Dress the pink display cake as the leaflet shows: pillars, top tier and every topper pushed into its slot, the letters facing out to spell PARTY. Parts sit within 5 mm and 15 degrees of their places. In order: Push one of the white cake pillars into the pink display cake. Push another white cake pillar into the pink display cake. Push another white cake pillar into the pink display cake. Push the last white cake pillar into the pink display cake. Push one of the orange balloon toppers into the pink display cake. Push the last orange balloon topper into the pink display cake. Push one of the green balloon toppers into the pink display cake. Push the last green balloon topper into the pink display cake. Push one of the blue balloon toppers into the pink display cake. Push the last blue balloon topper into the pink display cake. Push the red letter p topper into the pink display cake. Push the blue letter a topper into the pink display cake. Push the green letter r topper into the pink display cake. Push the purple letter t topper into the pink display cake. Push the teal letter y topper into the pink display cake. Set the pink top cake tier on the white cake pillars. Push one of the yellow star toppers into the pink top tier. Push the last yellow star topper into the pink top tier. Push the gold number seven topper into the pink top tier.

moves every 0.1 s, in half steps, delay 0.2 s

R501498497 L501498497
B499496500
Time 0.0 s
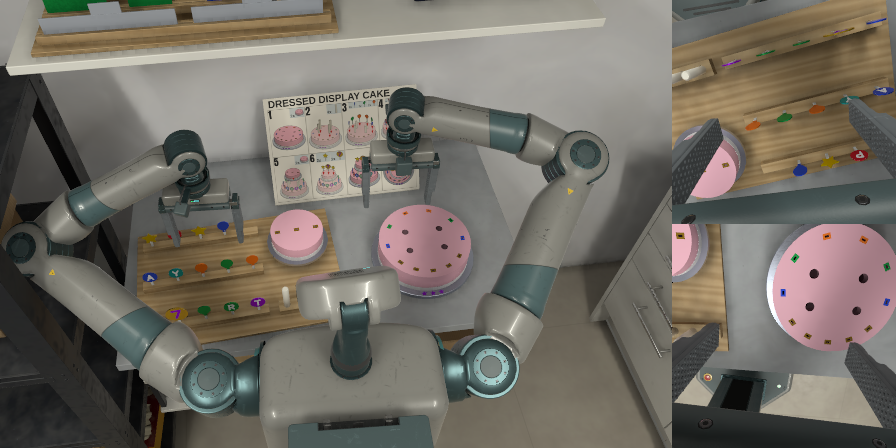C550 R533760480500600500600500507128e615708459 L429766457500600500400500493128e358730423

B498486500
B495473500
B493459499
B491449499
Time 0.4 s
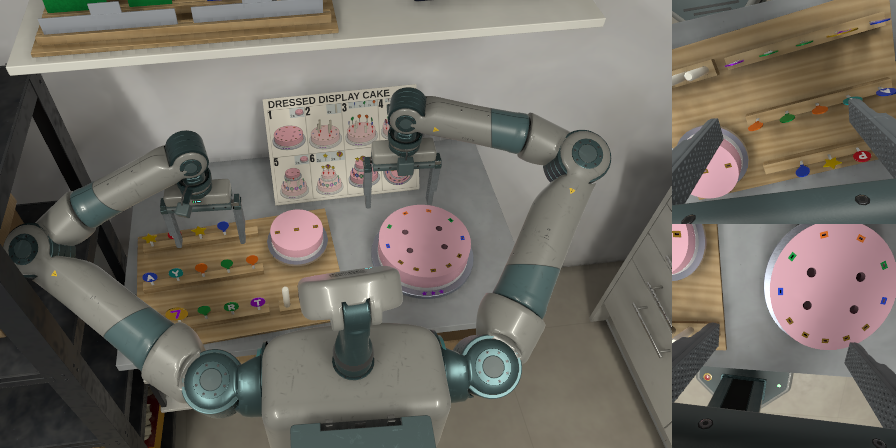C550 R536760480501600500600499507128e617708459 L431767457500600500400500493128e360730423

B490441499
B489438499
B489438499
B490442499
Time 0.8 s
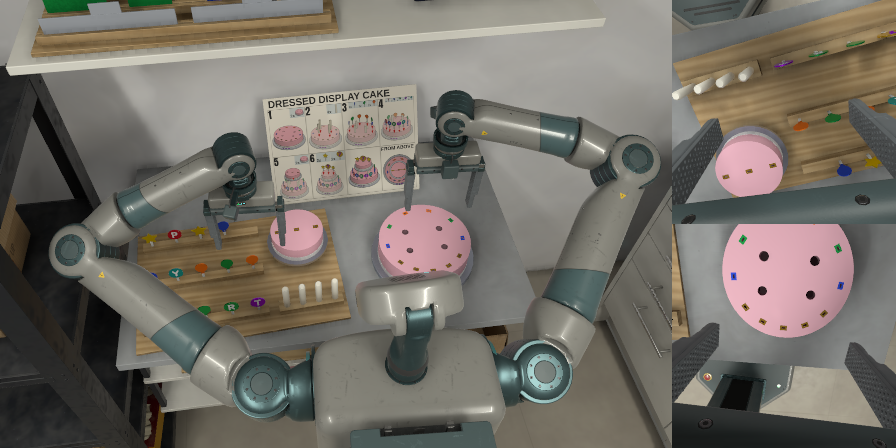C550 R560760478500600500600500507128e638708457 L456766455500600500400500493128e381729422

B491449499
B492459499
B495471499
B497484499
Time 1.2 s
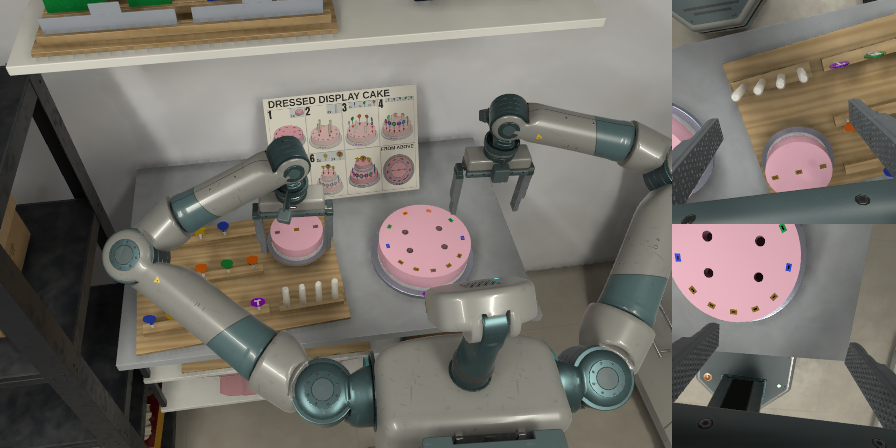C550 R584760475500600500600500507128e662708454 L480766453499600500400499493128e405730419

hold
hold
hold
hold
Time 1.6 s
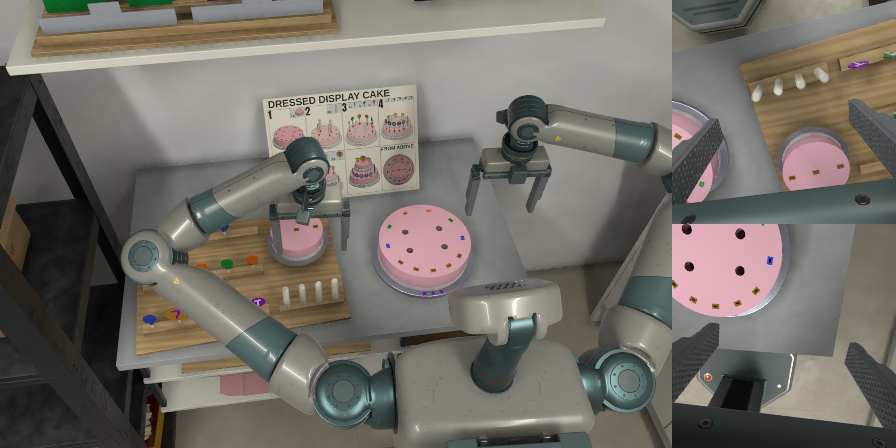C550 R590761474500600500600500507128e671708453 L485766452500600500400500494128e414730418

hold
hold
R501500497 L501494497
Re500498504 L499488498e501492502
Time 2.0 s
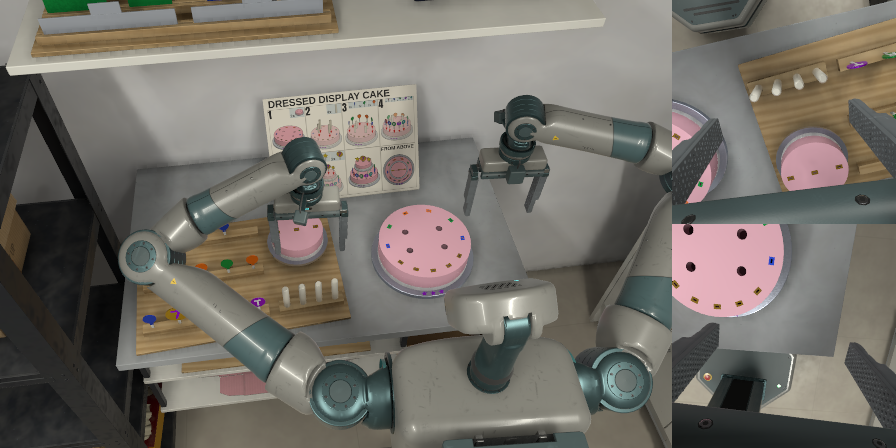C550 R590760474500600500600500507128e671708453 L485766452500600500400500494128e414730418

Re501494506 L499480498e501482502
Re501488508 L501472497e501474502
Re503486507 L503466497e501468502
Re504482509 L503458497e502462504
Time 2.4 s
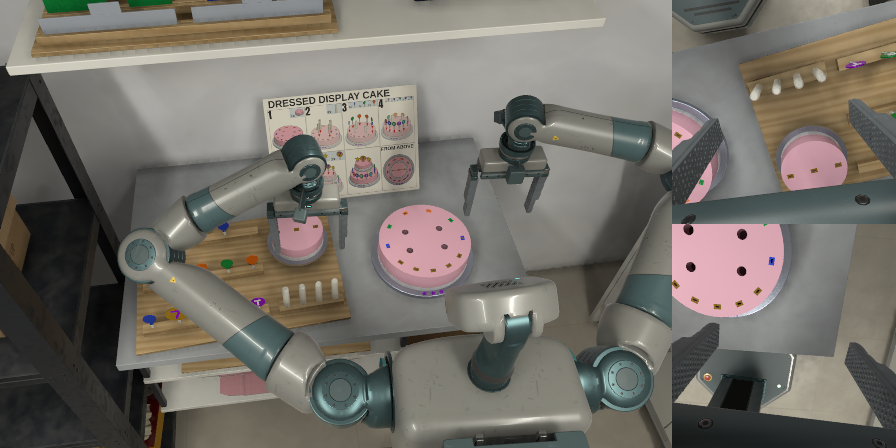C550 R590760474500600500600500507128e671706453 L485764452500600500400500494128e414727418

Re504480509 L502452499e502456504
Re505478511 L502448499e502452504
Re503478512 L501448497e502450504
Re503476512 L501446497e501448502
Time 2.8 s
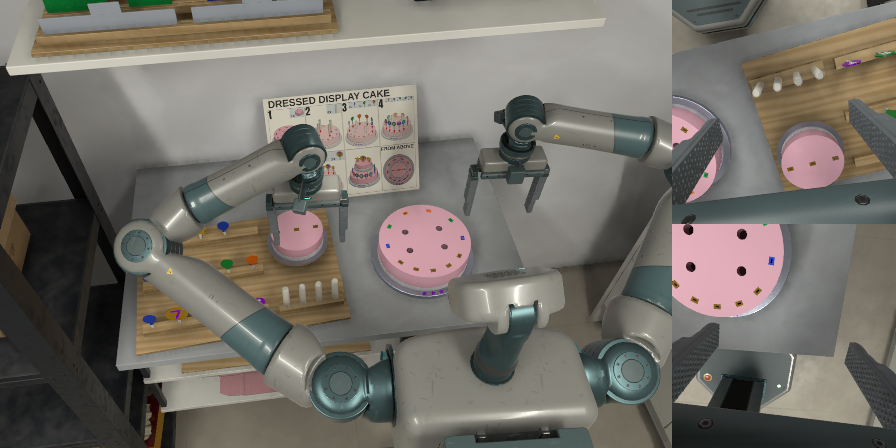C550 R590760474500600500600500507128e672704454 L485757452500600500400500494128e414722418

Re502476510 L501446497e501448502
Re502478510 L501448497e501452502
Re501480508 L501452497e502456504
Re501482508 L501456497e502460504
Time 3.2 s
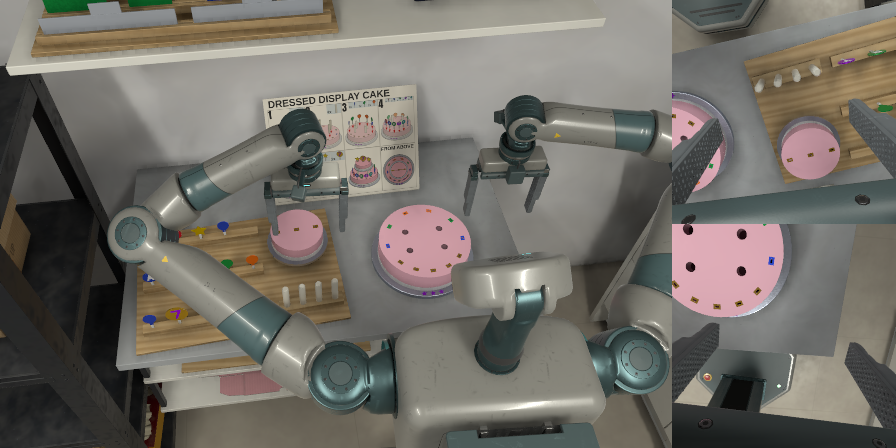C550 R590761474500600500600500507128e672699456 L485749452500600500400500494128e414713418

Re501486506 L501464497e502466504
R501496497e501488506 L501470497e502474504
Re500492504 L501478497e503482503
hold
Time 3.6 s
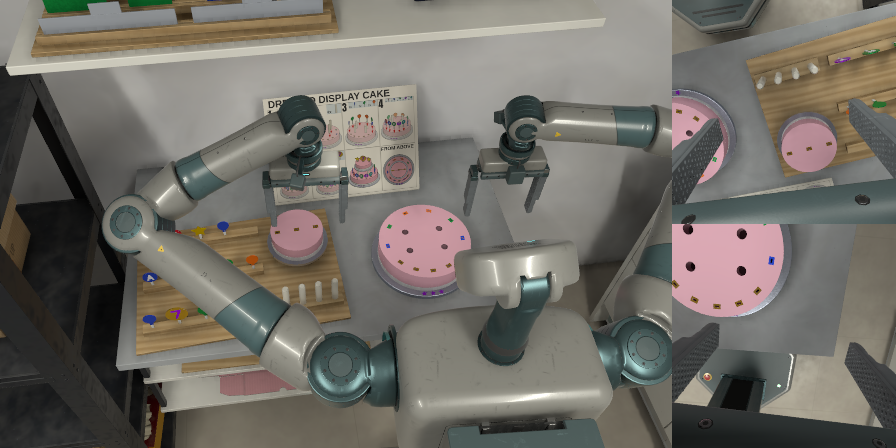C550 R590761474500600500600500507128e673696457 L485742452500600500400500494128e414705418

hold
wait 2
L502498499
L503500503502500499500
L507504510505498498500
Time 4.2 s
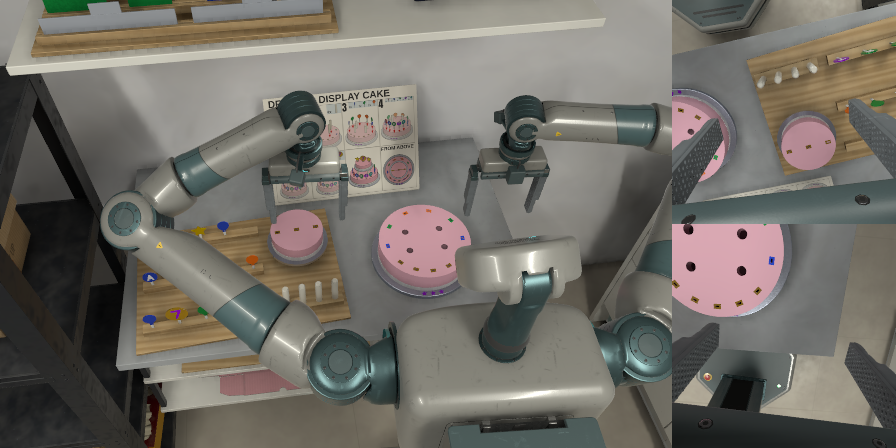C550 R590760474500600500600500507128e673694457 L485740452500600500400500494128e414703418

L510508518507496495500
L512514527510496493500e497508499
L514518537514494492500e497508497
L514520546518494490500e492510492
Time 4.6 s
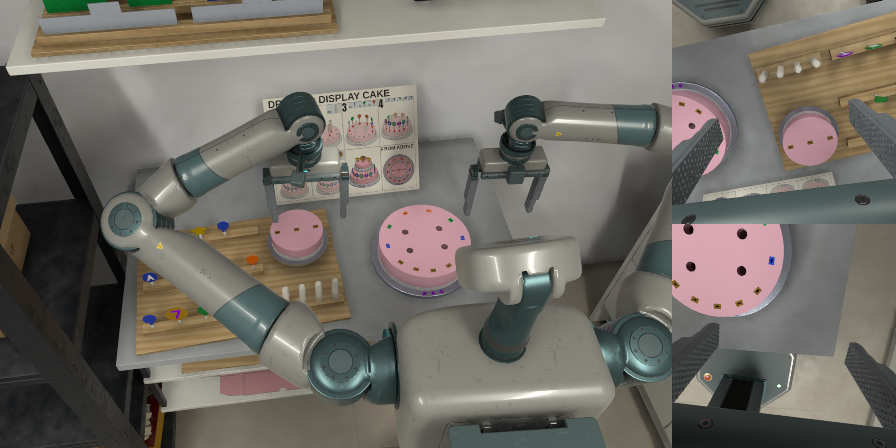C550 R590760474500600500600500507128e673694457 L486741454502600502400502492128e414704418

L515522555521494489500e492514492
L517524564526494489500e490518493
L517524573529494487500e489518490
L517524580533494486500e489524490
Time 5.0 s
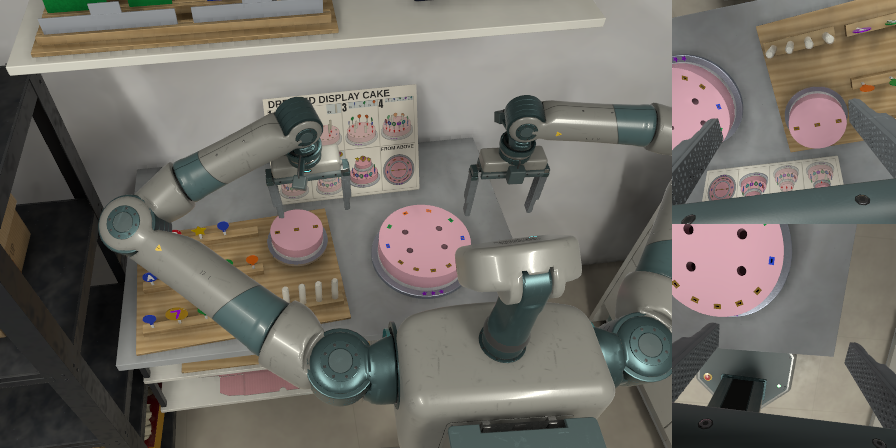C550 R590760474500600500600500507128e673694457 L488745463507599512401508489128e413705417

L515522585537496484500e487528486
L516518591541498484500e487530486
L513514595544500485500e486526482
L512510597546502486500e485526480
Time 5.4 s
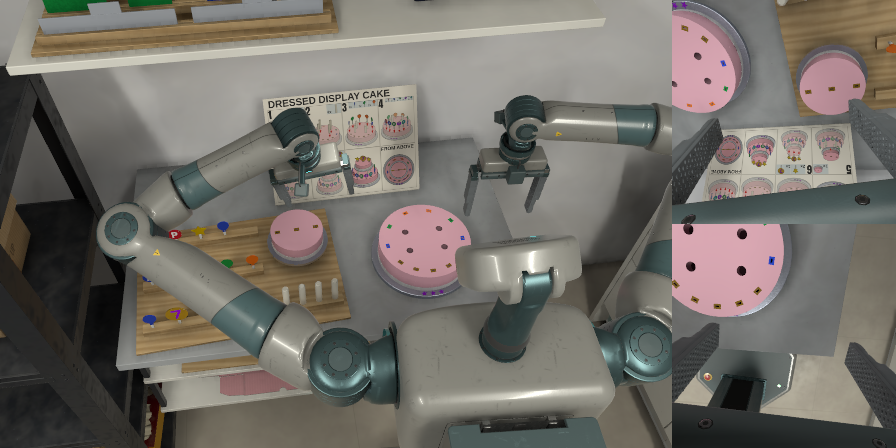C550 R590760474500600500600500507128e673694457 L491749477514594531402518489128e411709415

L513504595549504487500e485528480
L513498590552508488500e484532479
L515490583554512489500e482532475
L519486573556518493500e482530473
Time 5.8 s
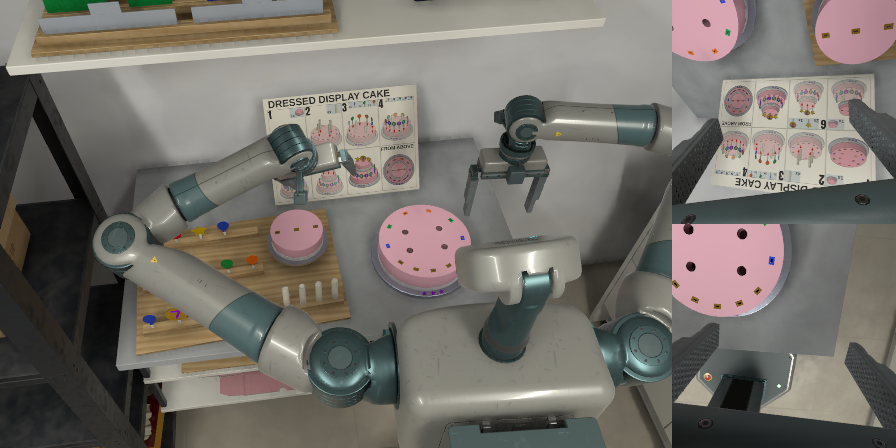C550 R590760474500600500600500507128e673694457 L493751493522582554404528496128e408713412

L522482560559522494500e483530470
L531478545560528498500e483532470
L541472530559536500500e486528473
L556466513562544508500e489530479
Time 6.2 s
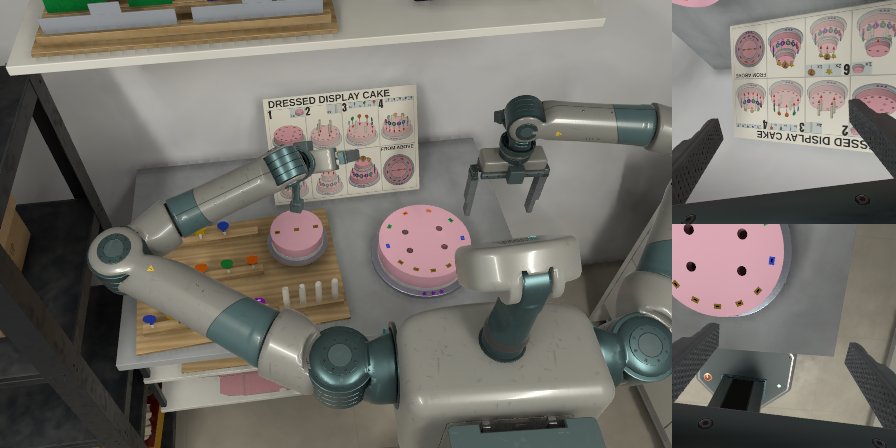C550 R590760474500600500600500507128e673694457 L496750506532560574406530516128e406717408

L572460495565550513500e491522484
L584462472567556519500e496522491
L595466448569560522500e498518495
L601472427568566527500e497516497
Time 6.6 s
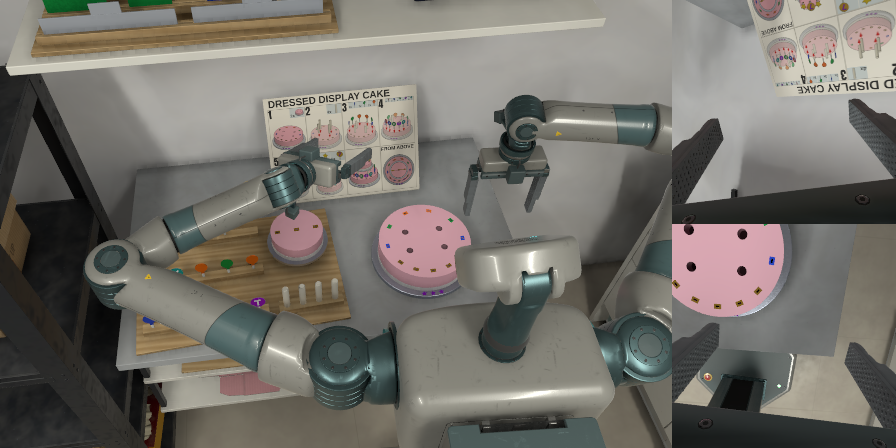C550 R590760474500600500600500507128e673694457 L505744509549534580413514548128e403722404

L610470406573570531500e502510505
L618460391581574536500e505502515
L624456374592580541500
L620466360596582545500
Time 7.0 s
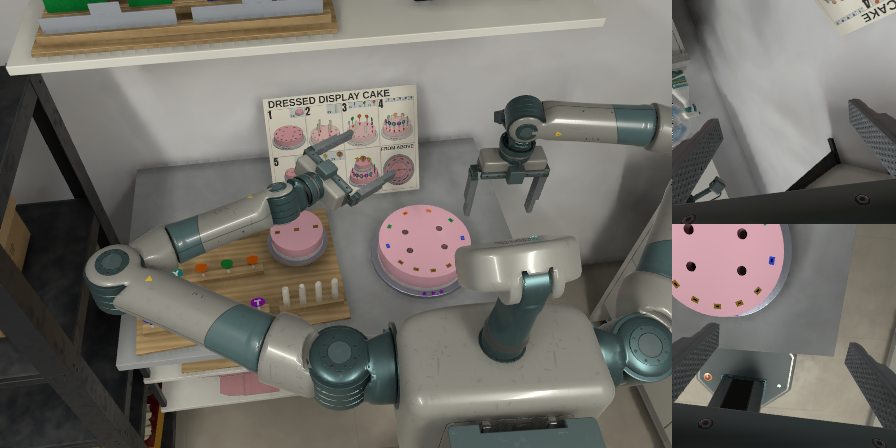C550 R590760474500600500600500507128e673694457 L522739497574513565439475575128e403724403

L605488351597582547500e519478540
L584514348597582547500
L561542349593582547500
L534566358589582548500
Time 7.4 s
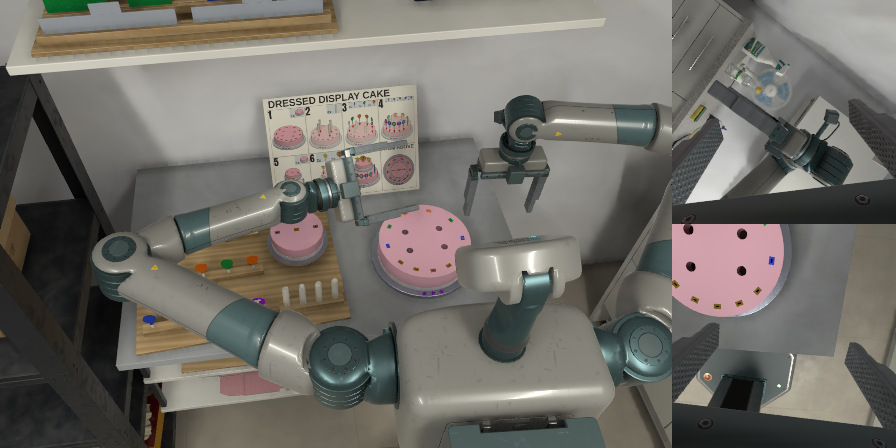C550 R590760474500600500600500507128e673694457 L541734474595509530487424564128e405721408

L512584373584580548500
L489598391583578549500
L468604411576576550500
L450606435572574549500e521478532
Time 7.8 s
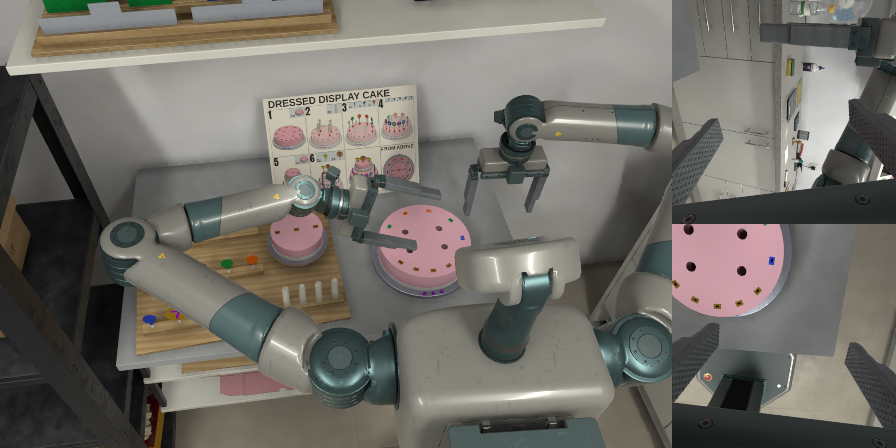C550 R590760474500600500600500507128e673695457 L547746450595531494531406512128e408717413

L434604455566570550500e523478532
L422600475561568550500e525480533
L414590492557564549500e524476529
L410578509552558549500e522472525
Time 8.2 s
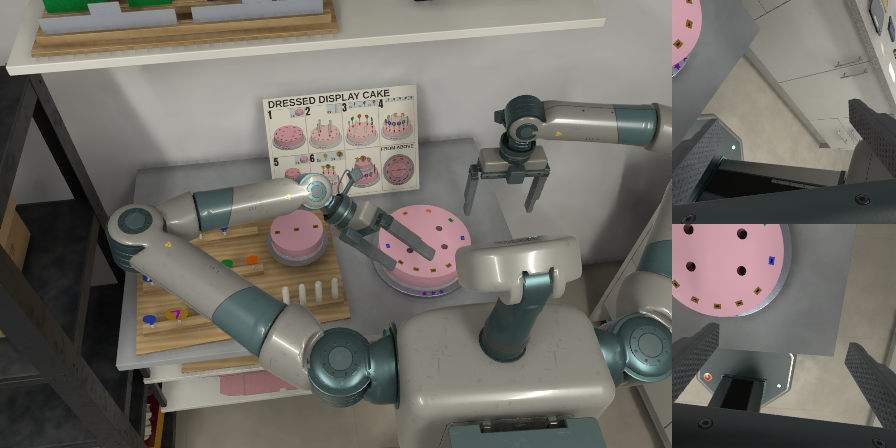C550 R590760474500600500600500507128e673694457 L538764439575562477549424457128e412713418

L409564520547552547500e524476525
L411552530542548547500
L413540536537544545500
L419530540534540542500
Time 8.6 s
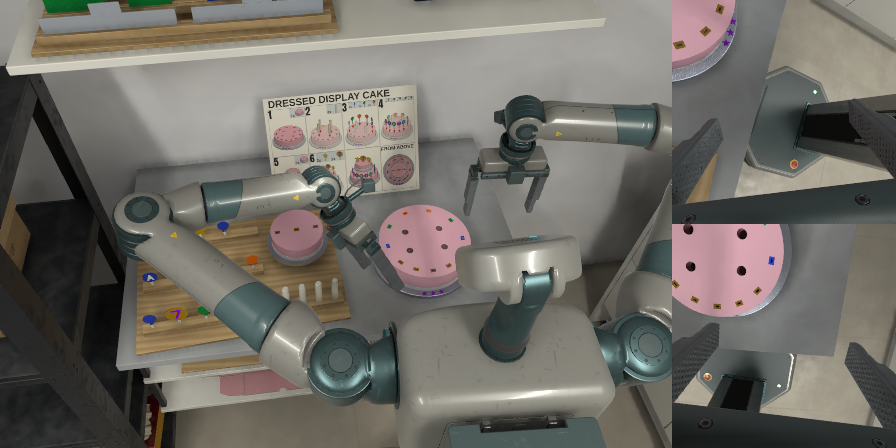C550 R590760474500600500600500507128e673694457 L523778441546586479545457422128e414709421

L426520541528534538500
L433510540523528533500
L442504536522524530500
L451500532518520527500e509492511
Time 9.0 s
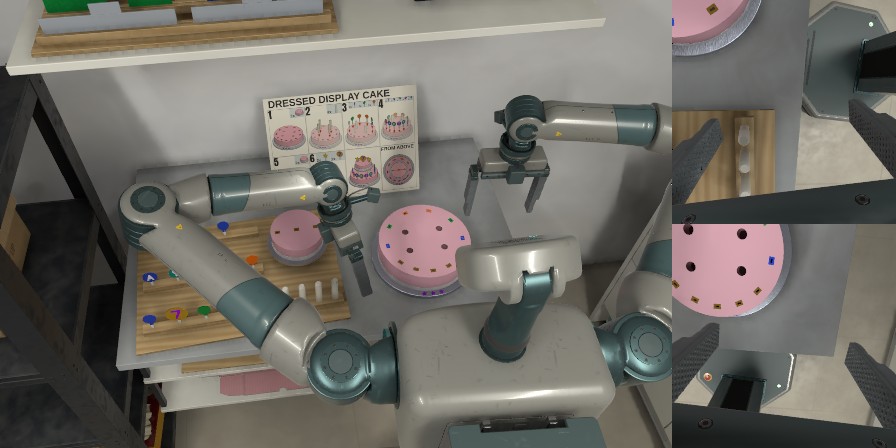C550 R590760474500600500600500507128e673694457 L509783448520597489532482407128e417706424

L459498527516516521500
L468498521512512517500
L478496514507510512500
L488496507504506509500
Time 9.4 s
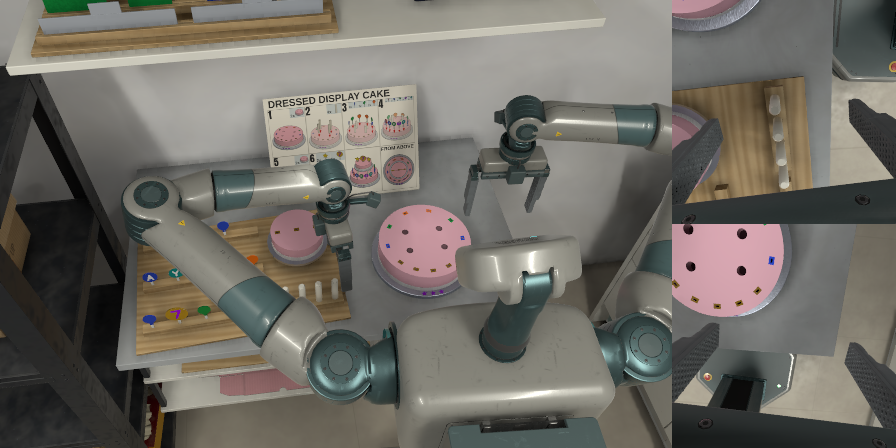C550 R590760474500600500600500507128e673694457 L500784454504600498522497402128e419704425

hold
L500498500
hold
hold
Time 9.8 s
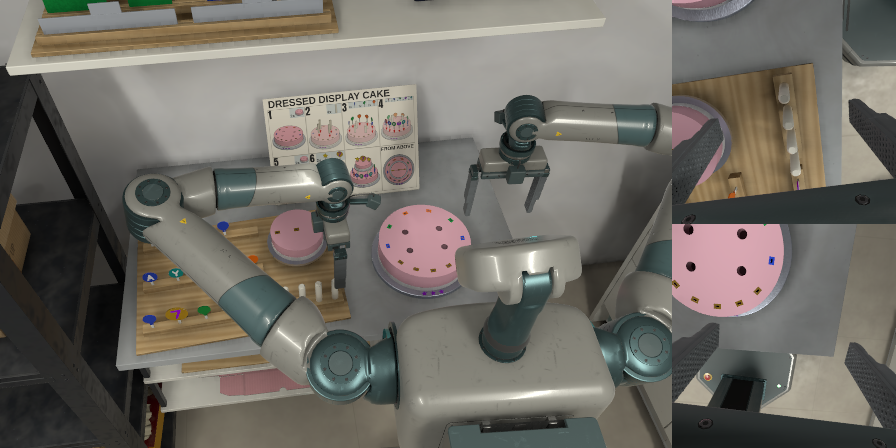C550 R590760474500600500600500507128e673694457 L498784455500600500519500402128e419703426

hold
hold
L500498496
hold
L500496496
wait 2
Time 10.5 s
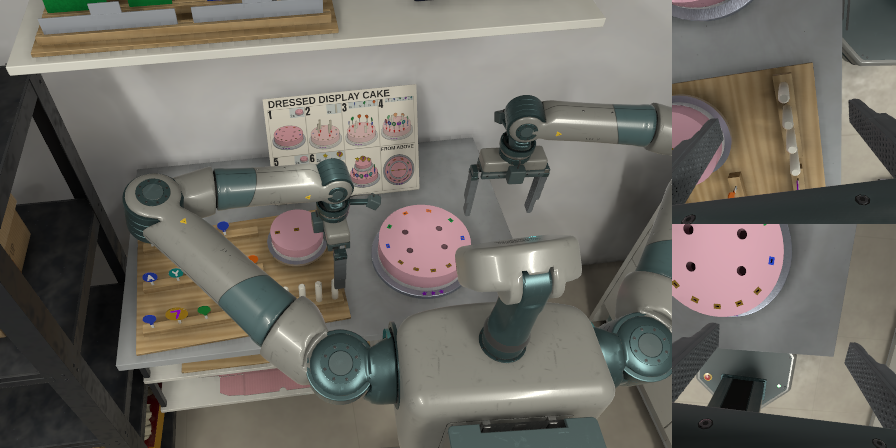C550 R590760474500600500600500507128e673694457 L498784455500600500519500402128e419703426

hold
R527504497500504500460 L501518497500500500460
R554510494500510500460 L502540499500500500460
R590518491500522500460 L504564498500500500460
R613522490500532500469e595526439 L504574500502500499460
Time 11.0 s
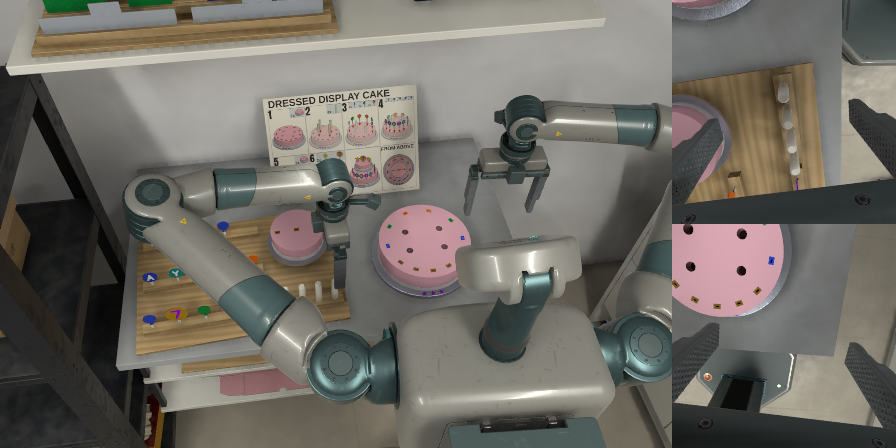C550 R590760474500600500600500506126e674695457 L498784455500600500519500402119e419703426

R629524490500540500500e605530426 L504568498502500499460
R635526489500544500500e606530414 L501556497502500499484
R637528488500546500500 L501532497
R634532487502546499500
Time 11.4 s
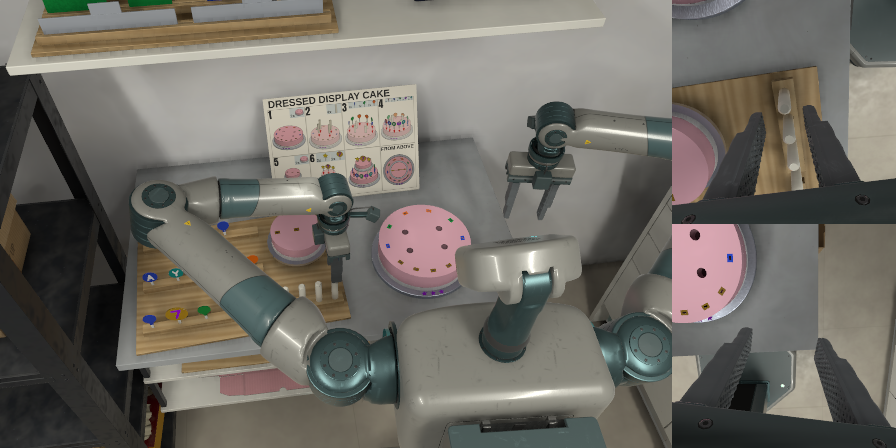C550 R607764473500600500600500490064e689699447 L498796455500600500519500402039e420710428

R628538488501540497500
R615544489501534497500
R586548493499520498500
R554548494
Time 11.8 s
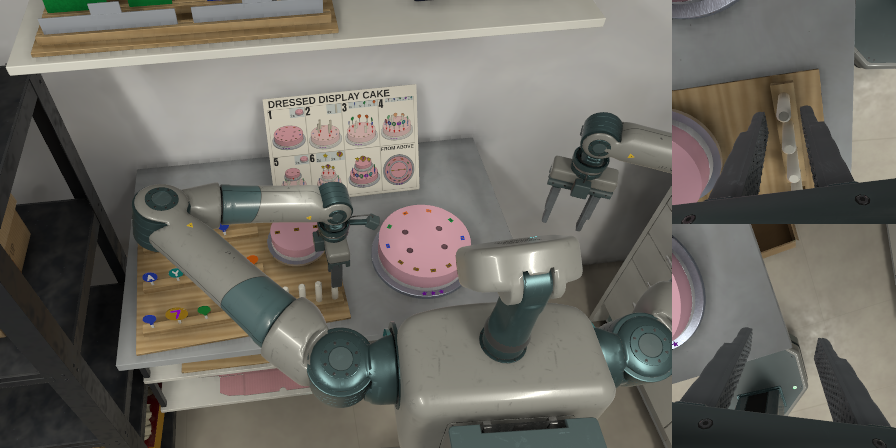C550 R630770472499600500593501464064e706706431 L498800455500600500519500402034e420712429

R524534496
hold
hold
R499498498
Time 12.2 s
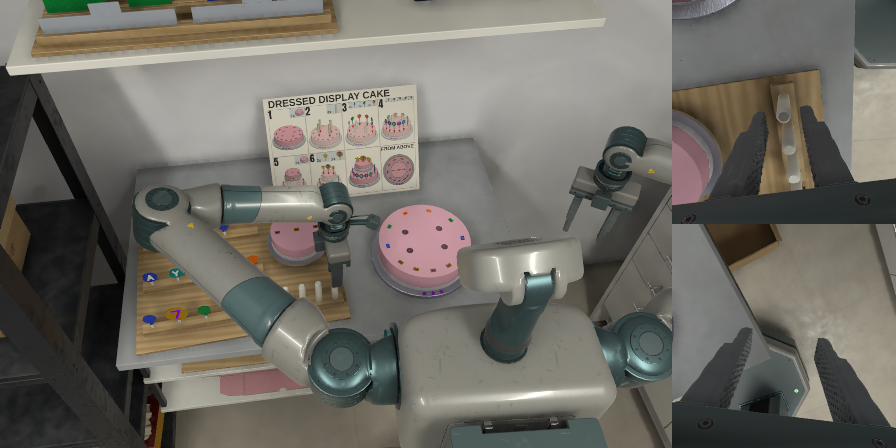C550 R642778471500600500590500456064e713712423 L498800455500600500519500402034e420712429

R499498498
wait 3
R497496497 L497500499
hold
hold
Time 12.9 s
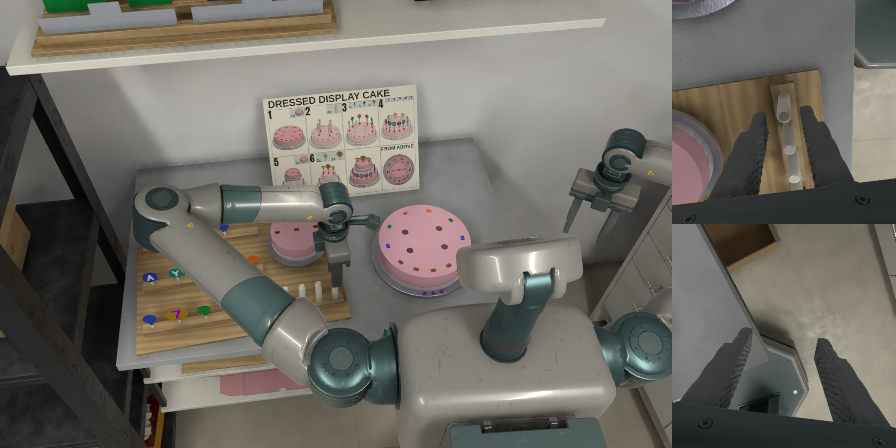C550 R642779471500600500590500456064e713712423 L498800455500600500519500402034e420712429

hold
hold
L499512498
L499528498
L498542496
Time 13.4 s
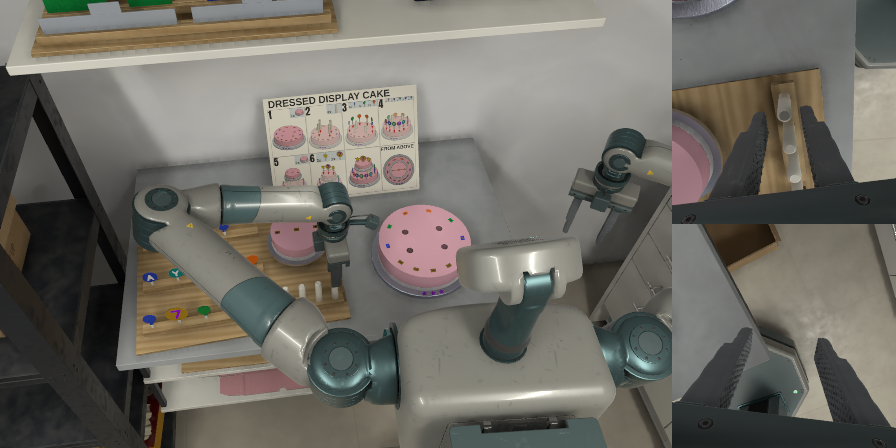C550 R642778471500600500590500456064e712712423 L498800455500600500519500402034e420713429

L500546496e507524510
Re497492503 L499544498e506522508
L499536498e508520509
L499524498e508512508
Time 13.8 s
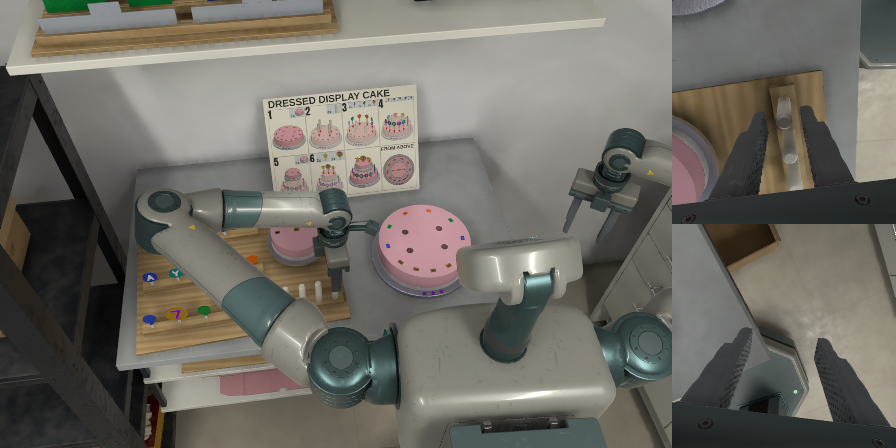C550 R642778471500600500590500456064e712712423 L498807455500600500519500402034e420717430

Le504504505
hold
hold
hold
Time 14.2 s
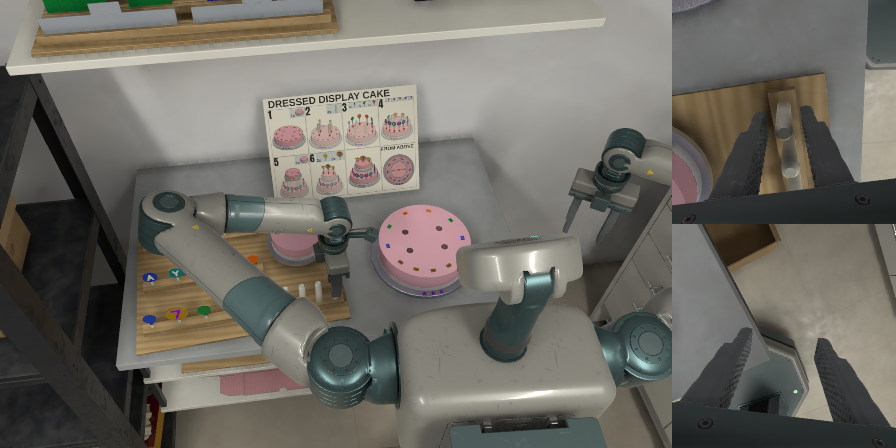C550 R642778471500600500590500456064e712711423 L498811455500600500519500402034e421718431

hold
L499498498500500500466
hold
hold
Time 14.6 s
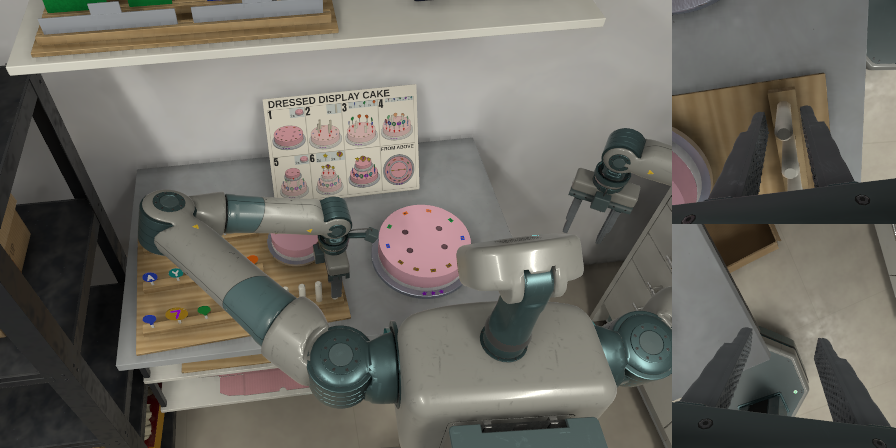C550 R642778471500600500590500456064e712711423 L498811455500600500519500402028e421718431

hold
L499486498
L499466498
L508442503
L523424512
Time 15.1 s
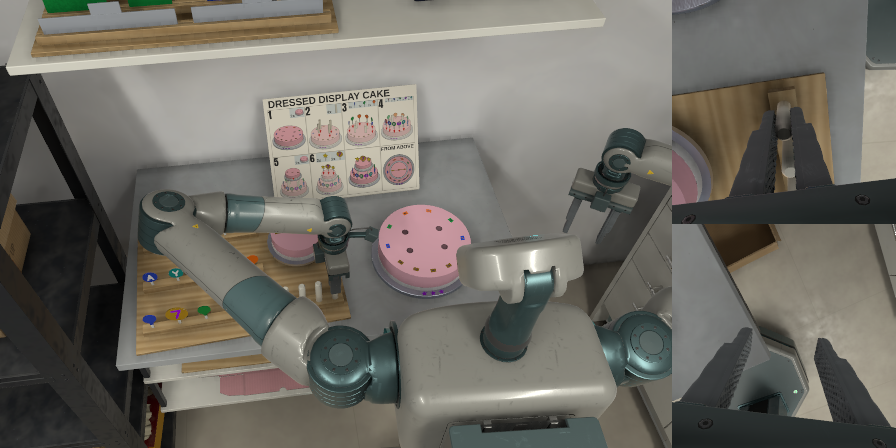C550 R642778471500600500590500456064e712711423 L498810455500600500519500402014e421718431

L547422527
L572434545
L591450558e587466575
L603464566e598472579
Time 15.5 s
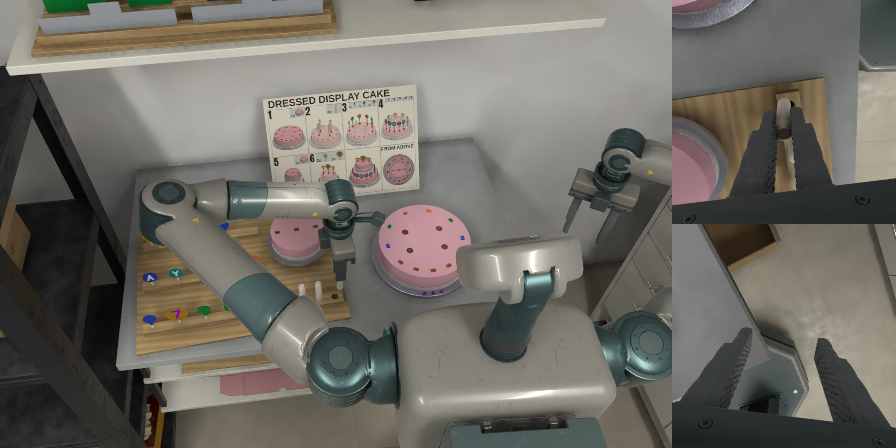C550 R642778471500600500590500456064e712711423 L503798458500600500519500402014e422712432

L606472567e604480577
L607476569e606486572
L606480567
L606482567
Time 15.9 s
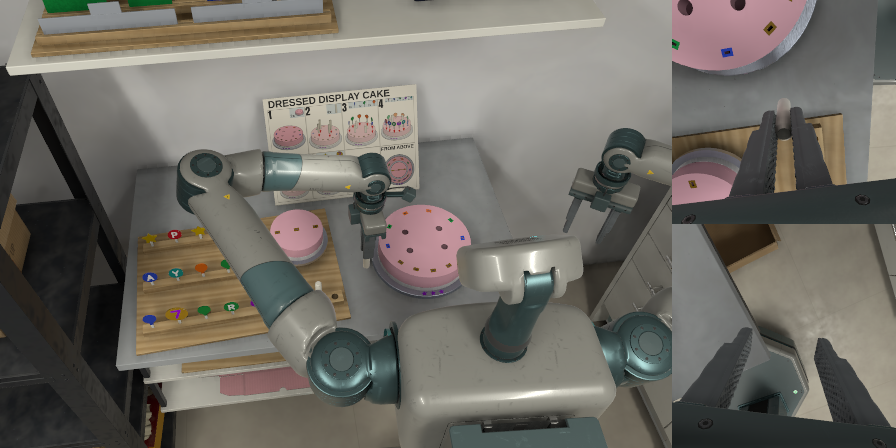C550 R642778471500600500590500456064e712711423 L520792470500600499519499402014e438707445

L607482569
L607482569
L607484569
L607486569
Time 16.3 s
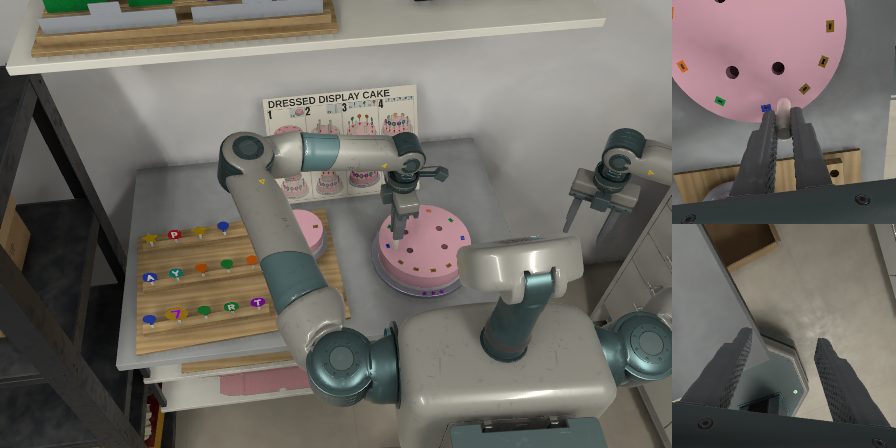C550 R642778471500600500590500456064e712711423 L538789482500600499519499402014e456705456

L603494566e617506534
L600502563
L582514553
L555528537
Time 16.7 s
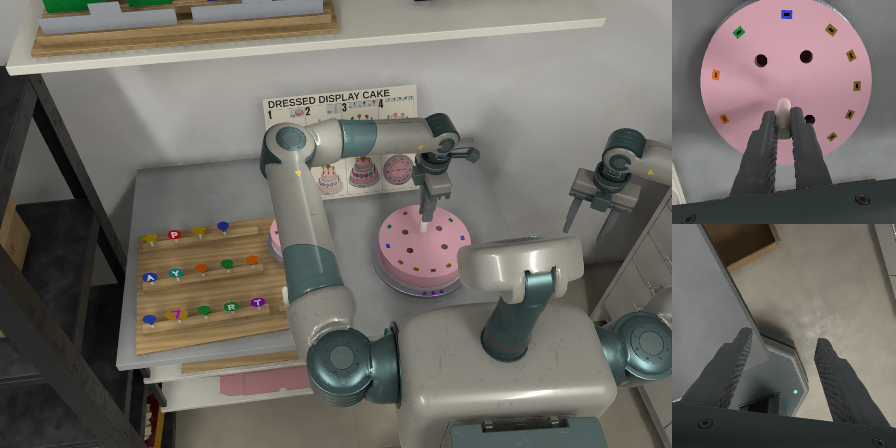C550 R642778471500600500590500456064e712711423 L556788494500600499519499402014e476706463

L529530520
hold
hold
hold
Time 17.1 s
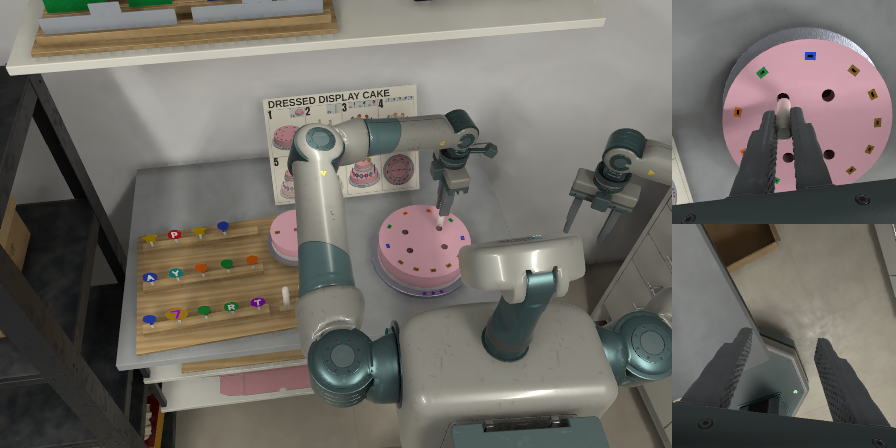C550 R642778471500600500590500456064e712711423 L566792500500600500519500402014e489709466

hold
hold
L498500496
L497504497
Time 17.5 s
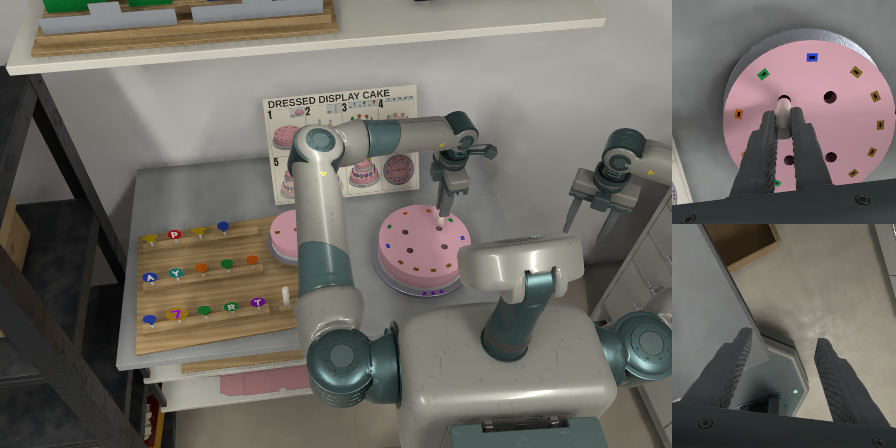C550 R642778471500600500590500456064e712711423 L566792500500600500519500402014e489710466

L497508497
L497510497
L498512496
L498512496
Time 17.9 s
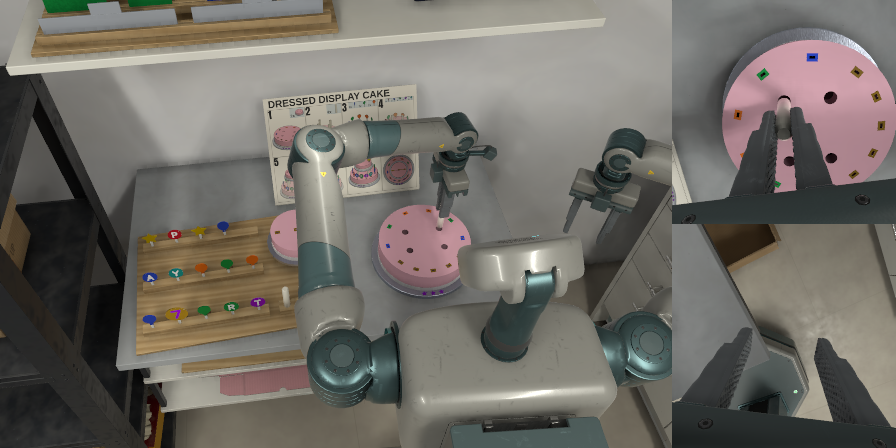C550 R642778471500600500590500456064e712711423 L566794500500600500519500402014e489710466

L498514496
L499514498
L499514498
L499512498
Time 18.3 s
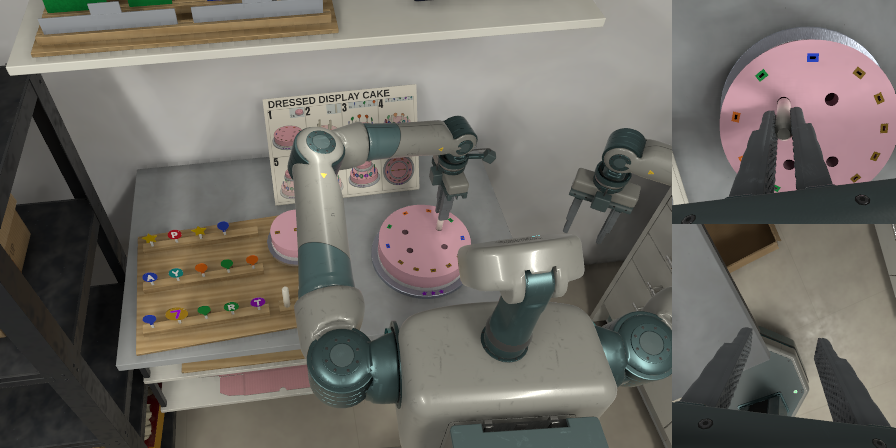C550 R642778471500600500590500456064e712711423 L566796500500600500519500402014e489712466

L497512499
L497512497
L497512497
L498512496
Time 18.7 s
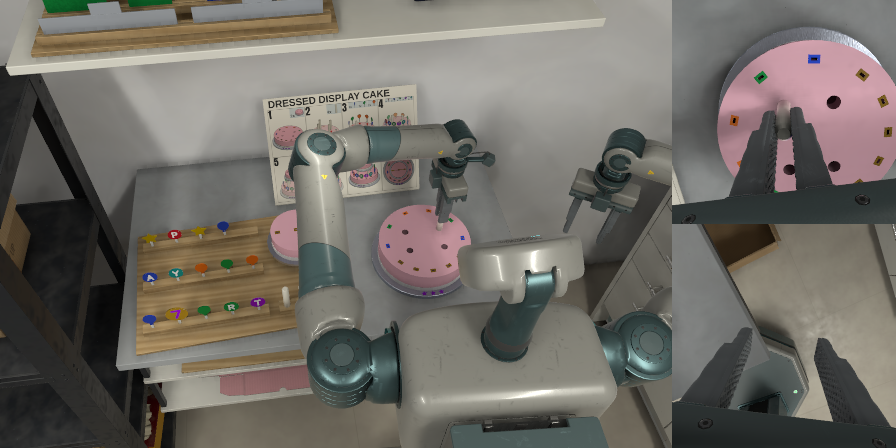C550 R642778471500600500590500456064e712711423 L566799500500600500519500402014e489713466

L499512498
L499510498
hold
hold
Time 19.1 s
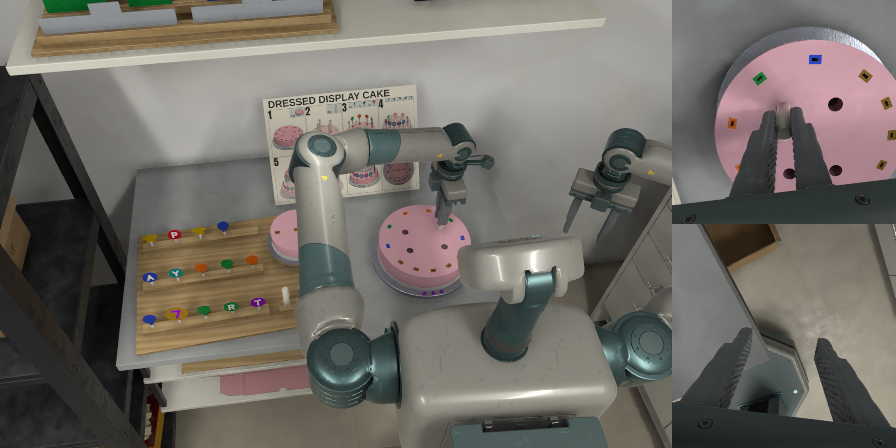C550 R642778471500600500590500456064e712711423 L566801500500600500519500402014e489715466

L497504499500500500520
L497502499
L497496499
L498486496
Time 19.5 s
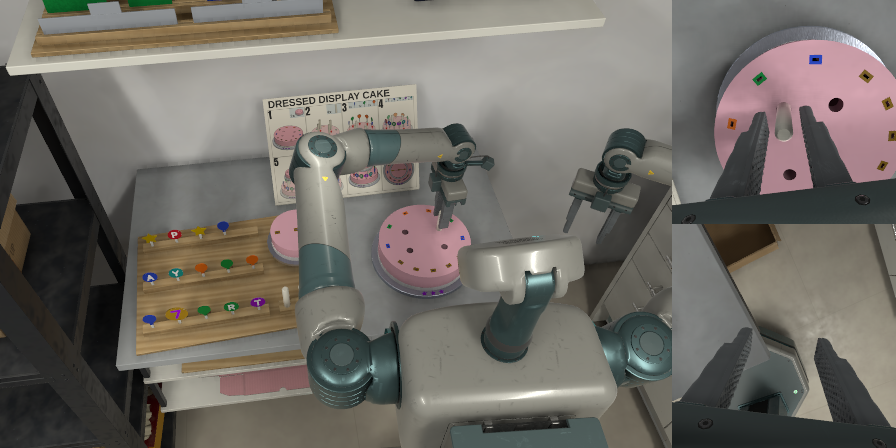C550 R642778471500600500590500456064e712711423 L566802500500600500519500402034e490716467

L498464496
L493444494
L470428482
L444428466
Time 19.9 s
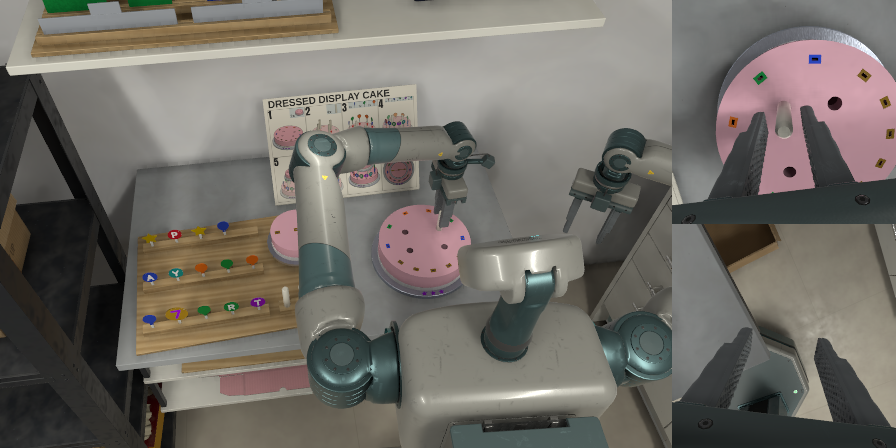C550 R642778471500600500590500456064e712711423 L566799500500600500519500402034e489714466

L413446446
L393468435
L384488429e384480464
L380500426
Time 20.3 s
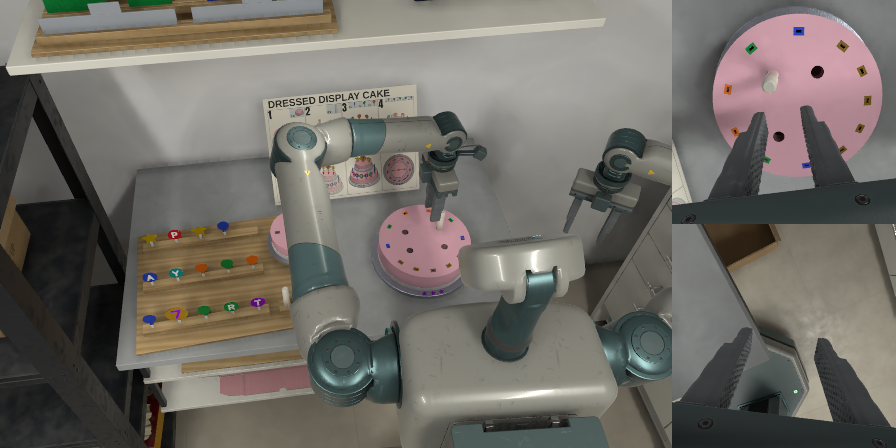C550 R642778471500600500590500456064e712711423 L556788495500600501519501402034e480707464

L379506424
L380508426
L380510426
L380512426
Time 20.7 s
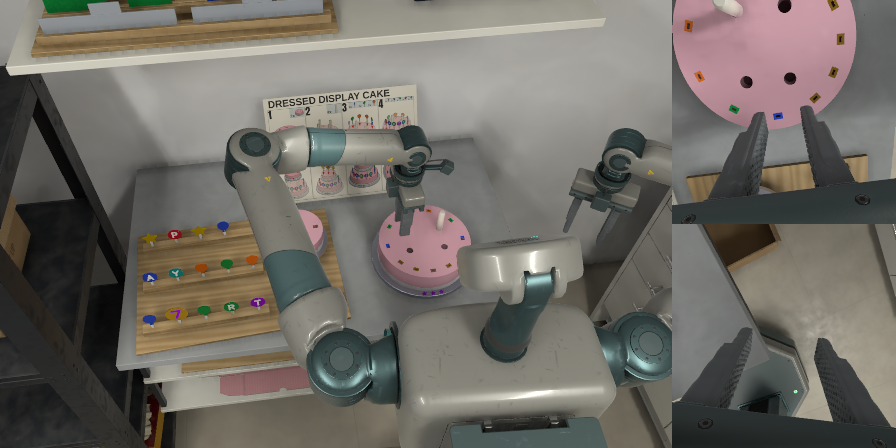C550 R642778471500600500590500456064e712711423 L534788481500600501519501402034e454704454

L378512427e387510427
L378512427e390508419
L380514426e393508411
L383516427
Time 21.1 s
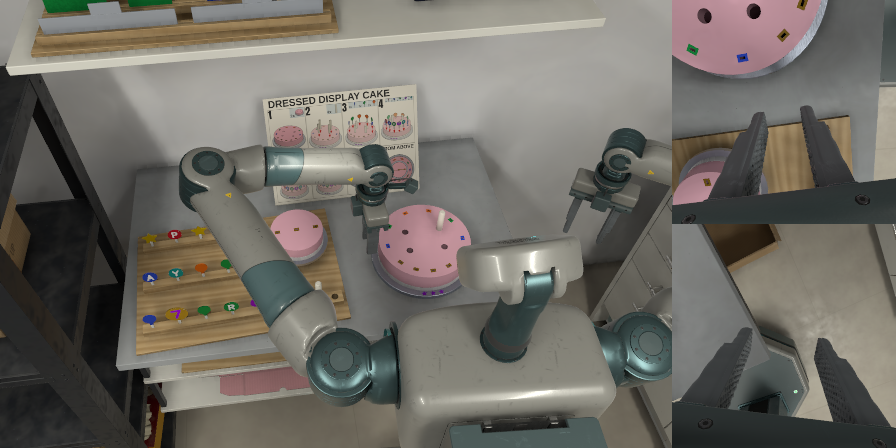C550 R642778471500600500590500456064e712711423 L516790470500600501519501402034e439706446

L386524430
L395530435
L419540450
L449542468
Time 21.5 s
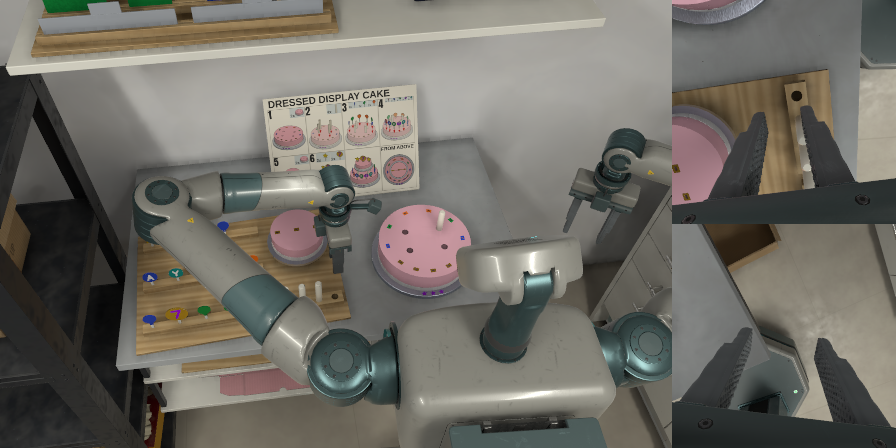C550 R642778471500600500590500456064e712711423 L497793459501600501519501402034e421708429

L478532484
hold
hold
hold
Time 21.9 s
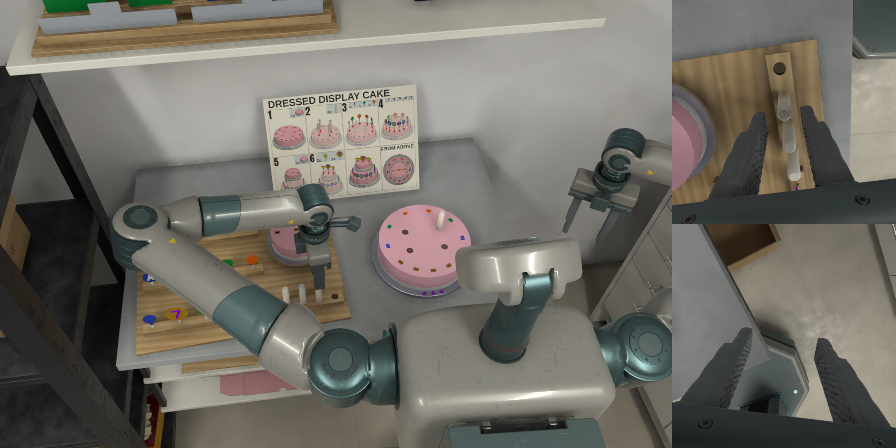C550 R642778471500600500590500456064e712711423 L488799453500600500519500402034e412714419

L499498498
hold
L500506500
L500520500
L499536498
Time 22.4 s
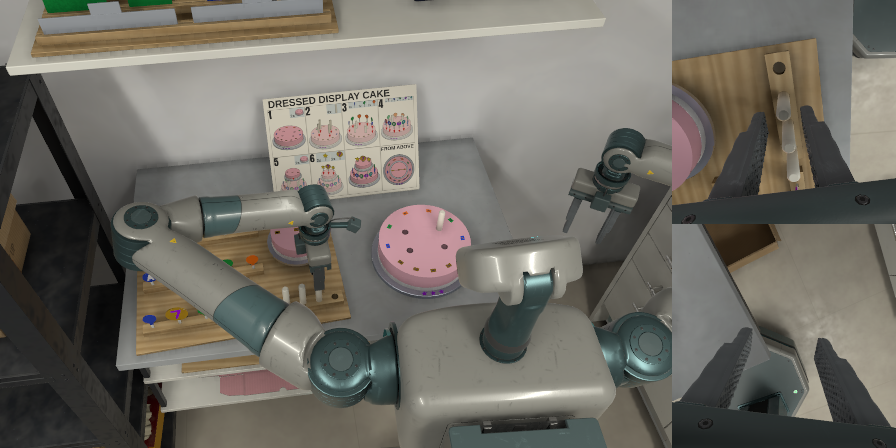C550 R642778471500600500590500456064e712711423 L488800453500600500519500402034e412714419

L499546498e501520508
L499546498e507520512
L501542497e504520509
L501530497e503516507
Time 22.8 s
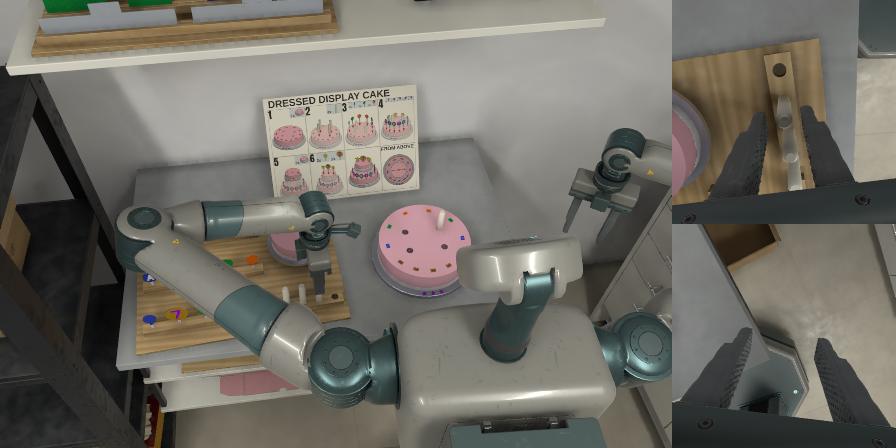C550 R642778471500600500590500456064e712711423 L488806454500600500519500402034e413716420

L501516497e502512504
Le501504502
hold
hold
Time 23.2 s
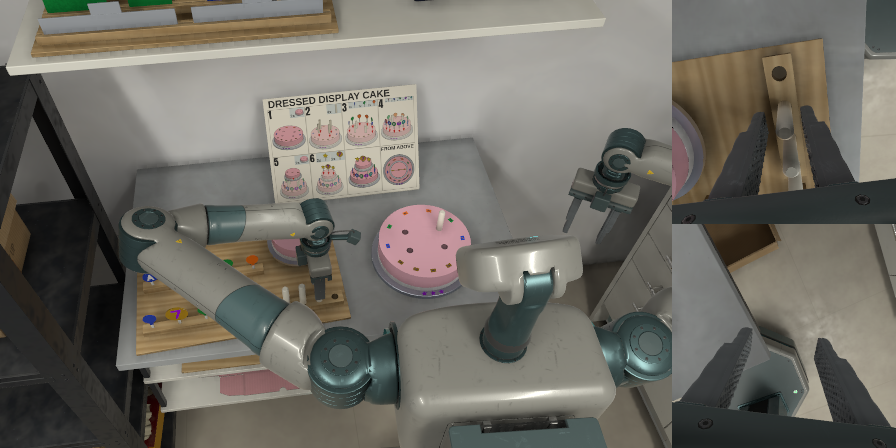C550 R642778471500600500590500456064e712711423 L488811453500600500519500402034e413719421

hold
L499500498500500500466
hold
hold
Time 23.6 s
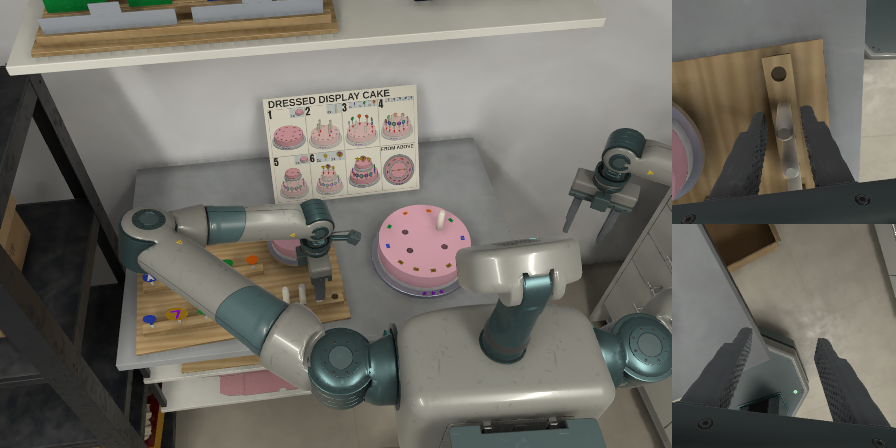C550 R642778471500600500590500456064e712712423 L488811453500600500519500402033e413719421

hold
L499496498
L499476498
L502454499
L515430509
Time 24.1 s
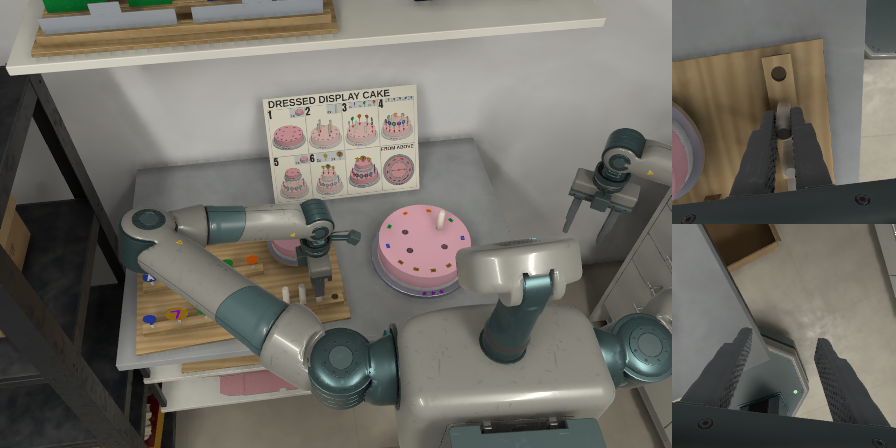C550 R642778471500600500590500456064e712712423 L488811453500600500519500402014e413719421

L531420521e525452528
L555426541e549454557
L577440560e569458579
L592456571e586470591
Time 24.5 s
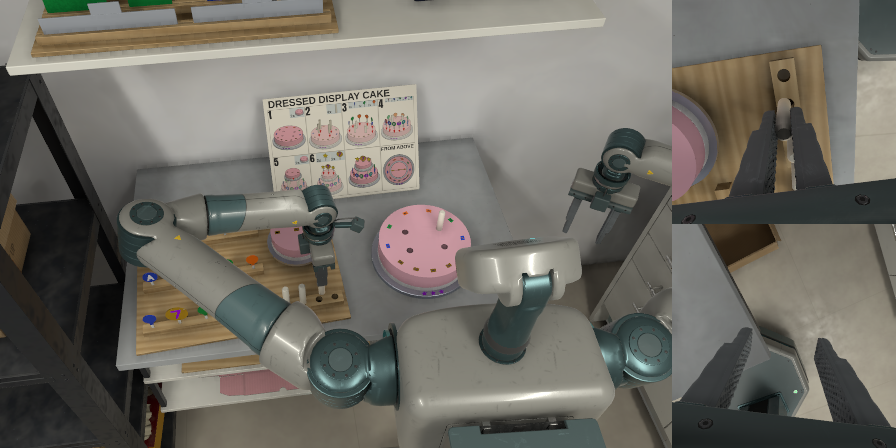C550 R642778471500600500590500456064e712711423 L491800456500600500519500402014e414714422

L599466577e592476591
L601472576e596480585
L601476576e598486579
L601478576e599486572
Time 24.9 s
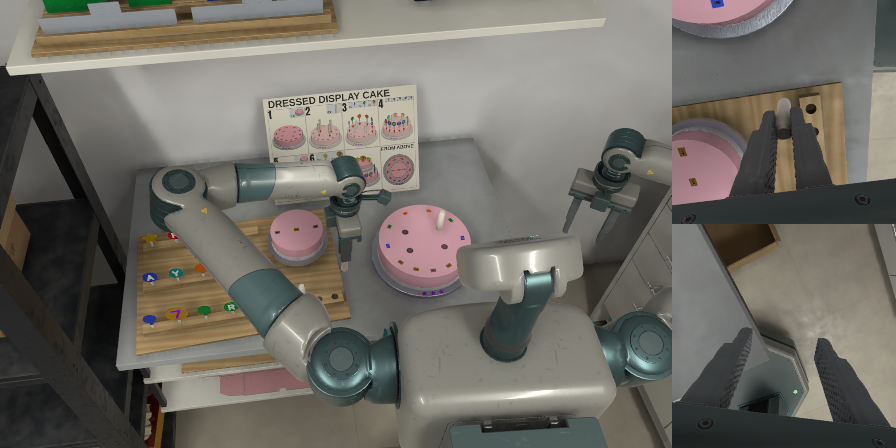C550 R642778471500600500590500456064e712711423 L506792468500600499519499402014e427708436

L602480578
L600484579
L600486579
L596496576
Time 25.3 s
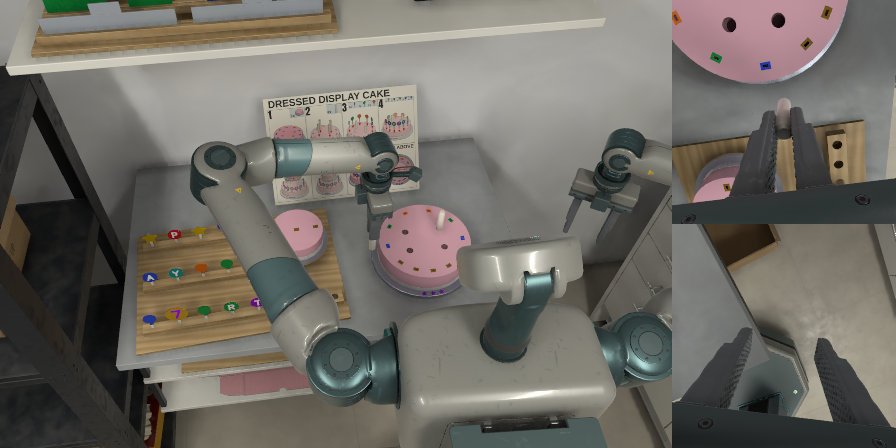C550 R642778471500600500590500456064e712711423 L526789483500600499519499402014e449705452

L589504568
L566518550
L540528531
L516526512
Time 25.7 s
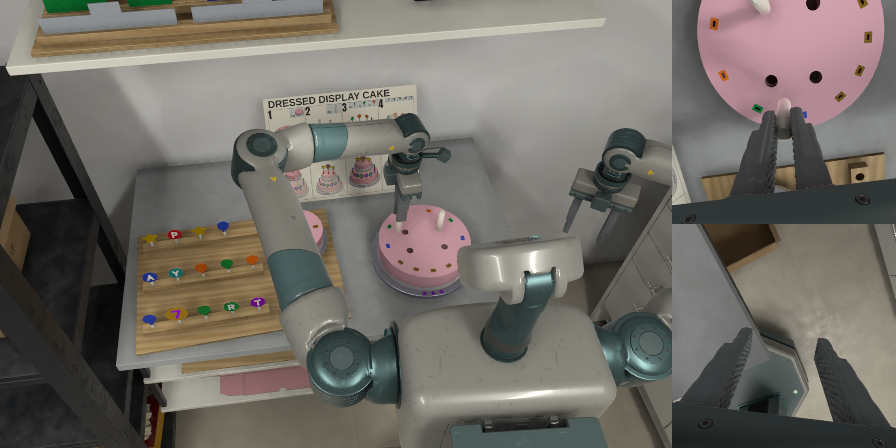C550 R642778471500600500590500456064e712711423 L540789494500600499519499402014e462706458

hold
hold
hold
hold
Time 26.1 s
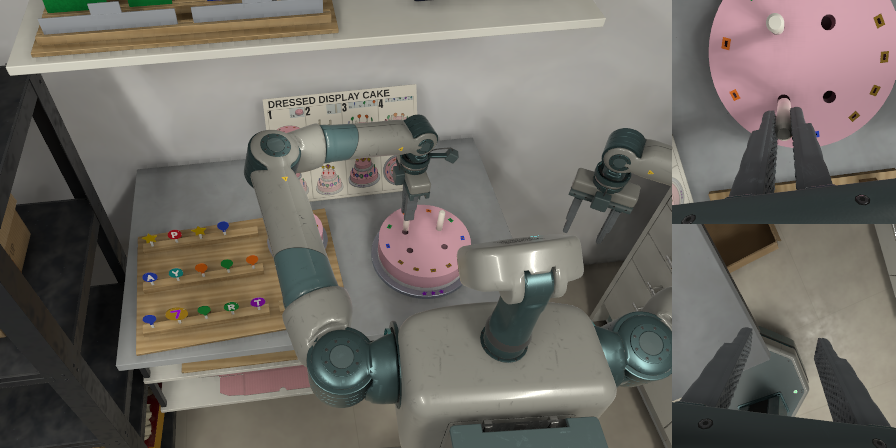C550 R642778471500600500590500456064e712711423 L544792497500600500519500402014e468709461

L497500499
L497504499
L497508499
L497512499
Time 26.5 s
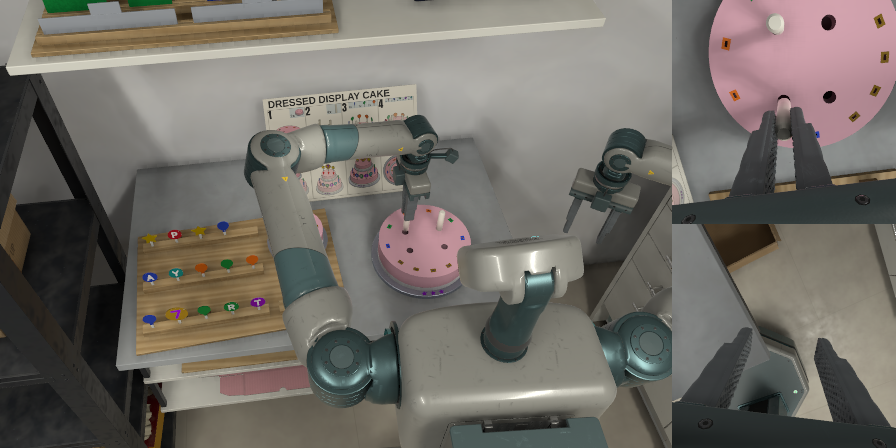C550 R642778471500600500590500456064e712711423 L544793497500600500519500402014e468709461

L499512498
L499512498
L499512498
L499512498
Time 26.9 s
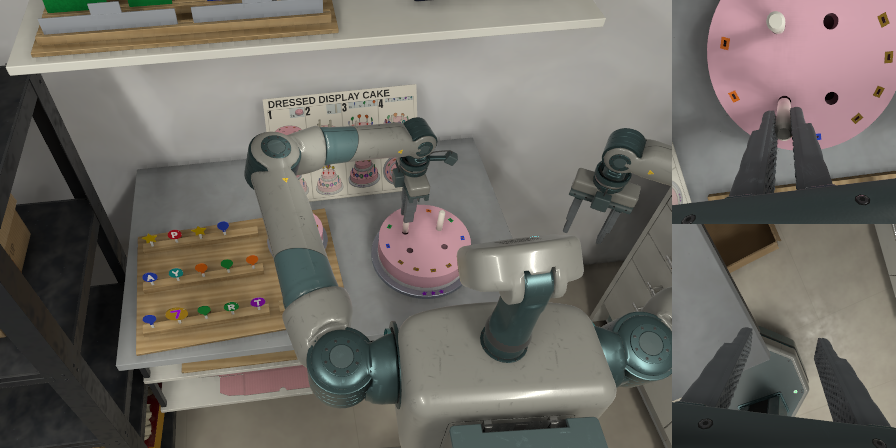C550 R642778471500600500590500456064e712711423 L544795498500600500519500402014e468711461

L498514496
L497514497
L497514497
L497512499
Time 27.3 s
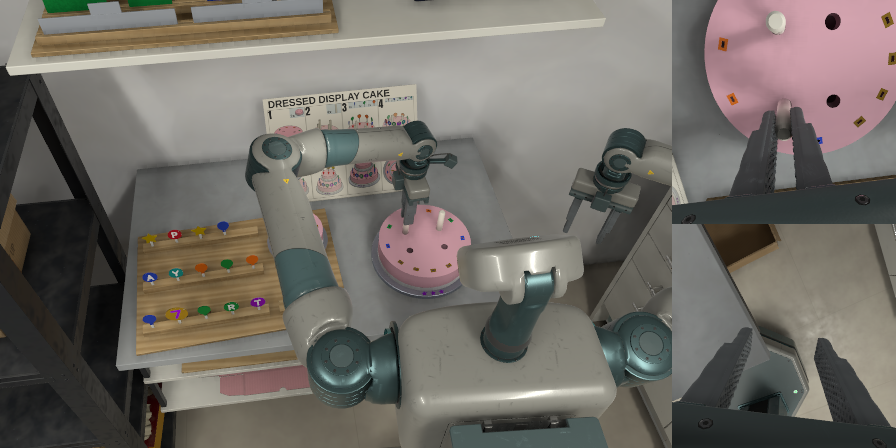C550 R642778471500600500590500456064e712711423 L544798497500600500519500402014e468712462

L499512498
L499512498e505504502
L498514496
L498510496
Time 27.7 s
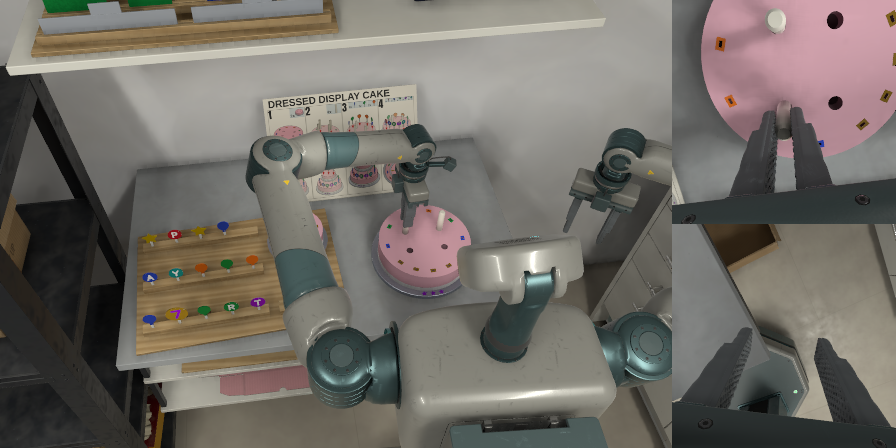C550 R642778471500600500590500456064e712711423 L544800498500600500519500402014e468713462

hold
L499506498
hold
hold
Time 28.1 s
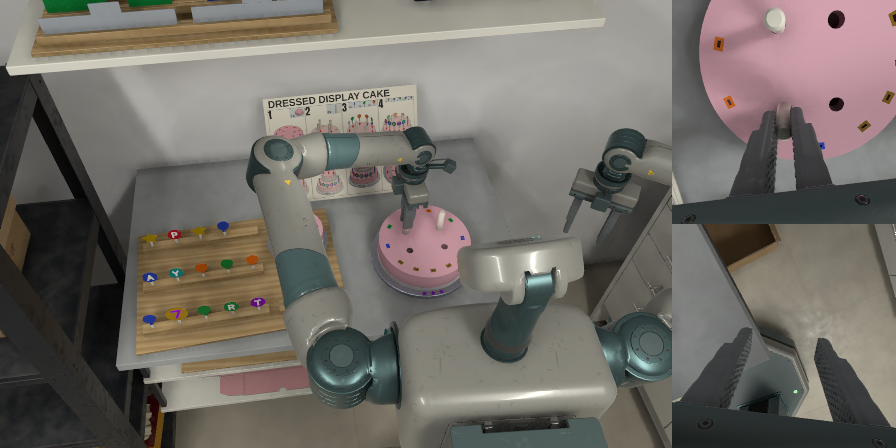C550 R642778471500600500590500456064e712711423 L544801497500600500519500402014e469713462

hold
L498504496502500499520
L498502496
L499498498
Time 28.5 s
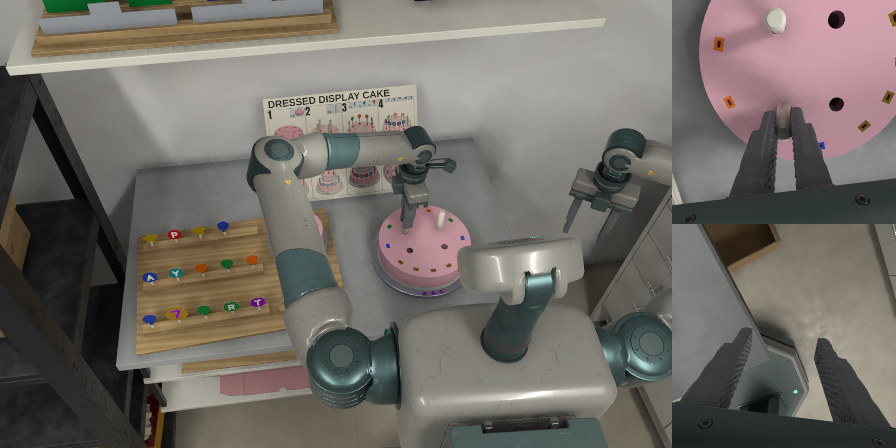C550 R642778471500600500590500456064e712711423 L544801498500600500519500402014e469713462

L497486499
L498464496
L493442494
L473428479
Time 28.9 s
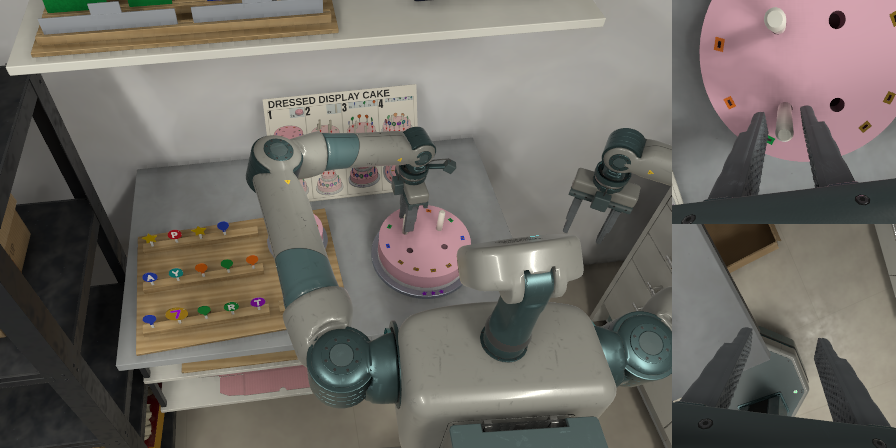C550 R642778471500600500590500456064e712711423 L544800498500600500519500402034e468713462

L444430461
L414450439
L396470428
L387490421e388488440
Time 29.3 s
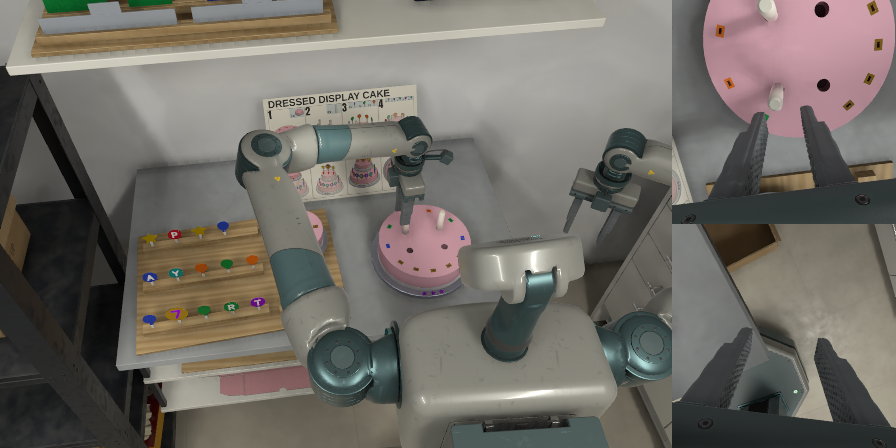C550 R642778471500600500590500456064e712711423 L539790494500600501519501402034e464707459

L383500418
L385508417
L384512415
L385512417
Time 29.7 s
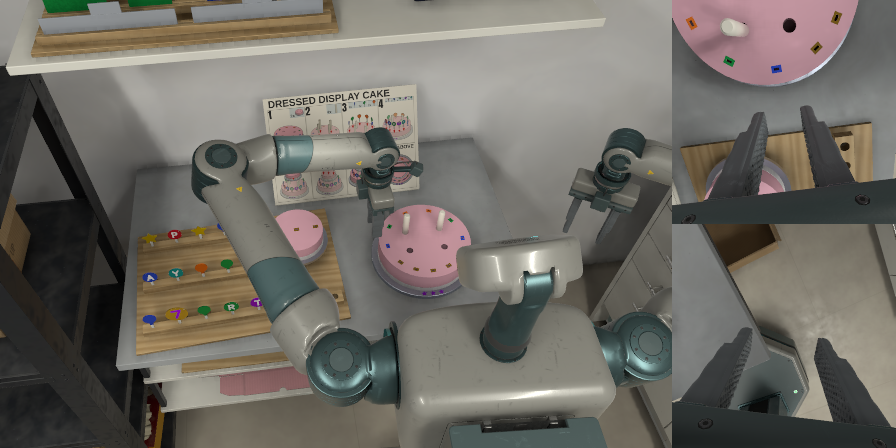C550 R642778471500600500590500456064e712711423 L520788481500600501519501402034e445704449

L383512418e398514407
L383516418e401514399
L386520419
L391526421
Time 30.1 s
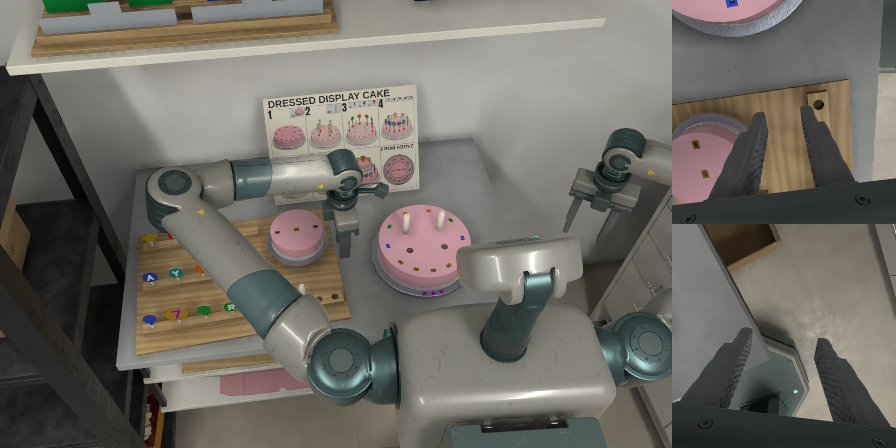C550 R642778471500600500590500456064e712711423 L501790467501600501519501402034e426707434

L400532426
L425540443
L452544464
L478532484
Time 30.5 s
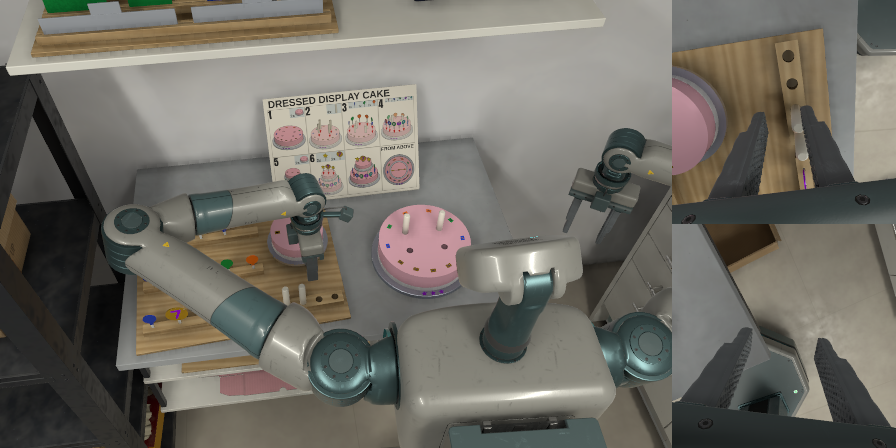C550 R642778471500600500590500456064e712711423 L483794455501600501519501402034e410711415

hold
L499504498
hold
hold
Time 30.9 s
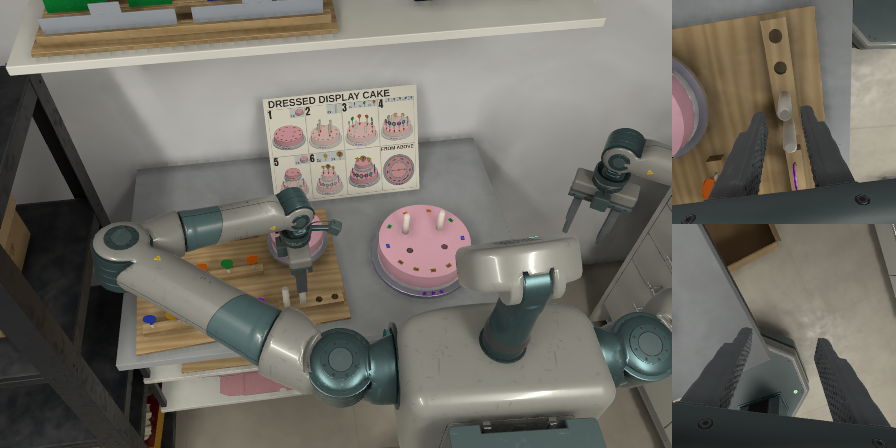C550 R642778471500600500590500456064e712711423 L478800452500600501519500402034e406715409

hold
L501512497
L501528497
L501542497
L501546497e506514513
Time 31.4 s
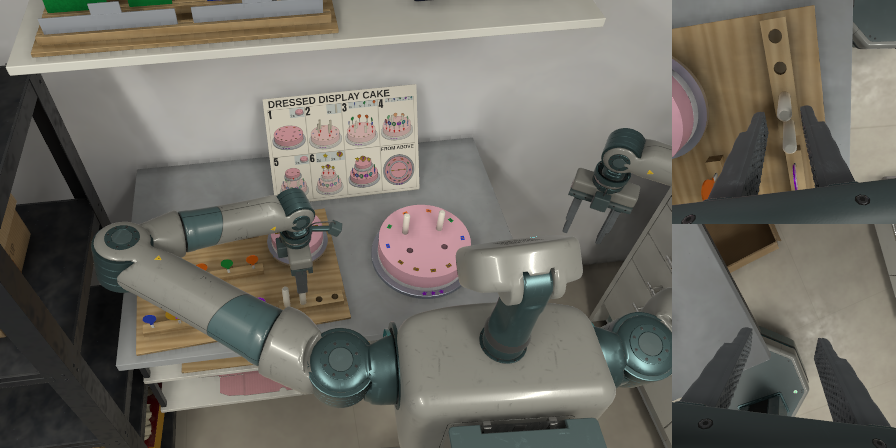C550 R642778471500600500590500456064e712711423 L478801451500600501519501402034e406716409

L501544497e506514513
L501536497
L500524496
L498510496500500500500
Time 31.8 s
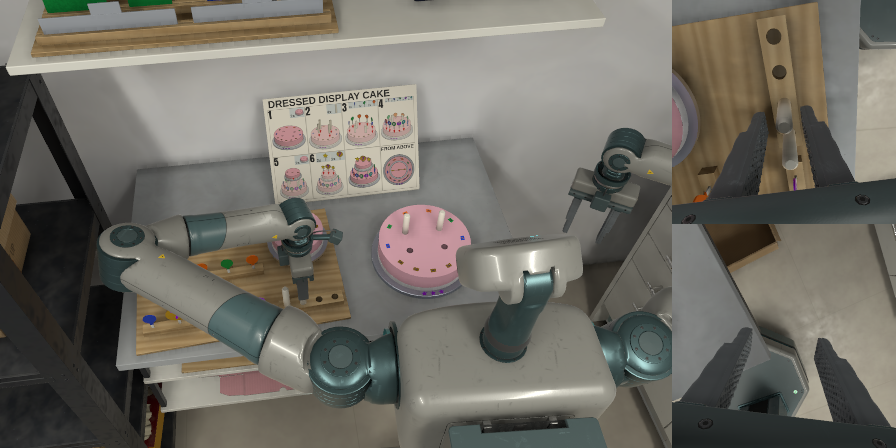C550 R642778471500600500590500456064e712711423 L479808451500600500519500402034e407718411

L499502498
hold
hold
hold
L501498497500500500466
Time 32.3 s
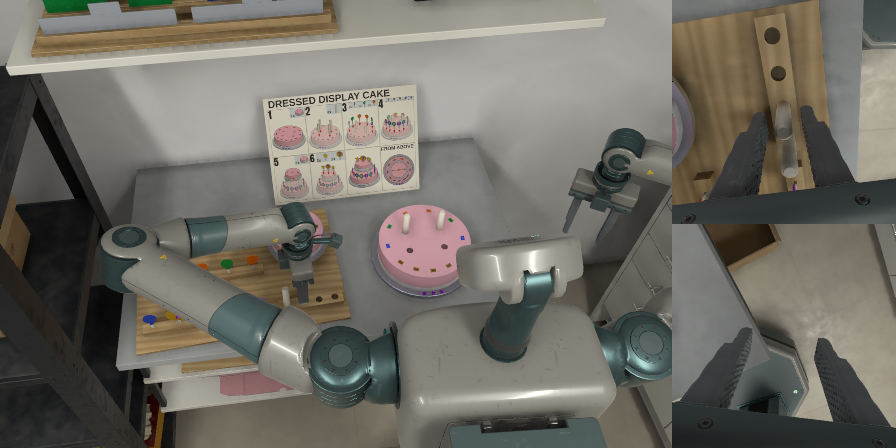C550 R642778471500600500590500456064e712711423 L478811451500600500519500402034e407720411

hold
hold
hold
L499488498
L499466498
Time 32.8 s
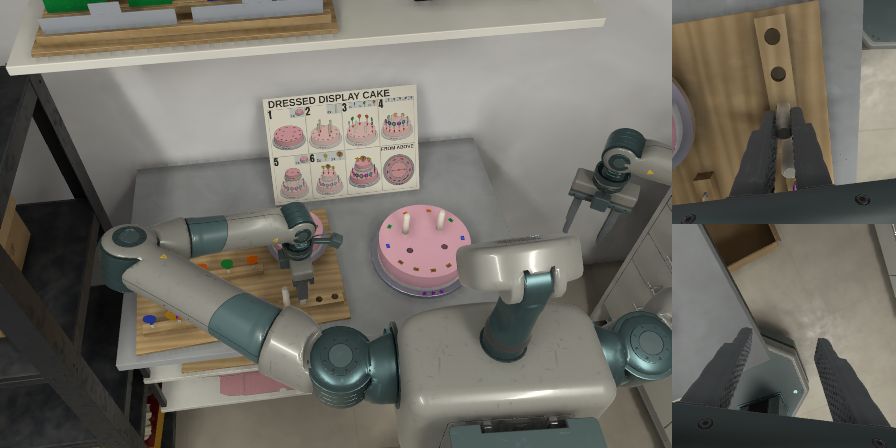C550 R642778471500600500590500456064e712711423 L479811451500600500519500402014e407720411

L510442502
L527422508
L556422519
L585436530e556454583
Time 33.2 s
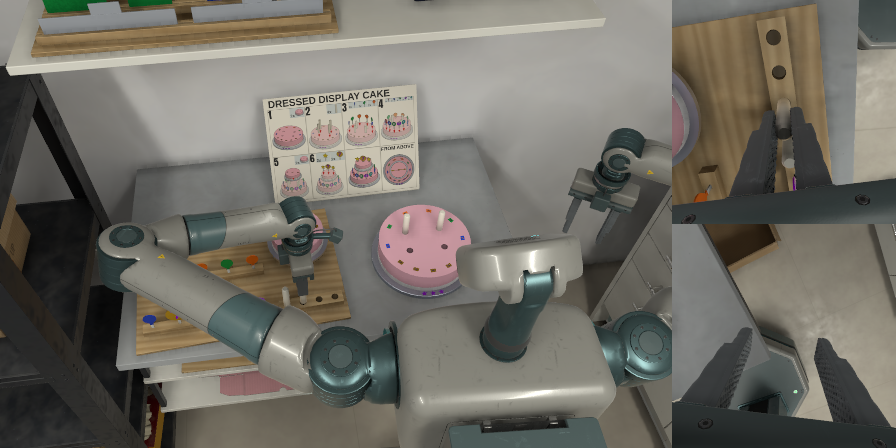C550 R642778471500600500590500456064e712711423 L479805452500600500519500402014e407718411

L606454539e579458605
L618466545e593464612
L624474544e601476611
L624478544e604478603
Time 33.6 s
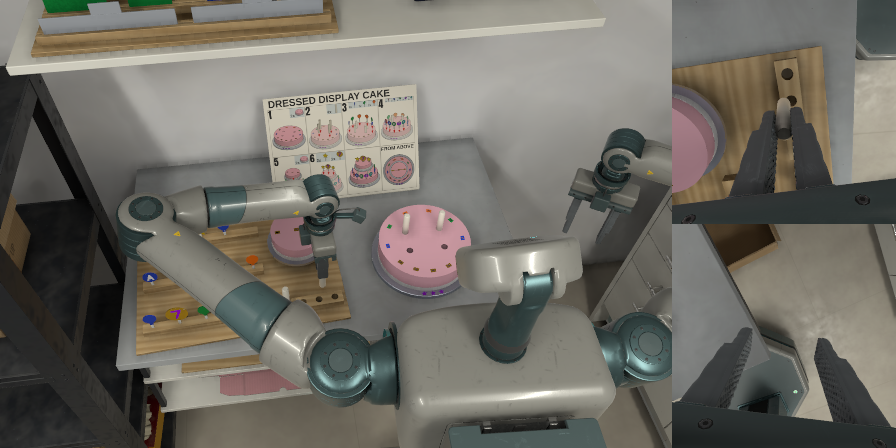C550 R642778471500600500590500456064e712711423 L496794458500600500519500402014e419709427

L623482542e607484595
L624484544e608488586
L624484544e611488578
L624484544e616488571
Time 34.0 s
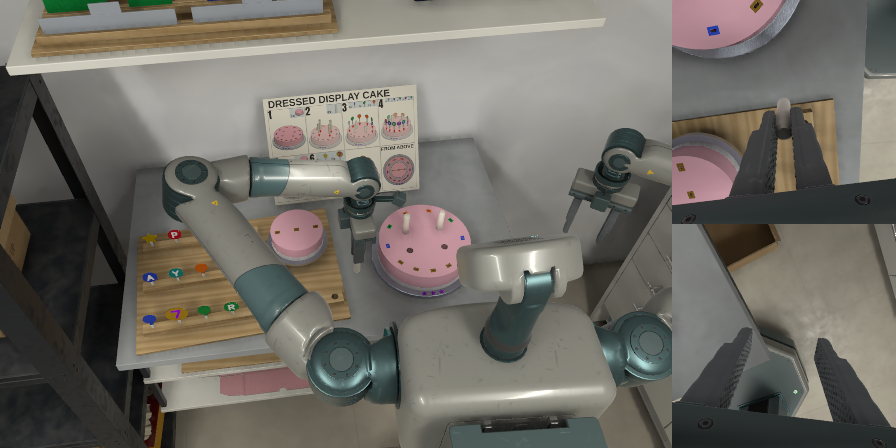C550 R642778471500600500590500456064e712711423 L514791465499600500519500402014e432706440

L622484545
L622484545
L622486545
L622490545
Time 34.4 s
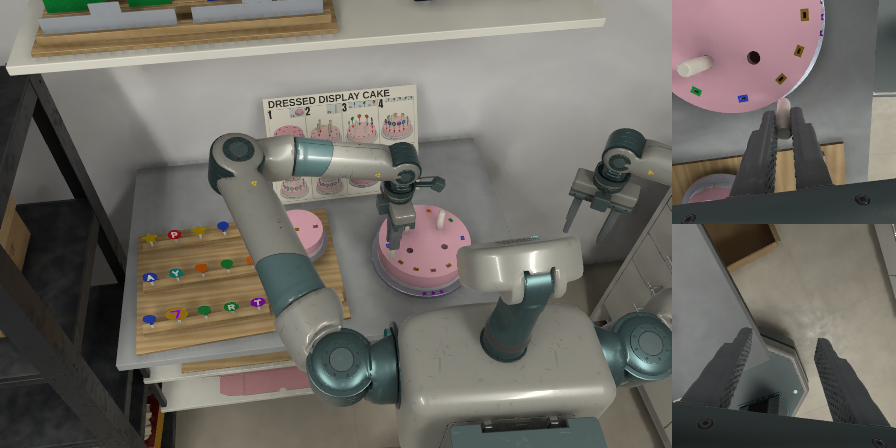C550 R642778471500600500590500456064e712711423 L538788474499600499519500402014e457704456

L620496544
L616504541
L596514534e596514524
L564528522
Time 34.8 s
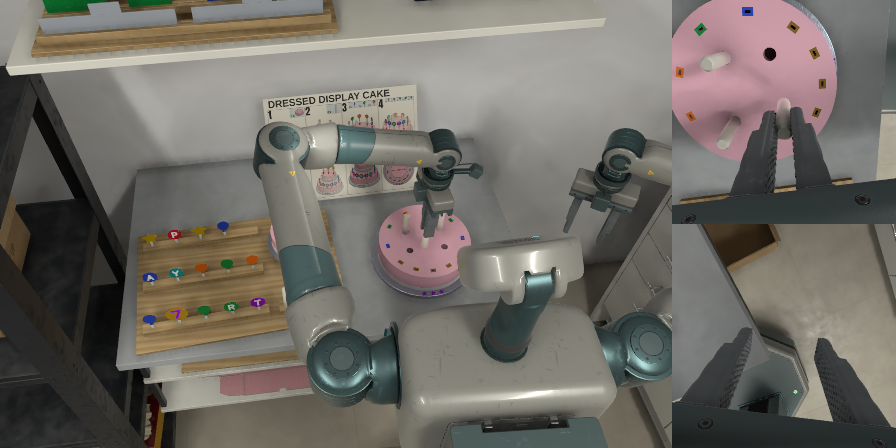C550 R642778471500600500590500456064e712711423 L556788481499600499519499402014e473704462

L533530512
hold
hold
L497500499
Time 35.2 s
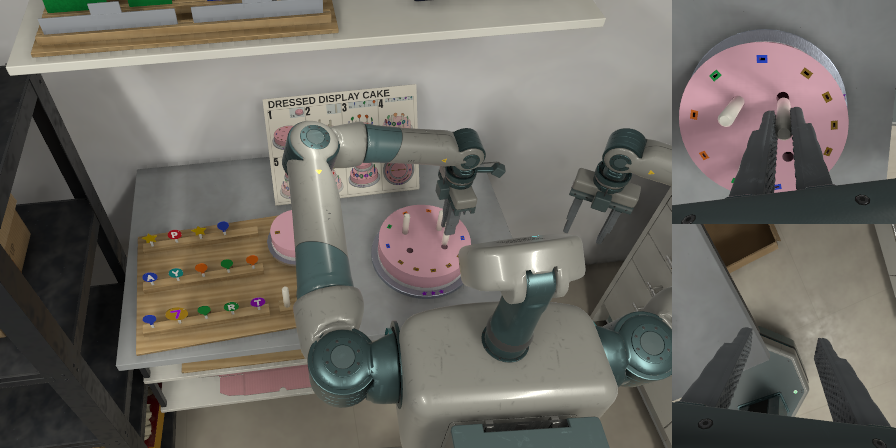C550 R642778471500600500590500456064e712711423 L568792485500600500519500402014e487708465

hold
hold
hold
hold
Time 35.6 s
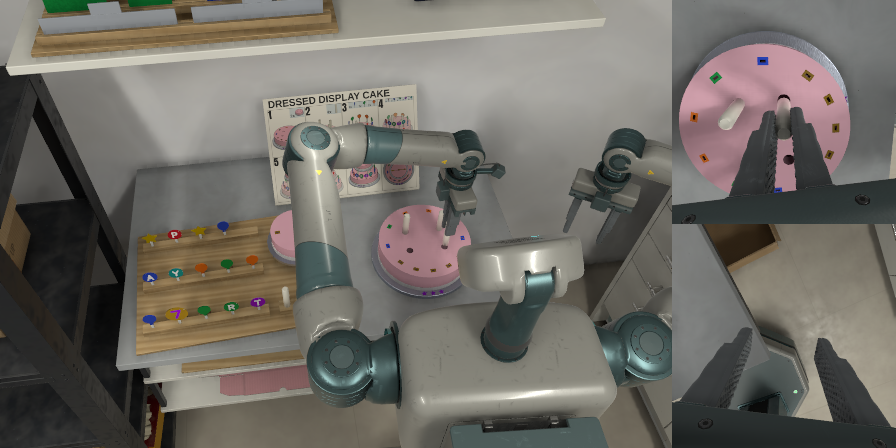C550 R642778471500600500590500456064e712711423 L568792485500600500519500402014e487708465

hold
L497498497
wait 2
L497500499
L497504499
L497508499
L498510496
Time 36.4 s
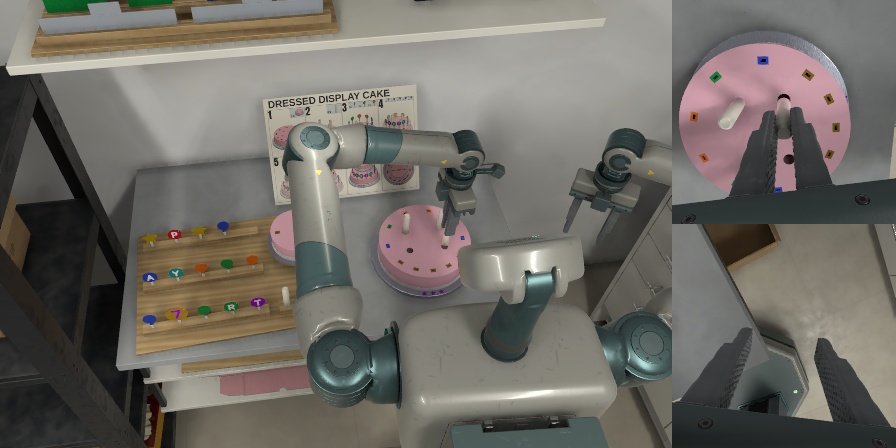C550 R642778471500600500590500456064e712711423 L568793485500600500519500402014e486708465

L498512496
L498512496
L498514496
L499512498
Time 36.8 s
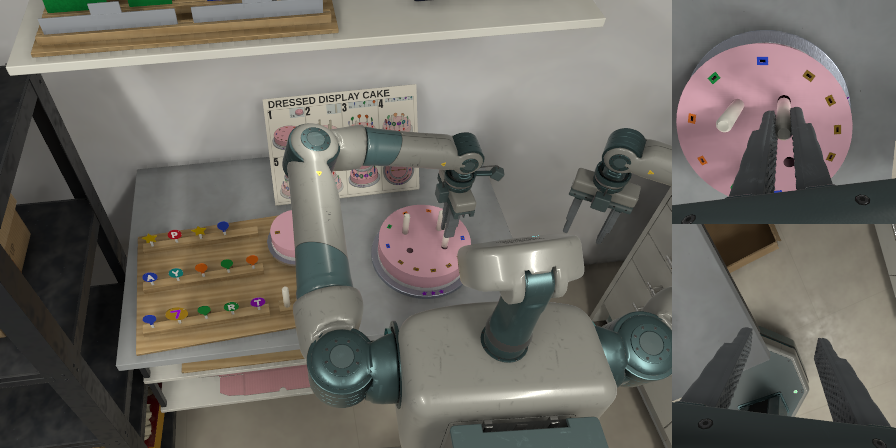C550 R642778471500600500590500456064e712711423 L568795485500600500519500402014e487709465

L497512499
L497512499
L497512499
L497514497
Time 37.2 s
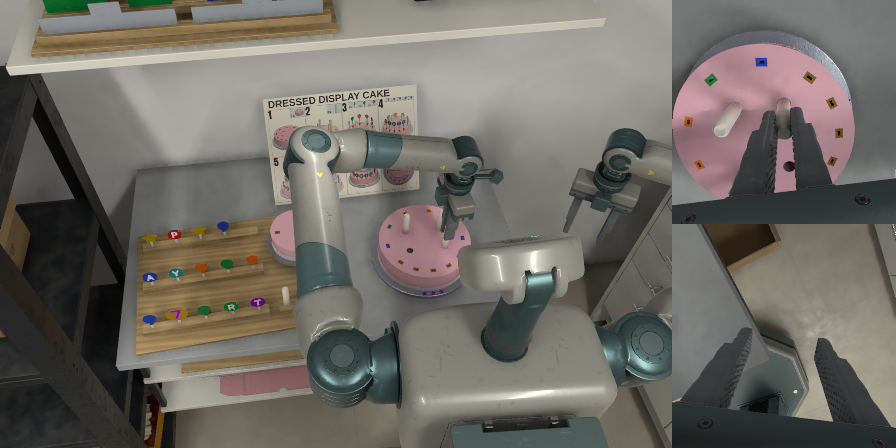C550 R642778471500600500590500456064e712711423 L568797485500600500519500402014e487711466

L497514497
L497514497
L497514499
L497510499
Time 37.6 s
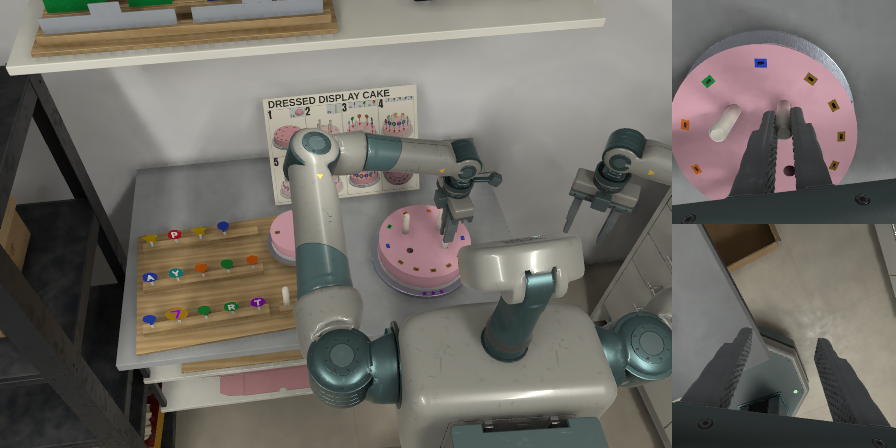C550 R642778471500600500590500456064e712711423 L568800485500600500519500402014e487712466

hold
hold
L497504497500500500520
hold
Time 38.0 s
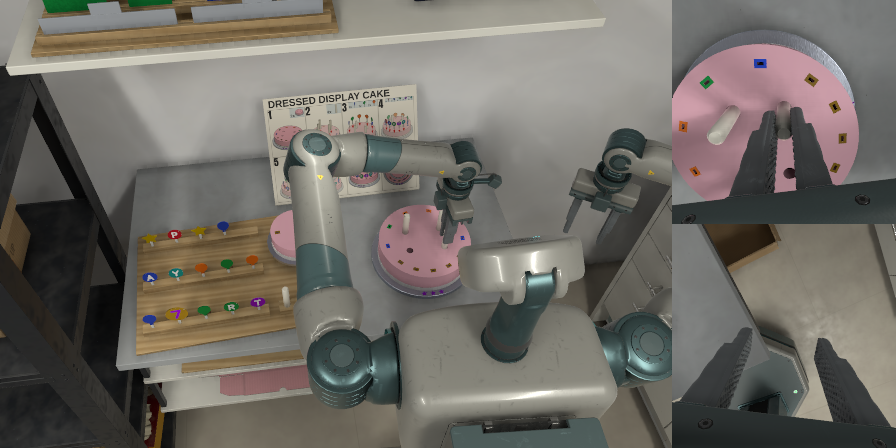C550 R642778471500600500590500456064e712711423 L568801485500600500519500402014e487713466

L499500498
L499492498
L498484496
L498464496
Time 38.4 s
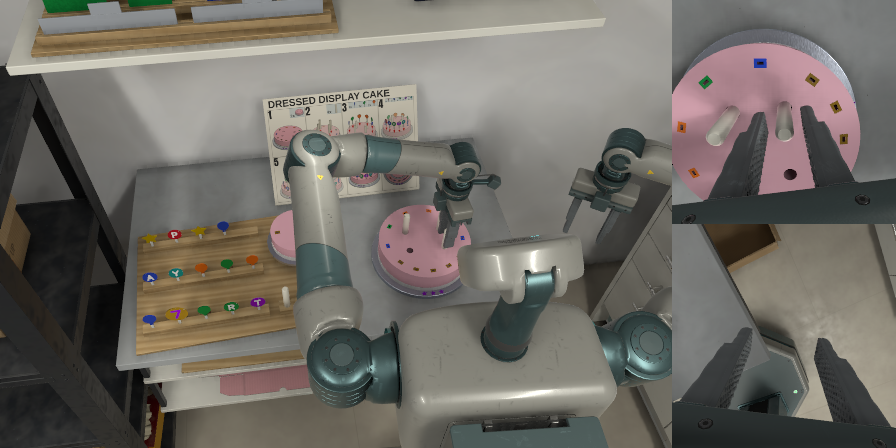C550 R642778471500600500590500456064e712711423 L568801486500600500519500402034e487714466

L494442496
L468428488
L435428476
L398446462
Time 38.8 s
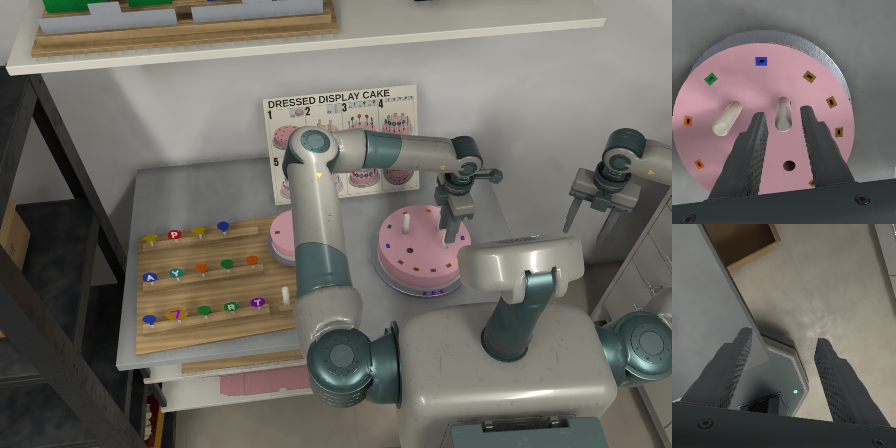C550 R642778471500600500590500456064e712711423 L567795485500600500519500402034e486711466

L378468455e386472465
L367488451
L366500449
L366506449
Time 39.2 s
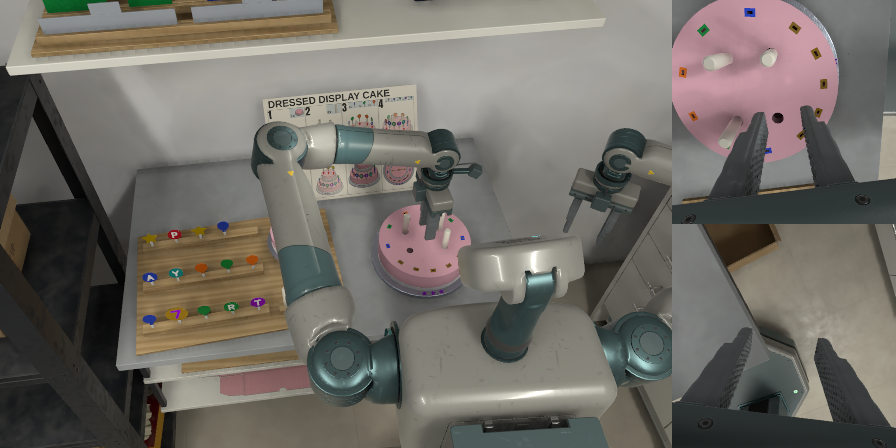C550 R642778471500600500590500456064e712711423 L551787480500600501519500402034e472704461

L366508449
L365508450e377506429
L365508450
L365508450
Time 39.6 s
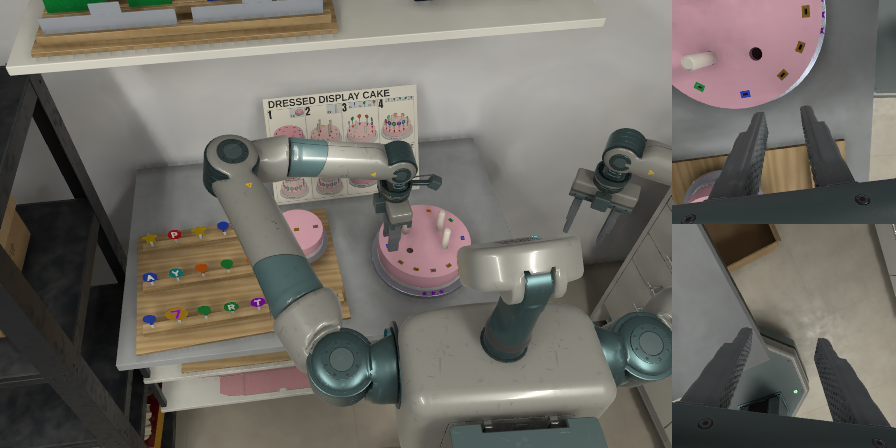C550 R642778471500600500590500456064e712711423 L529788471501600501519500402034e450704452

L366510449
L366510449
L366510449e397520390
L366512449e402522381
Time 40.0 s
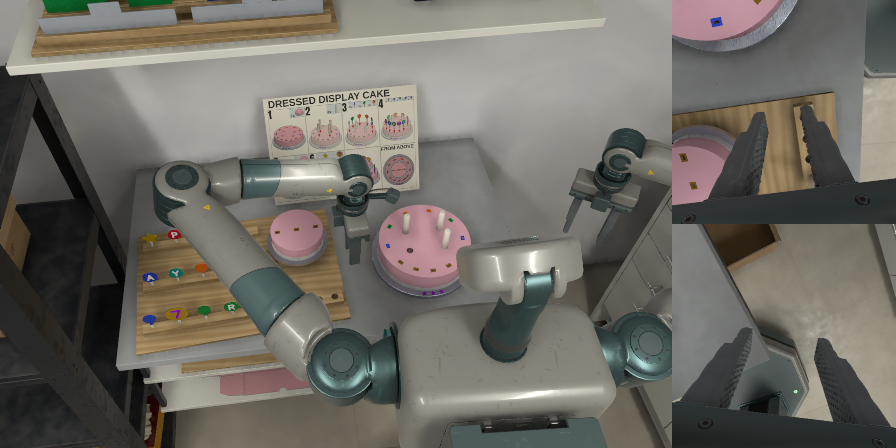C550 R642778471500600500590500456064e712711423 L506789463501600500519500402034e429706437

L367514451e411524377
L372522451e419534374
L380530456e433536383
L410540465
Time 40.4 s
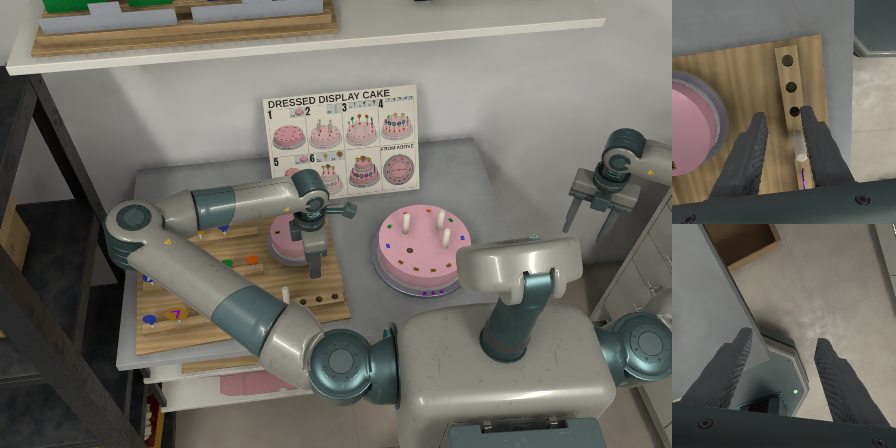C550 R642778471500600500590500456064e712711423 L483792455501600500519500402034e411710417

L444542477
L475532489
L491516495
hold
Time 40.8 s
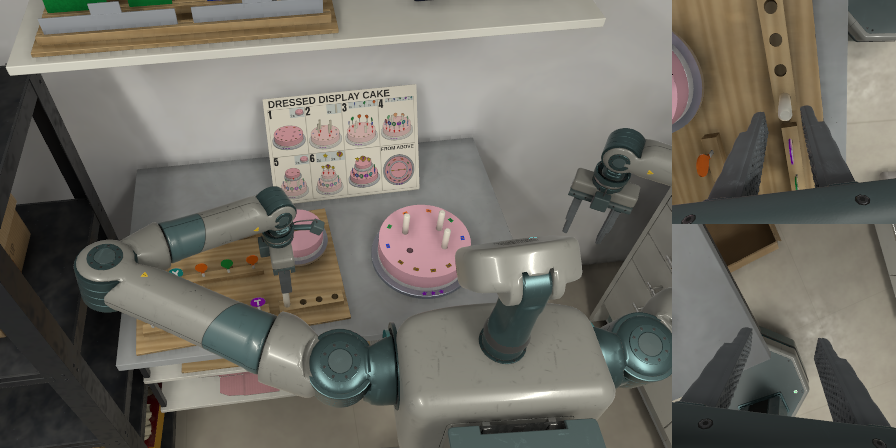C550 R642778471500600500590500456064e712711423 L469798450501600500519500402034e402716399

hold
hold
hold
hold
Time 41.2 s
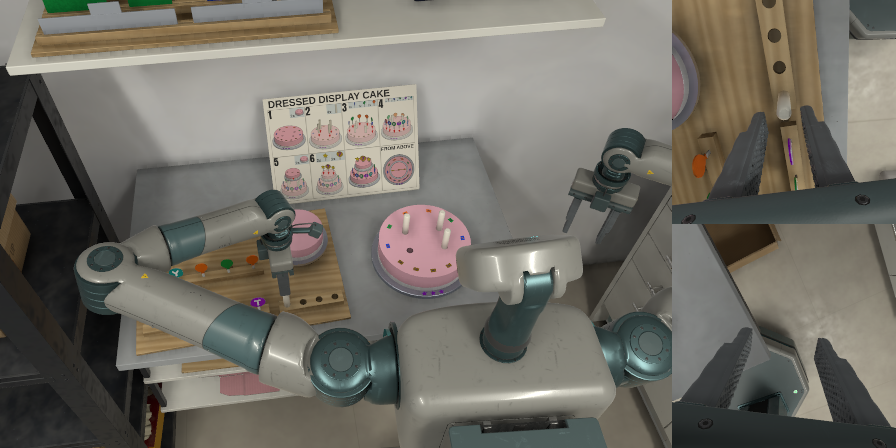C550 R642778471500600500590500456064e712711423 L468800449500600500519500402034e401717399

hold
L503498501
L504498500
hold
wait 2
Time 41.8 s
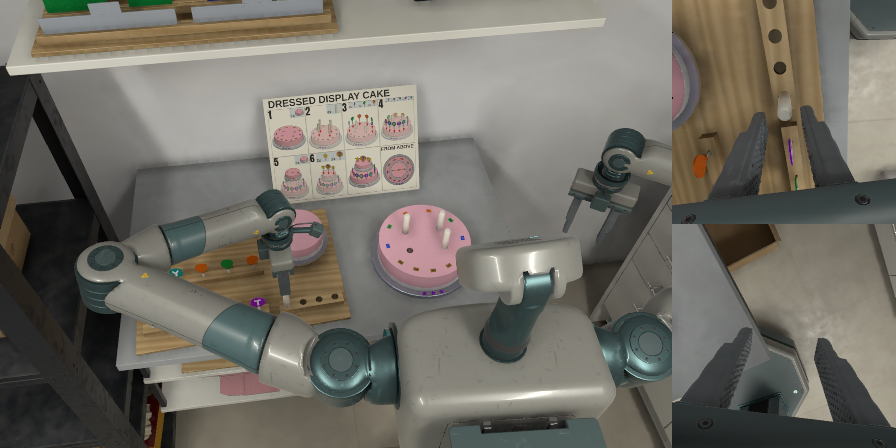C550 R642778471500600500590500456064e712711423 L469800450500600500519500402034e402717399

hold
L498514496
L498530496
L498544496
L500548496
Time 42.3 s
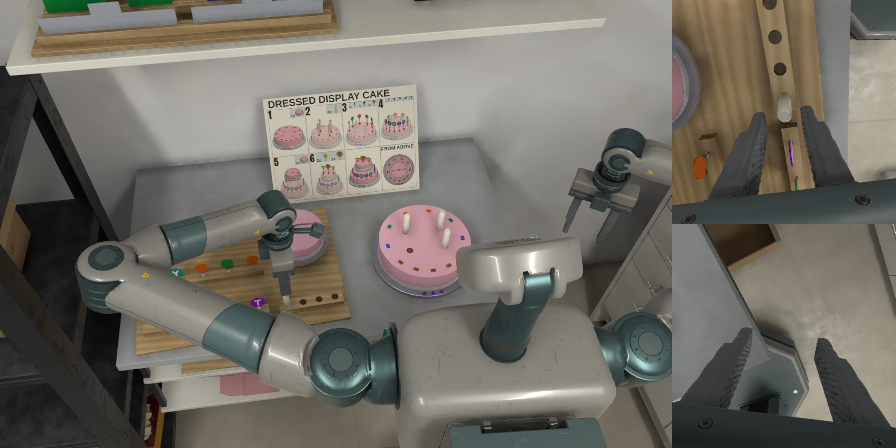C550 R642778471500600500590500456064e712711423 L469802450500600500519500402034e402718399

L501544497
L501538497
L499524498
hold
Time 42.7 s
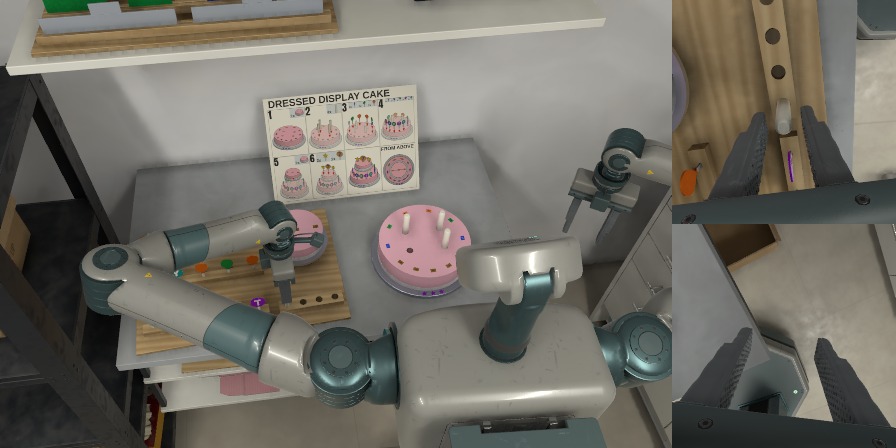C550 R642778471500600500590500456064e712711423 L469809449500600500519500402034e402720400

hold
hold
L501498497500500500466
hold
hold
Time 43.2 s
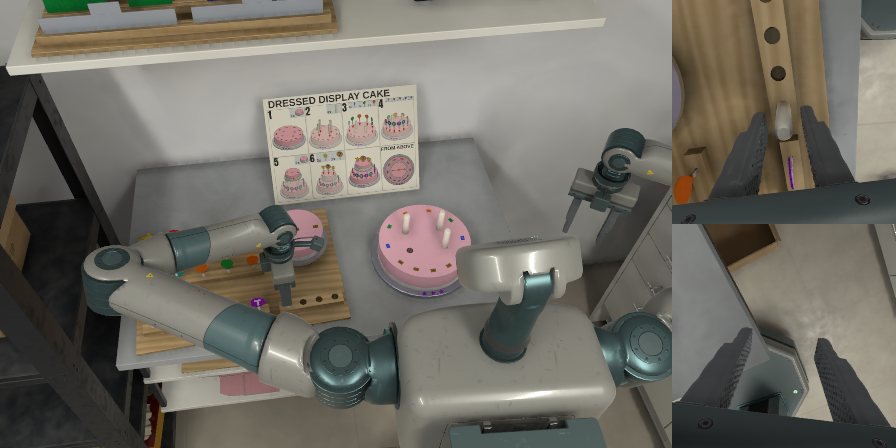C550 R642778471500600500590500456064e712711423 L469811449500600500519500402034e402722401

hold
L501494497
L499476498e499486498
L504452498e503478501
L518430505e508466514
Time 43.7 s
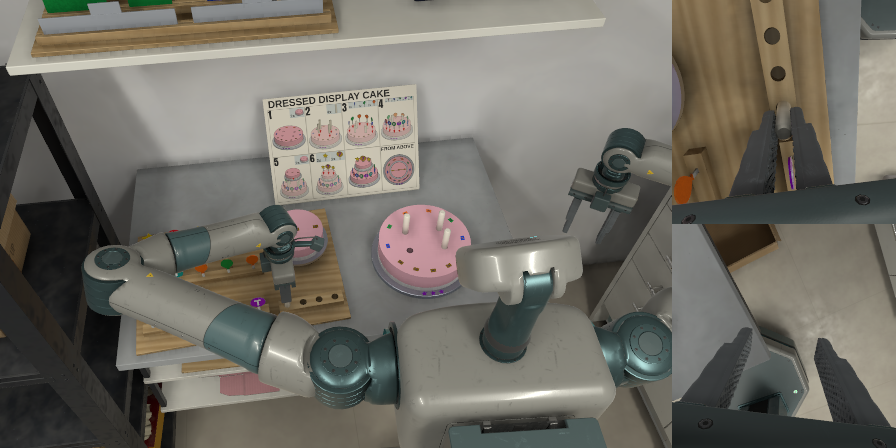C550 R642778471500600500590500456064e712711423 L469811449500600500519500402014e402722401

L540420515
L569428529
L596442539
L612460547e574462620
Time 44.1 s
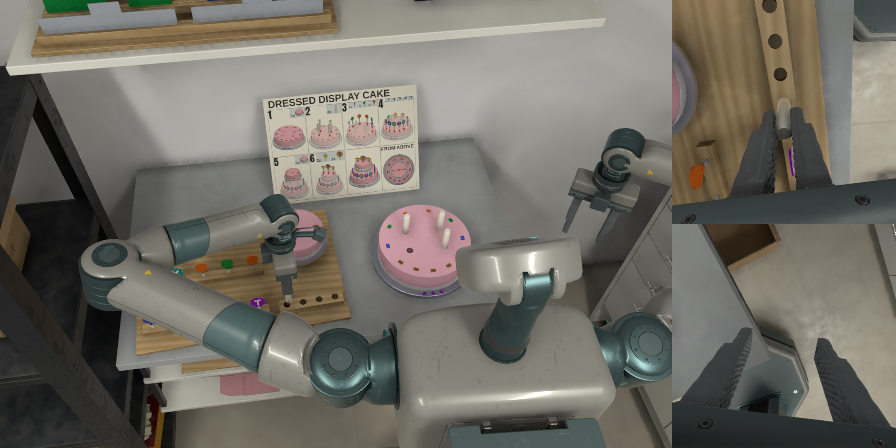C550 R642778471500600500590500456064e712711423 L471801450500600500519500402014e403717402

L620468550e581464620
L620474550e590470616
L621478547e593474608
L621482547
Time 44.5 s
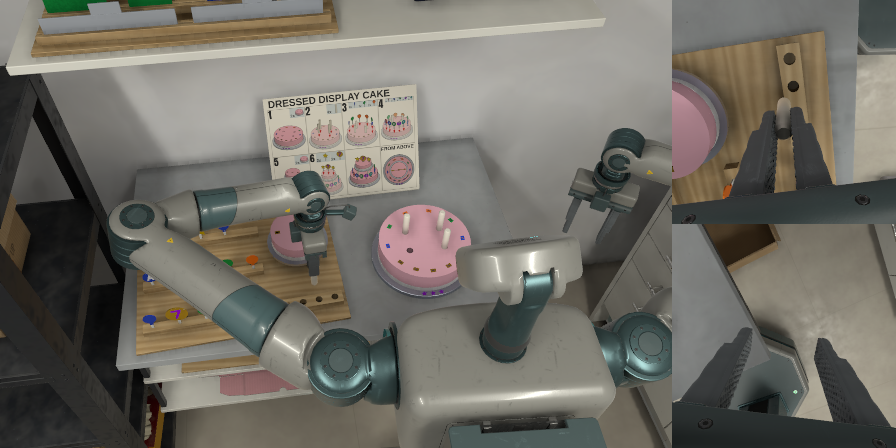C550 R642778471500600500590500456064e712711423 L488793458500600499519500402014e414710421

L622484549
L622484549
L620484550
L619484548e613486573
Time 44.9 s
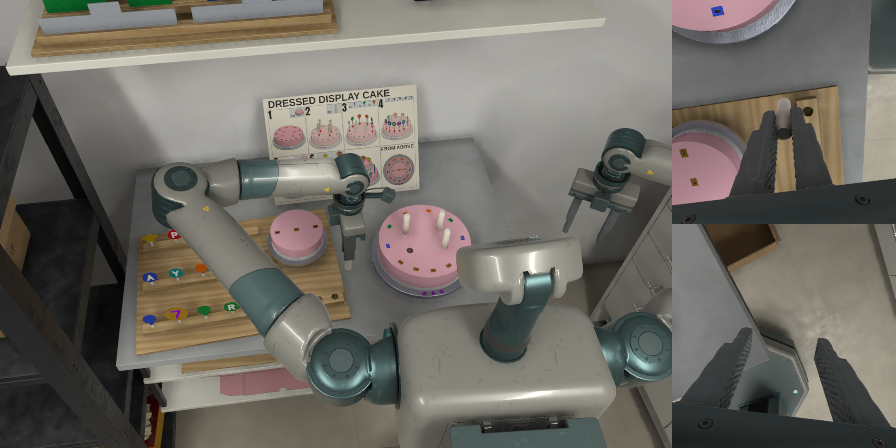C550 R642778471500600500590500456064e712711423 L509790467500600499519499402014e431706439

L619488548
L617498547
L609508544
L580522533
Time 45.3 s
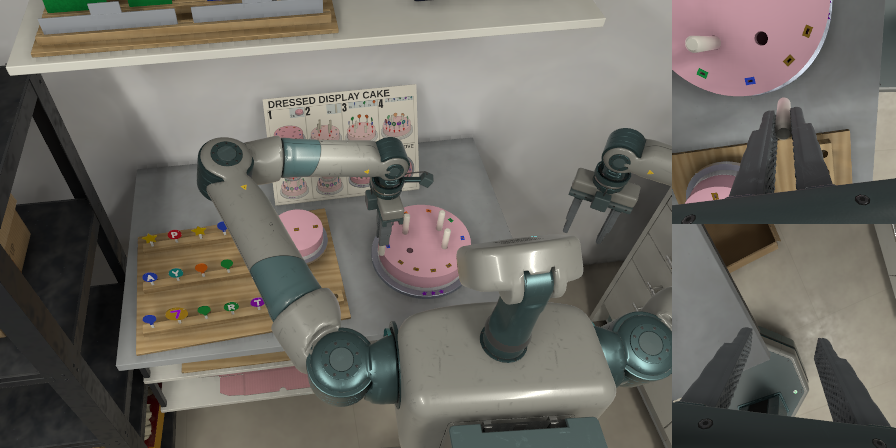C550 R642778471500600500590500456064e712711423 L529788476500600499519499402014e450704452

L548530520
L521524508
hold
L499502498
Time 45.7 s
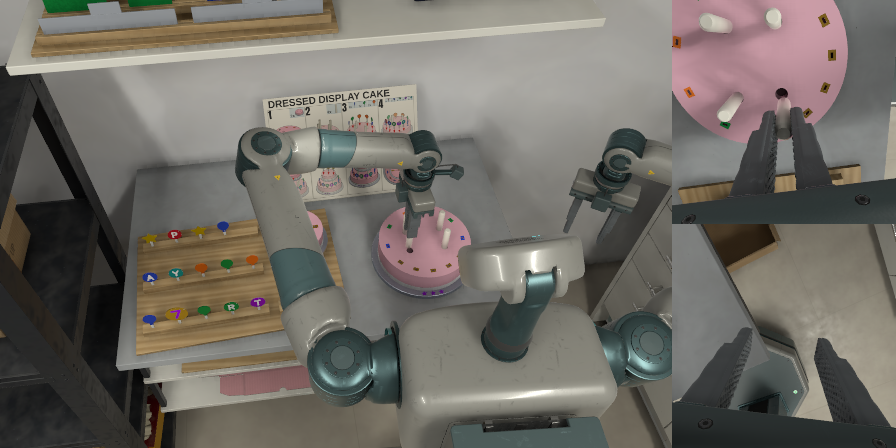C550 R642778471500600500590500456064e712711423 L545791482500600499519499402014e465706459

hold
hold
hold
hold
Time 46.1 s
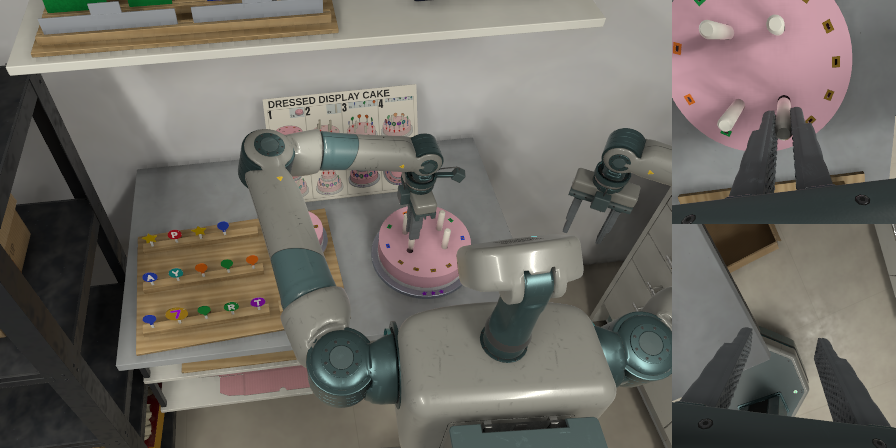C550 R642778471500600500590500456064e712711423 L546793483500600500519500402014e465708460

L497498497
L495498498
hold
hold
hold
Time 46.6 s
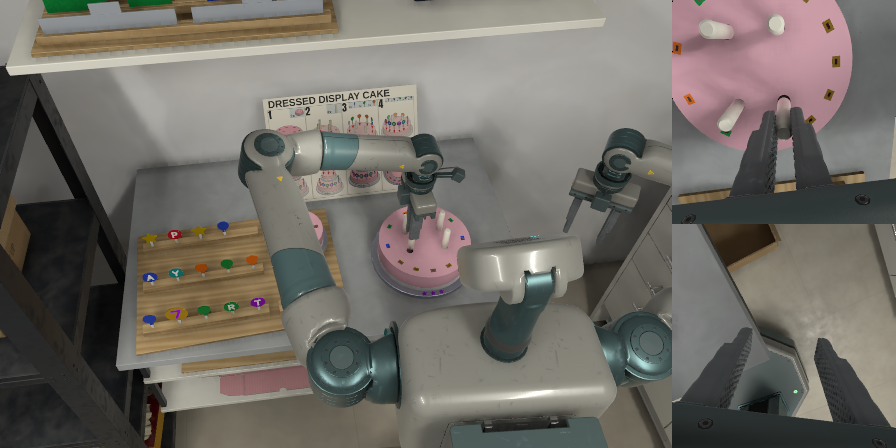C550 R642778471500600500590500456064e712711423 L546793483500600500519500402014e465708460

hold
L498502496
L498506496
L498510496
L498512496
L499512498
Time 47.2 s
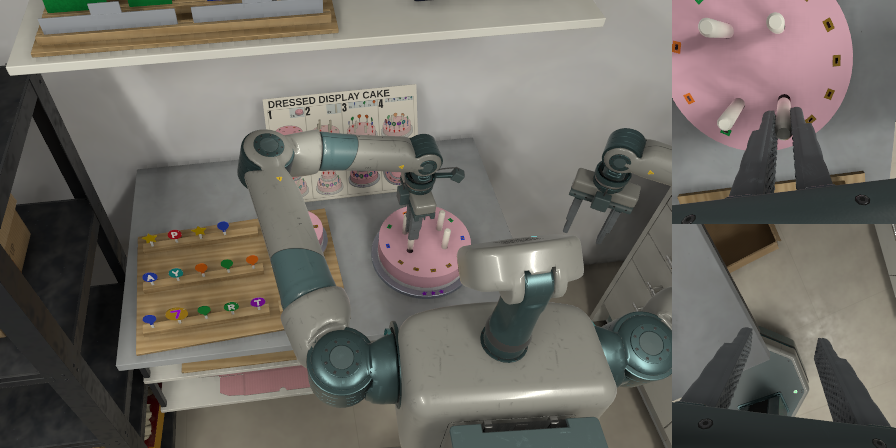C550 R642778471500600500590500456064e712711423 L545793483500600500519500402014e465708460

L498514496
L499514498
L498514496
L497514499
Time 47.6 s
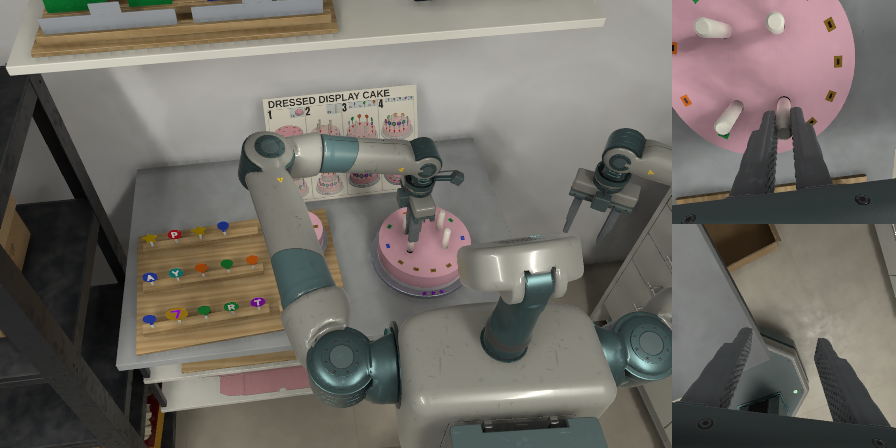C550 R642778471500600500590500456064e712711423 L545796482500600500519500402014e465710460

L497512499
L497512499
L499512498
L498514496
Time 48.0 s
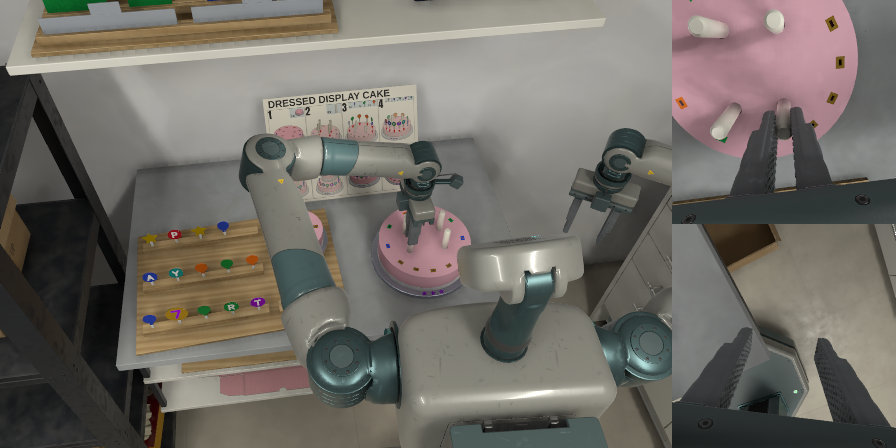C550 R642778471500600500590500456064e712711423 L545798482500600500519500402014e465711460

L498514496
L498512496
hold
hold
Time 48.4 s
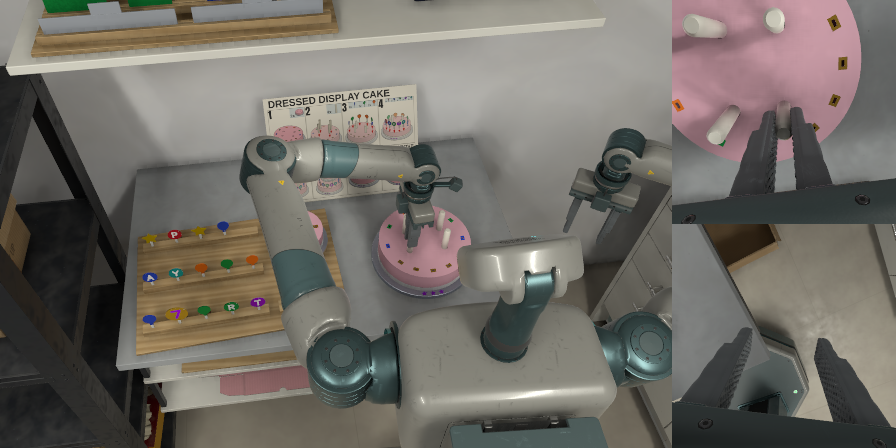C550 R642778471500600500590500456064e712711423 L545801482500600500519500402014e465713461

hold
L497504499500500500520
L497502499
L499496498
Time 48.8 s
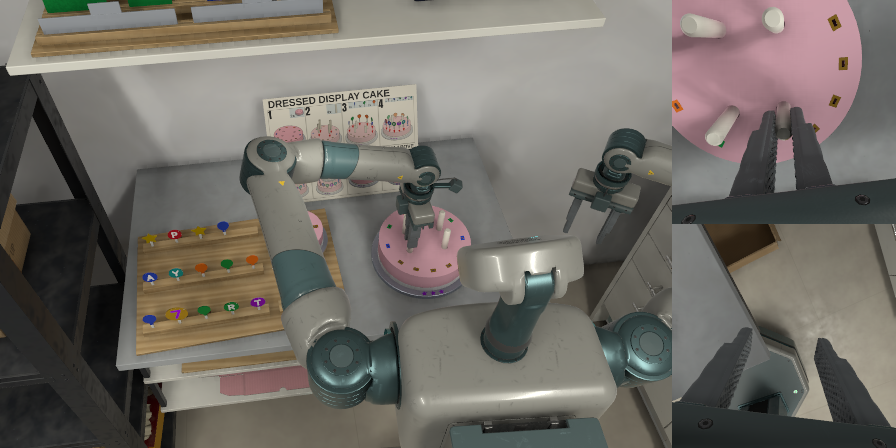C550 R642778471500600500590500456064e712711423 L545801482500600500519500402014e466713461

L499486498
L498466496
L492446497e495464493
L468430497
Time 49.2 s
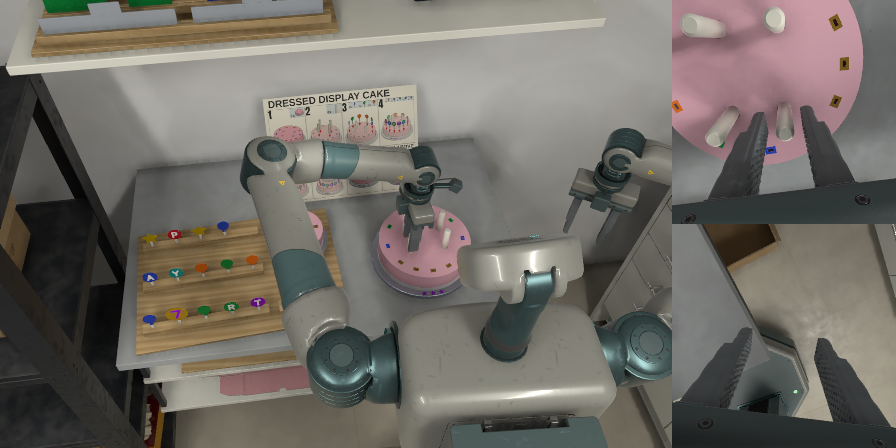C550 R642778471500600500590500456064e712711423 L545801483500600500519500402034e466713461

L437430495
L400450491
L378474490
L367494491
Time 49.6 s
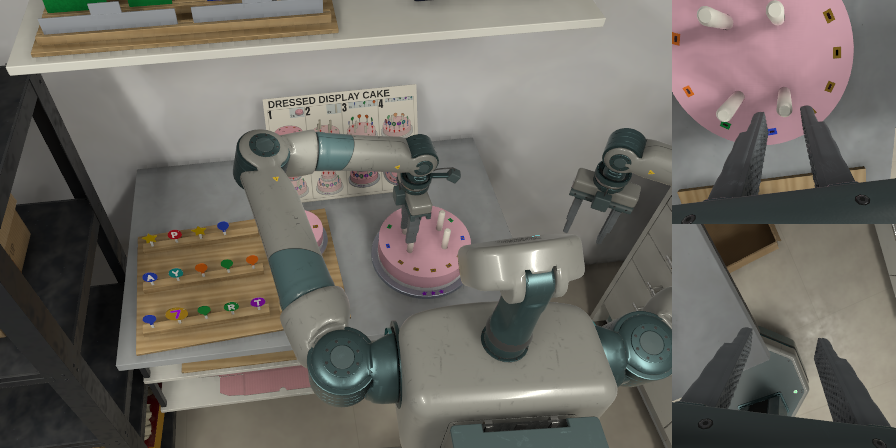C550 R642778471500600500590500456064e712711423 L541791482500600500519500402034e461706458

L363504490e393510435
L363510490e398512431
L364512489e400514426
L364514489e408516425
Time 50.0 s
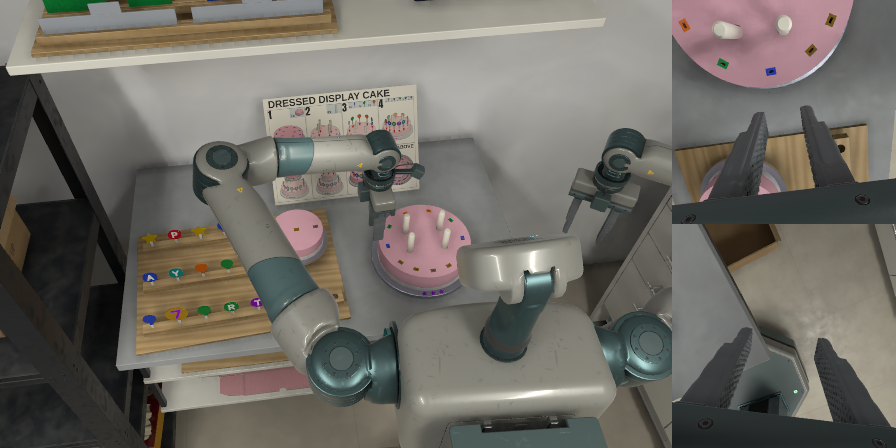C550 R642778471500600500590500456064e712711423 L517789481501600500519500402034e438706445

L364516489
L363516490
L363516490
L363514490
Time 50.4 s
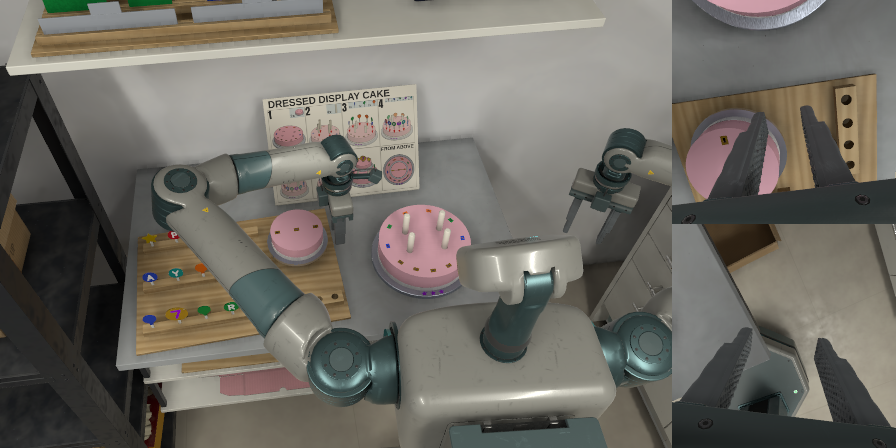C550 R642778471500600500590500456064e712711423 L497791480501600500519500402034e426708435

L364516489e438516418
L367518491
L367522491
L372528491
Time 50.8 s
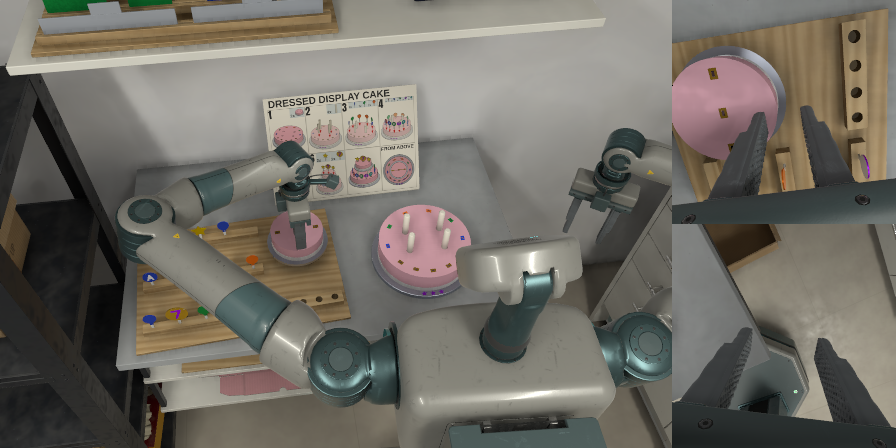C550 R642778471500600500590500456064e712711423 L474794478501600500519500402034e413712420

L382536490
L413542495
L446544495
L475532498
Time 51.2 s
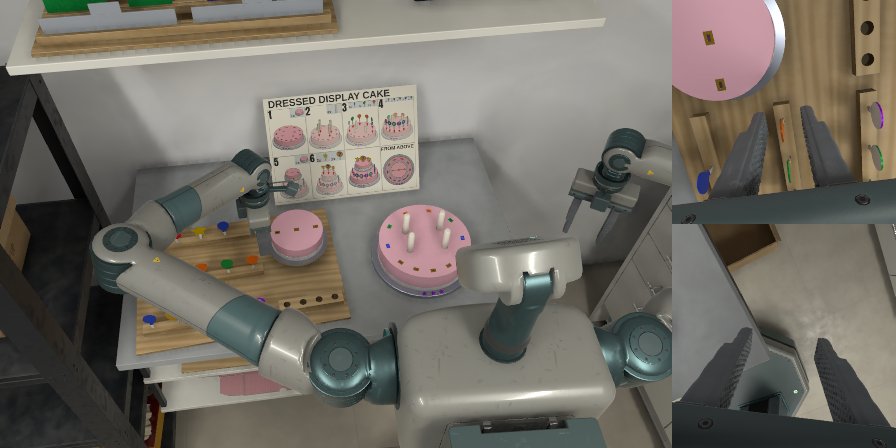C550 R642778471500600500590500456064e712711423 L452799477501600500519500402034e405716407

hold
hold
hold
hold
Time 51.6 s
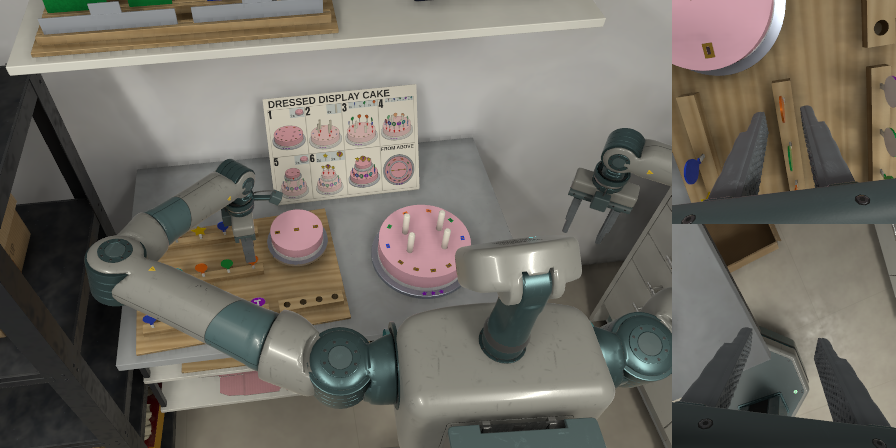C550 R642778471500600500590500456064e712711423 L445805477500600500519500402034e404719404

L501498497
L503498497
hold
L504498498
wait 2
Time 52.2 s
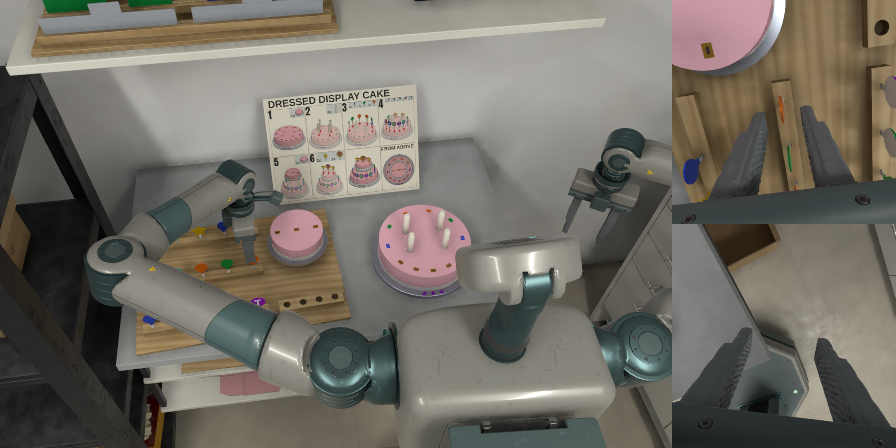C550 R642778471500600500590500456064e712711423 L445805477500600500519500402034e404719404

L501498497
hold
L501500497
L501518497
L501536497e505506511
L501550497
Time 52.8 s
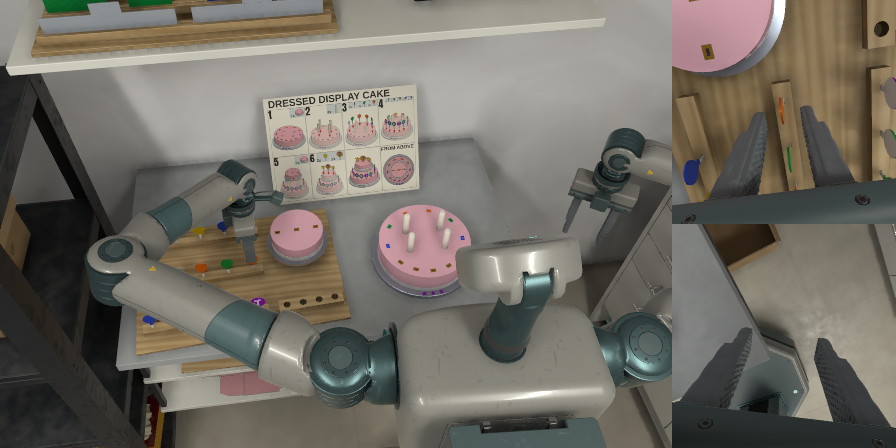C550 R642778471500600500590500456064e712711423 L446805477500600500519500402034e404719404

L502548499
L501532497
hold
L499502498
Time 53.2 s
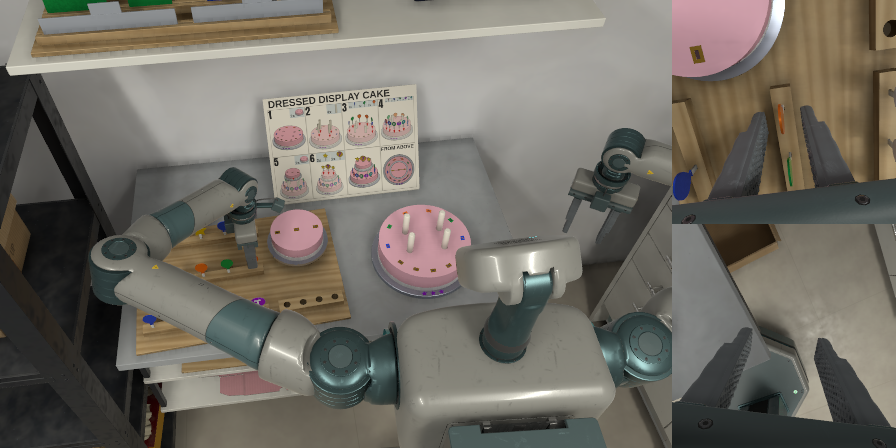C550 R642778471500600500590500456064e712711423 L446813477500600500519500402034e404721406

hold
hold
hold
L502498499500500500466
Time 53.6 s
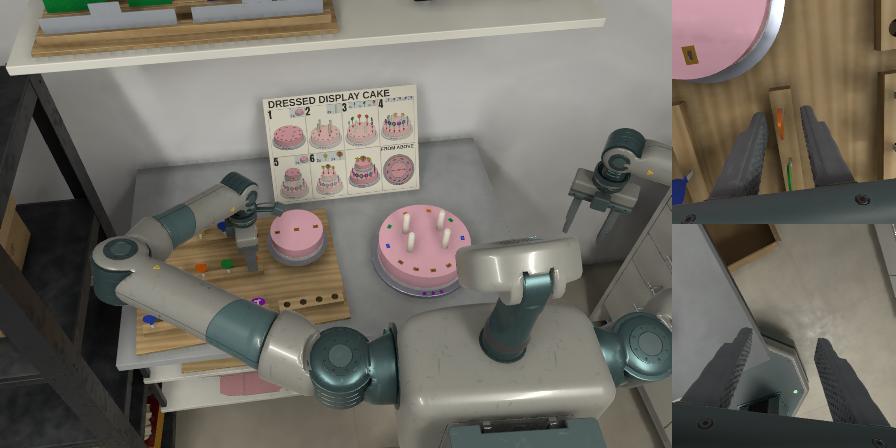C550 R642778471500600500590500456064e712711423 L446814476500600500519500402034e404722406

hold
hold
hold
L501484497
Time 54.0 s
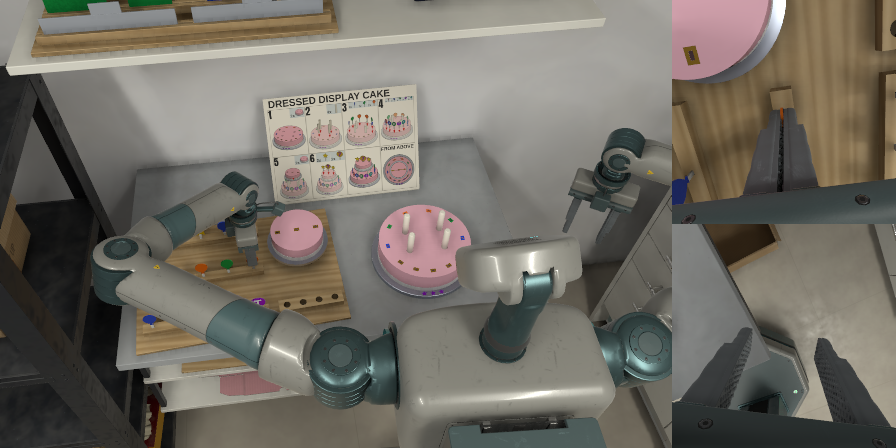C550 R642778471500600500590500456064e712711423 L446814477500600500519500402001e404722406

L501462497
L504432498500498500500
L512404501500494500500
L534398509500482500500
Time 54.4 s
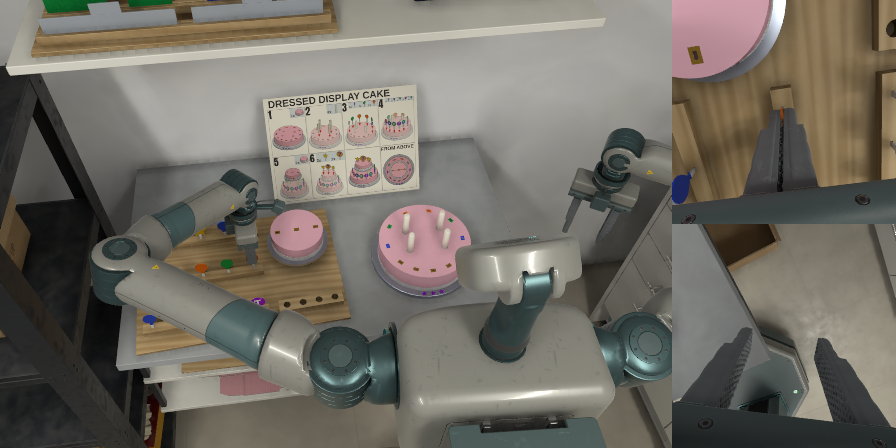C550 R642778471500600500590500456064e712711423 L446811477500600500519500402001e404721406

L570408520500464500500e526458545
L598434529500442500500e543460573
L615460537500424500500e554466588
L619480537500414500500e560476592
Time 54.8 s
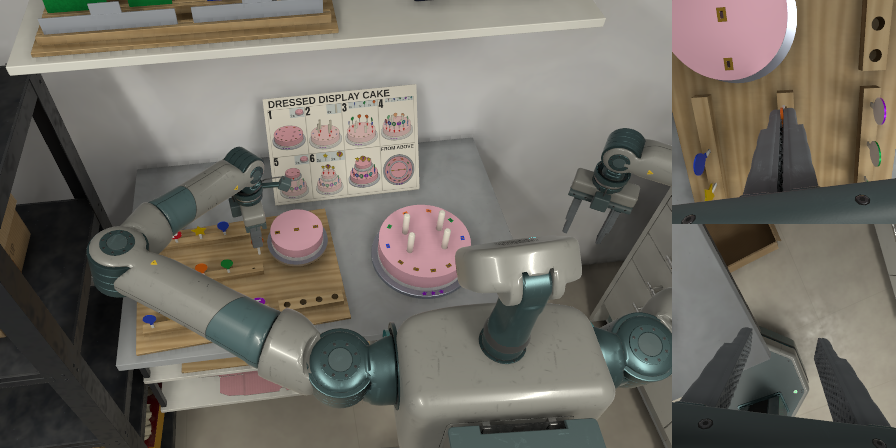C550 R642778471500600500590500456064e712711423 L453795479500600500532500405001e405716407

L619490537500410500500e563482590
L618492536499408498500e570482590
L619494537499408498500
L621494537502408499500
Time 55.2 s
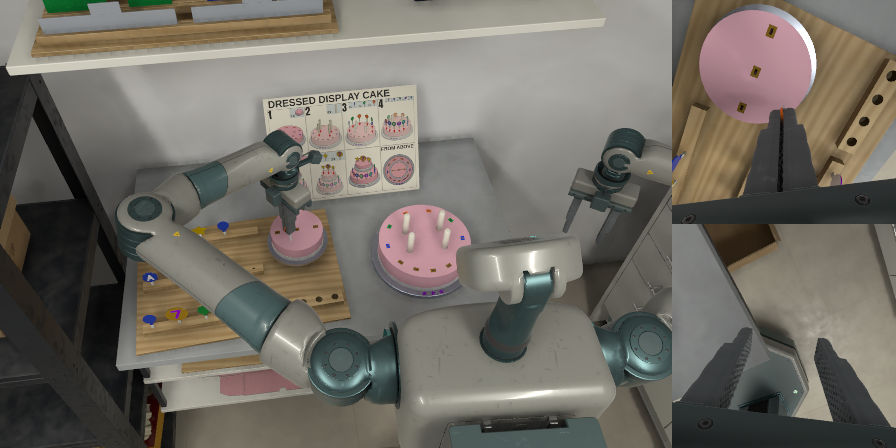C550 R642778471500600500590500456064e712711423 L473791486500600500573500432001e414710422

L621494537502408499500
L621494537502408499500
L619494537500408500500
L619494537500408500500e599486572
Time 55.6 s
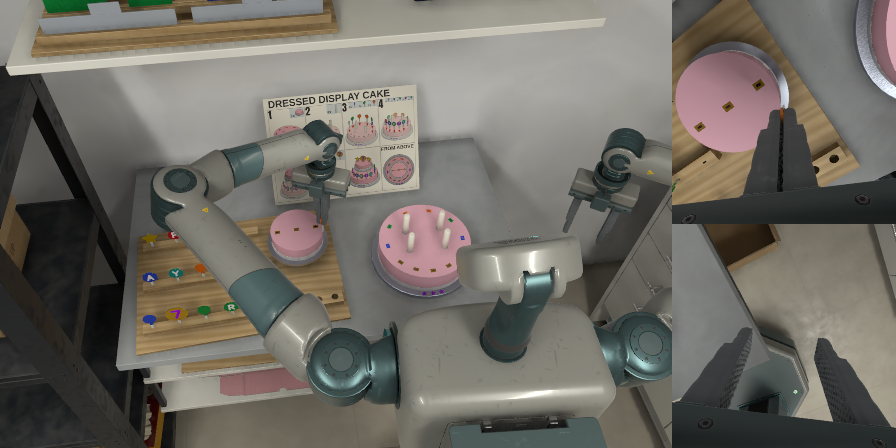C550 R642778471500600500590500456064e712711423 L493791492500600500598500479001e428708436

L619494537502408499500e604484568
L619492537502408499500e605486561
L618492536502408499500e608492557
L618494536502408499500e613494553
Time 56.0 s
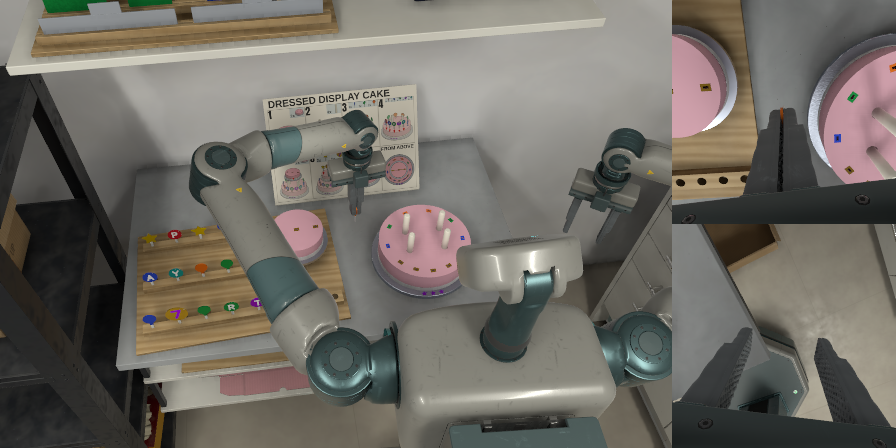C550 R642778471500600500590500456064e712711423 L514790499500600500594500533001e444705449

L618494536502408499500e615496548
L619494537502410499500e621494543
L620494539502412499500
L622498538501422497500
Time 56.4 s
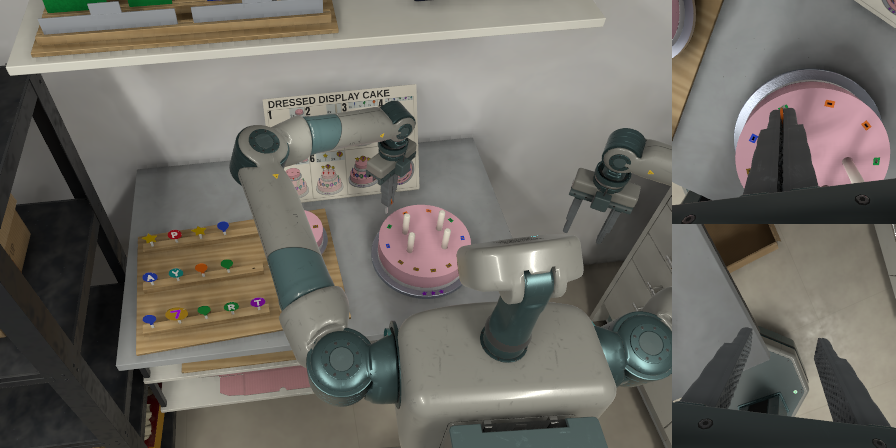C550 R642778471500600500590500456064e712711423 L534789506500600500564500577001e463703458

L621508537501440497500
L601522530502460499500
L568538520
L533538510
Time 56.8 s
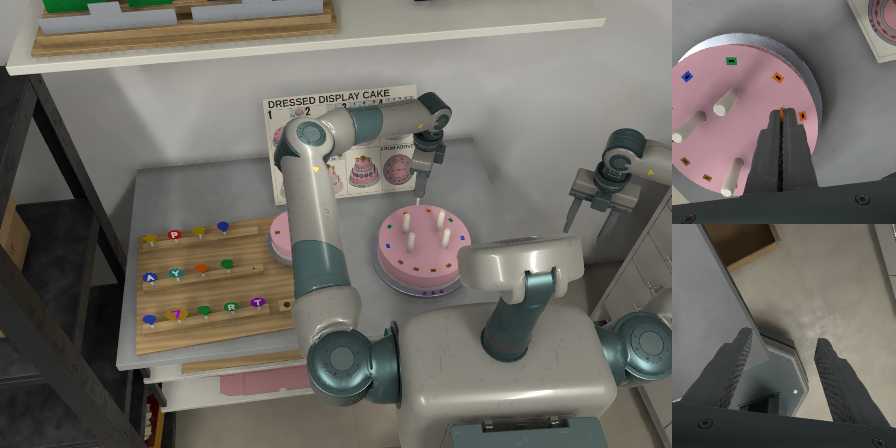C550 R642778471500600500590500456064e712711423 L555790513500600499526500597001e484704464

L510526502
hold
hold
hold
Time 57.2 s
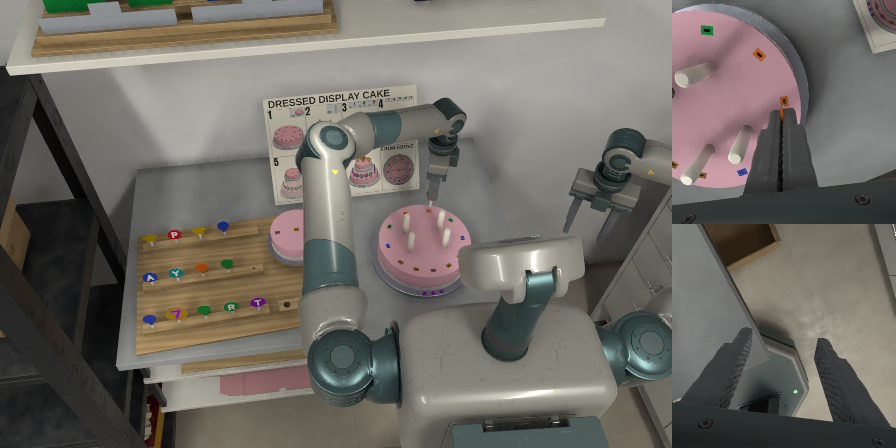C550 R642778471500600500590500456064e712711423 L561795515500600500520500598001e494708466

hold
hold
hold
L495498498
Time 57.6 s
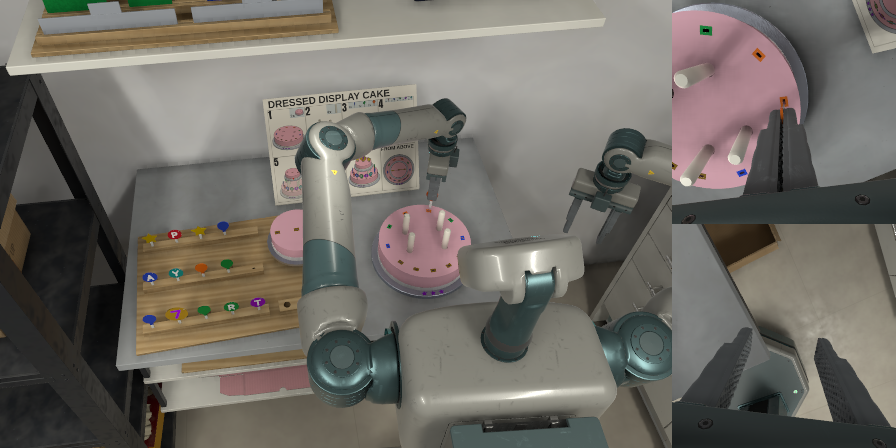C550 R642778471500600500590500456064e712711423 L561796515500600500520500598001e494708466

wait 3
L497498499
L497500499
L497506499
L497510497
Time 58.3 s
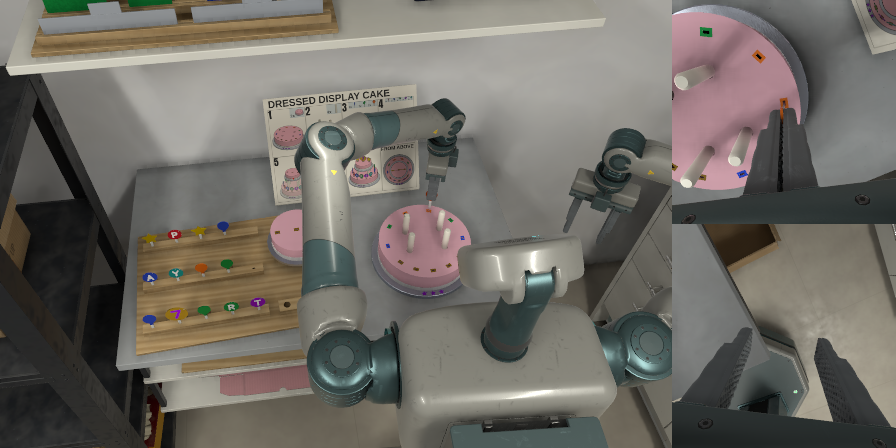C550 R642778471500600500590500456064e712711423 L561796515500600500520500598001e493708466

L497512497
L498512496
L499512498
L499512498
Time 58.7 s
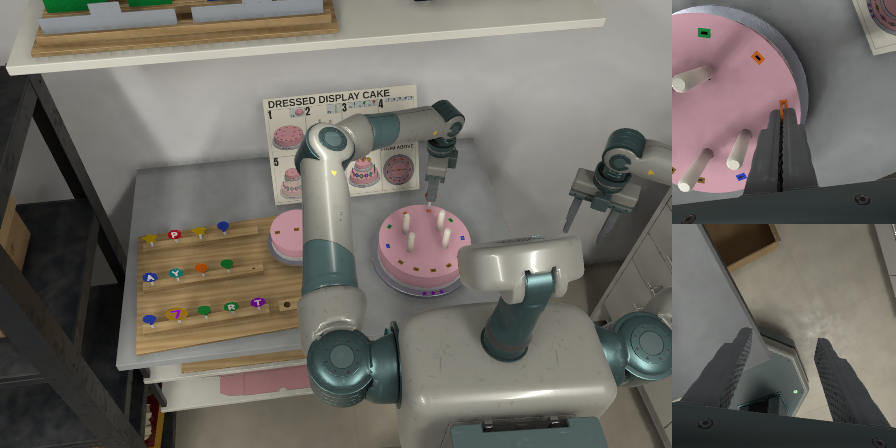C550 R642778471500600500590500456064e712711423 L561797515500600500520500598001e493709466

L499512498
L498514496
L498514496
L497512497
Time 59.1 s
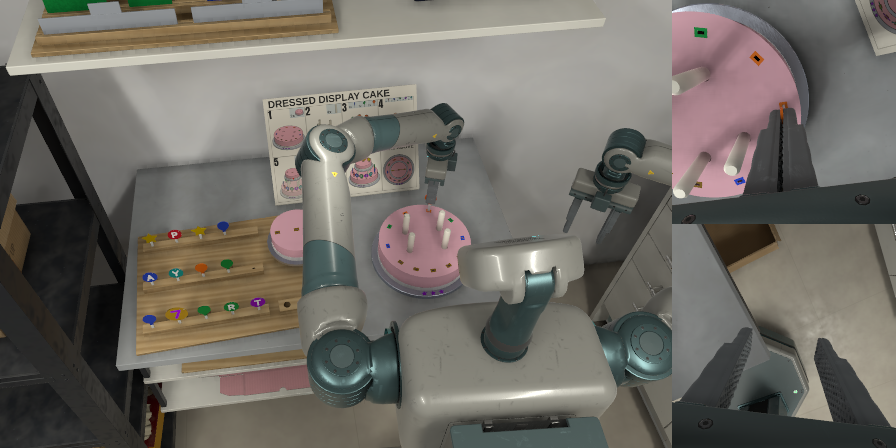C550 R642778471500600500590500456064e712711423 L561800515500600500520500598001e494711466

L497512499
L497512499
L497512499
L498512496
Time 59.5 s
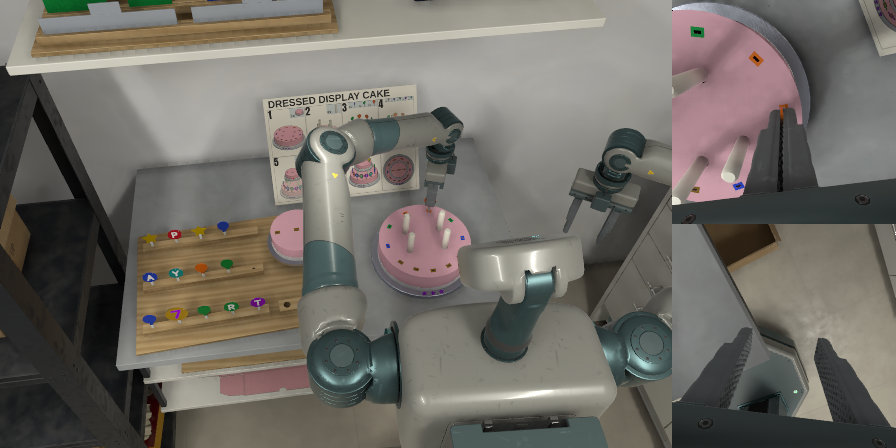C550 R642778471500600500590500456064e712711423 L561802515500600500520500598001e494712467

L498508496
hold
hold
L497502497500500500519
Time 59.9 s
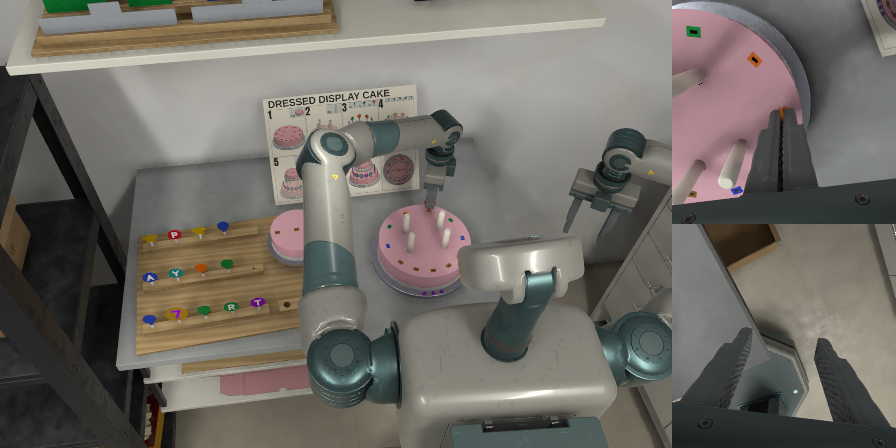C550 R642778471500600500590500456064e712711423 L561804515500600500520500598001e494713467

L497500499
L497496499
L499486498
L498464496
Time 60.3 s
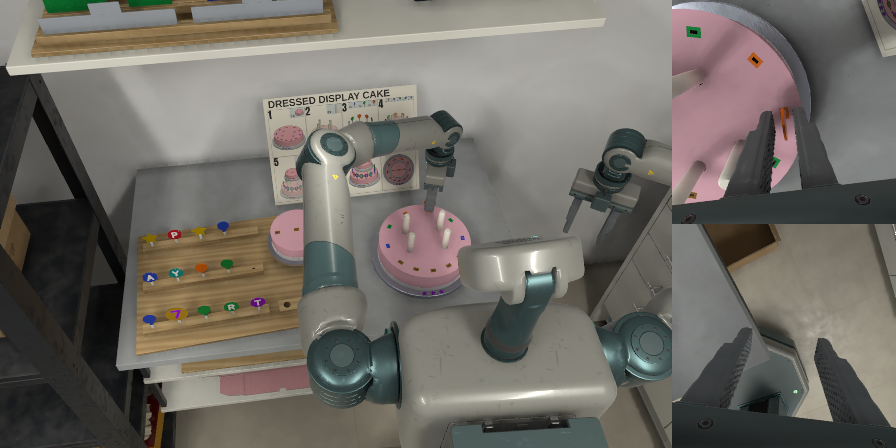C550 R642778471500600500590500456064e712711423 L561805516500600501520500598020e494714467

L493444494
L461434486
L423436475499498498500
L389456466499496498500
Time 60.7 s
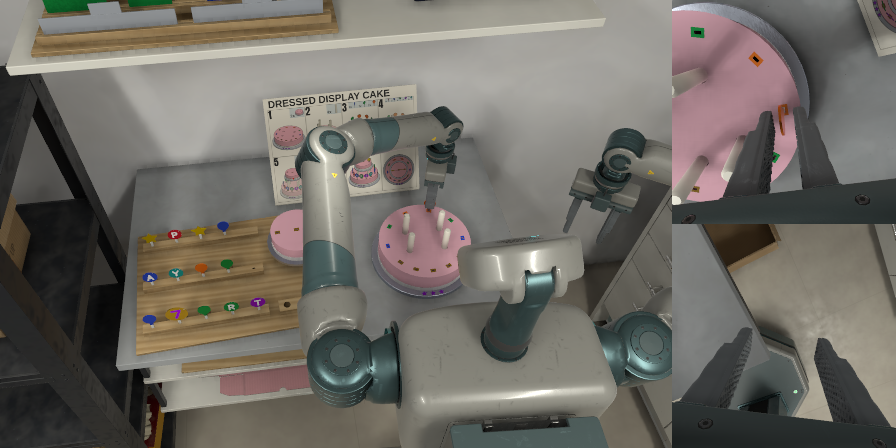C550 R642778471500600500590500456064e712711423 L561800515500600501520499598020e493711466

L371472460497494499500
L365490456498490501500
L365496456498488501500
L365502456498488501500e387492456
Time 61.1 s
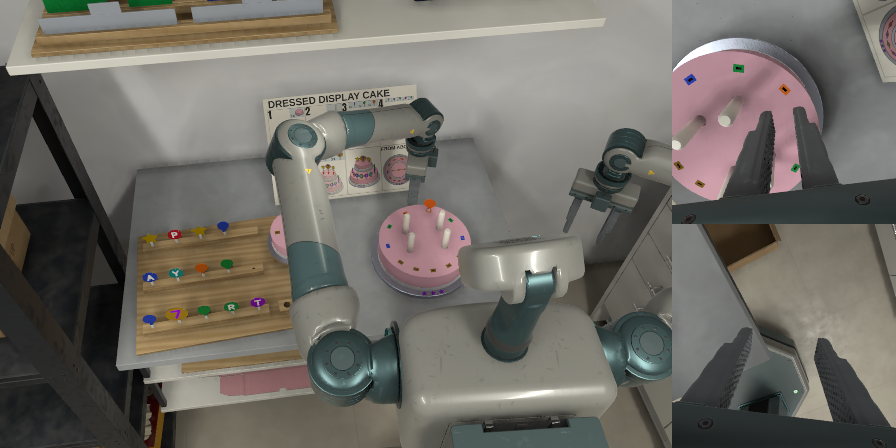C550 R642778471500600500590500456064e712711423 L545792511501600501518499598020e476704463

L366504458498488501500e388492449
L365504456498488501500
L365506456498488501500
L365506456500488500500
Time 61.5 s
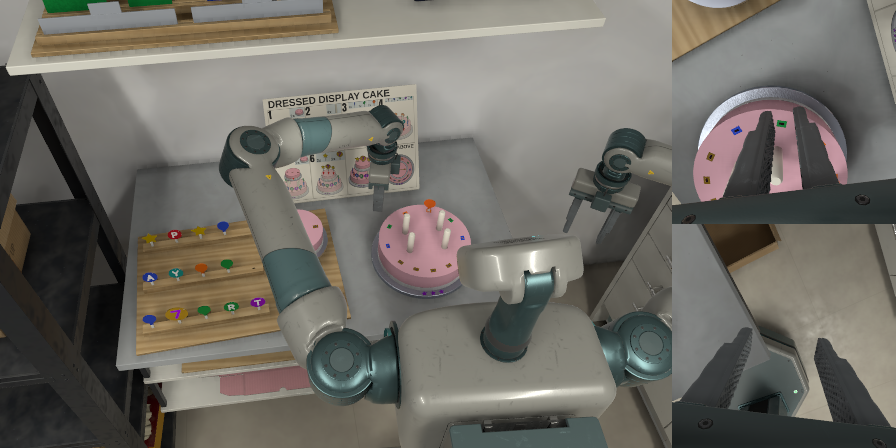C550 R642778471500600500590500456064e712711423 L523792504500600501512499599020e456702455

L363506457500488500500
L365504456500488500500
L365504456498488501500e412508423
L365506456498488501500e417508421
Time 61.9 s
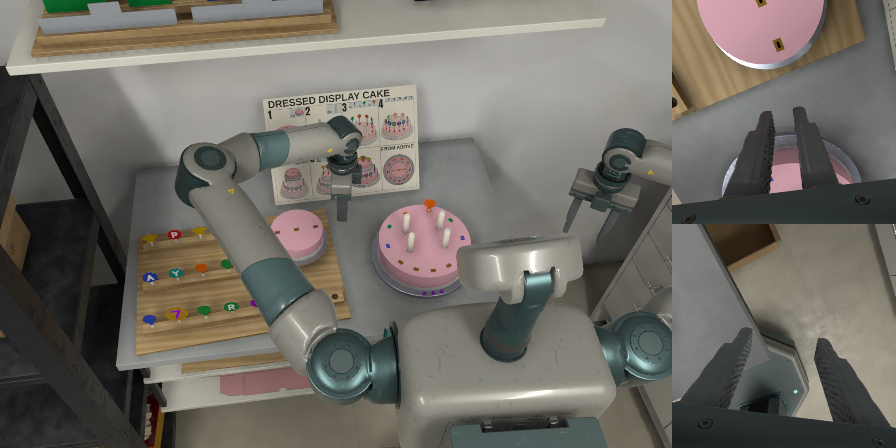C550 R642778471500600500590500456064e712711423 L500793497501600501505499600020e437702443

L366506458498488501500
L366506458498488501500
L365506456498488501500
L365504456501488502500
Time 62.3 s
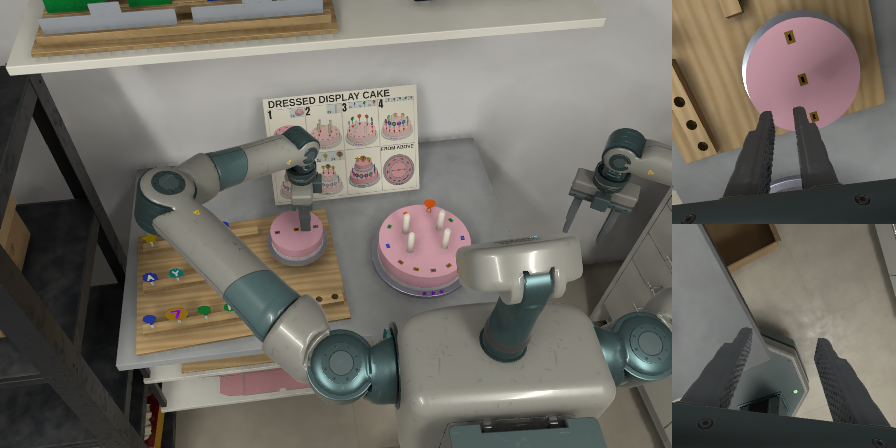C550 R642778471500600500590500456064e712711423 L477794490501600500497500600020e421704429

L366504458501486502500e442520412
L368504457501486502500e450518415
L366506458498488501500e456520419
L368510457498490501500e462522423
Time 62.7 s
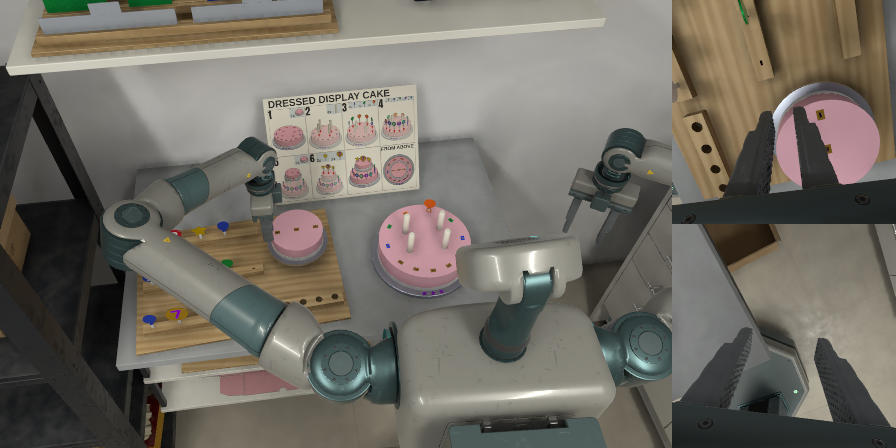C550 R642778471500600500590500456064e712711423 L454795483501600500490500600020e409708413

L368512457500490500500
L372520458501492502500
L381526463501494502500
L411536471
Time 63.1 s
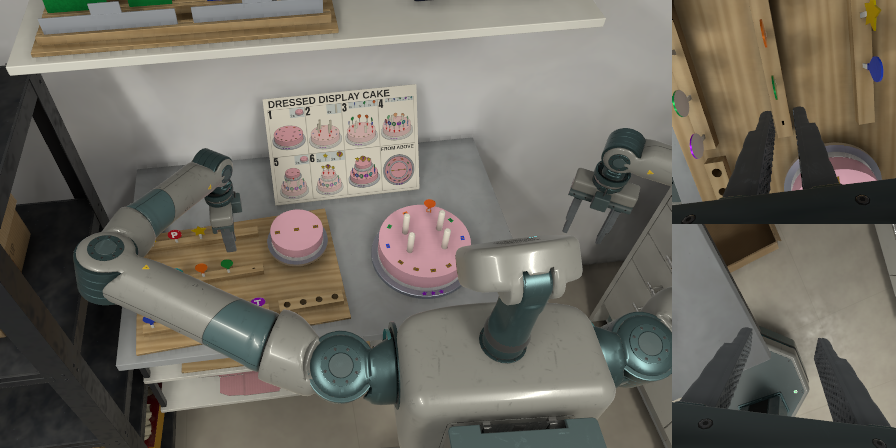C550 R642778471500600500590500456064e712711423 L432797476501600500483500599020e402711398

L444540481
L474530492
hold
L499502498
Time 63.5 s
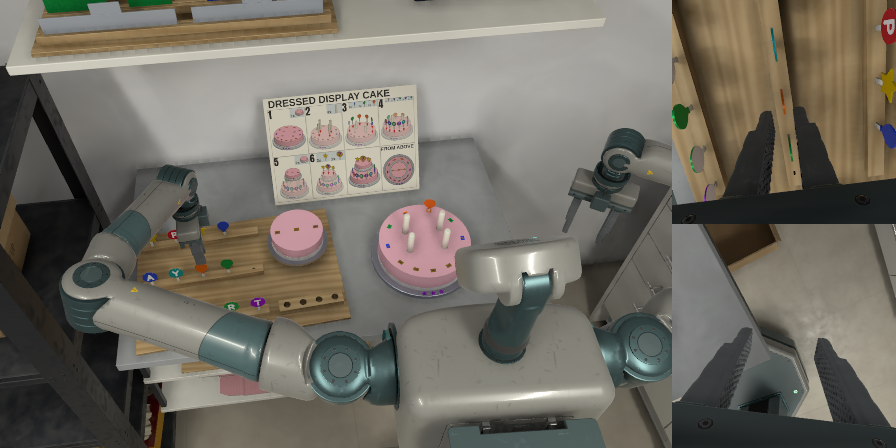C550 R642778471500600500590500456064e712711423 L415802471501600500481500598020e398716389

hold
hold
hold
hold
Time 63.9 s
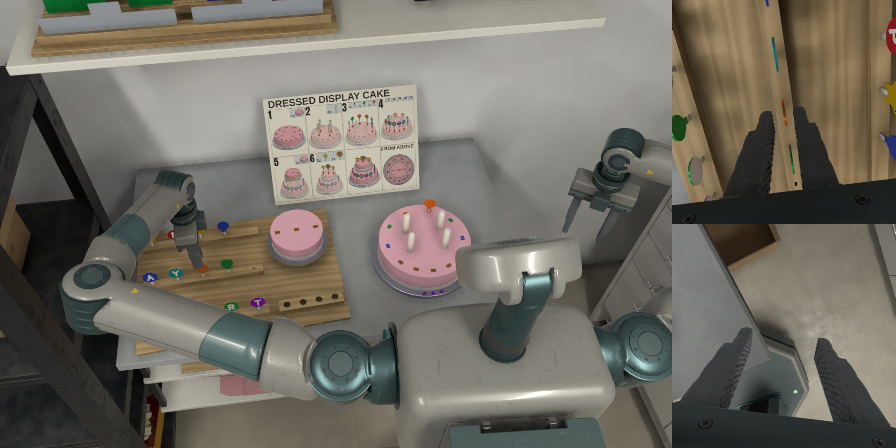C550 R642778471500600500590500456064e712711423 L414805471500600500481500598020e398717389

L506498499
hold
hold
hold
hold
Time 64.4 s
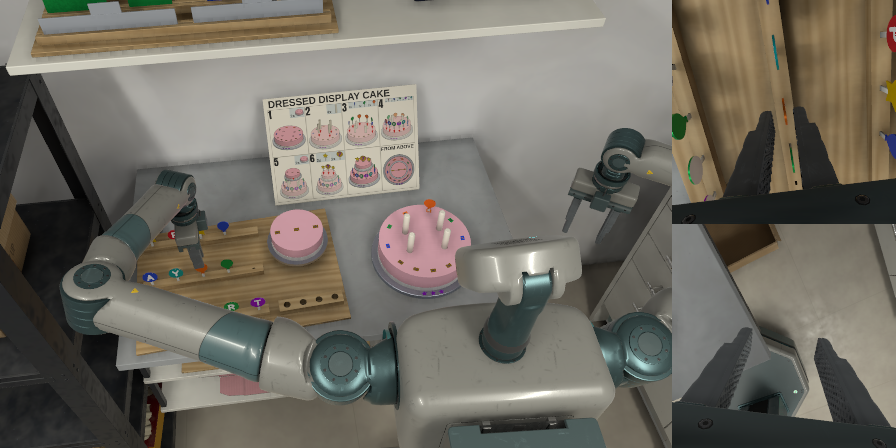C550 R642778471500600500590500456064e712711423 L414805471500600500481500598020e398717389

L501516497
L501536497
L501550497
L502548499
L501532497
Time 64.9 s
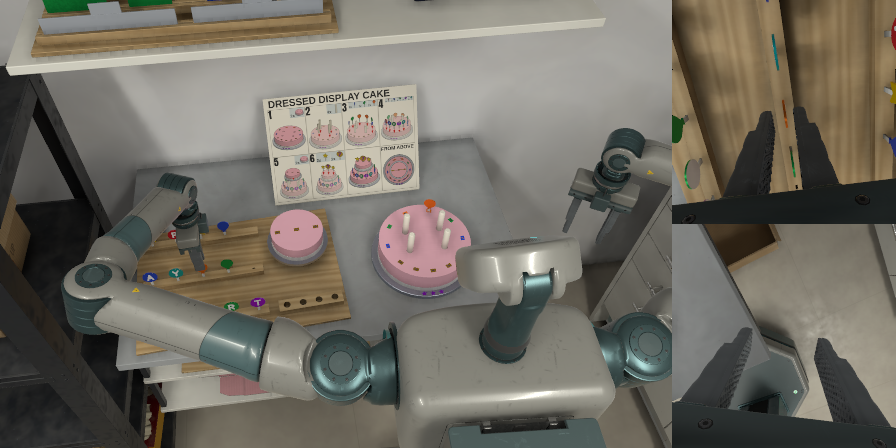C550 R642778471500600500590500456064e712711423 L414808471500600500481500598020e398718389

hold
hold
hold
hold
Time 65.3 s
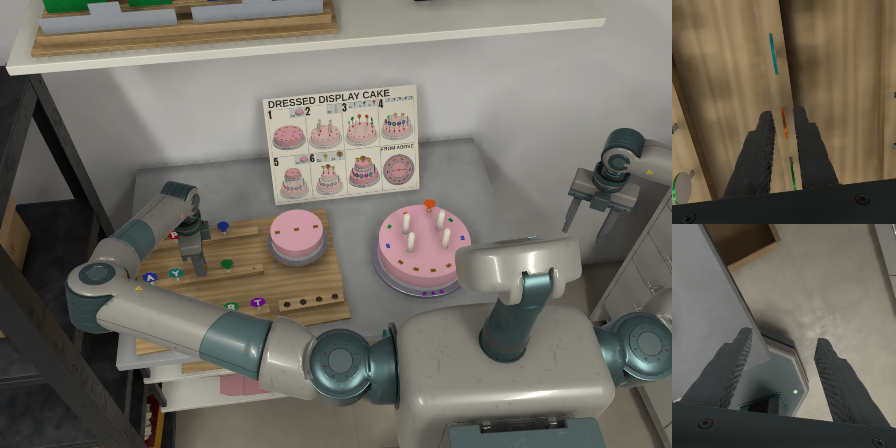C550 R642778471500600500590500456064e712711423 L414814471500600500481500598020e399719391

hold
L502498499500500500480
hold
hold
hold
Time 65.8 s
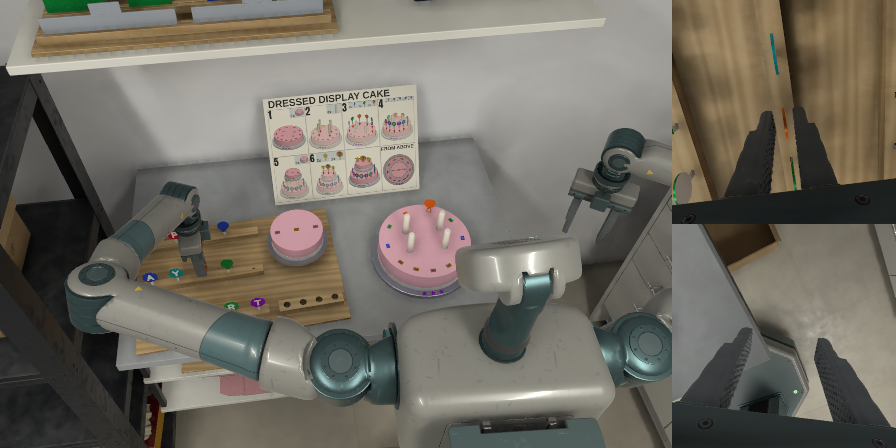C550 R642778471500600500590500456064e712711423 L414814471500600500481500598005e399719391

L501486497
L501464497
L504432500
L512406501500504500500
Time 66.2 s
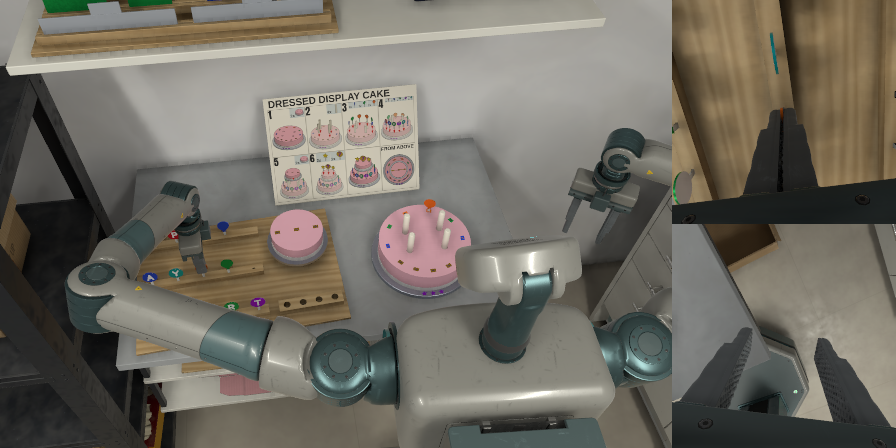C550 R642778471500600500590500456064e712711423 L415813471500600500481500598001e399719391

L535396511500514500500
L567408519500530500500e513462529
L598432529500550500500
L616460535498568501500
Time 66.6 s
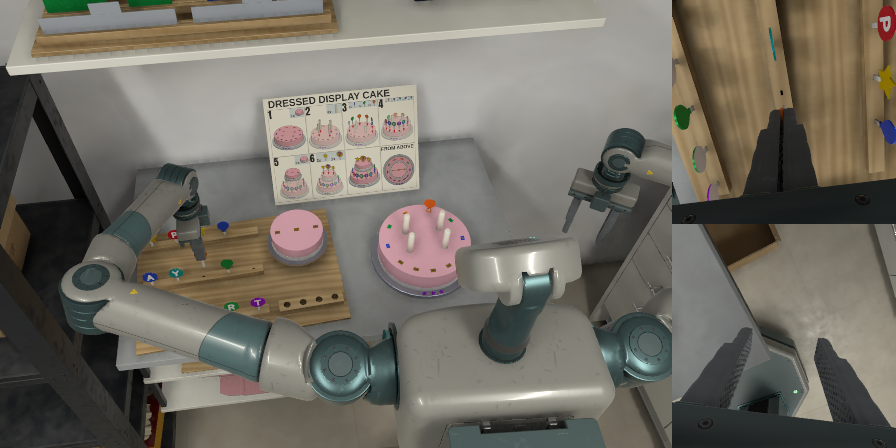C550 R642778471500600500590500456064e712711423 L417798472500600501485499599001e398717389

L626480539498580501500
L628490538500586500500
L628494538500590500500
L628492538502590499500e547482588
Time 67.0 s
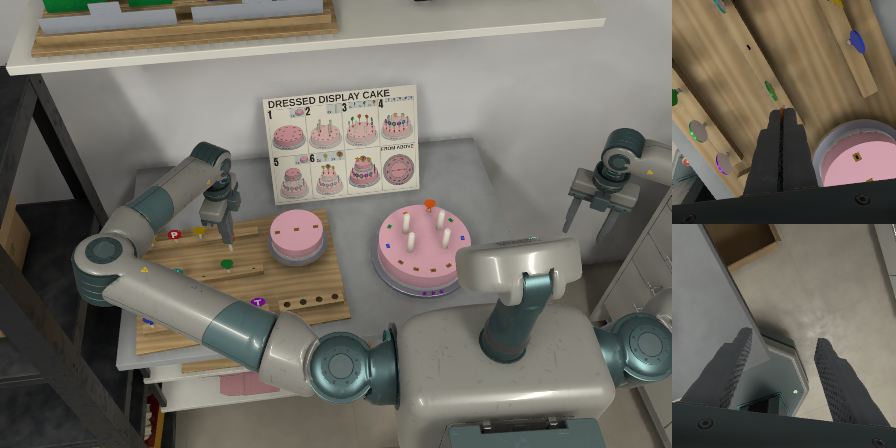C550 R642778471500600500590500456064e712711423 L437792478500600500524500597001e402711399

L628494538502590499500e556480593
L628494538501590497500e560482592
L626494539499590498500e567486593
L626494539499590498500e571490591
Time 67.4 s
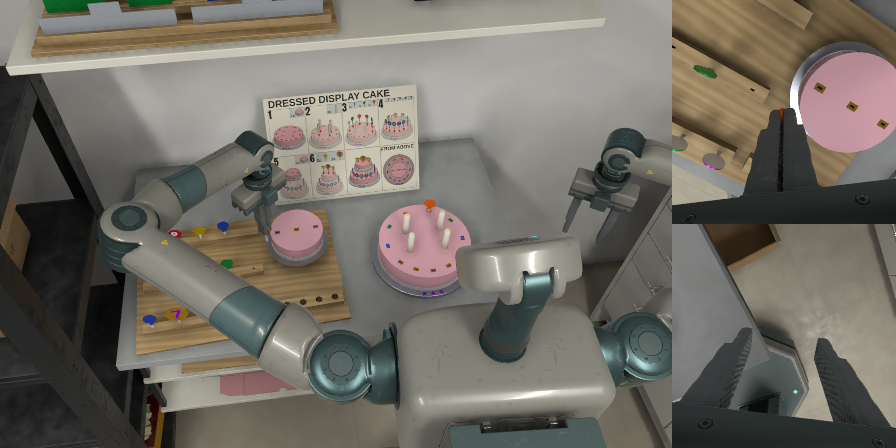C550 R642778471500600500590500456064e712711423 L458791485499600500570500571001e410707414

L626494539502590499500e577494591
L626494539502590499500e579496586
L628494538502590499500e585500585
L628494538502590499500e591502583
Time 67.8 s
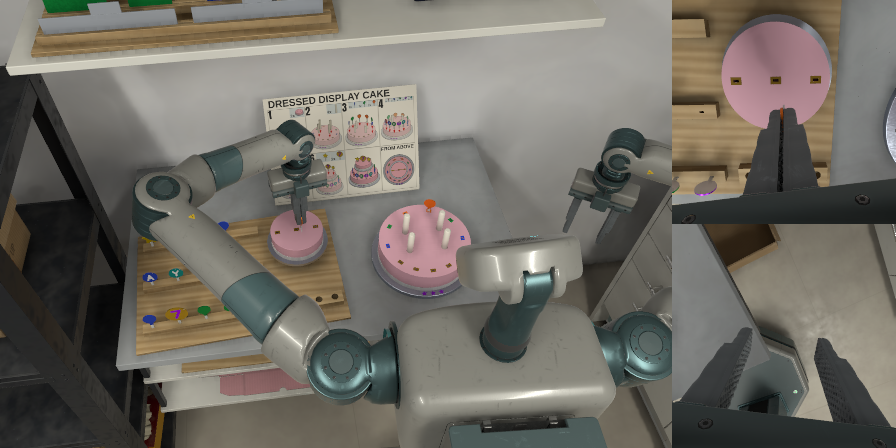C550 R642778471500600500590500456064e712711423 L480790492500600500597500525001e421705429

L626494539502590499500e593502577
L626494539501590497500
L626494539499590498500
L626494539500590500500
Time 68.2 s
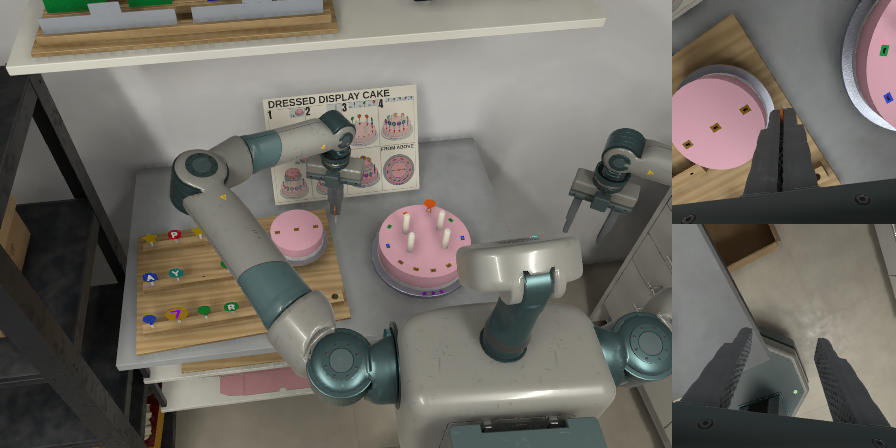C550 R642778471500600500590500456064e712711423 L501789499500600500596500472001e436704443

L626494539502586499500
L628494538502582499500
L623500538502570499500
L621510537502552499500
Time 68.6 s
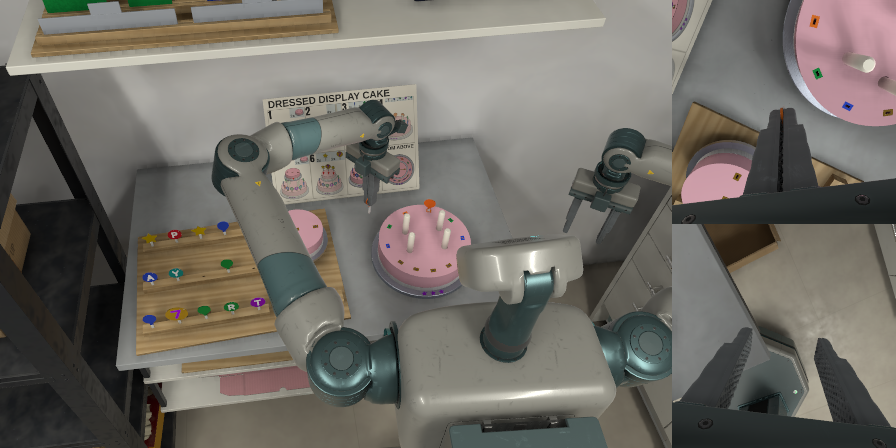C550 R642778471500600500590500456064e712711423 L526789507500600500565500424001e458707457

L599526531502532499500e600524535
L565538519
L532538508
L510524502
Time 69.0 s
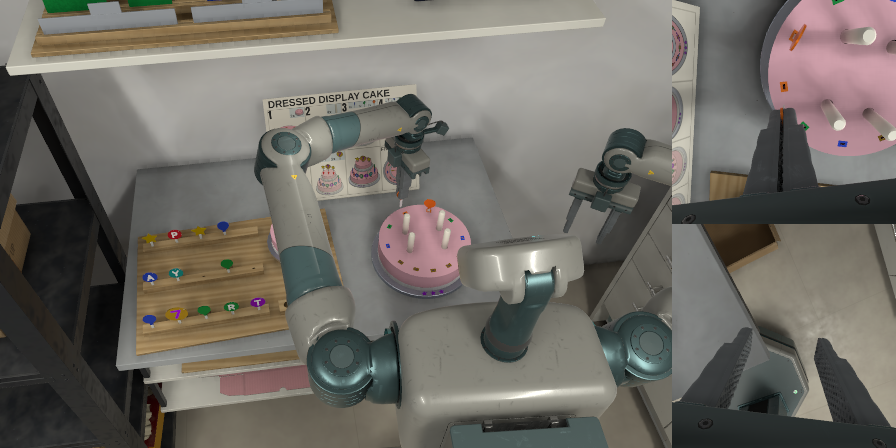C550 R642778471500600500590500456064e712711423 L543791513499600499545500411001e473709463

hold
hold
hold
hold
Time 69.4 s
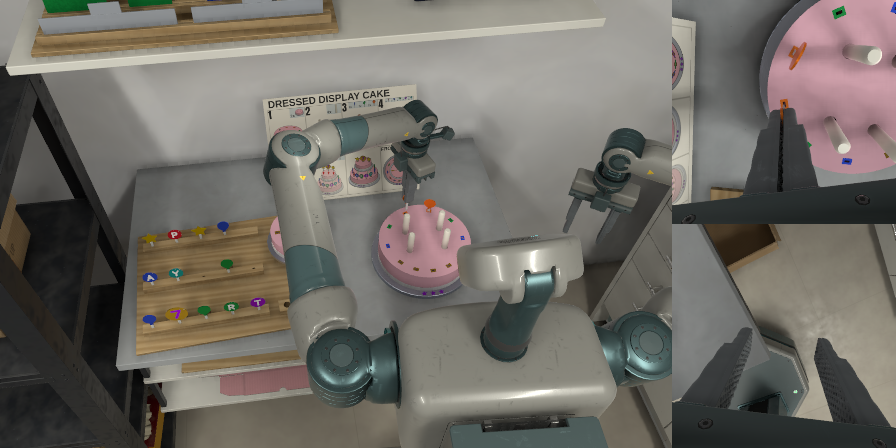C550 R642778471500600500590500456064e712711423 L545795514500600500545500410001e477712464

hold
L497498497
L494500496
hold
hold
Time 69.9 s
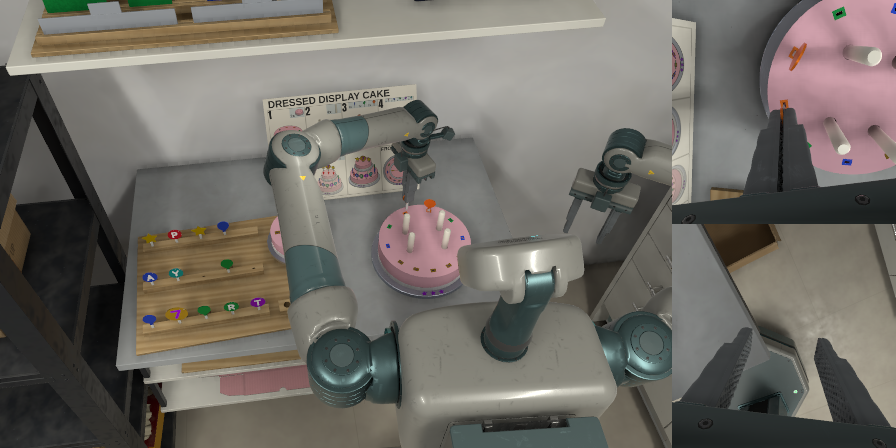C550 R642778471500600500590500456064e712711423 L545795514500600500545500411001e477712464

hold
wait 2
L498502496
L498508496
L498512496
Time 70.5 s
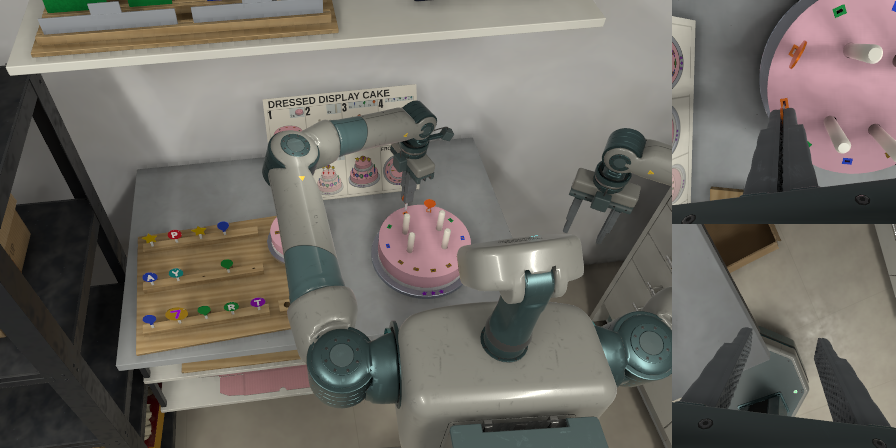C550 R642778471500600500590500456064e712711423 L545796513500600500545500411001e477712464

L499512498
L499512498
L499512498
L499512498
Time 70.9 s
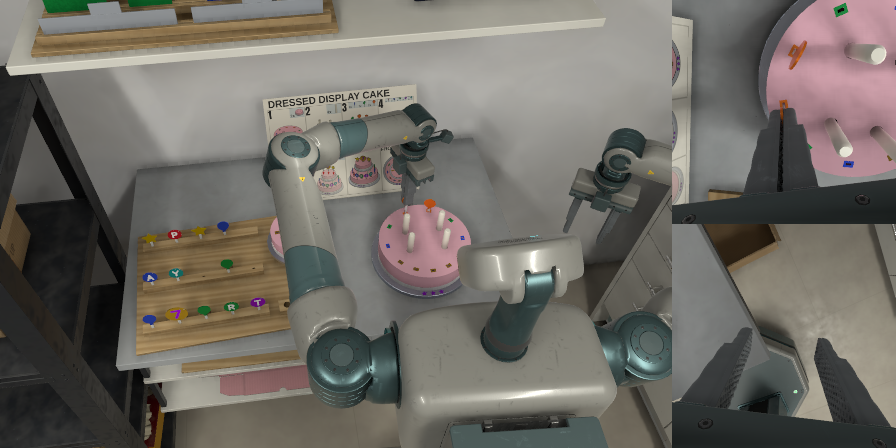C550 R642778471500600500590500456064e712711423 L545798513500600500545500411001e477713464

L497512499
L497512497
L497514497
L498514496
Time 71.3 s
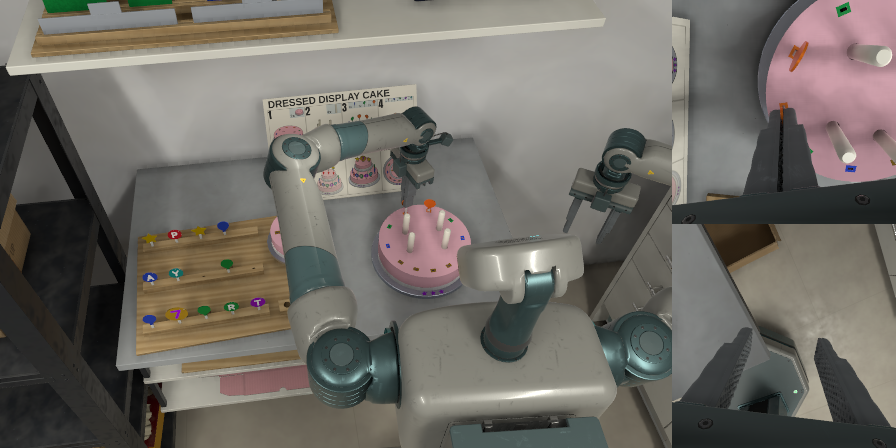C550 R642778471500600500590500456064e712711423 L545800513500600500545500411001e477715464

L499512498
L499512498
L499512498
L498510496
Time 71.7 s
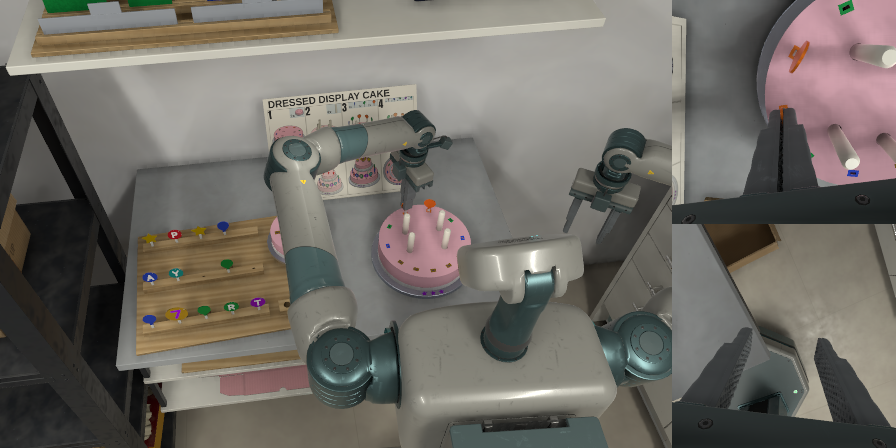C550 R642778471500600500590500456064e712711423 L545803513500600500545500411001e477717465

hold
hold
L497506499499500498519
L497504499
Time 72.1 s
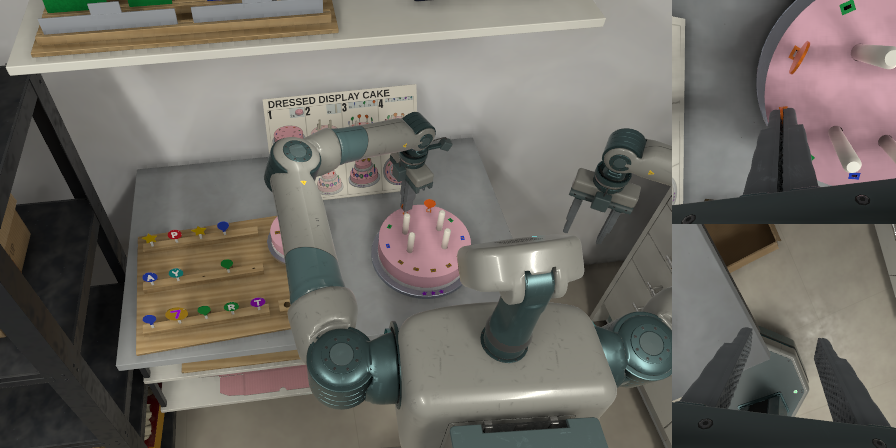C550 R642778471500600500590500456064e712711423 L545804513500600501545501411001e477717465

L497498499
L498490496
L498484496
L498464496
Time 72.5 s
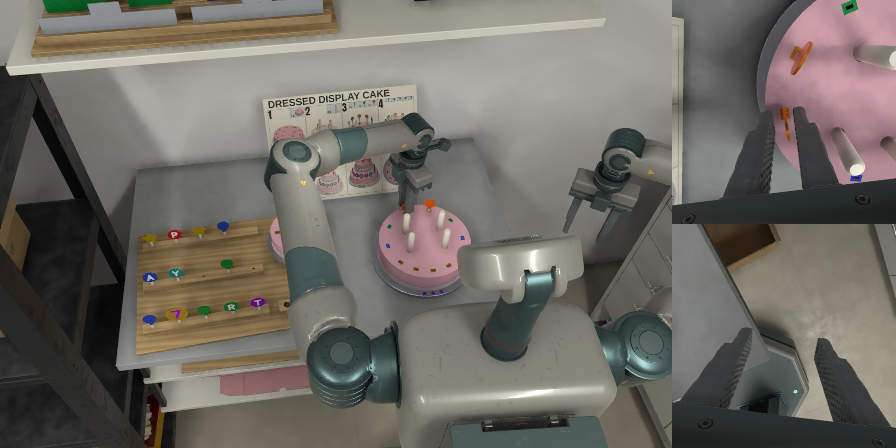C550 R642778471500600500590500456064e712711423 L545805514501600500545500411020e477718465

L491442495
L459432485500502500500
L420438472
L387458460500504500500
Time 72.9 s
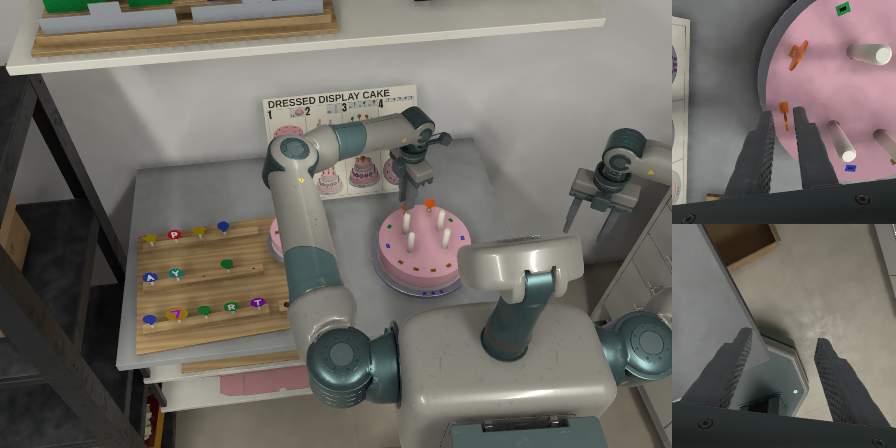C550 R642778471500600500590500456064e712711423 L544798513501600500545500411020e476715464

L368476453500506500500e383482453
L363492451498510501500e385488448
L363500451498510501500
L365504452498512501500
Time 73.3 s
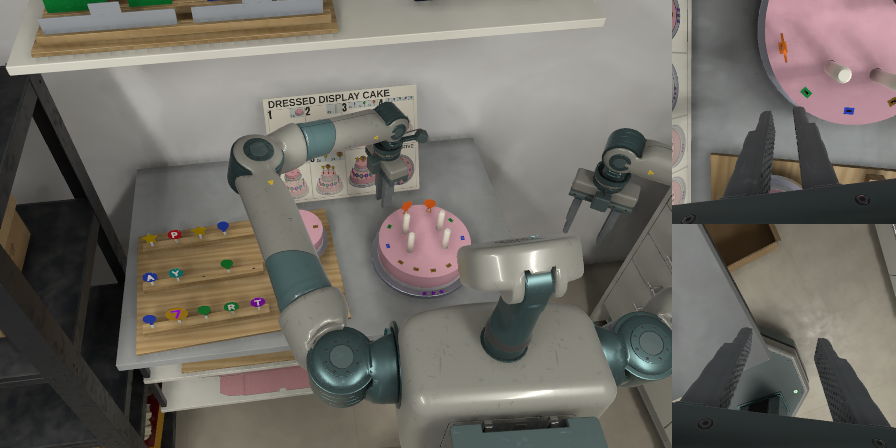C550 R642778471500600500590500456064e712711423 L526791507501600501542501409020e460709458

L363506451498510501500
L363508451498510501500
L362508449498510501500
L363508451500510500500e407508416
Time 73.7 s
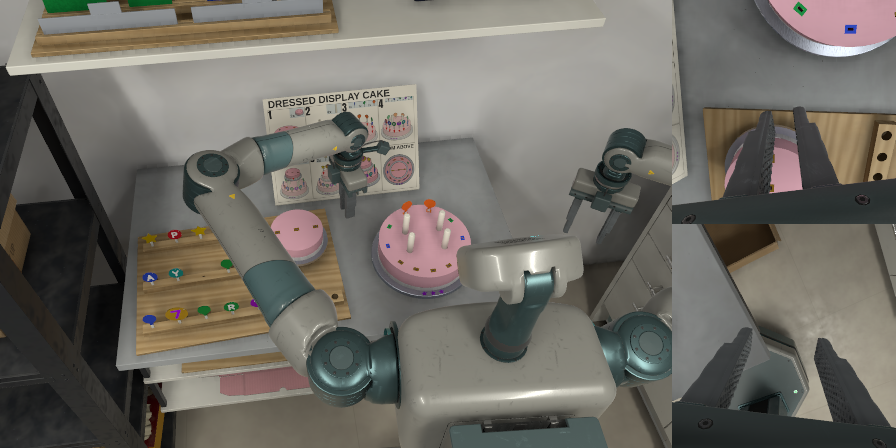C550 R642778471500600500590500456064e712711423 L503792499500600501536500407020e440709447

L363508451500510500500
L363506451500512500500
L363506451498512501500
L363506451498510501500
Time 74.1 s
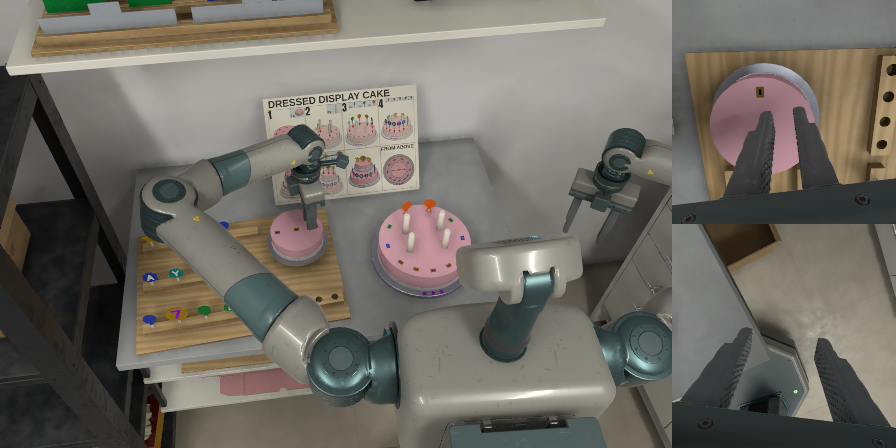C550 R642778471500600500590500456064e712711423 L480794491501600501530500405020e423711432

L364508453499510503500e438516407
L364510453501510502500e444514407
L366514454501510502500e453512412
L371520454500508500500
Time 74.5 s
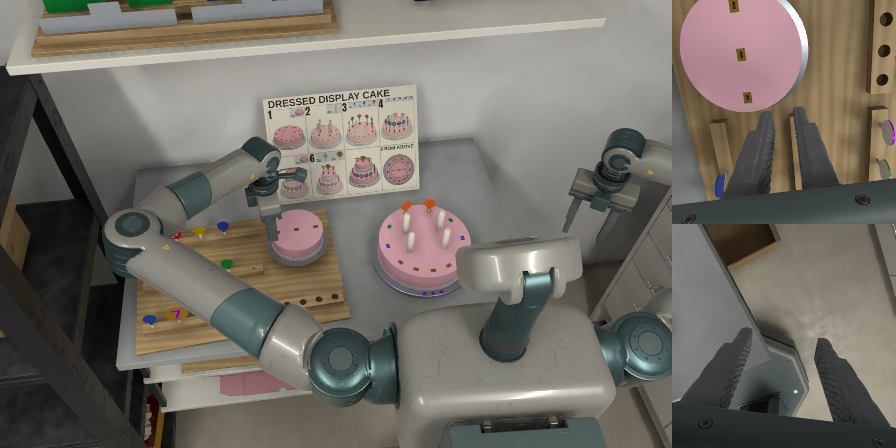C550 R642778471500600500590500456064e712711423 L454796482501600500523500403020e407714411

L380528456
L409536466
L440542478
L471532489
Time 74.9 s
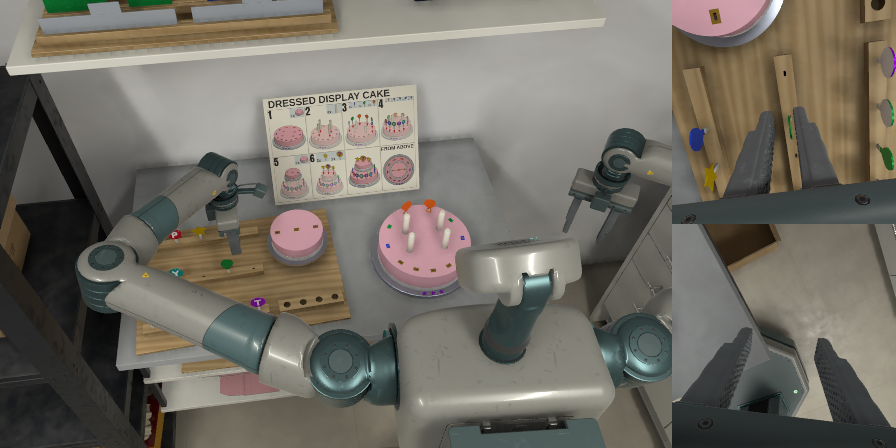C550 R642778471500600500590500456064e712711423 L433800475501600500520500402020e401718397

hold
hold
hold
L501498497
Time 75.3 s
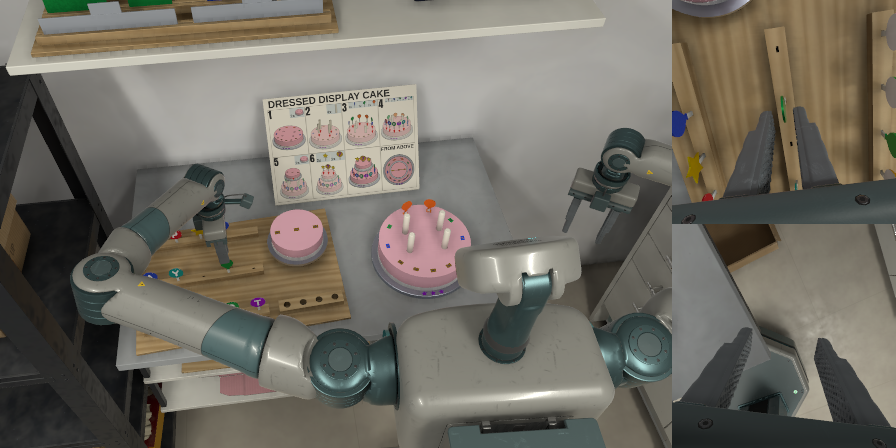C550 R642778471500600500590500456064e712711423 L429804474501600500520500402020e400720395

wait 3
L504498498
hold
L504498498
hold
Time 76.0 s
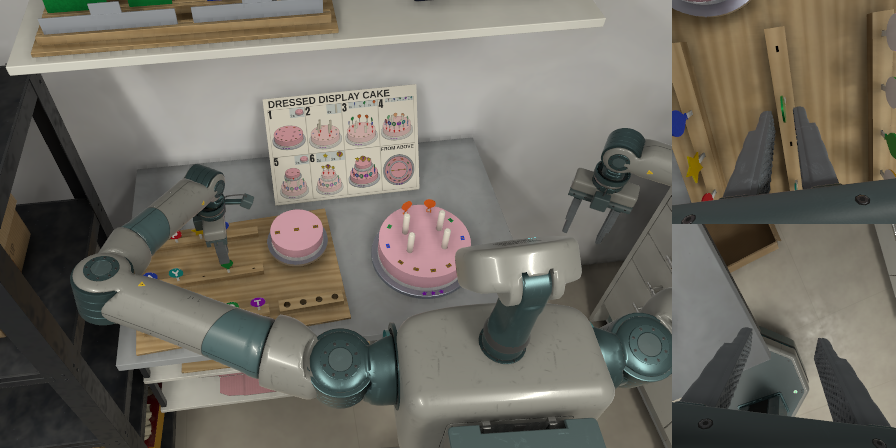C550 R642778471500600500590500456064e712711423 L430804474501600500520500402020e400720395

hold
L503518497
L503538497
L503552497
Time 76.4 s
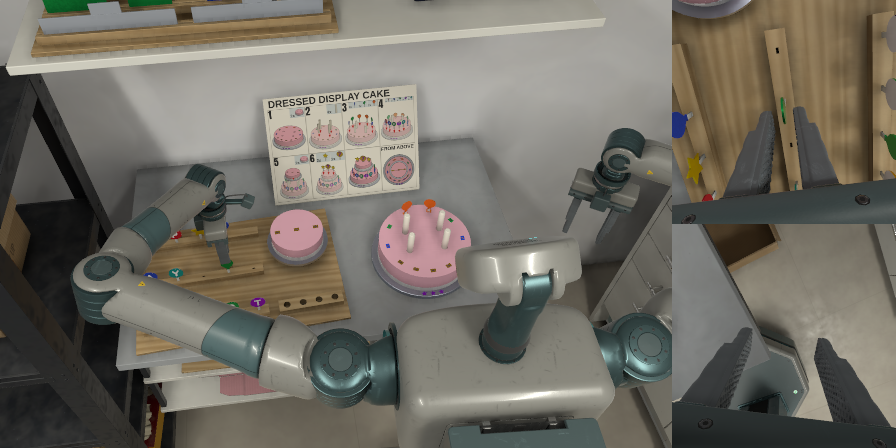C550 R642778471500600500590500456064e712711423 L430804474501600500520500402020e400720395

L501550497
L501534497
hold
hold
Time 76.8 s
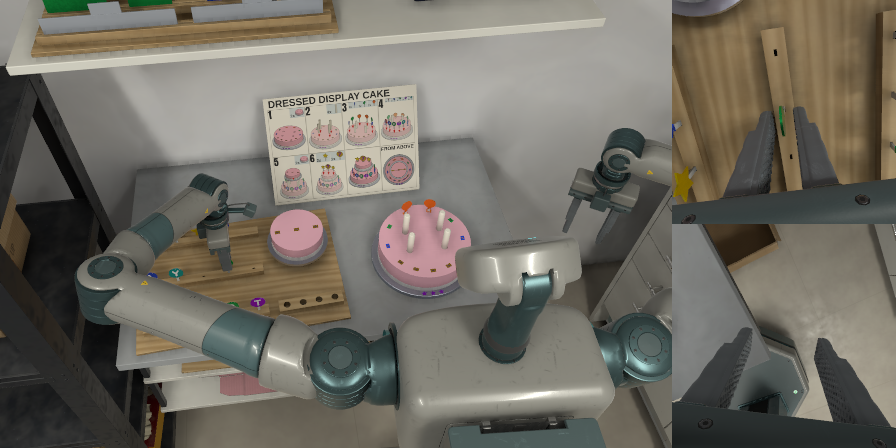C550 R642778471500600500590500456064e712711423 L430813474501600500520500402020e401722397

hold
L501498497500502500480
hold
hold
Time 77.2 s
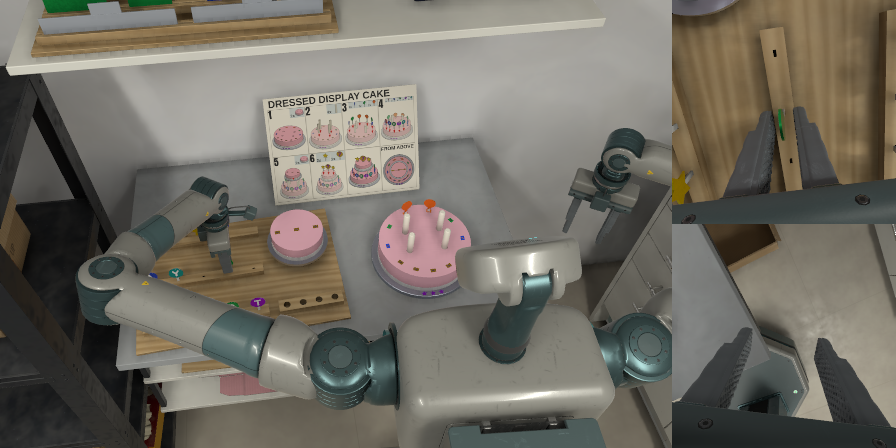C550 R642778471500600500590500456064e712711423 L430814474501600500520500402015e401723397

hold
L502494499
L502474499
L504450500
L521426504500498500500e504474509
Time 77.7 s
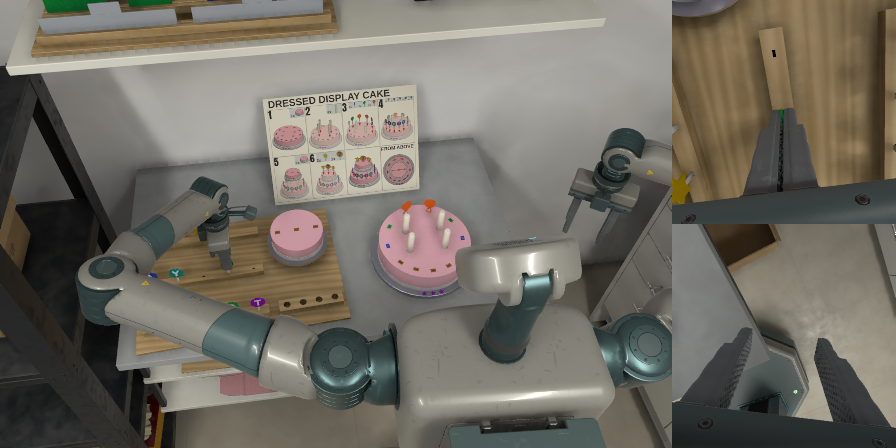C550 R642778471500600500590500456064e712711423 L430814474501600500519500402001e401723397

L547416508500494500500e508468518
L582420517500486500500e519464544
L606436523500476500500e531466565
L623450527498464501500e540468581
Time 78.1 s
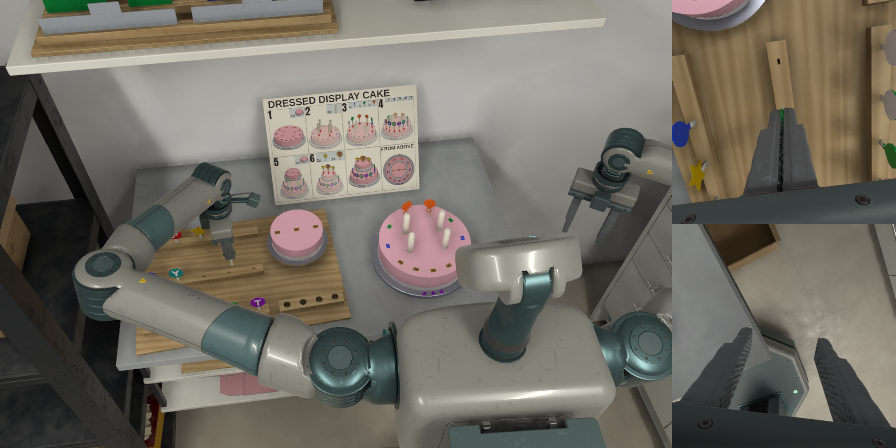C550 R642778471500600500590500456064e712711423 L437801475501600500522500402001e401718399

L630460528500454500500
L634466527500446500500
L634470527500440500500
L634472527500438500500
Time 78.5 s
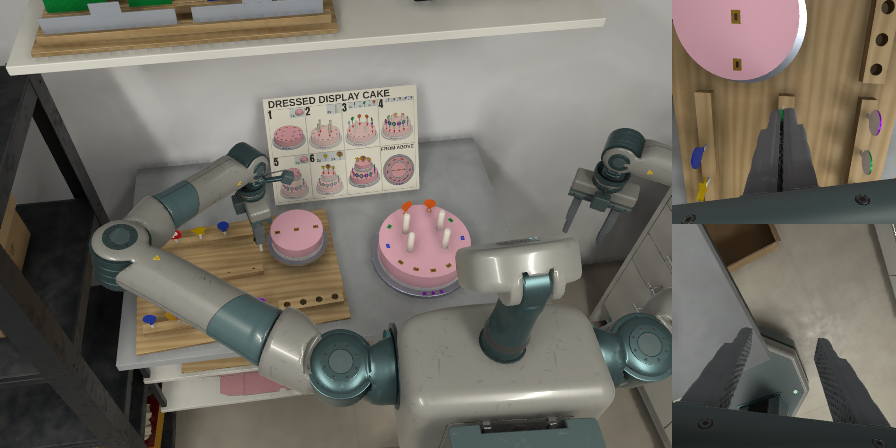C550 R642778471500600500590500456064e712711423 L455794480500600500541500409001e406714408

L635472528499438498500e572474595
L635472528501440497500e577470591
L633472529501440497500e582466587
L632472527502438499500
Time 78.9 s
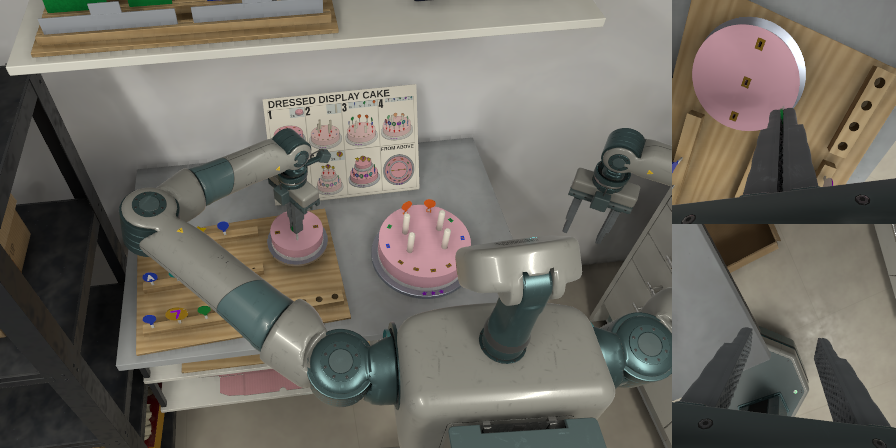C550 R642778471500600500590500456064e712711423 L481789486500600500574500432001e420708428

L632472527500438500500
L633472529500438500500
L633472529499440498500
L633472529502440499500
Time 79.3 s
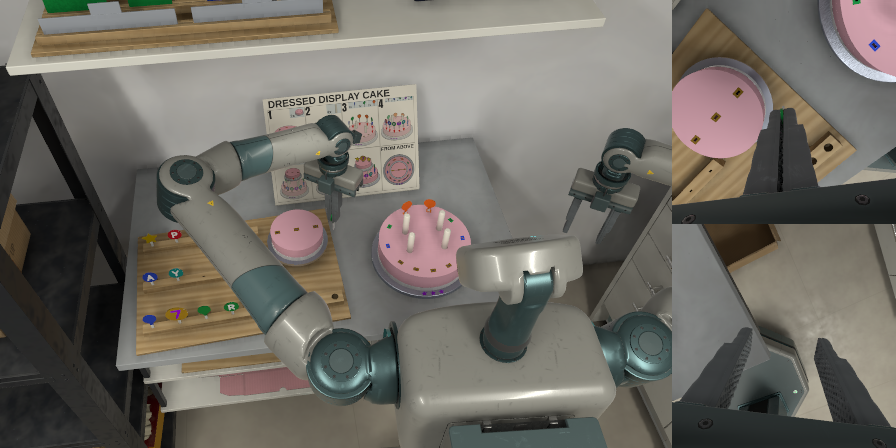C550 R642778471500600500590500456064e712711423 L500785490500600500591500459001e431704438

L632472527502438499500e612474562
L632472527502438499500e619472557
L632470527502438499500
L632472527502440499500
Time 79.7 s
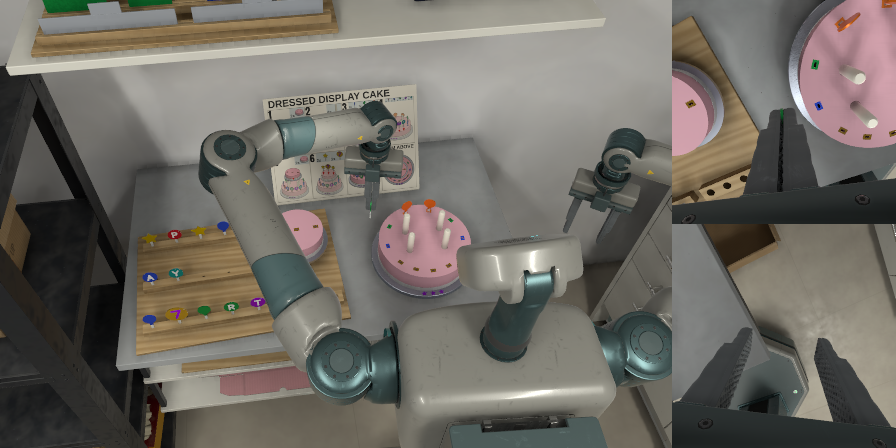C550 R642778471500600500590500456064e712711423 L523780496500600500600500494001e449700451

L632474527502440499500
L633482529501440497500
L633492529501440497500
L628516527502444499500
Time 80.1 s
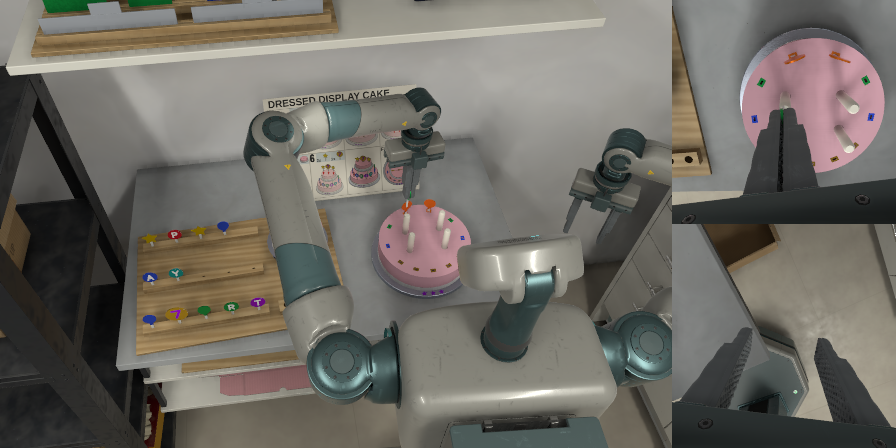C550 R642778471500600500590500456064e712711423 L549776501500600500594501534001e475695460

L620540524502450499500
L596572519502462499500
L567592514502476499500
L536592508502488499500
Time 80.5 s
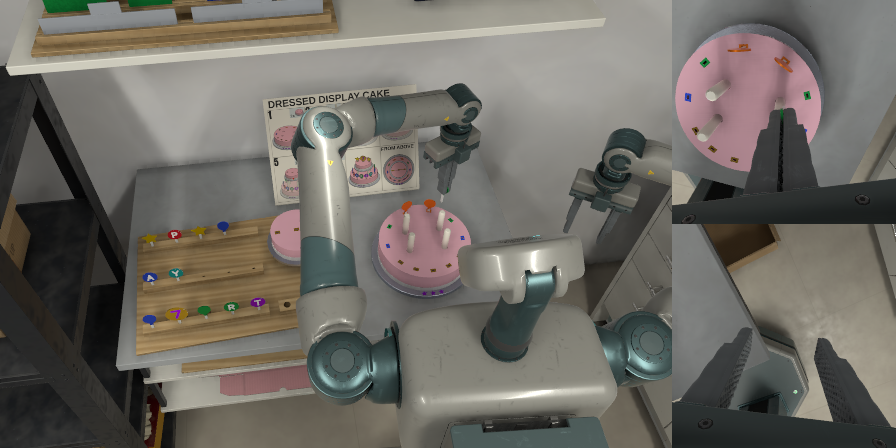C550 R642778471500600500590500456064e712711423 L570781506500600500580501560001e497699464

L514576503
L502546499
hold
hold
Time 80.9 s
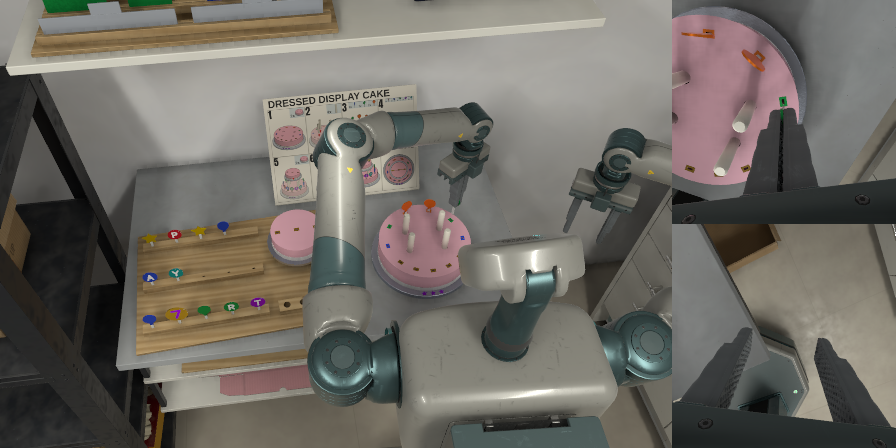C550 R642778471500600500590500456064e712711423 L575795508500600500576500565001e502707466

hold
hold
hold
hold
hold
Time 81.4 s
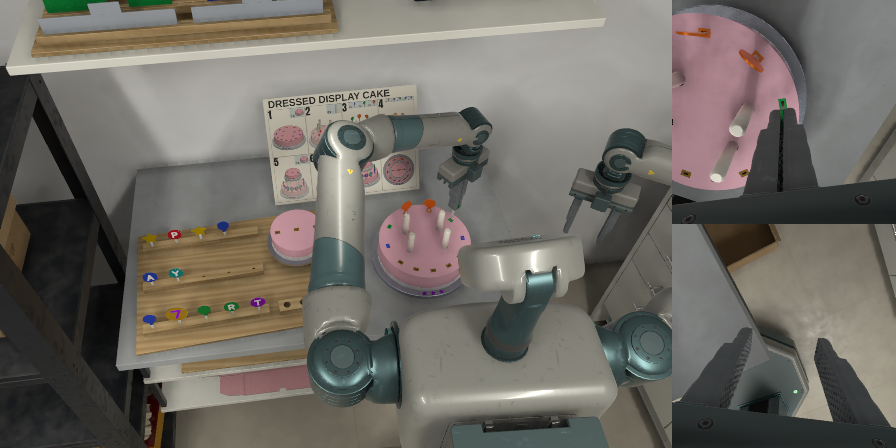C550 R642778471500600500590500456064e712711423 L575796508500600500576500565001e502708466

L494498496
hold
hold
hold
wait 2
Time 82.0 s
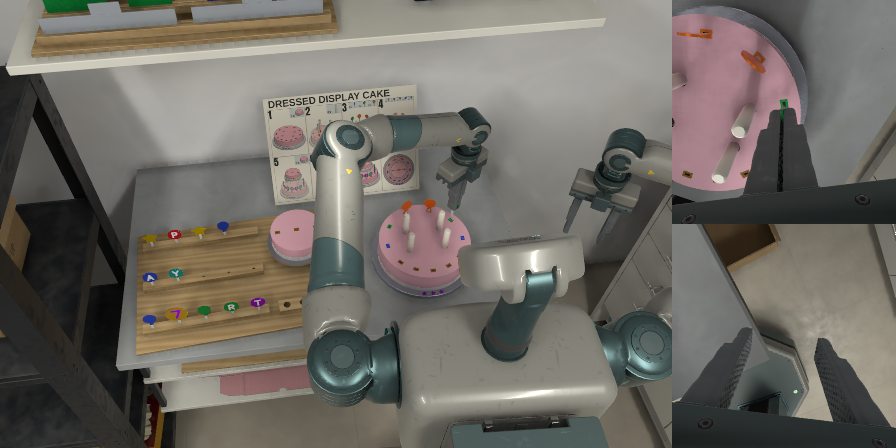C550 R642778471500600500590500456064e712711423 L574796507500600500576500565001e502708466

L499500498
L499504498
L499510498
L499512498
L499512498
L498512496
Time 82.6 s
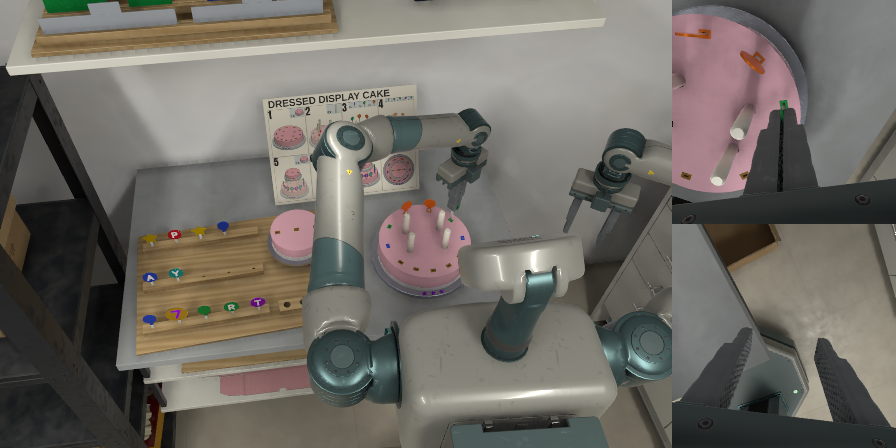C550 R642778471500600500590500456064e712711423 L574797508500600500576500565001e502709466

L498514496
L498514496
L498514496
L497512499
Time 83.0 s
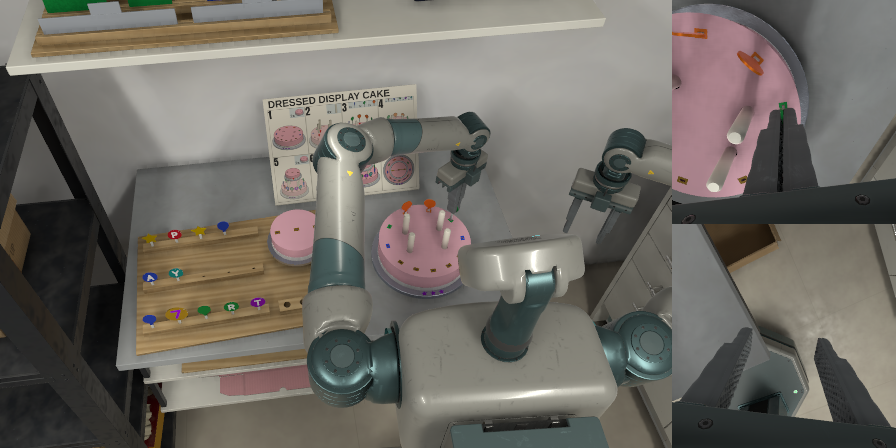C550 R642778471500600500590500456064e712711423 L574799507500600500576500565001e502710467

L497512499
L497512499
L498512496e509506500
L498512496
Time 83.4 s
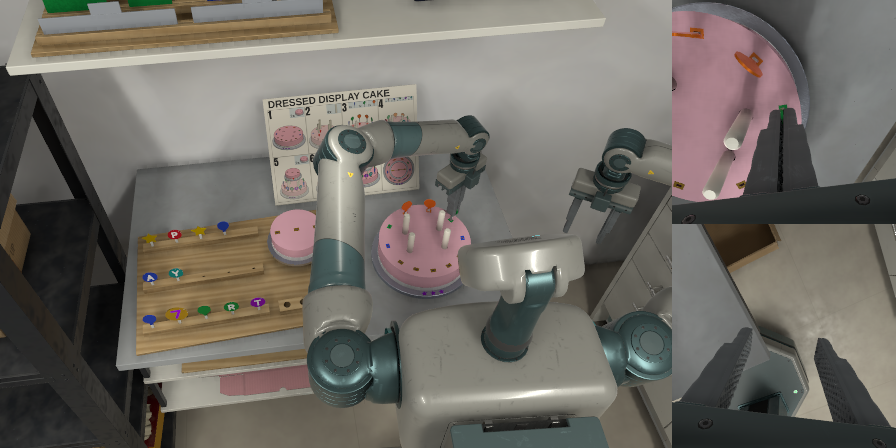C550 R642778471500600500590500456064e712711423 L574802508500600500576500565001e502711467

L499512498
hold
hold
hold
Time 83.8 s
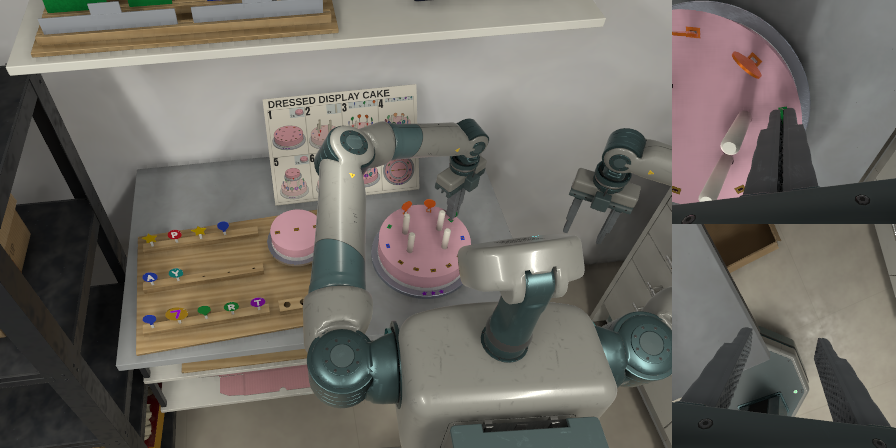C550 R642778471500600500590500456064e712711423 L575804507500600500576500565001e503712467

L497504499500498500519
L497502499
L497496497
L497486497
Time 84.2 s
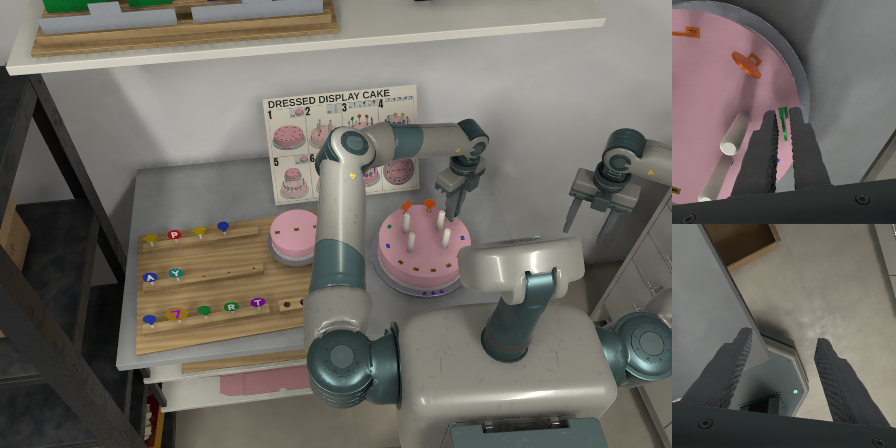C550 R642778471500600500590500456064e712711423 L575805508500600500576500565020e503712467

L497464497
L496442495
L483414490
L463402481500498500500
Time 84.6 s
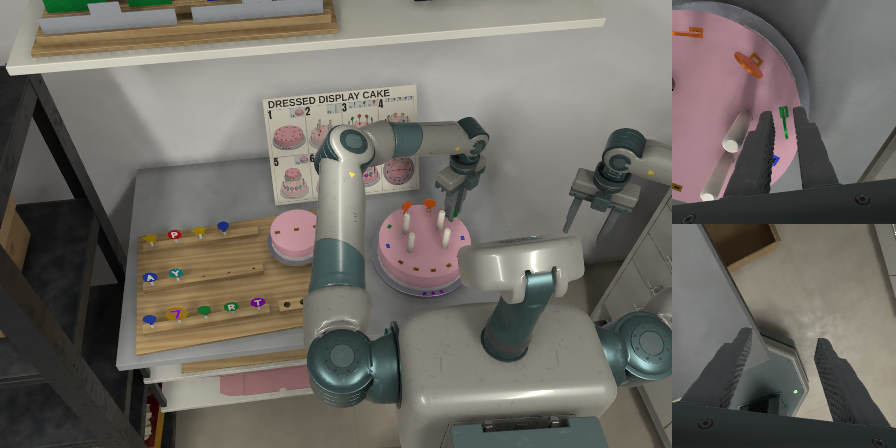C550 R642778471500600500590500456064e712711423 L574802508500600500576500565020e503711467

L429416468500492500500
L399446455499486498500
L380478445499482498500
L373496444497476499500
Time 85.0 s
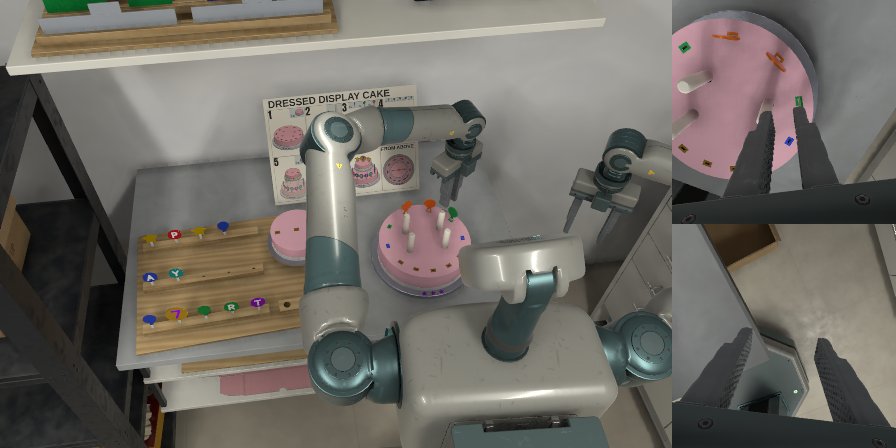C550 R642778471500600500590500456064e712711423 L567787504500600501574500567020e496701465

L372506442498474501500
L372510442498472501500
L371510441498472501500e385488456
L370510441498472501500e386490449
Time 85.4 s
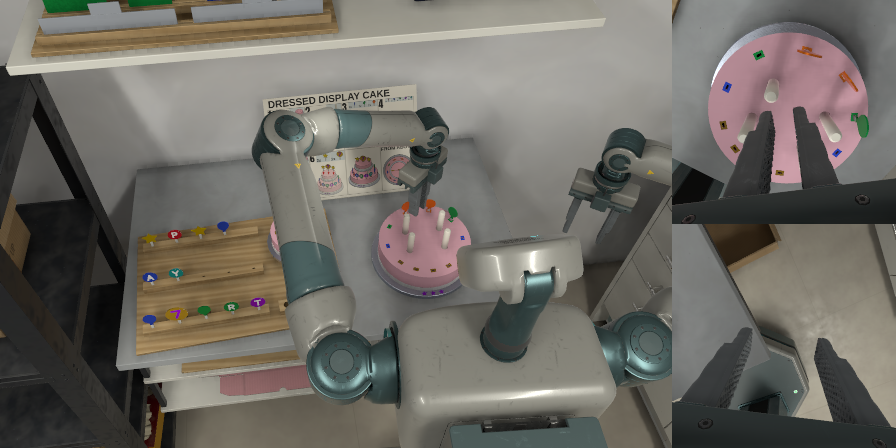C550 R642778471500600500590500456064e712711423 L544787494501600501563499578020e469695458

L370510441498472501500e388494444
L370510443498472501500e388502440
L372508442498472501500e391504434
L372510442498472501500e394506428
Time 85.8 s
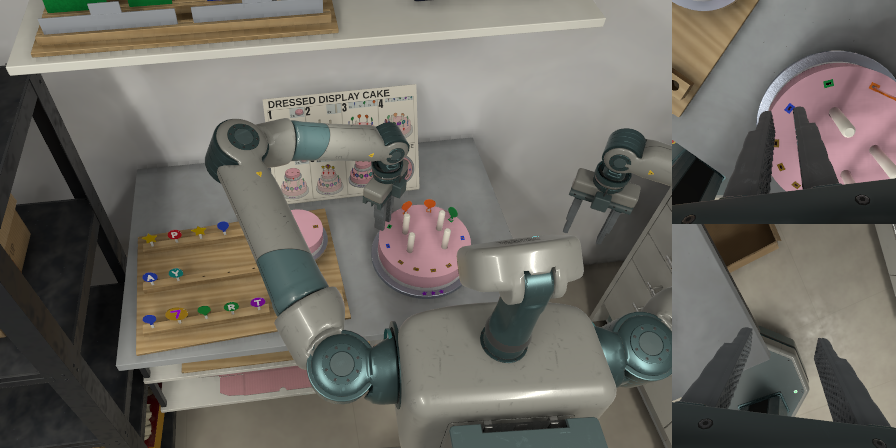C550 R642778471500600500590500456064e712711423 L525788486501600501551499586020e454694451

L372510442498472501500
L372510442498470501500
L372510442498470501500
L372510442498472501500
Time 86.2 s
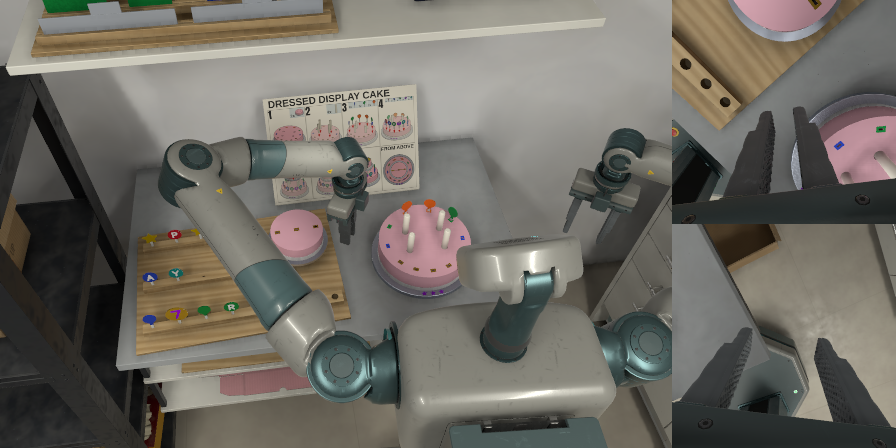C550 R642778471500600500590500456064e712711423 L503790476501600501536499593020e435694439

L372510442498472501500e411524397
L374510442500472500500e414532389
L375508443501472502500e416550384
L374510442499472503500
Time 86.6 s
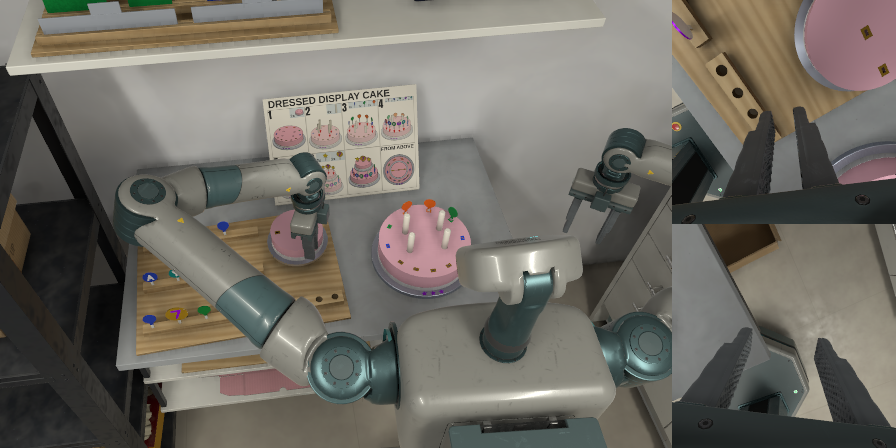C550 R642778471500600500590500456064e712711423 L482792467501600500519500598020e417699421

L372510442498472501500
L372510442498472501500
L375510443500472500500
L375510443499472503500
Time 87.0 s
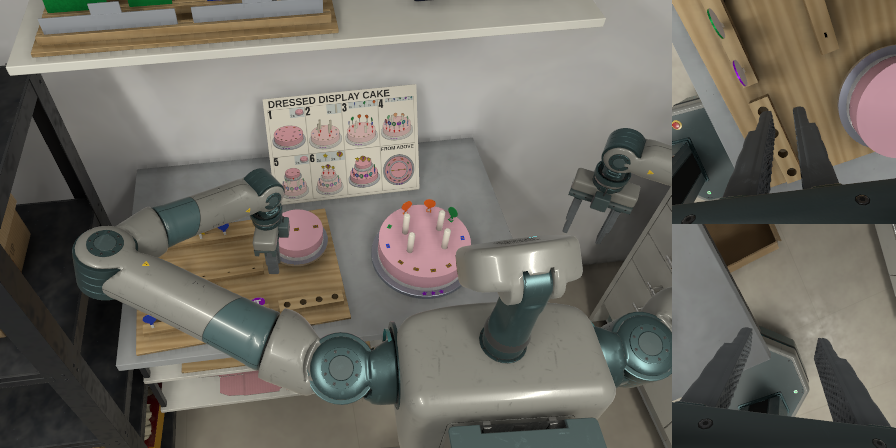C550 R642778471500600500590500456064e712711423 L457794456501600500501500600020e401710394

L375510443499474503500
L375510443499478503500
L380520445501484502500
L391530450501490502500
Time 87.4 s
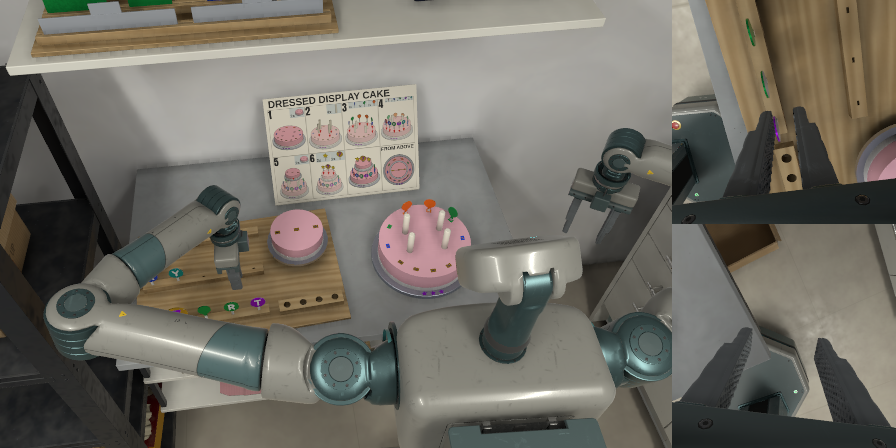C550 R642778471500600500590500456064e712711423 L439796448501600500487500599020e396717378

L420542463
L452546480
L481534491
hold
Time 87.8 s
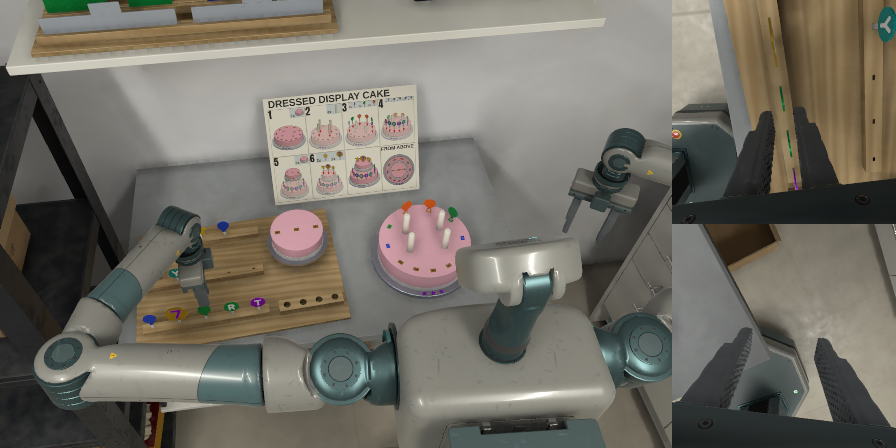C550 R642778471500600500590500456064e712711423 L422801440501600501481500598020e394726360

hold
hold
hold
hold
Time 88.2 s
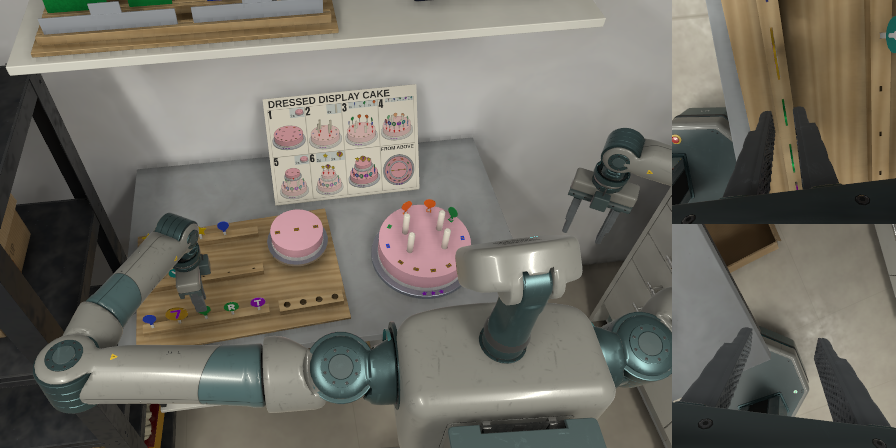C550 R642778471500600500590500456064e712711423 L420805440500600500481500598020e394726359

L502498499
L504498500
hold
hold
hold
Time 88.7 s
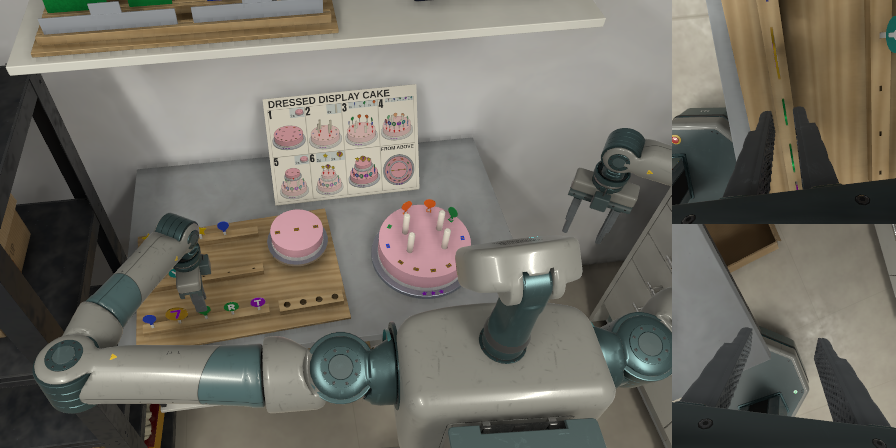C550 R642778471500600500590500456064e712711423 L420805440500600500481500598020e394726359

hold
L501518497
L501538497
L501552497
L502548499
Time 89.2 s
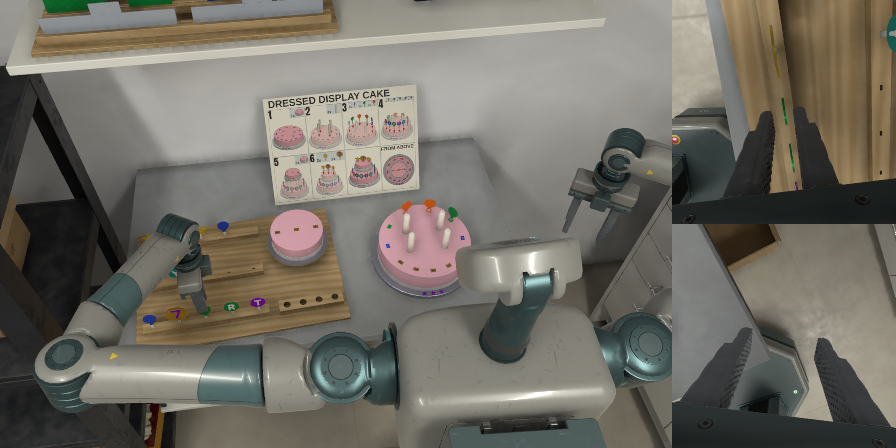C550 R642778471500600500590500456064e712711423 L420806440500600500481500598020e394726359

L502532499
hold
hold
hold
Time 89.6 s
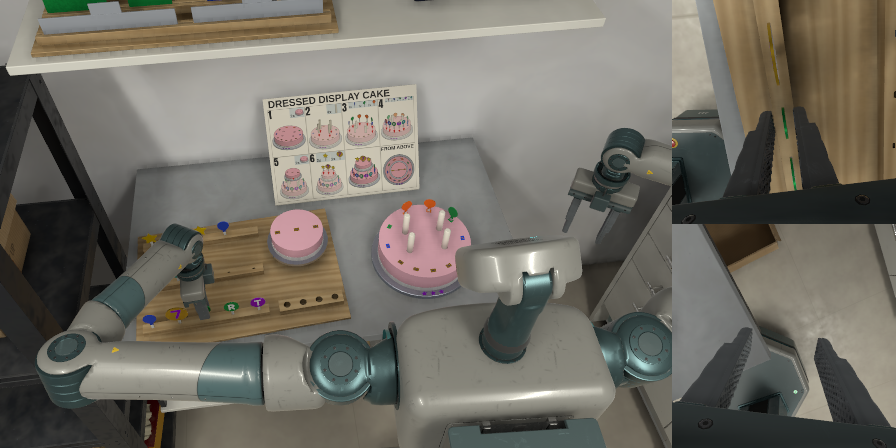C550 R642778471500600500590500456064e712711423 L420814440500600500481500598020e394726361

L501498497500500500480
hold
hold
hold
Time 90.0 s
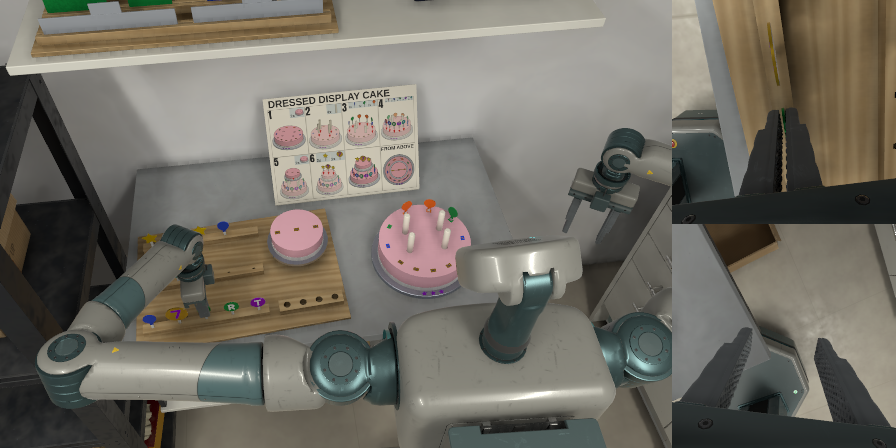C550 R642778471500600500590500456064e712711423 L420814440500600500481500598001e394726361

L502494499
L502476499
L502450499
L511422504
L525406511500506500500
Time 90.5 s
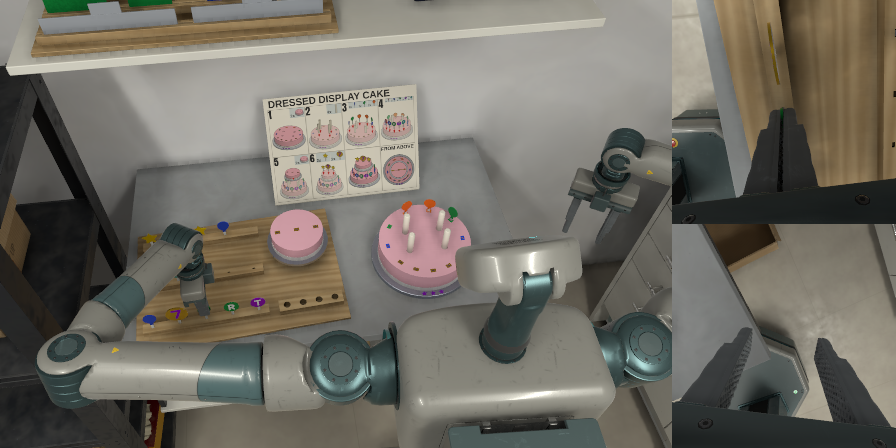C550 R642778471500600500590500456064e712711423 L421812440500600500481500598001e394726361

L556414528500518500500
L585432544500532500500
L607458556498550501500
L616476561500564500500
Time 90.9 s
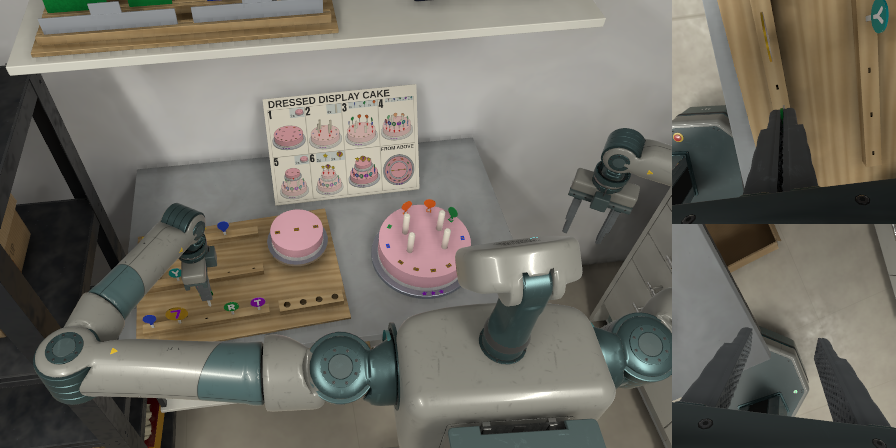C550 R642778471500600500590500456064e712711423 L426798443500600501487499599001e394725362

L620486561500572500500
L620490561499576498500e532458628
L620490561499576498500e543458634
L619490563502576499500e551460631
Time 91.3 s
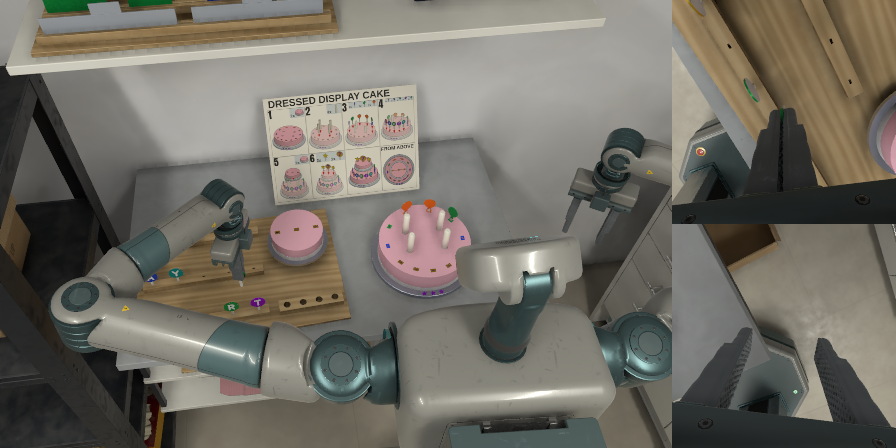C550 R642778471500600500590500456064e712711423 L445794454500600500523500597001e396718381

L621490563502576499500e559466629
L621490563502576499500e567472628
L621490563501576497500e573472623
L621490563501576497500e577480617
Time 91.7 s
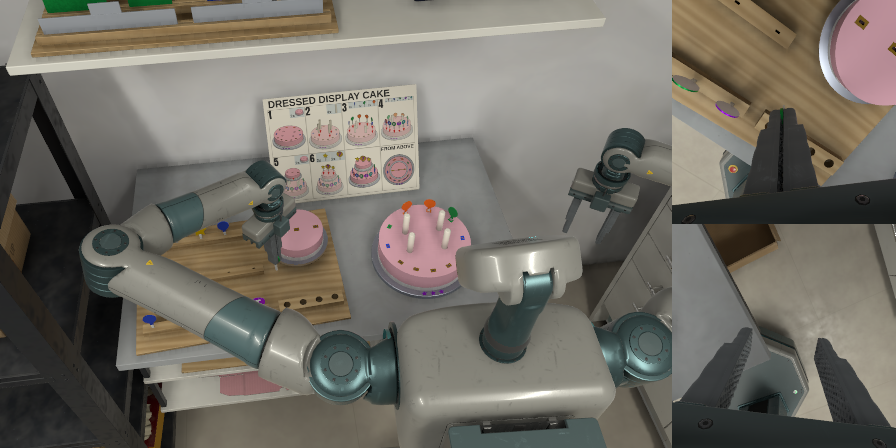C550 R642778471500600500590500456064e712711423 L465793465499600500563501577001e404711403

L619490562501576497500e584484612
L619490563502576499500e589488608
L619490563502576499500e595488602
L619492562502576499500
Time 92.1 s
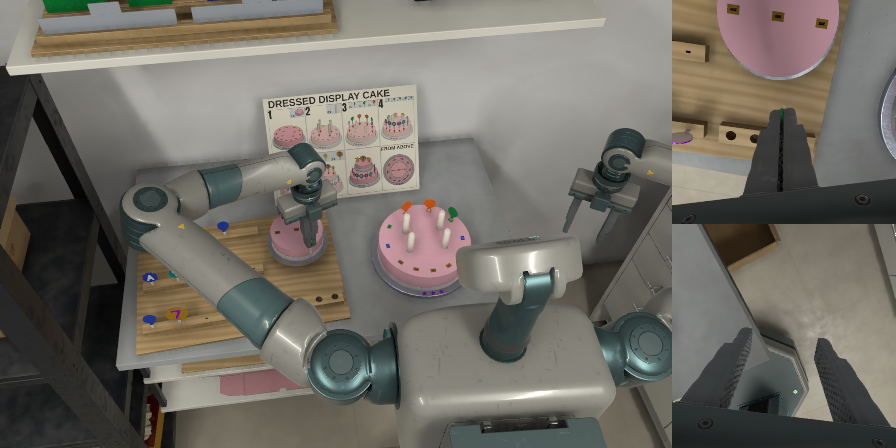C550 R642778471500600500590500456064e712711423 L486791476500600500591500542001e417707424

L619490562502576499500
L619490562502576499500
L619490562502572499500
L619494562502566499500
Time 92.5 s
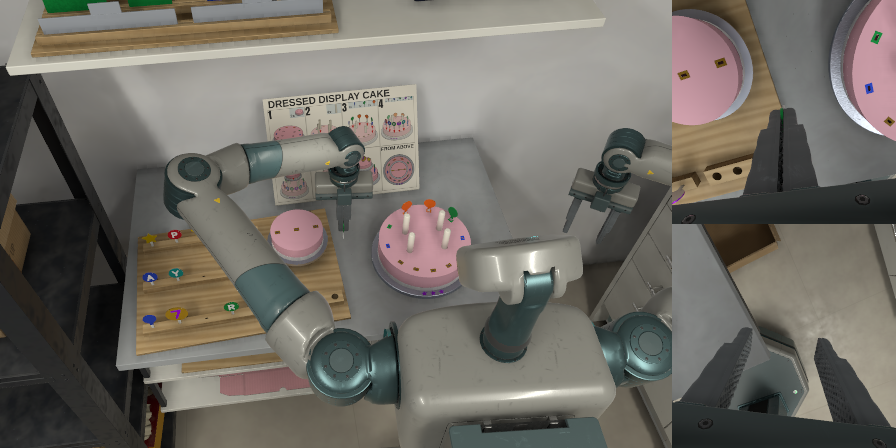C550 R642778471500600500590500456064e712711423 L506790487500600500600500498001e433705441

L614502561502552499500
L605516555502536499500e605518556
L576530539e581520541
L545538522502508499500
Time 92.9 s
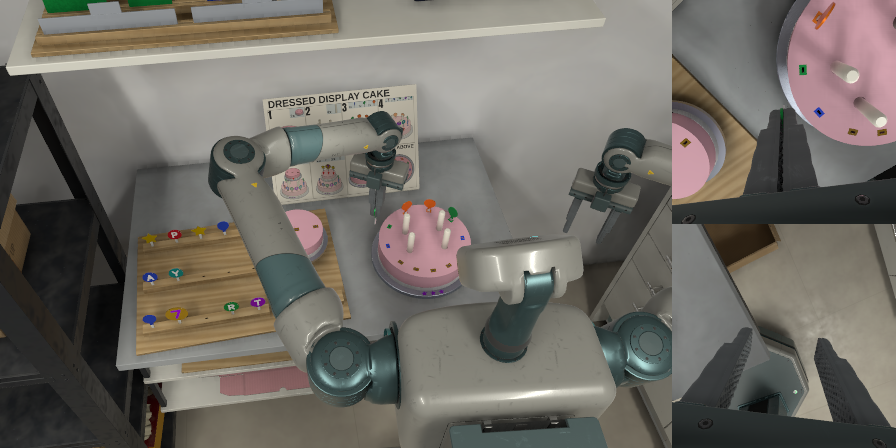C550 R642778471500600500590500456064e712711423 L528790499500600500592500460001e457707456

L517532508
hold
hold
hold
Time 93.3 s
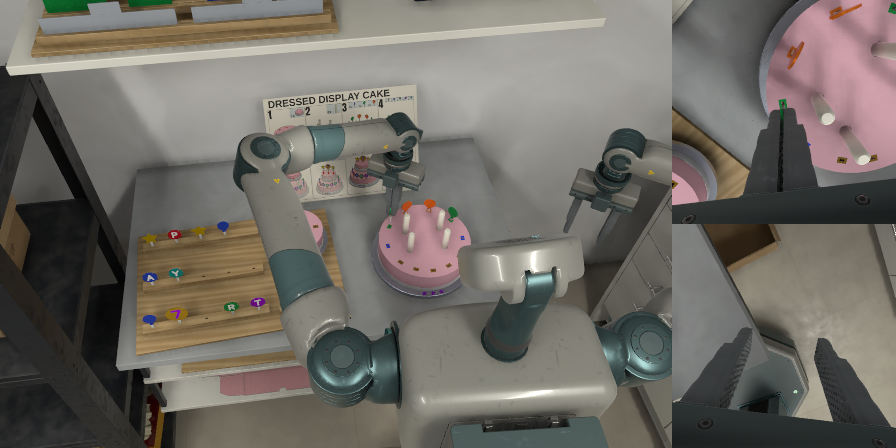C550 R642778471500600500590500456064e712711423 L534795502500600500590500456001e463709459

hold
hold
hold
L495498498
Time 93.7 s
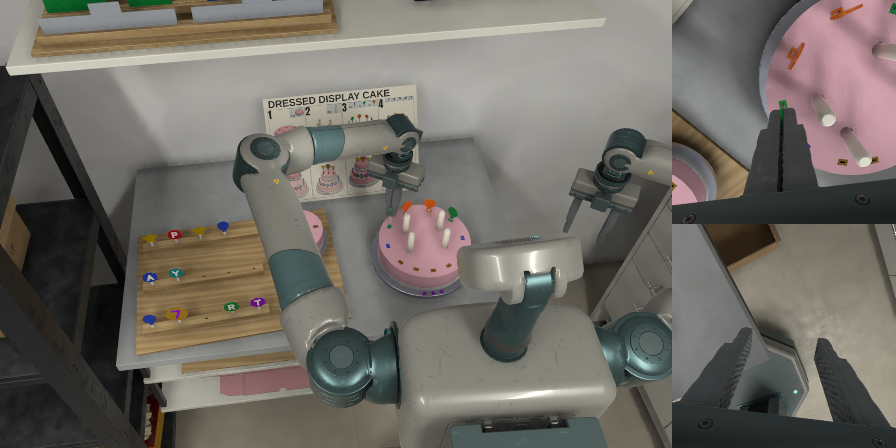C550 R642778471500600500590500456064e712711423 L534796502500600500590500457001e463710459

L494498496
hold
hold
hold
L497500499
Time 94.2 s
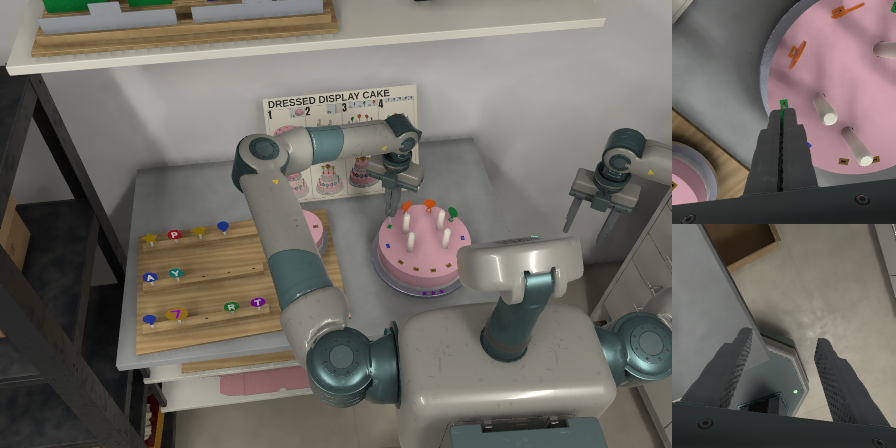C550 R642778471500600500590500456064e712711423 L534796502500600500590500457001e462710459

L497502497
L497506497
L498510496
L498512496
L498514496
L498514496
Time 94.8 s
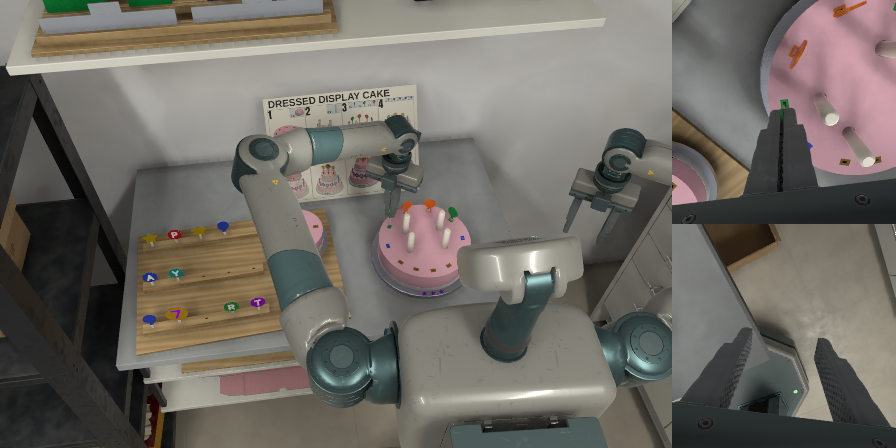C550 R642778471500600500590500456064e712711423 L534797502500600500590500457001e462710459

L499512498
L499512498
L497512499
L497514499
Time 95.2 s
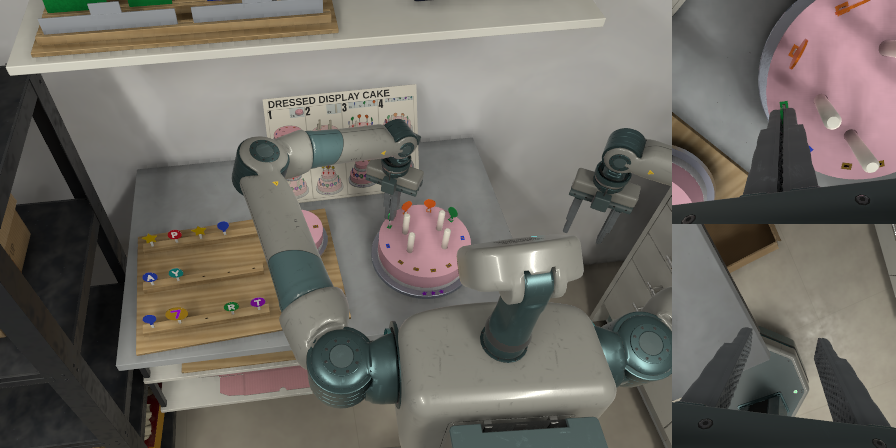C550 R642778471500600500590500456064e712711423 L534799502500600500590500457001e462712459

L497512499
L498512496
L498512496
L498514496
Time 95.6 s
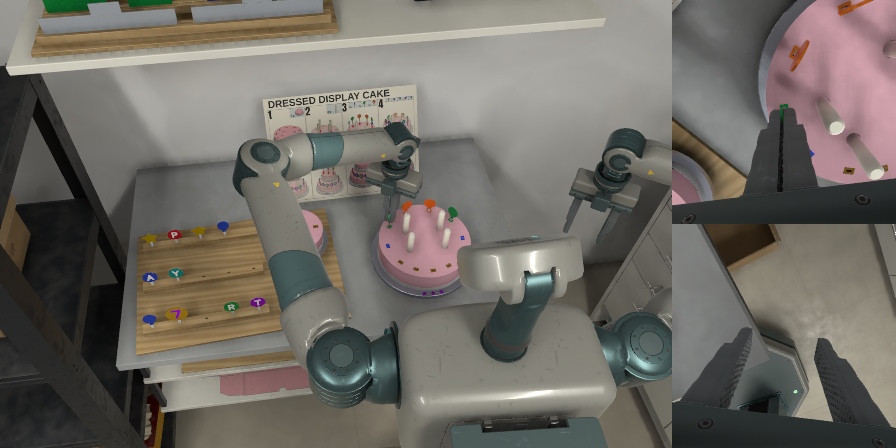C550 R642778471500600500590500456064e712711423 L534802502500600500590500457001e462713460

L499514498
hold
hold
hold
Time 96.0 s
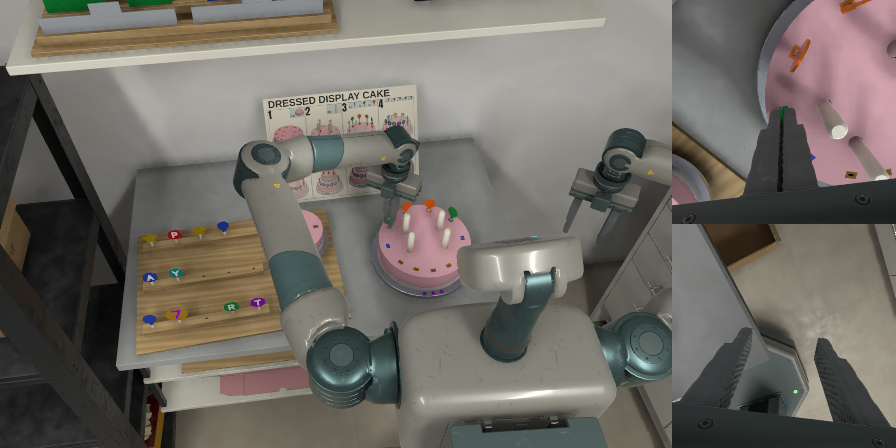C550 R642778471500600500590500456064e712711423 L534804502500600500590500457001e462715460

L497506499499500498519
L497504499
L497498499
L499486498
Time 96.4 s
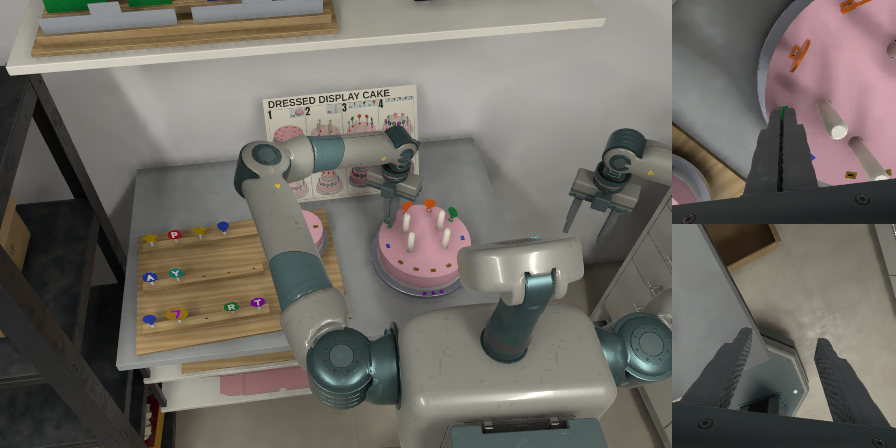C550 R642778471500600500590500456064e712711423 L534804502500600500590500457013e463715460

L500466496
L494446496
L464436498500502500500
L428438501500506500500
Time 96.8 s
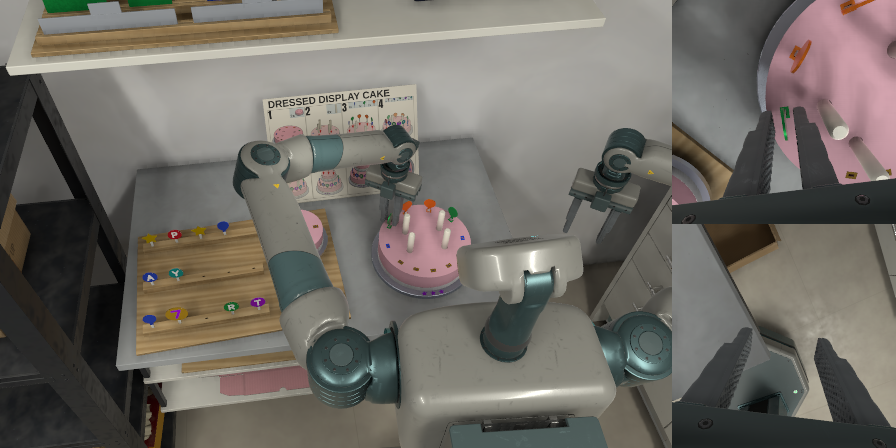C550 R642778471500600500590500456064e712711423 L534802502500600500590500457020e462713459

L395456500500514500500
L377472499500524500500
L369490500500532500500e416502454
L367496501500536500500e420506452
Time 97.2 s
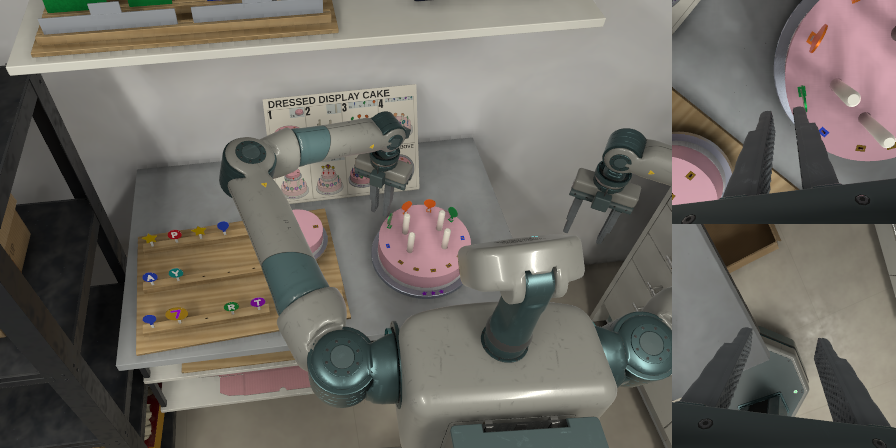C550 R642778471500600500590500456064e712711423 L525793502500600500589500454020e454709455

L367502501500536500500e424510450
L367506501500536500500e427512449
L365508500501538502500
L365508500501538502500
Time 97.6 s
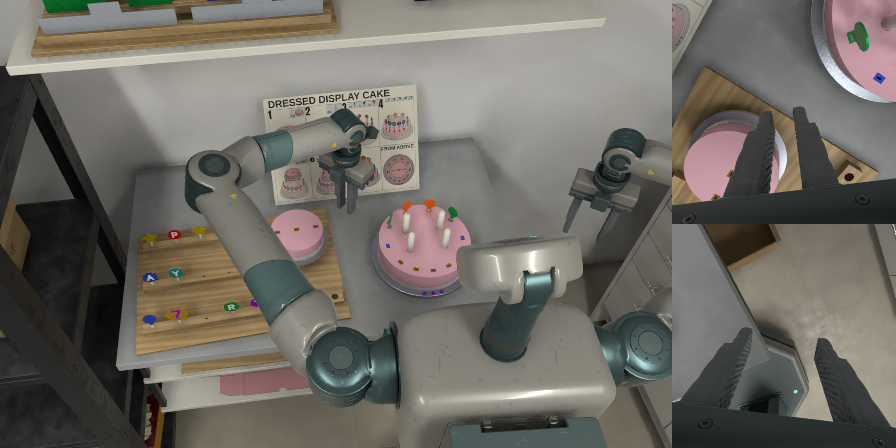C550 R642778471500600500590500456064e712711423 L500792503501600500576500435020e436710444

L365506500501538502500
L367506501500538500500
L367506501500538500500
L367508501500538500500
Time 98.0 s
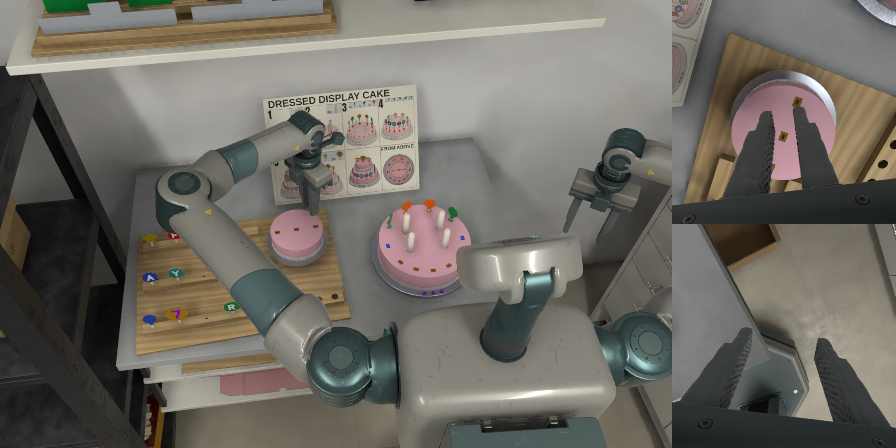C550 R642778471500600500590500456064e712711423 L477794503501600500560500420020e425713434

L367508501501538502500e466508462
L367508501501538502500
L369510500501536502500
L369514500501534502500
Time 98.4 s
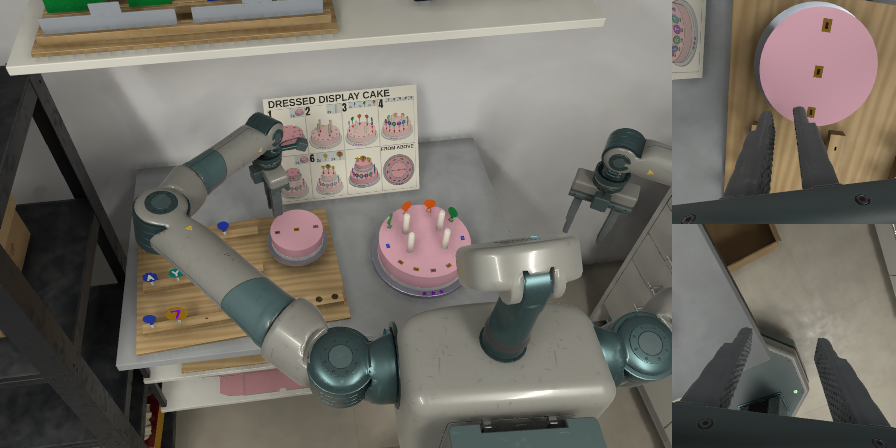C550 R642778471500600500590500456064e712711423 L457795504501600500543500410020e419715428

L376522500501528502500
L385528502501520502500
L415536500
L447540499
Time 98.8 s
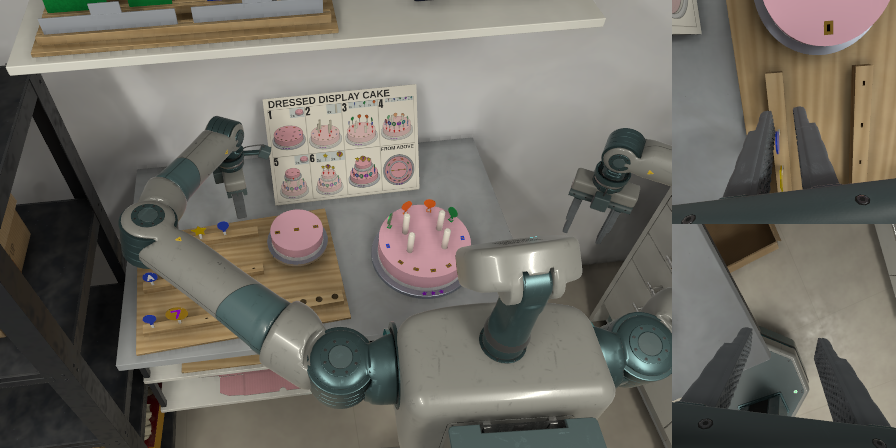C550 R642778471500600500590500456064e712711423 L435798504501600500524500403020e414717422

L478528499
L493514499
L499502498
hold
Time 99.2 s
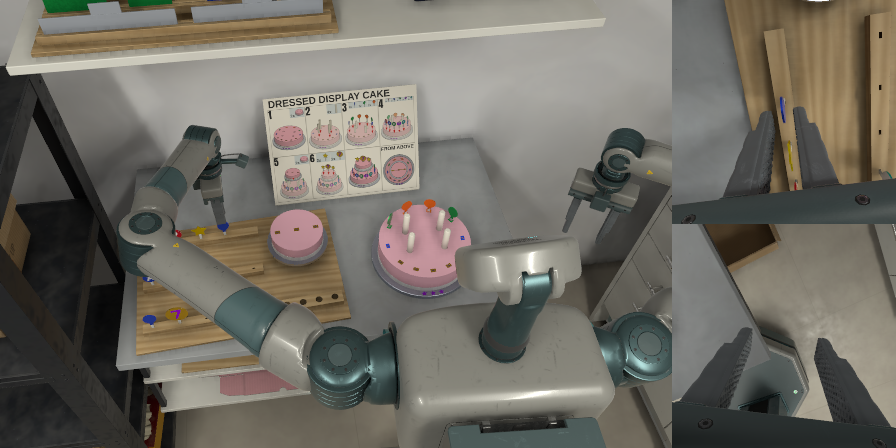C550 R642778471500600500590500456064e712711423 L424804504501600500520500402020e413721421

hold
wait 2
L504496498
hold
hold
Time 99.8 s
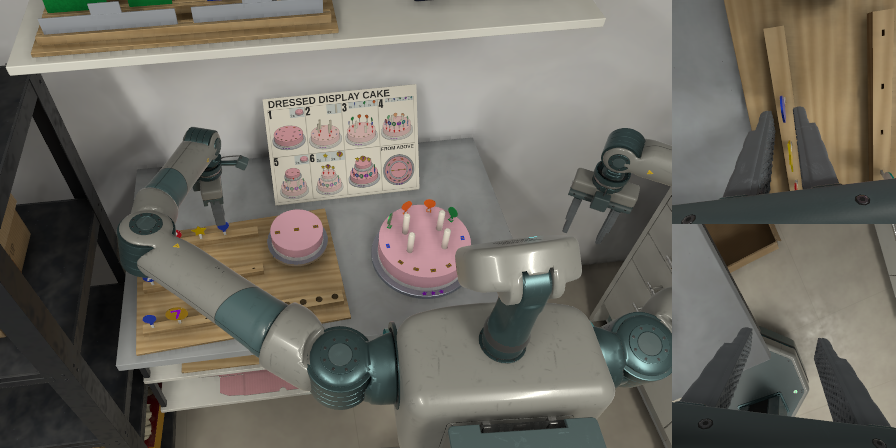C550 R642778471500600500590500456064e712711423 L423805504500600500520500402020e413721421

hold
hold
L503518497
L503538497
L503552497
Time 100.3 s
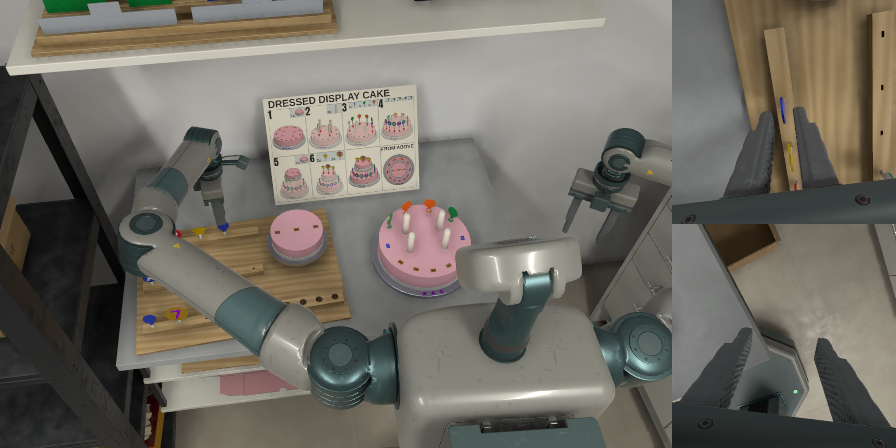C550 R642778471500600500590500456064e712711423 L424805504500600500520500402020e413721421

L501552497
L501534497
hold
L501502497
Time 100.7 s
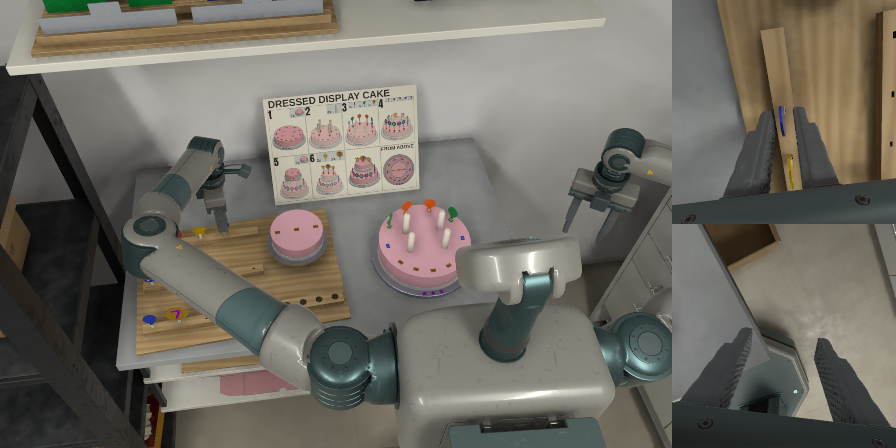C550 R642778471500600500590500456064e712711423 L424813504500600500520500402020e413725422

hold
hold
hold
L499498498500500500480
hold
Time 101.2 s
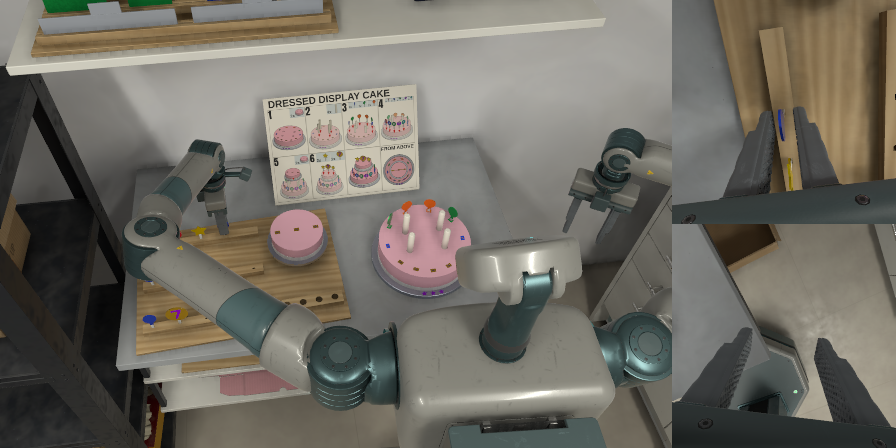C550 R642778471500600500590500456064e712711423 L424814504500600500520500402020e413726422

hold
hold
L501484497
L501462497e503480503
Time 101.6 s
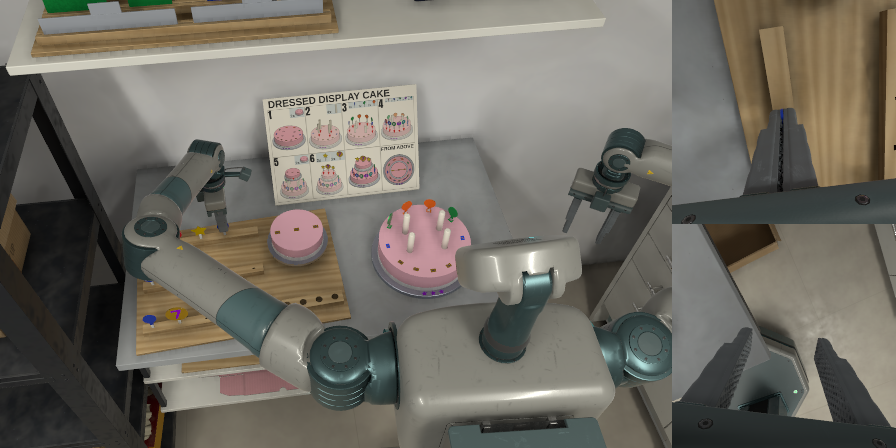C550 R642778471500600500590500456064e712711423 L424814504500600500520500402001e413726422

L510434498e502468504
L526412495e501460502
L556408493500496500500e504462505
L587418490500490500500e510464513
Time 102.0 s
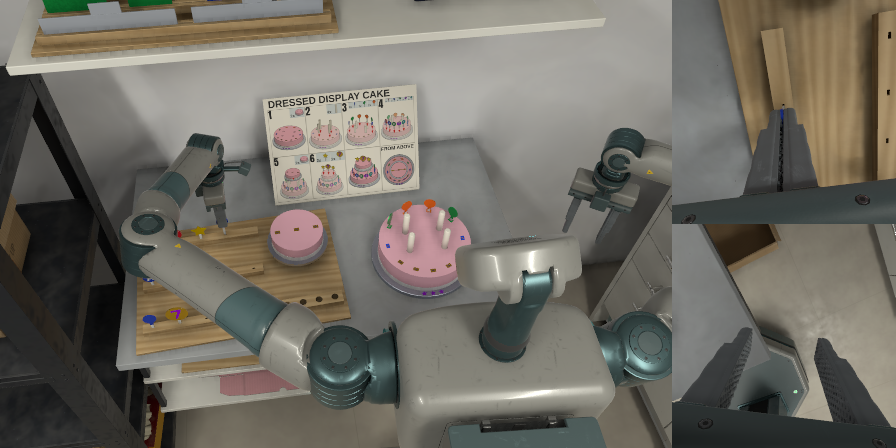C550 R642778471500600500590500456064e712711423 L425808504500600500520500402001e413723421

L613436490500482500500e518466521
L627450490499474498500
L632462488499468498500
L633470485499464498500
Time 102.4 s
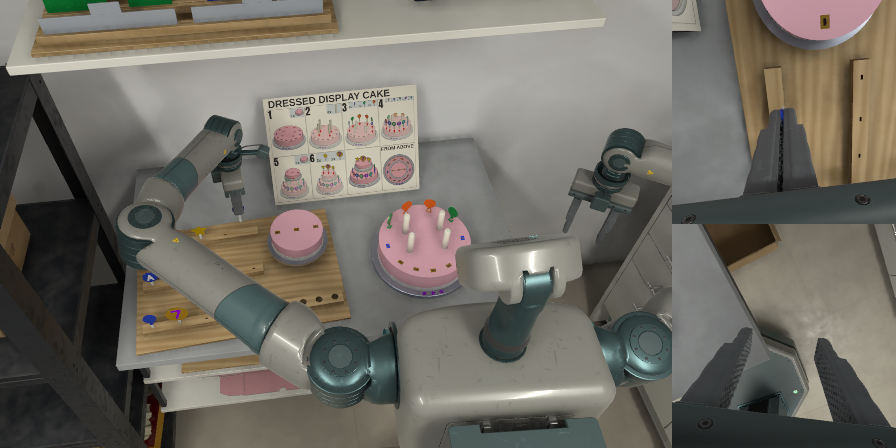C550 R642778471500600500590500456064e712711423 L439795503500600501526501403001e414716421

L636472486500462500500
L636476486497462499500
L636476486499462498500e553476556
L636476486499462498500
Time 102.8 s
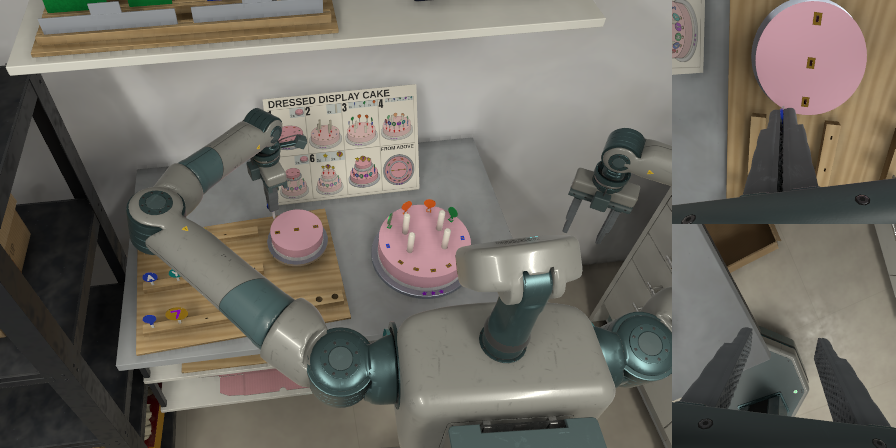C550 R642778471500600500590500456064e712711423 L465789501500600501548501412001e420712429

L636476486500462500500
L636476486499460498500
L636476486499460498500
L636476486499460498500e578476558
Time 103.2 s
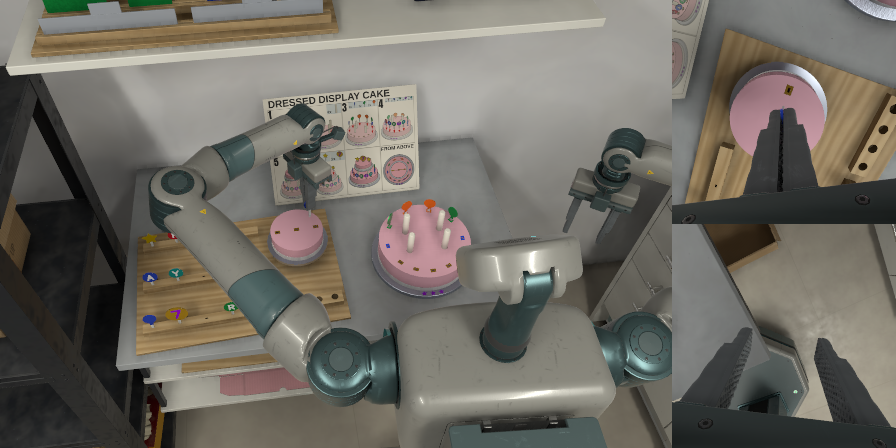C550 R642778471500600500590500456064e712711423 L485786500500600500565500424001e427708436

L634476487500462500500e584472557
L634476487500462500500e589472555
L634476487502462499500e593476553
L636478486501462497500e599478551
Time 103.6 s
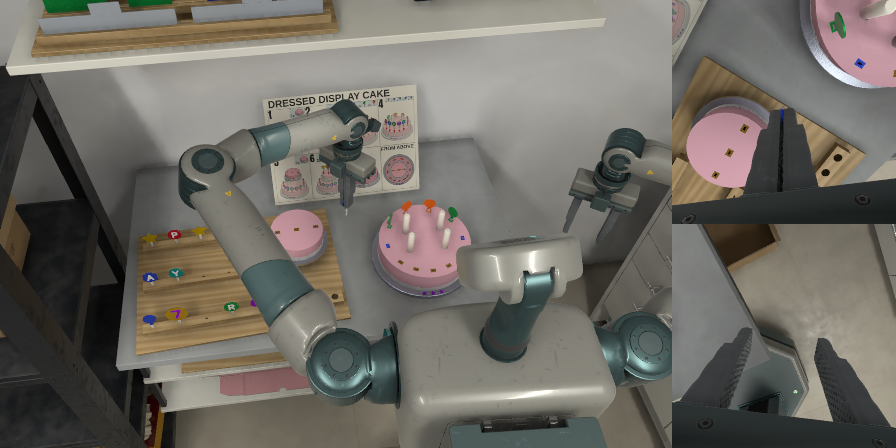C550 R642778471500600500590500456064e712711423 L511781498499600500582500443001e443702448

L634476487501462497500
L634476487499462498500
L634476487500460500500
L634478487500460500500
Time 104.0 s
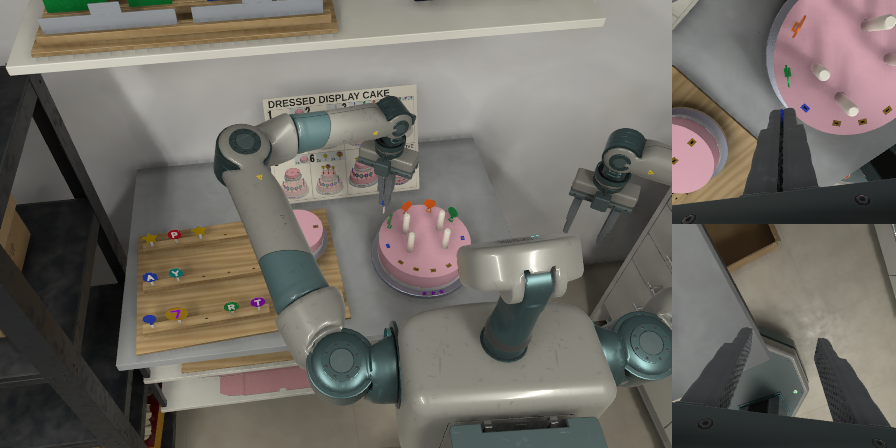C550 R642778471500600500590500456064e712711423 L532778496500600500592500460001e456699454

L636484486502462499500
L636492486501462497500
L631510486501464497500
L625532487499468498500e620514520
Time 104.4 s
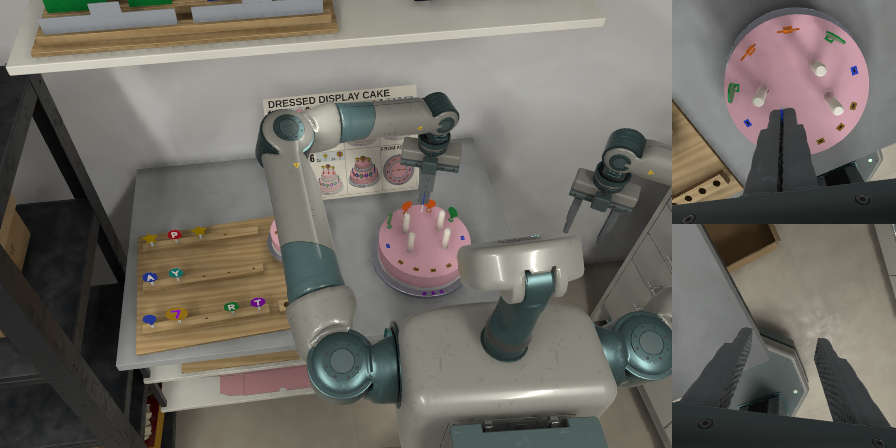C550 R642778471500600500590500456064e712711423 L555775495500600500598500482001e475696460

L606560488500474500500e608534518
L581586491502482499500e586550517
L552594495502488499500e558556514
L524584496e531552511
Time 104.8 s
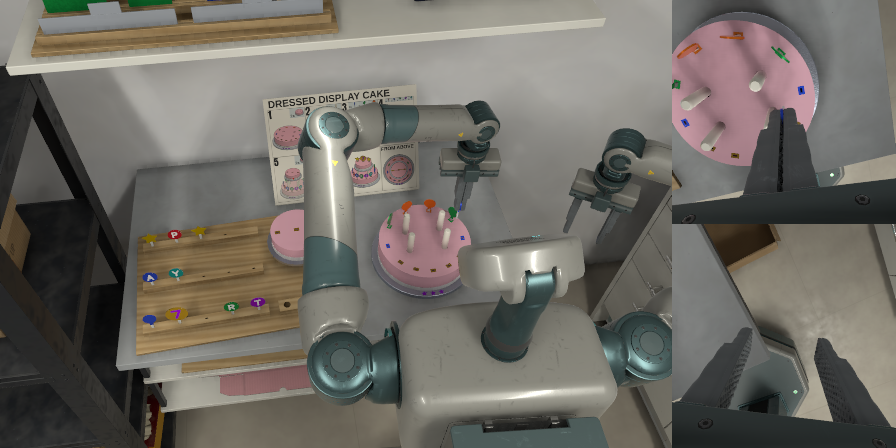C550 R642778471500600500590500456064e712711423 L576782493499600499600501501001e495697464

L508558499
hold
L499510498
hold
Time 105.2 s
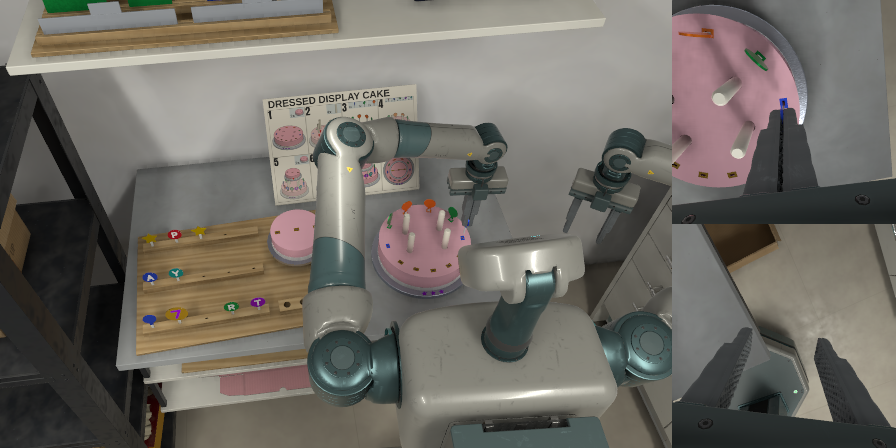C550 R642778471500600500590500456064e712711423 L580795493500600500600500505001e502705466

hold
hold
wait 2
L497498497
L496498495
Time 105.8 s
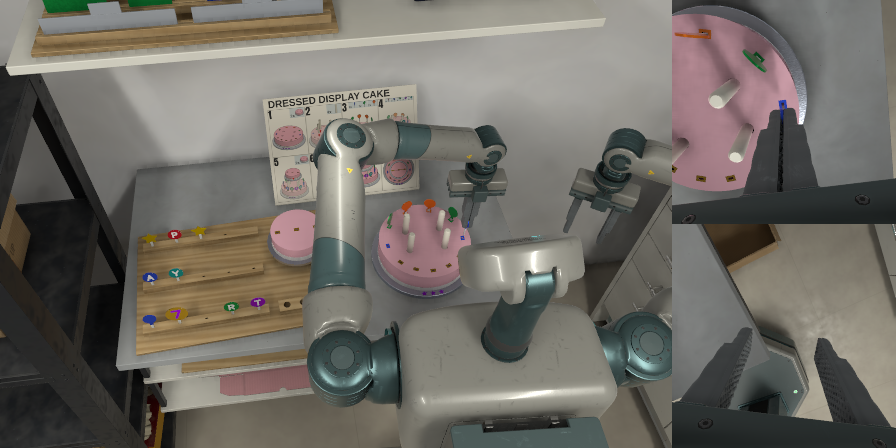C550 R642778471500600500590500456064e712711423 L581796493500600500600500505001e502706466

hold
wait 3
L497500499
L497504499
L497510499
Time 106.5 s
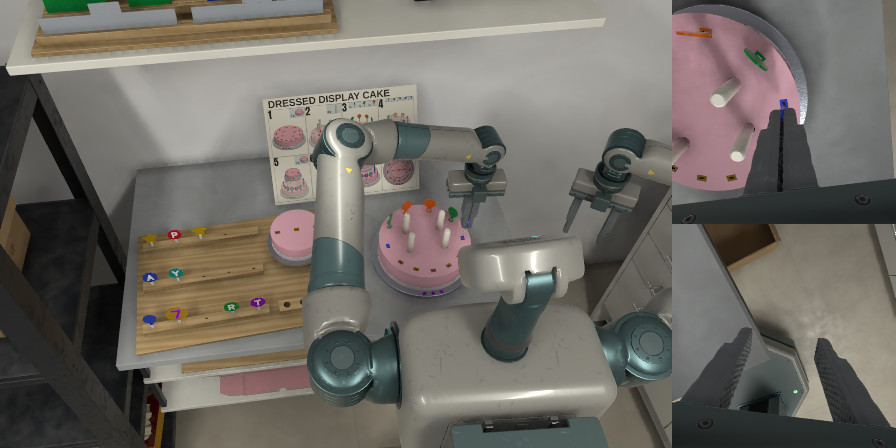C550 R642778471500600500590500456064e712711423 L580796493500600500600500505001e502706466

L499512498
L499514498
L498512496
L497512497
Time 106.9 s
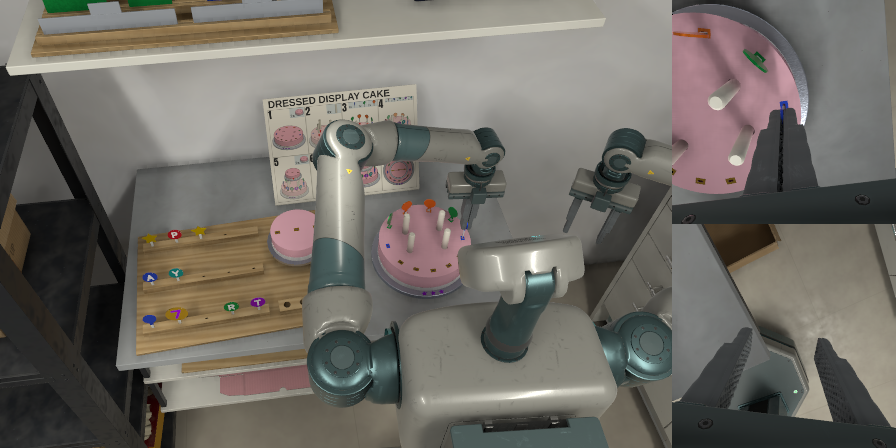C550 R642778471500600500590500456064e712711423 L580798493500600500600500505001e502707466

L497512497
L497512499
L499514498
L499514498
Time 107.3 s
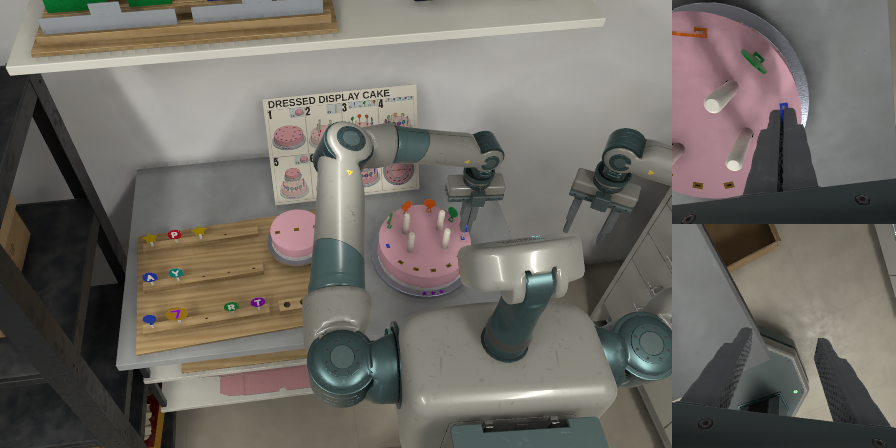C550 R642778471500600500590500456064e712711423 L580800493500600500600500505001e502709466

L499514498
L497512499
L497512497
L497510497
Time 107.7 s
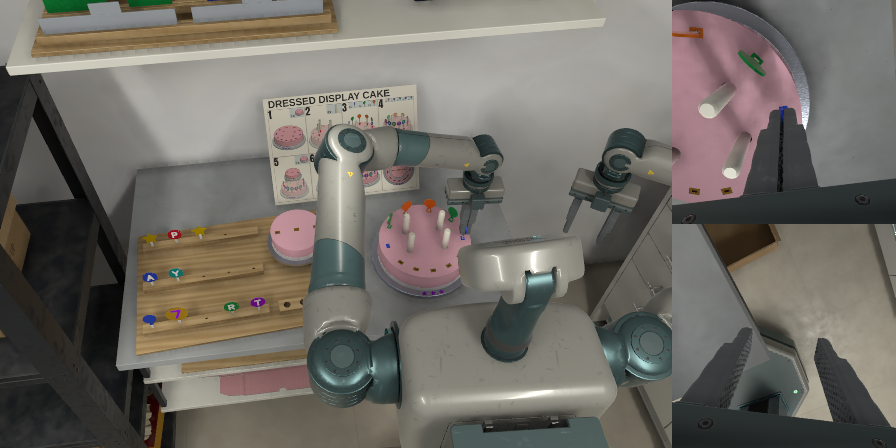C550 R642778471500600500590500456064e712711423 L580803493500600500600500504001e503710467

hold
hold
L499502498500500500519
L499500498
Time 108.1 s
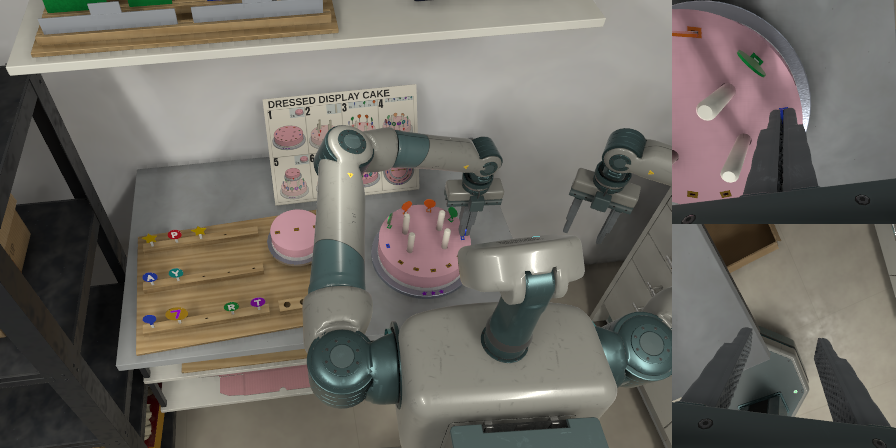C550 R642778471500600500590500456064e712711423 L580804493500600500600500505001e503711467

L499496498
L497486499
L497464497
L494440496
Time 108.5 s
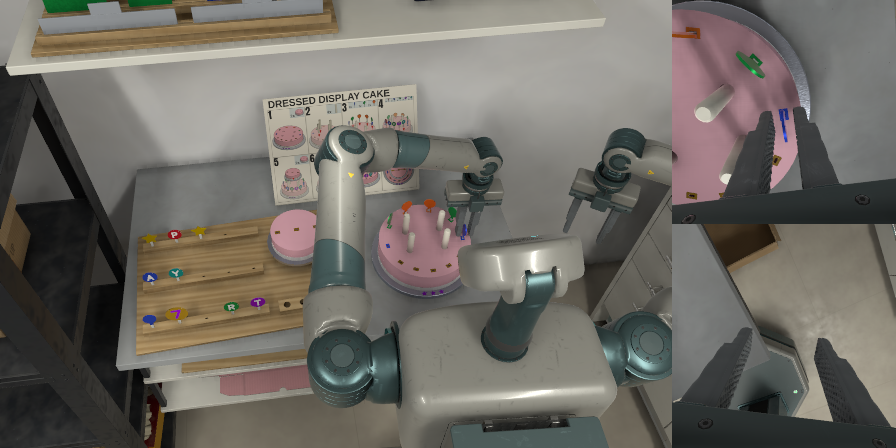C550 R642778471500600500590500456064e712711423 L580804493500600500600500505020e503711467

L471418489500502500500
L443412479500504500500
L406432469500510500500
L381460463500514500500
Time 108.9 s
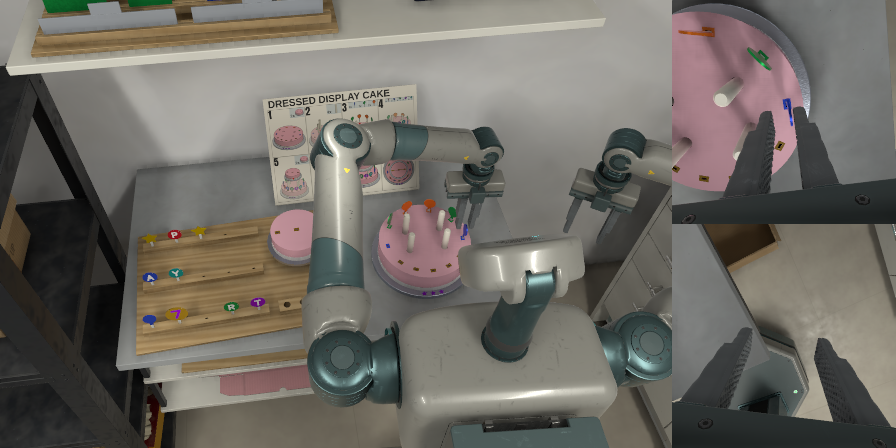C550 R642778471500600500590500456064e712711423 L578795492500600500600500504020e501707466

L366488458500520500500
L361498456498526501500e369490470
L361504456498530501500
L361504456498532501500
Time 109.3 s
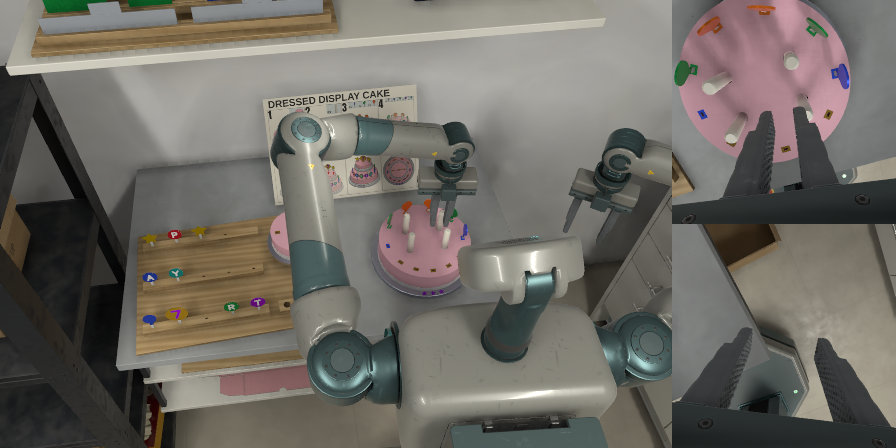C550 R642778471500600500590500456064e712711423 L559788486500600501600500495020e482700463

L361504456498534501500
L360504454498534501500
L360506454498534501500e375508435
L360506454498532501500
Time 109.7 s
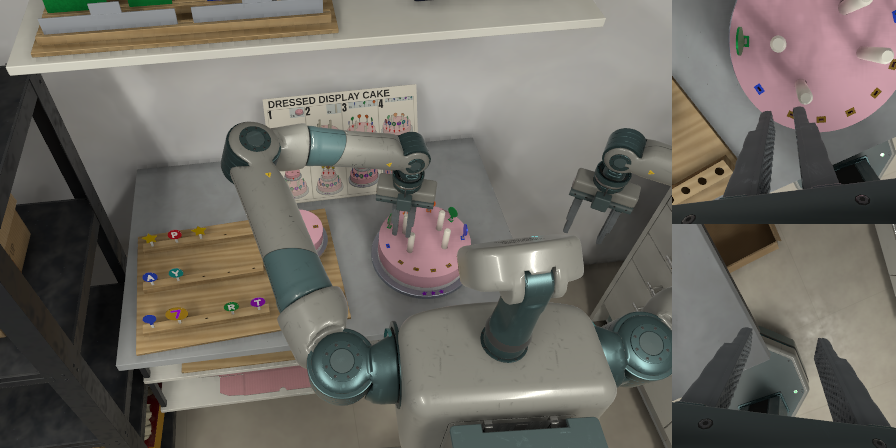C550 R642778471500600500590500456064e712711423 L536789479501600501597500476020e459699456

L363504455499532503500
L363504455499532503500
L363504455500534500500e390518404
L361504456500534500500
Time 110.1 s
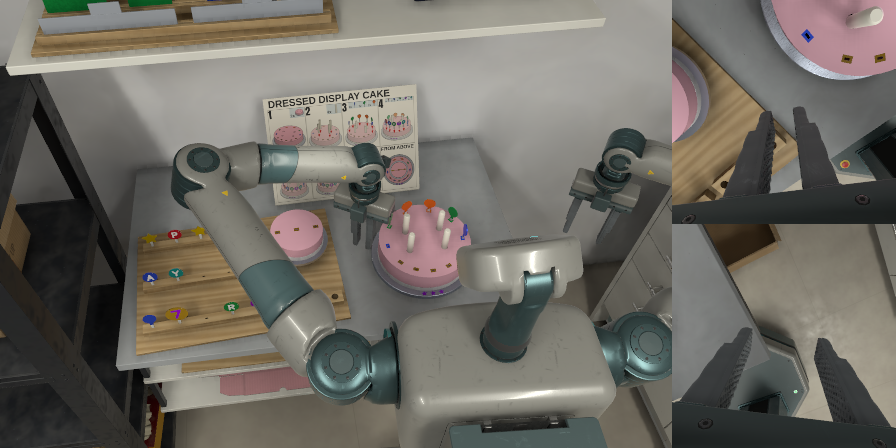C550 R642778471500600500590500456064e712711423 L509790471500600500590500456020e433702439

L363504455500534500500
L363504455499532503500
L363504455499532503500
L363504457499534503500e425528378
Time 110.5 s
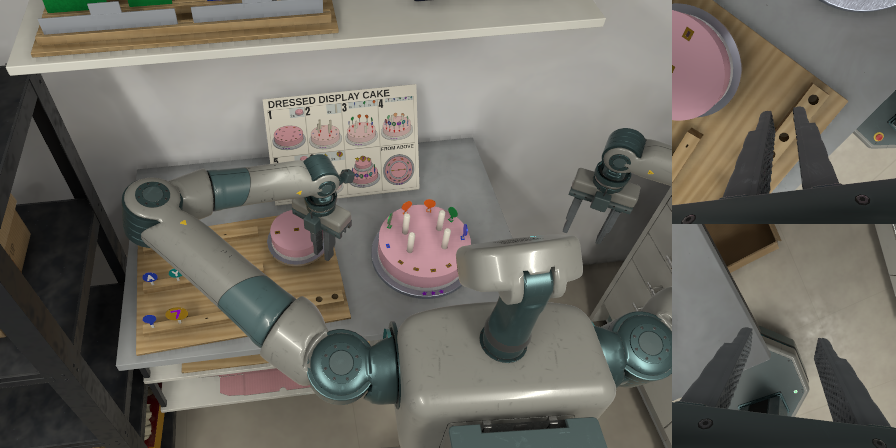C550 R642778471500600500590500456064e712711423 L489790465501600501580500441020e418704425

L363504455500534500500e433530372
L363504455500534500500
L363504455500532500500
L363504457499534503500
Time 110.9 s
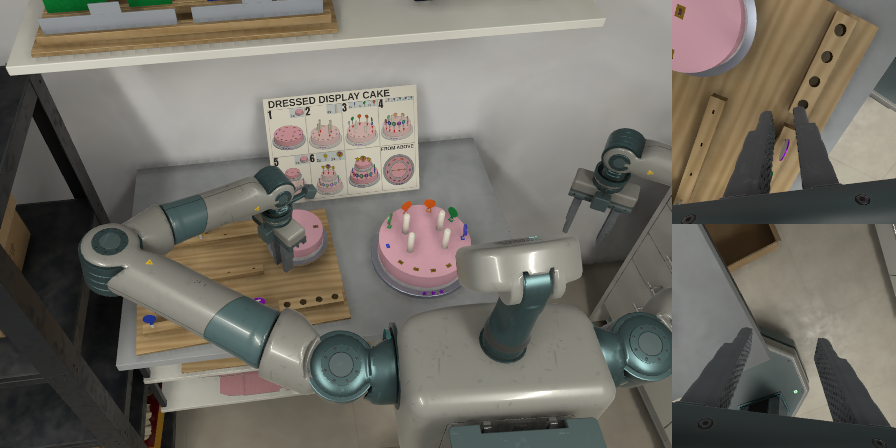C550 R642778471500600500590500456064e712711423 L466791457501600500567500426020e404710403

L363504457499534503500
L363504457499534503500
L363504457501532502500
L365504456501532502500
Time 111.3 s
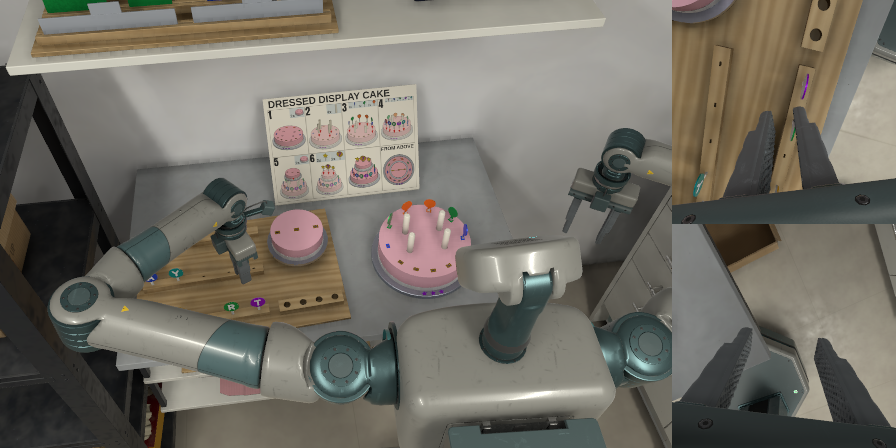C550 R642778471500600500590500456064e712711423 L439792449501600500549500413020e395719376

L364502455501532502500
L363502457499532503500
L363504457499528503500
L366508458499524503500e504526444
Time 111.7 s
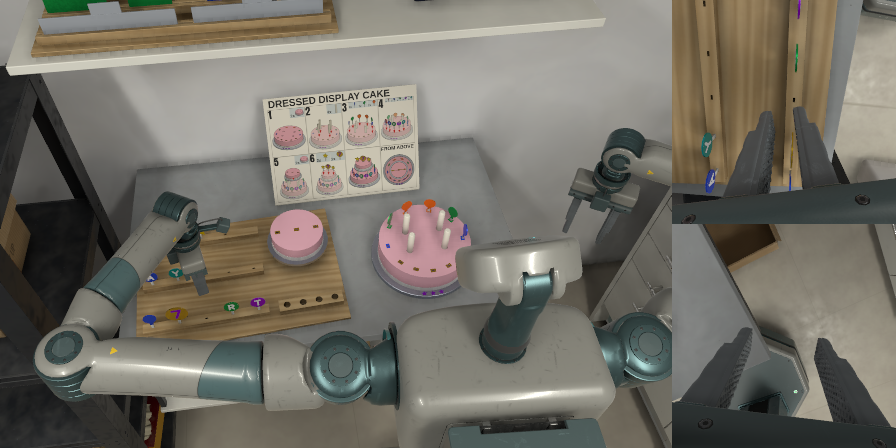C550 R642778471500600500590500456064e712711423 L419793443501600501534500406020e394724363

L373524459501518502500e505526452
L388542464501512502500e503522468
L422554475e503512481
L457556486
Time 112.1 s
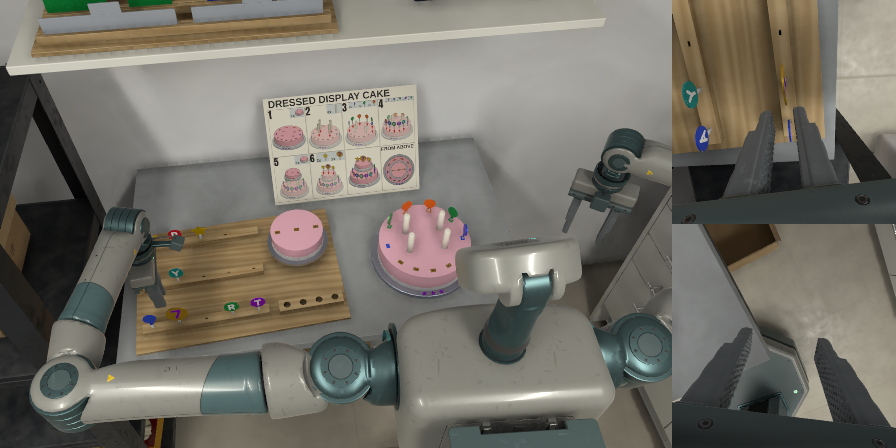C550 R642778471500600500590500456064e712711423 L396796436501600500521500402020e395729352

L485540496
hold
hold
hold
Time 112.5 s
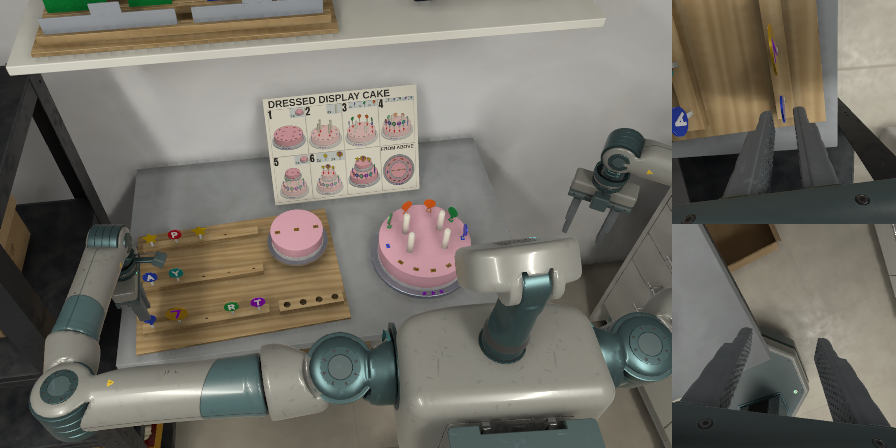C550 R642778471500600500590500456064e712711423 L388805434501600500520500402020e395730349

hold
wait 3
L504496500
L506496499
hold
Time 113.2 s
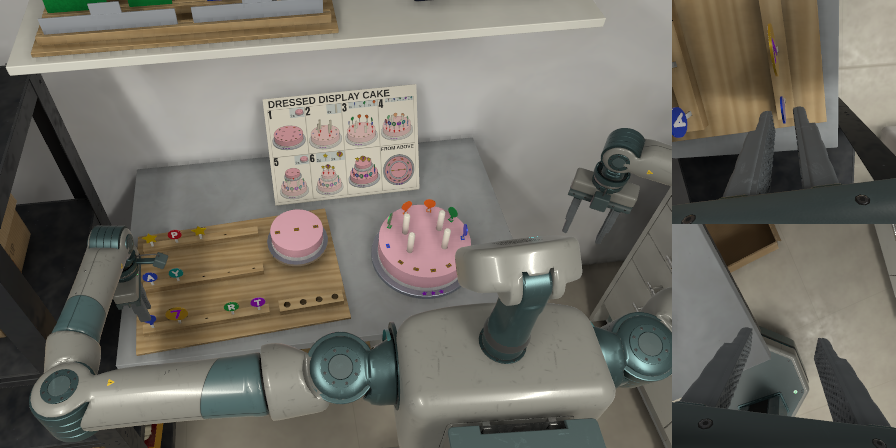C550 R642778471500600500590500456064e712711423 L389805434500600500520500402020e395730349

L504498498
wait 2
L501518497
L500536496
L500550496
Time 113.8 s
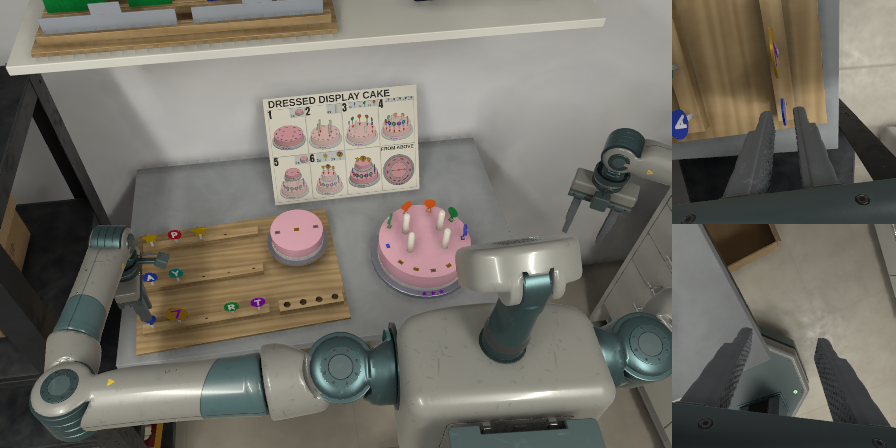C550 R642778471500600500590500456064e712711423 L389805434500600500520500402020e395730349

L500548496
L501532497
hold
L501502497
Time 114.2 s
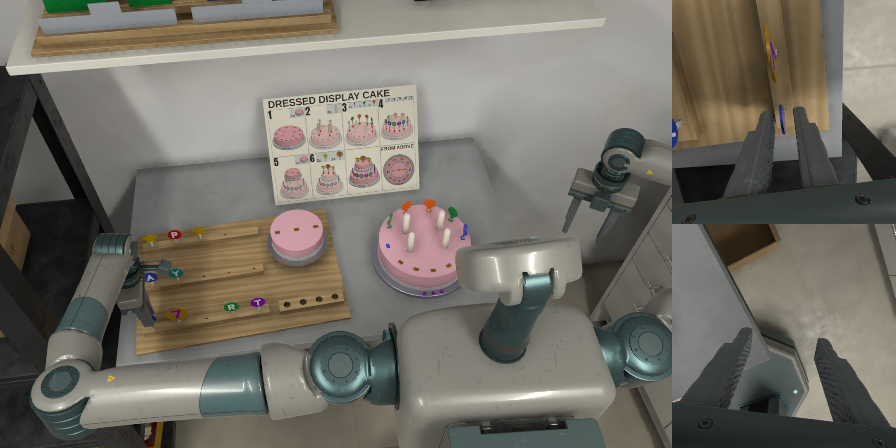C550 R642778471500600500590500456064e712711423 L389812434501600500520500402020e395730350

hold
hold
hold
hold
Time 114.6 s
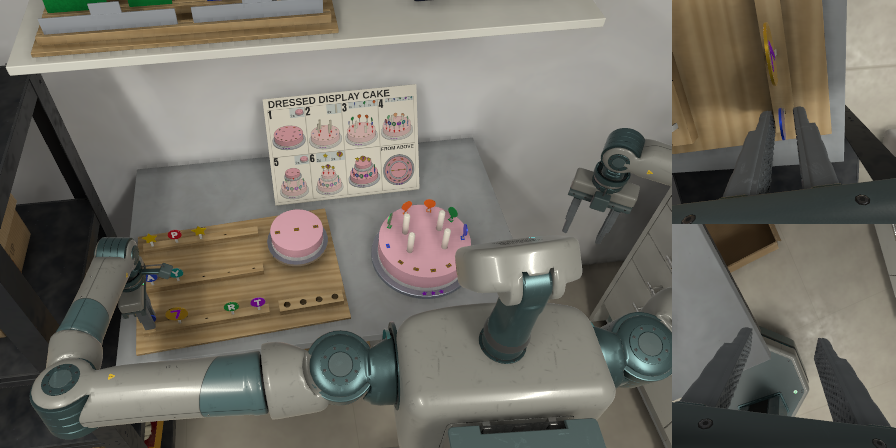C550 R642778471500600500590500456064e712711423 L389814434501600500520500402020e395730350

L502498499500502500480
hold
hold
hold
L501494497
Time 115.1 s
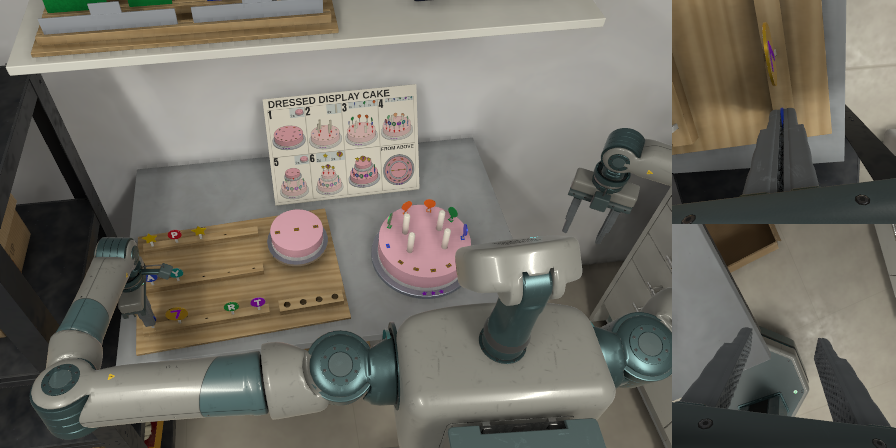C550 R642778471500600500590500456064e712711423 L389814434501600500519500402001e395730350

L501474497
L502448499
L507416501
L517394504500502500500
L542392512500510500500
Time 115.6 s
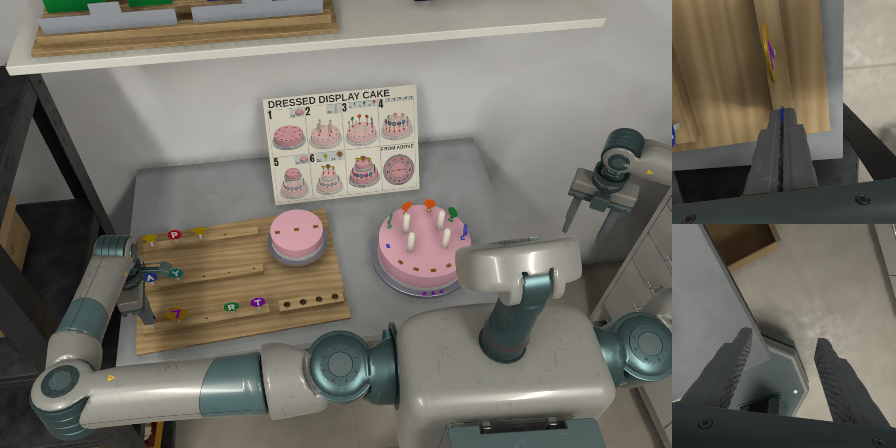C550 R642778471500600500590500456064e712711423 L389809434501600500519500402001e395730349

L571402523500518500500
L600432535498528501500
L619462542498536501500
L628486544498542501500
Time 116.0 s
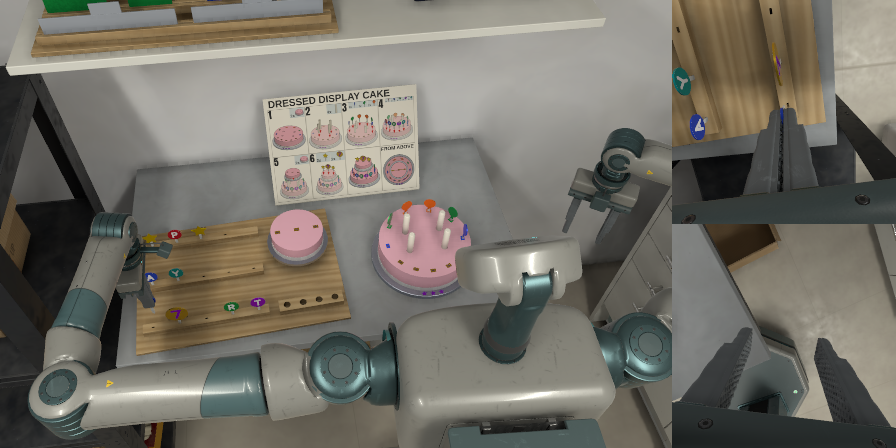C550 R642778471500600500590500456064e712711423 L395794436500600501514501401001e395729350

L633494544500544500500
L633496544501544497500
Re498500501 L633496544501544497500e506462593
L633496544501546497500
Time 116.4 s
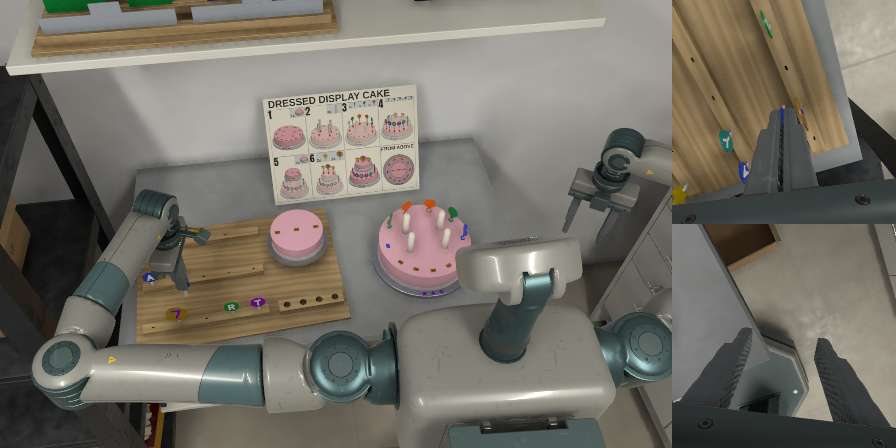C550 R642778471500600500590500456064e712711423 L418789444499600500489500401001e394723364

L631496545500546500500
L633496544499546498500
L633498544499544498500e534456623
L634498546501544497500
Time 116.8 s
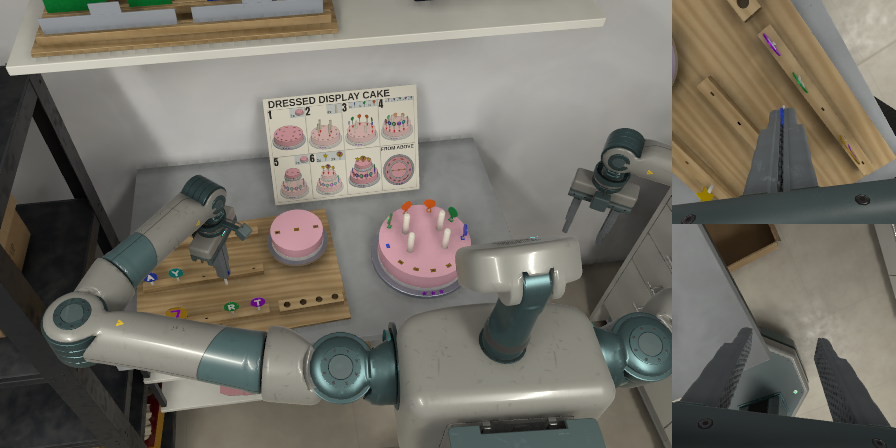C550 R642778471500600500590500456064e712711423 L440789452499600500463500407001e397716382

L632496547502546499500
L633496544502546499500
L631496545501546497500e568466625
L631498545501544497500
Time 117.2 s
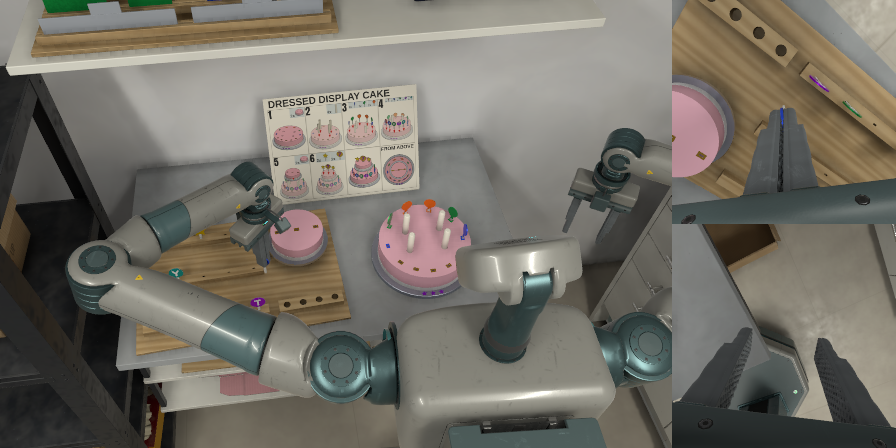C550 R642778471500600500590500456064e712711423 L462789461499600500439500420001e404709404

L631496545501546497500
L633496544502546499500
L631496545500546500500
L631498545500544500500e602488608
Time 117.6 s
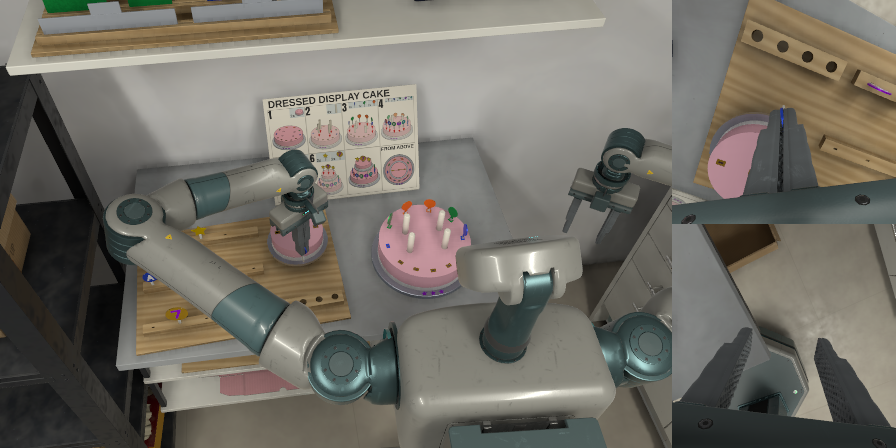C550 R642778471500600500590500456064e712711423 L482789468500600500423500437001e414705419

L631498545501544497500e607490600
L631498545501542497500e607492591
L630500543501536497500e611498585
L626506543502528499500
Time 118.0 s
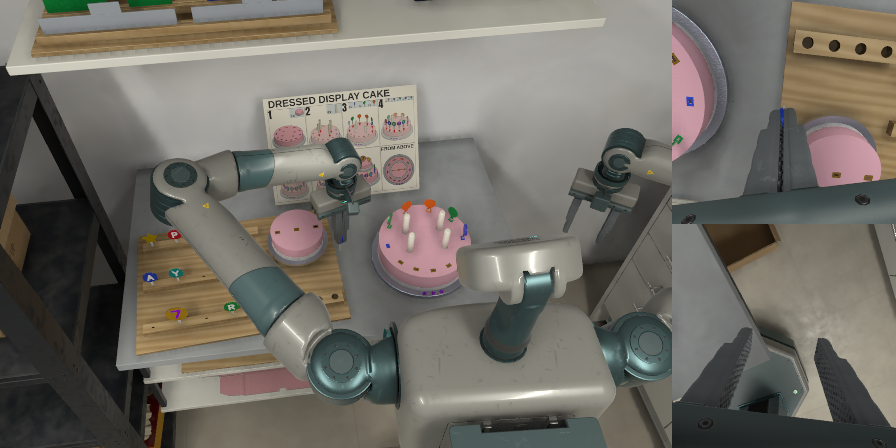C550 R642778471500600500590500456064e712711423 L504788476499600500409499459001e431703438

L615518539502518499500
L585534529502510499500
L548542516
L518534505
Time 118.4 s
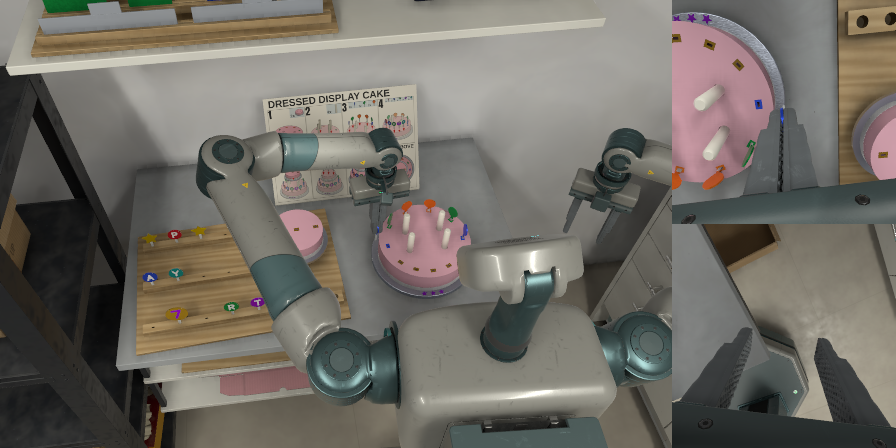C550 R642778471500600500590500456064e712711423 L526790484500600499403499477001e450703452

hold
hold
hold
L499498498
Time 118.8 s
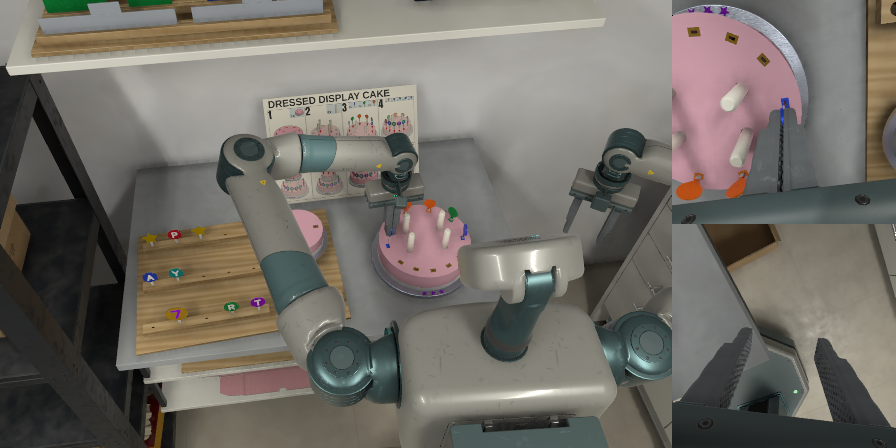C550 R642778471500600500590500456064e712711423 L532796486500600500402500479001e456707456

hold
hold
hold
L495498498
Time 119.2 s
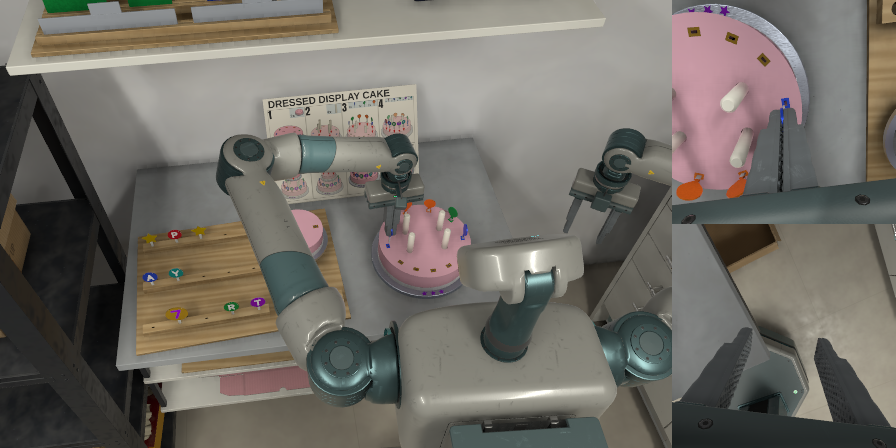C550 R642778471500600500590500456064e712711423 L532796486500600500402500479001e456707456

L494500496
hold
hold
hold
hold
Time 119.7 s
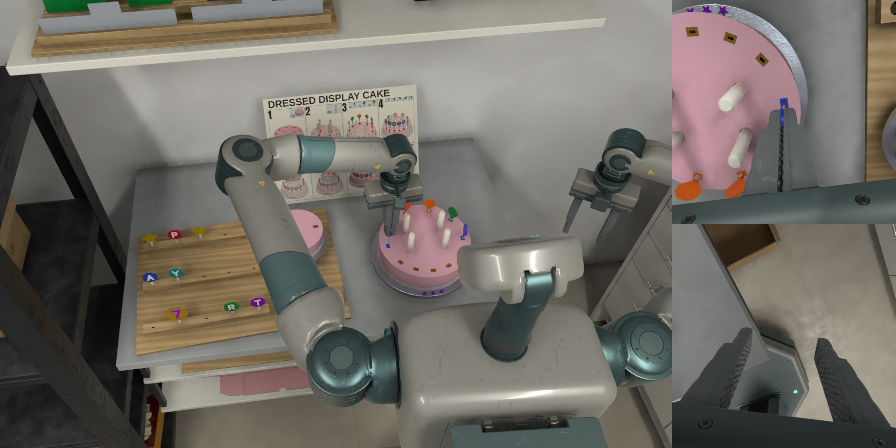C550 R642778471500600500590500456064e712711423 L532796486500600500402500479001e455707456

L499500498
L499504498
L498508496
L498512496
L498512496
L497514499
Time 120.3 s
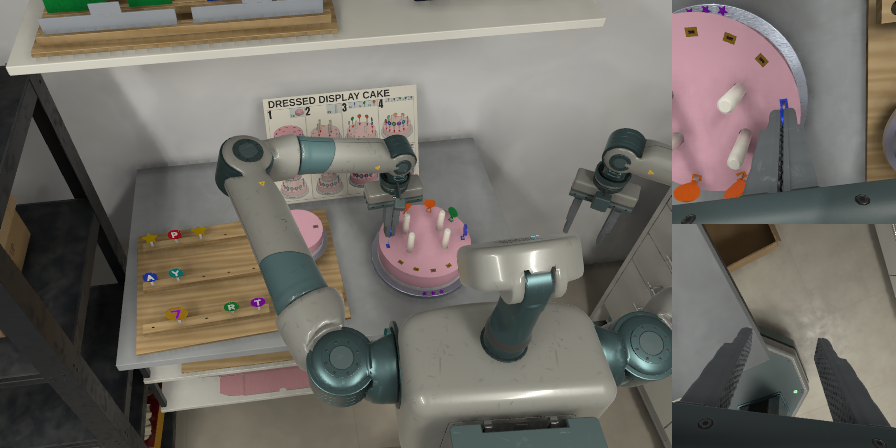C550 R642778471500600500590500456064e712711423 L532797486500600500402500479001e455708456

L497512499
L497514499
L499512498
L499514498
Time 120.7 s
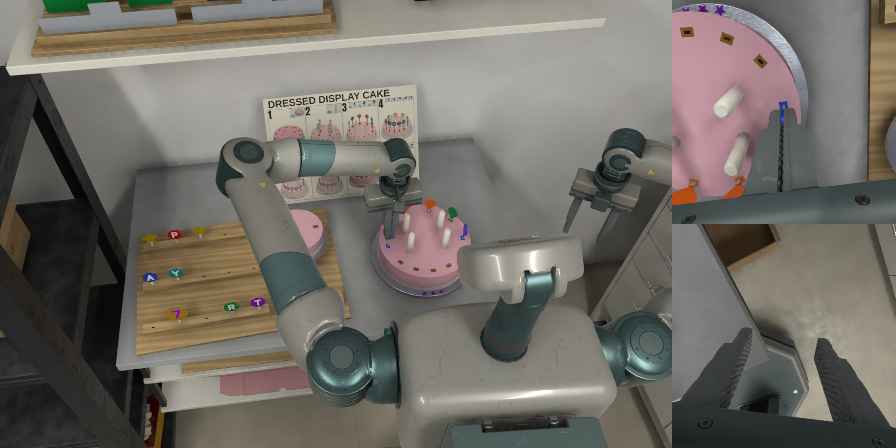C550 R642778471500600500590500456064e712711423 L532799486500600500402500478001e455709456

L498514496
L498514496
L498512496
L497512499
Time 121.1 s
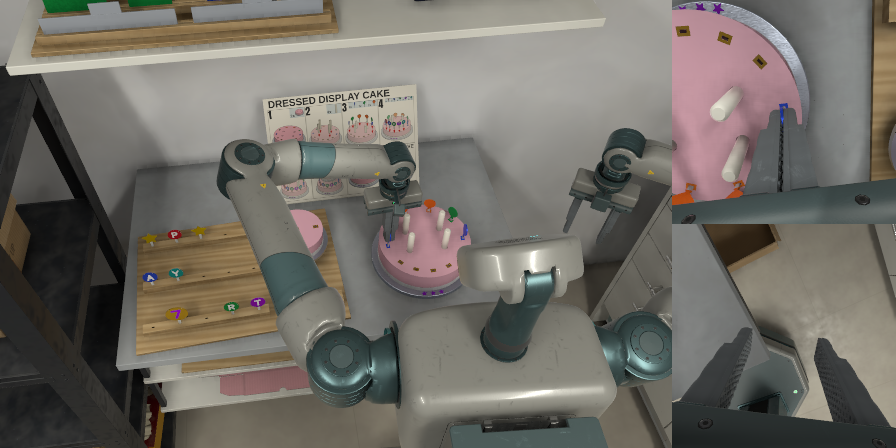C550 R642778471500600500590500456064e712711423 L532802486500600500402500478001e455711456

L497512499
hold
L499506498
hold
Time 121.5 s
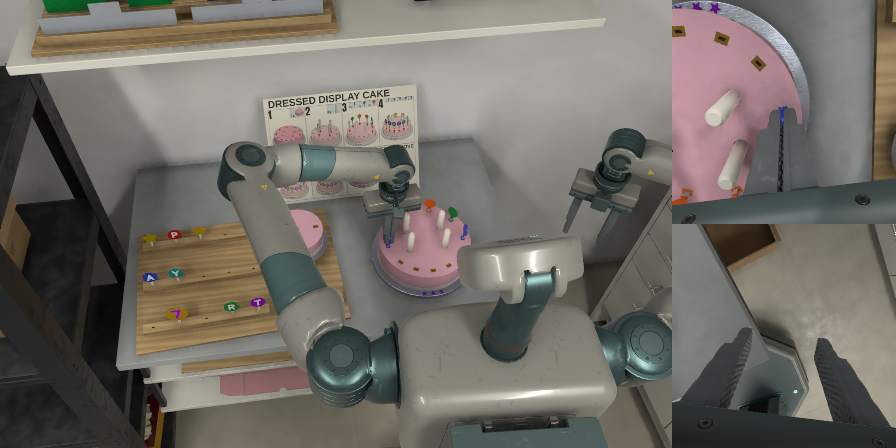C550 R642778471500600500590500456064e712711423 L532804486500600500402500478001e455712456

hold
L499504498500500500519
L499502498
L499498498e500498500
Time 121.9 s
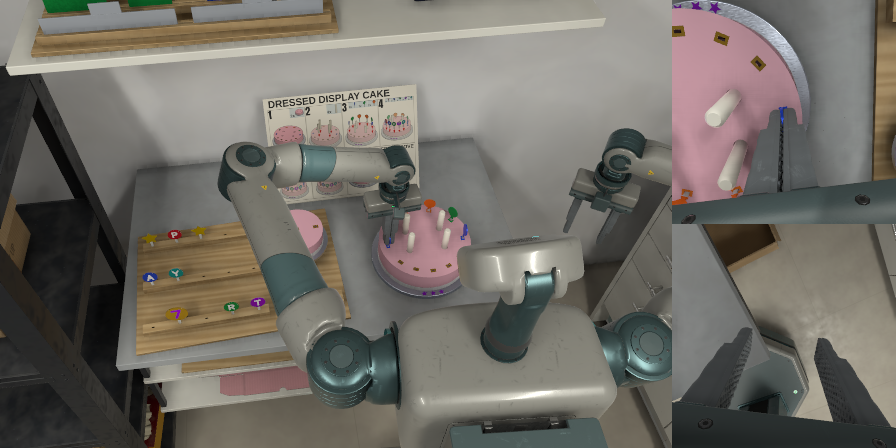C550 R642778471500600500590500456064e712711423 L532804486500600500402500478001e456712457

L499486498e499488498
L497464497e498478496
L490444498e492466491
L461434500500498500500
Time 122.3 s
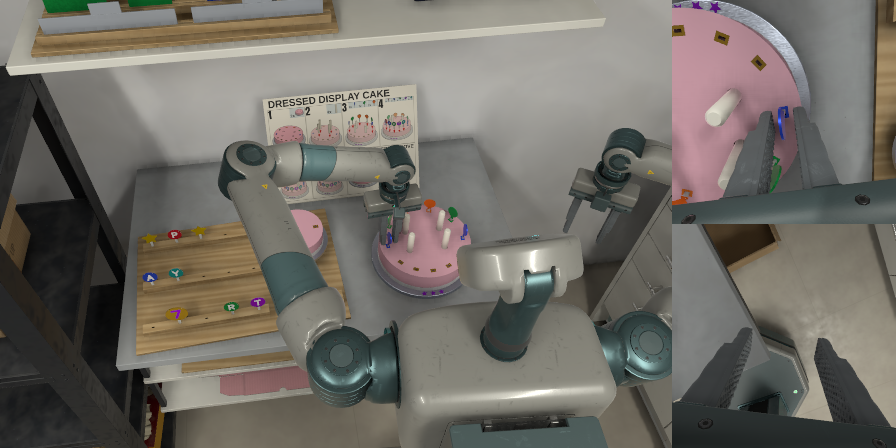C550 R642778471500600500590500456064e712711423 L532803486500600500402500478020e456711456

L423438503500492500500
L388456508499482498500
L369474509499470498500
L361492511500460500500e407502436
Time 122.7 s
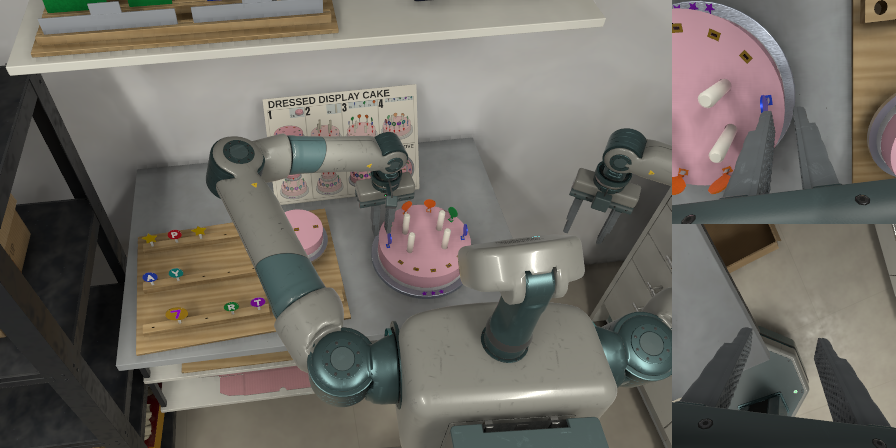C550 R642778471500600500590500456064e712711423 L522793487500600501403500475020e447705451

L361500511500454500500e415504437
L362504510500450500500e422506436
L362504510498448501500e429508437
L360506509498448501500
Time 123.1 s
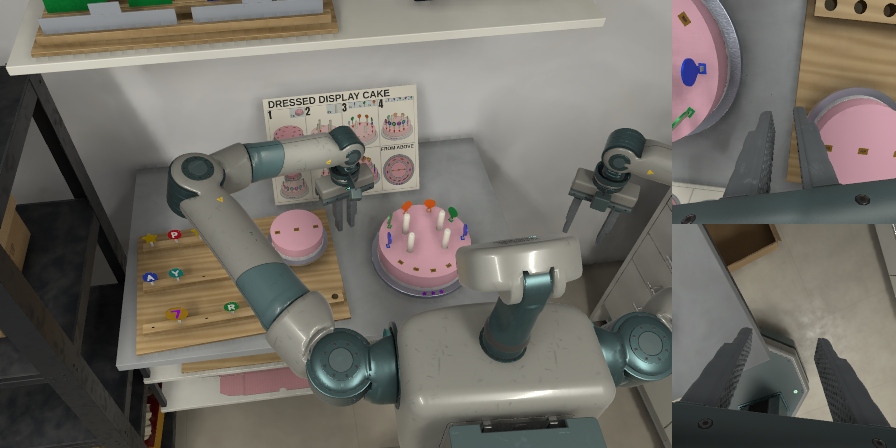C550 R642778471500600500590500456064e712711423 L499792489501600500413501451020e431706439

L361506511501448502500
L361506511501448502500
L362506508501448502500
L360506509500448500500e458512449
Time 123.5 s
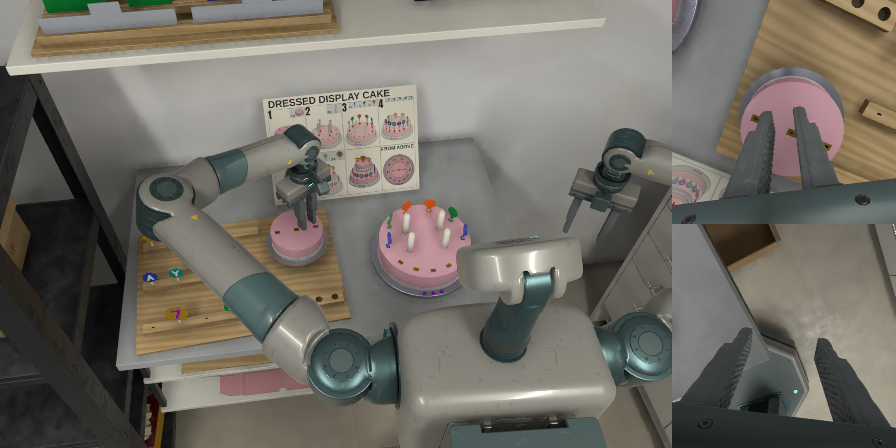C550 R642778471500600500590500456064e712711423 L478793491501600500429501430020e422708431

L362506508500448500500
L362506510501448502500
L362506510501448502500
L362506510501448502500
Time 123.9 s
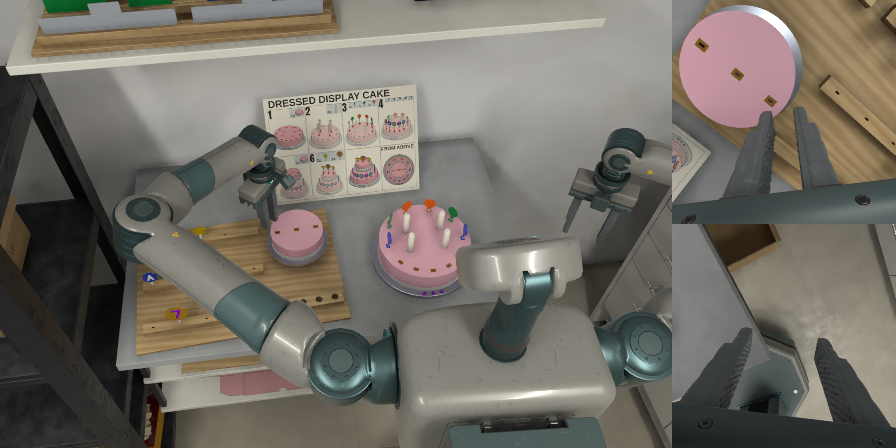C550 R642778471500600500590500456064e712711423 L454794493501600500454501411020e414710420

L361506511501448502500
L362506510501448502500e489510485
L362506510501448502500e494508492
L362508510501452502500e500508504
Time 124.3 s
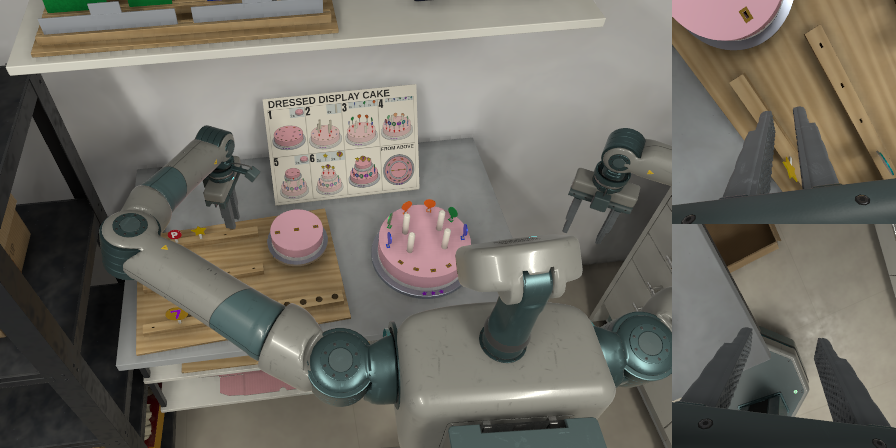C550 R642778471500600500590500456064e712711423 L431796495501600500483500401020e409713414

L363512512501456502500
L370520511501466502500
L380528509501476502500
L409536507501486502500
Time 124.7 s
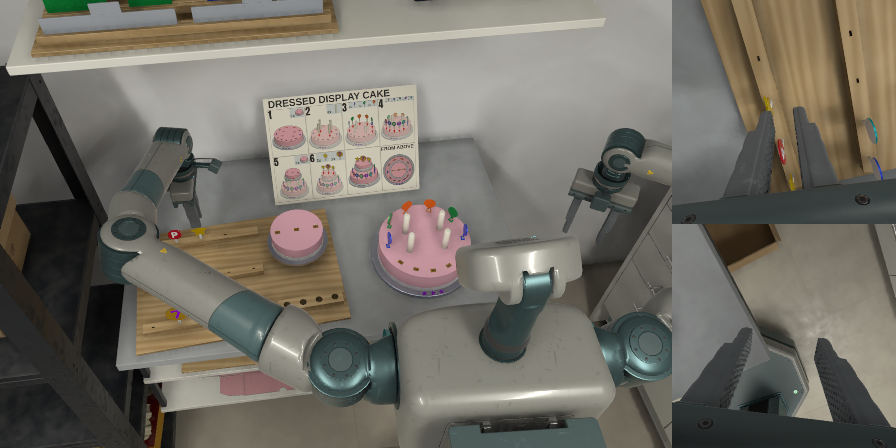C550 R642778471500600500590500456064e712711423 L407798497501600500511500401020e408714412

L443540503
L475530502
hold
hold
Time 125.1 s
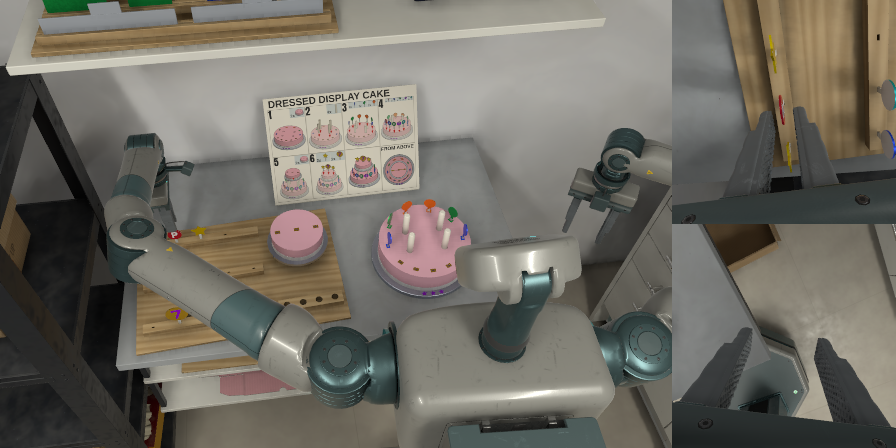C550 R642778471500600500590500456064e712711423 L392804498501600500520500402020e410719416

L501498497
hold
hold
hold
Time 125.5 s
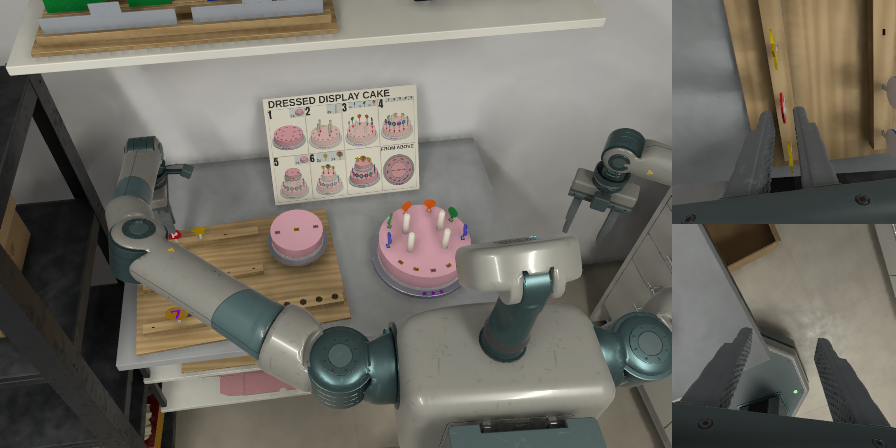C550 R642778471500600500590500456064e712711423 L392805498500600500519500402020e410720416

hold
L505496498
hold
L505496498
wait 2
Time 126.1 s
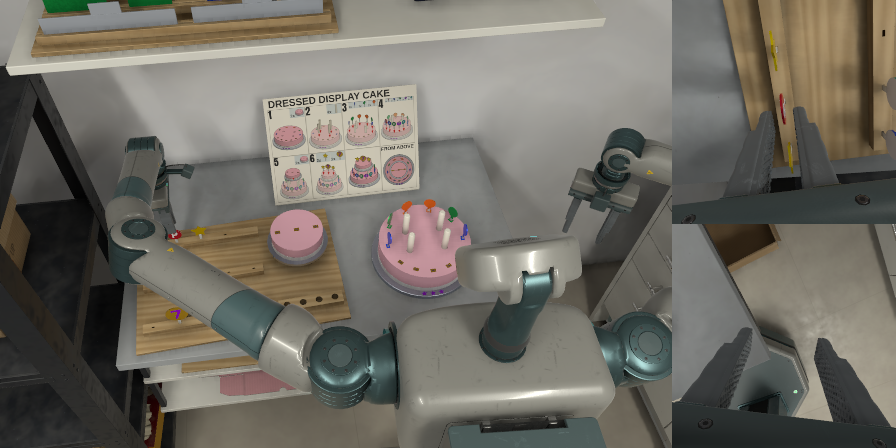C550 R642778471500600500590500456064e712711423 L392805498500600500519500402020e410720416

hold
L504518498
L504538498
L503552497
L501550497
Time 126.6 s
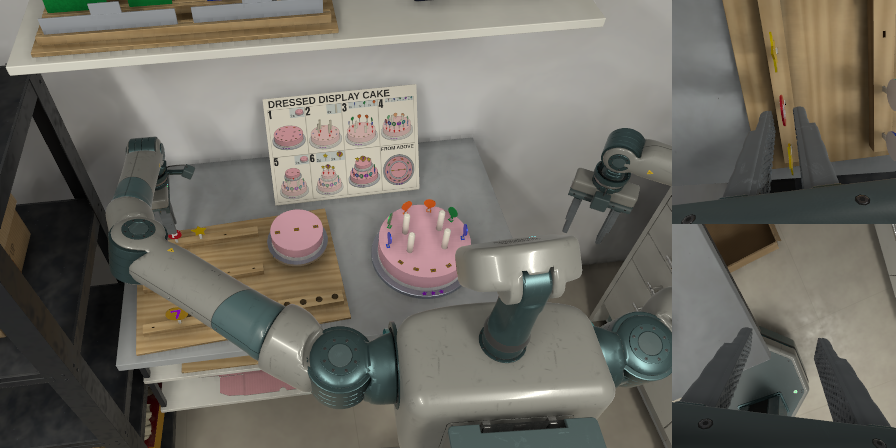C550 R642778471500600500590500456064e712711423 L393807498500600500519500402020e410720416

L501534497
hold
hold
hold
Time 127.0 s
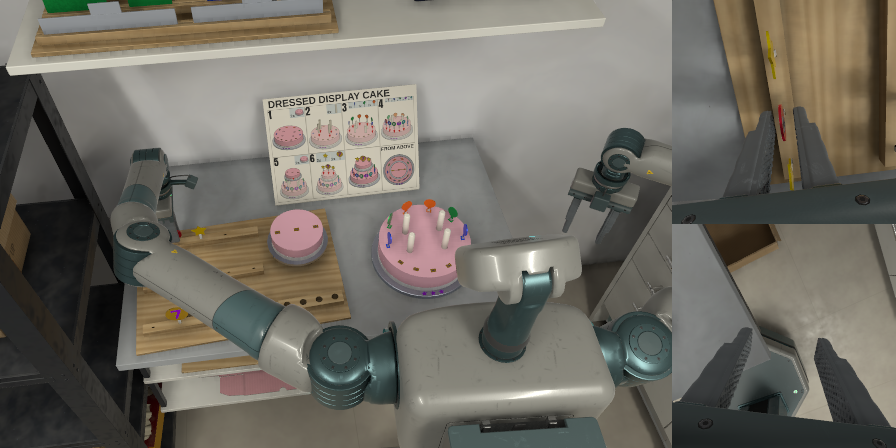C550 R642778471500600500590500456064e712711423 L393815498500600500519500402020e411724417

hold
L501498497500500500480
hold
hold
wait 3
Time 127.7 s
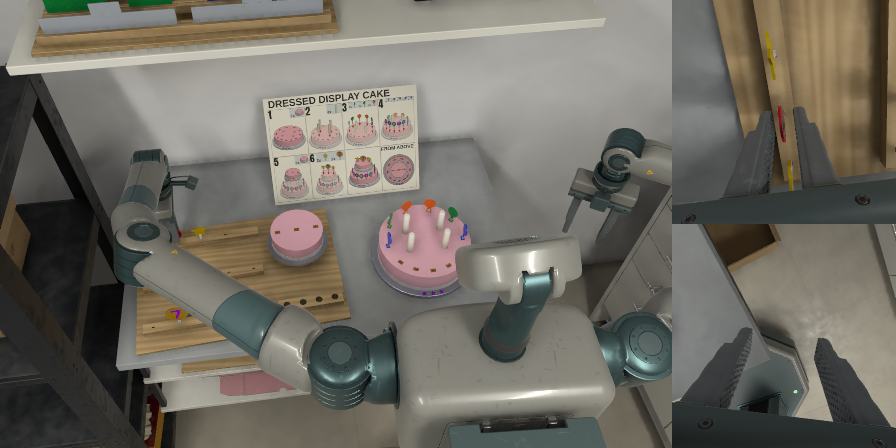C550 R642778471500600500590500456064e712711423 L393815498500600500519500402005e411725417

L502484499
L502460499
L509430496
L524406494500502500500e494454487
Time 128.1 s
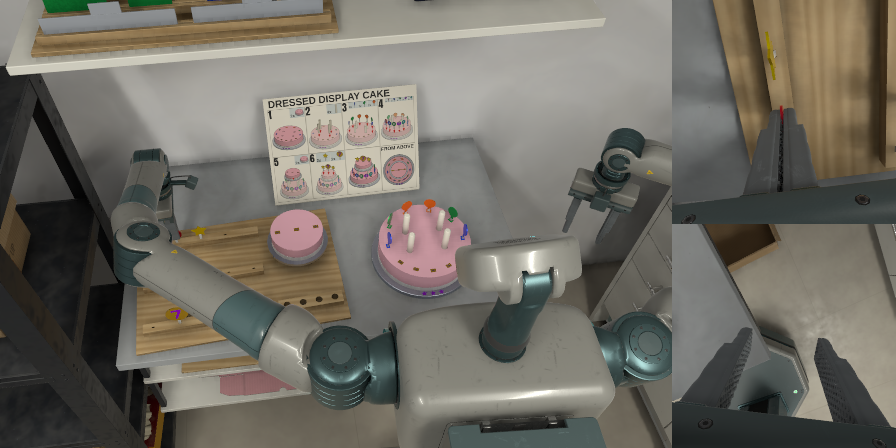C550 R642778471500600500590500456064e712711423 L393813498500600500519500402001e410724417

L552402488500504500500e491448480
L586414482500510500500
L614438476500516500500
L630458474500522500500
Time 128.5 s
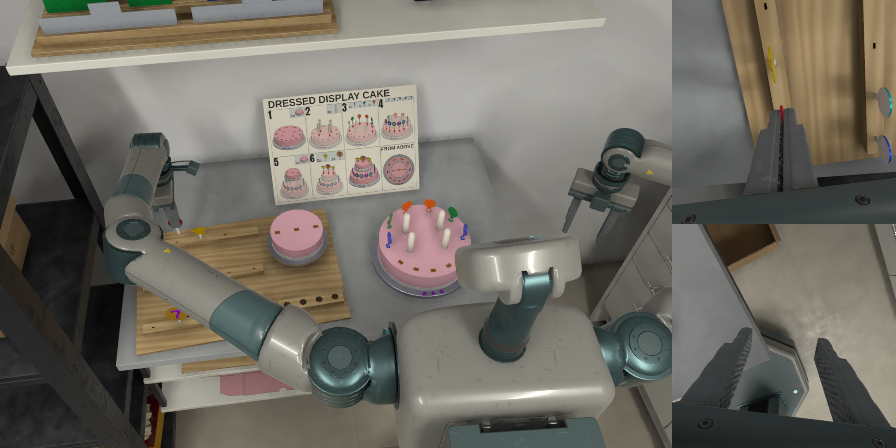C550 R642778471500600500590500456064e712711423 L398800497500600500518500402001e409718414

L637474475497526499500
L640484476499528498500e505486507
L642492475499530498500e511482515
L643494472499530498500
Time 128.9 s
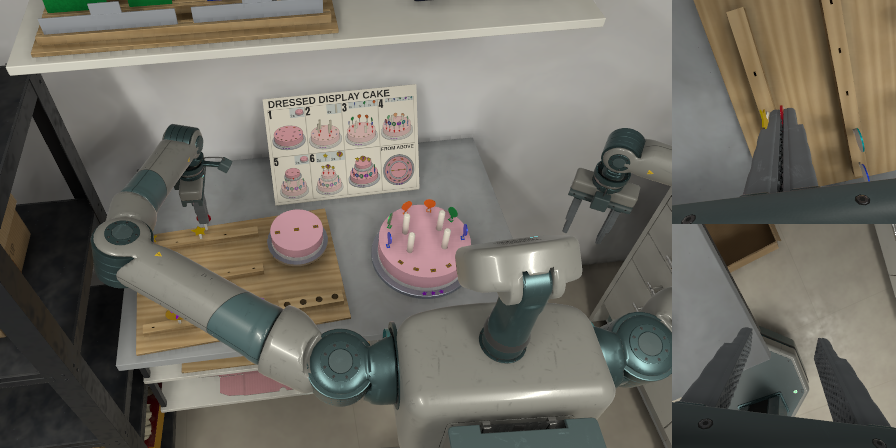C550 R642778471500600500590500456064e712711423 L419793494499600501505501400001e407713409

L643494472499530498500
L643494472499530498500
L643496472499530498500
L643496472499530498500e537486554
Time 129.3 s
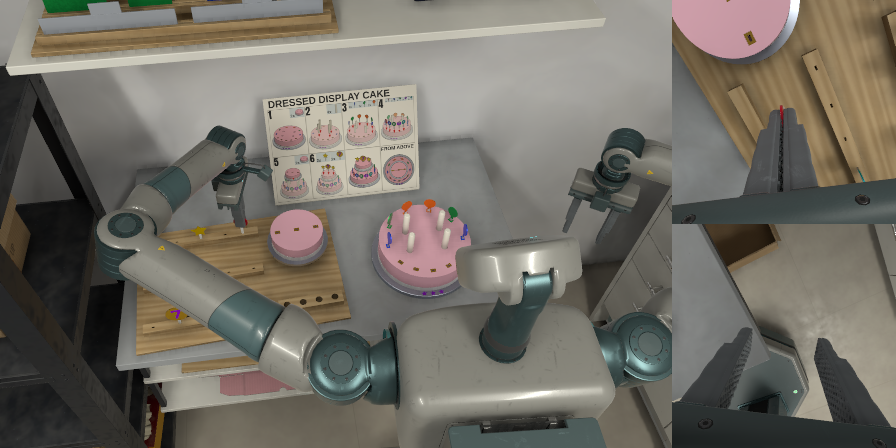C550 R642778471500600500590500456064e712711423 L446792489499600501486501401001e409710413

L641496473499530498500e540484557
L641494473499530498500e547482562
L641494473499530498500e553484566
L641494473499530498500
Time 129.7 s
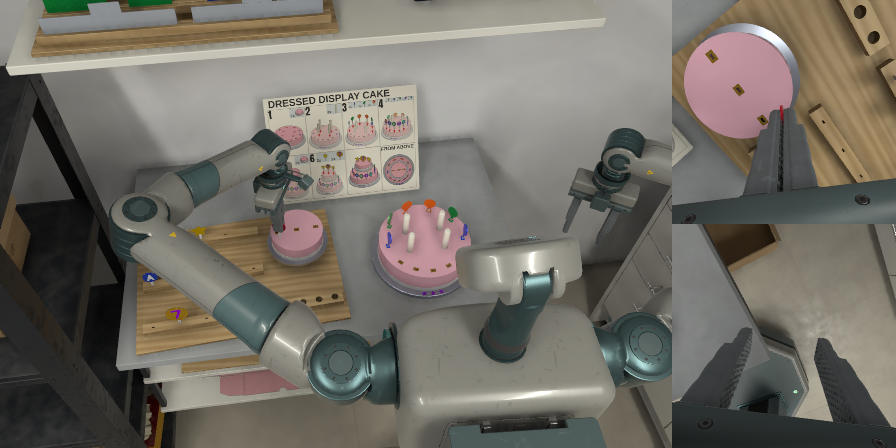C550 R642778471500600500590500456064e712711423 L467791486499600501471501404001e413708419

L639494474499530498500
L639494474499530498500
L639494474499530498500e581486576
L638496472499530498500e590486576
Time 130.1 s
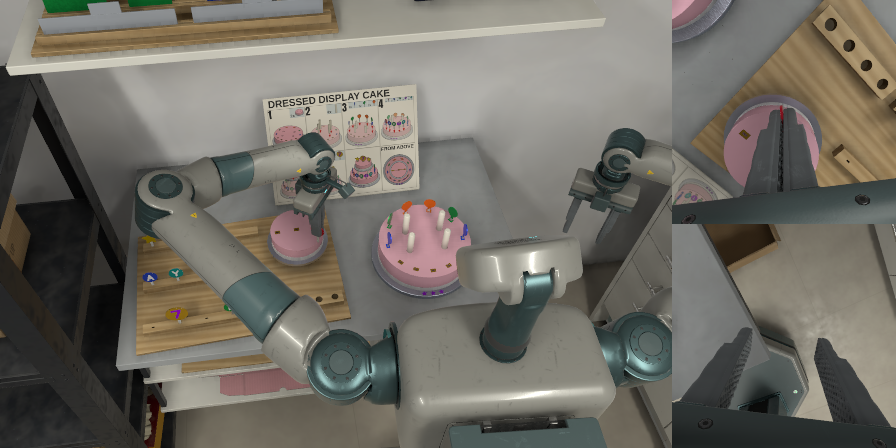C550 R642778471500600500590500456064e712711423 L494790481500600501452500412001e425704433

L641496473499528498500e596488576
L640500471499526498500e602492573
L637506473500522500500
L632512473500516500500
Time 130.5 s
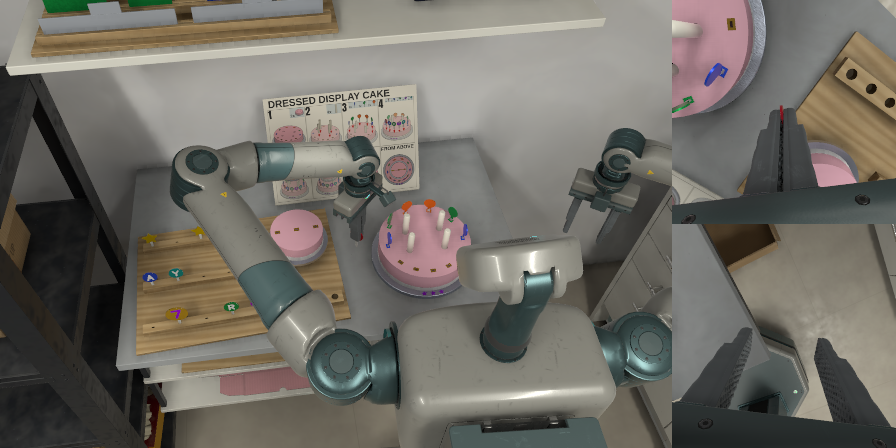C550 R642778471500600500590500456064e712711423 L515790478500600500440500420001e437702443

L610522478501510497500
L578534483
L542534490501502497500
L515522495
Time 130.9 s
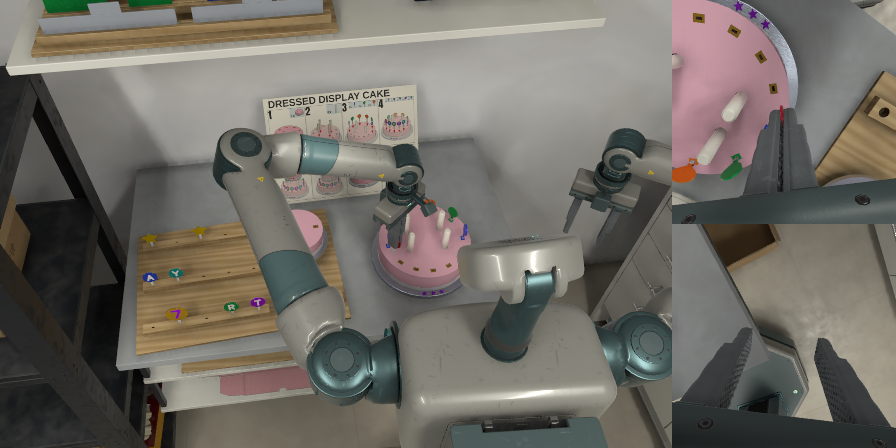C550 R642778471500600500590500456064e712711423 L538794474500600500432500426001e457703456

hold
hold
hold
hold
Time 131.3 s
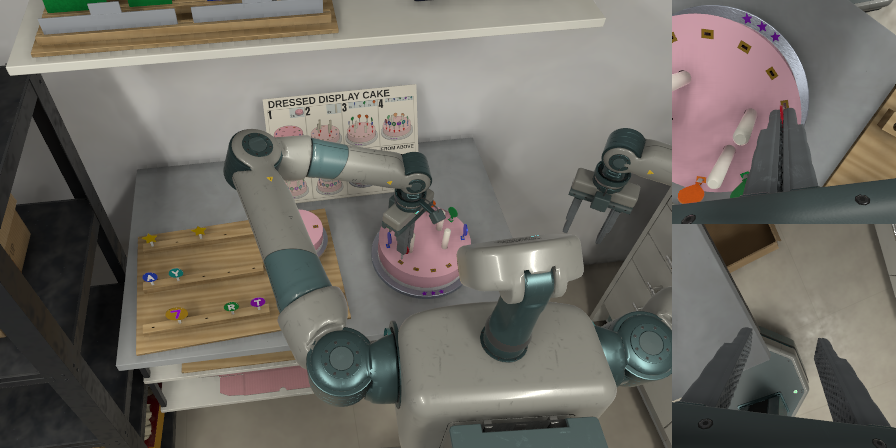C550 R642778471500600500590500456064e712711423 L540797473500600500432500426001e459705457

hold
L497500497
L495500498
hold
hold
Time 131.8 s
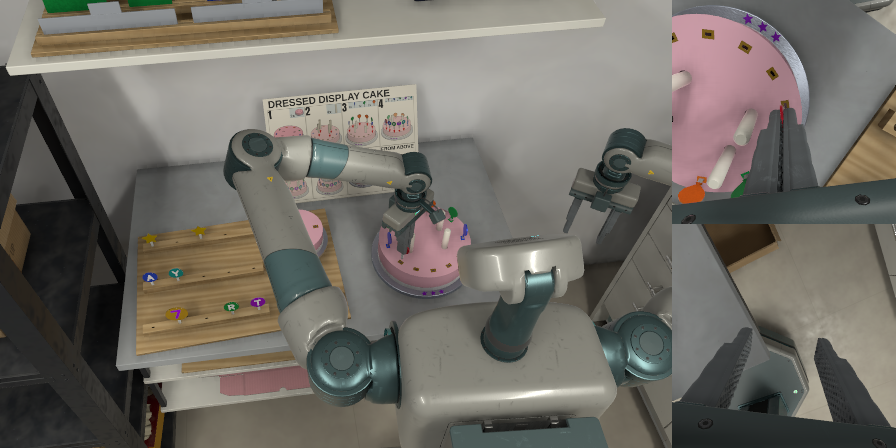C550 R642778471500600500590500456064e712711423 L540797473500600500432500426001e459705457

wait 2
L497502497
L497506497
L498510496
L499512498
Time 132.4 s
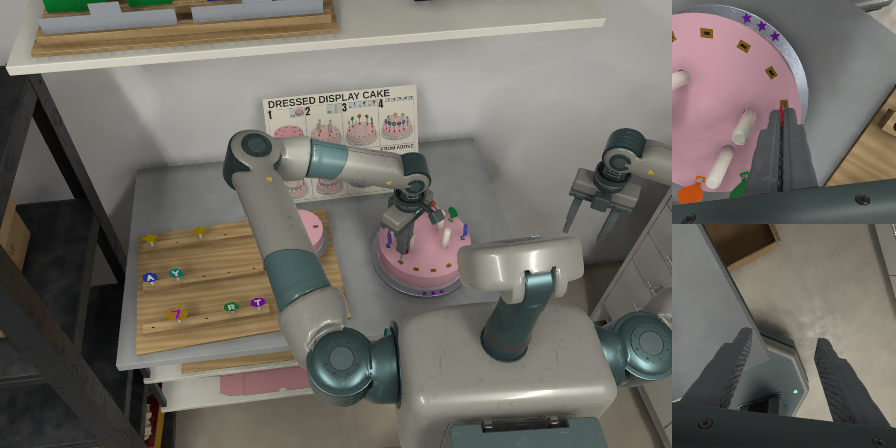C550 R642778471500600500590500456064e712711423 L539797473500600500432500426001e459705457

L499512498
L499512498
L498514496
L498514496
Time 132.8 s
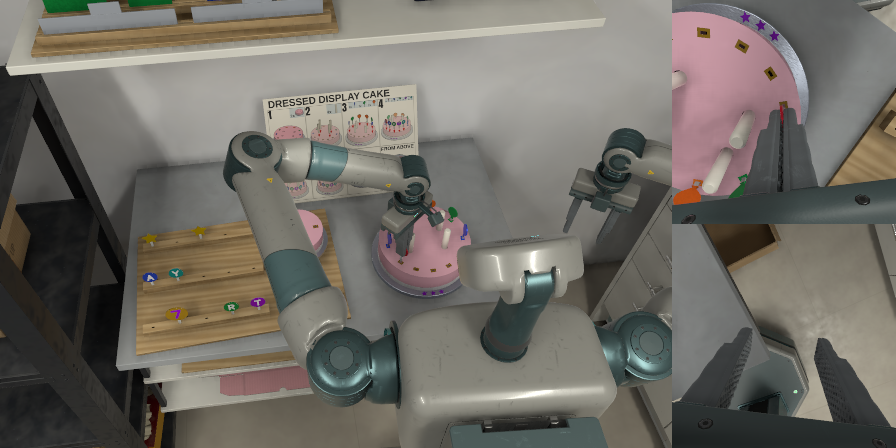C550 R642778471500600500590500456064e712711423 L539799473500600500432500426001e459707457

L498514496e503508503
L497512499e505504502
L497512499
L497512499
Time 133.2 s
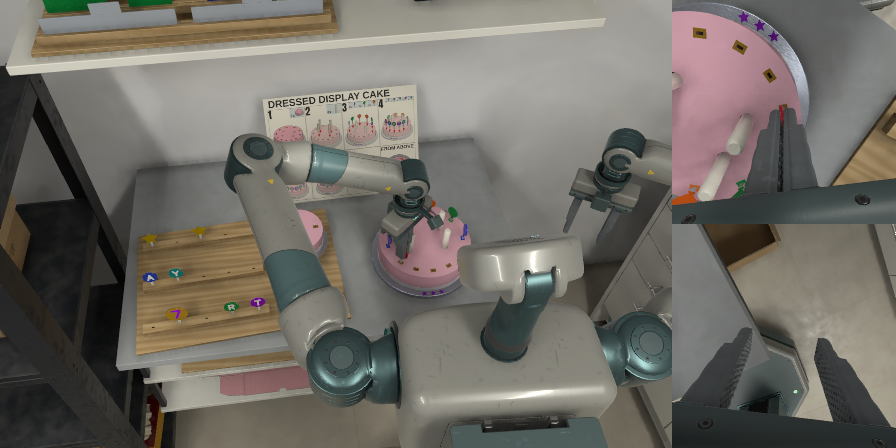C550 R642778471500600500590500456064e712711423 L539802473500600500432500426001e459708458

L499512498
L499514498
L499512498
L499508498
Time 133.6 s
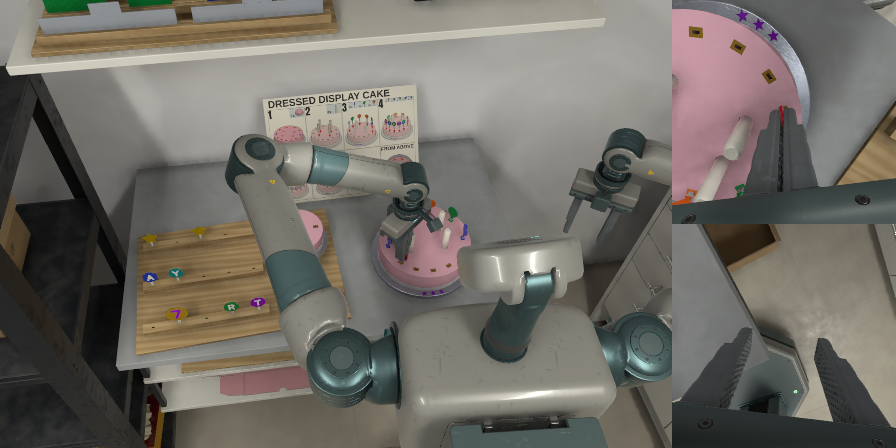C550 R642778471500600500590500456064e712711423 L539804473500600500432500426001e460709458

hold
hold
hold
L497504499500500500519
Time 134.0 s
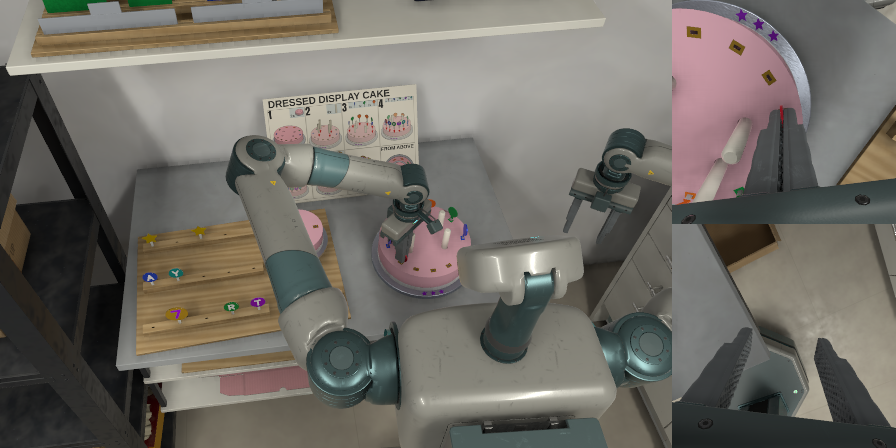C550 R642778471500600500590500456064e712711423 L539805473500600500432500426001e460710458

L497502499
L497498499
L498486496
L498464496
L491442495
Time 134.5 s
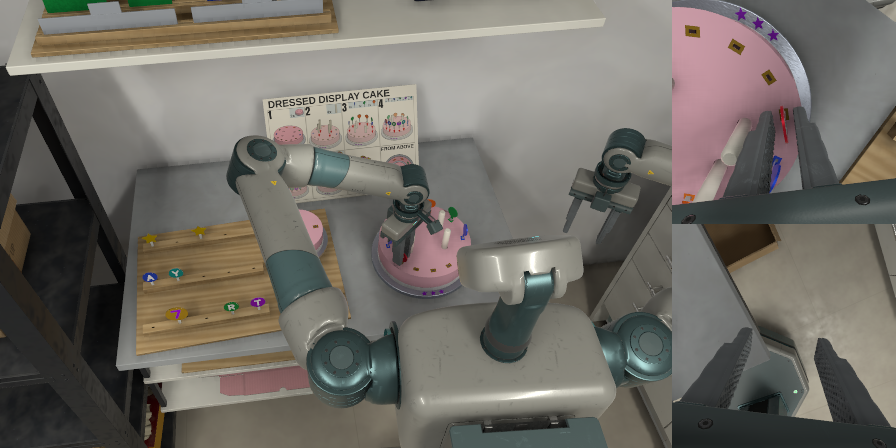C550 R642778471500600500590500456064e712711423 L539806473500600500432500426020e460710458

L459432496500498500500
L418438492500496500500
L383456492499490498500e397474438
L363476490499484498500
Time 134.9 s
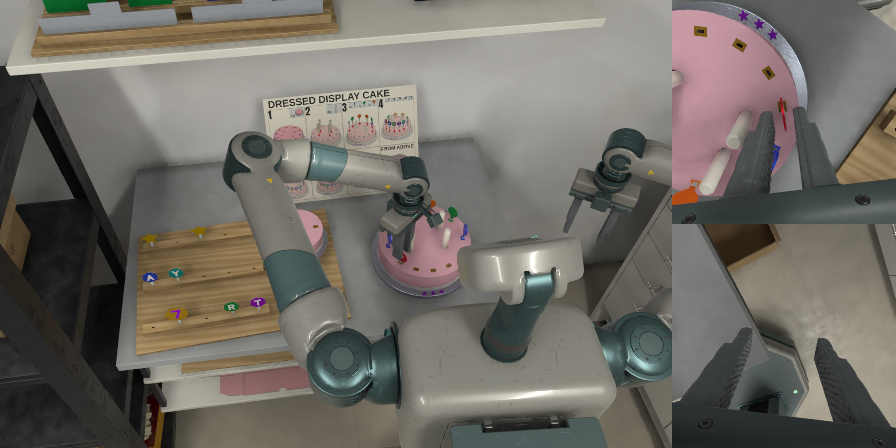C550 R642778471500600500590500456064e712711423 L538798473500600501432500426020e458706456

L356490491498478501500
L355498489498474501500
L358502490499472503500
L358504490501472502500e403514409
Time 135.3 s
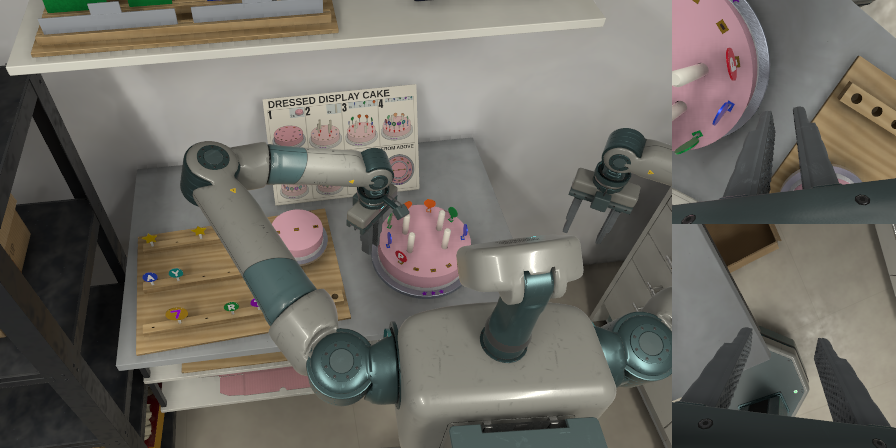C550 R642778471500600500590500456064e712711423 L514792472501600500440501420020e434703441

L358506490501472502500e411514406
L356506491500472500500e415518402
L356506491500470500500e424520402
L356506491498472501500
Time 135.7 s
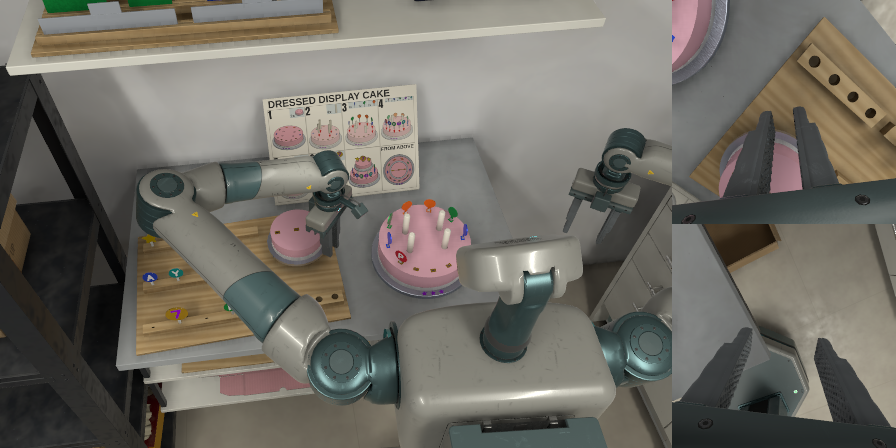C550 R642778471500600500590500456064e712711423 L493793471501600500452501412020e421705428

L356504491499472503500
L358506490499472503500
L358506490501470502500
L358506490501470502500e461522417
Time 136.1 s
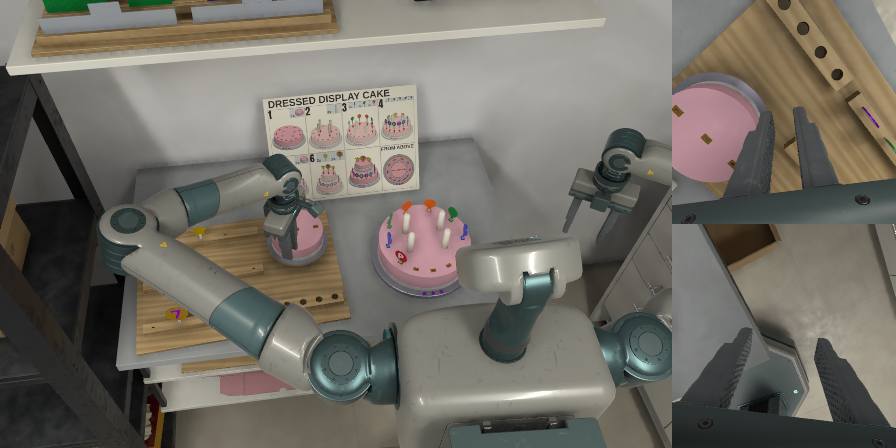C550 R642778471500600500590500456064e712711423 L468794469501600500468500405020e408709411

L356504491501470502500e469516424
L356504491501472502500
L358504490501472502500
L358506490501472502500
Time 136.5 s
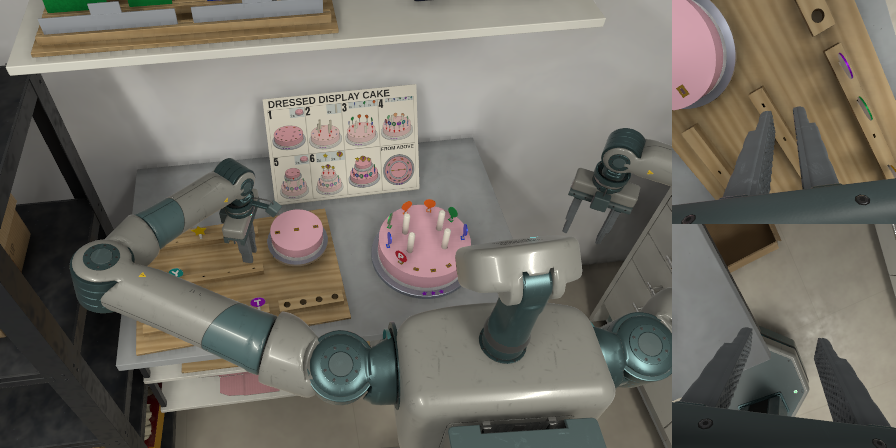C550 R642778471500600500590500456064e712711423 L444796468501600500485500401020e401713396

L358506490501470502500
L358506490499470503500
L361506491499472503500
L362510493501476502500e497506488
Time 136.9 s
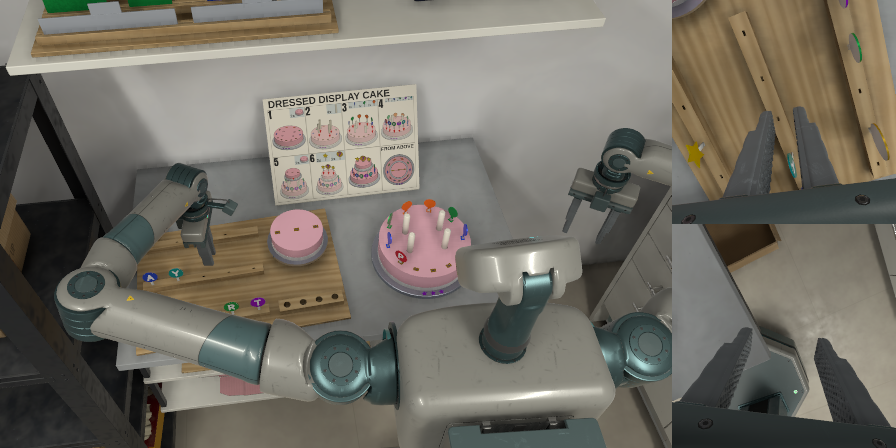C550 R642778471500600500590500456064e712711423 L417797466501600500504500400020e397718383

L365518491501482502500e499500498
L374526492501488502500e501502506
L404534494
L439540496
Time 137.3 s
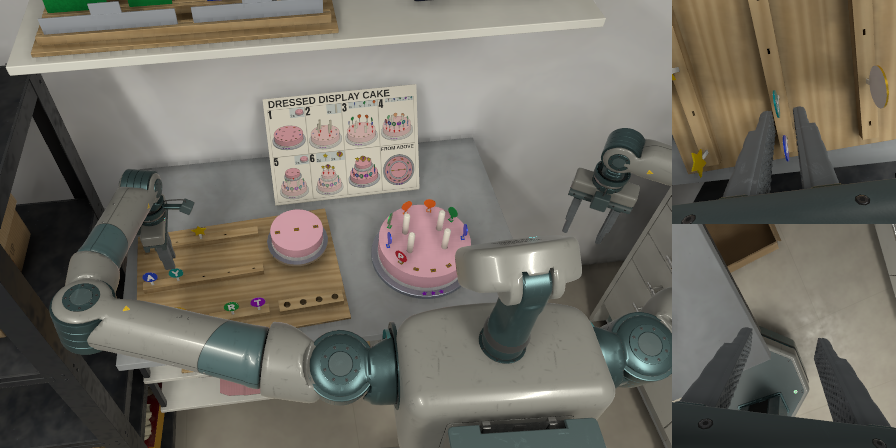C550 R642778471500600500590500456064e712711423 L393800465501600500517500401020e396719381

L471530499
hold
hold
hold
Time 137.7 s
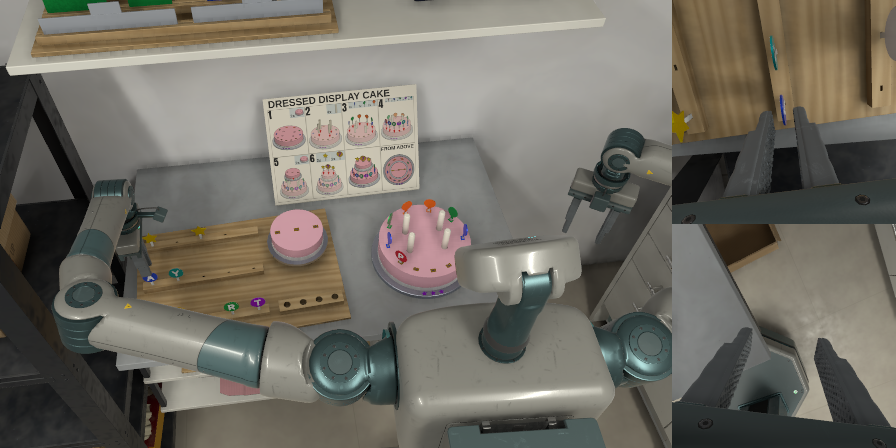C550 R642778471500600500590500456064e712711423 L382806465501600500519500402020e397720382

hold
hold
L504498498
L505496498
L505496498
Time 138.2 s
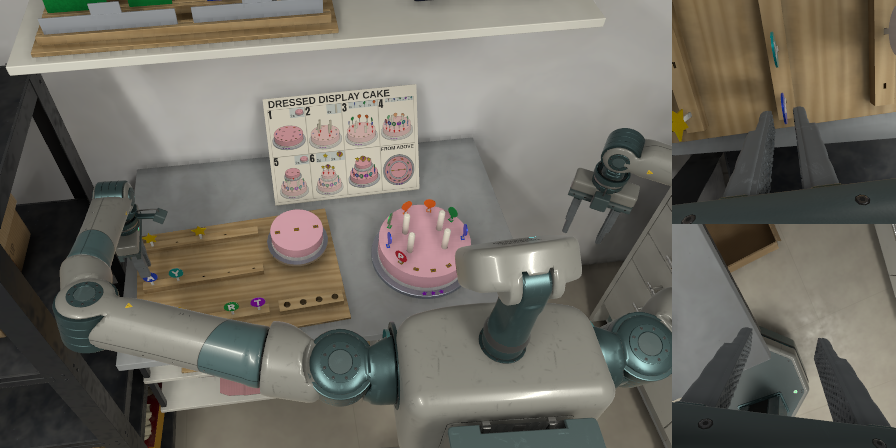C550 R642778471500600500590500456064e712711423 L382806465500600500519500402020e396720382

hold
hold
hold
L503518497
L504536494
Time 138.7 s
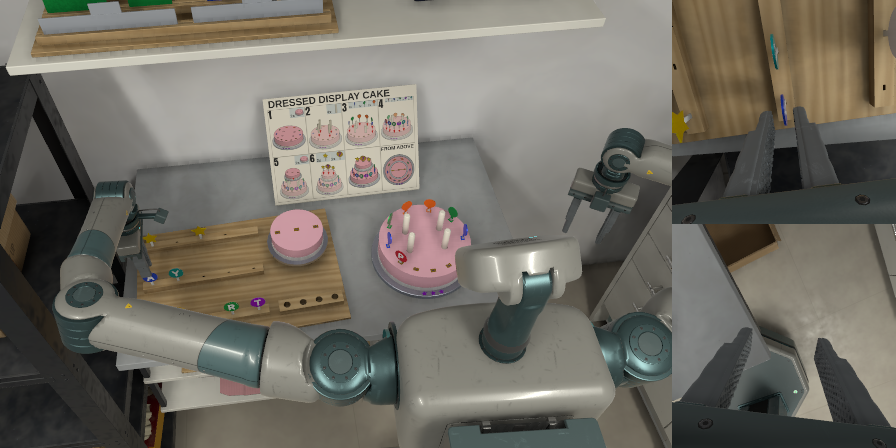C550 R642778471500600500590500456064e712711423 L383806465500600500519500402020e396720382

L504550494
L503548497
L502532499
hold
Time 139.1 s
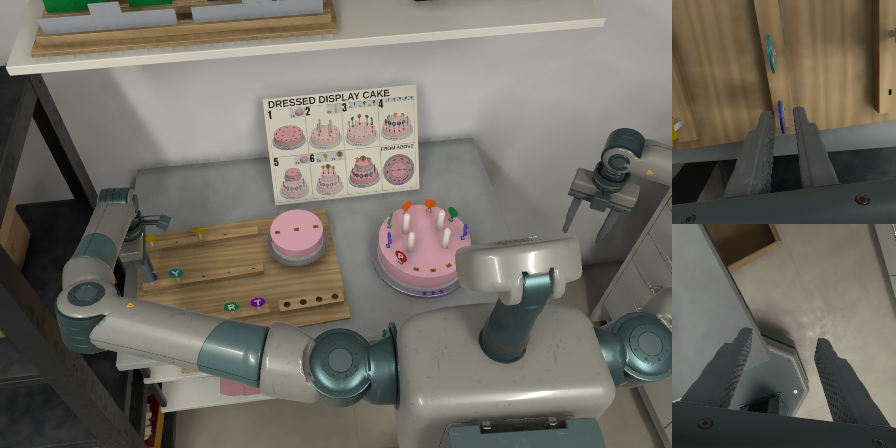C550 R642778471500600500590500456064e712711423 L383812464500600500519500402020e397721383

hold
L501498497
hold
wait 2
L502498499500498500480
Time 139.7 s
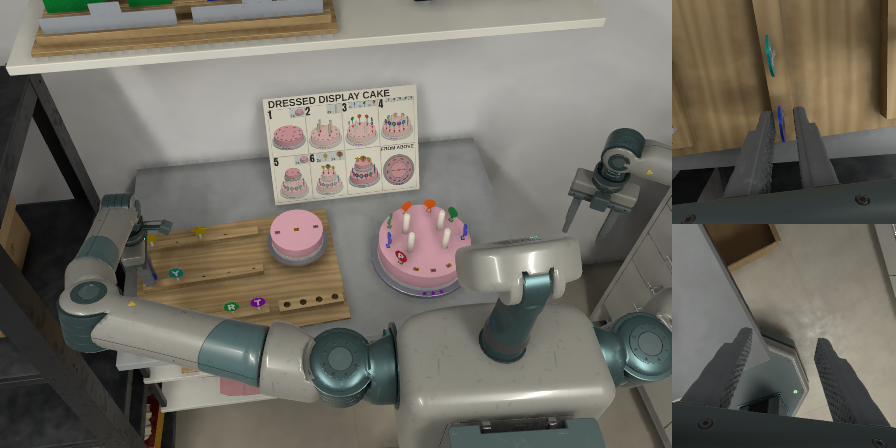C550 R642778471500600500590500456064e712711423 L383815464500600500519500402020e397722384

hold
hold
L501496497
L501492497
L501472497
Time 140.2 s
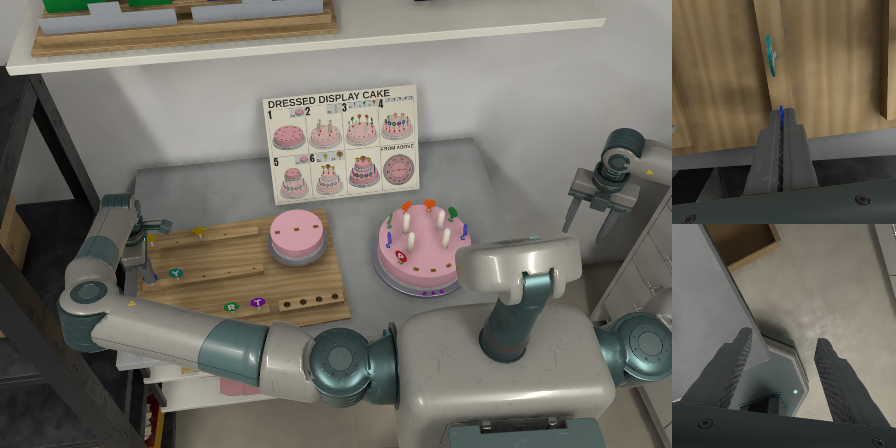C550 R642778471500600500590500456064e712711423 L383815464500600500520500402001e397722384

L504448498
L515418500
L534402498500502500500
L569410498500504500500
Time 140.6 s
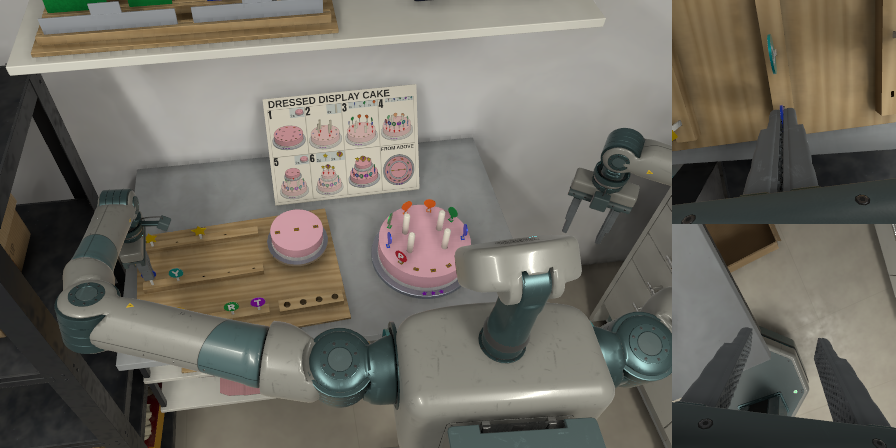C550 R642778471500600500590500456064e712711423 L383810464500600500520500402001e397722383

L600432498500506500500e500482496
L626458499500508500500e502484504
L636474502500510500500e505482515
L642484501499512498500
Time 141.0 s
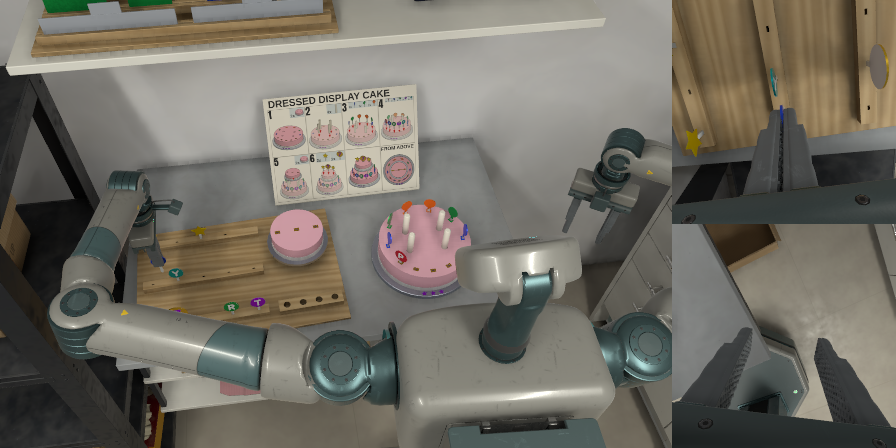C550 R642778471500600500590500456064e712711423 L395796465500600501517501402001e396719379

L642486501499514498500
L642486499499514498500
L642488499499514498500
L642488501499514498500
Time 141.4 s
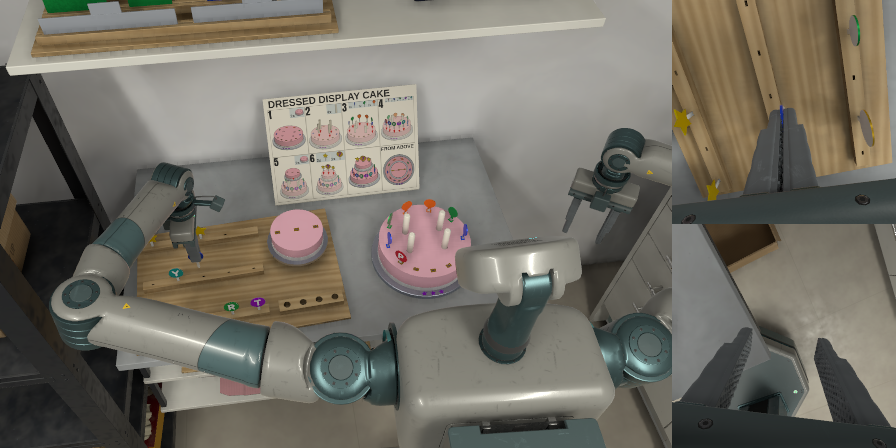C550 R642778471500600500590500456064e712711423 L418793465499600501510501401001e397717382

L644488500499514498500e522476569
L644488500499514498500e527472576
L642488499499514498500e534468583
L642488499499514498500e541468589
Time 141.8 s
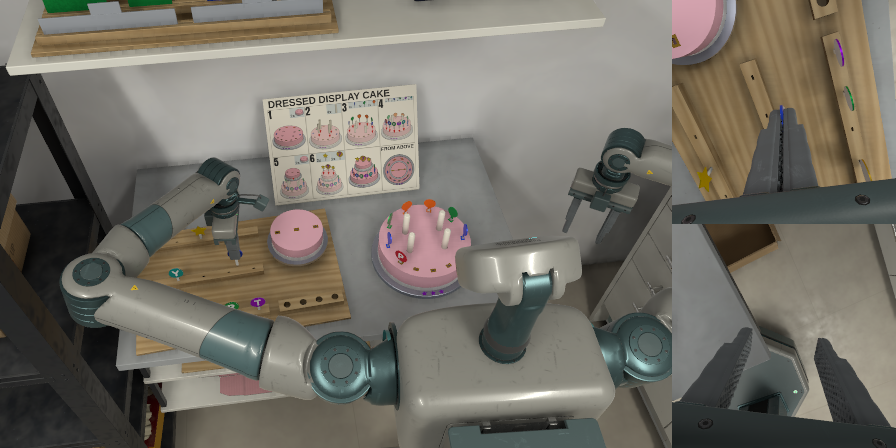C550 R642778471500600500590500456064e712711423 L442792466499600501502501400001e399714391

L642488499499514498500e547466593
L642486499499514498500
L640488500499514498500
L640488500499514498500
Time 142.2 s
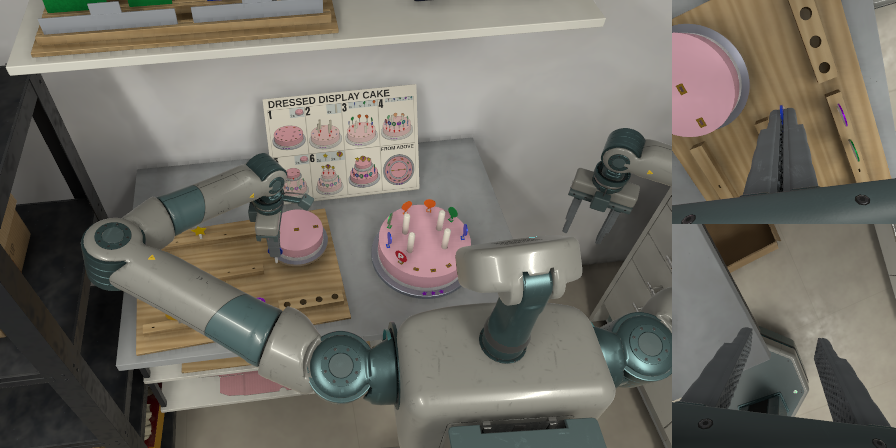C550 R642778471500600500590500456064e712711423 L466790466499600500494500400001e405708405

L640488500501512497500e576470600
L642488499501514497500
L640486500501514497500
L640486500499514498500
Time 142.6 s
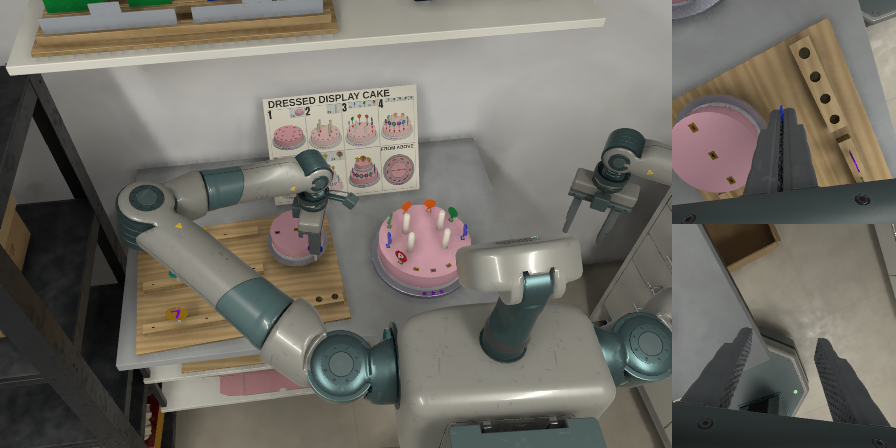C550 R642778471500600500590500456064e712711423 L493788467500600500485500401001e420702427

L640488500499514498500e608480592
L640488500499514498500e615480587
L640488500502514499500e620482580
L640490500502512499500e622488573
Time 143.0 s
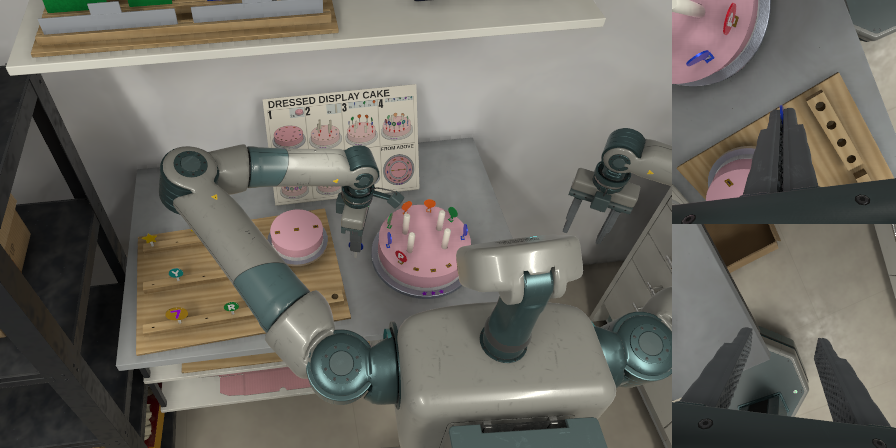C550 R642778471500600500590500456064e712711423 L514786467500600500478500402001e433699439

L637498499501510497500e623496566
L622522499499508498500
L602548499
L567564499
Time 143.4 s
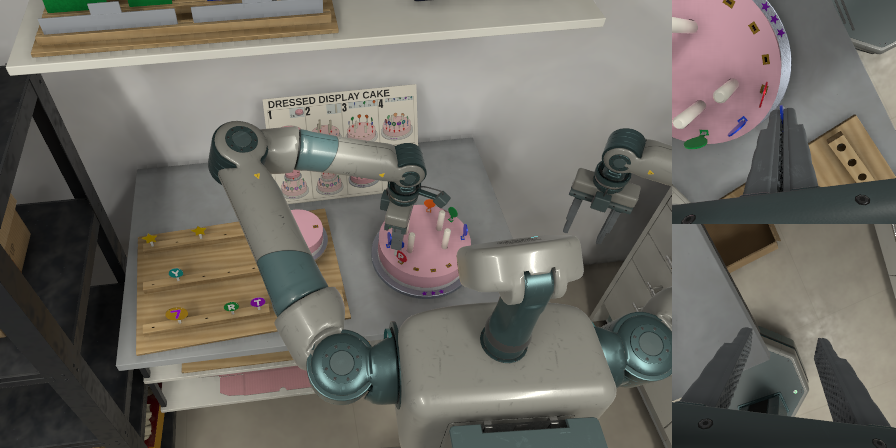C550 R642778471500600500590500456064e712711423 L537785468500600500471500404001e454696452

L534562498
L511542500
hold
hold
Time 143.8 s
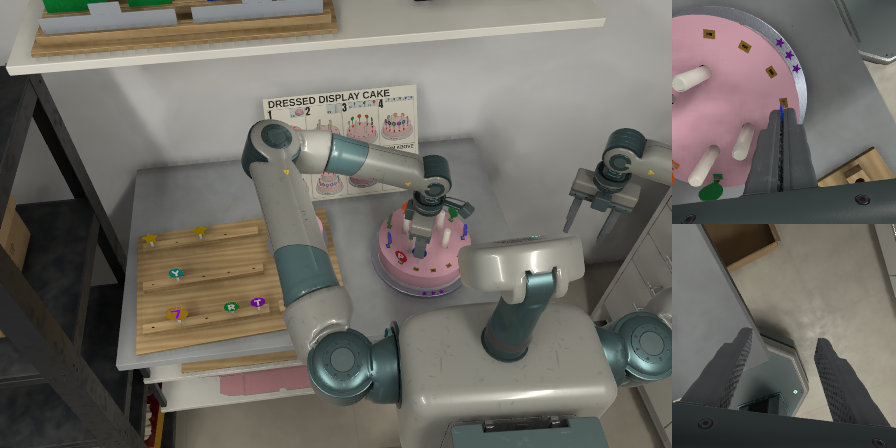C550 R642778471500600500590500456064e712711423 L549795468500600499470499405001e468701460

hold
hold
hold
hold
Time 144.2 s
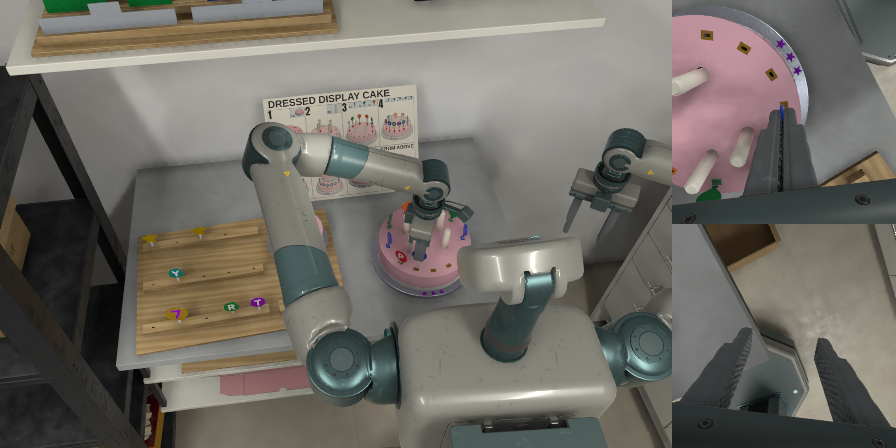C550 R642778471500600500590500456064e712711423 L549797468500600500470500405001e468703460

L497498497
L494500496
hold
L495500498
hold
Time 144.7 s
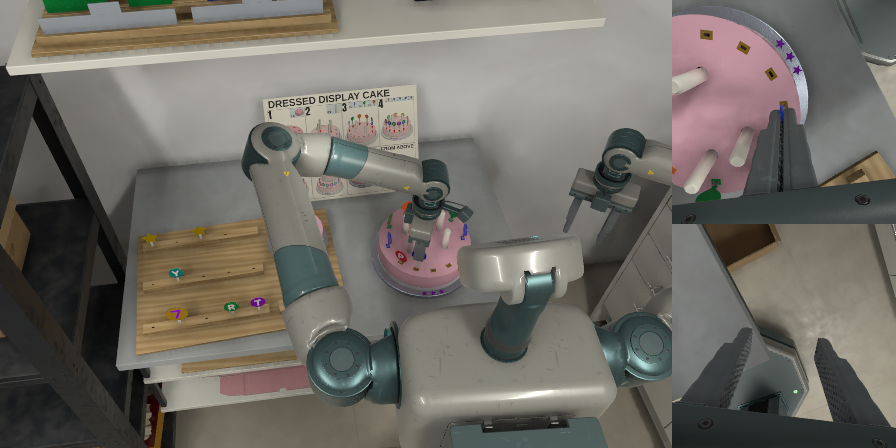C550 R642778471500600500590500456064e712711423 L549797468500600500470500405001e468703460

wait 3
L497502499
L497506499
L499512498
L499512498
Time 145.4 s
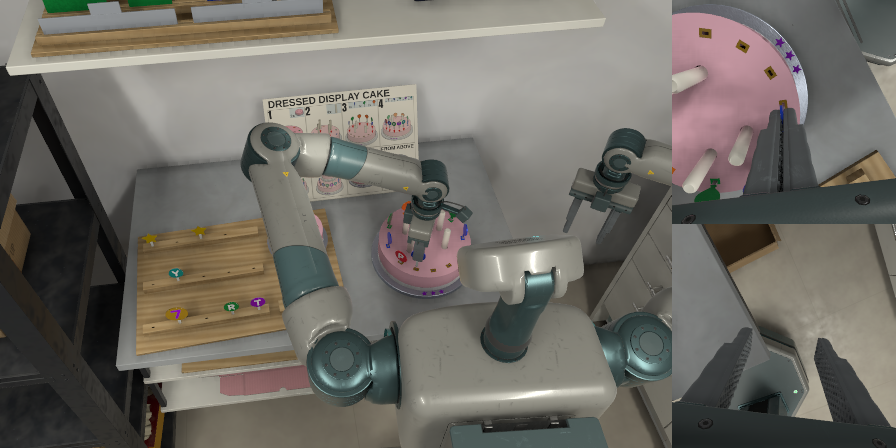C550 R642778471500600500590500456064e712711423 L548797468500600500470500405001e468704460

L499514498
L499512498
L498512496
L498512496
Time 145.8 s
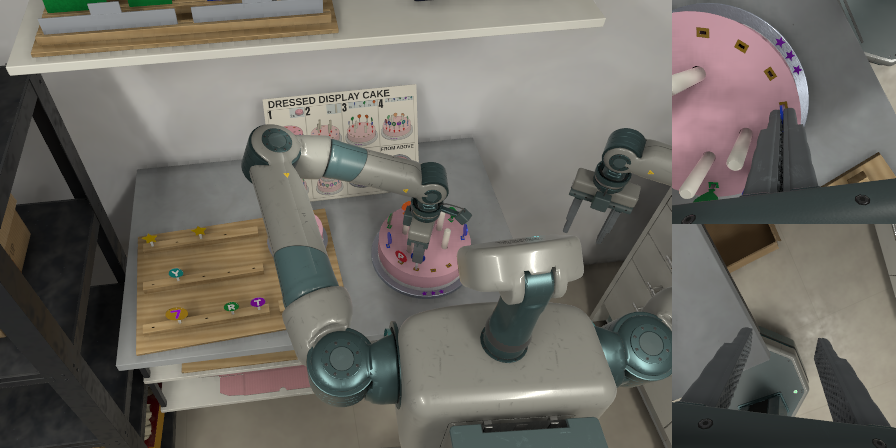C550 R642778471500600500590500456064e712711423 L548799468500600500470500405001e468705460

L498514496
L499514498
L497514499
L497512499e505504502
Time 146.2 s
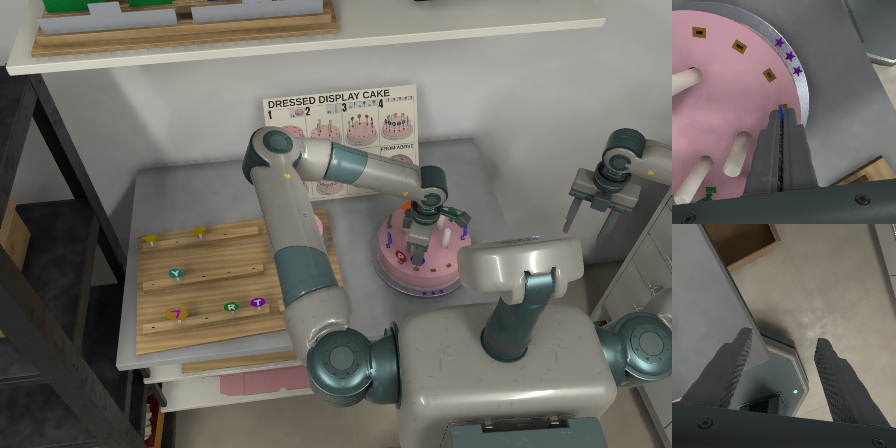C550 R642778471500600500590500456064e712711423 L548802468500600500470500405001e468707461

L497512497
L498512496
L498510496
L499506498
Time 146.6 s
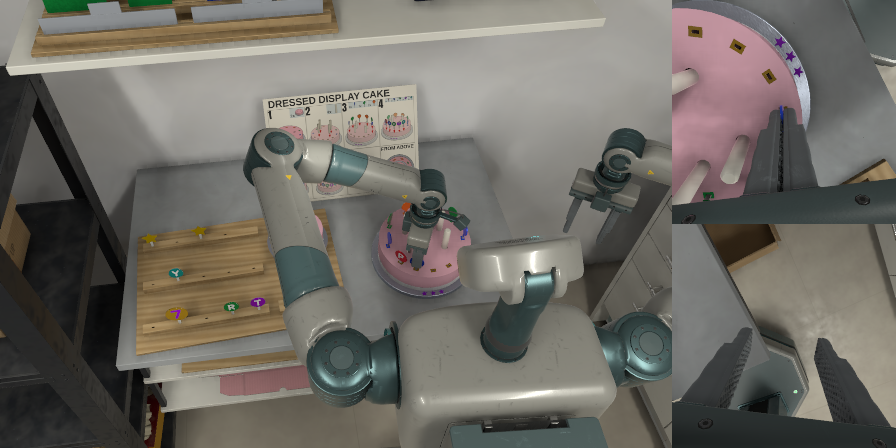C550 R642778471500600500590500456064e712711423 L548804468500600500470500405001e469708461

hold
hold
L499504498500500500519
L499502498
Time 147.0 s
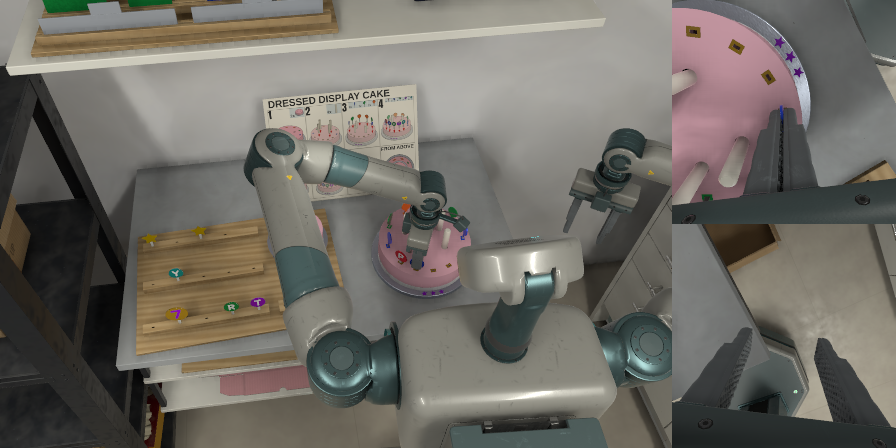C550 R642778471500600500590500456064e712711423 L548805468500600500470500405001e469708461

L499496498
L499486498
L497464497
L491446495
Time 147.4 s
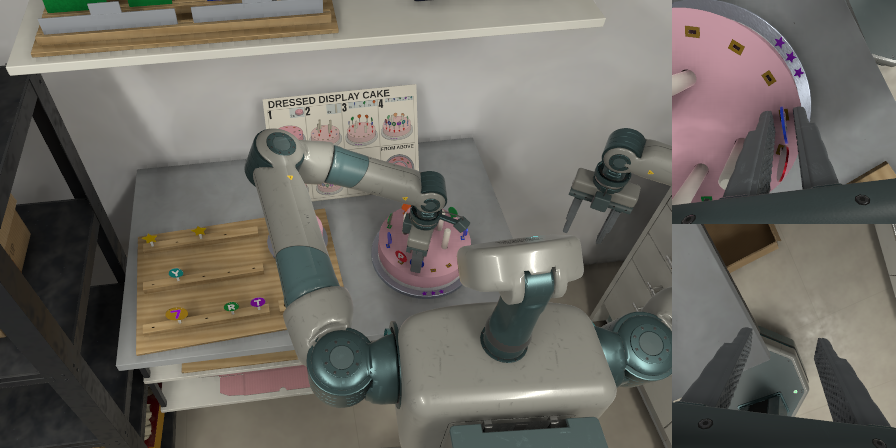C550 R642778471500600500590500456064e712711423 L549806468500600500470500405020e469708461

L460434489
L425440483500496500500
L391456476500492500500e392474449
L373474470500486500500e381484438
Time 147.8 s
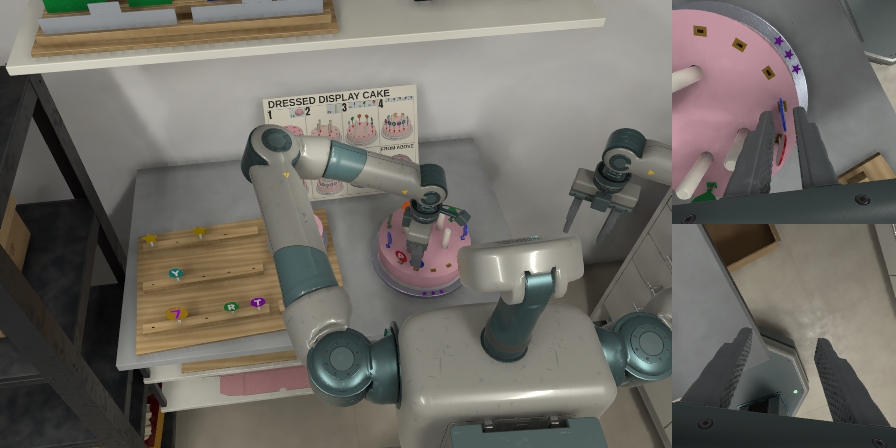C550 R642778471500600500590500456064e712711423 L547798467500600500470500405020e467704460

L366490469500484500500e376496430
L365500470500480500500e379502422
L365504470498480501500
L366506467498480501500
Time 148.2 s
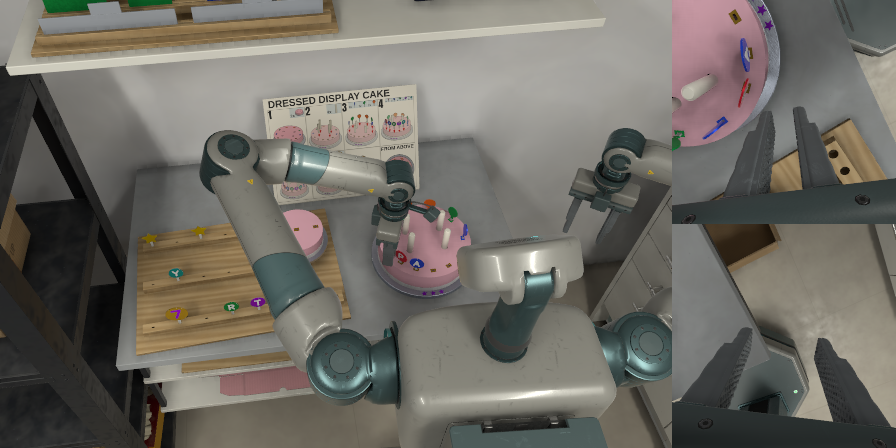C550 R642778471500600500590500456064e712711423 L528793463501600501476501403020e447700449

L366508467498480501500
L364508468501480502500e394522393
L364508468501480502500e399522385
L364508468501480502500e408524379
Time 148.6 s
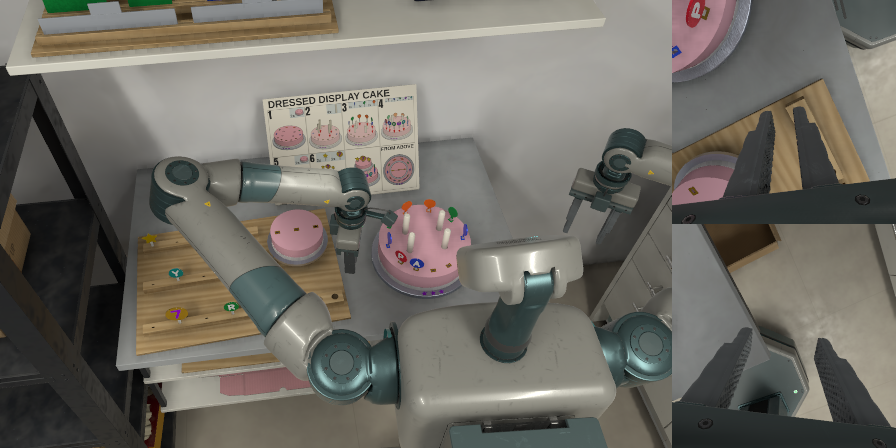C550 R642778471500600500590500456064e712711423 L505794458501600500487500401020e426703434

L366508467498480501500e414530374
L366508469498478501500e425534373
L366508467498478501500e435538371
L366508469501480502500e443542370
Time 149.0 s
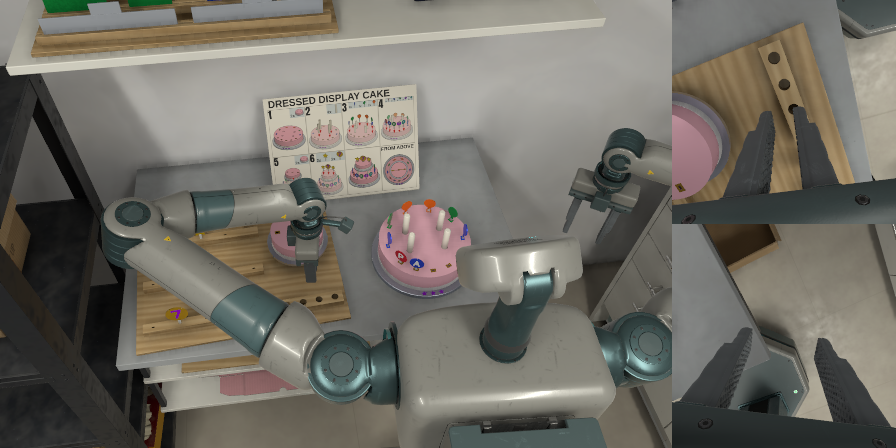C550 R642778471500600500590500456064e712711423 L482795453501600501499501400020e409707412

L366510469501480502500e453544372
L366514469499482503500e462544379
L371522469499484503500e474542391
L382530471499490503500
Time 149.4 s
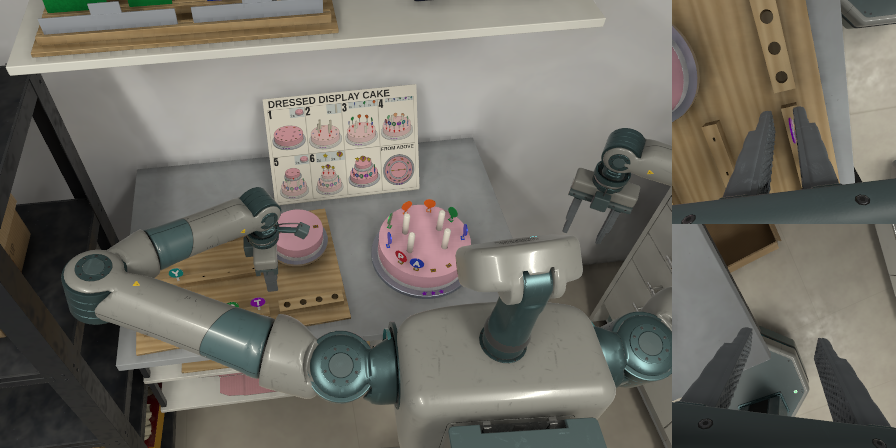C550 R642778471500600500590500456064e712711423 L459797448501600501511500401020e399714389

L412538478
L444540487
L473530494
hold
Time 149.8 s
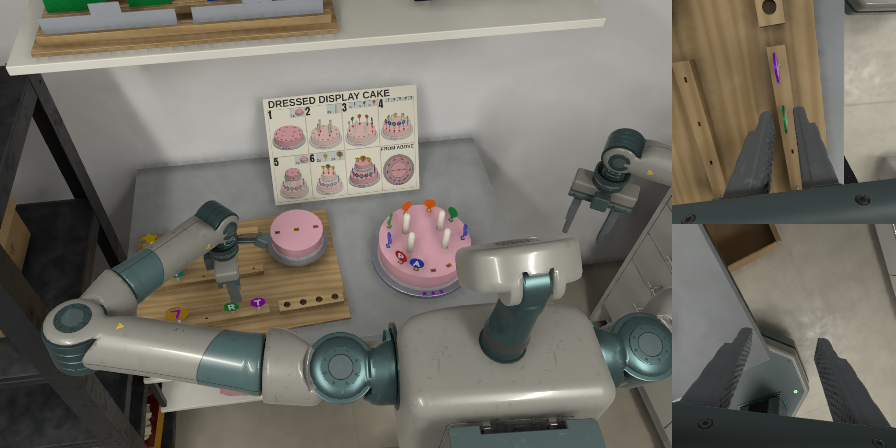C550 R642778471500600500590500456064e712711423 L438803443501600500519500402020e395722370

hold
hold
hold
hold
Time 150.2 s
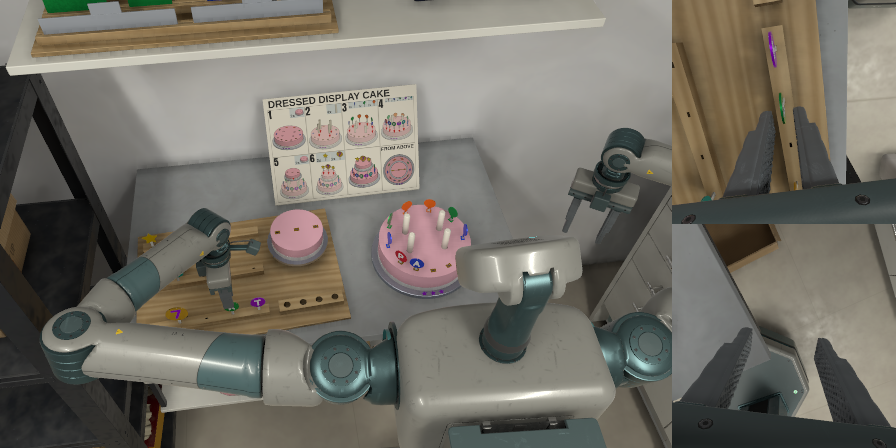C550 R642778471500600500590500456064e712711423 L435806443500600500519500402020e395723370

L502498499
L504498500
hold
L504498498
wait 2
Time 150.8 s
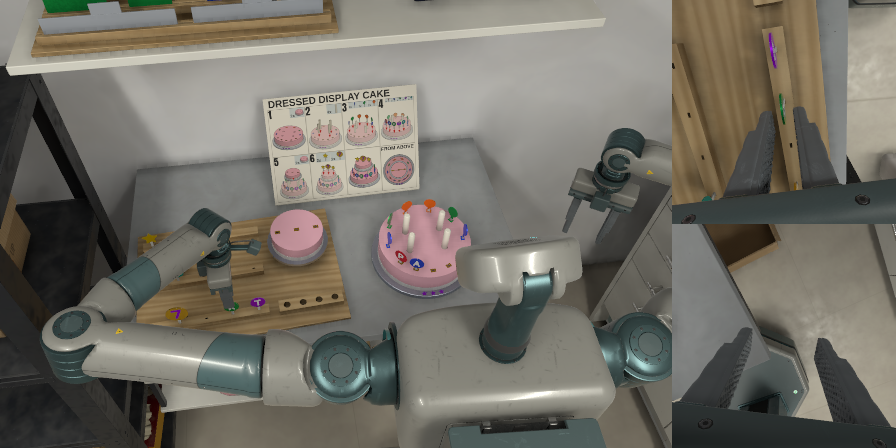C550 R642778471500600500590500456064e712711423 L436806443500600500519500402020e395723370

L503518497
L503536497
L503550497
L501548497
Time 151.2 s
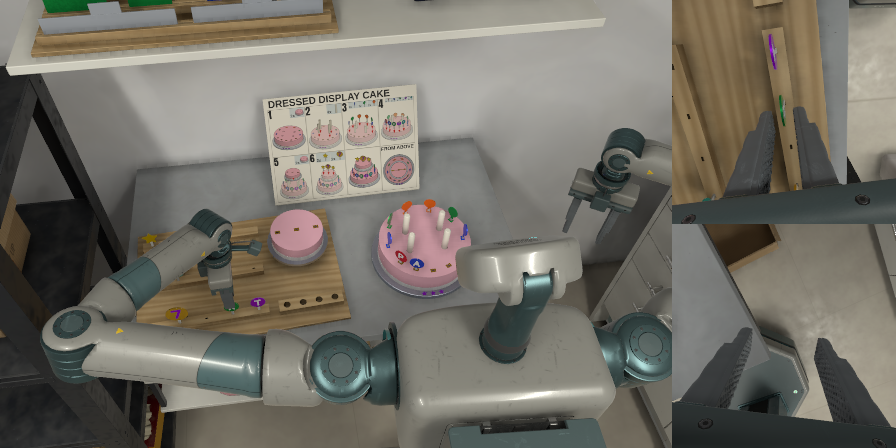C550 R642778471500600500590500456064e712711423 L436807443500600500519500402020e395723370

L501534497
hold
hold
hold
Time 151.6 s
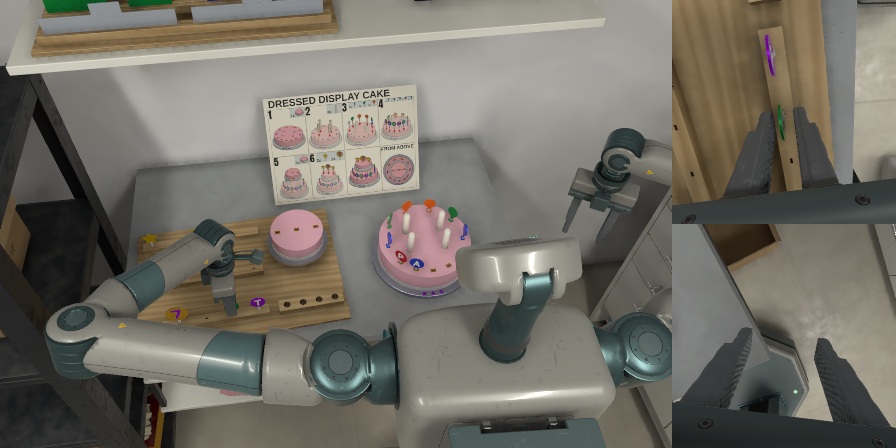C550 R642778471500600500590500456064e712711423 L436815443500600500519500402020e395724372

hold
L502498499500498500480
hold
hold
hold
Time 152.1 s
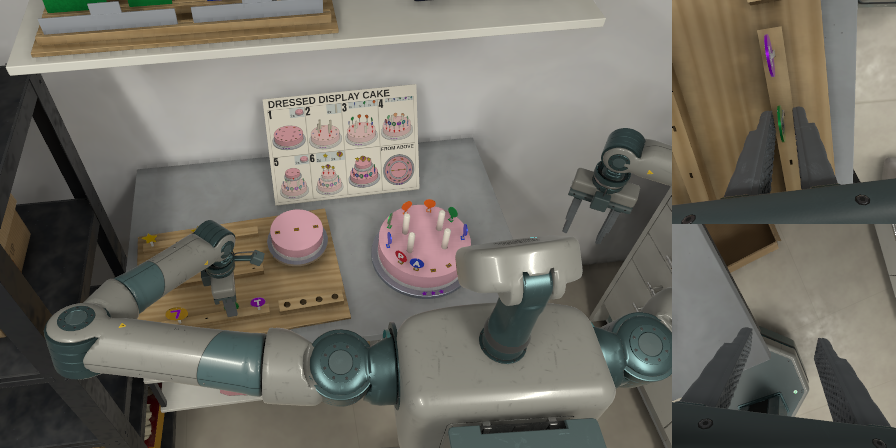C550 R642778471500600500590500456064e712711423 L436815443500600500519500402005e395724372

L499486498
L499462498
L504432498
L513406499
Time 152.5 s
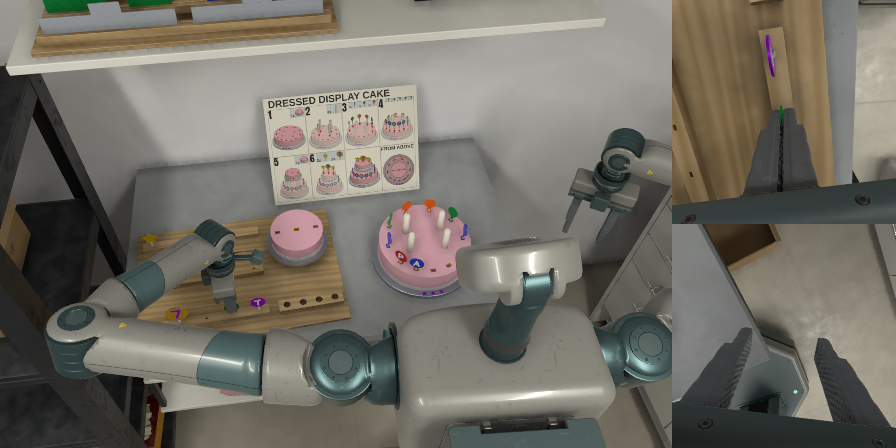C550 R642778471500600500590500456064e712711423 L436814443500600500520500402001e395724372

L537398504500502500500
L568406512
L599428518500502500500
L621454521
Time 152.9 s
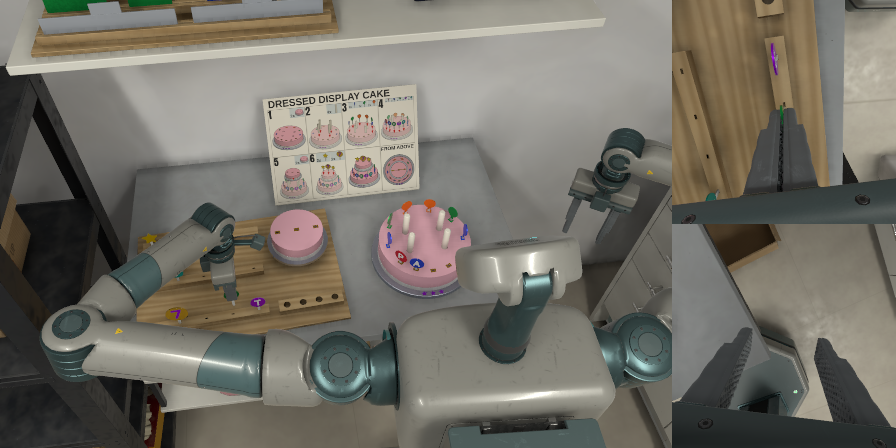C550 R642778471500600500590500456064e712711423 L440799443500600500519500402001e395722371

L630474524500502500500
L635484524e542452630
L637486523499502498500
L637486523499502498500
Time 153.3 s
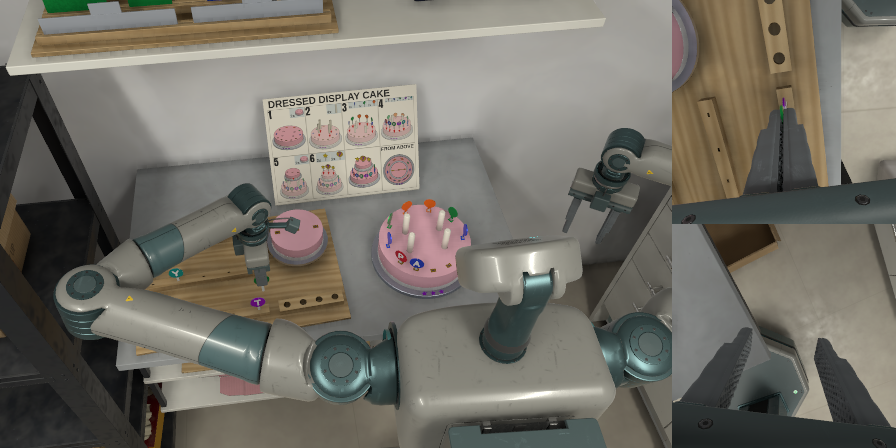C550 R642778471500600500590500456064e712711423 L459792448499600500518501402001e398716386

L637486523
L637488523501504497500e585462633
L637488523
L637486523
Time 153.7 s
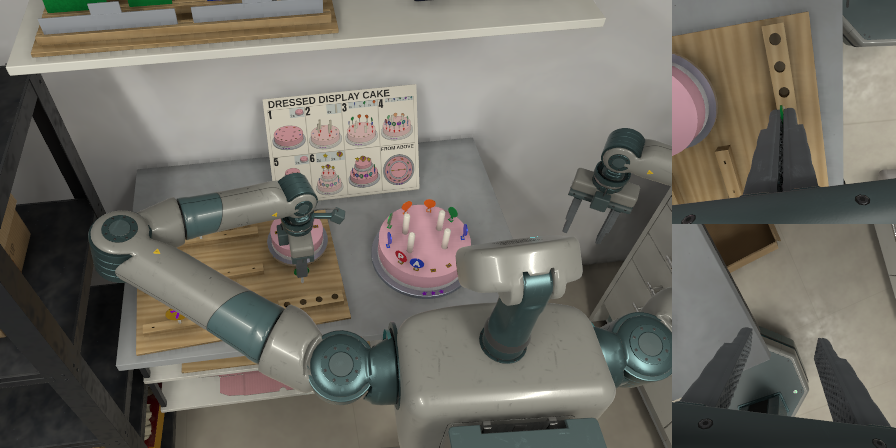C550 R642778471500600500590500456064e712711423 L482789452499600500517500402001e407708409

L635486524499502498500
L635486524e613476610
L634488522500502500500e618474601
L635488524502502499500e621478591
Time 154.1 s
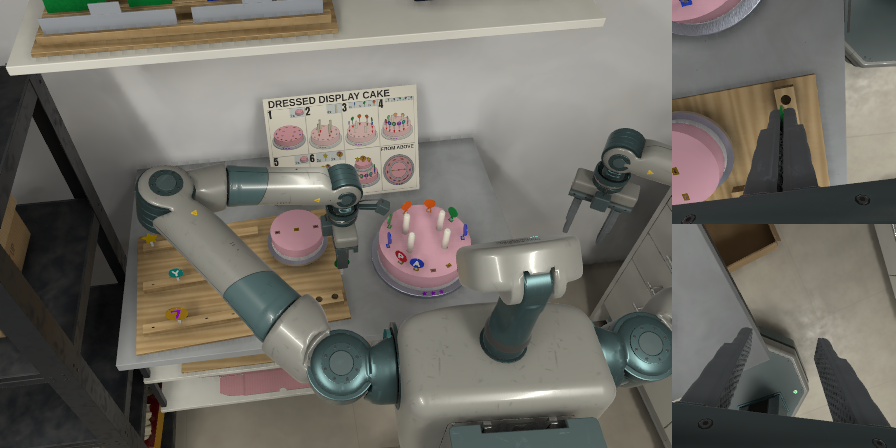C550 R642778471500600500590500456064e712711423 L505787457500600500516500401001e424702431

L635486524e623482582
L635486524501504497500e626488574
L635488524e629492566
L634492522e628496558
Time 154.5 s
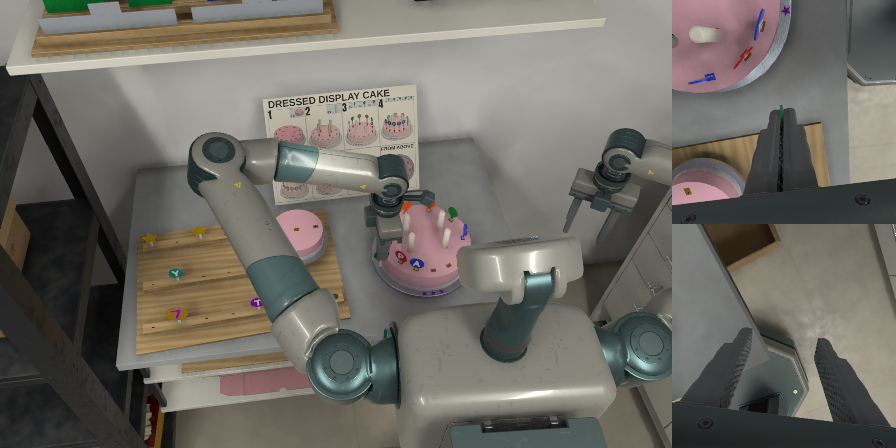C550 R642778471500600500590500456064e712711423 L528786461499600500515500401001e444698447

L625510522e623510551
L608538518
L580560513
L544566507
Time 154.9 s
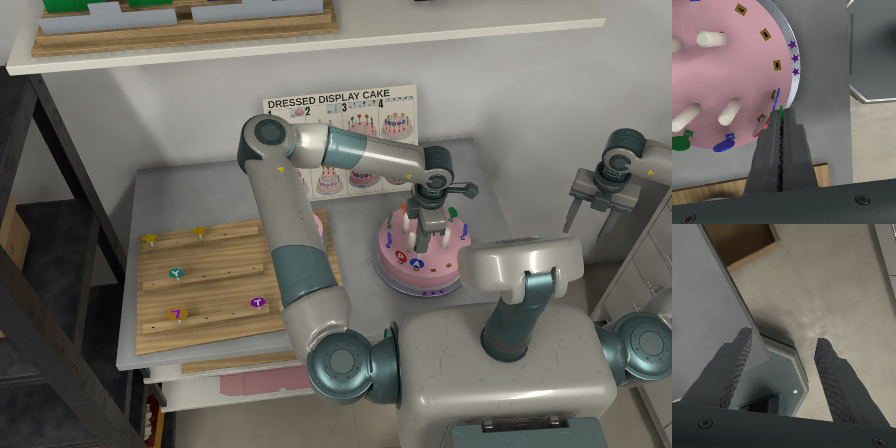C550 R642778471500600500590500456064e712711423 L551785465499600500513500401001e467697458

L519552503
hold
L499510498502502499500
hold
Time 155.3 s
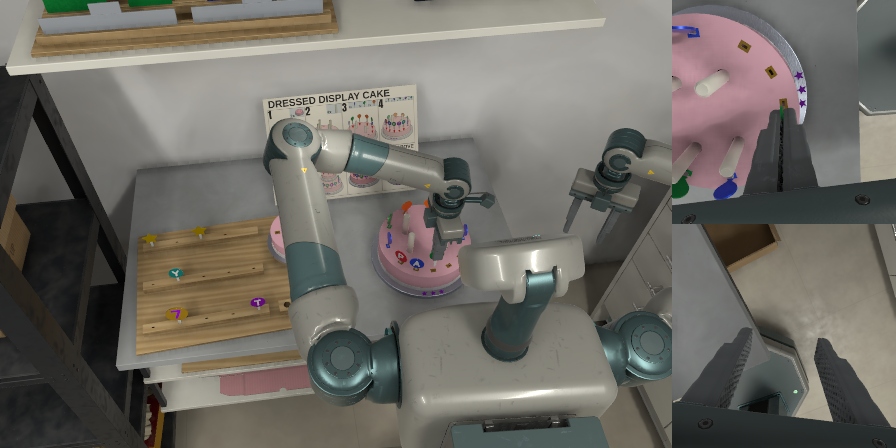C550 R642778471500600500590500456064e712711423 L559796467500600500513500401001e478704463

hold
hold
hold
hold
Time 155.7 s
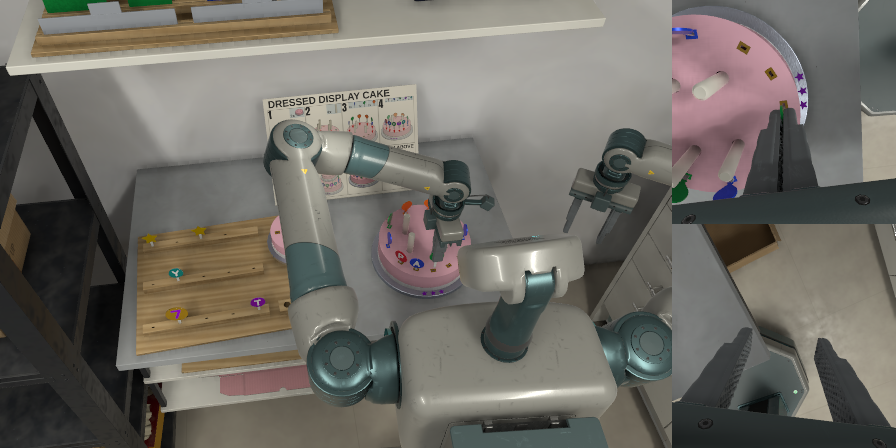C550 R642778471500600500590500456064e712711423 L560796467500600500513500401001e478705463

L495500498
hold
L495500498
hold
hold
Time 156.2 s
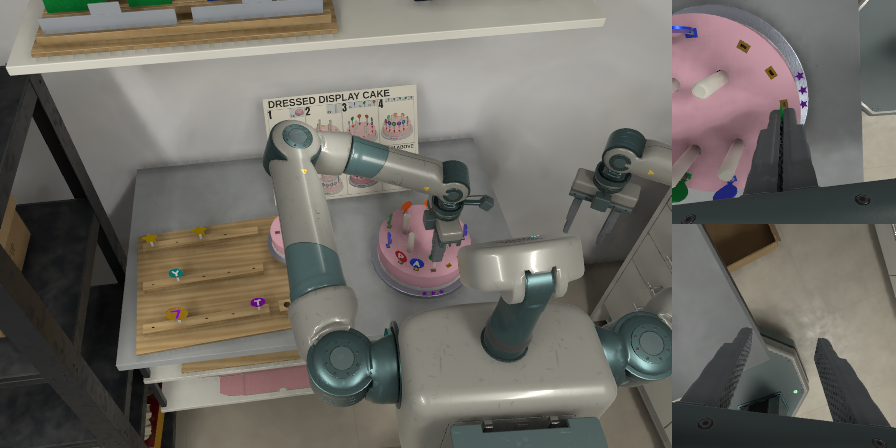C550 R642778471500600500590500456064e712711423 L559797467500600500513500401001e478705463

hold
L498500496
L498504496
L499508498
L499510498
L499512498
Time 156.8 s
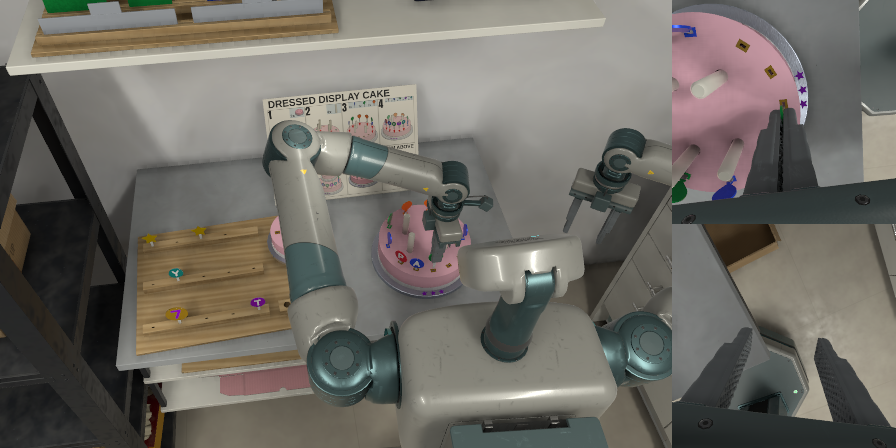C550 R642778471500600500590500456064e712711423 L559797467500600500513500401001e478705463

L498512496
L498514496
L499514498
L499514498
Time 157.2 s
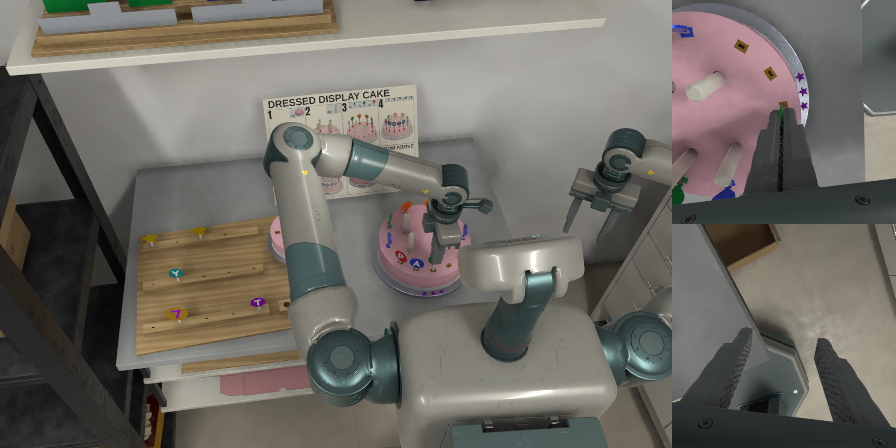C550 R642778471500600500590500456064e712711423 L559799467500600500513500401001e478706463

L499512498
L497512499
L497512499
L497514499
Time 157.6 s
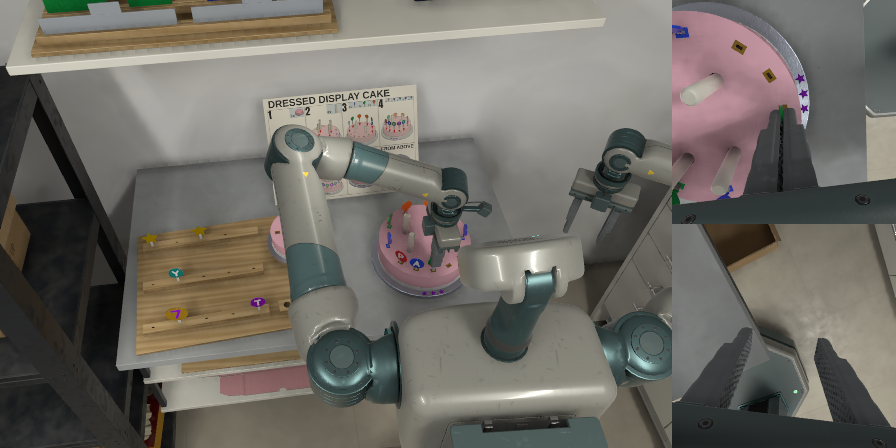C550 R642778471500600500590500456064e712711423 L559802467500600500512500401001e478709464

L498514496
L498514496
L498510496
hold
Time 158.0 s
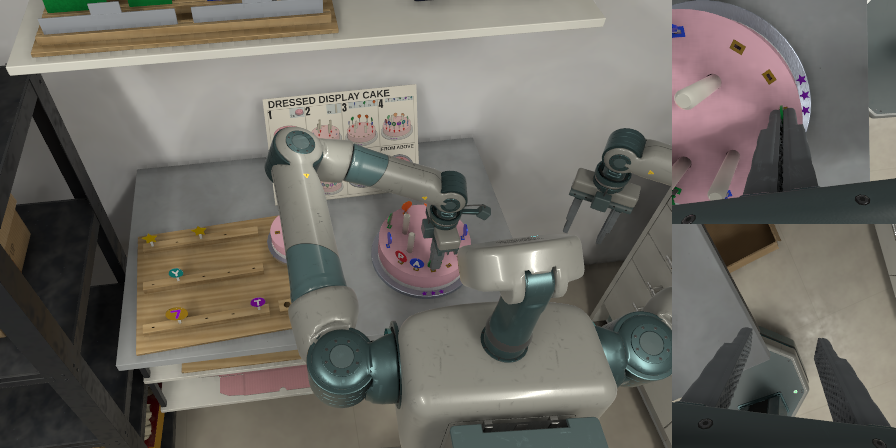C550 R642778471500600500590500456064e712711423 L559804467500600500512500401001e478710464

hold
hold
L497504499500500500519
L497502499
L499496498
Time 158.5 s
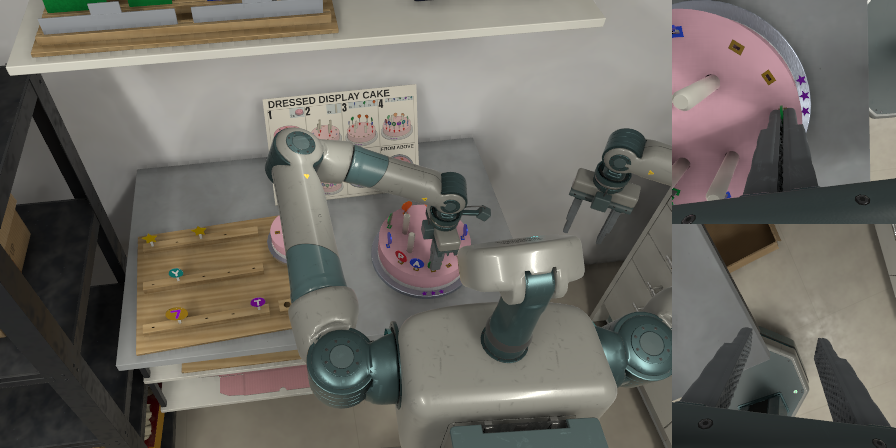C550 R642778471500600500590500456064e712711423 L559805467500600500513500401001e478710464

L499484498
L498464496e496474495
L489442496e487460490
L457434491e454454481
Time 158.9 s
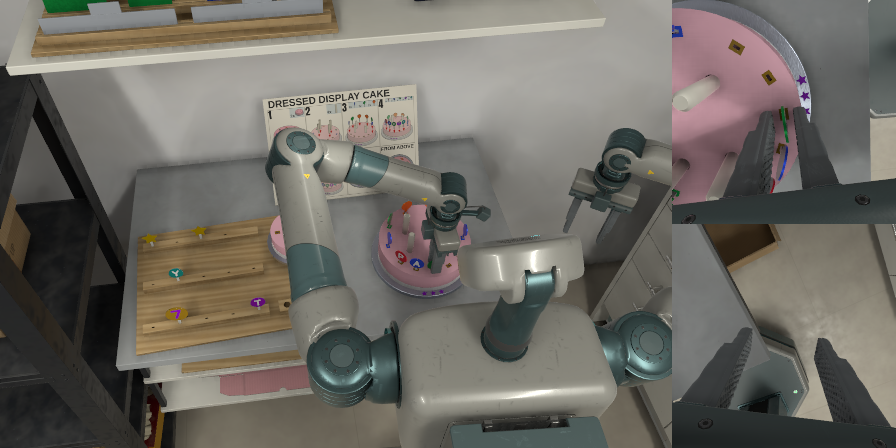C550 R642778471500600500590500456064e712711423 L559805467500600500512500401020e479710464

L418438483e412460469
L382458475499498498500e385474456
L365478472e370488448
L358494470498496501500e367498440
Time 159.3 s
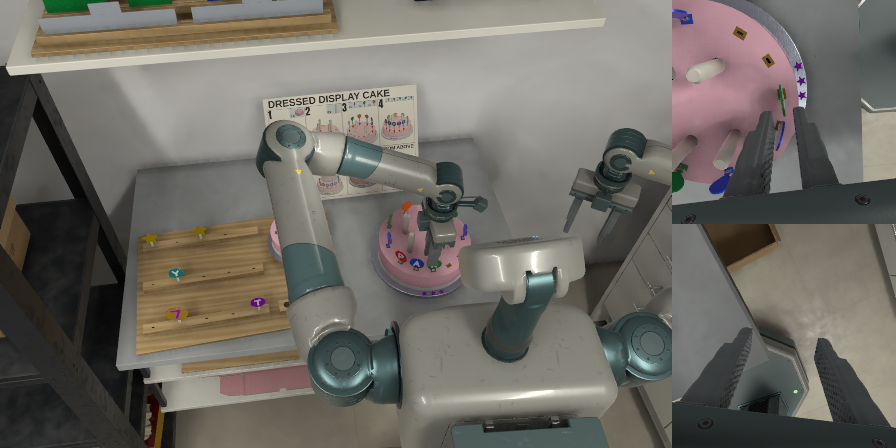C550 R642778471500600500590500456064e712711423 L554795466500600501513501401020e472703461

L358502470e368506433
L358506470499496503500e369514424
L358506470e368516414
L356508469500496500500e374516402
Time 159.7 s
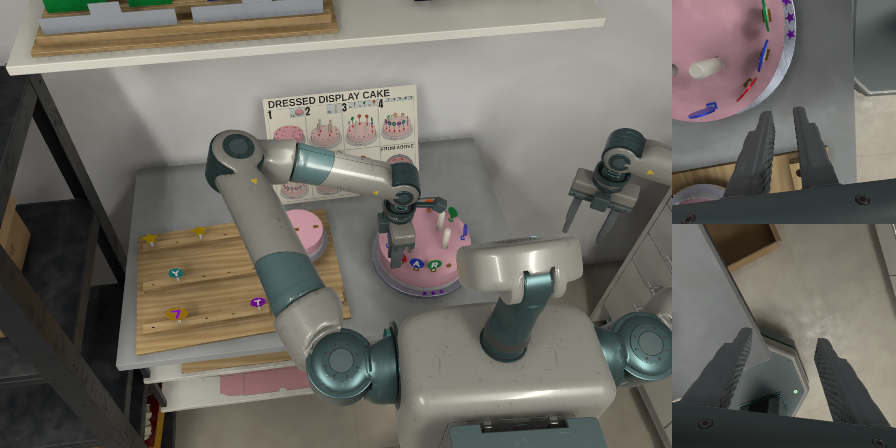C550 R642778471500600500590500456064e712711423 L530793462501600501514500401020e449702451

L356508469
L357508469
L358508470499498503500
L359508472499496503500e407526377
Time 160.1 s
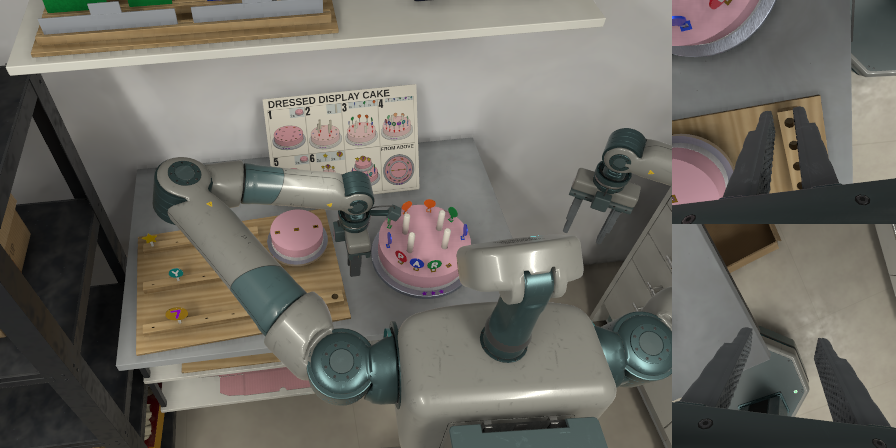C550 R642778471500600500590500456064e712711423 L506794457501600501516501401020e427704435

L358510470e414524369
L358512470
L360514470500496500500
L363520472
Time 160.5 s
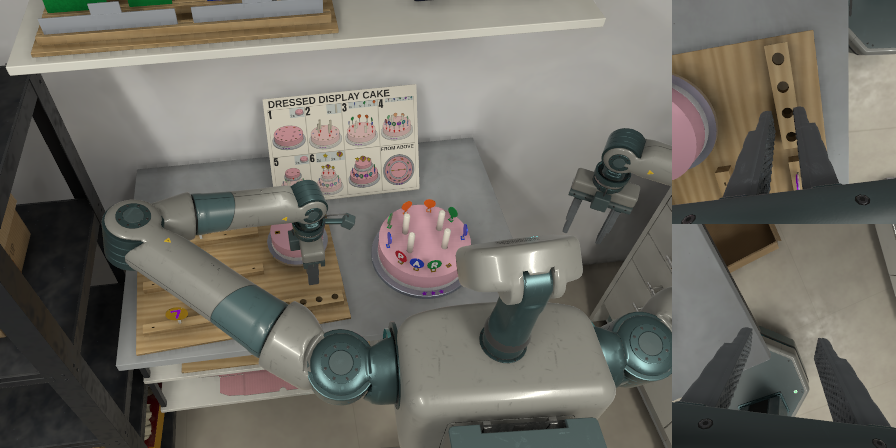C550 R642778471500600500590500456064e712711423 L482796452501600500518500402020e409709413

L373530475
L403540479
L439542485
L471532493
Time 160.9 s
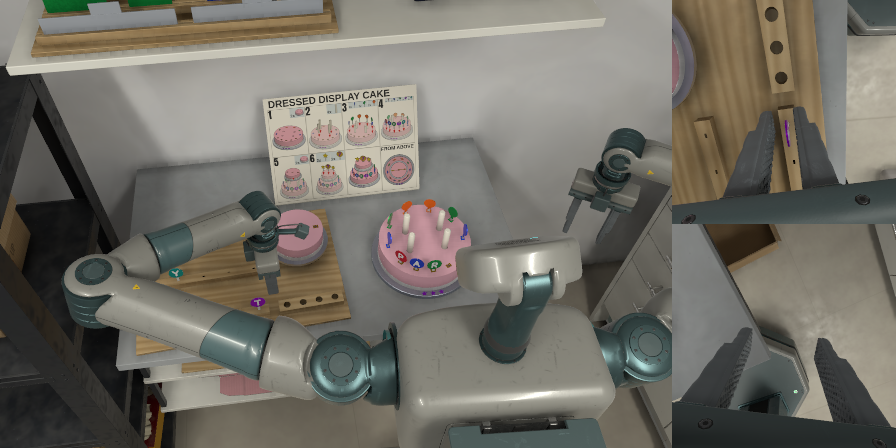C550 R642778471500600500590500456064e712711423 L459799448502600500519500402020e398716389

L490516498
hold
L501498497501500502500
L501498497
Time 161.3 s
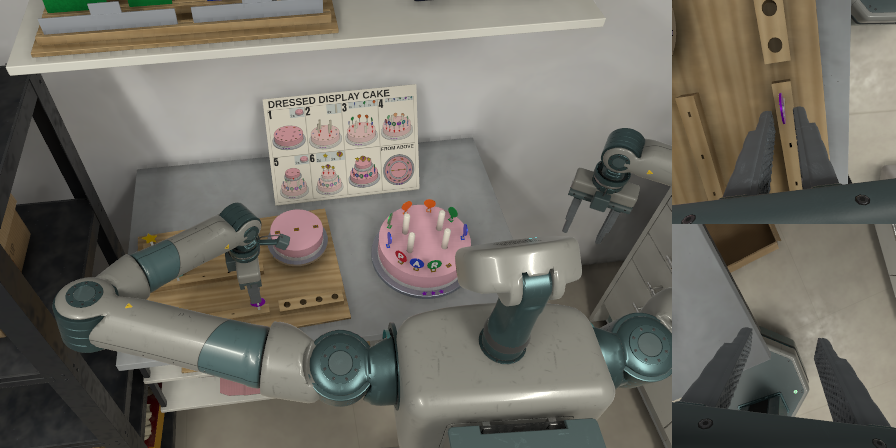C550 R642778471500600500590500456064e712711423 L451805446501600500519500402020e397720382

hold
L502510499
L505528498e506498519
L505544498
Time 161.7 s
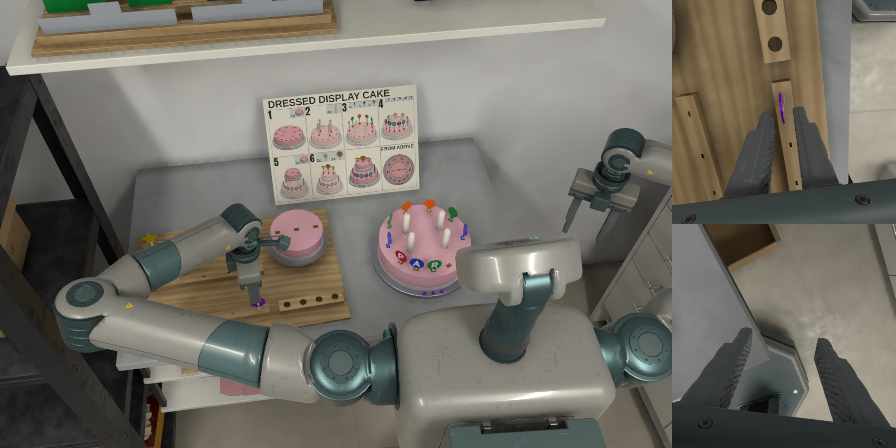C550 R642778471500600500590500456064e712711423 L451805446500600500519500402020e397720383

L504550498
L501542497
L502524499
hold
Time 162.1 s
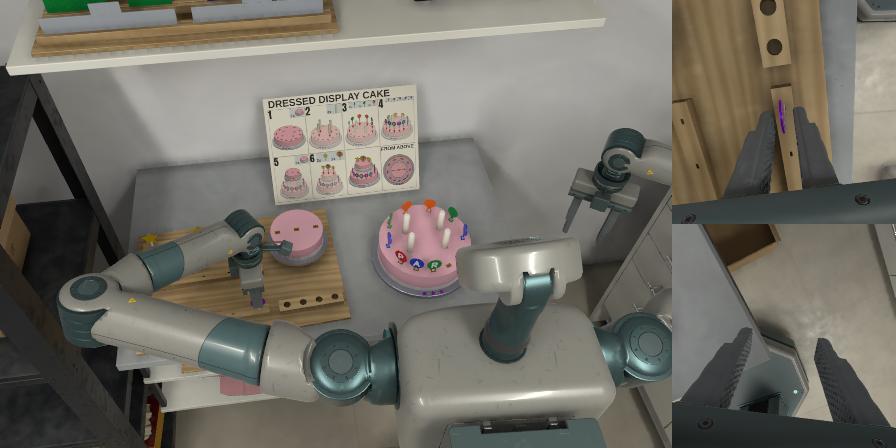C550 R642778471500600500590500456064e712711423 L452812446500600500519500402020e397720385

hold
hold
hold
hold
L501498497
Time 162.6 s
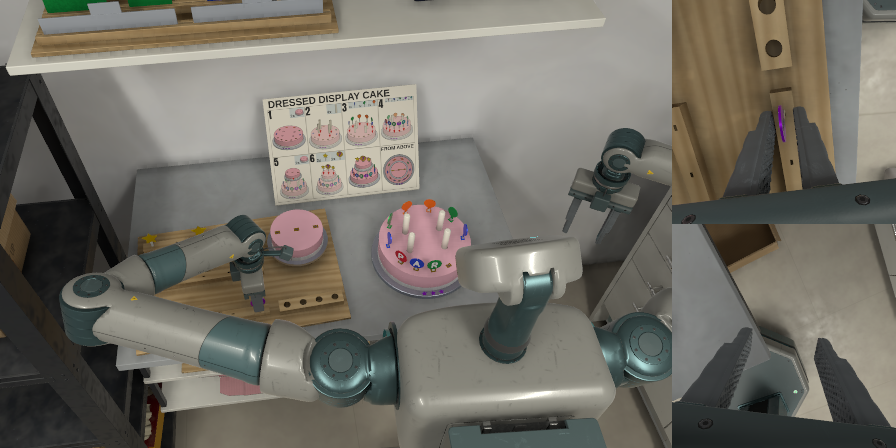C550 R642778471500600500590500456064e712711423 L452815446500600500519500402020e397721386

L504498498
hold
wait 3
L501498497500500500480
hold
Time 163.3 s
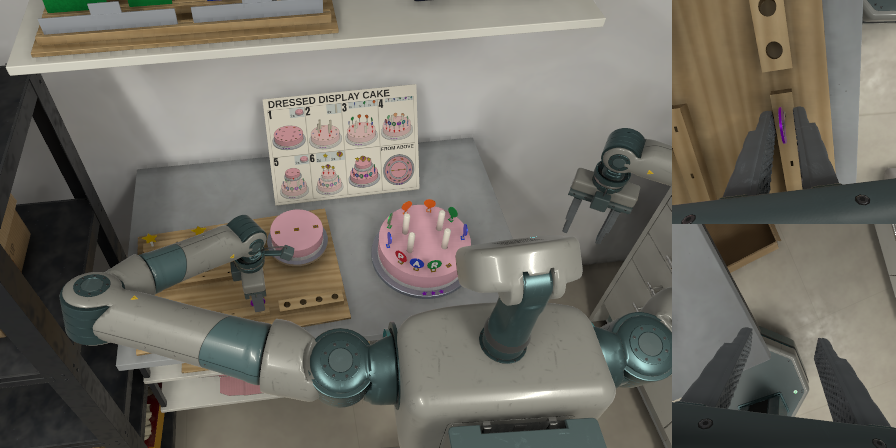C550 R642778471500600500590500456064e712711423 L452815446500600500519500402020e397721386

hold
hold
L499486498
L499462498
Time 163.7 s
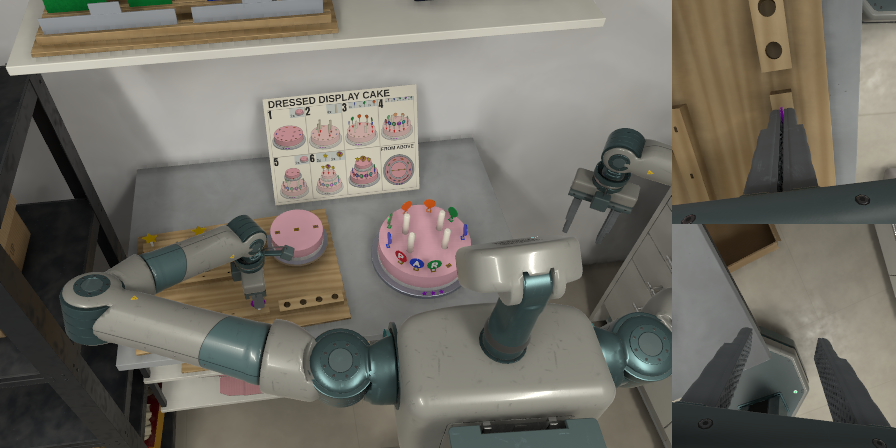C550 R642778471500600500590500456064e712711423 L453815446500600500519500402001e397721386

L511434500
L532412503
L563414509500498500500e518460551
L596430519500494500500
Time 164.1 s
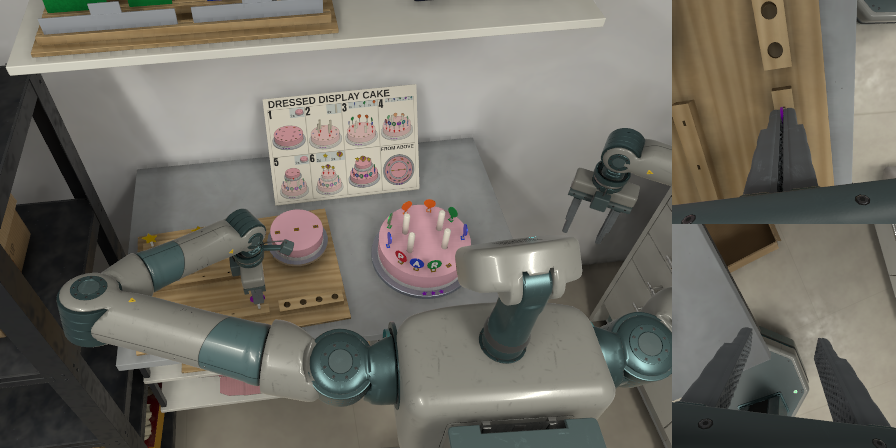C550 R642778471500600500590500456064e712711423 L453808446500600501519500402001e397720385

L620450526498492501500
L632466527498488501500
L638472527500488500500e572454639
L639476524499486498500e583456636
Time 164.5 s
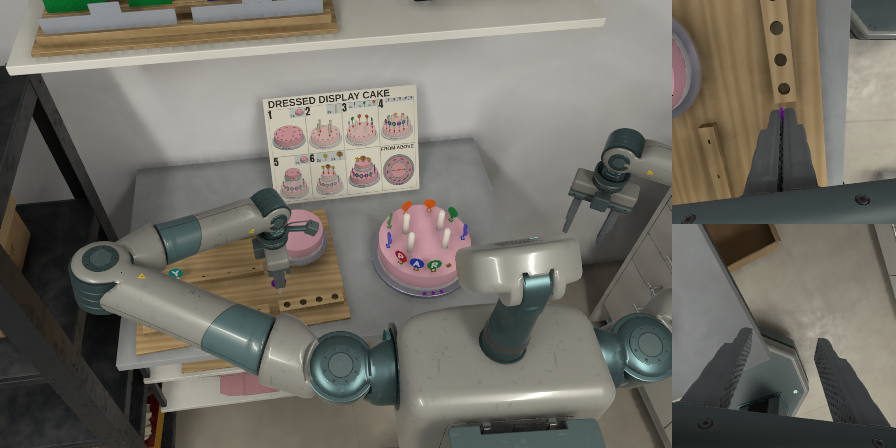C550 R642778471500600500590500456064e712711423 L469797450500600500522500403001e401713397

L639474524501486497500e594460631
L638476525499486498500e600464624
L638476527501486497500e608468617
L638476527501486497500e615470609
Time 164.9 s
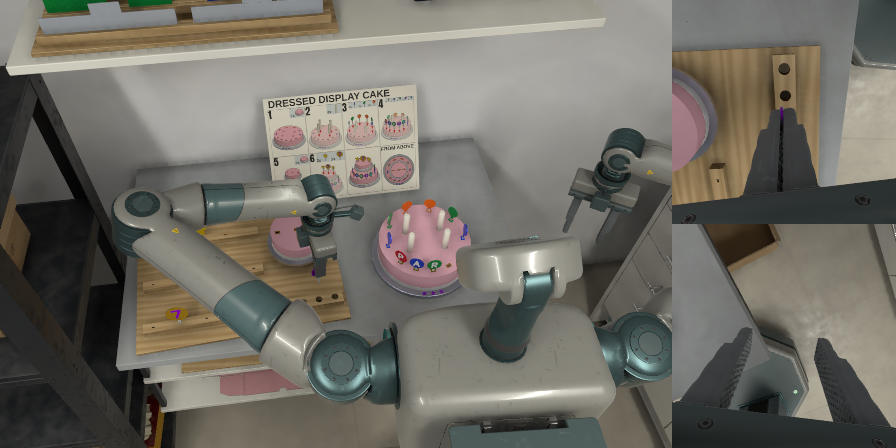C550 R642778471500600500590500456064e712711423 L492793455500600500530500405001e414705420

L638476527502486499500e618474601
L638476527500486500500e622478593
L638476525499486498500e627478582
L638476525501486497500e627478571
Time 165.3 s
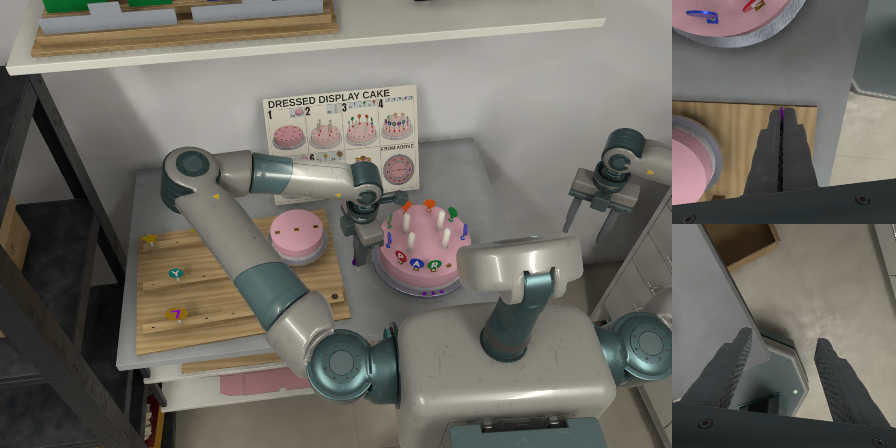C550 R642778471500600500590500456064e712711423 L516789460499600500538500408001e434700440

L638474525501488497500e628480562
L636474526502488499500e629484555
L636478526502486499500e633490549
L637486528501486497500e634498542
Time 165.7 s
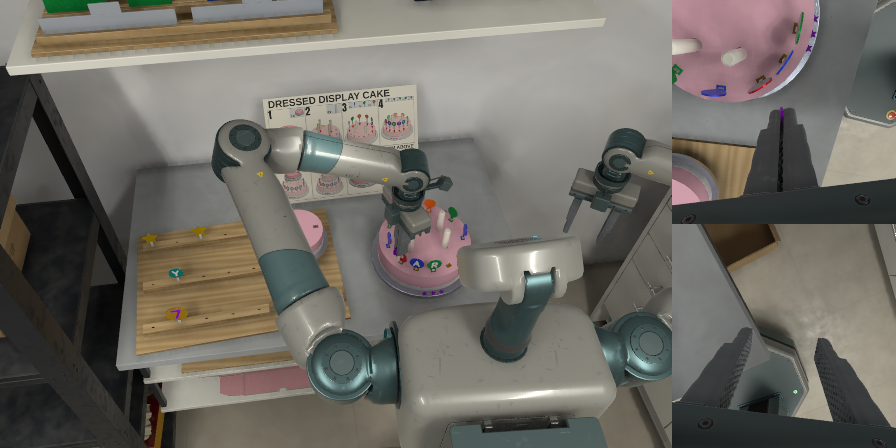C550 R642778471500600500590500456064e712711423 L540785465500600500546500411001e456695453

L626508523501488497500
L607544521501492497500
L574570514
L538576507
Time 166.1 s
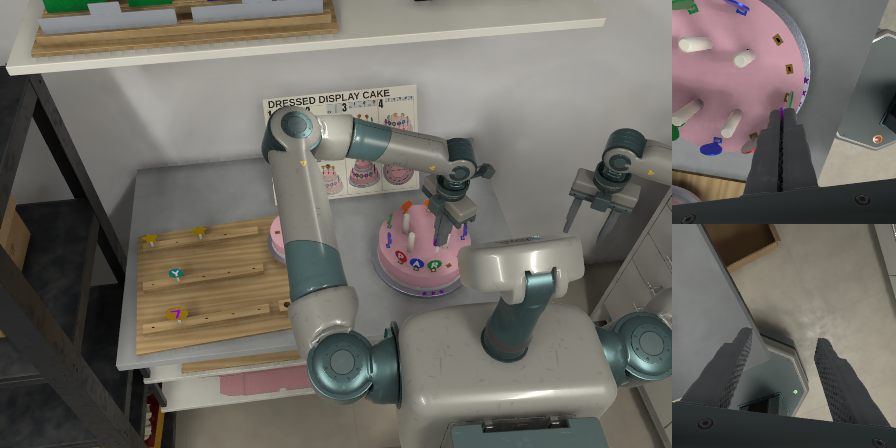C550 R642778471500600500590500456064e712711423 L562784470500600500552500415001e478694461

L514558503
L501532497
hold
hold
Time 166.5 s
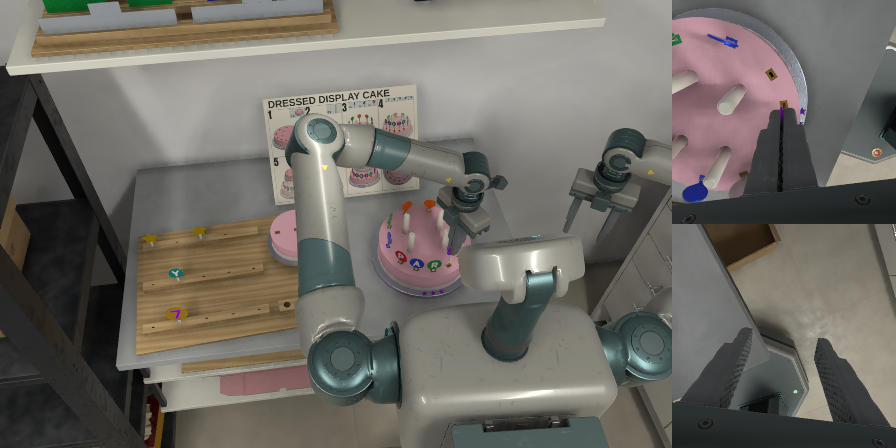C550 R642778471500600500590500456064e712711423 L570796471500600500553500415001e489702464

hold
L497500499
hold
hold
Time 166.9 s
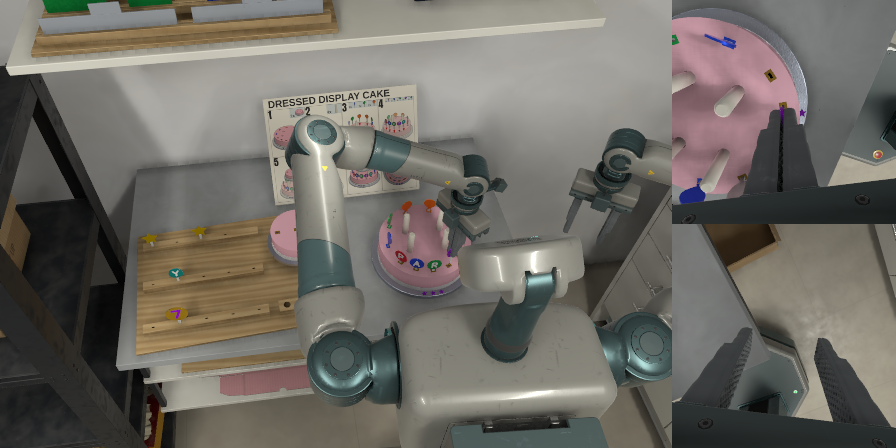C550 R642778471500600500590500456064e712711423 L570796471500600500553500415001e489703465

hold
L495498498
hold
hold
hold
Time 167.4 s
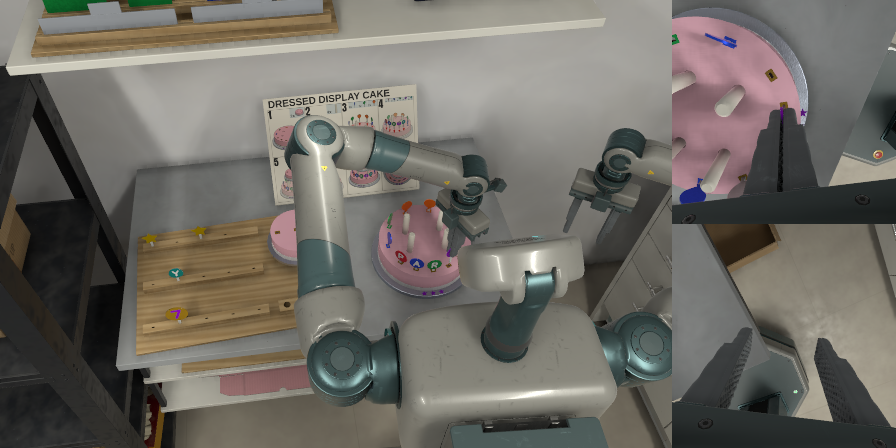C550 R642778471500600500590500456064e712711423 L570796471500600500553500415001e489703465

hold
L499500498
L500504496
L500508496
L498512496
L499512498
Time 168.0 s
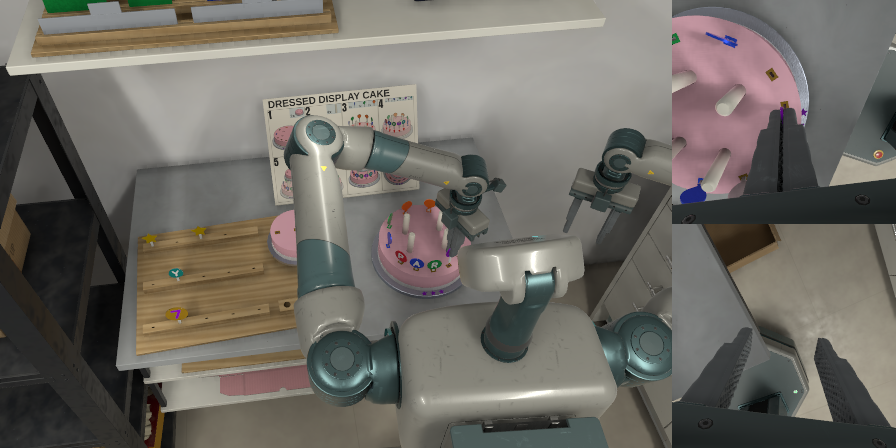C550 R642778471500600500590500456064e712711423 L569797471500600500553500415001e488703465

L497514499
L499512498
L498514496
L498512496
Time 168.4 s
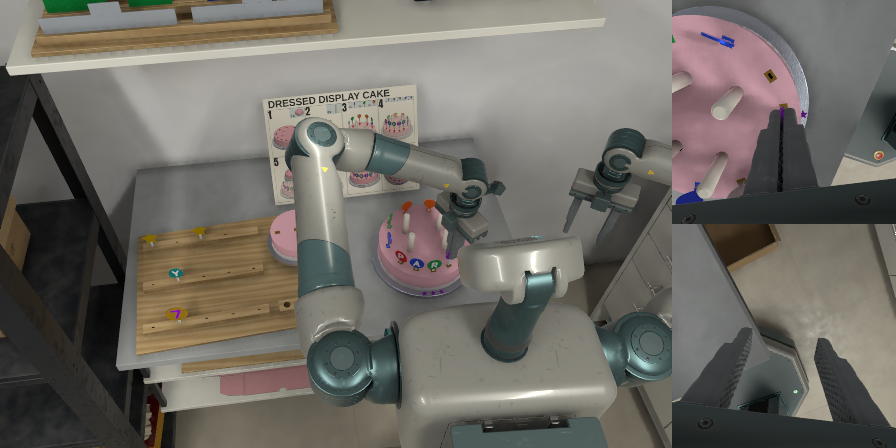C550 R642778471500600500590500456064e712711423 L570799471500600500553500415001e489705465

L497514497
L497512499
L497514499
L499512498
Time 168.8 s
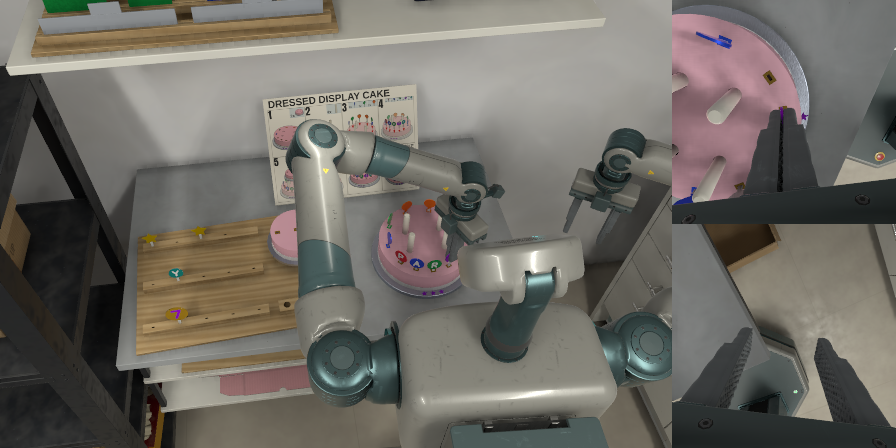C550 R642778471500600500590500456064e712711423 L570802471500600500553500415001e489706465

L499512498
L499512498
L497510499
hold
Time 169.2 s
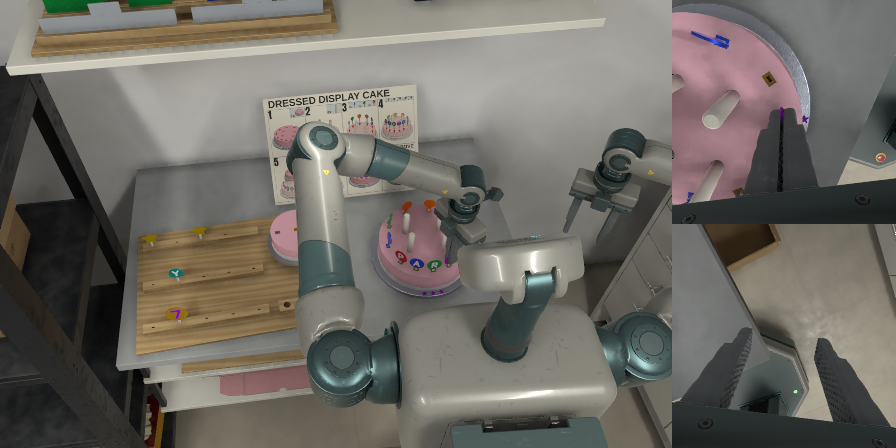C550 R642778471500600500590500456064e712711423 L570804471500600500553500415001e489709466

hold
hold
L497504499500498500519
L497502499
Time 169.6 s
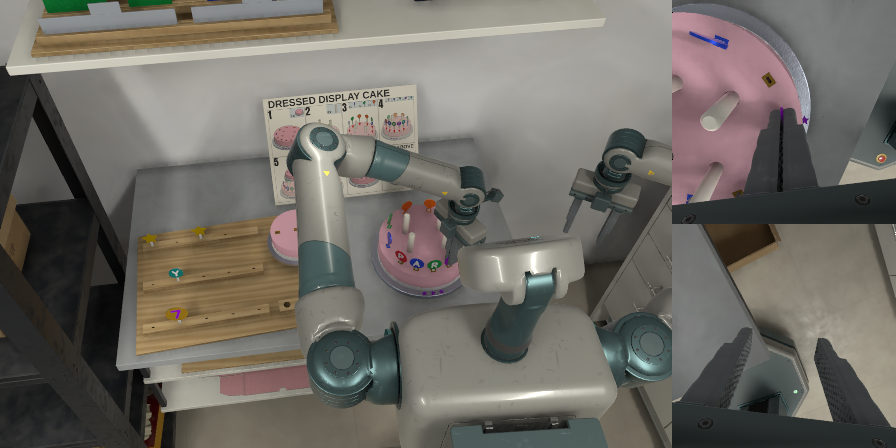C550 R642778471500600500590500456064e712711423 L570805471500600500553500415001e489709466

L497498499
L498486496
L498464496e500474496
L490442498
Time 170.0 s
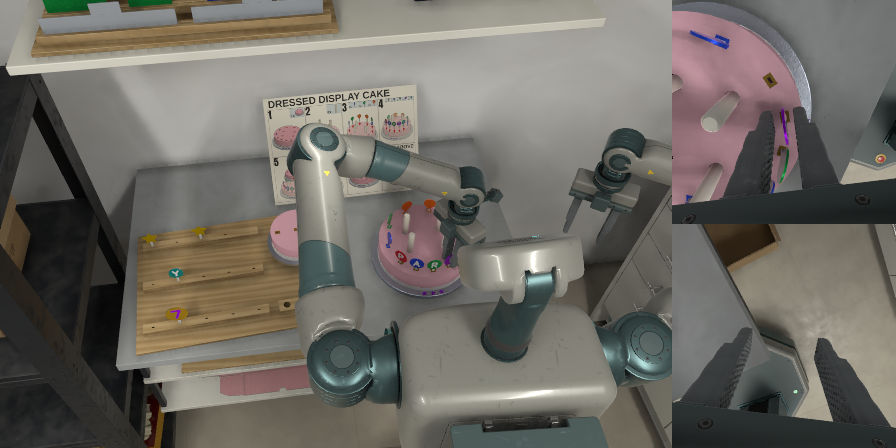C550 R642778471500600500590500456064e712711423 L570805471500600500554500416020e489709466

L457432497500502500500
L415438496
L380456496500504500500
L362474495500506500500
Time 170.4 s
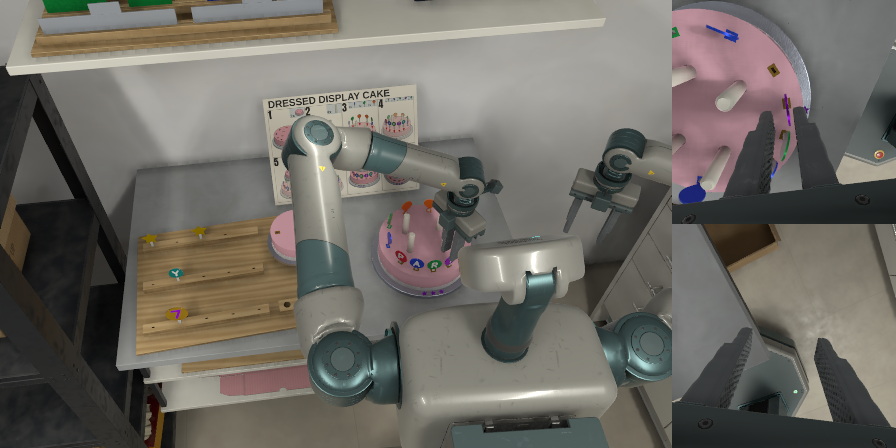C550 R642778471500600500590500456064e712711423 L566796471500600500553500415020e487703464

L356490495500508500500e370494457
L356498495498508501500e369502450
L356502495498510501500e372504442
L356504495498510501500e376510436
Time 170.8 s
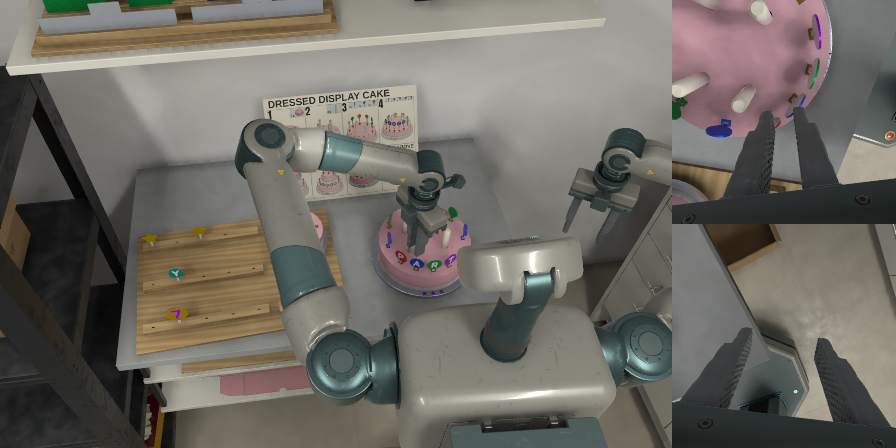C550 R642778471500600500590500456064e712711423 L543792471501600501550500414020e466700458

L353506494501510502500
L353506494501510502500
L353506494501510502500
L354504496498510501500e396518412
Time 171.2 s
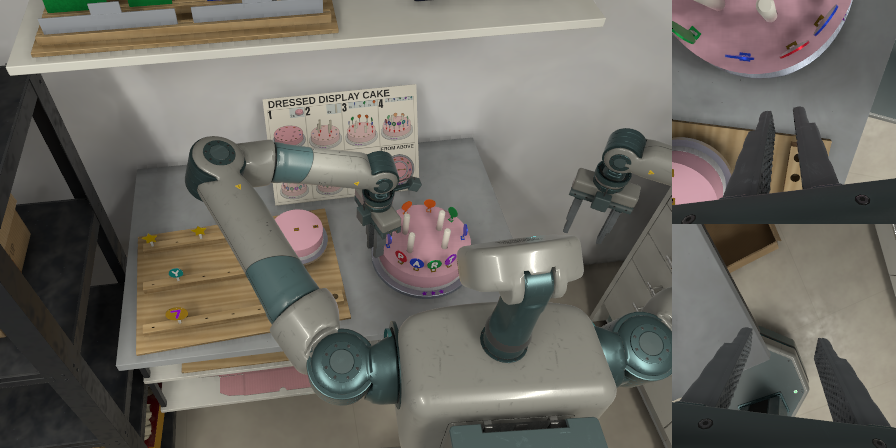C550 R642778471500600500590500456064e712711423 L519793470501600501545500411020e443701447

L356504495498510501500e403514407
L356504495501510502500
L356506495501510502500
L354506496501510502500
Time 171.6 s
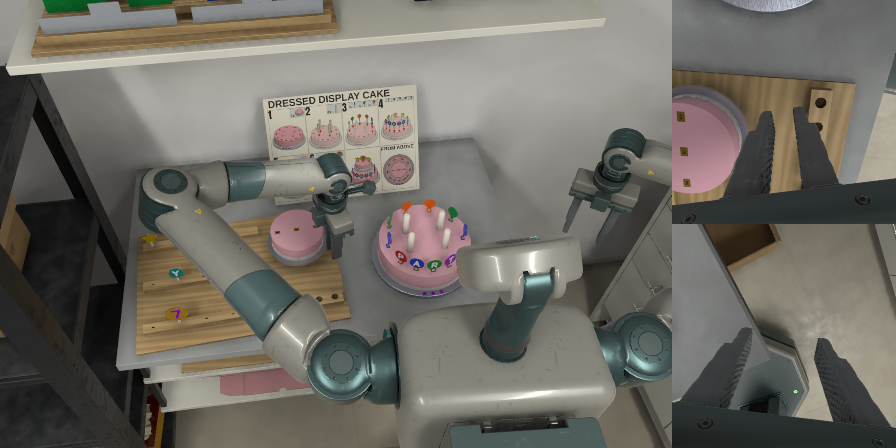C550 R642778471500600500590500456064e712711423 L495794470501600500540499408020e424704432

L356506495498510501500e436524408
L356506495499512503500e443520409
L356504495501512502500e450522411
L356504495501510502500e456524414
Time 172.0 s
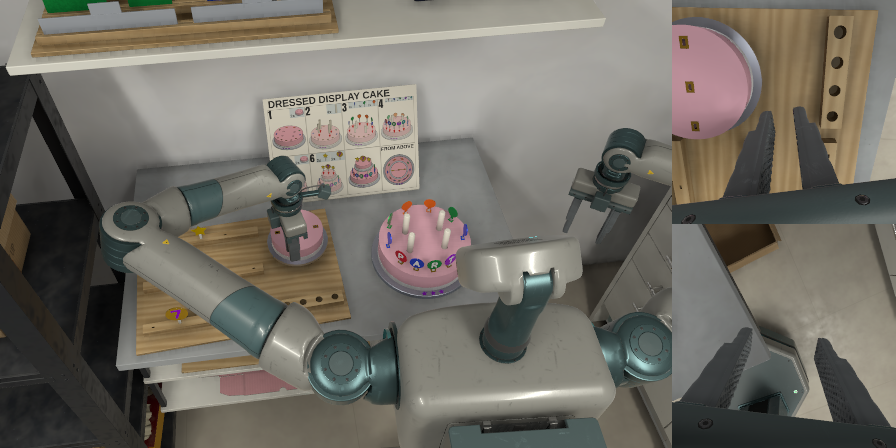C550 R642778471500600500590500456064e712711423 L470795469501600500534500406020e410708414

L356504495501510502500e464524422
L356504495501510502500e471520430
L356504495501510502500
L358506495501510502500
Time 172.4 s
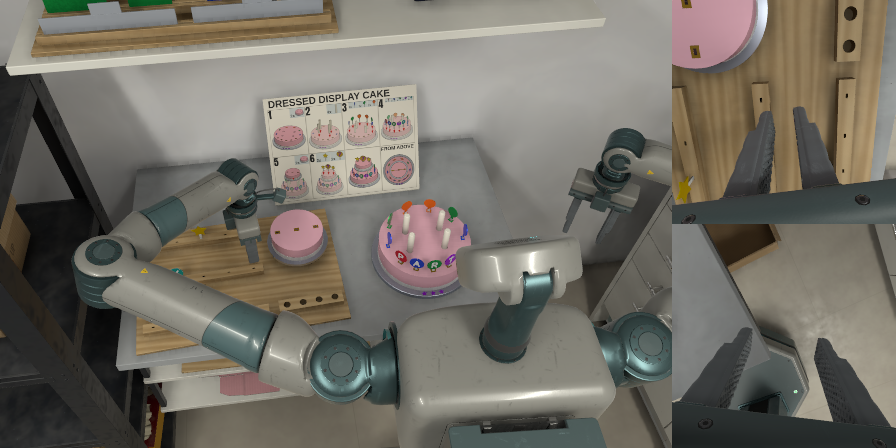C550 R642778471500600500590500456064e712711423 L446796469501600500528500404020e402712399

L358506495501510502500
L359512496501508502500
L361518497501506502500
L372526497e496506486
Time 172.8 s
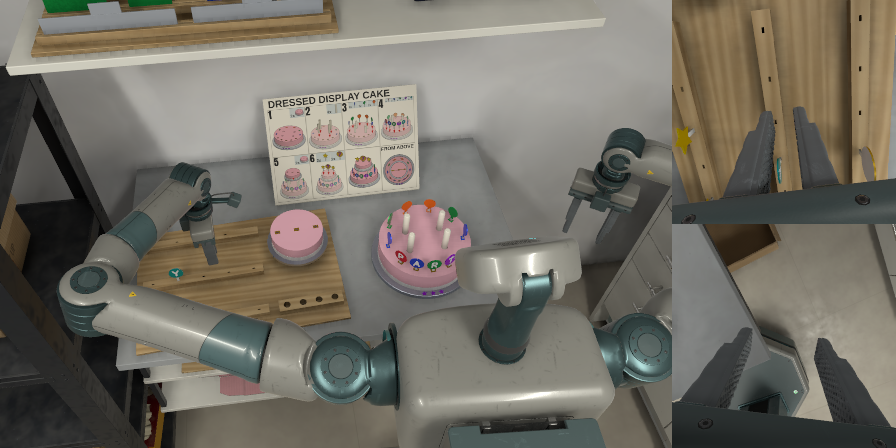C550 R642778471500600500590500456064e712711423 L418798468501600500521500402020e398717386

L403536497499502503500e499506498
L437540497e501506508
L471530498e502506510
L491514500
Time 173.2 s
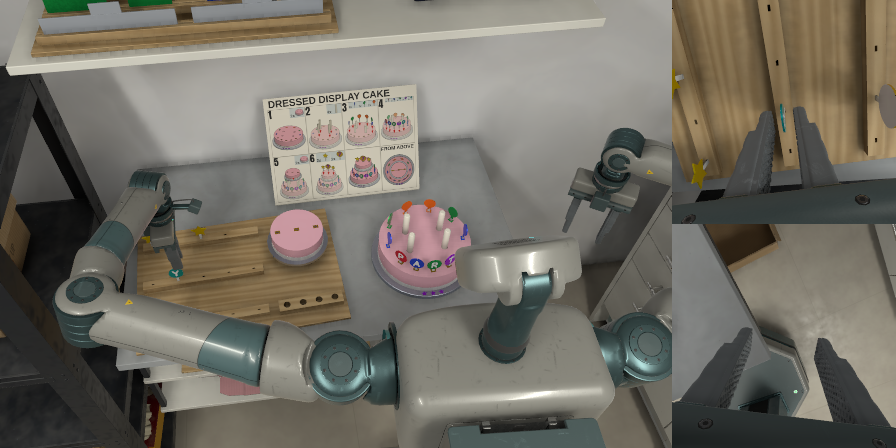C550 R642778471500600500590500456064e712711423 L401803468501600500520500402020e397718384

L500502500
hold
hold
hold
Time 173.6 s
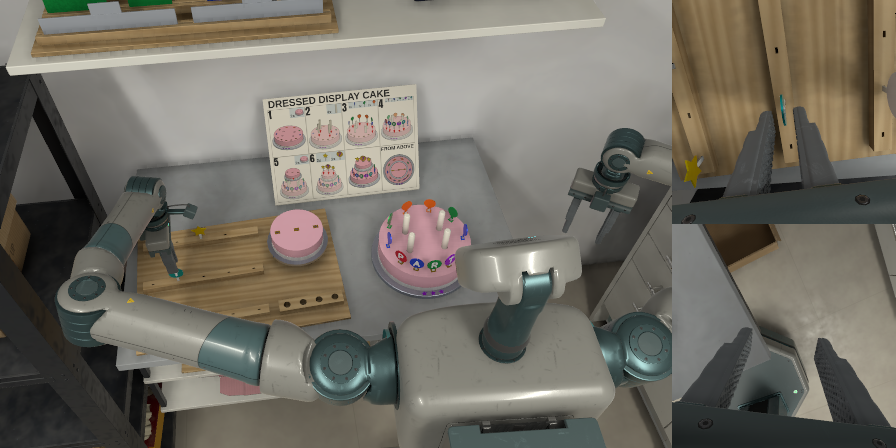C550 R642778471500600500590500456064e712711423 L398806468500600500520500402020e397719384

hold
L504496498
L505496498
L505496498
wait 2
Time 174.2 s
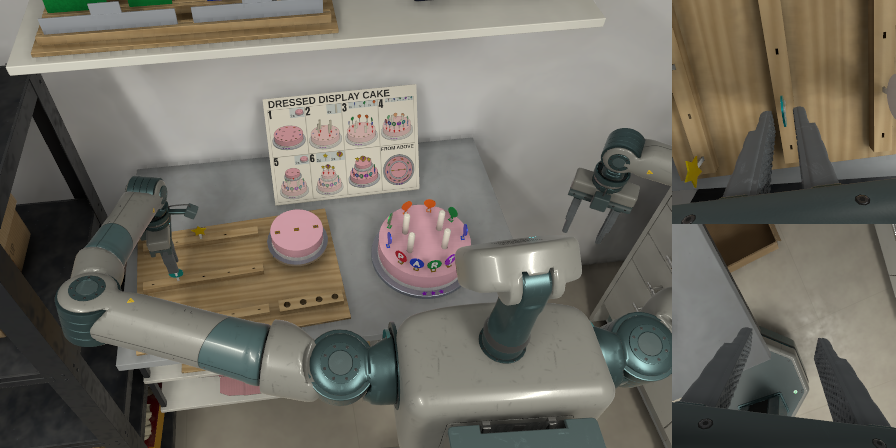C550 R642778471500600500590500456064e712711423 L399806468500600500520500402020e397719384

L501516497
L498536496
L498548496
L498548496
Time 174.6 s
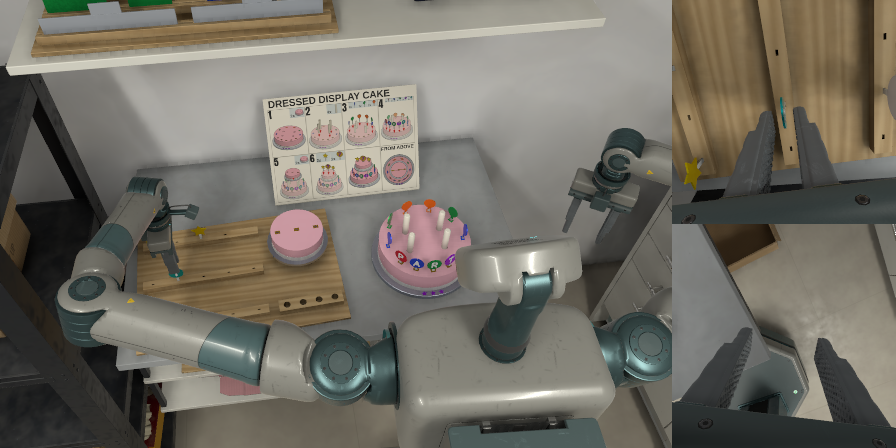C550 R642778471500600500590500456064e712711423 L399807468500600500520500402020e397719385

L501532497
hold
hold
hold
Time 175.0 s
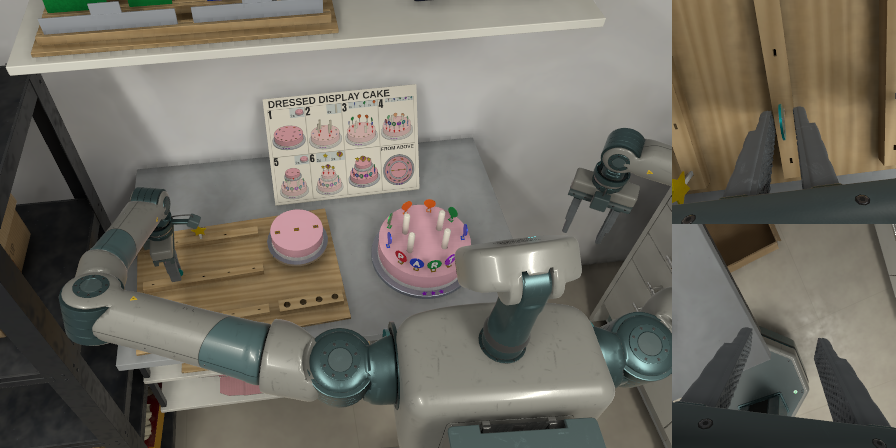C550 R642778471500600500590500456064e712711423 L399815467500600500520500402020e397721386

L501498497502500499480
hold
hold
hold
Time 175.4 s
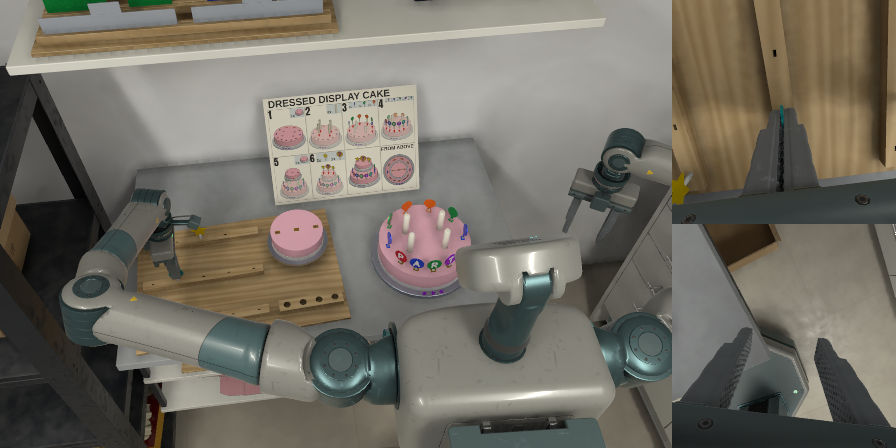C550 R642778471500600500590500456064e712711423 L399815467500600500520500402001e397721386

L502494499
L502472499
L504446498
L519418498
L539406500
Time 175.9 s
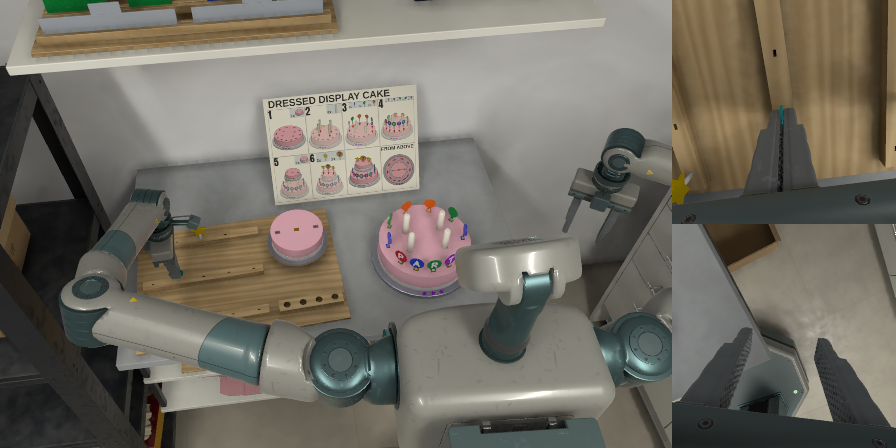C550 R642778471500600500590500456064e712711423 L399814467501600500520500402001e397721385

L578422503498496501500e504474509
L612448506498492501500e508476527
L634470507498488501500e511478541
L642478505500486500500e515480548
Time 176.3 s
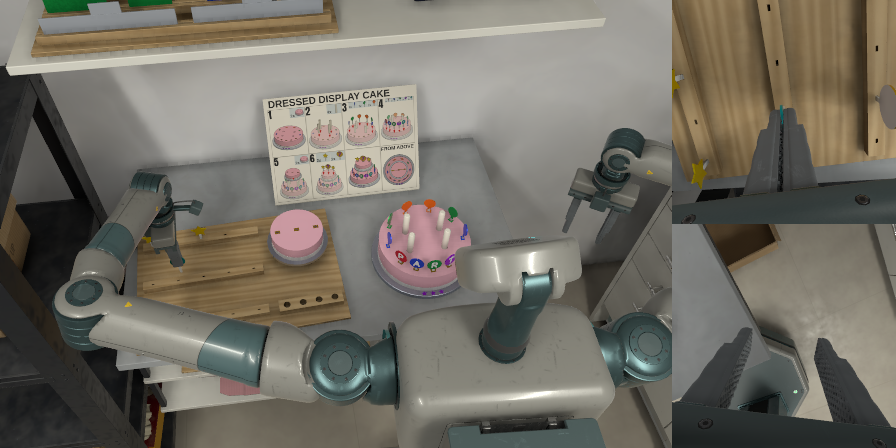C550 R642778471500600500590500456064e712711423 L404800468500600501520501402001e397719383

L642482505499482498500e517480554
L644482505499480498500e524474564
L644482505499480498500
L644484505499480498500
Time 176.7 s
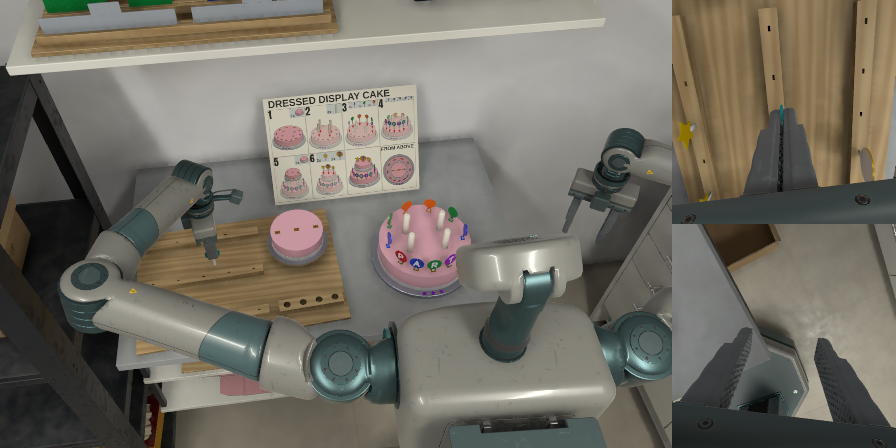C550 R642778471500600500590500456064e712711423 L427796469499600500528500404001e399715390

L645482507501480497500
L645484507501480497500e546470589
L642482505499480498500e551466591
L642482505499480498500e560466596
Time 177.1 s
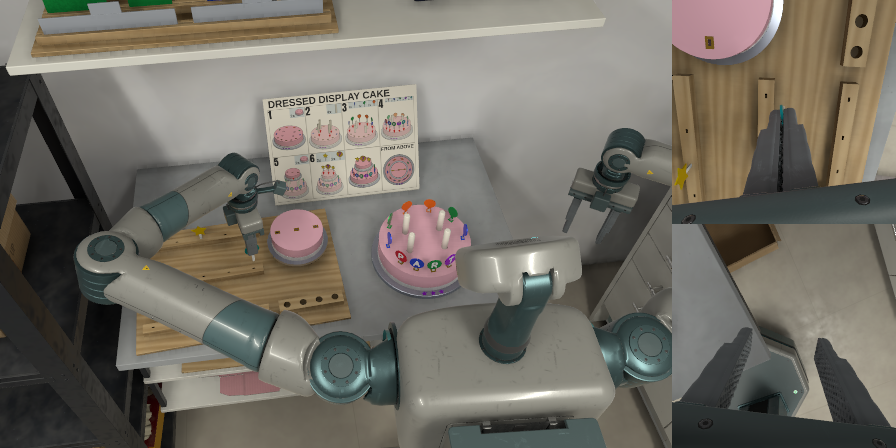C550 R642778471500600500590500456064e712711423 L455793471500600500541500409001e405709405

L642482505499480498500e567470597
L644484505500480500500e574472599
L644484505500480500500e583472599
L642484505502480499500e590472596
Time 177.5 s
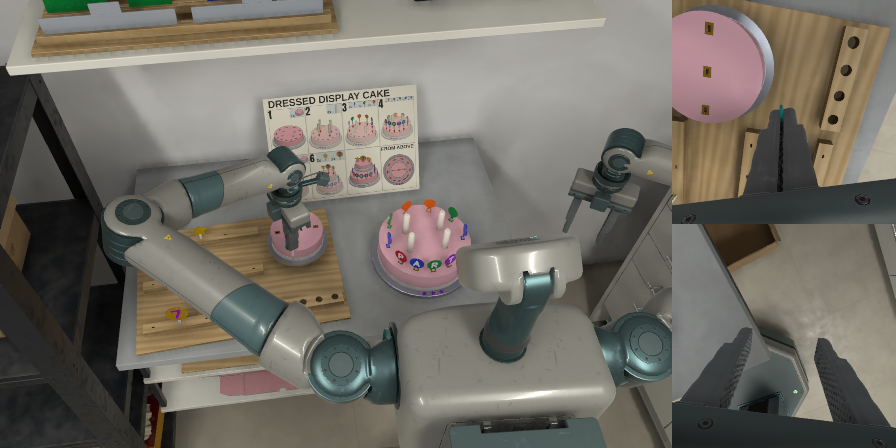C550 R642778471500600500590500456064e712711423 L476791472500600500550500413001e413705418

L643482507501480497500e597472591
L642482505501480497500e604474588
L642482505499478498500e609478583
L642482505499480498500e615478578
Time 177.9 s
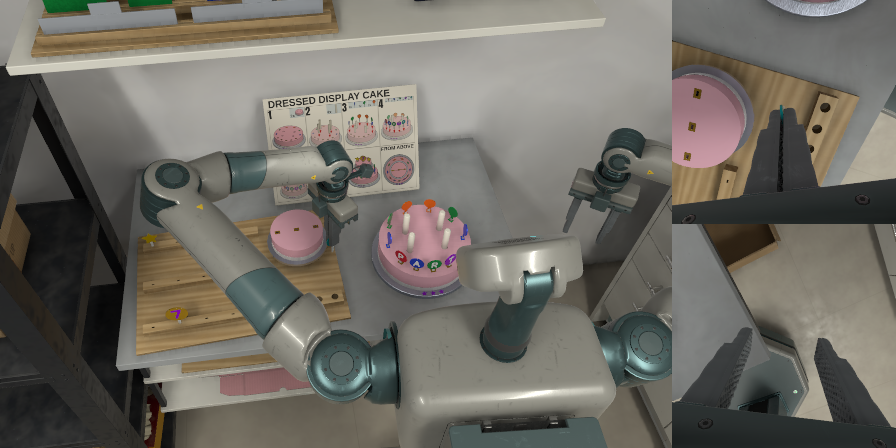C550 R642778471500600500590500456064e712711423 L503788474499600500561500421001e432698438

L642482505499480498500
L642482505502480499500
L642482505502480499500
L640484506502480499500
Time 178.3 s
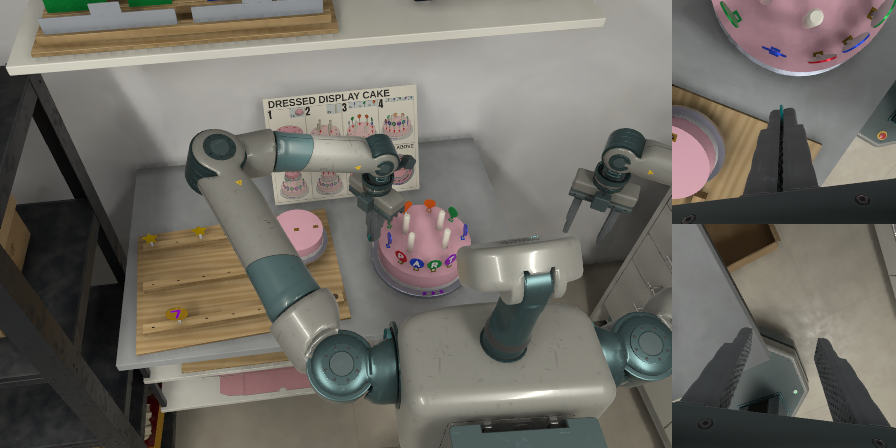C550 R642778471500600500590500456064e712711423 L527785475500600499570500429001e453694451

L639484504501480497500e630488543
L639484504501480497500
L640484506501482497500
L636492506501484497500
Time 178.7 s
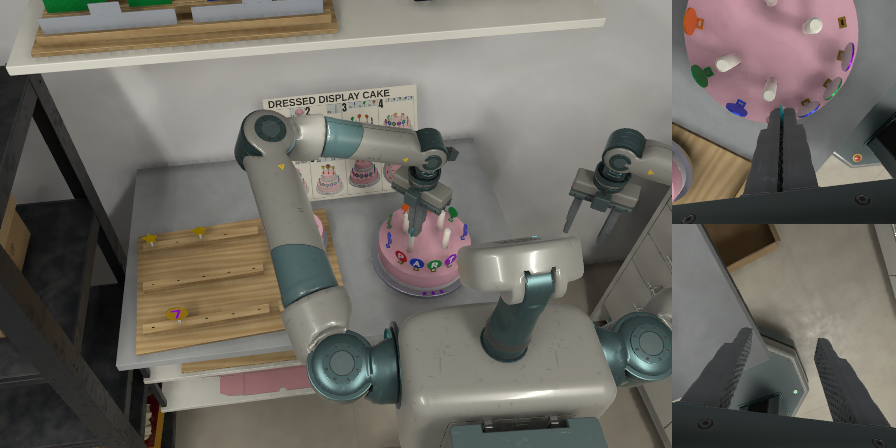C550 R642778471500600500590500456064e712711423 L549783477499600500577500437001e469693458

L611530504502488499500
L577568501
L539586500
L513576501501498497500
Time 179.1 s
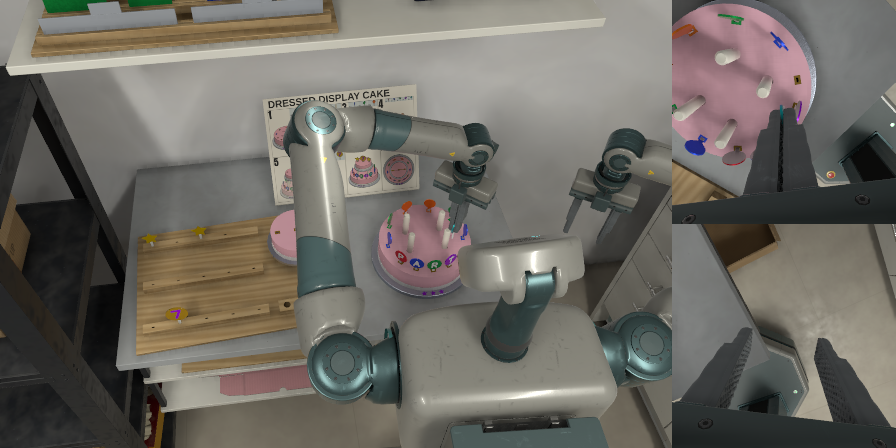C550 R642778471500600500590500456064e712711423 L572782478500600500583500445001e491692462

L501548497
hold
hold
hold
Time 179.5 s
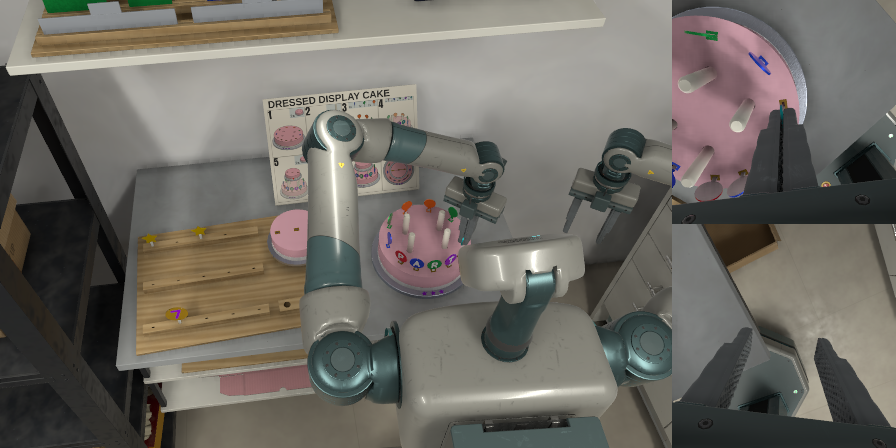C550 R642778471500600500590500456064e712711423 L577795479500600500584500446001e497701465

hold
hold
hold
L497498499
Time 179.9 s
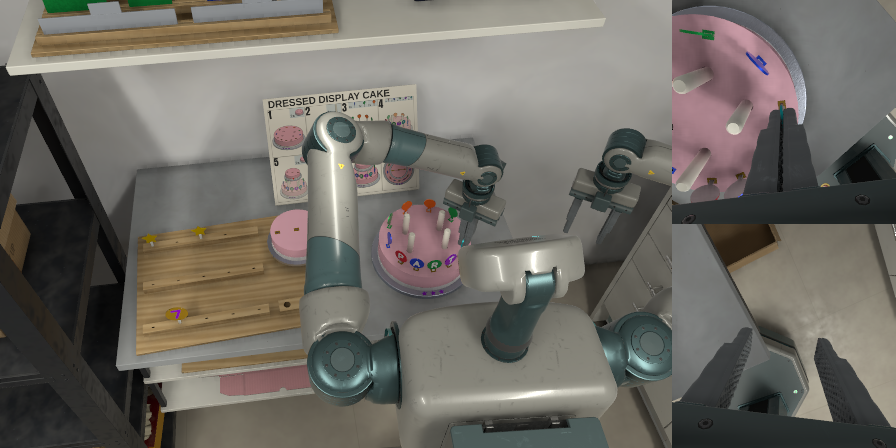C550 R642778471500600500590500456064e712711423 L577796478500600500584500446001e497701465

L495498498
hold
L495498498
hold
hold
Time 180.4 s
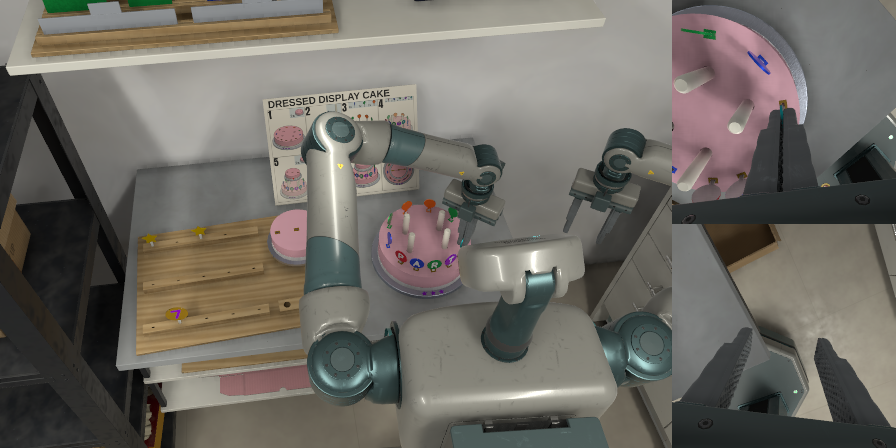C550 R642778471500600500590500456064e712711423 L577796478500600500584500446001e497701465

hold
L497500497
L497504497
L497508497
L498512496
L498512496
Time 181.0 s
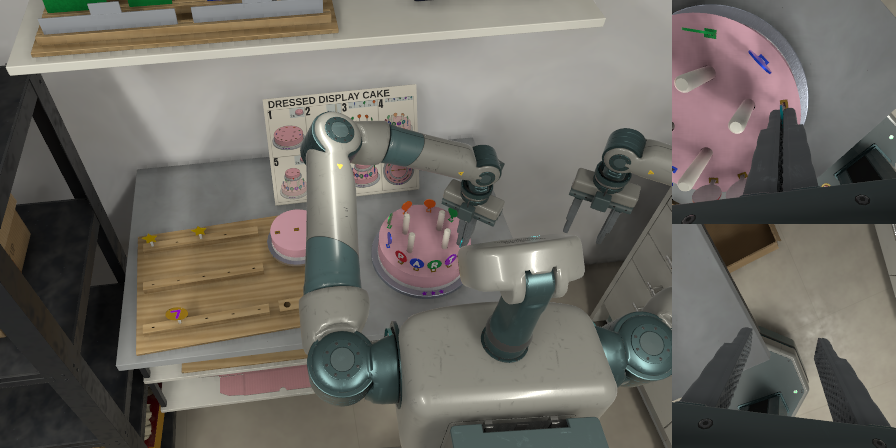C550 R642778471500600500590500456064e712711423 L576797478500600500584500446001e497702465

L498514496
L497512499
L497514499
L497512499
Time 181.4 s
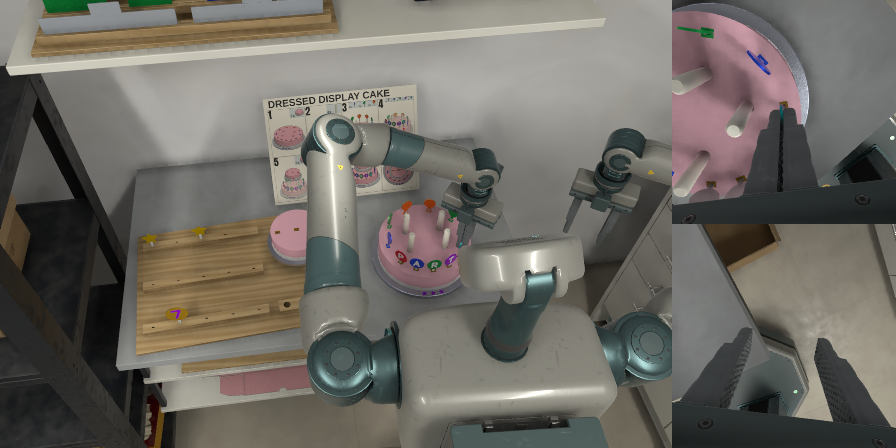C550 R642778471500600500590500456064e712711423 L576799478500600500584500446001e497703465

L498514496
L499512498
L499512498e507506501
L497512499e507506501
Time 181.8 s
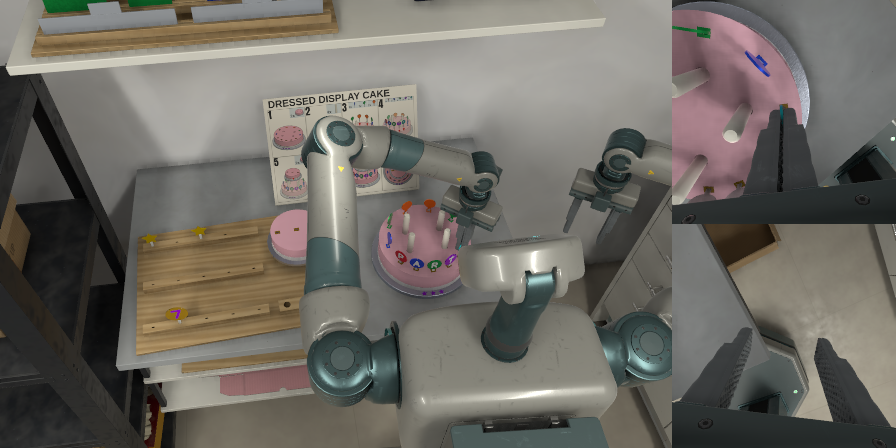C550 R642778471500600500590500456064e712711423 L576802478500600500584500446001e497704466

L497512497
L497512497
L497514497
hold
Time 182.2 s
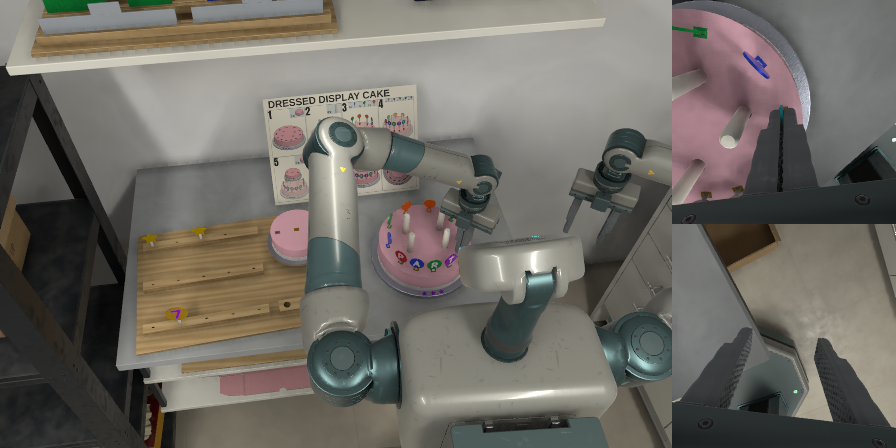C550 R642778471500600500590500456064e712711423 L576804478500600500584500446001e498705466

hold
hold
L499504498500500500519
hold
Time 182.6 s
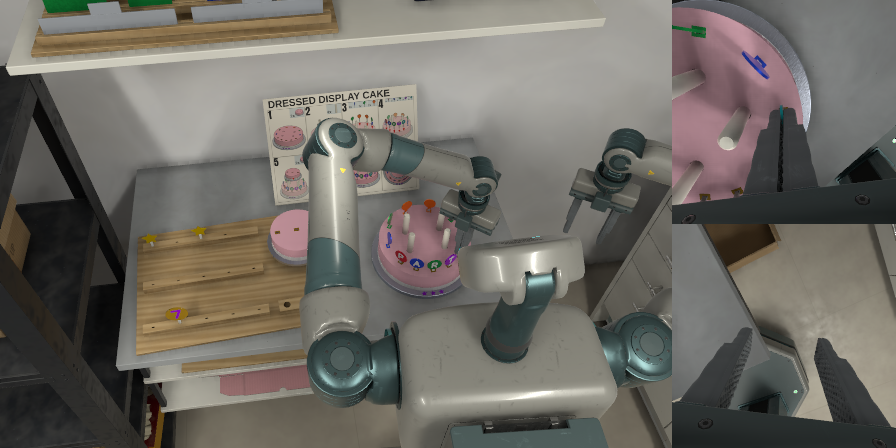C550 R642778471500600500590500456064e712711423 L576805478501600500584500446001e498706466

L499498498
R497494497 L498486496
R486478497 L498466496
R470462502500502500500 L495444498
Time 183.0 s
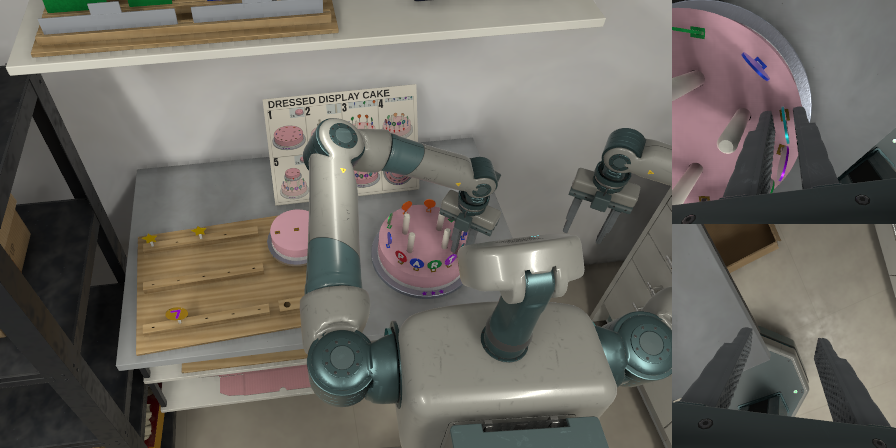C550 R642778471500600500590500456064e712711423 L576805478500600500584500446020e498706466

R435462511500504500500 L483418501500502500500
R401474519498508501500 L462404503502504499500
R377490523496512502500 L429418507504510498500
R366502524495518502500e409476601 L397446510505516498500
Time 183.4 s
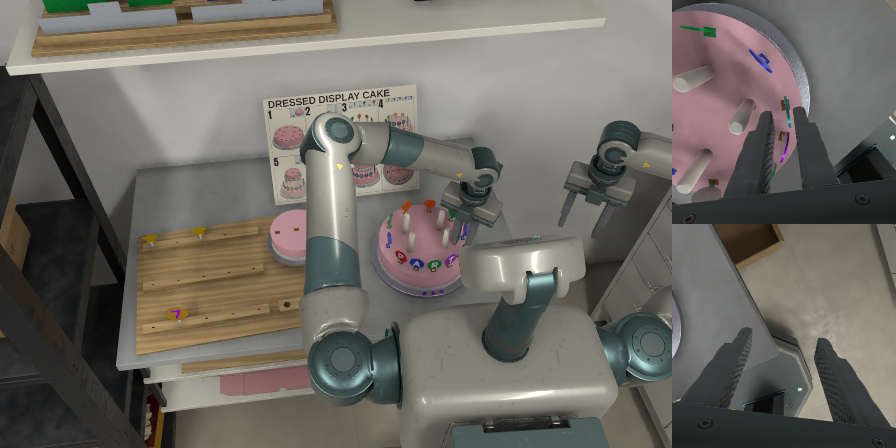C550 R636773472500600500589500455064e710708427 L575796478500600500584500446020e496702465

R364512524493524505500 L377476514505520496500
R364516524493526505500 L371496515507524495500e369502470
R366520524492528508500 L369506516507526495500e367512465
R366520524492528508500 L369510514508528494500e368518457
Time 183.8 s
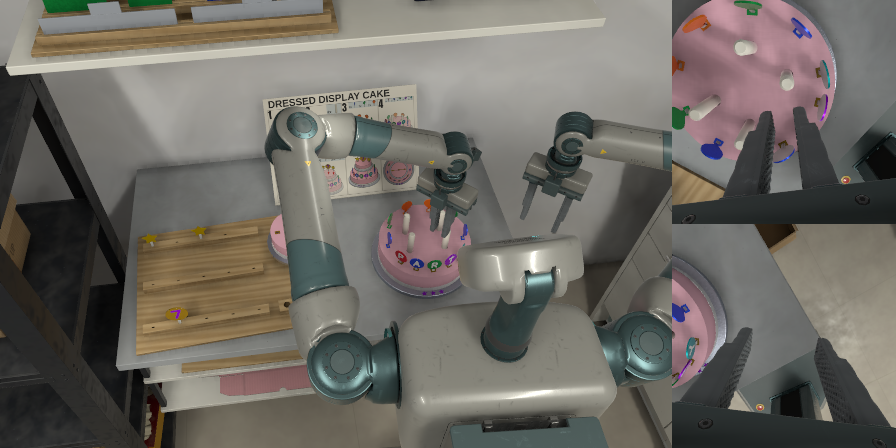C550 R611775477498600496583499444064e691704447 L556787481503600504578500437020e474695460

R366520524494528507500 L370512513508528492500e366524449
R366520524494528507500 L369512514508528492500
R364520524495526509500 L369512514506526493500
R364520524495528509500 L369512516506526493500
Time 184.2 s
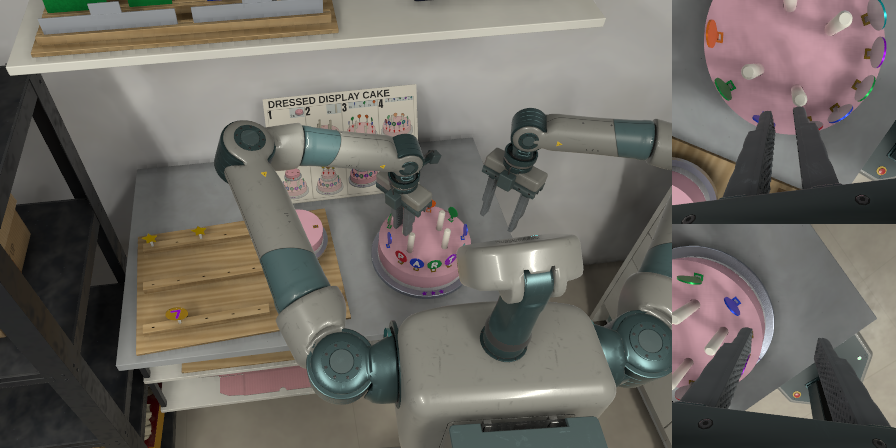C550 R589778482494599492572499431064e673704460 L534789484509599508566500425020e451698451

R365520526495528509500e395516548 L370512513506526493500
R367520525495528509500e392516543 L370512513505528491500
R367520525498528510500e396520537 L370510513505528491500
R367522525498528510500e396526532 L373510514505526491500
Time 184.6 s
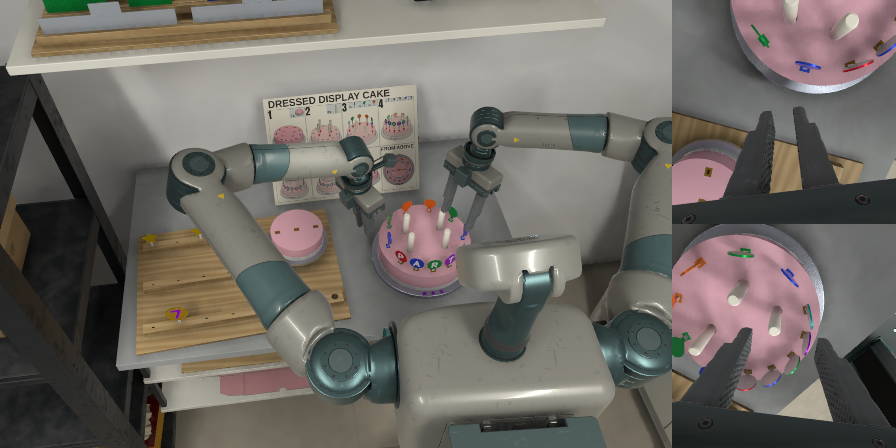C550 R568782486489599490562499421064e659707467 L514791486514599509555500417020e435703442

R368520527498528510500e392526528 L373510514505526491500
R369520529498528510500e390524522 L373510514505526491500
R369520529498528510500 L372510512505528491500
R368520527499526512500 L374510511505528491500e452528436
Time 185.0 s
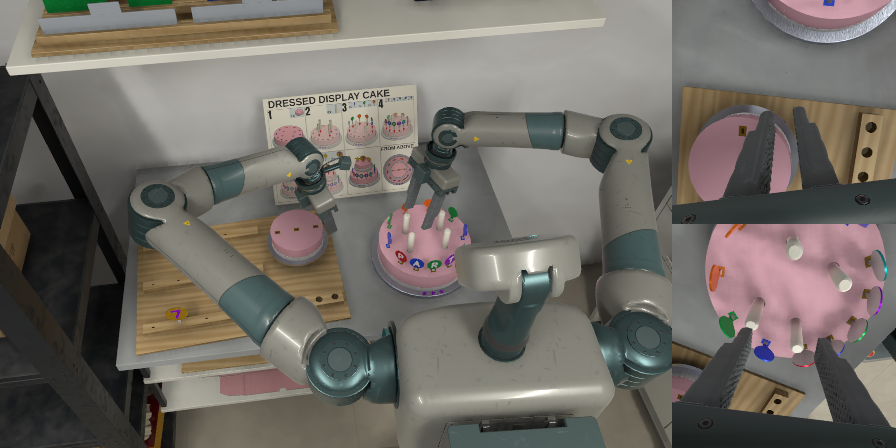C550 R545785490483598489548499412064e641709473 L492793489521597509541499409020e419709427

R370520526499526512500 L374510511505526491500e461528445
R370522528499528512500 L375514513503524492500e469526455
R373526529500526509500 L379522514502518495500e479526468
R375534529501524508500 L391534511501512497500e488528481
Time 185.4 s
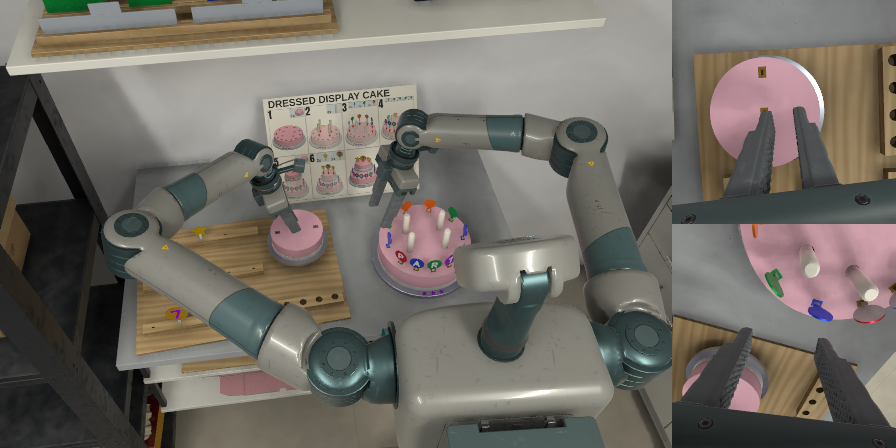C550 R523789495476597490534499406064e622714475 L470795491528596507526500404020e410714415

R383544527501518508500 L423542508502506499500e495526493
R397552523502512505500 L455544502e499518498
R428558516 L482532499e502512505
R460554509 L497514499e503508507
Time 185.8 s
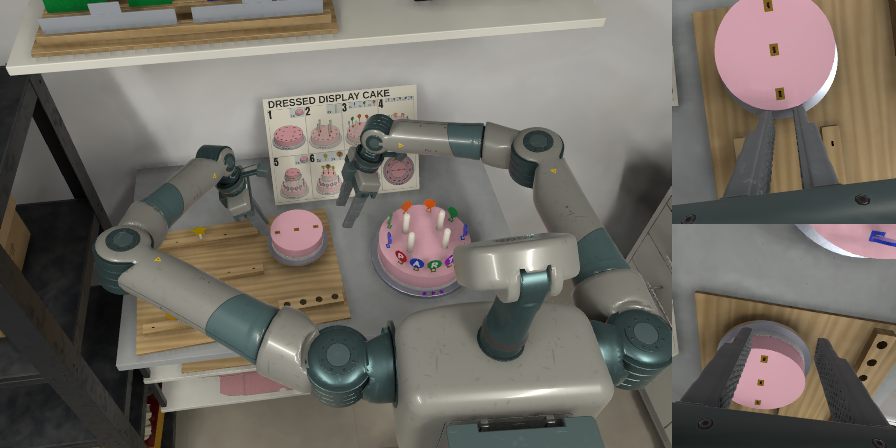C550 R501796500471595493521499402064e602719474 L453801493531595506520500402020e406719410

R487534506
hold
R502504499
R502498499
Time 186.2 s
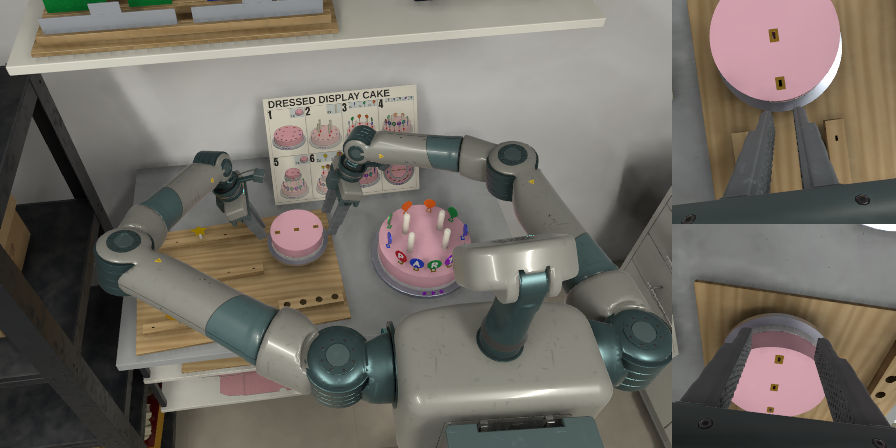C550 R493804501470595494520500402064e591727471 L452805493531595506519500402020e406720410

hold
hold
hold
hold
R505496498 L505496498
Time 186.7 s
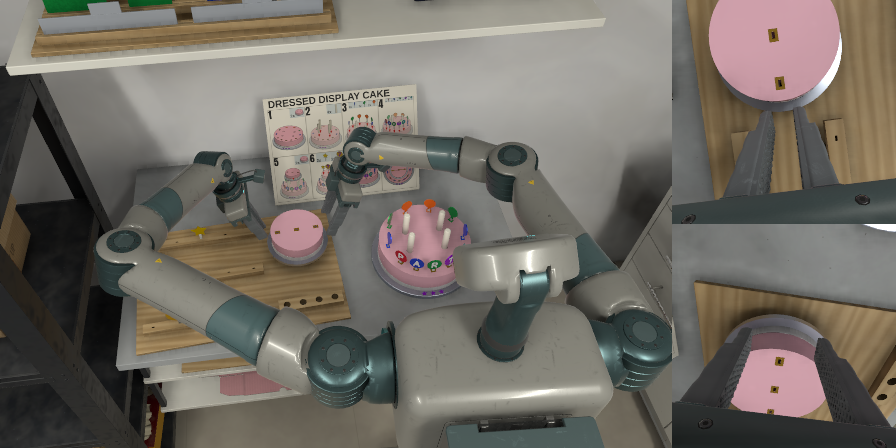C550 R493804501470595494519500402064e591727471 L452805493531595506520500402020e406720410

R507496497 L508496499
hold
hold
hold
L501498497
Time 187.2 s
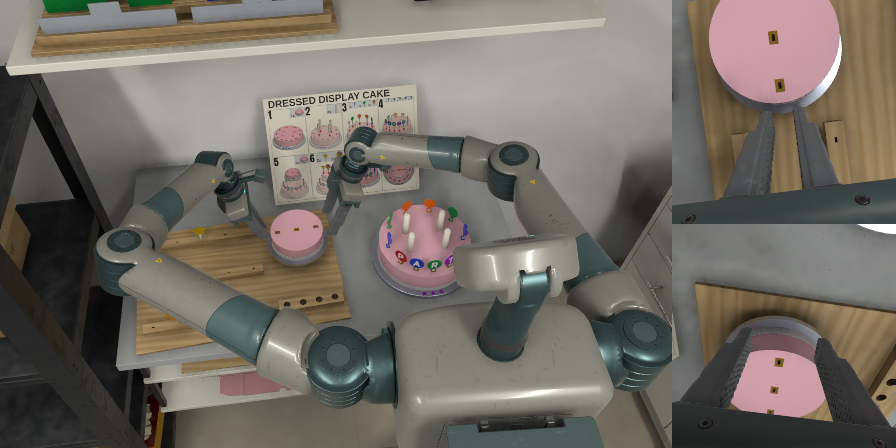C550 R494804501470595494519500402064e592727472 L452805493531595506519500402020e406720410

hold
R502500499 L501500497500500500540
R499506498 L503506497500500500540
R497516499 L505516498498500501529
R495526498 L508526499
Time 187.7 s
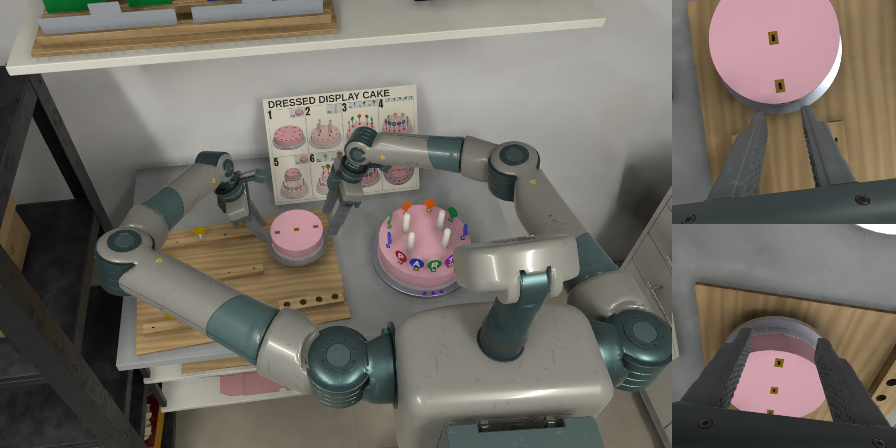C550 R494805502470595494519500402064e592727471 L452805493531595506519500402060e406720410

R495534498 L509532500
R494534496 L511532500
R491530495 L513528499
R490518493 L513518499
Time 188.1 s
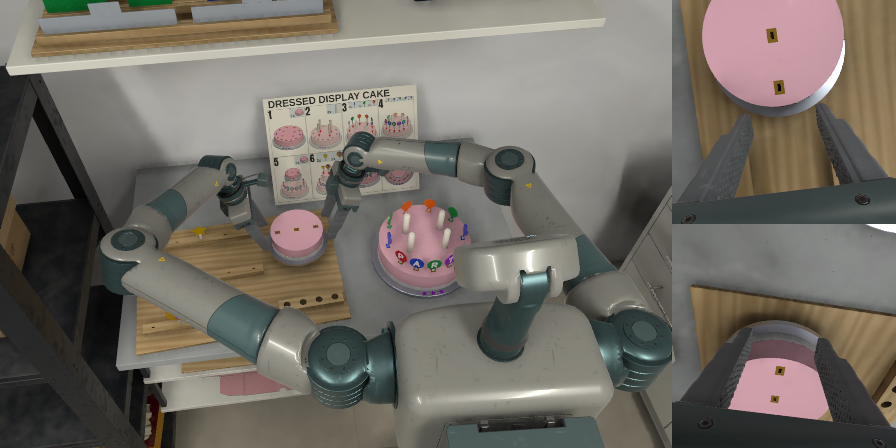C550 R493809502470595494519500402064e590729471 L453810494530595505519499402064e407722411

R490510493 L515510500
R491504495 L515504500
R489500496 L515500500
R489498496 L515498500
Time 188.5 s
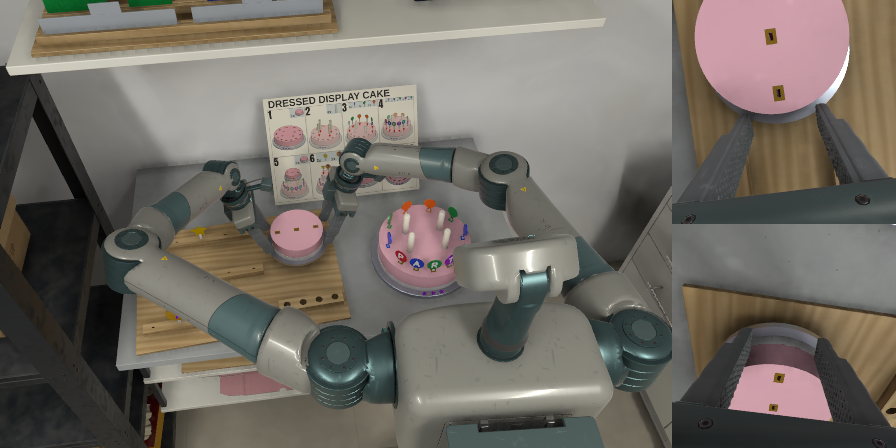C550 R491813501470595494520500402064e588732470 L455813494530595505520499402064e408723413

R487498495499500503500 L516496502
hold
hold
hold
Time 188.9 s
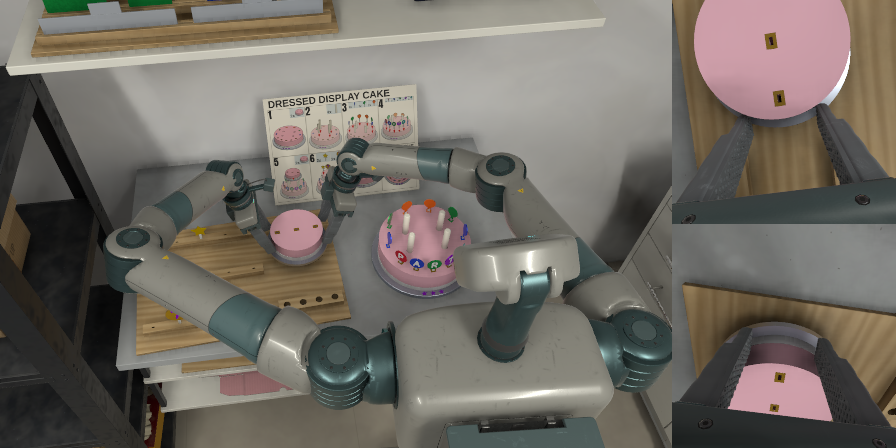C550 R490813501471595494520500402064e586733469 L456813494529596506520500402064e408723414

R488494492 L517494499
R490476491 L517476499
R494454492 L523454499
R510428489 L539428498
R531414486500502504500 L561414495502502495500
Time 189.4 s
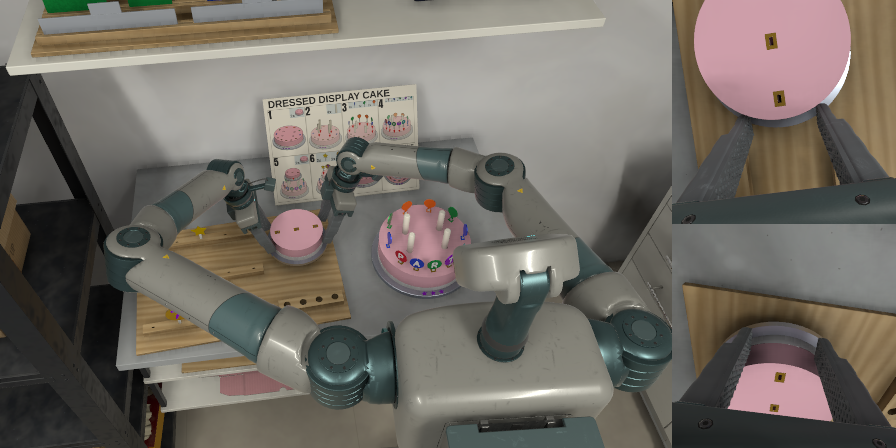C550 R490812501471596494520499402064e586731470 L456812494528596505520500402064e408722413

R557412486 L585412495e512466517
R576418484500504504500 L604418494500504496500e523460532
R591430484 L619430494500504496500
R598440484498504505500 L626440493500504496500
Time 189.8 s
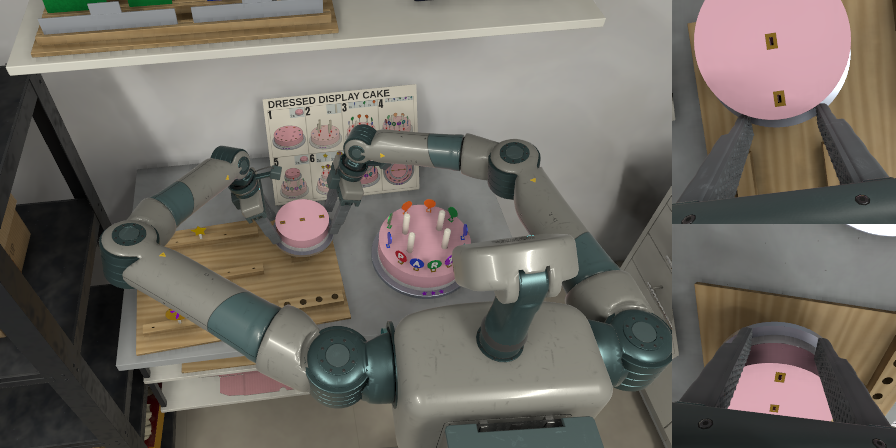C550 R498799501472596494519500402064e598721473 L464799494529596506519500402064e409716415

R601448482498504505500 L629448491500504496500
R603452481498504505500 L631452491
R605456480498504505500e617472497 L633456490501504493500
R608458481498504505500 L636456491501504493500
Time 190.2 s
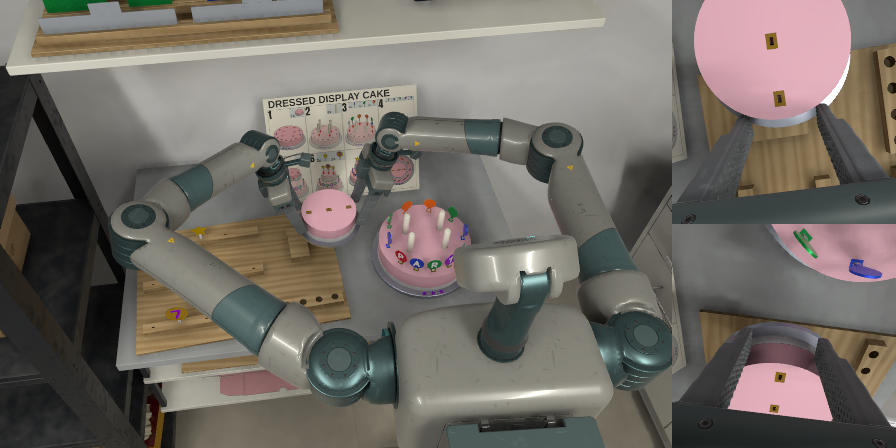C550 R514791499472596495518500402064e614716475 L479791493528596505518500402064e413712420

R608458483498504505500 L637458493501504493500
R608460483498504505500 L636460491500504496500e563472564
R607462484498504505500 L636462491500504496500e567472563
R608464481498504505500 L636462491502504495500e574472564
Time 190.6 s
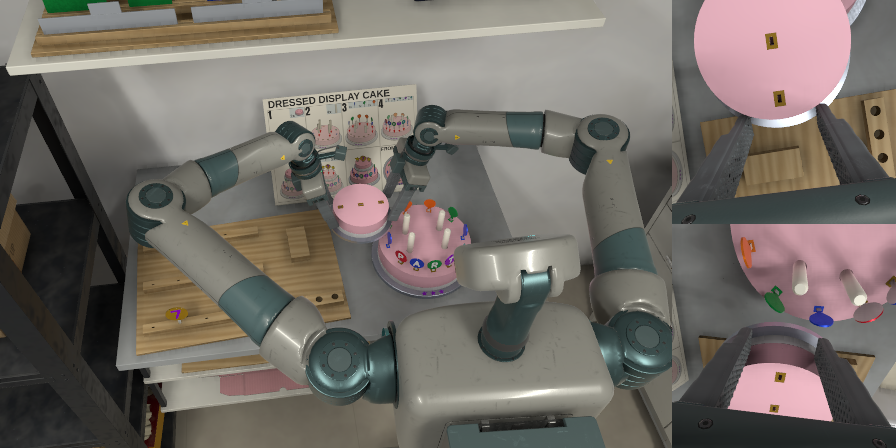C550 R534784497471596496516500401064e634711474 L499784492528596505516500401064e420707429

R608468481 L636466491501504493500e575476561
R608472481498504505500 L636472491501504493500
R599486483 L629488491
R588502486 L617502493
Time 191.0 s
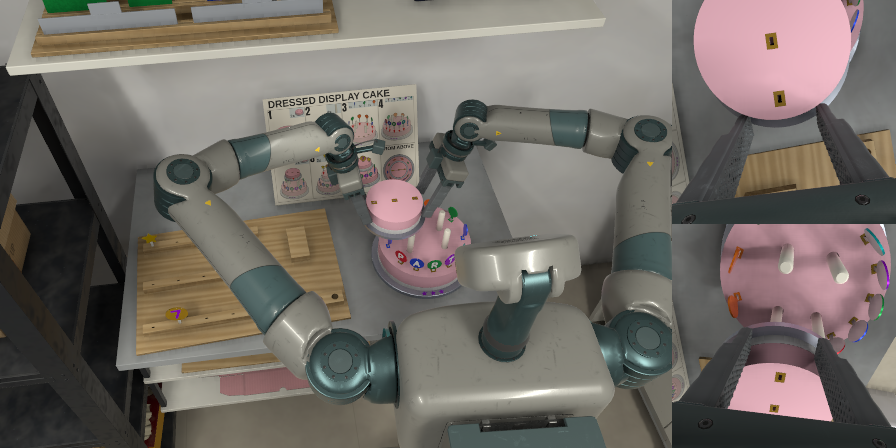C550 R554779496471596496514500401064e654708469 L519779490528596504514500401064e432702439

R558520488 L587518495
R526530491e528522490 L557528497
R503524492 L531522497
hold
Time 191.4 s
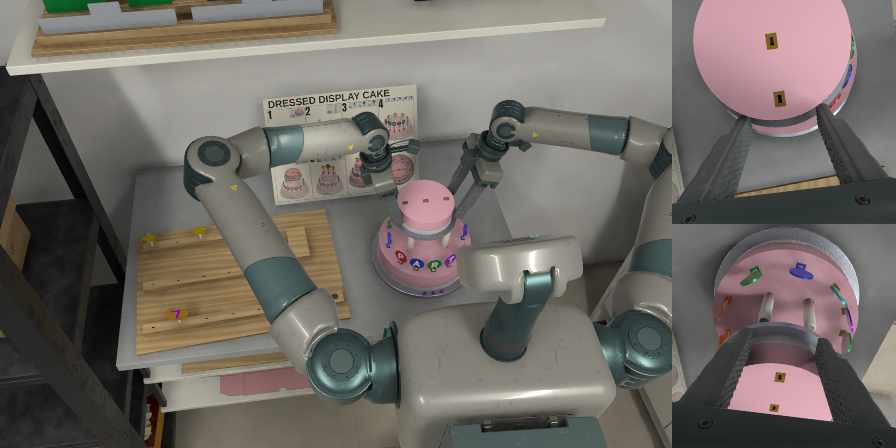C550 R571779494470595496513500401064e669709463 L536779489528596503513499401064e444700447

L514500498
hold
hold
hold
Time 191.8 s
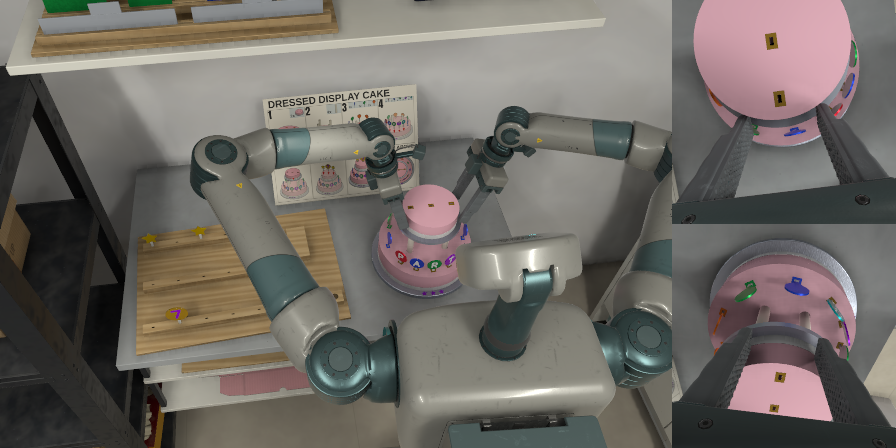C550 R573783494471596496513500401064e671710462 L539783489528596503513499401064e445701449

hold
R482500495 L513500499
R482504495 L511504500
R482510495500502504500 L511508500
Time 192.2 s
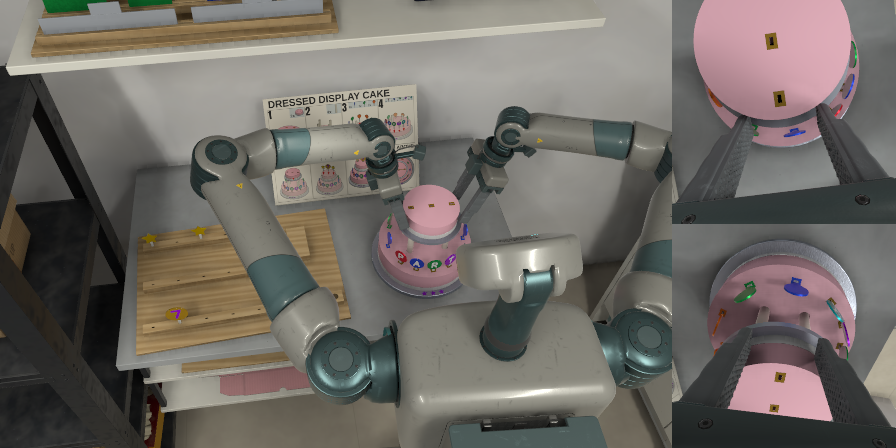C550 R574783494471596496513500401064e671710462 L539783489529596503513499401064e445701449

R482510495 L511508500
R484512494 L513510499
R484510494 L513510499502500495500
R485510496 L515510500
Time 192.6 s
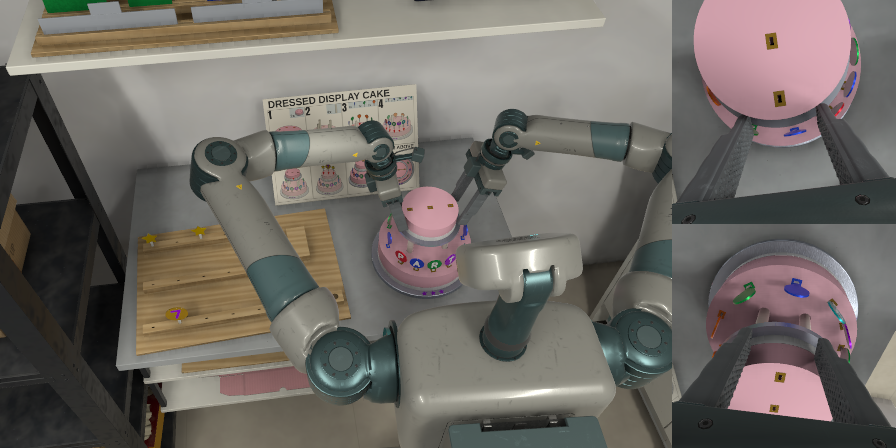C550 R573785494471596496513500401064e670711463 L538785489529596503513499401064e445703449

R485510496 L515510500
R485510496 L515510500
R485510496 L514508498
L514504498
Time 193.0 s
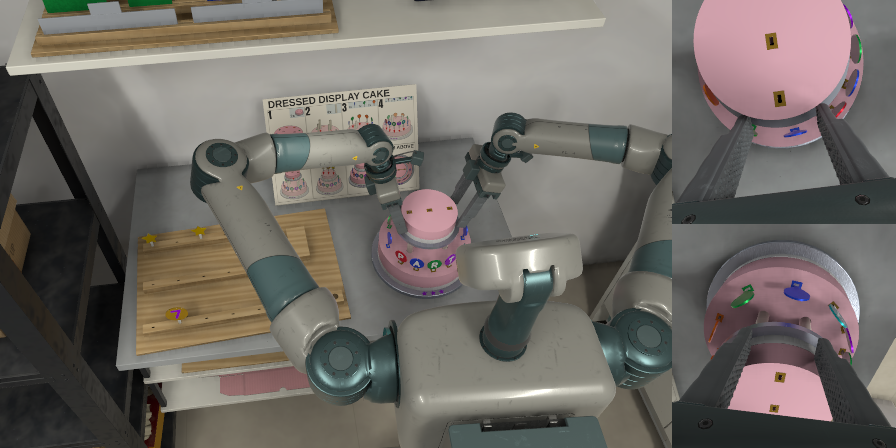C550 R573787494471596496513500401064e670712463 L538787489528596503512499401064e445704449

hold
R485504496
hold
R485504496500500504500
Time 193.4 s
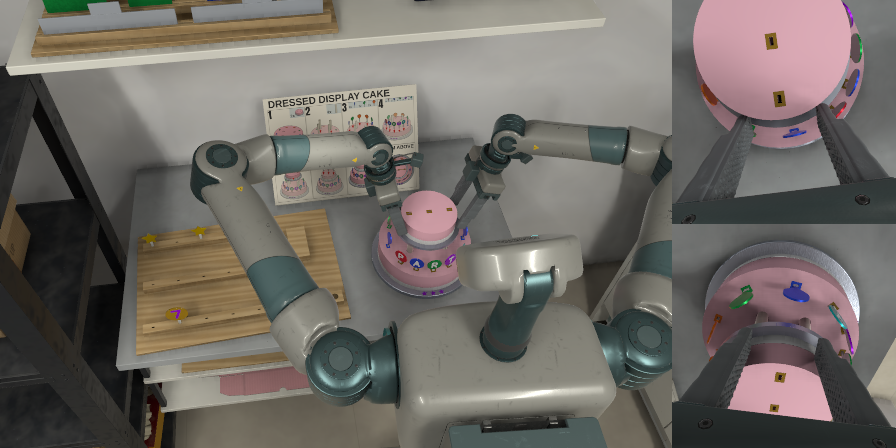C550 R573788494471596496513500401064e670713463 L538788489529596503513499401065e445705449

hold
L515500500
R487504495
R489502496 L511500500
R497500497 L505498498
R503498497 L497494497
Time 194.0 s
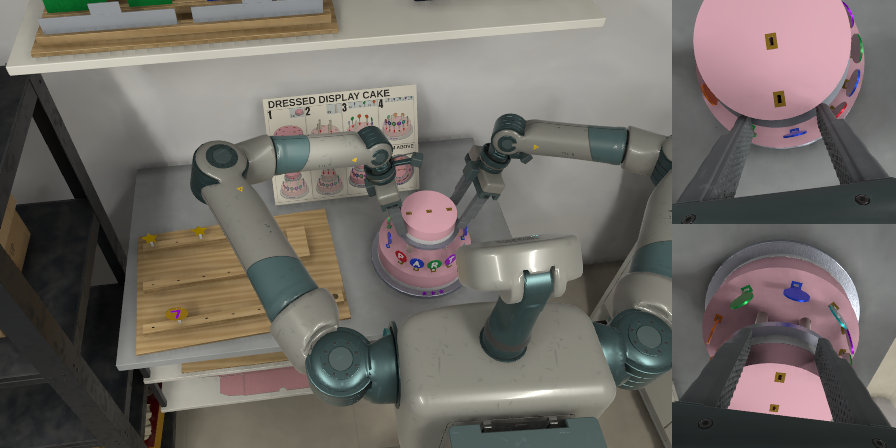C550 R573788494471596496513499401064e670713463 L538788489529596503513499401065e445705449

R513494499 L488490497
R521480497 L481478495
R522458495 L476460495e481482482
R537444486501494497500e526472480 L456452500e471476473
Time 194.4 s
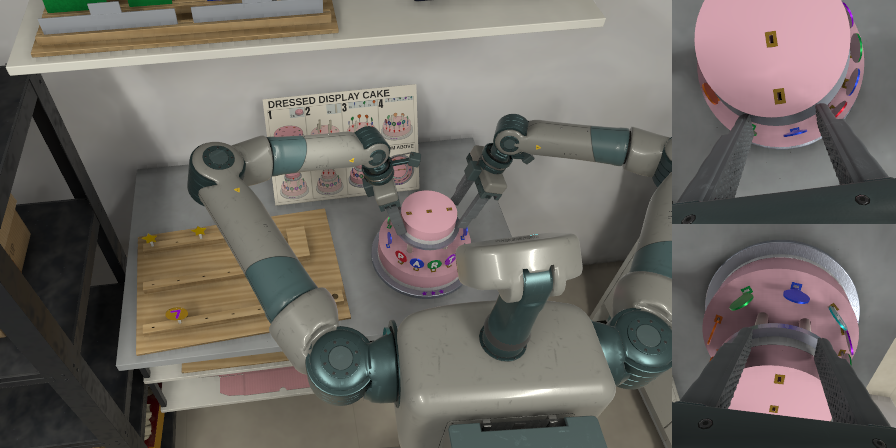C550 R574788494470595496513500401064e671714462 L537788489530595503513500401064e443705448

R567442473501480493500e538470472 L424458505501500502500
R597448462501464488500e553472462 L391476511500500504500
R617460453504450485500e560482456 L374492511499498507500
R627472451505440482500e563484450 L367506510498498510500
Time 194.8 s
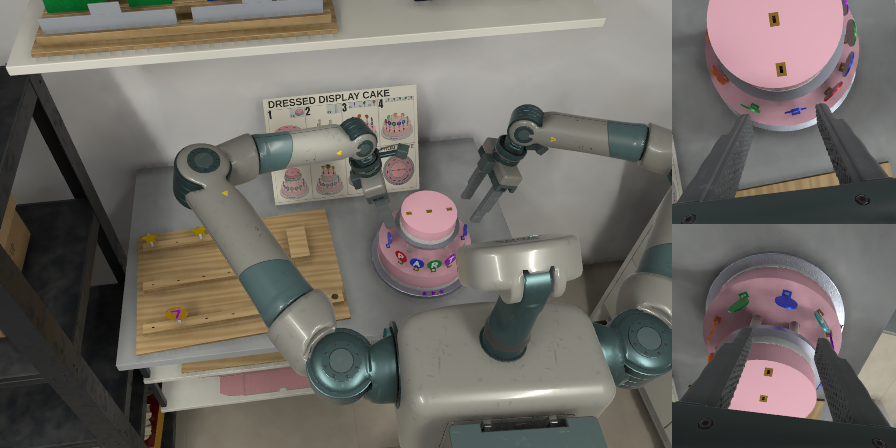C550 R582779492472596495519500402064e676710459 L528781490530595504513500401064e438702444

R631478451507436482500 L365514511499498512500
R634484452509434481500 L363520512499498512500
R632486453511434480500 L363520512499498512500
R632488453514434481500 L365520511499496512500
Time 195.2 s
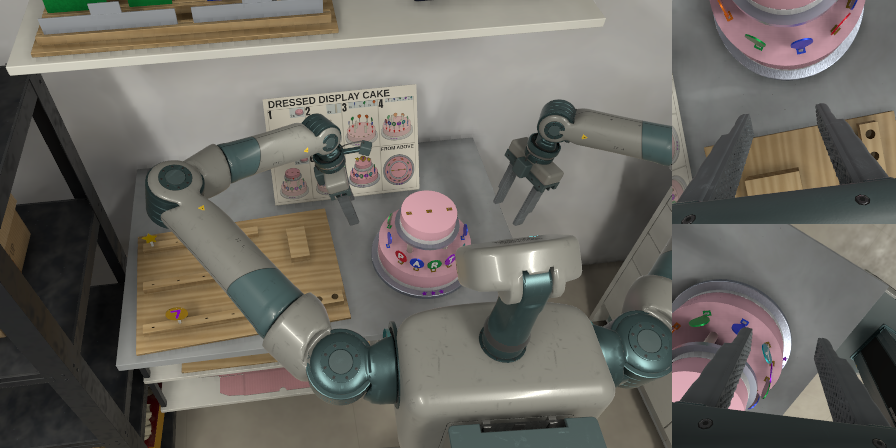C550 R606774483485598491554501416064e691707448 L503782492525597503514500401064e424704432

R632492453514434483500e572504425 L365520511499496512500e465512461
R629496456513440485500 L365520511499498513500
R625506456510450489500 L365520511499498513500
R602518464508466492500 L365520511499498513500
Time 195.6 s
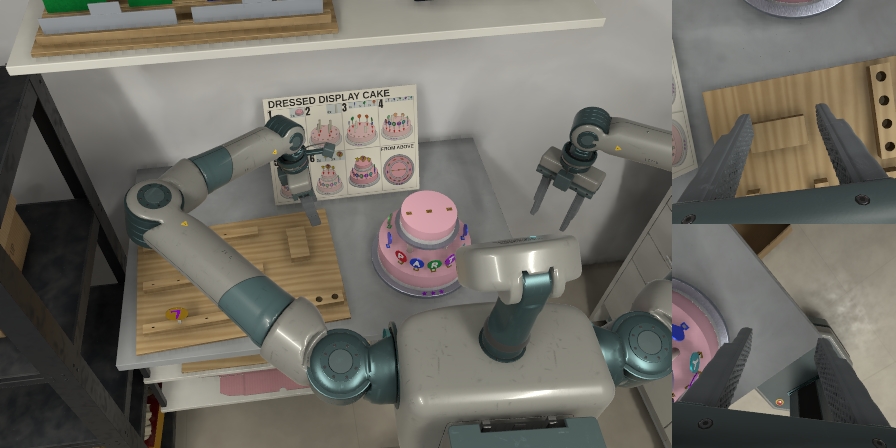C550 R628773476496600497582501442064e704707434 L480786494519598503515500401064e417707424

R569530474505480496500 L365520511499496512500
R537530486 L365520511497496512500e485510480
R516520493 L363522512497496512500e488508483
L364522514499498513500e491510489
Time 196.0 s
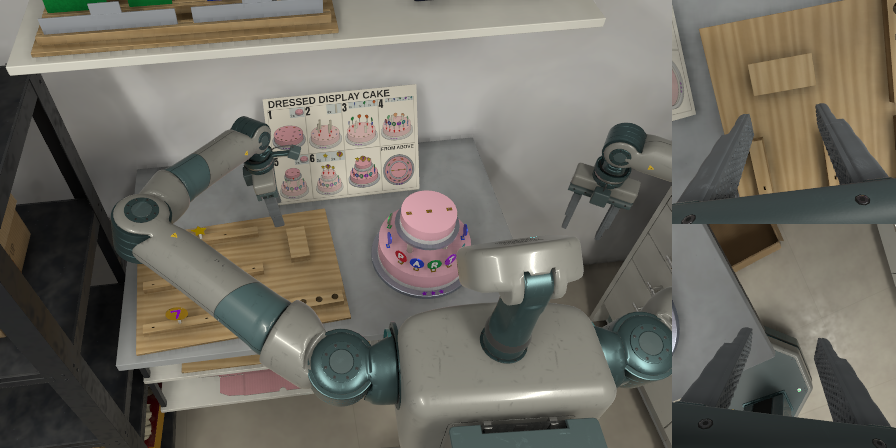C550 R641776471499600500590501456064e712711424 L460789496513599502517500401064e413709420

L366520513499498513500e492514492
L365520511499498513500e495512493
L367524510499498512500
L371530510500498511500
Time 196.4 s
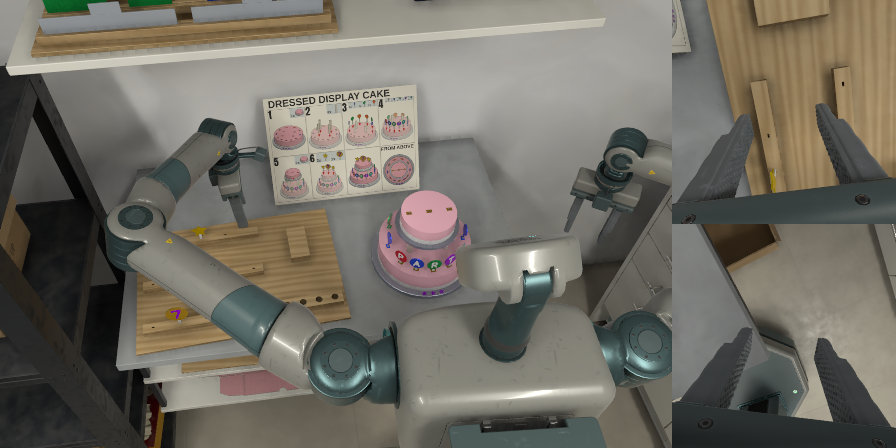C550 R643778471500600500590500456064e713713422 L437793499506600501518500402064e411711417

L378536510500498509500
L399542509
L433546506
L464538503
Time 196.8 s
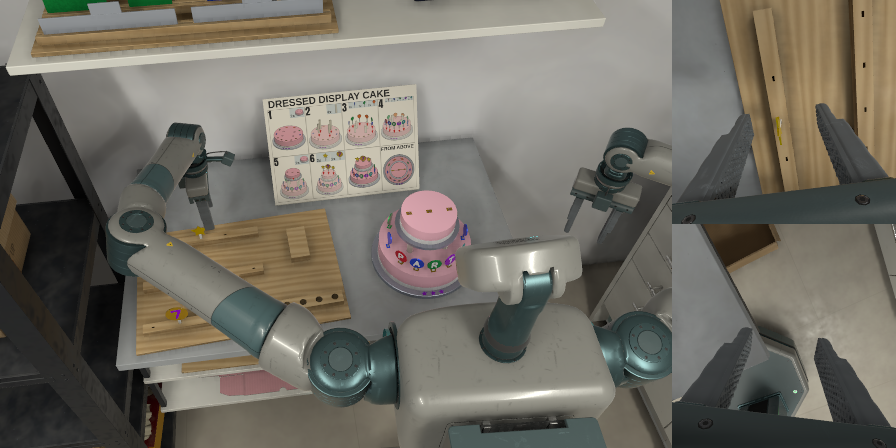C550 R643778471500600500590500456064e713713422 L413800501501600500519499402064e411715417

R501500497 L487522501
L497508499
hold
hold
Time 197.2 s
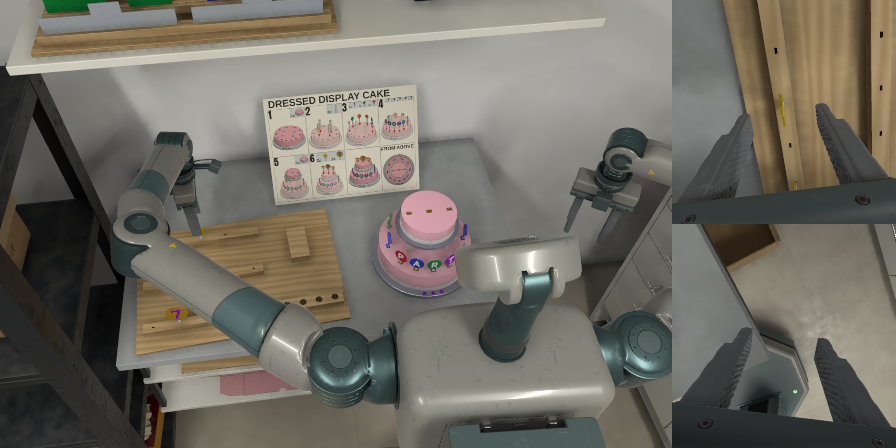C550 R643778471500600500590500456064e713713422 L408805501501600500519500402064e411718418

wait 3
R499500498
R497500499
hold
hold
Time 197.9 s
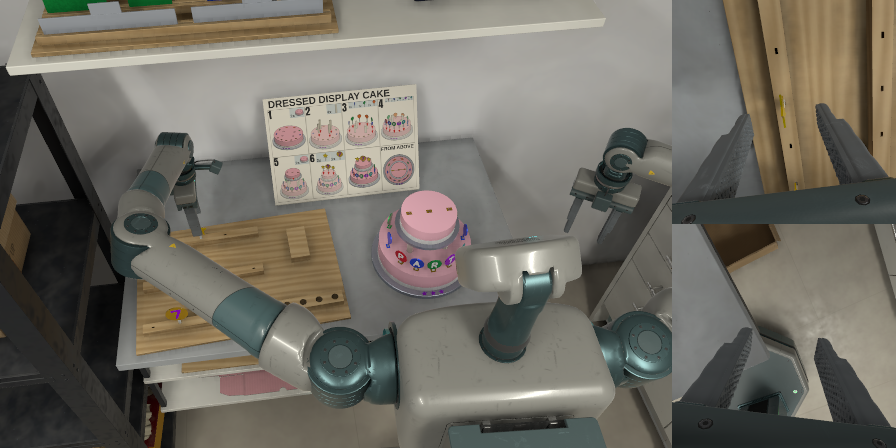C550 R642778471500600500590500456064e713713422 L408805501500600500519500402064e411718418

hold
L501518497500500500460
L501538497500500500460
L501554497500500500460
L501552497500500500486
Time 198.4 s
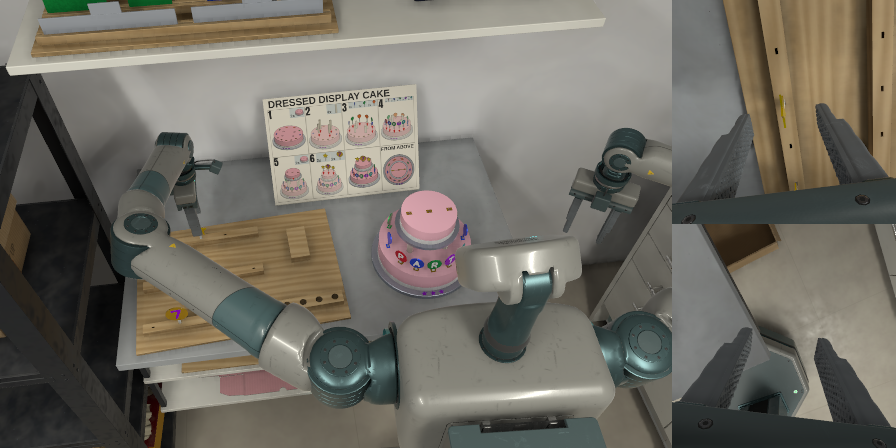C550 R642778471500600500590500456064e713713423 L408805501500600500519500402064e411718418

L501534497
L501516497
hold
hold
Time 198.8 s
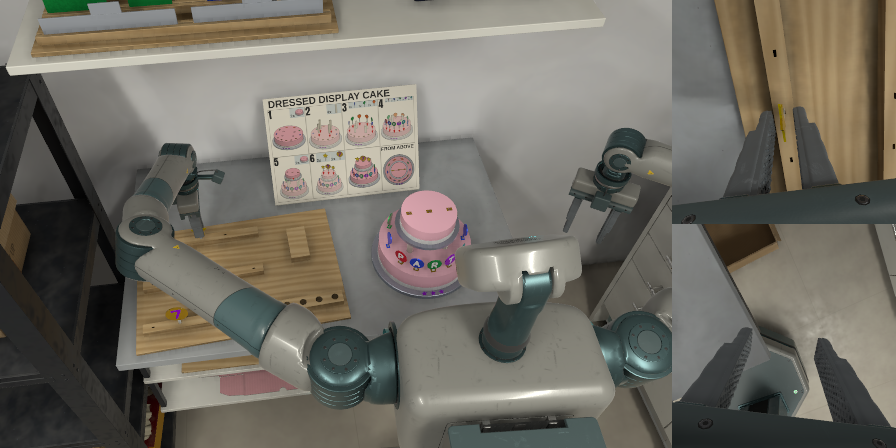C550 R642778471500600500590500456064e713713423 L408814501500600500519500402020e412722419

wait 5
L498498496
hold
hold
hold
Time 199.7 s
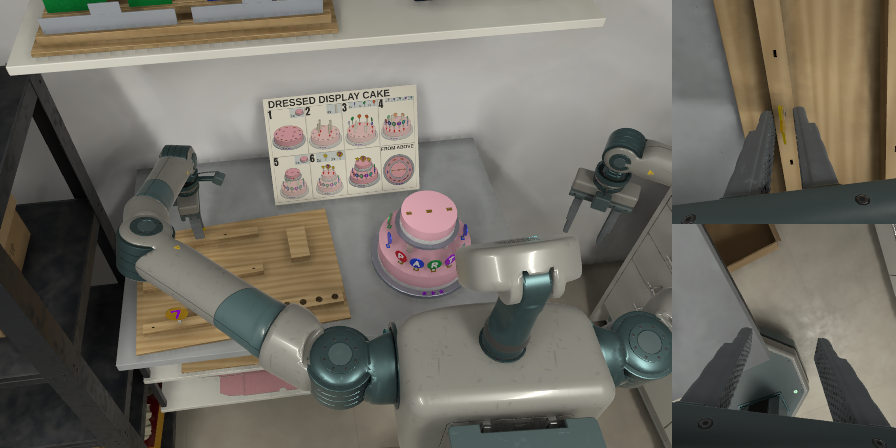C550 R642778471500600500590500456064e713713423 L408815501500600500519500402020e412723419

hold
L501498497500500500480
hold
hold
hold
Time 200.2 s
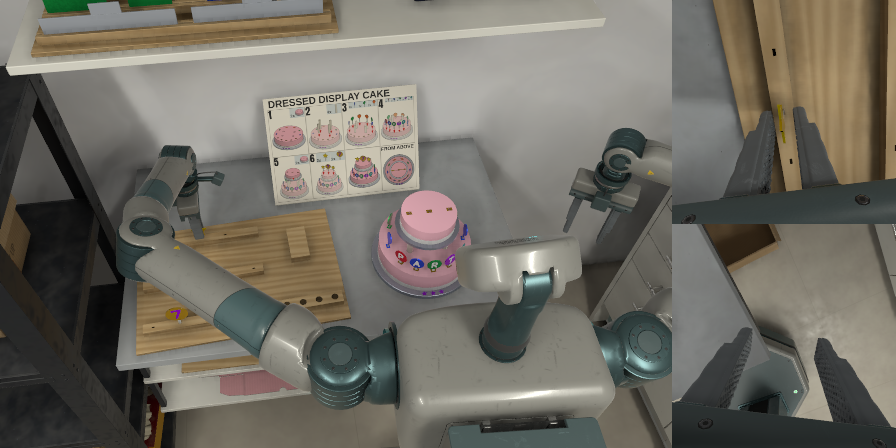C550 R642778471500600500590500456064e713713423 L408815501500600500519500402005e412723419

L502484499
L501460497e502478499
L514434498
L535414496
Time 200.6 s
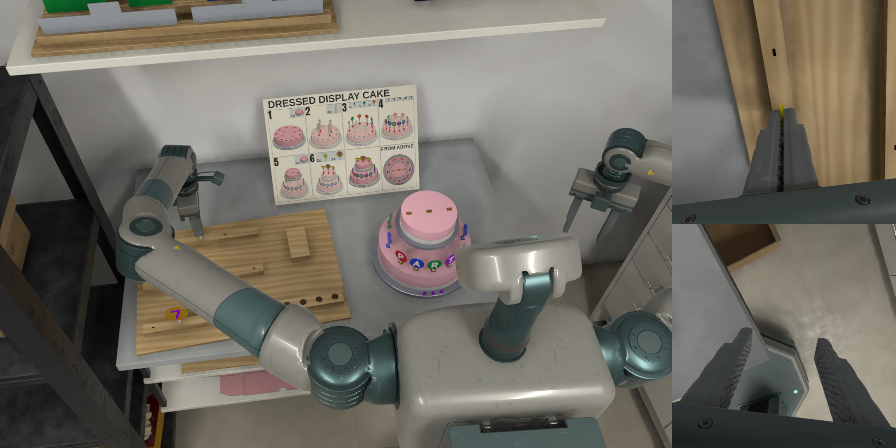C550 R642778471500600500590500456064e713713423 L408814501500600500519500402002e412723419

L569412494
L599420492
L620436491500502500500
L631446491e514468518
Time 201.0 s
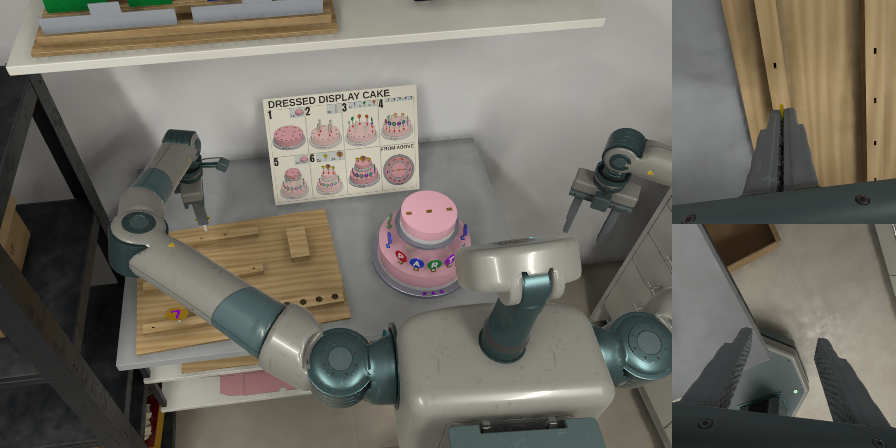C550 R642778471500600500590500456064e713713423 L415801501500600500520500402002e411716417

L636454491e522464525
L640458491499502498500
L639462489
R501498497 L639462489
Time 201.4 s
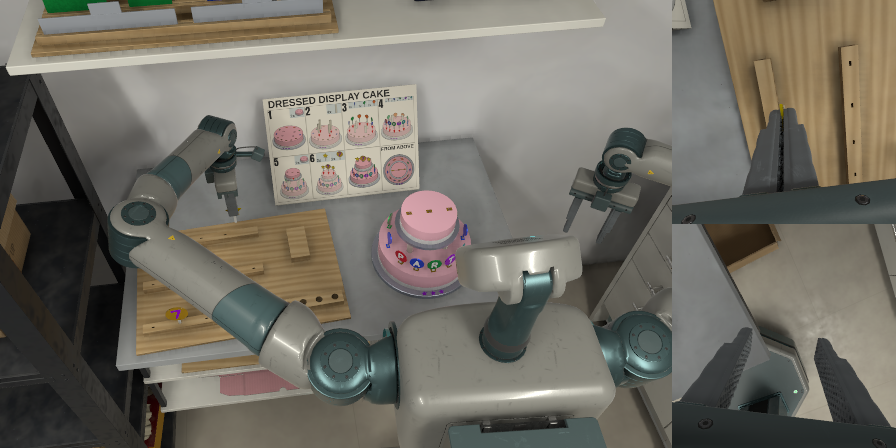C550 R642778471500600500590500456064e713713423 L437792500500600501519501402002e412710418

L638462490499502498500
L639462489
L639462489499504498500e555468557
L639462489e560464557
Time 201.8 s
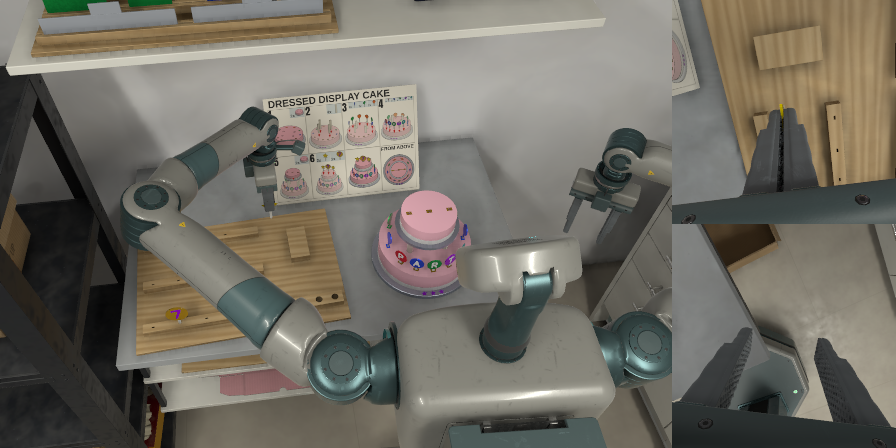C550 R642778471500600500590500456064e713713423 L460786498500600501518501402002e417705424

L638462490
L638462490
L638462490500502500500
L638462490e582468558
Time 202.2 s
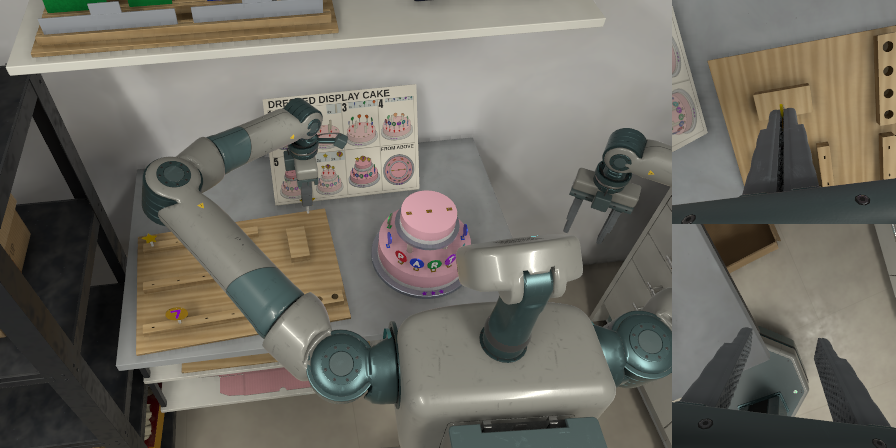C550 R642778471500600500590500456064e713713423 L484780497500600500516500401002e426699433

L638462490e588466556
L638462490499502498500e590468552
L638462490e597472552
L637462488e600474548
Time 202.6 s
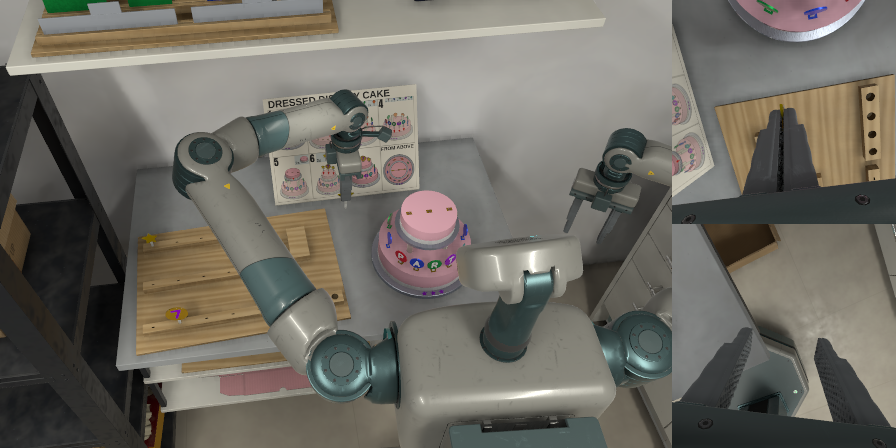C550 R642778471500600500590500456064e713713423 L508773496499600500515500401002e440694443

L637464488502502499500e604474544
L637464488502504499500e607476540
L638466490e612478536
L638468490e617482534
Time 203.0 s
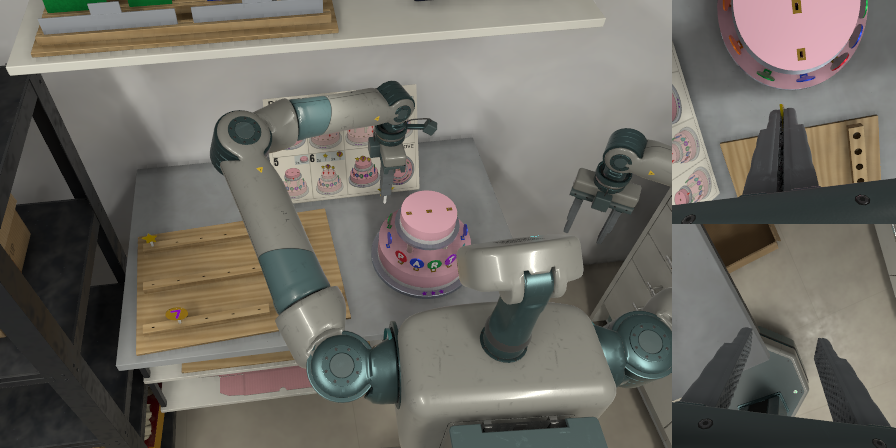C550 R643778471500600500590500456064e713713423 L531767495499600500514500401002e456688451

L636478491e618492531
L633492490e619498527
L612512490
L576532493
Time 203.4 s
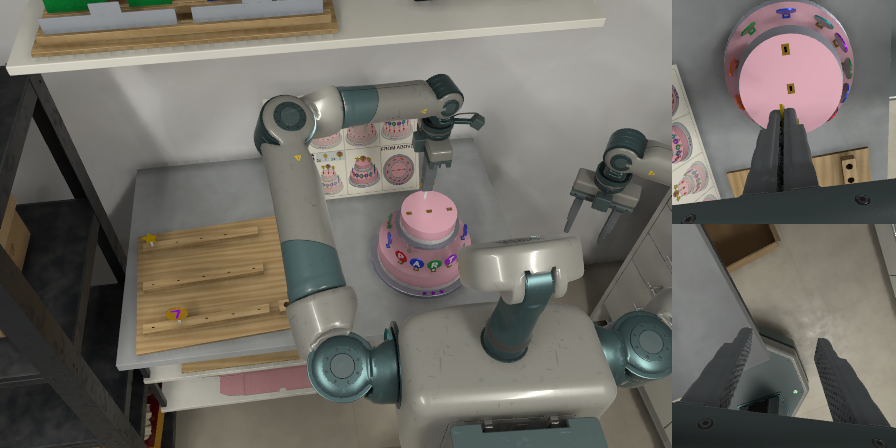C550 R643778471500600500590500456064e713713423 L555763494499600500513500401002e476684457

L537536495
hold
hold
hold
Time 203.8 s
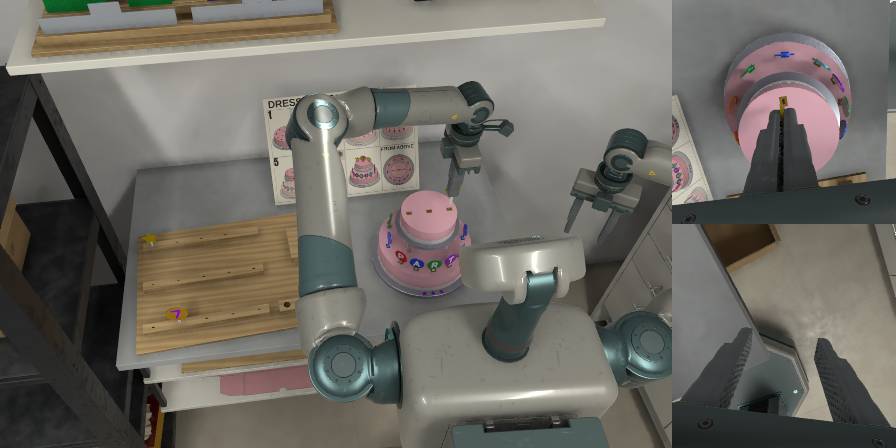C550 R643778471500600500590500456064e713713423 L568767493500600500513500401002e490686460

hold
hold
L499500498
hold
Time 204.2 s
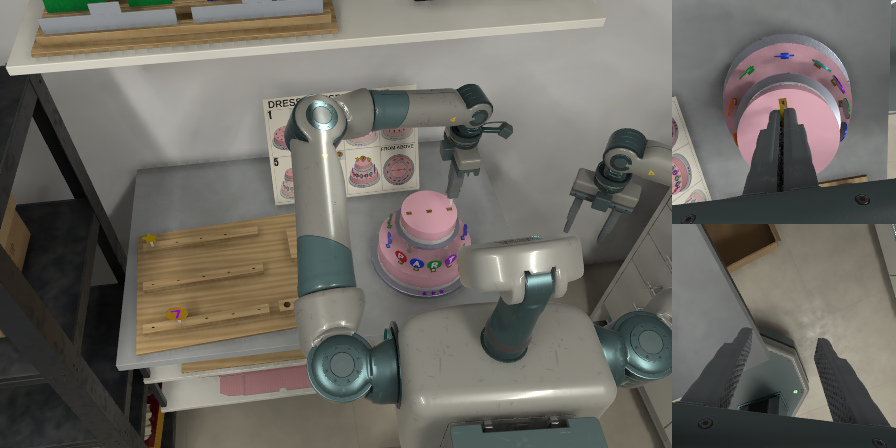C550 R643778471500600500590500456064e713713423 L568768493500600500513500401002e490687460

L496500500
L495500498
L495500498
hold
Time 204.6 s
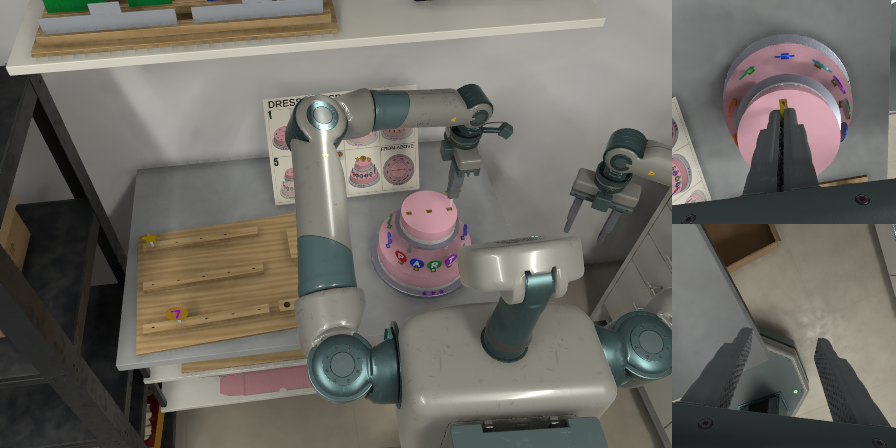C550 R643778471500600500590500456064e713713423 L568768493500600500513500401002e490687460

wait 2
L499502498
L500506500
L500510500
L499510498
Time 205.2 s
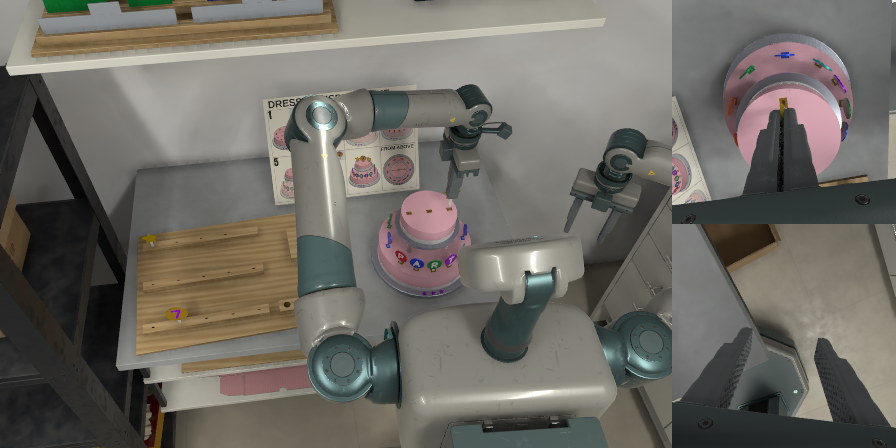C550 R643778471500600500590500456064e713713423 L568769493500600500513500401002e490687460

L498512496
L498512496
L497512497
L497512499
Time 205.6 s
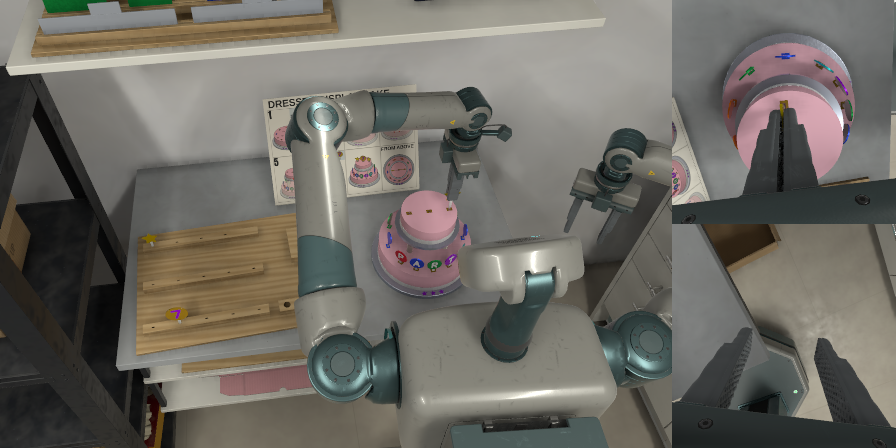C550 R643778471500600500590500456064e713713423 L568771493500600500513500401002e490689461

L497514499
L499514498
L498512496
L498512496
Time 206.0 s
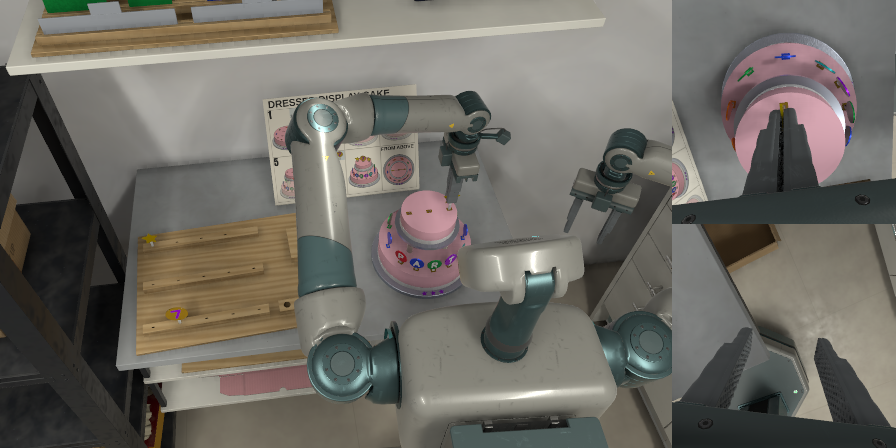C550 R643778471500600500590500456064e713713423 L568773493500600500513500401002e490690461

L497512497
L497512499
L497512499
hold
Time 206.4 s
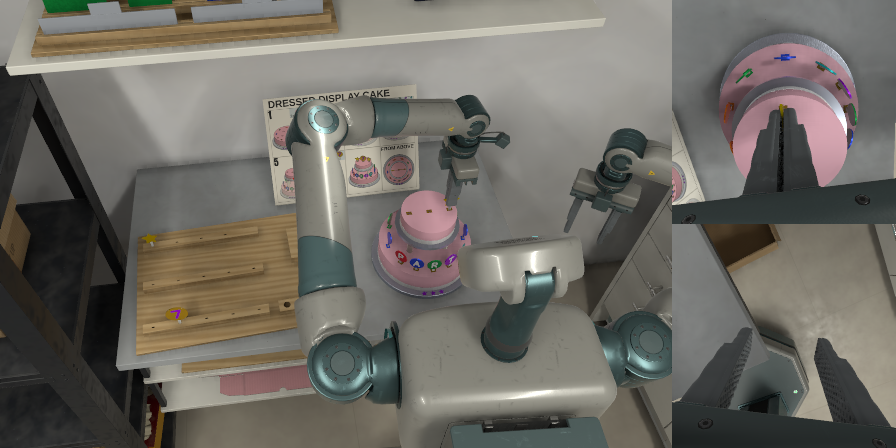C550 R643778471500600500590500456064e713713423 L568776493500600500513500401002e490692462

hold
L498504496500500500518
L497500497
L497498499
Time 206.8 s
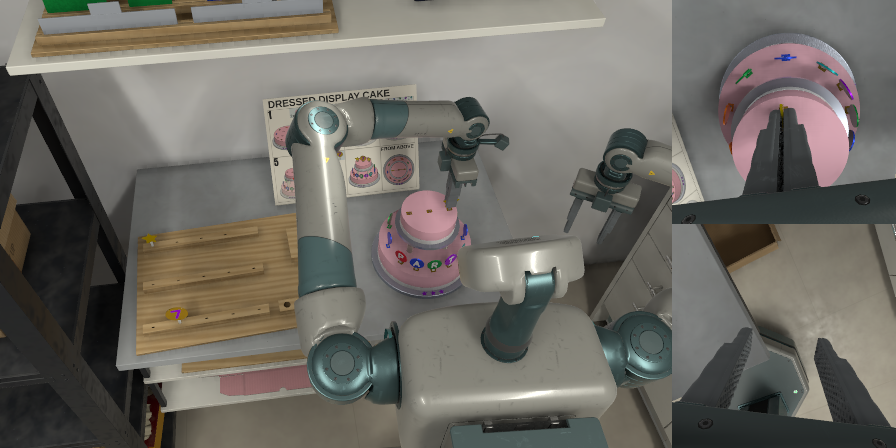C550 R643778471500600500590500456064e713713423 L568777493500600501513500401002e490692462

L497486499
L498464496
L492442497
L457436497
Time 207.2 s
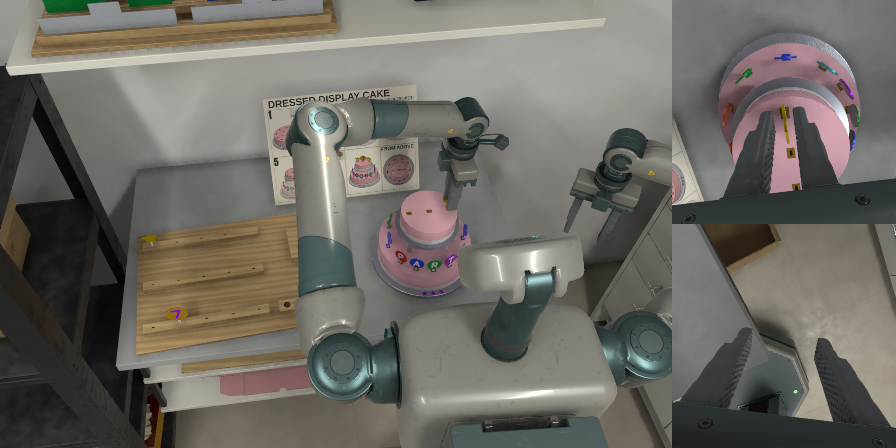C550 R643778471500600500590500456064e713713423 L568777493500600500513500401020e490692462

L417446499
L380470500e399484474
L362490499e387496471
L358508499e383508468
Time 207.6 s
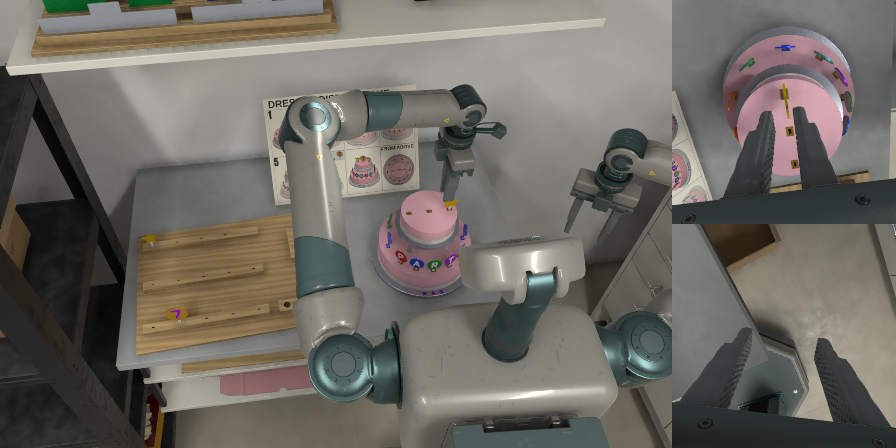C550 R643778471500600500590500456064e713713423 L562768493500600501513501401020e484687459

L358518499e384518465
L358522499498498501500e387524462
L358524499e392526458
L358524499e397526454
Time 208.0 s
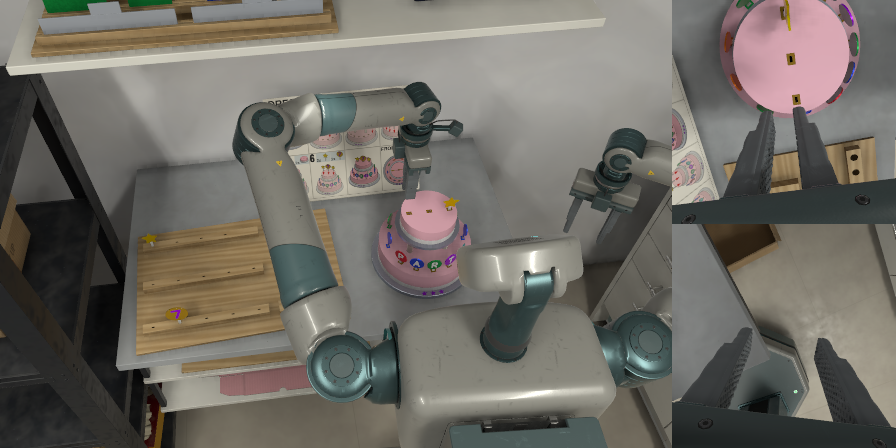C550 R642778471500600500590500456064e713713423 L539768494501600501513501401020e464687454

L357526497500498500500e402528451
L358526499e408528449
L358524499
L356524500501498502500
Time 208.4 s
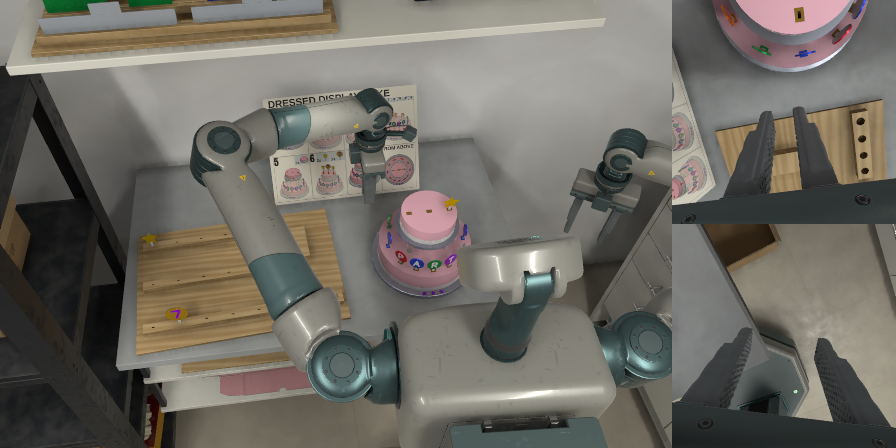C550 R643778471500600500590500456064e713713423 L512773494501600500514500401020e441692443

L356524500
L358526499499498503500
L358526499e436530443
L358524499500498500500e443526444
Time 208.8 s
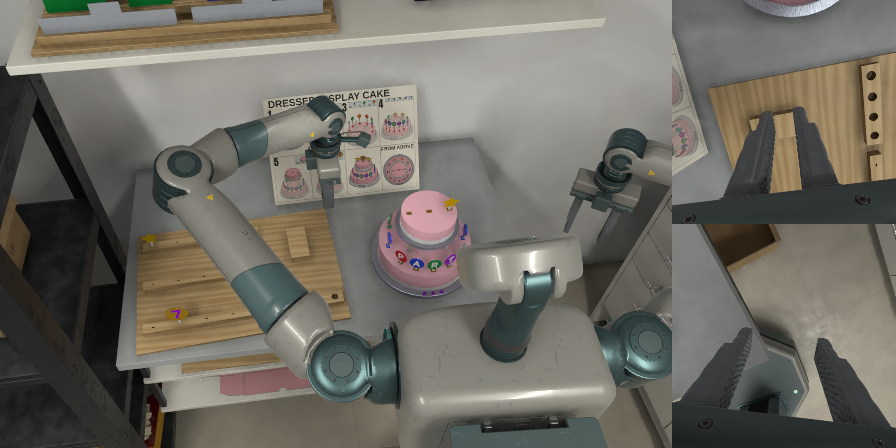C550 R642778471500600500590500456064e713713423 L491777494501600501515500401020e430697435

L358524499500498500500
L358524501
L358526501501498502500
L360526500501498502500
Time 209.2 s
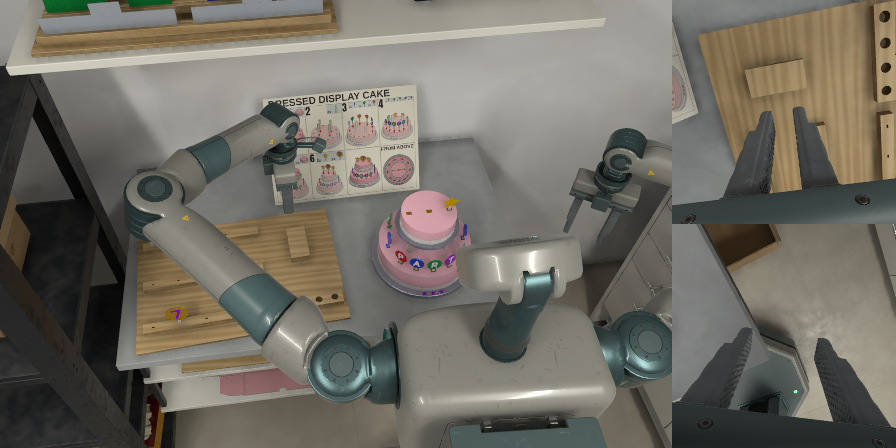C550 R642778471500600500590500456064e713713423 L467781494501600500516500401020e418702424

L359524498e470524461
L359522498501498502500e476522469
L358522501501498502500e481522476
L358524501e485522480
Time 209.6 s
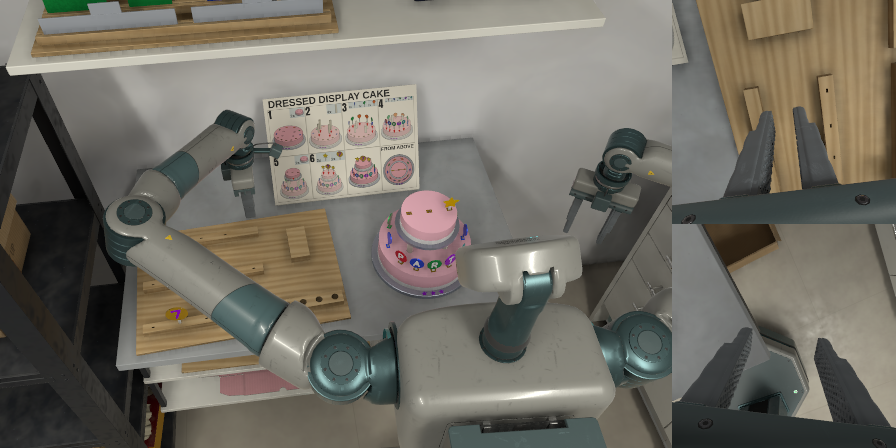C550 R642778471500600500590500456064e713713423 L443786495501600500517500401020e411707416

L360526500501498502500e489522485
L360526500e494520492
L360524500501498502500
L360526500501498502500
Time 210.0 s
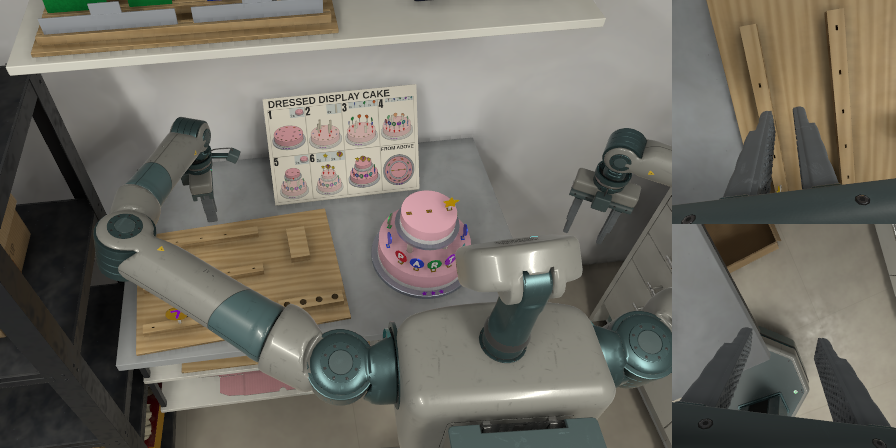C550 R642778471500600500590500456064e713713423 L416791495501600500518500402020e407712410

L362530499
L367536501
L378544501
L409548501
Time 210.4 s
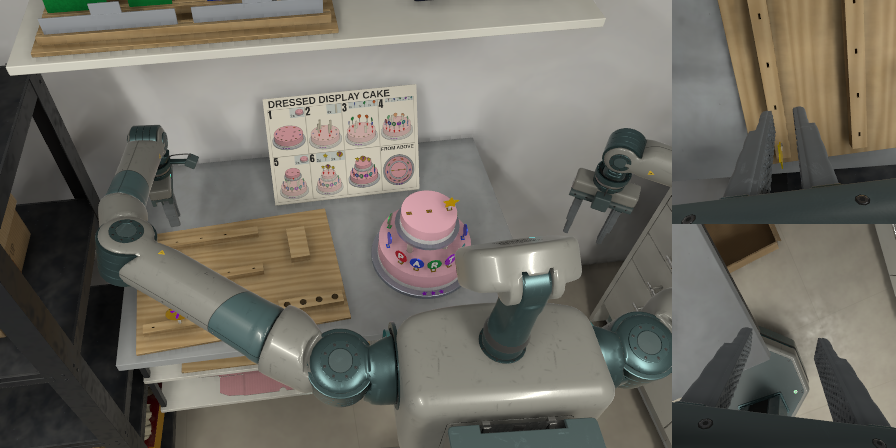C550 R642778471500600500590500456064e713713423 L395795495501600500519500402020e408715411

L444548501
L474534500
hold
hold
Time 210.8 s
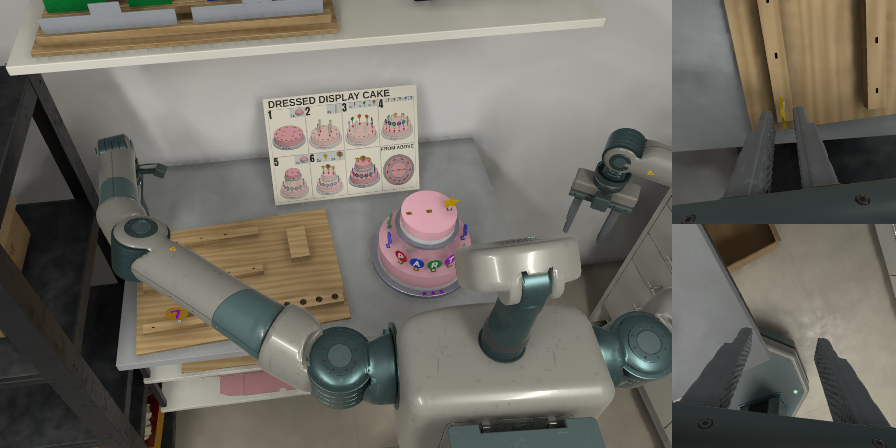C550 R642778471500600500590500456064e713713423 L377803495501600500519500402020e411722418

hold
hold
hold
L504496498
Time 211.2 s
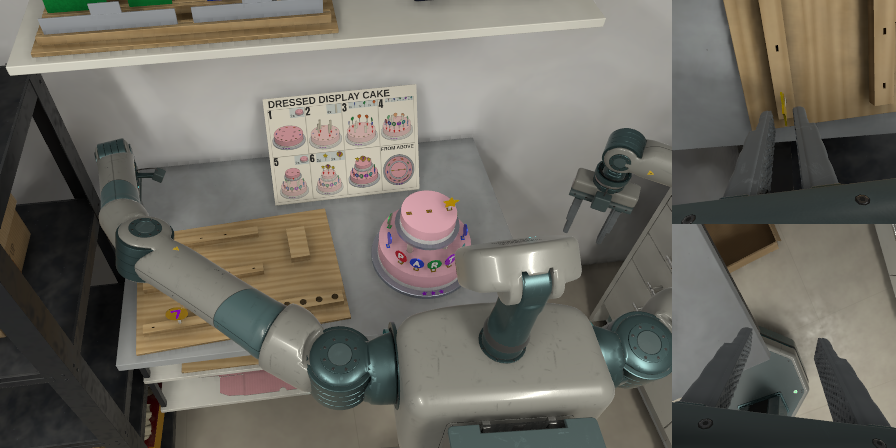C550 R642778471500600500590500456064e713713423 L376805495500600500519500402020e412723419

L507494497
hold
hold
hold
L503518497
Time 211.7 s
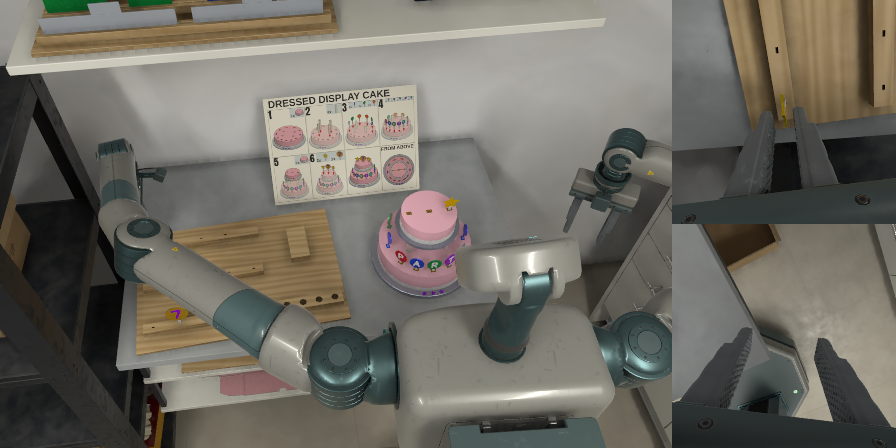C550 R642778471500600500590500456064e713713423 L377805495500600500519500402020e411723418

L503538497
L503552497
L503550497
L504534498
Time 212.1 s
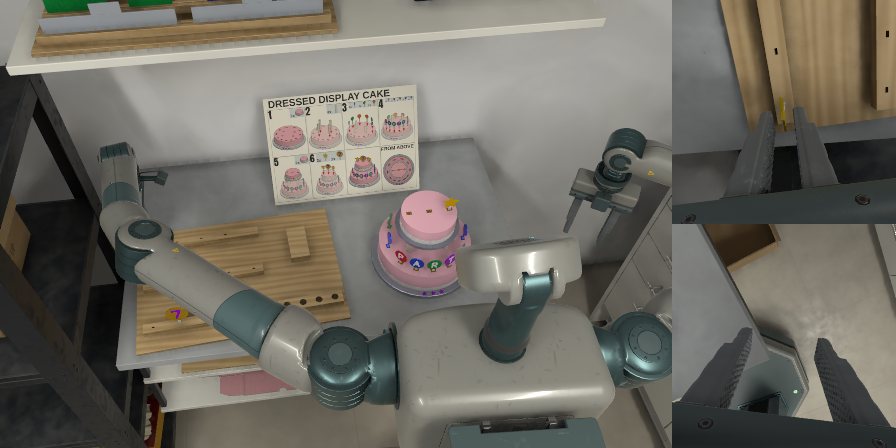C550 R642778471500600500590500456064e713713423 L377810495500600500519500402020e411725419

hold
L501502497
hold
hold
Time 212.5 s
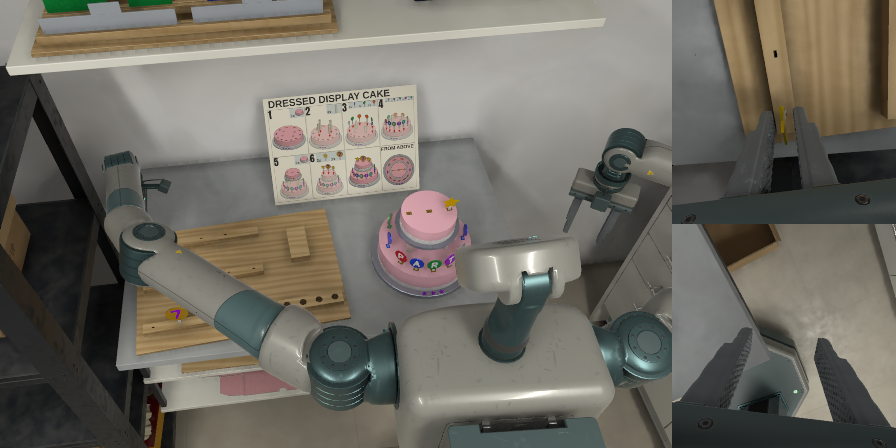C550 R642778471500600500590500456064e713713423 L377815495500600500519500402020e412727419

hold
L501498497500500500480
hold
hold
hold
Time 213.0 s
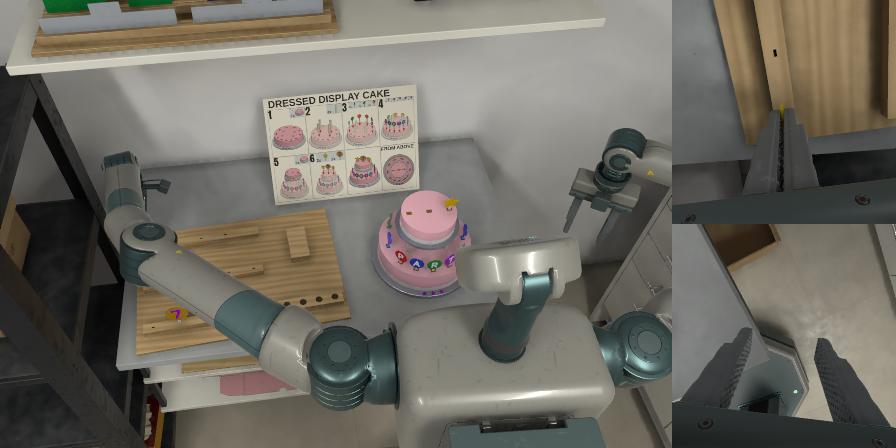C550 R642778471500600500590500456064e713713423 L377815495500600500519500402002e412728419

L503484497
L503462497
Re499500503 L514436496e494462492
L533416496
L564412496
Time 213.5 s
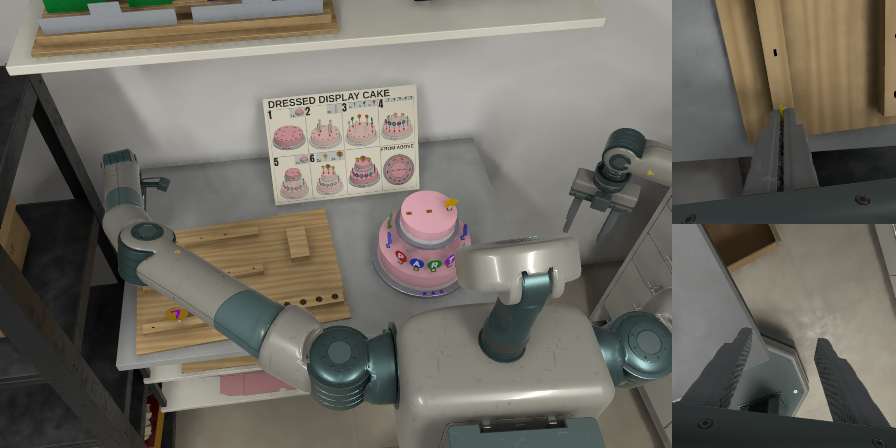C550 R642778471500600500590500456064e713713423 L377812495500600500519500402002e412727419

L593422494
L617438493
L628452494
L635458493499502498500
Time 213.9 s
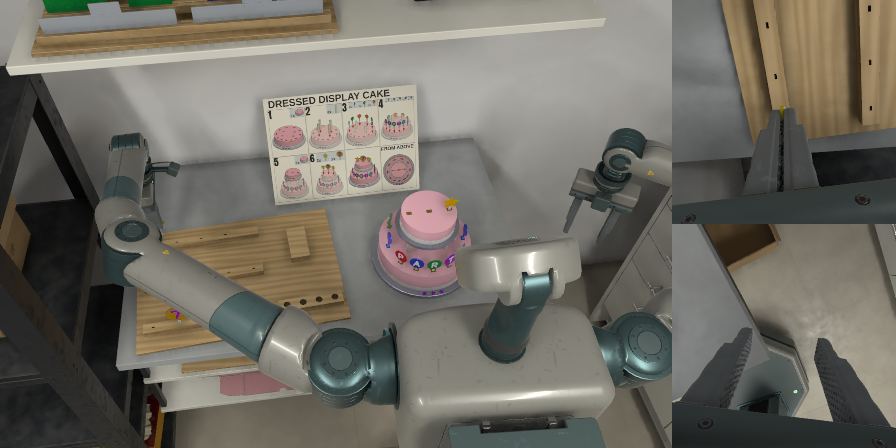C550 R642778471500600500590500456064e713713423 L388798495500600501519501402002e408718413

L635464493e503474501
L637466493e508472508
L637466493499502498500
L638468492
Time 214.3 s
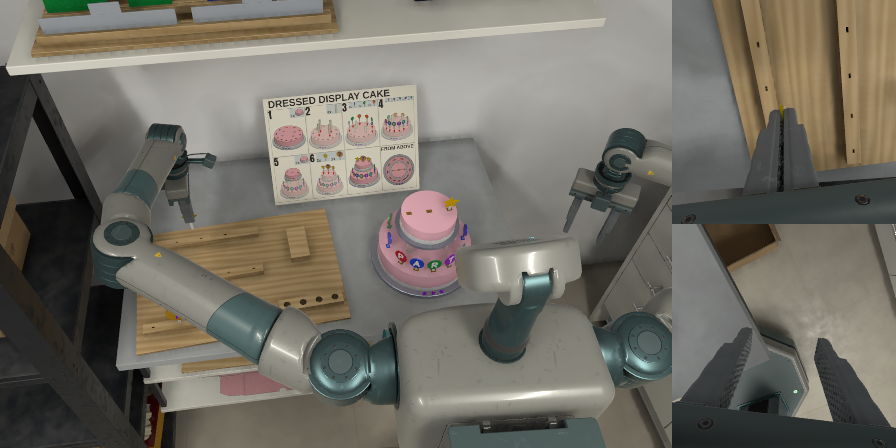C550 R642778471500600500590500456064e713713423 L410792494499600501518501402002e407713409

L637466493
L637466493499502498500
L637466493e529472542
L637468493499502498500e533472546
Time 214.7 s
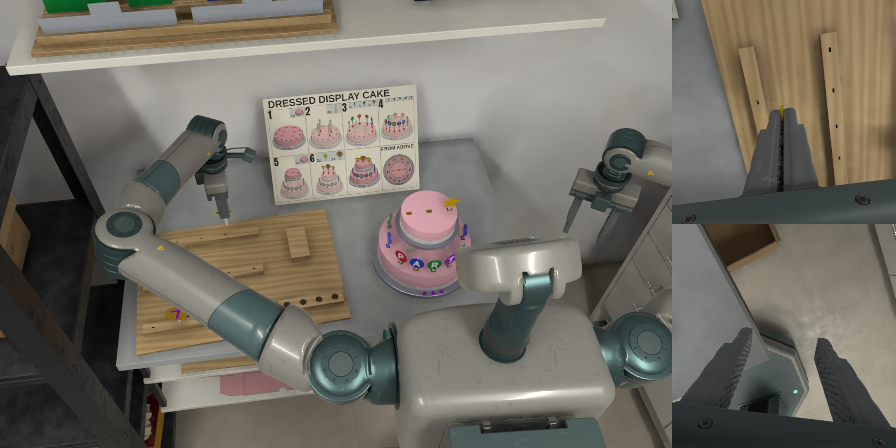C550 R642778471500600500590500456064e713713423 L433786493499600501517501402002e408708411

L637468493499502498500e540468550
L635468493e542472551
L635466493499502498500e548470555
L635466493499502498500e554470559
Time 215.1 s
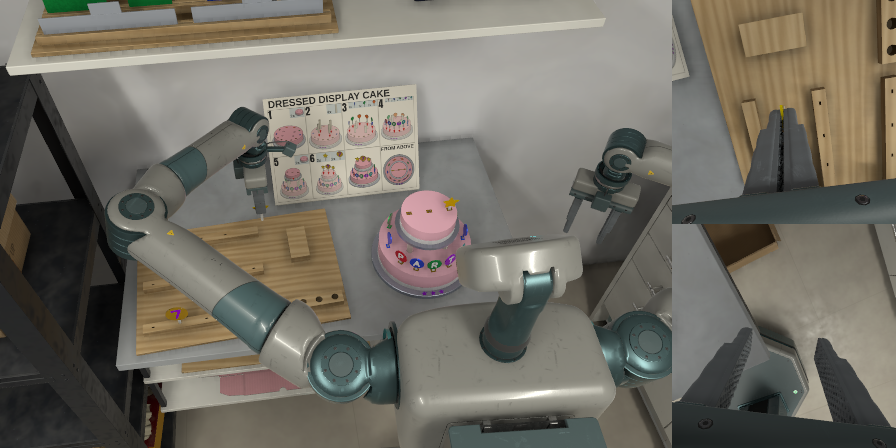C550 R642778471500600500590500456064e713713423 L459780493500600500516501401002e415702420

L635468493e560468561
L635468493499502498500e564470561
L635466493e571468563
L634466492e574468559
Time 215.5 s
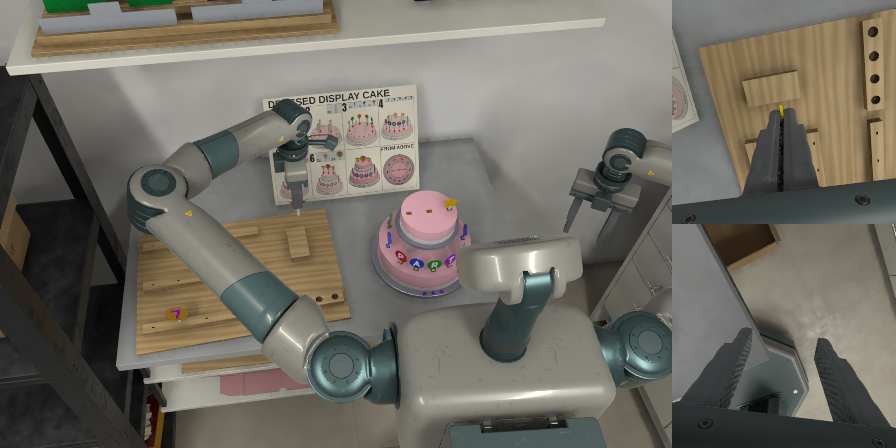C550 R642778471500600500590500456064e713713423 L479776492500600500515500401002e422698427

L634468492500502500500e581468561
L634468492e587470560
L635468493500504500500e591472558
L635470493e596474554
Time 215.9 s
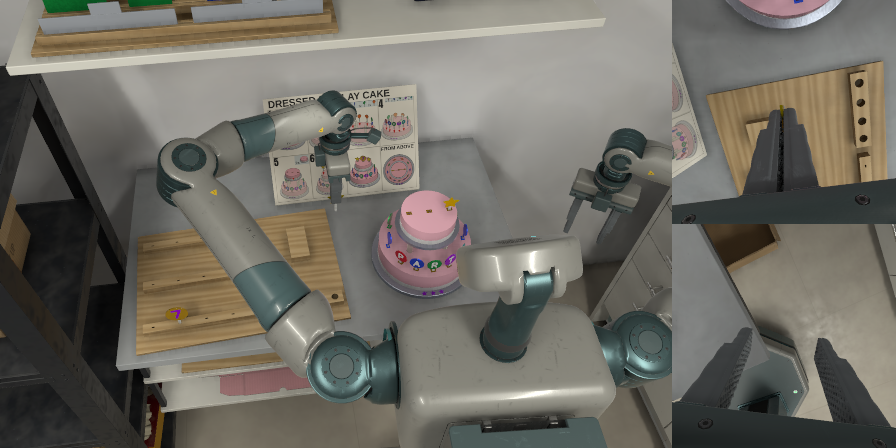C550 R642778471500600500590500456064e713713423 L502770491500600500514500401002e434692437

L635472493e599476551
L632478492e601480547
L628484492e602486545
L608500492e589494538
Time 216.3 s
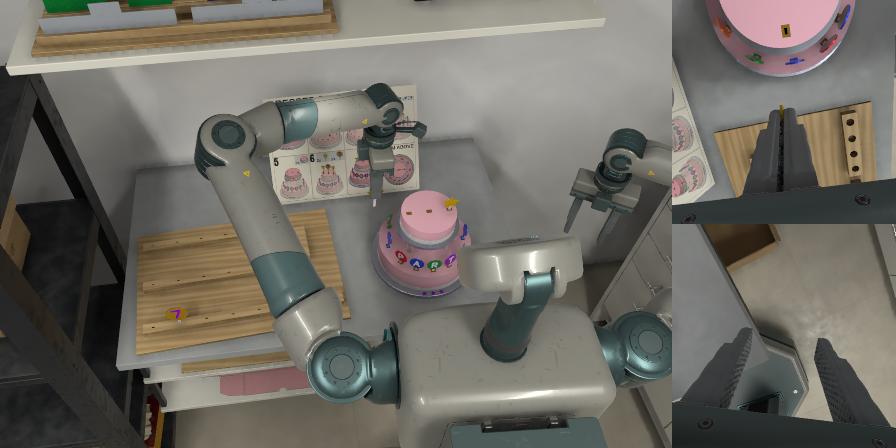C550 R643778471500600500590500456064e713713423 L525766491499600500513500401002e450687447

L576518495
L542526497501500497500
L516520497
hold
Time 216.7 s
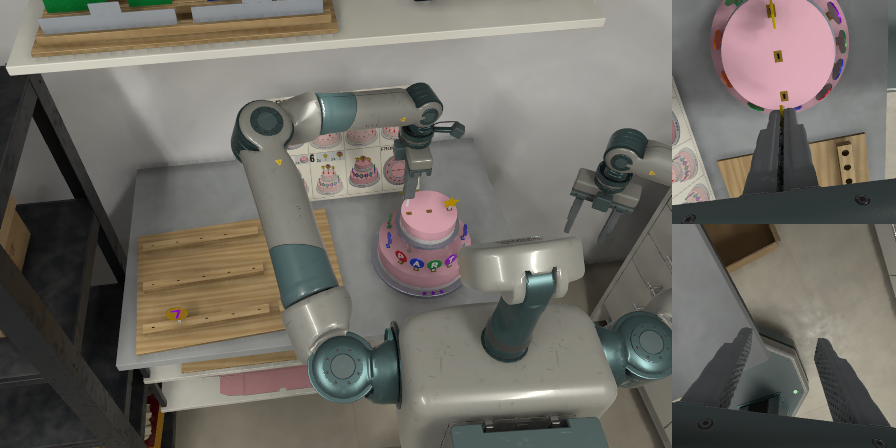C550 R643778471500600500590500456064e713713423 L542766490499600500513500401002e466685453

hold
hold
hold
hold
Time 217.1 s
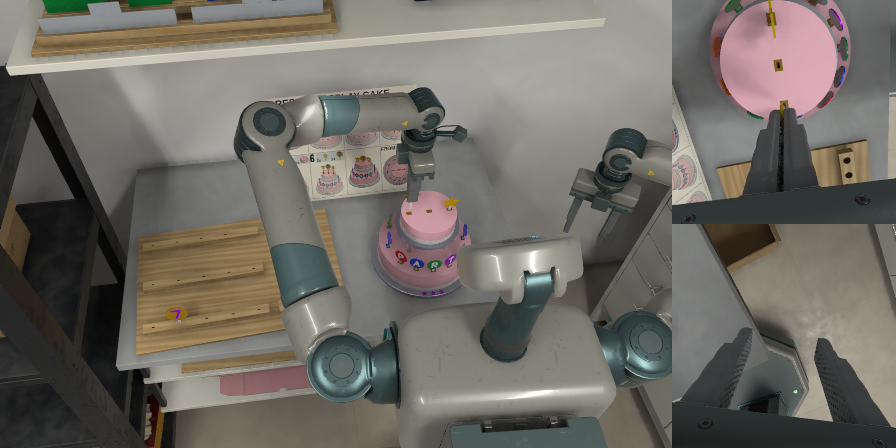C550 R642778471500600500590500456064e713713423 L544768490500600500513500401002e467686454

hold
L495500498
L492500497
hold
L497498497
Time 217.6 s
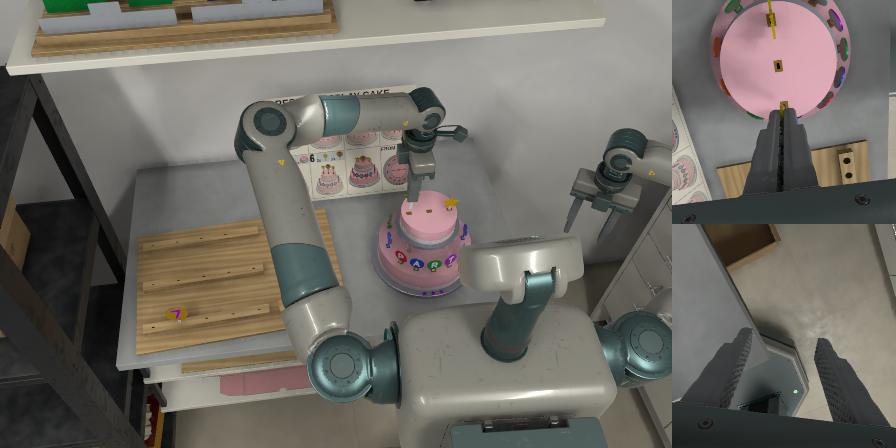C550 R643778471500600500590500456064e713713423 L544768490500600500513500401002e467686454

hold
hold
L499500498
L498504496
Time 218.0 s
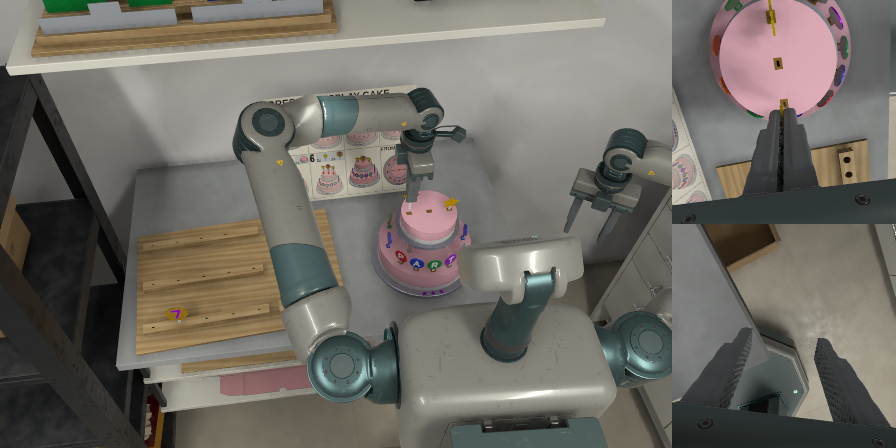C550 R643778471500600500590500456064e713713423 L543768490500600500513500401002e467686454

L498508496
L498510496
L499512498
L499512498
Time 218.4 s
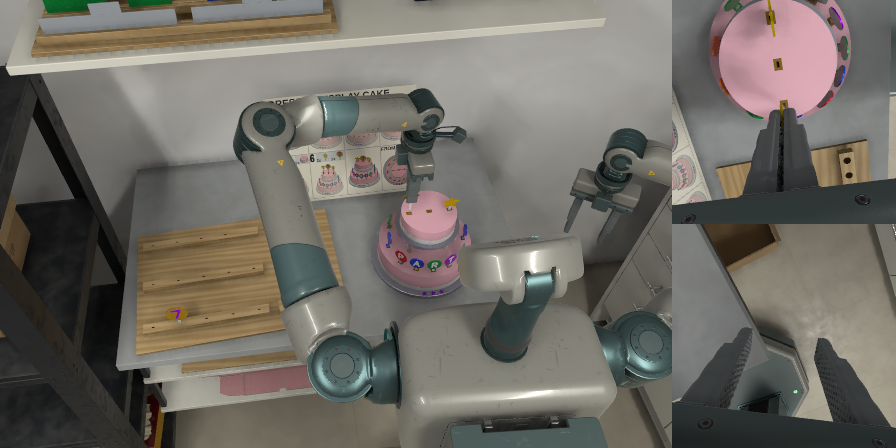C550 R643778471500600500590500456064e713713423 L543769490500600500513500401002e467687454

L498514496
L497514497
L497514497
L497512499
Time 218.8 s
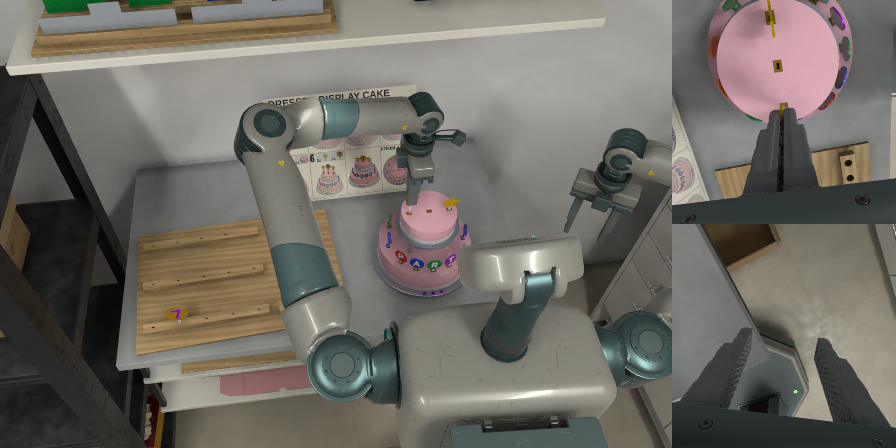C550 R643778471500600500590500456064e713713423 L544771490500600500513500401002e467688455

L499512498
L499512498
L498512496
L497514497
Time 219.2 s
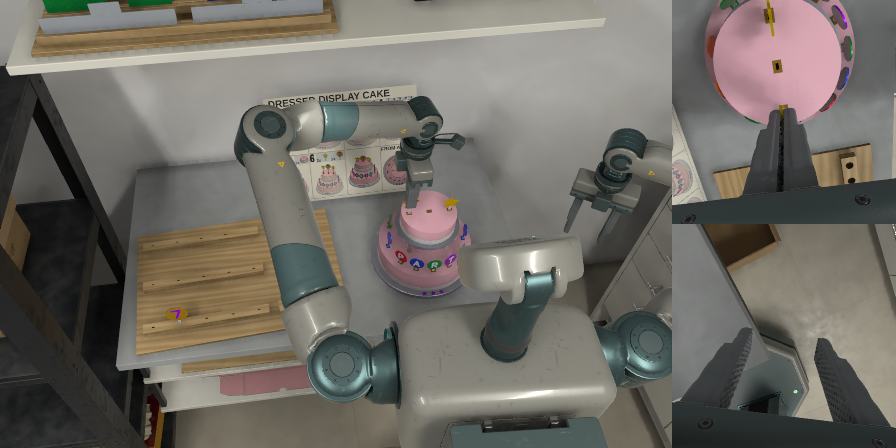C550 R643778471500600500590500456064e713713423 L543774490500600500513500401002e467689456

L497514497
L497512499
hold
hold
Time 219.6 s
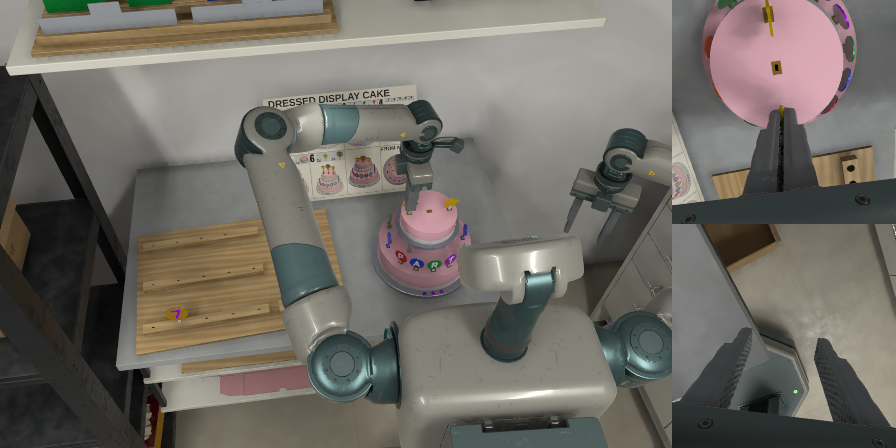C550 R643778471500600500590500456064e713713423 L543777490500600500513500401002e467691456

L498502496500500500518
L497500497
L497498497
L497488499
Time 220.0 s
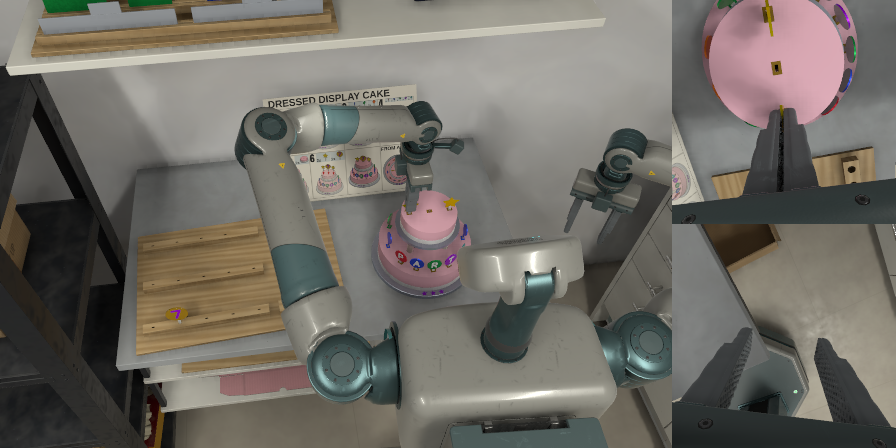C550 R643778471500600500590500456064e713713423 L543777490500600500513500401007e467691456

L498466496
L493444494
L468432486
L433436472e442466462
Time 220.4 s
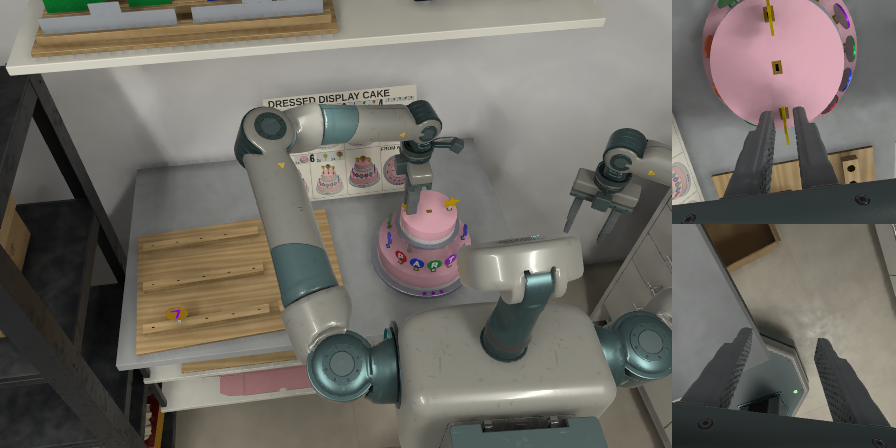C550 R643778471500600500590500456064e713713423 L543776490500600500513500401020e467690456

L400464461
L379494453
L371516450
L369526450498498501500e389522437
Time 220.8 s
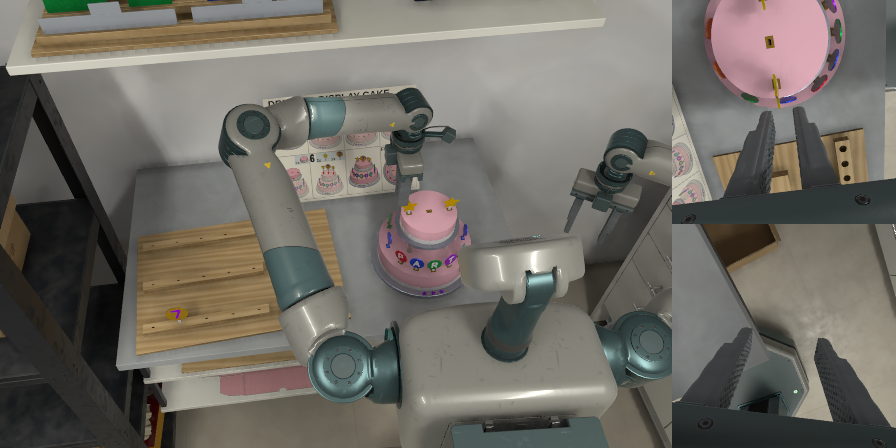C550 R643778471500600500590500456064e713713423 L535766487500600501513501401020e458685450

L371528450
L371528450
L370528448500498500500
L370528448e401538413
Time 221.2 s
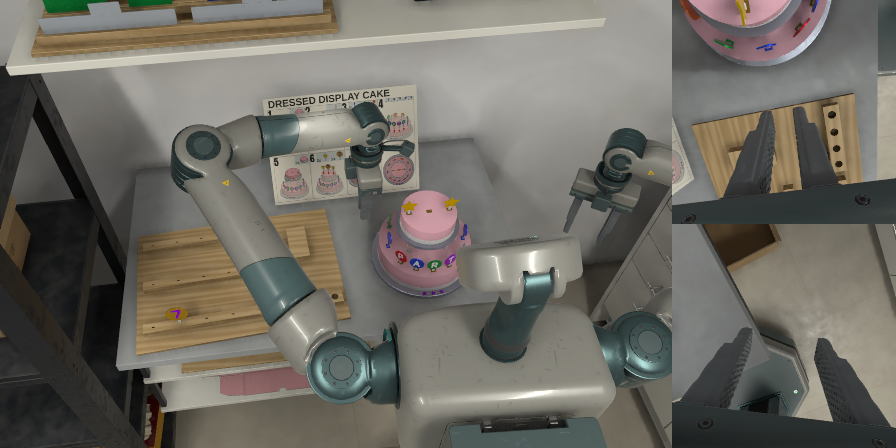C550 R642778471500600500590500456064e713713423 L513769478501600500514500401020e438688439

L370528448e406536406
L371528450499498503500
L371528450499496503500
L371528450
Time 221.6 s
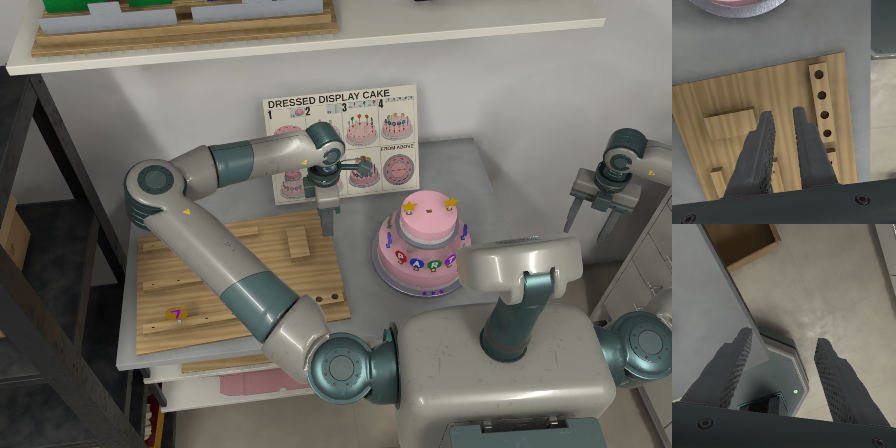C550 R642778471500600500590500456064e713713423 L491774470501600501514500401020e420694423

L371528450
L371528450500498500500e440550387
L371528450
L371526450
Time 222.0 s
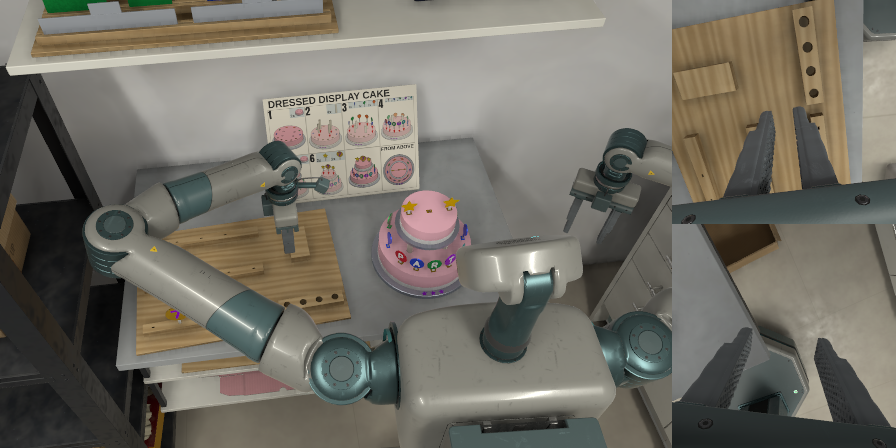C550 R642778471500600500590500456064e713713423 L469779462501600500516500401020e406703404

L373528449499498503500
L373528449
L373528449499496503500
L372528451
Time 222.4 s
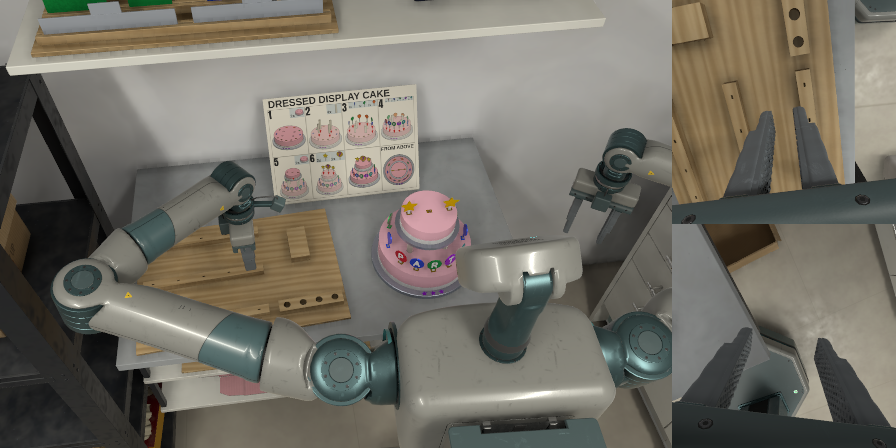C550 R642778471500600500590500456064e713713423 L447784453501600501517500401020e397713384

L373528449
L374530451
L379536453
L389546457501498502500
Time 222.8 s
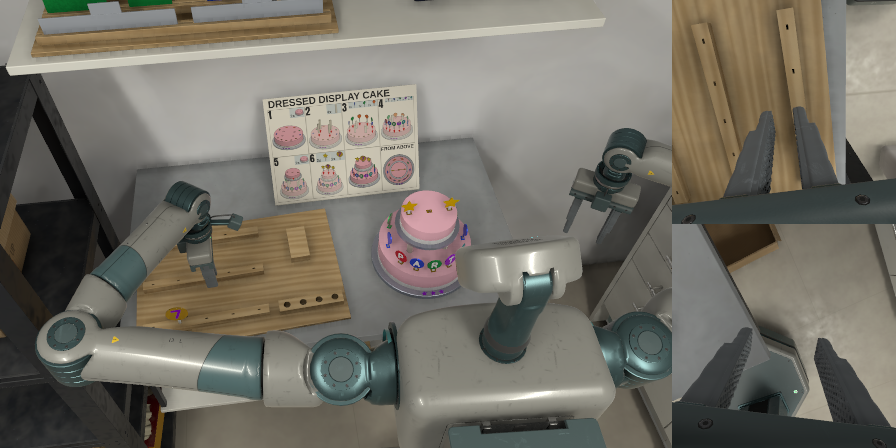C550 R642778471500600500590500456064e713713423 L426789445501600500519500402020e394722365

L421552469e504526459
L454552481e503518477
L483536490
hold
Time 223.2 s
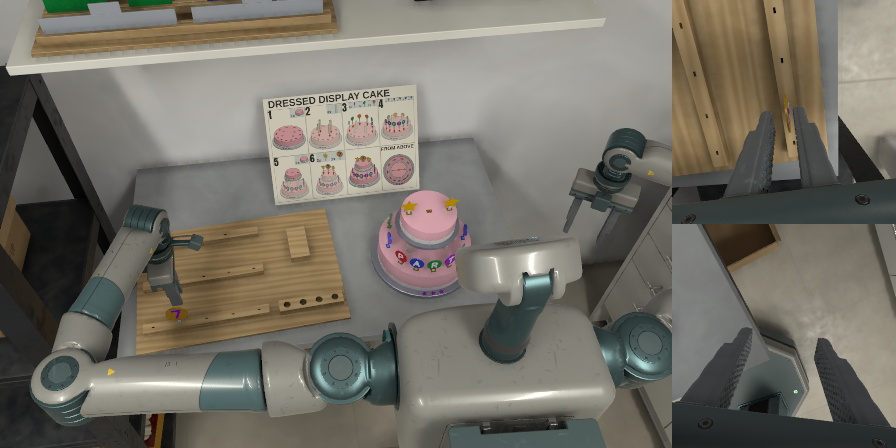C550 R642778471500600500590500456064e713713423 L407797438501600500519500402020e394728353

hold
L502498499
hold
hold
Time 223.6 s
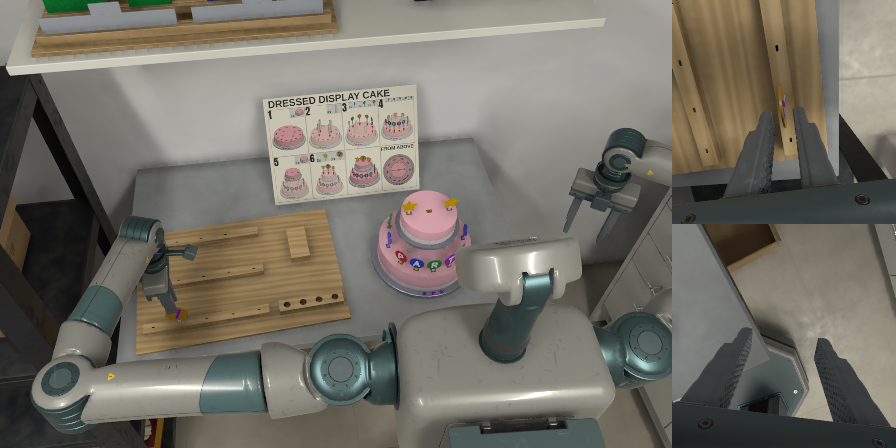C550 R642778471500600500590500456064e713713423 L404802437500600500519500402020e395730352

hold
hold
L504496500
hold
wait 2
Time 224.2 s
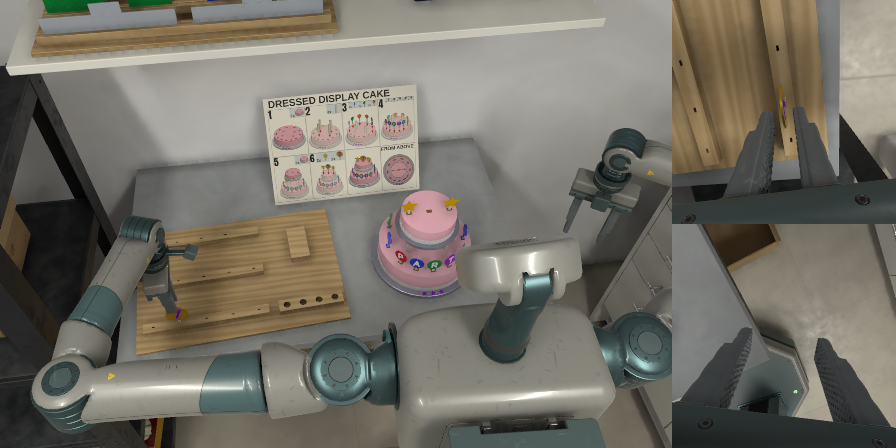C550 R642778471500600500590500456064e713713423 L404802437500600500519500402020e395730352

hold
L503512497
L504526494
L504540494
L502546495
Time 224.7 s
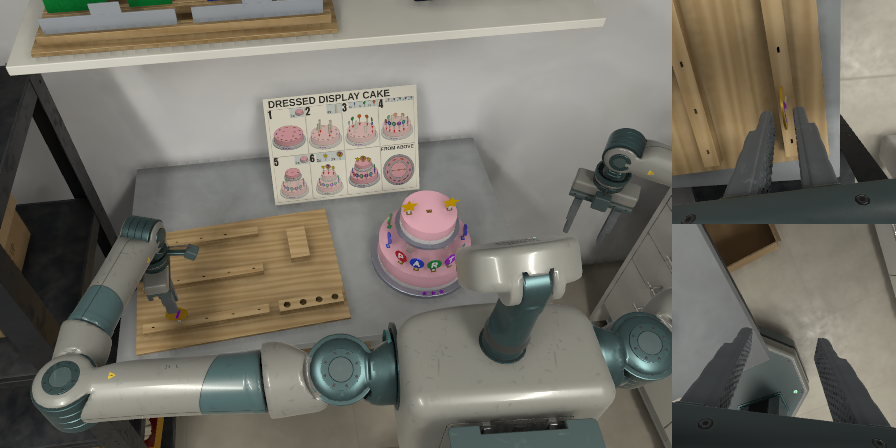C550 R642778471500600500590500456064e713713423 L405803437500600501519500402020e395729352

L501544497
L502536499
L501522497
L501510497500500500500
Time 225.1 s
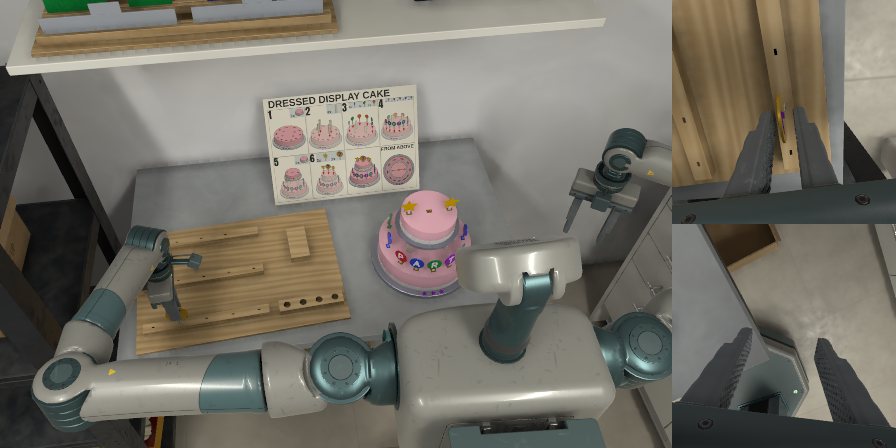C550 R642778471500600500590500456064e713713423 L405810437500600500519500402020e394729353

hold
hold
hold
L502498499500500500480
hold
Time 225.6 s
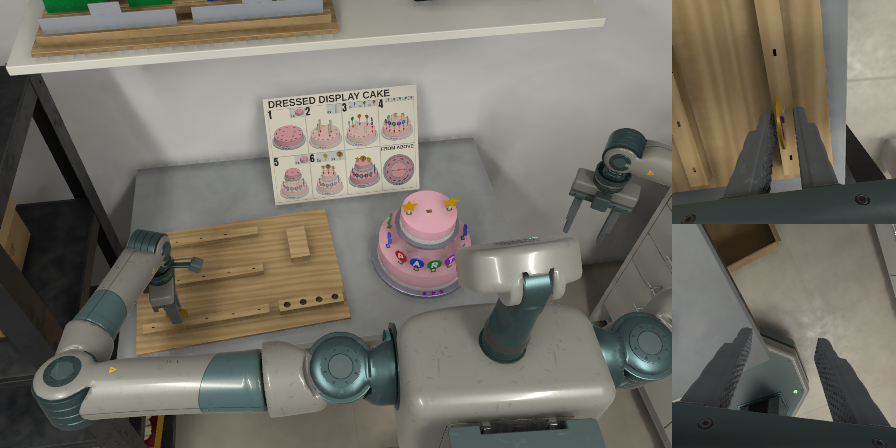C550 R642778471500600500590500456064e713713423 L405813437500600500519500402020e394729353

hold
hold
L501484497
L501462497
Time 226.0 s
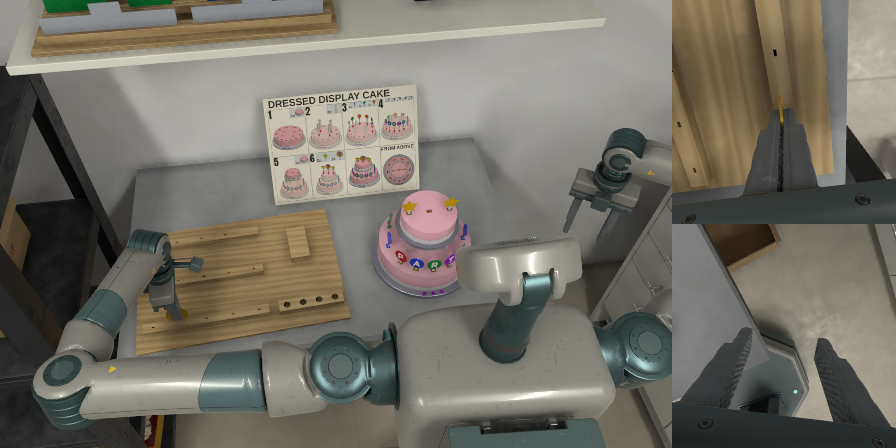C550 R642778471500600500590500456064e713713423 L405813437500600500519500402001e394729354

L512434501
L527410506
L554406518
L585416529
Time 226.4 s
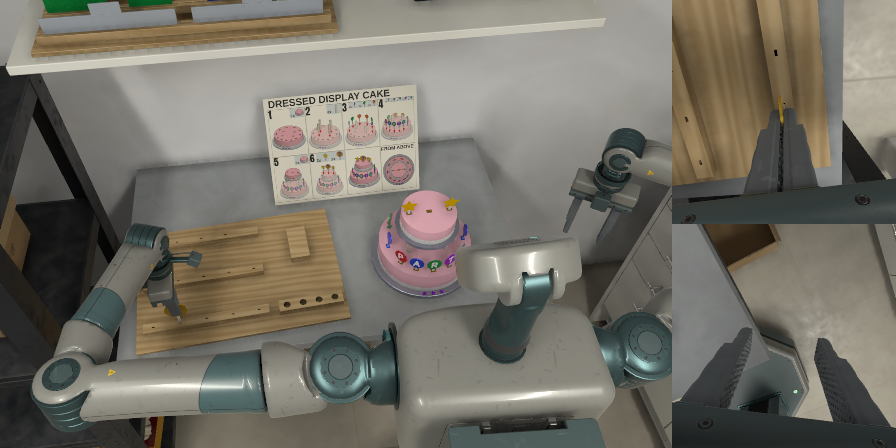C550 R642778471500600500590500456064e713713423 L406806437500600500519500402001e394729353

L610436537
L623448542500502500500
L628456542
L628458542e512446602
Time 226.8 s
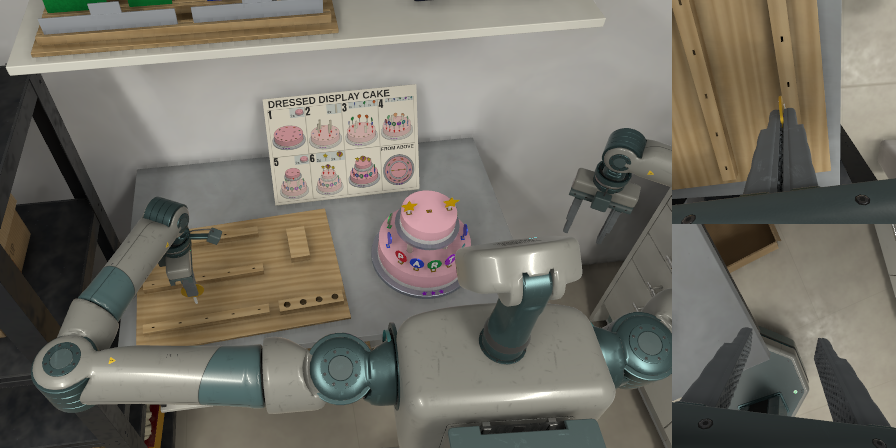C550 R642778471500600500590500456064e713713423 L420793442500600500519500402001e394726359

L628458542499502498500
L628458542
L628458542499502498500
L630460542e541438619
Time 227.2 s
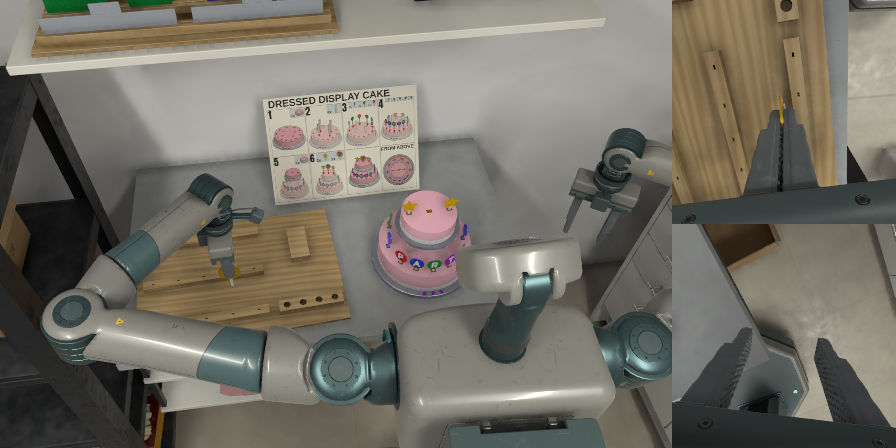C550 R642778471500600500590500456064e713713423 L444785451500600500518500402001e396715380

L628458544501502497500e550438620
L628458544e558438619
L628458544502502499500e567438617
L630458542
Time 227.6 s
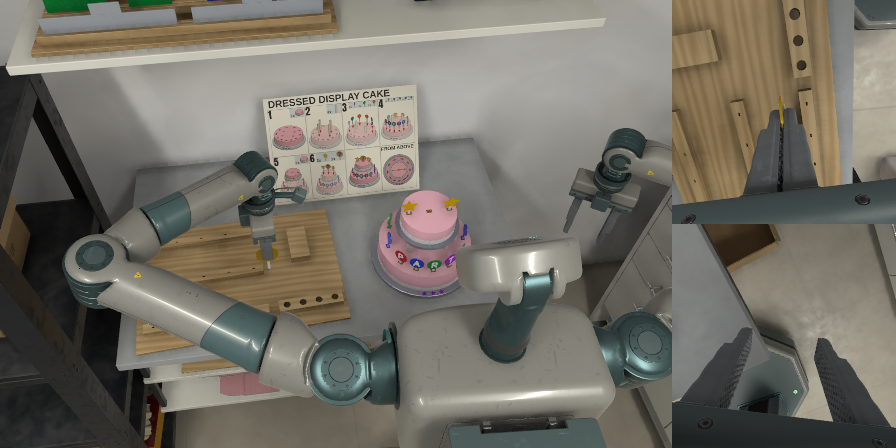C550 R642778471500600500590500456064e713713423 L463779458500600500517500402001e402707395

L628458542500502500500
L628458542
L628460542501502497500e591452598
L628460542501504497500e597454593
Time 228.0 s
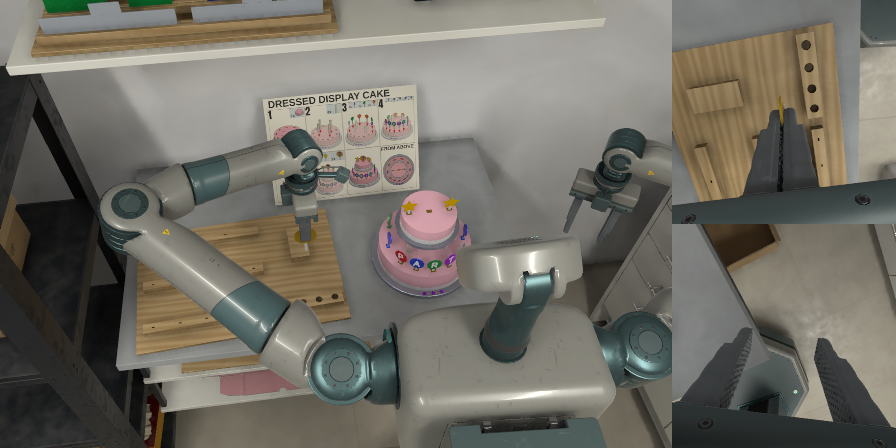C550 R642778471500600500590500456064e713713423 L484772466499600500517500401001e413696415

L626458543e601456587
L628458542e606462582
L626458543e610466576
L626460543e614470570
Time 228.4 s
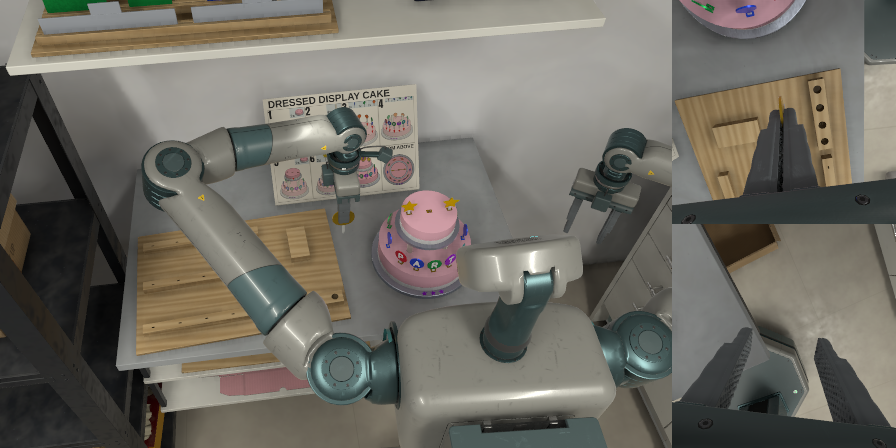C550 R642778471500600500590500456064e713712423 L509764474500600500515500401001e434686435

L626458543502502499500e617470562
L626460543
L628462542
L628466542501502497500
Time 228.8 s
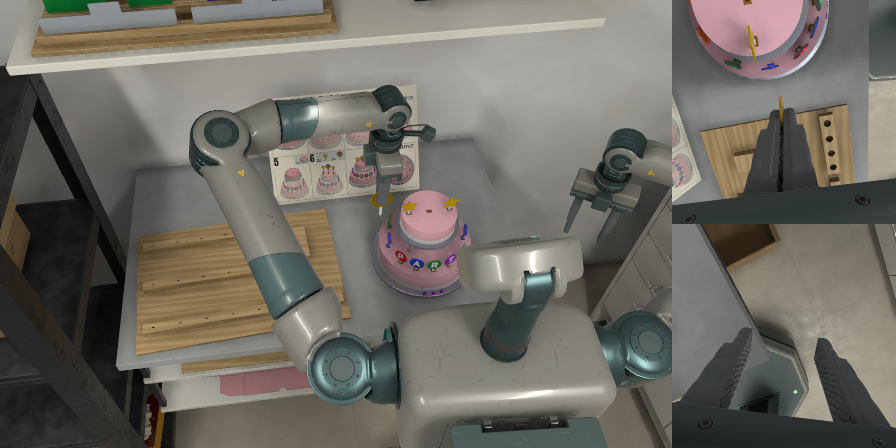C550 R643778471500600500590500456064e713713423 L528758481499600500514500401001e449682444

L617492538
L600530533
L570562524e572532536
L539572514
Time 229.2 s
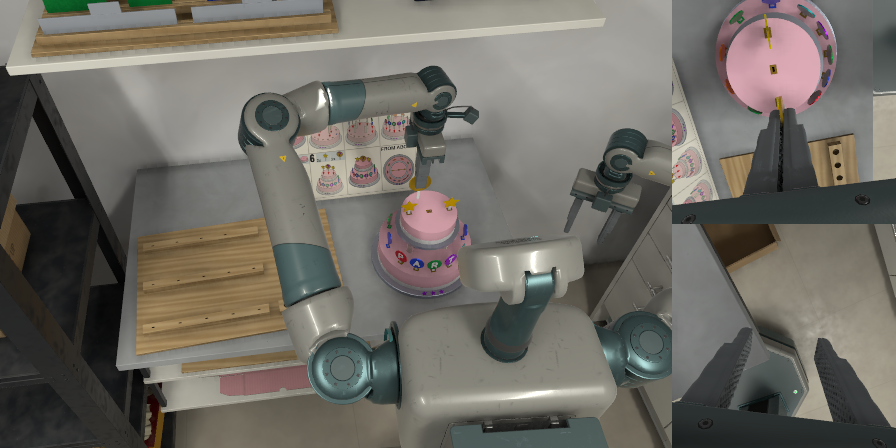C550 R643778471500600500590500456064e713713423 L549754489500600499513499401001e470680452

L513556505
hold
L497510497
hold
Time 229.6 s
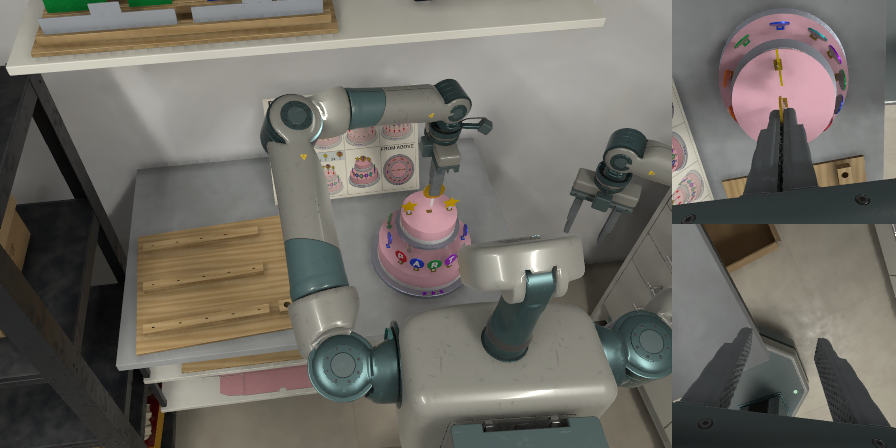C550 R643778471500600500590500456064e713712423 L556765492500600500513500401001e479685457

hold
hold
hold
hold
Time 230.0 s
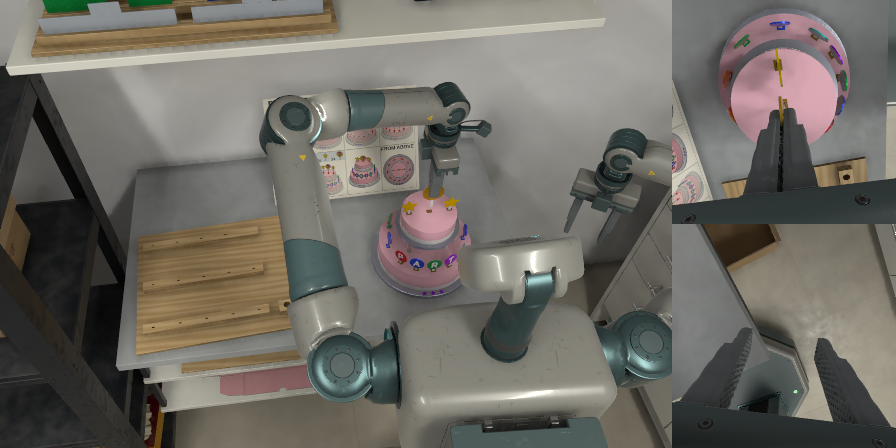C550 R643778471500600500590500456064e713712423 L556766491500600500513500401001e478685458

L497498497
L494498496
hold
hold
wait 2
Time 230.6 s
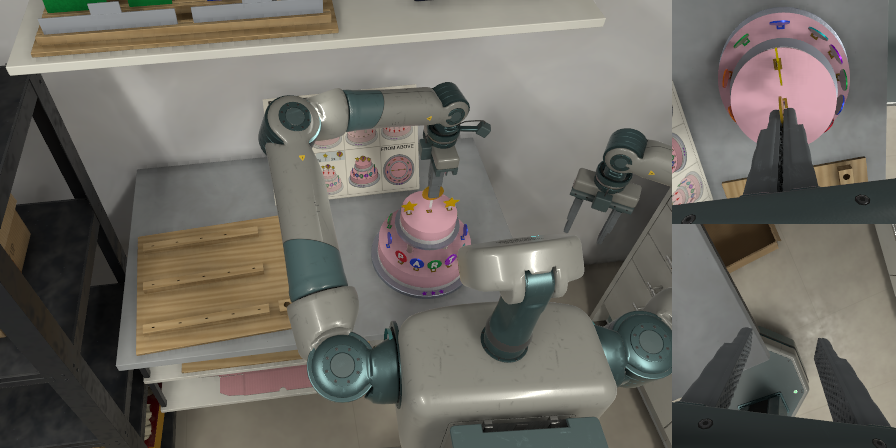C550 R643778471500600500590500456064e713712423 L556766491500600500513500401001e478685457

L498500496
L497504499
L497508499
L497510499
L498512496
L498514496
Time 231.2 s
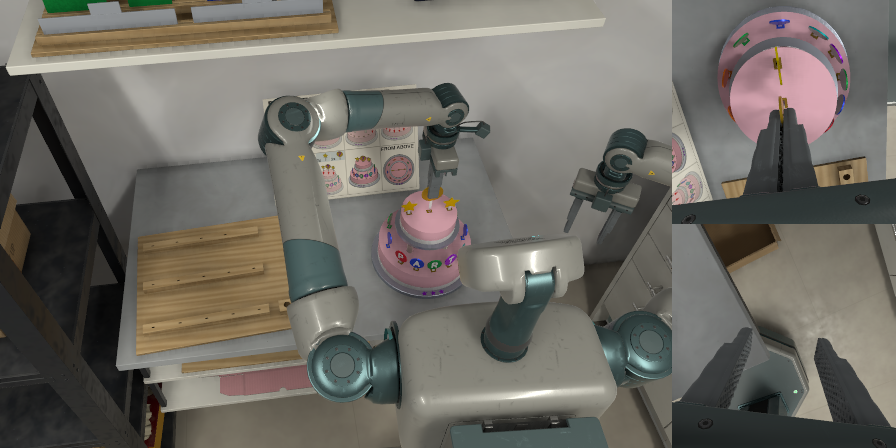C550 R643778471500600500590500456064e713712423 L556767491500600500513500401001e478686458

L498514496
L497512499
L497512499
L499512498
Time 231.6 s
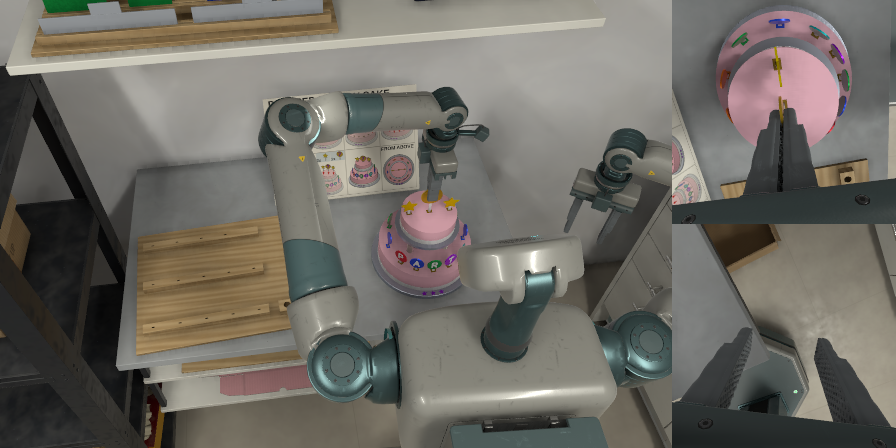C550 R643778471500600500590500456064e713712423 L556769491500600500513500401001e478687458

L498514496
L498514496
L497514497
L497512499
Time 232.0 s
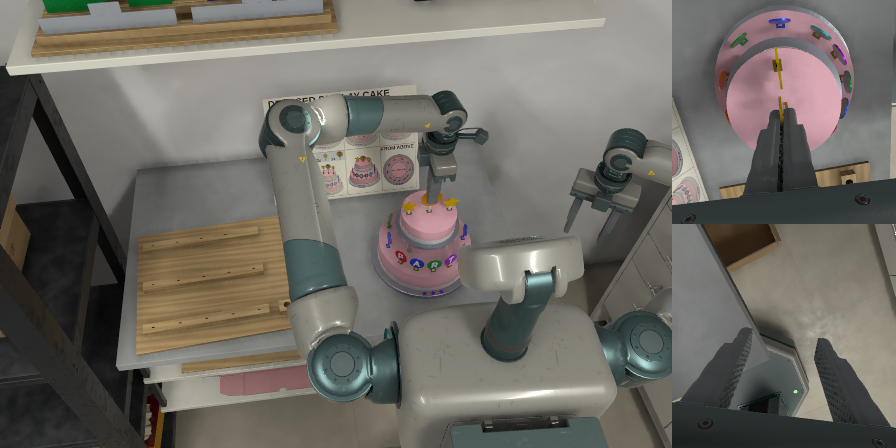C550 R643778471500600500590500456064e713712423 L556772491501600500513500401001e478688459

L497512499
L499510498
L498506496
hold
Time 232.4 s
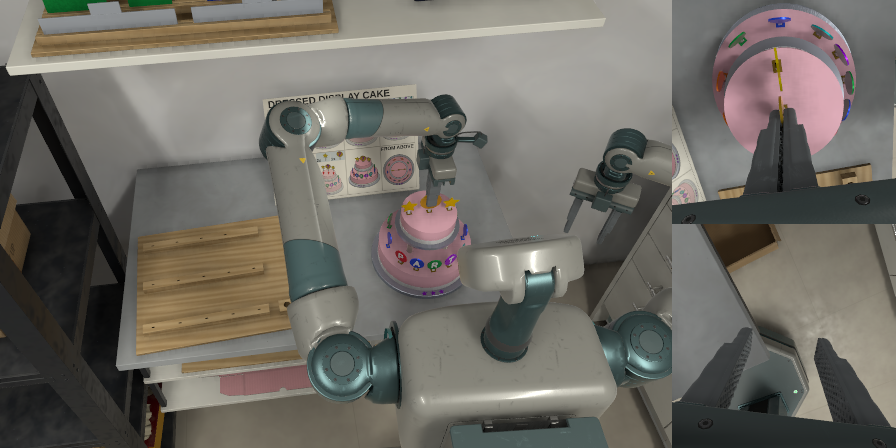C550 R643778471500600500590500456064e713712423 L556774492500600500513500401001e478690459

hold
hold
L497504499500500500540
L497500497500500500540
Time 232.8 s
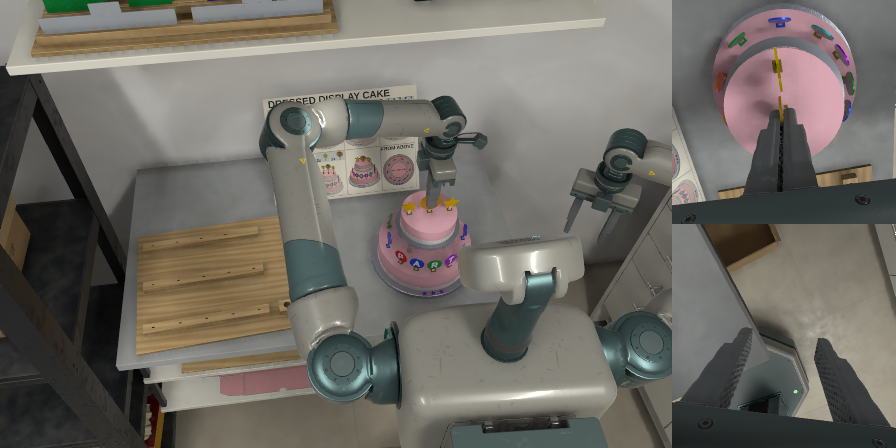C550 R643778471500600500590500456064e713712423 L556774491500600500513500401001e478690459

L498496496500500500540
L498486496500500500540
L498466496500500500540
L494444496500500500519
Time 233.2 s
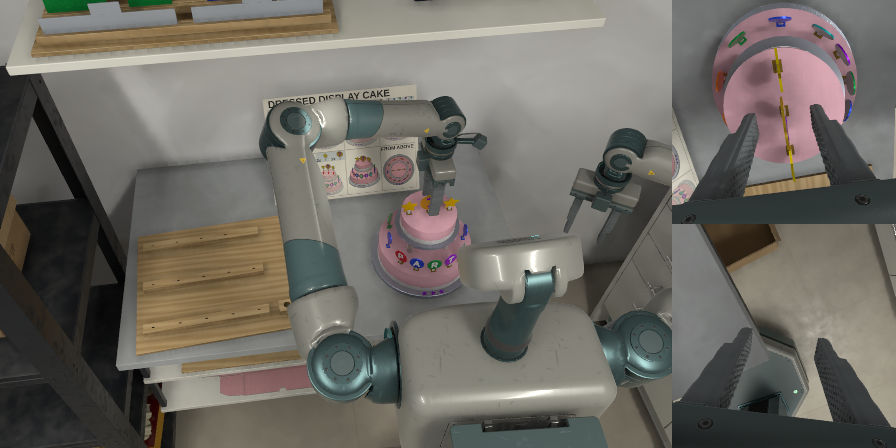C550 R643778471500600500590500456064e713713423 L556775491500600500513500401068e478690459

L472426486
L446420471
L415436454e418462457
L392456443e400472450
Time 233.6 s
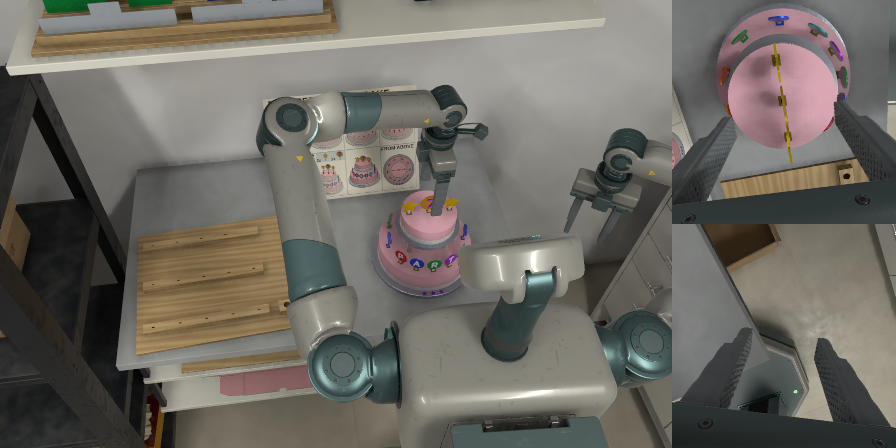C550 R643778471500600500590500456064e713712423 L554766490500600500513500401100e477686458

L381478437e387488447
L377492434e386498443
L381504437e387508442
L387516440e396516443
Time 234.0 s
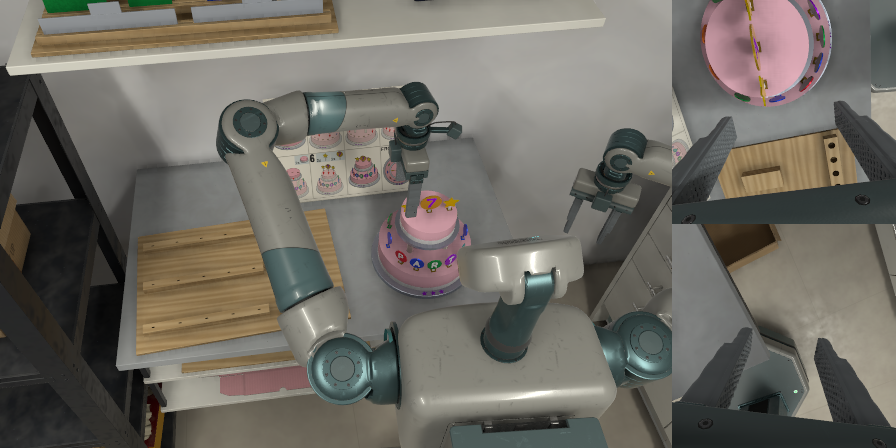C550 R642778471500600500590500456064e713713423 L536759481501600501513501401100e460681449

L412526453
L440532467
L468526481
hold
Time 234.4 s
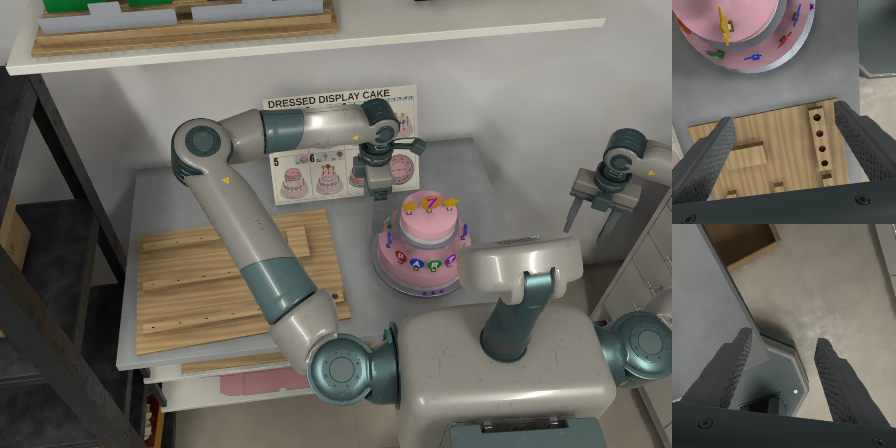C550 R642778471500600500590500456064e713713423 L519761472501600501513501401100e442682439

hold
hold
hold
hold
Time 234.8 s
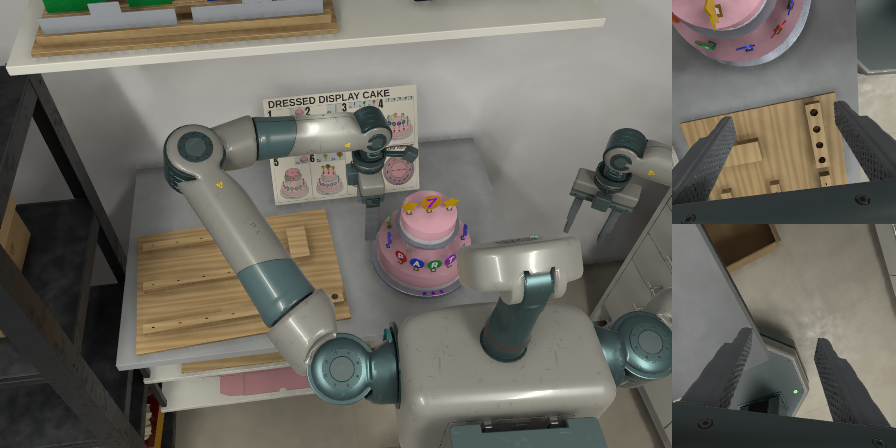C550 R643778471500600500590500456064e713713423 L516764471500600500513500401100e438685437

hold
hold
hold
hold
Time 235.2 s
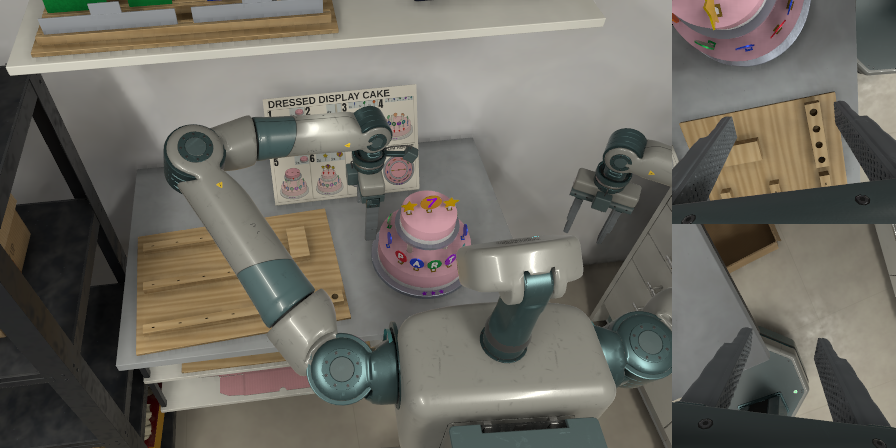C550 R642778471500600500590500456064e713713423 L516764471500600500513500401100e438685437

hold
hold
hold
hold
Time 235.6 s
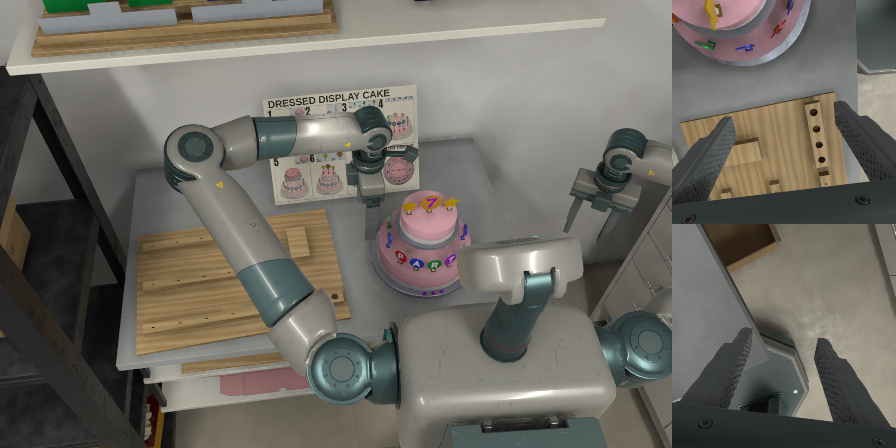C550 R643778471500600500590500456064e713713423 L516764471500600500513500401100e438685437

done
